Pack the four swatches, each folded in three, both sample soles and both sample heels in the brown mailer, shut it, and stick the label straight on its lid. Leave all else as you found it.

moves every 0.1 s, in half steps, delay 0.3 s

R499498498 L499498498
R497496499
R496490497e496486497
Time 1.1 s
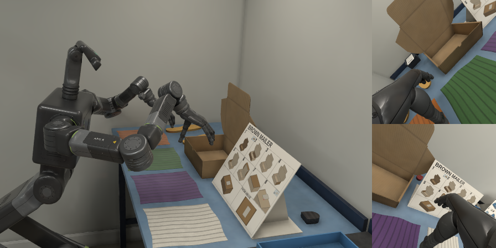C519 R513648637500600500600500503096t515488623i521606624m504606625r487607622l472604602e462635570 L473671744500600500400500497096t515512623i521394624m504394625r488393622l472396602e404665792

R496484497e493474495 L497498499e490494498
R496476497e490466494 L496500497e486488499
R496474497e489464497 Le482486496
R498470496e487460498 L499500498e481484494
R499466498e485456497 Le478480493
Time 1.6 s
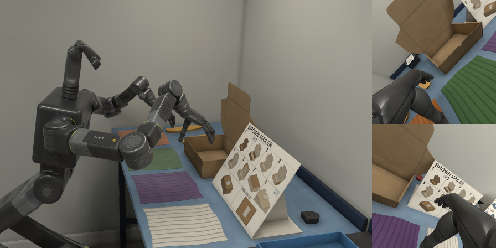C519 R513646637500600500600500503096t515488623i521606624m504606625r487607622l472604602e461630569 L473671744500600500400500497096t515512623i521394624m504394625r488393622l472396602e402663792

R496464497e486452499 Le477478494
R499458498501500497500e484448500 Le477474494
R499458498e484448500 Le476474493
R499456498e485446501 Le476472493
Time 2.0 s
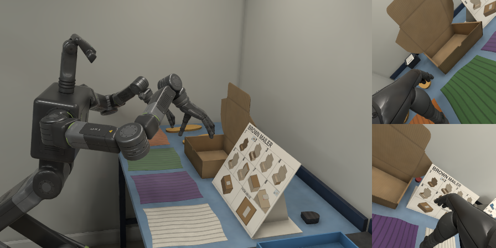C519 R513640637500600500600500503096t515488623i521606624m504606625r487607622l472604602e459623569 L473671744500600500400500497096t515512623i521394624m504394625r488393622l472396602e399661791

R497454499e488446502 Le476472493
R499452498e488444502 Le477472492
R499454498e488446502 Le477472492
R498454496e488446502 Le477470492
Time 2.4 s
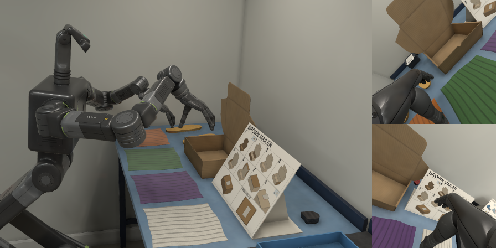C519 R513631637501600500600499503096t515488623i521606624m504606625r487607622l472604602e455610569 L473671744500600500400500497096t515512623i521394624m504394625r488393622l472396602e393654790

R498456496500500500500e489448501 Le480468492
R498460496e490450503 L497496499e482470492
R499464498e492454502 Le482472492
R499464498e492456502 Le485476492
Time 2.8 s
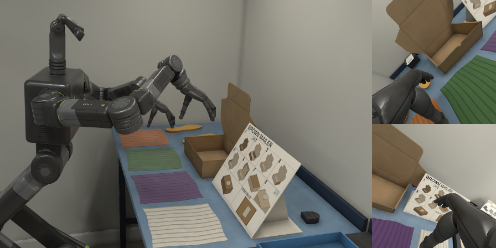C519 R513622637501600500600499503096t515488623i521606624m504606625r487607622l472604602e453601569 L473671744500600500400500497096t515512623i521394624m504394625r488393622l472396602e390649788

R499468498e494462501 Le487480493
R498474496e496468500 Le491484496
R499478498501500502500e496476502 L499496498e494486497
R499484498e498482501 Le496490497
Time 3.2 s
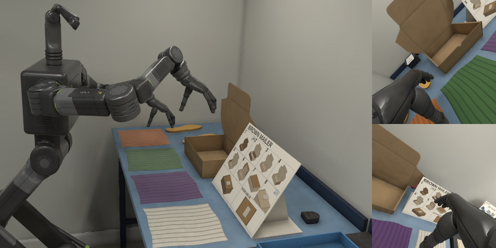C519 R513614637501600500600499503096t515488623i521606624m504606625r487607622l472604602e451590570 L473671744500600500400500497096t515512623i521394624m504394625r488393622l472396602e386643786

R499488498e499484503 L499494498
hold
hold
hold
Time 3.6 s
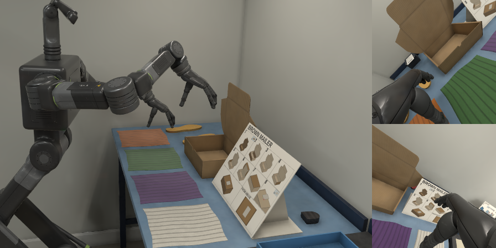C519 R513611637500600500600500503096t515488623i521606624m504606625r487607622l472604602e451586570 L473671744500600500400500497096t515512623i521394624m504394625r488393622l472396602e385640786

L498496496
L497502490500502500500
L493512474501508502500e501522486
L487526455501514502500e499544469
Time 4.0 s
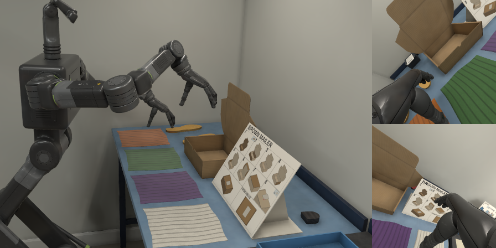C519 R513611637500600500600500503096t515488623i521606624m504606625r487607622l472604602e451585570 L473671744500600500400500497096t515512623i521394624m504394625r488393622l472396602e385640786

L481536435501520502500e498560454
L476540417501526502500e497572440
L474540405501528502500e497578427
L470538398500528500500e492580413
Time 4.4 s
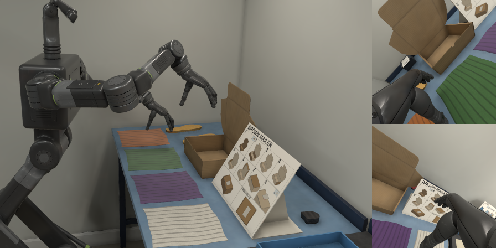C519 R513610637500600500600500503096t515488623i521606624m504606625r487607622l472604602e451585570 L471676736498600500400498505096t515512623i521394624m504394625r488393622l472396602e384648780

L469528396499528498500e488574409
L469520403499526498500e487564407
L472512413499524498500e488552414
L477506428499518498500e487540425
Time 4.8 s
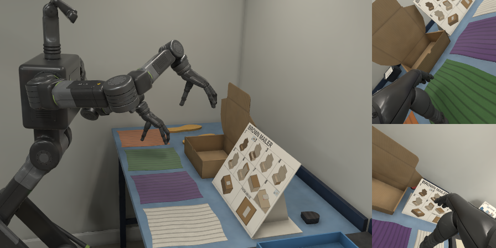C519 R513610636500600500600500503096t515488623i521606624m504606625r487607622l472604602e451585570 L465684716498600501403498525096t515512623i521394624m504394625r488393622l472396602e383663764

L483502448499512498500e489528442
L490498469499508498500e493516465
L495498487
hold
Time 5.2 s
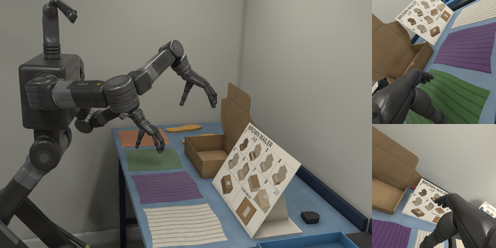C519 R513610636500600500600500503096t515488623i521606624m504606625r487607622l472604602e451585570 L461686701499600500407499538096t515512623i521394624m504394625r488393622l472396602e380672749

hold
hold
hold
hold
L498496501
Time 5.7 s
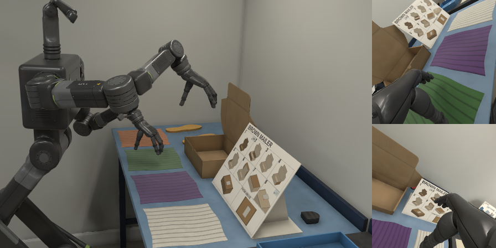C519 R513610636500600500600500503096t515488623i521606624m504606625r487607622l472604602e451585570 L460686700500600500408500539096t515512623i521394624m504394625r488393622l472396602e380673747

hold
L497496499
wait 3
B499502504
B494508517
B487517535
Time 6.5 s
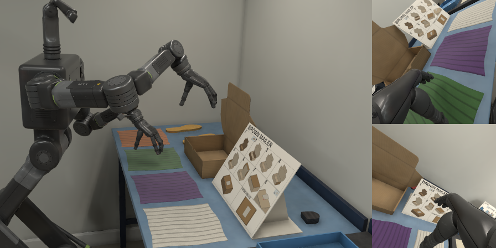C519 R513610636500600500600500503096t515488623i521606624m504606625r487607622l472604602e451585570 L460686700500600500408500539096t515512623i521394624m504394625r488393622l472396602e380673747

B481525551
B478529559
B479528557
B482524548
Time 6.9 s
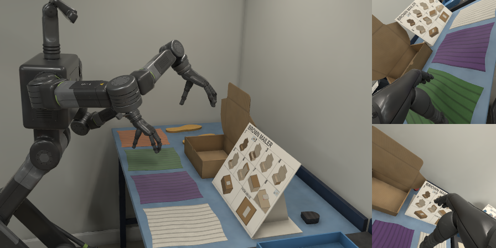C519 R512611649499600501600501510096t515488623i521606624m504606625r487607622l472604602e454585583 L455686709499600500406499533096t515512623i521394624m504394625r488393622l472396602e367673753

B488516532
hold
hold
hold
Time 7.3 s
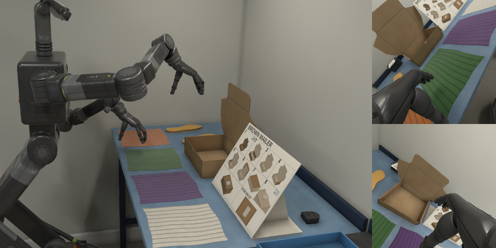C519 R501610684500600499597500525096t515488623i521606624m504606625r487607622l472604602e455585605 L435686734500600499402500518096t515512623i521394624m504394625r487393622l472396602e346673761

hold
hold
hold
hold
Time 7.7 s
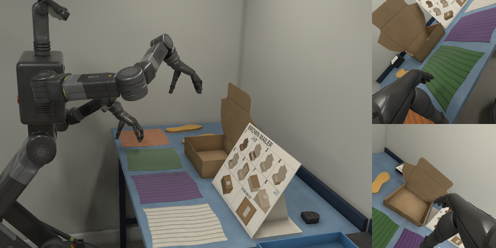C519 R502611683500600500597500526096t515488623i521606624m504606625r487607622l472604602e455585605 L435686733500600500401500517096t515512623i521394624m504394625r488393622l472396602e346673761

hold
hold
hold
hold
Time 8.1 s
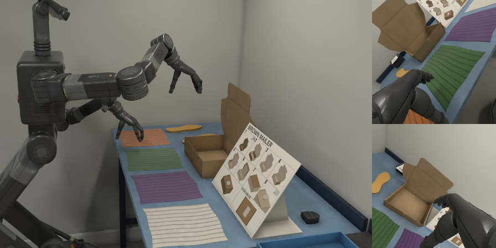C519 R501610685500600500597500526096t515488623i521606624m504606625r487607622l472604602e456585605 L435686734500600500401500517096t515512623i521394624m504394625r488393622l472396602e346673761

R496500502
R493504508505500504500
R487514518512500510500
R479524529519500515500e502516499
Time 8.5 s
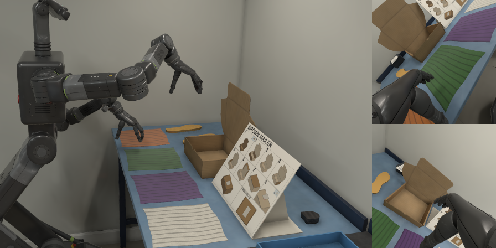C519 R501610684500600500597500526096t515488623i521606624m504606625r487607622l472604602e456585605 L435686734500600500401500517096t515512623i521394624m504394625r488393622l472396602e346673761

R468534542526500520500e502526495
R459540551536502529500e502532495
R450544559540504537500e502542495
R438536567547506545500e501542497
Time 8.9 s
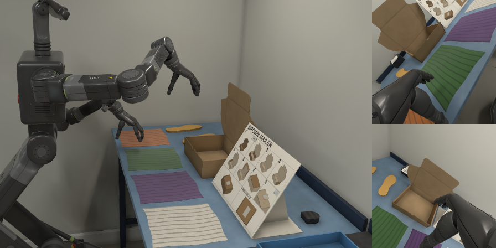C519 R497615691490599513596506526096t515488623i521606624m504606625r487607622l472604602e456588605 L435686734500600500401500517096t515512623i521394624m504394625r488393622l472396602e346673761

R429538570553510556500e500554496
R423526573557516565500e496558488
R421516572559522577500e494568492
R422500567561526588500e490570490
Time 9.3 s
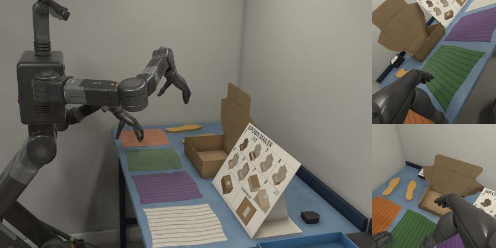C519 R484623705463582543592527528096t515488623i521606624m504606625r487607622l472604602e456598604 L435686734500600500401500517096t515512623i521394624m504394625r488393622l472396602e346673761

R434488558560532599500e485572485
R450478547559536611500e481578485
R472470533558540621500e475580484
R493464522555540625500e472578486
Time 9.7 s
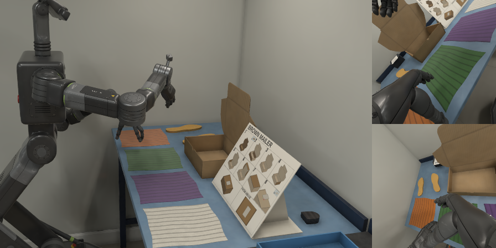C519 R468622721441526576570564532096t515488623i521606624m504606625r487607622l472604602e454611602 L435686734500600500401500517096t515512623i521394624m504394625r488393622l472396602e346673761

R509456513554540626500e470572491
R521452505554536623500e470568498
R533458494552534619500
R542478482551532620500
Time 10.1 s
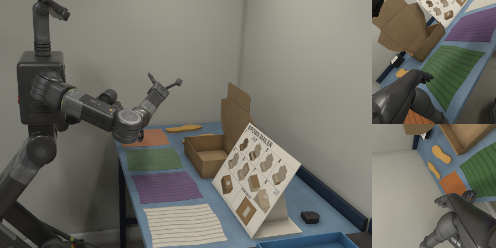C519 R467613726476453585513585551096t515488623i521606624m504606625r487607622l472604602e449626600 L435686734500600500401500517096t515512623i521394624m504394625r488393622l472396602e346673761

R550502471550530623500
R553530463549530626500
R549556456546530625500e459562504
R540578451545530623500e458556502
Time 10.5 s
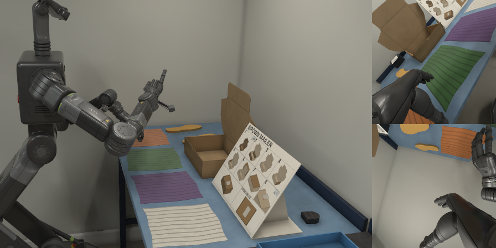C519 R476607724537433564471557577096t515488623i521606624m504606625r487607622l472604602e445635600 L435686734500600500401500517096t515512623i521394624m504394625r488393622l472396602e346673761

R525598450542532621500e455552501
R509614450540532617500e454550502
R490624451535534613500e454546499
R470624452531534608500e454542499
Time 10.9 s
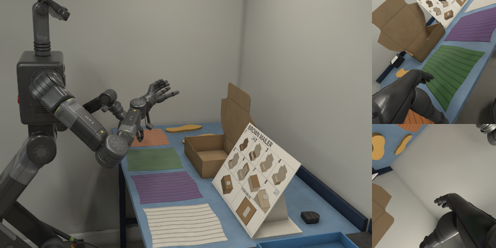C519 R489624712594485530469489594096t515488623i521606624m504606625r487607622l472604602e435650601 L435686734500600500401500517096t515512623i521394624m504394625r488393622l472396602e346673761

R453618455527534601500e455538501
R439614458520534593500e457534500
R431604460517534586500e459530499
R423592462513532579500e460526501
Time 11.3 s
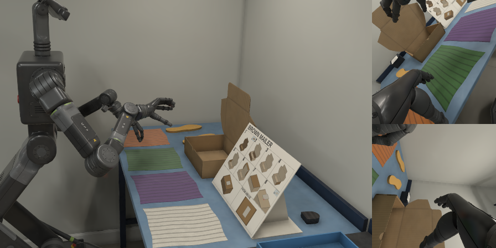C519 R483652702584553512513459590096t515488623i521606624m504606625r487607622l472604602e425658601 L435686734500600500401500517096t515512623i521394624m504394625r488393622l472396602e346673761

R422578465508530570500e463524499
R421566467504528563500e467520502
R428554471501524556500e470516500
R434544474499520546500e473514501
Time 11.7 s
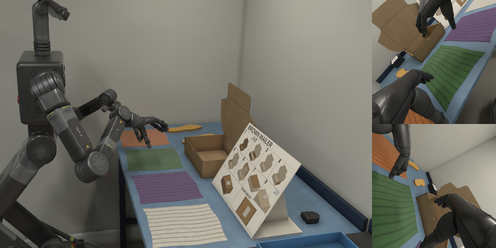C519 R466673694544590505554469578096t515488623i521606624m504606625r487607622l472604602e417664600 L435686734500600500401500517096t515512623i521394624m504394625r488393622l472396602e346673761

R445534477497518538500e478512501
R454524482498514530500e483510502
R466514487499510523500e489506501
R479510491499506514500e494504501
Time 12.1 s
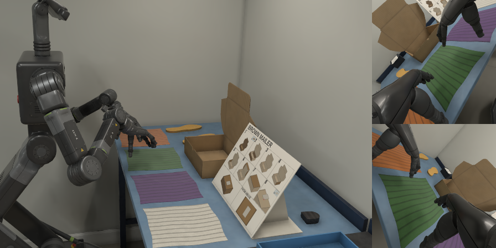C519 R451683688512599501573491568096t515488623i521606624m504606625r487607622l472604602e411667600 L435686734500600500401500517096t515512623i521394624m504394625r488393622l472396602e346673761

R491504496e496500502
hold
hold
hold
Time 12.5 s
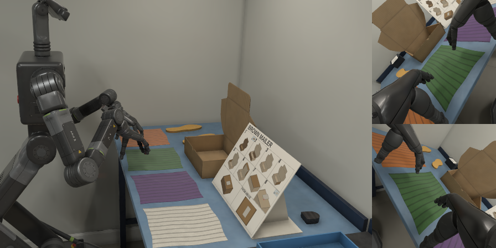C519 R445686686500600500577500564096t515488623i521606624m504606625r487607622l472604602e409668600 L435686734500600500401500517096t515512623i521394624m504394625r488393622l472396602e346673761

R500502500t500505501i500495501m500494500r500494500l500496502 L500502500t500495501i500505501m500506500r500506500l500504502
R500504500t500511501i500489501m500489500r500489500l500492504 L501506502t500489501i500511501m500511500r500511500l500508504
R500508500t500511501i500488501m500488500r500488500l500492504 L501508502t500489501i500512501m500512500r500512500l500508504
R501508502t500512500i500488500m500488500r500488500 L503508501t500487500i500512500m500512500r500512500
R501510502t500512500i500489500m500488500r500488500l501494503 L503508501t500488500i500511500m500512500r500512500l501506503
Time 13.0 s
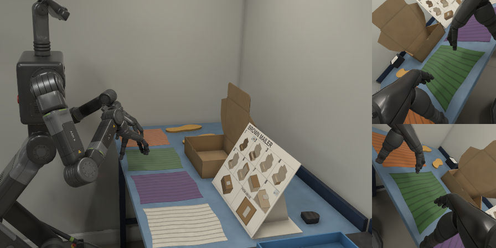C519 R445686686500600500576500564092t515493624i521600625m504601625r488601622l472600604e409668600 L435686734500600500401500517092t515507624i521400625m504400625r488399622l472400604e346673761

R501510502t500512500i500489500m500488500r500488500l501490503 L501510502t500488500i500511500m500512500r500512500l501510503
R501512502t500513500i500489500m500488500r500488500l500486502 L501512502t500487500i500511500m500512500r500512500l500514502
R501512502t500506500i500494500m500493500r500493500 L501512502t500499500i500503500m500504500r500506500l500510501
R500512500t500507500i500497500m500498500r500495500l500493500 L501512502t500492500i500503500m500501500r500505500l500507500
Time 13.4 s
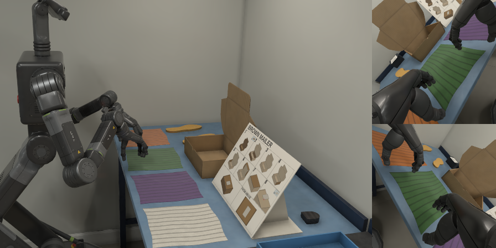C519 R445688686500600500576500564062t515508624i521584626m504585625r488585622l473591608e408669599 L435688734500600500401500517061t515491624i521416626m504415625r488415622l473409608e345673761

R500514500t500499500i500498500m500498500r500498500l500499500 L502512504t500501500i500502500m500502500r500502500l500501500
R501514502t500503500i500496500m500496500r500497500l500496500 L504514503t500497500i500505500m500505500r500504500l500504500
R501514502t500505499i500496499m500498499l500497500 L503514501t500497500m500505500
R501512502t501519497i500490499m500495499 L501512502t500489498i500506499m500502499
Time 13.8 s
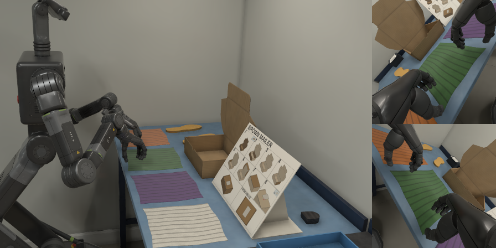C519 R445691687500600500576500564047t515517624i521578626m504579625r488577622l472580609e407669599 L435691735500600500401500517048t515484625i521421626m504420625r488422622l473420609e344673761

R501510502t500501500i500499500m500499500 L501510502t500499500i500501500m500501500
R501508502t500507499i500496500m500496500 L501510502t500496500i500503500m500502500
R500508500t499492501i500504500m500501500 L501510502t500503500i500499500m500501500
R500508500i500503500m500501500 L503506501t500501500
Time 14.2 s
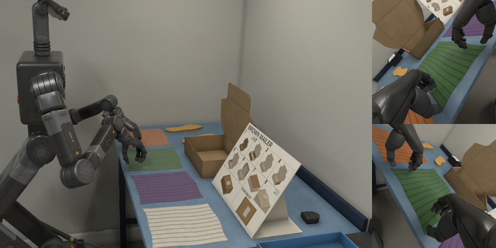C519 R445694687500600500576500564031t516527623i521571625m504574625r488575622l472577609e406669599 L436693735500600500401500517038t515478624i521427625m504425625r488425622l473423609e343673761

R500506500 L503506501
R501504502
hold
hold
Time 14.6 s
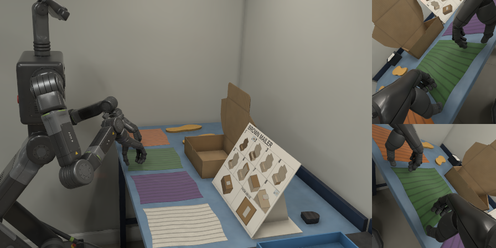C519 R445696687500600500576500564039t515520624i521574625m504574625r488575622l472577609e405670599 L436695735500600500401500517039t515480624i521426625m504426625r488425622l473423609e342673761

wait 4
L503500501
hold
hold
hold
R500502500 L500502500
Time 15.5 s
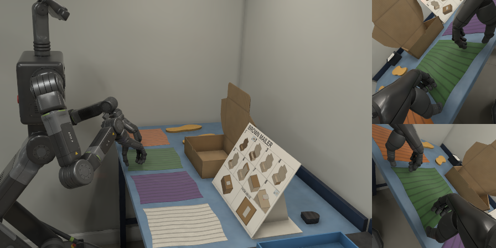C519 R445696687500600500576500564040t515520624i521574625m504574625r488575622l472577609e405670599 L436696735500600500401500517040t515480624i521426625m504426625r488425622l473423609e342673761

R500504500 L500504500
R502508499 L500508500
R502510499 L502510499
R502512499 L502510499
R500510500 L502510499
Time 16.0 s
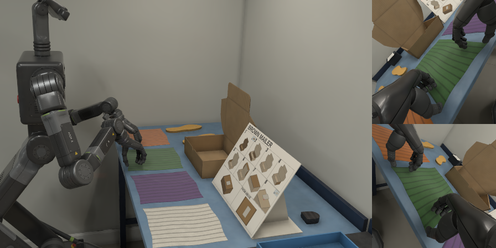C519 R445697687500600500576500564040t515520624i521574625m504574625r488575622l472577609e405670599 L436697735500600500401500517040t515480624i521426625m504426625r488425622l473423609e341673761

R500508500 L500510500
R500506500 L500508500
hold
hold
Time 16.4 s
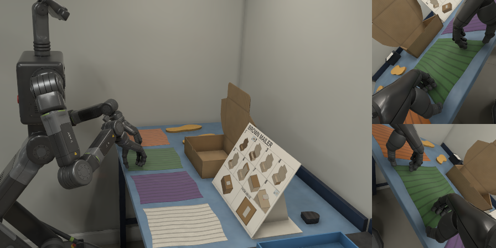C519 R445699687500600500576500564040t515520624i521574625m504574625r488575622l472577609e404670598 L436699735500600500401500517040t515480624i521426625m504426625r488425622l473423609e341673760

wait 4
R502498499
hold
hold
R503500501 L500500500
R503502501 L500502500
R500504500 L502504499
hold
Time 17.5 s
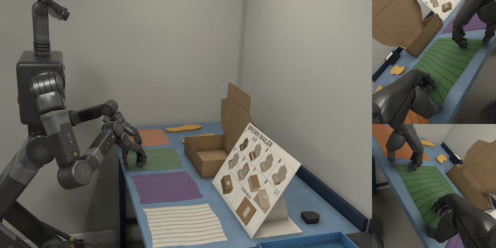C519 R445699687500600500576500564040t515520624i521574625m504574625r488575622l472577609e404670598 L436699735500600500401500517040t515480624i521426625m504426625r488425622l473423609e340673760

R500502500
L500500500
hold
hold
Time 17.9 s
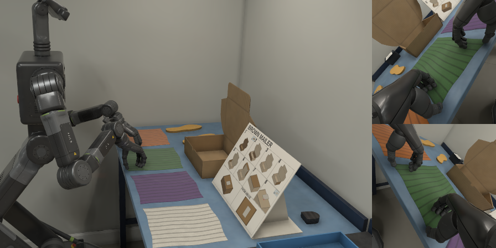C519 R445700687500600500576500564040t515520624i521574625m504574625r488575622l472577609e403670598 L436700735500600500401500517040t515480624i521426625m504426625r488425622l473423609e340673760

hold
R502502499 L500502500
R502504499 L500504500m500500501
hold
R500504500m500500501 L500506500
hold
Rt501499501
Lm500499500
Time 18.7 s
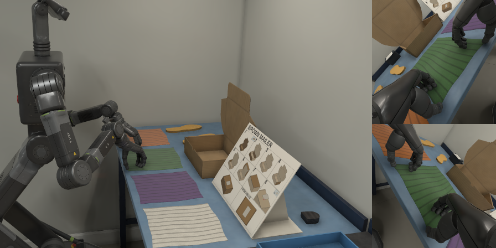C519 R445700687501600501576499564039t515520624i521574625m504574625r488575622l472577609e403670598 L436700735501600500401501517039t515480624i521426625m504426625r488425622l473423609e340673760

Lm500499501
R502506499t501505500i500496500m500495500r500495500l500495500 L503506501t500496500i500504500m500504500r500505500l500504500
R503506501 L504504500
R506506503t500506500i500496500m500495500r500495500l500495500 L506504499t500496500i500504500m500505500r500505500l500504500
R507506505t500506500i500496500m500495500r500495500l500495500 L506506499t500496500i500504500m500504500r500505500l500505500
R506506503t500506500i500496500m500495500r500495500l500495500 L509504500t500496500i500504500m500504500r500505500
R506506503t500507499i500496500m500495500r500495500l500495500 Li500504500m500504500r500505500l500505500
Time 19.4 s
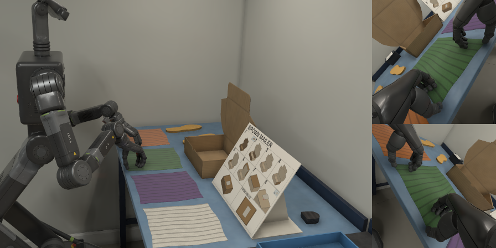C519 R445700687501600500576499565035t515521625i521571625m504571625r488571622l472573609e403670598 L436700735501600500401501517035t515478624i521428625m504429625r488429622l472426609e340673760

R508506502t501508499i500496500m500495500r500495500l500495500 L508504498t500496500i500504500m500504500r500505500l500505500
R508506502i500496500m500495500r500495500l500494500 L508504498t500496500i500504500m500504500r500505500l500505500
R508504502t500505500i500496500m500495500r500495500l500494500 L509504500t500495500i500504500m500504500r500505500l500506500
R506504503t500504500i500496500m500495500r500495500l500494500 L509504500t500495500i500504500m500504500r500505500l500506500
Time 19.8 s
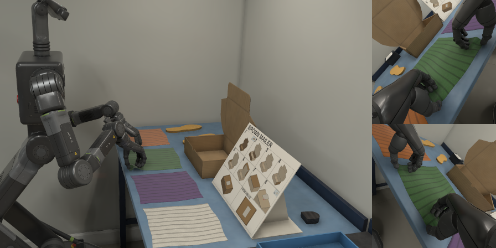C519 R446700688500600500576500565027t514524625i521567625m504565625r488566622l472567609e404670599 L437700735500600500401500517027t515475624i521433625m504433625r488435622l472431609e342673760

R506504503t500504500i500496500m500495500r500495500l501494500 L508504498t500495500i500504500m500504500r500505500l500506500
R508504502t500505500i500496500m500495500r500494500l501494500 L508504498t500495500i500504500m500504500r500505500l500506500
R508504502t500505500i500496500m500495500r500494500l500494500 L508504498t500494500i500504501m500504501r500505500l500506500
R508504502t500506500i500496500m500495500r500494500l500494500 L509504500t500494499i500504500m500504500r500505500l500506500
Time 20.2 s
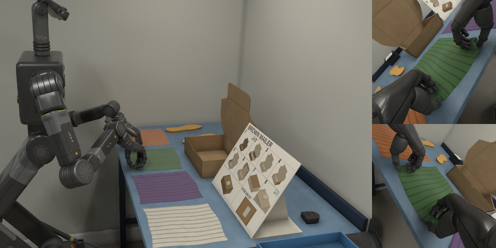C519 R447700689500600501576499565014t515531625i521561625m504558625r488559622l472559609e405670601 L439700735500600500401500517017t515471625i521439625m504439625r488442622l472439609e344673759

Rt500506500i500496500m500495500r500494500l500495500 Lt500494500i500505500m500505500r500506500l500506500
R504506500t500507500i500496501m500495500r500495500 Lt500495500i500505500m500505500r500506500l501505500
Rt500508499i500496500m500494499 Lt500495500i500505500m500505500
R502506499t500510499i500494499m500499499 Lt500493500i500506499m500505500
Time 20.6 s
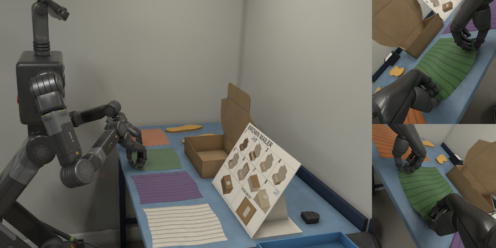C519 R448700690500600500576499564006t515535625i521556625m504554625r488552622l472552610e406670601 L440700735500600500401500517007t515466625i521444626m504443625r488447622l472446610e345674759

Rt500510497m500497498 L502506499t500492499i500507498m500505499
Rt502522492i499490496m500493497 Lt500495499i500504499m500501500
Rt503533485i498483493m501489495 Lt501483494i499510497m500504498
Rt504536482i498482491m501488494 Lt503472488i498516493m500507496
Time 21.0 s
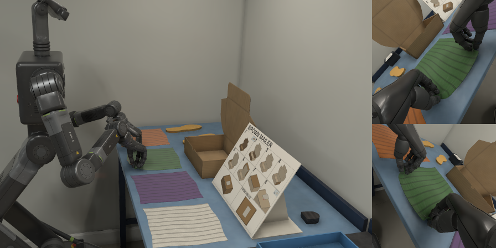C519 R449700690501600501576499564001t515536626i521552626m504552626r488547622l472549610e406670601 L440700735500600500401500517001t515463625i521447626m504448626r488453622l473451610e345674759

Lt504464483i497521491m501509495
Ri498482492 Lt504465483m501509495
Ri497482492
Lt504465483m500510495
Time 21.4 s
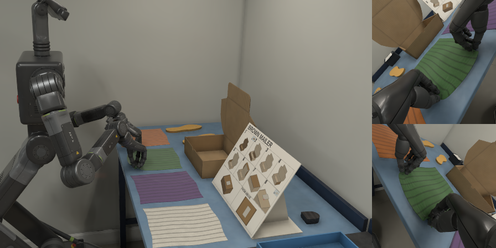C519 R449700690501600501576499564000t516538626i522551626m504552626r488547622l472549610e406670601 L440700734500600500401500517000t515462625i523448626m504450625r488453622l473451610e345674759

hold
hold
hold
R502500499 L502498504
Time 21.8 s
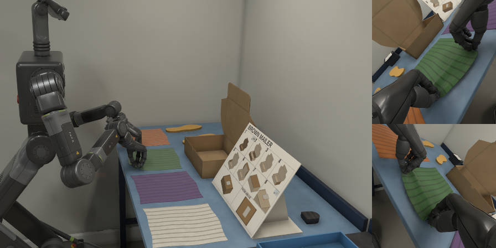C519 R449700690501600501576499564000t516539625i521552626m503552626r488547622l472549610e406670601 L440700734500600500401500517000t514458624i522452625m504450625r488453622l473451610e345674759

R504492498 L504490503
R506484499 L506482503
R507476501 L505476502
R504472500t503534483 L505474502
R504472500 L505472502
R504476500 L504476500
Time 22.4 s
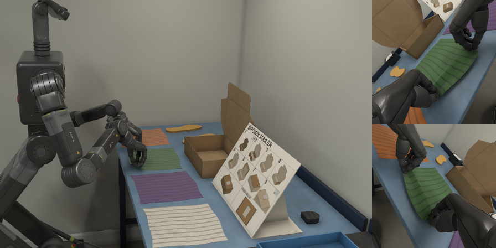C519 R449698690500600500576499564000t516539625i521552626m503551626r488547622l472549610e407670602 L441698735500600500401500517000t514457624i522452625m504449625r488453622l473451610e346674760

R505482502 L504482500
R503490501 L502490499
hold
L500498500
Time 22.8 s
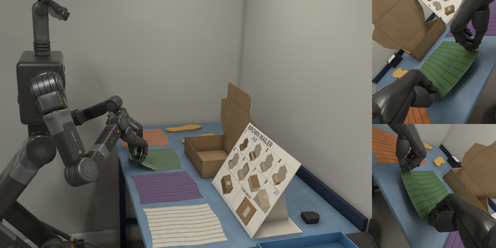C519 R450693690501600500576499564000t516539625i521552626m503551626r488547622l472549610e409669603 L442693735500600500401500517000t514457624i522452625m504449626r488453622l473451610e349673760

hold
hold
R505490497497502504500 L504490503499500503500
R510480497498504508500 L507480505499498507500
R515472499498504510500 L512472510498496510500
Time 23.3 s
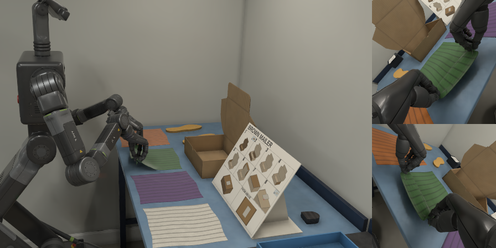C519 R450692691500600500576500564000t516539625i521552626m503551626r488547622l472549610e409669603 L442692735500600500401500517000t514457624i522452625m504449626r488453622l473451610e349673760

R517472498497504511500 L515472510499496512500
R521470498495504512500 L517470511498496513500
R523472497494506514500 L518472513496494514500
R528474497495506516500 L521474514497494515500
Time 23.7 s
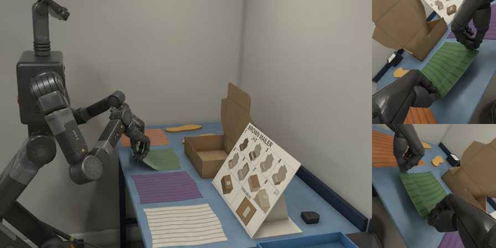C519 R452687690494600499578505562000t516540625i521553626m503551626r488547622l472549610e413668607 L444687736494600499401494515000t514456624i522452625m504449626r488453622l473451610e356672761

R529478498495504516500 L524478515498496517500
R531482499494502514500 L527482513498496517500
R530484500494504514500 L527484513497496515500
R527488499496504514500 L524488512498498513500i497517492
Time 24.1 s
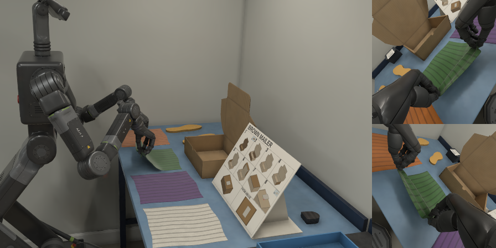C519 R457682690484599496579516559000t516540625i521553626m503551626r488547622l472549610e420665612 L447682738484599496402485512000t514456624i522452625m504448627r488453622l473451610e367670762

R525492500495502512500 L522490511498498513500
R524494498496502509500 L519494510499498512500
R520496499496502509500 L516496509500498509500
R512498496 L510498506
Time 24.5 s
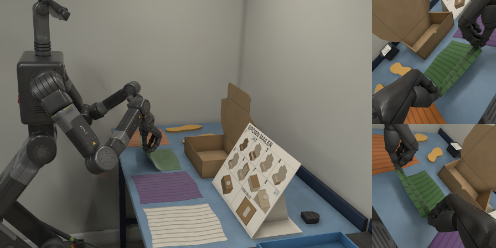C519 R462680691474596494578525557000t516540625i521553626m503551626r488547622l472549610e425662617 L452680740474596493404475511000t514456624i522451625m504448627r488453622l473451610e377667762

L503498505501500502500
hold
hold
hold
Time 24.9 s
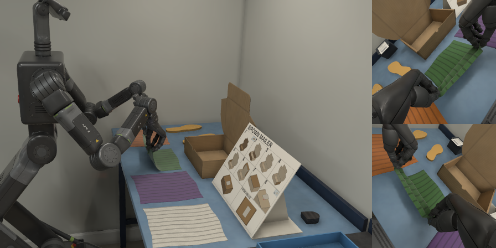C519 R465679691470595493577529556000t516540625i522553626m503551626r488547622l472549610e427661619 L455679741470595492405471511000t514455624i522451625m504448627r488453622l473451610e380665761

L497500504
R504500495498500501500 L502502504501500502500
R512504496497500504500 L508504502500500504500
R518506500497500506500 L516506500499500507500
R522508502496500509500 L521508500500500509500
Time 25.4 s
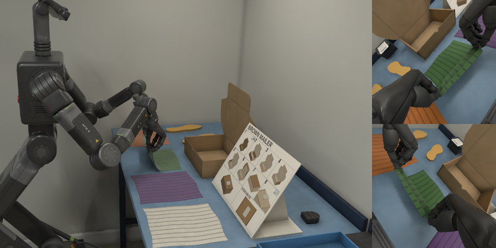C519 R465679691469595493577529556000t516540625i522553626m503551626r488547622l472549610e427661619 L455679741470595491405471511000t514455624i522451625m504448627r488453622l473451610e381665761

R524510503496500509500e521482509 L522512499499500512500
R524514503497500511500e524478507 L524514498498500513500
R525518505495500512500e527476504 L524516498498500513500
R525520505496500514500e526476511 L524520498498500513500e530478505
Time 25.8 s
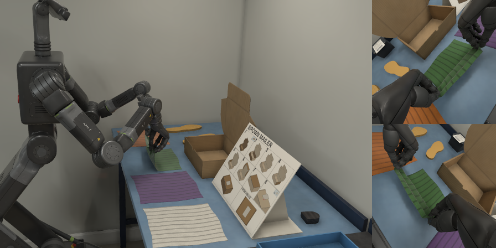C519 R469681692464593490575535556000t516540625i521553626m503551626r488547622l472549610e430658622 L459681741464593491407465511000t513455624i521451625m504448627r488453622l473451610e386663760

R525522505498500513500e519480515 L524522498497500511500e528476510
R523524506498500510500e514484513 L523522501496498509500
R521526505497500506500e517482507 L518524500498500508500
R517526502498500505500e515482503 L515526499498500505500e515486508
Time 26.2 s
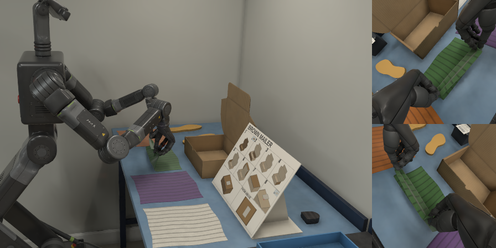C519 R473684693456589488572543555000t516540625i521553626m503551626r488547622l472549610e434655623 L463685740456589489410457512000t513455624i521452625m504448627r488453622l473451610e391660760

R515524499500500504500 L514526497500500504500e513484511
R511524499500500504500 L513524502499500503500
R509524500499500503500 L509524500499500503500
R509522500499500503500 L505520502499500503500
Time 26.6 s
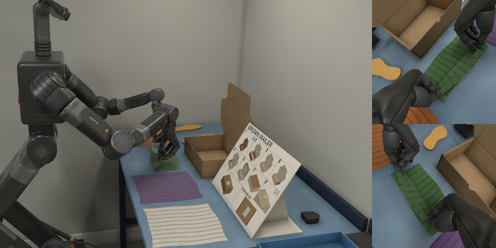C519 R478691694451586487569548554000t516540625i521553626m503551626r488547622l472549610e438651625 L468691740451586487413452512000t513455623i521452625m504448627r488453622l473451610e396655761

R506514499 L504514500
R502506499
hold
L497498499
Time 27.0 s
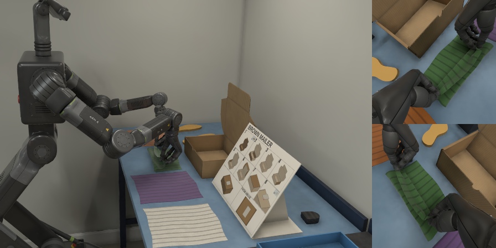C519 R480695694449585486568550554000t516540625i521553626m503551626r488547622l472549610e438650627 L469695741449585487414450513000t513455623i521452625m504448627r488453622l473451610e397655760

hold
hold
hold
R496498497
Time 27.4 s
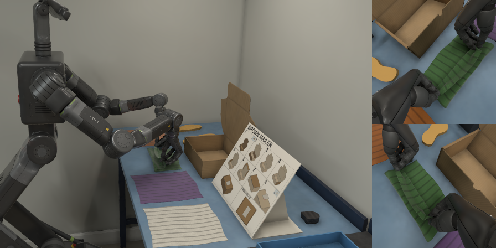C519 R480695694449585486568549554000t516540625i521553626m503551626r488547622l472549610e438650627 L469695741449585487414450513000t513455623i521452625m504448627r488453622l473451610e397655760

L497496499
hold
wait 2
R495494498497502504500 L495496498500498504500
R492492498497502506500 L491494496498498508500
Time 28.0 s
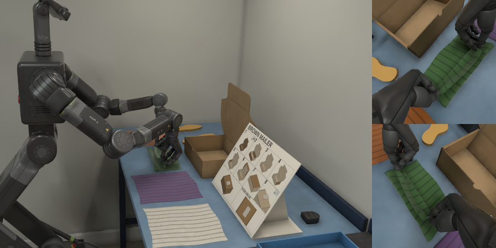C519 R480695694449585486568549554000t516540625i521553626m503551626r488547622l472549610e438651627 L469695741449585487414451513000t513455623i521452625m504448627r488453622l473451610e397655760

R487490498497502511500 L488492495497498511500
R484492495495500512500 L486490494498500513500e508488507
R484490495495502512500 L484488495499500514500e508486511
R484488495496502514500e510486502 L482488496499498514500e508486511
R484488495494502514500e513482500 L482490496499498514500
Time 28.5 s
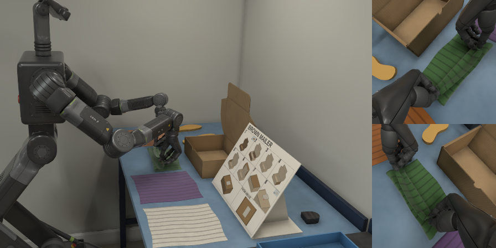C519 R478694693445582485566553552000t516540625i521553626m503551626r488547622l472549610e438650628 L468695740445582485416447512000t513455623i521452625m504447627r488453622l473451610e398654760

R486490494493502513500e513482500 L484490495498498513500
R486494494495502512500e509488500 L486492496497498511500
R488492495498500508500e508490498 L488492495498498510500
R492494498498500505500e504492500
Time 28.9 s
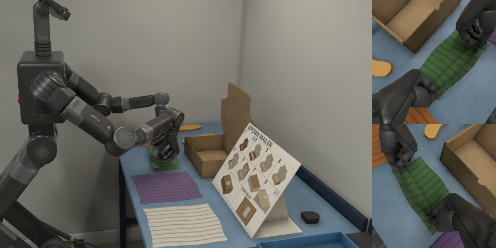C519 R475692693438576483562561550000t516540625i521553626m503551626r488547622l472549610e440648628 L464692739438576484422439512000t513455623i521452625m504447627r488453622l473451610e399652762

hold
hold
hold
hold
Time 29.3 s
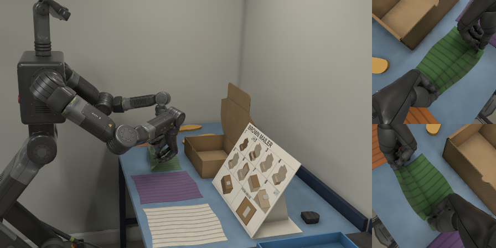C519 R472691692433572482558566547000t516540625i521553626m503551626r488547622l472549610e442646628 L462691739433572482426434512000t513455623i521452625m504447627r488453622l473451610e400651761

Rt502529486i498484493m501493496r500502500l499502500 L497498499t505476488i498514494m501510494r500497500l499498500
Rt500510495i499499498m501505499r499510501l498510501 Lt503496497i500498500m500497498r499490501l496489501
Rt499486500i500515500m500516500r499521502l499521501 Lt502516501i501480502m500487499r499481501l498481501
Rt499477501i501518500m500522501r500520500l500522500 Lt502522502i500476500m500484499r500479500l500477500
Rt499475500i501516499m500517500r501513499 Lt502525502i500481500m501487499r501486499l502484499
Rt500487499i500510499m500510499r501507498l502507499 Lt500515500i499489498m500489499r501492499
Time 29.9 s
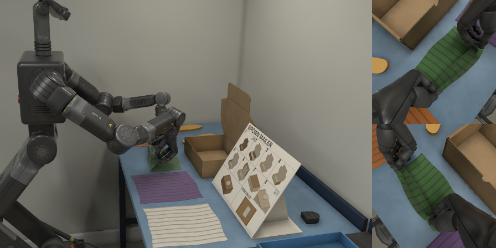C519 R472691692433572482558566547000t516542624i520556626m504554625r487553623l471555610e442646628 L462691739433572482426434512000t513456623i522450626m504444627r487447622l470445610e400651761

Rt500497499m500503499r500506499l501504499 Lr500494500l501496499
Ri500502500 Lm500496500
Li500499500r500497500
Rl500501500
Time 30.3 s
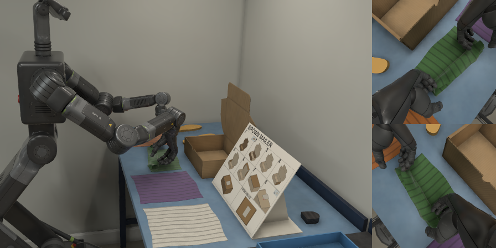C519 R472691692433572482558566547041t515519624i521574625m504574625r488572622l472575610e442646628 L462691739433572482426434512039t515480624i521427625m504427625r488428622l472425609e400651761

R500498500 L500498500
R502500499 L503498501
R505500502e508488498 L505500502
R508500502502500499500e512484498 L507500501e509490504
R513500502503500496500e511486499 L513500502500500496500e506488508
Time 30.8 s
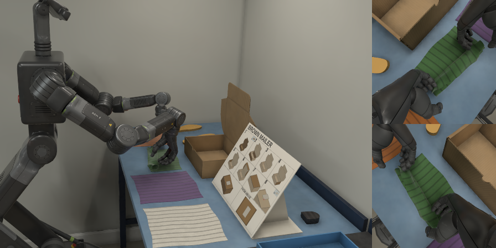C519 R473691692433572482558566547040t515519624i521575625m504574625r487575621l472577609e442646628 L462691739433572482426434512040t515481624i521426625m504426625r488425622l472423609e400651761

R515500503502500492500 L516500505502502490500e504488512
R518500504504498486500 L518500504502502487500e500494509
R521500505507498483500 L521500505502502483500e498498508
R522500504508498480500 L523498506504502478500
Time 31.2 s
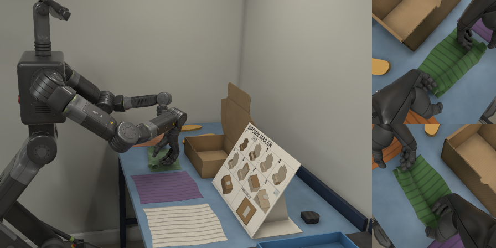C519 R475692693434573482559565548040t515519624i521575625m504574625r487575621l472577609e443644628 L465692739434573482425435512040t515481624i521426625m504426625r488425622l472423609e402650762

R525498505508498477500e493510490 L525498505505502475500
R525496505509496475500 L526498502506502474500
R527496504510496472500 L527496504506502472500
R526494502509498470500 L525492505506502469500
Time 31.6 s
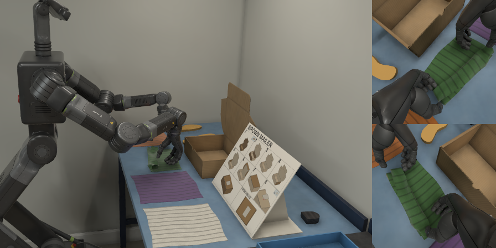C519 R481693694445582485567554552040t515519624i521575625m504574625r487575621l472577609e443644626 L470693741445583486416447512040t515481624i521426625m504426625r488425622l472423609e400649764

R526492502509498470500 L523490506508502468500
R524488503509498470500 L522488504509504470500
R522486502510498472500 L521488505507502471500
R517486502509498475500 L517488502506502474500
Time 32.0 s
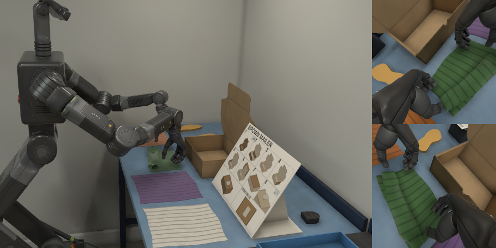C519 R487692695463592490574536556040t515519624i521575625m504574625r487575621l472577609e442646622 L477692742463592490407464511040t515481624i521426625m504426625r488425622l472423609e397652766

R514486501507498478500 L514486501504502478500
R512488501506498481500 L512486501504502482500
R508490498505498484500 L507490501503500485500
R505492497504500486500 L504490500504500486500
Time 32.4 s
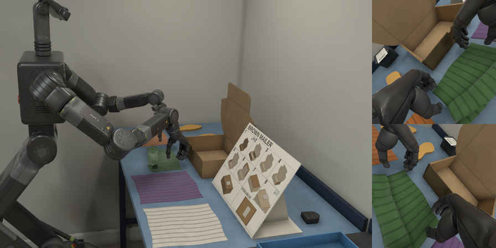C519 R492690696481598495579519559040t515519624i521575625m504574625r487575621l472577609e441647618 L482690743481598495402481512040t515481624i521426625m504426625r488425622l472423609e393654768

R502492499502500492500 L503492501502500490500
R502494499502500495500 L500494500502502495500
R502494499 L500496500501500497500
R500496500501500497500 L500496500501500497500
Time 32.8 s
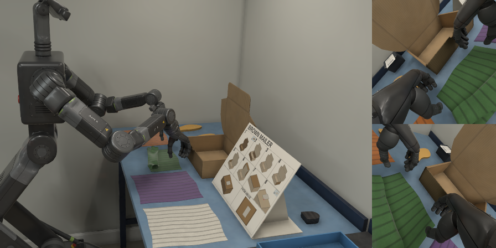C519 R494689696490599497579510560040t515519624i521575625m504574625r487575621l472577609e440648615 L483688743490599497401490512040t515481624i521426625m504426625r488425622l472423609e391655768

hold
hold
hold
R495508498501498497500 L500508491501502497500
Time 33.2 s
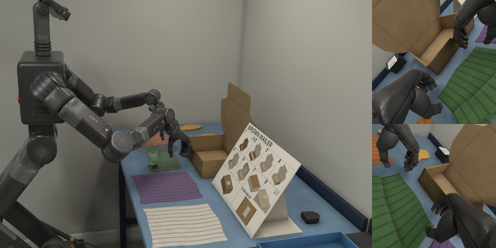C519 R495688696492600498580508560040t515519624i521575625m504574625r487575621l472577609e439649615 L484688743492600498401492512040t515481624i521426625m504426625r488425622l472423609e390655769

R492520498 L501520486
R486526496502496495500 L500526482502504495500
R485524497502496495500 L501524486502504495500
R482522496502496492500 L500522487502504492500
R479522495502496492500 L501522488502504492500
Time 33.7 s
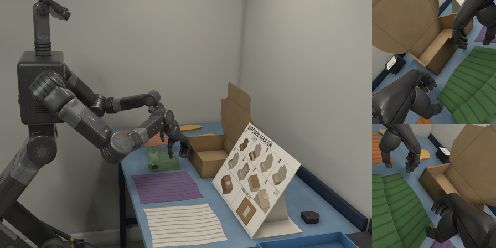C519 R494690696493600498579507561040t515519624i521575625m504574625r487575621l472577609e438650614 L484690742493600498401493513040t515481624i521426625m504426625r488425622l472423609e390656768

R476524493502496495500 L497522490501504493500
R471522493502496495500 L492522493502504495500
R468516490 L476516493
R460510489 L460510489
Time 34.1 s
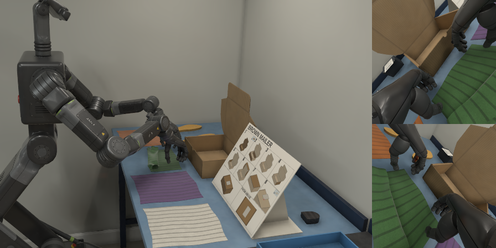C519 R490696695498600499577502563040t515519624i521575625m504574625r487575621l472577609e434654610 L485696739498600500401498516040t515481624i521426625m504426625r488425622l472423609e387659766

R453504489 L448504487
R447500485 L445500486
R444498485 L440498485
R444498485e480506470 L437498484
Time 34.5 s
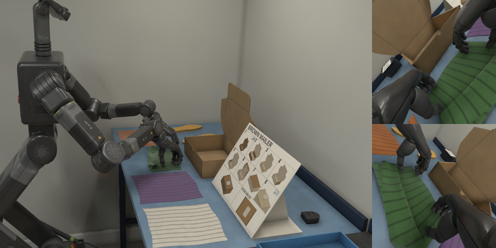C519 R484699693500600500576500564040t515519624i521575625m504574625r487575621l472577609e430657606 L479699737500600500402500518040t515481624i521426625m504426625r488425622l472423609e381662767

R443498483e480506472 L437498484
R444498485e479506473 L440498485
R450500486 L445500486
R459498488 L453498489
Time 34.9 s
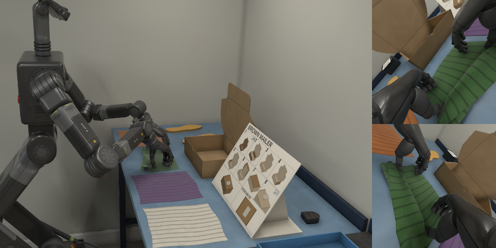C519 R472699690500600500577500564040t515519624i521575625m504574625r487575621l472577609e425658600 L467699734500600500402500518040t515481624i521426625m504426625r488425622l472423609e371665769

R468500490 L461498491
R476498493 L472498494
R482498496 L482500496
R490498498 L489498497
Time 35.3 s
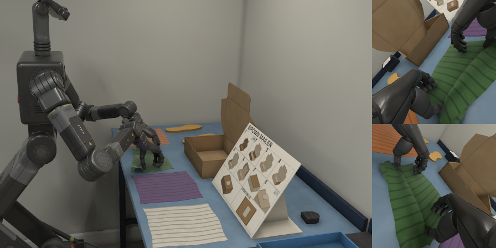C519 R463699687500600500577500564040t515519624i521575625m504574625r487575621l472577609e421660596 L457699732500600500402500518040t515481624i521426625m504426625r488425622l472423609e363666771

R496492500 L495492498
R499484498 L497484499
R500474500 L500476500
R500472500 L500472500
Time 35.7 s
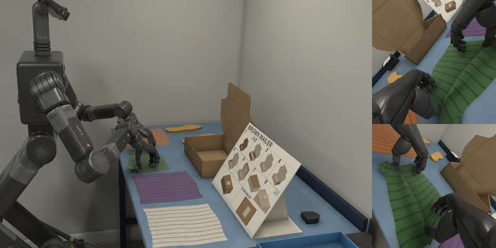C519 R460699687500600500577500564040t515519624i521575625m504574625r487575621l472577609e420660595 L453699731500600500402500518040t515481624i521426625m504426625r488425622l472423609e361666771

R500480500 L500478500
L500490500
R500498500
hold
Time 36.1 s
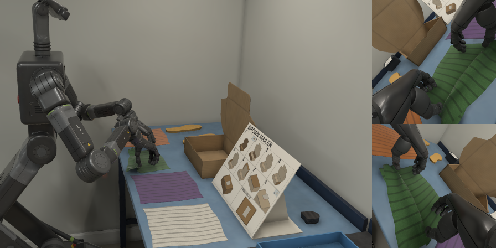C519 R460695687500600500576500564040t515519624i521575625m504574625r487575621l472577609e421659595 L453695731500600500402500518040t515481624i521426625m504426625r488425622l472423609e363666772

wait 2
R505498502500502500500t500502500i500498500m500498500r500497500l500497500 L502500499500498500500t500497500i500502500m500502500r500503500l500503500
R512498505501504502500t500508500i500492500m500492500r500492500l500491500 L505500497t500492500i500508500m500508500r500509500l500509500
R517500507499504503500t500511500i500488500m500489500r500488500l500488500 L506500499499496503500t500488500i500511500m500512500r500512500l500513500
R520502508499504503500t500511500i500488500m500489500r500489500l501490500 L506500499499494503500t500489500i500511500m500511500r500511500l500508500
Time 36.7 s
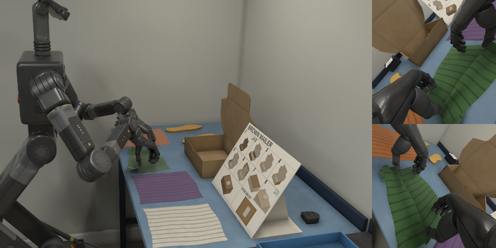C519 R460694687500600500577500564040t515519624i521575625m504574625r487575621l472577609e422659596 L453694731500600500402500518040t515481624i521426625m504426625r488425622l472423609e363666772

R520502508498504501500t500502500i500499500m500499500r500495500l501496500 L506502499499494503500t500498500i500502500m500501500r500505500l501504500
R519504506498506501500t501511497i500494498m500497499r500497500l500497500 L507504496501494502500t501488497i500506498m500503499r500503500l501502500
R515506508496506502500t500502500i500498500m500498500r500499500l500499500 L505506497502494504500t500498500i500502500m500502500
R513508507497508504500l500499500 L504508498502494504500t500496499i500503500m500502500
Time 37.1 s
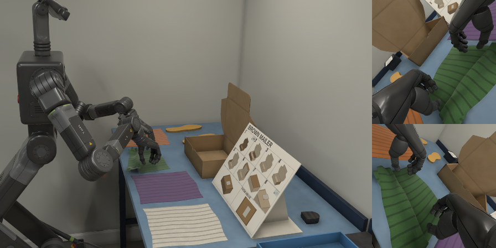C519 R463695688499600499578501562020t515529624i521563625m504564625r487563622l472565609e423659598 L454695731499600500401499515019t515470624i521436625m504437625r488436622l472435609e364666771

R508510502t500502500i500499500 L502510499499494503500t501488496i499508498m500505499
R504510500500504500500t501516495i500492497m501495498 L499510498t500501500i500501500m500501500
R500512500t500501500i500499500m500499500 L497510499500498500500t501493498i500503499m500503499
R498512501t500505498i500497499m500498499 L496512497t499508503i501495502m500499501
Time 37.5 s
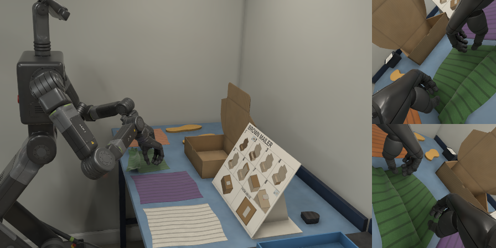C519 R467696689496600498581504558013t515533624i521560625m504561625r487561622l472563609e424660602 L455696731496600501401496510010t515464623i521440625m504439625r488439622l473437609e366667768

R499512498t499491503i500504502m500502501 L496514497i500497501
R499512498 L496512500
L496506500m500499500
Rt500497501
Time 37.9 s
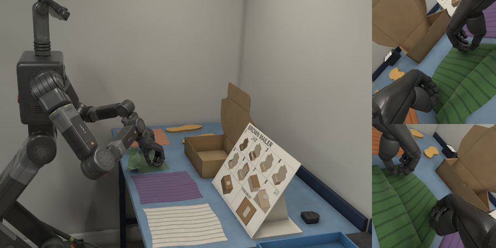C519 R467699689497600498582504557002t516541622i521556624m504559624r487561622l472563609e423660602 L455699730496600500400496509006t516462623i521442625m504441625r488439622l473437609e365668768

Ri500503500 L498502501501500502500
L500502500i500499500
hold
Rt500494500i500509501m500506501r500505500l500505500 L498502501t500506500i500492500m500494500r500494500l500495500
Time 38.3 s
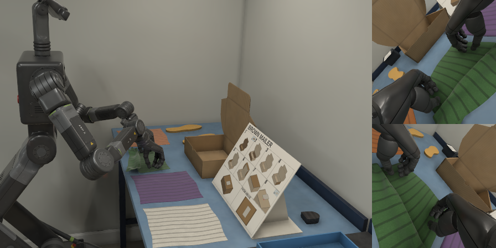C519 R467700689497600498582504557011t515534624i521558625m504560625r487561622l472563609e423661602 L455700730496600500400496509011t515466624i521440625m504440625r488439622l473437609e364668768

R496502497t500487500i500516501m500514501r500509500l500509500 L494502501t500512500i501485500m500486500r500488500l500490500
R494502497t500482500i500523500m500521500r500512500l499515500 L492502502t500516500i501477500m500482500r500484500l500485500
R493502495t500482500i500527499m500525499r500515500l500514500 L492502502t500518500i500473499m500478499l500484500
R494502494t500483500i500529497m500527498r500519500l500518499 L494502501t500518500i500471498m500473498r500487500l500485500
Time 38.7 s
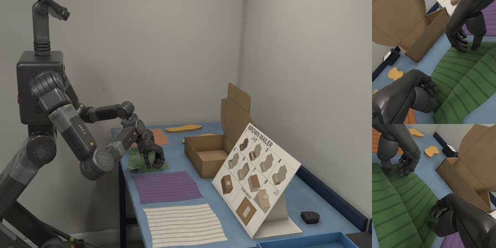C519 R467700689497600498582504557017t515531624i521562625m504562625r487563622l472566609e423661602 L455700730496600500400496509017t515469624i521438624m504437625r488436622l473434609e364668768

R494502494t500484500i500529496m500528497r501516501l501517498 L494502501t500519500i500470496m500470496r500485500l500483497
R495502496t500483499i500520497m500528495r500516500l500516496 L494502501t500517500i500474495m500470495r500481500l500484495
R494502497t500486500i500501502m500522496r500514499l500510496 L493500499t500513500i500496501m500477496r500483499
R494500497t500492500r500511499l500506497 L493498499t500508500i500507504m500491500r500489499
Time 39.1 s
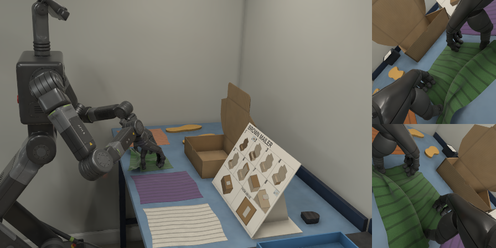C519 R465700688497600498582503557070t515509625i521595623m504592624r487583622l472586609e422661601 L453700730496600500400496509068t515490624i521405624m504409623r488419622l473414609e363668768

R493498495m500493504r500508499 L491498500i500511505m500509505r500493499
R493498495i500495502m500487505r500503500 L492498502m500514505r500498500
R493500495m500485505 L491500500m500513504
R495500496t500504501i500494502m500495503r500495500l499500500 L491502500t500495501i500505501m500504502r500505500l500502501
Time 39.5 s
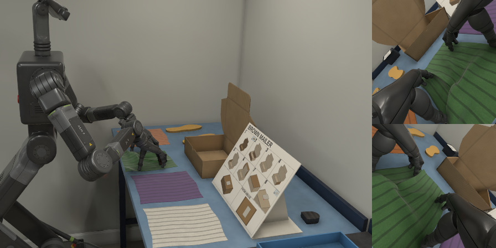C519 R465700688497600498582504557096t515493624i521605624m504617620r487599621l472597606e422661600 L452700730496600501400496509096t515506625i521393623m504383620r488400622l473400605e362668768

R494502494t500510502i500492501m500496502 L491502500t500488502i500508501m500504501
R494502494t500515502i500490501m500495501 L492502502t500483502i500510501m500505501
R493504495t501515502i500492501m500493501 L492502502r500502500l500501501
R493504495i500495501r500498500l500501500 L492502502t500510498i500494499r500497500l500498499
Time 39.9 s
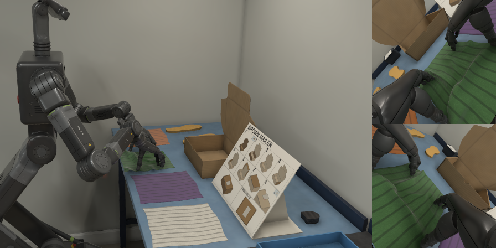C519 R463700687497600498582503558092t515495625i521599626m504606625r488599621l473597606e421661599 L450700731496600500400496509092t515504625i521401626m504395625r488401621l473401605e360668769

R493502495t500501500i500498500r500497500 L491504500i500490499
R493504495t500495499i500501499m500498500 L491504500i500490498m500503500
R493504495t500491499i500503499m500499500 L493502499i500498499
R493504495t500492498l500499501 L494502501i500502500
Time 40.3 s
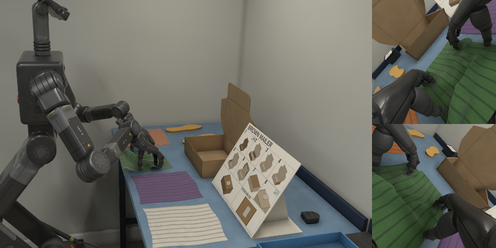C519 R462700686498600498582503557071t516511627i521590627m504602626r488596621l472596607e420661598 L449700731496600501400496509082t515498626i521403626m504398625r488401621l473402606e359668770

R493502495t500494499r500499500 L492502502m500503501
Rt500495499i500501500 L491502500
R495502496m500499500 L491502500
R493502495t500497499i500501499l500501500 L491502500l499498499
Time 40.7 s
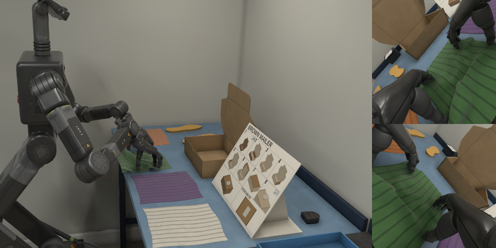C519 R461700685498600498582503557080t515503626i521593626m504602625r488595621l472596606e420661597 L448700731496600501400496509092t515506624i521399625m504399625r487400621l473402606e358668770

R493502495t500494499i500507499m500497500r500507500l499507497 L492502502
R493502495t500495499 L492502502
R495502496m500496501 L494502501
R495500496 L494502501
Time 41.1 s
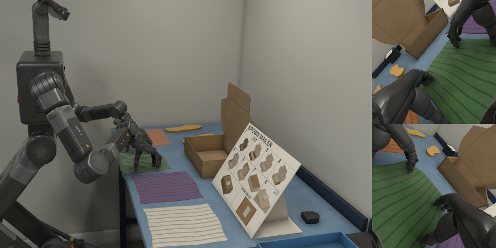C519 R460700684497600498582503557086t515498625i521594625m504603625r488594621l473594607e419661596 L446700731496600501400496509092t515506624i521400625m504400625r487400621l473402606e356668770

hold
hold
R500502500
Rm499497500
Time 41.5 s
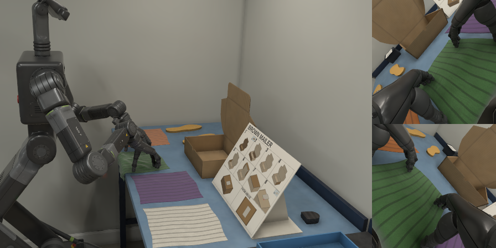C519 R459700683497600498582503557092t515493624i521600625m504601625r488601621l472600605e418661595 L445700731496600500400496509092t515506624i521400625m504400625r487400621l472402606e356668771

hold
Rm499497501
Lm500501500
Rm500498501
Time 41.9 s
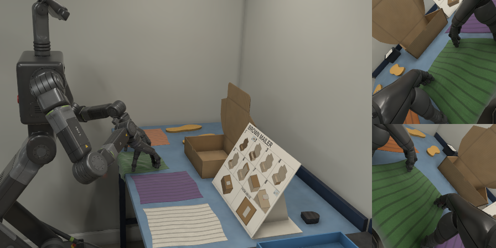C519 R459700683497600498582503557092t515493624i521600625m504600625r488601621l472600605e418661595 L445700731496600500400496509092t515506624i521400625m504400625r487400621l472402606e356668771

L500502500
Rm500499500
hold
Lm500501501
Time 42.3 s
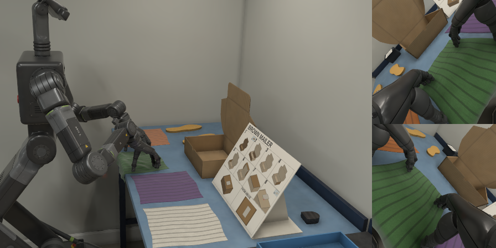C519 R459699684497600498582503558092t515493624i521600625m504599625r488601621l472600605e418661595 L445700731496600500400496509092t515506624i521400625m504400625r487400621l472402606e356668771

hold
hold
Rm500500501
hold
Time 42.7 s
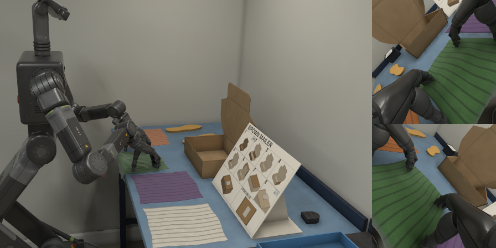C519 R459700683497600498582503558092t515493624i521600625m504600625r488601621l472600605e418661595 L445700731496600501400496509092t515506624i521400625m504400625r487400621l472402606e356668771

hold
hold
R506504503t500505500i500495500m500497500r500495500l501497501e511496503 L508502502t500496500i500505500m500504500r500505500l500504502
R512504505t500510500i500489500m500491499r500489500l501492503 L515502503t500491500i500510500m500509500r500510500l500509504
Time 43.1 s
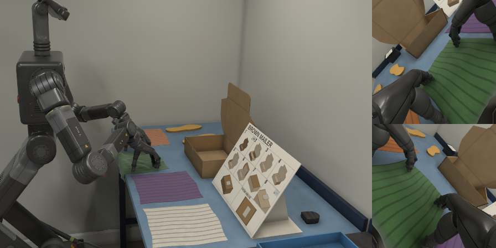C519 R459699683497600498582503557092t515493624i521600625m504600626r488601621l472600605e418661595 L445700731496600501400496509092t515506624i521400625m504400625r487400621l472402606e356668771

R517502507t500512500i500487500m500489500r500487500l501492503 L521502505t500488500i500512500m500512500r500513500l500511503
R519502506t500512500i500487500m500488500r500487500l500494503 L523502506t500489500i500512500m500512500r500513500l500511502
R520502508t500512500i500487500m500487500r500487500l500492502 L526502506t500489500i500512500m499512500r500513500l500511500
R520502508t500512500i500488500m500488500r500488500l500487501 L526502506t500489500i500512500m499512500r500512500l500504500
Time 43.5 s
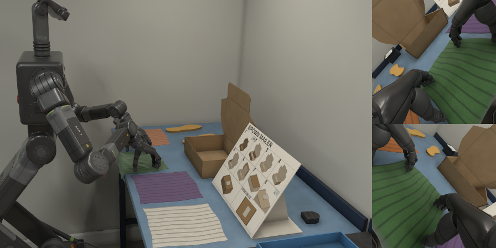C519 R460700684497600498582503558074t515502624i521590625m504593625r488591621l473593607e420661596 L447700731496600500400496509075t515498625i521409625m505407625r488409621l472410609e358668770

R523502506t500510500i500495500m499489500r500495500l500487500 L529502507t500490500i500505500m499510500r500505500l500504500
R525502505t500503500i500496500m499496500r500496500l500496500 L532502508t500497500i500505500m500505500r500504500l500503500
R526502506t500502500m499496500l500497500 L533502507t500498500m500503500
R527502508t500502499i500498500m500500501r500494500l500495500 L534502509t500499499m500501500r500505500l500505500
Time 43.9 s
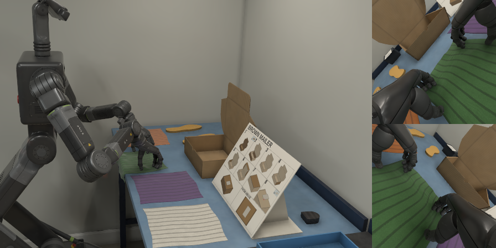C519 R464700686497600498582504558046t515516624i521576625m505578625r488577621l473579609e422660598 L452700732496600500401496509047t515485625i521423625m504423625r488423621l472419609e362668770

R528502510t500511498i500494499m500497500l500493500 L534502509t501489498i499505499m500503499r500506500l500506500
R528502510t500502500i500499500m500500501r500499500l500499500 L536502508t500499500i499500500m500500501r500501500l500501500
R527502508t500498501i500502501r500503500l500503500 L533502507t500493499i499504500m500502500r500503500l500504500
R527502508i500504501 L533502507t500503501i500496501m500498501r500496500l500496500
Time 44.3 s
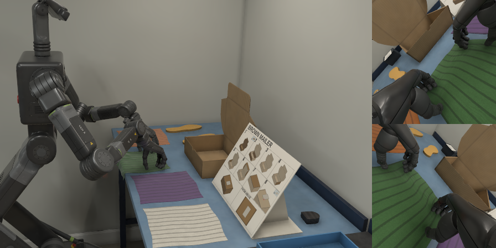C519 R469700688497600498582504558037t515521624i521572625m504574625r488572621l472574609e424660601 L459700734496600500401496509039t515481624i522427625m504426625r488428621l472426609e367667768

R524502507i500504501 L531502506l500497500
R522504507 L528502506t500504501i500493501m500497501
R520504508i500504501m500502501 L525502505m500497501
R520504508 L522502504i500495501
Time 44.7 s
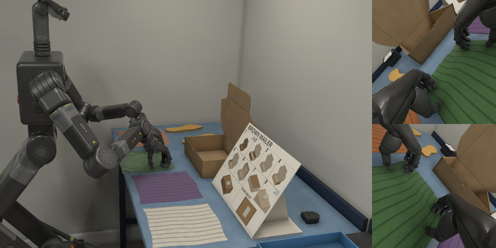C519 R474700689497600498582504558038t515520625i521573625m504573625r488574621l472577609e426659603 L465700735496600500400496509035t515478624i521429625m504427625r488427621l472426609e371666767

R517504507m500503501 L522504502
R514504506i500503500 L520502503500500500500
R508496502501498497500 L510496502500502496500
R504488500503496494500i500503500m500502500 L501488502500504491500
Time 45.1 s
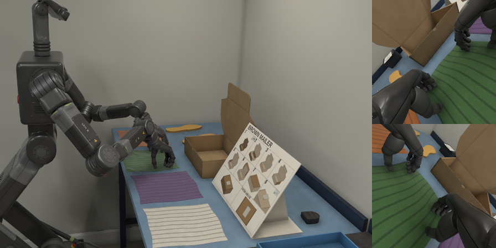C519 R478700691497600498582503557040t515519625i521574626m504574625r488575621l472577609e428658606 L470700736496600500400496509040t515481625i521425625m504425625r488425621l472424609e376665766

R502482499i500501500 L496482500499504494500
R500478500503496496500i500498500m500499500 L492478498501504497500i500502500m500501500
R500484500m500499500 L494484497
R500492500500498500500 L496492497500502500500
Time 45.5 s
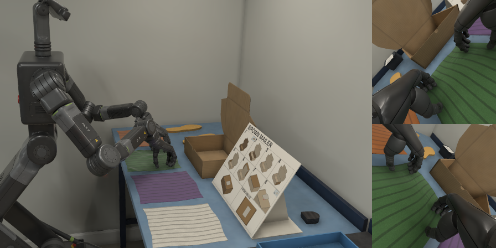C519 R479698691500600500581500559042t515519625i521577626m504576626r488575621l472577609e428658605 L471698736500600500401500511042t515481625i521423626m504424626r488425621l472424609e376665767

hold
L500498500
hold
R497498499m500499500 L497498499
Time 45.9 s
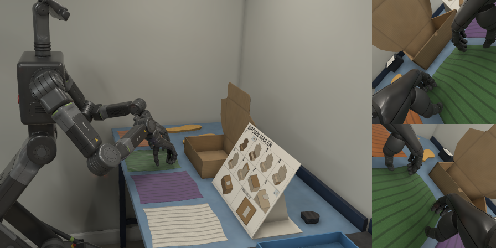C519 R479696691500600500580500560041t515519625i521575626m504575626r488575621l472577609e429657605 L471697736500600500401500512041t515481625i521425626m504425626r488425621l472423609e376664768

R496500497500502500500 L492498502499498498500
R495502496500504500500 L486502503499496498500
R495504496500506500500 L484506504500494500500
R496508497 L488510502
R497514499 L492514502
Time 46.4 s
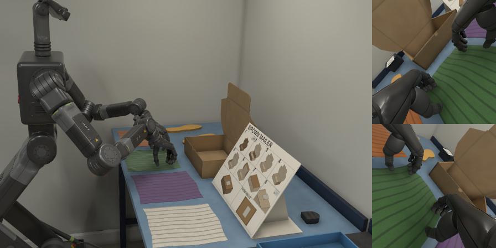C519 R479697691500600500580500559041t515519625i521575626m504574626r488575621l472577609e428658605 L470697736500600500401500511041t515481625i521425626m504425626r488425621l472424609e374665768

R497516499 L497514499
R499514498 L497512499
R499508498 L499508498
R499506498500502500500 Li500501500
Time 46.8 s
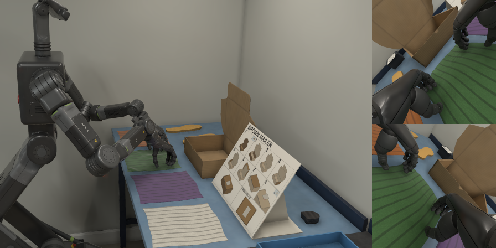C519 R479699691500600500582500558040t515519625i521575626m504574626r488575621l472577609e427658605 L468699737500600500400500509041t515481625i521425626m504425626r488425621l472423609e373665768

Rm500501500 Li500501499m500500499
Rt500501500
hold
Rt500504500i500496500m500497500r500498500l500497500 Lt500497500i500503500m500502500r500502500l500502500
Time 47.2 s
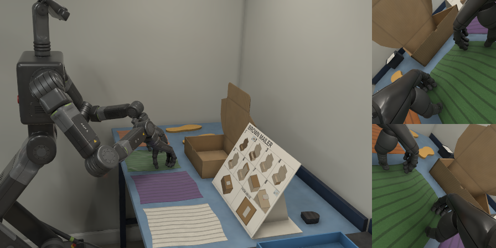C519 R479700691500600500582500557040t515519625i521574626m504574625r488575621l472577609e427659605 L468700737500600500400500509041t515481625i521425626m504425626r488425621l472423609e372666768

Rt500506500i500494500m500495500r500495500l500495500 Lt500495500i500504501m500504501r500505500l500505500
R498504501i500494500l500495500
Rt500506500i500494500m500495500r500496500l500495500 Lt500495500i500505500m500505500r500505500l500505500
Rt500505500i500494500m500495500r500496500l500495500 Lt500495500i500507500m500506500r500505500l500505500
Rt501505500i500494500m500495500r500496500l500495500 Lt500495500i500507500l500505500
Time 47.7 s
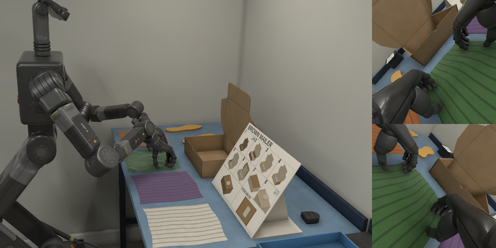C519 R479700691500600500582500557034t515521625i521570626m504571625r488571621l472573609e427659605 L468700736500600500400500509035t515478625i521428626m504428625r488428621l472427609e372666768

Rt501506500i500493500m500495500r500496500l500495500 Lt501495500i500506500m500505500r500505500l500505500
Rt501506500i500493500m500495500r500496500l500495500 Lt501495500i500507500m500506500r500504500l500505500
Rt500506500i500493500m500495500r500496500l500495500 Lt500495500i500507500r500505500l500506500
R501506497t500506500i500492499m500495500r500496500l500495500 Lt500495500i500507500m500505500r500505500l500506500
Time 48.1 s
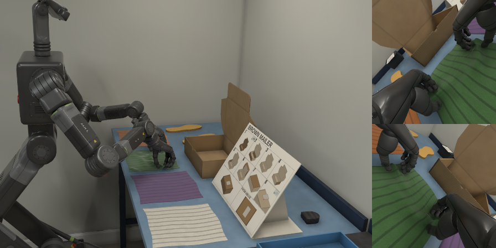C519 R478700691500600500582500557023t515526625i521564626m504565625r488566621l472567609e427659605 L468700736500600500400500509024t515473625i521435626m504434626r488434621l472433609e372666768

Rt500506500i500492499m500495500r500496500l500495500 Lt500494500i500508499m500506500r500505500l500506500
Rt500506500i500492499m500495500r500496500l501495500 Lt500494500i500508499m500506500r500505500l501506500
Rt500507499i500494499m500495500r500496500l501494500 Lt500494500i500508499m500506500r500505500l501506500
Rt500507500i500494499m500495500r500496500l500495500 Lt500494500i499507499m500506500r500505500l500506500
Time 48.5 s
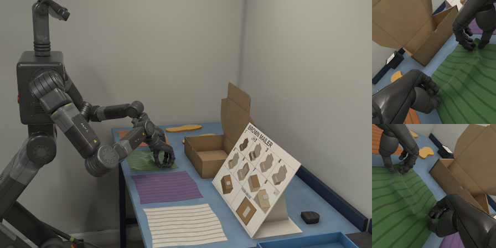C519 R479700691500600500582500557011t515532625i521557626m504559625r488562621l472562609e427659605 L468700736500600500400501509013t515468625i521441626m504440626r488439621l472439609e372666768

Rt500504499m500494499r500496500l500495500 Lt500493499i499507498m500506499r500505500l500506500
Rt500502499m500494499r500495500l500495500 L500506500t500496499m500506499r500505500
Rm500493499r500495500l500495500 Lt501489497i499507498m500503499r500506500
Rt501517495i498493497m500497498r500492500 Lt503477492i499513495m501505497r500505500
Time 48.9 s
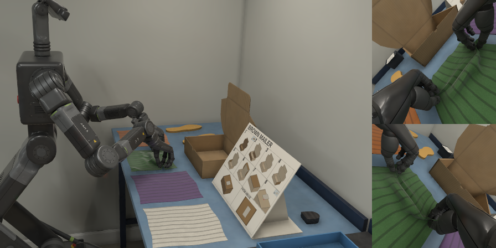C519 R478700691500600500582500557001t515536626i522551626m504554626r488557621l472554609e427659605 L468700736500600500400500509001t515464626i521448626m504448626r488446622l472447610e372666767

Rt503529489i498487494m501495496 Lt504466485i498519492m501507495
Rt504537483i497483492m501493495 Lt505464483i497520491m501509495l500501500
Lt504464483
R501506497
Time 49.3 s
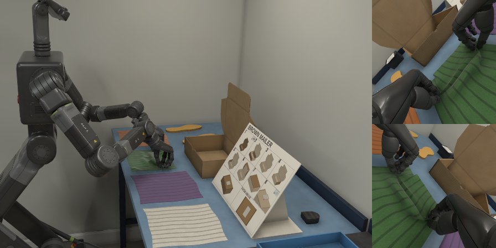C519 R479700691500600500582500557000t515536625i521550626m504551626r487549622l472549609e427659605 L468700736500600500400500509000t515463625i522449626m504449626r487452622l472451610e372666767

Ri495482492
R499506498t504533484 L500506500
L499506498
hold
R501504497t504534484i496481491m501491495 L499504498
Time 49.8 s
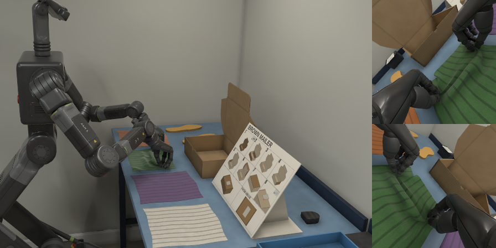C519 R478700692500600500582500557000t515539625i523551626m504551625r488547621l472548609e427659605 L468700736500600500400500509000t515462625i522449626m505450625r487453622l472451610e373666767

R500504500
L499504498
L499504498
R499506498
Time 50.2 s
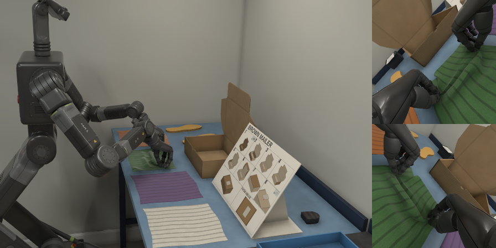C519 R478700692500600500582500557000t515540625i523551626m504552625r488547621l472548609e427659605 L468700736500600500400500509000t515462625i522449626m505450625r487453622l472451610e373666767

R500506500 L499504498
R498504501 L501504497
hold
L499504498
hold
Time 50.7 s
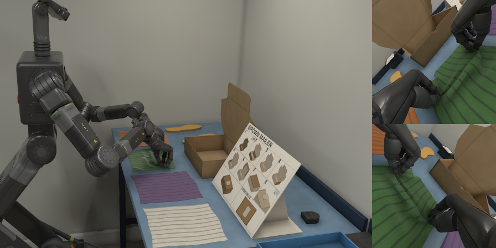C519 R478700692500600500582500557000t515541625i522552626m505552626r488547621l472548609e427659606 L468700735500600500400500509000t514461625i522449626m504450626r487453622l472451610e373666767

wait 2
R499492498 L498490501
R499478498 L498476501
R502466499 L498464501m500509495
R501460497e516484496 L498460501e510488510
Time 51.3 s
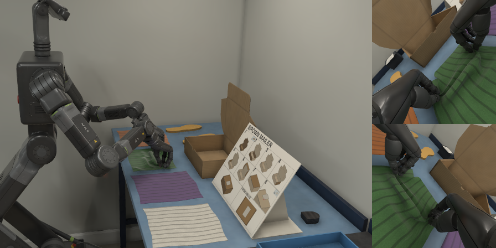C519 R478700692500600500582500557000t515541625i522552626m505552626r488547621l472548609e427659606 L468700735500600500400500509000t514461625i522449626m504450626r487453622l472451610e373666767

R501456497 L498456501e511486512
R501454497 L498454501e513488511
R499448498 L498450501
R499446498 L497446499
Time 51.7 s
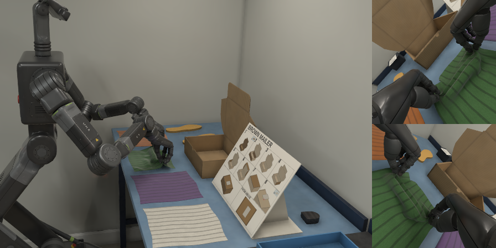C519 R479692692500600500582500557000t515541625i522552626m505553626r488547621l472548609e430656605 L468692735500600500400500509000t514461625i522449626m503450625r487453622l472451610e375664769

R499442498501500497500 L497442499501500497500
R501438497 L497438499502500495500
R500434496502500495500 L496436500
R498432496 L497430499501500497500
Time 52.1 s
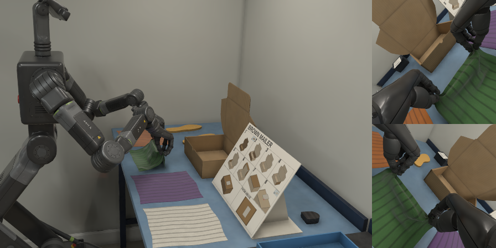C519 R479682692501600500582499557000t515541625i522552626m505553626r488547621l472548609e433654606 L468682735501600500400501509000t514461625i522449626m503450625r487453622l472451610e378662770

R500430496500500496500 L496430497503500496500
R500430496500498496500 L496430497502500495500
R500430496502498495500 L496432497
R500430496 L498430496500500496500
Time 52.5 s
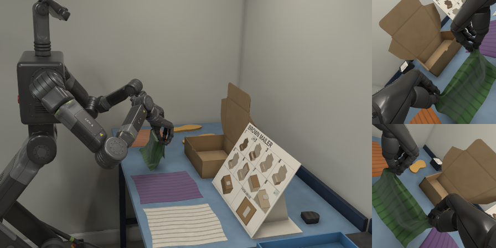C519 R479668691504600501582496557000t515541625i522552626m505553626r488547621l472548609e436650607 L468668735504600501400504509000t514461625i522449626m503450625r487453622l472451610e383659771

R500434496501500497500 L498432496502500495500
R499438494500500496500 L497436499
R499440494502500495500 L498440496503500496500
R501444493502500495500 L499444494
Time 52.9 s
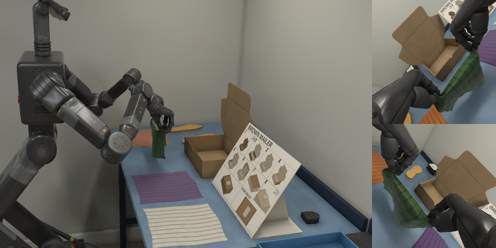C519 R479656691506600502582494557000t515541625i522552626m505553626r488547621l472548609e440646607 L468656734507600501401507509000t514461625i522449626m503450625r487453622l472451610e387656772

R502450492e518472500 L501450493502500495500
R503452489500500496500 L502452492
R505456488500500496500 L504456491500500496500
R505460488 L504460491501500497500
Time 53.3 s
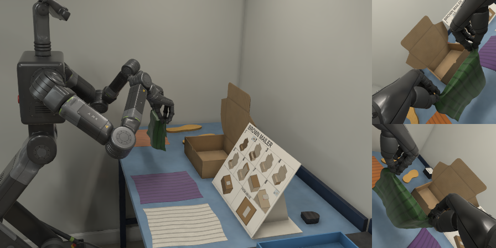C519 R480645690510599503581490557000t515541625i522552626m505553626r488547621l472548609e443642609 L468645734509600503401509509000t514461625i522449626m503450625r487453622l472451610e393651772

R505464488501500497500 L504464491503500496500
R505468488501500497500 L504468491
R502478492501500497500 L502478495501500497500
hold
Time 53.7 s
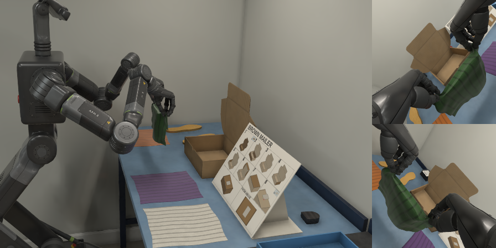C519 R481636688512599503581488557000t515541625i522552626m505553626r488547621l472548609e447636609 L469636732512599503401512509000t514461625i522449626m503450625r487453622l472451610e399646770

hold
hold
hold
hold
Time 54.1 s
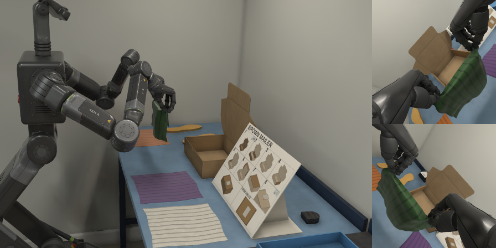C519 R482633687513599504581487558000t515541625i522552626m505553626r488547621l472548609e447635609 L470633731513599504401513509000t514461625i522449626m503450625r487453622l472451610e401645769

hold
hold
hold
hold
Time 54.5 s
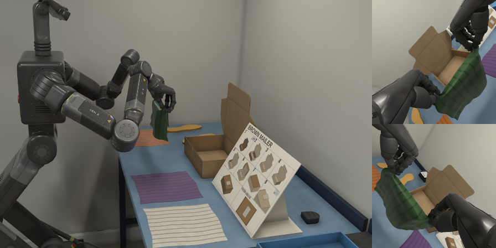C519 R482633687513599504581487558000t515541625i522552626m505553626r488547621l472548609e447635609 L470633731513599504401513509000t514461625i522449626m503450625r487453622l472451610e401645769

hold
hold
hold
hold
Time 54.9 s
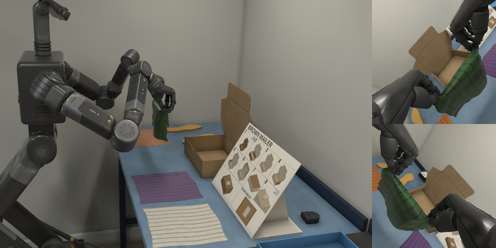C519 R482633687513599504581487557000t515541625i522552626m505553626r488547621l472548609e447635609 L470633731513599504401513509000t514461625i522449626m503450625r487453622l472451610e401645769

hold
hold
hold
hold
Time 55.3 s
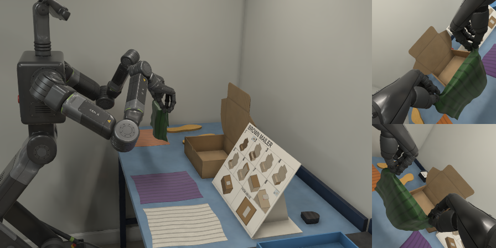C519 R482633687513599504581487557000t515541625i522552626m505553626r488547621l472548609e447635609 L470633731513599504401513509000t514461625i522449626m503450625r487453622l472451610e401645769

hold
hold
B502499500
B511493500
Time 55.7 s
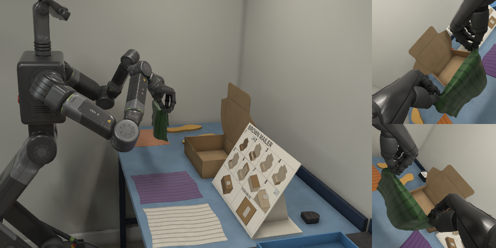C519 R482633687513599504581487557000t515541625i522552626m505553626r488547621l472548609e447635609 L470633731513599504401513509000t514461625i522449626m503450625r487453622l472451610e401645769

B524485499
B537477499
B545472499
B547470499
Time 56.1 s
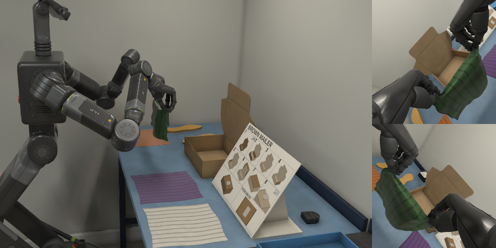C519 R483632687514599504581487558000t515541625i522552626m505553626r488547621l472548609e449635608 L471632731514599503401514509000t514461625i522449626m503450625r488453622l472451610e403645769

B542473499
B533479499
B519489499
hold
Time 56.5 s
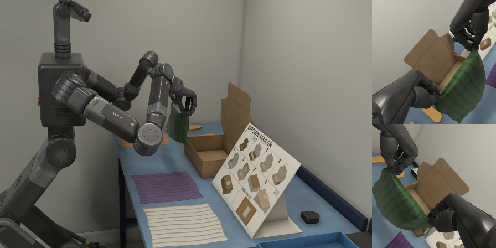C519 R507633679513599504581487557000t515541625i522552626m505553626r488547621l472548609e468635602 L495633723513599504401513509000t514461625i522449626m503450625r488453622l472451610e423645763

L488496507
hold
R504502498
hold
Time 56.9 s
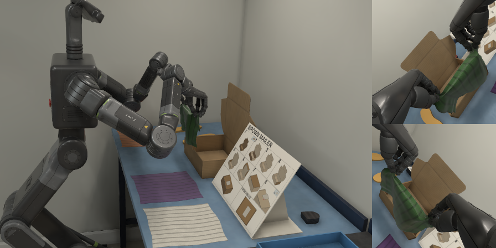C519 R513633677513599504581487557000t515541625i522552626m505553626r488547621l472548609e479635599 L501633721513599504401513509000t514461625i522449626m503450625r488453622l472451610e433645760

L508502498
hold
hold
hold
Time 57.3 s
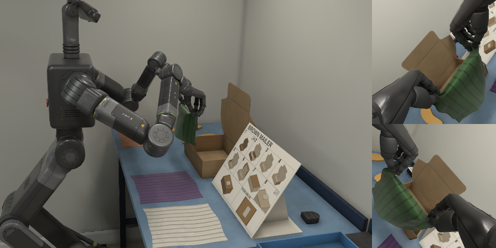C519 R513633677513599504581487557000t515541625i522552626m505553626r488547621l472548609e478635599 L502633721513599504401513509000t514461625i522449626m503450625r488453622l472451610e433645760

R497498499
L500498500
hold
hold
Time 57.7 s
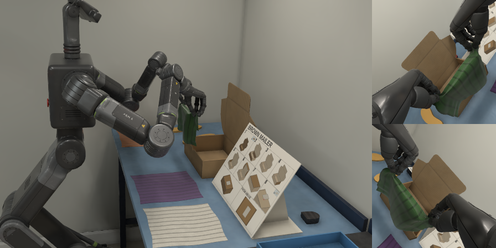C519 R513633677513599504581487557000t515541625i522552626m505553626r488547621l472548609e479635599 L502633721513599504401513509000t514461625i522449626m503450625r488453622l472451610e433645760

hold
hold
hold
hold
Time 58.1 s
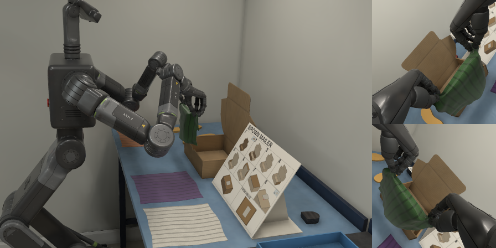C519 R513633677513599504581487557000t515541625i522552626m505553626r488547621l472548609e479635599 L502633721513599504401513509000t514461625i522449626m503450625r488453622l472451610e434644760

hold
hold
hold
hold
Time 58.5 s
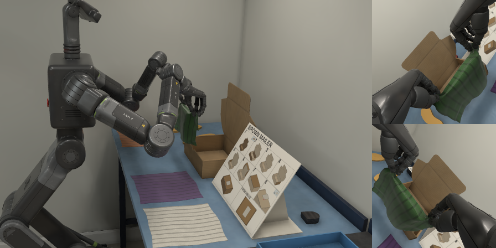C519 R513633677513599504581487557000t515541625i522552626m505553626r488547621l472548609e479635599 L502633721513599504401513509000t514461625i522449626m503450625r488453622l472451610e434644760

hold
hold
hold
hold
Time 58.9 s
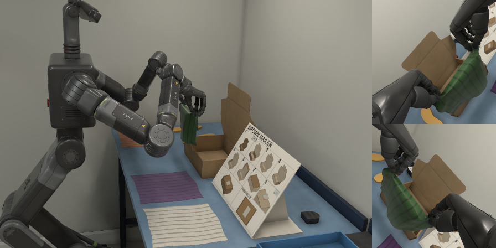C519 R513633677513599504581487557000t515541625i522552626m505553626r488547621l472548609e479635599 L502633721513599504401513509000t514461625i522449626m503450625r488453622l472451610e434644760

hold
hold
hold
hold
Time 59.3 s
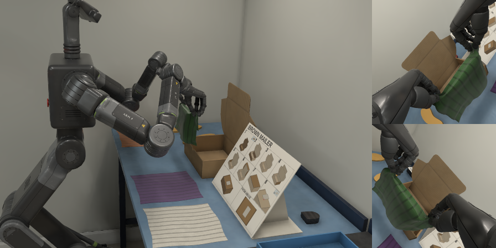C519 R513633677513599504581487557000t515541625i522552626m505553626r488547621l472548609e479635599 L502633721513599504401513509000t514461625i522449626m503450625r488453622l472451610e434644760

hold
hold
hold
hold
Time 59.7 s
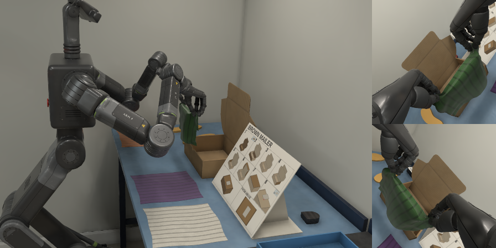C519 R513633677513599504581487557000t515541625i522552626m505553626r488547621l472548609e479635599 L502633721513599504401513509000t514461625i522449626m503450625r488453622l472451610e434644760

hold
hold
hold
hold
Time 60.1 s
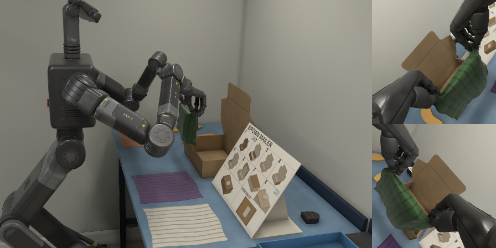C519 R513633677513599504581487557000t515541625i522552626m505553626r488547621l472548609e479635599 L502633721513599504401513509000t514461625i522449626m503450625r488453622l472451610e434644760

R509500504 L509500504
R520500508501500497500 L520500508501500497500
R528500510502500495500 L526502511502500495500
R530502509 L526502511502500495500
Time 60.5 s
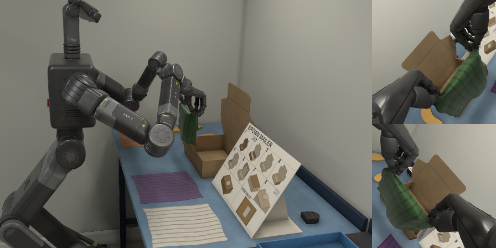C519 R513633677513599504581487557000t515541625i522552626m505553626r488547621l472548609e479635599 L502633721513599504401513509000t514461625i522449626m503450625r488453622l472451610e434644760

R528502510502500495500 L528502510
R530502509 L530502509502500495500
R530502509502500495500 L530502509502500495500
R532504510502500495500 L531504511502500495500
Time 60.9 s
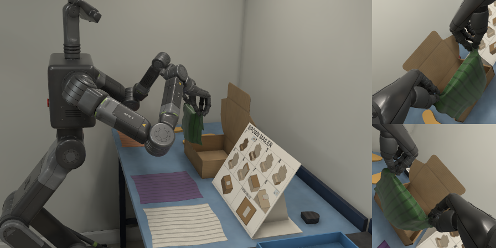C519 R519633679515599504581485557000t515541625i522552626m505553626r488547621l472548609e479634600 L508633723516599504402516509000t514461625i522449626m503450625r488453622l472451610e434644760

R533504512501500493500 L533504512501500493500
R535504511501500493500 L533504512501500493500
R537506510501500493500 L535506511502500492500
R538508511502500492500 L538506511503500494500
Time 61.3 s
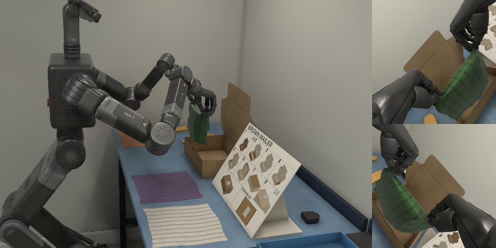C519 R526634681519598505580482557000t515541625i522552626m505553626r488547621l472548609e480634601 L514634725519598505402518509000t514461625i522449626m503450625r488453622l472451610e435643759

R538508511502500492500 L538508511502500492500
R540510511502500492500 L539510513502500492500
R542516511503500489500 L541518512503500489500
R542524511503500489500 L543522513503500489500
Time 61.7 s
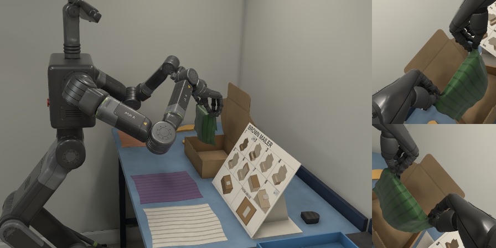C519 R534635684524597506579477557000t515541625i522552626m505553626r488547621l472548609e480634603 L523635727524597507403523509000t514461625i522449626m503450625r488453622l472451610e436642759

R544532510502500487500 L542530511502500487500
R544536510504500486500 L542536511502500487500
R540542511504500486500 L538542511504500486500
R534544509502500487500 L535544511504500486500
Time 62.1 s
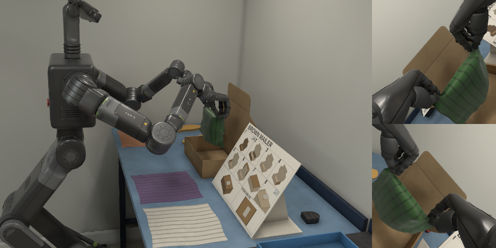C519 R544639686530595508577471556000t515541625i522552626m505553626r488547621l472548609e479635605 L532639730531595508405530510000t514461625i522449626m503450625r488453622l472451610e436643758

R529546507502500487500 L530548509503500489500
R523548506503500489500 L524548507503500489500
R518550504 L517550507
R515552503 L514552504
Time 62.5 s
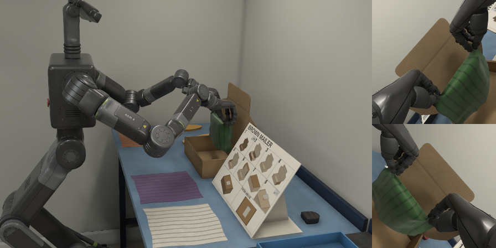C519 R552648688538592510574463556000t515541625i522552626m505553626r488547621l472548609e477639606 L540648732538592510408537510000t514461625i522449626m503450625r487453622l472451610e434647756

R513550502 L511550503
R507550501 L506550503
R499544498500500500500 L498544501499500503500
R489538497499500503500 L487540498
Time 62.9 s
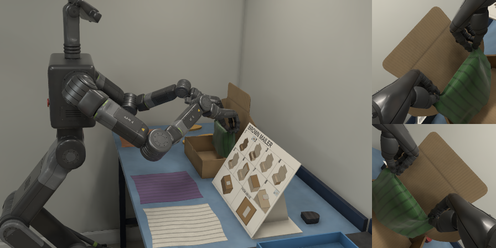C519 R555658689540591511574461555000t515541625i522552626m505553626r488547621l472548609e475643608 L544658733541591511409540511000t514461625i522449626m503450625r488453622l472451610e432650754

R478530493498500505500e494508489 L478530493498502505500
R470528491498500508500 L470526491499500507500
R469520489498500508500 L468520492498500508500
R470516491498500508500 L469516494498500508500
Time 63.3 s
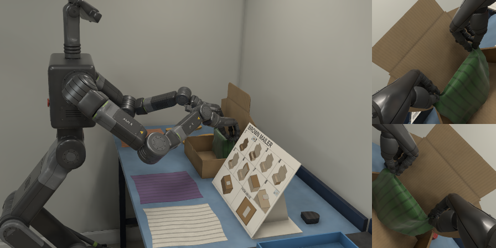C519 R554667689539592510574462556000t515541625i522552626m505553626r488547621l472548609e473646607 L542667732539592510408538511000t514461625i522449626m503450625r488453622l472451610e429653753

R471512493498500508500 L472512494498500508500
R471510493497500511500 L471510493498500510500
R473508492498500510500 L471508493498500510500
R472506490498500508500 L471506493498500508500
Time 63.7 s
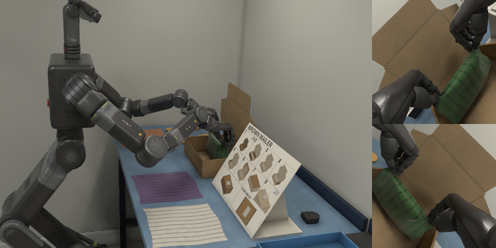C519 R548671687533594509576468556000t515541625i522552626m505553626r488547621l472548609e471648604 L536671731533594509406533510000t514461625i522449626m503450625r488453622l472451610e426655754

R472504490498500508500 L471504493498500508500
R473500492498500508500 L474500494498500508500
R482498496 L482498496
R492498498
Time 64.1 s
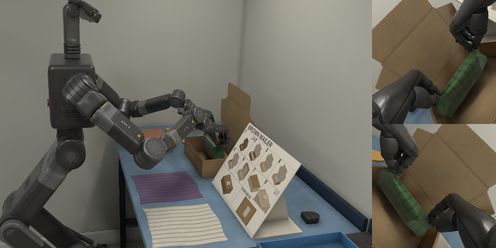C519 R543673686528596508578473556000t515541625i522552626m505553626r488547621l472548609e470649603 L531673729528596508404527509000t514461625i522449626m503450625r488453622l472451610e424656755

hold
hold
hold
hold
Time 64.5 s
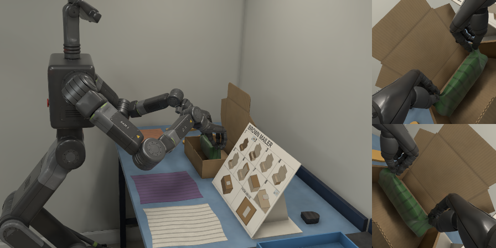C519 R540673685525597507579476557000t515541625i522552626m505553626r488547621l472548609e470649602 L528673729525597507404525509000t514461625i522449626m503450625r488453622l472451610e423657755

hold
hold
hold
hold
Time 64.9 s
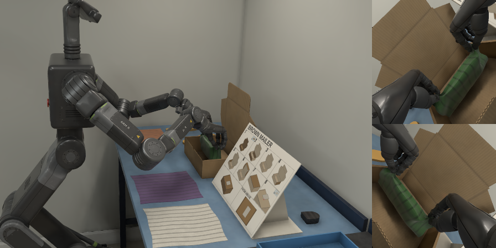C519 R540673685525597507579476557000t515541625i522552626m505553626r488547621l472548609e470649602 L528673729525597507404525509000t514461625i522449626m503450625r487453622l472451610e423657755

hold
hold
hold
R491498496497498504500 L491500496500502504500
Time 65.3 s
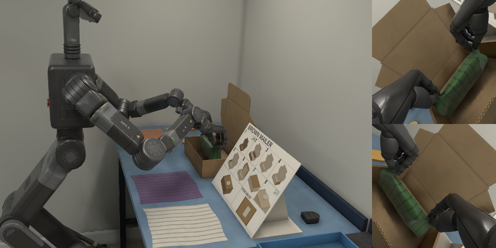C519 R540673685525597507579476557000t515541625i522552626m505553626r488547621l472548609e470649602 L528673729525597507404525509000t514461625i522449626m503450625r488453622l472451610e423657755

R482500492497496506500 L482500492498504508500
R476502490497496511500 L476500488497504511500
R474506489496496514500 L473504487498504513500
R475508491494496514500 L476508488499506514500
R477512492495494516500 L478514489498506517500
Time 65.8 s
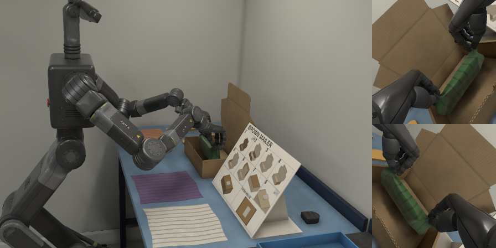C519 R537673684521598506579480558000t515541625i522552626m505553626r488547621l472548609e470649600 L525673727521598505403520511000t514461625i522449626m503450625r488453622l472451610e423657756

R481516494495494516500 L482516492496506518500
R486520494495496516500 L487520493496504518500
R487522498495496516500 L491522496495504516500
R490524498497496515500 L492524498496504514500
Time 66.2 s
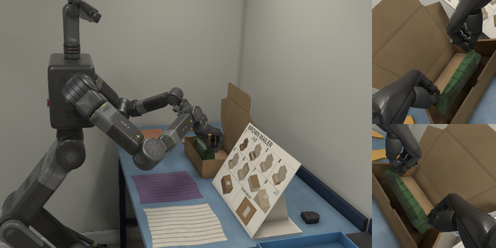C519 R532676682510599503578491562000t515541625i522552626m505553626r488547621l472548609e470648599 L521677725510599503401509514000t513460625i522449626m503450625r488453622l472451610e424656756

R494524501498496513500 L495522498497504511500
R496522500496498509500 L495520498497502511500
R497512499 L497512499
R499502498499500503500
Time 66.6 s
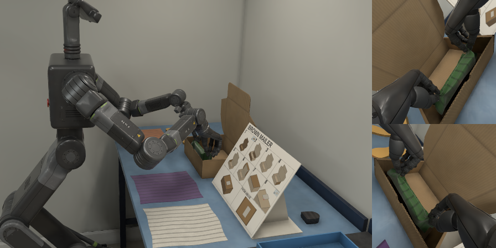C519 R530682682499600500577500564000t515541625i522552626m505553626r488547621l472548609e471648601 L519682724500600500401500517000t513460625i522449626m503450625r488453622l472451610e425656755

hold
hold
hold
R498498501
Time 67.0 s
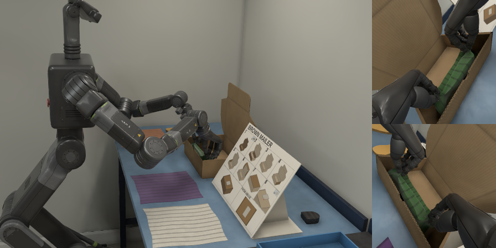C519 R530683682496600499577503564000t515541625i522552626m505553626r488547621l472548609e471648602 L519683724497600499401497517000t513460625i522449626m503449625r488453622l472451610e426655754

hold
R501498502 L501498502
R508500502497500504500 L506500503500502504500
R514500506498500508500 L514500506498502508500
R518502508497500511500 L520502508497500511500
R523504508497500511500 L522504511497500511500
R524506510497500511500 L524504510497500511500
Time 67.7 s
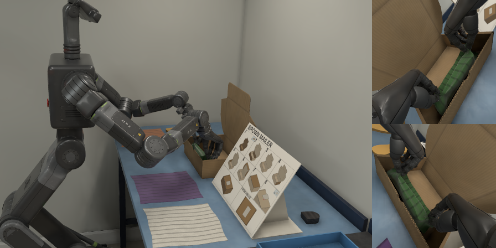C519 R532684683493600498576506564000t515541625i522552626m505553626r488547621l472548609e472647604 L520684725494600499402494518000t513460625i522449626m503449625r488453622l472451610e428654754

R524506507498500513500 L524506507498500513500
R524510507498500513500 L524512507498500513500
R523512506497500511500 L523514506497500511500
R519514506496500509500 L519514506496500509500
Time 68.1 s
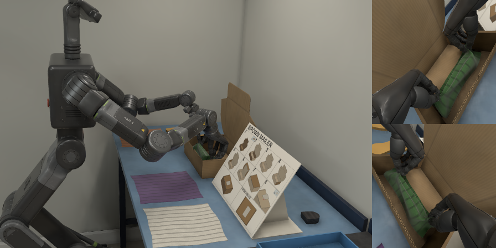C519 R536685685485599496576514564000t515541625i522552626m505553626r488547621l472548609e475643611 L525685727485599496403486518000t513460625i522449626m503449626r488453622l472451610e434649751

R516512505498500508500 L516512505498500508500
R513512502498500508500 L512512505499500507500
R508508502 L508508502498500505500
R503504501
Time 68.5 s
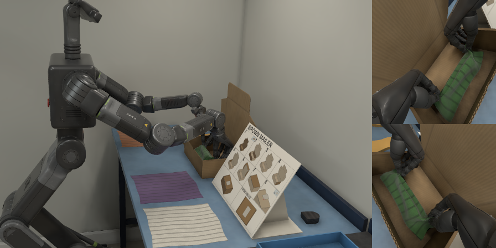C519 R541689686477597494574521564000t515541625i522552626m505553626r488547621l472548609e478639618 L529689728478597494404479518000t513460625i522449626m503449626r488453622l472451610e440644748

L500498500
hold
hold
hold
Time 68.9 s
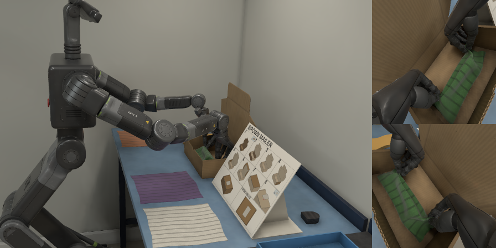C519 R542690686475597493574523564000t515541625i522552626m505553626r488547621l472548609e478638621 L531690728475597493404477518000t513460625i522449626m503449626r488453622l472451610e443642746

hold
R502502499499500503500 L503502501501500502500
R507508501 L505508502
R511512503500500504500 L510512502499500503500
R511516503500500504500 L509516504498500505500
R508518502497500504500 L509518504
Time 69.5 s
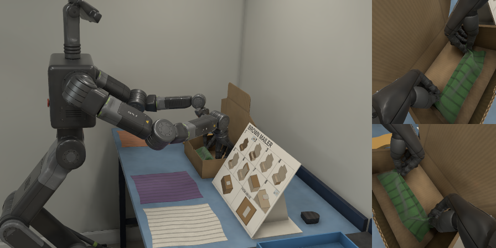C519 R543691686474596493573524563000t515541625i522552626m505553626r488547621l472548609e479637623 L532691728474596493405476518000t513460625i522449626m503449626r487453622l472451610e444641745

R504520503497500504500 L504520503499500503500
R500518500 L500518500499500503500m502510495
R497514499 L499512498
R498506496500500500500 L497506499
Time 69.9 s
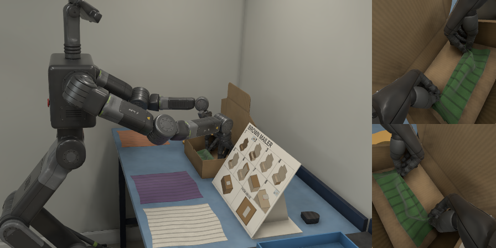C519 R545695687471595492573527563000t515541625i522552626m505553626r488547621l472548609e479635628 L533695729472596493405473518000t513460625i522449626m503449626r488453622l472451610e446638743

R497500499
hold
hold
L497498499
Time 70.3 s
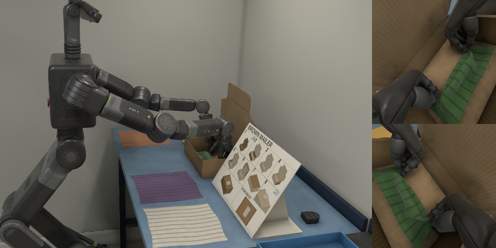C519 R545697687470595492572528563000t515541625i522552626m505553626r488547621l472548609e479634631 L534697729471595492406472519000t513460625i522449626m504449626r488453622l472451610e448637741

Rt504528487i497483493m499492496r500503501l500503500 Lt505471487i497517493m501507496r500497500l499497500
Rt502509495i499498498m499504499r499511501l498511501 Lt503490495i499499500m500495499r499489501l497489501
Rt500486500i500515500m499517500r499520501l499522501 Lt502513499i499484500m500484499r499479501l498478501
Rt500478500i497521499m500521500r500521500l500522500 Lt502522500i499479500m500478501r499477500l500479500
Rt500475501i498519499m500517500r501513499 Lt501525501i499480499m501483500r501484500l502486499
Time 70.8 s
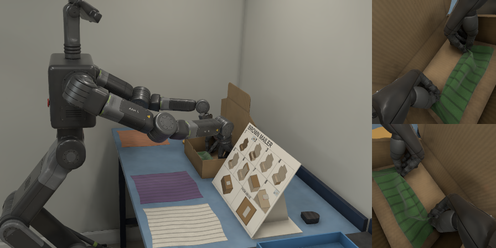C519 R545697687470595492572528563000t515542624i524553626m504553625r487550622l472552610e479634631 L534697729471595492406472518000t513460625i522448626m504448626r487449622l471448610e448637741

Rt500487500r501509499l501508499 Lt500513500i500488499m500491500r501491499l501492499
Rr500506500l501504499 Lt500503500i500496499l501495499
Lm500499500
Rr500502500
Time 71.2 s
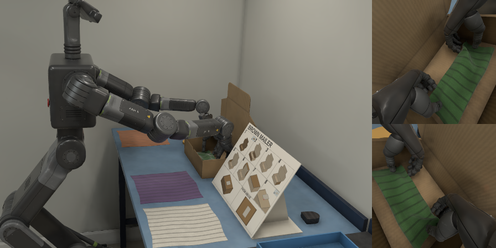C519 R545697687470595492572528563038t515520624i521573625m504573625r488570622l471573610e479634631 L534697729471595492406472518038t515480624i521428626m504427626r487428622l471427610e448637741

Rl500501500
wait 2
R498496501 L499496498
R501494502 L502494499
R503488501 L504488498
R503482501503500496500 L502482499501500497500
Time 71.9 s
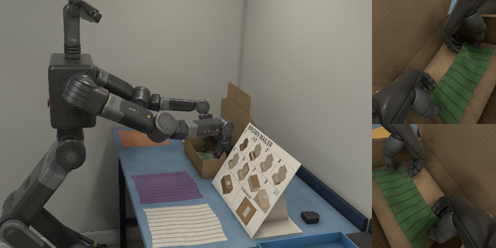C519 R545697687470595492572528563041t515519624i521575625m504574625r488575622l472577609e479633631 L534697729471595492406472518040t515481624i521426625m504426625r487425621l472423609e448637741

R500474500502500492500m500499500 L500474500502500492500
R499464498503500489500 L498466501503500489500
R497454499504500486500 L498456501504500486500
R495450498505502484500e501510452 L495450498505498484500
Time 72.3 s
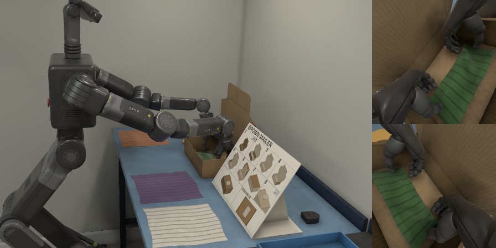C519 R546695687472596493573526563041t515519624i521575625m504575625r488575622l472577609e479633631 L535695729472596492405474518040t515481624i521426625m504426625r487425621l472423609e448636741

R491448496504504482500 L490446498506496481500
R486446494505504479500 L485446497506494481500e469522535
R481450494504504482500 L482448496504496482500e471518531
R480454492505504484500 L480454497505496484500
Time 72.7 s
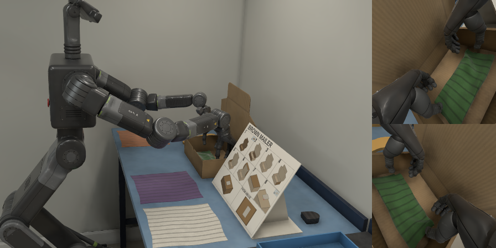C519 R546685687484599496576515563041t515519624i521575625m504574625r488575622l472577609e479636619 L535685729484599496402485516040t515481624i521426625m504426625r487425621l472423609e442642747

R483460493504504486500 L480462497504498486500
R486470494503502489500 L483472498503498489500
R488478495501502493500 L486478496501498493500
R489486497500502496500 L490484498502498495500
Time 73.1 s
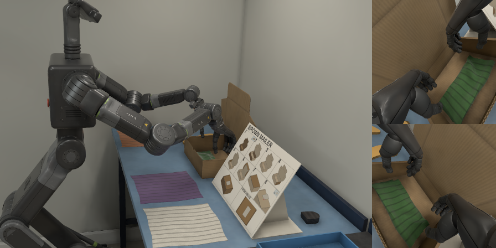C519 R543677686495600499579505561041t515519624i521575625m504574625r488575622l472577609e478639612 L532677729495600499401495513040t515481624i521426625m504426625r487425621l472423609e438645752

hold
R497496499 L497496499
hold
hold
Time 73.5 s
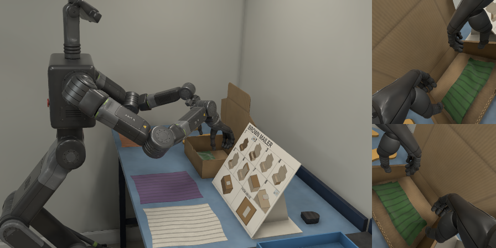C519 R541673686500600500580500560041t515519624i521575625m504574625r488575622l472577609e477640608 L530673728500600500401500512040t515481624i521426625m504426625r487425621l472423609e434648754

hold
R487496493 L487496493
R477494487 L477496487
R472494481 L469496485
R469494480502500499500 L468494483
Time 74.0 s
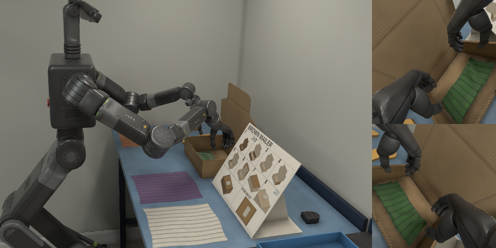C519 R541673686500600500580501560041t515519624i521575625m504574625r488575622l472577609e477640608 L530673728500600500401500512040t515481624i521426625m504426625r487425621l472423609e434648754

R464498476 L465496480500498500500
R461496473500502500500 L462496475
R455496467 L454496470
R451494463 L450494466500498500500
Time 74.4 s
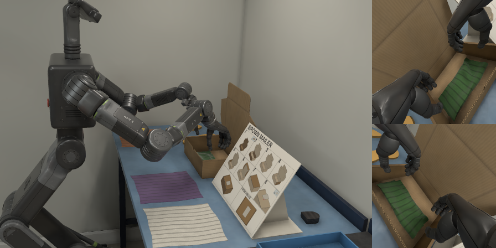C519 R536672682500600500580500560041t515519624i521575625m504574625r488575622l472577609e475643601 L524672725500600500401500512040t515481624i521426625m504426625r487425621l472423609e431651755

R446496459500502500500 L445496461
R442496451 L441496457500498500500
R437498445 L435498451
R432498441498502501500 L431498444500498500500
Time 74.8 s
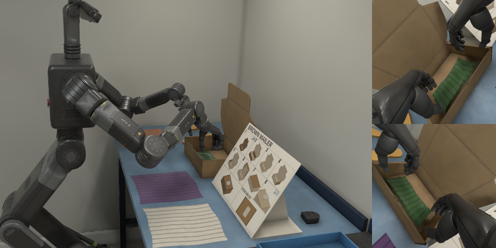C519 R528672676500600500581500559041t515519624i521575625m504574625r488575622l472577609e472645595 L516672720501600500401501511040t515481624i521426625m504426625r487425621l472423609e427654755

R432500437 L430500437
R433502429 L430502433
R433512422501500502500 L431510426
R433518418e437472404 L434518419499500503500
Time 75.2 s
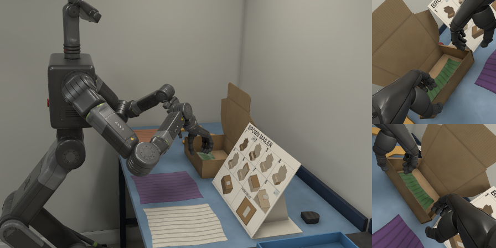C519 R514672664501600500582499558041t515519624i521575625m504574625r488575622l472577609e463646579 L502672708501600500400501509040t515481624i521426625m504426625r487425621l472423609e421660752

R437528416e432460403 L437528416e489516472
R441532416e429450406 L441534416e497508481
R448538424e433444418 L446538425e491512475
R451540429 L449540430500500500500e483520464
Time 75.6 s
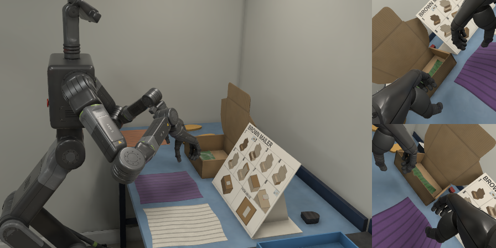C519 R502674650500600500582499558041t515519624i521575625m504574625r488575622l472577609e454644565 L490674695501600500400501509040t515481624i521426625m504426625r487425621l472423609e417665746

R456540439 L455540440
R461538448 L462538450
R465538455 L467538459
R469536462 L469536467
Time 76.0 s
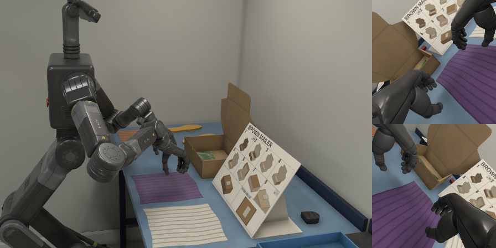C519 R491682634500600500582500558041t515519624i521575625m504574625r488575622l472577609e440633547 L479682679500600500400500509040t515481624i521426625m504426625r487425621l472423609e415668741

R473536471 L472538474
R479536477 L478538480
R487536484 L486536487
R493532490 L492532493
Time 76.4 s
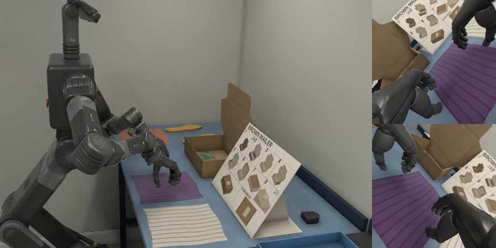C519 R483690623500600500582500558041t515519624i521575625m504574625r488575622l472577609e432621539 L470690669500600500400500509040t515481624i521426625m504426625r487425621l472423609e409672735

R497530499 L496528497
R498526501 L498526501
R501516502 L502516504
hold
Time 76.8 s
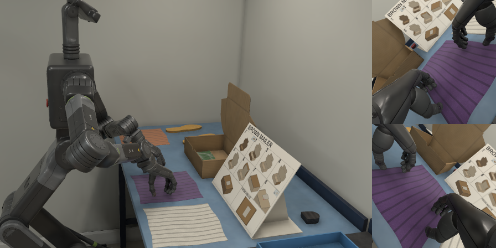C519 R480698620500600500582500558041t515519624i521575625m504574625r488575622l472577609e430622539 L467698666500600500400500509040t515481624i521426625m504426625r487425621l472423609e406673734

hold
Rt500502500i500498500m500498500r500497500l500497500 Lt500497500i500502500m500503500r500503500l501504500
Rt500505500i500496500m500496500r500495500l500494500 L501504502t500494500i500504500m500505500r500505500l501506500
R502502504i500496500m500496500r500495500 Lm500505500l500506500
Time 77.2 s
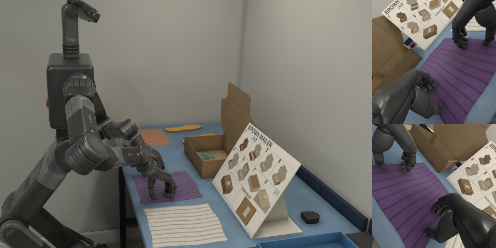C519 R480700620500600500582500558041t515519624i521575625m504574625r488575622l472577609e429623539 L467700666500600500400500509040t515481624i521426625m504426625r487425621l472423609e405673735

Ri500496500m500496500r500495500l500495500 L501502502i500504500m500505500r500505500l500505500
Rt501504500i500496500m500496500r500495500l500495500 Lt501495500i500504500m500505500r500505500l500505500
Rt501504500i500496500m500496500r500495500l500495500 Lt501495500m500505500r500505500l500505500
Rt501504500i500496500m500496500r500495500l501495500 Lt501495500i500504500m500505500r500505500l500505500
Rt501505500i500495500m500496500r500495500l501495500 Lt500495500i500504500m500505500r500505500l500505500
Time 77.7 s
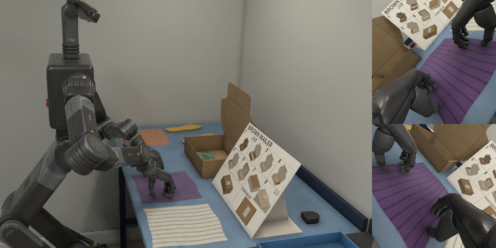C519 R480700620500600500582500558033t514522624i521570625m504569625r488568622l472570609e429624539 L467700666500600500400500509030t514477624i521431625m504432625r487431621l472431609e405673734

Rm500496500r500495500l500495500 Lt500495500m500505500r500505500l500505500
Rt500505500i500495500m500496500r500495500l500495500 Lt500495500i500504500m500505500r500505500l500505500
Rt500505500i500495500m500496500r500495500l500495500 Lt500494500m500505500r500505500l500505500
Rt500505500i500495500m500496500r500495500l500495500 Lt500494500i500504501m500505500r500505500l500505500
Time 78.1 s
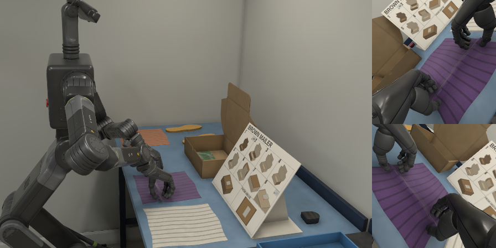C519 R480700620500600500582500558024t515525624i521565625m504564625r488562622l473564609e429624539 L467700666500600500400500509020t515472625i521436625m504438625r487438621l472437609e405673734

Rt500505500i500495500m500496500r500495500l500495500 Lt500494500i500504501m500505500r500505500l500505500
Rt500505500i500494500m500495500r500495500l500495500 Lt501494500i500505500m500505500r500505500l500505500
Rt500506500i500494500m500495500r500494500l500495500 L502504504t501494500i500507500m500506500r500505500l500505500
Rt500506500i500493500m500495500r500494500l500495500 Lt500494500i500507500m500506500r500505500l500505500
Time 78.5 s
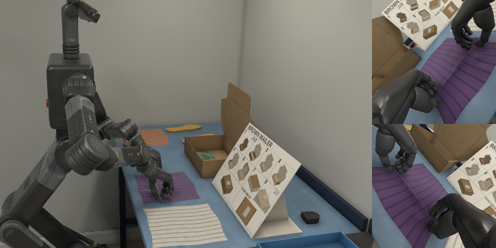C519 R480700620500600500582500558016t515529624i521560626m504560625r488557622l472558609e429624539 L467700666500600500400500509010t514466625i521439625m504443626r487443622l472443609e405673734

R500504500t500506500i500493499m500495500r500495500l500496500 Lt500493499i500508499m500506499r500505500
Rt500506500i500492498m500495500 Lt500493499i500509497m500505499
Rt500506500m500495500 Lt502484494i499511496m500505497
Rt501504499i499496499m500498499 Lt503472488i498516493m501508495
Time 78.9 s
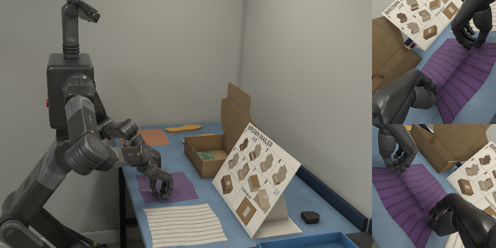C519 R480700620500600501582499558003t515536625i521554627m504553625r488549622l472551609e429624539 L468700665501600500400501509000t515462626i521445627m504449626r487450622l472450609e405673734

Rt502516494i498489496m500495497 Lt504464482i498521491m501510494
Rt503528488i498483493m501491495
Rt505535483i498479490m501489494
hold
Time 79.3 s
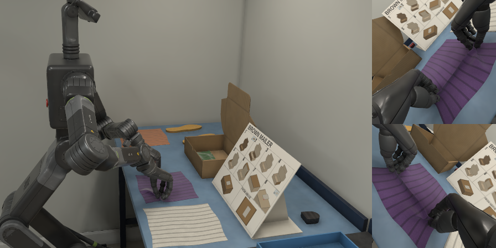C519 R480700621500600501582499558000t514537625i521553626m504552626r488547622l472549609e429624539 L468700665501600500400501509000t514461625i519447626m504449626r487453622l472451609e405673734

R501504502i495481491 L501504502
hold
R501504502 L500504500
R501504502
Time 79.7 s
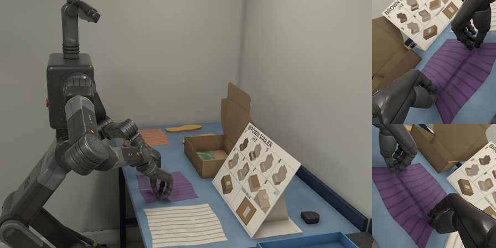C519 R480700621500600501582499558000t514538625i522551626m504552626r488547622l472549609e429624539 L468700665501600500400501509000t514461625i520448626m504449626r487453622l472451609e405673734

L500504500
R500504504
hold
L502504499
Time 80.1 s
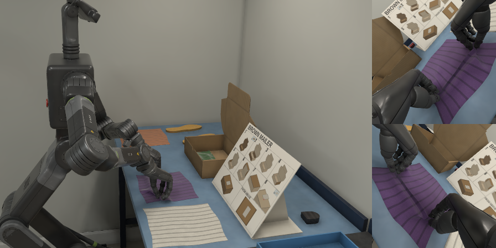C519 R480700621500600500582499558000t514538625i520552626m504552626r488547622l472549609e429624539 L468700665501600500400501509000t514461625i520448626m504449626r487453622l472451609e405673734

R499504503
R500504504
L501504502
hold
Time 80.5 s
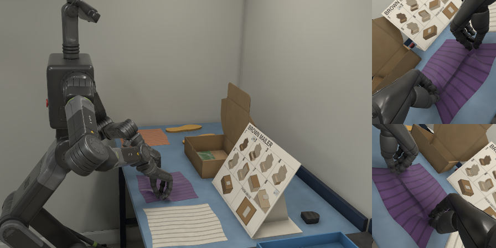C519 R480700621500600500582499558000t513538625i520552626m504552626r488547622l472549609e429625539 L468700665501600500400501509000t514461625i520448626m504449626r487453622l472451609e405673733

hold
L501504502
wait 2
R499488503 L501488502e510496502
R501472502 L501472502
R504460503 L502460504
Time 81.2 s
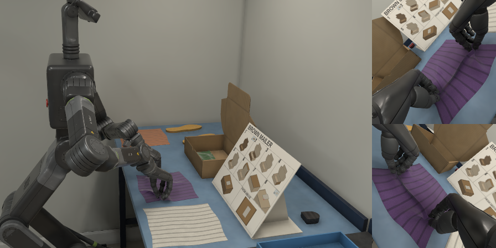C519 R480700621500600500582500558000t513538625i520552626m504552626r488547622l472549609e429625540 L468700664501600500400501509000t514461625i520448626m504449626r487453622l472451609e406673733

R503458501 L502458504
R501458502 L502458504
R503456501 L501456502
R502454504 L502456504
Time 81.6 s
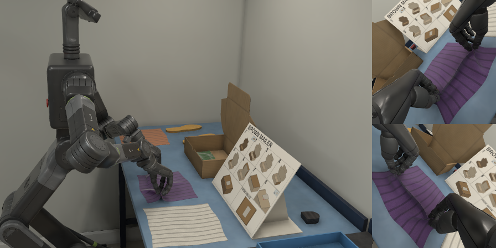C519 R480695621500600500582500558000t514538625i520552626m504552626r488547622l472549609e430622539 L468695665500600500400500509000t514461625i520448626m504449626r487453622l472451609e408673733

R503454505 L505454504
R506450506499500498500 L506450508
R507448510501500497500 L506448511501500497500
R508446511501500497500 L509446513e530486497
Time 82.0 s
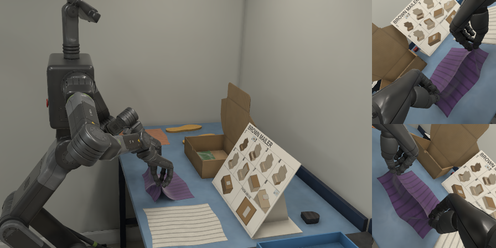C519 R480685621500600500582500558000t514538625i520552626m504552626r488547622l472549609e432614537 L468685665501600500400501509000t514461625i520448626m504449626r487453622l472451609e412671731

R511442517501500497500 L511442517501500497500
R515442519501500497500 L514442522501500497500
R518442525501500497500 L515442524501500497500
R520442528501500497500 L519442526501500497500
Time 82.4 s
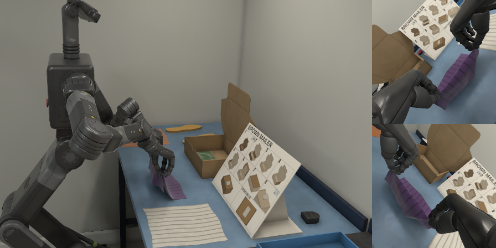C519 R482674623502600501582498558000t514538625i520552626m504552626r488547622l472549609e433610537 L470674667502600501400502509000t514461625i520448626m504449626r487453622l472451609e417669730

R519444531501500497500 L519446531501500497500
R519448535500500496500 L520448537502500495500e535476520
R519452540 L518452542e542464541
R518452551501500497500 L518452551e546452561
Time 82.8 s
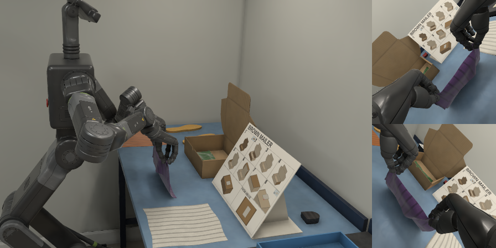C519 R485663627504600501582496558000t514538625i520552626m504552626r488547622l472549609e436613538 L473663671504600501400504509000t514461625i520448626m504449626r487453622l472451609e422666729

R520452559501498497500 L519452560501502497500e541444573
R519454569 L521454568e532440585
R519454574501500497500 L521456573e521440586
R521458577500500496500 L523458576499500498500e508446582
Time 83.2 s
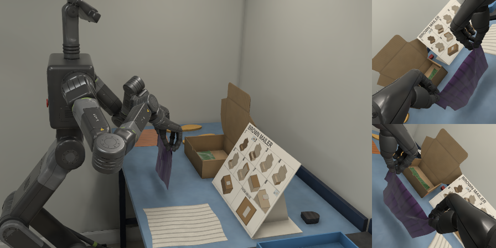C519 R489652638507600502581493558000t514538625i520552626m504552626r488547622l472549609e448628549 L478652682507600502401507509000t514461625i520448626m504449626r487453622l472451609e432656741

R523462576 L522462575501500497500e499448582
R527468572501498497500 L524468571501500497500e490458571
R530472568 L530472568501502497500
R534482559501500497500 L535482561501502497500
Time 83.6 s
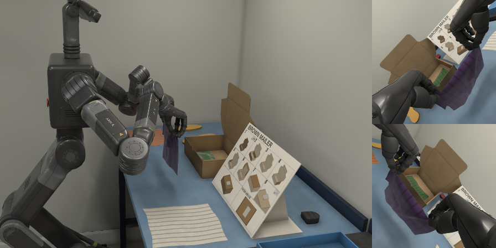C519 R494644653508600502581492558000t514538625i520552626m504552626r488547622l472549609e464635568 L482644697508600502401508510000t514461625i520448626m504449626r487453622l472451609e434645758

R539488552 L540488553
R546492548501498497500 L546492548
R553492549 L553494549
R559494546 L559494546499502498500
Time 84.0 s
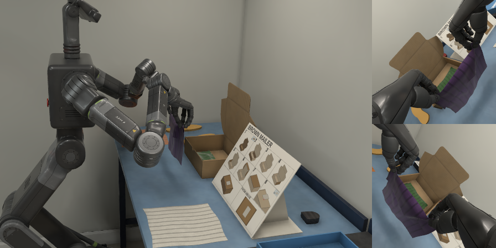C519 R500641664509600502580491559000t514538625i520552626m504552626r488547622l472549609e471636580 L489641708510599503401509511000t514461625i520448626m504449626r487453622l472451609e432641766

R559496543 L560494545
R559496539 L559496539
R555496534 L554496533
R551496527499498498500 L550496525
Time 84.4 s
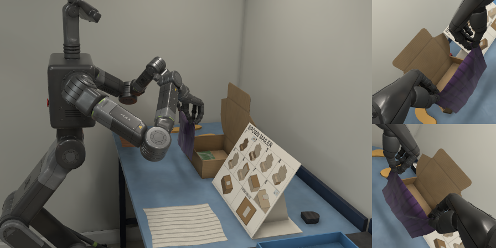C519 R514640675510599503580491560000t514538625i520552626m504552626r488547622l472549609e477634592 L502640719510599502401510512000t514461625i520448626m504449626r487453622l472451609e431637770

R545496521 L545496521502502499500
R539500513500500500500 L538500516
R534504509501500502500 L533506512500500500500
R529514507 L529516507499500503500
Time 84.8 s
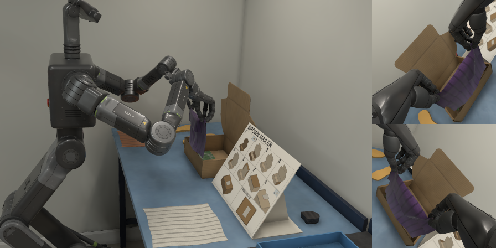C519 R525639681510599502579491560000t514538625i520552626m504552626r488547622l472549609e480632599 L513639725510599502401509512000t514461625i520448626m504449626r487453622l472451609e433635770

R524524507501500502500 L526524506499500503500
R523534506499500503500 L523532506
R521536505499500503500 L521536505499500503500
R519540506499500503500 L519540506
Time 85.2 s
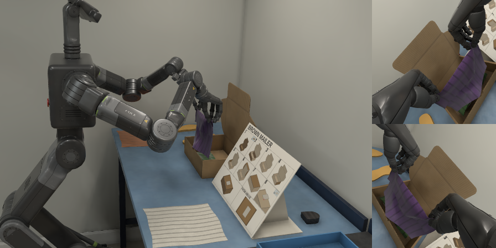C519 R531642683508600502579492560000t514538625i520552626m504552626r488547622l472549609e481631602 L520642727508600502401508512000t514461625i520448626m504449626r487453622l472451609e435634768

R516542505 L516542505
R516544505499500503500 L515544503499500503500
R513540502 L513540502
R507526501 L508526502
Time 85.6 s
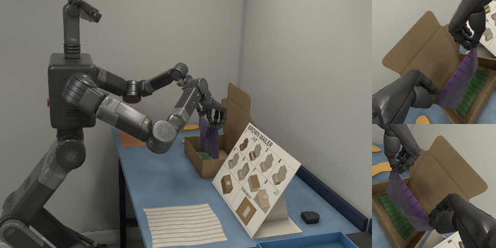C519 R535650684506600502579494560000t514538625i520552626m504552626r488547622l472549609e480633603 L523650728507600502401506513000t514461625i520448626m504449626r487453622l472451609e435636767

hold
hold
hold
L497498499
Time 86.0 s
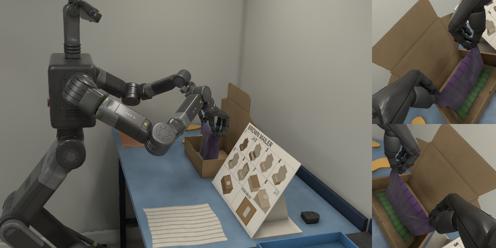C519 R538657684505600501579495561000t514538625i520552626m504552626r488547622l472549609e479636604 L526657728505600501401505512000t514461625i520448626m504449626r487453622l472451609e435638765

hold
hold
hold
hold
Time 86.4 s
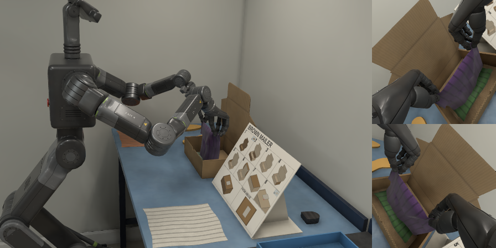C519 R538657684505600501579495561000t514538625i520552626m504552626r488547622l472549609e479636604 L526657728505600501401505512000t514461625i520448626m504449626r487453622l472451609e435638765

hold
hold
hold
hold
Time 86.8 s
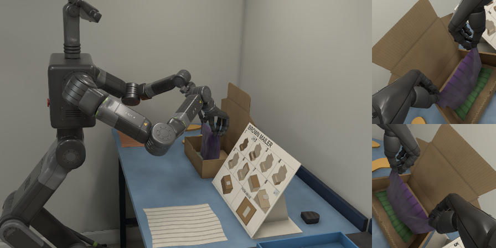C519 R538657684505600501579495561000t514538625i520552626m504552626r488547622l472549609e479636604 L526657728505600501401505512000t514461625i520448626m504449626r487453622l472451609e435638765

hold
hold
hold
hold
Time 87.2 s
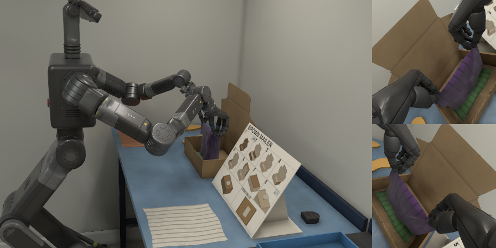C519 R538657684505600501579495561000t514538625i520552626m504552626r488547622l472549609e479636604 L526657728505600501401505512000t514461625i520448626m504449626r487453622l472451609e435638765

R501502502 L503502501501500497500
R506508503501500497500 L506508503
R510512506502500495500e500500500 L509514504502500495500
R512514505502498495500 L511514503502500495500
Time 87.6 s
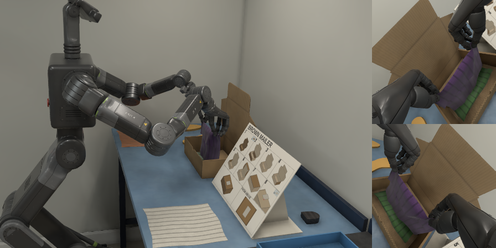C519 R538657684505600501579495560000t514538625i520552626m504552626r488547622l472549609e479636604 L526657728505600501401505512000t514461625i520448626m504449626r487453622l472451609e435638765

R512514505502498495500 L514514504502502495500
R514516504502500495500 L514514504502502495500
R515518508502500492500 L516518505502502492500
R517520507502498492500 L518520504502502492500
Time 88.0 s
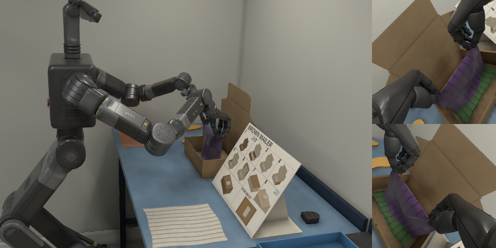C519 R541660686508600502579492561000t514538625i520552626m504552626r488547622l472549609e479636604 L529660729509600502401509513000t514461625i520448626m504449626r487453622l472451609e434640764

R520520508503498489500 L521520505503502489500
R522520507503498485500 L521520505504500486500
R522522507504498482500 L523522506505500484500
R523522506504498482500 L523522506504502482500
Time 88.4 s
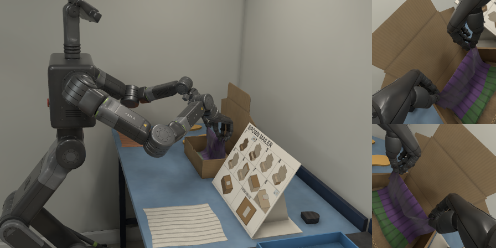C519 R545664687514599504578486561000t514538625i520552626m504552626r488547622l472549609e478638606 L533664731514599504402514515000t514461625i520448626m504449626r487453622l472451609e434641763

R523520506504500482500 L523520506506502481500
R523520506504500482500 L523520506506500481500
R520522508505500484500 L521522505505500484500
R517522507505498484500 L516522505505502484500
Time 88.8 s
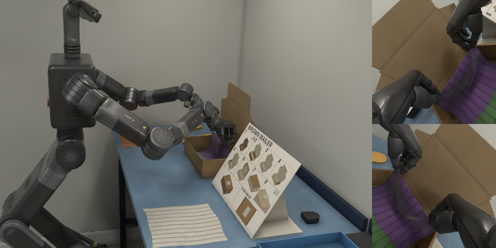C519 R550669688524597506575477562000t514538625i520552626m504552626r488547622l472549609e477640606 L538669732525597506404523516000t514461625i520448626m504449626r487453622l472451609e432643762

R512520505504498486500 L514520504504502486500
R508520502502498487500 L510520502502502487500
R507518501503500489500 L507518501503502489500
R505518502502498492500 L504518500504502491500
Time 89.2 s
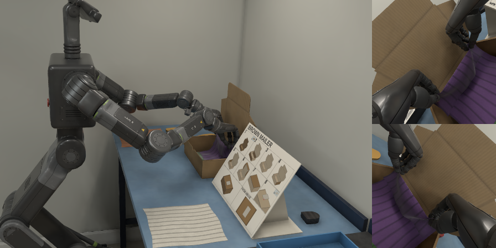C519 R555673690535593509571467562000t514538625i520552626m504552626r488547622l472549609e475644607 L543673733535593510407533518000t515461625i520448626m504449626r487453622l472451609e431646761

R504516503502498492500 L504518500502500492500
R503514501501498493500 L503516501502500492500
R500510500502500495500 L500508500
hold
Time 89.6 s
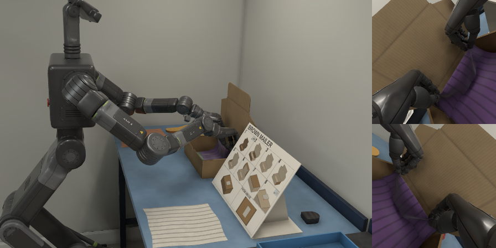C519 R557678691542590511568461562000t514538625i520552626m504552626r488547622l472549609e472647608 L545678733542590511410540520000t515461625i520447626m504450626r487453622l472451609e429650759

hold
hold
hold
hold
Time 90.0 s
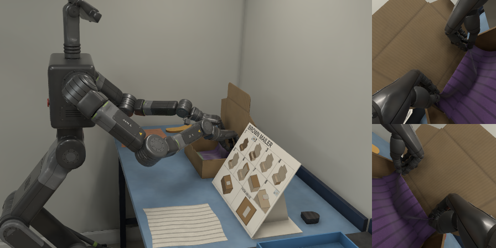C519 R557679691544589512567459562000t514538625i520552626m504552626r488547622l472549609e471648608 L546679733544589512411541520000t515461625i520447626m504450626r487453622l472451609e429651758

R500490500501500497500 L500492500501500497500
R503484501501500493500 L503484501501500493500
R504478500502500490500 L505478502502500490500
R503478501502500490500 L504476500503500489500
R504474500503500489500 L504472500503500489500
R503472501503500489500 L503470501503500489500e500498504
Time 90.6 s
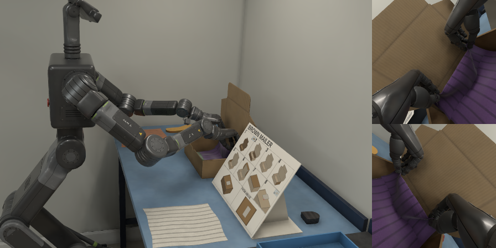C519 R558677691547587513565456561000t514539625i520552626m504552626r488547622l472549609e471648608 L547677734547587512413545520000t515461625i520447626m504450626r487453622l472451609e428651758

R503468501503500489500 L503468501503500489500
R503470501502500492500 L503470501502500492500
hold
R500496500500500500500 L501496502500500500500
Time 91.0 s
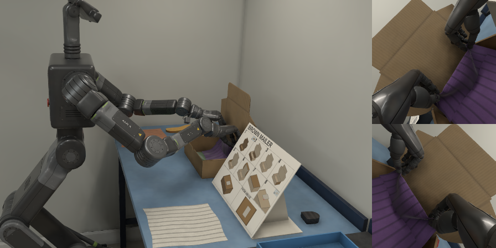C519 R559671691554583514562450561000t514539625i520552626m504552626r488547622l472549609e470649608 L548672734554583515416550521000t515461625i520447626m504450626r487453622l472451609e428651758

R500512500 L498512501
R498520501499500503500 L497520499499500503500
R497528499 L496528497
R495530498499500503500 L497530499499500503500
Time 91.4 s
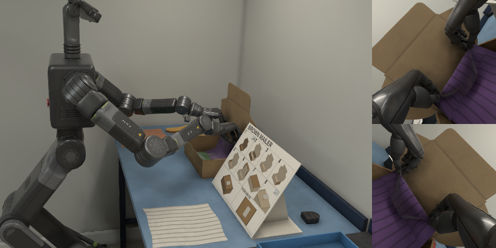C519 R560670692555582515561449560000t514539625i520552626m504552626r488547622l472549609e471649608 L549670734555582515417551521000t515461625i520447626m504450626r487453622l472451609e428651758

R496534497 L497534499
R496532497 L496532497
R497520499 L496522497
hold
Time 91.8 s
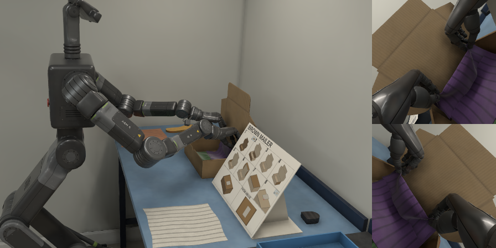C519 R559676691553584514562450561000t514539625i520552626m504552626r488547622l472549609e470650609 L548676734553583514416550521000t515461625i520447626m504450626r487453622l472451609e428652757

hold
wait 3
R492498498500500504500 L492498498499500503500
R486500496498500508500 L486500496499500507500
R483502493498500508500 L481502494498500510500
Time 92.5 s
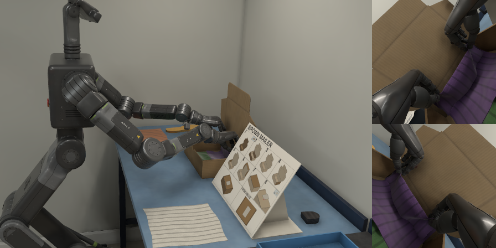C519 R559680691553584514562450561000t514539625i520552626m504552626r488547622l472549609e468652609 L548680734553584514416550521000t515461625i520447626m504450626r487453622l472451609e427653756

R483504493498500508500e507492487 L483502493498500508500
R480506492497500511500 L480504492497500511500
R478504493497500511500 L478506493497500511500
R477508494497500511500 L478508493497500511500
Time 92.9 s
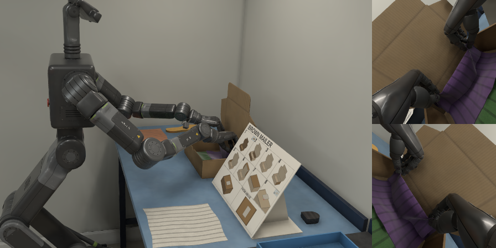C519 R557681691549586513564454561000t514539625i520552626m504552626r488547622l472549609e469651608 L545681733549586513414546521000t515461625i520447626m504450626r487453622l472451609e427653757

R477512494497500511500 L476514493497500511500
R477516494498500513500 L476516493497500511500
R477518494498500513500 L477518492498500513500
R478520493496500514500 L480518492496500514500
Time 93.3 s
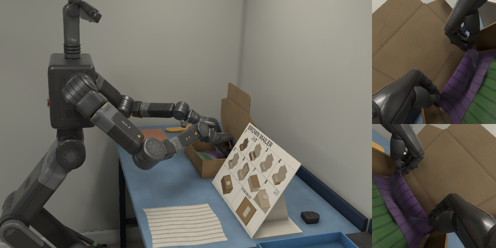C519 R552683689541590511568461562000t514539625i520552626m504552626r488547622l472549609e469650605 L541683732542590511410539519000t515461625i520447626m504450626r487453622l472451609e425653759

R481522494496500514500 L481520494496500514500
R485520497497500511500 L485520497497500511500
R487520498497500511500 L487522498497500511500
R492518498498500508500 L492520498498500508500
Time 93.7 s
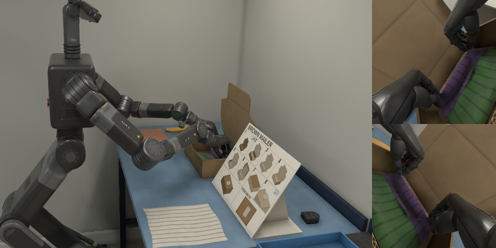C519 R548687688534594509571468563000t514539625i520552626m504552626r488547622l472549609e469651604 L537687730534593509407532519000t515461625i520447626m504450626r487453622l472451609e425653759

R495516498499500507500 L495518498498500508500
R497514499498500505500 L496514497
R497514499 L497512499500500504500
R497508499499500503500 L499508498499500503500
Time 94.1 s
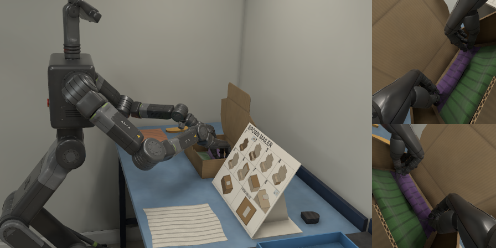C519 R546692688528596507573474563000t514539625i520552626m504552626r488547622l472549609e469650605 L534692730528596507405526518000t515461625i520447626m504450626r487453622l472451609e425653759

R497502499
hold
hold
hold
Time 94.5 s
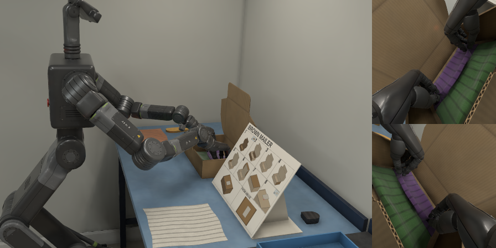C519 R545694688525597507574477564000t514539625i520552626m504552626r488547622l472549609e469651606 L534695730525597507404523518000t515461625i520447626m504450626r487453622l472451609e425653758

hold
Rt505529487i499483493m501491496r500502500l500502500 Lt503469486i499516493m500507496r500498500l500498501
Rt503511495i500498498m500504498r499510501l498510501 Lt501488494i500502498m500495499r500493500l498490501
Rt502489499i501514500m500513499r499520501l499521501 Lt500512499i501487500m500484500r499474502l499479501
Rt501480500i501520500m500518500r500520500l500522500 Lt500522500i501482500m501481500r499473502l500477500
Rt501476501i500519500m501514500 Lt500524500i501480499m500484499r501482500l502485499
Rt500487501i500512499m500511500r501508499l501508499 Lt500513500i500488499m500489500r501494498l502493499
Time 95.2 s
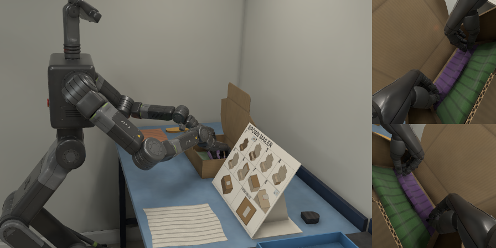C519 R545694688525597507574477564002t514540623i521555626m504558625r487557623l470559610e469650606 L534695730525597507404524518001t515460624i520444626m504443625r487443622l470441610e425653758

Rt500496500i500504499r500507499l501504499 Lt500503500i500496499l501496499
Rm500503500 Lm500498500
Rt500501500r500503500 Lt500499500
hold
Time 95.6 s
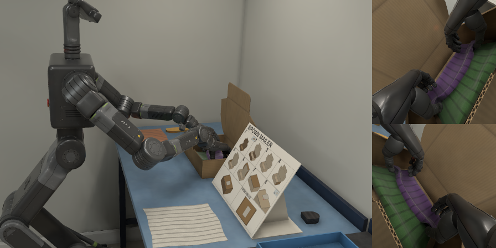C519 R545694688525597507574477564041t515518625i521574625m504574625r487572622l472575609e469650606 L534695730525597507404524518041t515482624i521425625m504426625r488425622l472425610e425653758

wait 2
R496498500 L495496498
R491496500499500503500 L492494498499500503500
R488490499 L489490497e503492510
R489484497498500505500 L489484497498500505500e506488511
R489474497498500508500 L489474497498500508500
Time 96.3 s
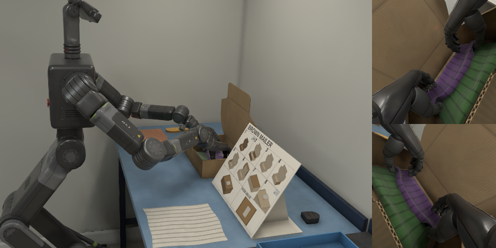C519 R545694688525597507574477564040t515519624i521574625m504575625r487575622l472576609e469651606 L534694730525597507404524518040t515481624i521426625m504426625r487425622l472423609e425653758

R489460497498500510500 L491462496498500510500
R486446496497500511500 L486448496497500511500
R480436492497502511500 L479436495497498511500
R474426489497504511500 L470426495495496512500
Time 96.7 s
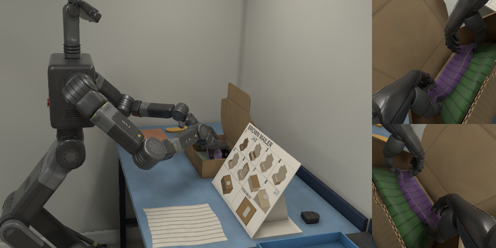C519 R543691687520598505575481564040t515519624i521574625m504575625r487575622l472576609e470649604 L532691729521598505403519517040t515481624i521426625m504426625r487425622l472423609e426651761

R463420486498506513500 L461420491496494514500
R455428483496506514500e516474483 L452426491496494514500
R448448480496506514500 L444448489496496514500
R440468480498504513500 L437468488497496511500
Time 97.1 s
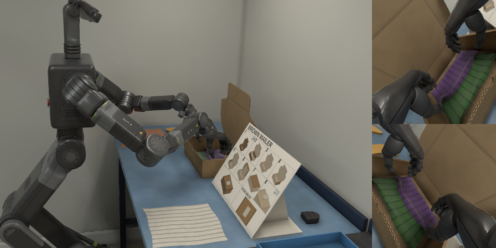C519 R538678686513599503577488563040t515519625i521574625m504575625r487575622l472576609e473644602 L527678728513599503402512515040t515481624i521426625m504426625r487425622l472423609e428647764

R433482477500504509500 L431484485498496508500
R429490477498504505500 L427492482498496505500
R430496476 L428496484500498504500
R435496480497502504500 L435496485500498504500
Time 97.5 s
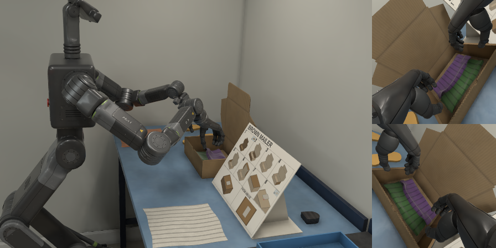C519 R529669682505600501580495560040t515519625i521574625m504575625r487575622l472576609e474642598 L517669726505600501401505512040t515481624i521426625m504426625r487425622l472423609e426646767

R443498483498502505500 L442496485
R452498487 L452498487499498503500
R462498489 L461498491499498503500
R470498491 L469498494e490498510
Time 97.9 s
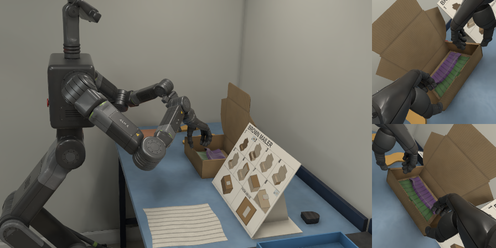C519 R514668677502600500581498558040t515519625i521574625m504575625r487575622l472576609e470646591 L501668723502600501400502509040t515481624i521426625m504426625r487425622l472423609e418649771

R478498493 L478496493
R485500497499500503500 L486498496
hold
R497498499
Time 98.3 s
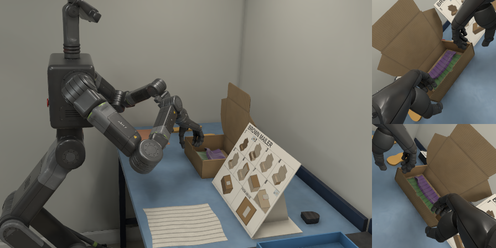C519 R507668676501600500582499558040t515519625i521574625m504575625r487575622l472576609e468647589 L495668721501600500400501508040t515481624i521426625m504426625r487425622l472423609e416650772

L497498499
hold
hold
B499495500
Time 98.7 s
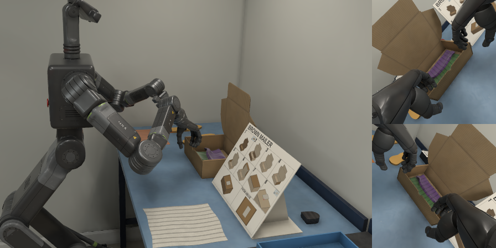C519 R505668675500600500582500558040t515519625i521574625m504575625r487575622l472576609e468647589 L493668721501600500400501509040t515481624i521426625m504426625r487425622l472423609e415650773

B498487500
B497477500
B496468500
B495459500
B494452500
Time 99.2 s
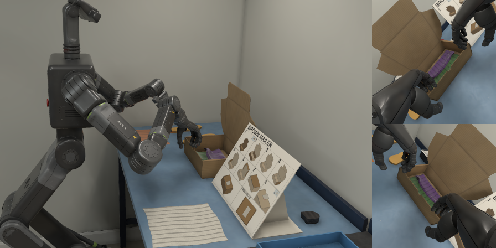C519 R505668674500600499582501558040t515519625i521574625m504575625r487575622l472576609e468647587 L493668719501600500400501509040t515481624i521426625m504426625r487425622l472423609e415650770

B493445500
L499498498 B492441501
B492437501
B492433500
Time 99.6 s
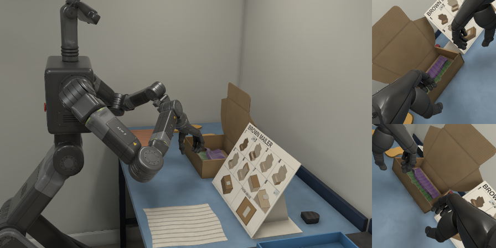C519 R508668654500600500582501558040t515519625i521574625m504575625r487575622l472576609e471647564 L496668699501600500400501509040t515481624i521426625m504426625r487425622l472423609e418650748

B491432500
B491433500
B492436501
B492438500
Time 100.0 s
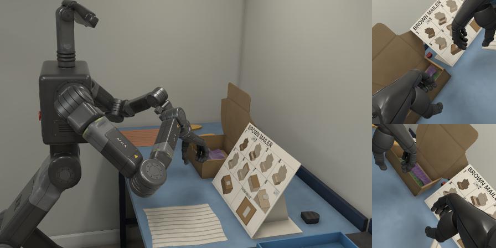C519 R512668627500600500582500558040t515519625i521574625m504575625r487575622l472576609e475647537 L499668672501600500400501508040t515481624i521426625m504426625r487425622l472423609e422650720

B493443500
B493448500
B494454501
B495462500
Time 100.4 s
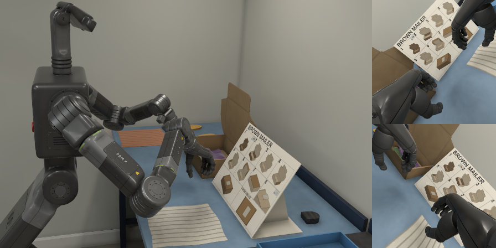C519 R515668599500600500581500558040t515519624i521574625m504575625r487575622l472576609e478647511 L503668645501600500400501508040t515481624i521426625m504426625r487425622l472423609e425650694

L497498504498500501500 B497471500
B498481500
L498500505 B499490500
hold
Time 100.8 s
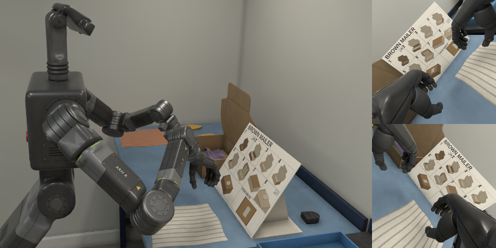C519 R517668583500600500581500558040t515519625i521574625m504575625r487575622l472576609e480647497 L505668628501600501400501508040t515481624i521426625m504426625r487425622l472423609e427650680

hold
hold
hold
hold
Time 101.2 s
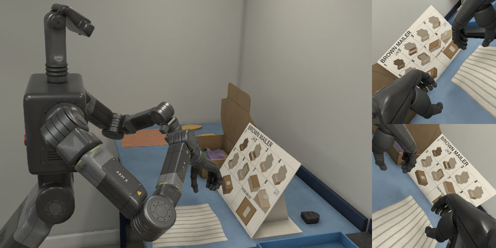C519 R518668578500600500581500558040t515519625i521574625m504575625r487575622l472576609e481647492 L506668623500600500400500508040t515481624i521426625m504426625r487425622l472423609e428650675

hold
hold
hold
R494500492 L494500492
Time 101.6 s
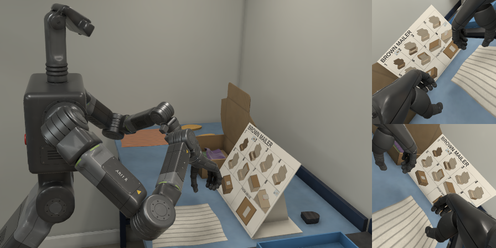C519 R518668578500600500581500558040t515519625i521574625m504575625r487575622l472576609e481647492 L506668623500600500400500508040t515481624i521426625m504426625r487425622l472423609e428650675

R489504483 L489504483
R485508476 L482508475
R483512473 L480510470
R479516468 L477516465
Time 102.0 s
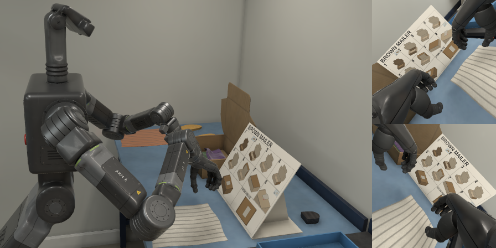C519 R518668577500600500581500558040t515519625i521574625m504575625r487575622l472576609e481647491 L506668622500600500400500508040t515481624i521426625m504426625r487425622l472423609e428650675

R476518463 L475520461
R473524458 L470526457
R471532454 L468530453
R467540452500502500500 L467538452
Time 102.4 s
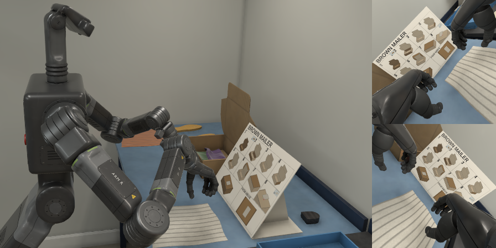C519 R514671571500600500581500558040t515519625i521574625m504575625r487575622l472576609e477648485 L502671616500600500400500508040t515481624i521426625m504426625r487425622l472423609e427652672

R466544453 L468544453
R466544457 L470546457
R467546459 L473546462500502500500
R467550463 L476550468
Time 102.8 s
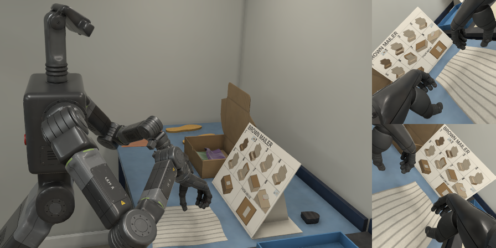C519 R507680561500600500582500557040t515519625i521574625m504575625r487575622l472576609e467648472 L495680606500600500400500508040t515481624i521426625m504426625r487425622l472423609e424659666

R469550467 L479550473
R474548473 L482548480
R481542481 L488542486
R487536489 L494538492
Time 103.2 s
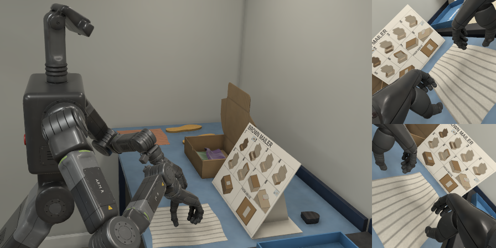C519 R501690553500600500582500557040t515519625i521574625m504575625r487575622l472576609e458647463 L490690598500600500400500509040t515481624i521426625m504426625r487425622l472423609e420664662

R494530497 L496530497e491502500
R499526498 L498526501
R501522502 L501520502
L501512502
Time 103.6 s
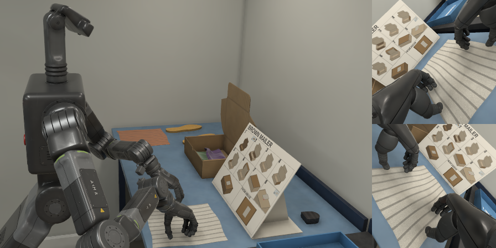C519 R498698550500600500582500557040t515519625i521574625m504575625r487575622l472576609e454647460 L488698596500600500400500509040t515481624i521426625m504426625r487425622l472423609e417666661

R498504501
hold
hold
Rt501505500i500495500m500495500r500495500l500494500 Lt500495500i500504500m500504500r500505500l500505500
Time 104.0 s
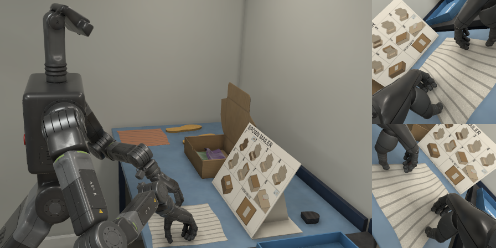C519 R498700550500600500582500557040t514519624i521574625m504575625r487575622l472576609e453648461 L488700596500600500400500509040t515481624i521426625m504426625r487425622l472423609e416666661

R501504502
Rm500495500r500495500l500494500 L500504500i500504500m500504500r500505500l500505500
Rt500505500i500495500m500495500r500495500l500495500 Lt501496500i500504500m500504500r500505500l500505500
Rm500495500r500495500l500495500 L501504502t501496500i500504500m500504500r500505500l500505500
Rt500505500i500495500m500495500r500495500l500495500 Lt501496500i500504500m500504500r500505500l500505500
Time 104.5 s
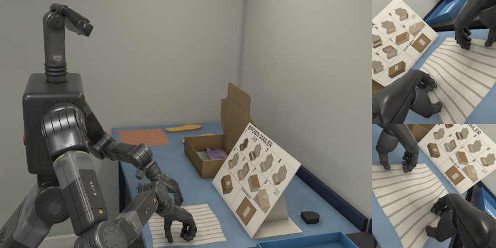C519 R498700550500600500582500557033t515522624i521570625m504570625r487570622l472571609e453648461 L488700596500600500400500509034t514478624i521429625m504430625r487430622l472428609e416666661

Rt501505500i500495500m500495500r500495500l501495500 Lt501495500i500504500m500504500r500505500l500505500
Rt501506500i500495500m500495500r500495500l501495500 Lt501495500i500504500m500504500r500505500l500505500
Rt501506500i500495500m500495500r500495500l500496500 Lt501495500i500504500m500504500r500505500l500505500
Rt500506500i500495500m500495500r500495500l500496500 Lt500495500i500504500m500504500r500505500l500505500
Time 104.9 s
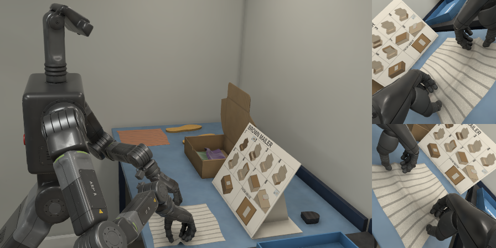C519 R498700550500600500582500557025t514525625i521565625m504565625r487565622l472565609e453648461 L488700596500600500400500509027t514476624i521433625m504434625r488435622l472433609e416666661

Rt500506500i500495500m500495500r500495500l500496500 Lt500495500i500505500m500504500r500505500l500505500
Rt500506500i500495500m500495500r500495500l500496500 Lt500495500i500505500m500504500r500505500l500505500
Rt500506500i500494500m500495500r500494500l500496500 Lt501495500i500505500m500504500r500505500l501505500
Rt500507500i500494500m500494500r500494500l500496500 Lt501495500i500505500m500504500r500505500l501505500
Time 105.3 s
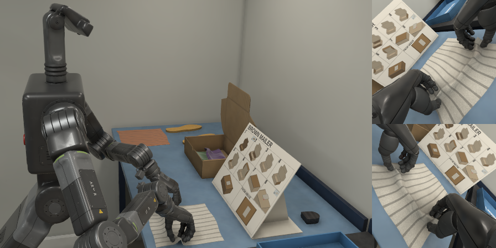C519 R498700550500600500582500557012t515531625i521558626m504558626r487558622l472559609e453648461 L488700596500600500400500509016t514470624i521438625m504439625r487443622l472440609e416666661

R500506500t500507500i500494500m500494500r500494500l500495500 Lt501494500i500505500m500505500r500506500l500505500
Ri500493498m500494499r500494500l500495500 Lt500494500i500506500m500505500r500506500l500505500
Ri500496499m500498499l500495500 Lt500494500i500506500m500505500l500504500
Rt502519494i499490497m500495497 Lt500494500i500507499m500505500
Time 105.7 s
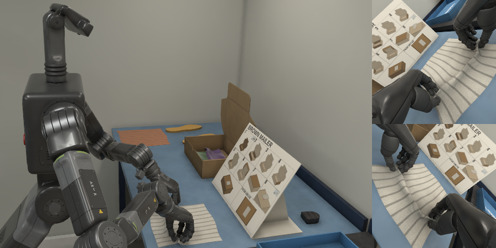C519 R498700550500600500582500557003t515535625i521554626m504553626r487551622l472555609e453648461 L488700596500600500400500509007t515465625i521443626m504444625r487448622l473446609e416666661

Rt504531488i498486494m500492496 Lt500492499i500507498m500505500
Rt505538482i498480491m501489494 Lt500495498i499505498m500501499l500501500
Lt501483494i498512496m500504498
Rm501490495 Lt503472488i497518493m501507496
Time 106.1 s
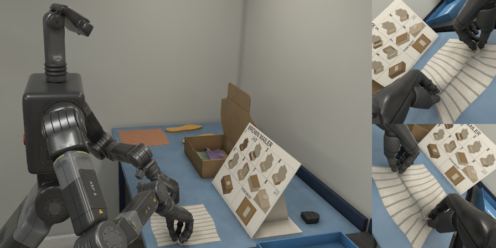C519 R498700550500600500582500557000t514536626i521551626m504551626r487547622l472549609e453648461 L488700596501600500400501509000t515462626i522447627m504448626r487453622l472450609e416666661

Lt504465483i497522490m501509495
Ri499480491
hold
R502506499
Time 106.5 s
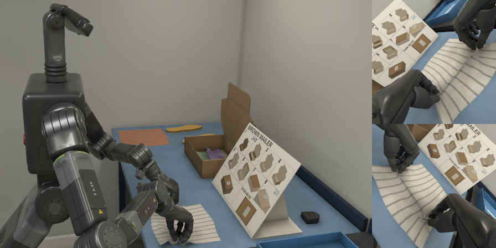C519 R498700550500600501582500557000t514538626i520552626m504551626r487546622l472549609e453648461 L488700596501600500400501509000t513461625i518447626m504450625r487453622l472451609e416666661

R500506500 L501504502
hold
R501506502 L503504501
hold
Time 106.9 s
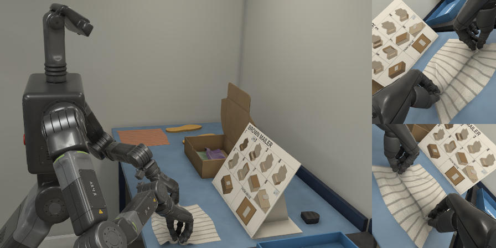C519 R498700550500600500582500557000t515538626i522551626m504551626r487546622l472549609e453648461 L488700596501600500400501509000t515460625i523448626m504449625r487453622l472451609e416666660

R499506503
L500504500
R499506503
L502504499
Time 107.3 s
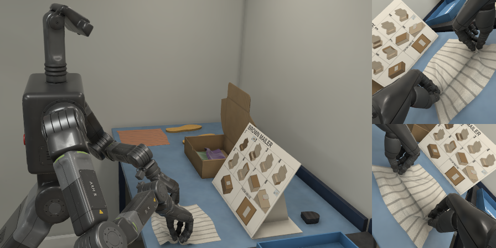C519 R498700551500600500582500557000t515538626i522551626m504551626r487546622l472549609e453649461 L488700595500600500400500509000t515460625i523448626m504449625r487453622l472451609e416666660

R499506503500500500500 Li496520491
R499506503 L502504499
hold
hold
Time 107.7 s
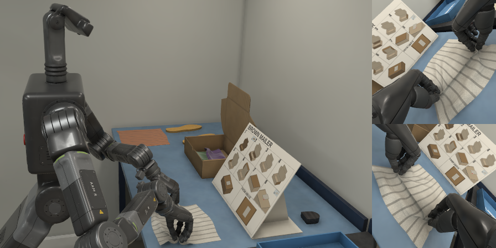C519 R498700551501600500582499557000t515538625i522551626m504551626r487546622l472549609e453649462 L488700595500600500400500509000t514459625i523448626m504449625r487453622l472451609e417666660

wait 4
R501490502 L501488502
R501476502 L501474502
R503462501 L503460501
R503458501e518482495 L501458502
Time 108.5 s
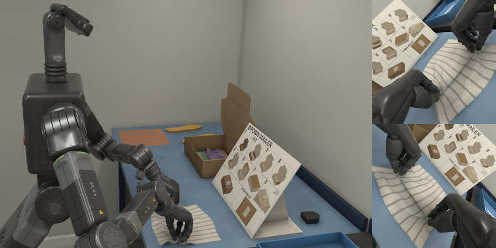C519 R497699551500600500582500557000t515538625i522551626m504551626r487546622l472549609e453649462 L488700595500600500400500509000t514459625i521448626m504449625r487453622l472451609e417666660

R503452501 L499452503
R504450503 L499450503
R505446504 L502446504
R509442504499500498500 L503444505502500499500
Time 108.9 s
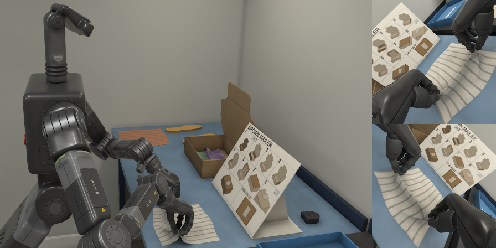C519 R498691551500600500582500557000t515538625i522551626m504551626r487546622l472549609e456646461 L488691595500600500400500509000t514459625i521448626m504449625r487453622l472451609e420665660

R510438506 L506438508501500497500
R513434511501500497500 L508434511501500497500e534482504
R516430517501500497500 L513430516500500496500e538476507
R519430519500500496500 L515430519503500496500
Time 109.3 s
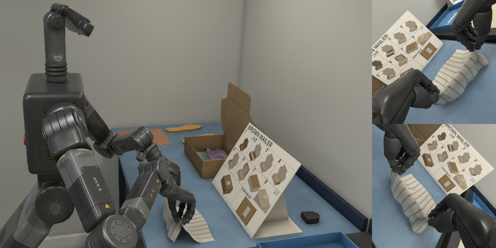C519 R500680552501600500582499557000t515538625i522551626m504551626r487546622l472549609e460644462 L489680596501600500400501509000t514459625i521448626m504449625r487453622l472451609e425663659

R522430520502500495500 L518430522503500496500
R523432522 L519432524501500497500
R525438525501500497500 L520438525500500496500
R527442529500498496500 L521442527
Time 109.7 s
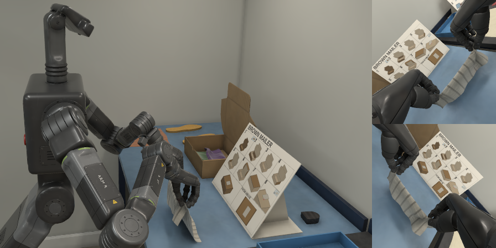C519 R504666555504600501582496557000t515538625i522551626m504551626r487546622l472549609e468642466 L492666599504600502400504509000t514459625i521448626m504449625r487453622l472451609e432658660

R526446532 L522448533501500497500
R525450534501500497500 L524450537501502497500
R527454538501500497500 L525454539503502496500
R525460539500498496500 L525460539
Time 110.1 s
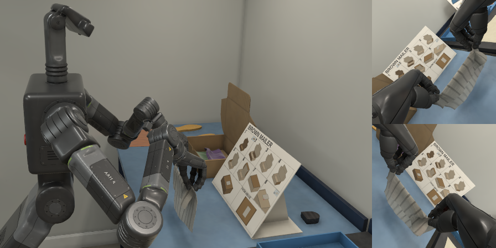C519 R508655560506600502581494558000t515538625i522551626m504551626r487546622l472549609e474641472 L496655603506600501401506509000t514459625i521448626m504449625r487453622l472451609e437654661

R524464537 L525464539501500497500
R523468535501500497500 L524468537
R522470533501500497500 L523472535501500497500
R520474533 L521474532
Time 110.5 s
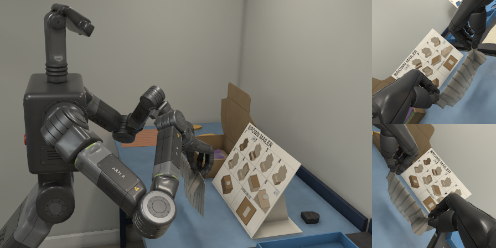C519 R514647567508600502581492558000t515538625i522551626m504551626r487546622l472549609e483639482 L502647611508600503401507510000t514459625i521448626m504449625r487453622l472451609e440649665

R519478531501500497500 L520476533501500497500
R517480527 L518480529
R509486518 L510486519
hold
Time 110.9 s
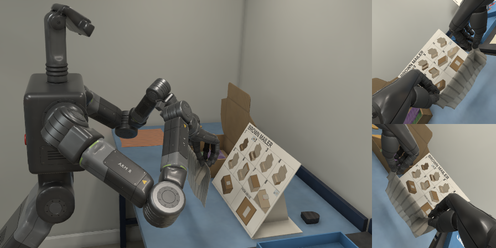C519 R520641575509600502581491558000t515538625i522551626m504551626r487546622l472549609e489636492 L508641619509600503401509510000t514459625i521448626m504449625r487453622l472451609e442644668

hold
hold
hold
hold
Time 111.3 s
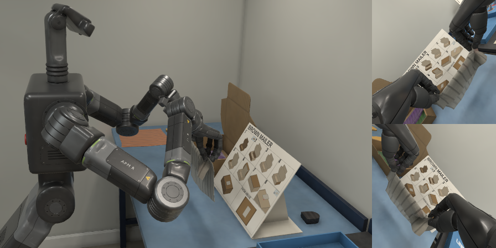C519 R521639577510599503581490558000t515538625i522551626m504551626r487546622l472549609e490635495 L509639621510600503401509510000t514459625i521448626m504449625r487453622l472451609e442643669

hold
B500503500
B501510500
B503520500
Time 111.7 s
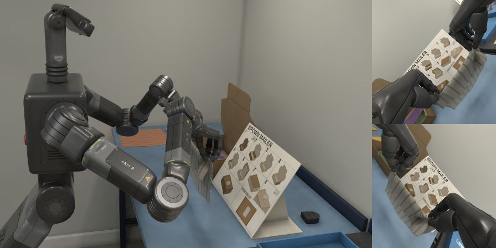C519 R521639577510599503581490558000t515538625i522551626m504551626r487546622l472549609e490635495 L509639621510599503401509510000t514459625i521448626m504449625r487453622l472451609e442643669

B504529500
L498500513499500498500 B505538500
B506546500
B507552499
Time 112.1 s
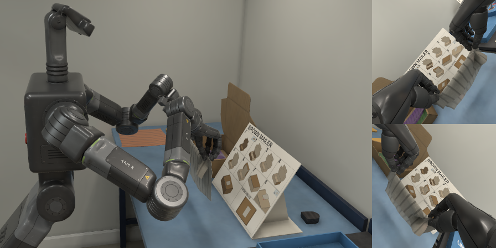C519 R520639584510599503581490558000t515538625i522551626m504551626r487546622l472549609e489635502 L509639627510599503401509510000t514459625i521448626m504449625r487453622l472451609e441643677

B507558499
B508562500
B509565500
B509566500
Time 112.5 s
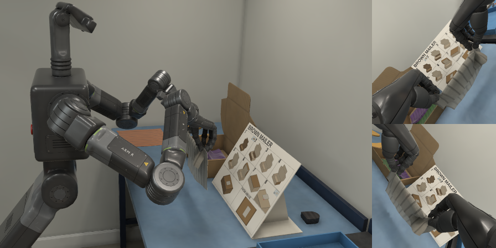C519 R517639605510599503581490558000t515538625i522551626m504551626r487546622l472549609e486635523 L506639649510599503401510511000t514459625i521448626m504449625r487453622l472451609e438643698

B509568499
B508566500
B508564500
B508560500
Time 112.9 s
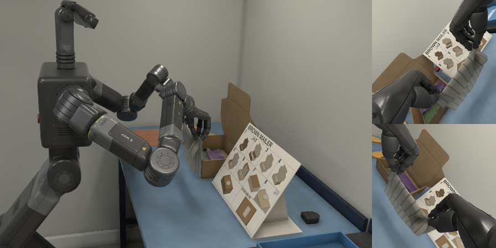C519 R514639630510599503581490558000t515538625i522551626m504551626r487546622l472549609e484635544 L503639674510599503401510511000t514459625i521448626m504449625r487453622l472451609e436643719

B507554499
B506548500
R500498496 B505540500
B505533500
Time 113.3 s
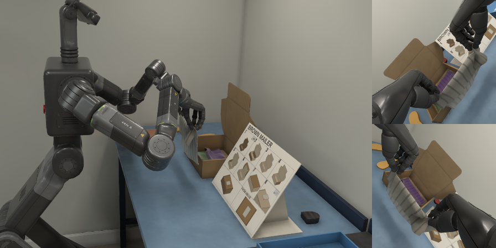C519 R510639660510599502581490558000t515538625i522551626m504551626r487546622l472549609e479635577 L499639704510599503401510511000t514459625i521448626m504449625r487453622l472451609e431643752

B503525500
B502515500
hold
hold
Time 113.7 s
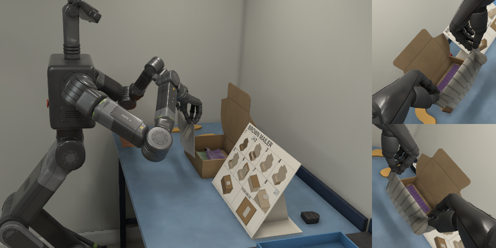C519 R508639674510599502581490558000t515538625i522551626m504551626r487546622l472549609e477635591 L497639718510599503401510511000t514459625i521448626m504449625r487453622l472451609e430643766

B500500500
hold
hold
hold
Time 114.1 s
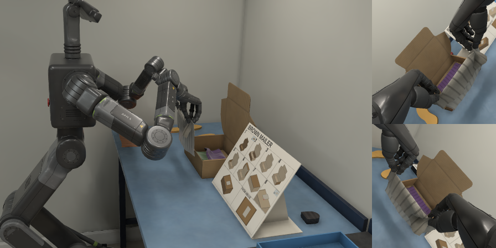C519 R508639675510599503581490558000t515538625i522551626m504551626r487546622l472549609e477635592 L497639718510599503401510511000t514459625i521448626m504449625r487453622l472451609e429643768

hold
hold
hold
hold
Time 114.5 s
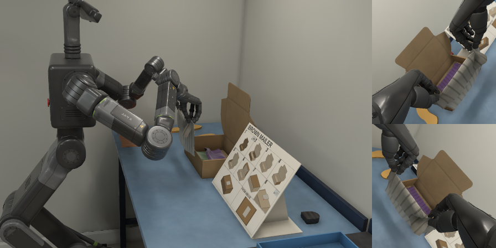C519 R508639676510599503581490558000t515538625i522551626m504551626r487546622l472549609e477635593 L497639720510599503401510511000t514459625i521448626m504449625r487453622l472451609e429643768

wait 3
R509498504 L509498504
R522498507 L522498507
R529498507 L530498509
R529498507 L527498508
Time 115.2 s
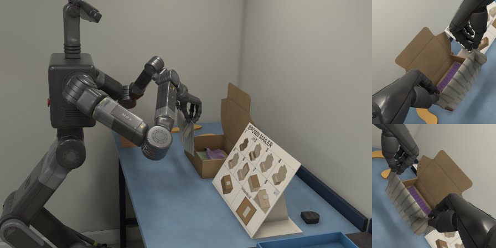C519 R508639675510599503581490558000t515538625i522551626m504551626r487546622l472549609e477635593 L497639719510599503401510511000t514459625i521448626m504449625r487453622l472451609e429643768

R530498509501498497500 L527498508501502497500
R530498509 L530498509
R532500508 L532498510
R534500509 L535500511
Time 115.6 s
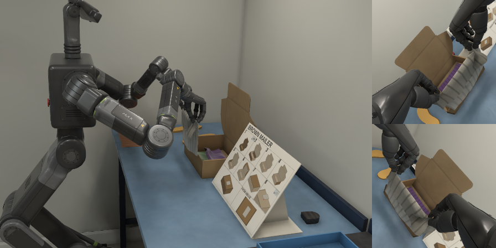C519 R514639677510599503581490558000t515538625i522551626m504551626r487546622l472549609e478634595 L503639721510599503401510511000t514459625i521448626m504449625r487453622l472451609e431642767

R537500510 L535500511
R540500511 L538500511
R540502511501498497500 L538500511501502497500
R541502512 L541502512
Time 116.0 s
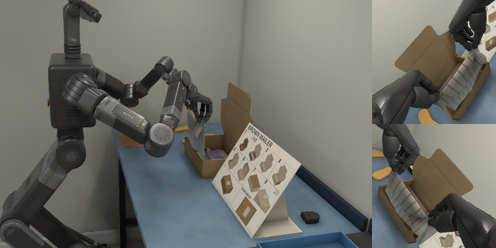C519 R522640679511599503580490559000t515538625i522551626m504551626r487546622l472549609e479633598 L510640723511599503401510512000t514459625i521448626m504449625r487453622l472451609e433640766

R541504512501498497500 L541504512501502497500
R542506511 L542506511
R544516510500498496500 L542516511503500496500
R544524510502498495500 L543524513502500495500
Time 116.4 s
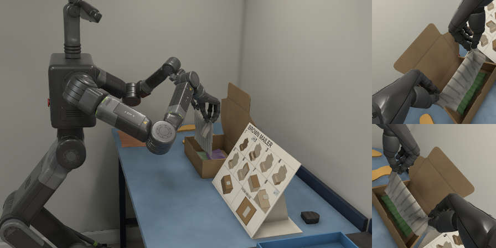C519 R529641681511599503580489560000t515538625i522551626m504551626r487546622l472549609e480632600 L517640725511599503401511512000t514459625i521448626m504449625r487453622l472451609e435639765

R541534510502500495500 L542534511502502495500
R540538511502500495500 L541538512502502495500
R537542510502498495500 L538540511502502495500
R534542509501498493500 L533542512501502493500
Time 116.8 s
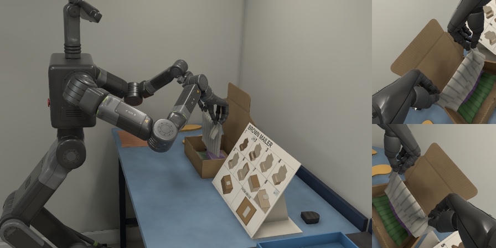C519 R539644684513599504579487561000t515538625i522551626m504551626r487546622l472549609e481632603 L527644728513599504402513513000t514459625i521448626m504449625r487453622l472451609e437638763

R529542507502498487500 L527542508504502486500
R523542508506498481500 L523542506506502481500
R519542506506498477500 L520542503507502478500
R522540507505498475500 L521542505507502476500
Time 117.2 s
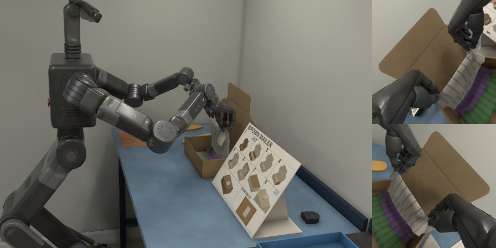C519 R547652686516599505578484561000t515538625i522551626m504551626r487546622l472549609e480634606 L535652730517599504402516515000t514459625i521448626m504449625r487453622l472451609e438639761

R524536507506498474500 L523538506507502476500
R527532508506498474500 L527532508508502473500
R524530507506498474500 L526530506508502473500
R519528506506498477500 L521530505507502476500
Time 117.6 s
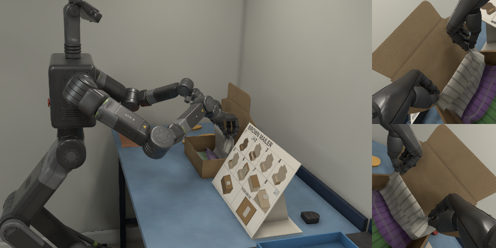C519 R553662688532594508573470562000t515538625i522551626m504551626r487546622l472549609e476641605 L542662731532594509406531518000t514459625i521448626m504449625r487453622l472451609e433646760

R511528503506500481500 L513526502504500482500
R505528502504500486500 L504526500504500486500
R501526502502500492500 L502526499502500492500
R501526502 L500528500
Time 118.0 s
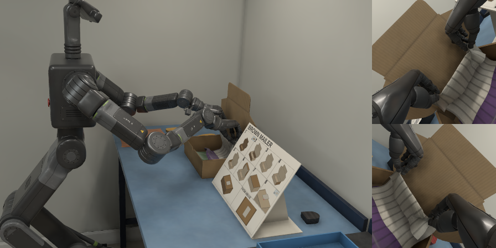C519 R559668690547587513566456561000t515538625i522551626m504551626r487546622l472549609e472647606 L548668733548587513413545521000t514459625i521448626m504449625r487453622l472451609e430651757

R498528501501500497500 L499528498501500497500
R498526501501500497500 L499526498
R497514499 L499514498
R497504499
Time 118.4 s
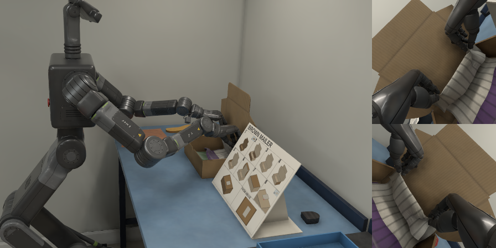C519 R560673690552585514563451560000t515538625i522551626m504551626r487546622l472549609e470649607 L548673733552584514415549521000t514460625i521448626m504449625r487453622l472451609e429653755

Re505494497
hold
R500496500
hold
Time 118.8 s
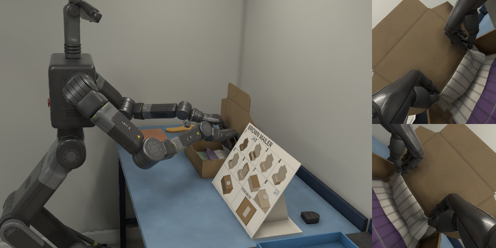C519 R560677690553584514563451560000t515538625i522551626m504551626r487546622l472549609e469651608 L549677733553584514416549521000t514460625i521448626m504449625r487453622l472451609e428655754

hold
hold
hold
hold
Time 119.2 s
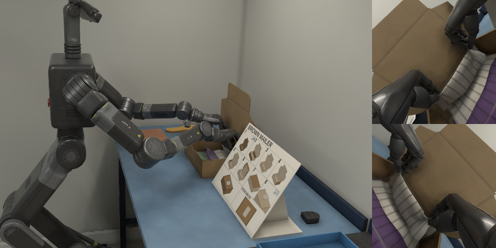C519 R560677690553584514563451560000t515538625i522551626m504551626r487546622l472549609e469650608 L549677733553584514416549521000t514460625i521448626m504449625r487453622l472451609e428655754

hold
R496488500499500503500 L496488500498500501500
R493480499498500505500 L494480501497500504500
R493474499498500505500 L492474502498500505500
R491474500499502507500 L489474501498498508500
R488472499499502507500 L489472501498498508500
R487472498498502508500 L487472500498500508500
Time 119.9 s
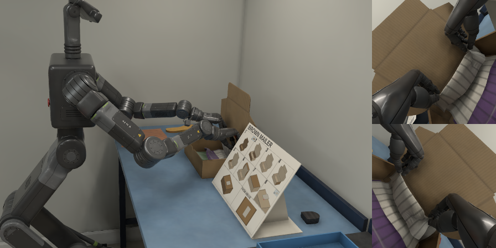C519 R559675690551585514564452561000t515538625i522551626m504551626r487546622l472549609e471649607 L548675733551585514415548521000t514460625i521448626m504449625r487453622l472451609e428653756

R487470498498500510500 L484470500498500508500
R483470498498500510500 L484468500497498511500e507482517
R480468497498500513500 L483468498495498512500
R478466493496500514500 L478466496496500514500
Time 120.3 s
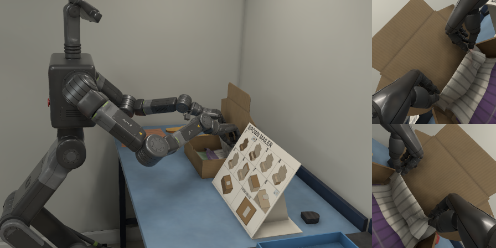C519 R557670690546588512567457560000t515538625i522551626m504551626r487546622l472549609e473646606 L546670733546588512412543520000t514459625i521448626m504449625r487453622l472451609e429651758

R475462491495500516500 L471464493495500516500
R468464490494500519500 L467462493496500518500
R470466491495500521500 L469466494494500519500
R478478493494500519500 L478478496496500518500
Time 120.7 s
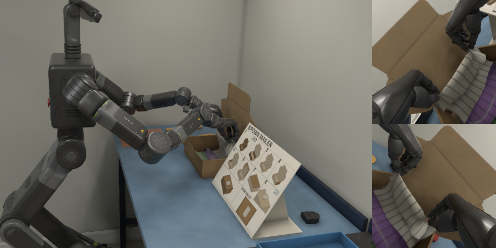C519 R554665690539591511570463561000t515538625i522551626m504551626r487546622l472549609e474644605 L542665733539591510409537518000t514459625i521448626m504449625r487453622l472451609e430649760

R491504496 L490504498498500513500
R500528500 L502528499
R507538501502500495500 L510538502502500495500
R514532504503500485500 L514532504503502485500
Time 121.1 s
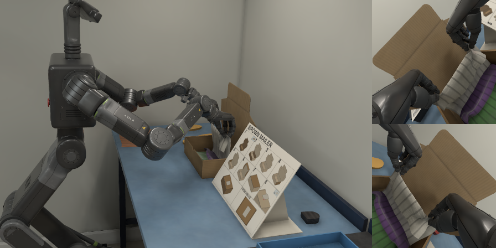C519 R547659688526596507574475562000t515538625i522551626m504551626r487546622l472549609e477639605 L536659731526596507405525517000t514459625i521448626m504449625r487453622l472451609e432645762

R519530506506498481500 L518528504506502481500
R523524508505498479500 L522526507506502481500
R522522507504498482500 L522524504506502481500
R519524506503498485500 L521524505505502484500
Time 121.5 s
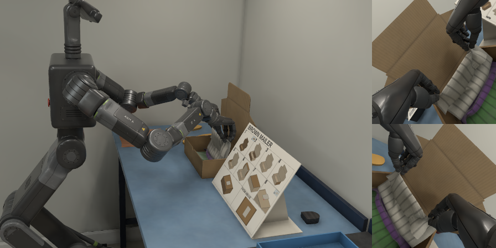C519 R549666688529595508574472562000t515538625i522551626m504551626r487546622l472549609e475642605 L538665732530595508406528517000t514459625i521448626m504449625r487453622l472451609e431647761

R515524503504500486500 L515522503504500486500
R512522505503500489500 L513520502502500492500
R509520504502500492500 L510520502502500492500
R508520502502500495500 L507518501502500492500
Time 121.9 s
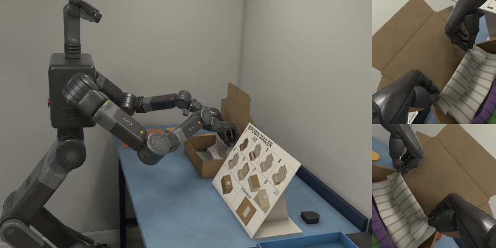C519 R555671690541591511568462562000t515538625i522551626m504551626r487546622l472549609e473646606 L543671733541590511410539520000t514459625i521448626m504449625r487453622l472451609e429650759

R505518502502500495500 L505522502
R505516502502500495500 L504518500502500495500
R501510502
L499502498
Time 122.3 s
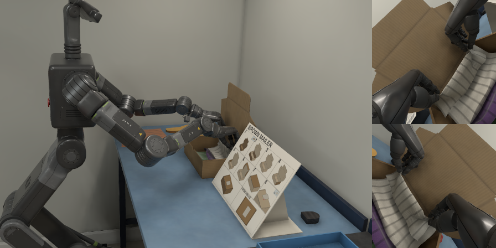C519 R557676691546588513566457561000t515538625i522551626m504551626r487546622l472549609e471649608 L546676733546588513412543521000t514459625i521448626m504449625r487453622l472451609e428653757

hold
hold
hold
R499488498 L498488501
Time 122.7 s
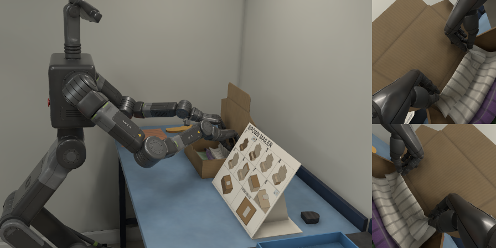C519 R558678691548587513565455561000t515538625i522551626m504551626r487546622l472549609e470650609 L547678734548587513413545521000t514459625i521448626m504449625r487453622l472451609e428654756

R499480498500502500500 L498480501
R499474498 L498474501498498501500
R497474499 L497472499
R499470498 L497470499
R499468498501502502500e513484495 L498470501
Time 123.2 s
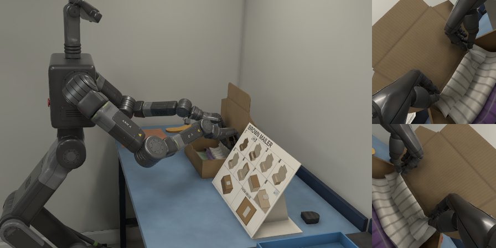C519 R558676691548587513566455561000t515538625i522551626m504551626r487546622l472549609e471649608 L547676734548587513413545520000t514459625i521448626m504449625r487453622l472451609e428653756

R499466498 L498466501498498501500
R499464498499502503500 L498464501499498503500
R497460499498500505500 L498458501498498505500
R496454497497500511500 L496456500497500511500
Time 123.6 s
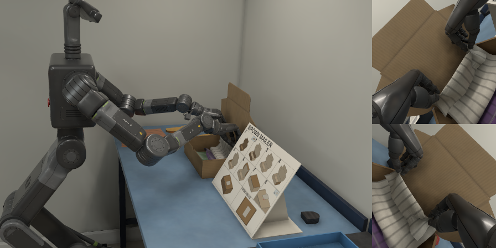C519 R558670691547587513566455560000t515538625i522551626m504551626r487546622l472549609e473647607 L547670734547587513413545519000t514459625i521448626m504449625r487453622l472451609e429651757

R491452496497500515500 L491452500496500514500
R488450495497502515500 L486450499496500514500e519466515
R483452493497502515500 L482450496494498514500
R480454492497502515500 L479456495495498516500
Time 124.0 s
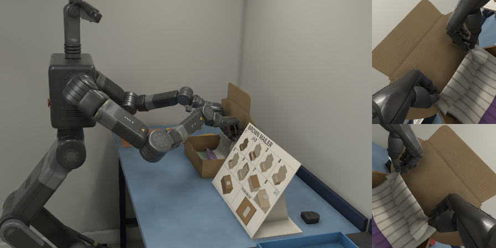C519 R557662690541590511570461560000t515538625i522551626m504551626r487546622l472549609e476642607 L546662734542590511410539518000t514459625i521448626m504449625r487453622l472451609e433647759

R479466491496502514500 L478466496497498515500
R478474493496500514500 L478474496496500514500
R477484492496500514500 L477484494496500514500
R476488493496500514500 L474488494496500514500
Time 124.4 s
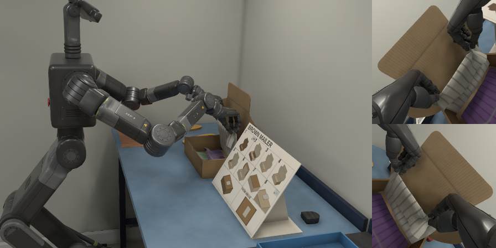C519 R554654689533594509574469560000t515538625i522551626m504551626r487546622l472549609e478638607 L543654733533594509406531516000t514459625i521448626m504449625r487453622l472451609e435643761

R473492492496500514500 L472490494498500513500
R473492492497500511500 L472494494498500513500
R473494492497500511500 L474494494497500511500
R473494492497500511500 L473496492497500511500
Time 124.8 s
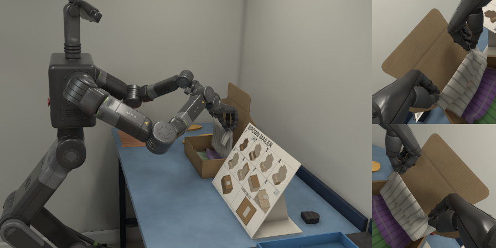C519 R549651688523597506576478561000t515538625i522552626m504551626r487546622l472549609e480635606 L537651732523597506404522515000t514459625i521448626m504449625r487453622l472451609e436640762

R474496494498500510500 L474496494498500510500
R476496493498500508500 L477496494499500507500
R484498495 L484496495
L492498498499500503500
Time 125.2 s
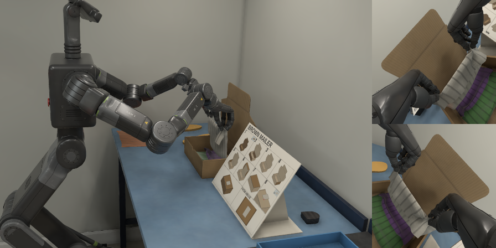C519 R544651686516599504578485561000t515538625i522552626m504551626r487546622l472549609e480634606 L532651730516599504402516515000t514459625i521448626m504449625r487453622l472451609e436640762

hold
hold
hold
R497498499
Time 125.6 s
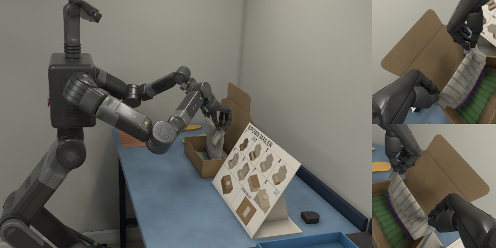C519 R541651686513599504578487561000t515538625i522552626m504551626r487546622l472549609e480634605 L530651730513599504402513515000t514459625i521448626m504449625r487453622l472451609e436640763

hold
hold
hold
hold
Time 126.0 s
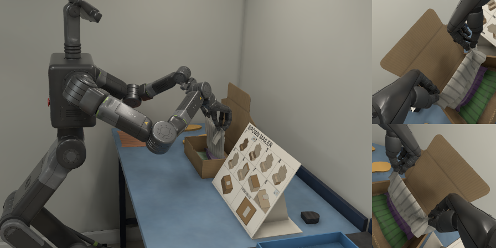C519 R541651686513599504578487561000t515538625i522552626m504551626r487546622l472549609e480634605 L530651730513599504402513515000t514459625i521448626m504449625r487453622l472451609e436640763

hold
hold
hold
hold
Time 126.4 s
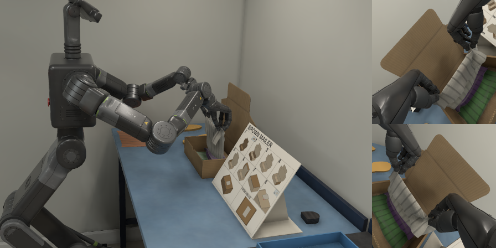C519 R541651686513599504578487561000t515538625i522552626m504551626r487546622l472549609e480634605 L530651730513599504402513515000t514459625i521448626m504449625r487453622l472451609e436640763

hold
hold
hold
hold
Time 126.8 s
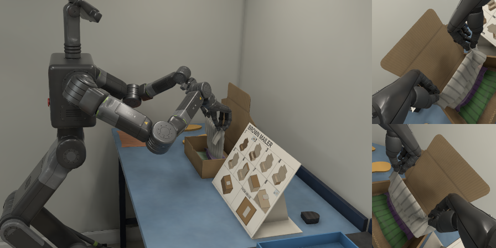C519 R541651686513599504578487561000t515538625i522552626m504551626r487546622l472549609e480634605 L530651730513599504402513515000t514459625i521448626m504449625r487453622l472451609e436640763

hold
hold
hold
hold
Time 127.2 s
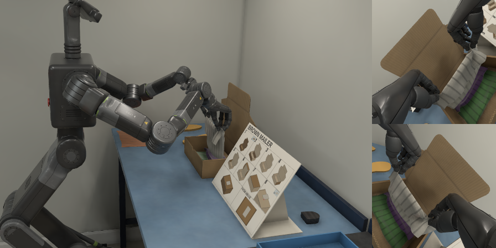C519 R541651686513599504578487561000t515538625i522552626m504551626r487546622l472549609e480634605 L530651730513599504402513515000t514459625i521448626m504449625r487453622l472451609e436640763

hold
R497506499 L497506499
R498514501 L497514499501500497500
R500520500501500497500 L500520500
R501518502 L500518500
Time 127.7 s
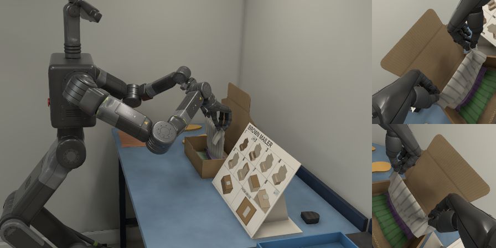C519 R541651686513599504578487561000t515538625i522552626m504551626r487546622l472549609e480635605 L530651730513599504402513515000t514459625i521448626m504449625r487453622l472451609e436640763

R500520500 L502520499
R503522501501500497500 L502520499501500497500
R505522502502500495500 L504522500501500493500
R510520502502500490500 L508520502503502489500
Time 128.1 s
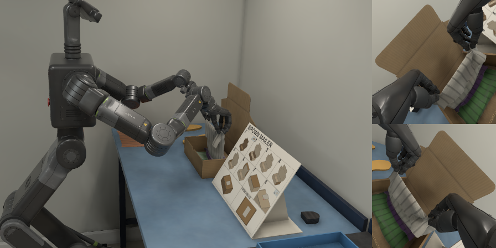C519 R542656686514599504578486561000t515538625i522552626m504551626r487546622l472549609e479637605 L530655730514599504402514514000t514459625i521448626m504449625r487453622l472451609e434642763

R515520503504498486500 L514520506504502486500
R521520505505498484500 L522520507506502486500
R526522506505498484500 L526522506505500484500
R527522508503498485500 L528522506505502484500
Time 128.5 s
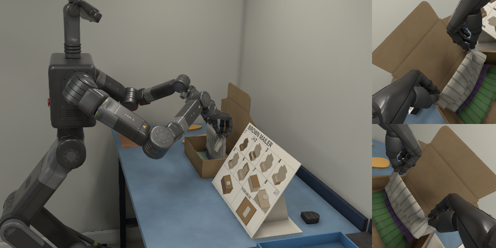C519 R544660687520598506577481561000t515538625i522552626m504551626r487546622l472549609e477640604 L533660730521598506403520516000t514459625i521448626m504449625r487453622l472451609e432645762

R524524507502498483500 L524524507505502484500
R522524507504500482500 L524524507505502484500
R522526507505500484500 L522524507505500484500
R521524505505498484500 L521524505505502484500
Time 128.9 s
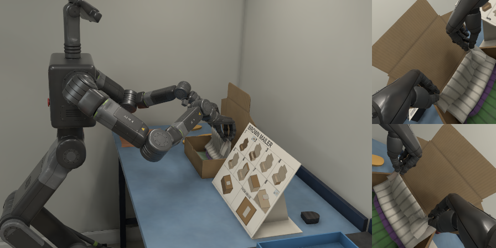C519 R550664688529595508574472562000t515538625i522552626m504551626r487546622l472549609e476642605 L538664732530595508406528517000t514459625i521448626m504449625r487453622l472451609e431647761

R518522504503498485500 L518524504505502484500
R514524504504498486500 L515524503504502486500
R509520504503500489500 L510522502503500489500
R506522503502500492500 L505522502502500492500
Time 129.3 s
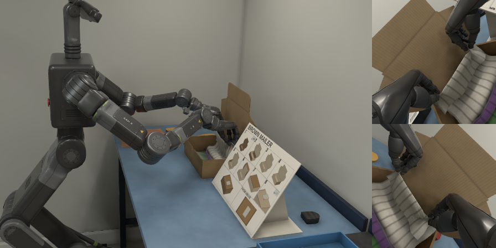C519 R555671690541590511569461562000t515538625i522552626m504551626r487546622l472549609e473646606 L544670733541590511410539520000t514459625i521448626m504449625r487453622l472451609e429650759

R504520503e497506504 L503520501502500495500
R503518501500500496500 L503518501500500496500
R502518499500500496500 L502518499500500496500
R501516502 L502516499
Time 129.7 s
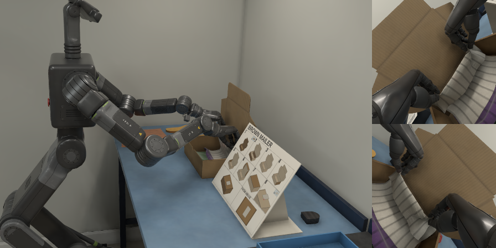C519 R557675691546588513566457561000t515538625i522552626m504551626r487546622l472549609e471648607 L546675734546588513412543521000t514459625i521448626m504449625r487453622l472451609e428652757

R500510500501500497500
L499502498
L497498499
hold
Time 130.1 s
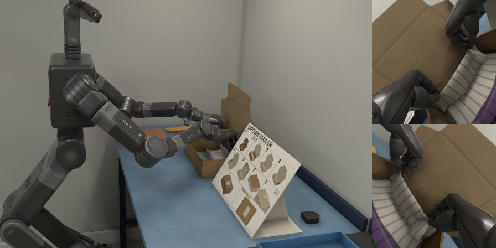C519 R558679691548587513565455561000t515538625i522552626m504551626r487546622l472549609e470650608 L547679734548587513413545521000t514459625i521448626m504449625r487453622l472451609e428654756

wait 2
R495502498499500503500 L495502498
R491506496 L492506498499500503500
R488510495498500505500 L488510495498500505500
R484512495498500505500 L486512494499500507500
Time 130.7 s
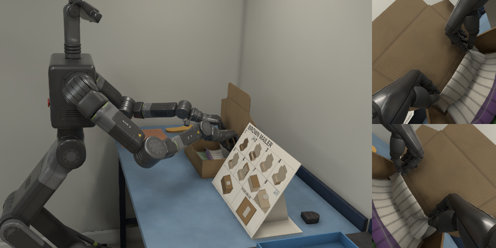C519 R558679691548587513565455561000t515538625i522552626m504551626r487546622l472549609e470650608 L547679733548587513413545521000t514459625i521448626m504449625r487453622l472451609e428654756

R481512494499500507500 L481514494499500507500
R478514493499500507500 L478514493498500505500
R481512494498500508500 L478512493498500505500
R479512495 L479510495498500505500
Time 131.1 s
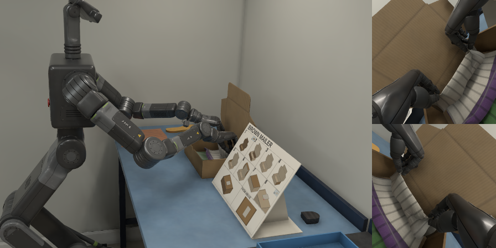C519 R556682690545588512567458561000t515538625i522552626m504551626r487546622l472549609e469651607 L544682733545589512412542520000t514459625i521448626m504449625r487453622l472451609e426655756

R482508496498500505500 L482506496498500505500
R484506495 L485506497498500505500
R492500498499500503500 L492502498
hold
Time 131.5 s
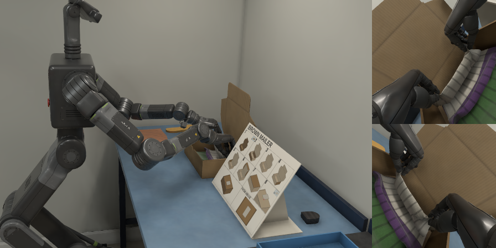C519 R552685689541591511569462562000t515538625i522552626m504551626r487546622l472549609e468652605 L540684732541590511410539520000t514459625i521448626m504449625r487453622l472451609e424656756

hold
hold
hold
R493500499499500503500 L494500497499500503500
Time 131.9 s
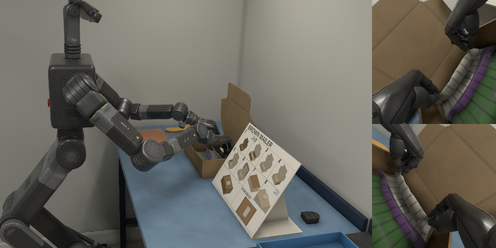C519 R550685689539591511569463562000t515538625i522552626m504551626r487546622l472549609e468652605 L539685731540591511409537520000t514459625i521448626m504449625r487453622l472451609e424656757

R490502498 L489502497498500505500
R487506498498500505500 L486506496499500507500
R487510498498500508500 L489510497498500508500
R490514498497500511500 L491514496498500508500
R495516498497500511500 L495516498497500511500
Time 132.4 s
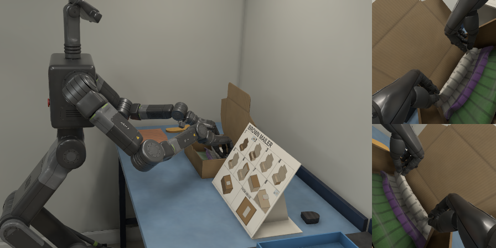C519 R549686689538592510570465562000t515538625i522552626m504551626r487546622l472549609e468652605 L538686731537592510408535519000t514459625i521448626m504449625r487453622l472451609e424656757

R497518499498500510500 L497518499498500510500
R500518500499500507500 L502518499498500508500e512490501
R503516501498500505500 L502518499498500505500
R503514501498500505500 L504512503498500505500
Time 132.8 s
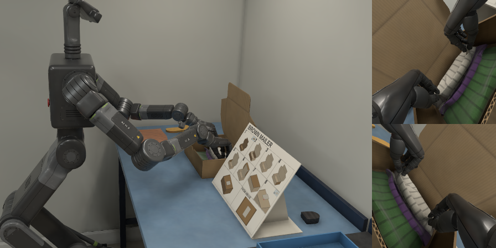C519 R547690688530595508572472563000t515538625i522552626m504551626r487546622l472549609e469651605 L536690730530595508406528519000t514459625i521448626m504449625r487453622l472451609e425656757

L501508502
hold
hold
R499498498
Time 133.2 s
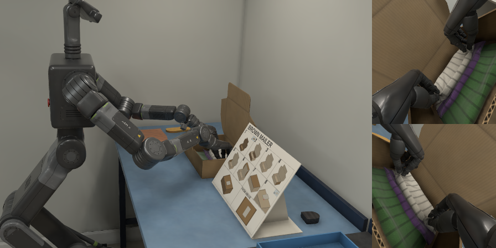C519 R548693688527596507573475563000t515538625i522552626m504551626r487546622l472549609e469651607 L537693730527596507405525519000t514459625i521448626m504449625r487453622l472451609e426655757

hold
Rt504530486i498484493m500493496r500503500l500502501 Lt505472487i498517493m500506497r500498500l499498500
Rt502512494i499501499m500505498r500510501l498511502 Lt503491495i499500499m500494499r499490501l498491501
Rt501489499i501514501m500516500r499520501l499522501 Lt502514500i500486501m500486501r499481501l499479501
Rt501480500i503520499m501522501r499527501l500524500 Lt501522500i500479499m501482500r500479500l501476500
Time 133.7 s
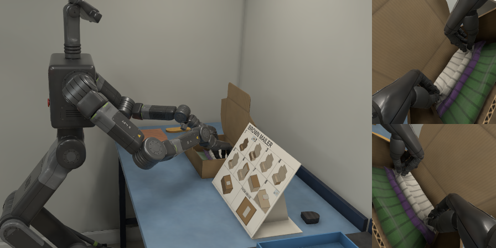C519 R548693688527596507573475563000t514539625i520552626m504551626r487547622l472549609e469651607 L537693730527596507405525519000t513459625i521448626m504449625r487453622l472451609e426655756

Rt500476501i501519499m501517501r500518499l502516499 Lt501525501i500480499
Rt500487500i500511499m500510500l502507499 Lt500513500i500489499m500489500r501492499l502491499
Rr501502499l501503499 Lt500504500r500494499
Rm500501500 Lt500499500
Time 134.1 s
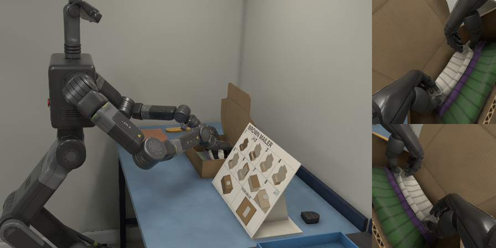C519 R548694688527596507573475563026t515527624i521568626m504569626r486570623l471572610e469651607 L537693730527596507405525519026t515474624i521432626m504434625r487433622l471429610e426655756

Lt500499500r500497500
hold
hold
hold
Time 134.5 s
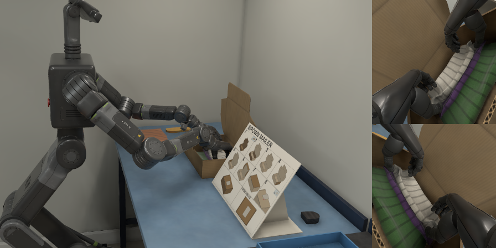C519 R548693688527596507573475563041t515519624i521574625m504575626r488575622l472577609e469651607 L537693730527596507405525519040t515481624i521425626m504426625r487425621l473424610e426655756

R496496500 L496496497
R491496500499500503500 L494494497499500503500
R487492498498500505500 L489490497498500505500
R487486498498500505500 L488486495498500505500
R489476497498500508500 L486476496498500508500
R487464498497500511500 L486464496497500511500
R484450495496500514500 L485452497498498513500
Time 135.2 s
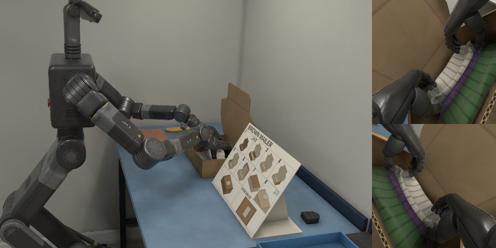C519 R547693688525597507574476563041t515519624i521575625m504574626r488575622l472577609e469651607 L536693730525597507405523519040t515481624i521425626m504426625r487425622l473424610e426654757

R477442492496502514500e518474488 L478442493498498513500
R472430490498504513500e519472485 L471430493496496514500
R465422485498506513500 L462420493496496514500
R458428484499506514500 L456428494496494514500
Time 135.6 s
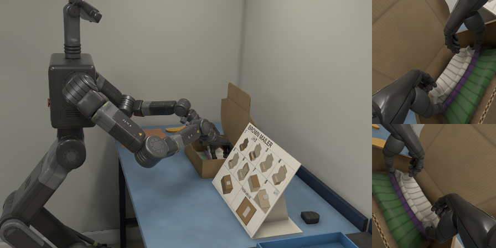C519 R544687688518598505575483564041t515519624i521575625m504574626r488575622l472577609e471648606 L533687729518598505403517518040t515481624i521425626m504426625r487425622l473424610e428652759

R450446483496506514500 L447448494496494514500
R443470492497504511500 L440470498497494511500
R434484499498504508500 L433484506
R427492507 L426492515498498505500
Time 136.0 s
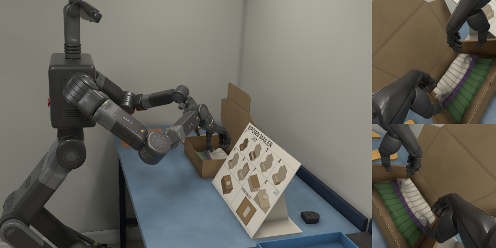C519 R536672684508600503579492561041t515519624i521575625m504574626r488575622l472577609e475643601 L524671728508600503401508514040t515481624i521425626m504426625r487425622l473424610e429648763

R425494517498502505500 L424496523498498505500
R426496523 L426496526
R428496527499502503500 L427496530499498503500
R435498523499502503500 L434498526499498503500
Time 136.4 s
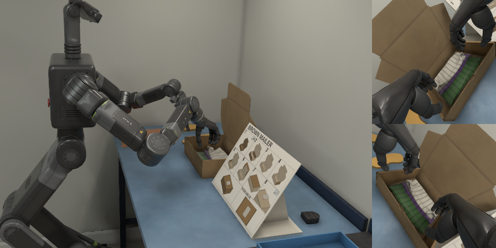C519 R522669685504600501581496559041t515519624i521575625m504574626r488575622l472577609e473645600 L510668730503600501401503511040t515481624i521425626m504426625r487425622l473424610e420651769

R442498522 L442498524
R453498518 L453498518499500503500
R465498514 L465496514
R472498511499502503500 L472498511499500503500
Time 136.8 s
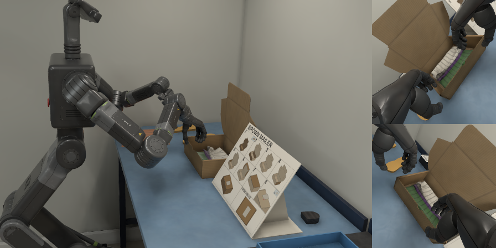C519 R508668690501600500582499558041t515519624i521575625m504574626r488575622l472577609e471648604 L496668735502600501400502510040t515481624i521425626m504426625r487425622l473424610e409651776

R479498507 L480498509
R487498505 L487498505
R494498501
hold
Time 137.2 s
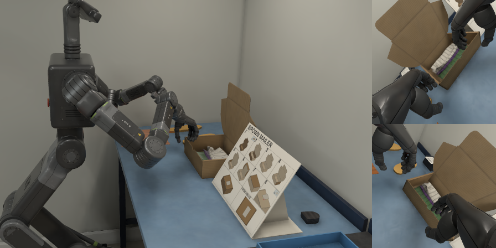C519 R502668693500600500582500557041t515519624i521575625m504574626r488575622l472577609e470649606 L490668738501600500400501509040t515481624i521425626m504426625r487425622l473424610e404651779

R499498498
hold
hold
L502498499
L509496500501500497500e502512487
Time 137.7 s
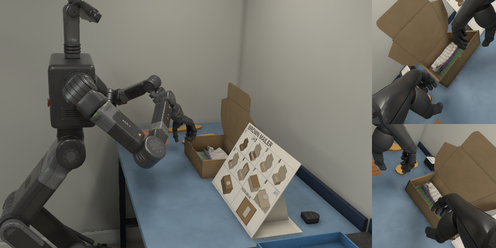C519 R500668694500600500582500557041t515519624i521575625m504574626r488575622l472577609e470650607 L489668739500600500400500509040t515481624i521425626m504426625r487425622l473424610e403650780

L516496505501502493500e503532467
L523500513502502490500e499550444
L519512524502502492500e495562428
L512526535502498495500e491564416
L500544543500496500500e483564409
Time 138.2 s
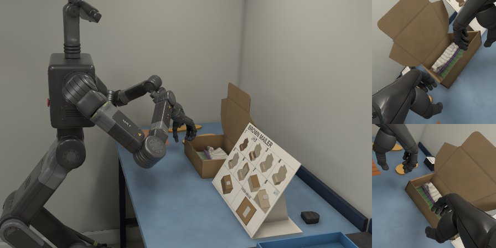C519 R500668694500600500582500557041t515519624i521575625m504574626r488575622l472577609e470650607 L491668740503600500401503510040t515481624i521425626m504426625r487425622l473424610e403656774

L486556546500494504500e480556408
L474562541500494509500e479544418
L471560531500494509500e479532432
L476544519501496506500e486520453
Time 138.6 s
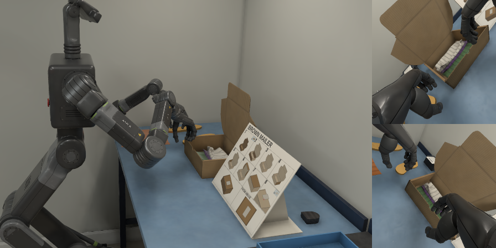C519 R500668694500600500582500557041t515519624i521575625m504574626r488575622l472577609e470650607 L493675748506600500401506509040t515481624i521425626m504426625r487425622l473424610e400668756

L487520509e492510477
L495504503501500502500
hold
hold
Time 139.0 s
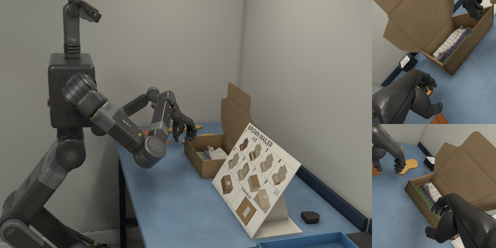C519 R500668694500600500582500557041t515519624i521575625m504574626r488575622l472577609e470650607 L488685754500600500400500506040t515481624i521425626m504426625r487425622l473424610e397673746

hold
B500501501
B499509505
B497521513
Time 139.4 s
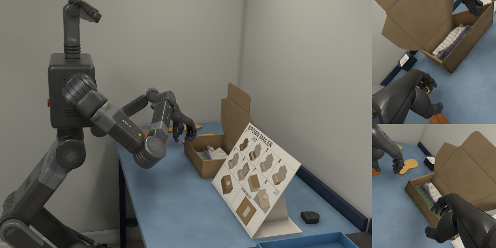C519 R500668694500600500582500557041t515519624i521575625m504574626r488575622l472577609e470650607 L488686754500600500400500506040t515481624i521425626m504426625r487425622l473424610e397673746

B495535521
B493547528
B492554532
B491556534
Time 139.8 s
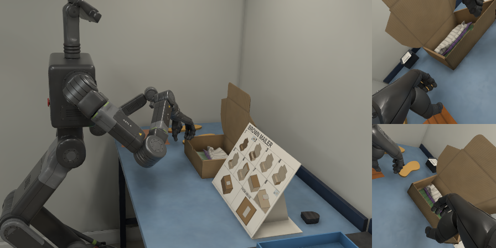C519 R498668700499600501581500559041t515519624i521575625m504574626r488575622l472577609e470650612 L485685760500600501400500503040t515481624i521425626m504426625r487425622l473424610e394673749

B492554533
B493546528
B495535522
B496523515
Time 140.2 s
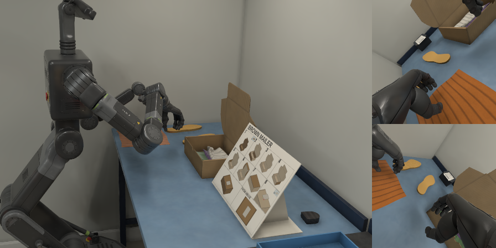C519 R484668733500600500575500566041t515519624i521575625m504574626r488575622l472577609e465650639 L465686791500600500400500494040t515481624i521425626m504426625r487425622l473424610e378673770

hold
hold
hold
hold
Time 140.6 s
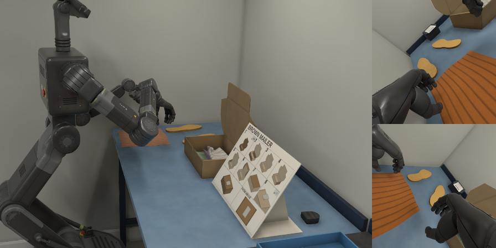C519 R475668751500600500571500570041t515519624i521575625m504574626r488575622l472577609e461650658 L452686808500600500401500488040t515481624i521425626m504426625r487425622l473424610e365673783

hold
hold
hold
hold
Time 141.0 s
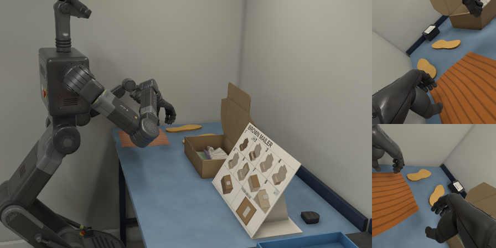C519 R476668749500600500571500570041t515519624i521575625m504574626r488575622l472577609e460650659 L453685806500600500401500488040t515481624i521425626m504426625r487425622l473424610e365673783

hold
R495504503 L499498498
R489510513500502500500 L498498501
R482516521500504500500 L499500503
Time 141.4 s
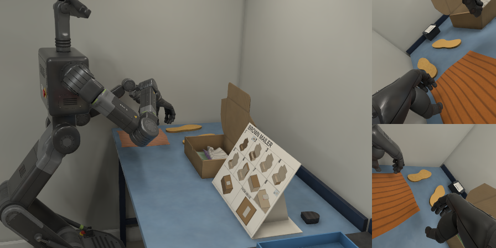C519 R475668750500600500571500570041t515519624i521575625m504574626r488575622l472577609e460650659 L453686807500600500401500488040t515481624i521425626m504426625r487425622l473424610e364673783

R477520526500504500500 L499502503
R475530529500504500500 L497504504
R472538533500506500500 L497508504500502500500
R470546532500508500500 L498514505
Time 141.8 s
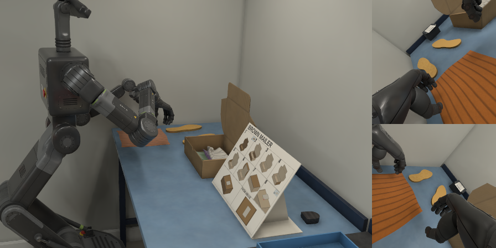C519 R472671754500600500572500569041t515519624i521575625m504574626r488575622l472577609e459652663 L453686807500600500401500488040t515481624i521425626m504426625r487425622l473424610e364673783

R471552531502508499500 L498518505
R476558527502508499500 L497520506
R481560519502508499500 L497522504500502500500
R485558515500506500500 L497526504
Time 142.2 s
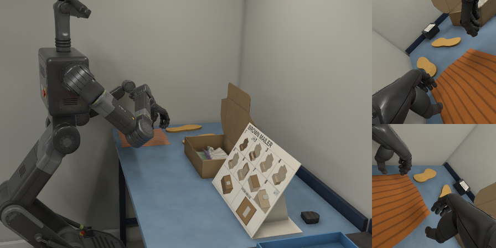C519 R467681761500600500576500565041t515519624i521575625m504574626r488575622l472577609e453656669 L452689809500600500401500489040t515481624i521425626m504426625r487425622l473424610e363673783

R490556507500504500500 L497530504502504499500
R494548506e488510499 L498530501
R497540499 L500526500
R499530498 L501524497
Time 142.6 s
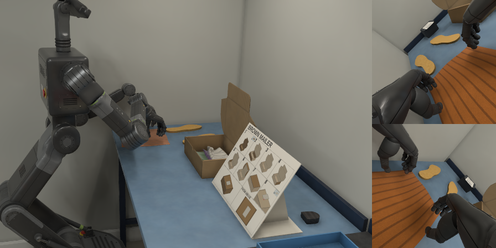C519 R464693764500600500578500562041t515519624i521575625m504574626r488575622l472577609e448660671 L452695810500600500400500491040t515481624i521425626m504426625r487425622l473424610e361674783

R501522497500502500500 L499520498
R499512498 L499512498
L499504498
Rt500501500
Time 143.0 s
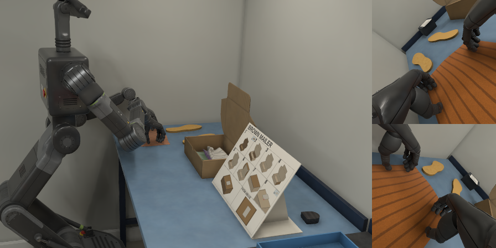C519 R463700765500600500579500561041t515519624i521574625m504574625r488575622l472577609e446661670 L452700810500600500400500491040t515481624i521425626m504426625r487425622l473424610e359674782

hold
Rm499500500
Rt500505500i500495500m500495500r500495500l500495500 Lt500495500i500506500m500505500r500505500l500503500
R500504500
Ri500495500m500495500r500495500l500495500 Li500506500m500505500r500505500l500503500
R500504500t500504500i500495500m500495500r500494500l500495500 L501504497t500496500i500506500m500505500r500505500l500504500
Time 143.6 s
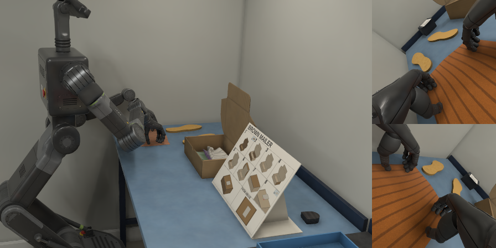C519 R463700765500600500579500561040t515519624i521574625m504574625r488575622l472577609e446661670 L452700810501600500400501491040t515481624i521425626m504426625r487425622l473424610e359674782

R500504500i500495500m500495500r500494500l500495500 Lt500496500i500506500m500505500r500505500l500504500
R500504500t501503500i500495500m500495500r500494500l500495500 Lt500496500i500506500m500505500r500505500l500504500
R500504500t501504500i500495500m500495500r500494500l500495500 L499504498t500496500i500507500m500505500r500505500l500505500
Ri500495500m500495500r500494500l500494500 Lt500496500i500507500m500505500r500505500l500505500
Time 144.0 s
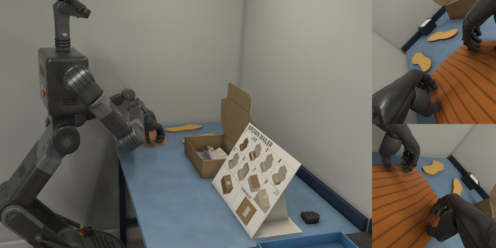C519 R463700765500600500579500561029t514524624i521568625m504568625r488567622l472570609e446661671 L452700810501600500400501491028t515476624i521432626m504432625r487432622l473428610e359674782

R500504500t500504500i500495500m500495500r500494500l500494500 L499504498t500496500i500507499m500505500r500505500l500505500
R500504500t500504500i500494500m500495500r500494500l501494500 Lt500495500i500507499m500505500r500505500l500506500
R500504500t500505500i500494500m500495500r500494500l501494500 L499504498t500495500i500507500m500505500r500505500l500506500
R500504500t500505500i500494500m500495500r500494500l500494500 Lt500495500m500505500r500505500l500506500
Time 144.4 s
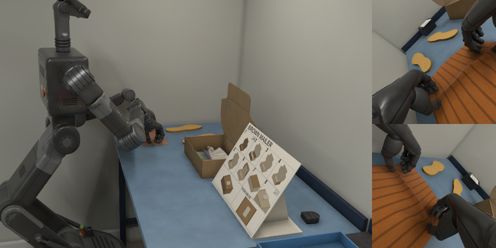C519 R463700765500600500579500561021t515526624i521563626m504563625r488560622l472564609e446661671 L452700810501600500400501491019t515472624i521439626m504438625r487438622l473434610e359674782

R498504501t500505500i500494500m500495500r500494499l500495500 Lt501495500i500506500m500505500r500505500l500506500
Rt500505500i500494500m500495500r500494499l500494500 L499504498t500495500i500507499m500505500r500505500l500506500
Rt501505500i500494499m500495500l500494500 Lt500494500m500505500r500505500l500506500
Rt501506500i500494498m500494500 Lt500493500m500505500r500506500l500506499
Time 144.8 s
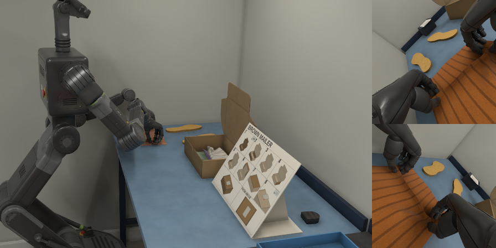C519 R463700766500600500579500561009t515532624i521555626m504556626r487552622l472555609e446661672 L452700810501600500400501491006t515466625i521447626m504445625r487445622l472442610e359674782

Rt501507499m500494499 L499504498t501495499m500501500
Rt501509498i500494498m500498499r500499500 Lt502482494i498511496m500505497
Rt502521492i499487495m500495496 Lt504471488i497516493m501509495
Rt504531486i498481492m501492495 Lt505463483i497520491m501511495l500501500
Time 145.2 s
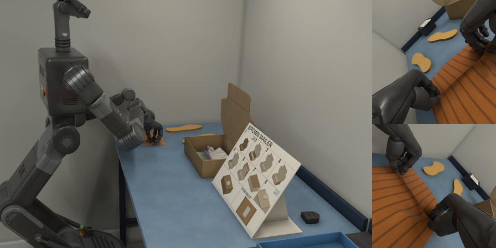C519 R463700766500600500579500561003t514534625i521552626m504552626r487548621l472549610e446661672 L452700809501600500400501491002t514465626i522449626m504449626r487450622l472448610e359674782

Rt504533484i497480491m501491495
Rt504532485 Li495518491
hold
Lt506466484i497519491
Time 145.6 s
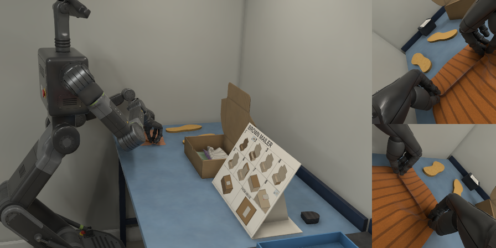C519 R463700766500600500579500561000t514537624i521550625m504550625r487547622l472549609e446661672 L452700809501600500400501491000t514463625i523451625m504451625r487453622l472451609e359675782

R501502497 L500502500
R503490496 L499490498
R502474495 L499474498498502501500
R503460494 L501460497
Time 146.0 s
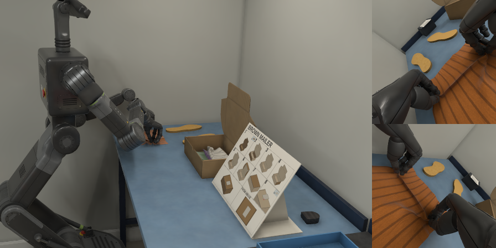C519 R463700766500600500579500561000t514538624i521550625m505550625r487547621l472549609e446661672 L452700809501600500400501491000t513462625i522450625m504451625r487453622l472451609e359674782

R501454493 L500452496500502500500
R502450492 L498450492
R502448490e518484500 L500448491
R504444486502498499500e521482498 L502444490502502499500
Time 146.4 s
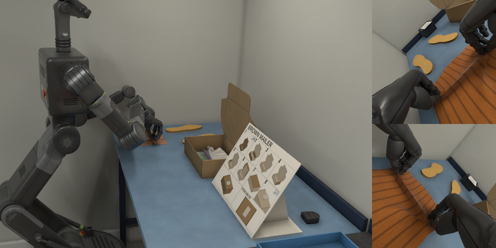C519 R463693766500600500579500561000t514538624i521550625m505549625r487547621l472549609e447660672 L452693809500600500400500492000t513462625i522450625m504451626r487453622l472451609e361674784

R505442484501498497500 L502440487
R508438480500496496500 L504436482501502497500e525494505
R510434476500496496500 L505432475502502495500e528494501
R516428471502496495500 L506430469502502495500e530494502
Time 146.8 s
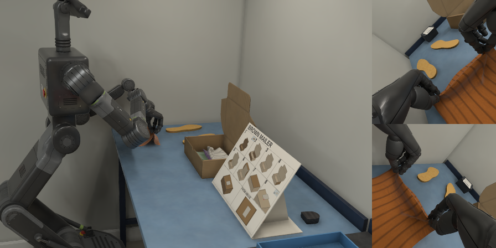C519 R464684764500600501579499562000t514538624i521550625m505549625r487547621l472549609e450658672 L452684808501600501400501493000t513462625i522450625m504451626r487453622l472451609e363673785

R516428466502496495500 L506430465502502495500e534490504
R520430465502496495500 L508430464502502495500e538488503
R521434464503496496500 L509432461502500495500e534484516
R524438460503496496500 L512436459503500496500e530478527
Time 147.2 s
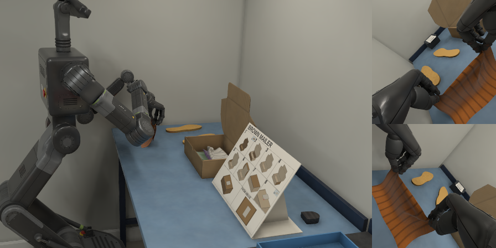C519 R466671759504600501577496564000t514539624i521550625m505549625r487547621l472549609e455654671 L453671803504600501400504494000t513462625i522450625m504451626r487453622l472451609e368671786

R526442459500494496500 L514442458503498496500e535478520
R530444459500494496500 L519444458503498496500e541478512
R531450461501494497500 L520448457501498497500e540474519
R531452461503496496500 L523452458501498497500e541472517
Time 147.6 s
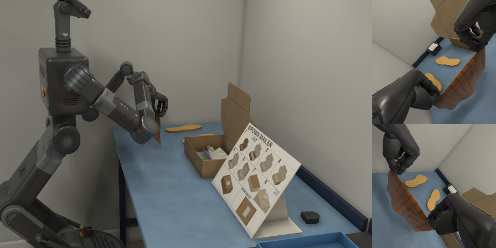C519 R471656751508600503574492566000t514539624i521550625m505549625r487547621l472549609e461648665 L456656794508600503400508494000t513462625i522450625m504451625r487453622l472451609e377667790

R532458462503496496500 L522458461501498497500e541476505
R530464463501496497500 L523464463503500496500e540478506
R529466466501496497500 L524466464503500496500e535472515
R528470467501496497500 L523470467501498497500e530470522
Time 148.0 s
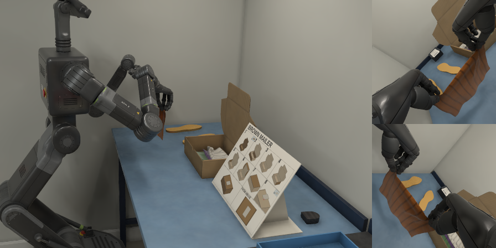C519 R478647744510599505572490569000t514539624i521550625m505549625r487547621l472549609e465644659 L461647786510599504401510493000t513462625i522450625m504451625r487453622l472451609e386662792

R527472470501496497500 L521472468501498497500e527468522
R525476471501498497500 L520476469e526474511
R523478474501498497500 L517480473501500497500e524476507
R513486482 L511488483e514484506
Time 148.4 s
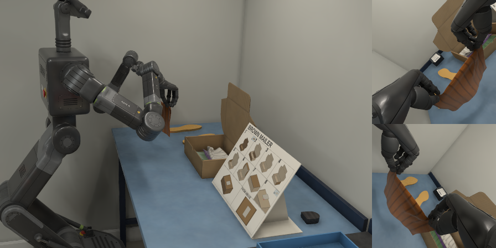C519 R484641737511599505570488571000t514539624i521550625m505549625r487547621l472549609e467641653 L466641779512599506401512492000t513462625i522450625m504451625r487453622l472451609e393656795

R505492493 L503496494
hold
hold
hold
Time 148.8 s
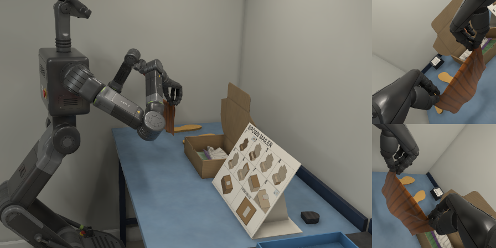C519 R488638734512599506569487571000t514539624i521550625m505549625r487547621l472549609e468639649 L468638775513599506401513492000t513462625i522450625m504451625r487453622l472451609e396653796

hold
B500498499
L498498501 B501489494
B503475485
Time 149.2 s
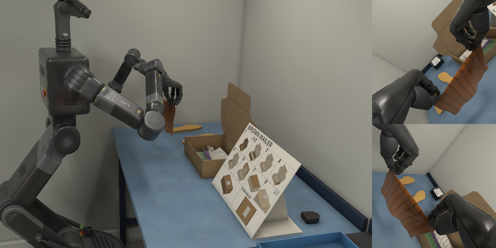C519 R488638734512599506569487571000t514539624i521550625m505549625r487547621l472549609e468639649 L468638775513599506401513492000t513462625i522450625m504451625r487453622l472451609e396653796

B504461477
B505452471
B506445467
R498498496 B506443466
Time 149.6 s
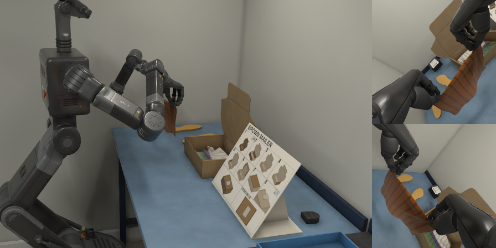C519 R491638726513599505571487569000t514539624i521550625m505549625r487547621l472549609e469639644 L473638768513599505401514495000t513462625i522450625m504451625r487453622l472451609e400653792

B505447468
B504455473
B503466479
B502479487
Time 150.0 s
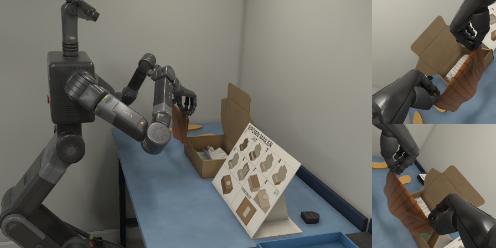C519 R505638693513599505577487562000t514539624i521550625m505549625r487547621l472549609e474639615 L491638736513599505401513504000t513462625i522450625m504451625r487453622l472451609e419653769

hold
hold
hold
hold
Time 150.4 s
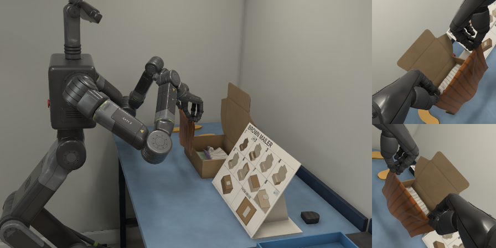C519 R510638674513599504581487558000t514539624i521550625m505549625r487547621l472549609e476639596 L499638718514599504401513510000t513462625i522450625m504451626r487453622l472451609e430653753

hold
hold
hold
hold
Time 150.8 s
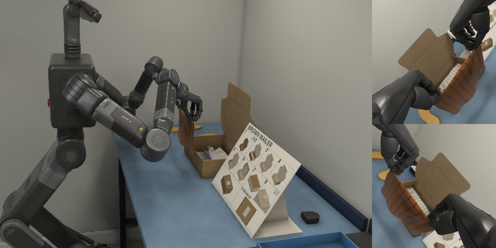C519 R510638676513599503580487558000t514539624i521550625m505549625r487547621l472549609e476639596 L498638720514599503401513509000t513462625i522450625m504451626r487453622l472451609e430653753

hold
hold
L497498499
hold
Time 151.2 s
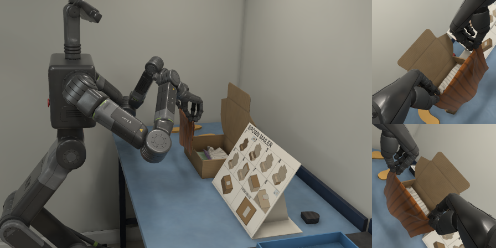C519 R510638675513599504580487558000t514539624i521550625m505549625r487547621l472549609e476639596 L498638719514599504401513510000t513462625i522450625m504451625r487453622l472451609e431653753

hold
L498498501
hold
hold
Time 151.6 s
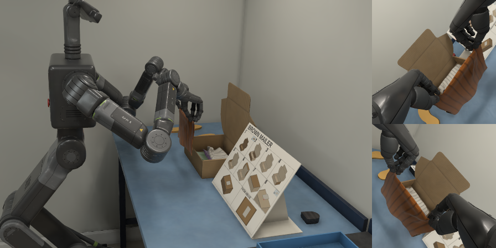C519 R510638675513599504580487558000t514539624i521550625m505549625r487547621l472549609e476639596 L498638719514599504401513509000t513462625i522450625m504451625r487453622l472451609e431653753

hold
hold
hold
hold
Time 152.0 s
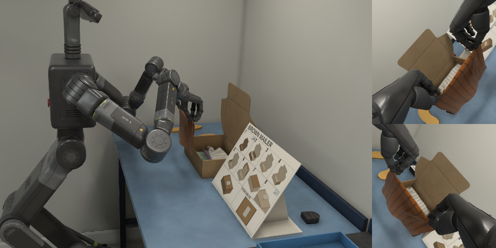C519 R510638675513599504580487558000t514539624i521550625m505549625r487547621l472549609e476639596 L499638719514599504401513510000t513462625i522450625m504451625r487453622l472451609e431653753

hold
hold
hold
hold
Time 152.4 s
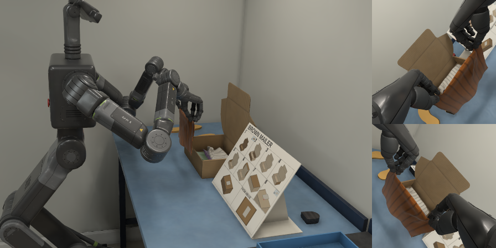C519 R510638675513599504580487558000t514539624i521550625m505549625r487547621l472549609e476639596 L499638719514599504401513509000t513462625i522450625m504451625r487453622l472451609e431653753

hold
hold
hold
hold
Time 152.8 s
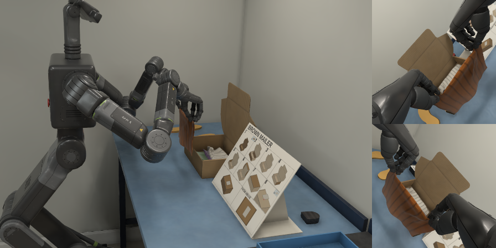C519 R510638675513599504580487558000t514539624i521550625m505549625r487547621l472549609e476639596 L498638719514599504401513509000t513462625i522450625m504451625r487453622l472451609e431653753

R508498502 L508498502
R519498506 L519498506
R526498506501500497500 L524498507501500497500
R526498506 L524498507
R524498507501500497500 L524498507
R524498507501500497500 L525498509501502497500
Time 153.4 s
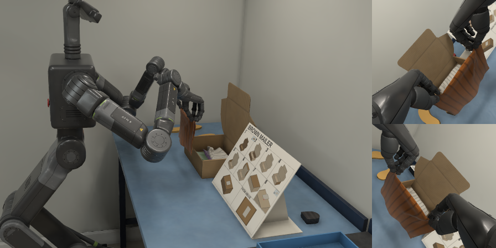C519 R512638676513599504581487558000t514539624i521550625m505549625r487547621l472549609e476638596 L500638720514599504401513510000t513462625i522450625m504451626r487453622l472451609e431653753

R526498506 L527498508
R528498506500500496500 L528498510501500497500
R531498506 L532498508501500497500
R533500507501500497500 L532500508501500497500
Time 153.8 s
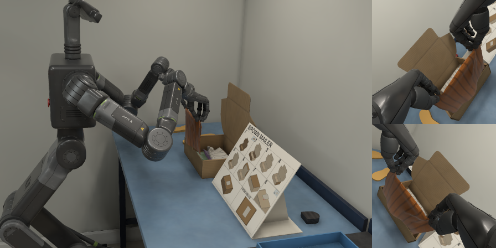C519 R518638678515599504580486558000t514539624i521550625m505549625r487547621l472549609e477638598 L506638721515599504402515510000t513462625i522450625m504451625r487453622l472451609e433651753

R534500509501500497500 L532500510500502496500
R534500509500500496500 L532500510
R534500509 L535500511503500496500
R537500510503500496500 L538500511503500496500
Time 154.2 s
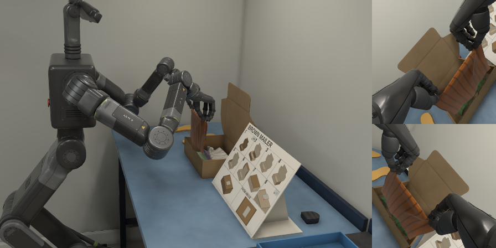C519 R525639679516599504580484558000t514539624i521550625m505549625r487547621l472549609e478637600 L514638723516599504402516510000t513462625i522450625m504451625r487453622l472451609e435649753

R539500509503500496500 L540502511502502495500
R541502510502500495500 L540504511
R544504510501500493500 L543506513502500495500e507484510
R548508513502500492500 L547508516502500492500e506480520
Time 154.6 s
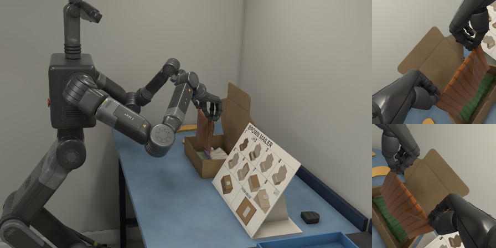C519 R532639681518598505580482558000t514539624i521550625m505549625r487547621l472549609e479636602 L521639725518598505402518511000t513462625i522450625m504451625r487453622l472451609e436647752

R550514514502498490500 L550514517502502490500e505484513
R552520513502498490500 L551520516502502490500e505492502
R550524512502498490500 L548526513503502489500
R544530510503500489500 L542530511504500491500
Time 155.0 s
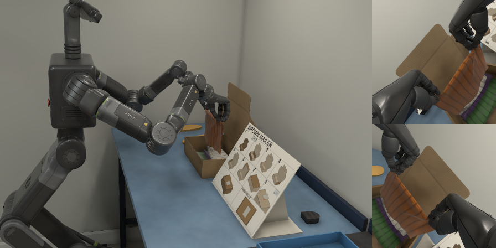C519 R543641684523597506579478558000t514539624i521550625m505549625r487547621l472549609e480635605 L531641728523597506403522512000t513462625i522450625m504451625r487453622l472451609e439644754

R531534506502500492500 L530532509502502492500
R515536503502500495500 L516534505502502495500
R499538498500498500500 L498542501
R486544496500500504500 L486546496500500504500
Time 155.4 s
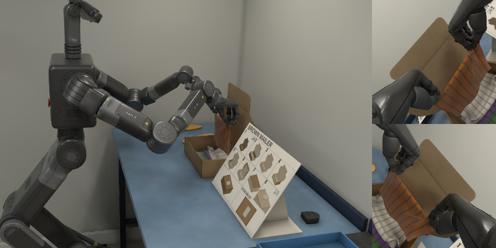C519 R552645686528596507577473559000t514539624i521550625m505549625r487547621l472549609e480635607 L540646730528596507405527513000t513462625i522450625m504451625r487453622l472451609e439643753

R478542493498500508500 L477544494498500510500
R473538492497500511500 L474536494497500511500
R468530492495498512500 L467530493495502512500
R463526490496498514500 L463526490496502514500
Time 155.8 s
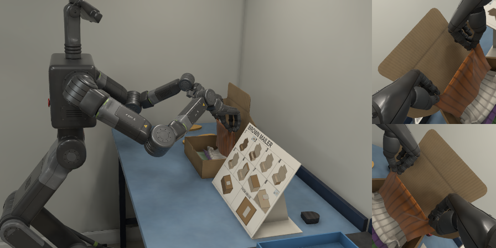C519 R553654687528596507576473559000t514539624i521550625m505549625r487547621l472549609e478639607 L542654730529595507405528514000t513462625i522450625m504451625r487453622l472451609e437647753

R463524490498498513500 L461522491498502513500
R462522489497498511500 L462522489498502513500
R463520490497498511500 L465520489498502513500
R466520491495498512500 L466520491498502513500
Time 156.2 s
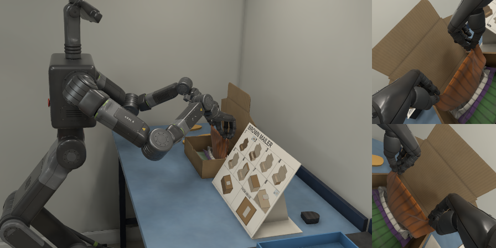C519 R546662685519598505578482560000t514539624i521550625m505549625r487547621l472549609e476642605 L535662728519598505403519514000t513462625i522450625m504451626r487453622l472451609e433650753

R468518492497498511500 L468520492497502511500
R469518494497498511500 L468518492497502511500
R471518493497498511500 L471516493498502510500
R474518494497498511500e498500492 L476518493498502510500
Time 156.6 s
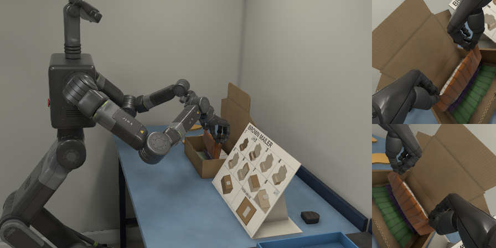C519 R540666683513599503578488561000t514539624i521550625m505549625r487547621l472549609e474644603 L528666726512599503402511515000t513462625i522450625m504451626r487453622l472451609e431652753

R479518495497498511500 L481518494498502510500
R485518497498498510500 L484520495497502511500
R490520498498498508500 L489520497498502508500
R490522498498498508500 L492522498498502508500
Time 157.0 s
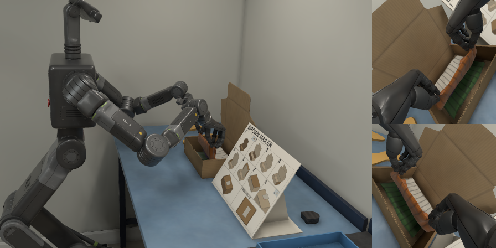C519 R534670682505600501578495562000t514539624i521550625m505549625r487547621l472549609e473645602 L522670725505600501401505516000t513462625i522450625m504451626r487453622l472451609e429654754

R493524499498498508500 L494524497498502508500
R493524499499498507500 L494524497498502508500
R496514500 L495514498
R497504499
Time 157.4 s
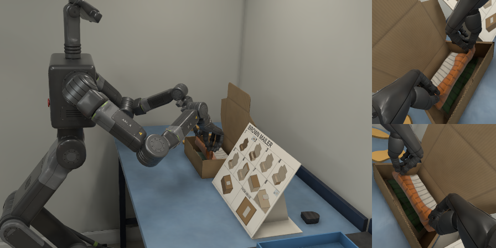C519 R531675681498600499577502564000t514539624i521550625m505549625r487547621l472549609e473646602 L520675724498600499402498517000t513462625i522450625m504451626r487453622l472451609e429655753

hold
hold
hold
R504500503499500503500 L504500503499500503500
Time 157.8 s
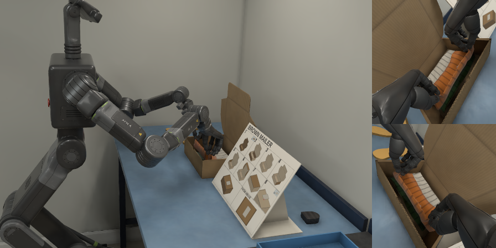C519 R530678681495600499577504564000t514539624i521550625m505549625r487547621l472549609e472646602 L519678724495600498402495518000t513462625i522450625m504451626r487453622l472451609e428655753

R509502504498500505500 L510504506498500505500
R513504507497500506500 L515506508498500505500
R515506508498500508500 L515506508499500507500
R518508508498500508500 L518506508498500508500
R522508507498500508500 L520508508496500509500
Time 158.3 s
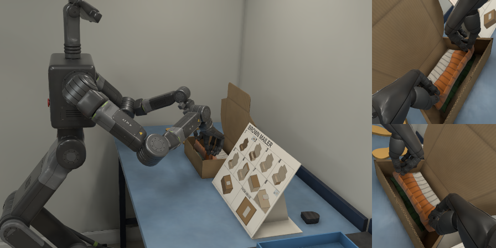C519 R532679682492600498576507564000t514539624i521550625m505549625r487547621l472549609e473645605 L521679725492600498402492518000t513462625i522450625m504451626r487453622l472451609e430653752

R523508508498500510500 L523508506498500508500
R524508507498500510500 L523508506498500510500
R520508508498500508500 L521508505498500510500
R516508505497500506500 L518508504498500508500
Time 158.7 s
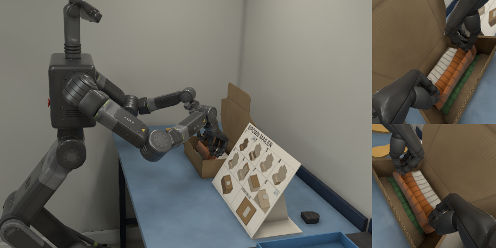C519 R536681684486599496576514564000t514539624i521550626m505549625r487547621l472549609e476643610 L525681726485599496403486518000t513462625i522450625m504451626r487453622l472451609e435650750

R514506504498500505500 L514506504498500505500
R511504503498500505500 L511502503499500503500
L505500502499500503500
hold
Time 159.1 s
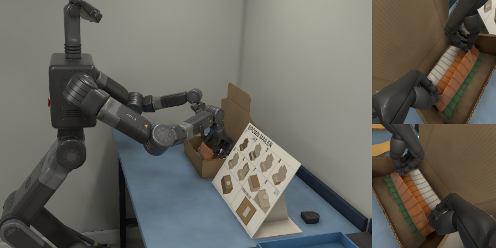C519 R540683685480598495575519564000t514539624i521550626m505549625r487547621l472549609e478640616 L529683727479598494404481518000t513462625i522450625m504450626r487453622l472451609e440645748

hold
hold
hold
R505500502 L505500502
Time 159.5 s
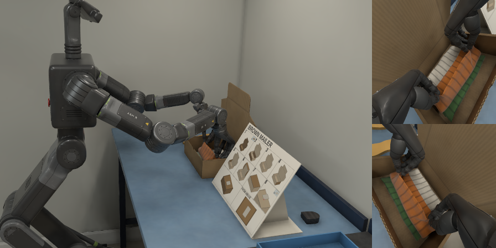C519 R541684685478597494575520563000t514539624i521550625m505549625r487547621l472549609e478639617 L530684727478597494404479518000t513462625i522450625m504450626r487453622l472451609e442644747

R514502504499500503500 L511504503499500503500
R519504506498500505500 L518506504498500505500
R519508506498500505500 L521508505498500505500
R516512505498500505500 L516510505500500504500
R513514502 L511514503499500503500
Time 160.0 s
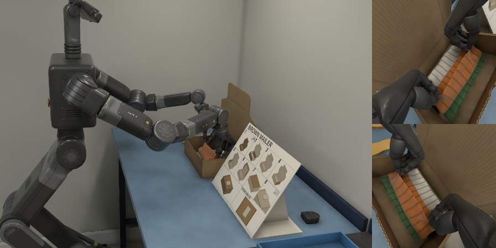C519 R543685686476597493574522563000t514539624i521550626m505549625r487547621l472549609e479636621 L532685728476597493404478518000t513462625i522450625m504450626r487453622l472451609e444641745

R508516502499500503500 L508516502499500503500
R504518500499500503500 L504518503499500503500
R500516500 L503516501
R500514500 L500514500
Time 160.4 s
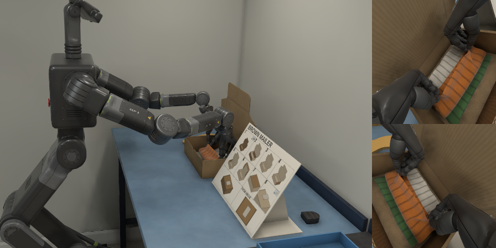C519 R547688687473596493573525563000t514539624i521550626m505549625r487547621l472549609e480633627 L535688729473596493405475519000t513462625i522450625m504450626r487453622l472451609e448637743

L499508498500500500500
R497502499 L497502499
R497498499500500500500
hold
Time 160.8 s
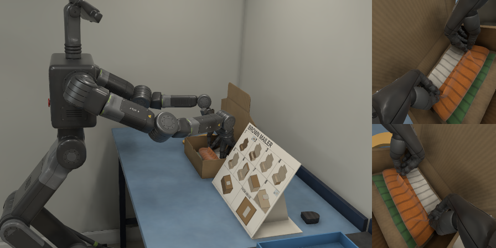C519 R547691687472596492573526563000t514539624i521550625m505549625r487547621l472549609e480633629 L536691729472596493405474519000t513462625i522450625m504450626r487453622l472451609e449636741

R497496499
hold
hold
hold
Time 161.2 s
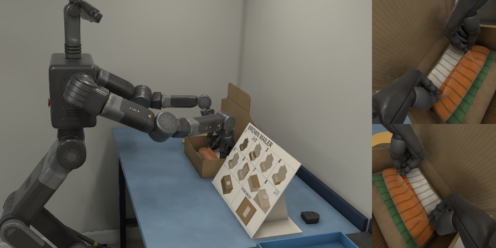C519 R547691687472596492573526563000t514539624i521550625m505549625r487547621l472549609e480632629 L536691729472596492405474519000t513462625i522450625m504450626r487453622l472451609e449635741

hold
Rt505529486 Lt506467484
Rt504521491i499489495m500497498r500505501l499505501 Lt505475489i498512495m500504497r500495501l499495501
Rt502501498i500507501m499511500r499517502l498513501 Lt503497497i499495500m500489500r499486501l498487502
Rt501482501i499520500m499519500r498527502l499524500 Lt502515500i500479501m500480500r499477500l500477501
Rt501478501i500521500m500522500r500518500 Lt502520500i500477500m500476501r500479499
Ri499515499r502508498l501511499 Lt501521501i499480499m500485499r501487499
Ri500509499r502505498l502507499 Lt500509500i499491499r501493499l501492499
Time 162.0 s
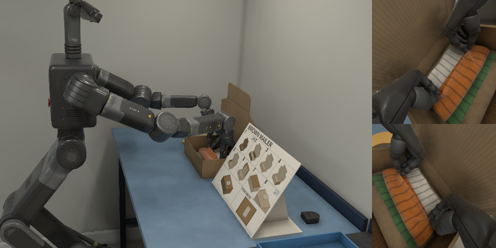C519 R547691687472596492573526563000t514541622i522554626m504555625r487558623l471557610e480633629 L536691729472596492405474519000t514461623i522447626m504445626r487444623l470443610e449635741

Rt500498500m500502500 Li499498499m500499499l501495499
Ri500502500r500503500 Lr500498500
hold
hold
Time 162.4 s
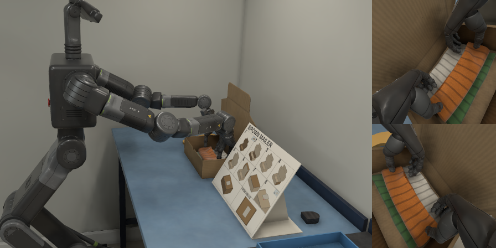C519 R547691687472596492573526563040t515519624i521573625m504574625r488573622l472575609e480633629 L536691729472596492405474519041t515481624i521425625m504426625r487426621l472425610e449635741

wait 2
R500496500 L499496498
R501494502501500497500 L502494499501500497500
R502488504502500495500 L502488499502500495500
R500484500502500492500 L501484502502500492500
R500472500503500489500 L500472500503500489500
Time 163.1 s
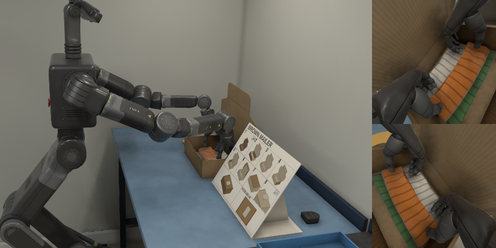C519 R547691687472596492573526563040t515519624i521574625m504574625r488575622l472577609e480632629 L536691729472596492405474519040t515481624i521426625m504426625r487425621l473423609e449635741

R499462498504500486500 L498462501502500487500
R495452498503502485500 L495450498504498486500
R488444495503504485500 L487444498505498484500
R475434491505504484500 L474434494504496482500
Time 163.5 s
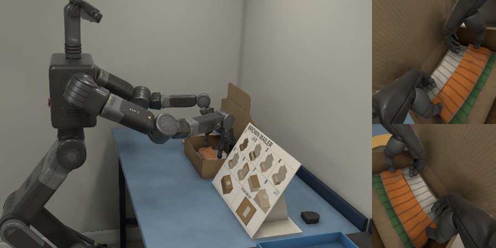C519 R548687687478597494575520564040t515519624i521574625m504574625r488575622l472577609e480635625 L538687729478597494404480518040t515481624i521426625m504426625r487425621l473423609e447638743

R460430485506504481500e495516435 L458430493504494482500
R447438481506506481500 L445436491506494481500
R440454480504506482500 L438454490507496483500
R436472482503504489500 L433472493503496489500
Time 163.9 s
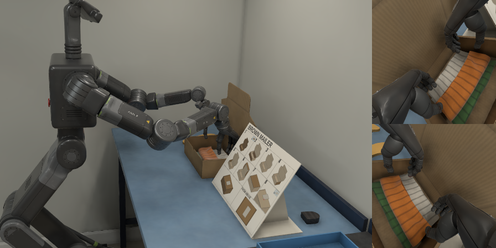C519 R546676686490599497578510562040t515519624i521574625m504574625r488575622l472577609e479638613 L535676728490599497402490516040t515481624i521426625m504426625r487425621l473423609e440645749

R437484484500502496500 L433486497
R437492484500502500500 L431492503500498500500e456522528
R435494485 L429496504501498502500e457520530
R435496485501502502500 L430496508
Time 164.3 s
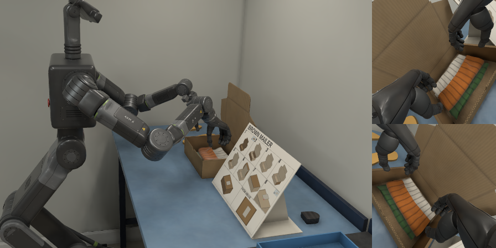C519 R534668682501600500581499559040t515519624i521574625m504574625r488575622l472577609e475643603 L523668727501600500401501512040t515481624i521426625m504426625r487425621l473423609e430652755

R438496486 L432496509498498501500
R446496488498502501500 L441496509498498501500
R457498491498502501500 L449498507
R465498494 L460498506
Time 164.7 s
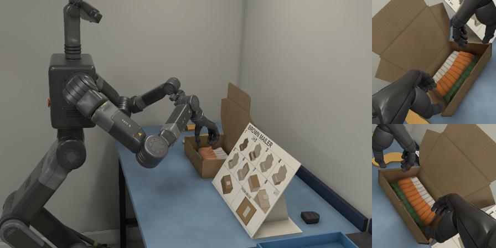C519 R523667680501600500581499558040t515519624i521574625m504574625r488575622l472577609e472646598 L510667728500600500401500511040t515481624i521426625m504426625r487425621l473423609e423656759

R472498494 L469498505
R478498496 L477498503
R482498496 L483498502500498500500
R489498497 L489498501
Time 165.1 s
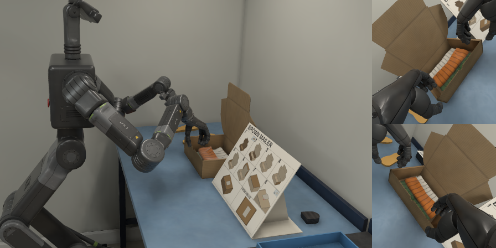C519 R513667678500600500582500557040t515519624i521574625m504574625r488575622l472577609e469648594 L499667730500600500400500510040t515481624i521426625m504426625r487425621l473423609e414659763

hold
hold
hold
B502502500
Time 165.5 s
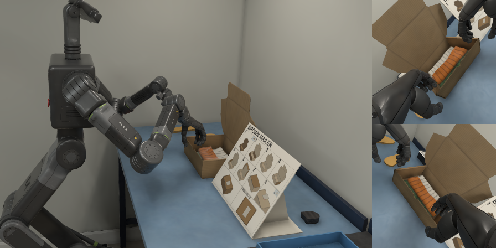C519 R510667677500600500582500557040t515519624i521574625m504574625r488575622l472577609e468649594 L496667730500600500400500509040t515481624i521426625m504426625r487425621l473423609e413659764

B510510499
B521520499
B530529498
B533531498
B528527498
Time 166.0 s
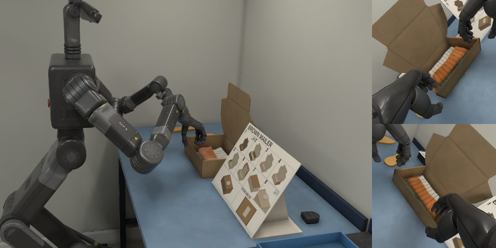C519 R511666678500600500582500557040t515519624i521574625m504574625r488575622l472577609e469649595 L497666731500600500400500509040t515481624i521426625m504426625r487425621l473423609e414659766

B517516499
hold
hold
hold
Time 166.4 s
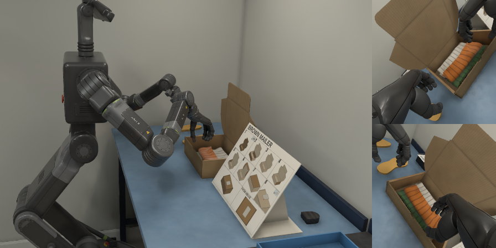C519 R521667694500600499582501557040t515519624i521574625m504574625r488575622l472577609e478649610 L507668748500600499400500509040t515481624i521426625m504426625r487425621l473423609e423659781

hold
hold
hold
hold
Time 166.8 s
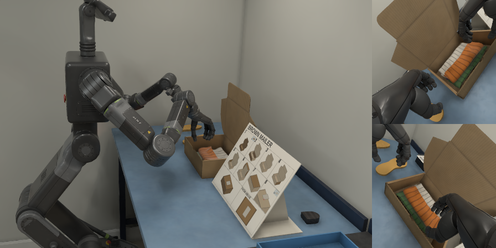C519 R520666693500600500582499557040t515519624i521574625m504574625r488575622l472577609e479649610 L507666746501600500400501510040t515481624i521426625m504426625r487425621l473423609e425659782

hold
hold
R490496490 L500498513500508500500t500506500i500494500m500494500r500494500l500494500
R483494482 L505500531500514500500t500511500i500488500m500488500r500489500l500488500
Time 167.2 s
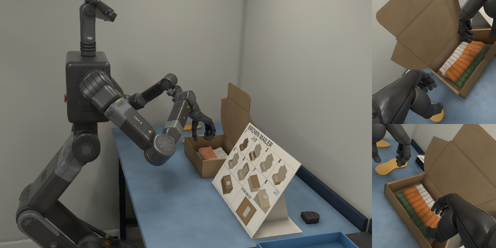C519 R522667695500600500582500557040t515519624i521574625m504574625r488575622l472577609e479649611 L508667748500600499400500510040t515481624i521426625m504426625r487425621l473423609e425659782

R477494474 L507502544500520500500t500516500i500484500m500484500r500485500l500485499
R473492471 L506504545500522500500i500488500r500488500
R474492464 L507506546499524498500l500496499
R474492460 L509508547499526498500l500498499
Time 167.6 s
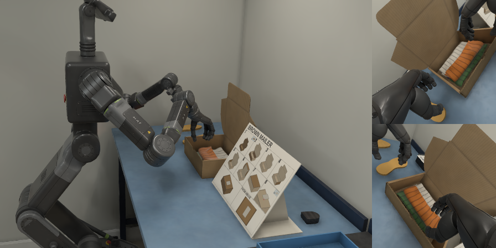C519 R520666693500600500582500557040t515519624i521574625m504574625r488575622l472577609e478649609 L508667750500600500401500514051t515486624i521420625m504420625r487419622l472417609e424658784

R474494451 L511512551502528499500
R473494446 L512516552502532499500
R474494439 L513520550500534500500
R477494435 L514524547500536500500l500501500
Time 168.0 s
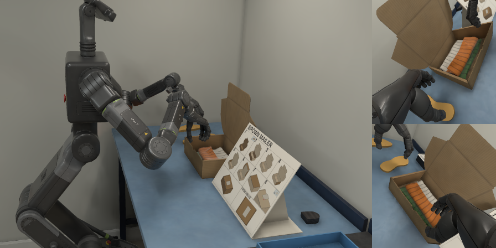C519 R514665685500600500582500557040t515519624i521574625m504574625r488575622l472577609e474649600 L511669761500600499406500533074t515498624i521409625m504409625r487408622l472407608e421654791

R479496432 L515526540502536499500
R482498428 L514528535501534497500l500500501
R485498426500502500500 L514530526500530500500l500499500
R490500426500506500500 L515532524500526500500
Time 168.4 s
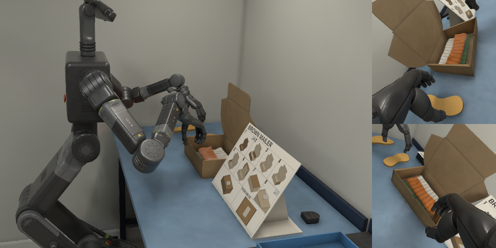C519 R509664672500600500582500557040t515519624i521574625m504574625r488575622l472577609e467645587 L514674771500600500416500555075t515498624i521409625m504409625r487408622l472407607e423650794

R494500429500508500500 L513536520502522499500
R495502432500508500500 L511538517502518499500
R497502436500506500500 L509536513500516500500
R499502439500506500500 L509534509500516500500
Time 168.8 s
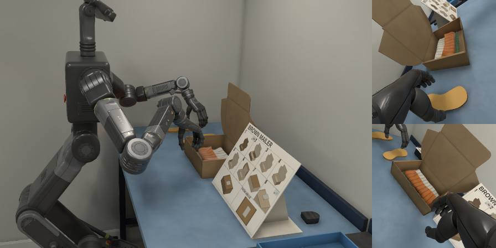C519 R507664658501600500584499555040t515519624i521574625m504574625r488575622l472577609e458637572 L517681777500600500429500571075t515498624i521409625m504409625r487408622l472406607e428648793

R501502443 L508532507500514500500
R500502450500504500500 L507530505502512499500
R499500469 L502518504
R499498489 L501506502
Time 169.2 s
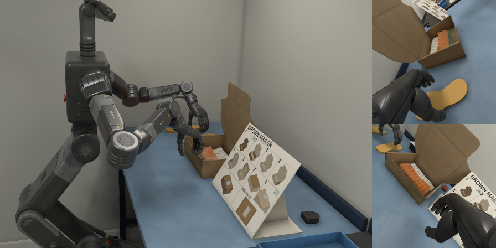C519 R507665645501600500586499551040t515519624i521574625m504574625r488575622l472577609e449625561 L519688779500600500438500579075t515498624i521409625m504409625r487408622l472406607e432647791

hold
hold
hold
L499500498500504500500t500502500i500498500m500498500r500499500l500499500
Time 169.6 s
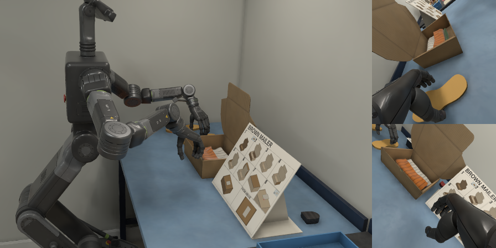C519 R507665639501600501587499550040t515519624i521574625m504574625r488575622l472577609e447619558 L520692780500600500441500581075t515498624i521409625m504409625r487408622l472406607e433647790

L501502497500506500500
L501506497500508500500t500501500r500499500
L501512497498508501500
L501516497500510500500
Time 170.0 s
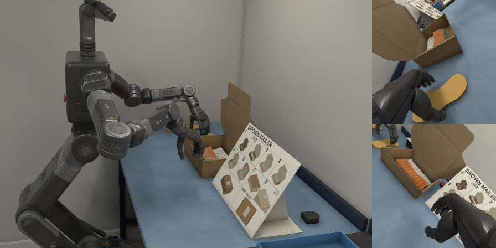C519 R507665639501600500587499550040t515519624i521574625m504574625r488575622l472577609e447619558 L520692780500600501443500582077t515499624i521408625m504408625r487407622l472405607e433647790

L501518497500510500500
L500518500500508500500
L500518500
L500518500
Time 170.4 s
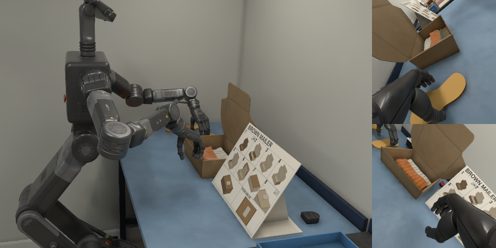C519 R507665639501600500587499550040t515519624i521574625m504574625r488575622l472577609e447619558 L521695779500600500449500586078t515500624i521407625m504407625r487407622l472406607e436646788

L498516501
L498510501
hold
hold
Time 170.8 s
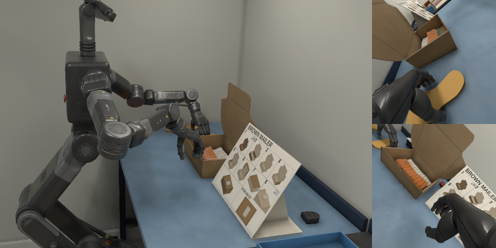C519 R507665639501600500587499550040t515519624i521574625m504574625r488575622l472577609e447619558 L521699779500600500450500587078t515500624i521407625m504407625r487407622l472406607e437646786

hold
Lt500494500i500507500m500506500r500506500l500505502
Lt500488500i500513500m500511500r500511500l500511502
Lt500488500i500514500m500512500r500512500l500512501
Lt500499500i500501500m500504500l500508500
Lt501486500i500505500m500500499r500501500l500499500
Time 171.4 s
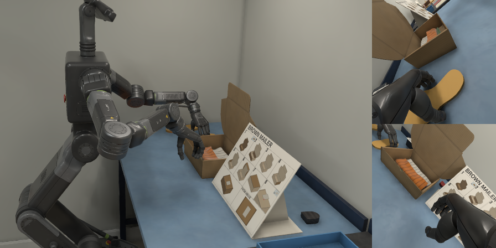C519 R507665639501600500587499550040t515519624i521574625m504574625r488575622l472577609e447619558 L521700779500600500450500587072t515497624i521411625m504410625r487410622l472409608e437646786

Lt501472498i500510500m500502499r500501500
Lt502463495i500516499m500506499r501503500l500498500
Lt501466495i500517499r501504500
Lt501467494i500520498m501510499l500502500
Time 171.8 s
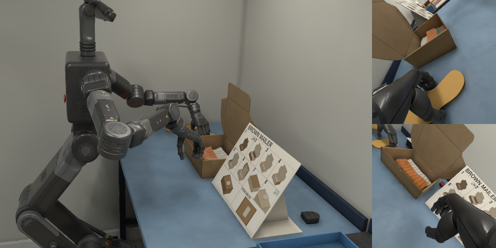C519 R507665639501600500587499550040t515519624i521574625m504574625r488575622l472577609e447619558 L521700779500600500450500587066t516495624i521414625m504414625r487415622l472417609e437646786

hold
Lt500468495
L498498501m500510499
hold
L498498505
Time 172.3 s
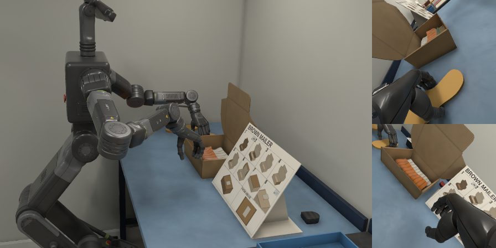C519 R507665639501600500587499550040t515519624i521574625m504574625r488575622l472577609e447619558 L521700779500600500450500587063t516492624i521414625m504414625r488414622l472418610e437646786

L497498506
hold
hold
hold
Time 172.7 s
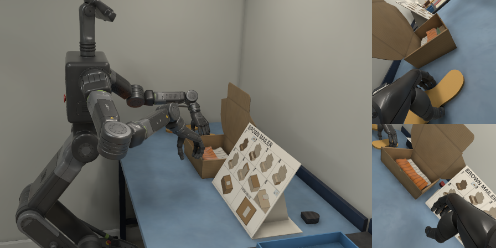C519 R507665639501600500587499550040t515519624i521574625m504574625r488575622l472577609e447619558 L521700779500600500450500587063t516492625i521414625m504414625r488414622l472418610e437646786

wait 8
L500496500
hold
hold
L498498501
hold
hold
hold
hold
hold
hold
L498486501
L498474501
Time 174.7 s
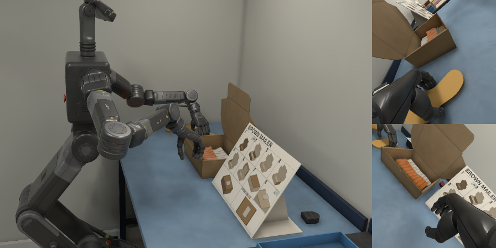C519 R507665639501600500587499550040t515519624i521574625m504574625r488575622l472577609e447619558 L521700780500600500450500587063t515492625i521414625m504414625r488414622l472418610e437646787

L498464501
L500460500
L499454498499498498500
L497452499499494498500
L493450495500488500500
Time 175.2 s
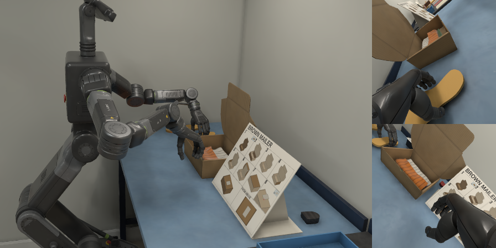C519 R507665639501600500587499550040t515519624i521574625m504574625r488575622l472577609e447619558 L521696780500600500450500587063t515492625i521414625m504414625r488414622l472418610e437646788

L489448492500482500500
L485450485500480500500
L483454484500480500500
L481460481500484500500
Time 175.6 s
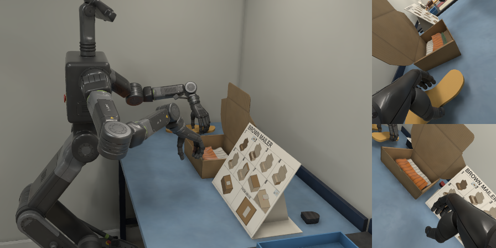C519 R507665639501600500587499550040t515519624i521574625m504574625r488575622l472577609e447619558 L520685779500600500445500584063t515492625i521414625m504414625r488414622l472418610e433645791

L482464483500484500500
L482470483498486501500
L485474485498488501500
L490484490500494500500
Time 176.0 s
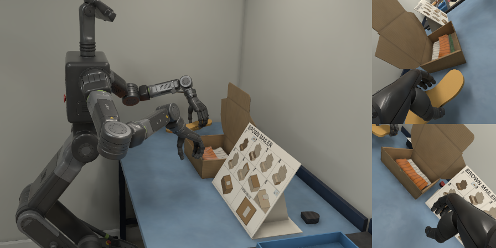C519 R507665639501600500587499550040t515519624i521574625m504574625r488575622l472577609e447619558 L517677776501600500435500576063t515492625i521414625m504414625r488414622l472418610e428647794

hold
L498498501
hold
hold
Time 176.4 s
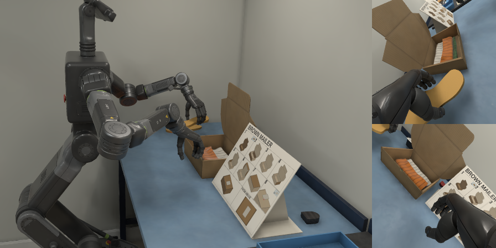C519 R507665639501600500587499550040t515519624i521574625m504574625r488575622l472577609e447619558 L514673773500600500430500571063t515492625i521414625m504414625r488414622l472418610e426647794

hold
L497494486500492500500
L496492471500484500500
L494490460500480500500
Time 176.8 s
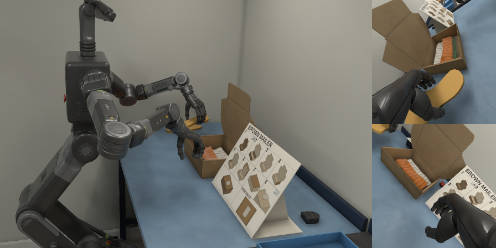C519 R507665639501600500587499550040t515519624i521574625m504574625r488575622l472577609e447619558 L514673773500600500430500571063t515492625i521414625m504414625r488414622l472418610e426647794

L493490458500478500500
L494490455499478498500
L496490454499476498500
L498492449500474500500
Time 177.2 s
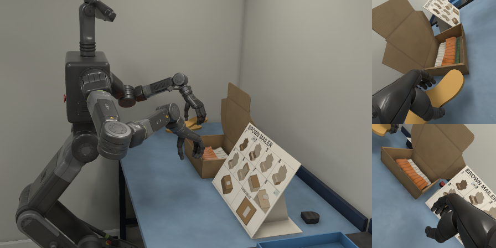C519 R507665639501600500587499550040t515519624i521574625m504574625r488575622l472577609e447619558 L514672767500600500422500563063t515492625i521414625m504414625r488414622l472418610e425649793

L499490444500470500500
L502492440500468500500
L505492436500466500500
L509494432500464500500
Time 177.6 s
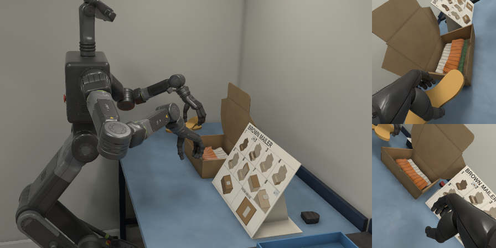C519 R507665639501600500587499550040t515519624i521574625m504574625r488575622l472577609e447619558 L513670756500600500411500546063t515492625i521414625m504414625r488414622l472418610e425653789

L514494429500464500500
L519496426501470502500
L525498419499476503500
L530500412499480503500
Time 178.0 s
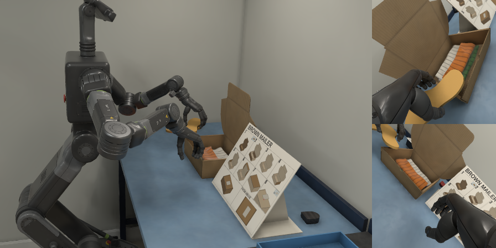C519 R507665639501600500587499550040t515519624i521574625m504574625r488575622l472577609e447619558 L514669744500600500403500525063t515492625i521414625m504414625r488414622l472418610e428656783

L535502409499482503500e558482447
L536504410499482503500e563464464
R499498503 L538504418501482502500e557464458
L535506425499482503500e548476441
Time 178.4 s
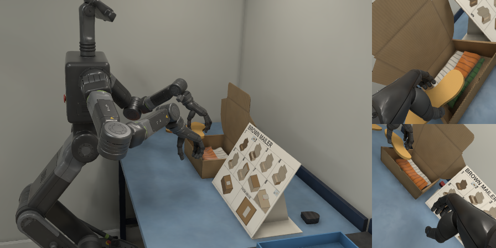C519 R507665639501600500587499550040t515519624i521574625m504574625r488575622l472577609e447619558 L521670724498600500400498507063t515492625i521414625m504414625r488414622l472418610e440657767

L531506436499484503500
L527508449498484501500
L522508461500486500500
L516512475499490503500e518486474
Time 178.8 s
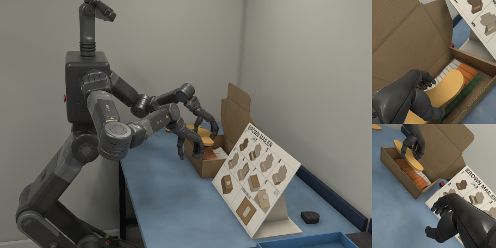C519 R507666639501600500587499550040t515519624i521574625m504574625r488575622l472577609e447620558 L527671710496600500400496496063t515492625i521414625m504414625r488414622l472418610e449652759

L512518484e518480491
L510532490498498505500e510486497
L507540492e508490498
L506548494498500505500e507494501
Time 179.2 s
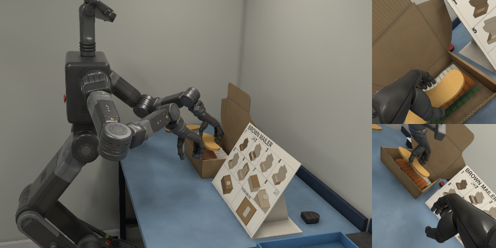C519 R507666639501600500587499550040t515519624i521574625m504574625r488575622l472577609e447620558 L532675702494600499401494487063t515492625i521414625m504414625r488414622l472418610e454648750

L505546497e504498498
L503528501499500503500
hold
hold
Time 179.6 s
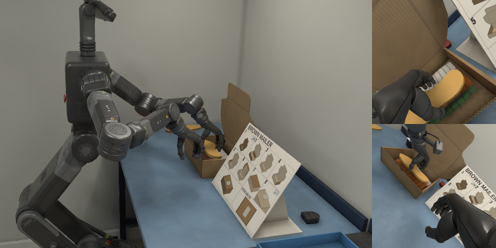C519 R507666639500600500587499550040t515519624i521574625m504574625r488575622l472577609e447620558 L534684700490600498401490487063t515492625i521414625m504414625r488414622l472418610e455647750

hold
hold
hold
L499498503
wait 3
L496502502499500498500
L497506504500500496500
L496512505502500495500
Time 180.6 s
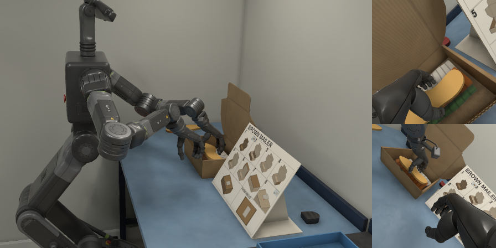C519 R507666639501600500587499550040t515519624i521574625m504574625r488575622l472577609e447620558 L534686700490599498401490487063t515492625i521414625m504414625r488414622l472418610e455647750

L496514505502500492500
L496518505502500492500
L497518504502500492500
L497518504502500492500
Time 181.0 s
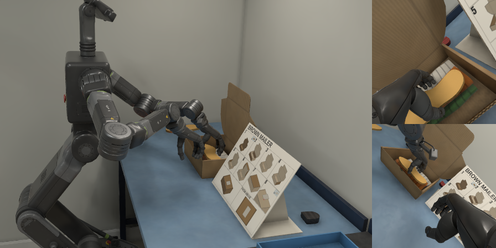C519 R507666639501600500587499550040t515519624i521574625m504574625r488575622l472577609e447620558 L534688701493600498401493487063t515492625i521414625m504414625r488414622l472418610e454648750

L497516504502500492500
L497512504501500493500
L497510504502500495500
L497506504
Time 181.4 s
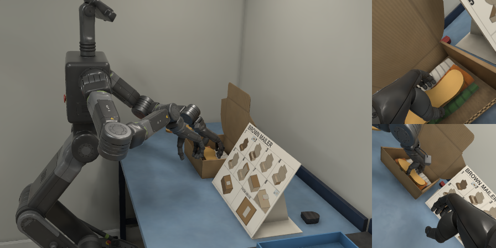C519 R507666639501600500587499550040t515519624i521574625m504574625r488575622l472577609e447620558 L534692702499600500401499487063t515492625i521414625m504414625r488414622l472418610e451652752

hold
hold
hold
hold
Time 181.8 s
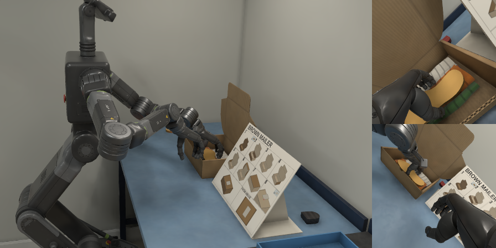C519 R507666639501600500587499550040t515519624i521574625m504574625r488575622l472577609e447620558 L534694702502600501401502487063t515492625i521414625m504414625r488414622l472418610e450653752

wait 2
L498500501t500478498i499513500m501506500r500503500
Lt500495500i500503500m500501500r500501500
Lt500501500i500499500m500499500r500499500l500499500
Lt500501500i500498500m500499500r500498500l500498500
Lt500501500i500498500m500498500r500498500l500497500
Lt500501500i500498500m500497500r500497500
Lt500506500i500494500m500493500r500494500l500494499
Li500495500m500495500r500496500l501494499
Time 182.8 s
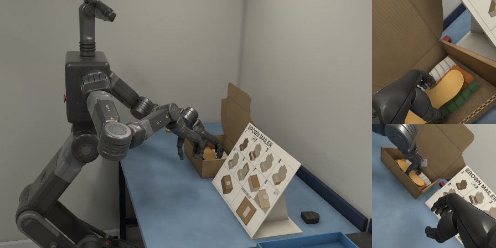C519 R507665639501600500587499550040t515519624i521574625m504574625r488575622l472577609e447620558 L534694702502600501401502487069t516495625i521412625m504412625r488413622l472416610e450653752

Lt500503500i500498500m500499500
Lt500499500l500497499
Ll500497499
hold
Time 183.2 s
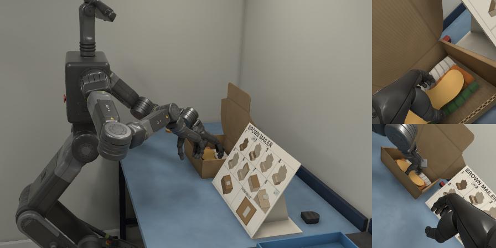C519 R507666639501600500587499550040t515519624i521574625m504574625r488575622l472577609e447620558 L534694702502600501401502487080t515501625i521406625m504406625r488408622l472409609e450653752

hold
hold
hold
hold
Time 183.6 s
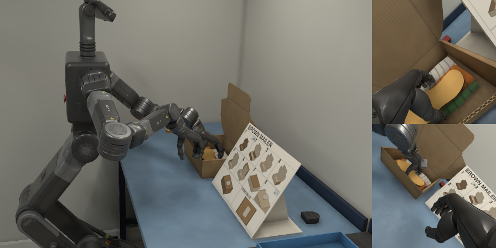C519 R507665639501600500587499550040t515519624i521574625m504574625r488575622l472577609e447620558 L534694702502600501401502487077t515500625i521407625m504408625r488408622l473406607e450653752

L499494503
L499486503
L499476503
L498468501
L497460504
L496452509499496498500
L495446512499494498500e511486512
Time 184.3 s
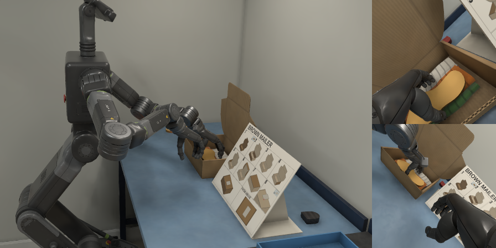C519 R507665639501600500587499550040t515519624i521574625m504574625r488575622l472577609e447620558 L534691702502600501401502487077t515500625i521407625m504408625r488408622l473406607e451652752

L492446518499494498500e509484518
L490450524500494500500
L488456529500494500500
L488464529
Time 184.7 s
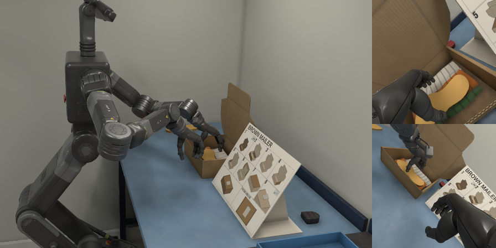C519 R507666639501600500587499550040t515519624i521574625m504574625r488575622l472577609e447620558 L533683703502600501401503485077t515500625i521407625m504408625r488408622l473406607e452650754

L490472524501496497500
L492480518
L494490510500498500500
hold
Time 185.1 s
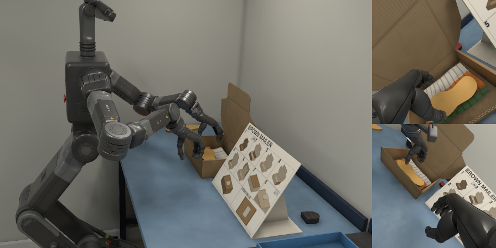C519 R507665639501600500587499550040t515519624i521574625m504574625r488575622l472577609e447620558 L531673709503600501402503481077t515500625i521407625m504408625r488408622l473406607e452648759

L498498501
hold
hold
L493498517500496500500
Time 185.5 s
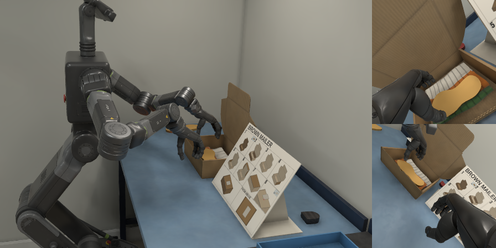C519 R507666639501600500587499550040t515519624i521574625m504574625r488575622l472577609e447620558 L530672710503600501402504480077t515500625i521407625m504408625r488408622l473406607e452648760

L488496541499492498500
L483496557499488498500
L482496560499486498500
L480496560500484500500
L481498562500484500500
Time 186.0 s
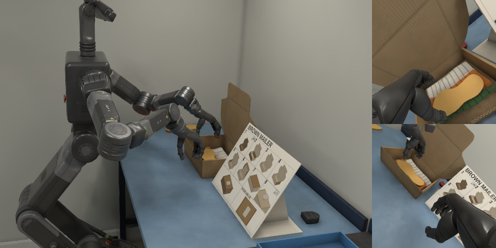C519 R507666639501600500587499550040t515519624i521574625m504574625r488575622l472577609e447620558 L529671715504600501403504476077t515500625i521407625m504408625r488408622l473406607e449649764

L480498565500484500500e480502538
L479498568499482498500e476502540
L478498569499480498500
L478498569500480500500
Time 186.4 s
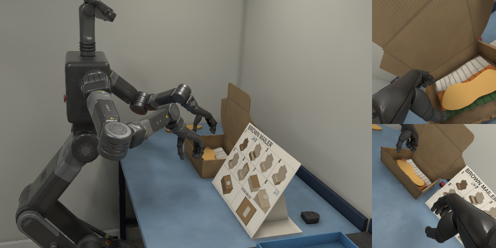C519 R507665639501600500587499550040t515519624i521574625m504574625r488575622l472577609e447620558 L526671727504600501406504466077t515500625i521407625m504408625r488408622l473406607e445651771

L479498568500478500500
L479500568500474500500
L479506568498470501500
L479510570499468503500
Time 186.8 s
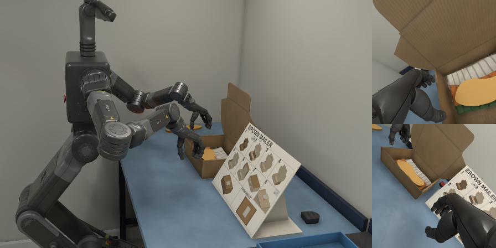C519 R507665639501600500587499550040t515519624i521574625m504574625r488575622l472577609e447620558 L521671741505600501412505453077t515500625i521407625m504408625r488408622l473406607e440651778

L479518568499466503500e480502518
L478522569499464503500
L478526569498462501500
L479530566499462503500
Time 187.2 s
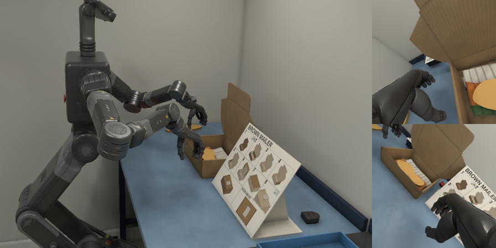C519 R507665639501600500587499550040t515519624i521574625m504574625r488575622l472577609e447620558 L518672753504600501422504438077t515500625i521407625m504408625r488408622l473406607e436652781

L480530565499462503500
L480532565499462503500
L481530567498462501500
L481526567498462501500
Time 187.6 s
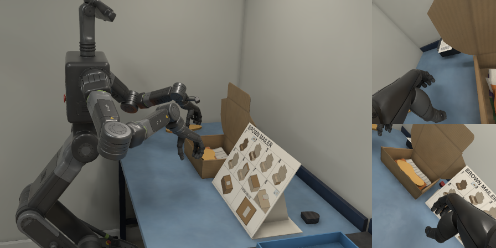C519 R507665639501600500587499550040t515519624i521574625m504574625r488575622l472577609e447620558 L513678768502600501443502418077t515500625i521407625m504408625r488408622l473406607e431654783

L481522567499462503500e493498508
L482518564501464502500e496496509
L484514563500464500500e498496508
L484514563500466500500
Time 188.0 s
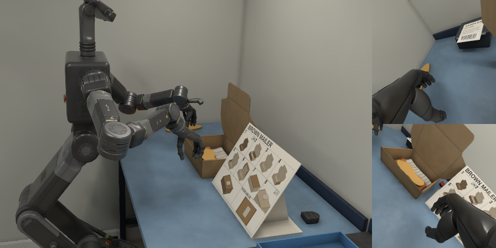C519 R507665639501600500587499550040t515519624i521574625m504574625r488575622l472577609e447620558 L510684782500600500467500405077t515500625i521407625m504408625r488408622l473406607e429655784

L485512560500468500500
L485510558500468500500
L487510552500470500500
L488508550500472500500
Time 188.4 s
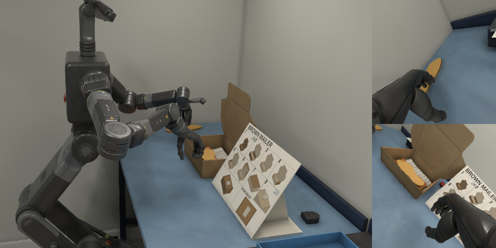C519 R507666639501600500587499550040t515519624i521574625m504574625r488575622l472577609e447620558 L507687793500600500489500401077t515500625i521407625m504408625r488408622l473406607e428654785

L489508547500472500500
L490506544502474499500
L489506542503476501500
L489506540501478502500
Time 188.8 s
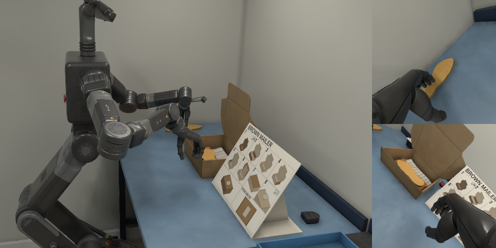C519 R507665639501600500587499550040t515519624i521574625m504574625r488575622l472577609e447620558 L504690804500600500510500401077t515500625i521407625m504408625r488408622l473406607e429654786

L490504537500478500500
L492504536500480500500
L493504533500482500500
L493502533500482500500
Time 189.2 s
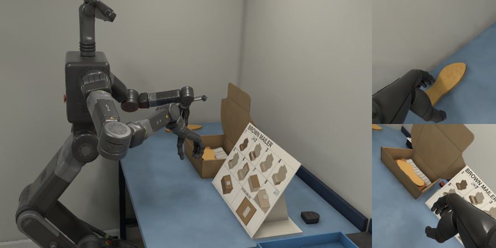C519 R507665639501600500587499550040t515519624i521574625m504574625r488575622l472577609e447620558 L502691812499600500528500404077t515500625i521407625m504408625r488408622l473406607e431652786

L494500523502486499500
hold
hold
hold
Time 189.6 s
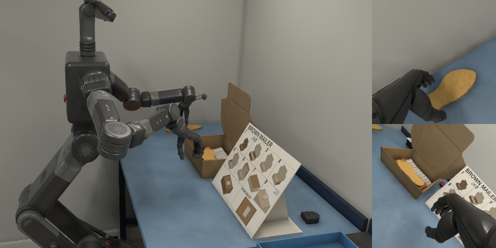C519 R507665639501600500587499550040t515519624i521574625m504574625r488575622l472577609e447620558 L501692820499600500542500409077t515500625i521407625m504408625r488408622l473406607e434650786

hold
hold
L500500500
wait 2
L498502501t500501500i500499500m500498500r500498500l500499499
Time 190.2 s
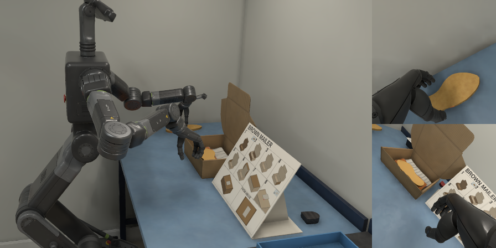C519 R507665639501600500587499550040t515519624i521574625m504574625r488575622l472577609e447620558 L501692821500600501543501410077t515500625i521407625m504408625r488408622l473406607e434650786

L496506502t500507500i500493500m500492500r500492500l499494497
L495512503498498501500
L496514505l499494497
L497516504499498498500
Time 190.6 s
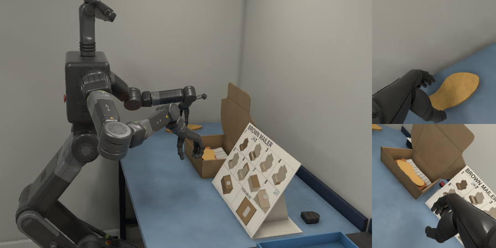C519 R507665639501600500587499550040t515519624i521574625m504574625r488575622l472577609e447620558 L501693821500600501543501410082t515502625i521405625m504405626r487405622l473406607e434650786

L498516501
L498516501500498500500
L498516501
L498514501
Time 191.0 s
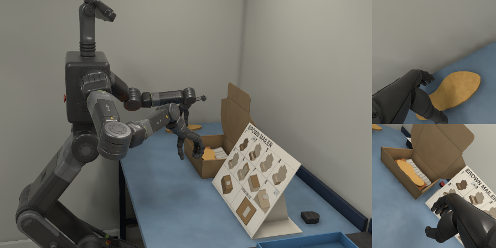C519 R507665639501600500587499550040t515519624i521574625m504574625r488575622l472577609e447620558 L500696821500600500545500410092t515507624i521400625m504400626r487400622l473403606e433651785

L498510501
L498506501
hold
hold
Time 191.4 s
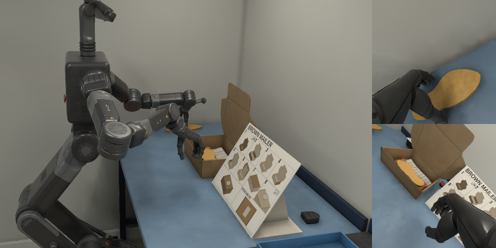C519 R507665639501600500587499550040t515519624i521574625m504574625r488575622l472577609e447620558 L500699821499600500545500411092t515507624i521400625m504400626r487400622l473403606e434651784

hold
Lt500495500i500506500m500505500r500504500l500506502
Lt500489500i500511500m500511500r500510500l500511503
Lt500489500i500512500m500512500r500511500l500513502
Lt499490500i500511500m500512500r500511500l499509500
Lt499503500i500512500m500512500r500511500l499506499
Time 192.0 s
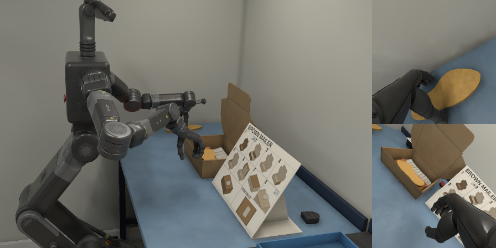C519 R507665639501600500587499550040t515519624i521574625m504574625r488575622l472577609e447620558 L500700821500600500545500411085t515504625i521404626m504403626r488402622l473409608e434651784

Li500499500m500512500r500511500l499501499
Lt501487500i500503500m500500499r500503500l500495500
Lt502469498i499508499m500498499
Lt502460495i499516499m500500499
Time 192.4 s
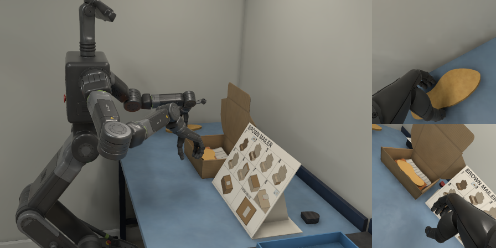C519 R507665639501600500587499550040t515519624i521574625m504574625r488575622l472577609e447620558 L500700822499600500545500411068t515500625i521416626m504417626r488417622l472421610e434651784

Lt501467496m500507499r500505499
Lt501469495i500521498m500511498l500503500
Li500522498r501507499
Lr501507499
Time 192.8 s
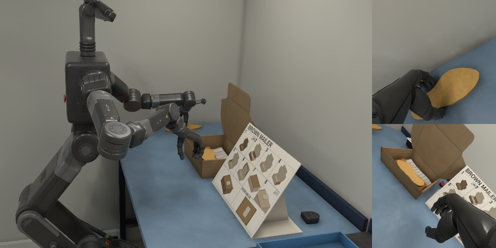C519 R507665639501600500587499550040t515519624i521574625m504574625r488575622l472577609e447620558 L500700821500600500545500411064t516492625i521413625m504414625r487415622l472416610e434651784

Lt500469495i500520498
hold
hold
hold
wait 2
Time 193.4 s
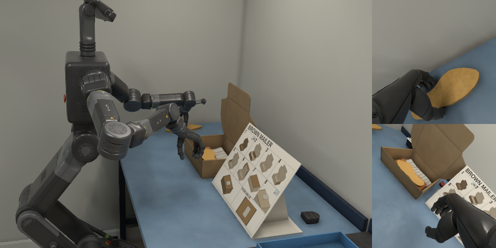C519 R507665639501600500587499550040t515519624i521574625m504574625r488575622l472577609e447620558 L500700821500600500545500411063t516493625i521415625m504416625r488417621l472419610e434651784

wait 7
L499482498
L499468498e498490513
L501462497500504500500t499468495m501508499
L500466496500508500500
L501470488500516500500
L502472483500526500500
L506476472500532500500
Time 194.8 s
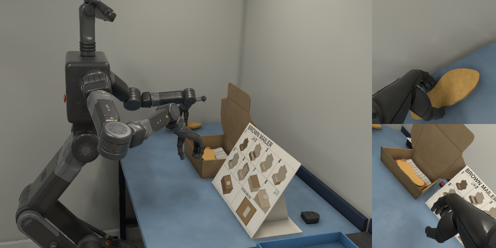C519 R507665639501600500587499550040t515519624i521574625m504574625r488575622l472577609e447620558 L500695821500600500543500410063t516493625i521415625m504416625r488417621l472419610e433650786

L507478462500534500500
L509482454500534500500
L511486449500532500500
L513488448499528498500
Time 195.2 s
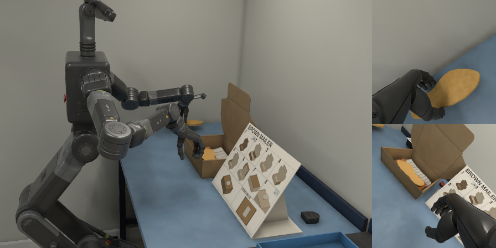C519 R507665639501600500587499550040t515519624i521574625m504574625r488575622l472577609e447620558 L501690818499600500529500404063t515493625i521415625m505416625r488417621l472419610e430651788

L513492448500526500500
L510494451500522500500
L510496459500518500500
L505498475497510499500
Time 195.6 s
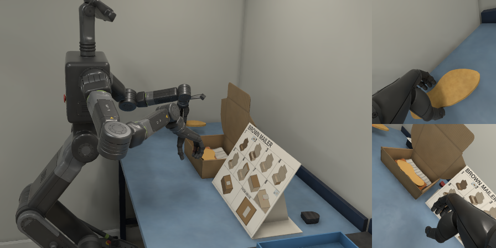C519 R507665639501600500587499550040t515519624i521574625m504574625r488575622l472577609e447620558 L503687806500600500505500400063t515493625i521415625m505416625r488417621l472419610e427653788

hold
hold
L498498501500500500500
hold
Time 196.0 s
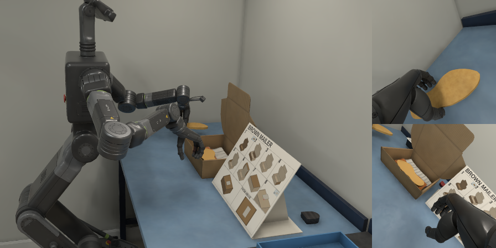C519 R507665639501600500587499550040t515519624i521574625m504574625r488575622l472577609e447620558 L505687799500600500494500400063t515493625i521415625m505416625r488417621l472419610e427654786

L498494496502504499500
L499488489501512497500
L498482483501518497500e490494515
L498480479501520497500
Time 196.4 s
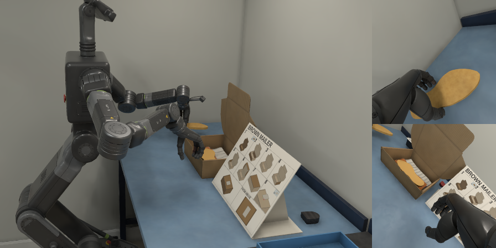C519 R507665639501600500587499550040t515519624i521574625m504574625r488575622l472577609e447620558 L505687799500600500494500400063t515493625i521415625m505416625r488417621l472419610e427654786

L499480478502520499500
L500482475500520500500
L501482472501522497500
L502480470501524497500
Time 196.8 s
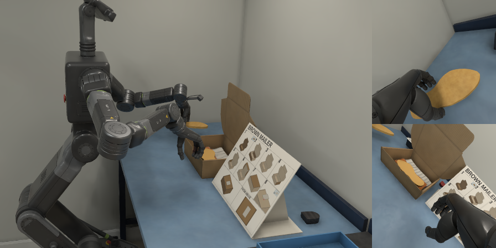C519 R507665639501600500587499550040t515519624i521574625m504574625r488575622l472577609e447620558 L505684795501600501482501402063t515493625i521415625m505416625r488417621l472419610e425654789

L503480467501526497500
L507478462501528497500
L507480458501530497500t501468495r500506500
L509478454501530497500
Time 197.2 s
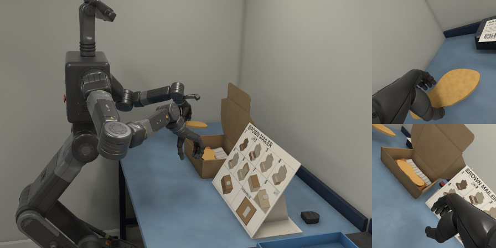C519 R507665639501600500587499550040t515519624i521574625m504574625r488575622l472577609e447620558 L505680789503600502467502406063t515493625i521415625m505416625r488417621l472419610e423654790

L513478448501532497500
L517478443502534499500
L521478434500536500500
L526478430501536502500e529490491
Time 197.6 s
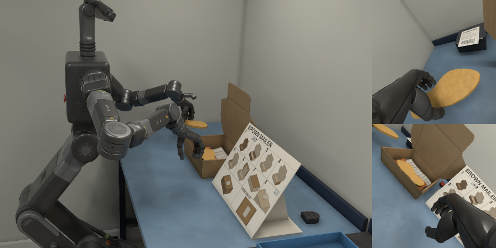C519 R507665639501600500587499550040t515519624i521574625m504574625r488575622l472577609e447620558 L507676781505600502448504415063t515493625i521415625m505416625r488417622l472419610e423653790

L527478424500538500500
L528482421502538499500
L527486420502536499500
L530490420501534502500
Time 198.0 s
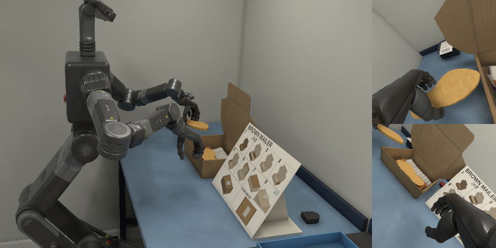C519 R507665639501600500587499550040t515519624i521574625m504574625r488575622l472577609e447620558 L512672767505600502428505431063t515493625i521415625m505416625r488417622l472419610e427652788

L531494418501528502500
L533498412498520501500
L533500410498514501500e547494448
L534500411498512501500
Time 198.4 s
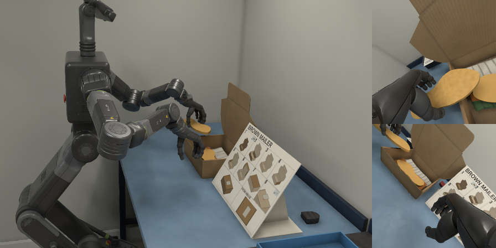C519 R507665639501600500587499550040t515519624i521574625m504574625r488575622l472577609e447620558 L519670748504600502412505453063t515493625i521415625m505416625r488417622l472419610e437651781

L532500415500512500500
L530500420500512500500
L526500430498510501500
L523500440499510503500
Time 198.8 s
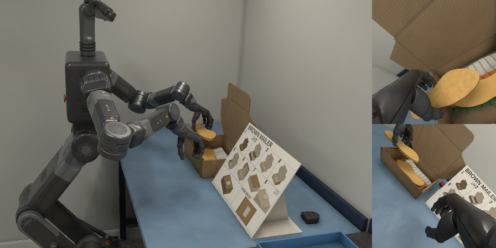C519 R507665639501600500587499550040t515519624i521574625m504574625r488575622l472577609e447619558 L525670732503600501408503460063t515493625i521415625m505416625r488417622l472419610e444650773

L517502452499510503500
L514502463500510500500
L508508473
L506516481498504501500
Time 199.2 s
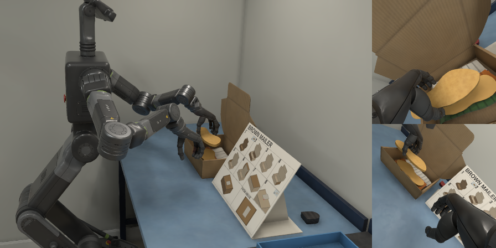C519 R507666639501600500587499550040t515519624i521574625m504574625r488575622l472577609e447620558 L530671718502600501406502467063t515493625i521415625m505416625r488417622l472419610e450649762

L504528486
L503538489e499506489
L502548490e495510491
L502552495500500500500
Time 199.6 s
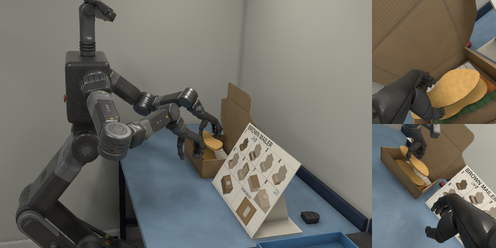C519 R507666639501600500587499550040t515519624i521574625m504574625r488575622l472577609e447620558 L533675712501600500404501472063t515493625i521415625m505416625r488417622l472419610e452649757

L498542496t502468495m500508499
hold
L498502501
hold
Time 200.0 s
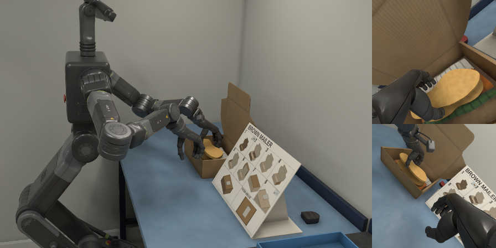C519 R507666639501600500587499550040t515519624i521574625m504574625r488575622l472577609e447620558 L533684710500600501404501472063t515493625i521415625m505416625r488417622l472419610e451650756

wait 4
L497496504
hold
hold
hold
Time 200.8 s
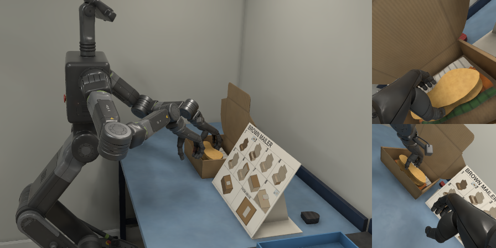C519 R507666639501600500587499550040t515519624i521574625m504574625r488575622l472577609e447620558 L533686710501600500404501472063t516493625i521415625m504416625r488417622l472419610e450651755

L498500501
L498504501
L498510501
L498512501
L498514501
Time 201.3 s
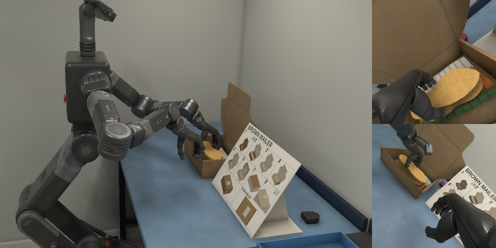C519 R507666639501600500587499550040t515519624i521574625m504574625r488575622l472577609e447620558 L533686710501600500404501472063t516493625i521415625m504416625r488417622l472419610e450652755

L498512501
L498510501t500468495
L499506503
L499504503
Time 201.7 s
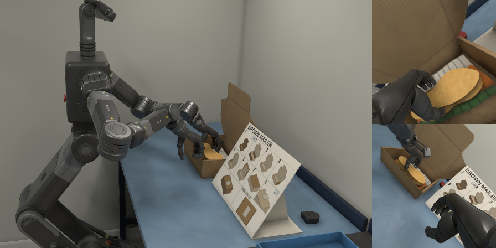C519 R507666639501600500587499550040t515519624i521574625m504574625r488575622l472577609e447620558 L533689710501600500404501472063t516493625i521415625m504416625r488417622l472419610e450652755

hold
L498498501
hold
hold
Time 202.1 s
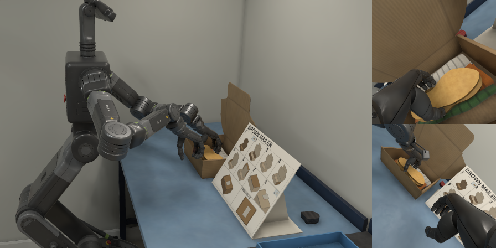C519 R507666639501600500587499550040t515519624i521574625m504574625r488575622l472577609e447620558 L533691710501600500404501472063t516493625i521415625m504416625r488417622l472419610e449653755

L498500501t499484499i500510500m500504500r500503500
Lt501500500i500501500m500501500r500501500
Lt500501500i500499500m500499500r500499500l500499500
Lt500501500i500498500m500498500r500498500l500498500
Lt499500500i500498500m500497500r500497500l500497500
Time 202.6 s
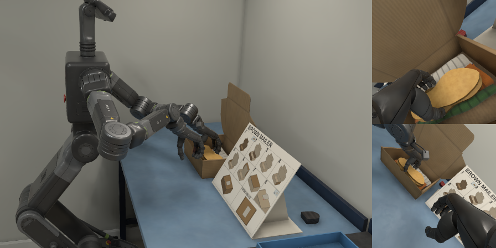C519 R507666639501600500587499550040t515519624i521574625m504574625r488575622l472577609e447620558 L533691710501600500404501472064t516494625i522414626m504415625r488417622l472419610e449653755

Lt500501500i500498500m500497500r500497500l500496500
L499488503t500503500i500495500m500494500r500492500l500493499
L499476503t499503500l501493499
L499464503t499501500i500497500m500497500
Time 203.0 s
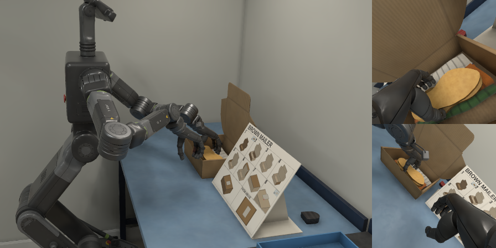C519 R507666639501600500587499550040t515519624i521574625m504574625r488575622l472577609e447620558 L533691710501600500404501472070t516497624i522412625m504413625r488415622l472416610e449653755

L497460504l500497499
L495450507501502502500l500497499
L489444513501506502500
L478438518500510500500e505484534
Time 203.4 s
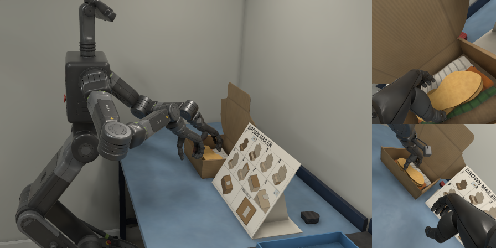C519 R507666639501600500587499550040t515519624i521574625m504574625r488575622l472577609e447620558 L533685710501600500404501472077t515499624i522407626m504408625r487407622l473408608e450652755

L465442523500514500500
L456462528498516501500
L452482530498516501500
L450496529500514500500
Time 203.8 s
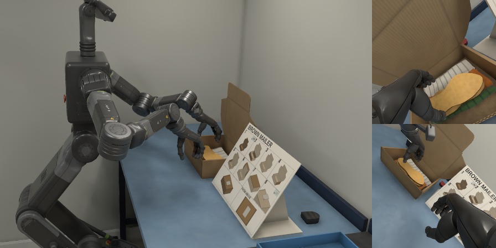C519 R507666639500600500587499550040t515519624i521574625m504574625r488575622l472577609e447620558 L529674713500600501403501478077t515499624i522407626m504408625r487407622l473406607e451649761

L449498527500514500500
L452500525501512502500
L458500523501510502500
L462498518500508500500
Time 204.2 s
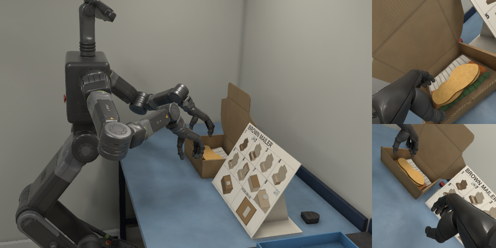C519 R507665639501600500587499550040t515519624i521574625m504574625r488575622l472577609e447620558 L519671719501600500401501488077t515499624i522407626m504408625r487407622l473406607e444651771

L467498515498508501500
L481498510
hold
hold
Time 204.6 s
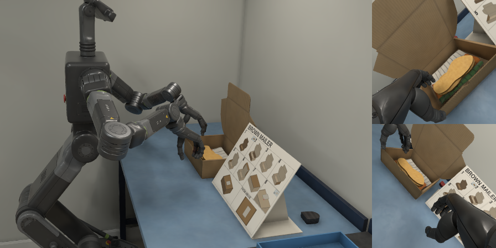C519 R507665639501600500587499550040t515519624i521574625m504574625r488575622l472577609e447620558 L512671722501600501400501494077t515499624i522407626m504408625r487407622l473406607e440652776

hold
hold
R502498517t500503500i500498500m500498500r500497500l500497500 L498500501t500497500i499502500m500503500r500502500l500502501
R508498532498498501500t500505500i500495500m500495500r500495500l500495500 L496500502500502500500t500492500i499508500m500508500r500508500l500508502
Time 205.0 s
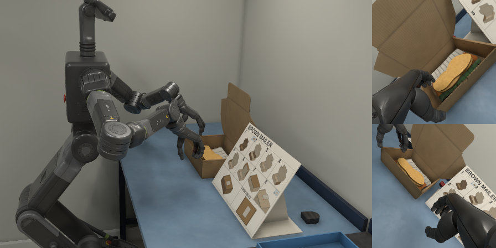C519 R507666639501600500587499550040t515519624i521574625m504574625r488575622l472577609e447620558 L511671723500600500400500496077t515499624i522407626m504408625r487407622l473406607e438653778

R513500545r500495500l500495500 L496502502500504500500t500488500i500511500m500512500r500511500l500511502
R514500547500498500500t500504500i500495500m500495500r500496500l500496500 L499502503500504500500t500489500i500511500m500512500r500512500l500511501
R513500554500496500500t500503500i500499500m499500500 L498502501500504500500t500489500i500511500m500512500r500512500l500511500
R516502560500496500500t501512497i500494498m500497499 L497502499500504500500t500490500i500512500m500512500r500512500l500511500
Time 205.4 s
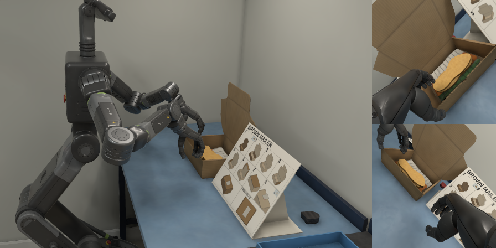C519 R508666643500600500586500550033t515523624i521571625m504571625r488571622l472573609e449625561 L510672723500600500400500496067t515494624i521412626m504413625r487412622l473411609e438653778

R517504566500496500500t500501500i500499500m500499500 L495502498500506500500t500491500i500512500m500505500r500510500l500510500
R516506568500496500500t500507498i500495499m500497499 L495502498500506500500t500491500i500506500m500506500l500504500
R516506568500494500500t499495502i500502501m500500501 L495502498499506498500t500497500i500504500l500503500
R518508568 L495502498499506498500t500497500
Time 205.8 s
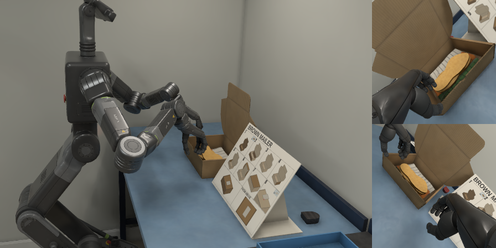C519 R512667655500600500585500553020t516531623i521565624m504567625r488568622l472570609e459639574 L510673723500600500400500500036t515480625i521429626m504429626r487429622l473427610e437653779

R516510564500496500500 L495504498500506500500t500496499i500504499m500502499
R515514558 L496502497500506500500t500498500i500500499m500501500
R512518548 L496502497500506500500i500499500
R510520544499498498500 L494502497500506500500
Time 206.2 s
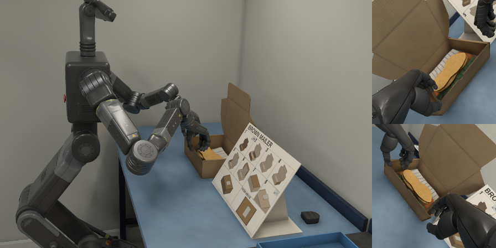C519 R516669669499600500583501555025t515527625i521567625m504567625r488568622l472570609e467646587 L509673722500600500400500504026t515474624i521433625m504433625r488432622l473430610e436653779

R507520539 L494502497
R506518533 L494504497500504500500
R503518519 L496508497m500499500
R501518506 L497516499
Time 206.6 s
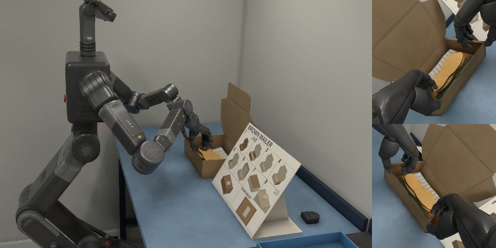C519 R518672677499600499583501556026t515526625i521567625m504567626r488568622l472570609e469649594 L509674722500600500400500508026t515473625i521432625m504433626r488432622l473430610e436653780

R498522501 L498522501
R497526499 L498528501
R497530499 L498530501
R497530499 L498528501
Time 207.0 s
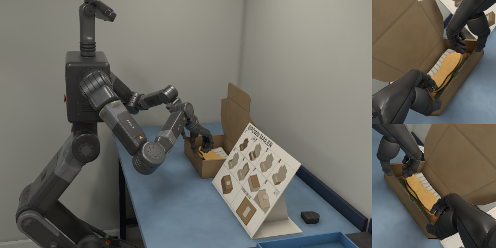C519 R519676681500600499583501556026t515526625i521567625m504567626r488568622l472570609e470651598 L508677721500600500400500509026t515474625i521432625m504432626r488432622l473430610e435654780

R498524501 L498524501
R498518501 L498518501
R498510501 L498510501
hold
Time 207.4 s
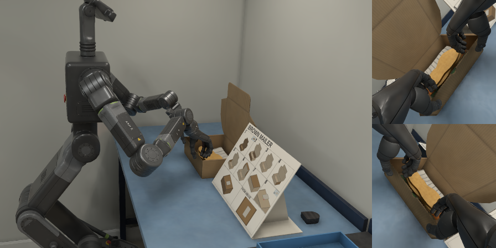C519 R519683680500600499583501556026t515526625i521567625m504567626r488568622l472570609e467654597 L508683721500600500400500509026t515474625i521432625m504432626r488432622l473430610e432656779

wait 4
L499498498
hold
hold
R499498503
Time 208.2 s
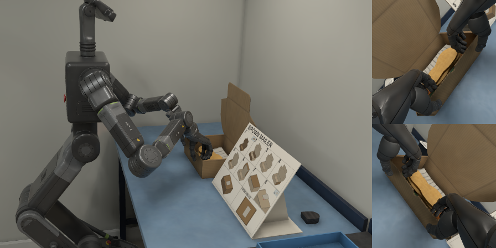C519 R519685681500600499583500556026t515526625i521567625m504567626r488568622l472570609e467654597 L508685721500600500400500509026t515474625i521432625m504432626r488432622l473430610e431657779

hold
R498498501
Rt500507500i500496500m500495500r500495500l500495500 Lt500495500i500505500m500506500r500506500l500505500
hold
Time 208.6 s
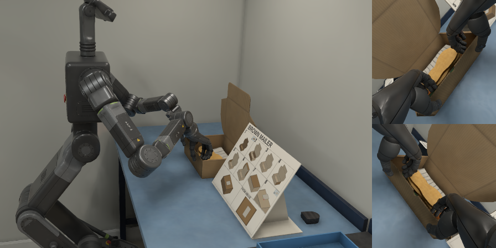C519 R519685681500600499583500556026t515526625i521567625m504567626r488568622l472570609e467654598 L508685721500600500400500509026t515474625i521432625m504432626r488432622l473430610e431657779

Ri500496500m500494499r500495500l500495500 Lt500495500i500505500m500506500r500506500l500505500
Rt500506499i500495500m500494499r500495500l500495500 Lt500495500i500506500m500506500r500506500l500506500
Rt500505500m500495500r500495500l500495500 Lt500495500i500505500m500506500r500506500l500506500
Rt500505500i500495500m500496500r500495500l500495500 Lt500495500i500506500m500506500r500506500l500506500
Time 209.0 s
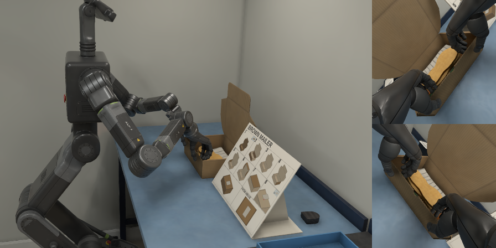C519 R519685681500600499583500556016t515532625i521564625m504563626r488564622l472566609e467654597 L508685721500600500400500509018t515469625i521437625m504437626r488437622l473435610e431657779

Rt500504500i500495500m500496500r500495500l500495500 Lt500495500i500506500m500506500r500506500l500506500
Rt500505500i500495500m500495500r500495500l500495500 Lt500495500i500506500m500506500r500506500l500506500
Rt500501500i500495500r500495500l500495500 Li500504500
Ri500500499m500496500r500495500l501495500 Lt500496498i500503498m500500499r500505499l500505499
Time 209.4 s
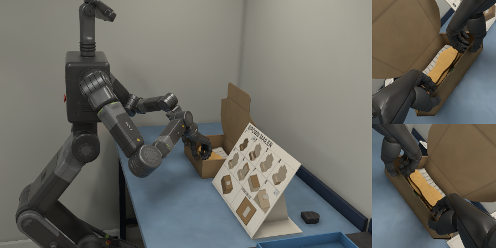C519 R519685681500600499583500556007t515537625i521559625m504558625r488559622l472561609e467654597 L508685721500600500400500509007t515464625i521442626m504444626r487443622l472441610e431657779

Rt500507498i500497499m500501500r500496500 Lt500491496i499505497m500500498
Rt501511496i500495498m500500499 Lt501490496i499506497
Rt501513496i499493498l500499500 Li499507498m500501500r500501500
Rm500499499r500499500l500499500 Lm500501500
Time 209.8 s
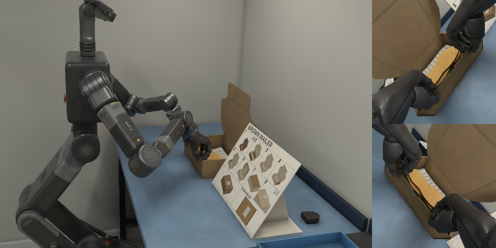C519 R519685681500600499583500556002t515538625i521557626m504552625r488552622l472554609e467654597 L508685721500600500400500509001t516462625i521445626m504449625r487450622l472448609e431657779

Rt500510497i499492498
Ri500492497 Lt500491497i500508497
hold
hold
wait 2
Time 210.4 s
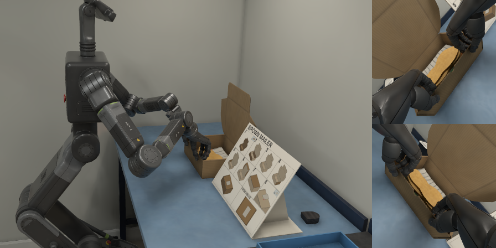C519 R519685681500600499583500556000t515540625i521556626m504553624r488549622l473552609e467654597 L508685721500600500400500509000t516461624i521445626m504449625r487452621l472449609e431657779

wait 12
R498498508 L497498506
R494498514 L494498514
R492498523 L491498521e489492522
R491496525 L490498524
R490498528 L488498529
R489498531 L488498529t500492498m500502499
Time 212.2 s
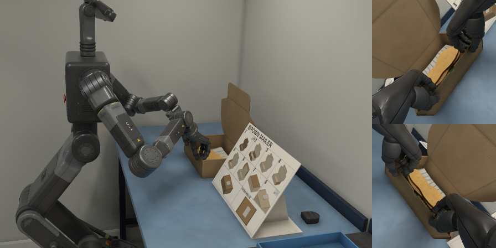C519 R519685682500600499583501556000t515540625i521556626m504552624r488549622l473552609e467655598 L508685722500600500400500509000t516461624i521445626m504449625r487452621l472449609e431656780

R488498533 L487498532
R488498533 L487498532
R489498531 L488498529
R491498525 L491498525
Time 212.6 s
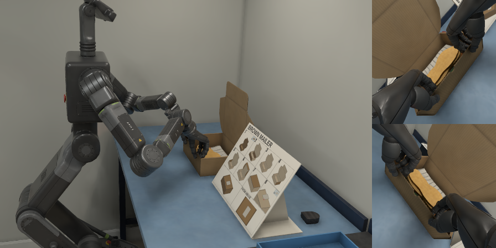C519 R517685688500600499583501556000t515540625i521556626m504552624r488549622l473552609e468657604 L506685728500600500400500509000t516461624i521444626m504449624r487452621l472449609e427655786

R492496523 L491498521
R492498518 L492498518
R495498512 L494498510
Re506496499
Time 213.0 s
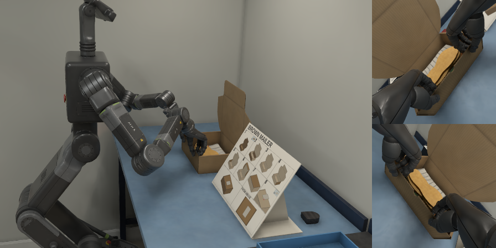C519 R515685693500600499583501556000t515540625i521556626m504552624r488549622l473552609e469658609 L504685734500600500400500509000t516461624i521444626m504449624r487452621l472449609e423654790

hold
hold
hold
hold
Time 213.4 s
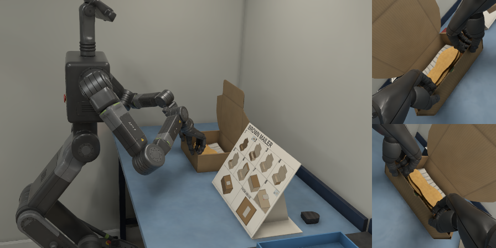C519 R514685695500600499583501556000t515540625i521556626m504552624r488549622l473552609e470658610 L504685736500600500400500509000t516461624i521444626m504449624r487452621l472449609e423653791

hold
Le496508493
Le487528475
Le480546454
Le476552442
Le479550439
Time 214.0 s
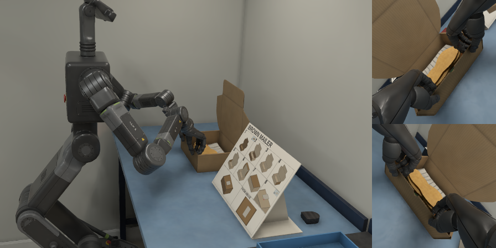C519 R514685695500600499583501556000t515540625i521556626m504552624r488549622l473552609e470658610 L504685736500600500400500509000t515461624i521444626m504449624r487452621l472449609e422655789

Le480548433
Le485540438
L500498500500500500500
hold
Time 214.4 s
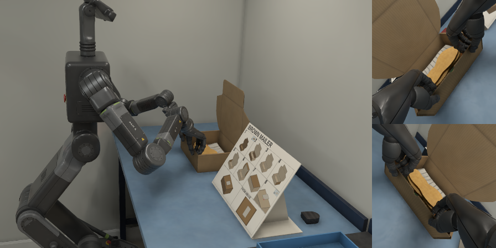C519 R514685695500600499583501556000t515540625i521556626m504552624r488549622l473552609e470658610 L504685736500600500400500509000t515461624i521445626m504449624r487452621l472449609e417666776

hold
R491498505 L491498505
R484498508 L483498507
R478498510 L478498510
R474498511 L474498511
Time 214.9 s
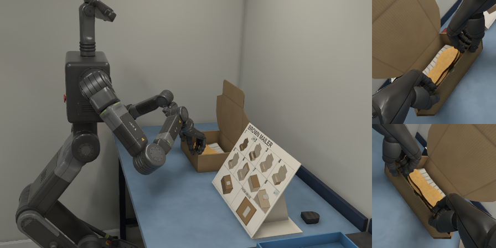C519 R514685695500600499583500556000t515540625i521556626m504552624r488549622l473552609e470658610 L504685736500600500400500509000t516461624i521445626m504449624r487452621l472449609e416668772

R471498513 L471498513
R470498516 L469498514
R468498517 L467498515
R465498519 L464498517
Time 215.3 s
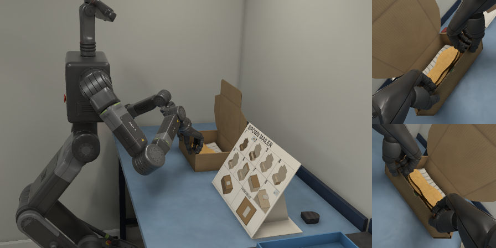C519 R511685697500600499583500556000t515540625i521556626m504552624r488549622l473552609e469659611 L500685737500600500400500509000t516461624i521445626m504449624r487452621l472449609e413668774

R462498518 L462498518
R462498518 L462498518
R464498517 L464498517
R464498517 L464498517
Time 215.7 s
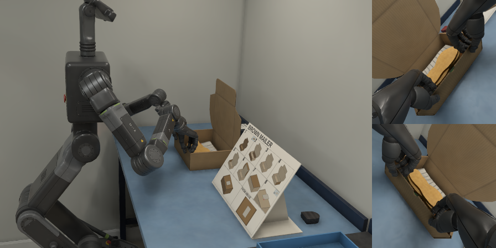C519 R505685700500600499583500556000t515540625i521556626m504552624r488549622l473552609e467661614 L494685741500600500400500509000t516461624i521445626m504449624r487452621l472449609e407668777

R466498516 L466498516
R470498516 L469498514
R474498514 L473498512
R476496510 L476498510
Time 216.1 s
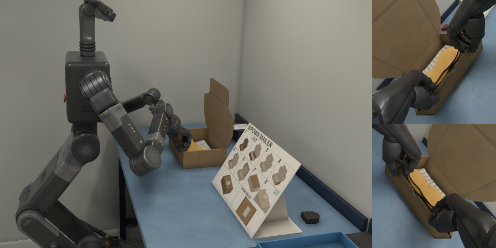C519 R496685704500600499583500556000t515540625i521556626m504552624r488549622l473552609e465664618 L486685745500600500400500509000t516461624i521445626m504449624r487452621l472449609e397667782

R478498510 L478498510
R481498508 L481498508
R489498506 L488498504
hold
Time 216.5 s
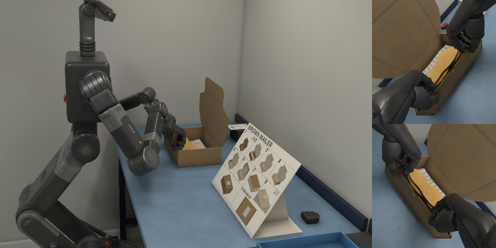C519 R492685707500600499583500556000t515540625i521556626m504552624r488549622l473552609e464665620 L481685747500600500400500509000t516461624i521445626m504449624r487452621l472449609e393666784

Lt499492497
hold
hold
hold
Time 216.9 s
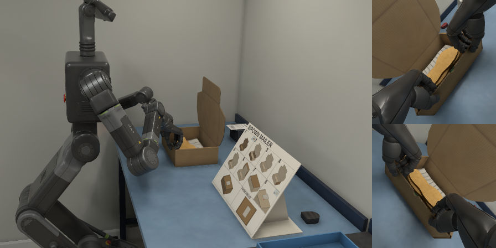C519 R489685708500600499583500556000t515540625i521556626m504552624r488549622l473552609e463665621 L478685749500600500400500509000t515461624i521445626m504449624r487452621l472449609e390665785

hold
R503498496 L501498497
L503500496
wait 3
B496500500
B485500500
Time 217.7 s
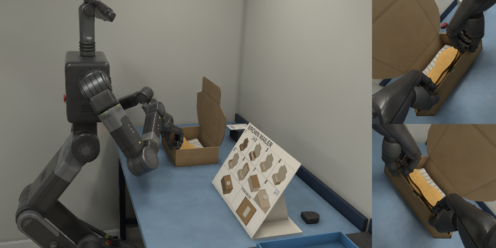C519 R489685708500600499583500556000t515540625i521557626m504552624r488549622l473552609e463665621 L479685748500600500400500509000t515461624i521445626m504450624r487452621l472449609e390665785

B471500500
B458500500
B450500500
L492498498 B448499500
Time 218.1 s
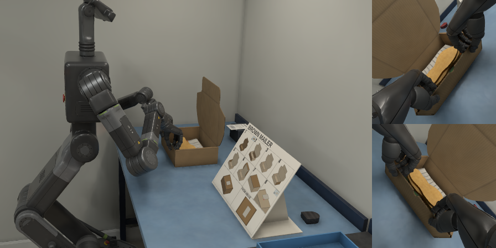C519 R487685707499600499583501556000t515541625i521557626m504553624r488549622l473552609e461665620 L477685748500600500400500509000t515461624i521445626m504450624r487452621l472449609e388665785

R500498500 B454499500
B465500500
B481500500
hold
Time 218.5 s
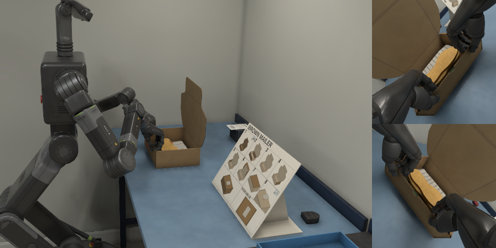C519 R463685701500600499583500556000t515541625i521557626m504553624r488549622l473552609e437665614 L452685741500600500400500509000t515461624i521445626m504450624r487452621l472450609e365665778

hold
hold
hold
hold
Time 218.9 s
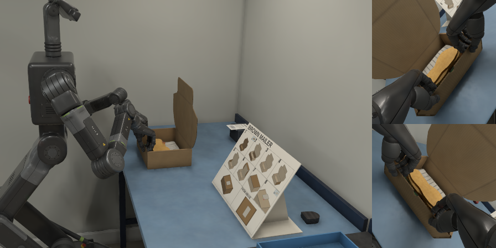C519 R459685700500600499583500556000t515541625i521557626m504553624r488549622l473552609e432665613 L448685740500600500400500509000t515461624i521445626m504450624r487452621l472450609e360665777

L496498497
hold
hold
hold
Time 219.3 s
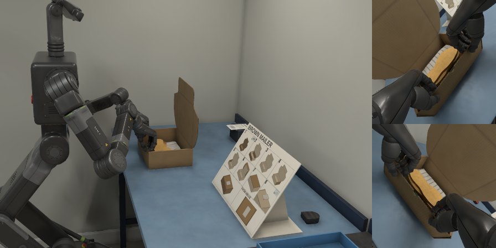C519 R459685700500600499583500556000t515541625i521557626m504553624r488549622l473552609e433665613 L448685740500600500400500509000t515461624i521445626m504450624r487452621l472450609e360665777

Rt500505499i500496499 Lt499496499i500504499m500501500
Rt500501500i500501500 Lt500499500i500499500m500499500
Rt500499500m500501500r500501500l500501500 Lt500501500r500499500l500499500
Rt500499500i500502500m500502500r500502500l500502500 Lt500501500i500498500m500498500r500498500l500498500
Rt500498500i500502500m500503500r500503500l500503500 Lt500502500i500498500m500497500r500497500l500497500
Rt500497500i500503500m500504500r500504500l500504500 Lt500503500i500497500m500497500r500496500l500496500
Rt500490499i500507499m500509500r500514501l500509500 Lt500508500i500493500m500489501r500486501l499489500
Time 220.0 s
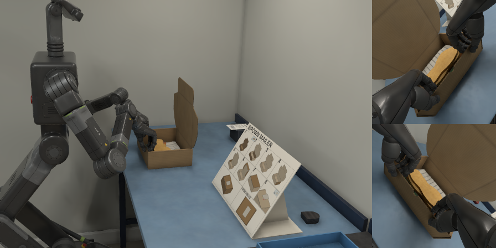C519 R459685700500600499583500556002t516539625i521559626m504554624r488550622l473552609e433665613 L448685740500600500400500509002t515463625i521443626m504449624r487451621l472449609e360665777

Rm500509501r500511500l500513500 Li500493500m500489501r500488500l500487500
Ri500504500l499510500 Lm500491501r500492500
Rm500503501r500504499l500506500 Lr500495500l501494500
hold
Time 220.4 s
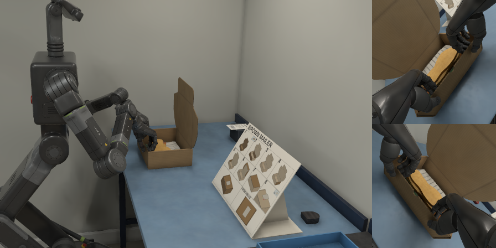C519 R459685700500600499583500556014t515533625i521563625m504560624r488559622l473559609e433665613 L448685740500600500400500509013t515468625i521438626m504441625r487442622l472441609e360665777

Ri500499500m500501500 Lm500499500r500497500
hold
hold
hold
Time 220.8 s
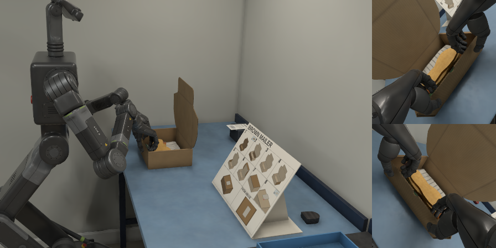C519 R459685700500600499583500556022t516529624i521565625m504565625r488566621l473568609e433665613 L448685740500600500400500509022t515472625i521435626m504435625r487434622l472433609e360665777

hold
R499476498 L500476500
R499452498 L500452500
R502436499 L502438499
R502442499 L501440497
R502450499 L501448497
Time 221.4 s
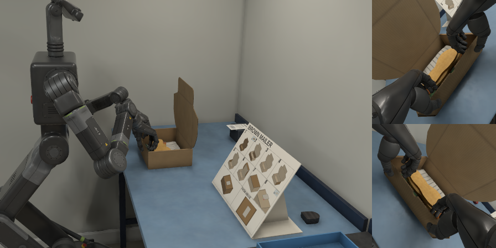C519 R459680700500600499583500556022t516529624i521565625m504565625r488566621l473568609e434665615 L448681740500600500400500509022t515472625i521435626m504435625r487434622l472433609e362665778

R499462498499502498500 L500460500
R502474492498506496500 L500472500
R503480485500508496500 L499478498
R507484476499508494500 L501480497
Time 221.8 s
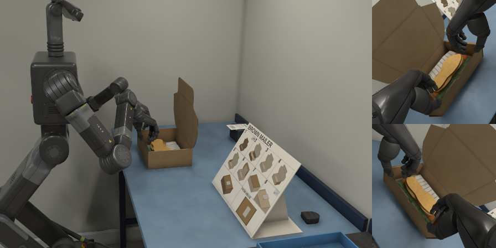C519 R459671700500600499583500556022t516529624i521565625m504565625r488566621l473568609e437663618 L449671740500600500400500509022t515472625i521435626m504435625r487434622l472433609e368664779

R510484463499508494500 L501480497
R514486450499508494500 L501480497
R516486437499508494500 L499482498
R522488422496508493500e500486432 L499486498
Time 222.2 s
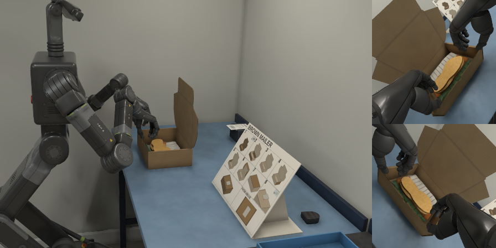C519 R461667696504600498586497551022t516529624i521565625m504565625r488566621l473568609e439662617 L448666740500600500400500509022t515472625i521435626m504435625r487434622l472433609e372663780

R525490412496510493500e495482419 L499486498
R529492405498510492500e487480407 L499488498
R529492398499508494500 L499490498
R530494395499508494500 L499492498
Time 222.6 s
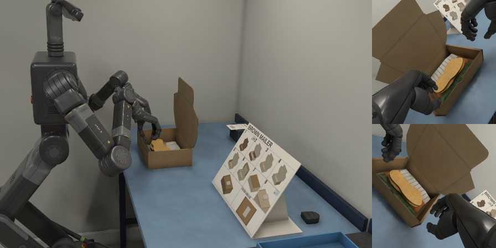C519 R465664681509600496589494546022t516529624i521565625m504565625r488566621l473568609e438659604 L448663740500600500400500509022t515472625i521435626m504435625r487434622l472433609e374662780

R529494394497508495500 L499492498
R528496396497506495500
R529496401500506496500 L498496501
R529498405500506496500 L498496501
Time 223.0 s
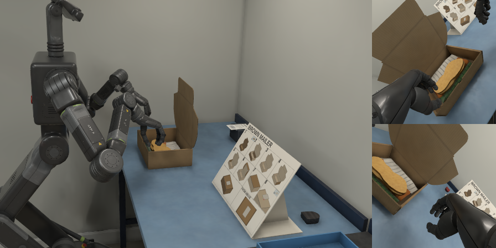C519 R471663660513599495591490541022t516529624i521565625m504565625r488566621l473568609e432653583 L448662740500600500400500509022t515472625i521435626m504435625r487434622l472433609e375662780

R527500411498506496500e451422408
R527500415498506496500
R525498423498506496500
R515498451
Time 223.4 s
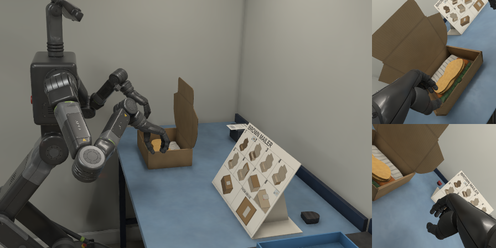C519 R476663640516599494592488537022t516529624i521565625m504565625r488566621l473568609e421640562 L448661740500600500400500509022t515472625i521435626m504435625r487434622l472433609e375661780

hold
hold
hold
hold
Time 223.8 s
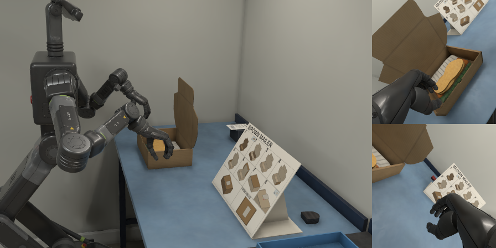C519 R480663629517598493593486535022t516529624i521565625m504565625r488566621l473568609e416628553 L448661740500600500400500509022t515472625i521435626m504435625r487434622l472433609e375661780

hold
R499500503 L499500503
hold
hold
R501498502
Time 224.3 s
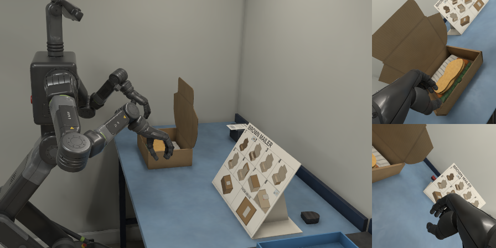C519 R480663630517598493593486535022t516529624i521565625m504565625r488566621l473568609e416628553 L448661740500600500400500509022t515472625i521435626m504435625r487434622l472433609e375661780

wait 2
B503498504
B510493516
B520486534
B530480550
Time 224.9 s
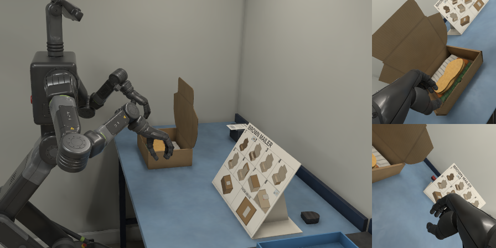C519 R480663630517598493593486535022t516529624i521565625m504565625r488566621l473568609e417629553 L448661740500600500400500509022t515472625i521435626m504435625r487434622l472433609e375661780

B538475562
B541473566
B541473567
B538475563
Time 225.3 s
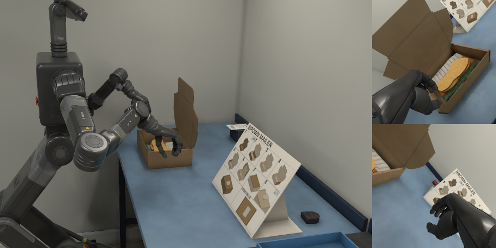C519 R491662637518598494589486543022t516529624i521565625m504565625r488566621l473568609e435629555 L449661744501600500400501500022t515472625i521435626m504435625r487434622l472433609e375661777

B531480552
B522486537
B512492520
hold
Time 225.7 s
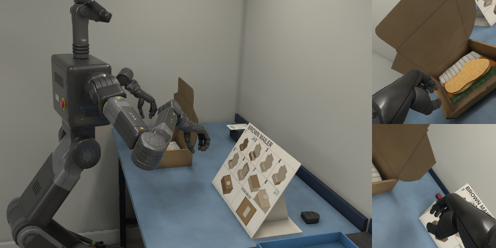C519 R518663654518598498579487559022t516529624i521565625m504565625r488566621l473568609e477629564 L456661752500600500402500481022t515472625i521435626m504435625r487434622l472433609e374661770

L493496499
hold
hold
hold
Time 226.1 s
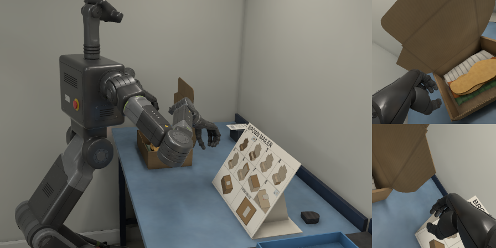C519 R525663663519598499575487565022t516529624i521565625m504565625r488566621l473568609e492629569 L457662756500600500403500474022t515472625i521435626m504435625r487434622l472433609e374661768

hold
hold
hold
R502496504t499499500i500501500m500501500r500501500l500501500
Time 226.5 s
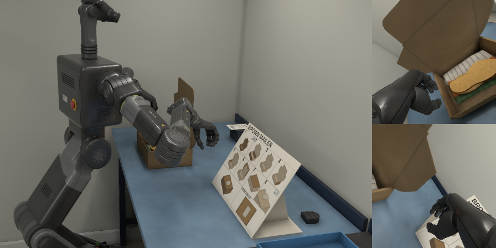C519 R525663663519598499575486565022t516529624i521565625m504565625r488566621l473568609e491629569 L457661755500600500403500474022t515472625i521435626m504435625r487434622l472433609e375661768

R516488514t499493500i500506500m500506500r500507500l500507500
R535478527t500488500i500512500m500512500r500511500l500512500
R547472536500502500500t500484500i500516500m500514500r500512501l501513500
R550474539t500483500i500517500m500516500r500514501l501514500
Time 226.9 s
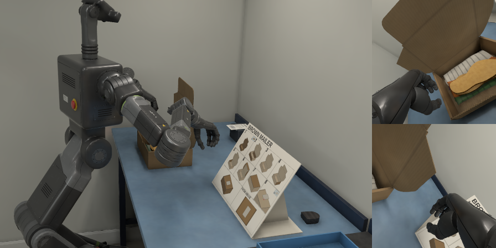C519 R525663663519598499575486565022t515528624i521565625m504566625r488566621l473568609e492629569 L457661755500600500403500474022t515472625i521435626m504435625r487434622l472433609e375661768

R553478540499502498500t500482500i500517500m500517500r500516501l500517497
R557478540499502498500t500486500i500513500m500514500r500515499l499513497
R563480541r500510499
R567486541502504499500r500505499
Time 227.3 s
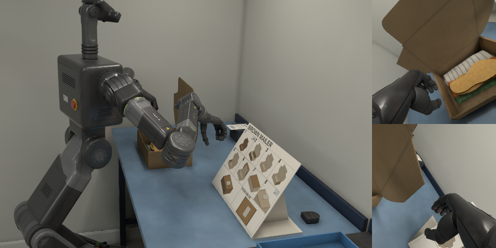C519 R535658670519598499575487564060t515510624i522585626m504584625r488583623l473586610e498636581 L457661755500600500403500474022t515472625i521435626m504435625r487434622l472433609e375661768

R573490538501504497500
R575494535499504498500
R575498530495508496500
R575506526491516496500
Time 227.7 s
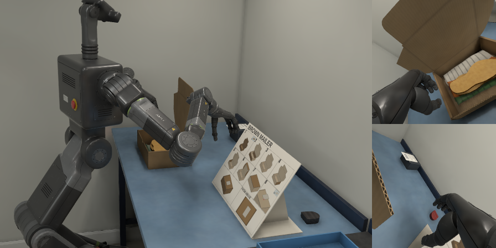C519 R546655677519598498576486563081t515498624i522595626m504595625r488595622l472595607e503638590 L457661755500600500403500474022t515472625i521435626m504435625r487434622l472433609e375661768

R573518522486524494500
R569532520483528493500
R565546515482528492500
R560554511484528491500
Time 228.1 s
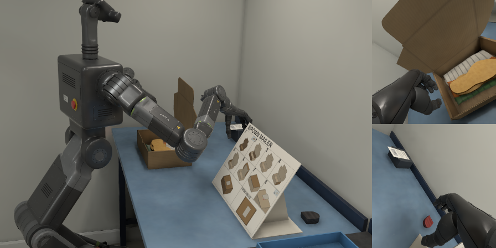C519 R564655683520598492581488557082t515498624i522595626m504595625r488595622l472595607e509639606 L457661756500600500403500474022t515472625i521435626m504435625r487434622l472433609e375661768

R555560505484526491500
R551562502485524492500
R545562499487520493500
R539560497488518495500
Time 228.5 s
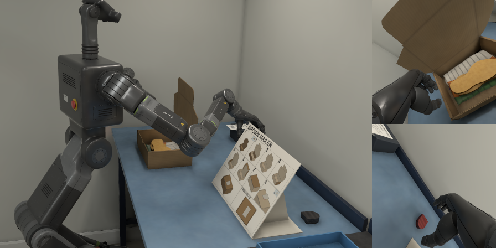C519 R576663685521595478589490544082t515498624i522595626m504595625r488595622l472595607e511640617 L457662756500600500403500474022t515472625i521435626m504435625r487434622l472433609e375661768

R534556495490518494500
R531552495491516496500
R518534495494510497500
hold
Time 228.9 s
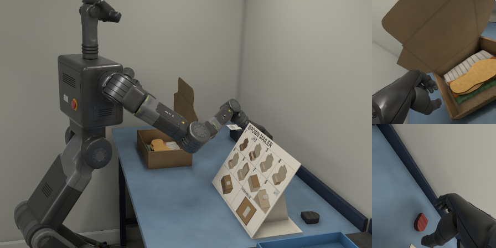C519 R587677685520591464595491529082t515498624i522595626m504595625r488595622l472595607e510641630 L457662756500600500403500474022t515472625i521435626m504435625r487434622l472433609e375661768

hold
hold
R499498498
R501500497
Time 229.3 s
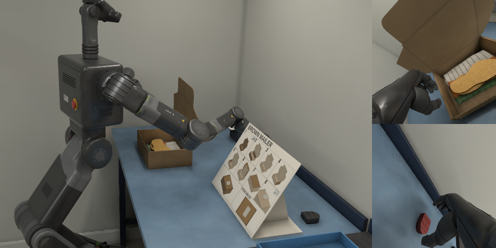C519 R590683684519589459597490524082t515498624i522595626m504595625r488595622l472595607e510642634 L457662756500600500403500474022t515472625i521435626m504435625r487434622l472433609e375661768

R507506487497502504500
R515514474494506506500
R522526465491510509500
R521536464490512510500
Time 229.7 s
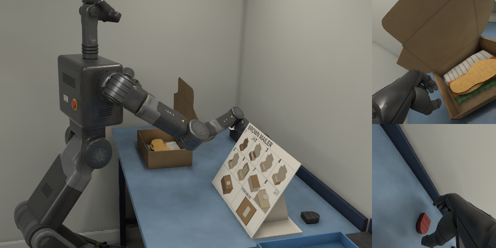C519 R590683684519589460597490524082t515498624i522595626m504595625r488595622l472595607e510642634 L457662756500600500403500474022t515472625i521435626m504435625r487434622l472433609e375661768

R517542468490510507500
R509546475494506506500
R504544482496504502500
R502538490
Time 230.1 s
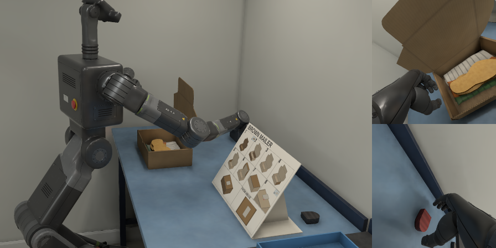C519 R594689678511588454598497518082t515498624i522595626m504595625r488595622l472595607e511640638 L457662756500600500403500474022t515472625i521435626m504435625r487434622l472433609e375661768

R500522496
hold
hold
hold
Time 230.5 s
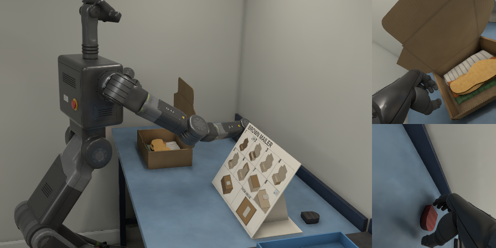C519 R595699674508586450599500515082t515498624i522595626m504595625r488595622l472595607e510640643 L457662756500600500403500474022t515472625i521435626m504435625r487434622l472433609e375661768

hold
hold
R496496497
hold
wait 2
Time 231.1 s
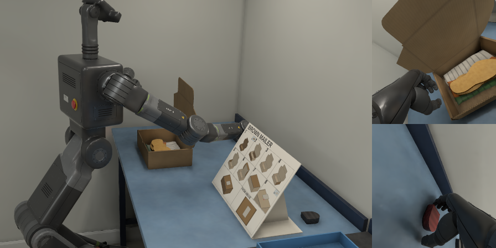C519 R595699674508586450599500515082t515498624i522595626m504595625r488595622l472595607e509640642 L457662756500600500403500474022t515472625i521435626m504435625r487434622l472433609e375661768

Rt500503500i499498500m500497500r500497500l500497501
Rt500509500i499493500m500492500r500491500l500492502
Rt500512500i500489500m500488500r500488500l500488502
Rt500512500i500490500m500488500r500488500l500490500
Rt500511500i500490500m500490500r500494500
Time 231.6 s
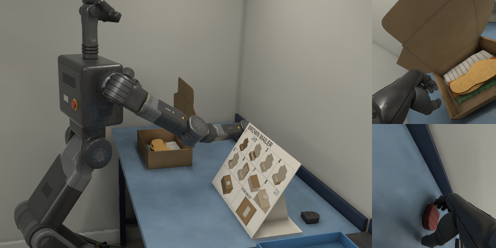C519 R595699673508586450599500515081t515499624i521595626m504594625r488595621l472594607e509640642 L457662756500600500403500474022t515472625i521435626m504435625r487434622l472433609e375661768

Rt500504500i500496500m500495500r500495500l500499499
Rt500498500i500500499m500501500r500496500l499500500
Rt500506499i500498499m500498499r500496500l500499500
Rt501515498i500494499m500496499
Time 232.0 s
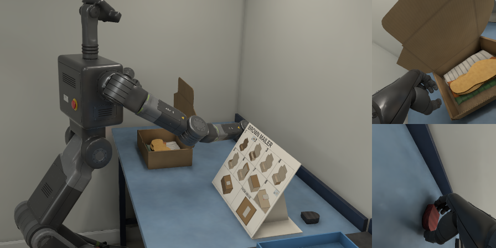C519 R595699673508586450599500515055t515512624i521581626m504581626r488581622l473580609e509640642 L457662756500600500403500474022t515472625i521435626m504435625r487434622l472433609e375661768

Rt501521497i500490499m500494499
hold
Rt501520497i500487499m500491499r500497500l500497500
hold
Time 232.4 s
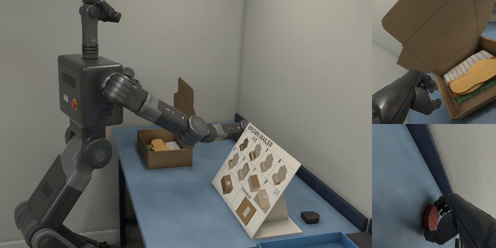C519 R595699673508586450599500515053t515513624i521581625m504581625r488577622l473579609e509640642 L457662756500600500403500474022t515472625i521435626m504435625r487434622l472433609e375661768

hold
R498480501t500520497r500497499
R497464504
R496456509
R494458514502498499500e510490488
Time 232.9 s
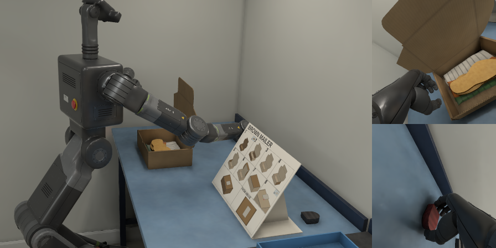C519 R595699673508586450599500515052t516513624i521581625m504581626r488575622l473576609e509640642 L457662756500600500403500474022t515472625i521435626m504435625r487434622l472433609e375661768

R490460524504494495500e507496483
R484460529510492493500
R475464534510490490500
R471460536512488489500
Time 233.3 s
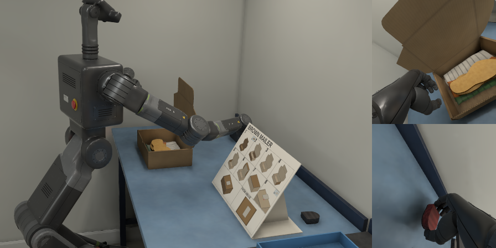C519 R595691676509587451599499516052t516513624i521580625m504580626r488575621l473576609e511639640 L457662756500600500403500474022t515472625i521435626m504435625r487434622l472433609e375661768

R469456528513484495500
R469448514513480500500
R463440504514478504500
R455432501516476505500
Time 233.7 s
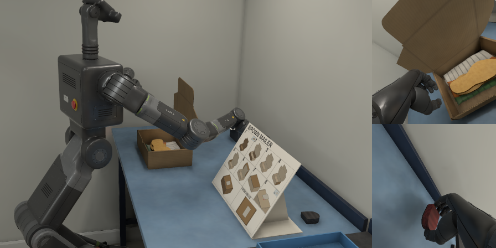C519 R590682684519590461596490525052t516513624i521580625m504580626r488575621l473576609e510641632 L457662756500600500403500474022t515472625i521435626m504435625r487434622l472433609e375661768

R446428497517476507500
R440426494516476505500e501488434
R434430490514474506500
R433436488515474508500
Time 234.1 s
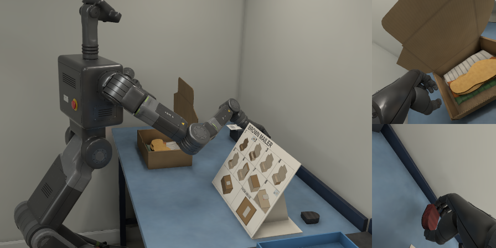C519 R581670685522594474591489539052t516513624i521580625m504580626r488575621l473576609e510642620 L457662756500600500403500474022t515472625i521435626m504435625r487434622l472433609e375661768

R432448487515476508500
R434458483515478508500
R439474483513480507500
R443486483509484504500
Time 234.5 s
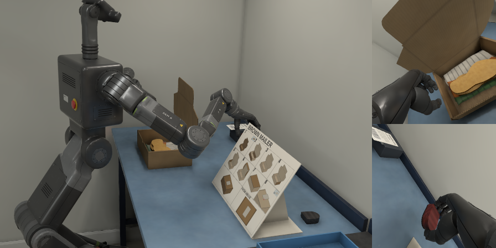C519 R568657684522597488583487554052t516513624i521580625m504580626r488575621l473576609e509639607 L457662756500600500403500474022t515472625i521435626m504435625r487434622l472433609e375661768

R447496481505490502500t499521497m501492498r500498500
R449502477501494502500
R453506475
R455508472499498503500
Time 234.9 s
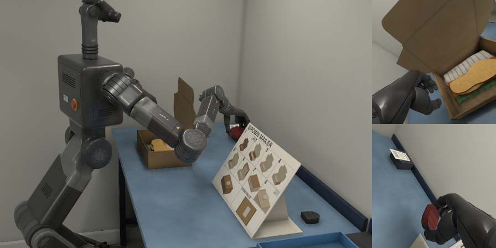C519 R556654680521598498577485562052t515513624i521580625m504580626r488575621l473576609e506639596 L457661756500600500403500474022t515472625i521435626m504435625r487434622l472433609e375661768

R460508472501498502500
R461510473
R462512475500498500500
R467514477498498501500
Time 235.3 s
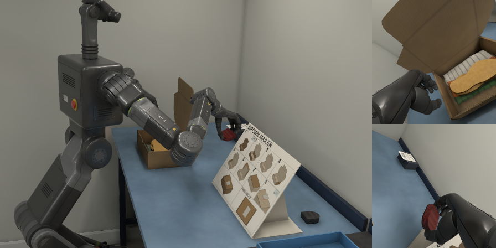C519 R548655676520598498576486563052t515513624i521580625m504580625r488575622l473576609e503638590 L457661756500600500403500474022t515472625i521435626m504435625r487434622l472433609e375661768

R479510486
hold
R498498501
hold
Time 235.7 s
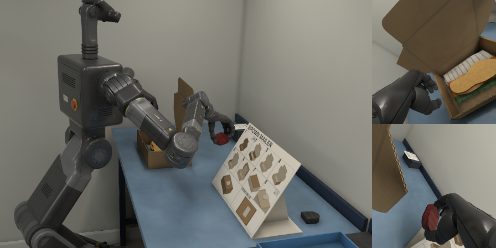C519 R540658670520598498575486565052t515513624i521580625m504580625r488575622l473576609e498636581 L457661755500600500403500474022t515472625i521435626m504435625r487434622l472433609e375661768

hold
hold
hold
R501500502
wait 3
B497499502
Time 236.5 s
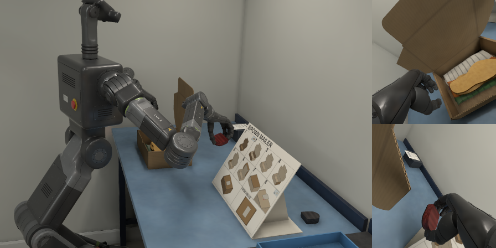C519 R540659671519598498575486565052t515513624i521580625m504580625r488575622l473576609e498636581 L457661755500600500403500474022t515472625i521435626m504435625r487434622l472433609e375661768

Rt501521497i499489499 B488496508
B474491517
B461486526
B451482533
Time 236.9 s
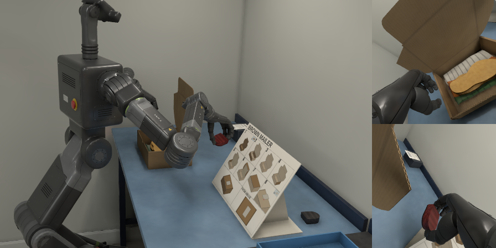C519 R540659671519598498575487565052t515513624i521580625m504580625r488575622l473576609e498636580 L456662755500600500404500473022t515472625i521435626m504435625r487434622l472433609e373661766

R495496491502500499500 B445479537
B442478539
B443478538
B448480535
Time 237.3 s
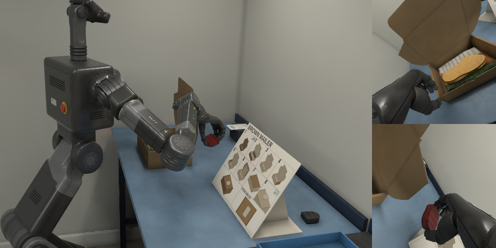C519 R528658666520598500569486571052t515513624i521580625m504580625r487575622l473576609e495636574 L439661744500600500406500466022t515472625i521435626m504435625r487434622l472433609e359661753

B457483530
B467488523
B480493514
hold
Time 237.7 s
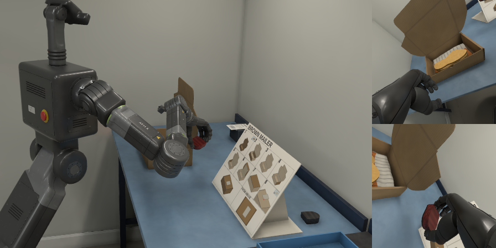C519 R513658657520598503561486578052t515513624i521580625m504580625r487575622l473576609e491636562 L415661724500600500411500455022t515472625i521435626m504435625r487434622l472433609e332661720

hold
hold
hold
hold
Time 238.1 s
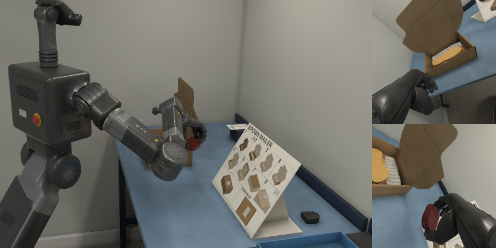C519 R511659656520598503559486580052t515513624i521580625m504580625r487575622l473576609e490637560 L411661720500600500412500453022t515472625i521435626m504435625r487434622l472433609e328661714

hold
hold
hold
hold
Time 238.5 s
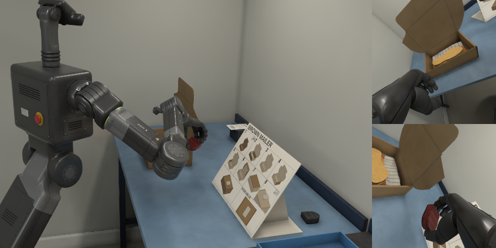C519 R511659656520598503559486580052t515513624i521580625m504580625r487575622l473576609e490636560 L411661720500600500412500453022t515472625i521435626m504435625r487434622l472433609e328661714

R484502513497494499500
R468504524495490496500
R457504534494486494500
R456504537494486494500
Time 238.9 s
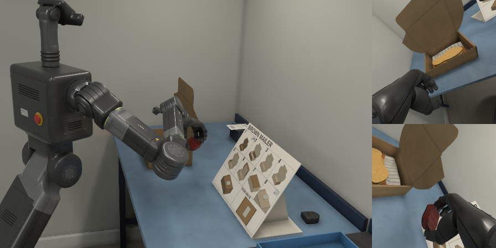C519 R510659657520598502558487581052t515513624i521580625m504580625r487575622l473576609e490637560 L411661720500600500412500453022t515472625i521435626m504435625r487434622l472433609e328661714

R455506540494484494500
R456508544494484494500t502521497m500493499r501498500
R460508549493482495500
R464508556492480493500
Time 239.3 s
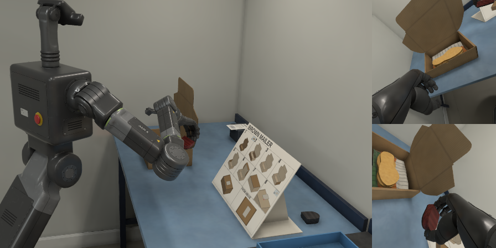C519 R503660663523597501550487586052t515513624i521580625m504580625r487575622l473576609e490640567 L411661720500600500412500453022t515472625i521435626m504435625r487434622l472433609e328661714

R468506563494478492500
R470506571494476492500
R472506579494476492500
R472506583494476489500
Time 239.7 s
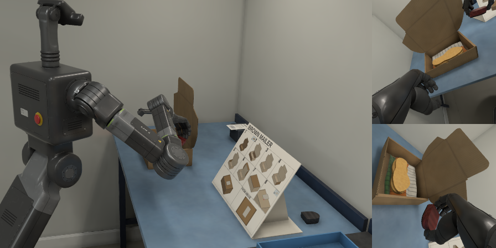C519 R494662675528596499536490593052t516513624i521580625m504580626r488575622l473576609e490646582 L411661720500600500412500453022t515472625i521435626m504435625r487434622l472433609e328661714

R470506588496474488500
R470506588494472489500
R470508588494472489500
R472508588494472489500
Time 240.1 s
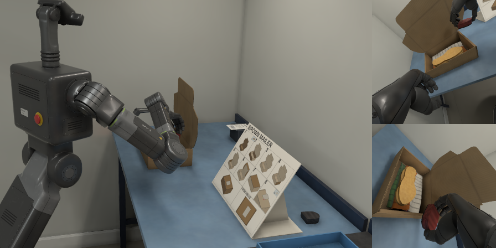C519 R489664692535594500518493598052t516513624i521580625m504580626r488575622l473576609e489647598 L411661721500600500412500453022t515472625i521435626m504435625r487434622l472433609e328661714

R476512583497476490500
R481514578498480492500
R486520576499484494500t500521497m500492498r500497499
R491522573499484494500
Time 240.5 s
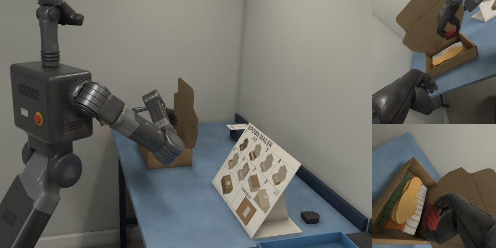C519 R484665709541591503501497600052t516513624i521580625m504580626r488575622l473576609e487646610 L411662721500600500412500453022t515472625i521435626m504435625r487434622l472433609e328661714

R497526567500486496500
R501526561502488495500
R504528554502490495500
R505528552500490496500
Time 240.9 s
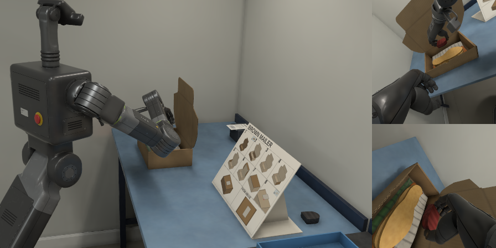C519 R482671726545589507487499599052t516513624i521580625m504580625r488575621l473576609e482644626 L411662721500600500412500453022t515472625i521435626m504435625r487434622l472433609e328661714

R508528548501490497500
R508526545501490497500
R508524541501490497500t499521497r500498500
R505522536501492497500
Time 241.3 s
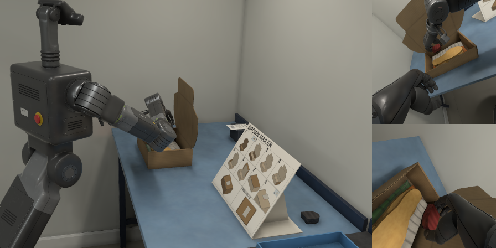C519 R483677738547588509480500598052t516513624i521580625m504580625r488575621l473576609e478642634 L411662721500600500412500453022t515472625i521435626m504435625r487434622l472433609e328661714

R504514520
R503502505502498499500
R501496497
hold
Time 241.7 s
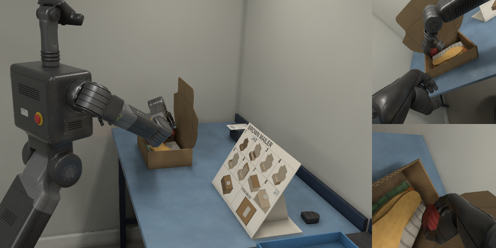C519 R485682745548587512475501597052t515513624i521580625m504580625r488575622l473576609e475641638 L411662721500600500412500453022t515472625i521435626m504435625r487434622l472433609e328661714

hold
hold
hold
R500496496
hold
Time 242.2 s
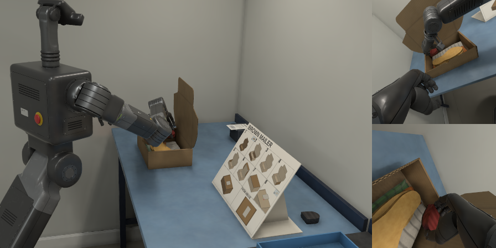C519 R485682746548587512475500597052t515513624i521580625m504580625r488575622l473576609e474641639 L411662721500600500412500453022t515472625i521435626m504435625r487434622l472433609e328661714

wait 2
R506510499
R513524502
R513540502
R510544502
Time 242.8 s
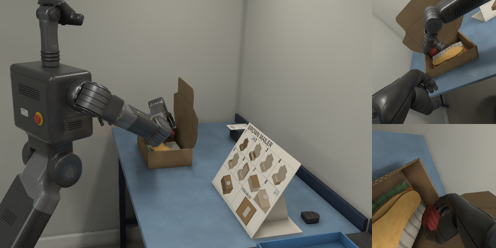C519 R485682745548587513475500597052t515513624i521580625m504580625r488575622l473576609e474641639 L411662721500600500412500453022t515472625i521435626m504435625r487434622l472433609e328661714

R506544499
R504534498
R499518498
R499504498
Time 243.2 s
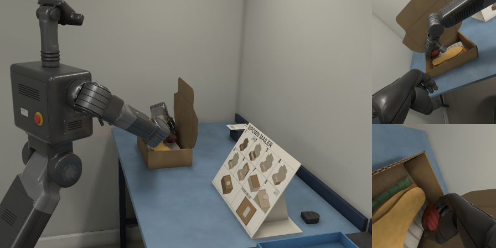C519 R487689746548587512475500597052t515513624i521580625m504580625r488575622l473576609e472642640 L411662721500600500412500453022t515472625i521435626m504435625r487434622l472433609e328661714

hold
hold
Rt499511499i500494499m500496499r500499500
Rt500501500i500499500m500499500r500499500
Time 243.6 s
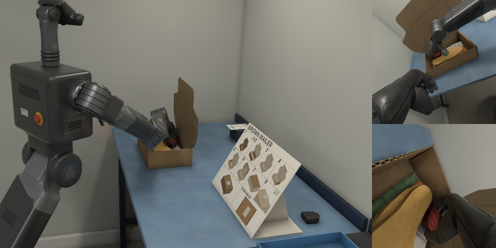C519 R487694746548587512475500597052t515513624i521580625m504580625r488575622l473576609e471643640 L411662721500600500412500453022t515472625i521435626m504435625r487434622l472433609e328661714

Rt500499500i500501500m500501500r500501500l500501500
Rt500499500i500502500m500502500r500502500l500502500
Rt500499500i500502500m500503500r500504500l500503500
Rt500498500i500503500m500503500r500504500l500504500
Rt500492500i500508500m500508500r500513500l500512500
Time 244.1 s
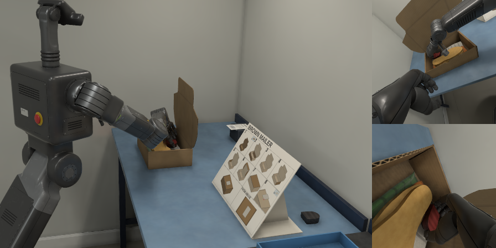C519 R487694746548587512475500597056t515511624i521581625m503581626r488575622l473577609e471643640 L411662721500600500412500453022t515472625i521435626m504435625r487434622l472433609e328661714

Rt500492500i500508500m500508500r500514500l500512499
hold
Rl500504499
hold
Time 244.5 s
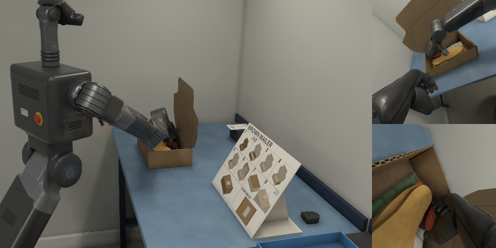C519 R487694746548587512475500597063t515508624i521586625m503585626r488582622l472583610e471643640 L411662721500600500412500453022t515472625i521435626m504435625r487434622l472433609e328661714

hold
Rm501500500
hold
hold
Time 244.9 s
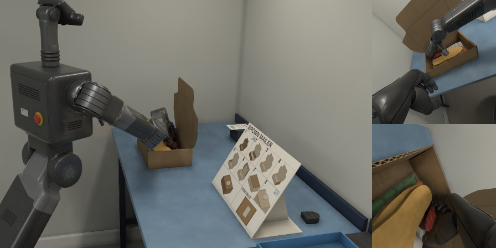C519 R487694746548587512475500597074t515502624i521591625m503591625r488592622l473591608e471643640 L411662721500600500412500453022t515472625i521435626m504435625r487434622l472433609e328661714

R498474496
R493452495e519484497
R491438496e521480498
R490442494
R490448494
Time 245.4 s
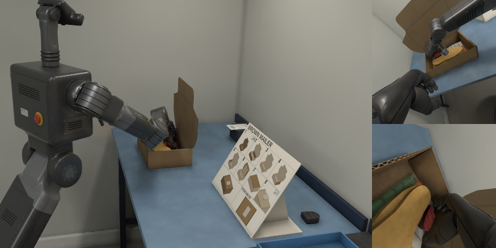C519 R487690746548587513475500597074t515502624i521591625m504591625r488592622l472592608e472642640 L411662721500600500412500453022t515472625i521435626m504435625r487434622l472433609e328661714

R487450493500502500500
R487456484499504503500
R487458475500508504500
R488460461500508504500
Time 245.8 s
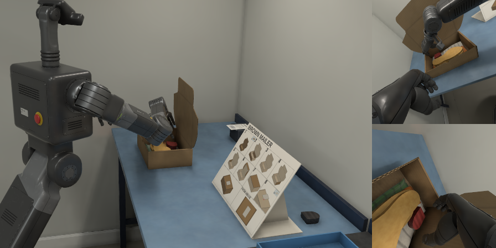C519 R485680746548587513475500597074t515502624i521591625m504591625r488592622l472592608e475640639 L411662721500600500412500453022t515472625i521435626m504435625r487434622l472433609e328661714

R489460449500508504500
R491462437500508504500
R491462428501510506500
R493464420501510506500
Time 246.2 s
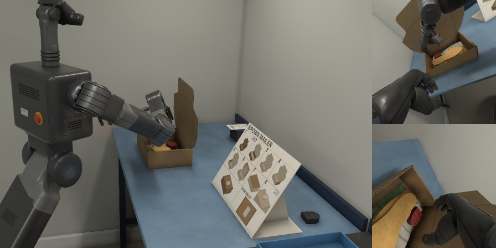C519 R482671739546588510480499598074t515502624i521591625m504591625r488592622l472592608e479640635 L411662721500600500412500453022t515472625i521435626m504435625r487434622l472433609e328661714

R496468416501510506500
R499472417499510507500
R501474418496512509500
R505474416493514513500
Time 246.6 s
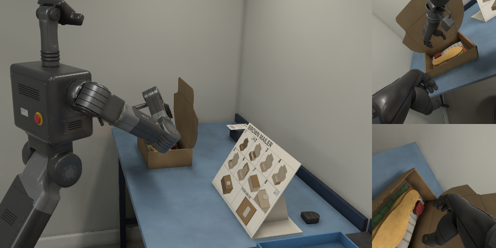C519 R480664723543590508487497599074t515502624i521591625m504591625r488592622l472592608e484643624 L411662721500600500412500453022t515472625i521435626m504435625r487434622l472433609e328661714

R508478417492514518500
R510478413488514520500
R511480410487514523500
R514480407487516523500e523488442
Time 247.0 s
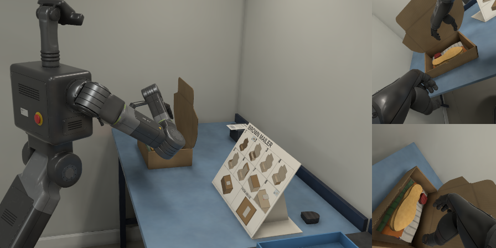C519 R480660706536593502496499600074t515502624i521591625m504591625r488592622l472592608e488643613 L411662721500600500412500453022t515472625i521435626m504435625r487434622l472433609e328661714

R519482404487516523500
R522486402487516523500
R524490401487518523500
R532492403492518518500
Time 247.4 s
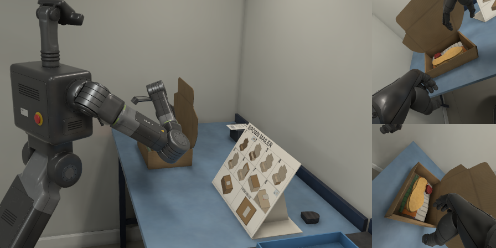C519 R483656687521597491506508600074t515502624i521591625m504591625r488592622l472592608e493642601 L411661721500600500412500453022t515472625i521435626m504435625r487434622l472433609e328661714

R542494405495520512500
R554496410500520509500
R565496413501522506500
R575496415501522506500
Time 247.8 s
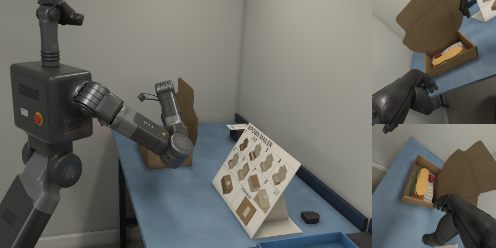C519 R487655670508598485515514598074t515502624i521591625m504591625r488592622l472592608e495640589 L411662721500600500412500453022t515472625i521435626m504435625r487434622l472433609e328661714

R576496421501520506500
R551496450502512504500
hold
hold
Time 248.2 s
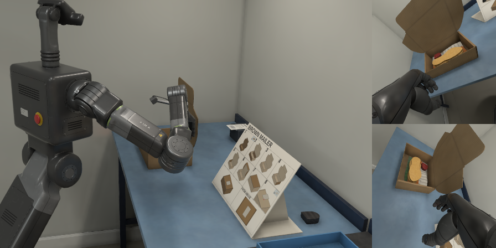C519 R502654650500599485531514594074t515502624i521591625m504591625r488592622l472592608e494631562 L411661720500600500412500453022t515472625i521435626m504435625r487434622l472433609e328661714

hold
hold
hold
R499500503
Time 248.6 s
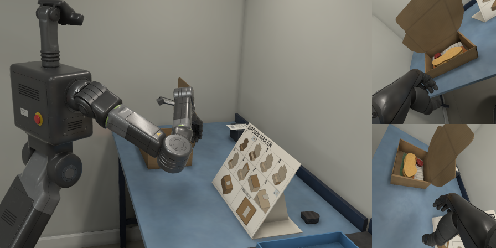C519 R505654648499599486532514594074t515502624i521591625m504591625r488592622l472592608e493630559 L411661720500600500412500453022t515472625i521435626m504435625r487434622l472433609e328661714

hold
R499500503
hold
hold
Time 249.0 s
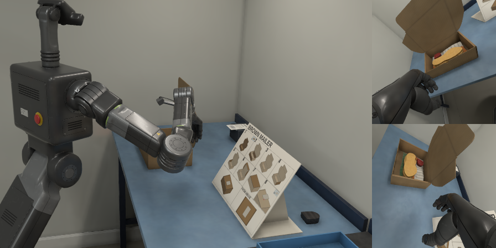C519 R505654648499599486532514594074t515502624i521591625m504591625r488592622l472592608e493630559 L411661720500600500412500453022t515472625i521435626m504435625r487434622l472433609e328661714

R530498468499510503500
R562498433501518506500
R573498411502522508500
R563496410503520505500
R543494427501516502500e475424432
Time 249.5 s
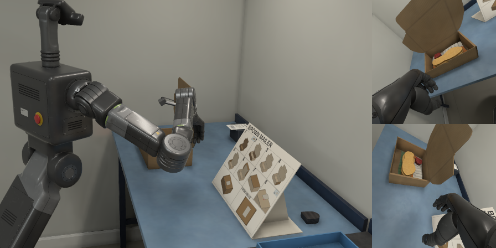C519 R509654644498599485536514592074t515502624i521591625m504591625r488592622l472592608e493629557 L411662721500600500412500453022t515472625i521435626m504435625r487434622l472433609e328661714

R525494446500512500500e474482460
R515496456500510500500e471542479
R517496450499508498500
R521494434498510496500
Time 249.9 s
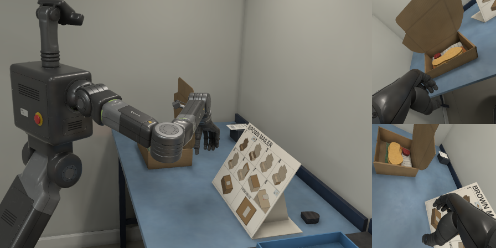C519 R520654628493599488547514587074t515502624i521591625m504591625r488592622l472592608e488613540 L411661720500600500412500453022t515472625i521435626m504435625r487434622l472433609e328661714

R523492415497514495500
R523490408496514493500
R525488407496514493500
R525488412496514493500
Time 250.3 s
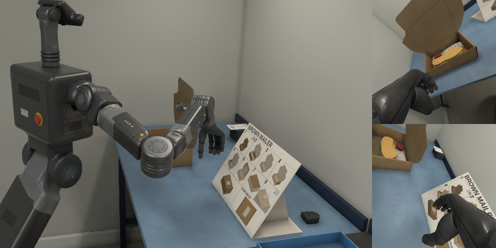C519 R524653616493599489553513584074t515502624i521591625m504591625r488592622l472592608e481623536 L411661720500600500412500453022t515472625i521435626m504435625r487434622l472433609e328661714

R524488417496514493500
R522486418496512493500e467508481
R523484420497512495500e469504480
R522484422497512495500e475504486
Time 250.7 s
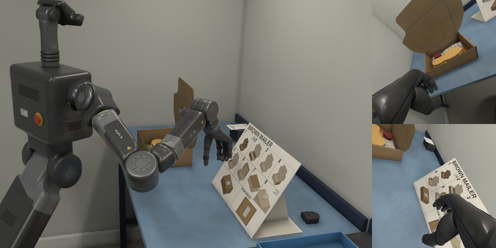C519 R529651597497599488562511578074t515502624i521591625m504591625r488592622l472592608e471633533 L411661720500600500412500453022t515472625i521435626m504435625r487434622l472433609e328661714

R521484425497512495500
R520484428497510495500
R520482431497510495500
R519484433497510495500
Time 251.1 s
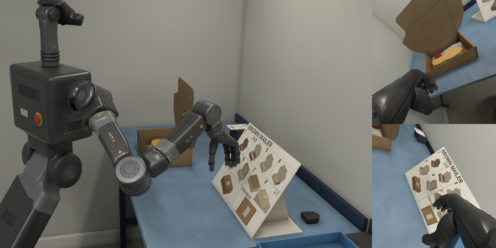C519 R534648578500599487570509571074t515502624i521591625m504591625r488592622l472592608e463636529 L411661720500600500412500453022t515472625i521435626m504435625r487434622l472433609e328661714

R518484436499510494500
R517484439499510494500
R518484440497510495500
R516484441498508496500
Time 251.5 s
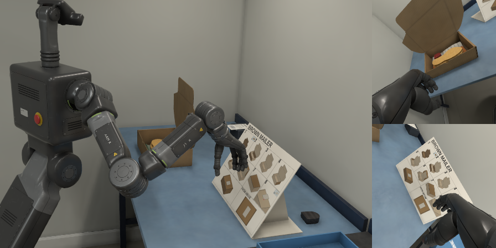C519 R537645565503599486574508566074t515502624i521591625m504591625r488592622l472592608e461637528 L411661720500600500412500453022t515472625i521435626m504435625r487434622l472433609e328661714

R515484444498508496500
R515484447498508496500
R516484449498508496500
R515484447498508496500
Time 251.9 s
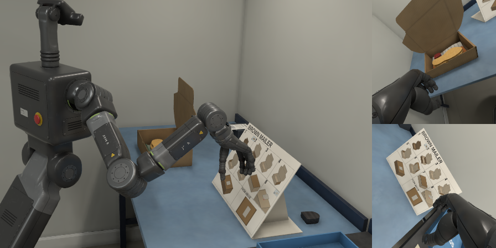C519 R541642552505599485579505562074t515502624i521591625m504591625r488592622l472592608e460637528 L411661720500600500412500453022t515472625i521435626m504435625r487434622l472433609e328661714

R514484450497508495500
R514484450497508495500
R512486455498508496500
R507490471
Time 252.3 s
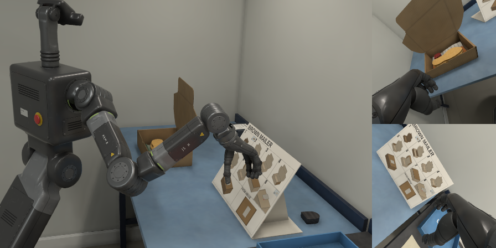C519 R544640540507599484582504557074t515502624i521591625m504591625r488592622l472592608e461635527 L411661720500600500412500453022t515472625i521435626m504435625r487434622l472433609e328661714

hold
hold
hold
hold
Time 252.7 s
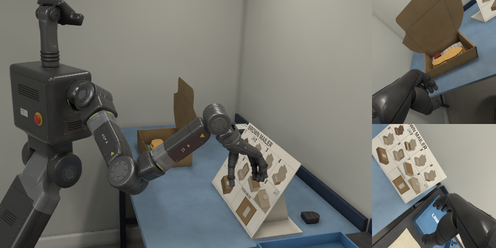C519 R546637532508598483585502553074t515502624i521591625m504591625r488592622l472592608e461633527 L411661720500600500412500453022t515472625i521435626m504435625r487434622l472433609e328661714

hold
R502496504
R503496505
hold
hold
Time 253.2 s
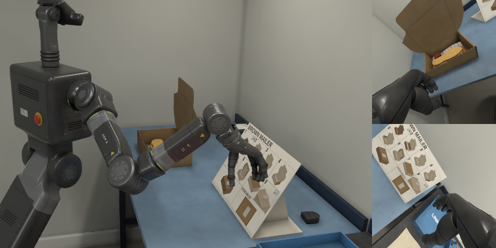C519 R546637532508598483585502553074t515502624i521591625m504591625r488592622l472592608e461633527 L411661720500600500412500453022t515472625i521435626m504435625r487434622l472433609e328661714

hold
B499499501
B494496505
B488491511
B482486518
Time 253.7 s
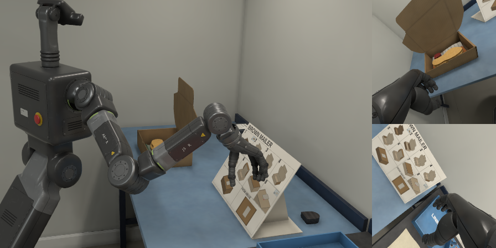C519 R546637533508598483585502553074t515502624i521591625m504591625r488592622l472592608e462633526 L411661720500600500412500453022t515472625i521435626m504435625r487434622l472433609e327661714

B476481523
B470477528
B464473533
B459468539
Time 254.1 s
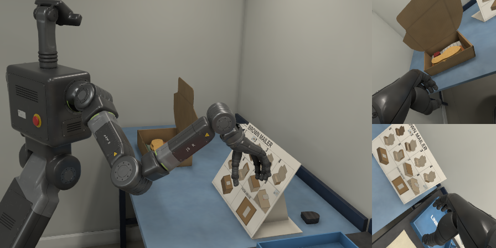C519 R550637532509598483582503557074t515502624i521591625m504591625r488592622l472592608e466633522 L405662713500600500414500449022t515472625i521435626m504435625r487434622l472433609e323661702

B456465543
B453461546
B449458550
B446456553
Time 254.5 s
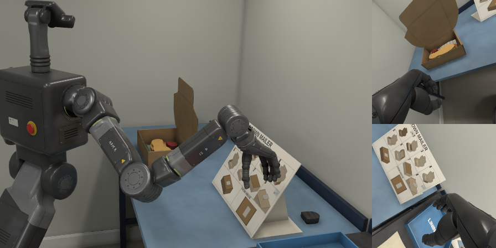C519 R558637530511598484575502566074t515502624i521591625m504591625r488592622l472592608e475633511 L394661694500600500420500440022t515472625i521435626m504435625r487434622l472433609e314661675

B445456554
B443454555
B443454555
B443454555
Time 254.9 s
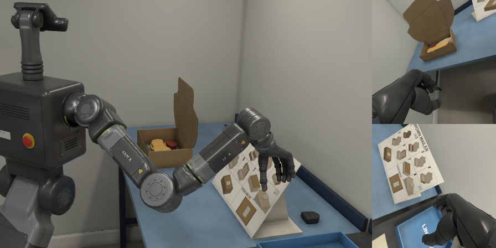C519 R569637529513598486564502577074t515502624i521591625m504591625r488592622l472592608e491633497 L383661666500600500430500428022t515472625i521435626m504435625r487434622l472433609e306661635

B444454555
B446456553
B448457551
R497498504 B451460548
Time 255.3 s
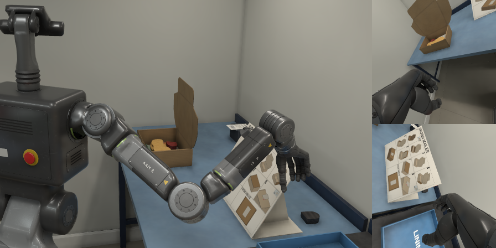C519 R580637529515598488553502585074t515502624i521591625m504591625r488592622l472592608e504633488 L376661639500600500441500419022t515472625i521435626m504435625r487434622l472433609e304661602

B454463544
B457466541
B461470537
B467475532
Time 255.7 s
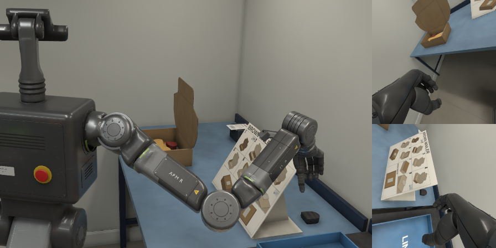C519 R591637532516598491540502592074t515502624i521591625m504591625r488592622l472592608e523633480 L374661610500600500454500411022t515472625i521435626m504435625r487434622l472433609e308661562

B472478527
B478483521
B484488515
B490493509
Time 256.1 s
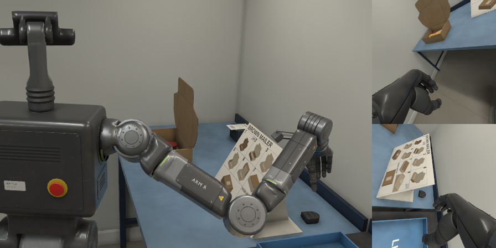C519 R599637534517598492530502595074t515502624i521591625m504591625r488592622l472592608e537633475 L374661589500600500463500407022t515472625i521435626m504435625r487434622l472433609e314661533

hold
hold
hold
hold
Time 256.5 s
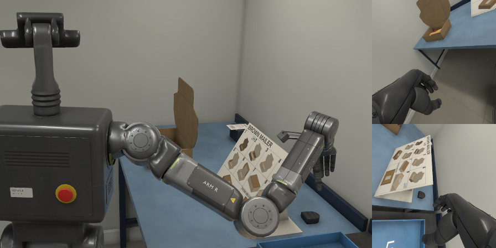C519 R602637536517598493526502597074t515502624i521591625m504591625r488592622l472592608e544633474 L375661581500600500467500406022t515472625i521435626m504435625r487434622l472433609e318661520

hold
hold
hold
hold
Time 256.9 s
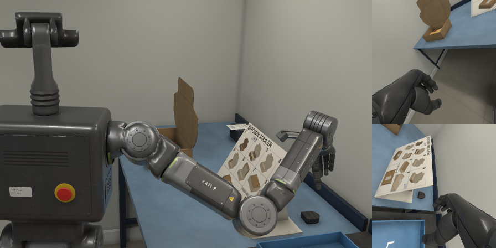C519 R601637536517598493526502597074t515502624i521591625m504591625r488592622l472592608e543633474 L375661582500600500467500406022t515472625i521435626m504435625r487434622l472433609e318661521

hold
R497502504e498510505 L496506502
R499516503e499526514 L498518501e493512504
R498532501e498548522 L498534501e489526506
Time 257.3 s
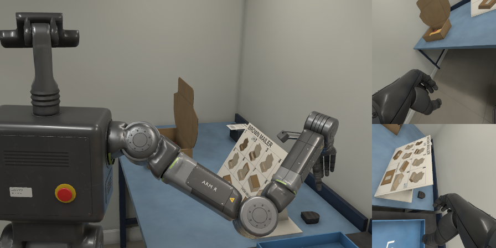C519 R601637536517598493526502597074t515502624i521591625m504591625r488592622l472592608e543633474 L375661581500600500467500406022t515472625i521435626m504435625r487434622l472433609e318661520

R498546501e495562525 L499548503e488538507
R497554504e493566522 L499558503e489544501
R497556504e494564519 L497558504e489544501
R496550502e496558518 L498552501e491544505
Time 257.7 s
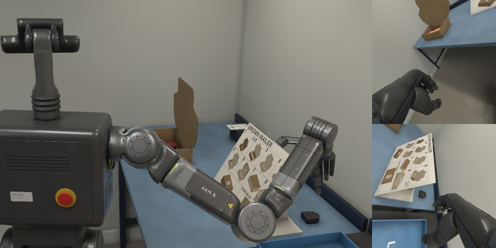C519 R601643535517598493526502597074t515502624i521591625m504591625r488592622l472592608e543642477 L375668581500600500467500406022t515472625i521435626m504435625r487434622l472433609e316666521

R498544501e498554517 L498546501e494544510
R499542503e499552519 L498544501e494544510
R499542503e499552519 L496542502e493542513
R498532501e502548521 L498534501e492540520
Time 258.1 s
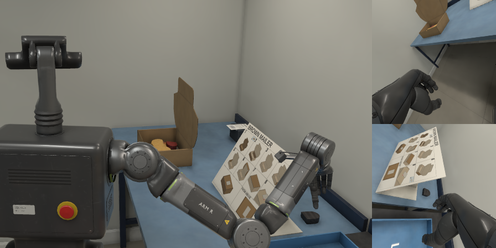C519 R601655536517598493526502597074t515502624i521591625m504591625r488592622l472592608e542654481 L375679581500600500467500406022t515472625i521435626m504435625r487434622l472433609e314675521

R497518499e502536521 L498520501e494530523
Re503516514 L499504503e497510515
hold
L498500501
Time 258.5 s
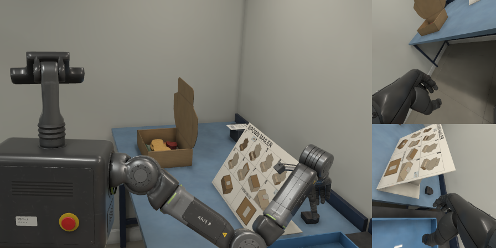C519 R601662536517598493526502597074t515502624i521591625m504591625r488592622l472592608e542664485 L375686581500600500467500406022t515472625i521435626m504435625r487434622l472433609e312683524

hold
hold
R508498507498494496500t500497500i500503500m500503500r500503500l500504498
R519498510494488492500t500496500i500504500m500504500r500504500l500505498
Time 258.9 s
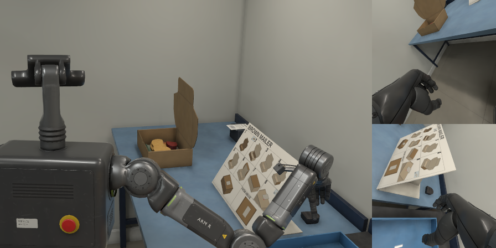C519 R601662535517598493526502597074t515502624i521591625m504591625r488592622l472592608e542664486 L375686581500600500467500406022t515472625i521435626m504435625r487434622l472433609e312683525

R527498513493484490500t500497500
R529500512492482489500
R530500514493480488500
R528500514493478488500
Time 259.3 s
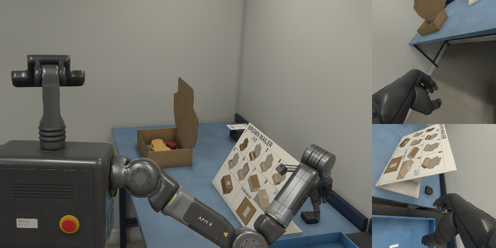C519 R605662537522597491519505598081t515498624i521595625m504595626r488596622l473595607e543662486 L375686581500600500467500406022t515472625i521435626m504435625r487434622l472433609e312683525

R529500516493478488500
R528502519496478488500
R528504526502478490500
R527508538510478493500
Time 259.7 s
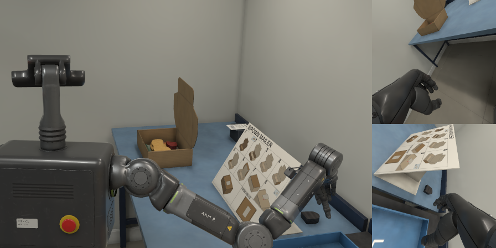C519 R611662539530595490507508599082t515498624i521595625m504595625r488596622l472597606e545659487 L375686581500600500467500406022t515472625i521435626m504435625r487434622l472433609e312683525

R525516555513478495500
R522526570514478497500
R517532584514476497500
R514538590515476494500
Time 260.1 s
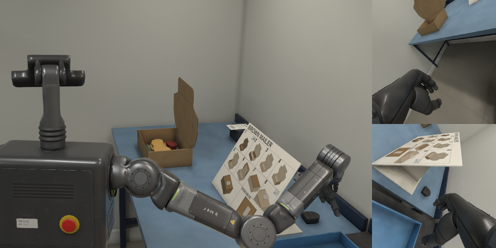C519 R618664547537593500490504599082t515498624i521595625m504595625r488596622l472597606e548654491 L375686581500600500467500406022t515472625i521435626m504435625r487434622l472433609e312683525

R509542593515476494500
R503546591516476496500
R500546584514476497500
R497548574513478495500
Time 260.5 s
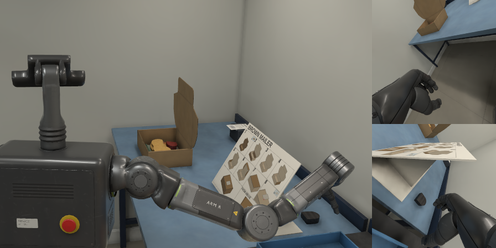C519 R622671562538592513476496597082t515498624i521595625m504595625r488596622l472597606e550652497 L375686581500600500467500406022t515472625i521435626m504435625r487434622l472433609e312683525

R493544558513480495500
R489544547509484495500
R483544536501490493500
R478546527492496489500
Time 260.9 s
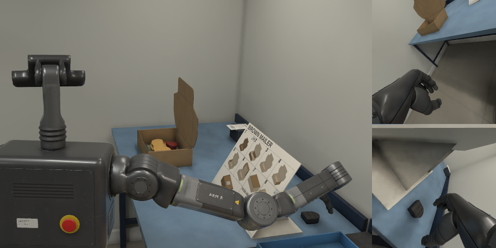C519 R622681579537589527461489591082t515498624i521595625m504595625r488596622l472597606e551649507 L375686582500600500467500406022t515472625i521435626m504435625r487434622l472433609e312683525

R481544519489500488500
R484544513491502491500
R490540510492502493500
R492538506491504496500
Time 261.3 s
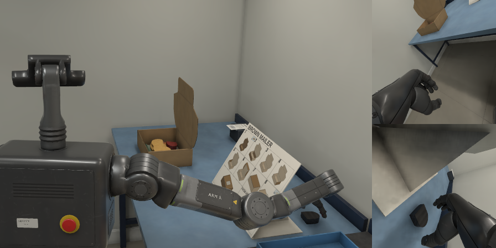C519 R619692586541587527455494589082t515498624i521595625m504595625r488596622l472597606e548653512 L375686582500600500467500406022t515472625i521435626m504435625r487434622l472433609e312683525

R496522505
hold
hold
R499496498
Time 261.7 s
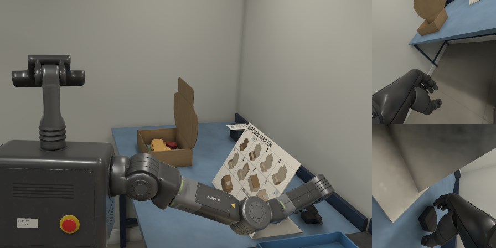C519 R618699587545587522456500590082t515498624i521595625m504595625r488596622l472597606e547656513 L375686582500600500467500406022t515472625i521435626m504435625r487434622l472433609e312683525

hold
Rt500506500i500495500m500495500r500495500l500495502
Rt500511500i500489500m500489500r500489500l500490503
Rt500512500i500488500m500488500r500489500l500490502
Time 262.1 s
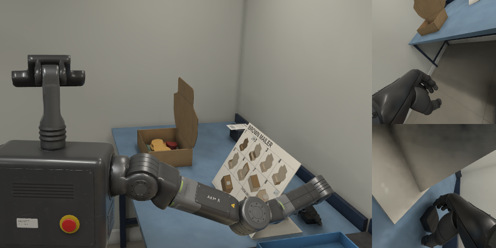C519 R618699587545587522456500590082t515498624i521595625m504595625r488596622l472597606e547656513 L375686582500600500467500406022t515472625i521435626m504435625r487434622l472433609e312683525

Rt500511500i500489500m500488500r500489500l500490501
Rt500511500i500488500m500488500r500488500l500488500
Rt500510500i500494500m500493500r500489500l500495500
Rt500497500i500501500m500494500r500495500l500495500
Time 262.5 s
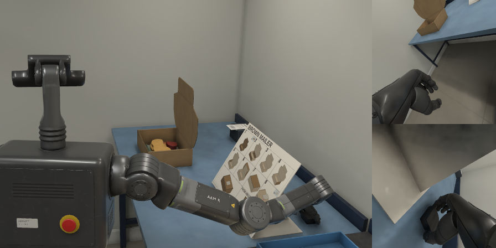C519 R618699587545587522457500590057t515510624i521582625m504582626r488584622l473585609e547656513 L375686582500600500467500406022t515472625i521435626m504435625r487434622l472433609e312683525

Rt501503499i500497499m500500499r500497500l500497500
Rt501511499i500493499m500498499
Rt501521497i500490499m500497499
Rt501521497i500490499m500496499
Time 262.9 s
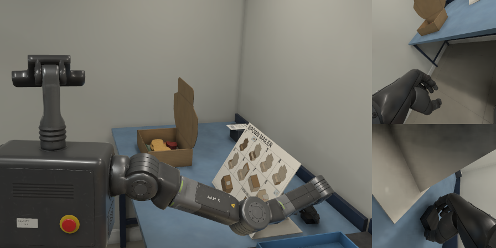C519 R618699587545587522457500590051t515511625i521579625m504575626r488574622l472576609e547656513 L375686582500600500467500406022t515472625i521435626m504435625r487434622l472433609e312683525

Rt501521496i500487498m500493498r500497500l500497500
Ri500485498m500492498
hold
hold
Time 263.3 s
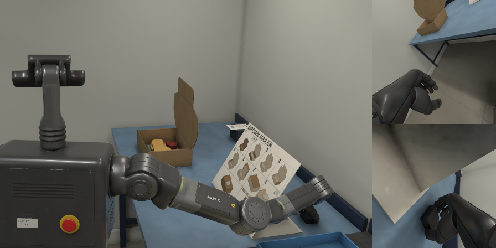C519 R618699587545587522457500590048t515515624i521579625m504576625r488573622l472575609e547656513 L375686582500600500467500406022t515472625i521435626m504435625r487434622l472433609e312683525

hold
hold
R499498498
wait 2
R497498499
hold
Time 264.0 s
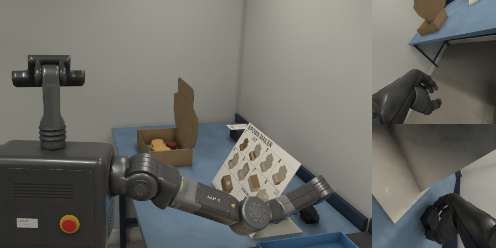C519 R618699587545587522456500590048t515515624i521578625m504576625r488570622l472572609e547656513 L375686582500600500467500406022t515472625i521435626m504435625r487434622l472433609e312683525

hold
R499482498503498501500
R502464495505496502500t503520497i499487498m500493499
R504452491508496502500
R507452487508498507500
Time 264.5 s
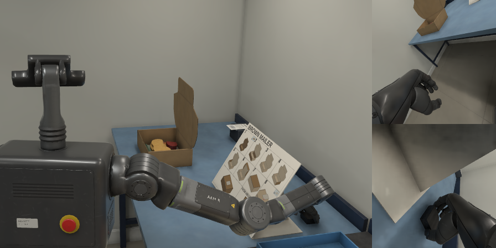C519 R618699587545587522456500590048t515515624i521578625m504576625r488570622l472572609e547656512 L375686582500600500467500406022t515472625i521435626m504435625r487434622l472433609e312683525

R511450483509498509500
R517448477510500510500
R515452469507504510500
R511454462501510506500
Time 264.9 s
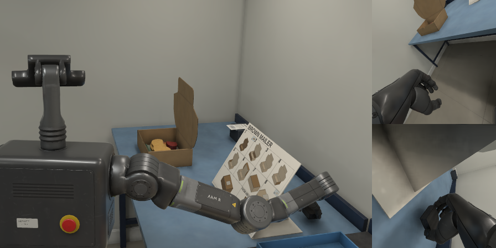C519 R619691585541587528455493589048t516514624i521578625m504575626r488570622l472572609e549652512 L375686582500600500467500406022t515472625i521435626m504435625r487434622l472433609e312683525

R505454450496514505500
R502454440492518502500t500521496
R498452428489520501500
R495452419488522502500
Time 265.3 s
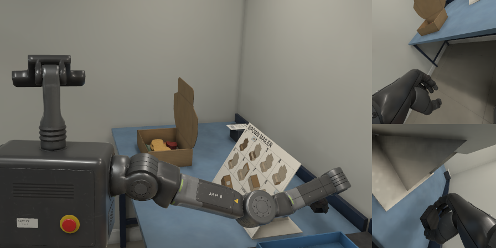C519 R622681579537588529459487590048t516514624i521578625m504575626r488570622l472572609e550649507 L375686582500600500467500406022t515472625i521435626m504435625r487434622l472433609e312683525

R490454413486522503500
R485460413486522503500e491514448
R481464417488524502500
R477468426488522504500
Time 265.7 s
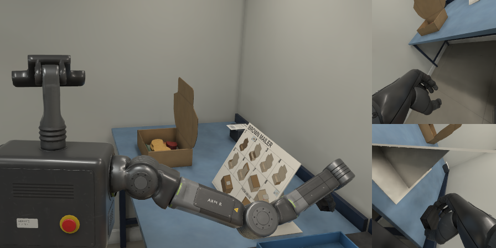C519 R622673565539590519470492595048t515515624i521578625m504575626r488570622l472572609e550652498 L375686582500600500467500406022t515472625i521435626m504435625r487434622l472433609e312683525

R471474438488522504500
R469480451488520504500
R464486467491520505500
R461488478495522507500
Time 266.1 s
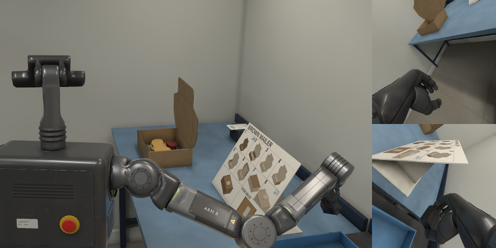C519 R618665546539592504488501599048t515515624i521578625m504575626r488570622l472572609e547656487 L375686581500600500467500406022t515472625i521435626m504435625r487434622l472433609e312683525

R457490482500522509500
R455492483503522510500
R451494485503522510500
R452494487503520510500
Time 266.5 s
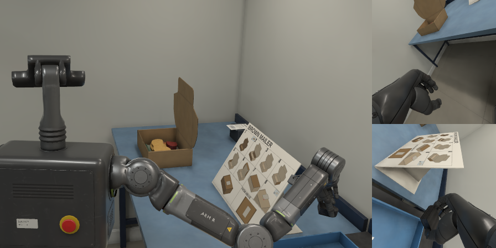C519 R612663539536593495501505600048t515515624i521578625m504575626r488570622l472572609e545659484 L375686581500600500467500406022t515472625i521435626m504435625r487434622l472433609e312683525

R453496489505518509500
R459496490505516509500
R472498494503510505500
hold
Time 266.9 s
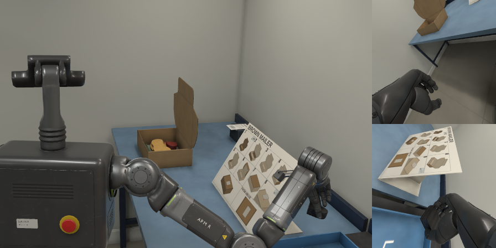C519 R601662535528596492517503598048t515515624i521578625m504575626r488570622l472572609e540665481 L375686581500600500467500406022t515472625i521435626m504435625r487434622l472433609e312683525

hold
hold
hold
hold
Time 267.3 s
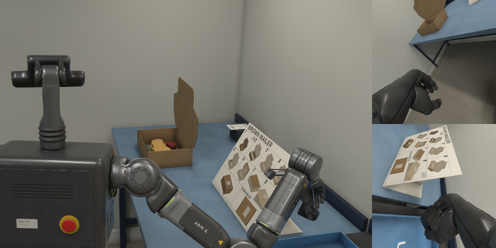C519 R597662534525597493523501597048t515515624i521578625m504575626r488570622l472572609e539667480 L375686581500600500467500406022t515472625i521435626m504435625r487434622l472433609e312683525

R497496504
hold
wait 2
R499492503 L498494501
R498480501e500484500 L498482501e495478498
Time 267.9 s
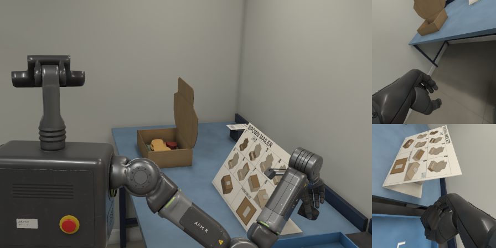C519 R597662534525597493523502597048t515515624i521578625m504575626r488570622l472572609e539667481 L375686581500600500467500406022t515472625i521435626m504435625r487434622l472433609e312683525

R498464501e500468500 L498464501502500499500e493456495
R498450501e502458504 L496450502e493442495
R498446501500500500500e504456507 L497446499e496444502
R496446502e505456504 L498448501e499446503
R497452504e501458502 L499456503e499450498
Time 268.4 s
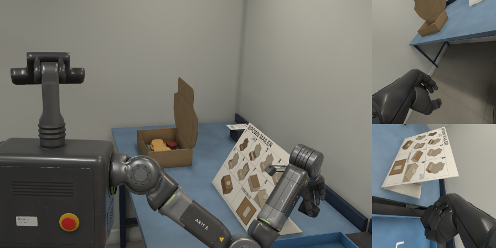C519 R597657534525597493523501597048t515515624i521578625m504575626r488570622l472572609e539662481 L375680581500600501467501406022t515472625i521435626m504435625r487434622l472433609e311676525

R497458504e500460500 L499462503e499452494
R499456503e501460502 L498460501e498452496
R498458501e499460503 L496460502e498452496
R498460501e499462503 L497462504e497454495
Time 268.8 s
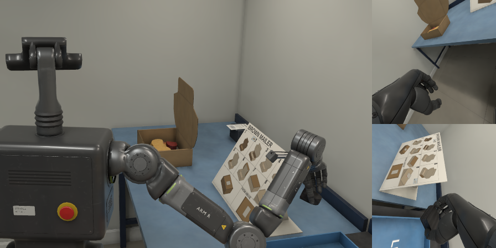C519 R597647534525597493523501597048t515515624i521578625m504575626r488570622l472572609e540653482 L375670581500600501467501406022t515472625i521435626m504435625r487434622l472433609e310665525

R497466504e495466503 L497470504498500501500e498454492
R497478504e493476504 L498482501e496462488
L498494501
hold
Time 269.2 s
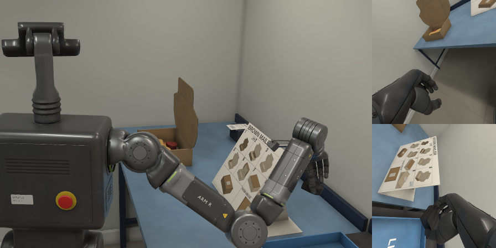C519 R597640534525597493523501597048t515515624i521578625m504575626r488570622l472572609e540647482 L375663581500600501467501406022t515472625i521435626m504435625r487434622l472433609e310658524

hold
hold
hold
hold
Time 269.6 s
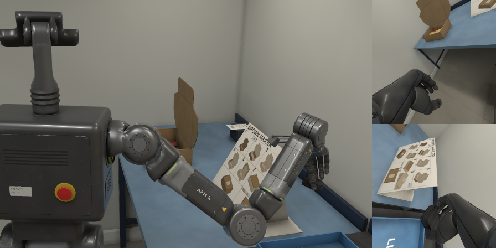C519 R597638534525597493523501597048t515515624i521578625m504575626r488570622l472572609e539644482 L375661581499600500467500406022t515472625i521435626m504435625r487434622l472433609e309653522

B502502497
B505507493
R496496505 B508512487
L494502506499500498500 B512516482
B516521477
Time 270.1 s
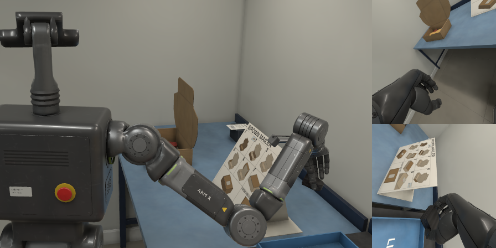C519 R597637534525597493523501597048t515515624i521578625m504575626r488570622l472572609e539644482 L375661581499600500467500406022t515472625i521435626m504435625r487434622l472433609e309653523

B519526472
L497500504 B522530467
B525533463
B528537458
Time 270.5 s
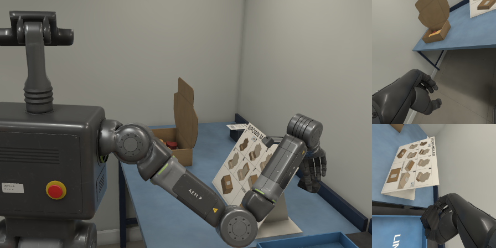C519 R591637529524597491529501596048t515515624i521578625m504575626r488570622l472572609e528644481 L372661590500600500461500408022t515472625i521435626m504435625r487434622l472433609e302653537

B531541454
B534544450
B537547447
Rt502520497m500493498 B540550443
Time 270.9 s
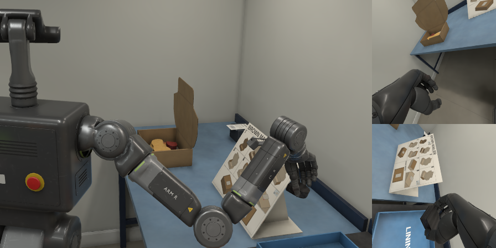C519 R580637520523597489540501592048t515515624i521578625m504575626r488570622l472572609e511644479 L370661605500600500451500413022t515472625i521435626m504435625r487434622l472433609e293653563

B542553440
B542554439
B544555437
B546557435
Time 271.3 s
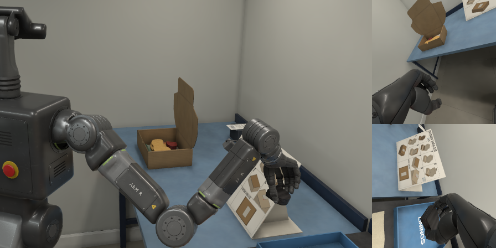C519 R565637511521597486552501585048t515515624i521578625m504575626r488570622l472572609e494644480 L368661625500600500439500421022t515472625i521435626m504435625r487434622l472433609e288653590

B547558433
R500498504498500501500 B547559432
B547559433
B547559433
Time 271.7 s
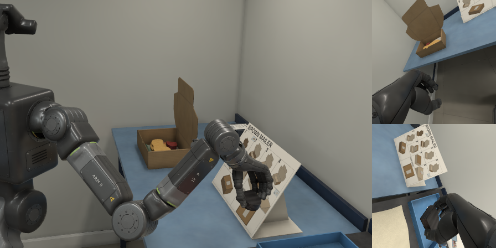C519 R540637502518597482569501573048t515514624i521578625m504575625r488570622l472572609e461644488 L372661654500600500424500435022t515472625i521435626m504435625r487434622l472433609e286653643

B548560432
B547558433
B546557435
B544555436
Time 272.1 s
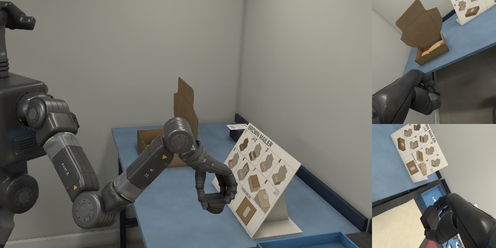C519 R515637498513597478582502557048t515514624i521578625m504575625r488570622l472572609e435644500 L381661681500600500413500451022t515472625i521435626m504435625r487434622l472433609e294653686

B543554438
B541552441
B538549445
B537547447
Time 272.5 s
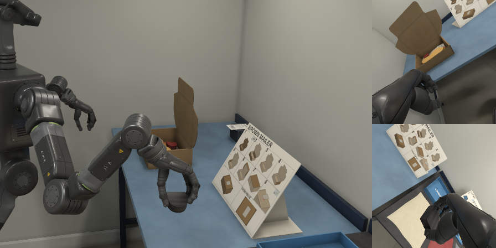C519 R491637499509597476591502541048t515514624i521578625m504575625r488570622l472572609e413644516 L394661705500600500405500469022t515472625i521435626m504435625r487434622l472433609e310653726

B534544450
B531540455
B528537458
B525533463
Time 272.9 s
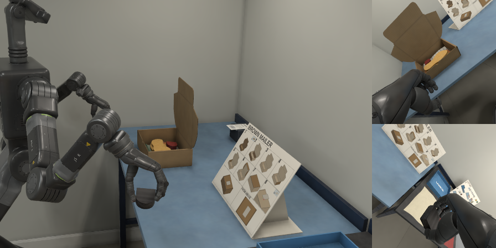C519 R472637504505597475597502525048t515514624i521578625m504575625r488570622l472572609e398644533 L409661723500600500401500485022t515472625i521435626m504435625r487434622l472433609e329653755

B522529467
B518525473
B515520478
B511515483
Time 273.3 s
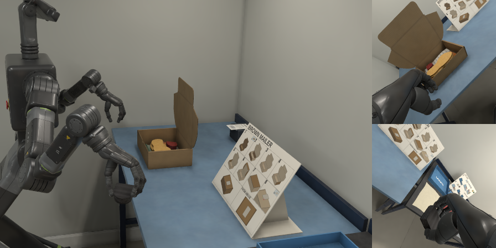C519 R459637509502597474599502515048t515514624i521578625m504575625r488570622l472572609e390644543 L420661733500600500400500495022t515472625i521435626m504435625r487434622l472433609e341653771

B508511488
B504506494
hold
hold
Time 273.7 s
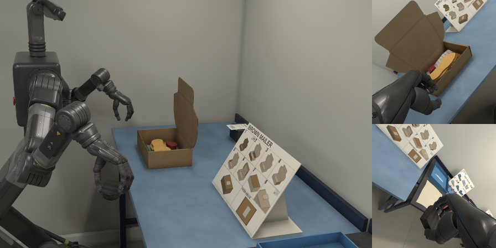C519 R451637513500597474600502508048t515514624i521578625m504575625r488570622l472572609e384644553 L429661739500600500400500503022t515472625i521435626m504435625r487434622l472433609e353653784

hold
hold
hold
hold
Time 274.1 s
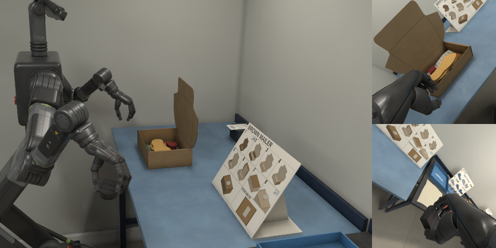C519 R450637513500597474600502507048t515514624i521578625m504575625r488570622l472572609e384644553 L429661739500600500400500503022t515472625i521435626m504435625r487434622l472433609e354653784

hold
hold
R516500521500496500500
R529502541500492500500t500520497
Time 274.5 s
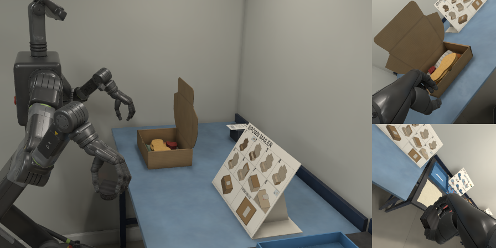C519 R450637513500597474600502507048t515514624i521578625m504575625r488570622l472572609e384644553 L429661739500600500400500503022t515472625i521435626m504435625r487434622l472433609e354653784

R537502553501492502500
R537502553501492502500
R537502553501490502500
R537504553500490500500
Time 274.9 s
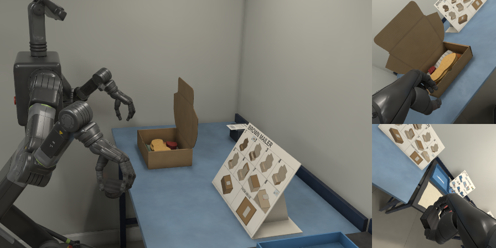C519 R455638519501597475599502511048t514514624i521578625m504575625r488570622l472572609e385644554 L429661739500600500400500503022t515472625i521435626m504435625r487434622l472433609e354653784

R537504557500490500500
R537504560503490501500
R537504562503488501500
R539504565501488502500
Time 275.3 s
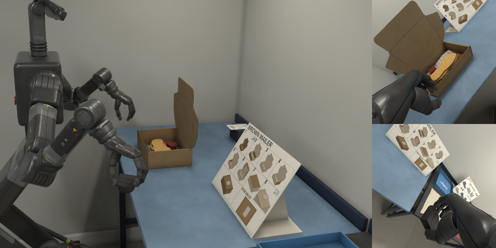C519 R461639528501597475599503517048t514514624i521578625m504575625r488570622l472572609e387644554 L429661739500600500400500503022t515472625i521435626m504435625r487434622l472433609e354653784

R539506570501488502500t502521497
R538506571503488501500
R539506572502488499500
R539506577500486500500
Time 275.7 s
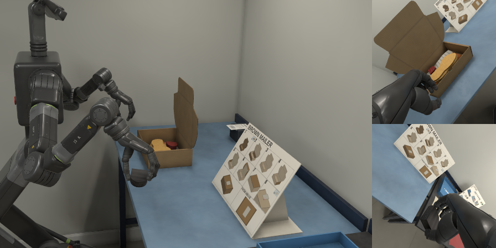C519 R470641542502597476597504526048t514514624i521578625m504575625r488570622l472572609e391644554 L429661739500600500400500503022t515472625i521435626m504435625r487434622l472433609e354653784

R537508582501486502500
R535508583503486501500
R534508589503484501500
R531508592503484501500
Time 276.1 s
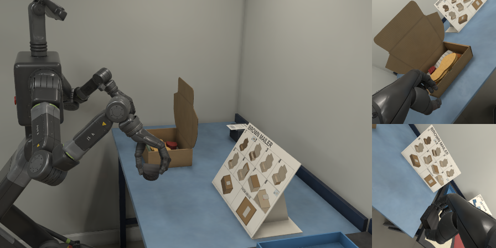C519 R478642558503597477594505534048t514514624i521578625m504575625r488570622l472572609e396643555 L429661739500600500400500503022t515472625i521435626m504435625r487434622l472433609e354653784

R529510596503484501500
R525510598503482501500
R522510600501476497500
R519510603500472496500
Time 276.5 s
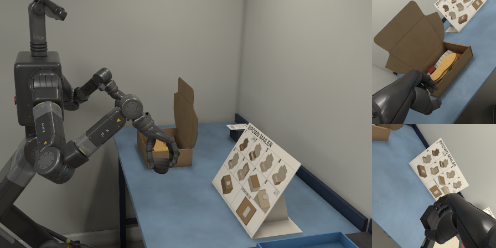C519 R484645576505598479589505545048t514514624i521578625m504575625r488570622l472572609e402640555 L430661739500600500400500503022t515472625i521435626m504435625r487434622l472433609e354653784

R516512610500468496500
R515512612500466496500
R511512614500466496500t503521497m500492498
R508512609501468493500e541522544
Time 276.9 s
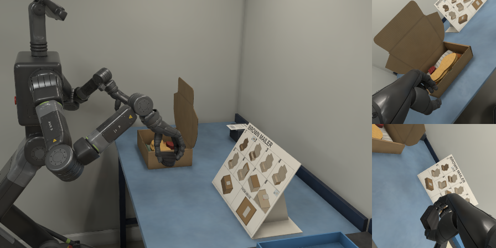C519 R489647596510597480580504560048t514514624i521578625m504575625r488570622l472572609e410639558 L430661739500600500400500503022t515472625i521435626m504435625r487434622l472433609e354653784

R505508572502480495500e524518532
R501502531e508510516
hold
hold
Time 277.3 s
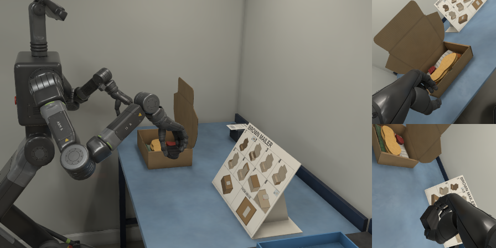C519 R491650617517597482566502575047t515514625i521578625m504575625r488570622l472572609e417642565 L430661739500600500400500503022t515472625i521435626m504435625r487434622l472433609e354653784

hold
hold
R500498500
R499498498
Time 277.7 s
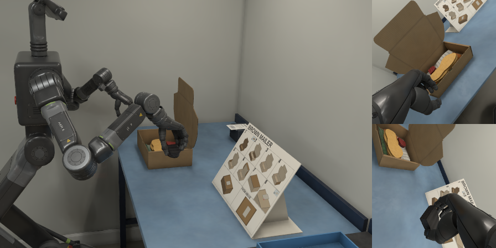C519 R491650617518597483566502576047t515514625i521578625m504575625r488570622l472572609e417643565 L430661739500600500400500503022t515472625i521435626m504435625r487434622l472433609e354653784

hold
R497498499
hold
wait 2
R500506547499486498500t501521496m501493498
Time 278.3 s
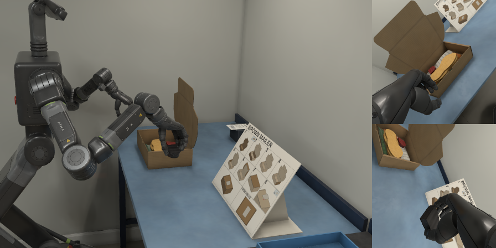C519 R491650617518597483566501575047t515514625i521578625m504575625r488570622l472572609e417643565 L430661739500600500400500503022t515472625i521435626m504435625r487434622l472433609e354653784

R503512594498474496500
R502514619498466496500
R501514617500466496500
R498516615500468496500
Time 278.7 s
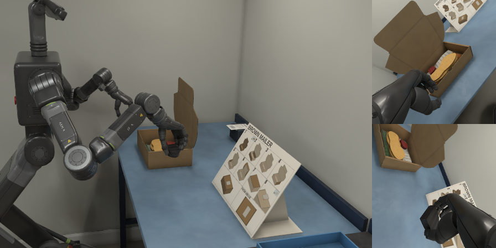C519 R491652625520597484559501581047t515514625i521578625m505575625r488570622l472572609e420644569 L429661739500600500400500503022t515472625i521435626m504435625r487434622l472433609e354653784

R496516611499468494500e535522570
R494514608499468494500
R492516604500468496500
R491516602501470493500
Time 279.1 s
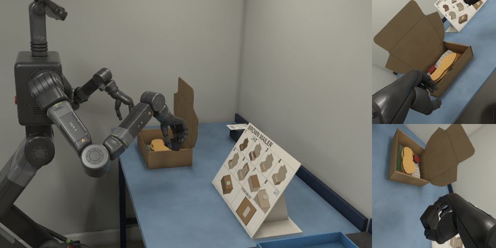C519 R492655646525596487541501591047t515514624i521578625m505575625r488570622l472572609e427646578 L430661740500600500400500503022t515472625i521435626m504435625r487434622l472433609e354653784

R489516599502470490500
R486514596502468490500
R483514595502468492500
R484514593502470492500
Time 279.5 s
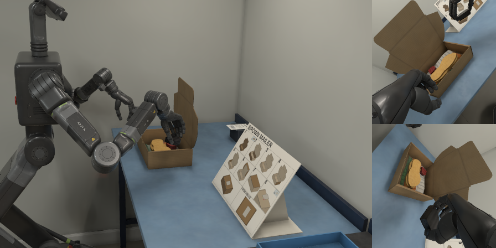C519 R491658668532594493520500598047t515514624i521578625m505575625r488570622l472572609e433650592 L430661740500600500400500503022t515472625i521435626m504435625r487434622l472433609e354653784

R484516588501472493500
R485516578500474491500
R488518575501474493500
R492518566501474493500
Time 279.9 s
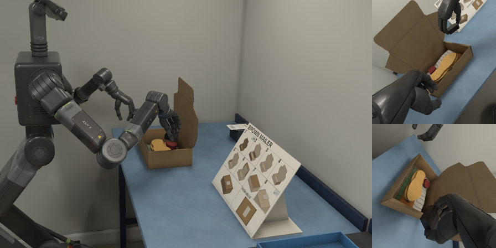C519 R488662690539592502496499600047t515514624i521578625m505575625r488570622l472572609e437651606 L430661740500600500400500503022t515472625i521435626m504435625r487434622l472433609e354653784

R493520563502476492500
R495520555502478492500
R499524548502480495500
R503528544502482495500
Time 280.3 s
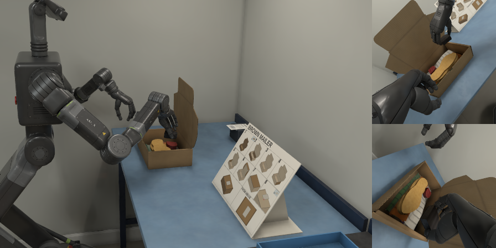C519 R487666703542590508480500598047t515514624i521578625m505575625r488570622l472572609e438651614 L430661740500600500400500503022t515472625i521435626m504435625r487434622l472433609e354653784

R506532540503486496500
R510538536503486496500
R512542535503486496500
R515546533502488495500
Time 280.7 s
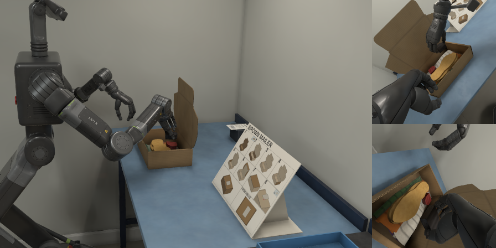C519 R487672714544588516466500594047t515514624i521578625m505575625r488570622l472572609e439650622 L430661740500600500400500503022t515472625i521435626m504435625r487434622l472433609e354653784

R513542529502488495500
R507528517
R502508504
R499498498
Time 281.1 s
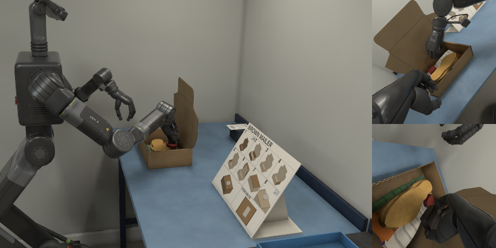C519 R490682722545587520458501591047t515514624i521578625m505575625r488570622l472572609e438650629 L430661740500600500400500503022t515472625i521435626m504435625r487434622l472433609e354653784

hold
hold
hold
hold
R498496496
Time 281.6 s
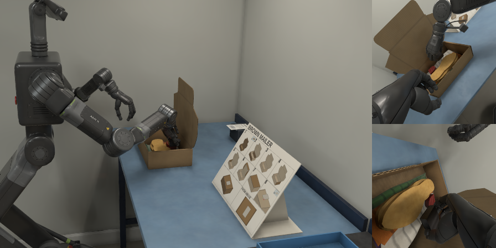C519 R491683723545587521457501590047t515514624i521578625m505575625r488570622l472572609e438650630 L430661740500600500400500503022t515472625i521435626m504435625r487434622l472433609e354653784

R497496495
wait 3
R507508501
R513522502
R514534501
R512540501
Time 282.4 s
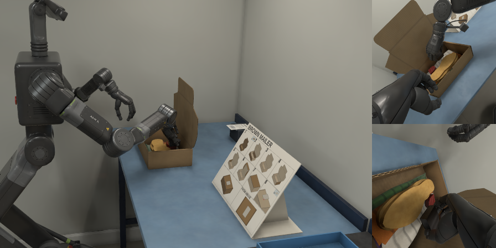C519 R490683722545587521457501590047t515514624i521578625m505575625r488570622l472572609e438650630 L430661740500600500400500503022t515472625i521435626m504435625r487434622l472433609e354653784

R506538499
R502532499
R499518498
hold
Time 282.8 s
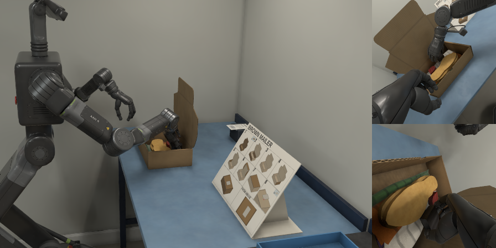C519 R493689723545587521457501590047t515514624i521578625m505575625r488570622l472572609e437650632 L430661740500600500400500503022t515472625i521435626m504435625r487434622l472433609e354653784

hold
hold
Rt500510499i500493499m500496499
Rt500499500i500499500m500499500
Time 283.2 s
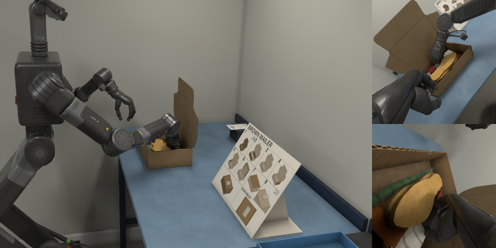C519 R494694723545587521457501590048t515514624i521578625m505575625r488570622l472572609e437651633 L430661740500600500400500503022t515472625i521435626m504435625r487434622l472433609e354653784

Ri500501500m500501500r500501500l500501500
R499498498t500499500i500502500m500502500r500502500l500502500
Rt500499500i500503500m500503500r500503500l500503500
Rt500498500i500503500m500503500r500504500l500504500
Rt500494500i500508500m500509500r500512500l500513500
Rt500493500i500508500m500510500r500513500l500515500
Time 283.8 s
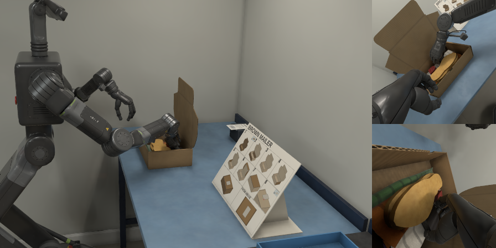C519 R494694723545587521457501590052t515512625i521580625m505577626r488572622l472574609e436651633 L430661740500600500400500503022t515472625i521435626m504435625r487434622l472433609e354653784

Rt500495500i500505500r500513500
hold
Rm499501500l500501500
hold
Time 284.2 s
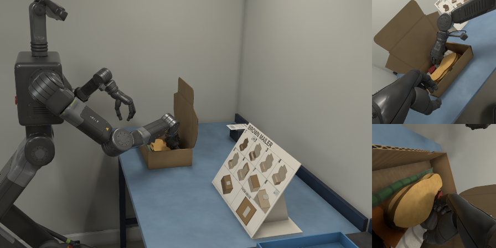C519 R494694723545587521457501590067t515506625i521588625m505586626r488584622l472588609e437651633 L430661740500600500400500503022t515472625i521435626m504435625r487434622l472433609e354653784

Rt500501500
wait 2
R495478496 L507498501t500504500i500496500m500496500r500496500l500496500
R493458495 L515496503
R490446494 L521496505
R488448495 L521496505
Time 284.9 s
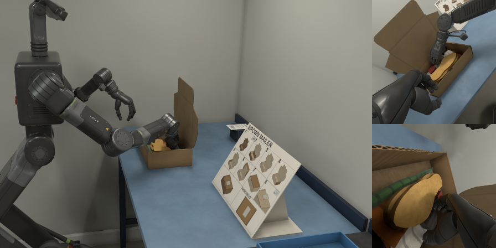C519 R494694723545587521457501590068t515505625i521589625m504588626r488589622l472590609e437651633 L430661740500600500400500503022t515472625i521435626m504435625r487434622l472433609e354653784

R488452495 L521496505
R488454495 L522496507
R487456493500506504500 L524496507497500499500
R486458491500514509500 L524494507496498500500
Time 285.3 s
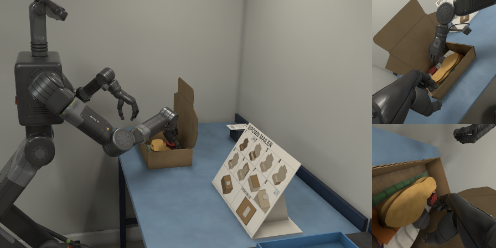C519 R492684723545587521457500590068t515505625i521589625m504588626r488589622l472590609e438650630 L434661741500600500400500503030t515475625i521431626m504431625r487430622l472429609e357653784

R484460486498520513500 L525494509496498500500
R482460480497522511500 L527494513496498500500
R483460473497522511500 L529494516493498499500
R482460466496524514500 L530492518493496499500
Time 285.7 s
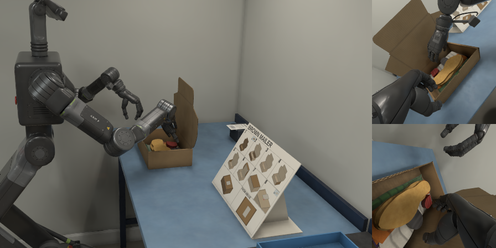C519 R489676721543588518462499593068t515505625i521589625m504588626r488589622l472590609e439649628 L439661743500600498400500503030t515475625i521431626m504431625r487430622l472429609e360653783

R484460461497526515500 L530494518493496499500
R487464459497526515500 L530494518493498499500
R489468458497526515500 L531494520491498500500
R493472458498528517500 L529492521491496500500
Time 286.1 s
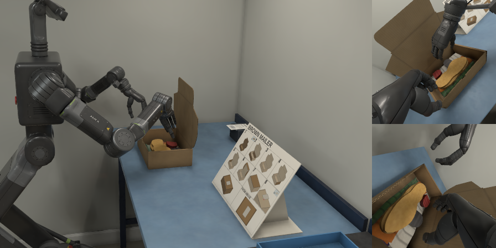C519 R485668716537592509478499598068t515505625i521589625m504588626r488589622l472590609e440649625 L445660747500600493400500501030t515475625i521431626m504431625r487430622l472429609e363652783

R499478460500528518500 L525494521490494498500
R503484464503526519500 L522496520490494498500
R504490478502516512500 L513498511
hold
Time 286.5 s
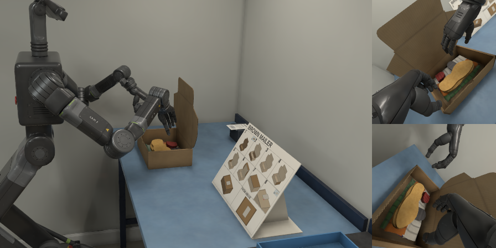C519 R483663708529596503495499600068t515505625i521589625m504588626r488589622l472590609e440649622 L451659750499599488400499499030t515475625i521431626m504431625r487430622l472429609e365651783

L499498498499500498500
hold
hold
R502494483505512509500t500505500i500495500m500494500r500495500l500495500 L506496508496498500500
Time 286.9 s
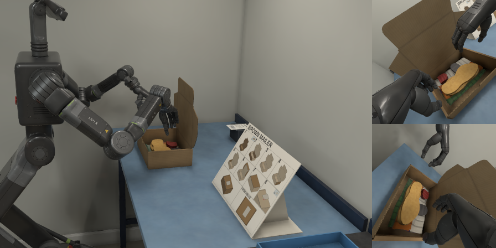C519 R484661703521598501507498600068t515505625i521589625m504588626r488589622l472590609e440649620 L454659753500599483400500497030t515475625i521431626m504431625r487430622l472429609e366651783

R507490467509522518500t500510500i500489500m500489500r500490500l500489500 L514498518490494498500
R510490459510528522500t500511500i500488500m500488500r500489500l500490500 L518496525487492498500
R511490458510530522500t500511500i500488500m500488500r500488500l500494499 L516498526487492498500
R511490458510530524500t500510500i500495500m500494500r500490500l500493499 L516496526487492498500
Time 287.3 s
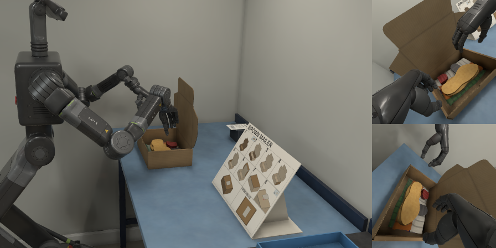C519 R484661703519598501510497599066t515506625i521588625m504587626r488588622l472589609e440649620 L455659754501598481400500496030t515475625i521431626m504431625r487430622l472429609e366651783

R510490456510530524500t500508500i500494500m500494500r500494500l500496500 L514498526486492499500
R510490456510530524500t500503500i500496500r500496500l500496500 L514498526486494499500
R510492456510532524500i500498500m500498500l500497500 L513498529487492498500
R510492456511532526500t500507498i500495499m500497499 L512498530487492498500
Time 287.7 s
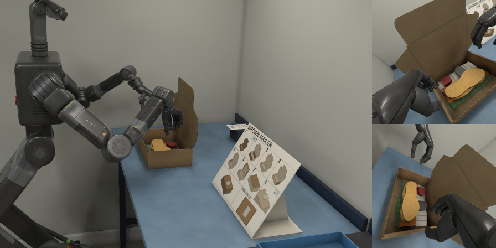C519 R486659694501600507533493594037t515521625i521573626m504572626r488572622l472575609e438651614 L459659759503596471400501490030t515475625i521431626m504431625r487430622l472429609e366651783

R511494458510532524500t500501500i500499500m500500499 L512498530486492499500
R512496459510530524500 L512498530486492499500
R511496460512530523500m500501500 L513498529487492498500
R510496463512530523500 L512498530487492498500
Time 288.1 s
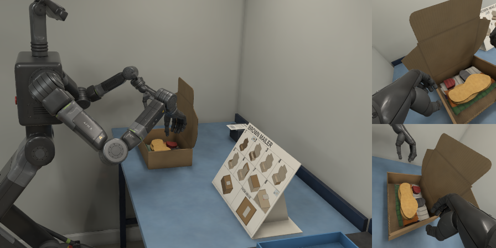C519 R488657685487598517555493583027t515526624i521568625m504568625r488570622l472572609e435653610 L462659765506592462401500485030t515475625i521431626m504431625r487430622l472429609e366651783

R509498466512530523500 L512498530487492498500
R508500468512530518500 L512498530486490496500
R509502470515530515500 L513500532484488495500
R514500470519530510500 L510500536483488493500
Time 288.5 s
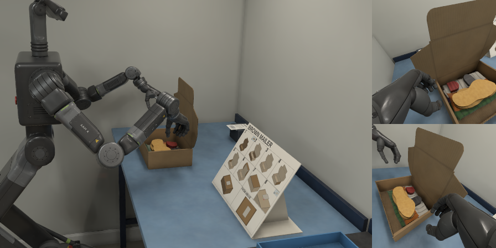C519 R490657678476593529572497569030t515524625i521569626m504569625r488570622l472572609e433655606 L465658771509588454402500480030t515475625i521431626m504431625r487430622l472429609e367651783

R519500472520528508500 L507500535483488493500
R523502474517528507500 L505500536486486494500
R524504478515526508500 L505500536486486494500
R526504481517526507500 L506502533486488494500
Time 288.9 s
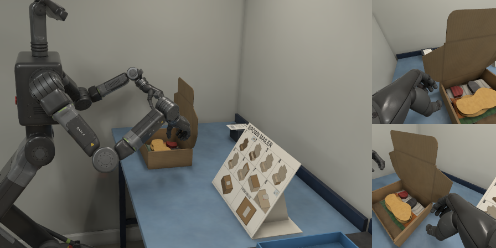C519 R492657674474587542584498555030t515524625i521569626m504569625r488570622l472572609e429658604 L468659777515583446404500473030t515475625i521431626m504431625r487430622l472429609e367651782

R526504486517526507500 L507502530486488494500
R526504489515524508500 L509500525486488494500
R525504491515522508500 L510500522487490493500
R524502494514522506500 L511500517488490495500
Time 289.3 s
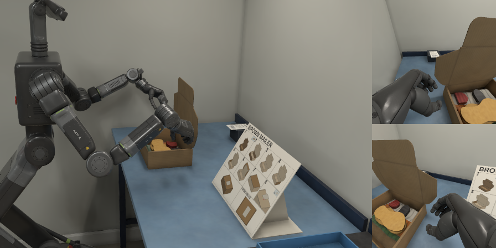C519 R497658670479579557593497538030t515524625i521569626m504569625r488570622l472572609e425661603 L470659784524576439407501464030t515475625i521431626m504431625r487430622l472429609e367652782

R522502495514522504500 L512500514489490497500
R520502499514520504500 L514498509489490497500
R519502501514520504500 L514500506490490494500
R518502508513518502500 L518500504492490493500
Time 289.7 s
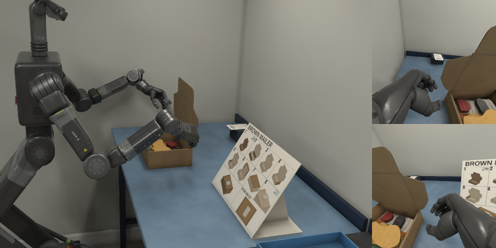C519 R503658669486571568598499522030t515524625i521569626m504569625r488570622l472572609e422663606 L472659789531568434409500457030t515475625i521431626m504431625r487430622l472429609e367653781

R518502513513518500500 L519502501492488493500
R520502516513516500500 L522500499491488496500
R521502518513516500500 L525502496491490496500
R520502521512516501500e495502516 L527500495493490495500
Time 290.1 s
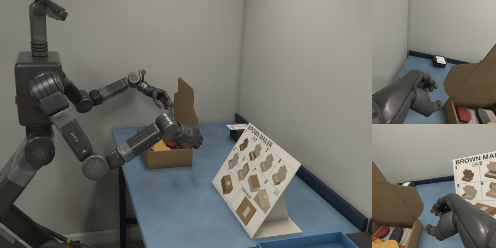C519 R508659670494564576600500508030t515524625i521569626m504569625r488570622l472572609e420666609 L476660791538562432413500451030t515475625i521431626m504431625r487430622l472429609e369654779

R518502520511516499500e497500504 L523502492493490495500
R511500512e499500498 L513498495
R502500504504504500500
L499496498
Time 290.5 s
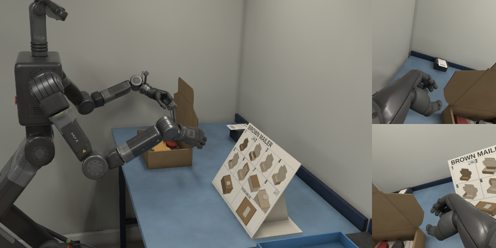C519 R513660674503557582600500497030t515524625i521569626m504569625r488570622l472572609e419667614 L482660790545557431417500445030t515475625i521431626m504431625r487430622l472429609e372655776

R497498499
hold
hold
hold
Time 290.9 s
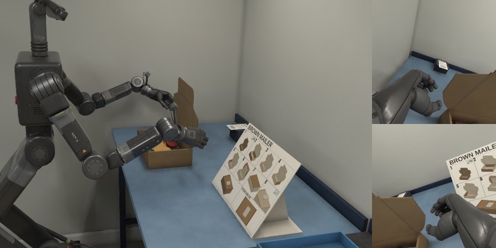C519 R514660676507554584600500492030t515524625i521569626m504569625r488570622l472572609e418667614 L484660790548555431418500443030t515475625i521431626m504431625r487430622l472429609e373655775

L497496495
hold
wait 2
R500498504 L503496494
R502498512 L510496488
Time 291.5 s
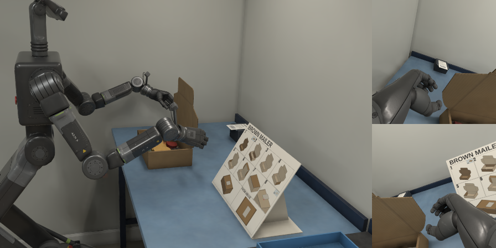C519 R514660676507554584600500492030t515524625i521569626m504569625r488570622l472572609e418667614 L483660790548555431418500443030t515475625i521431626m504431625r487430622l472429609e373655775

R502498517e509494504 L512496484
R502498517e510494497 L511498483
R500496518e511494494 L510498481
R498498522e509494500 L509496479
R498498526e507496505 L512496476
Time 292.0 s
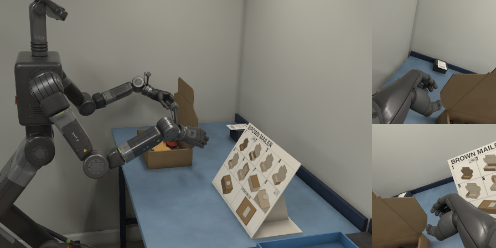C519 R515660678506554584600500492030t515524625i521569626m504569625r488570622l472572609e419667616 L485660788548554431418499443030t515475625i521431626m504431625r487430622l472429609e374655774

R495498530e509494504 L512496471
R495498530e510494502 L512498471
R494496523500502500500e504496500 L506496474500498500500
R486498512500506500500 L496498480500490500500
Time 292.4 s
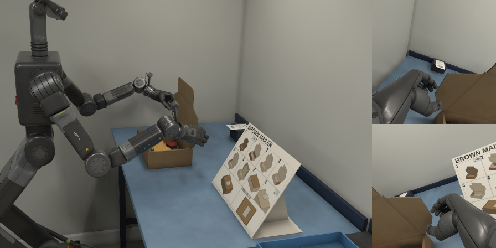C519 R515660683507554584600500492030t515524625i521569626m504569625r488570622l472572609e421666615 L487660784548555431418500443030t515475625i521431626m504431625r487430622l472429609e375656772

R475498500500512500500 L482498483500484500500
R468500495500516500500e466520505 L472498486499480498500
R467498493500518500500e468518499 L468496487499478498500
R470498495500518500500e471516502 L475498486500478500500
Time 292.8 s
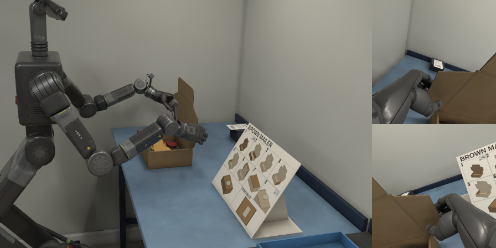C519 R514660688508554584600500490030t515524625i521569626m504569625r488570622l472572609e421665616 L489660779549555433420499441030t515475625i521431626m504431625r487430622l472429609e375658770

R475498500500518500500e474514507 L481498485500478500500
R479498502500516500500e477512508 L483498484500480500500
R479498502500516500500e480510509 L483498484500480500500
R479498502500514500500m501498500e480510509 L483498482500482500500m500502500
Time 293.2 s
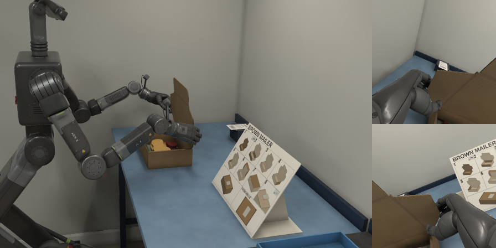C519 R508660687518554582598500478031t515524625i521569626m504570625r488570622l472572609e414669616 L484660777559554441429500429030t515475625i521431626m504430626r487430622l472429609e368664765

R480496504500514500500r500500499e482508509 L485498481500484500500
R481498508500512500500e487506509 L490498481500484500500m500503499
R484498508500512500500m500498500r500499499e489504508 L492498481500486500500r501502500
R484496508502510499500e492504506 L494498480500488500500r501503500
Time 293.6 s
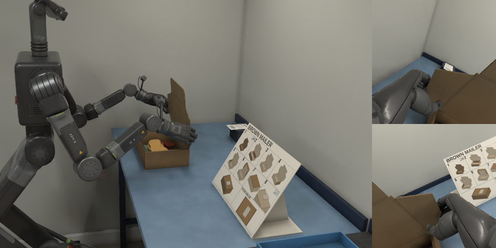C519 R505660687527555579594500467031t515524625i521569626m504570625r488570622l472572609e410671618 L481660775567554450440500420030t515475625i521431626m504429626r487429622l472429609e366668758

R485496510502508499500m499497500r500496500e494502506 L494498480500490500500r501504500e495508482
R486496512502508499500m499497499r501495500e496502505 L496498480499490498500i500500499m500503499r501505499e494506489
R487496514503506501500m500496499r501494500e498500505 L496496480499492498500r501506499e494504494
Rr502492499e498500505 L500496482497496499500m500504499r502507499e499502494
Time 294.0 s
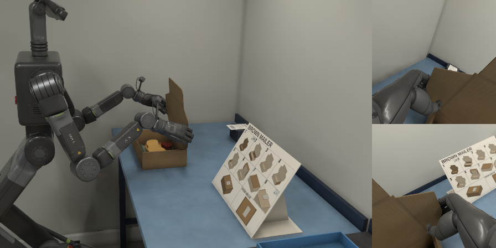C519 R502660687535555576591500458031t515524625i521569626m505571626r487573621l472572609e407672619 L479660773572555458450500414031t515476625i521431626m504430626r487427622l472429609e365671751

R492498511r502491499 Li500501500r502508499
Rm500495498r503490499 Lr502509499
R494498510502498499500r503490499 Lm500505498r502510498
R495498512r503489499 Lr502511498
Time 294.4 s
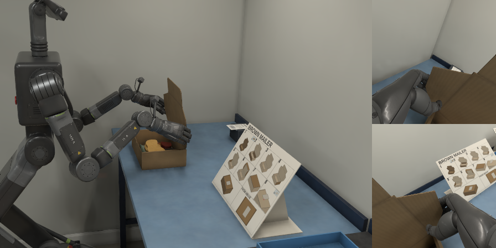C519 R501660688539555574588500453031t515524625i521569626m504571626r486575622l472572609e407673619 L478660772575555464456500410031t515476625i521430625m504429626r487426622l472429609e363672750

Rr502489498
R495498512503496501500r502489498 Lm499505499r503512498
Rr502488498
Rr503488498 Lr503512498
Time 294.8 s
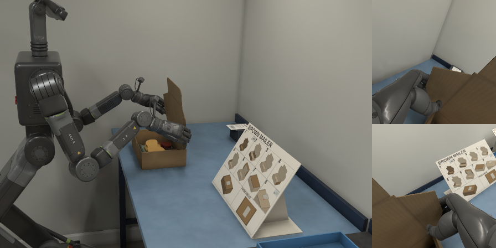C519 R501660688540555573588499453030t515524625i521569626m504570625r487573622l472572609e406673620 L478660772575555464457500410030t515476625i521431625m504430625r487427622l472429609e363672750

R497496511m499496499r503488498 L505498488499506498500r502513498
R504496507504496498500r503488498e512496484 L509498495500510496500m500504499
R509496504504494495500r502488497e515494476 L511496503499512494500r502513498
R512496501506494494500r502488497e511494478 L512496510499514494500
R511494499506494494500r501490498e506496486 L512494510501516493500
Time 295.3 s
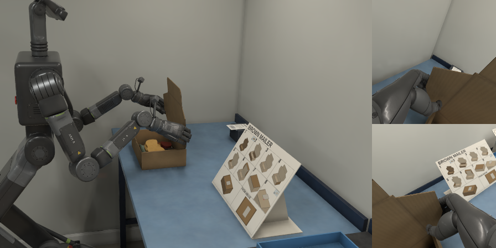C519 R502660687540555573588499453030t515524625i521569626m504568625r488571622l472572609e407672618 L478660773575554463455501411029t515476625i521431625m503432625r488430622l472429609e363672752

R511492499505494493500m500500499r501493499 L511494508500518491500m501500500r501507498
R509492500503490494500m500503501r500496499 L508494507501518493500m501498501r500504499
R508492502501482497500 L509492504501520497500m500497501r500502499
R508490502500476500500m501503501r500498500 L510492502500524500500m500497501
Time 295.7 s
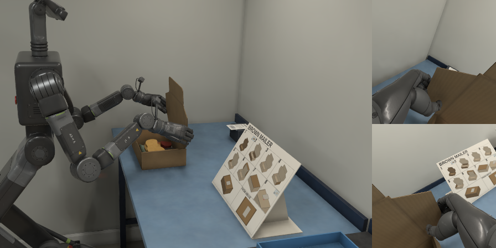C519 R504659686540551576590497456028t515524625i521569626m503566624r489564620l472572609e409672614 L480659775573551456446504416028t515476625i521431625m504434624r489437621l472429609e362669758

R510490502499474503500r500499500 L509490500501526502500r500499500
R507492501499474503500r500501500 L506492499501526502500r500497501
R505490502499474503500r500501500 L506490499501526502500r499496501
R504490503498476501500r500502501 L504490500499524503500r499496501
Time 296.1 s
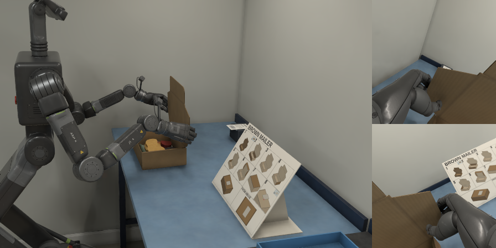C519 R506659687529551581595496469030t515524625i521569626m504569625r488564621l472572609e415668607 L482659776566551445434504425030t515476625i521431625m504431625r489437620l472429609e362664768

R504490503498476501500r500502501 L504490500499524503500r500497501
R502492504500478500500r500502500 L503492496501522502500
R498490505500482500500 L502490492500518500500r501499500
R498494508500488500500r500501500 L502492487500514500500
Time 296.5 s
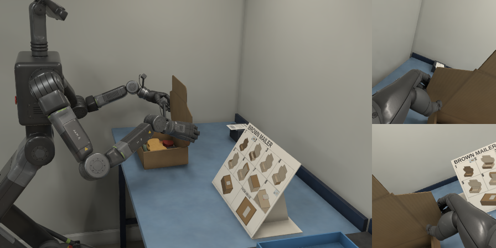C519 R507658688514553584599497485030t515524625i521569626m504569625r487568622l472572609e422662600 L483658776555553435422503437030t515476625i521431625m504431626r487431621l472429609e365659775

R495494512500490500500 L504494482500510500500
R493496517500490500500 L504496478500510500500
R492496520500492500500 L504494478500508500500
R495496516500494500500 L505494484502506499500r499501500
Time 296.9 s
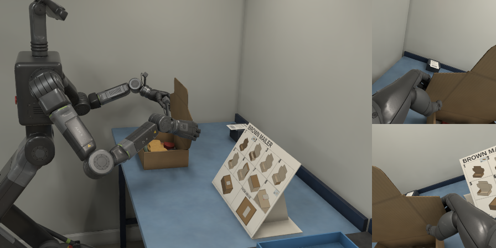C519 R506656689506553585600497495030t515524625i521569626m504569625r488569621l472572609e425659598 L483656775548553430416503445030t515476625i521431625m504431626r488430622l472429609e367656777

hold
hold
L496498497
hold
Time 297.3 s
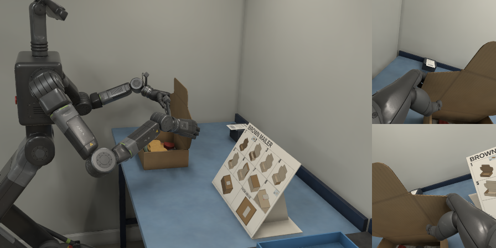C519 R505656693501553585600498500030t515524625i521569626m504569625r488569622l472572609e427658599 L485656771544553428414503450030t515476625i521431625m504431626r487430622l472428609e369656776

hold
Ll500500501
L498498501
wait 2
L497498499
hold
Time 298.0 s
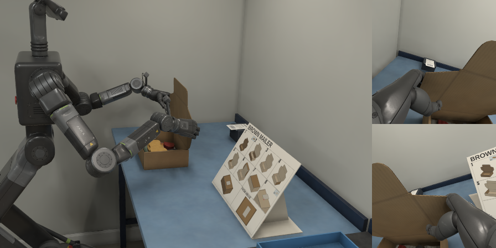C519 R505656693501553585600497500030t515524625i521569626m504569625r488569622l472572609e427658599 L484656771544553428414503450030t515476625i521431625m504431626r487430622l472427610e369656776

hold
Rt500507500i500494500m500495500r500494500l500494500 L500498500t500493500i500505501m500506500r500506500l500500499
R501496497t500512500i500488500m500489500r500489500l500489500 Lt500488500i500510501m500512500r500511500
R502498495t500507500i500493500m500494500r500494500l500494500 L502496499500502500500t500496500i500504500m500503500r501506500
R502498495t500507498i500496499r500494500l501499500 L504496498t500492498i500505498m500503499r501502499l500501500
R502498492497500499500t501513496i500493498m500497499l501498500 L504496500501504502500t501486495i500508497m500504498r501503499
R504496491t502520493i499490496m500494498l500498500 L504498500t502479493i499511497m500508498r500502499
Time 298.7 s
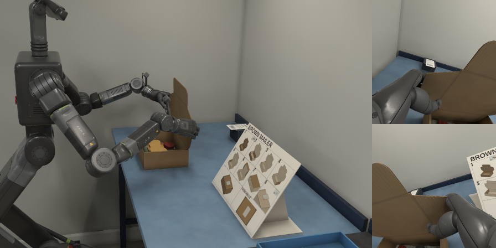C519 R505656693501553585600497500020t515530625i521564626m504565625r488564622l472567609e427658599 L485656771544553428414503449019t515470625i521435626m504436626r487435622l472428609e369656776

R502498492r500496499 L504496500500502500500m500506498l500501500
R502498492i500494498l500498499 L504498498500502500500t501489496r500502499l500501500
R502498492i500493498r500495498l500497499 L502498499i500506497m500504498
R504498491l500498500 L501498502i500507497m500505498l500501500
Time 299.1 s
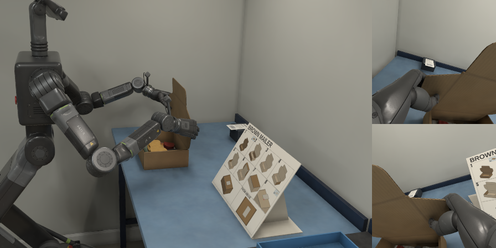C519 R506656692501554584600497501001t516541622i521555624m504559624r487560622l473563610e428657598 L486656771542554427413503451000t516458622i521444624m504441624r488438621l473429609e371655776

Rt501512495l500499500
Rt500511496i500494498r501497499 Lr500501500
Rt500510496i500495498 Ll500501500
Rt500509497m500499500
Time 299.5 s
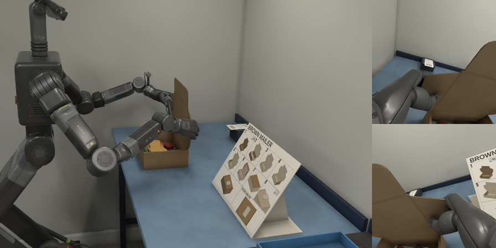C519 R507656692501554584600497501000t516542622i521555624m504557624r487558622l472562609e428657598 L487656771542553426412503452000t516457622i521444624m504442624r488439621l473430609e372654776

Rt500507497i499496498r500498499
R498498492499504498500t500506498i499497499 L497498499500498500500
R498498492499508498500 L497498499500494500500
R496498493500512500500t499506498 L495498498500488500500
R494498494501516502500i500497499 L492498498500484500500t500490496i500506498l500501500
R493500495500518500500t499505498m500500501r500499500 L492498498500482500500
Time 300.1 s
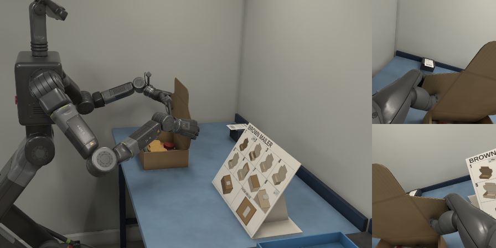C519 R507656691502554584600496500000t516541623i520555624m504557624r487558622l472561609e428657598 L487656771542553427412503452000t516457622i521444624m504442624r488439621l473431609e372654776

R493500495500520500500i500498499e482518517 L494498497500482500500
R493498495500522500500t499504499i500499500e482520521 L494498497500480500500t500491496i499505498r500502499
R493500495501524502500m500499499r500498499l501500500 L493498495500478500500t500491497m500504499
R492500498501524502500t499503499m500500499 L491498496500476500500i500504499
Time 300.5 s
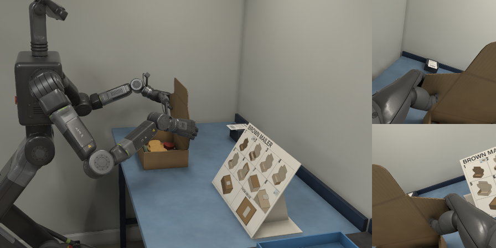C519 R506656691512553584599496488001t516540623i521555624m504558625r487559622l472562609e424661602 L486656771551553432419503441000t516457622i521444624m504442625r488438621l473431609e368657774

R490500498500526500500t499503499l500499500 L490498494498476501500t500491497
R490498498500526500500t499502499i500501500r500498499l499499500 L492500493498476501500t501492497
R490498498501526502500 L492500493500476500500t501493497i500503499
R490500498501524502500t500502499 L494500492500476500500t500495498i500501499m501503498r500502499
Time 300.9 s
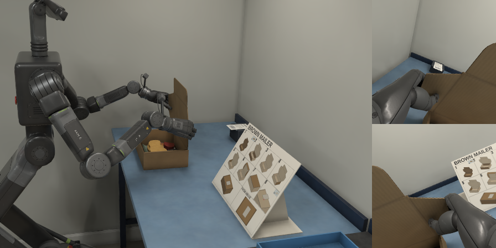C519 R506656691524553581596497474002t516539624i521555624m504557625r487559622l473564610e420665606 L485656770560553440428503431000t515458622i521445624m504442625r487438621l472431609e366661771

R489500501500522500500t501506499i500498500m500499500l500497499e486510528 L494500492498476501500i500501500
R492500502498520501500t501508498i500497499r501497499e494504519 L494498494498480501500t500495499
R492498502501518502500t500509497i500496499m500498500e498500517 L494498494500482500500t501493498
R494498501501516502500t500507498i500499500m500499500l499498500e499500514 L496498493500484500500t501492497i499503499l499501500
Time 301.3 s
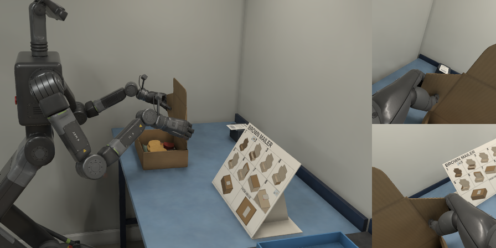C519 R504656691537552577591497458004t515538624i521555624m504558624r487560622l473565610e414669615 L484656770569552450440503420000t515459622i521445624m504442625r487437621l473430609e366666764

R494498501500514500500t500504499e501500511 L496498493500486500500m500504499
R496498500500510500500t500502499i500501500m499500500r500498499 L497498495500488500500t501494498i500502499
Rt500501500l500498499
Rt500501500i500501500m500501500 Lt501495498m500503498
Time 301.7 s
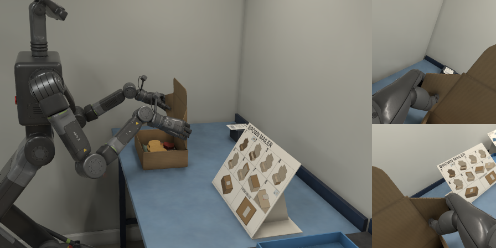C519 R503656691547552571584497447001t516539624i521554625m504557625r488560622l473565610e414670618 L484656769575552459451502413000t515458622i521445624m504441625r487437621l472430609e366669755

Rt500501500i500501500 Li500501500
Rt499500500l500499500 Lt501495499m500503499
R497498499 Lt501494498i499502499m500503499
Rr500498499l499499500 Lt502492498
R497498499500502500500t500501499l499499500 Lt502493497
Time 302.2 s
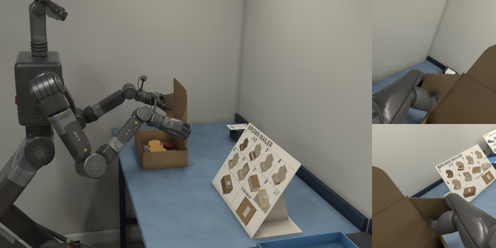C519 R503656691548552570583497445003t515538624i521555625m504558625r487560622l473565609e413670619 L484656769576552461453502412000t515459622i521445624m504442625r487437621l472430609e367670754

Lt501494498
R498498501501504502500t501503499e503498501 L499500498498496501500
R496498500501508502500t501505499i500498500m500499500e506496503 L496500497498492501500
R494498501500512500500t501509497i500496499m500498499e505498509 L495500496500488500500t502493498e502506483
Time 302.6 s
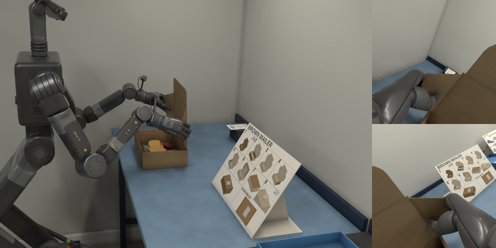C519 R503656691549552570583497444004t515538624i521556625m504558625r487560622l473566610e413670619 L484656769576552461453502412000t515458622i520445624m504442625r487437621l472430609e367670754

R493500504500516500500e503498514 L496500493500484500500e503506480
R495498503501518502500t501506498i500499499e506496515 L496498493498480501500e504504482
R493498504501520502500t501504499e510494515 L496498493498478501500e505502484
R493498504503524501500i500501500e515492515 L495500491498476501500t502494498r501502500e505502488
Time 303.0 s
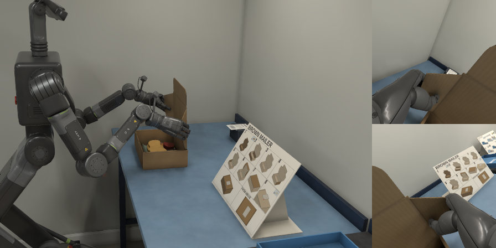C519 R503656691553552566579497439001t515539623i521554624m504557624r487560622l473567610e414669620 L483656768579552466459502409000t515458623i520445624m504442625r487437621l472430609e367671751

R491498505503526501500i500500501e518490517 L495500491498476501500i500501500e507502487
R491498505503526501500t501505499i500499500e520488521 L497498490498474501500e511500487
R492498506500526500500m500499500e522486524 L497498490500472500500e514500488
R494498506500526500500t501503499m500500501e518486529 L497498490499474498500e514498492
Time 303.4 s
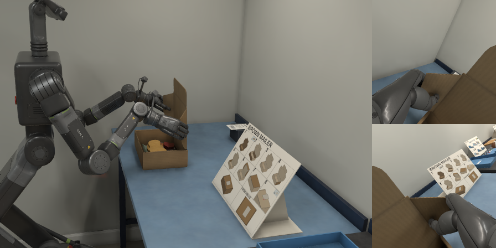C519 R502656692563552558569499427002t515539624i521555624m504557624r487560622l473567610e417668623 L482656767583552478474501403000t515459623i520444624m504442625r488437622l472430609e368671749

R494498506503526501500t501502499i500501500r500498499e508490536 L497500490497476499500t501495498r500503499e516496496
R494500506503522501500t500501500 L500500491498476501500e518494500
R494500506501520502500t501501500i500502501 L500500491498478501500t501496499e519494497
R495500507501518502500t501500500r501499500 L501500493498482501500t501495499r500502499e517494493
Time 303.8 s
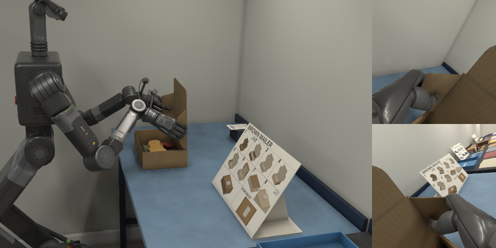C519 R501656692571552548556499417002t515539624i521554624m504558625r487560622l473567610e420666626 L482656766585551491489501401001t515459623i520444624m504442625r488437622l472430609e369671747

R497498506501516502500 L499500494498484501500t502494498e515496494
R496498505500512500500 L499500494500488500500
Lt502495498
hold
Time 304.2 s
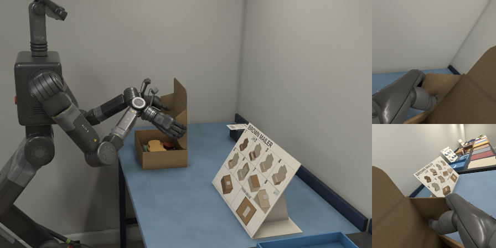C519 R501656693577552537543500410004t515538624i521556625m504558626r488561622l473567610e420664635 L482656765586551504505500400001t515459623i520444624m504442625r488437622l472430609e373670747

L500498500
Lt501494498
hold
Rt500500501 Lt501495499r500501500
R501500497500492500500t500497501i500503500m500503500r500501499l500500499 L501500502500506500500t501498500i500501500m500501500l500501500e495496521
R503500496500484500500t500491501i500508501m500507500r500504499l499503500 L500500504500514500500t500501500i500499500m500499500r500499500l500499500e487492539
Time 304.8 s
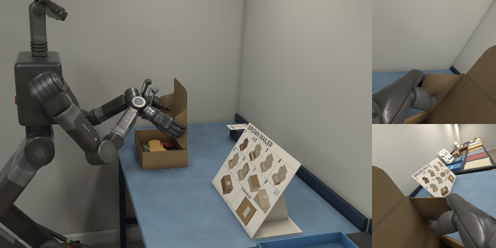C519 R500656693578552535541500409004t515538624i521556625m504558626r488561622l473567610e420664636 L482656765586551506507500400001t515459622i520444624m504442625r488437622l472430609e374670746

R503500494500478500500t500487500i500512500m500510500l499504500 L500500509500522500500t500502500i500499500m500499500r500499500l500498500
R503498494500474500500i500510500m500509500r500507500l499504500e512500446 L501500511500526500500t500502500i500498500m500498500r500498500l500498500
R505498493500470500500i500508499l500503500e525492432 L501498511500530500500t500502500i500497500m500497500r500497500l499497500
R507498492500470500500e523490433 L502498508500530500500t500506500i500494500m500494500r500495500l499495500
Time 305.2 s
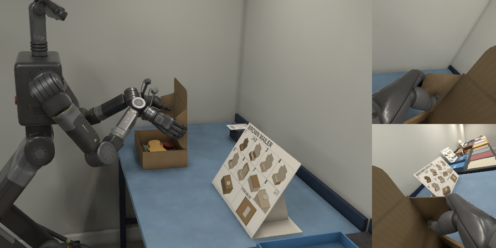C519 R501656693575552542549499413019t515531625i521564626m504564626r488564621l473570609e420665632 L482656766586551498498500400003t515460623i520444624m504441626r488436622l473429609e371669752

R505498493500474500500e508496451 L501496506502526499500t500512501i500488501m500491500r500492500l500492500
R503498494500478500500l500499500e496504468 L501496506502520499500t500512501i500487500r500495500l500495500
R498498492498484501500l500499500 L497496506500516500500i501489500r500499500l500499500
R493500488i500499500 L492498506500510500500t500504501i501495500r500502500l500503500
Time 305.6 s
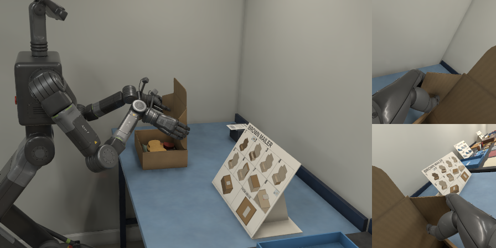C519 R502656692565552556565499424031t515525625i521572625m504570626r488569622l473573609e423664620 L483656767584552482478500402016t515467623i520436625m504435625r488430622l472423609e366667761

R489500483499494498500 L486498508502508499500i500501501l500504500
R487500480499494498500i500498501 L484502508502508499500i500504501l500505500
R488500477499492498500 L481502510503510501500i500504500l500505500
R488500477500492500500 L482502509501510502500
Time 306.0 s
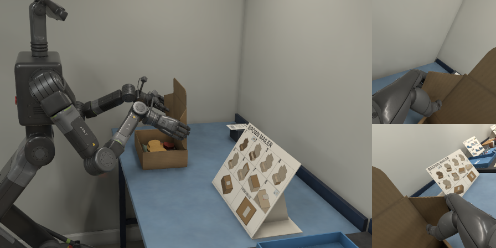C519 R501657691560552560571499430031t515525625i521571625m504570626r488570622l473572609e422665615 L482656769582552475470501405032t515475625i521427625m504430626r488429622l472423609e363665766

R490502481500494500500i500499500 L484500508500510500500
R490500485500496500500 L487498505500508500500r499502499
L490498503
R495498496500498500500
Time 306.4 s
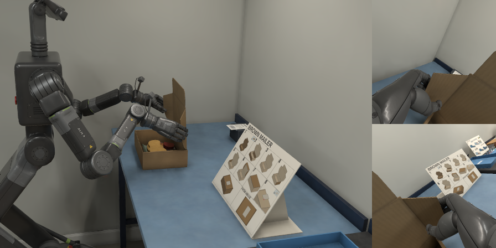C519 R499657686557552563575498434030t515525625i521570626m504570626r488570622l473572609e420665608 L478657771580552469463501407030t515475625i521431625m504430626r488429622l473428609e358663771

hold
hold
Lr501501500
hold
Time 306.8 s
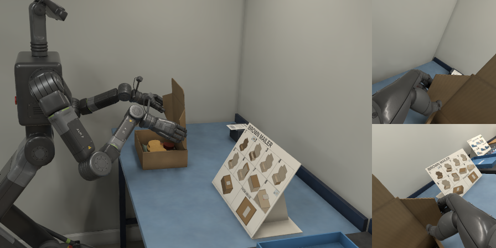C519 R498657686556552564576498435030t515525625i521569626m504570626r488570622l473572609e420665607 L477657771579552468462501408030t515475625i521431625m504430626r487431621l473428609e357663772

Rr499499500 Lr501500500
R493498499 L495498496
R489500501500502500500 L493498490
R484500504 L490498485
R481498508500502500500 L489498483
R478498510r501499499 L487498480500498500500e493504495
R477498512500502500500 L488498477r500502500
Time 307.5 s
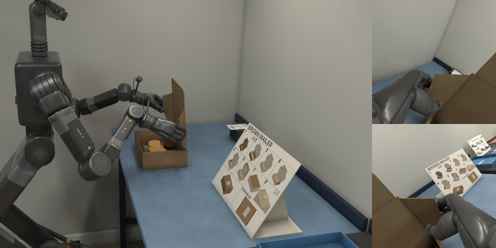C519 R497657686557552564576498435030t515525625i521569626m504570626r487570622l473572609e419665607 L477657771579552468462501408030t515475625i521431625m504430626r488430621l473428609e356663772

R478498514500502500500r501498499 L489498474500498500500
R480498518500504500500 L490498473500498500500r500503500
R483498518r500498500 L493498474
R487498518m500498499r500498500 L496498475499498498500m500502499
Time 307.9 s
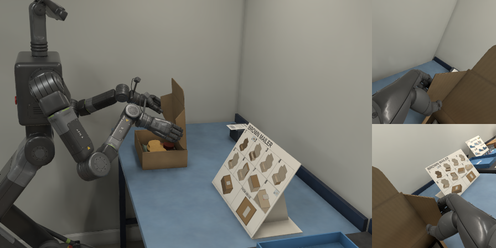C519 R493657688557553563575498434030t515525625i521569626m504570626r487571622l473572609e418667609 L474657767579552469463501407030t515475625i521431625m504430626r488429622l473428609e355664771

R489500517i500497499r500499500e501500515 L499498478
R492500515502502499500r500501500e502500512 L500498479500498500500i500502500
R494498510i500496499 L501498486i500503500r500499500
Ri500495499m500498500
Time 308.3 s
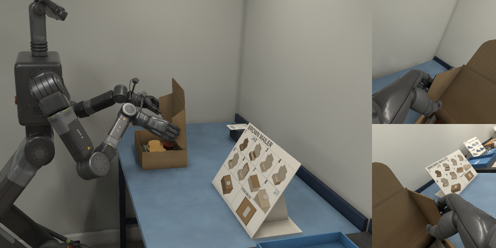C519 R490657691559553562573498432032t515525625i521572626m504571626r488569621l473572609e417668613 L473657763580552470464502407031t515475625i521429625m504430626r488431622l473428609e355666768

Li500504500
Ri500494499
Li499504499m500501500
Ri500494499 Lm500500501
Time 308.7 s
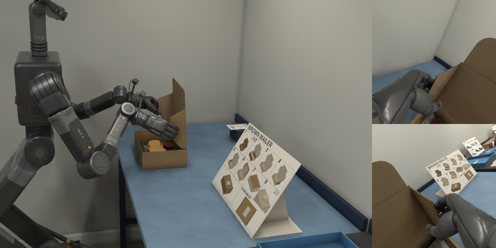C519 R489657693560552561572498431031t515525625i521572626m504569625r488570621l473572609e417668615 L473658761580552471465502406030t515475625i521429626m504431625r488431622l473428609e356667766

Ri500494499m501500500 Li500504499
R498498501m500501500 L500498496
R496498505500502500500i500494499 L499500489500498500500
R491500509 L500500482i500504499
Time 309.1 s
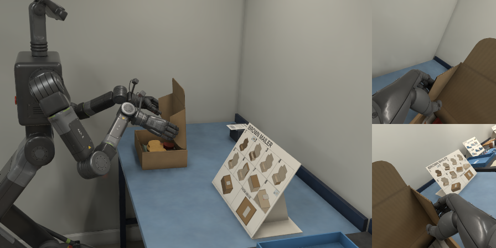C519 R489657693560552561572498431030t515525625i521571626m504568625r488570621l473572609e417668615 L473657761580552471465502406030t515475625i520430625m504431625r488430622l473428609e356667766

R490500515500504500500 L501498477499496498500m500500499
R492500518500506500500i500494498 L505498475501496497500
R493498522 L508500473501496497500
R496498522502504499500 L511500474500496500500i500504499
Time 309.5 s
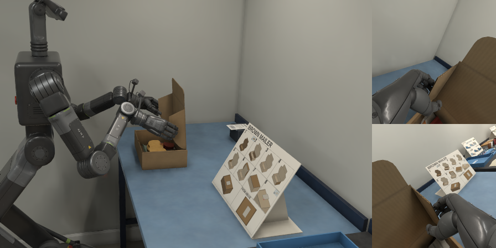C519 R488658694561552560571498430030t515525625i521570626m504569625r488570621l473572609e416668617 L473658758581552473467502406030t515475625i521430625m504431626r488430622l473428609e356668763

R499498523i500494499 L512498476500496500500
R501498522500502500500 L514496479500496500500i501504500
R503498519500502500500 L513498482e518500488
R503498514 L510498485e515498494
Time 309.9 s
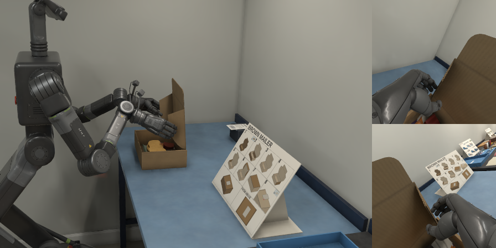C519 R487658699563552558568498427030t515525625i521570625m504569625r488570621l473572609e416669623 L475658754582551476471502404030t515475625i521430625m504431625r488430622l473428609e359670758

R502498508 L507500492500500500500e508498498
R502498504500500500500i500496500
R500498500i500497500
Li499504499
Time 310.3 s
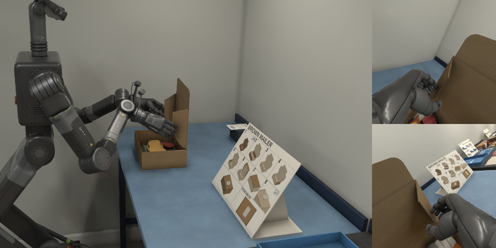C519 R488657701564552557567498426029t515525625i521567625m504569625r488570621l473572609e416668626 L477657752583551477472502404029t515475625i522431626m504431625r488430622l473428609e362670756

Ri500498500
R500498496498498501500i500499500 L498498501501502502500
R500498491498496501500 L495498507499506503500
R500498484499494503500i500499499 L492496515499508503500i500503499
R500498479499494503500i500500499 L492496518499508503500
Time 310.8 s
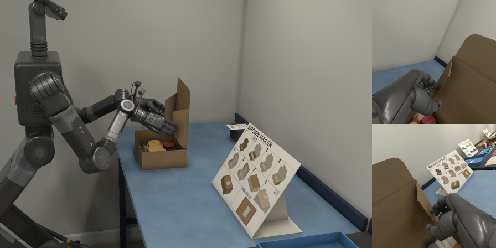C519 R488657701564552557567498426029t515525625i521567625m504569625r488570621l473572609e416668626 L477658752583551477472502404029t515475625i521432625m504431625r488430622l473428609e362670756

R500498475499494503500e506498469 L491496521501508502500i500502499
R502498474501494502500i500501500 L490498524501508502500i500501500
R503498471501494502500 L489498526501508502500i501500500
R502498470500494500500i500501501 L489498526500508500500
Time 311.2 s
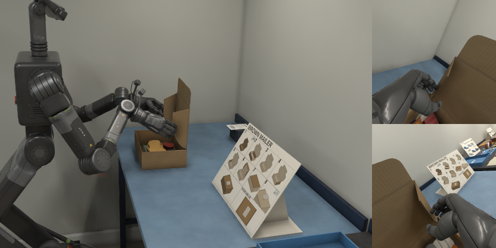C519 R488657699561553559570498428029t515524625i521567625m504569625r488570621l473572609e416668623 L475657754581553473468501405028t515475625i521433625m504431625r488430622l473428609e360669760

R503498471500494500500i500501501 L491498525500506500500i500499500
R505498475500494500500 L492496523500504500500
R504498478 L494498519500504500500
R505498479500498500500 L495498516
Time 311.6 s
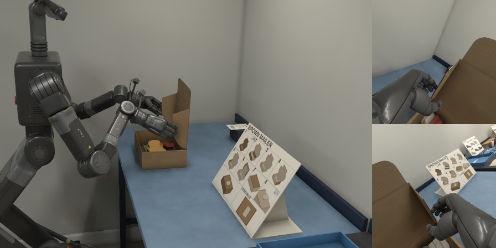C519 R488657693558554561573499431029t515524625i521568625m504569625r488570621l473572609e417668616 L473657760579553469463501407029t515475625i521432625m504431625r488430622l473428609e356667766

L497498511i500499500
R502498495 L498498505
hold
hold
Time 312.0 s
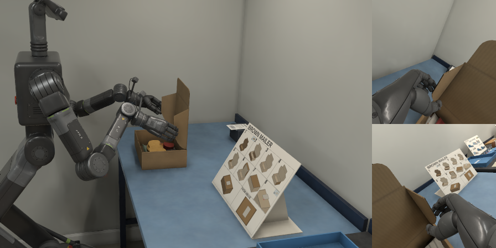C519 R489657689557554563575499433030t515524625i521569626m504569625r488570621l473572609e416668611 L472657764578553466460501408029t515475625i521432625m504431625r488430622l473428609e354665770

hold
hold
hold
R500500500 L501498497
L503498496
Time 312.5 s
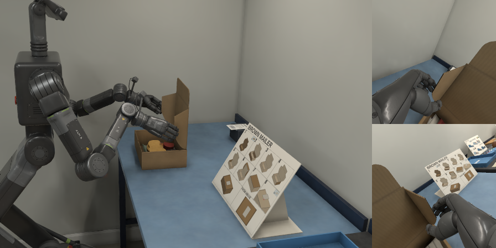C519 R489657689556554563575499434030t515524625i521569626m504569625r488570621l473572609e416668610 L472657765578553467460501408030t515475625i521430625m504431625r488430622l473428609e353665770

hold
R499500498
Lt500501500
hold
Ri500500499 Li500501501
Le502514478
Le505526454
Le508532439
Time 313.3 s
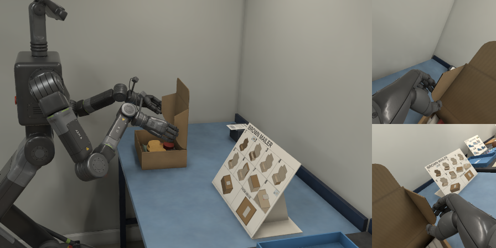C519 R489657689556554563575499434030t515524625i521569626m504569625r488570621l473572609e416668610 L472657764578553467460501408030t515476625i521430625m504431625r488430622l473428609e354665770

L499498498i500501499e510528438
Ri500500501 Le507518458
hold
hold
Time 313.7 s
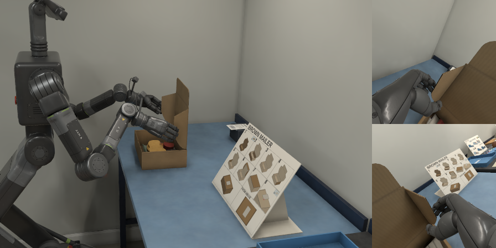C519 R489657689556554563575499434030t515524625i521569625m504569625r488570621l473572609e416668610 L472657764578553466460501408030t515476625i521430626m504431625r488430622l473428609e355670760

hold
hold
R487496484t500496500i500503499m500504500r500504500l500504500 L482496505t500494499i500504500m500504500r500505500l500504500
R476494468t500495500i500505499m500505500r500505500l500505500e491500466 L466494513l500505500
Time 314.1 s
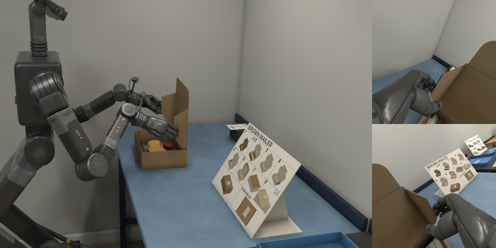C519 R489657689556554563575499434030t515524625i521570626m504569625r488570621l473572609e416668610 L472657764578553466460501408030t515476625i521431625m504431625r488430622l473428609e356671757

R469492464 L461492516t500494500i500504500m500504500r500505500l500505500
R471488470499498498500i500502500 L468490517500502500500i500505500m500504500r500505500l500505500
R477484483493494499500 L482492517500506500500t500497500i500504500m500504500r500505500l500505500
R486480494486492499500 L492494518500510500500t500496500i500505500m500504500r500505500l500505500
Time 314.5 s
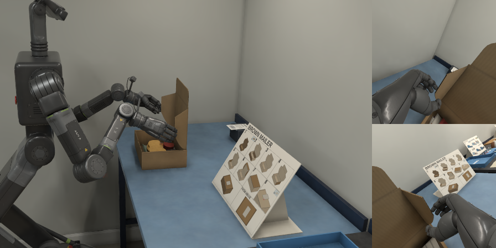C519 R485657684556554563575499434039t515520625i521574625m504574625r488574621l473576609e414668605 L467657767578553467460501408021t515471624i521435625m504435625r488435622l473433609e351671759

R487468505480488497500 L497494520500512500500t500495500i500505500m500504500r500506500l500505500
R484460508476486497500 L498494522500514500500t500496500i500505500m500504500r500505500l500505500
R484448513474486498500e547476520 L500492521500516500500t500496500i500505500m500504500r500506500l500505500
R484440517474486498500e554472530 L500490521498516501500t500495500i500505500m500504500r500506500l500505500
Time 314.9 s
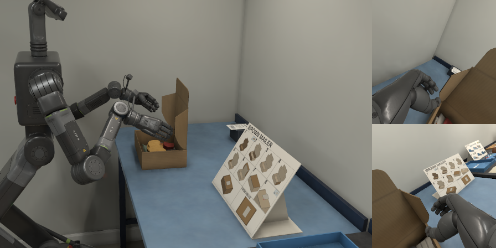C519 R481654682554557561577494437040t515520625i521574625m504574625r488575621l473577609e414667603 L465656770576553463456501410013t515467624i521440625m504439625r488441622l473438609e348669764

R484432525473484496500e557466540 L500490518498518501500i500505500m500504500l500505500
R485430526470482495500e559460548 L501492515500518500500t500495500i500505500m500505500
R488432529469482496500e560454549 L504492512500518500500t500496500m500505500
R492436532468482495500 L505492509500518500500t500497499i500503499m500501500
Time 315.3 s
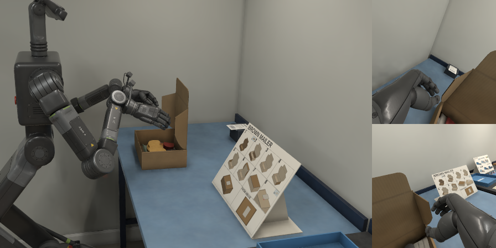C519 R477641685549568554584480449040t515520625i521574625m504574625r488575621l473577609e426661609 L464654774570553453445500417001t515461625i521446626m504445625r488449622l473445609e345663774

R496438534467482493500 L506490506500516500500t501490497i499506498m500502499
R500442538467482493500 L506490503500514500500t501489496i499506497
R507442542468482492500 L507492501501514502500t501495499i500504499m500501500
R511442546468480490500 L508492502501514502500t501496499
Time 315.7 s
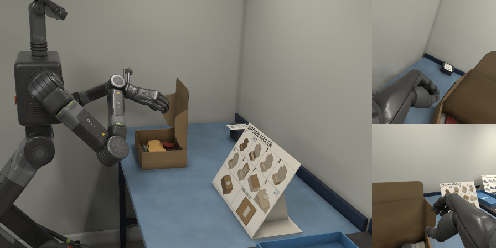C519 R475629692546578543588467466040t515520625i521574625m504574625r488575621l473577609e438651619 L465653776564553445435500424000t515458624i521448626m504448625r488449622l473447609e344657782

R515444549468480490500 L508492502503512501500
R517448550468482492500e535430545 L508492502502512499500t501496499i499504499
R520456550468484492500 L510492502500512500500
R523462547471484493500 L510490502500512500500t501497499i500502499
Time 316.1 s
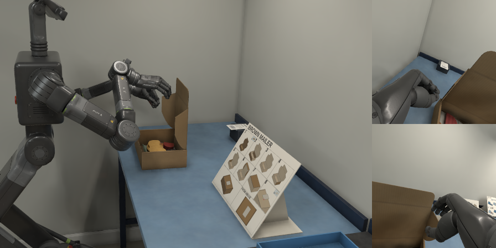C519 R477619700545583532589457484040t515520625i521574625m504574625r488575621l473577609e444642627 L466652777559554440429499430000t515458624i522448626m504449625r488449622l473447609e346653785

R524472544473484492500 L510492502501510502500i500502499
R523478540476486493500 L510492502501510502500
R523486538479488495500 L512492501500512500500
R525490534486490499500 L514492501502512499500
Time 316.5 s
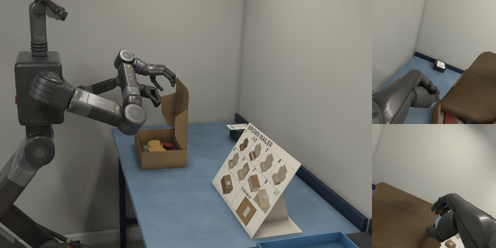C519 R483610711547587517587451507040t515520625i521574625m504574625r488575621l473577609e451626637 L469651777553554435423499437000t514459625i521450625m504449625r488449622l473447609e349650788

R529494532492494502500 L518492500502514499500t501496498
R533496528497498506500 L521492500500516500500i500499500
R535498527499500507500 L522494499500514500500
R536498526501500506500 L525494500500514500500t501494499i500500499
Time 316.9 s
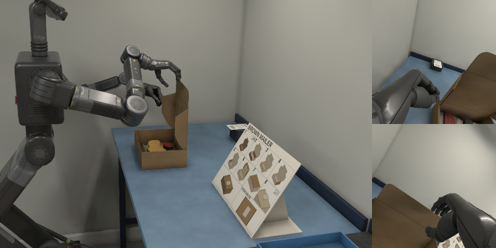C519 R488609719547588510586452519040t515520625i521574625m504574625r488575621l473577609e452621642 L472650778547555431417500444000t514460625i521451625m504449625r488449622l473447609e354648789

R536496526500500504500e498478522 L524492498500514500500
R535496522500500504500e500474521 L522492499500512500500t501494498
R521496514 L512494498t501496498i501499500
R506496503
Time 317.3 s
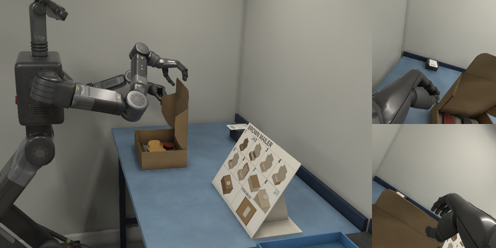C519 R496609725543590509588456519040t515520625i521574625m504574625r488575621l473577609e451617647 L476649778539554426412499453000t514460625i521451625m504449625r488449622l473447609e362646789

hold
Lt501495499
Li500499500
hold
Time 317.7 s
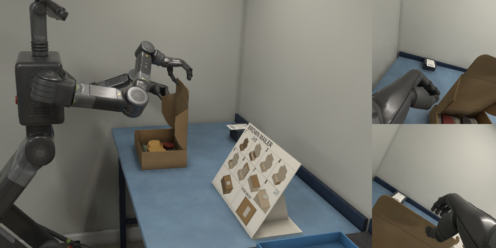C519 R499608727542590509588457519040t515520625i521574625m504574625r488575621l473577609e451615649 L478648778537554425411499455000t514460624i522451625m504449625r488449622l473447609e364645788

L501498497500502500500t501496499
hold
Li500498500
hold
Lt500497498
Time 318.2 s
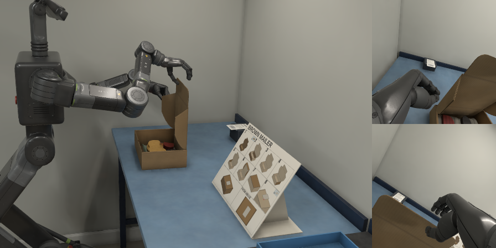C519 R499609727542590509588457519040t515520625i521574625m504574625r488575621l473577609e451615648 L478649778537554425410499456000t514459624i522451625m504449625r488449622l473447609e365645788

hold
Lt501496498
Lt501495499i500499500
R501506497
R501516497
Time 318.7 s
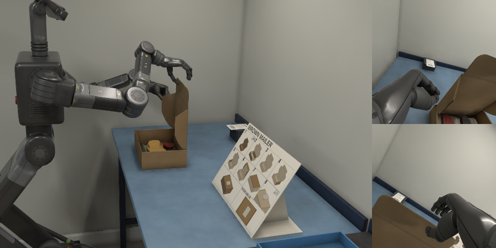C519 R499609727542590509588457519040t515520625i521574625m504574625r488575621l473577609e451615648 L478648778537554424410499456000t514460624i521451625m504449625r488449622l473447609e365645788

R501526497
R501532497
R501536497499500503500
R499542498
R499538498500500504500
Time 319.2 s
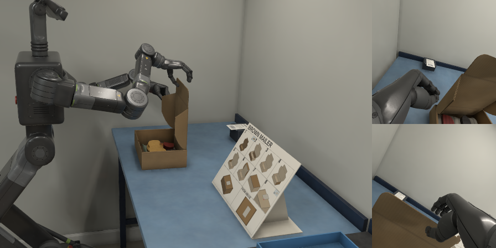C519 R499613727542590509588457519040t515520625i521574625m504574625r488575621l473577609e451618648 L478649778537554424410499456000t513459624i521451625m504449625r488449622l473447609e365645788

R498538496498500505500
R500530496498500505500 Li501499500
R498526496498500505500 Lt501496498
R498516496
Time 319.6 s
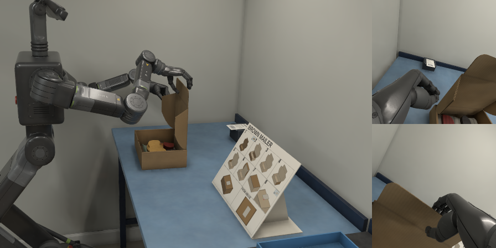C519 R499620727540591508589459520040t515520625i521574625m504574625r488575621l473577609e450622647 L478648778537554424410499456000t513459624i521451625m504449625r488449622l473447609e365645788

hold
Li500498500
Li500498500
Li500498500
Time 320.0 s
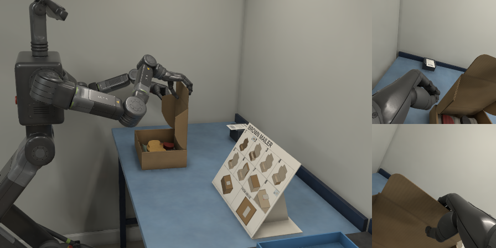C519 R499626727537593507591463520040t515520625i521574625m504574625r488575621l473577609e449624646 L478648778537554424410499456000t514459624i522451625m504449625r488449622l473447609e365645788

hold
hold
R498496496
hold
R498496496
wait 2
Rt500505500i500496500m500496500r500496500l500496500
Rt500511500i500491500m500490500r500490500l500491500
R496498497t500513500i500489500m500488500r500488500l500489500
Rt500512500i500489500m500488500r500488500l500489500
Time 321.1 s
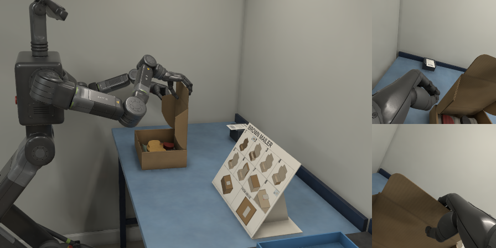C519 R499626727537593507591463520038t515521625i521573625m504573625r488574621l473576609e449624646 L478648778537554424410499456000t514459623i522451625m504449625r488449622l473447609e365645788

Rt500504500m500495500r500495500l500495500
Rt500504500i500496500m500495500r500495500l500494500
Rt500502499i500499500m500499500
Rt501511497i500496499m500496499l500499500
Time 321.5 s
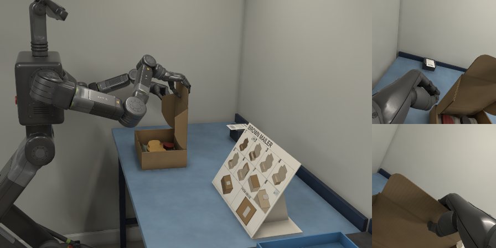C519 R499626727537593507591463520011t515534625i521561625m504560625r488561621l473563609e449624646 L478648778537554424410499456000t514459623i522451625m504449625r488449622l473447609e365645788

Rt502517494i500492497m500496498r500495500l500498499
Rr500496500 Lt500496499
Rm500497499r500496500l500499500
R498496496t501510497i499498500m500498500r500498499
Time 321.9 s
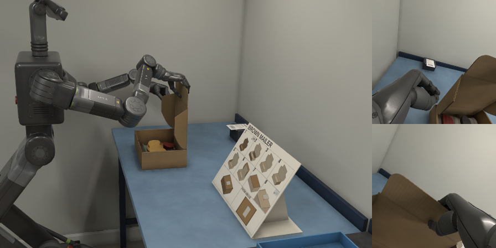C519 R499626727537593507591463520005t515537624i521558625m504557625r488558622l473561610e449624646 L478648778537554424410499456000t514459623i522451625m504449625r488449622l473447609e365645788

Rt501508497m500499500r500497499
R495496496t501507498i500499500
Rt500504499i500501500m501500500r500498499
R495498496t500502499m500501500
Rt500501499i500502500r501499500
Rt500500499i500502501m500501500 Lt501496499
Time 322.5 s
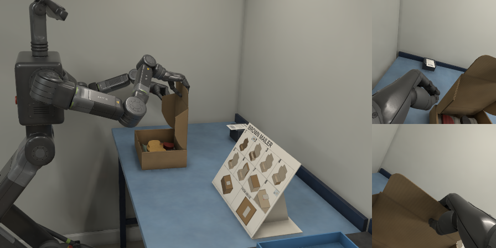C519 R498626727536593507591463520000t515540623i520555624m504555625r487555622l472561609e449624646 L478649778537554424410499456000t513459624i522451625m504449625r488449622l473447609e365645788

R498498496t500501500
Rt501505499i500499500m500499500r500498499l500499500
Rt501509498i500496499
R498498496t501507498i500497499r500498499
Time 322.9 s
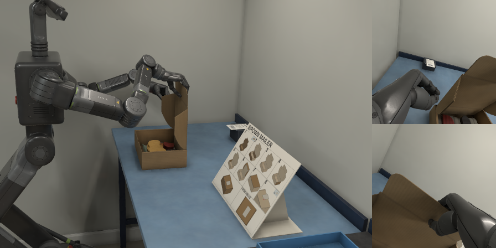C519 R498626726537593507591463520004t515538623i521558625m504556625r488555622l473560609e449625646 L478648778537554424410499456000t513459624i522451625m504449625r488449622l473447609e365645788

Rt500505499m500499500
Rt500502499i500501500
R498498496502500495500t500501500m501500500r500499499
R495498496503500489500t500501500i500502501m500501500
R493500495504502486500t500501500
R493500495505502484500t500501500
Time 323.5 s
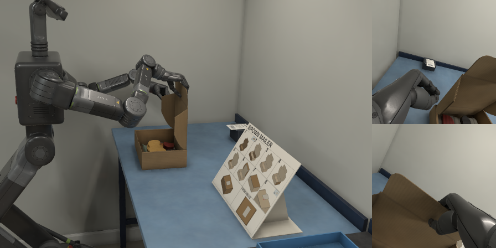C519 R498626726536593507591463520001t515539624i521555624m504555625r487555622l473560609e449625646 L478649778537554424410499456000t513459624i522451625m504449625r488449622l473447609e365645788

R494500497505500479500e501510486
R494502497506500477500t500501500i500501500
R493504495506502477500t500501500r500501500
R491504496507502476500
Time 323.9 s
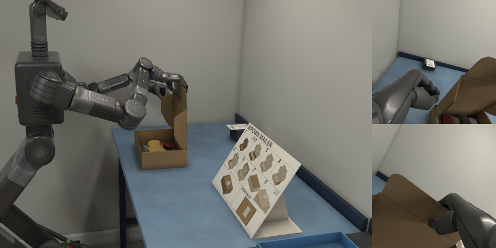C519 R497626726544589509587455519005t515537624i521557625m504556625r487555621l473560609e449627644 L478648778537554424410499456000t513459624i522451625m504449625r488449622l473447609e365645788

R491506496506500474500
R493506495506500472500t500502499
R494508494506502474500
R495508496506502474500
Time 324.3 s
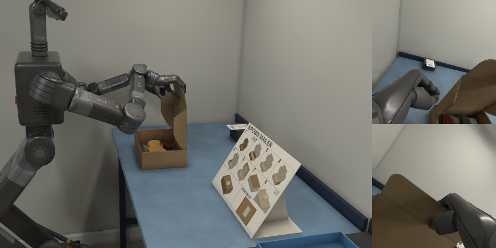C519 R496626726559579513577439517007t515535625i521558625m504556625r487555621l473561609e448631640 L478648778537554424410499456000t513459624i522451625m504449625r488449622l473447609e365645788

R495508496506502477500t500504499
R497508495507502478500t500506499i500498500
R497508495507502483500t500507498i500497499m500499500e496508493
R498508496505502484500
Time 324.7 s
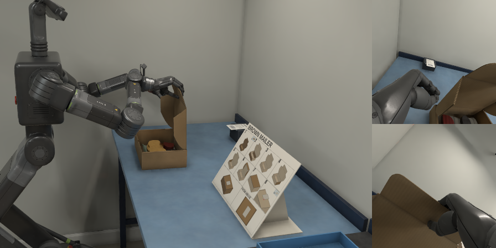C519 R495626726571569515567428516008t515534625i521558625m504556625r487555621l472561610e448633638 L478648778537554424410499456000t513459624i522451625m504449625r488449622l473447609e365645788

R498506496503502489500t500505499i500499500
Rt500504499i500501500 L499498498
hold
Rt500503499m500501500
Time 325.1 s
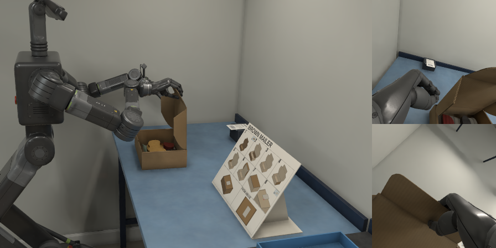C519 R494627726579559517557419513005t515536624i521556625m504555625r487555621l472561610e447635636 L478648778537554424410499456000t513459624i522451625m504449625r488449622l473447609e365645788

Ri500501500
R501502497503500496500
R501504497504502491500t500506499i500499500m500499500
R498504496505502488500t501508498i500497500
R498506496506502486500t501509498
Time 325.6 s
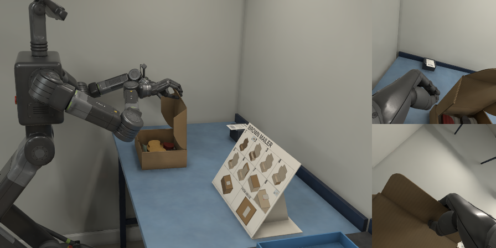C519 R494627726580558517556418513007t515535624i521558625m504556625r487555621l472562610e447635636 L478648778537554424410499456000t513459624i522451625m504449625r488449622l473447609e365645788

R498504496507500483500t500507498i500499500
R498504496505502479500t500505499
R498504496507502478500t500503499i500501500m500501500
R496506497507502476500
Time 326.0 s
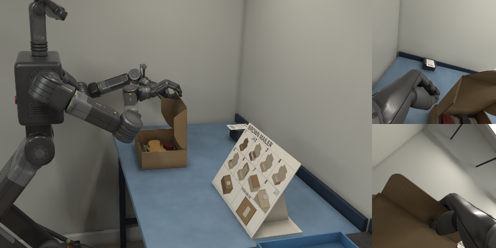C519 R494627725585550518548413511004t515536624i521556625m504555625r487555621l472562610e446637635 L478648778537554424410499456000t513459624i522451625m504449625r488449622l473447609e365645788

R496506497506500474500t500503499i500501500
R496508497508500473500l500499500e498504501
R496508497508502473500t501503499
R496508497507502471500
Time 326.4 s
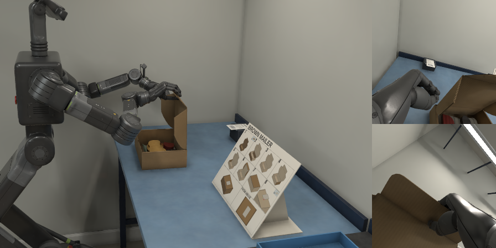C519 R493627725591538519537407509006t515535625i521557625m504556625r487555621l472562610e445639634 L478648778537554424410499456000t513459624i522451625m504449625r488449622l473447609e365645788

R496508497508502473500t501505499i500499500
R498506496508500473500t501506499i500498500m500499500
R498506496506500474500t500507498i500498499
R498506496507500476500
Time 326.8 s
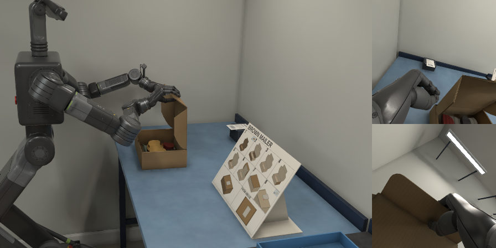C519 R493628725596518520517402504007t515535624i521558625m504556625r487555621l472562610e445640635 L478648778537554424410499456000t513459624i522451625m504449625r488449622l473447609e365645788

R498506496507502478500t500505499i500501500
R498506496506502481500t500504499m500501500
R498504496507500483500
R498504496505500484500
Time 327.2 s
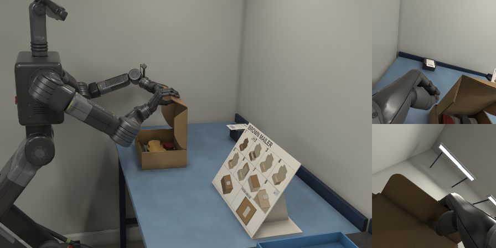C519 R492630725598502521501400501005t515535624i521557624m504555625r487555621l472562610e443641636 L478648778537554424410499456000t513459624i522451625m504449625r488449622l473447609e365645788

R499504498504500486500
R499502498i500499500
R499500498503500496500
Rt501504499
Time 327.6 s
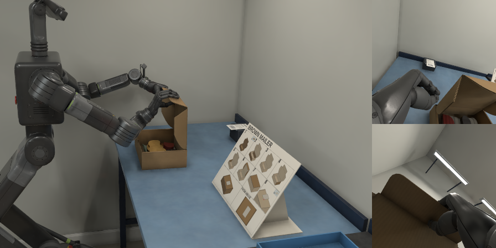C519 R492630725597491521491400499007t515535624i521558625m504556625r487555621l472562610e443642638 L478648778537554424410499456000t513459624i522451625m504449625r488449622l473447609e365645788

hold
Rt501503499
R501496497500500504500t500501500l500499500
R503492496499500512500t500499500i500501500l500501500
R504490498498500517500m500501500r500501500
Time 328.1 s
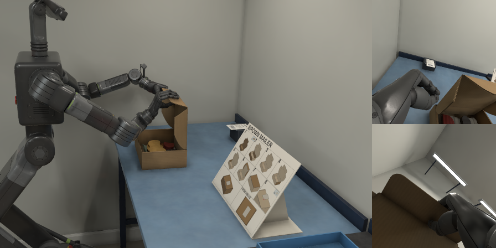C519 R492630725597490521490400499006t515536624i521557625m504556625r487555621l472562610e442642638 L478648778537554424410499456000t513459624i522451625m504449625r488449622l473447609e365645788

R504492498499500519500t500498500i500503500m500503500r500503500l500502500e506492494
R504492498497500520500t500497500i500503500m500504500r500504500l500502500
R504492498497500520500t500495500i500505500m500506500r500506500l500503500
R502492499497500520500t500491500i500510500m500510500r500509500l501509499
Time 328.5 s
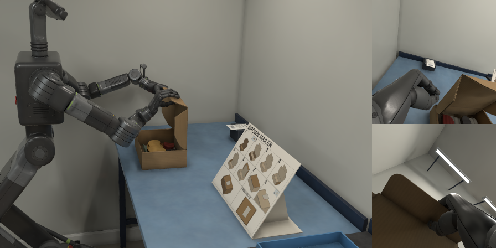C519 R493630725598501521501400500009t515534624i521559625m504557625r487557621l472564610e443641636 L478648778537554424410499456000t513459624i522451625m504449625r488449622l473447609e365645788

R501490497495500521500t500487500i500514500m500513500r500514500l501511499
R501490497495500521500t500486500i500514500m500514500l500512500
R503488496496500522500m500510501r500511500l501513499
R502488499497500524500l502509499
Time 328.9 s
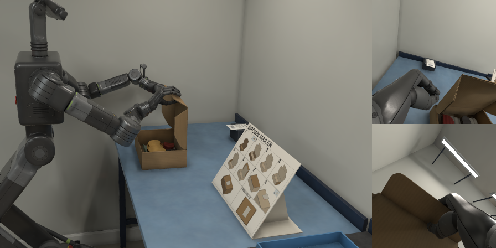C519 R493629725597514521514401503024t515527625i521566625m504565625r487564621l472571609e444640635 L478648778537554424410499456000t513459624i522451625m504449625r488449622l473447609e365645788

R502488499495500525500m500502500l502506498
R502488499494500526500l501501499e508486502
R503486496494500526500l500496501
R503484496494500528500
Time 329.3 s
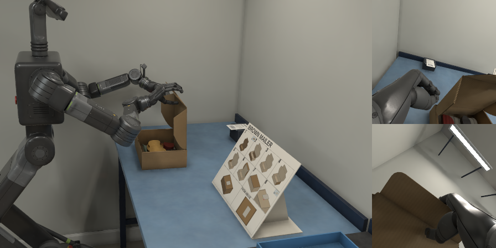C519 R494628726593531520530405506047t514516625i521578625m504577626r487577621l473586608e445640634 L478648778537554424410499456000t513459624i522451625m504449625r488449622l473447609e365645788

R501484497494500531500l499495501
R496476497494500528500
R491468496495500521500l499498500
R476450493497500515500
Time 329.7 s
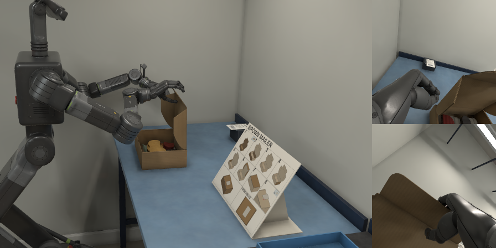C519 R494626726584552518551415511048t514515625i521578625m504578625r487578621l473582609e446637635 L478648778537554424410499456000t513459624i522451625m504449625r488449622l473447609e365645788

R460432489499500514500e511468521
R452432487500500513500
R457448487500500513500
R471470488
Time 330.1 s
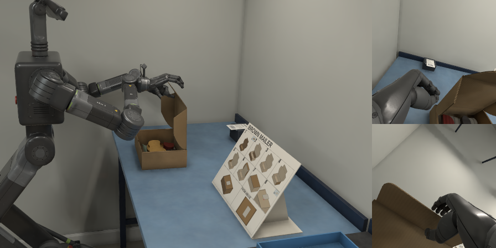C519 R491620725577562517561422513048t514515625i521578625m504578625r487578621l472581609e447634637 L478648778537554424410499456000t513459624i522451625m504449625r488449622l473447609e365645788

R487486493500502504500
hold
hold
hold
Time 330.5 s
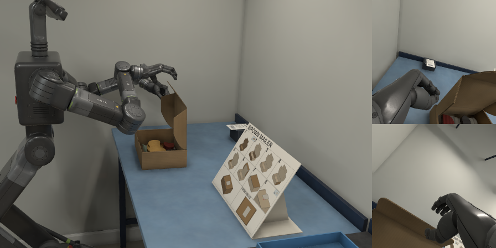C519 R483611723572568517566426513048t514515625i521578625m504578625r487578621l472581609e449630641 L478648778537554424410499456000t513459624i522451625m504449625r488449622l473447609e365645788

R492498481512500510500
R485500463522502520500
R485504442528504528500
R490506430530504527500e492534459
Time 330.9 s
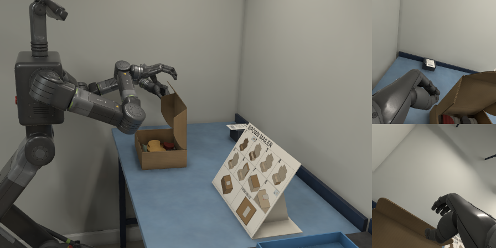C519 R483611722570569518568428511048t514515625i521578625m504578625r487578621l472581609e448630641 L478648778537554424410499456000t513459624i522451625m504449625r488449622l473447609e365645788

R495510419530502527500e490538444
R499512414528502528500e488538439
R502514415528504528500e484540440
R507516419528504526500
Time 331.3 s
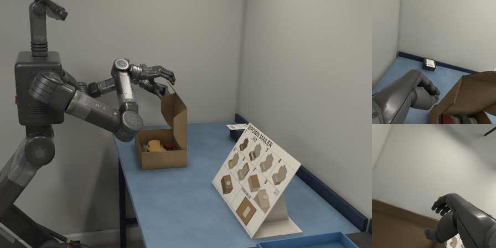C519 R480612712559575530579439497048t514515625i521578625m504578625r487578621l472581609e447636636 L478648778537554424410499456000t513459624i522451625m504449625r488449622l473447609e365645788

R510518429528498526500 Li500499500
R513518439527494524500
R515520442523486522500
R518524445521478518500
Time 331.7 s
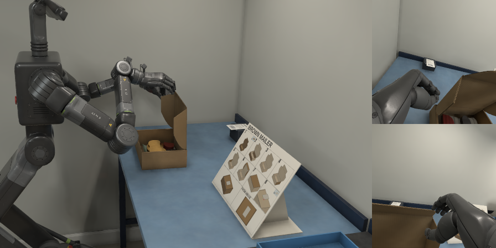C519 R481616696545578545589457485048t514515625i521578625m504578625r487578621l472581609e444644623 L478648778537554424410499456000t513459624i522451625m504449625r488449622l473447609e365645788

R519526447522474516500
R518528449522474516500e458522418
R516530453519476515500
R516530458519476515500
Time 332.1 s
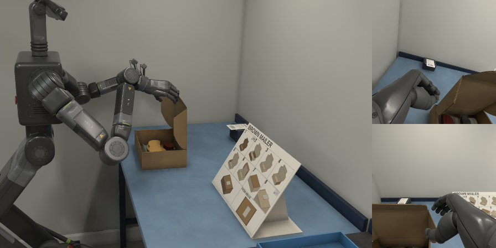C519 R484621685524573564596475493048t514515625i521578625m504578625r487578621l472581609e435653606 L478648778537554424410499456000t513459624i522451625m504449625r488449622l473447609e365645788

R516532462519478515500
R514530467518478513500 Li500498500
R513530473518480513500
R511530478518480513500
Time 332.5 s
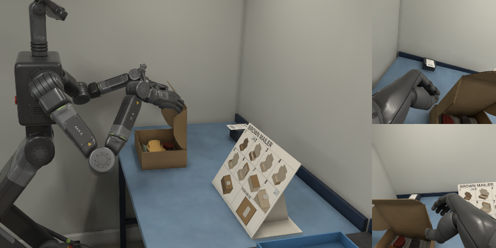C519 R487627677505565576599485506048t514515625i521578625m504578625r487578621l472581609e427656593 L478648778537554424410499456000t513459624i522451625m504449625r488449622l473447609e365645788

R510528485516480512500
R510526490515482510500
R513524495515482510500
R514524501512480510500
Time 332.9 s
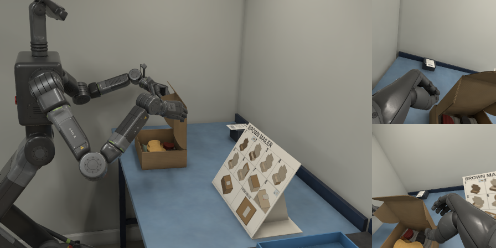C519 R489633673490556582598492518048t514515625i521578625m504578625r487578621l472581609e423657588 L478648778537554424410499456000t513459624i521451625m504449625r488449622l473447609e365645788

R522522507509480509500
R528524510508480507500
R533522512508482507500
R536522512508482507500 Li501498500
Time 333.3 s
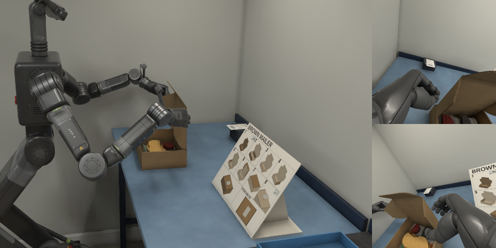C519 R492638673473547584595497532048t514515625i521578625m504578625r487578621l472581609e423657590 L478648778537554425410499456000t513459624i521451625m504449625r488449622l473447609e365645788

R540520515508484507500
R541522517507484505500
R542520519507484505500 Li500498500
R537518519506484506500 Li500498500
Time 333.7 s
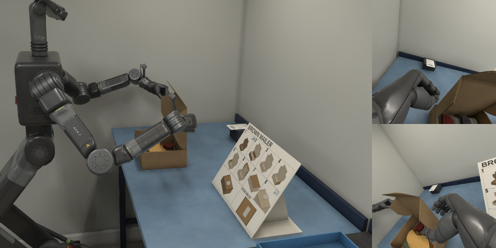C519 R499643675460540583590499544048t514515625i521578625m504578625r487578621l472581609e430655597 L478648778537554425410499456000t513459624i522451625m504449625r488449622l473447609e365645788

R523510513 Li500498500
hold
R499498498500500500500
hold
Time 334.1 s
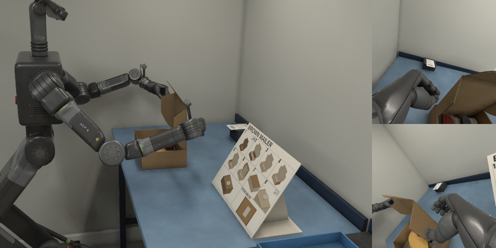C519 R506647679450535579585500553048t514515625i521578625m504578625r487578621l472581609e438650606 L478649778537554424410499456000t513459624i522451625m504449625r488449622l473447609e365645788

hold
hold
hold
hold
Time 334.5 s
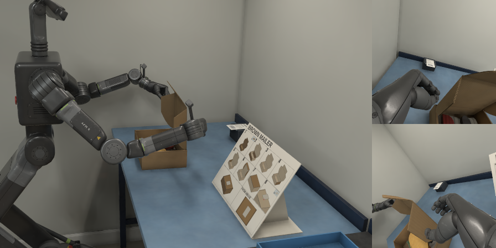C519 R507647679450535579585501553048t514515625i521578625m504578625r487578621l472581609e438649606 L478648778537554424410499456000t513459624i522451625m504449625r488449622l473447609e365645788

R497498499
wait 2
R497498506 L500498496
R493498513 L500498491
R492498518 L499496489
R493498517 L499496489
R494498519 L500498487
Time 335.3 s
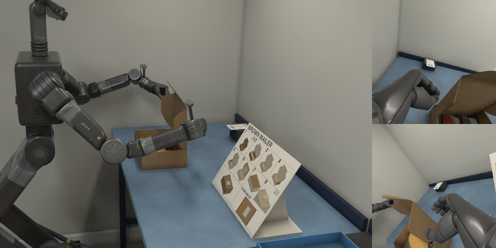C519 R506647680450535579585501553048t514515625i521578625m504578625r487578621l472581609e438650606 L478648778537554424410499456000t513459624i522451625m504449625r488449622l473447609e365645788

R493498522 L500498484
R492498523 L500498482
R490498524 L500498482
R490498524 L498498476
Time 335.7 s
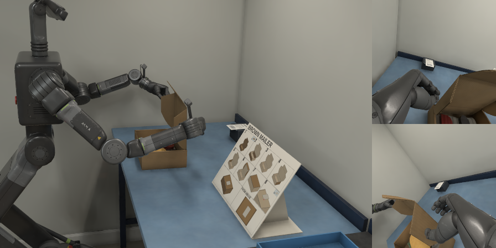C519 R505647685450535579585501553048t514515625i521578625m504578625r487578621l472581609e437650608 L479648775537554424410499456000t513459624i522451625m504449625r488449622l473447609e365646788

R488496524 L496498471
R488496524 L492498468
R486498528t501501500 L490498464
R484500534 L493496461e491504500
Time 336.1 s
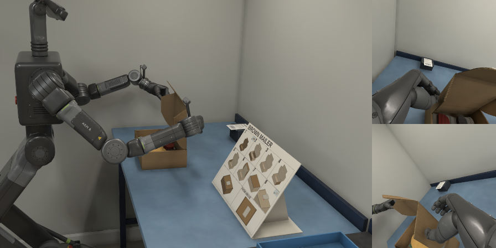C519 R503647690450535579585501553048t514515625i521578625m504578625r487578621l472581609e437651611 L479648771537554425410499456000t513459624i522451625m504449625r488449622l473447609e364647787

R484498534501500497500 L494496460
R484498522501500493500 L493500470501500497500
R482498509503500489500 L487502480502500495500i501498500
R477502499505502484500t501502500 L480504488502500495500
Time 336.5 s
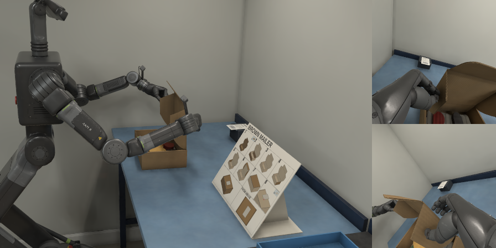C519 R501647695450535579585500553048t515515625i521578625m504578625r487578621l472581609e436652613 L477648765537555425410499456000t513459624i522451625m504449625r488449622l473447609e363648787

R474502494504500482500 L476506490502500495500
R473504492504500482500 L476510490501500493500
R474502494505500484500t501501500 L477512492501500493500i500498500
R477504494505500484500 L481510494502500495500i500498500
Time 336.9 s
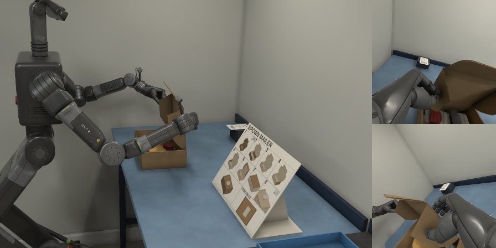C519 R498647697453537580584492553047t515516624i521578625m504578625r487578621l472581609e434655613 L475649762539554425410502456000t513459624i522451625m504449625r488449622l473447609e360649786

R479504495504500486500 L484508495502500495500i500498500
R482504496502500487500t502499500i500499500 L486508494
R482504496502500487500i500498500 L486510494501502497500
R483504498503500489500t501499500 L486508496502502495500
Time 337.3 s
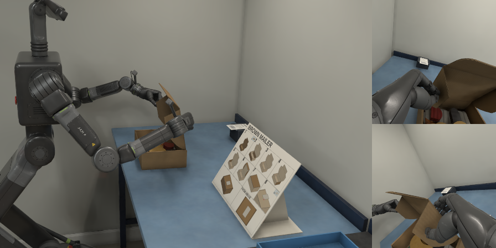C519 R493649696458541581582480553047t515517624i521579625m504578625r487578621l472581609e428660610 L470652760541553426411507455000t513459624i522451625m504449625r488449622l473447609e353652786

R485504497503500489500i500497500 L486506496
R485504497503500489500t500499500 L488506495501500497500
R486504499502500492500 L490506494501500497500
R490504498502500495500i500496500
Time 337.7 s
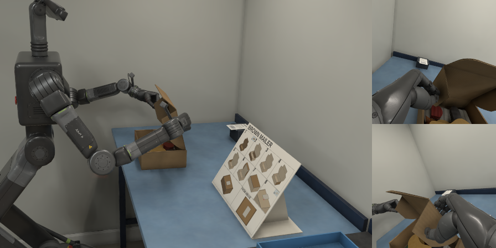C519 R490650696462543582581472552047t516516624i521579625m504578625r487578621l472581609e424662609 L468654760542552426411510456000t513459624i522451625m504449625r488449622l473447609e350653785

L496500497
hold
hold
hold
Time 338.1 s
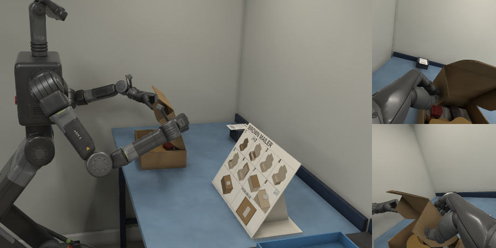C519 R489650695464543583579468552048t516516624i521579625m504578625r487578621l472581609e422664609 L467655760543552426411511456000t513459624i522451625m504449625r488449622l473447609e348653785

R492502498501500497500i500496500 L495502496501500497500
R487504498501500493500t499500500 L491504496
R483506498502500490500 L488506495501500497500t500497498
R482506496503500489500i500496500 L488506495500500496500
R482508496503500489500 L488508495502500495500
R482508496502500487500i500495500 L486510496502500495500t501497499i501497500
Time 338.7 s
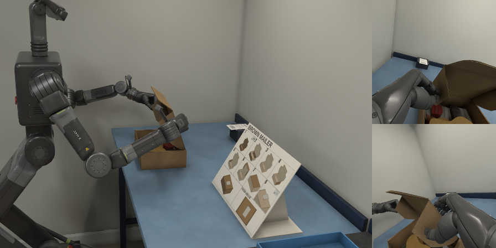C519 R488651695465544583578465551048t515515624i521578626m504578625r487578621l472581609e420665608 L466656759544551426411512456000t513459624i522451625m504449625r488449622l473447609e346654785

R481510494501498486500 L486512496502500495500i501497500
R481512494503498485500 L486512496i501497500
R481512494503500485500t500501500 L486514496502500495500
R481514494505500484500 L486516496502500495500
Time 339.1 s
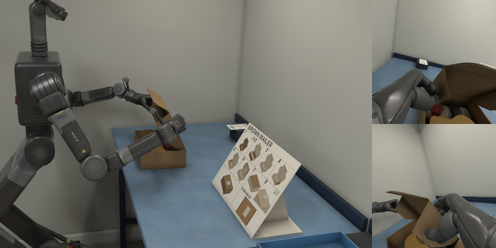C519 R485652694469545584575457550048t515515624i521578626m504578625r487578621l472581609e416667608 L463658759545550426411516456000t513460623i522451625m504449625r488449622l473447609e343655784

R480516492504500482500 L486518496501500493500t501496499i500497500
R480516492504500482500t500502501i499495499 L486518496501500493500
R480518492503500480500 L486520496502500495500
R483518493504500482500 L487520498502500495500
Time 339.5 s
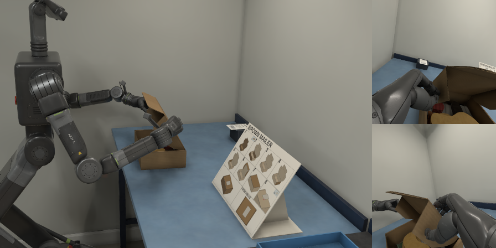C519 R481655693474546585570448549048t515515624i521578626m504578625r487578621l472581609e411670608 L461661759547549427412519456000t513460623i522452625m504449625r488449622l473447609e339656782

R485518492504500482500 L489520497503500494500
R485518492504500482500 L490520498502500492500
R487518493505500484500t501502499i500495499 L492518498
R490518494503500485500 L494518497500500496500
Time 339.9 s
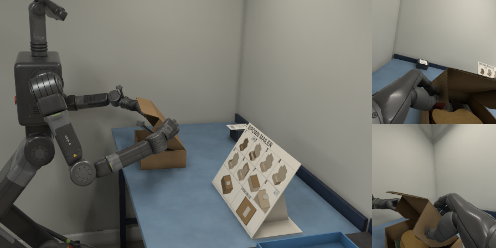C519 R478658693480547586563439548048t515516625i521578626m504578625r487578621l472581609e407672608 L458665759549548427413523456000t513460623i522452625m504449625r488449622l473447609e336657781

R490514494504500486500 L495516496502500495500
R490514494504500486500 L495516496502500495500
R493514495503500489500i500494499 L495514496
R493512495503500489500 L496512497501500497500
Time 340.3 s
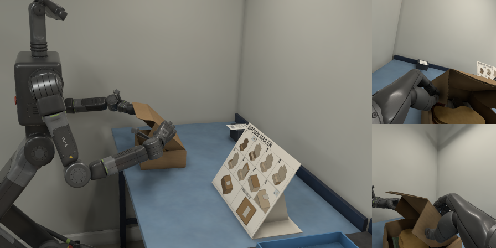C519 R475662692486547587554430546047t515516624i521578625m504578625r487578621l472581609e401674609 L456669759551546428414528457000t513459623i522452625m504449625r488449622l473447609e333661776

R493510495502500490500e493500495 L496510497501500497500i501497500
R495510496502500490500t499502500e496498488 L498510496501500497500i501497500
R498506496
Ri500494500 L501502497
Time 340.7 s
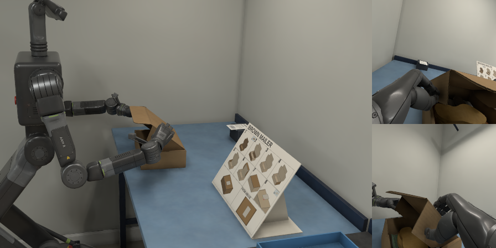C519 R474664691490546588549425545047t516516624i521578625m504578625r487578621l472581609e399675610 L455672758553545428415530457000t513459623i522451625m504449625r488449622l473447609e333662774

hold
hold
hold
hold
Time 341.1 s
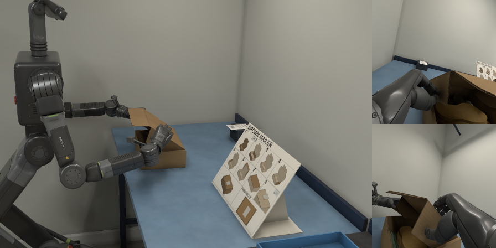C519 R473666691492546588546423545047t515516624i521578625m504578625r487578621l472581609e399675608 L455674758553545428415531457000t513459623i522451625m504449625r488449622l473447609e332663772

L503498496
R503500496 L507498496502502499500 B499499503
R505500493500502500500i499495499 L512498493502504499500 B498499506
R508500489500504500500 L518498491500504500500 B496498508
R511500487500506500500 L521498489500504500500 B495497511
R512500484500506500500 L526498489500506500500 B494497514
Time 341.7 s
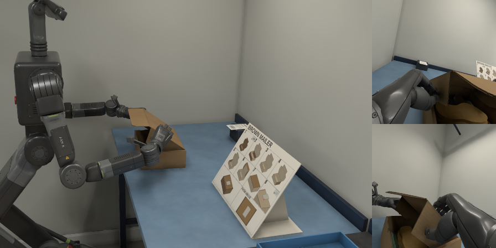C519 R473666691491546588546423545047t515516624i521577625m504578625r487578621l472581609e399674608 L455674758553545428415532457000t513459623i522452625m504449625r488449622l473447609e333664772

R515500481502506499500 L533498485500508500500 B494496516
R516500480502508499500i500496500 L537498485500508500500i500498500 B493496518
R518500479500508500500t501502500 L539500484500508500500 B492495520
R519500476500510500500 L542498482500508500500 B491495521
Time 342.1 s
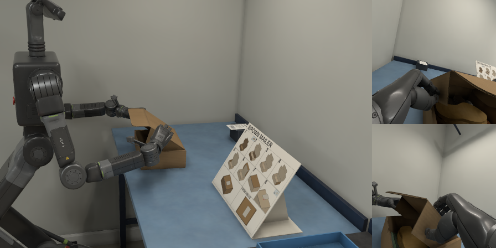C519 R473666691491546588546423545047t514516624i521577625m504578625r487578621l472581609e399674607 L455674758553545428415532457000t513459623i522451625m504449625r488449622l473447609e333664770

R519500476500510500500 L544498481500508500500 B491495522
R520500474500510500500 L546498480500508500500 B491495523
R521500475500510500500 L546500480500510500500 B491494524
R521500475500510500500 L545498483503510501500i501497500 B491494524
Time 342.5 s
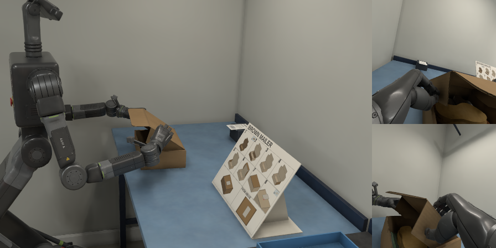C519 R473666691492546588546423544047t515516624i521578626m504578625r487578621l472581609e400674606 L455674758553544428415532457000t513459623i522451625m504449625r488449622l473447609e334665765

R521500475500510500500 L544498481501510502500t501497499 B491494524
R519500476500510500500t500502499 L544498481500508500500 B491495523
R518500479500508500500 L542498482500508500500 B491495521
R516500480500508500500 L539498484500508500500 B491495520
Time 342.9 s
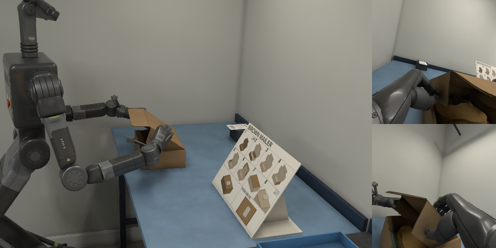C519 R473666691492546588546423545047t515516625i521578626m504578625r487578621l472581609e401674603 L455674758553545428415531457000t513459623i522451625m504449625r488449622l473447609e336664758

R516498480500508500500i500496499 L537498485500508500500 B492496519
R515498481500508500500t500501500 L534498487500506500500 B493496517
R512498484500506500500 L528498489502506499500 B494497515
R510500488500504500500 L522500490500506500500 B495497513
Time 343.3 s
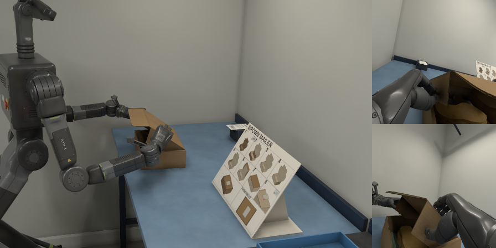C519 R473666690491546588546423545047t515516624i521578625m504578625r487578621l472581609e401674602 L455674758553545428415531457000t513459623i522451625m504449625r488449622l473447609e338663753

R508500489500504500500t501501501 L518498491500504500500 B496498510
L513498495500502500500i500498500 B497498507
R503498496 L507498496
L504498498 B500499501
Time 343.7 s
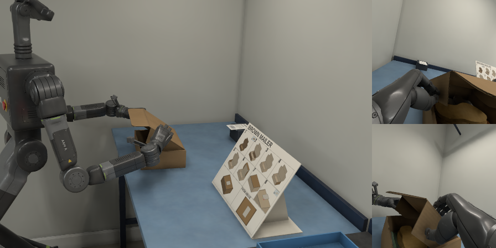C519 R473666691491546588545423545047t515516624i521578625m504578625r487578621l472581609e402674601 L455674758553545428415531457000t513459623i522451625m504449625r488449622l473447609e339662751

hold
hold
Ri499497500
Li501497500
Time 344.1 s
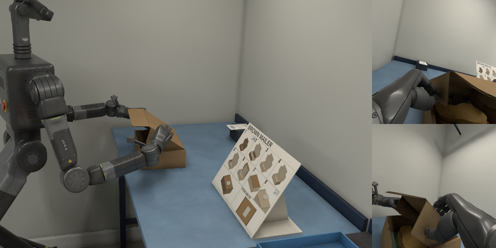C519 R473666690491547588545423545047t515516625i521577625m504578625r487578621l472581609e402674600 L455674758553545428415532457000t513459623i522452625m504449625r488449622l473447609e340661750

hold
Ri500497500
Rt499502499
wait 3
R500496500495494498500t500501500 L496498509
R502494499488490499500 L494496519
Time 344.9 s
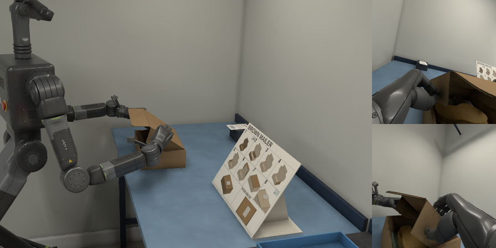C519 R473666690491546588545423545047t515516624i521577625m504578625r487578621l472581609e402674600 L455674758553545428415532457000t513459623i522452625m504449625r488449622l473447609e340661750

R504494500486488499500i500498500 L494496526
R503496501485486497500 L493496524
R503494501483484498500 L492494523
R503494501483486498500 L492494520
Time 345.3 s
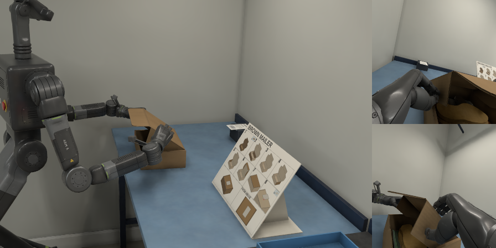C519 R474665690488550586543425549047t515516624i521577625m504578625r487578621l472581609e405673599 L455674760553545428416532457000t513459623i522452625m504449625r488449622l473447609e340661750

hold
hold
R497500499t500499500 L498498501
hold
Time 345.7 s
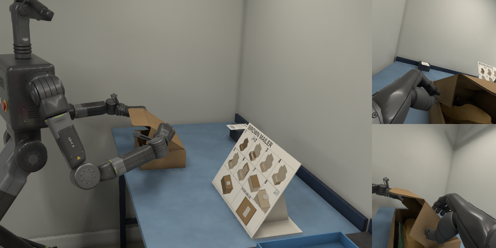C519 R474665690480560578536431563046t515516624i521577625m504578625r487578621l472581609e415669596 L454673765553545428415532457000t513459623i522452625m504449625r488449622l473447609e340659752

Lt501496499
Ri501498500
Li500498500
Li500498500
R497498499498498501500i500499500
Li500498500
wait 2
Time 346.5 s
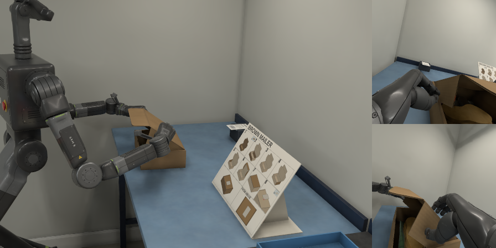C519 R474665690480560577536431563047t515516624i522578626m504578625r487578621l472581609e415669596 L454673765553545428415532457000t513459623i522451625m504449625r488449622l473447609e340659752

R500496500493494499500 L490490503509500500500t501500500i501494501m500498500r500497500l499498500
R503492501486486499500 L482482505518498500500t501513502i501482503m500489501r499489501l498489502
R504490500480482497500 L468470504525498500500t501528501i501472502m500479501r500477501l498476501
R504490500478480498500i499499499 L456464499529500498500t501529500i501470500m500476500r500476500l500474500
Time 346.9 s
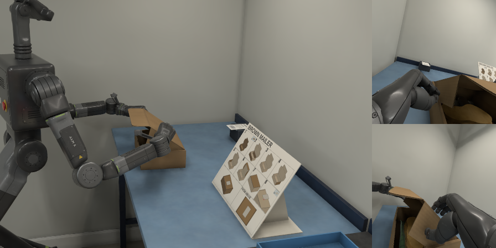C519 R474665690479561577536432564047t515516624i521578626m504578625r487578621l472581609e415669596 L454673765553545428415532457000t513459623i522451625m504449625r488449622l473447609e340659752

R506488499477480499500 L444452493531500499500i499480498r501484499
R506488499477480499500 L440450489531498499500i499489498m500489500r500491499l502490498
R504490498477480499500i500499500 L442450485533498498500t500502500i499496499m500494500r500494499l501496499
R504492498479482500500 L450452483536500499500
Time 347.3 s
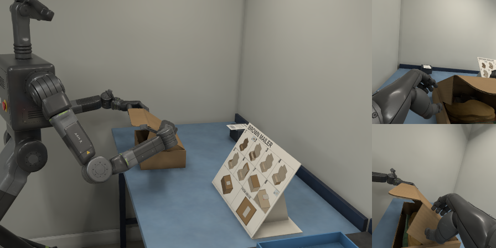C519 R476664689469572562525443578047t515516624i521577625m504578625r487578621l472581609e427662596 L445666766554559440416541464050t514487624i523421627m504424625r487424622l471420610e328659757

R502496499488488499500 L461454478536500499500t501499501i500500499
L470456473538498498500r500499500
L476458463538498498500i499501500
Ri500498500 L481460456540500499500t500499500
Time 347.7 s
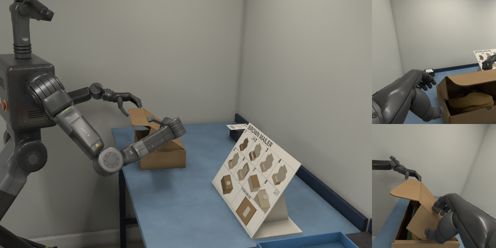C519 R476663689463580548515454587047t515516624i521578625m504578625r487578621l472581609e435656598 L435657764555571457417549474057t514489624i522417626m504418626r487418621l472416609e316655762

Ri500497500 L486464448538500500500
Ri501497501 L491468446540498499500
L495476444540498499500
L498484445538498498500
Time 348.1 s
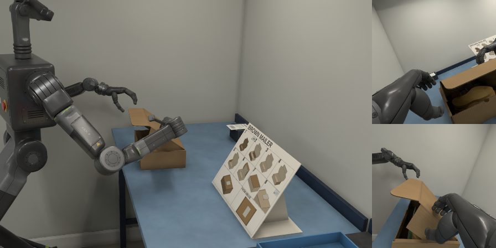C519 R476663689463580548515454588048t515516624i521579625m504578625r487578621l472581609e435656598 L431650756556580478417555487056t515488625i521418626m504418625r487418621l472416609e312654763

L501490447524498498500
L504494448
Ri500497499 L507498444503500501500
L507500442
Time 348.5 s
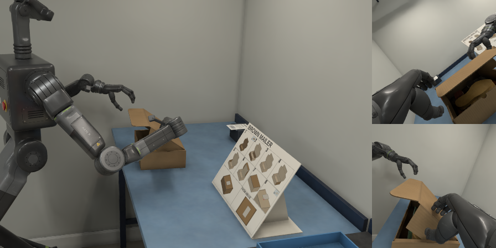C519 R476663689463580548515454587047t515516624i521578626m504578625r487578621l472581609e435656598 L431646746558582499418558500055t515488624i521418626m504418625r487418621l472416609e315658759

L509502441
L509504441
L511504440
L511504440
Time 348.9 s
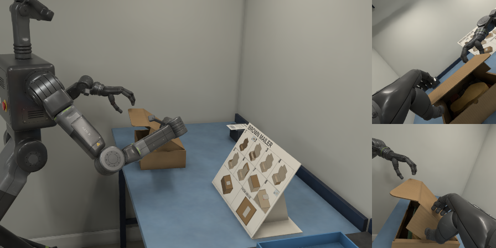C519 R476663689463580548515454588047t515516624i521578625m504578625r487578621l472581609e435656598 L433647736557582500418557500055t515488624i521418626m504418625r487418621l472416609e320661754

L510504442
L511506444
L512508446
L510510447
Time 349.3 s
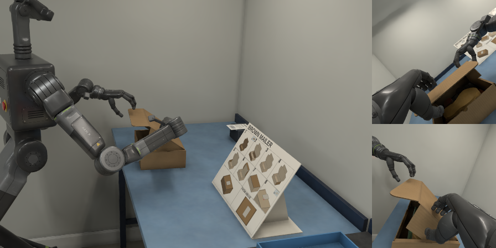C519 R476663689463580548515454588047t515516624i521578625m504578625r487578621l472581609e435656598 L435648724557582500418557500055t515488624i521418626m504418625r487418621l472416609e326666747

L511510449
L509510454
L506506469
L501502488
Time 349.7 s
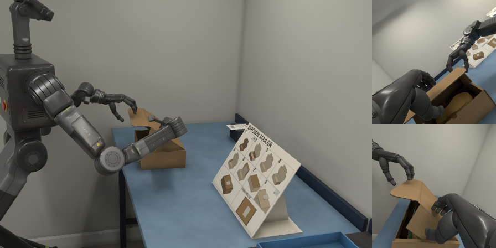C519 R476663689463580548515454587047t515516624i521578625m504578625r487578621l472581609e435656598 L438650711557582500418557500055t515488624i521418626m504418625r487418621l472416609e332671736

hold
hold
Ri499497500
hold
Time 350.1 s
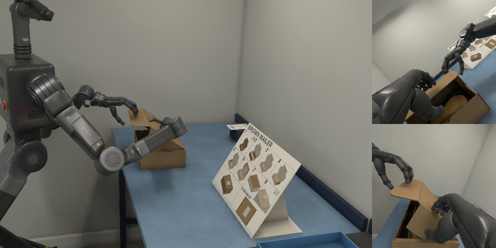C519 R476663689463579548515454587047t515516624i521578625m504578625r487578621l472581609e435656598 L439651707557582500418557500055t515488624i521418626m504418625r487418621l472416609e333672732

hold
hold
L497498504
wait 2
Ri501498499
hold
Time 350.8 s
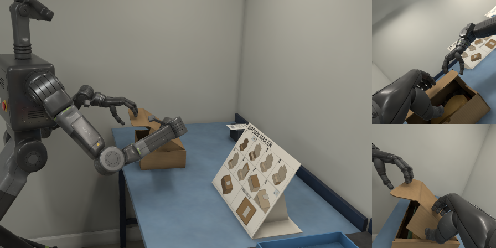C519 R476663689463579548515454587047t515516624i520577625m504578625r487578621l472581609e435656598 L439651708557582500418557500055t515488624i521418626m504418625r487418621l472416609e333672733

Ri501498500 L497502499
L493508499
L491512500
L491514500
L494516501501500497500
L496522502500500496500
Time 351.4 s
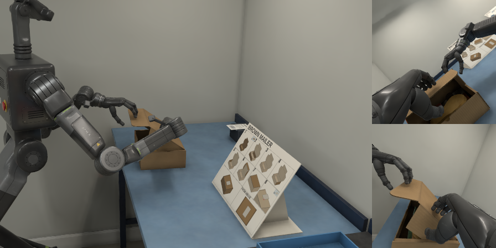C519 R476663689463579548515454587047t515516624i521577625m504578625r487578621l472581609e435656598 L438652708557582500418557500055t515488624i521418626m504418625r487418621l472416609e332672732

Ri500499500 L498524501499500494500
L501526502500500491500
L504530503499500489500
Ri500501500 L506530503499500489500
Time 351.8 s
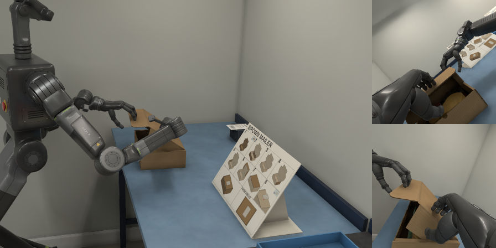C519 R476663689463580548515454588046t515516624i521576625m504578625r487578621l472581609e435656598 L438657707560580500420560500055t515488624i521418626m504418625r487418621l472416609e326673731

L509528504500500491500
L511526503500500491500
L512524505500500491500
L511520503500500491500
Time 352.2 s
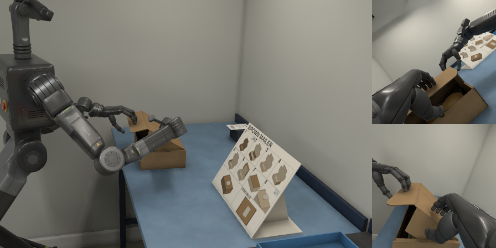C519 R476663688463580548514454588047t515516624i521577625m504578625r487578621l472581609e435656598 L439662708565576500424565500055t515488624i521418626m504418625r487418621l472416609e321675729

L511516503501500493500
L511516503500500496500
L509512504
L505506504499500498500
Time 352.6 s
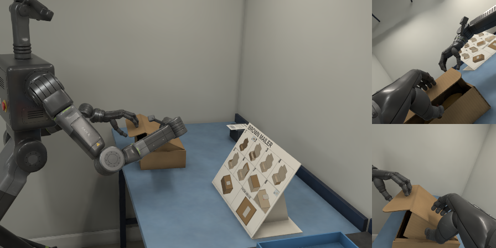C519 R476663689463580548514454588047t515516624i521577625m504578625r487578621l472581609e435656598 L441666708570571500429570501055t515488624i521418626m504418625r487418621l472416609e319675727

hold
hold
R506498494497506504500t500497500i500503500m500503500r500503500l500503500
R514496488498510508500t500491500i500509500m500509500r500509500l500508500
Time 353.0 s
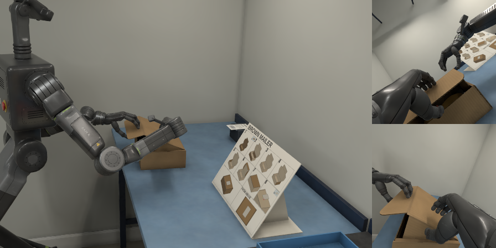C519 R476663689463580548514454588047t515516624i521577625m504578625r487578621l472581609e435656598 L442667708572570500430572501055t515488624i521418626m504418625r487418621l472416609e318676726

R518496483497512511500t500486500i500514500m500513500r500514500l501509500 L500500500
R520496482497514511500l501507499
R522498482496514514500t500494500m500506500
R524498481496516514500l500503499
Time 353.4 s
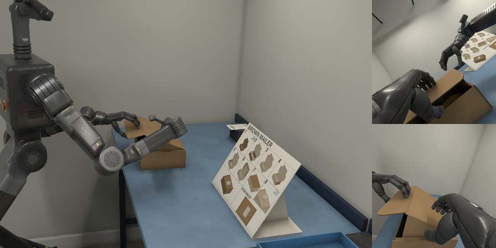C519 R478662686462579549521456587063t515508624i521586626m504586625r487586621l472588609e435655597 L442667708572570500430572501055t515488624i521418626m504418625r487418621l472416609e318676726

R526500481494518514500
R526500484495518516500
R528500492496520518500
R529500498494522519500 L501498502m501501501
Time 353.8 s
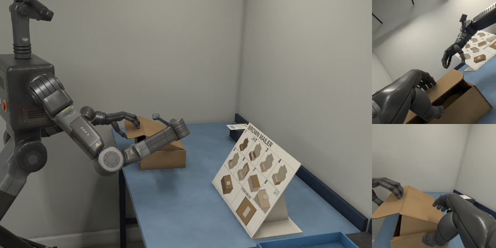C519 R483662682460576551535461585075t515502624i521592625m504592625r487592621l473592608e435654594 L442667708572570500430572501055t515488624i521418626m504418625r487418621l472416609e318676726

R530504505492522520500 L501488502499500503500
R534512509492522520500 L501478502500500504500
R538520511494524519500 L501468502500500504500
R539528513492526520500 L501464502499500507500m500501499
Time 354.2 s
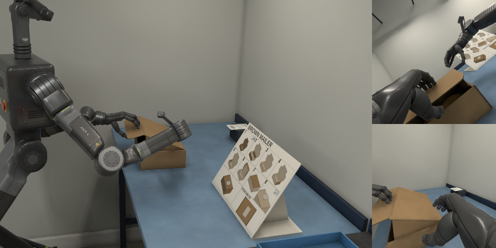C519 R488662681458573554550469581075t515502624i521592625m504592625r487592621l472594608e436654594 L442667708571570500430571501055t515488624i521418626m504418626r487418621l472416609e318676726

R537536514493524522500 L498458501499500507500m499501499
R535540515494524519500 L498454501500502509500
R532542513494524519500 L498448501499500512500
R524542510494522519500 L498442501500500516500m500499500
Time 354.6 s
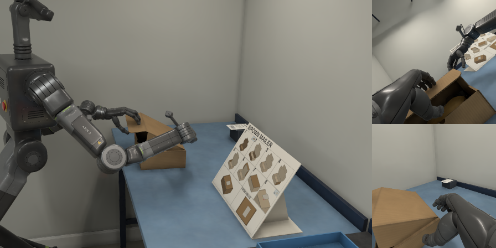C519 R496667683457569558566481572075t515502624i521592625m504592625r487592621l472594608e437653596 L443661708568573500427568500055t515488624i521418626m505418626r487418621l472416609e322675728

R515538508493520517500 L496442500499500519500e567476528
R508536507494520514500 L492446498500500521500e569468540
R499534512496512509500 L481458490500498525500e566462542
R493532517498506505500 L469468485501496527500e560462536
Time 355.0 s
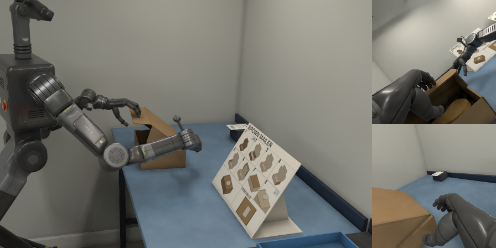C519 R503677686457565562580495560075t515502624i521592625m504592625r487592621l472594608e438653602 L442649708560580499420560501055t515488624i521418626m504418625r487418621l472416609e335671733

R492518515500502500500 L473480487500498518500e539474522
hold
hold
hold
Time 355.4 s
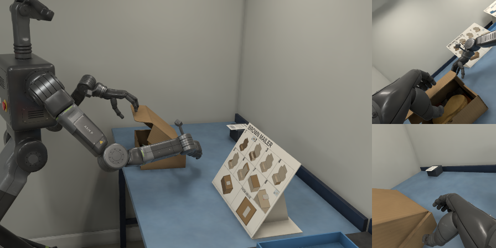C519 R503683688457564564583500555075t515502624i521592625m504592625r487592621l472594608e437654603 L438643706547588501412547499055t515488624i521418626m504418625r487418621l472416609e345665739

hold
hold
hold
R496496502
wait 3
R490508512 L484494491499498512500t500495500i500505500m500505500r500505500l500505500e524484510
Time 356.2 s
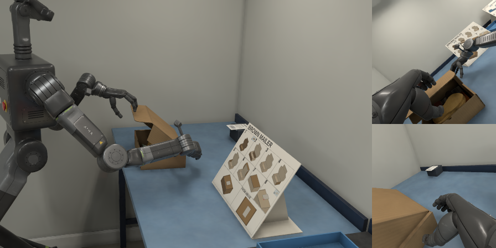C519 R503683689458564564584500555075t515502624i521592625m504592625r487592621l472594608e436655604 L437643706546589500411546499055t515488624i521418626m504418625r487418621l472416609e347664740

R484518520 L474490482499496523500e544468519
R476520519 L474488480500496525500i500505500m500505500r500505500l500505500e553458524
R475514509 L483494484499496523500t500496500i500506500m500505500r500505500l500505500e548458522
R480506504 L488498486498496522500t500496500i500506500m500505500r500505500l500505500e542464516
L492498489500496521500t500496500i500506500m500505500r500505500l500505500e538468507
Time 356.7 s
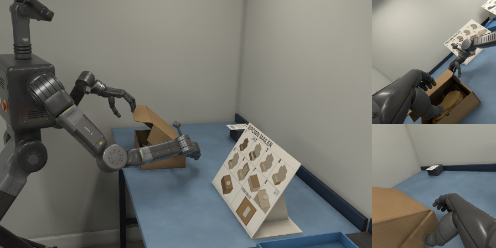C519 R501686691458564564583500555075t515502624i521592625m504592625r487592621l472594608e435656605 L434642703537593501407537498047t515484625i521422626m504422625r487422621l472420609e353659743

L494500489500498518500t500496500i500506500m500505500r500505500l500505500e531474504
L498502492500498516500t500496500i500506500m500505500r500505500l500505500e527476504
Lt500495500i500506500m500505500r500505500l500505500
Lt500495500i500506500m500505500r500505500l500505500
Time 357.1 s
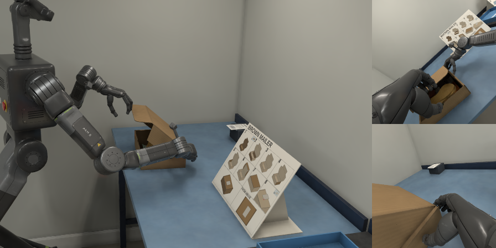C519 R498687692458564564584500555075t515502624i521592625m504592625r487592621l472594608e434658604 L432642701524597501403524495038t515481625i521428626m504427625r487427621l473425609e359654745

Lt500495500i500506500m500505500r500505500l500505500
Lt500495500i500506500m500505500r500505500l500505500
Lt500495500i500506500m500505500r500505500l500505500
Lt500495500i500507500m500505500r500505500l500505500
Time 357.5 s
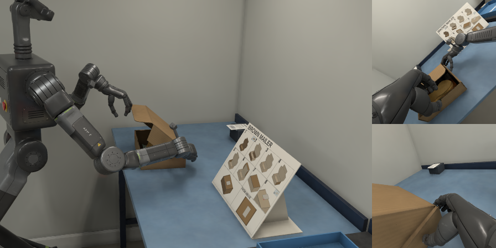C519 R498687692458564564584500555075t515502624i521592625m504592625r487592621l472594608e434658604 L432643700517598501402517494026t515475625i521436626m504434625r487434621l473432609e363651746

Lt500495500i500507500m500505500r500505500l500505500
Lt500495500i500507500m500505500r500505500l500505500
Lt500494500m500505500r500505500l500505500
Lt500494500m500505500r500505500l500505500
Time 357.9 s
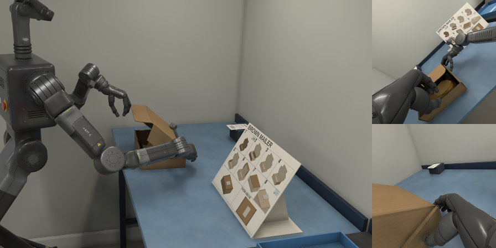C519 R498687692458564564583500555075t515502624i521592625m504592625r487592621l472594608e434658604 L432643700517598501402517494011t515469625i521444626m504441625r487441622l473439609e363651746

Lt500494500m500505500r500505500l500505500
L500502500499498503500t500494500r500503500l500503500e503494505
L503508501t500494498i500501499m500502499e504490512
L505512504500496504500m500501499e503488514
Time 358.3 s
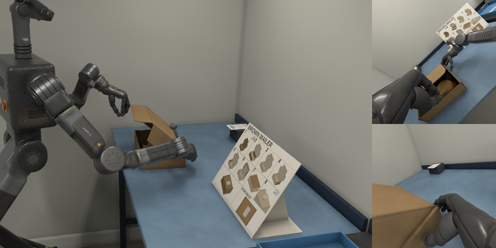C519 R498687692458564564583500555075t515502624i521592625m504592625r487592621l472594608e434658604 L432643700517598501402517494000t515463625i521451625m504447626r487447622l473445609e363651746

L506516503500496504500i500501499e502488512
L506516503500496504500t501494498i500501499m500501500e503488510
L506520503498496505500e502490508
L506520503498496505500e502490508
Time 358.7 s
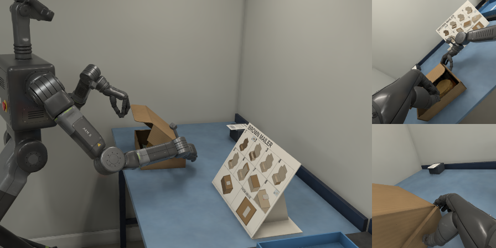C519 R498687692458564564584500555075t515502624i521592625m504592625r487592621l472594608e434658604 L433645700515599501401515492000t514461625i521452625m504450625r487449622l473447609e364649748

L508520502498496505500e501488511
L505524502500498504500e499486514
L505528502i500499500e495494512
L504528503
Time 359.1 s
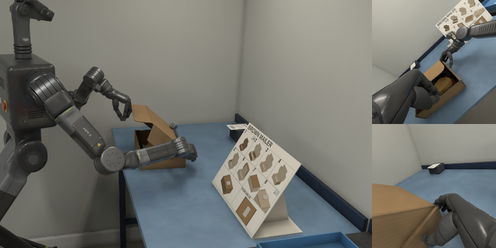C519 R498687692458564564583500555075t515502624i521592625m504592625r487592621l472594608e434658604 L435650701511599501401511489000t514461625i521452625m504451625r487449622l473447609e364647750

L501528502498500501500t501494498
L502526504
L505528504t500495498
L506524503i501499500
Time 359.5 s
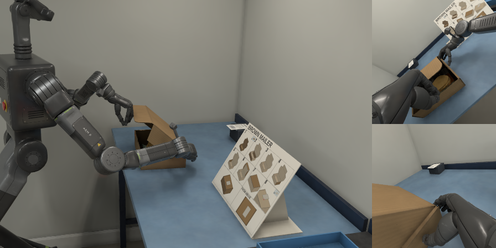C519 R498687692458564564584500555075t515502624i521592625m504592625r487592621l472594608e434658604 L436655701509600501401509489000t514461625i521452625m504452625r487449622l473447609e362647751

L508522502
L508518502502500499500
L509518504501500497500
Ri499499500 L509514504
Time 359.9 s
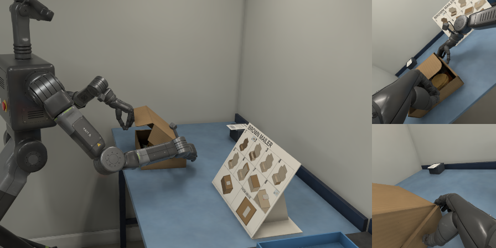C519 R498687692458564564584500555075t515502624i521592625m504592625r487592621l472594608e434658604 L437660701509600501401509489000t514461624i521452625m504452624r487449622l473447609e360649751

L506512503
L504506503
Ri500497500
hold
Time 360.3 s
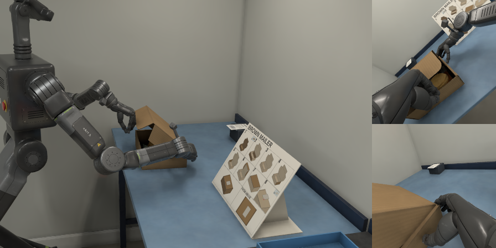C519 R498687692458564564584500555076t515502624i521594625m504592625r487592621l472594608e434658604 L439664702510599502401510489000t514461624i521452625m504452624r487449622l473447609e359650751

hold
Ri500496501
hold
Ri501496501 L501500502
L504504503
Ri501496500 L508508502
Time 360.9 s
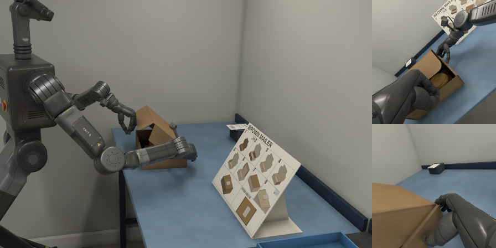C519 R498687692458564564584500555076t515502624i521593625m504592625r487592621l472594608e434658604 L440665702510599502401511489000t514461624i521452625m504452624r487449622l473447609e359650751

Ri500495500 L511510503499500503500
L512512505
L514512506
Ri500495501 L516514505
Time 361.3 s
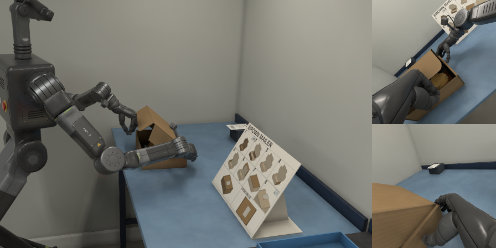C519 R498687692458564564584500555076t515502624i521593625m504592625r487592621l472594608e434658604 L441666702510599502401510489000t514461624i521452625m504452624r487449622l473447609e360650750

L516514505
L519516506501500497500
L519516506501500493500
Ri500494500 L521514505500500491500
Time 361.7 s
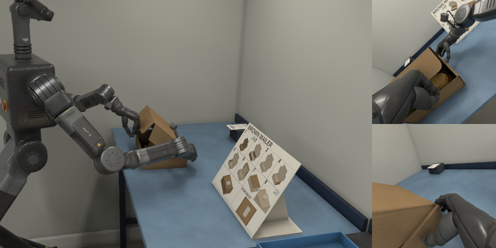C519 R498687692458564564584500555076t515502624i521593625m504592625r487592621l472594608e434658604 L444669703509600501401509489000t514461624i521452625m504452624r487449622l473447609e360650749

L519514506501500488500
L521512505501500486500
L518510504500500484500i500498500
L516510505500500484500
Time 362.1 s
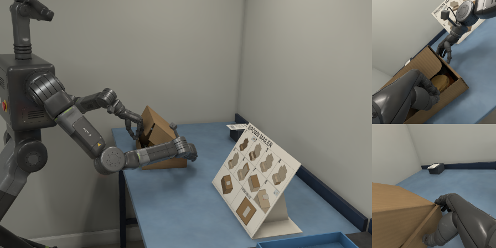C519 R498687692458564564584500555075t515502624i521592625m504592625r487592621l472594608e434658604 L449673704515599502402515489000t514461624i521452625m504452624r487449622l473447609e359652749

L514510504502500483500
L511508503501500486500
L511506503501500486500
L508504502502500490500
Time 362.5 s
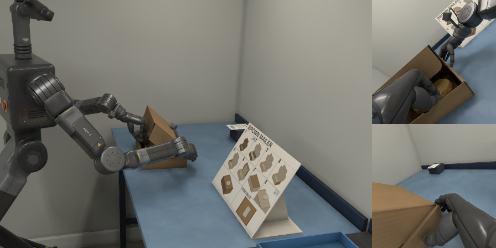C519 R498687692458564564584500555075t515502624i521592625m504592625r487592621l472594608e434658604 L453675704525597503404525489000t514461624i521452625m504452624r487449622l473447609e357654748

Ri500494501 Lt500496498
L500500500499500498500
L498498501
hold
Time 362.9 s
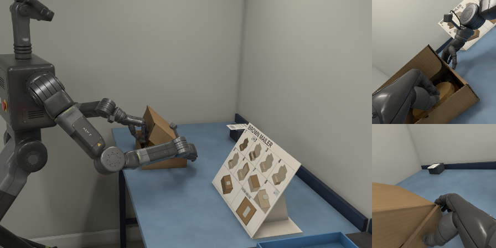C519 R498687692458564564584500555075t515502624i521592625m504592625r487592621l472594608e434658604 L455676705534594504407534489000t514461624i521452625m504452624r487449622l473447609e354656747

hold
L494496501499500507500
L488494499499500514500
L483488498497500520500e521480509
L478484496496502522500
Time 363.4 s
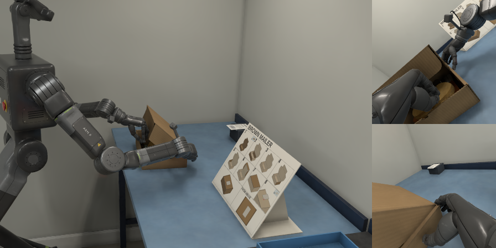C519 R498687692458564564584500555075t515502624i521592626m504592625r487592621l472594608e434658604 L455676705535594504407535489000t514461624i521452625m504452624r487449622l473447609e354656747

L468478495497502524500
L460472492498500526500
L454464491498500522500
L453456489499500514500
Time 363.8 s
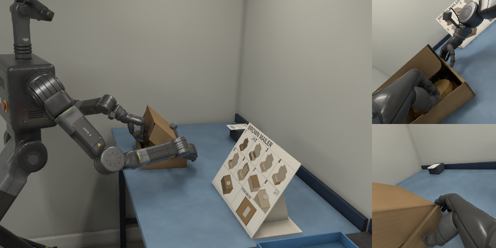C519 R498687692458564564584500555075t515502624i521592626m504592625r487592621l472594608e434658604 L452675704524597503403524489000t514461624i521452625m504452624r487449622l473447609e357653749

Ri500496500 L459450490
L465448494
L469452494
L469460494499500498500
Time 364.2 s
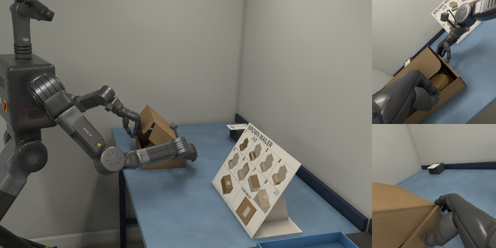C519 R498687692458564564584500555074t515502624i521590626m504592625r487592621l472594608e434658604 L443667702510600502401510489000t514461624i521452625m504451625r487449622l473447609e360650750

Ri499499500 L469470494500500496500
L468478495t501495499
L476486497501502497500
Ri500499500
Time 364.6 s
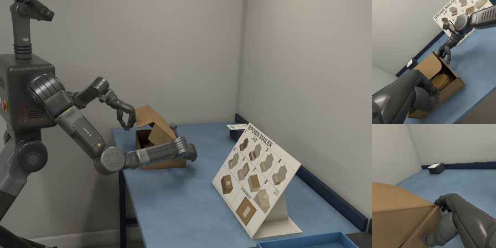C519 R498687692458564564584500555074t515502624i521589626m504592625r487592621l472594608e434658604 L437659701511599501401511489000t514461623i521452625m504451625r487449622l473447609e360649751

Ri501500500
hold
Ri500501500
L497492499499500498500t500497499i501497500m500499500r500499500l500499500
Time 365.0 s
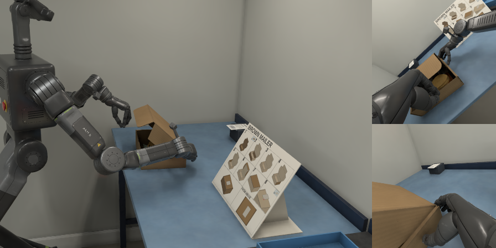C519 R498687692458564564584500555074t515502624i520590625m504592625r487592621l472594608e434658604 L434657701512599502401512489000t514461624i521451625m504451625r487449622l473447609e359649752

L496480502501500493500t500506500i501489502m500490501r500491501l499493501e502490508
Ri500501500 L495468503501500488500t500518501i501479502m500479502r500484501l499484501
L496464505501500486500t500522500i501472500m500477500r500480500l500482500
L498466505501500486500i500480498m500485499r500487499l501483499
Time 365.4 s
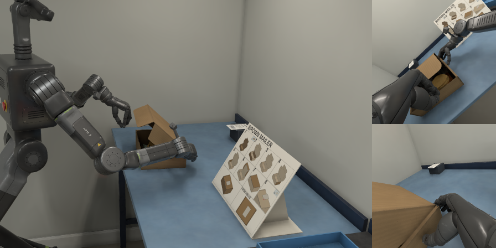C519 R498687692458564564583500555075t515502624i521591625m504592625r487592621l472594608e434658604 L434656700513599501401513489000t514461624i522451625m504450625r487448622l473446609e360648752

L503466505501498486500i499489498m500492499r500491499l501489499
L511470508501498486500t501502500r500494500
L529470512501498486500r500496500
L542474516502498487500
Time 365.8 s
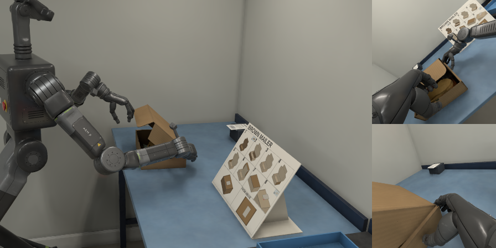C519 R498687692458564564583500555075t515502624i521592625m504592625r487592621l472594608e434658604 L434649701522597502403522490041t514482624i522425626m504427625r487428622l473426610e360647754

L551480518502498487500i500501500
L552486517502500487500t500499500
L547492516502500490500
L540496515501500493500
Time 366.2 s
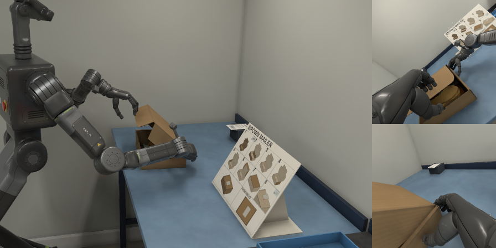C519 R498687692458564564584500555075t515502624i521592625m504592625r487592621l472594608e434658604 L441644704531595504406531488044t515483624i521423625m504424625r487424622l473422609e362645754

L534498513
L531498511500500496500
L528498510500500496500e507492501
L523500508e505492502
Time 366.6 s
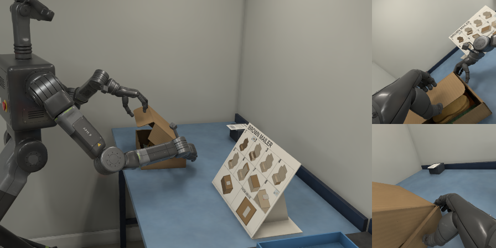C519 R498687692458564564584500555075t515502624i521592625m504592625r487592621l472594608e434658604 L451643707536593505408537489043t515482624i521424625m504424625r487424622l473422609e364644753

hold
hold
hold
hold
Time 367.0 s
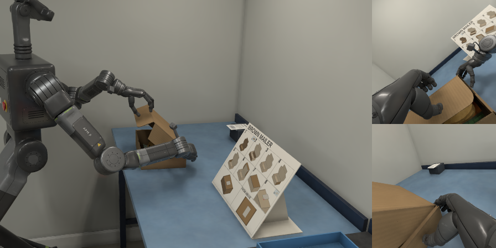C519 R498687692458564564584500555075t515502624i521592625m504592625r487592621l472594608e434658604 L457643709538592505408538489043t515482624i521424625m504424625r487424622l473422609e365642753

L501502502
L504508503
L506512503
L505512502
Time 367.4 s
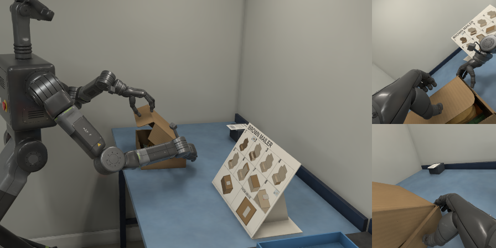C519 R498687692458564564584500555075t515502624i521592625m504592625r487592621l472594608e434658604 L457643709538592505408539489043t515482624i521424625m504424625r487424622l473422609e365642753

L505512502501500497500
L505514502
L506518503
L509522504499500498500
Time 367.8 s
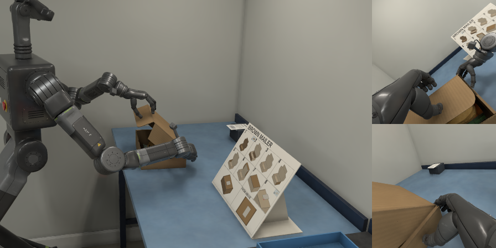C519 R498687692458564564584500555075t515502624i521592625m504592625r487592621l472594608e434658604 L459646709538592505408539489043t515482624i521424625m504424625r487424622l473422609e364644753

L511522503
L514522504501500497500
L514522504502500495500
L512524505501500493500t500499501
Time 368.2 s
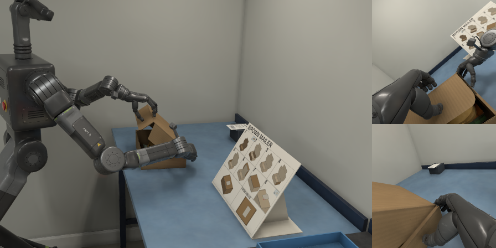C519 R498687692458564564584500555075t515502624i521592625m504592625r487592621l472594608e434658604 L461650709539592505409540489043t515483624i521424625m504424625r487424622l473422609e363645752

L504526503501500488500
L495528503501500486500
L487526500503500485500t500497500
Ri500498500 L484522500503500485500t500496500
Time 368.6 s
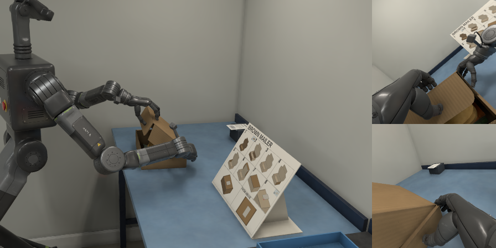C519 R498687692458564564584500555076t515502624i521593625m504592625r487592621l472594608e434658604 L464654710542590505410543489045t515484625i521424625m504424625r487424622l473422609e362648750

L484522500500500484500
L484522500500500484500t500496499e465524498
L487520500501500486500
Ri501497500 L489518501502500487500
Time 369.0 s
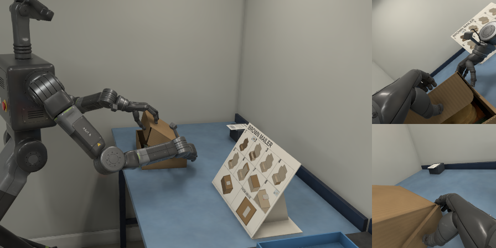C519 R498687692458564564584500555076t515502624i521593625m504592625r487592621l472594608e434658604 L462659710551586507415551490044t515483625i521424625m504424625r487424622l473422609e355654750

L491516500501500488500
L491516500502500490500
Ri500497501 L493514499502500490500
L494512501502500490500
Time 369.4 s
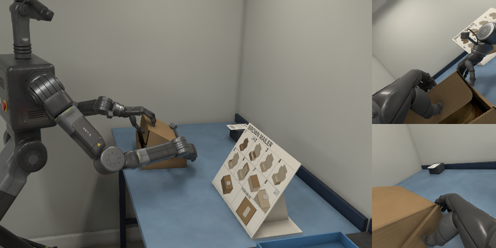C519 R498687692458564564584500555076t515502624i521593625m504592625r487592621l472594608e434658604 L460662709558581507419558490042t515481624i521424625m504424625r487424622l473422609e350657749

Ri500496501 L496508502t501500500
Lt501500501
Lt501501501
L499498503
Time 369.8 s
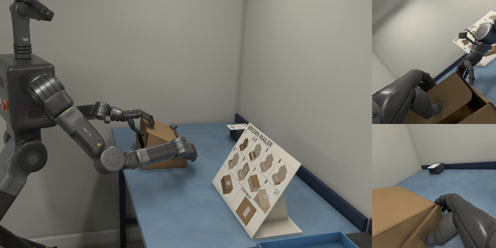C519 R498687692458564564584500555076t515502624i521593625m504592625r487592621l472594608e434658604 L459665709563577508423563491042t514481624i521424625m504424625r487424622l473422609e346660748

Ri500496500
L498502501501498497500
L496508502501498493500
L496512500502498490500
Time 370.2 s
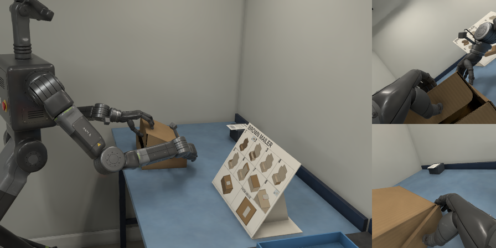C519 R498687692458564564584500555075t515502624i521592626m504592625r487592621l472594608e434658604 L459666709563577508424564491043t515482625i521424625m504424625r487424622l473422609e345660747

L494514501501500488500
L495516498501500488500
Ri500495500 L493522499502500487500
L493522499502500487500t501498500
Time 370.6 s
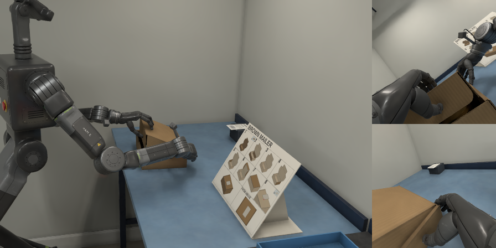C519 R498687692458564564584500555075t515502624i521592625m504592625r487592621l472594608e434658604 L458667709567574509426567491044t515483625i521424625m504424625r487424622l473422609e342663745

R497498499i500495501 L491518500501500488500
L494510501500498496500
L494504501499498507500t501498499e507492512
L496496500498500517500
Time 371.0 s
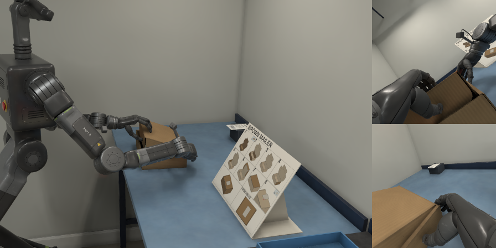C519 R498687692458564564584500555075t515502624i521592625m504592625r487592621l472594608e434658604 L457671708572569509432573492044t515483625i521424625m504424625r487424622l473422609e337667741

L494494501497500520500
Ri501495500 L493494499498500522500i499502500
L493494499498500522500t500496500r500504500l500504500
L493496499497500520500t500493499i500505499m500503499r500505500
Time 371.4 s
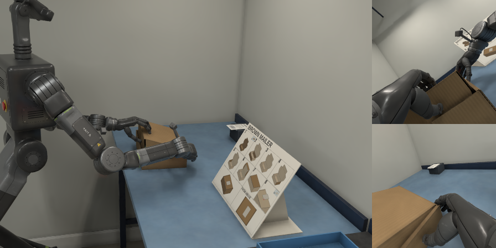C519 R498687692458564564584500555075t515502624i521592626m504592625r487592621l472594608e434658604 L456672708568573509427568491046t515484624i521423625m504423625r487424622l473422609e340664745

Ri500498500 L493498499497500520500
Ri500499500 L493500499496500518500t500495500r500501500l500502500
L493502499497500515500i500504500m500503500r500501500
Ri499501500 L493504499497500515500t500499500i500503500l500502500
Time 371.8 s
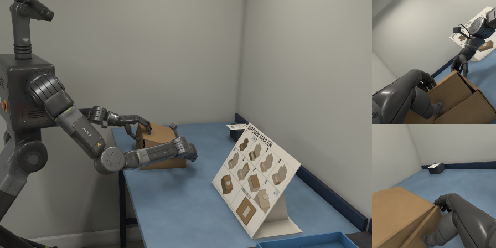C519 R498687692458564564584500555074t515502624i522589626m504592625r487592621l472594608e434658604 L455672708556582508419557489040t516479624i521424625m504423625r487427622l473425609e344661748

Ri499502500 L493504499499500514500t500501500
L493502499498500513500t499507501i500499500m500501500r500496500l499495500
Ri500502500 L494504501498500510500
L496502500499500507500l500495500
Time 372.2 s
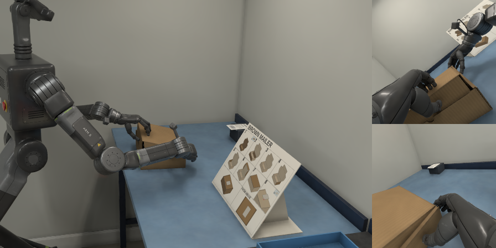C519 R498687692458564564584500555074t515502624i521589626m504592625r487592621l472594608e434658604 L454673708548588506413548489036t516475624i521425625m504424625r487428622l473427609e347659748

L496502500500500504500m500501500
Ri500501500
hold
L498498501m501502500
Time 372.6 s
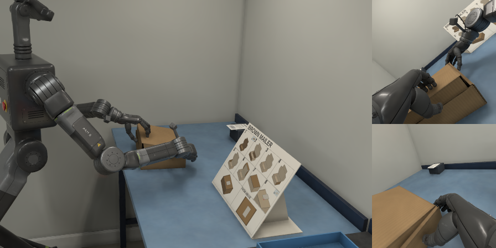C519 R498687692458564564583500555075t515502624i521591626m504592625r487592621l472594608e434658604 L453674708541591506410541488043t515482625i521424625m504423625r487424622l473422609e349658749

L498500501
L496504502499500503500m501503499
L494508501499500507500
L494512501498502510500m500503499
L492514502498502510500
L491518500498500510500m499503500
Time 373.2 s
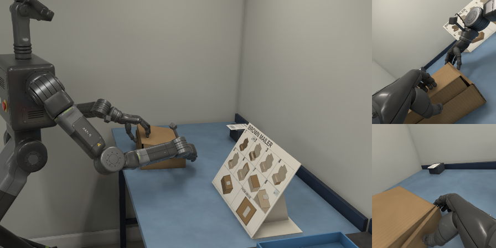C519 R498687692458564564583500555075t515502624i521592626m504592625r487592621l472594608e434658604 L453674708539592505409540488044t515482625i521424625m505423625r487424622l473422609e349658749

L491518500498500508500e504496503
L495516498498500505500
L496512502499500503500m500503500
hold
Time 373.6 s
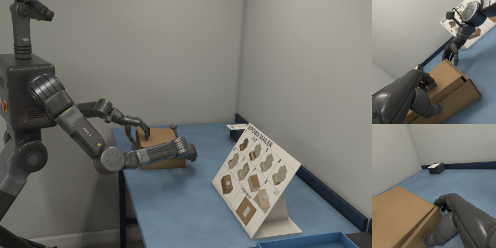C519 R498687692458564564584500555075t515502624i521592626m504592625r487592621l472594608e434658604 L451677708534594505407534489044t515482625i521424625m504424625r487424622l473422609e350657749

hold
hold
L496500502
L496502500
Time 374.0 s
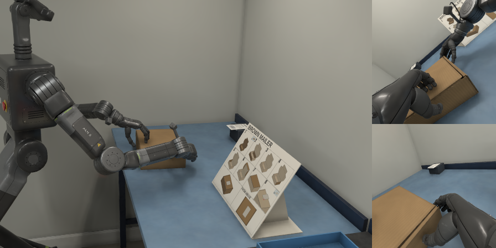C519 R498687692458564564584500555075t515502624i521592626m504592625r487592621l472594608e434658604 L451680708531595504406532488043t515482625i521424625m504424625r487424622l473422609e350657750

L496504500
L498504501
L498502501
hold
Lm501501499
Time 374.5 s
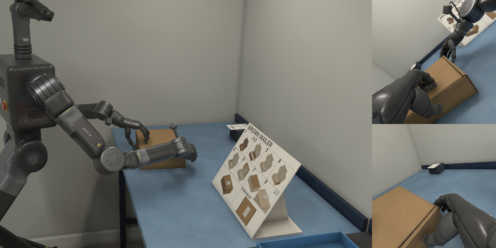C519 R498687692458564564584500555075t515502624i521592626m504592625r487592621l472594608e434658604 L451681708531595504406532488043t515482625i521424625m504425625r487424622l473422609e349657749

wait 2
L497500499
L497502499
Lm499500500
Lm499500501
hold
Lm500500501
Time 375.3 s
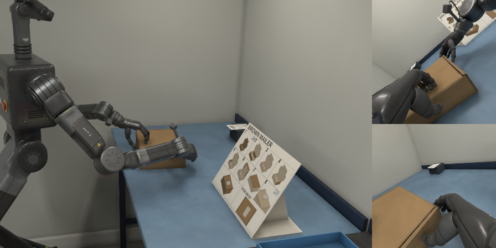C519 R498687692458564564583500555075t515502624i521592626m504592625r487592621l472594608e434658604 L451681708531595504406532488043t515482625i521424625m505425624r487424622l473422609e349658749

hold
Lm500499501
hold
R504494491t500507500i500495500m500494500r500494500l500495502 L496494502t500505500i500495501m500493501r500495500l500495500
R514490475t500512500i500490500m500489500r500488500l500489502 L495482503t500508499i500492500m500488500r500491500l500492500
R522486461t500513500i500489500m500488500r500487500l500488501 L494472506t500508500
R520484457t500512500i500489500m500488500r500488500l500489500 L492468506m500496500
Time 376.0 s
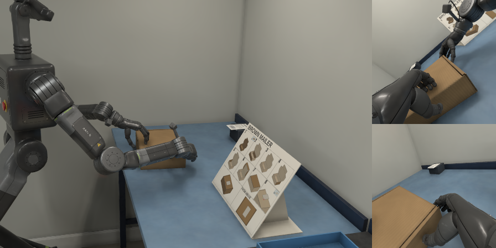C519 R498687692458564564583500555075t515502624i521592626m504592625r487592621l472594608e434658604 L451682708531595504406532488043t515482625i521424625m504425625r487424622l473421609e349658749

R513486466499500498500t500510500i500488500m500488500r500488500l500491499 L491474509498498501500m500501500l500499500
R507488478498502496500t500509500i500488500m500488500r500488500l500489500 L493480513496494500500
R495492491494502494500t500509500i500487500m500488500r500488500l500488500 L493486517491490500500
R489492497492504489500t500509500i500494500m500495500r500495500l500495500 L492488523486486499500
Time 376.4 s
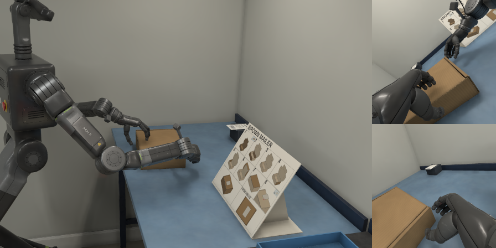C519 R502685684458564564584500555046t515517624i521578626m504577625r487577621l473579609e435656601 L450677709531595504406531488061t514491625i521416625m504414626r487415622l473414609e349657750

R480492497490506485500t500508500i500494500m500495500r500495500l500495500 L488490529483482498500
R472492494489508483500t501503499i500496499r500498500l500497500 L486492537481478499500
R462492493489508483500t500501500i500497500l500498500 L486492546479476500500e476502510
R456492490489508483500t500501500i500498500l500499500 L485492553478476498500e474500514
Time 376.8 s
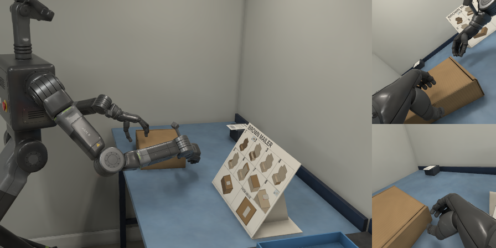C519 R502684682463569562585497553022t515528624i521565626m504565625r487565621l472567609e434656598 L449674712531595499407530479061t515491625i521416625m504415626r487415622l473413609e348656751

R447492490488506482500t501509498i500495499m500498499 L486492562477474499500
R439494487485508481500t500499500i500499500m500499500 L481494567477474499500
R432494487485508481500t500500501i500501500 L480494569477472499500
R429494486485508481500t499497501 L480496569476472497500
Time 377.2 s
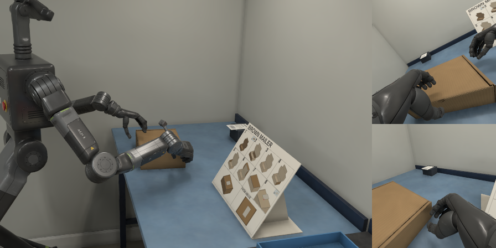C519 R495683680476578558587491549016t515531624i521561626m504562625r487563621l472565609e429658589 L446673721533594490412526459061t515491625i521416625m504415626r487415622l473413609e343657753

R429494486487508480500 L483498566474472498500
R431496485486508478500 L486498562474472498500
R429498486483508477500 L486500555476472497500e480500504
R428500489480508475500 L490502549479476495500
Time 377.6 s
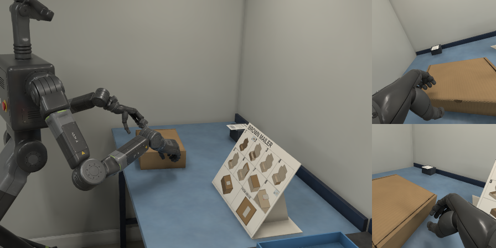C519 R480683676492587549588483544015t515532624i521561625m504562625r487563621l472565609e417662580 L443672736537591480424517437061t515491625i521416625m504415626r487415622l473413609e335658756

R423502496479506473500 L490504541483480493500
R417502501478506471500 L491506539486482491500
R415504507478506471500 L493508538488484490500
R417506510479506473500 L496512534488484490500
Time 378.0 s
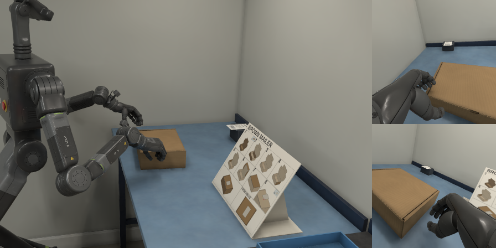C519 R466683674510592538586473542015t515532624i521561625m504562625r487563621l472565609e404667579 L441673746544586473436508423061t515491625i521416625m504415626r487415622l473413609e330659756

R424508515480506475500e427522530 L497514529488484490500
R433508520480504475500 L501516522488486490500
R449510523481504476500 L502516517489488492500
R460510526482504478500 L502518512490488494500
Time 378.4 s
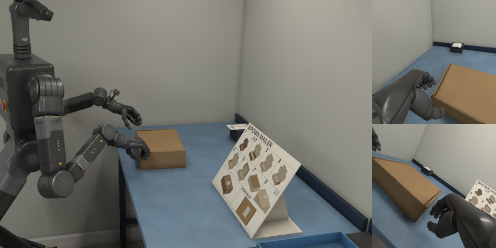C519 R450684675529593523582463543015t515532624i521561625m504561625r487563621l472565609e387673584 L440675753552580471446505416061t515491625i521416625m504415626r487415622l473413609e326661754

R475510529486504482500 L502516508493490495500
R486508533492502489500e493508533 L505520504494492497500
R497510536e521506527 L508526498
R503512539499500498500e541506526 L509530495
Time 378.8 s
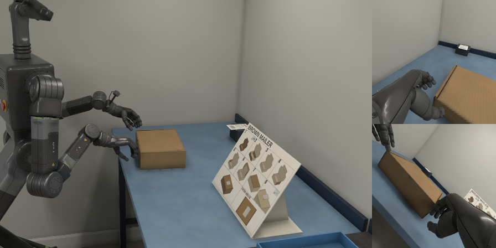C519 R442686679543590512578457546015t515532624i521561625m504561625r487563621l472565609e379675589 L441678756558576470453501412061t515491625i521416625m504415626r487415622l473413609e325663752

R508514541e549506528 L509534495
R510514544e543504534 L510536493
R510510536e525502530 L508530494
R505504518e509502518
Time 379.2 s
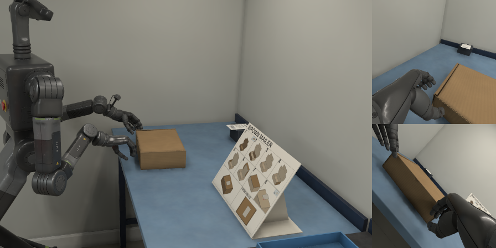C519 R442689688546588509576455546015t515532624i521561625m504561625r487563621l472565609e384677597 L442684756559574470455500411061t515491625i521416625m504415626r487415622l473413609e325665749

Re502500504
hold
hold
hold
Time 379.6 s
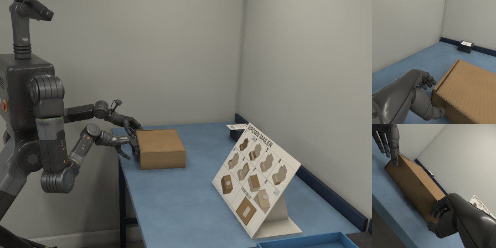C519 R443690693546588509576455546015t515532624i521561625m504561625r487563621l472565609e387677601 L443688755559574470455500411061t515491625i521416625m504415626r487415622l473413609e325666747

hold
R502500499 L502500499
R504502498 L504500498
hold
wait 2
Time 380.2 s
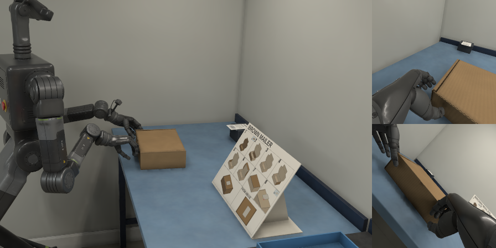C519 R443690692546588509576455547015t515532624i521561625m504561625r487563621l472565609e387677601 L443688755559574470455500411061t515491625i521416625m504415626r487415622l473413609e325666747

R504498507e511500508 L505498497
R506498515e521500514 L511498492
R511500517e522500516 L517498489
R516498512 L518500488
R520498508 L520500487
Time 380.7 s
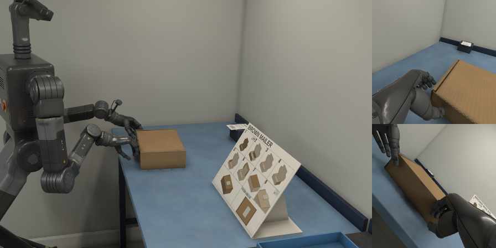C519 R443690693546588509576455547015t515532624i521561625m504561625r487563621l472565609e388677601 L444688755560574470455500411061t515491625i521416625m504415626r487415622l473413609e326666747

R523498506500498500500 L526500484
R528500506 L533498480500498500500t501499500
R532500505 L536498478
R538500507500498500500 L541498476500498500500t502499500
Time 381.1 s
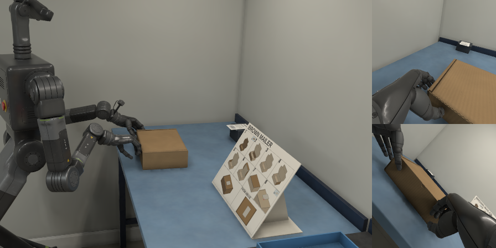C519 R446690695546588509576455546015t515532624i521561625m504561625r487562621l472565609e391677603 L447688753559574470455500411061t514491625i521416625m504415626r487415622l473413609e329667745

R541498505 L545500474e544498481
R547498502500498500500 L550498471500498500500e548494479
R551498498500498500500 L553498472500496500500e551488489
R556498490 L556498470e554482496
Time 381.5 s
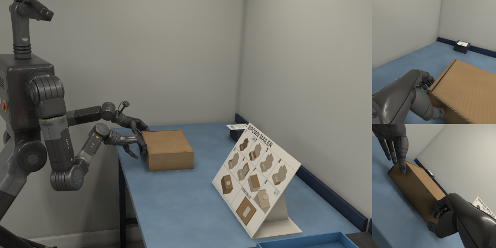C519 R453691697546588510576455548015t515532624i521561625m504561625r487562621l472565609e397676605 L455688748560574470456500410060t514491625i521415625m504415626r487415622l473413609e339667740

R558500485500498500500 L559500471t502500500e557482488
R561498479500496500500 L559498471502498499500t502500500i499501501e558484476
R564498471 L557498472500496500500t502499499e556484470
R564498463500498500500 L556498473e555482471
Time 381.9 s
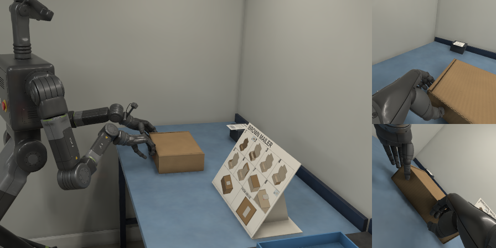C519 R464691696546588510575455549015t515532624i521561625m504561625r487562621l472565609e404674604 L466688742560574471457500410060t514491625i521415625m504415626r487415622l473413609e350664738

R561498458 L554498473500498500500i500501500e555478471
R558498455500498500500 L550498478502498499500e548476475
R555498455 L544498481e546472484
R549498456502498499500 L539498484500498500500e541470496
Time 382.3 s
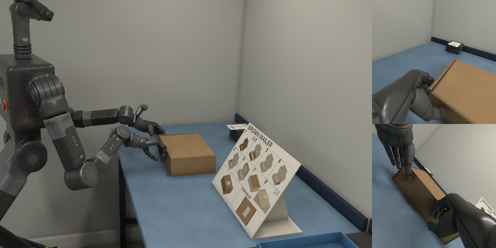C519 R476690691546588511574456550015t515532624i521561625m504561625r487562621l472565609e410672600 L477688737561574472459500409060t515491624i520415626m504415626r487415622l473413609e358661734

R544498456 L534496487t501499501e538468503
R537498460500498500500 L527496488i501501499e532472501
R533496464 L524496490e528474497
R529496469 L520498491500498500500i501501499e524478494
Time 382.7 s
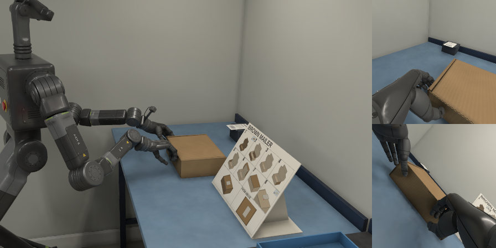C519 R488691681546588512574455551015t515532624i521561625m504561625r487562621l472565609e416666590 L487688732561575473460500408060t516491624i520415626m504416626r487415622l473413609e370654730

R523496472 L517498493t500499500e520480496
R513498482 L508498498
hold
hold
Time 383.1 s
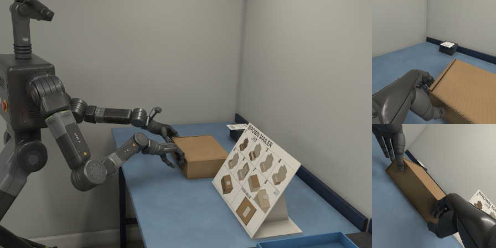C519 R495691674545588512573455551015t515532624i521561625m504561625r487562621l472565609e419663585 L492688730561575474460500408060t516491624i521416625m504415626r487415622l473413609e374651730

Li500501501
hold
hold
R496496502 Lt500499500
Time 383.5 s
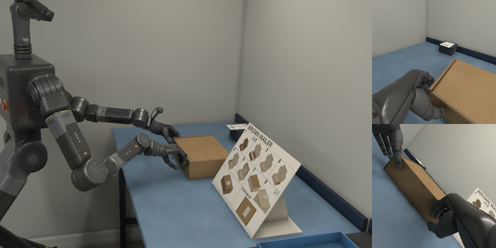C519 R496691672545588512573455551015t515532624i521561625m504561625r487562621l472565609e419663584 L493688730561575474461500408060t516491624i521416625m504415626r487415622l473413609e375649730

R495496503 L498496501
R495494503
hold
Li499500500
Lt499498500
hold
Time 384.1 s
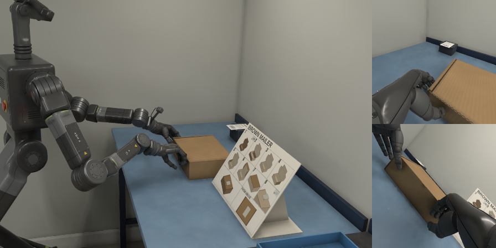C519 R496690672545588512573455551015t515532624i521561625m504561625r487562621l472565609e419663584 L493688730561575474461500408060t515491624i521416626m504416626r487415622l473413609e375649730

R496498502 L496498500
R495498503 L494498501 B501500499
R493498504500498500500 L491498505i501500500 B502500498
R491498505 L488498507499498498500t501500500 B503499497
R489498506 L486498508t501501500 B504499496
R486498508500498500500 L481498508500498500500 B505498495
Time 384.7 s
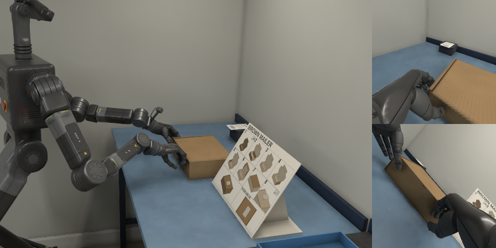C519 R496690672545588512573455551015t515532624i521561625m504561625r487562621l472565609e419663584 L493688730561575474460500408059t514490624i521416626m504416626r487415622l473413609e375650730

R485498510 L480498509500498500500 B506498494
R482496512500496500500 L476498510500496500500 B507498493
R480498513500496500500 L473498512500496500500 B508498491
R478498514500496500500 L469498514500496500500 B509498490
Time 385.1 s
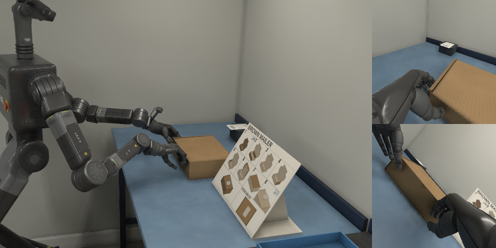C519 R496690672545588512573455551015t515532624i521561625m504561625r487562621l472565609e420663584 L493688730561574474461500408060t515491624i521416626m504416626r487415622l473413609e375652732

R477498517500496500500 L467498515500496500500 B509498490
R474498519500494500500 L466498516500496500500 B510497489
R472498520500494500500 L462498518500496500500 B511497488
R469498519500494500500 L459498517500494500500e467514522 B513497487
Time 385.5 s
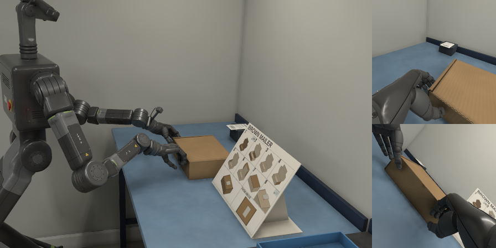C519 R496690672545588512573456551015t515532624i521561625m504561625r487562621l472565609e420664584 L493688730561574474461500408060t515491624i521416626m504415626r487415622l473413609e376654735

R470498520499494498500 L458500520500494500500 B513497486
R467496522499494498500e495502503 L455500522500494500500 B514496485
R467498522500494500500 L453500523500494500500 B514496485
R464498522500494500500 L450498522500494500500 B515496485
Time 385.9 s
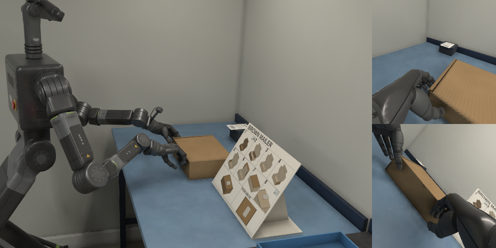C519 R496690672545588512573456552015t515532624i521561625m504561625r487562621l472565609e420665583 L493688730562575474461500408060t515491624i521416626m504416626r487415622l473413609e377658739

R463500524500494500500 L450500522500494500500 B515496484
R461498525500492500500 L449498523499492498500 B516496483
R461498525500492500500 L448498526499492498500 B516496483
R462498527500492500500 L448498526500492500500 B516495483
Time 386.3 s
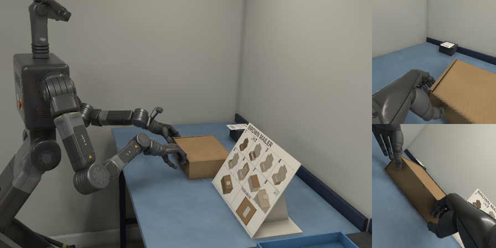C519 R496690672546588512573455552015t515532624i521561625m504561625r487562621l472565609e421666583 L493688730561575474461500408060t515491624i521416626m504416626r487415622l473413609e379662745

R460498528500494500500 L445498525500494500500e455508526 B517495482
R461498525500494500500 L444498523500494500500 B517495482
R461498525500492500500 L445500525498492501500 B517496482
R460498526500492500500 L443500526498492501500 B517495482
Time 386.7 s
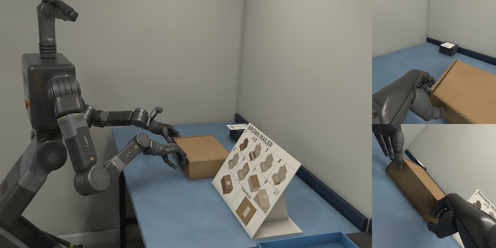C519 R496690673546588512573455552015t515532624i521561625m504561625r487562621l472565609e422668583 L493688731562574474461500408060t515491624i521416626m504416626r487415622l473413609e380664748

R460498526500492500500 L445498525500492500500 B517495482
R462498527500492500500 L447500524500492500500 B517495482
R461500525500492500500e493504504 L447498524500492500500e455500522 B517496482
R461500525500492500500 L446500527501492502500e454496525 B517496482
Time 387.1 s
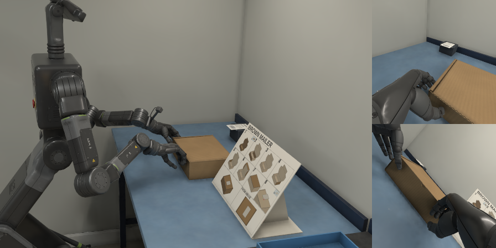C519 R496690672546588512573455552015t515532624i521561625m504561625r487562621l472565609e422669583 L493688731562574474461500408060t515491624i521416626m504416626r487415622l473413609e383666753

R461500525501492502500 L448500526500494500500e455496522 B516496482
R463498524501494502500 L449500523500494500500e453498518 B516495483
R463498524500494500500 L450498522500494500500e455498517 B516495483
R465498523500492500500 L452498521500494500500e458496518 B516496484
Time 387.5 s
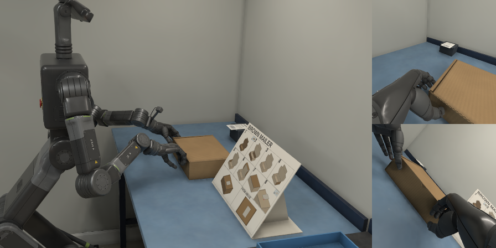C519 R496690673545588512573455552015t515532624i521561625m504561625r487562621l472565609e423671583 L493688731562574474461500408060t515491624i521416626m504416626r487415622l473413609e386666759

R467500522500492500500 L454500520500492500500e459494517 B515496484
R469500523500494500500 L455500522500492500500 B514496485
R468498521500494500500 L457498521500494500500 B513496485
R471498518500494500500 L459500517500496500500 B513497486
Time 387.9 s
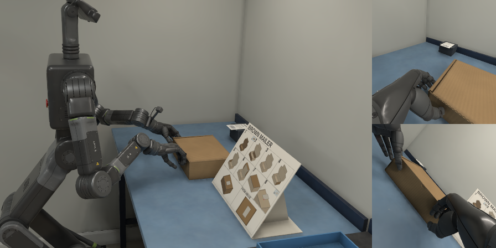C519 R496690672545588512573455552015t515532624i521561625m504561625r487562621l472565609e424672583 L493688731562574474461500408060t515491624i521416626m504416626r487415622l473413609e389665763

R473498517500494500500 L461500516500494500500 B512497487
R475500518 L464500517 B512497488
R477500517500496500500 L469498514501496502500 B510497489
R478500514500496500500 L471498513501496502500 B510497490
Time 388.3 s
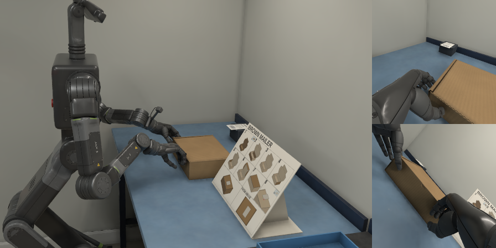C519 R496690672546588512573455552015t515532624i521561625m504561625r487562621l472565609e423673583 L493688731562574474461500408061t515491624i521416626m504416626r487415622l473413609e391663766

R482500512500496500500 L473500512500496500500 B509498491
R483500511500496500500 L474500511500496500500 B508498491
R486498512500496500500 L480500509500496500500e483490511 B507498492
R487498509 L483498507 B506498494
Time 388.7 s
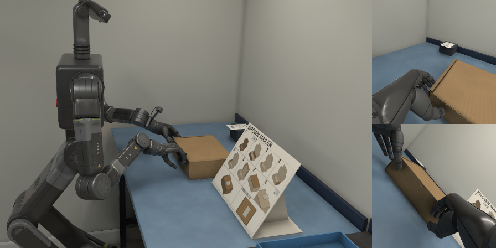C519 R496690673546588512573455552015t515532624i521561625m504561625r487562621l472565609e423674584 L493688731561574474461500408061t515491624i521416626m504416626r487415622l473413609e392662768

R489498506501498502500 L485500506500498500500 B505499495
R493500504 L489500506 B504499496
R495500503500498500500 L493498504500498500500 B503499497
R496500502 L495498503 B502500498
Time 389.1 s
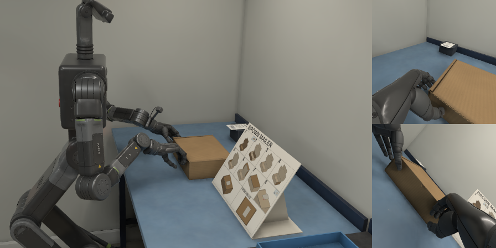C519 R496690673546588512573455552015t515532624i521561625m504561625r487562621l472565609e423674584 L493688731562574474461500408061t515491624i521416626m504416626r487415622l473413609e394660771

hold
hold
hold
hold
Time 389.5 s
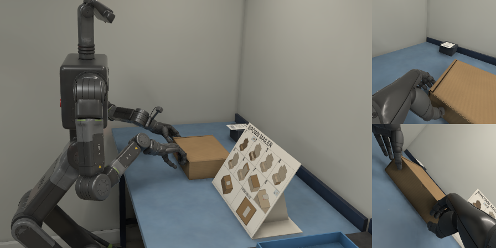C519 R496690673546588512573455552015t515532624i521561625m504561625r487562621l472565609e423674584 L493688731562574474461500408061t515491624i521416626m504416626r487415622l473413609e394659771

R512500501 L511500499
R522500502 L522500502
R535500506 L538500503
R546500509 L548500504
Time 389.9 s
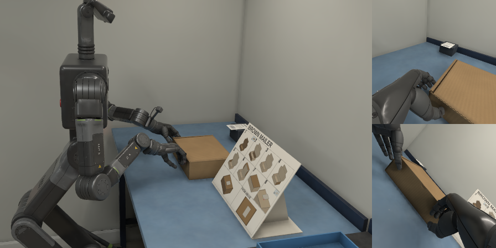C519 R496690673546588512573455552015t515532624i521561625m504561625r487562621l472565609e423674584 L493688731562574474461500408061t515491624i521416626m504416626r487415622l473413609e394659771

R553500510 L555500505
R550500509 L552500504e539504493
R540500508 L543500504
R528500506 L529500503t501499500
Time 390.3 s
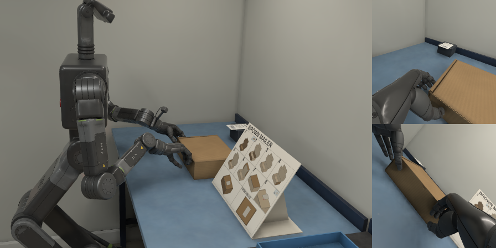C519 R503690674546588512573455552015t515532624i521561625m504561625r487562621l472565609e428674586 L500688732562574474461500408061t515491624i521416626m504416626r487415622l473413609e399661770

R514500501 L514500501
Rr500501501 L506498499
Lt501499500
hold
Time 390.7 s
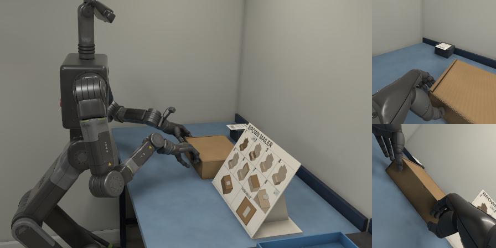C519 R510690676545588512573455552015t515532624i521561625m504561625r487562621l472565609e434674589 L508688733561574474461500408061t515491624i521416626m504416626r487415622l473413609e405662768

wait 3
R504500495 L504500498
Rr500500499 L505500497t501498501
hold
R502500499
hold
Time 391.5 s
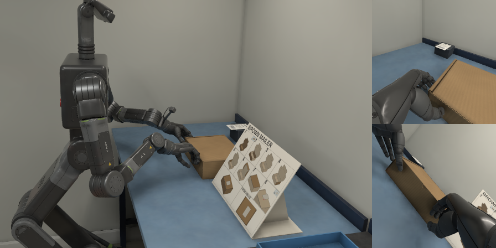C519 R510690676546588512573455552015t515532624i521561625m504561625r487563622l472565609e434674589 L508688733562574474461500408060t515491624i521416626m504416626r487415622l473413609e406662768

Lt502499500
R497496499 L496496502
R486486496 L485486510
R480476492 L476476519503502501500t501500499
R486470494496498502500 L479472525505504502500
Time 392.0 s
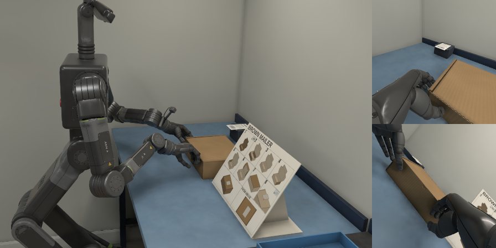C519 R511690675546588512573455552015t515532624i521561625m504561625r487562621l472565609e434674589 L508688732562574474461500408059t515490625i521416626m504416626r487415622l473413609e406662768

R494468497495494503500 L486476528510508506500t499501500
R502464499491492505500 L494478531514512509500t499501500
R506462499488490504500e552486495 L499478532518516508500
R511458499487488505500e560482497 L500480534522518511500
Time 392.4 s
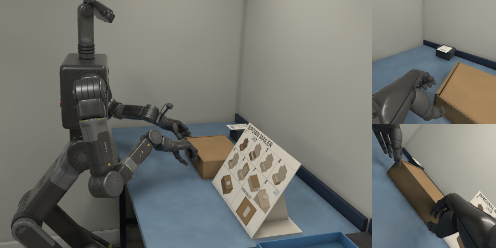C519 R508686674545589511573456553015t515532624i521561625m504561625r487562621l472565609e433673588 L504684737561575474459502409059t516490624i521416626m504416626r487415622l473413609e403659772

R514456497487486505500 L500480534524518512500
R515454499487486505500 L501480536524520512500
R518454500485484506500 L502482538526520511500
R522458502489482508500 L505484538527520508500e503452535
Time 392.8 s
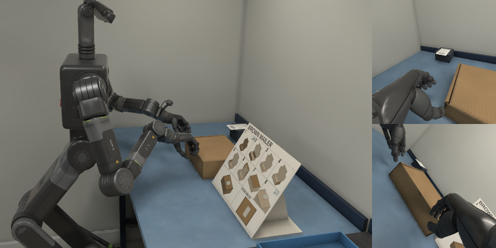C519 R509678674542591507570463562015t515532624i521561625m504561625r487562621l472565609e443671587 L503680744552583479449510415060t515490624i521416626m504416626r487415622l473413609e403652780

R528462506493480513500 L508488536529520503500
R536466508500478516500 L514488538529520498500
R542466511503478519500 L520490537529520496500
R549470515505478518500 L527492538528518494500
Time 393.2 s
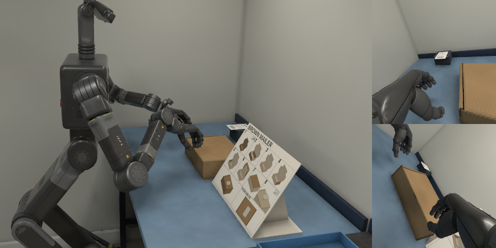C519 R513669675535593504562473574015t515532624i521561625m504561625r487563621l472565609e458664588 L504677753544589489435523428060t515490624i521416626m504416626r487415622l473413609e403640788

R552472517505480518500 L531492536528516492500
R553478519504482516500 L531494533524514494500
R552480520503482514500 L532496530522514495500
R548484517504484512500 L530496527520512494500
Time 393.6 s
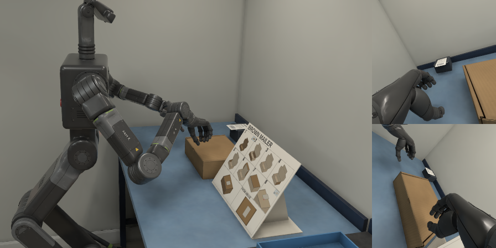C519 R522663678522597510553479582015t515532624i521561625m504561625r487563621l472565609e470656590 L509675761547588501428539443060t515490624i521416626m504416626r487415622l473413609e403636791

R545484517504486512500 L529496525518512495500
R542486516503488510500 L527496522516510496500
R534490513502490508500 L523496517514508497500
R520494508 L512498510
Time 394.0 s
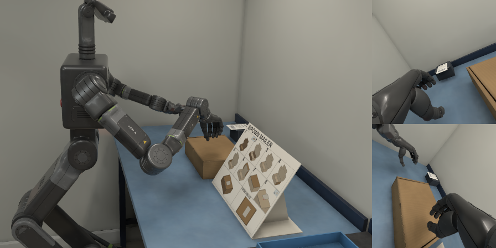C519 R531660682513598514546482587015t515532624i521561625m504561625r487563621l472565609e477651594 L515675767550586509425548454060t515490624i521416626m504416626r487415622l473413609e404635792

hold
hold
hold
hold
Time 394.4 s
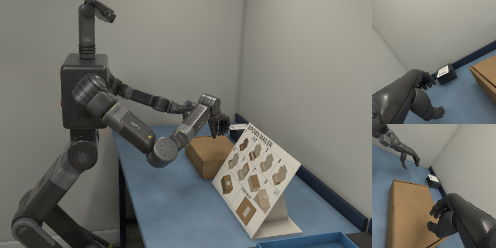C519 R537659685507599515542483589015t515532624i521561625m504561625r487563621l472565609e482646599 L519675771552585513424552462060t515490624i521416626m504416626r487415622l473413609e405635791

hold
R498500496 L498496496
hold
L496496497
hold
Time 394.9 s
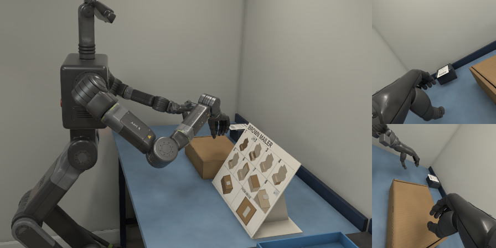C519 R537659685507599515542483589015t515532624i521561625m504561625r487563621l472565609e482646599 L519675771552584513424553462060t515490624i521416626m504416626r487415622l473413609e405635791

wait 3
L503498496500502500500
L511502494501506502500
L523506492502512504500e511514492
L534508491504516503500e514528484
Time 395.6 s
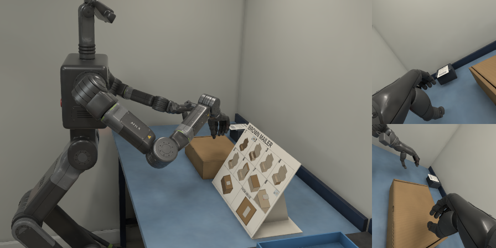C519 R536659685507599515542483589015t515532624i521561625m504561625r487563621l472565609e481646598 L518675771552585513424552462060t515490624i521416626m504416626r487415622l473413609e405635791

L543510491504518503500e516538475
L549510490504522500500e522542470
L555506489504524495500e524546464
L558504489504526491500e527550458
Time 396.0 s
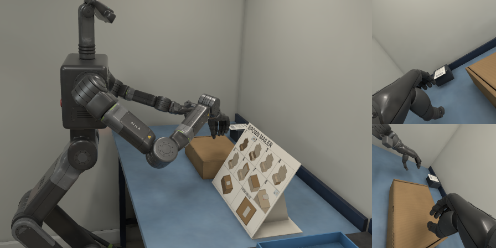C519 R536659685507599515542483589015t515532624i521561625m504561625r487563621l472565609e481647599 L523676769551585510420551468060t515490624i521416626m504416626r487415622l473413609e407638790

L560498493503524485500e529550453
L559494500504520478500e529552448
L557492508506514472500e531552443
L550494517508506468500e529550439
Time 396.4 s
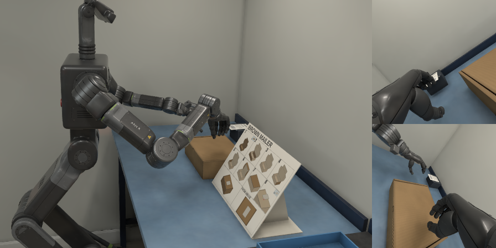C519 R537659685507599515542483589015t515532624i521561625m504561625r487563621l472565609e481646598 L536679767555584502418555485060t515490624i521416626m504416626r487415622l473413609e413649781

L542494523510500468500e528544438
L531500529508492468500
L522506533509486470500
L513512534509482475500e521528446
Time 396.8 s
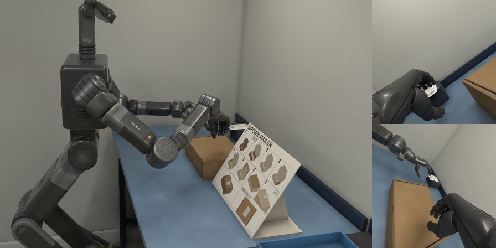C519 R537659685507599515542483589015t515532624i521561625m504561625r487563621l472565609e482647599 L546677769568573500427568493060t515490624i521416626m504416626r487415622l473413609e418656772

L506514533508480480500e519524451
L501514531505478484500e516518458
L496514522505482488500e513514468
L496510514503486494500e508508477
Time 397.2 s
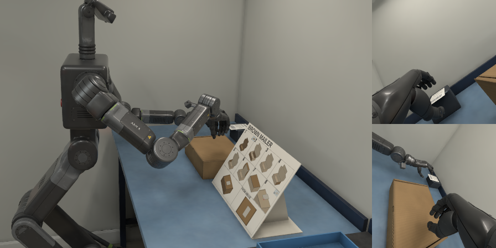C519 R536659685507599515542483589015t515532624i521561625m504561625r487563621l472565609e481646599 L552678776581558509443582492060t515490624i521416626m504416626r487415622l473413609e423663761

L497506506e505504488
hold
hold
hold
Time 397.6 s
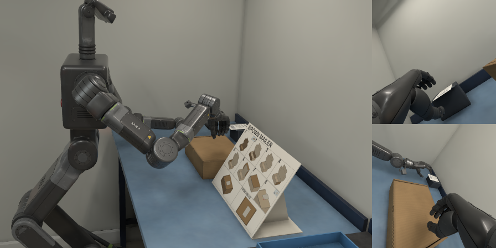C519 R536659685507599515542483589015t515532624i521561625m504561625r487563621l472565609e481646599 L552681782584550522451587488060t515490624i521416626m504416626r487415622l473413609e425666754

L504498498t500495500i500504500m500505500r500505500l500504500
L511502499t500489500i500510500m500511500r500510500l500510500
L519504501t500488500i500512500m500512500r500512500l500511500
L524504503t500489500i500512500m500513500r500512500l500510500
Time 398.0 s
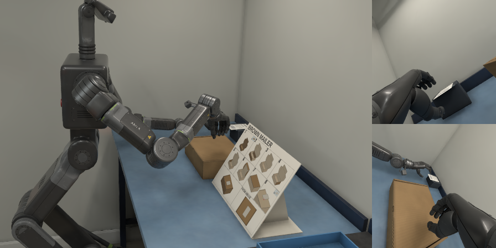C519 R536659685507599515542483589015t515532624i521561625m504561625r487563621l472565609e481646599 L553682782584550522451587488058t515490624i521417626m504417626r487416622l473414610e426666754

L528502506t500490500i500509500m500508500r500511500l500510500
L531500506t500492500i500506500m500506500r500506500l500504500
L531500506t500497500i500505500m500504500r500504500l500504500
L527498504i500502500m500502500l500503500
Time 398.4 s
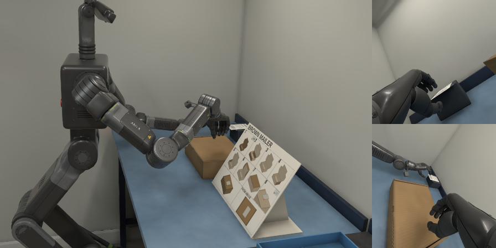C519 R537659685507599515542483589015t515532624i521561625m504561625r487563621l472565609e481646599 L557683783584550522451587488030t515476624i521431626m504432626r487431622l473428610e431663754

L522498502t500495499i500505499m500503499
L515496503t500498500i500501500m500501500
L507496501
hold
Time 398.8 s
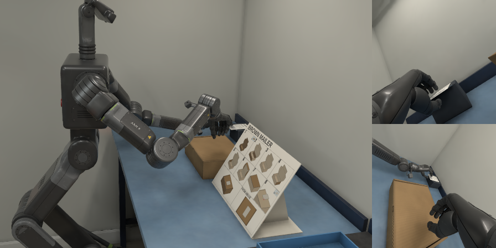C519 R537659685507599515542483589015t515532624i521561625m504561625r487563621l472565609e481646599 L563684784584550522451587488022t515472624i521435626m504435626r487435622l473432610e437660755

hold
hold
Lt500497500i500504500m500504500r500504500l499503500
Lt500495500i500506500m500506500r500506500l499506500
Li500507500m500506500r500506500
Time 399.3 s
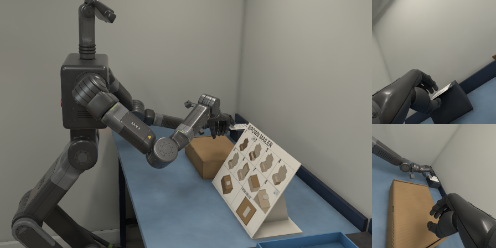C519 R536659685507599515542483589015t515532624i521561625m504561625r487563621l472565609e481646598 L565683785584550522451586488019t515470624i521436626m504436626r487435622l473433610e440658755

Lt500495500i500507500m500506500r500506500l500506500
Lt500495500i500507500m500506500r500506500l500506500
Lt500495500i500506499m500506499r500506500l500506500
Lt500495500m500505499r500505499l500506499
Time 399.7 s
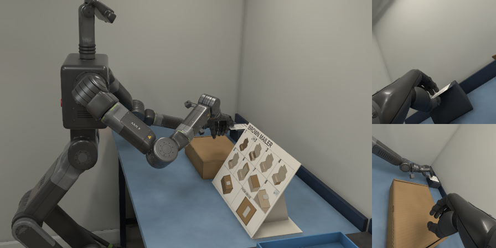C519 R537659685507599515542483589015t515532624i521561625m504561625r487563621l472565609e481646598 L565684785584550522451586488007t515465624i521444626m504443626r487442622l472439610e440658755

Lt500498499i499504499m500501499r500506499l500506499
Lt500492497i499506498m500502499r500506500l500506500
Lt501487495i499509497m501503498
Lt501485494i499510496m501504498r501503499
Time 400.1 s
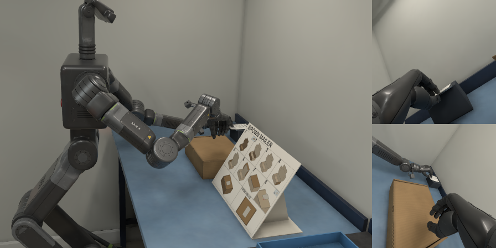C519 R536659685507599515542483589015t515532624i521561625m504561625r487563621l472565609e481646598 L565683785584550522451587488000t515462625i522447626m504447626r487448622l472446609e440658755

Lm500504498r501504498
L497498499t501486495
L497492499
L499486498
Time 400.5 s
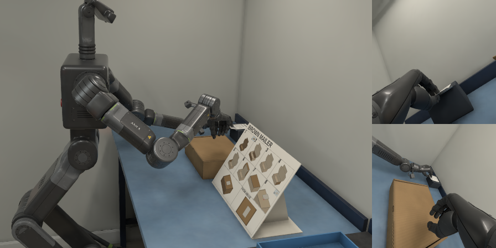C519 R536659684507599515542483589015t515532624i521561625m504561625r487563621l472565609e481646598 L565683785584550522452587488000t515461624i521448626m504448625r487450622l472451609e440658755

L499480498500500500500
L500476500
L503476501
L504478500
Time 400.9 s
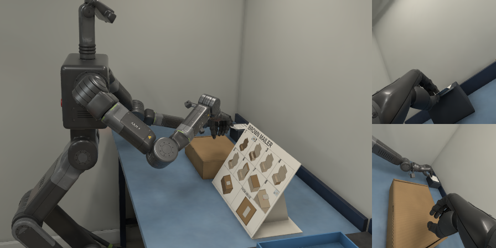C519 R537659685507599515542483589015t515532624i521561625m504561625r487563621l472565609e481646598 L565681785584550522451587488000t515460624i521449626m504448625r487452622l472451609e440658755

L504480500
L502484499
hold
hold
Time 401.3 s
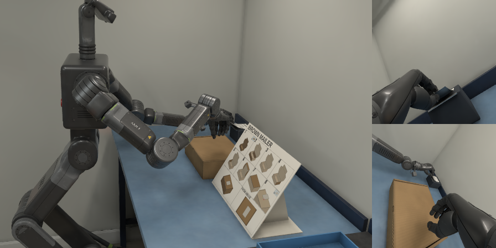C519 R536659684507599515542483589015t515532624i521561625m504561625r487563621l472565609e481646598 L566678785584550522451587488000t515459624i521449626m504448625r488454621l472451609e440658755

hold
L500488500
L502480499
L504472500
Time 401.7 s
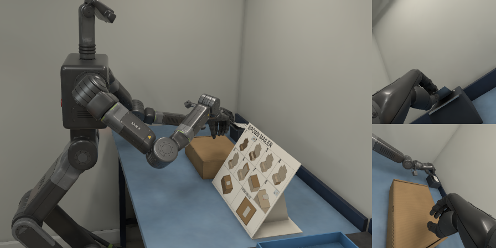C519 R536659685507599515542483589015t515532624i521561625m504561625r487563621l472565609e481646598 L566677785584550522451587488000t515459624i521449626m503448625r488454621l472451609e440658755

L506472499
L506468499
L506468499
L504472500
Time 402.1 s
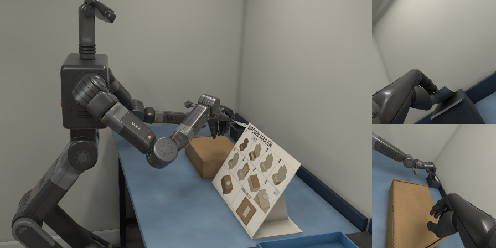C519 R536659685507599515542483589015t515532624i521561625m504561625r487563621l472565609e481646598 L567673785584550522451587488000t515459624i521449626m503448625r488454621l472451609e440658756

L502478499
hold
L499492498
hold
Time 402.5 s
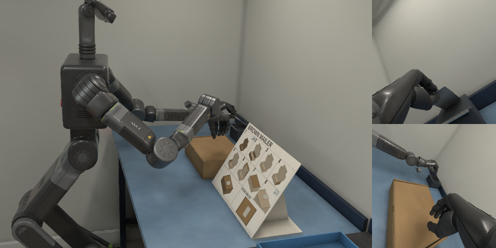C519 R537659685507599515542483589015t515532624i521561625m504561625r487563621l472565609e481646598 L569668786584550522451587488000t515459624i521449626m503448625r488454621l472451609e441657756

hold
Lt502489496m501503499
L499496498
L499488498501500497500
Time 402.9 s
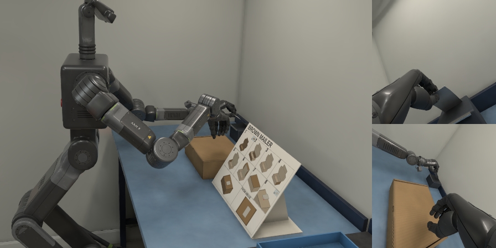C519 R536659685507599515542483589015t515532624i521561625m504561625r487563621l472565609e481646598 L569667786584550522451587488000t515459624i521449626m503448625r488454621l472451609e441657756

L501478497502500495500
L500470496503500489500
L496468493503500489500
L490470485503500489500
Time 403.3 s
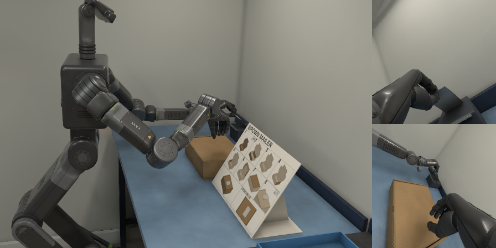C519 R536659685507599515542483589015t515532624i521561625m504561625r487563621l472565609e481646598 L569665786585549522453587488000t515459624i521449626m504448625r488454621l472451609e441657756

L486474478503500489500
L483482473503500489500
L481486474502500492500
L488492482502500495500
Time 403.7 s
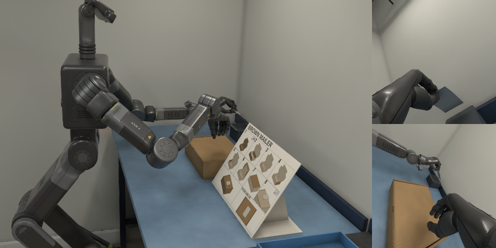C519 R536659685507599515542483589015t515532624i521561625m504561625r487563621l472565609e481646598 L568660783588542523460591490000t515459624i521449626m504448625r488454621l472451609e440659754

hold
hold
hold
hold
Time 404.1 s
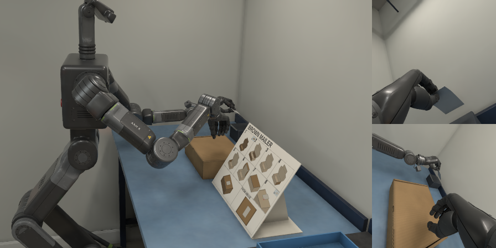C519 R536659684507599515542483589015t515532624i521561625m504561625r487563621l472565609e481646598 L566658780590538524463593491000t515459624i521449626m504448625r488454621l472451609e438661752

hold
Le499494514
Le495490525
L499496498e495486530
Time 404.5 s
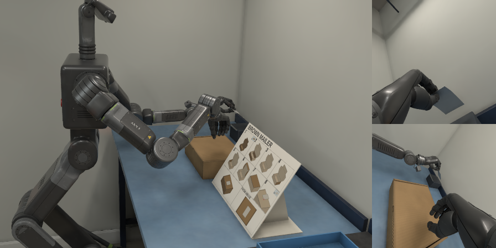C519 R537659685507599515542483589015t515532624i521561625m504561625r487563621l472565609e481646598 L566658780590538524463593491000t515459624i521449626m504448625r488454621l472451609e438661752

Le497486529
Le497482529
Le497480533
Le498476535
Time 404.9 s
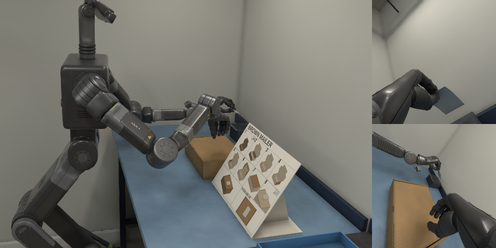C519 R536659685507599515542483589015t515532624i521561625m504561625r487563621l472565609e481647599 L566658780590538524463593491000t515459624i521449626m504448625r488454621l472451609e437659757

Le501474536
L498496496e502470538
Le504466537
Le505462536
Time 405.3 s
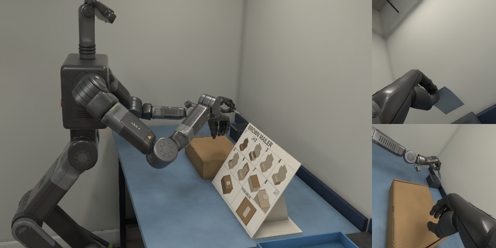C519 R536659685507599515542483589015t515532624i521561625m504561625r487563621l472565609e481647598 L566658780590538524463593491000t515459624i521449626m504448625r488454621l472451609e436656762

Le507466530
L497498499
hold
hold
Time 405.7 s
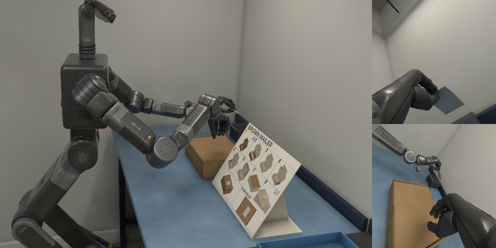C519 R536659685507599515542483589015t515532624i521561625m504561625r487563621l472565609e481646598 L566658780590537524464593491000t515459624i521449626m504448625r488454621l472451609e437648771

hold
L497494490
R498498496500498500500 L493492483
R500498496 L490490476499500498500
L488490473
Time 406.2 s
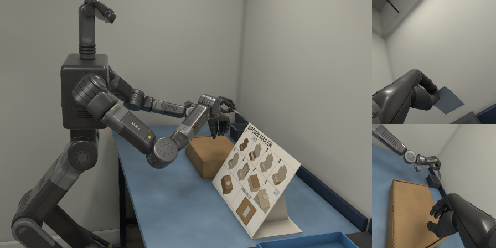C519 R536659685507599515542483589015t515532624i521561625m504561625r487563621l472565609e481647598 L566658780590538524463593491000t515459624i521449626m504448625r488454621l472451609e437647772

R500498496 L485490467497498499500
R502498495500498500500 L485488463m500504498
R502498492 L480488454497500499500
R502498492500496500500 L478486446497500499500
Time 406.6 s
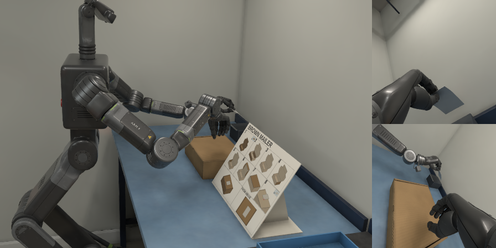C519 R537659684507599515541483589015t515532624i521561625m504561625r487563621l472565609e482646598 L564657776590537524464593491000t515459624i521449626m504448625r488454621l472451609e435650771

R502500492 L473488437497498499500e483518489
R502498492500496500500 L469488430497498499500
R504498491498496501500 L466488423496498497500
R504498491498496501500 L465490417495498498500
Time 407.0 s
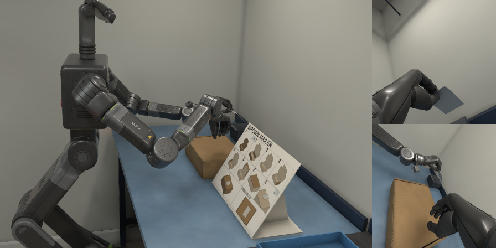C519 R537659683507599515540483590015t515532624i521561625m504561625r487563621l472565609e482646598 L561655768590538523464593488000t515459624i521449626m504448625r488454621l472451609e432653769

R504500491500496500500 L464492411
R504500491500496500500 L463494409497498499500
R506500490500496500500 L459500406500498500500
R506498490498494501500 L459502406
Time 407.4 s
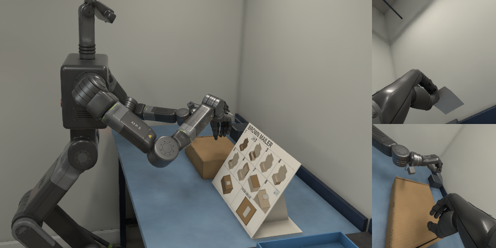C519 R538659682506599514538484591015t515532624i521561625m504561625r487563621l472565609e482645598 L554654753590538524465593485000t515459624i521449626m504448625r488454621l472451609e428658766

R504498491 L460506408504500500500e494524463
R505498493500496500500 L461508410504500500500t503490497e494522460
R505500493500496500500 L465510417e494522460
R505498493500496500500 L467512425503500501500
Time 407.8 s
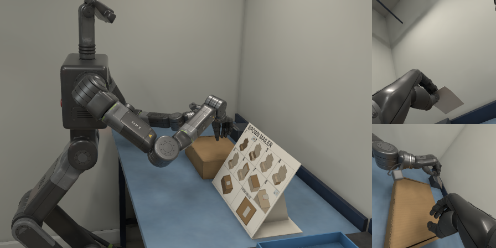C519 R540659680505599514534485593015t515532624i521561625m504561625r487563621l472565609e483644597 L545654732589538525465592484000t515459624i521449626m504448625r488454621l472451609e425665756

R503498494 L472512435503498501500
R502498495499498498500 L476512447
R502498495497496499500 L481510456502500499500
R503498496 L484510466503500501500
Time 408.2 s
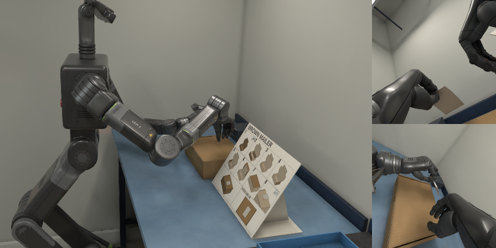C519 R541660679504599514532485594015t515532624i521561625m504561625r487563621l472565609e484643597 L538656716589538526465593487000t515459624i521449626m504448625r488454621l472451609e424669748

R501498497 L486512474
R499500498 L489514479
R499498498500498500500 L491514482
R499498498 L492510486
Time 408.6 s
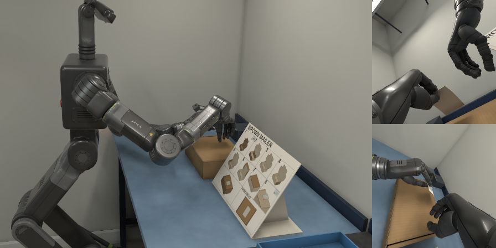C519 R542660678504599513530486594015t515532624i521561625m504561625r487563621l472565609e484642597 L534659707588538527464593488000t515459624i521449626m504448625r488454621l472451609e423671743

L494506492
hold
hold
hold
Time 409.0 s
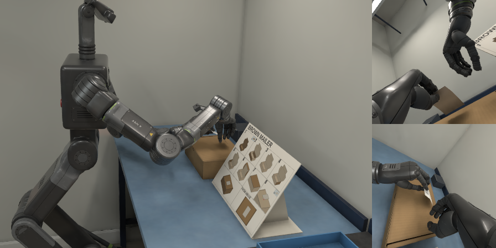C519 R542660677504599513529486595015t515532624i521561625m504561625r487563621l472565609e484642597 L533662704588538527464593488000t515459624i521449626m504448625r488454621l472451609e422672741

hold
hold
R496496502 L499498503
L497498504
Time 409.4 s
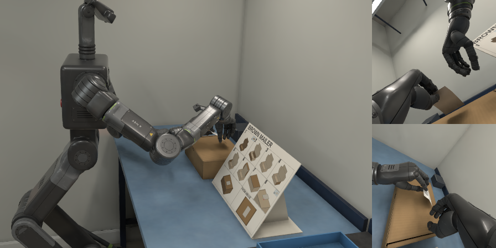C519 R542660677504599513529486595015t515532624i521561625m504561625r487563621l472565609e484642597 L533662704588538527464593488000t515459624i521449626m504448625r488454621l472451609e422672741

hold
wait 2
L498504501500502500500
L498510501502504499500
L498516501
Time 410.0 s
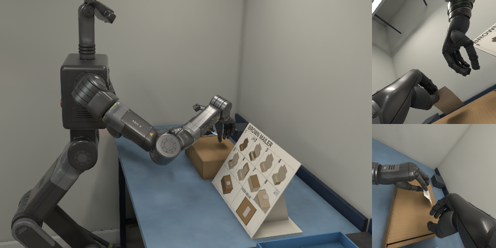C519 R542660677504599513529486595015t515532624i521561625m504561625r487563621l472565609e484642597 L533662704588538527464593488000t515459624i521449626m504448625r488454621l472451609e422672741

L497514499
L497508499
L497502499
L492506498498500505500
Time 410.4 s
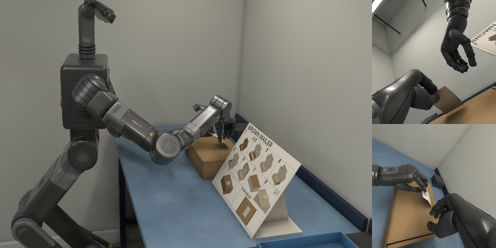C519 R542660678504599513529486595015t515532624i521561625m504561625r487563621l472565609e484642597 L533665705589537526464593489000t515459624i521449626m504448625r488454621l472451609e422672742

L487512498498500508500
L485514497497500511500
L486514496497500511500
L489514497498500513500e494500501
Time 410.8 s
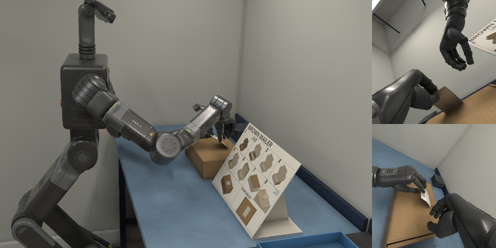C519 R542660678504599513529486595015t515532624i521561625m504561625r487563621l472565609e484642597 L532667704588540526462592488000t515459624i521449626m504448625r488454621l472451609e421672742

L492514498498500513500
L495508498498500508500
hold
hold
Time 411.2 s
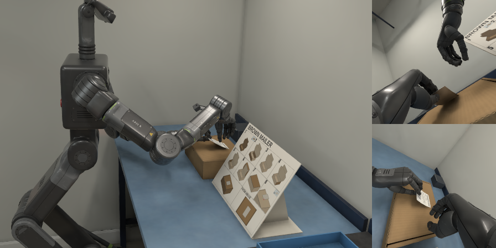C519 R542660677504599513529486595015t515532624i521561625m504561625r487563621l472565609e484642597 L530670704585547525455588487000t515459624i521449626m504448625r488454621l472451609e419673741

hold
Rt504502500i501505501m500501500 Lt501490496
Rt527512497i502525502m500515504r500505502l500501500
Rt545530485i504555492m500547503r498528504l496512500
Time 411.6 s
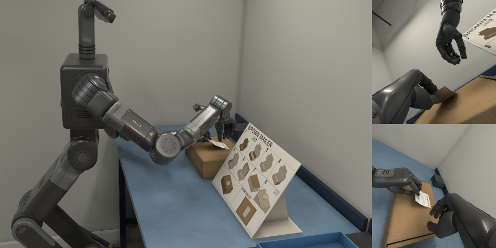C519 R542660678504599513529486595015t515532624i521561625m504561625r487563621l472565609e484642597 L529671703583549525453587486000t515459624i521449626m504448625r488454621l472451609e418673741

Rt545546469i504564480m500574489r497551498l491530496
Rt521554458i503551475m501566479r496564483l489545486
Rt499545462m501539480r497552474l492540481
Rt491526478i501510491m501515489r498530479l495527481
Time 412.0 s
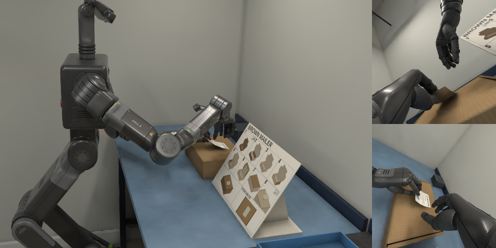C519 R542660677504599513529486595037t560558611i525613620m504608629r486590625l468578609e484642597 L529671703583549525453587486000t515459624i521449626m504448625r488454621l472451609e418673741

Rt492510492i501505494m500509491l499513489
Rt493503500i501505494r500505495l500506493
R501498502499500498500t495502500m500505494 L498502501499500503500
R506500503496498493500i500502498 L496508500497500511500
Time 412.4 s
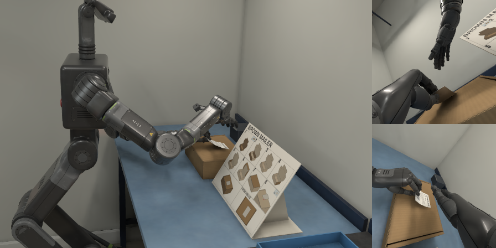C519 R542660678504599513529486595027t560602574i526640601m504649608r482643600l459620588e484642597 L529671703583549525453587486000t515459624i521449626m504448625r488454621l472451609e418673741

R511504508492496489500 L496512500497500515500
R514508509491494487500 L496512500495500516500
R516514512490492485500 L498508501495500516500
R516518512489492483500 L498506501494500514500
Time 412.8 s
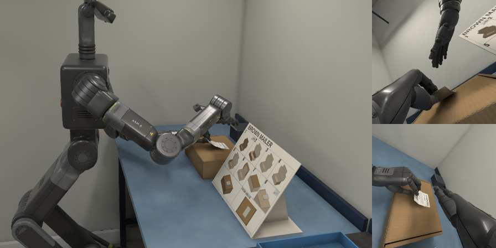C519 R543660678507599511528487595030t556604574i527644597m504653602r482645598l460622585e485642597 L529673703581554524449584485000t515459624i521449626m504448625r488454621l472451609e418673741

R514526513485492481500 L497504499497500511500
R512532514484492479500
R510538515485492481500
R507540512489494483500
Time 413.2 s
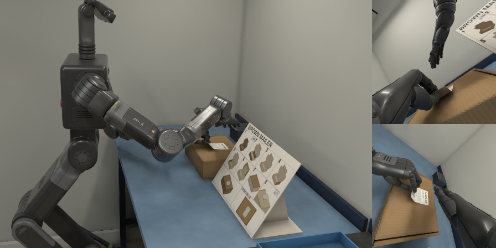C519 R547664680517599504522492597030t556604574i527644597m504653602r482645598l460622585e486641600 L529675703575563522440578482000t515459623i521449626m504448625r488454621l472451609e418673740

R504540512493496488500
R501542511
R498540510
R498538508
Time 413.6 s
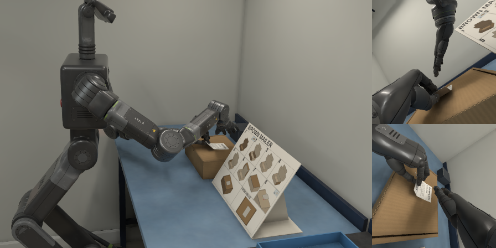C519 R550672682529596496517499599030t556604574i527644597m504653602r482645598l460622585e486641603 L529676703574564522439577482000t515459624i521449626m504448625r487454621l472451609e418673740

R498528505
R497514504
Lr501502499
hold
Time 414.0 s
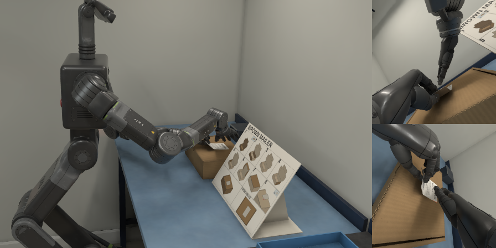C519 R550681684530595495516500599030t556604574i527644597m504653602r483645598l460622585e484645605 L529676703574564522439577482000t515459624i521449626m504448625r487454621l472451609e418673740

hold
R499504498
R501512497
R500518496
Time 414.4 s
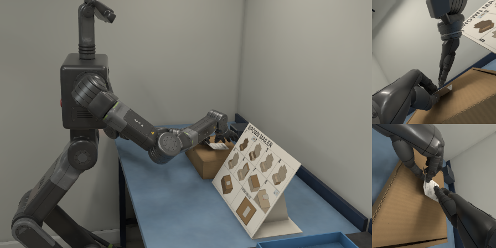C519 R550681685530595495516500599030t556604574i527644597m504653602r483645598l460622585e483645606 L528676703574564522439577482000t515459624i521449626m504448625r488454621l472451609e418673740

R498518496
hold
hold
hold
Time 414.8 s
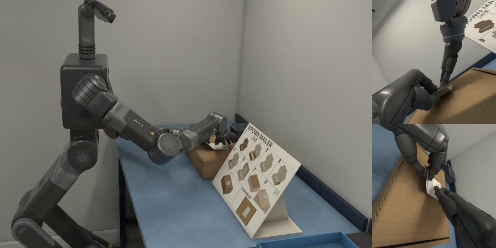C519 R550685684530595495516500599030t556604574i527644597m504653602r483645598l460622585e483646606 L528676703574564522439577482000t515459624i521449626m504448625r488454621l472451609e418673740

R500502500
R500504500
hold
hold
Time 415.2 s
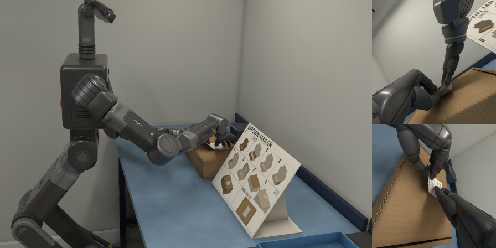C519 R550685684530595495516500599030t556604574i527644596m504653602r483645598l460622585e482646606 L528676703574564522439577482000t515460624i521449626m504448625r488454621l472451609e418673740

R497500499 Lt502491497
Ri500498502
hold
Ri501498502
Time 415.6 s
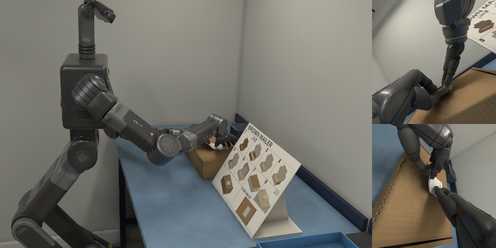C519 R550686684530595496516499599030t556604574i526644596m504654602r483645598l460622585e482646606 L528676703574564522439577482000t515460624i521449626m504448625r488454621l472451609e418673740

hold
Lt501495499i500504499m500502500r500501499
Ri501498503 L500496500t500499500i500501500m500501500r500501500
Lt500501500i500499500m500499500r500499500l500499500
L500496500t500502500i500495501m500498500r500498500l500498500
Ri501498502 L497496499t500502499i500496500m500497499r500497500l500497500
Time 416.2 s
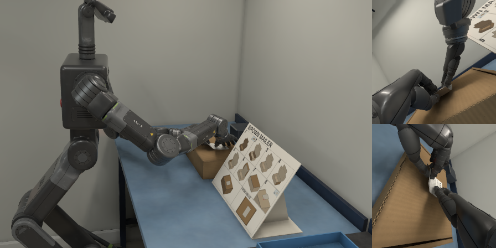C519 R550686684530595496516499599030t556604574i526644596m504654602r483645598l460622585e482646606 L528676703574564522439577482000t516460624i521449626m504448626r488454621l472451609e418673740

L496494500t500502500i500494501m500496500r500496500l500496500
L490494498t500509500i500488501m500490500r500486501l500490500
Ri501497503 L482494496t500511500i500487500r500489501l501490500
R499500498497500499500 L471492493t500510500i500490500r500492500l500490500
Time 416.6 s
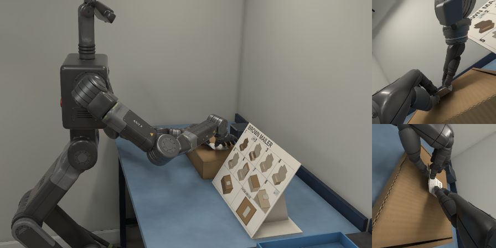C519 R550686684530595496516499599030t556604574i526644596m504654602r483645598l460622585e482646606 L528675703574564522439577482000t515463624i521449626m504446625r488452621l472449609e418673740

R499500498 L460490489t499507500i500496499r500495500l500493500
L453490489t499505500
L450490491
R500500500 L460492494t500501500
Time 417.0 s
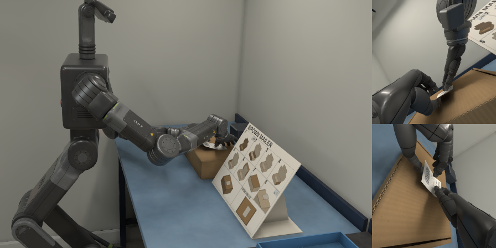C519 R550686684530595496516499599030t556604574i528644596m504654602r483645598l460622585e482646605 L525674703574564522439577482022t516473624i521436626m504437625r488440621l473437609e415674741

L480496497t500499500r500499500
Ri499497504 Lt500498500
Lt500497500
Lt500497500
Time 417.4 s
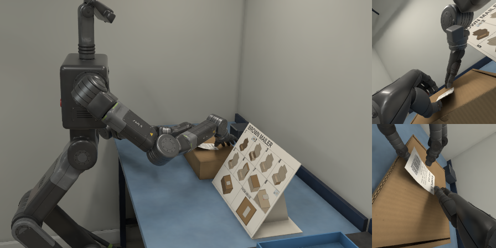C519 R550686684531595496516499599030t556604574i527644596m504654602r483645598l460622585e482646606 L516673701574564522439577482025t515477624i521437626m504437625r488437622l473434609e410674741

Lt500497500
Lt500497500
hold
Ri499498503 L500500500
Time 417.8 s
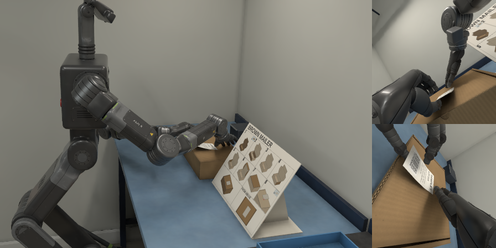C519 R550686684531595496516499599030t556604574i527644597m504654602r483645598l460622585e482646606 L516673701574564522439577482022t515474624i521437626m504437625r488436622l473434609e410674741

hold
Ri499498502 Lt500500501
hold
hold
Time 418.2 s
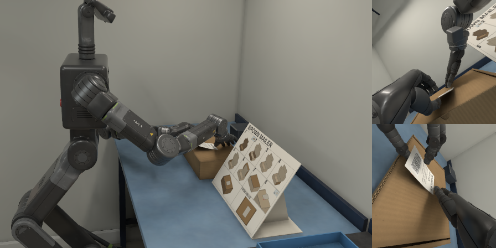C519 R550686684531595496516499599030t556604574i527644597m504654602r483645598l460622585e482646606 L516673701574564522439577482020t515471624i521437626m504437625r488436622l473434609e410675741

hold
R500488496 Lt500498500i500504500m500503500r500503500l500503500
R501472493496502502500i500499500 Li500506500m500505500r500505500l500506500
R499456489501504506500i500500499 Li500506500m500505500
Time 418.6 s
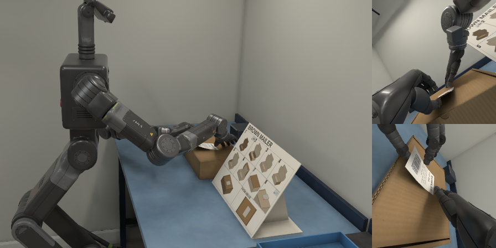C519 R550685684531595496515499599029t556604574i526642599m504654602r483645598l460622585e482646605 L516673701574564522439577482020t515471625i521437626m504437625r488436622l473434609e410674741

R493444488506504511500i501503496 Li500507500m500505500r500505500l500506500
R488438482508506516500 Li500506500m500505500r500505500l500506500
R484434479509508518500 Lt500500499i500506499m500505500r500505500l500506500
R479440477509508520500 L499498498i500504499m500505500r500505500l500505500
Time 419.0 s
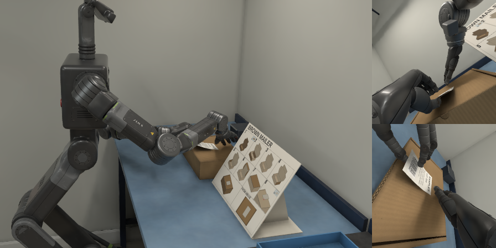C519 R550680683528596496517499599027t556604574i526639602m504654602r483645598l460622585e484644604 L516673701574564522439577482013t515469625i521442626m504441625r488441622l473440609e410675741

R476448476508508519500i500504496 Lt500495499m500500499r500507500l500505500
R477456478508506516500 Lt500491498i500503499m500500499
R479464482507504512500 Lt501487497i500505498m500500499
R487480489504502507500i501503496 Lt501490497
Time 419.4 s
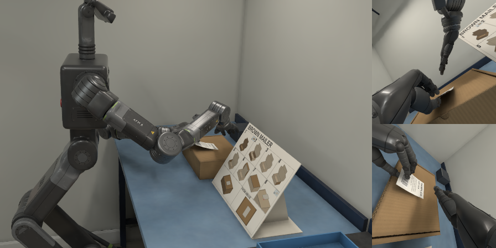C519 R546669679517598501522495598028t556604574i526640602m504654602r483645598l460622585e485642601 L516673701574564522439577482007t515469624i521449625m504447626r488446622l473446610e410675741

R494492497 Li499505498m500502499r500501500l500501500
hold
Ri500502498
Li500506498
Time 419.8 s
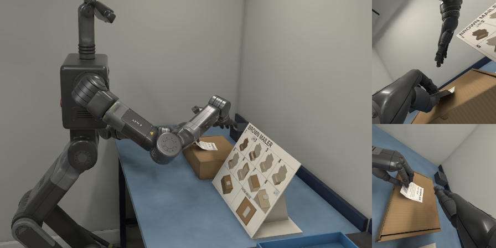C519 R542662676509599505525493597029t556604574i526642599m504654602r483645598l460622585e485641597 L516673701574564522439577482000t515461623i521450625m504447625r488452622l473449610e410675741

Rt503498501i499500500m500499501
Rt518482511i498491510m500493507r500498502l500500501 Lr500501500
Rt522453529i496478519m500480516r502490510l502498503
Rt501425543i496470522m500464520r504476518l506491510
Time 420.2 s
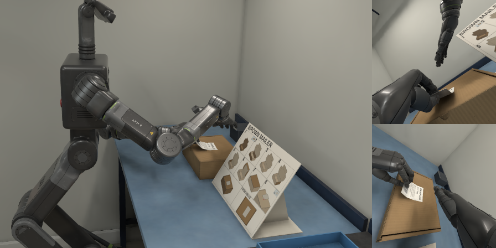C519 R542662676509600505525493597030t556604574i527644597m504654602r483645598l460622585e485641597 L516673701574564522439577482000t515461623i520450625m504447624r488452622l473450610e410675741

Rt458410540i496472517m500467514r504470519l509486514
Rt444428522m500475507r503479512l509485513
Rt456462506m500487502r501486506l506490508
Rt482481497r501492503
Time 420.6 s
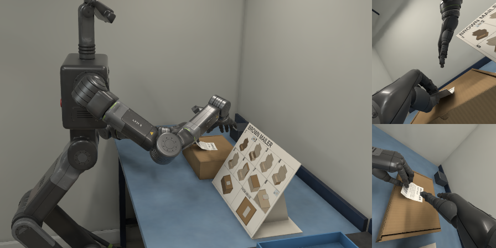C519 R542662676509599505525493597059t572547611i522615620m504625621r485628612l464617591e485641597 L516673701574564522439577482000t515462623i521451625m504447624r488453622l473450610e410675741

Rt490492497m499498501
Rt494504500i500495502m499494501r500492501l501497502 L498496501501500497500
Rt495513501i500489502m500489501r500488500l501494503 L498490501499498494500
Rt498516501i500486501m500488500r500489500l500490504 L500486500499496489500
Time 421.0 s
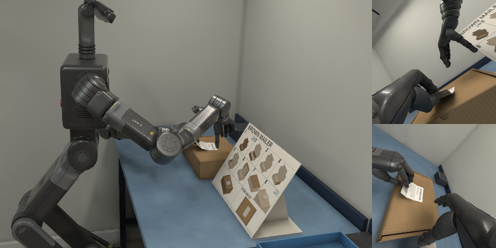C519 R542662676509599505525493597096t521493625i521606624m505607625r487609621l471604602e485641597 L516673701574564522439577482000t515462623i521451625m504447624r488453622l473450610e410675741

Rt499512500i500489500m500489500r500489500l500491504 L500484500497496486500
Rt500510500i500492499m500489500r500488500l500493503 L502482499498496483500
Rt500512500i500490500m500488500r500489500l501491501 L504478498498496479500
Rt500512500i500489500m500488500r500489500l501487501 L507472501497494477500
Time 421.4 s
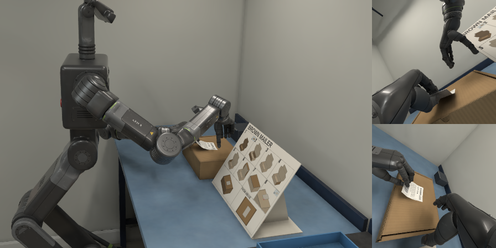C519 R542662676509600505525493597079t515502625i521595626m504597626r488597622l472596606e485641597 L517671701576561523442579481000t515462623i521451625m504447624r488453622l473450610e410675741

Rt500504500i500488500m500488500r500489500l500489500 L511464503497496477500
Rt500502500i500496500m500495500r500495500l500497500 L515466503497498477500
Rt500498500m500499500r500495500l500498500 L521470505497498477500
Rt500505499i500498499m500500499 L523482506496498484500
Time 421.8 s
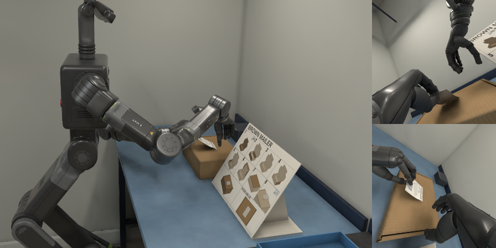C519 R542662676509599505525493597049t515517625i521580626m504581626r488581622l473581609e485641597 L518666701584549524456587477000t515462623i521451625m504447624r488453622l473450610e411675739

Rt500501500i500497500m500497500l500499500 L531490506
Rt500502500i500498500m500499500l500499500 L535496506
Rt500505499i500497500m500497500 L536500508e530494502
Rt500501500i500499500m500499500 L527500508
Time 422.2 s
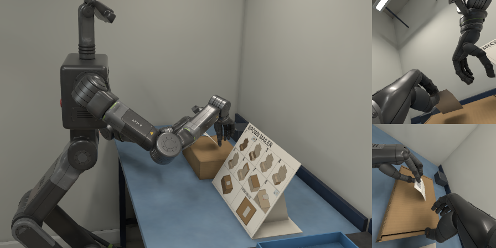C519 R542662676509599505525493597043t515519624i521576625m504577625r488575622l473578609e485641597 L523661702589538524468591474000t515462623i521451625m504447624r488453622l473450610e415674738

L514500504
hold
Rt500499500
hold
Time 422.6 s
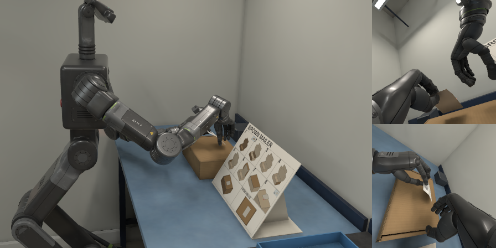C519 R542662676509600505525493597037t515522624i521573625m504574625r488575622l473577609e485642597 L529661703589538524468591474000t515462623i521451625m504447624r488453622l473450610e420674738

hold
hold
hold
L496498502
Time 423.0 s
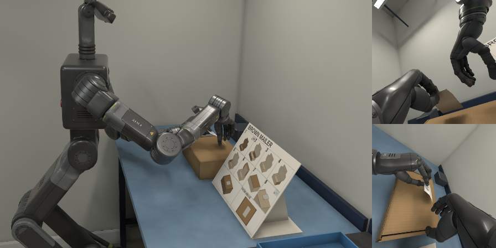C519 R542662676509600505525493597040t515520624i521574625m504574625r488575622l473577609e485642597 L530661703589538524468591474000t515462623i521451625m504447624r488453622l473450610e420673738

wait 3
L498506501499502498500
L496516502499504498500
L496522502
L496520500
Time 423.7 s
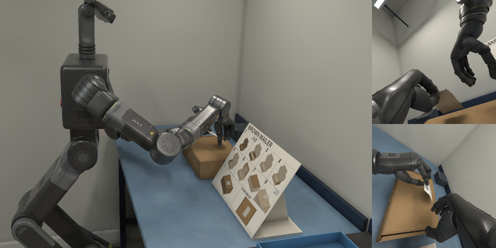C519 R542662676509600505525493597040t515520624i521574625m504574625r488575622l473577609e485642597 L530661704589538524468591474000t515462623i521451625m504447624r488453622l473450610e420673739

L492516498497500504500
R498498501 L488516495498500508500
R500498513498498501500 L486514496497500511500
R502498526499496503500 L486516496497500511500
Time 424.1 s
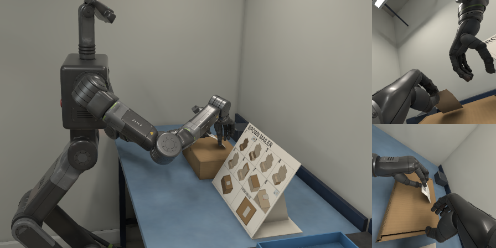C519 R542662676509600505525493597040t515520624i521574625m504574625r488575622l473577609e485642597 L529666704590538522468591474000t515462623i521451625m504447624r488453622l473450610e418674739

R504498537497494504500 L487516498498500513500
R503502539497492504500 L490516498496500514500
R503502544496490502500 L496514500494500514500
R502504546496490502500 L496514500495500516500
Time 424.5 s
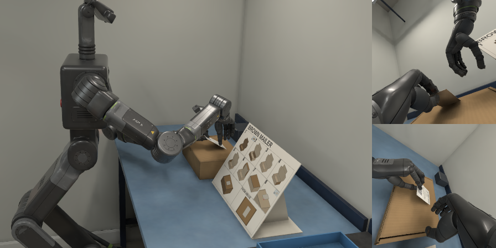C519 R543662679507600505524494597040t515520624i521574625m504574625r488575622l473577609e487640601 L527670703587545521461588472000t515462623i521451625m504447624r488453622l473450610e416674738

R501506549497488504500 L496512500497500515500
R500508550497488504500 L497512499497500515500
R497512549 L497508499495500516500
R496518548 L497504499496500514500
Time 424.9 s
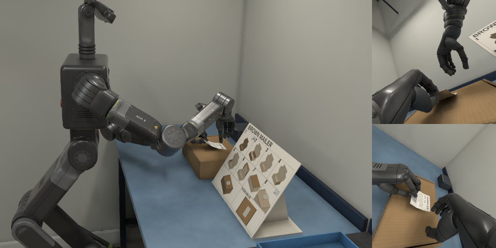C519 R544663688505600502517497598040t515520624i521574625m504574625r488575622l473577609e489636611 L526673703581555520452582470000t515462623i521451625m504447624r488453622l473450610e414675737

R495526541 L497504499498500510500i499506497m500503499r500502499l500501500
R497528538
R496532531
R496530527
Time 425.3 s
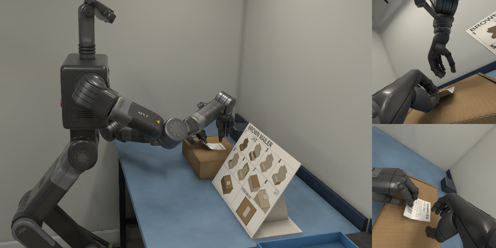C519 R544667698503600502513498599040t515520624i521574625m504574625r488575622l473577609e489635620 L525675703576563518444576467000t515461623i521451625m504447624r488452622l473450610e414675736

R494528523
R494524519e499496512
R497514511 Lt500494499m501501500r501503498
hold
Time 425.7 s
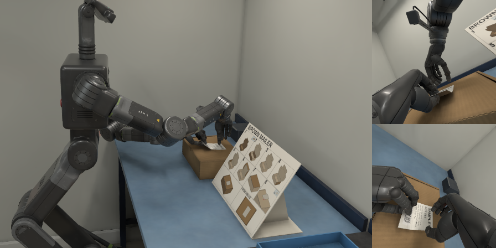C519 R543673704503600502513498599040t515520624i521574625m504574625r488575622l473577609e488635625 L525676703575564518443576468000t515462623i521451624m504448624r487452622l473451610e414675736

R497498499
hold
Lt500493498m500502499
hold
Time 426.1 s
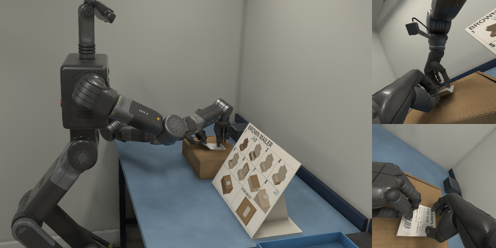C519 R543676707503600502513498599040t515520624i521574625m504574625r488575622l473577609e488635626 L525676703575564518443576468000t515462623i521451624m504447625r487452622l473451610e414675736

hold
R499496498
hold
hold
R500498500
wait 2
R496506497
R496514497
R496516497
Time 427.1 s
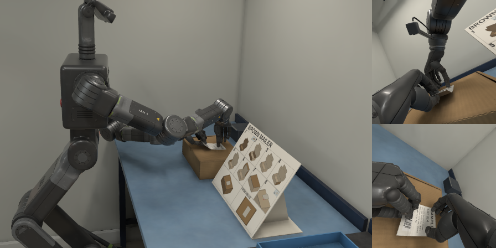C519 R543676707503600502513498599040t515520624i521574625m504574625r488575622l473577609e488635626 L525676703575564518443576468000t515462623i521451624m504448625r487452622l473451610e414675736

R497512499
R497510499
R497510499
hold
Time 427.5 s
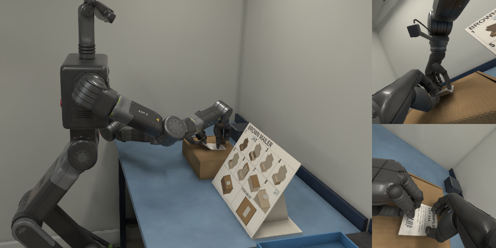C519 R543679707503600502513498599040t515519624i521574625m504574625r488575622l473577609e487636626 L525676703575564518443576468000t515462624i521451624m504448625r488453621l473451610e414675736

hold
hold
R498502496
R498496496
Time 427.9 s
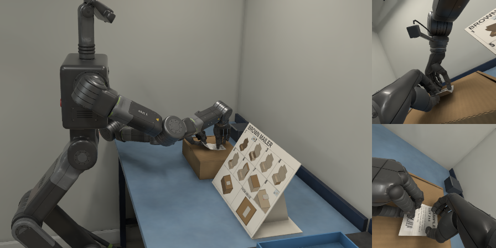C519 R542679707503600501513498599040t514519624i521574625m504574625r488575622l473577609e487635627 L525676703575564518443576468000t515462624i521451624m504448625r488453621l473451610e414675736

R497488499t501500501
R497482499
R495482498
R494490497 L495498498
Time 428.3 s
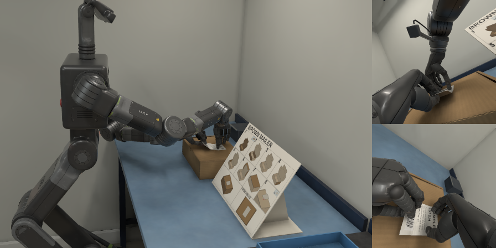C519 R542678707503600501513498599039t515520624i521574625m504574625r488575622l473577609e487636626 L525676703575564518443576468000t515462624i521451624m504448625r488453621l473451610e414675736

Rt500500499
L495498498t501492497i500505498m500502499r500501500
hold
R497496499
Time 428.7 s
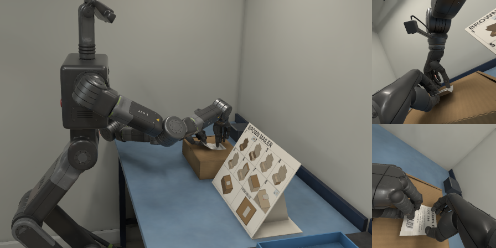C519 R542676706503600502513498599040t515519625i521574625m504574625r488575622l473577609e488636625 L525676703575564518443576468000t515462624i521451624m504448624r488454621l473451610e414675736

hold
hold
hold
hold
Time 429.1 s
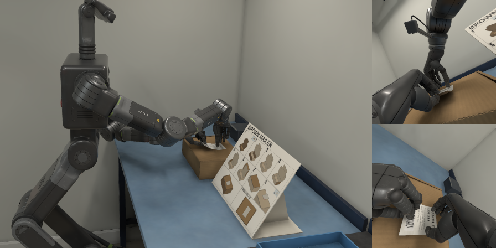C519 R542676707503600502513498599040t515519624i521574625m504574625r488575622l473577609e488636625 L525676703575564518443576468000t515462623i521451625m504448624r488454621l473451610e414675736

hold
L496498497
L494498497
L491498496
hold
L494496497
L495496498
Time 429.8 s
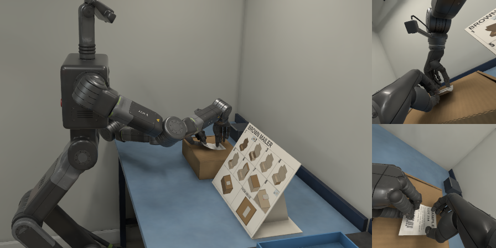C519 R542676706503600502513498599040t515519624i521574625m504574625r488575622l473577609e488636625 L524676703575564518443576468000t515462623i521451625m504447624r488454621l473451610e414675736

L495498498
hold
hold
hold
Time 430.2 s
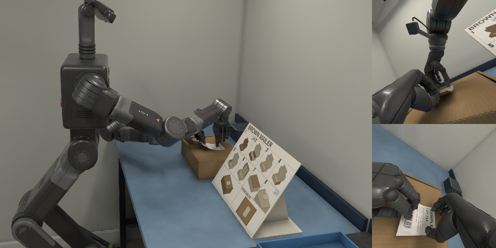C519 R542676706503600502513498599040t515519624i521574625m504574625r488575622l473577609e488636625 L524676702575564518443576468000t515462623i521451625m504447624r488454621l473451610e413675736

L499498498497500504500
L500498500498500508500
L503498501496500514500
L503500501497500515500
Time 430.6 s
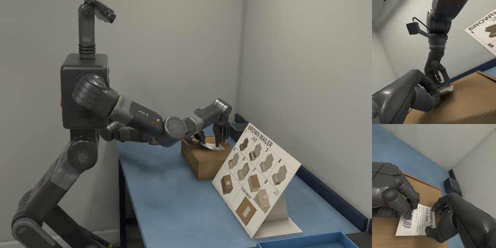C519 R542676706503600502513498599040t515519624i521574625m504574625r488575622l473577609e488636625 L523676702575564518443576468000t515462623i521451625m504447625r488454621l473451610e413675736

L503500501496500514500
L503500501497500511500
hold
L500500500499500503500
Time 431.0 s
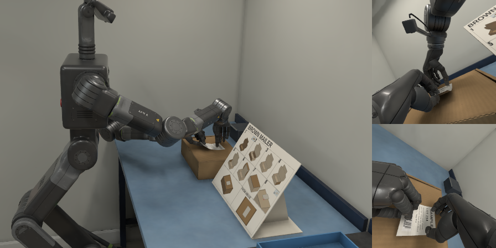C519 R541676706503600502513498599040t515519624i521574625m504574625r488575622l473577609e488636625 L524676702569570517437570466000t515462623i521451625m504448624r487453622l473451610e414675735

hold
hold
L498500501500502500500
L498500501500506500500
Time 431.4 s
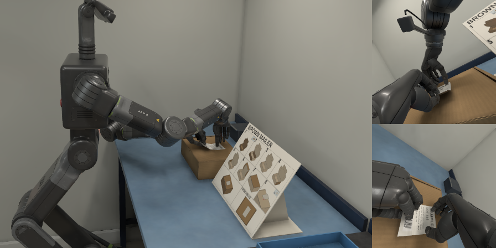C519 R542676706503600502513498599040t515519624i521574625m504574625r488575622l473577609e488636625 L524676702566574516434566465000t515462623i521451625m504448624r487453621l473451610e416675735

L499500503500508500500
L499500503500510500500
L499498503500510500500
L499500503500508500500
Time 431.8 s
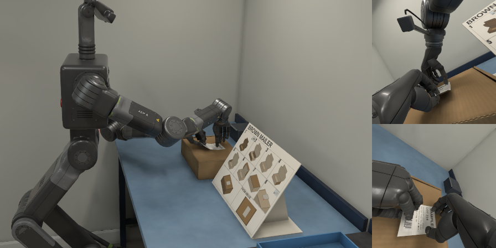C519 R542676706503600502513498599040t515519624i521574625m504574625r488575622l473577609e488636625 L524676702566574514433566467000t516462623i521451625m504448624r487454621l473451610e415675737

hold
hold
R501494488500504500500 L498498501t501491497i499506498r501502499
R503490476500512500500
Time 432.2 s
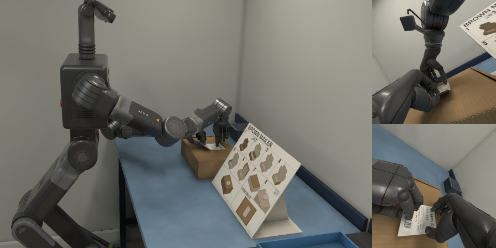C519 R542676706503600502513498599040t515519624i521574625m504574625r488575622l473577609e488636625 L524677703567574510431566471000t516462623i521451625m504449624r488454621l473451610e415674740

R503490464500518500500
R502490458500520500500
R503494451502522499500
R502500444502524499500
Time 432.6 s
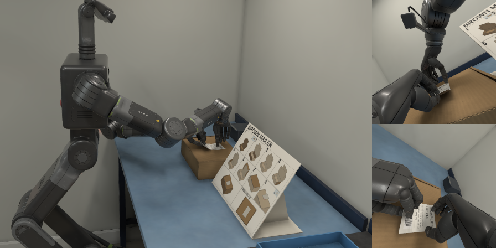C519 R542675703503600502518498598040t515519624i521574625m504574625r488575622l473577609e488637621 L524676703567574510431566471000t516462623i521451625m504449624r488454621l473451610e415674740

R500506441501524502500
R500508445501522502500 Lt500491497m500500501r500501499
R500512453500520500500
R497512461500516500500
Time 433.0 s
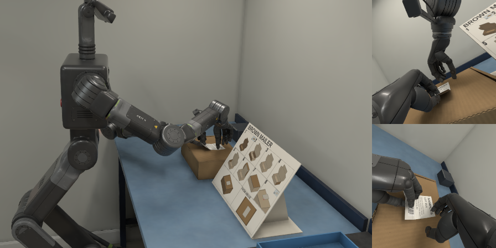C519 R543675695504600502531497595040t515519624i521574625m504574625r488575622l473577609e486641612 L524676703567574510431566471000t516462623i521451625m504449624r488454621l473451610e415674740

R497506477
hold
hold
Li499507497m500502499
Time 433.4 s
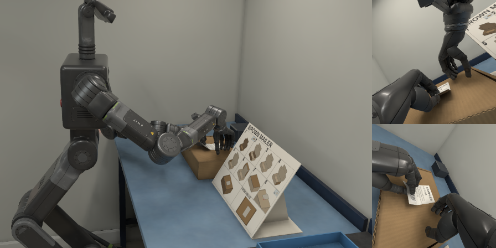C519 R543677684504600502545497589040t515519624i521574625m504574625r488575622l473577609e483645603 L524676703567574510431566471000t516462623i521451625m504448625r488453621l473451610e415674740

hold
hold
hold
hold
hold
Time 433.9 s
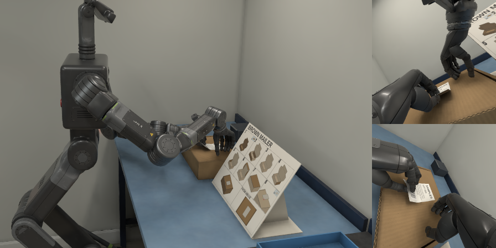C519 R543677683503600502545497589040t515519624i521574625m504574625r488575622l473577609e483645603 L524676703567574510431566471000t516462623i521451625m504448625r488453621l473451610e415674740

R498504501
R498508501
R498510501
R497506499 L498498501499500498500t499491497i499506498m500501499r500501500
L498494501502500495500
L498490501503500489500
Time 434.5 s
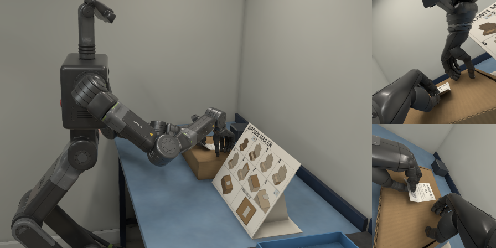C519 R543679684503600502545497589040t515519624i521574625m504574625r488575622l473577609e482646603 L524676703567574510431566471000t516462623i521451625m504448625r488453621l473451610e415674740

L501486502505500484500
Rt500499501 L501484502506500481500
L501482502506500481500
L501482502504500482500
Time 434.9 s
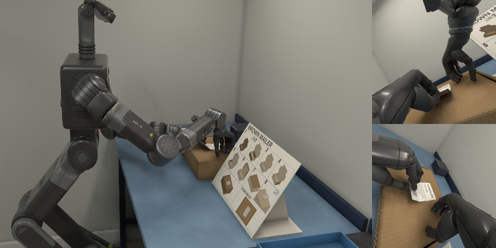C519 R543679684503600502545497589039t515520624i521574625m504574625r488575622l473577609e482646603 L525675703571569511435571472000t516462623i521451625m504448624r488454621l473451610e414674740

L504484503503500485500
L504486500502502487500
Rt500498500
L500494500501500497500
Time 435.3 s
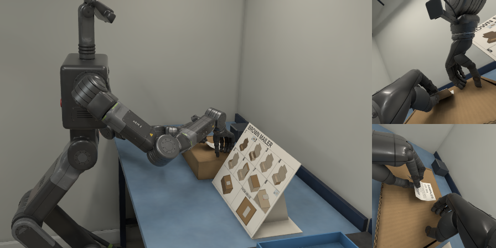C519 R543679684503600502545497589039t515520625i521574625m504574625r488575622l473577609e482646603 L525672703578561513444579474000t515461623i521451625m504448625r488454621l473451610e413674741

hold
hold
hold
Rt501498500 L500494496
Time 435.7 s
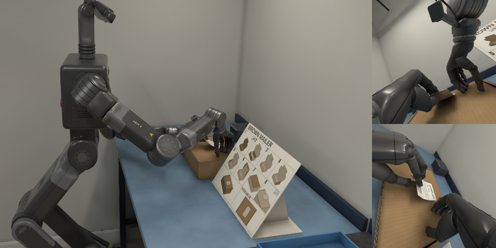C519 R543679684503600502545497589039t515520624i521574625m504574625r488575622l473577609e482646603 L526671703581557514447581475000t515461623i521451625m504448625r488454621l473451610e413674741

L499488494
L499488494
L499494494
L495504496
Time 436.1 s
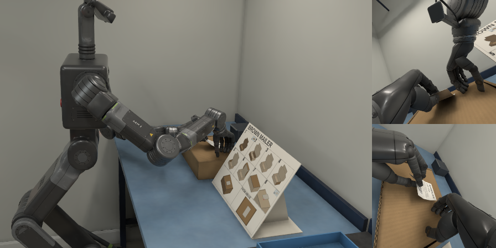C519 R543679684503600502545497589040t515520624i521574625m504574625r488575622l473577609e482646603 L526670703581557514447581475000t515461623i521451625m504448625r488454621l473451610e414674741

L492512498
L489518497500502500500
L489520497
L492520498
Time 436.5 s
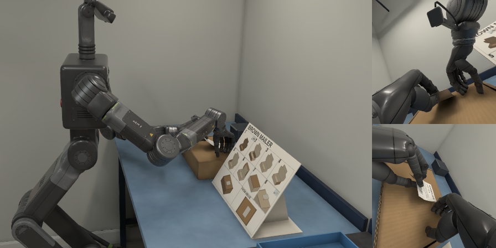C519 R543679684503600502545497589040t515520624i521574625m504574625r488575622l473577609e482646603 L526670702581557514447581475000t515461623i521451625m504448625r488454621l473451610e413674740

L495520498
Rt501498501 L496512497
hold
Lt501492497i499507497
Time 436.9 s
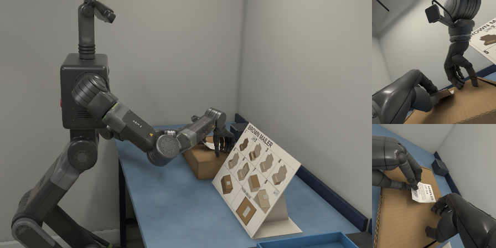C519 R543679684503600502545497589040t515520624i521574625m504574625r488575622l473577609e482646603 L524675702581557513447581476000t515461623i521451625m504448625r488454621l473451610e411675740

Rt501497500
hold
hold
R497502499
L499496498
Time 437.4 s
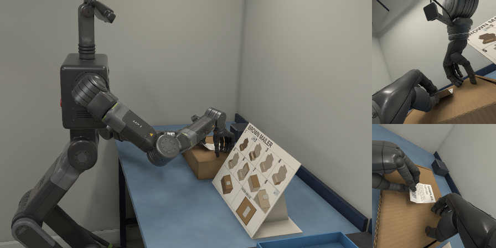C519 R543679684503600502545497589040t515519624i521574625m504574625r488575622l473577609e482646603 L524675701581557513447581476000t515461623i520451625m504448625r488454621l473451610e411675740

hold
hold
hold
R498490505500496500500
R499478514500490500500
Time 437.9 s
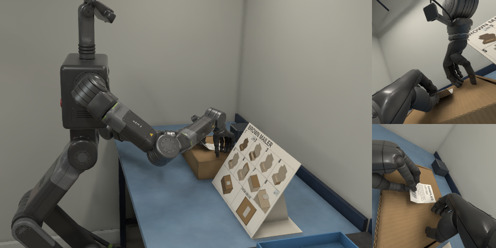C519 R543679684503600502545497589040t515519624i521574625m504574625r488575622l473577609e482646603 L524675701581557513447581476000t514461623i520451625m504448625r488454621l473451610e411675740

R499474523500484500500t500501500
R498480530500480500500 Lt503492498
R497486538499476498500t499502500
R496488543499474498500
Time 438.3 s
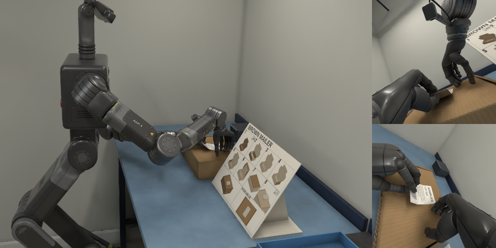C519 R543677685503600501542497591042t516517625i521574625m504574625r488575622l473577609e483645604 L524675701581557513447581476000t514461623i520451625m504448625r488454621l473451610e411675740

R493490547500472500500
R494492548500472500500
R493500547500474500500
R493506542500478500500
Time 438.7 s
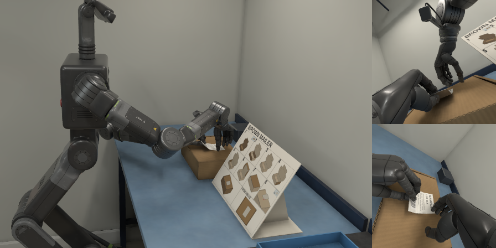C519 R542675692503600501527498596040t515519625i521574625m504574625r488575622l473577609e486641611 L524675701581557513447581476000t515461623i520451625m504448625r488454621l473451610e411675740

R494510535500482500500
R495510530502484499500 L499498498
R496514518502490499500
R497514506
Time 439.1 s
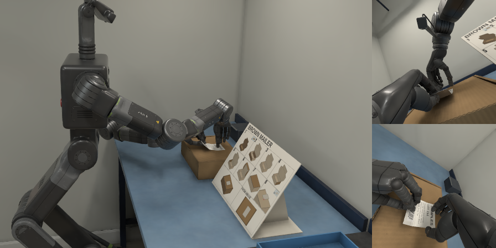C519 R541675703503600501508498600040t515519625i521574625m504574625r488575622l473577609e488635624 L524675701581557513447581476000t515461623i520451625m504448625r488454621l473451610e411675740

hold
R498502496
hold
hold
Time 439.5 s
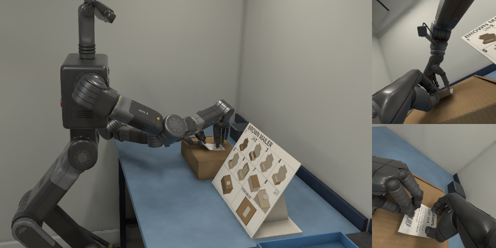C519 R541678706503600502502498600040t515519625i521574625m504574625r488575622l473577609e488635627 L524675701581557513447581476000t515461623i520451625m504448625r488454621l473451610e411675740

hold
hold
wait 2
R498498496
hold
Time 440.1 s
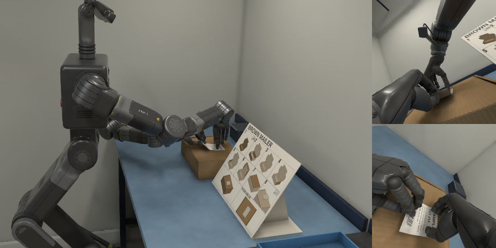C519 R541678706503600502502498600040t515519625i521574625m504574625r488575622l473577609e488635627 L524675701581557513447581476000t515461623i520451625m504448625r488454621l473451610e411675740

hold
R499496498
hold
R499500498
R499504498
R499506498
R499508498
R497512499
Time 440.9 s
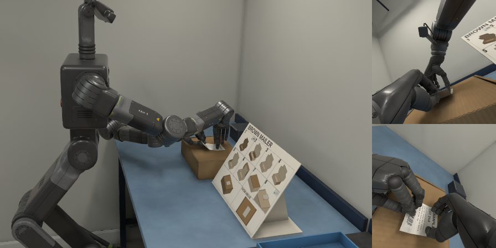C519 R541678706503600502502498600040t515519625i521574625m504574625r488575622l473577609e488635627 L524675701581557513447581476000t515461623i520451625m504448625r488454621l473451610e411675740

R499514498
R499516498
hold
R498516496500500500500t500501500 Lt501492498
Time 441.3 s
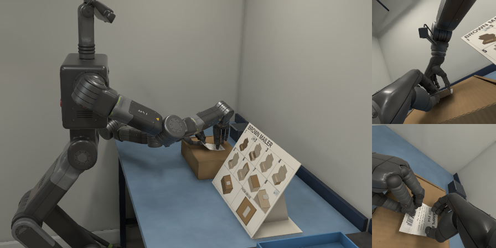C519 R541679706503600502502498600040t515519624i521574625m504574625r488575622l473577609e488635627 L524675701581557513447581476000t515461623i520451625m504448625r488454621l473451610e411675740

hold
hold
hold
Rt501502500 Lt500496499i500504499m500501500
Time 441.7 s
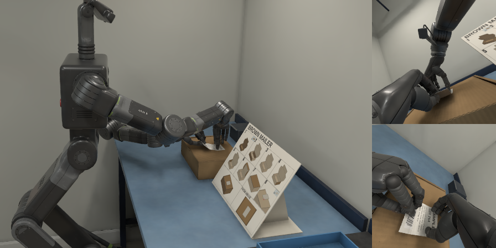C519 R541679706503600501502498600041t515518624i521574625m504574625r488575622l473577609e488635627 L524675701581557513447581476000t515461624i520451625m504448625r488454621l473451610e411675740

Ri501501500 L503496501t500500499i500501500m500501500
L504494503t500501500i500499500m500499500r500499500l500499500
L504494503t500502500i500498500m500498500r500498500l500498500
L503496501t500502500i500494501m500497500r500497500l500497500
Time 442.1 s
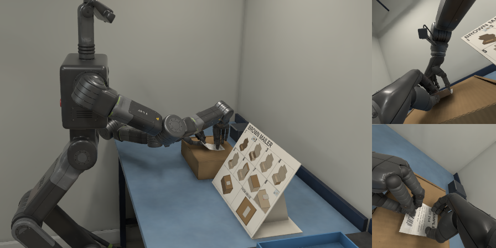C519 R541679706503600502502498600041t515518624i521574625m504574625r488575622l473577609e488635627 L524675701581557513447581476000t515461624i520450625m504448625r488454621l473451610e411675740

Rt501502500 L503494501t500502500i500497500m500496500r500496500l500496500
L503494501t500509500i500485500m500491500r500487501l500489500
Rt501503501 L503494501t500516500i500480500m500488500r500484501l500483500
L503496501t500516500i501483500m500488501l500487500
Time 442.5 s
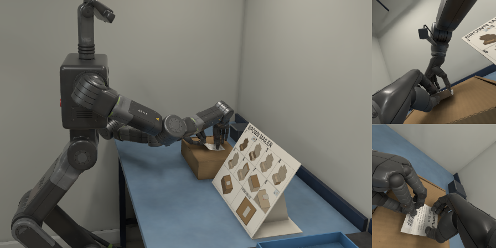C519 R541679706504600502502498600041t515519624i521575625m504574625r488575622l473577609e488635627 L524674702581557513447581476002t515465624i520451625m504446625r488452621l473449610e412675740

Lt500513500i501490500r500492500l501493500
Lt500507499i501497500r500493500l500494500
R499516498i499500500 L502498499m500499500
Lt501501500
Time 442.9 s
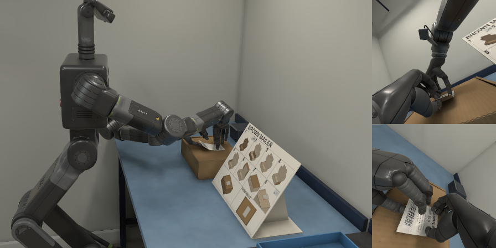C519 R541679706504600501502498600040t515519625i522575625m504574625r488575622l473577609e488635627 L525673702581557513447581476033t515480624i520432626m504433625r488436622l473433610e412674740

Rt501503500 Lt501499500
Rt500503499 Lt501498500
Lt501497500
Lt501496501
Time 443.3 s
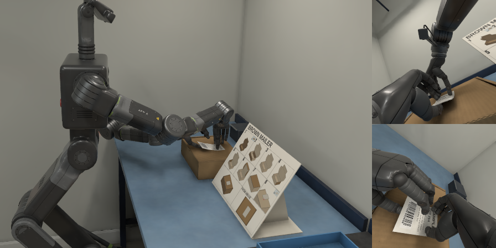C519 R541679706503600501502499600041t515519625i521575625m504574625r488575622l473577609e488634627 L525673702581557513447581476039t514484623i521431625m504431625r488431622l473428610e412674740

Lt501496501
Ri501500500 Lt501497501
Lt501497500
Ri501499500
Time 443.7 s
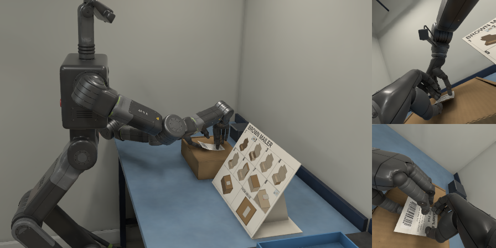C519 R541679706503600501502498600041t515519624i521575625m504574625r488575622l473577609e488635627 L525673702581557513447581476035t515481624i521431625m504431625r488430622l473428610e412674740

Rt500504500
Rm500501500 Lt501499500
L500500500
L497498499
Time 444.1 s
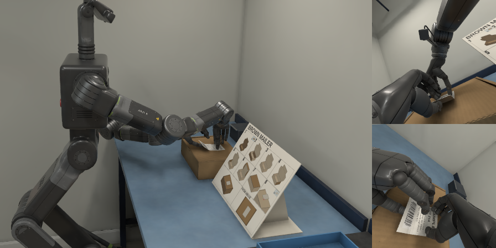C519 R541679706503600502502498600041t515519624i521574625m504574625r488575622l473577609e488635627 L525673702581557513447581476032t515478624i521431625m504431625r488430622l473428610e412674740

Ri499500500 L495498498t501500500
L492498498
Rt501504500 L491498496
L488496495
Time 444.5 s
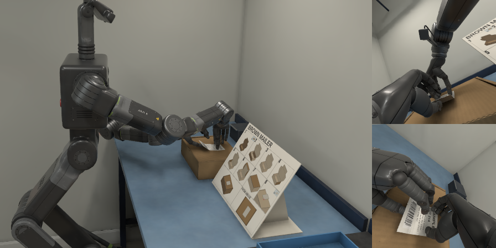C519 R541679706503600502502498600041t515519624i522574625m504575625r488575622l473577609e488635627 L525673702581557513447581476031t515477624i521431625m504431625r488430622l473428610e412674740

L490496498t499499500
Rm500499500
L500498500
Ri500499500
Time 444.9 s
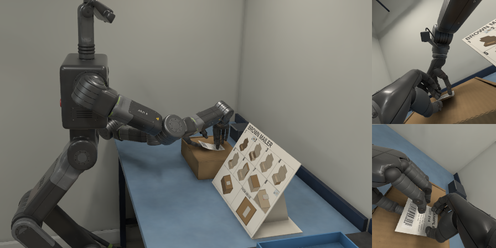C519 R541679706503600502502498600040t515520624i521574625m504575625r488575622l473577609e488635627 L523673701581557513447581476031t516477624i521431625m504431625r488430622l473428610e410675740

hold
hold
hold
hold
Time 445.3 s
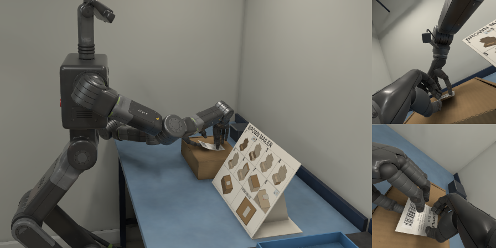C519 R541679706503600502502498600040t515520624i521574625m504574625r488575622l473577609e488635627 L522672701581557513447581476031t515476624i521431625m504431625r488430622l473428610e410675740

L503502501
Rt502503500
hold
hold
L497500499
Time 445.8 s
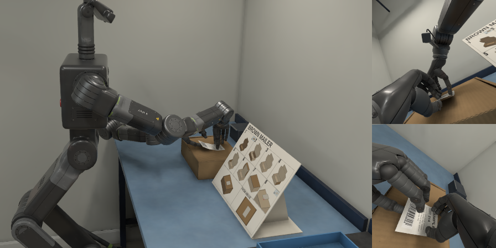C519 R541679706503600502502498600040t515519624i521574625m504574625r488575622l473577609e488635627 L522673701581557513447581476031t515476624i521431625m504431625r488430622l473428610e410675740

L492500498
L485498497
L479498495
L478498493
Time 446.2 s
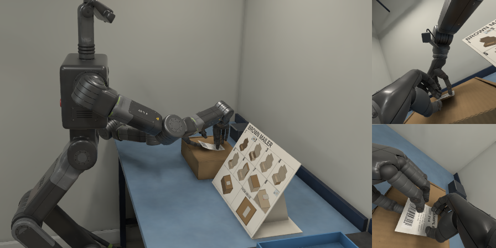C519 R541679706503600502502498600040t515519624i521574625m504574625r488575622l473577609e488635627 L522673701581557513447581476031t515476624i521431625m504431625r488430622l473428610e410675740

L478496493
L481496494
L486496496
L494496497
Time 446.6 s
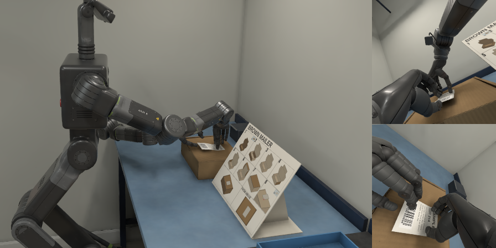C519 R541679706503600502502498600040t515519624i521574625m504574625r488575622l473577609e488635627 L517672700581557513447581476031t515476624i521431625m504431625r488430622l473428610e407675740

L497498499
hold
hold
Rt502503501i501499501
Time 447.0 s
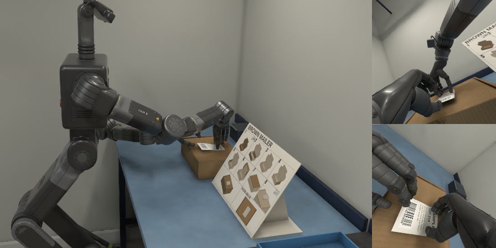C519 R541679706503600502502498600040t515519624i521574625m504574625r488575622l473577609e488635627 L515672699581557513447581476031t515476624i521431625m504431625r488430622l473428610e405675740

L497496499500500504500
L487490498498500513500
L478486498495500521500e497502499
L475488500494500528500e500502500
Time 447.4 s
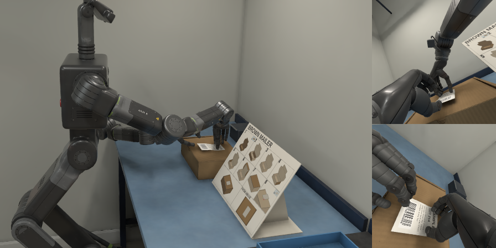C519 R541679706504600502502498600040t515519625i521574626m504574625r488575622l473577609e488635627 L515672699581558513446581476031t515476624i521431625m504431625r488430622l473428610e405675740

Rt502502499i500500499 L475492500497500533500
L477494499499502537500
Ri499501499 L481496499502504538500
L487496500503504535500
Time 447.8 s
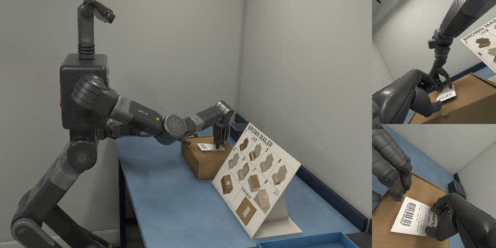C519 R541679706504600502502498600039t515519625i522574626m504574625r488575622l473577609e488635627 L509670699569572511433569473031t515476624i521431625m504431625r488430622l473428610e405676740

L489498501503502530500
L494500501502502526500
L498500501501502520500
Rt501502500
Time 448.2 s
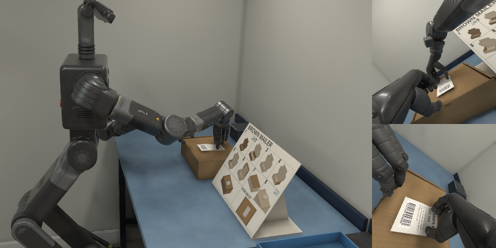C519 R541679706504600501502499600040t515520624i521575625m504574625r488575622l473577609e488635627 L505670699550586511417551476031t515476624i521431625m504431625r488430622l473428610e410676738

hold
hold
Lt504498500i500496500m500499500
Lt529484497i501477500m500488503r499495501l499499500
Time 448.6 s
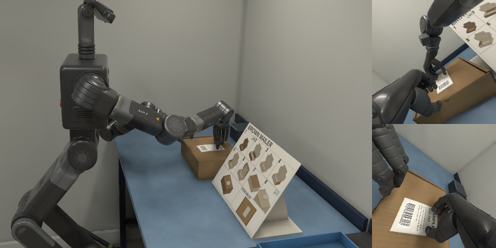C519 R541679706503600501502499600040t515520624i521575625m504574625r488575622l473577609e488635627 L505670699542590511413544477031t515476624i521431625m504431625r488430622l473428610e413675737

Rt501502501i501499501 Lt548465485i503454493m499458502r498480503l496490499
Lt546447468i505437476m500440493r497451495l492476495
Lt520440457i504452475m500434475r496441482l489460484
Lt495453463i502476483r497449474l492464481
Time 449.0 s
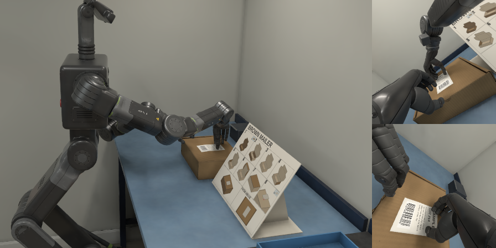C519 R541679706503600501502499600040t515520624i521574625m504574625r488575622l473577609e488635627 L505670699543590511413544477037t544462622i522407625m504415629r487423624l472425610e413675737

Lt486473480i501494494
Rt501502500 Lt491491494i500497496m501493493
Ri500501499 Lt494496499r500497496l499494494
Li499504504m500504505r501504504l503501501
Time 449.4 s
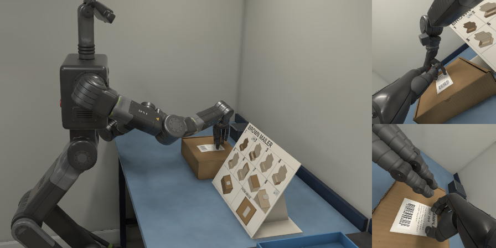C519 R541679706504600501502498600040t515519625i521574626m504574625r488575622l473577609e488635627 L505670699543590511413544477030t562400576i526360602m504350605r483358601l461383591e413675737

Li499504504m500504505l503501501
Li499504504m499503503r501504504l502501502
Rt501501499 Li499502502m500498498r501504504l500501501
Lm500498498r501504504
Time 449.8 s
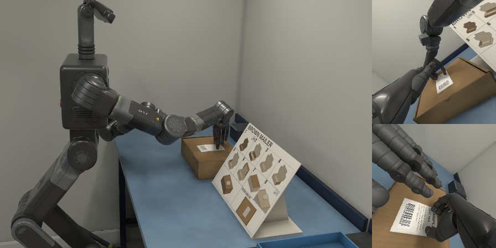C519 R541679706504600501502499600040t515520625i521574625m504574625r488575622l473577609e488635627 L505670699543590511413544477024t556397575i525365606m504350607r483359602l463381590e413675737

Li500501501m500498498r500504504
Li500501501m500498498r500503503l500501501
Lr500502501l501501501
Rt501505500i499498500m500499500
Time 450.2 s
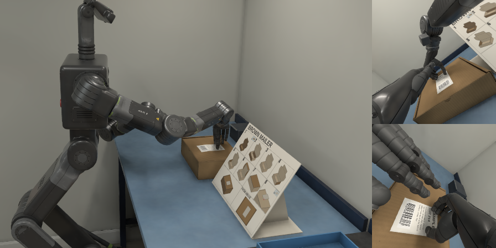C519 R541679706503600501502499600040t515519624i521574625m504574625r488575622l473577609e488635627 L505670699543590511413544477024t556397575i524367608m504350606r484364607l464382591e413675737

Rt501509500i499496500m500498500 Ll500501501
Rt501510499 Lr500501501l500501501
Ri500497500 Ll500501501
Rt501506499 Ll500501501
Rt500502500i500501500m500501500 Ll500501501
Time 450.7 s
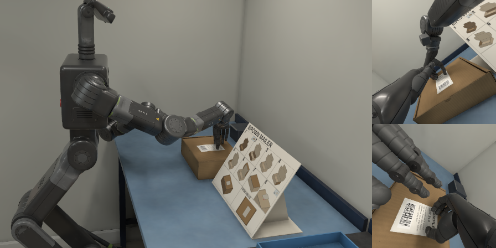C519 R541679706503600501502498600039t515520624i521573625m504573625r488575622l473577609e488635627 L505670699543590511413544477024t556397575i525367608m504348604r484366608l464383592e413675737

Rt500500501 Ll500501501
Rt500499501i500503500m500502500 Ll500501501
Rt500498500 Ll500501501
Rt500496500i500502500 Ll500501501
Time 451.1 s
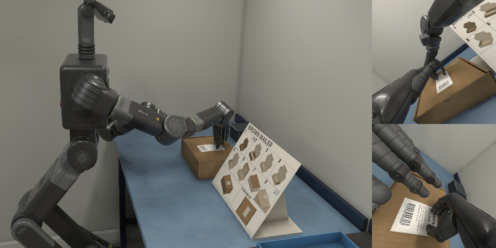C519 R541679706503600502502498600033t515524623i521570625m504572625r488575622l473577609e488635627 L505670699543590511413544477024t556397575i525367608m504348604r484367609l464384593e413675737

Rt500495501 Lm500498498l498497497
Ri500502501 Lm500499499l498498498
Rt500495502 Ll498498498
Rt500495501m500501500 Ll499498497
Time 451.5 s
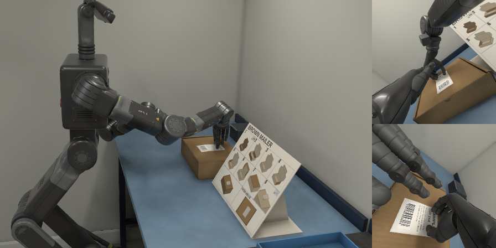C519 R541679706503600502502498600036t515522623i521573625m504574625r488575622l473577609e488635627 L505670699543590511413544477024t556397575i525367608m504348604r484367609l464385594e413675737

Rt501494501
Ll499497497
Rt501493501i501501500 Ll500499500
hold
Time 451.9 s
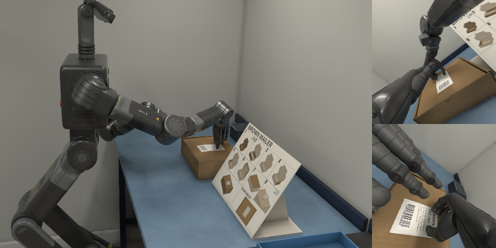C519 R541679707503600502502498600038t515522624i521574626m504574625r488575622l473577609e488635627 L505670699543590511413544477024t556397575i525367608m504347603r484367609l462383591e413675737

Ll500500499
Rt501493501 Ll500499499
Rt501492501
Ri499500500
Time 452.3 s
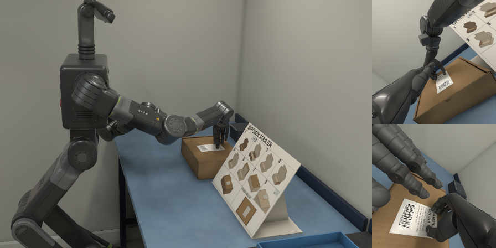C519 R541679707503600502502498600039t515521624i522575626m504575625r488575622l473577609e488635628 L505670699543590511413544477024t556397575i525367608m504347603r484367609l462381590e413675737

Ll500499499
Rt501491501
Lm500501501
Lm500504504l499499499
Lm500504505
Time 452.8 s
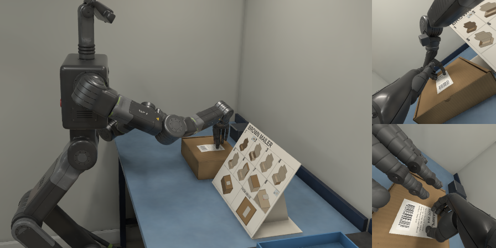C519 R541679707503600502502498600039t515520624i521575626m504575625r488575622l473577609e488635628 L505670699543590511413544477024t556397575i525367608m504348604r484367609l462379588e413675737

Rt501491501 Lm500504505l499499499
Lm500505504l500499499
Rt501490501 Lm500501501
Lm500498498
Lm500498498
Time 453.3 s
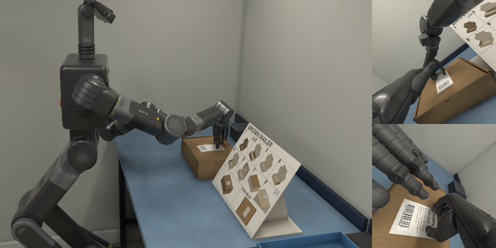C519 R541679707504600502502498600040t515520624i521575626m504575625r488575622l473577609e488635628 L505670699543590511413544477021t556397575i525367608m504354611r484367609l461378586e413675737

Lm500498498
Rt502490501 Lm500498498
Lm500498498
Lm500498498
Rt502489501 Lm500498498
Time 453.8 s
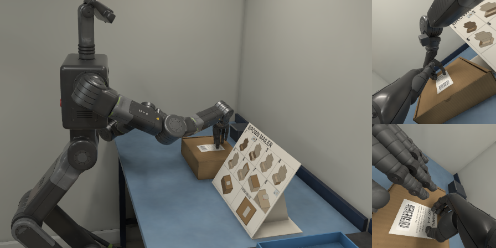C519 R541679707504600502502498600040t515520624i521575626m504575625r488575622l473577609e488635628 L505670699543590511413544477020t556397575i525367608m504355612r484367609l461377586e413675737

hold
L499498498
L503502496501500502500m500498498
Rt501492501 L511508492500498504500
L519514485499496507500
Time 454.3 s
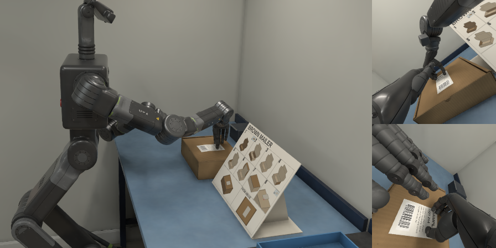C519 R541679707504600502502498600042t515518625i521575626m504575625r488575622l473577609e488635628 L505670699543590511413544477022t556397575i525367608m504353609r484367609l461377586e413675737

Rt501493501 L525520482498496510500
L527526483499496512500
Rt501493500 L526532486498496513500
Rt501493500 L525534491498496513500
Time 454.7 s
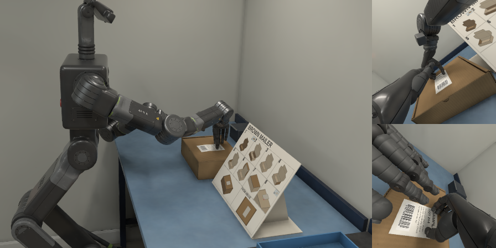C519 R541679707504600502502498600042t515517625i521575626m504575625r488575622l473577609e488635628 L507673698539591512412541475022t556397575i525367608m504351608r484367609l461377586e416675733

Rt501494500 L522536495496498514500
L517532498497498511500
L512528498496498509500
Rt500495501 L509526500498498505500
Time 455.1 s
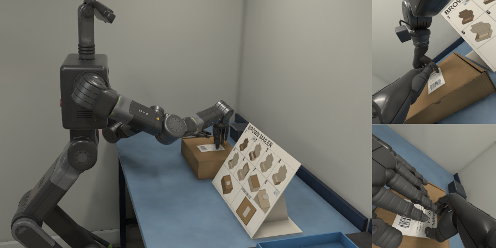C519 R541679707503600502502498600042t515518625i521575626m504575625r488575622l473577609e488635628 L512679696530595511409532473022t556397575i525367608m504351608r484367609l461377586e420675729

L507524501499500503500
L504518500
L502510499
Rt500495500
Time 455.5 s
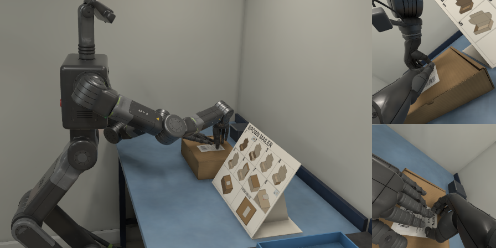C519 R541679707503600502502498600042t515518625i521575626m504575625r488575622l473577609e488635628 L514686695525596510408526471022t556397575i525367608m504351608r484367609l461377586e421675729

hold
hold
Rt500496501
hold
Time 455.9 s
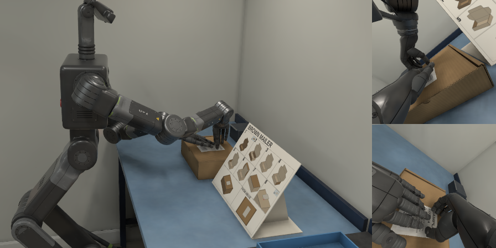C519 R541679707503600502502498600042t515518624i521575626m504575625r488575622l473577609e488635628 L514688695525596509408526471022t556397575i525367608m504351608r484367609l461377586e421675729

Ri501499500
hold
Rt500496500
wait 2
Ri499500500 L501504497
Rt499497501 L499510498
L499512498
L500512500
L500512500
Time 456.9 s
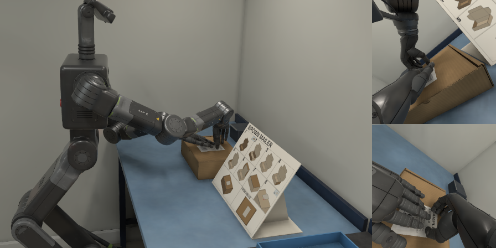C519 R541679707503600502502498600041t515518624i521574625m504575625r488575622l473577609e488635628 L514688695525596509408526471022t556396575i525367608m504351608r484367609l461377586e420675729

L500512500i500499499
Lr500501500
Rt500497500 Li500499499
Li501499499r501502501
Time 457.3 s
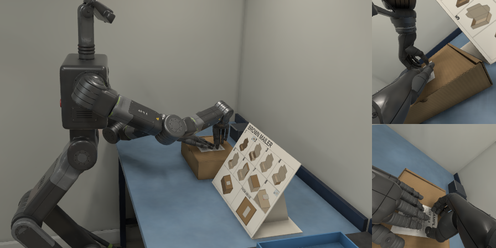C519 R541679707503600502502498600040t515519625i521574626m504575625r488575622l473577609e488635628 L514690695526596509408527471023t556396575i524366607m504351608r484366608l461377586e419675729

Lr501503503
Lr501502502
hold
Ri501500500 Lr500503503
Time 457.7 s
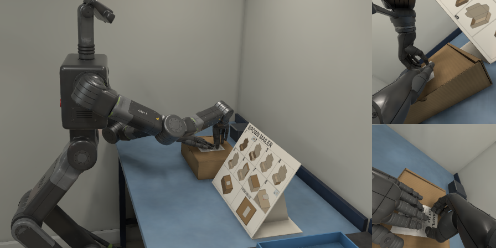C519 R541679707503600502502498600041t515519624i521574625m504575625r488575622l473577609e488635627 L514690695526596510408528471023t556396575i525365607m504351608r484366608l461377586e419675729

L503508501r500504503
L503512501r500505504
L500516500r500504503
Rt500497501 L497518499r500502502
L496516500
Rt501497501 L493514499r500504503
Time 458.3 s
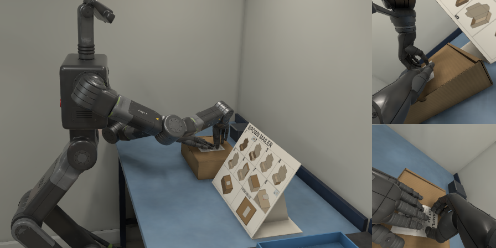C519 R541679706504600502502498600040t515519624i521574625m504575625r488575622l473577609e488635627 L515691695527596510409529471024t556396575i525365607m504351608r484366608l461377586e419675729

Rt501497501 L489512497
L486512496i500502502m499500500r500506505
L484510495m499500500r500506505
L481510494
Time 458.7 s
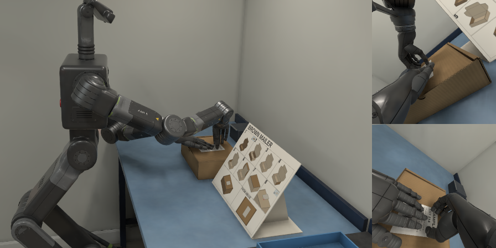C519 R541679706503600502502498600040t515519624i522574625m504575625r488575622l473577609e488635627 L513692695527596510409529471025t556396575i525363604m504350607r484362605l461377586e418676730

L479510495
L479510495m501500500
L481510494
L481510494i499504503m500500501r500505504
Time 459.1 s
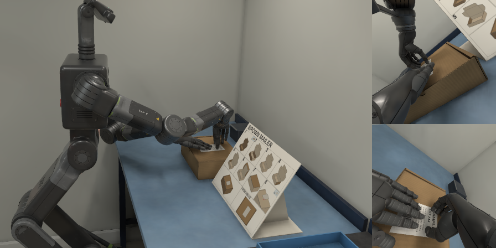C519 R541679706503600502502498600040t515519625i522574625m504575625r488575622l473577609e488635628 L511692694527596510409529471026t556396575i525362603m503350606r484362605l461377586e416676730

Rt500497500 L481510494m499500500
L481510494r500506505
Rt499497500 L481510494i500502502
Ri499500500 L481510494
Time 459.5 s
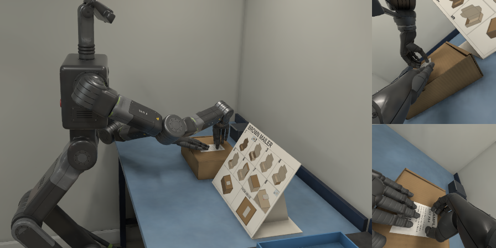C519 R541679706503600501502498600040t515519625i522574625m504575625r488575622l473577609e488635628 L508692693527596510409529471026t556396575i524363604m504349606r484362604l461377586e413677730

L481510494
L481510494
Rt500498501 L481510494
Ri500501500 L482510496i500502502
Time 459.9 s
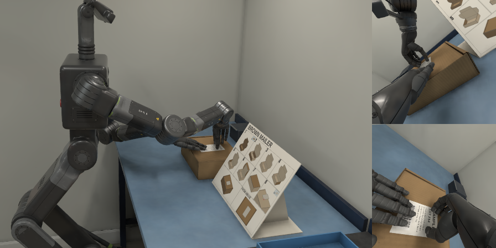C519 R541679707503600502502498600040t515519624i521574625m504575625r488575622l473577609e488635627 L505692692527596510409529471026t556396575i524362604m503349606r484362605l461377586e411677730

L482510496
L480510497
L479510495r500505504
L481510494
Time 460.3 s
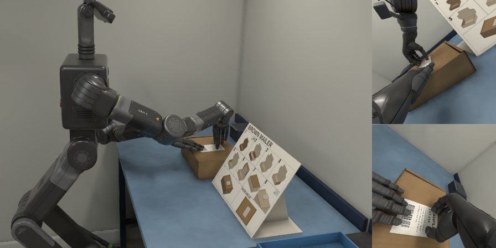C519 R541679706503600502502498600040t515519624i521575625m504575625r488575622l473577609e488635627 L501692692527596510409529471026t556396575i524362603m503349606r484362604l461377586e409677730

L486508496
L492508498
hold
hold
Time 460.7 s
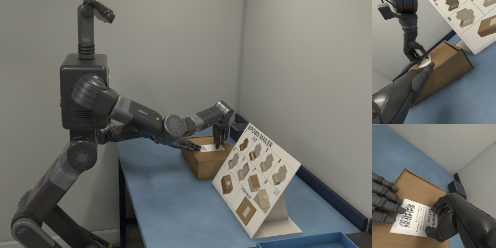C519 R541679706503600502502498600040t515519624i521575625m504575625r488575622l473577609e488635627 L499692691527596510409529471026t556396575i524362603m503349605r484362604l461377586e407677730

R500506496 Lm499500500r500506505
R500496496
R500482496503502501500
R500470496503506501500 Li500502502r500505504
R499472494502514499500t500501499 L495508498
R502482490500520500500e502504474
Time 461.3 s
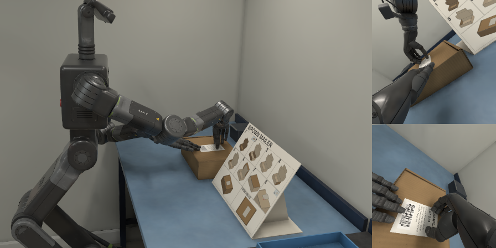C519 R541678706503600501502499600042t515518625i521575625m504575625r488575622l473577609e488635627 L498692691527596510408529471026t556396575i524362603m502349605r484362604l461377586e407677730

R502488483500524500500
R505488475500528500500t500501500
R503490464500532500500
R506492456500534500500
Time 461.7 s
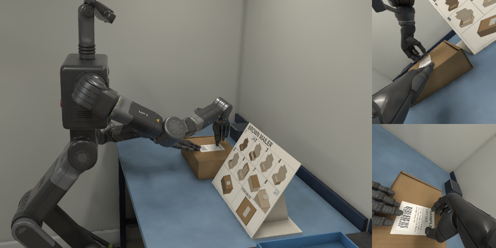C519 R541674705503600502511498599041t515518624i521575625m504575625r488575622l473577609e488636623 L498692691527596510409529471026t556396575i524362603m502349605r484362604l461377586e407677730

R506492452502536499500 Lm499500500
R506496452503536501500
R505498454501538502500
R505500459500538500500
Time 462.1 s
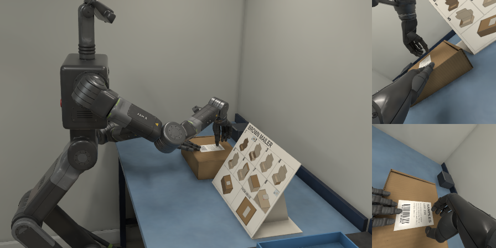C519 R542672698504600501532498595041t515519624i521575625m504575625r488575622l473577609e488639615 L498692691527596510408529471026t556396575i524361603m502349605r484362604l461377586e407677730

R503502464500536500500
R502506465500534500500
R502508470500532500500
R503512471500530500500
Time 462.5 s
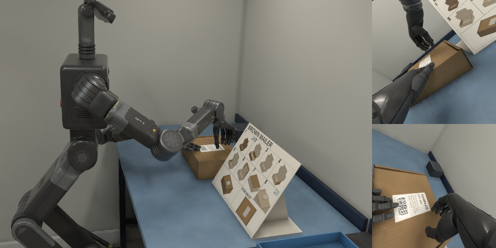C519 R544672688504600501558497581041t515519624i521575625m504575625r488575622l473577609e484644605 L498692691527596510409528471027t556396575i524361603m502348605r484361604l461377586e407677730

R500510475500526500500
R499510478500524500500
R500510479500522500500
R500512482500520500500
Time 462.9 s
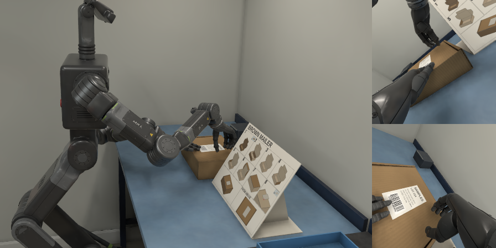C519 R544674682504600501575496566041t515519624i521575625m504575625r488575622l473577609e481647602 L498692691527596510408528471027t556396575i524361603m502348605r484361604l461377586e407677730

R501514488
R500520496
R500522500
R499516503
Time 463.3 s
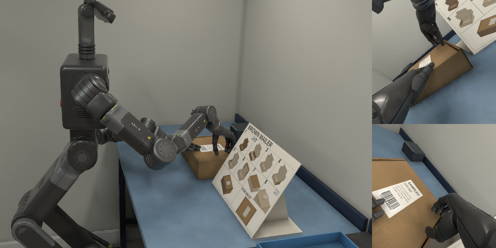C519 R544676678504600501583496556041t515519624i521575625m504575625r488575622l473577609e480649601 L498692691527596510408528471027t556396575i524361603m502348605r484361604l461377586e407677730

hold
hold
hold
Rt501501500 L496496505499506503500
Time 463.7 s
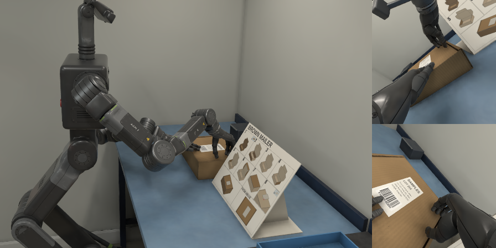C519 R544679677504600501584496554041t514519624i521575625m504575625r488575622l473577609e479650601 L498692691527596510408528471027t556396575i524361603m502348605r484361604l461377586e407677730

L495486507502510499500
Rt502501500 L500476509501508497500
L510474506r500500501
Rt502501501 L530480505r500499499
L550490505
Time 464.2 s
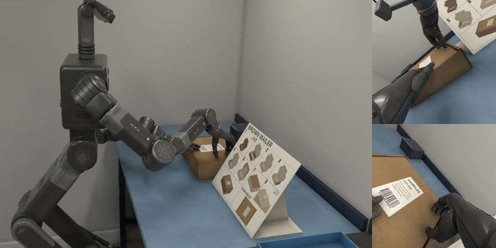C519 R544679678504600500584496554041t514519624i521575625m504575625r488575622l473577609e479650601 L498691692528596510408529476025t556396575i524364606m501349605r484366607l461377586e406677733

L568496509
Rt502501500 L582498513
L586498513
L582498513
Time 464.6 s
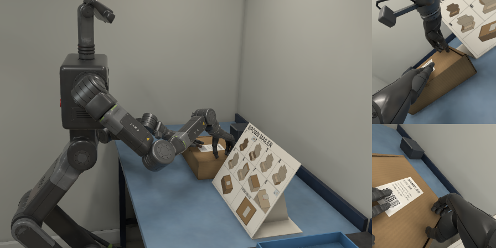C519 R544679677504600500584496554041t514519625i521575625m504575625r488575622l473577609e479650601 L505687693528596509408530476025t555396575i524365606m501349605r484365607l461377586e414676732

Rt503501500 L562502510
L542510507
L520518503
Rt502502500 L505522502
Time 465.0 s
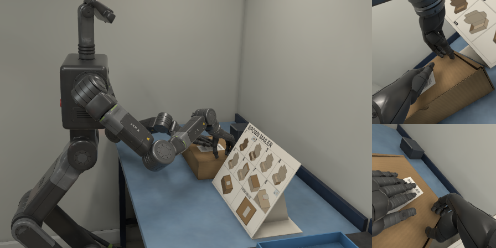C519 R544679677504600500584496554041t515519624i521575625m504575625r488575622l473577609e479650601 L521687695528596509407529476025t555396575i524365606m501349605r484365607l461377586e426673730

L501526502
L504526503
L506522503r500502502
L512516505r500502503
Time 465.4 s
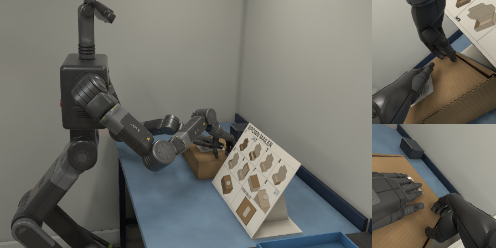C519 R544679677504600500584497555041t515519624i521575625m504575625r488575622l473577609e479650601 L525691696528595509408530476025t555396575i524364606m501349605r484365606l461377586e427673730

Rt503500501 L518514508i501502502r501503503
Rt503499501 L520512508
L513512507
Rt504498500 Lr500504503
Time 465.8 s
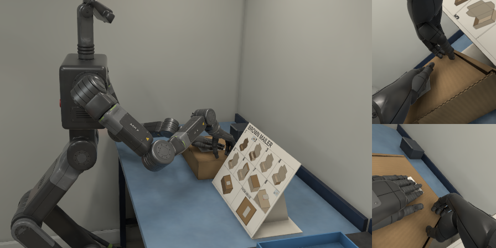C519 R544679677504600500584496555039t514521624i521575625m504575625r488575622l473577609e479650601 L526692696531595510408533476026t556396575i524362603m501349605r484362604l461377586e426673730

L502512504i500501501r500503502
hold
Lr500503503
Rt504498501 L497510504
L491510500
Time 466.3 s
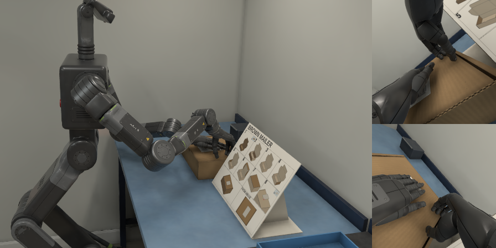C519 R544679677504600500584496555039t515520624i521575625m504575625r488575622l473577609e479650601 L529693696531594510409533476027t556396575i524361603m501349605r484362604l461377586e428673730

Rt504497501 L486512499
L483510498
L478510498i500503503r500504504
L478510496
L477510494
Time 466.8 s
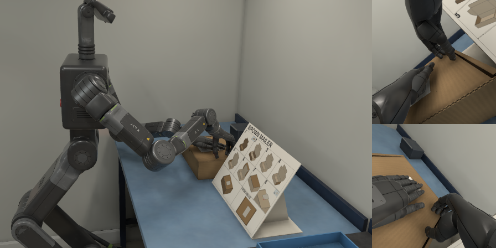C519 R545679677504600500584496555042t516518625i521575625m504575625r488575622l473577609e479650601 L527693696531595510408532476027t556396575i524360602m501348605r484360603l461377586e427673730

Rt503500500 L477510494i500503503
L478510496m499500500r501506505
L478510496
L478510496
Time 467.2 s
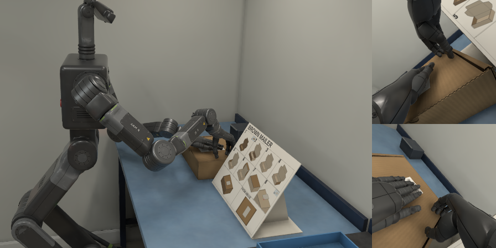C519 R545679677504600500584496555042t515518625i521575625m504575625r488575622l473577609e479650601 L524693695530595510408532476028t556396575i524360601m501348604r484359602l461377586e425674731

Rt502501500 L477510494
L478510496i500502502e485506492
L478510496r500505505e485504492
L477510494
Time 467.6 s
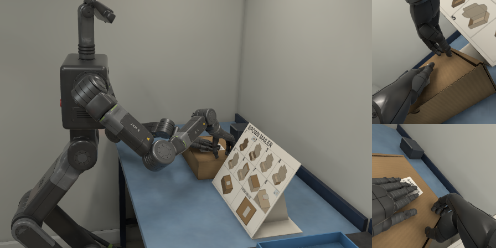C519 R545679677504600500584496555042t515518624i521575625m504575625r488575622l473577609e479650601 L520693694530595510408532476027t556396575i524360602m500348604r484360602l461377586e422674731

L478510493
L478510496r500506505
L478510496
L478510496i500501501
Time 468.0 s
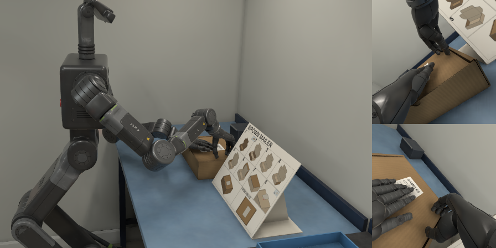C519 R544679677504600500584496555041t515519624i521575625m504575625r488575622l473577609e479650601 L517693693530595510408532476028t556396575i524360601m500348604r484360602l461377586e419675730

Rt502501500 L478510496r500505505
L478510496
Rt502502501 L478508496
L479508495r500506505
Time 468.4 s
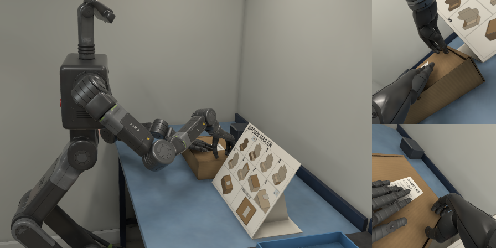C519 R544679677504600500584496555041t515519624i521575625m504575625r488575622l473577609e479650601 L514693693530595510408532476028t556396575i524360601m500348604r484360602l461377586e417676730

L479508495
R498510501 L479510495
L478510496
L478508496i501501501
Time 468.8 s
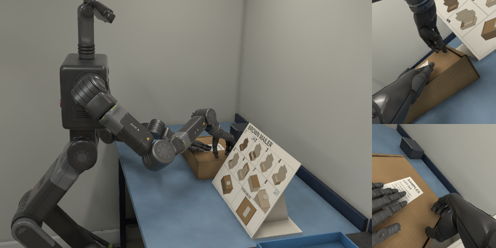C519 R544679677504600500584496555041t515519625i521575625m504575625r488575622l473577609e479650601 L510693692530595510408532476028t556396575i524360601m500348604r484360602l461377586e414676730

L479508495
Rt503501499 L479508495
L479508495
L479508495i500501501
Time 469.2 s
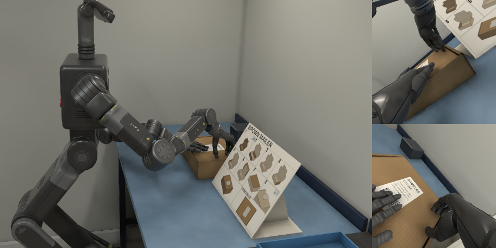C519 R544679677504600500584496555041t515519625i521575625m504575625r488575622l473577609e479650601 L506693691530595510408532476028t556396575i524360601m500348604r484360602l461377586e411677730

L479508495
Ri500499500 L478508496
Rt502501500 L478508496
Rt501505500i500497500m500499500 L478508496r500506505
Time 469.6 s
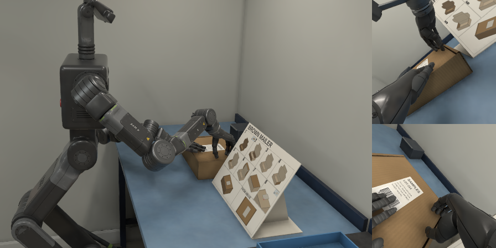C519 R544679677504600500584496555041t515519624i521575625m504575625r488575622l473577609e479650601 L503693690530595510408532476028t556396575i524360601m500348604r484360602l461377586e409677730

Rt501509499i500495499m500498500 L479508495
L483508498
Rt501508500i500498500 Lm499500500r501506505
Rt501498501i500504501m500501501
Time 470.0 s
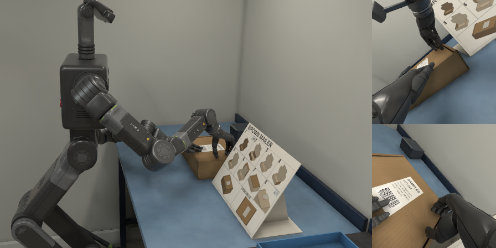C519 R544679677504600500584496555040t515519624i521573625m504574625r488575622l473577609e479650601 L500693689530595510408532476028t556396575i524360601m500348604r484360602l461377586e407677730

L497508499
Rt500495501m500501500
L496506500
L496492500
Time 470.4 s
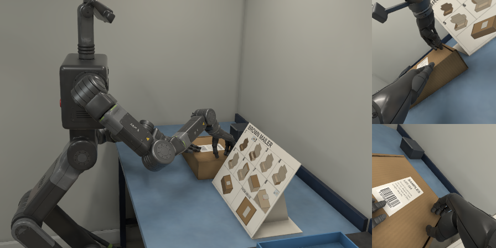C519 R544679677504600501584496555037t515522624i521573626m504574626r488575622l473577609e479650601 L499693689530595510408531476028t556396575i524360601m500347603r484360602l461377586e405677730

Rt501496501 L497478499
Rt501496500 L503470501
Rt501495500 L511468503i500499499r499498499
L525478514
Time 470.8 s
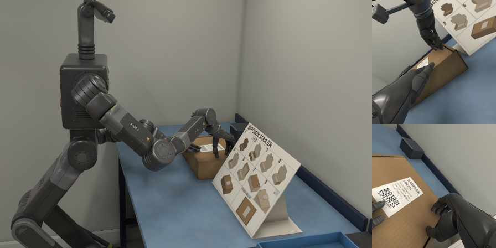C519 R544679678504600501584496554038t514521624i521574626m504574625r488575622l473577609e479650601 L498692689529595509408531476027t556396575i524361603m500348603r485363604l461377586e405677730

L544488527
Rt501495501 L564498539
L575498544
L578498544
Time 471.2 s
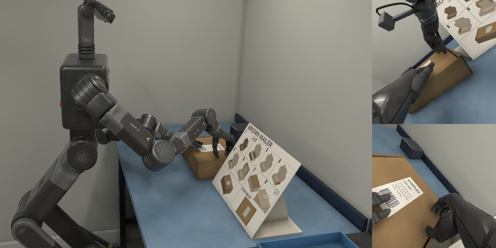C519 R544679678504600501584496554039t515520624i521574626m504574625r488575622l473577609e479650601 L503687691528596509408529476027t556396575i524362603m500348603r484362605l461377586e411677730

Rt501494501 L574498540
L555504532
L539508522
L516516509
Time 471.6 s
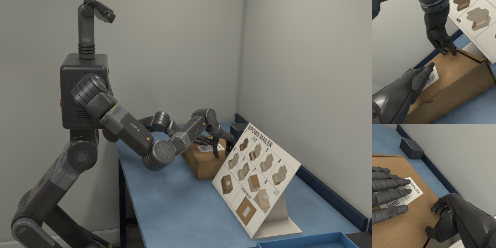C519 R545679678504600501584496554039t515520624i521574626m504574625r488575622l473577609e479650601 L518687699528596509407529476027t556396575i524362603m500348603r484362605l461377586e421674734

Rt501495501 L505522504
L500526500
L503524501
L507518501i501500500r500501501
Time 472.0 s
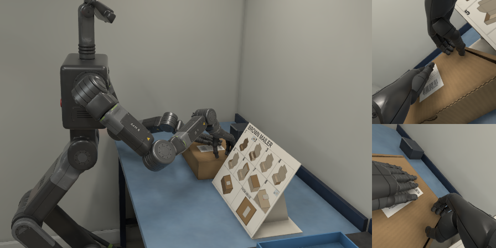C519 R545679678504600501584496554040t515520624i521574626m504574625r488575622l473577609e479650601 L523691702528596509407529476027t556396575i524362603m499348603r484362605l461377586e424673735

Rt501494501 L514514504i501501501r501503502
L516510505r501503503
Rt502494501 L517508507
L512508505
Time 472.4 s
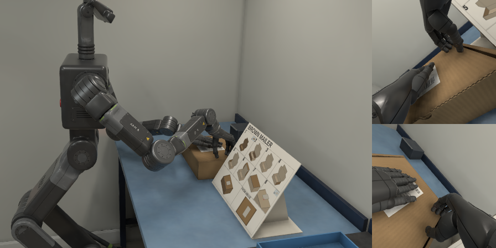C519 R544679678504600501584496554039t515520624i521574626m504574625r488575622l473577609e479650601 L524693703530595510408532476028t556396575i524360601m499348603r483360602l461377586e423673735

hold
hold
Rt501494500 Li500501501
hold
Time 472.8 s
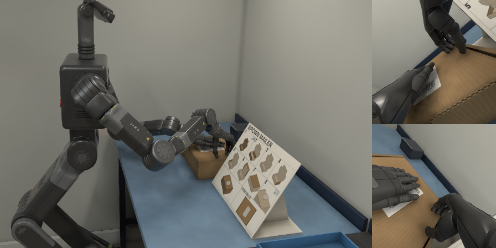C519 R544679678504600501584496554040t515519625i521574626m504574625r488575622l473577609e479650601 L527693703531595510408532476028t556396575i524360601m499348603r484360602l461377586e425673735

L498508501
L492508498
L485508497r500503503e492504493
L482508496e487506493
L479508495
Rt501496501 L478508493
L477508494
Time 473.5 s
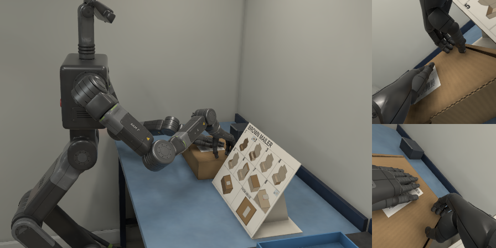C519 R545679678504600501584496554041t515518624i521574626m504574625r488575622l473577609e479650601 L526693703530595510408532476028t556396575i524359601m499348603r484359602l461377586e424673735

Rt501497501 L477508494
L478508493
L478508493
L479508495m499500500
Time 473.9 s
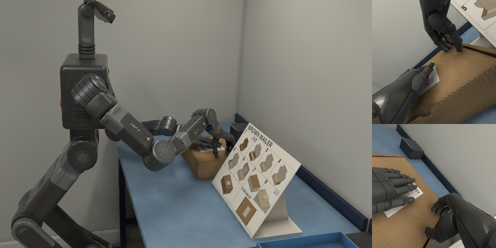C519 R545679678504600501584496554041t515518625i521574626m504574625r488575622l473577609e479650601 L523693702530595509408532476028t556396575i524359600m499347603r484359601l461377586e421674734

Rt501497500 L479508495
L478508493
L478508493
L478508493
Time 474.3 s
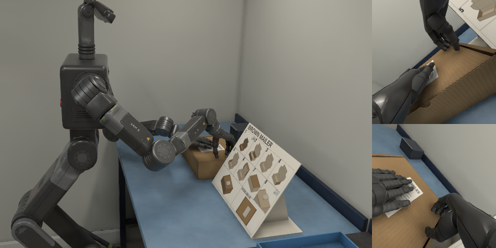C519 R545679678504600501584496554041t515519625i521574626m504574625r488575622l473577609e479650601 L519693701530595510408532476028t556396575i524359600m499347603r484359601l461377586e419675734

L477508494
L477508494
L478508493
L478508493r501504504
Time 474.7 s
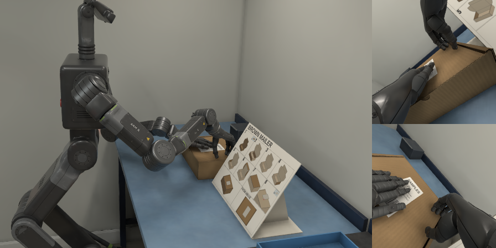C519 R544679678504600501584496554040t515519624i521574626m504574625r488575622l473577609e479650601 L516693700530595510408531476028t556396575i524359600m499347603r484359601l461377586e416675734

Rt500498501 L478508493
L479508495
L479508495r500504504
L478508493
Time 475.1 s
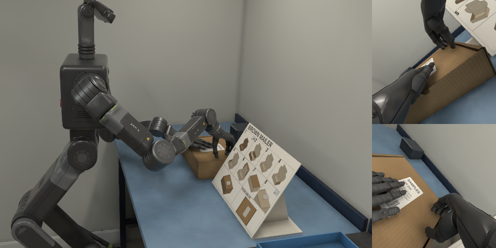C519 R544679678504600501584496554040t515519624i521574626m504574625r488575622l473577609e479650601 L512693699530595510408531476028t556396575i524359600m499347603r484358601l461377586e413676735

L478508493
L478508493i500501502
Rt501498500 L479506495
L479506495
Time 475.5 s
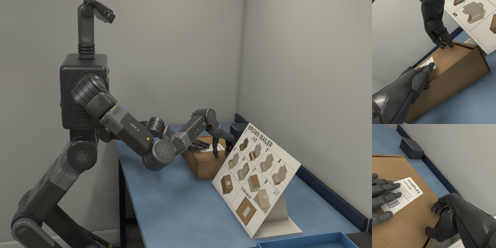C519 R544679678504600501584496554040t515519625i521574626m504574625r488575622l473577609e479650601 L508693698530595509408531476029t556396575i524359600m499347603r484358601l461377586e410676735

L479506495i500502502
L479506495i500501502m499500500
L479506495
L480506492
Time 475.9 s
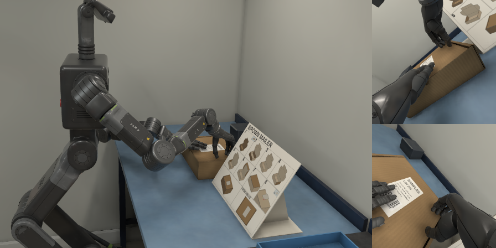C519 R544679678504600501584496554040t515519624i521574626m504574625r488575622l473577609e479650601 L505694698530595510408531476029t556396575i524358599m499347602r484358601l461377586e407676735

L480506492i500501501
L478506493
L479506495
L479506495
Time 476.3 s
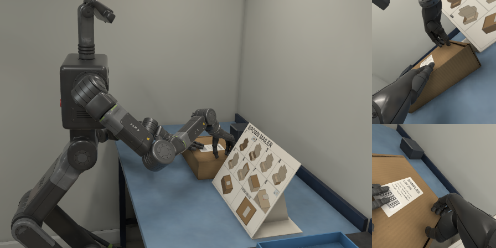C519 R544679678504600501584496554040t515519624i521574626m504574625r488575622l473577609e479650601 L502694697530595510408531476029t556396575i524358600m498347602r484358601l461377586e405677735

L481506494
L484506495
hold
hold
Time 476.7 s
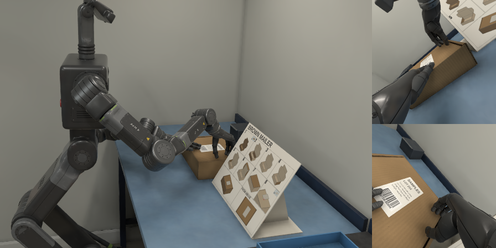C519 R544679678504600501584496554040t515519624i521574626m504574625r488575622l473577609e479650601 L498694696530595510408531476029t556396575i524359600m498347602r484358601l461377586e403677735

hold
R497498499 L496492497
R497484499 L495476498i501500500m499500500
R496466500 L496460500r500504504
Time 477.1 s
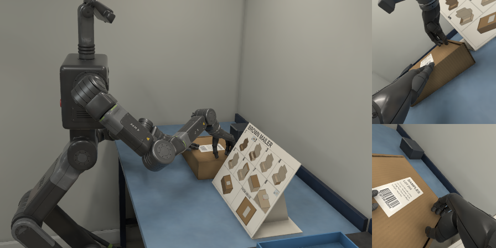C519 R544679678504600501584496554040t515519624i521574626m504574625r488575622l473577609e479650601 L497694695530595510408531476029t556396575i524359600m498347602r484358601l461377586e402677735

R496456500t500501500e513482495 L499452503i500499499r500499499
R495470498 L499466503
R497486499
Rt499501500
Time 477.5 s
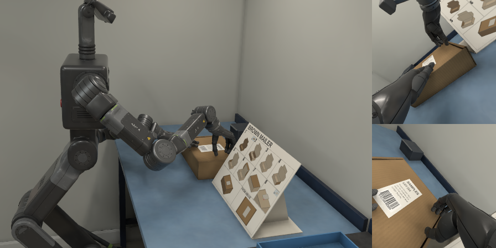C519 R544674678504600501584496554041t516518625i521574626m504574625r488575622l473577609e480649601 L496687696528595509408530476028t556396575i525360601m497347602r484362605l461377586e404677734

hold
hold
hold
hold
R499500503
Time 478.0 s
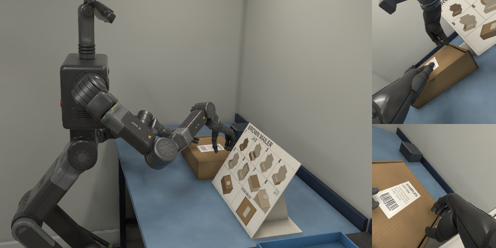C519 R543672677504600501584496555040t515519625i521574626m504574625r488575622l473577609e481648600 L496686696528596509407529476029t556396575i524359601m497347602r484360603l461377586e404677734

hold
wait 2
R486484494502502499500t500498500i500502500m500503500r500502500l500502500 L499486514502500495500
R472470486501504497500t500492500i500508500m500508500r500508500l500507500 L495474530502500490500
R463458481502504495500t500487500i500513500m500513500r500513500l500513499 L495466541503500485500
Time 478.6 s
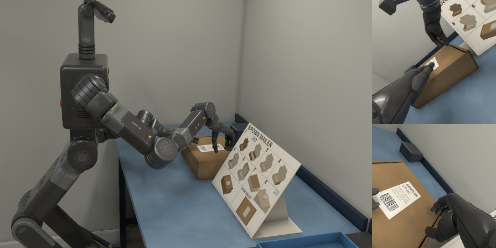C519 R543672678504600501584496555040t515519625i521574626m504574625r488575622l473577609e481648601 L496686696528596509408529476029t556396575i524359601m497347602r484360603l461377586e404677734

R461456478502504495500t500483500i500516500m500516500r500515500l500512499 L492466545502500483500e472492537
R458456473503506494500t500482500i500517500m500517500r500517500l500512497 L492464552504500482500
R455458467503506494500i500512500m500512500r500513500l500508497 L493464558505500479500
R454460461502506492500l500507497 L493462567506500477500
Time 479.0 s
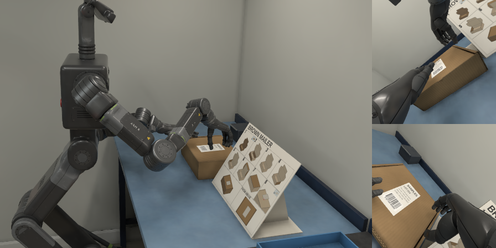C519 R537665674507600502585493552065t515507625i521587626m504587625r488587622l472589609e479649596 L496680703537592511411538477029t556396575i524359601m497347602r484360603l461377586e401675741

R454466457502506492500 L491464573506500477500
R454474452502506495500m500501500 L488464579506500477500
R457478446503508496500 L487466582507500478500e445454570
R463482438503508496500 L487468582505500479500
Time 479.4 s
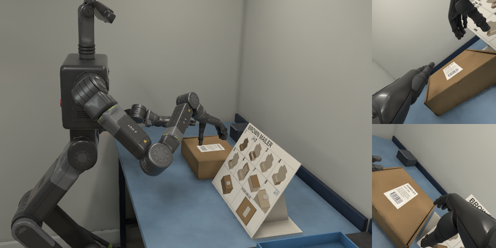C519 R528657667513599504587487548090t515494625i521599626m504599625r488600622l472598606e476650588 L495672716550585514418552478029t556396575i524359601m497347602r484360603l461377586e393671753

R466486437503506496500 L488472579505500479500
R473488437501506497500 L489476574506500481500
R478490437501506497500 L490480571507500483500
R483494443501504497500 L491484564505498484500
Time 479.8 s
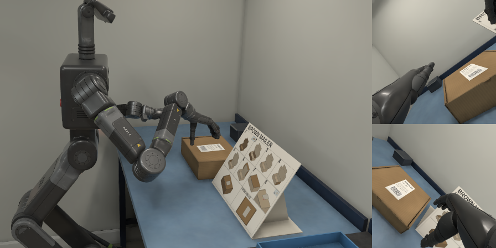C519 R521654657517598505588483544090t515494625i521599626m504599625r488600622l472599605e472651581 L493666731561578516425563480029t556396575i524359601m497347602r484360603l461377586e385663765

R485496447502504499500 L491488559504498486500e457464516
R489498449502504499500 L492490552503500489500e462470509
R492498455502504499500 L492492545504500491500e467476506
R497500472 L496496527
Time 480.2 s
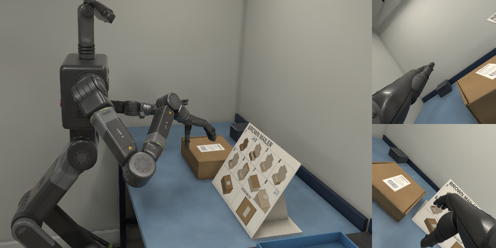C519 R516652644519598505589480540090t515494625i521599626m504599625r488600622l472599605e463649566 L491662747571568519434573482029t556396575i524359601m497347602r484360603l461377586e373650775

L499500512
hold
R503500501 L503500501
L502498499499500498500
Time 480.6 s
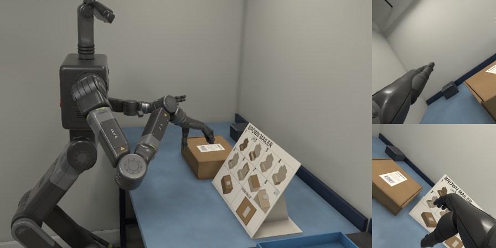C519 R514652638520598506590479538090t515494625i521599626m504599625r488600622l472599605e459648560 L490661753574565519437576484029t556396575i524359601m497347602r484360603l461377586e369646776

hold
L502500499500500500500
hold
hold
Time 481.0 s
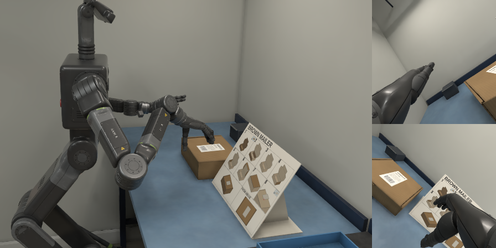C519 R515652638520598506590480538090t515494625i521599626m504599625r488600622l472599605e459648561 L490661753574564519438577483029t556396575i524359601m497347602r484360603l461377586e369647776

R504500500
hold
R504500498
hold
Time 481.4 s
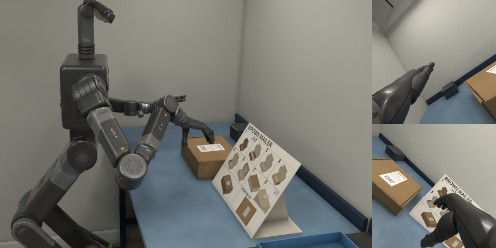C519 R515652638520598506590480538090t515494625i521599626m504599625r488600622l472599605e459648561 L490661753574564519438576484029t556396575i524359601m497347602r484360603l461377586e369647776

hold
hold
hold
hold
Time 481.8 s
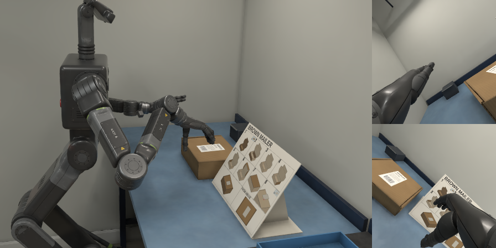C519 R515652638520598506590480538090t515494625i521599626m504599625r488600622l472599605e459648560 L490661753574564519438576484029t556396575i524359601m497347602r484360603l461377586e369647776

hold
hold
hold
hold
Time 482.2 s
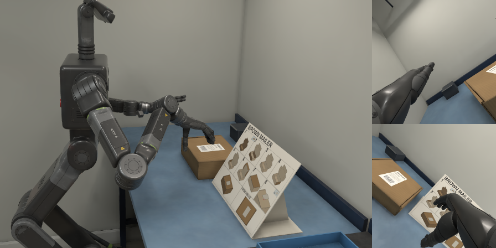C519 R515652638520598506590480538090t515494625i521599626m504599625r488600622l472599605e459648560 L490661753574564519438577484029t556396575i524359601m497347602r484360603l461377586e369647776

done
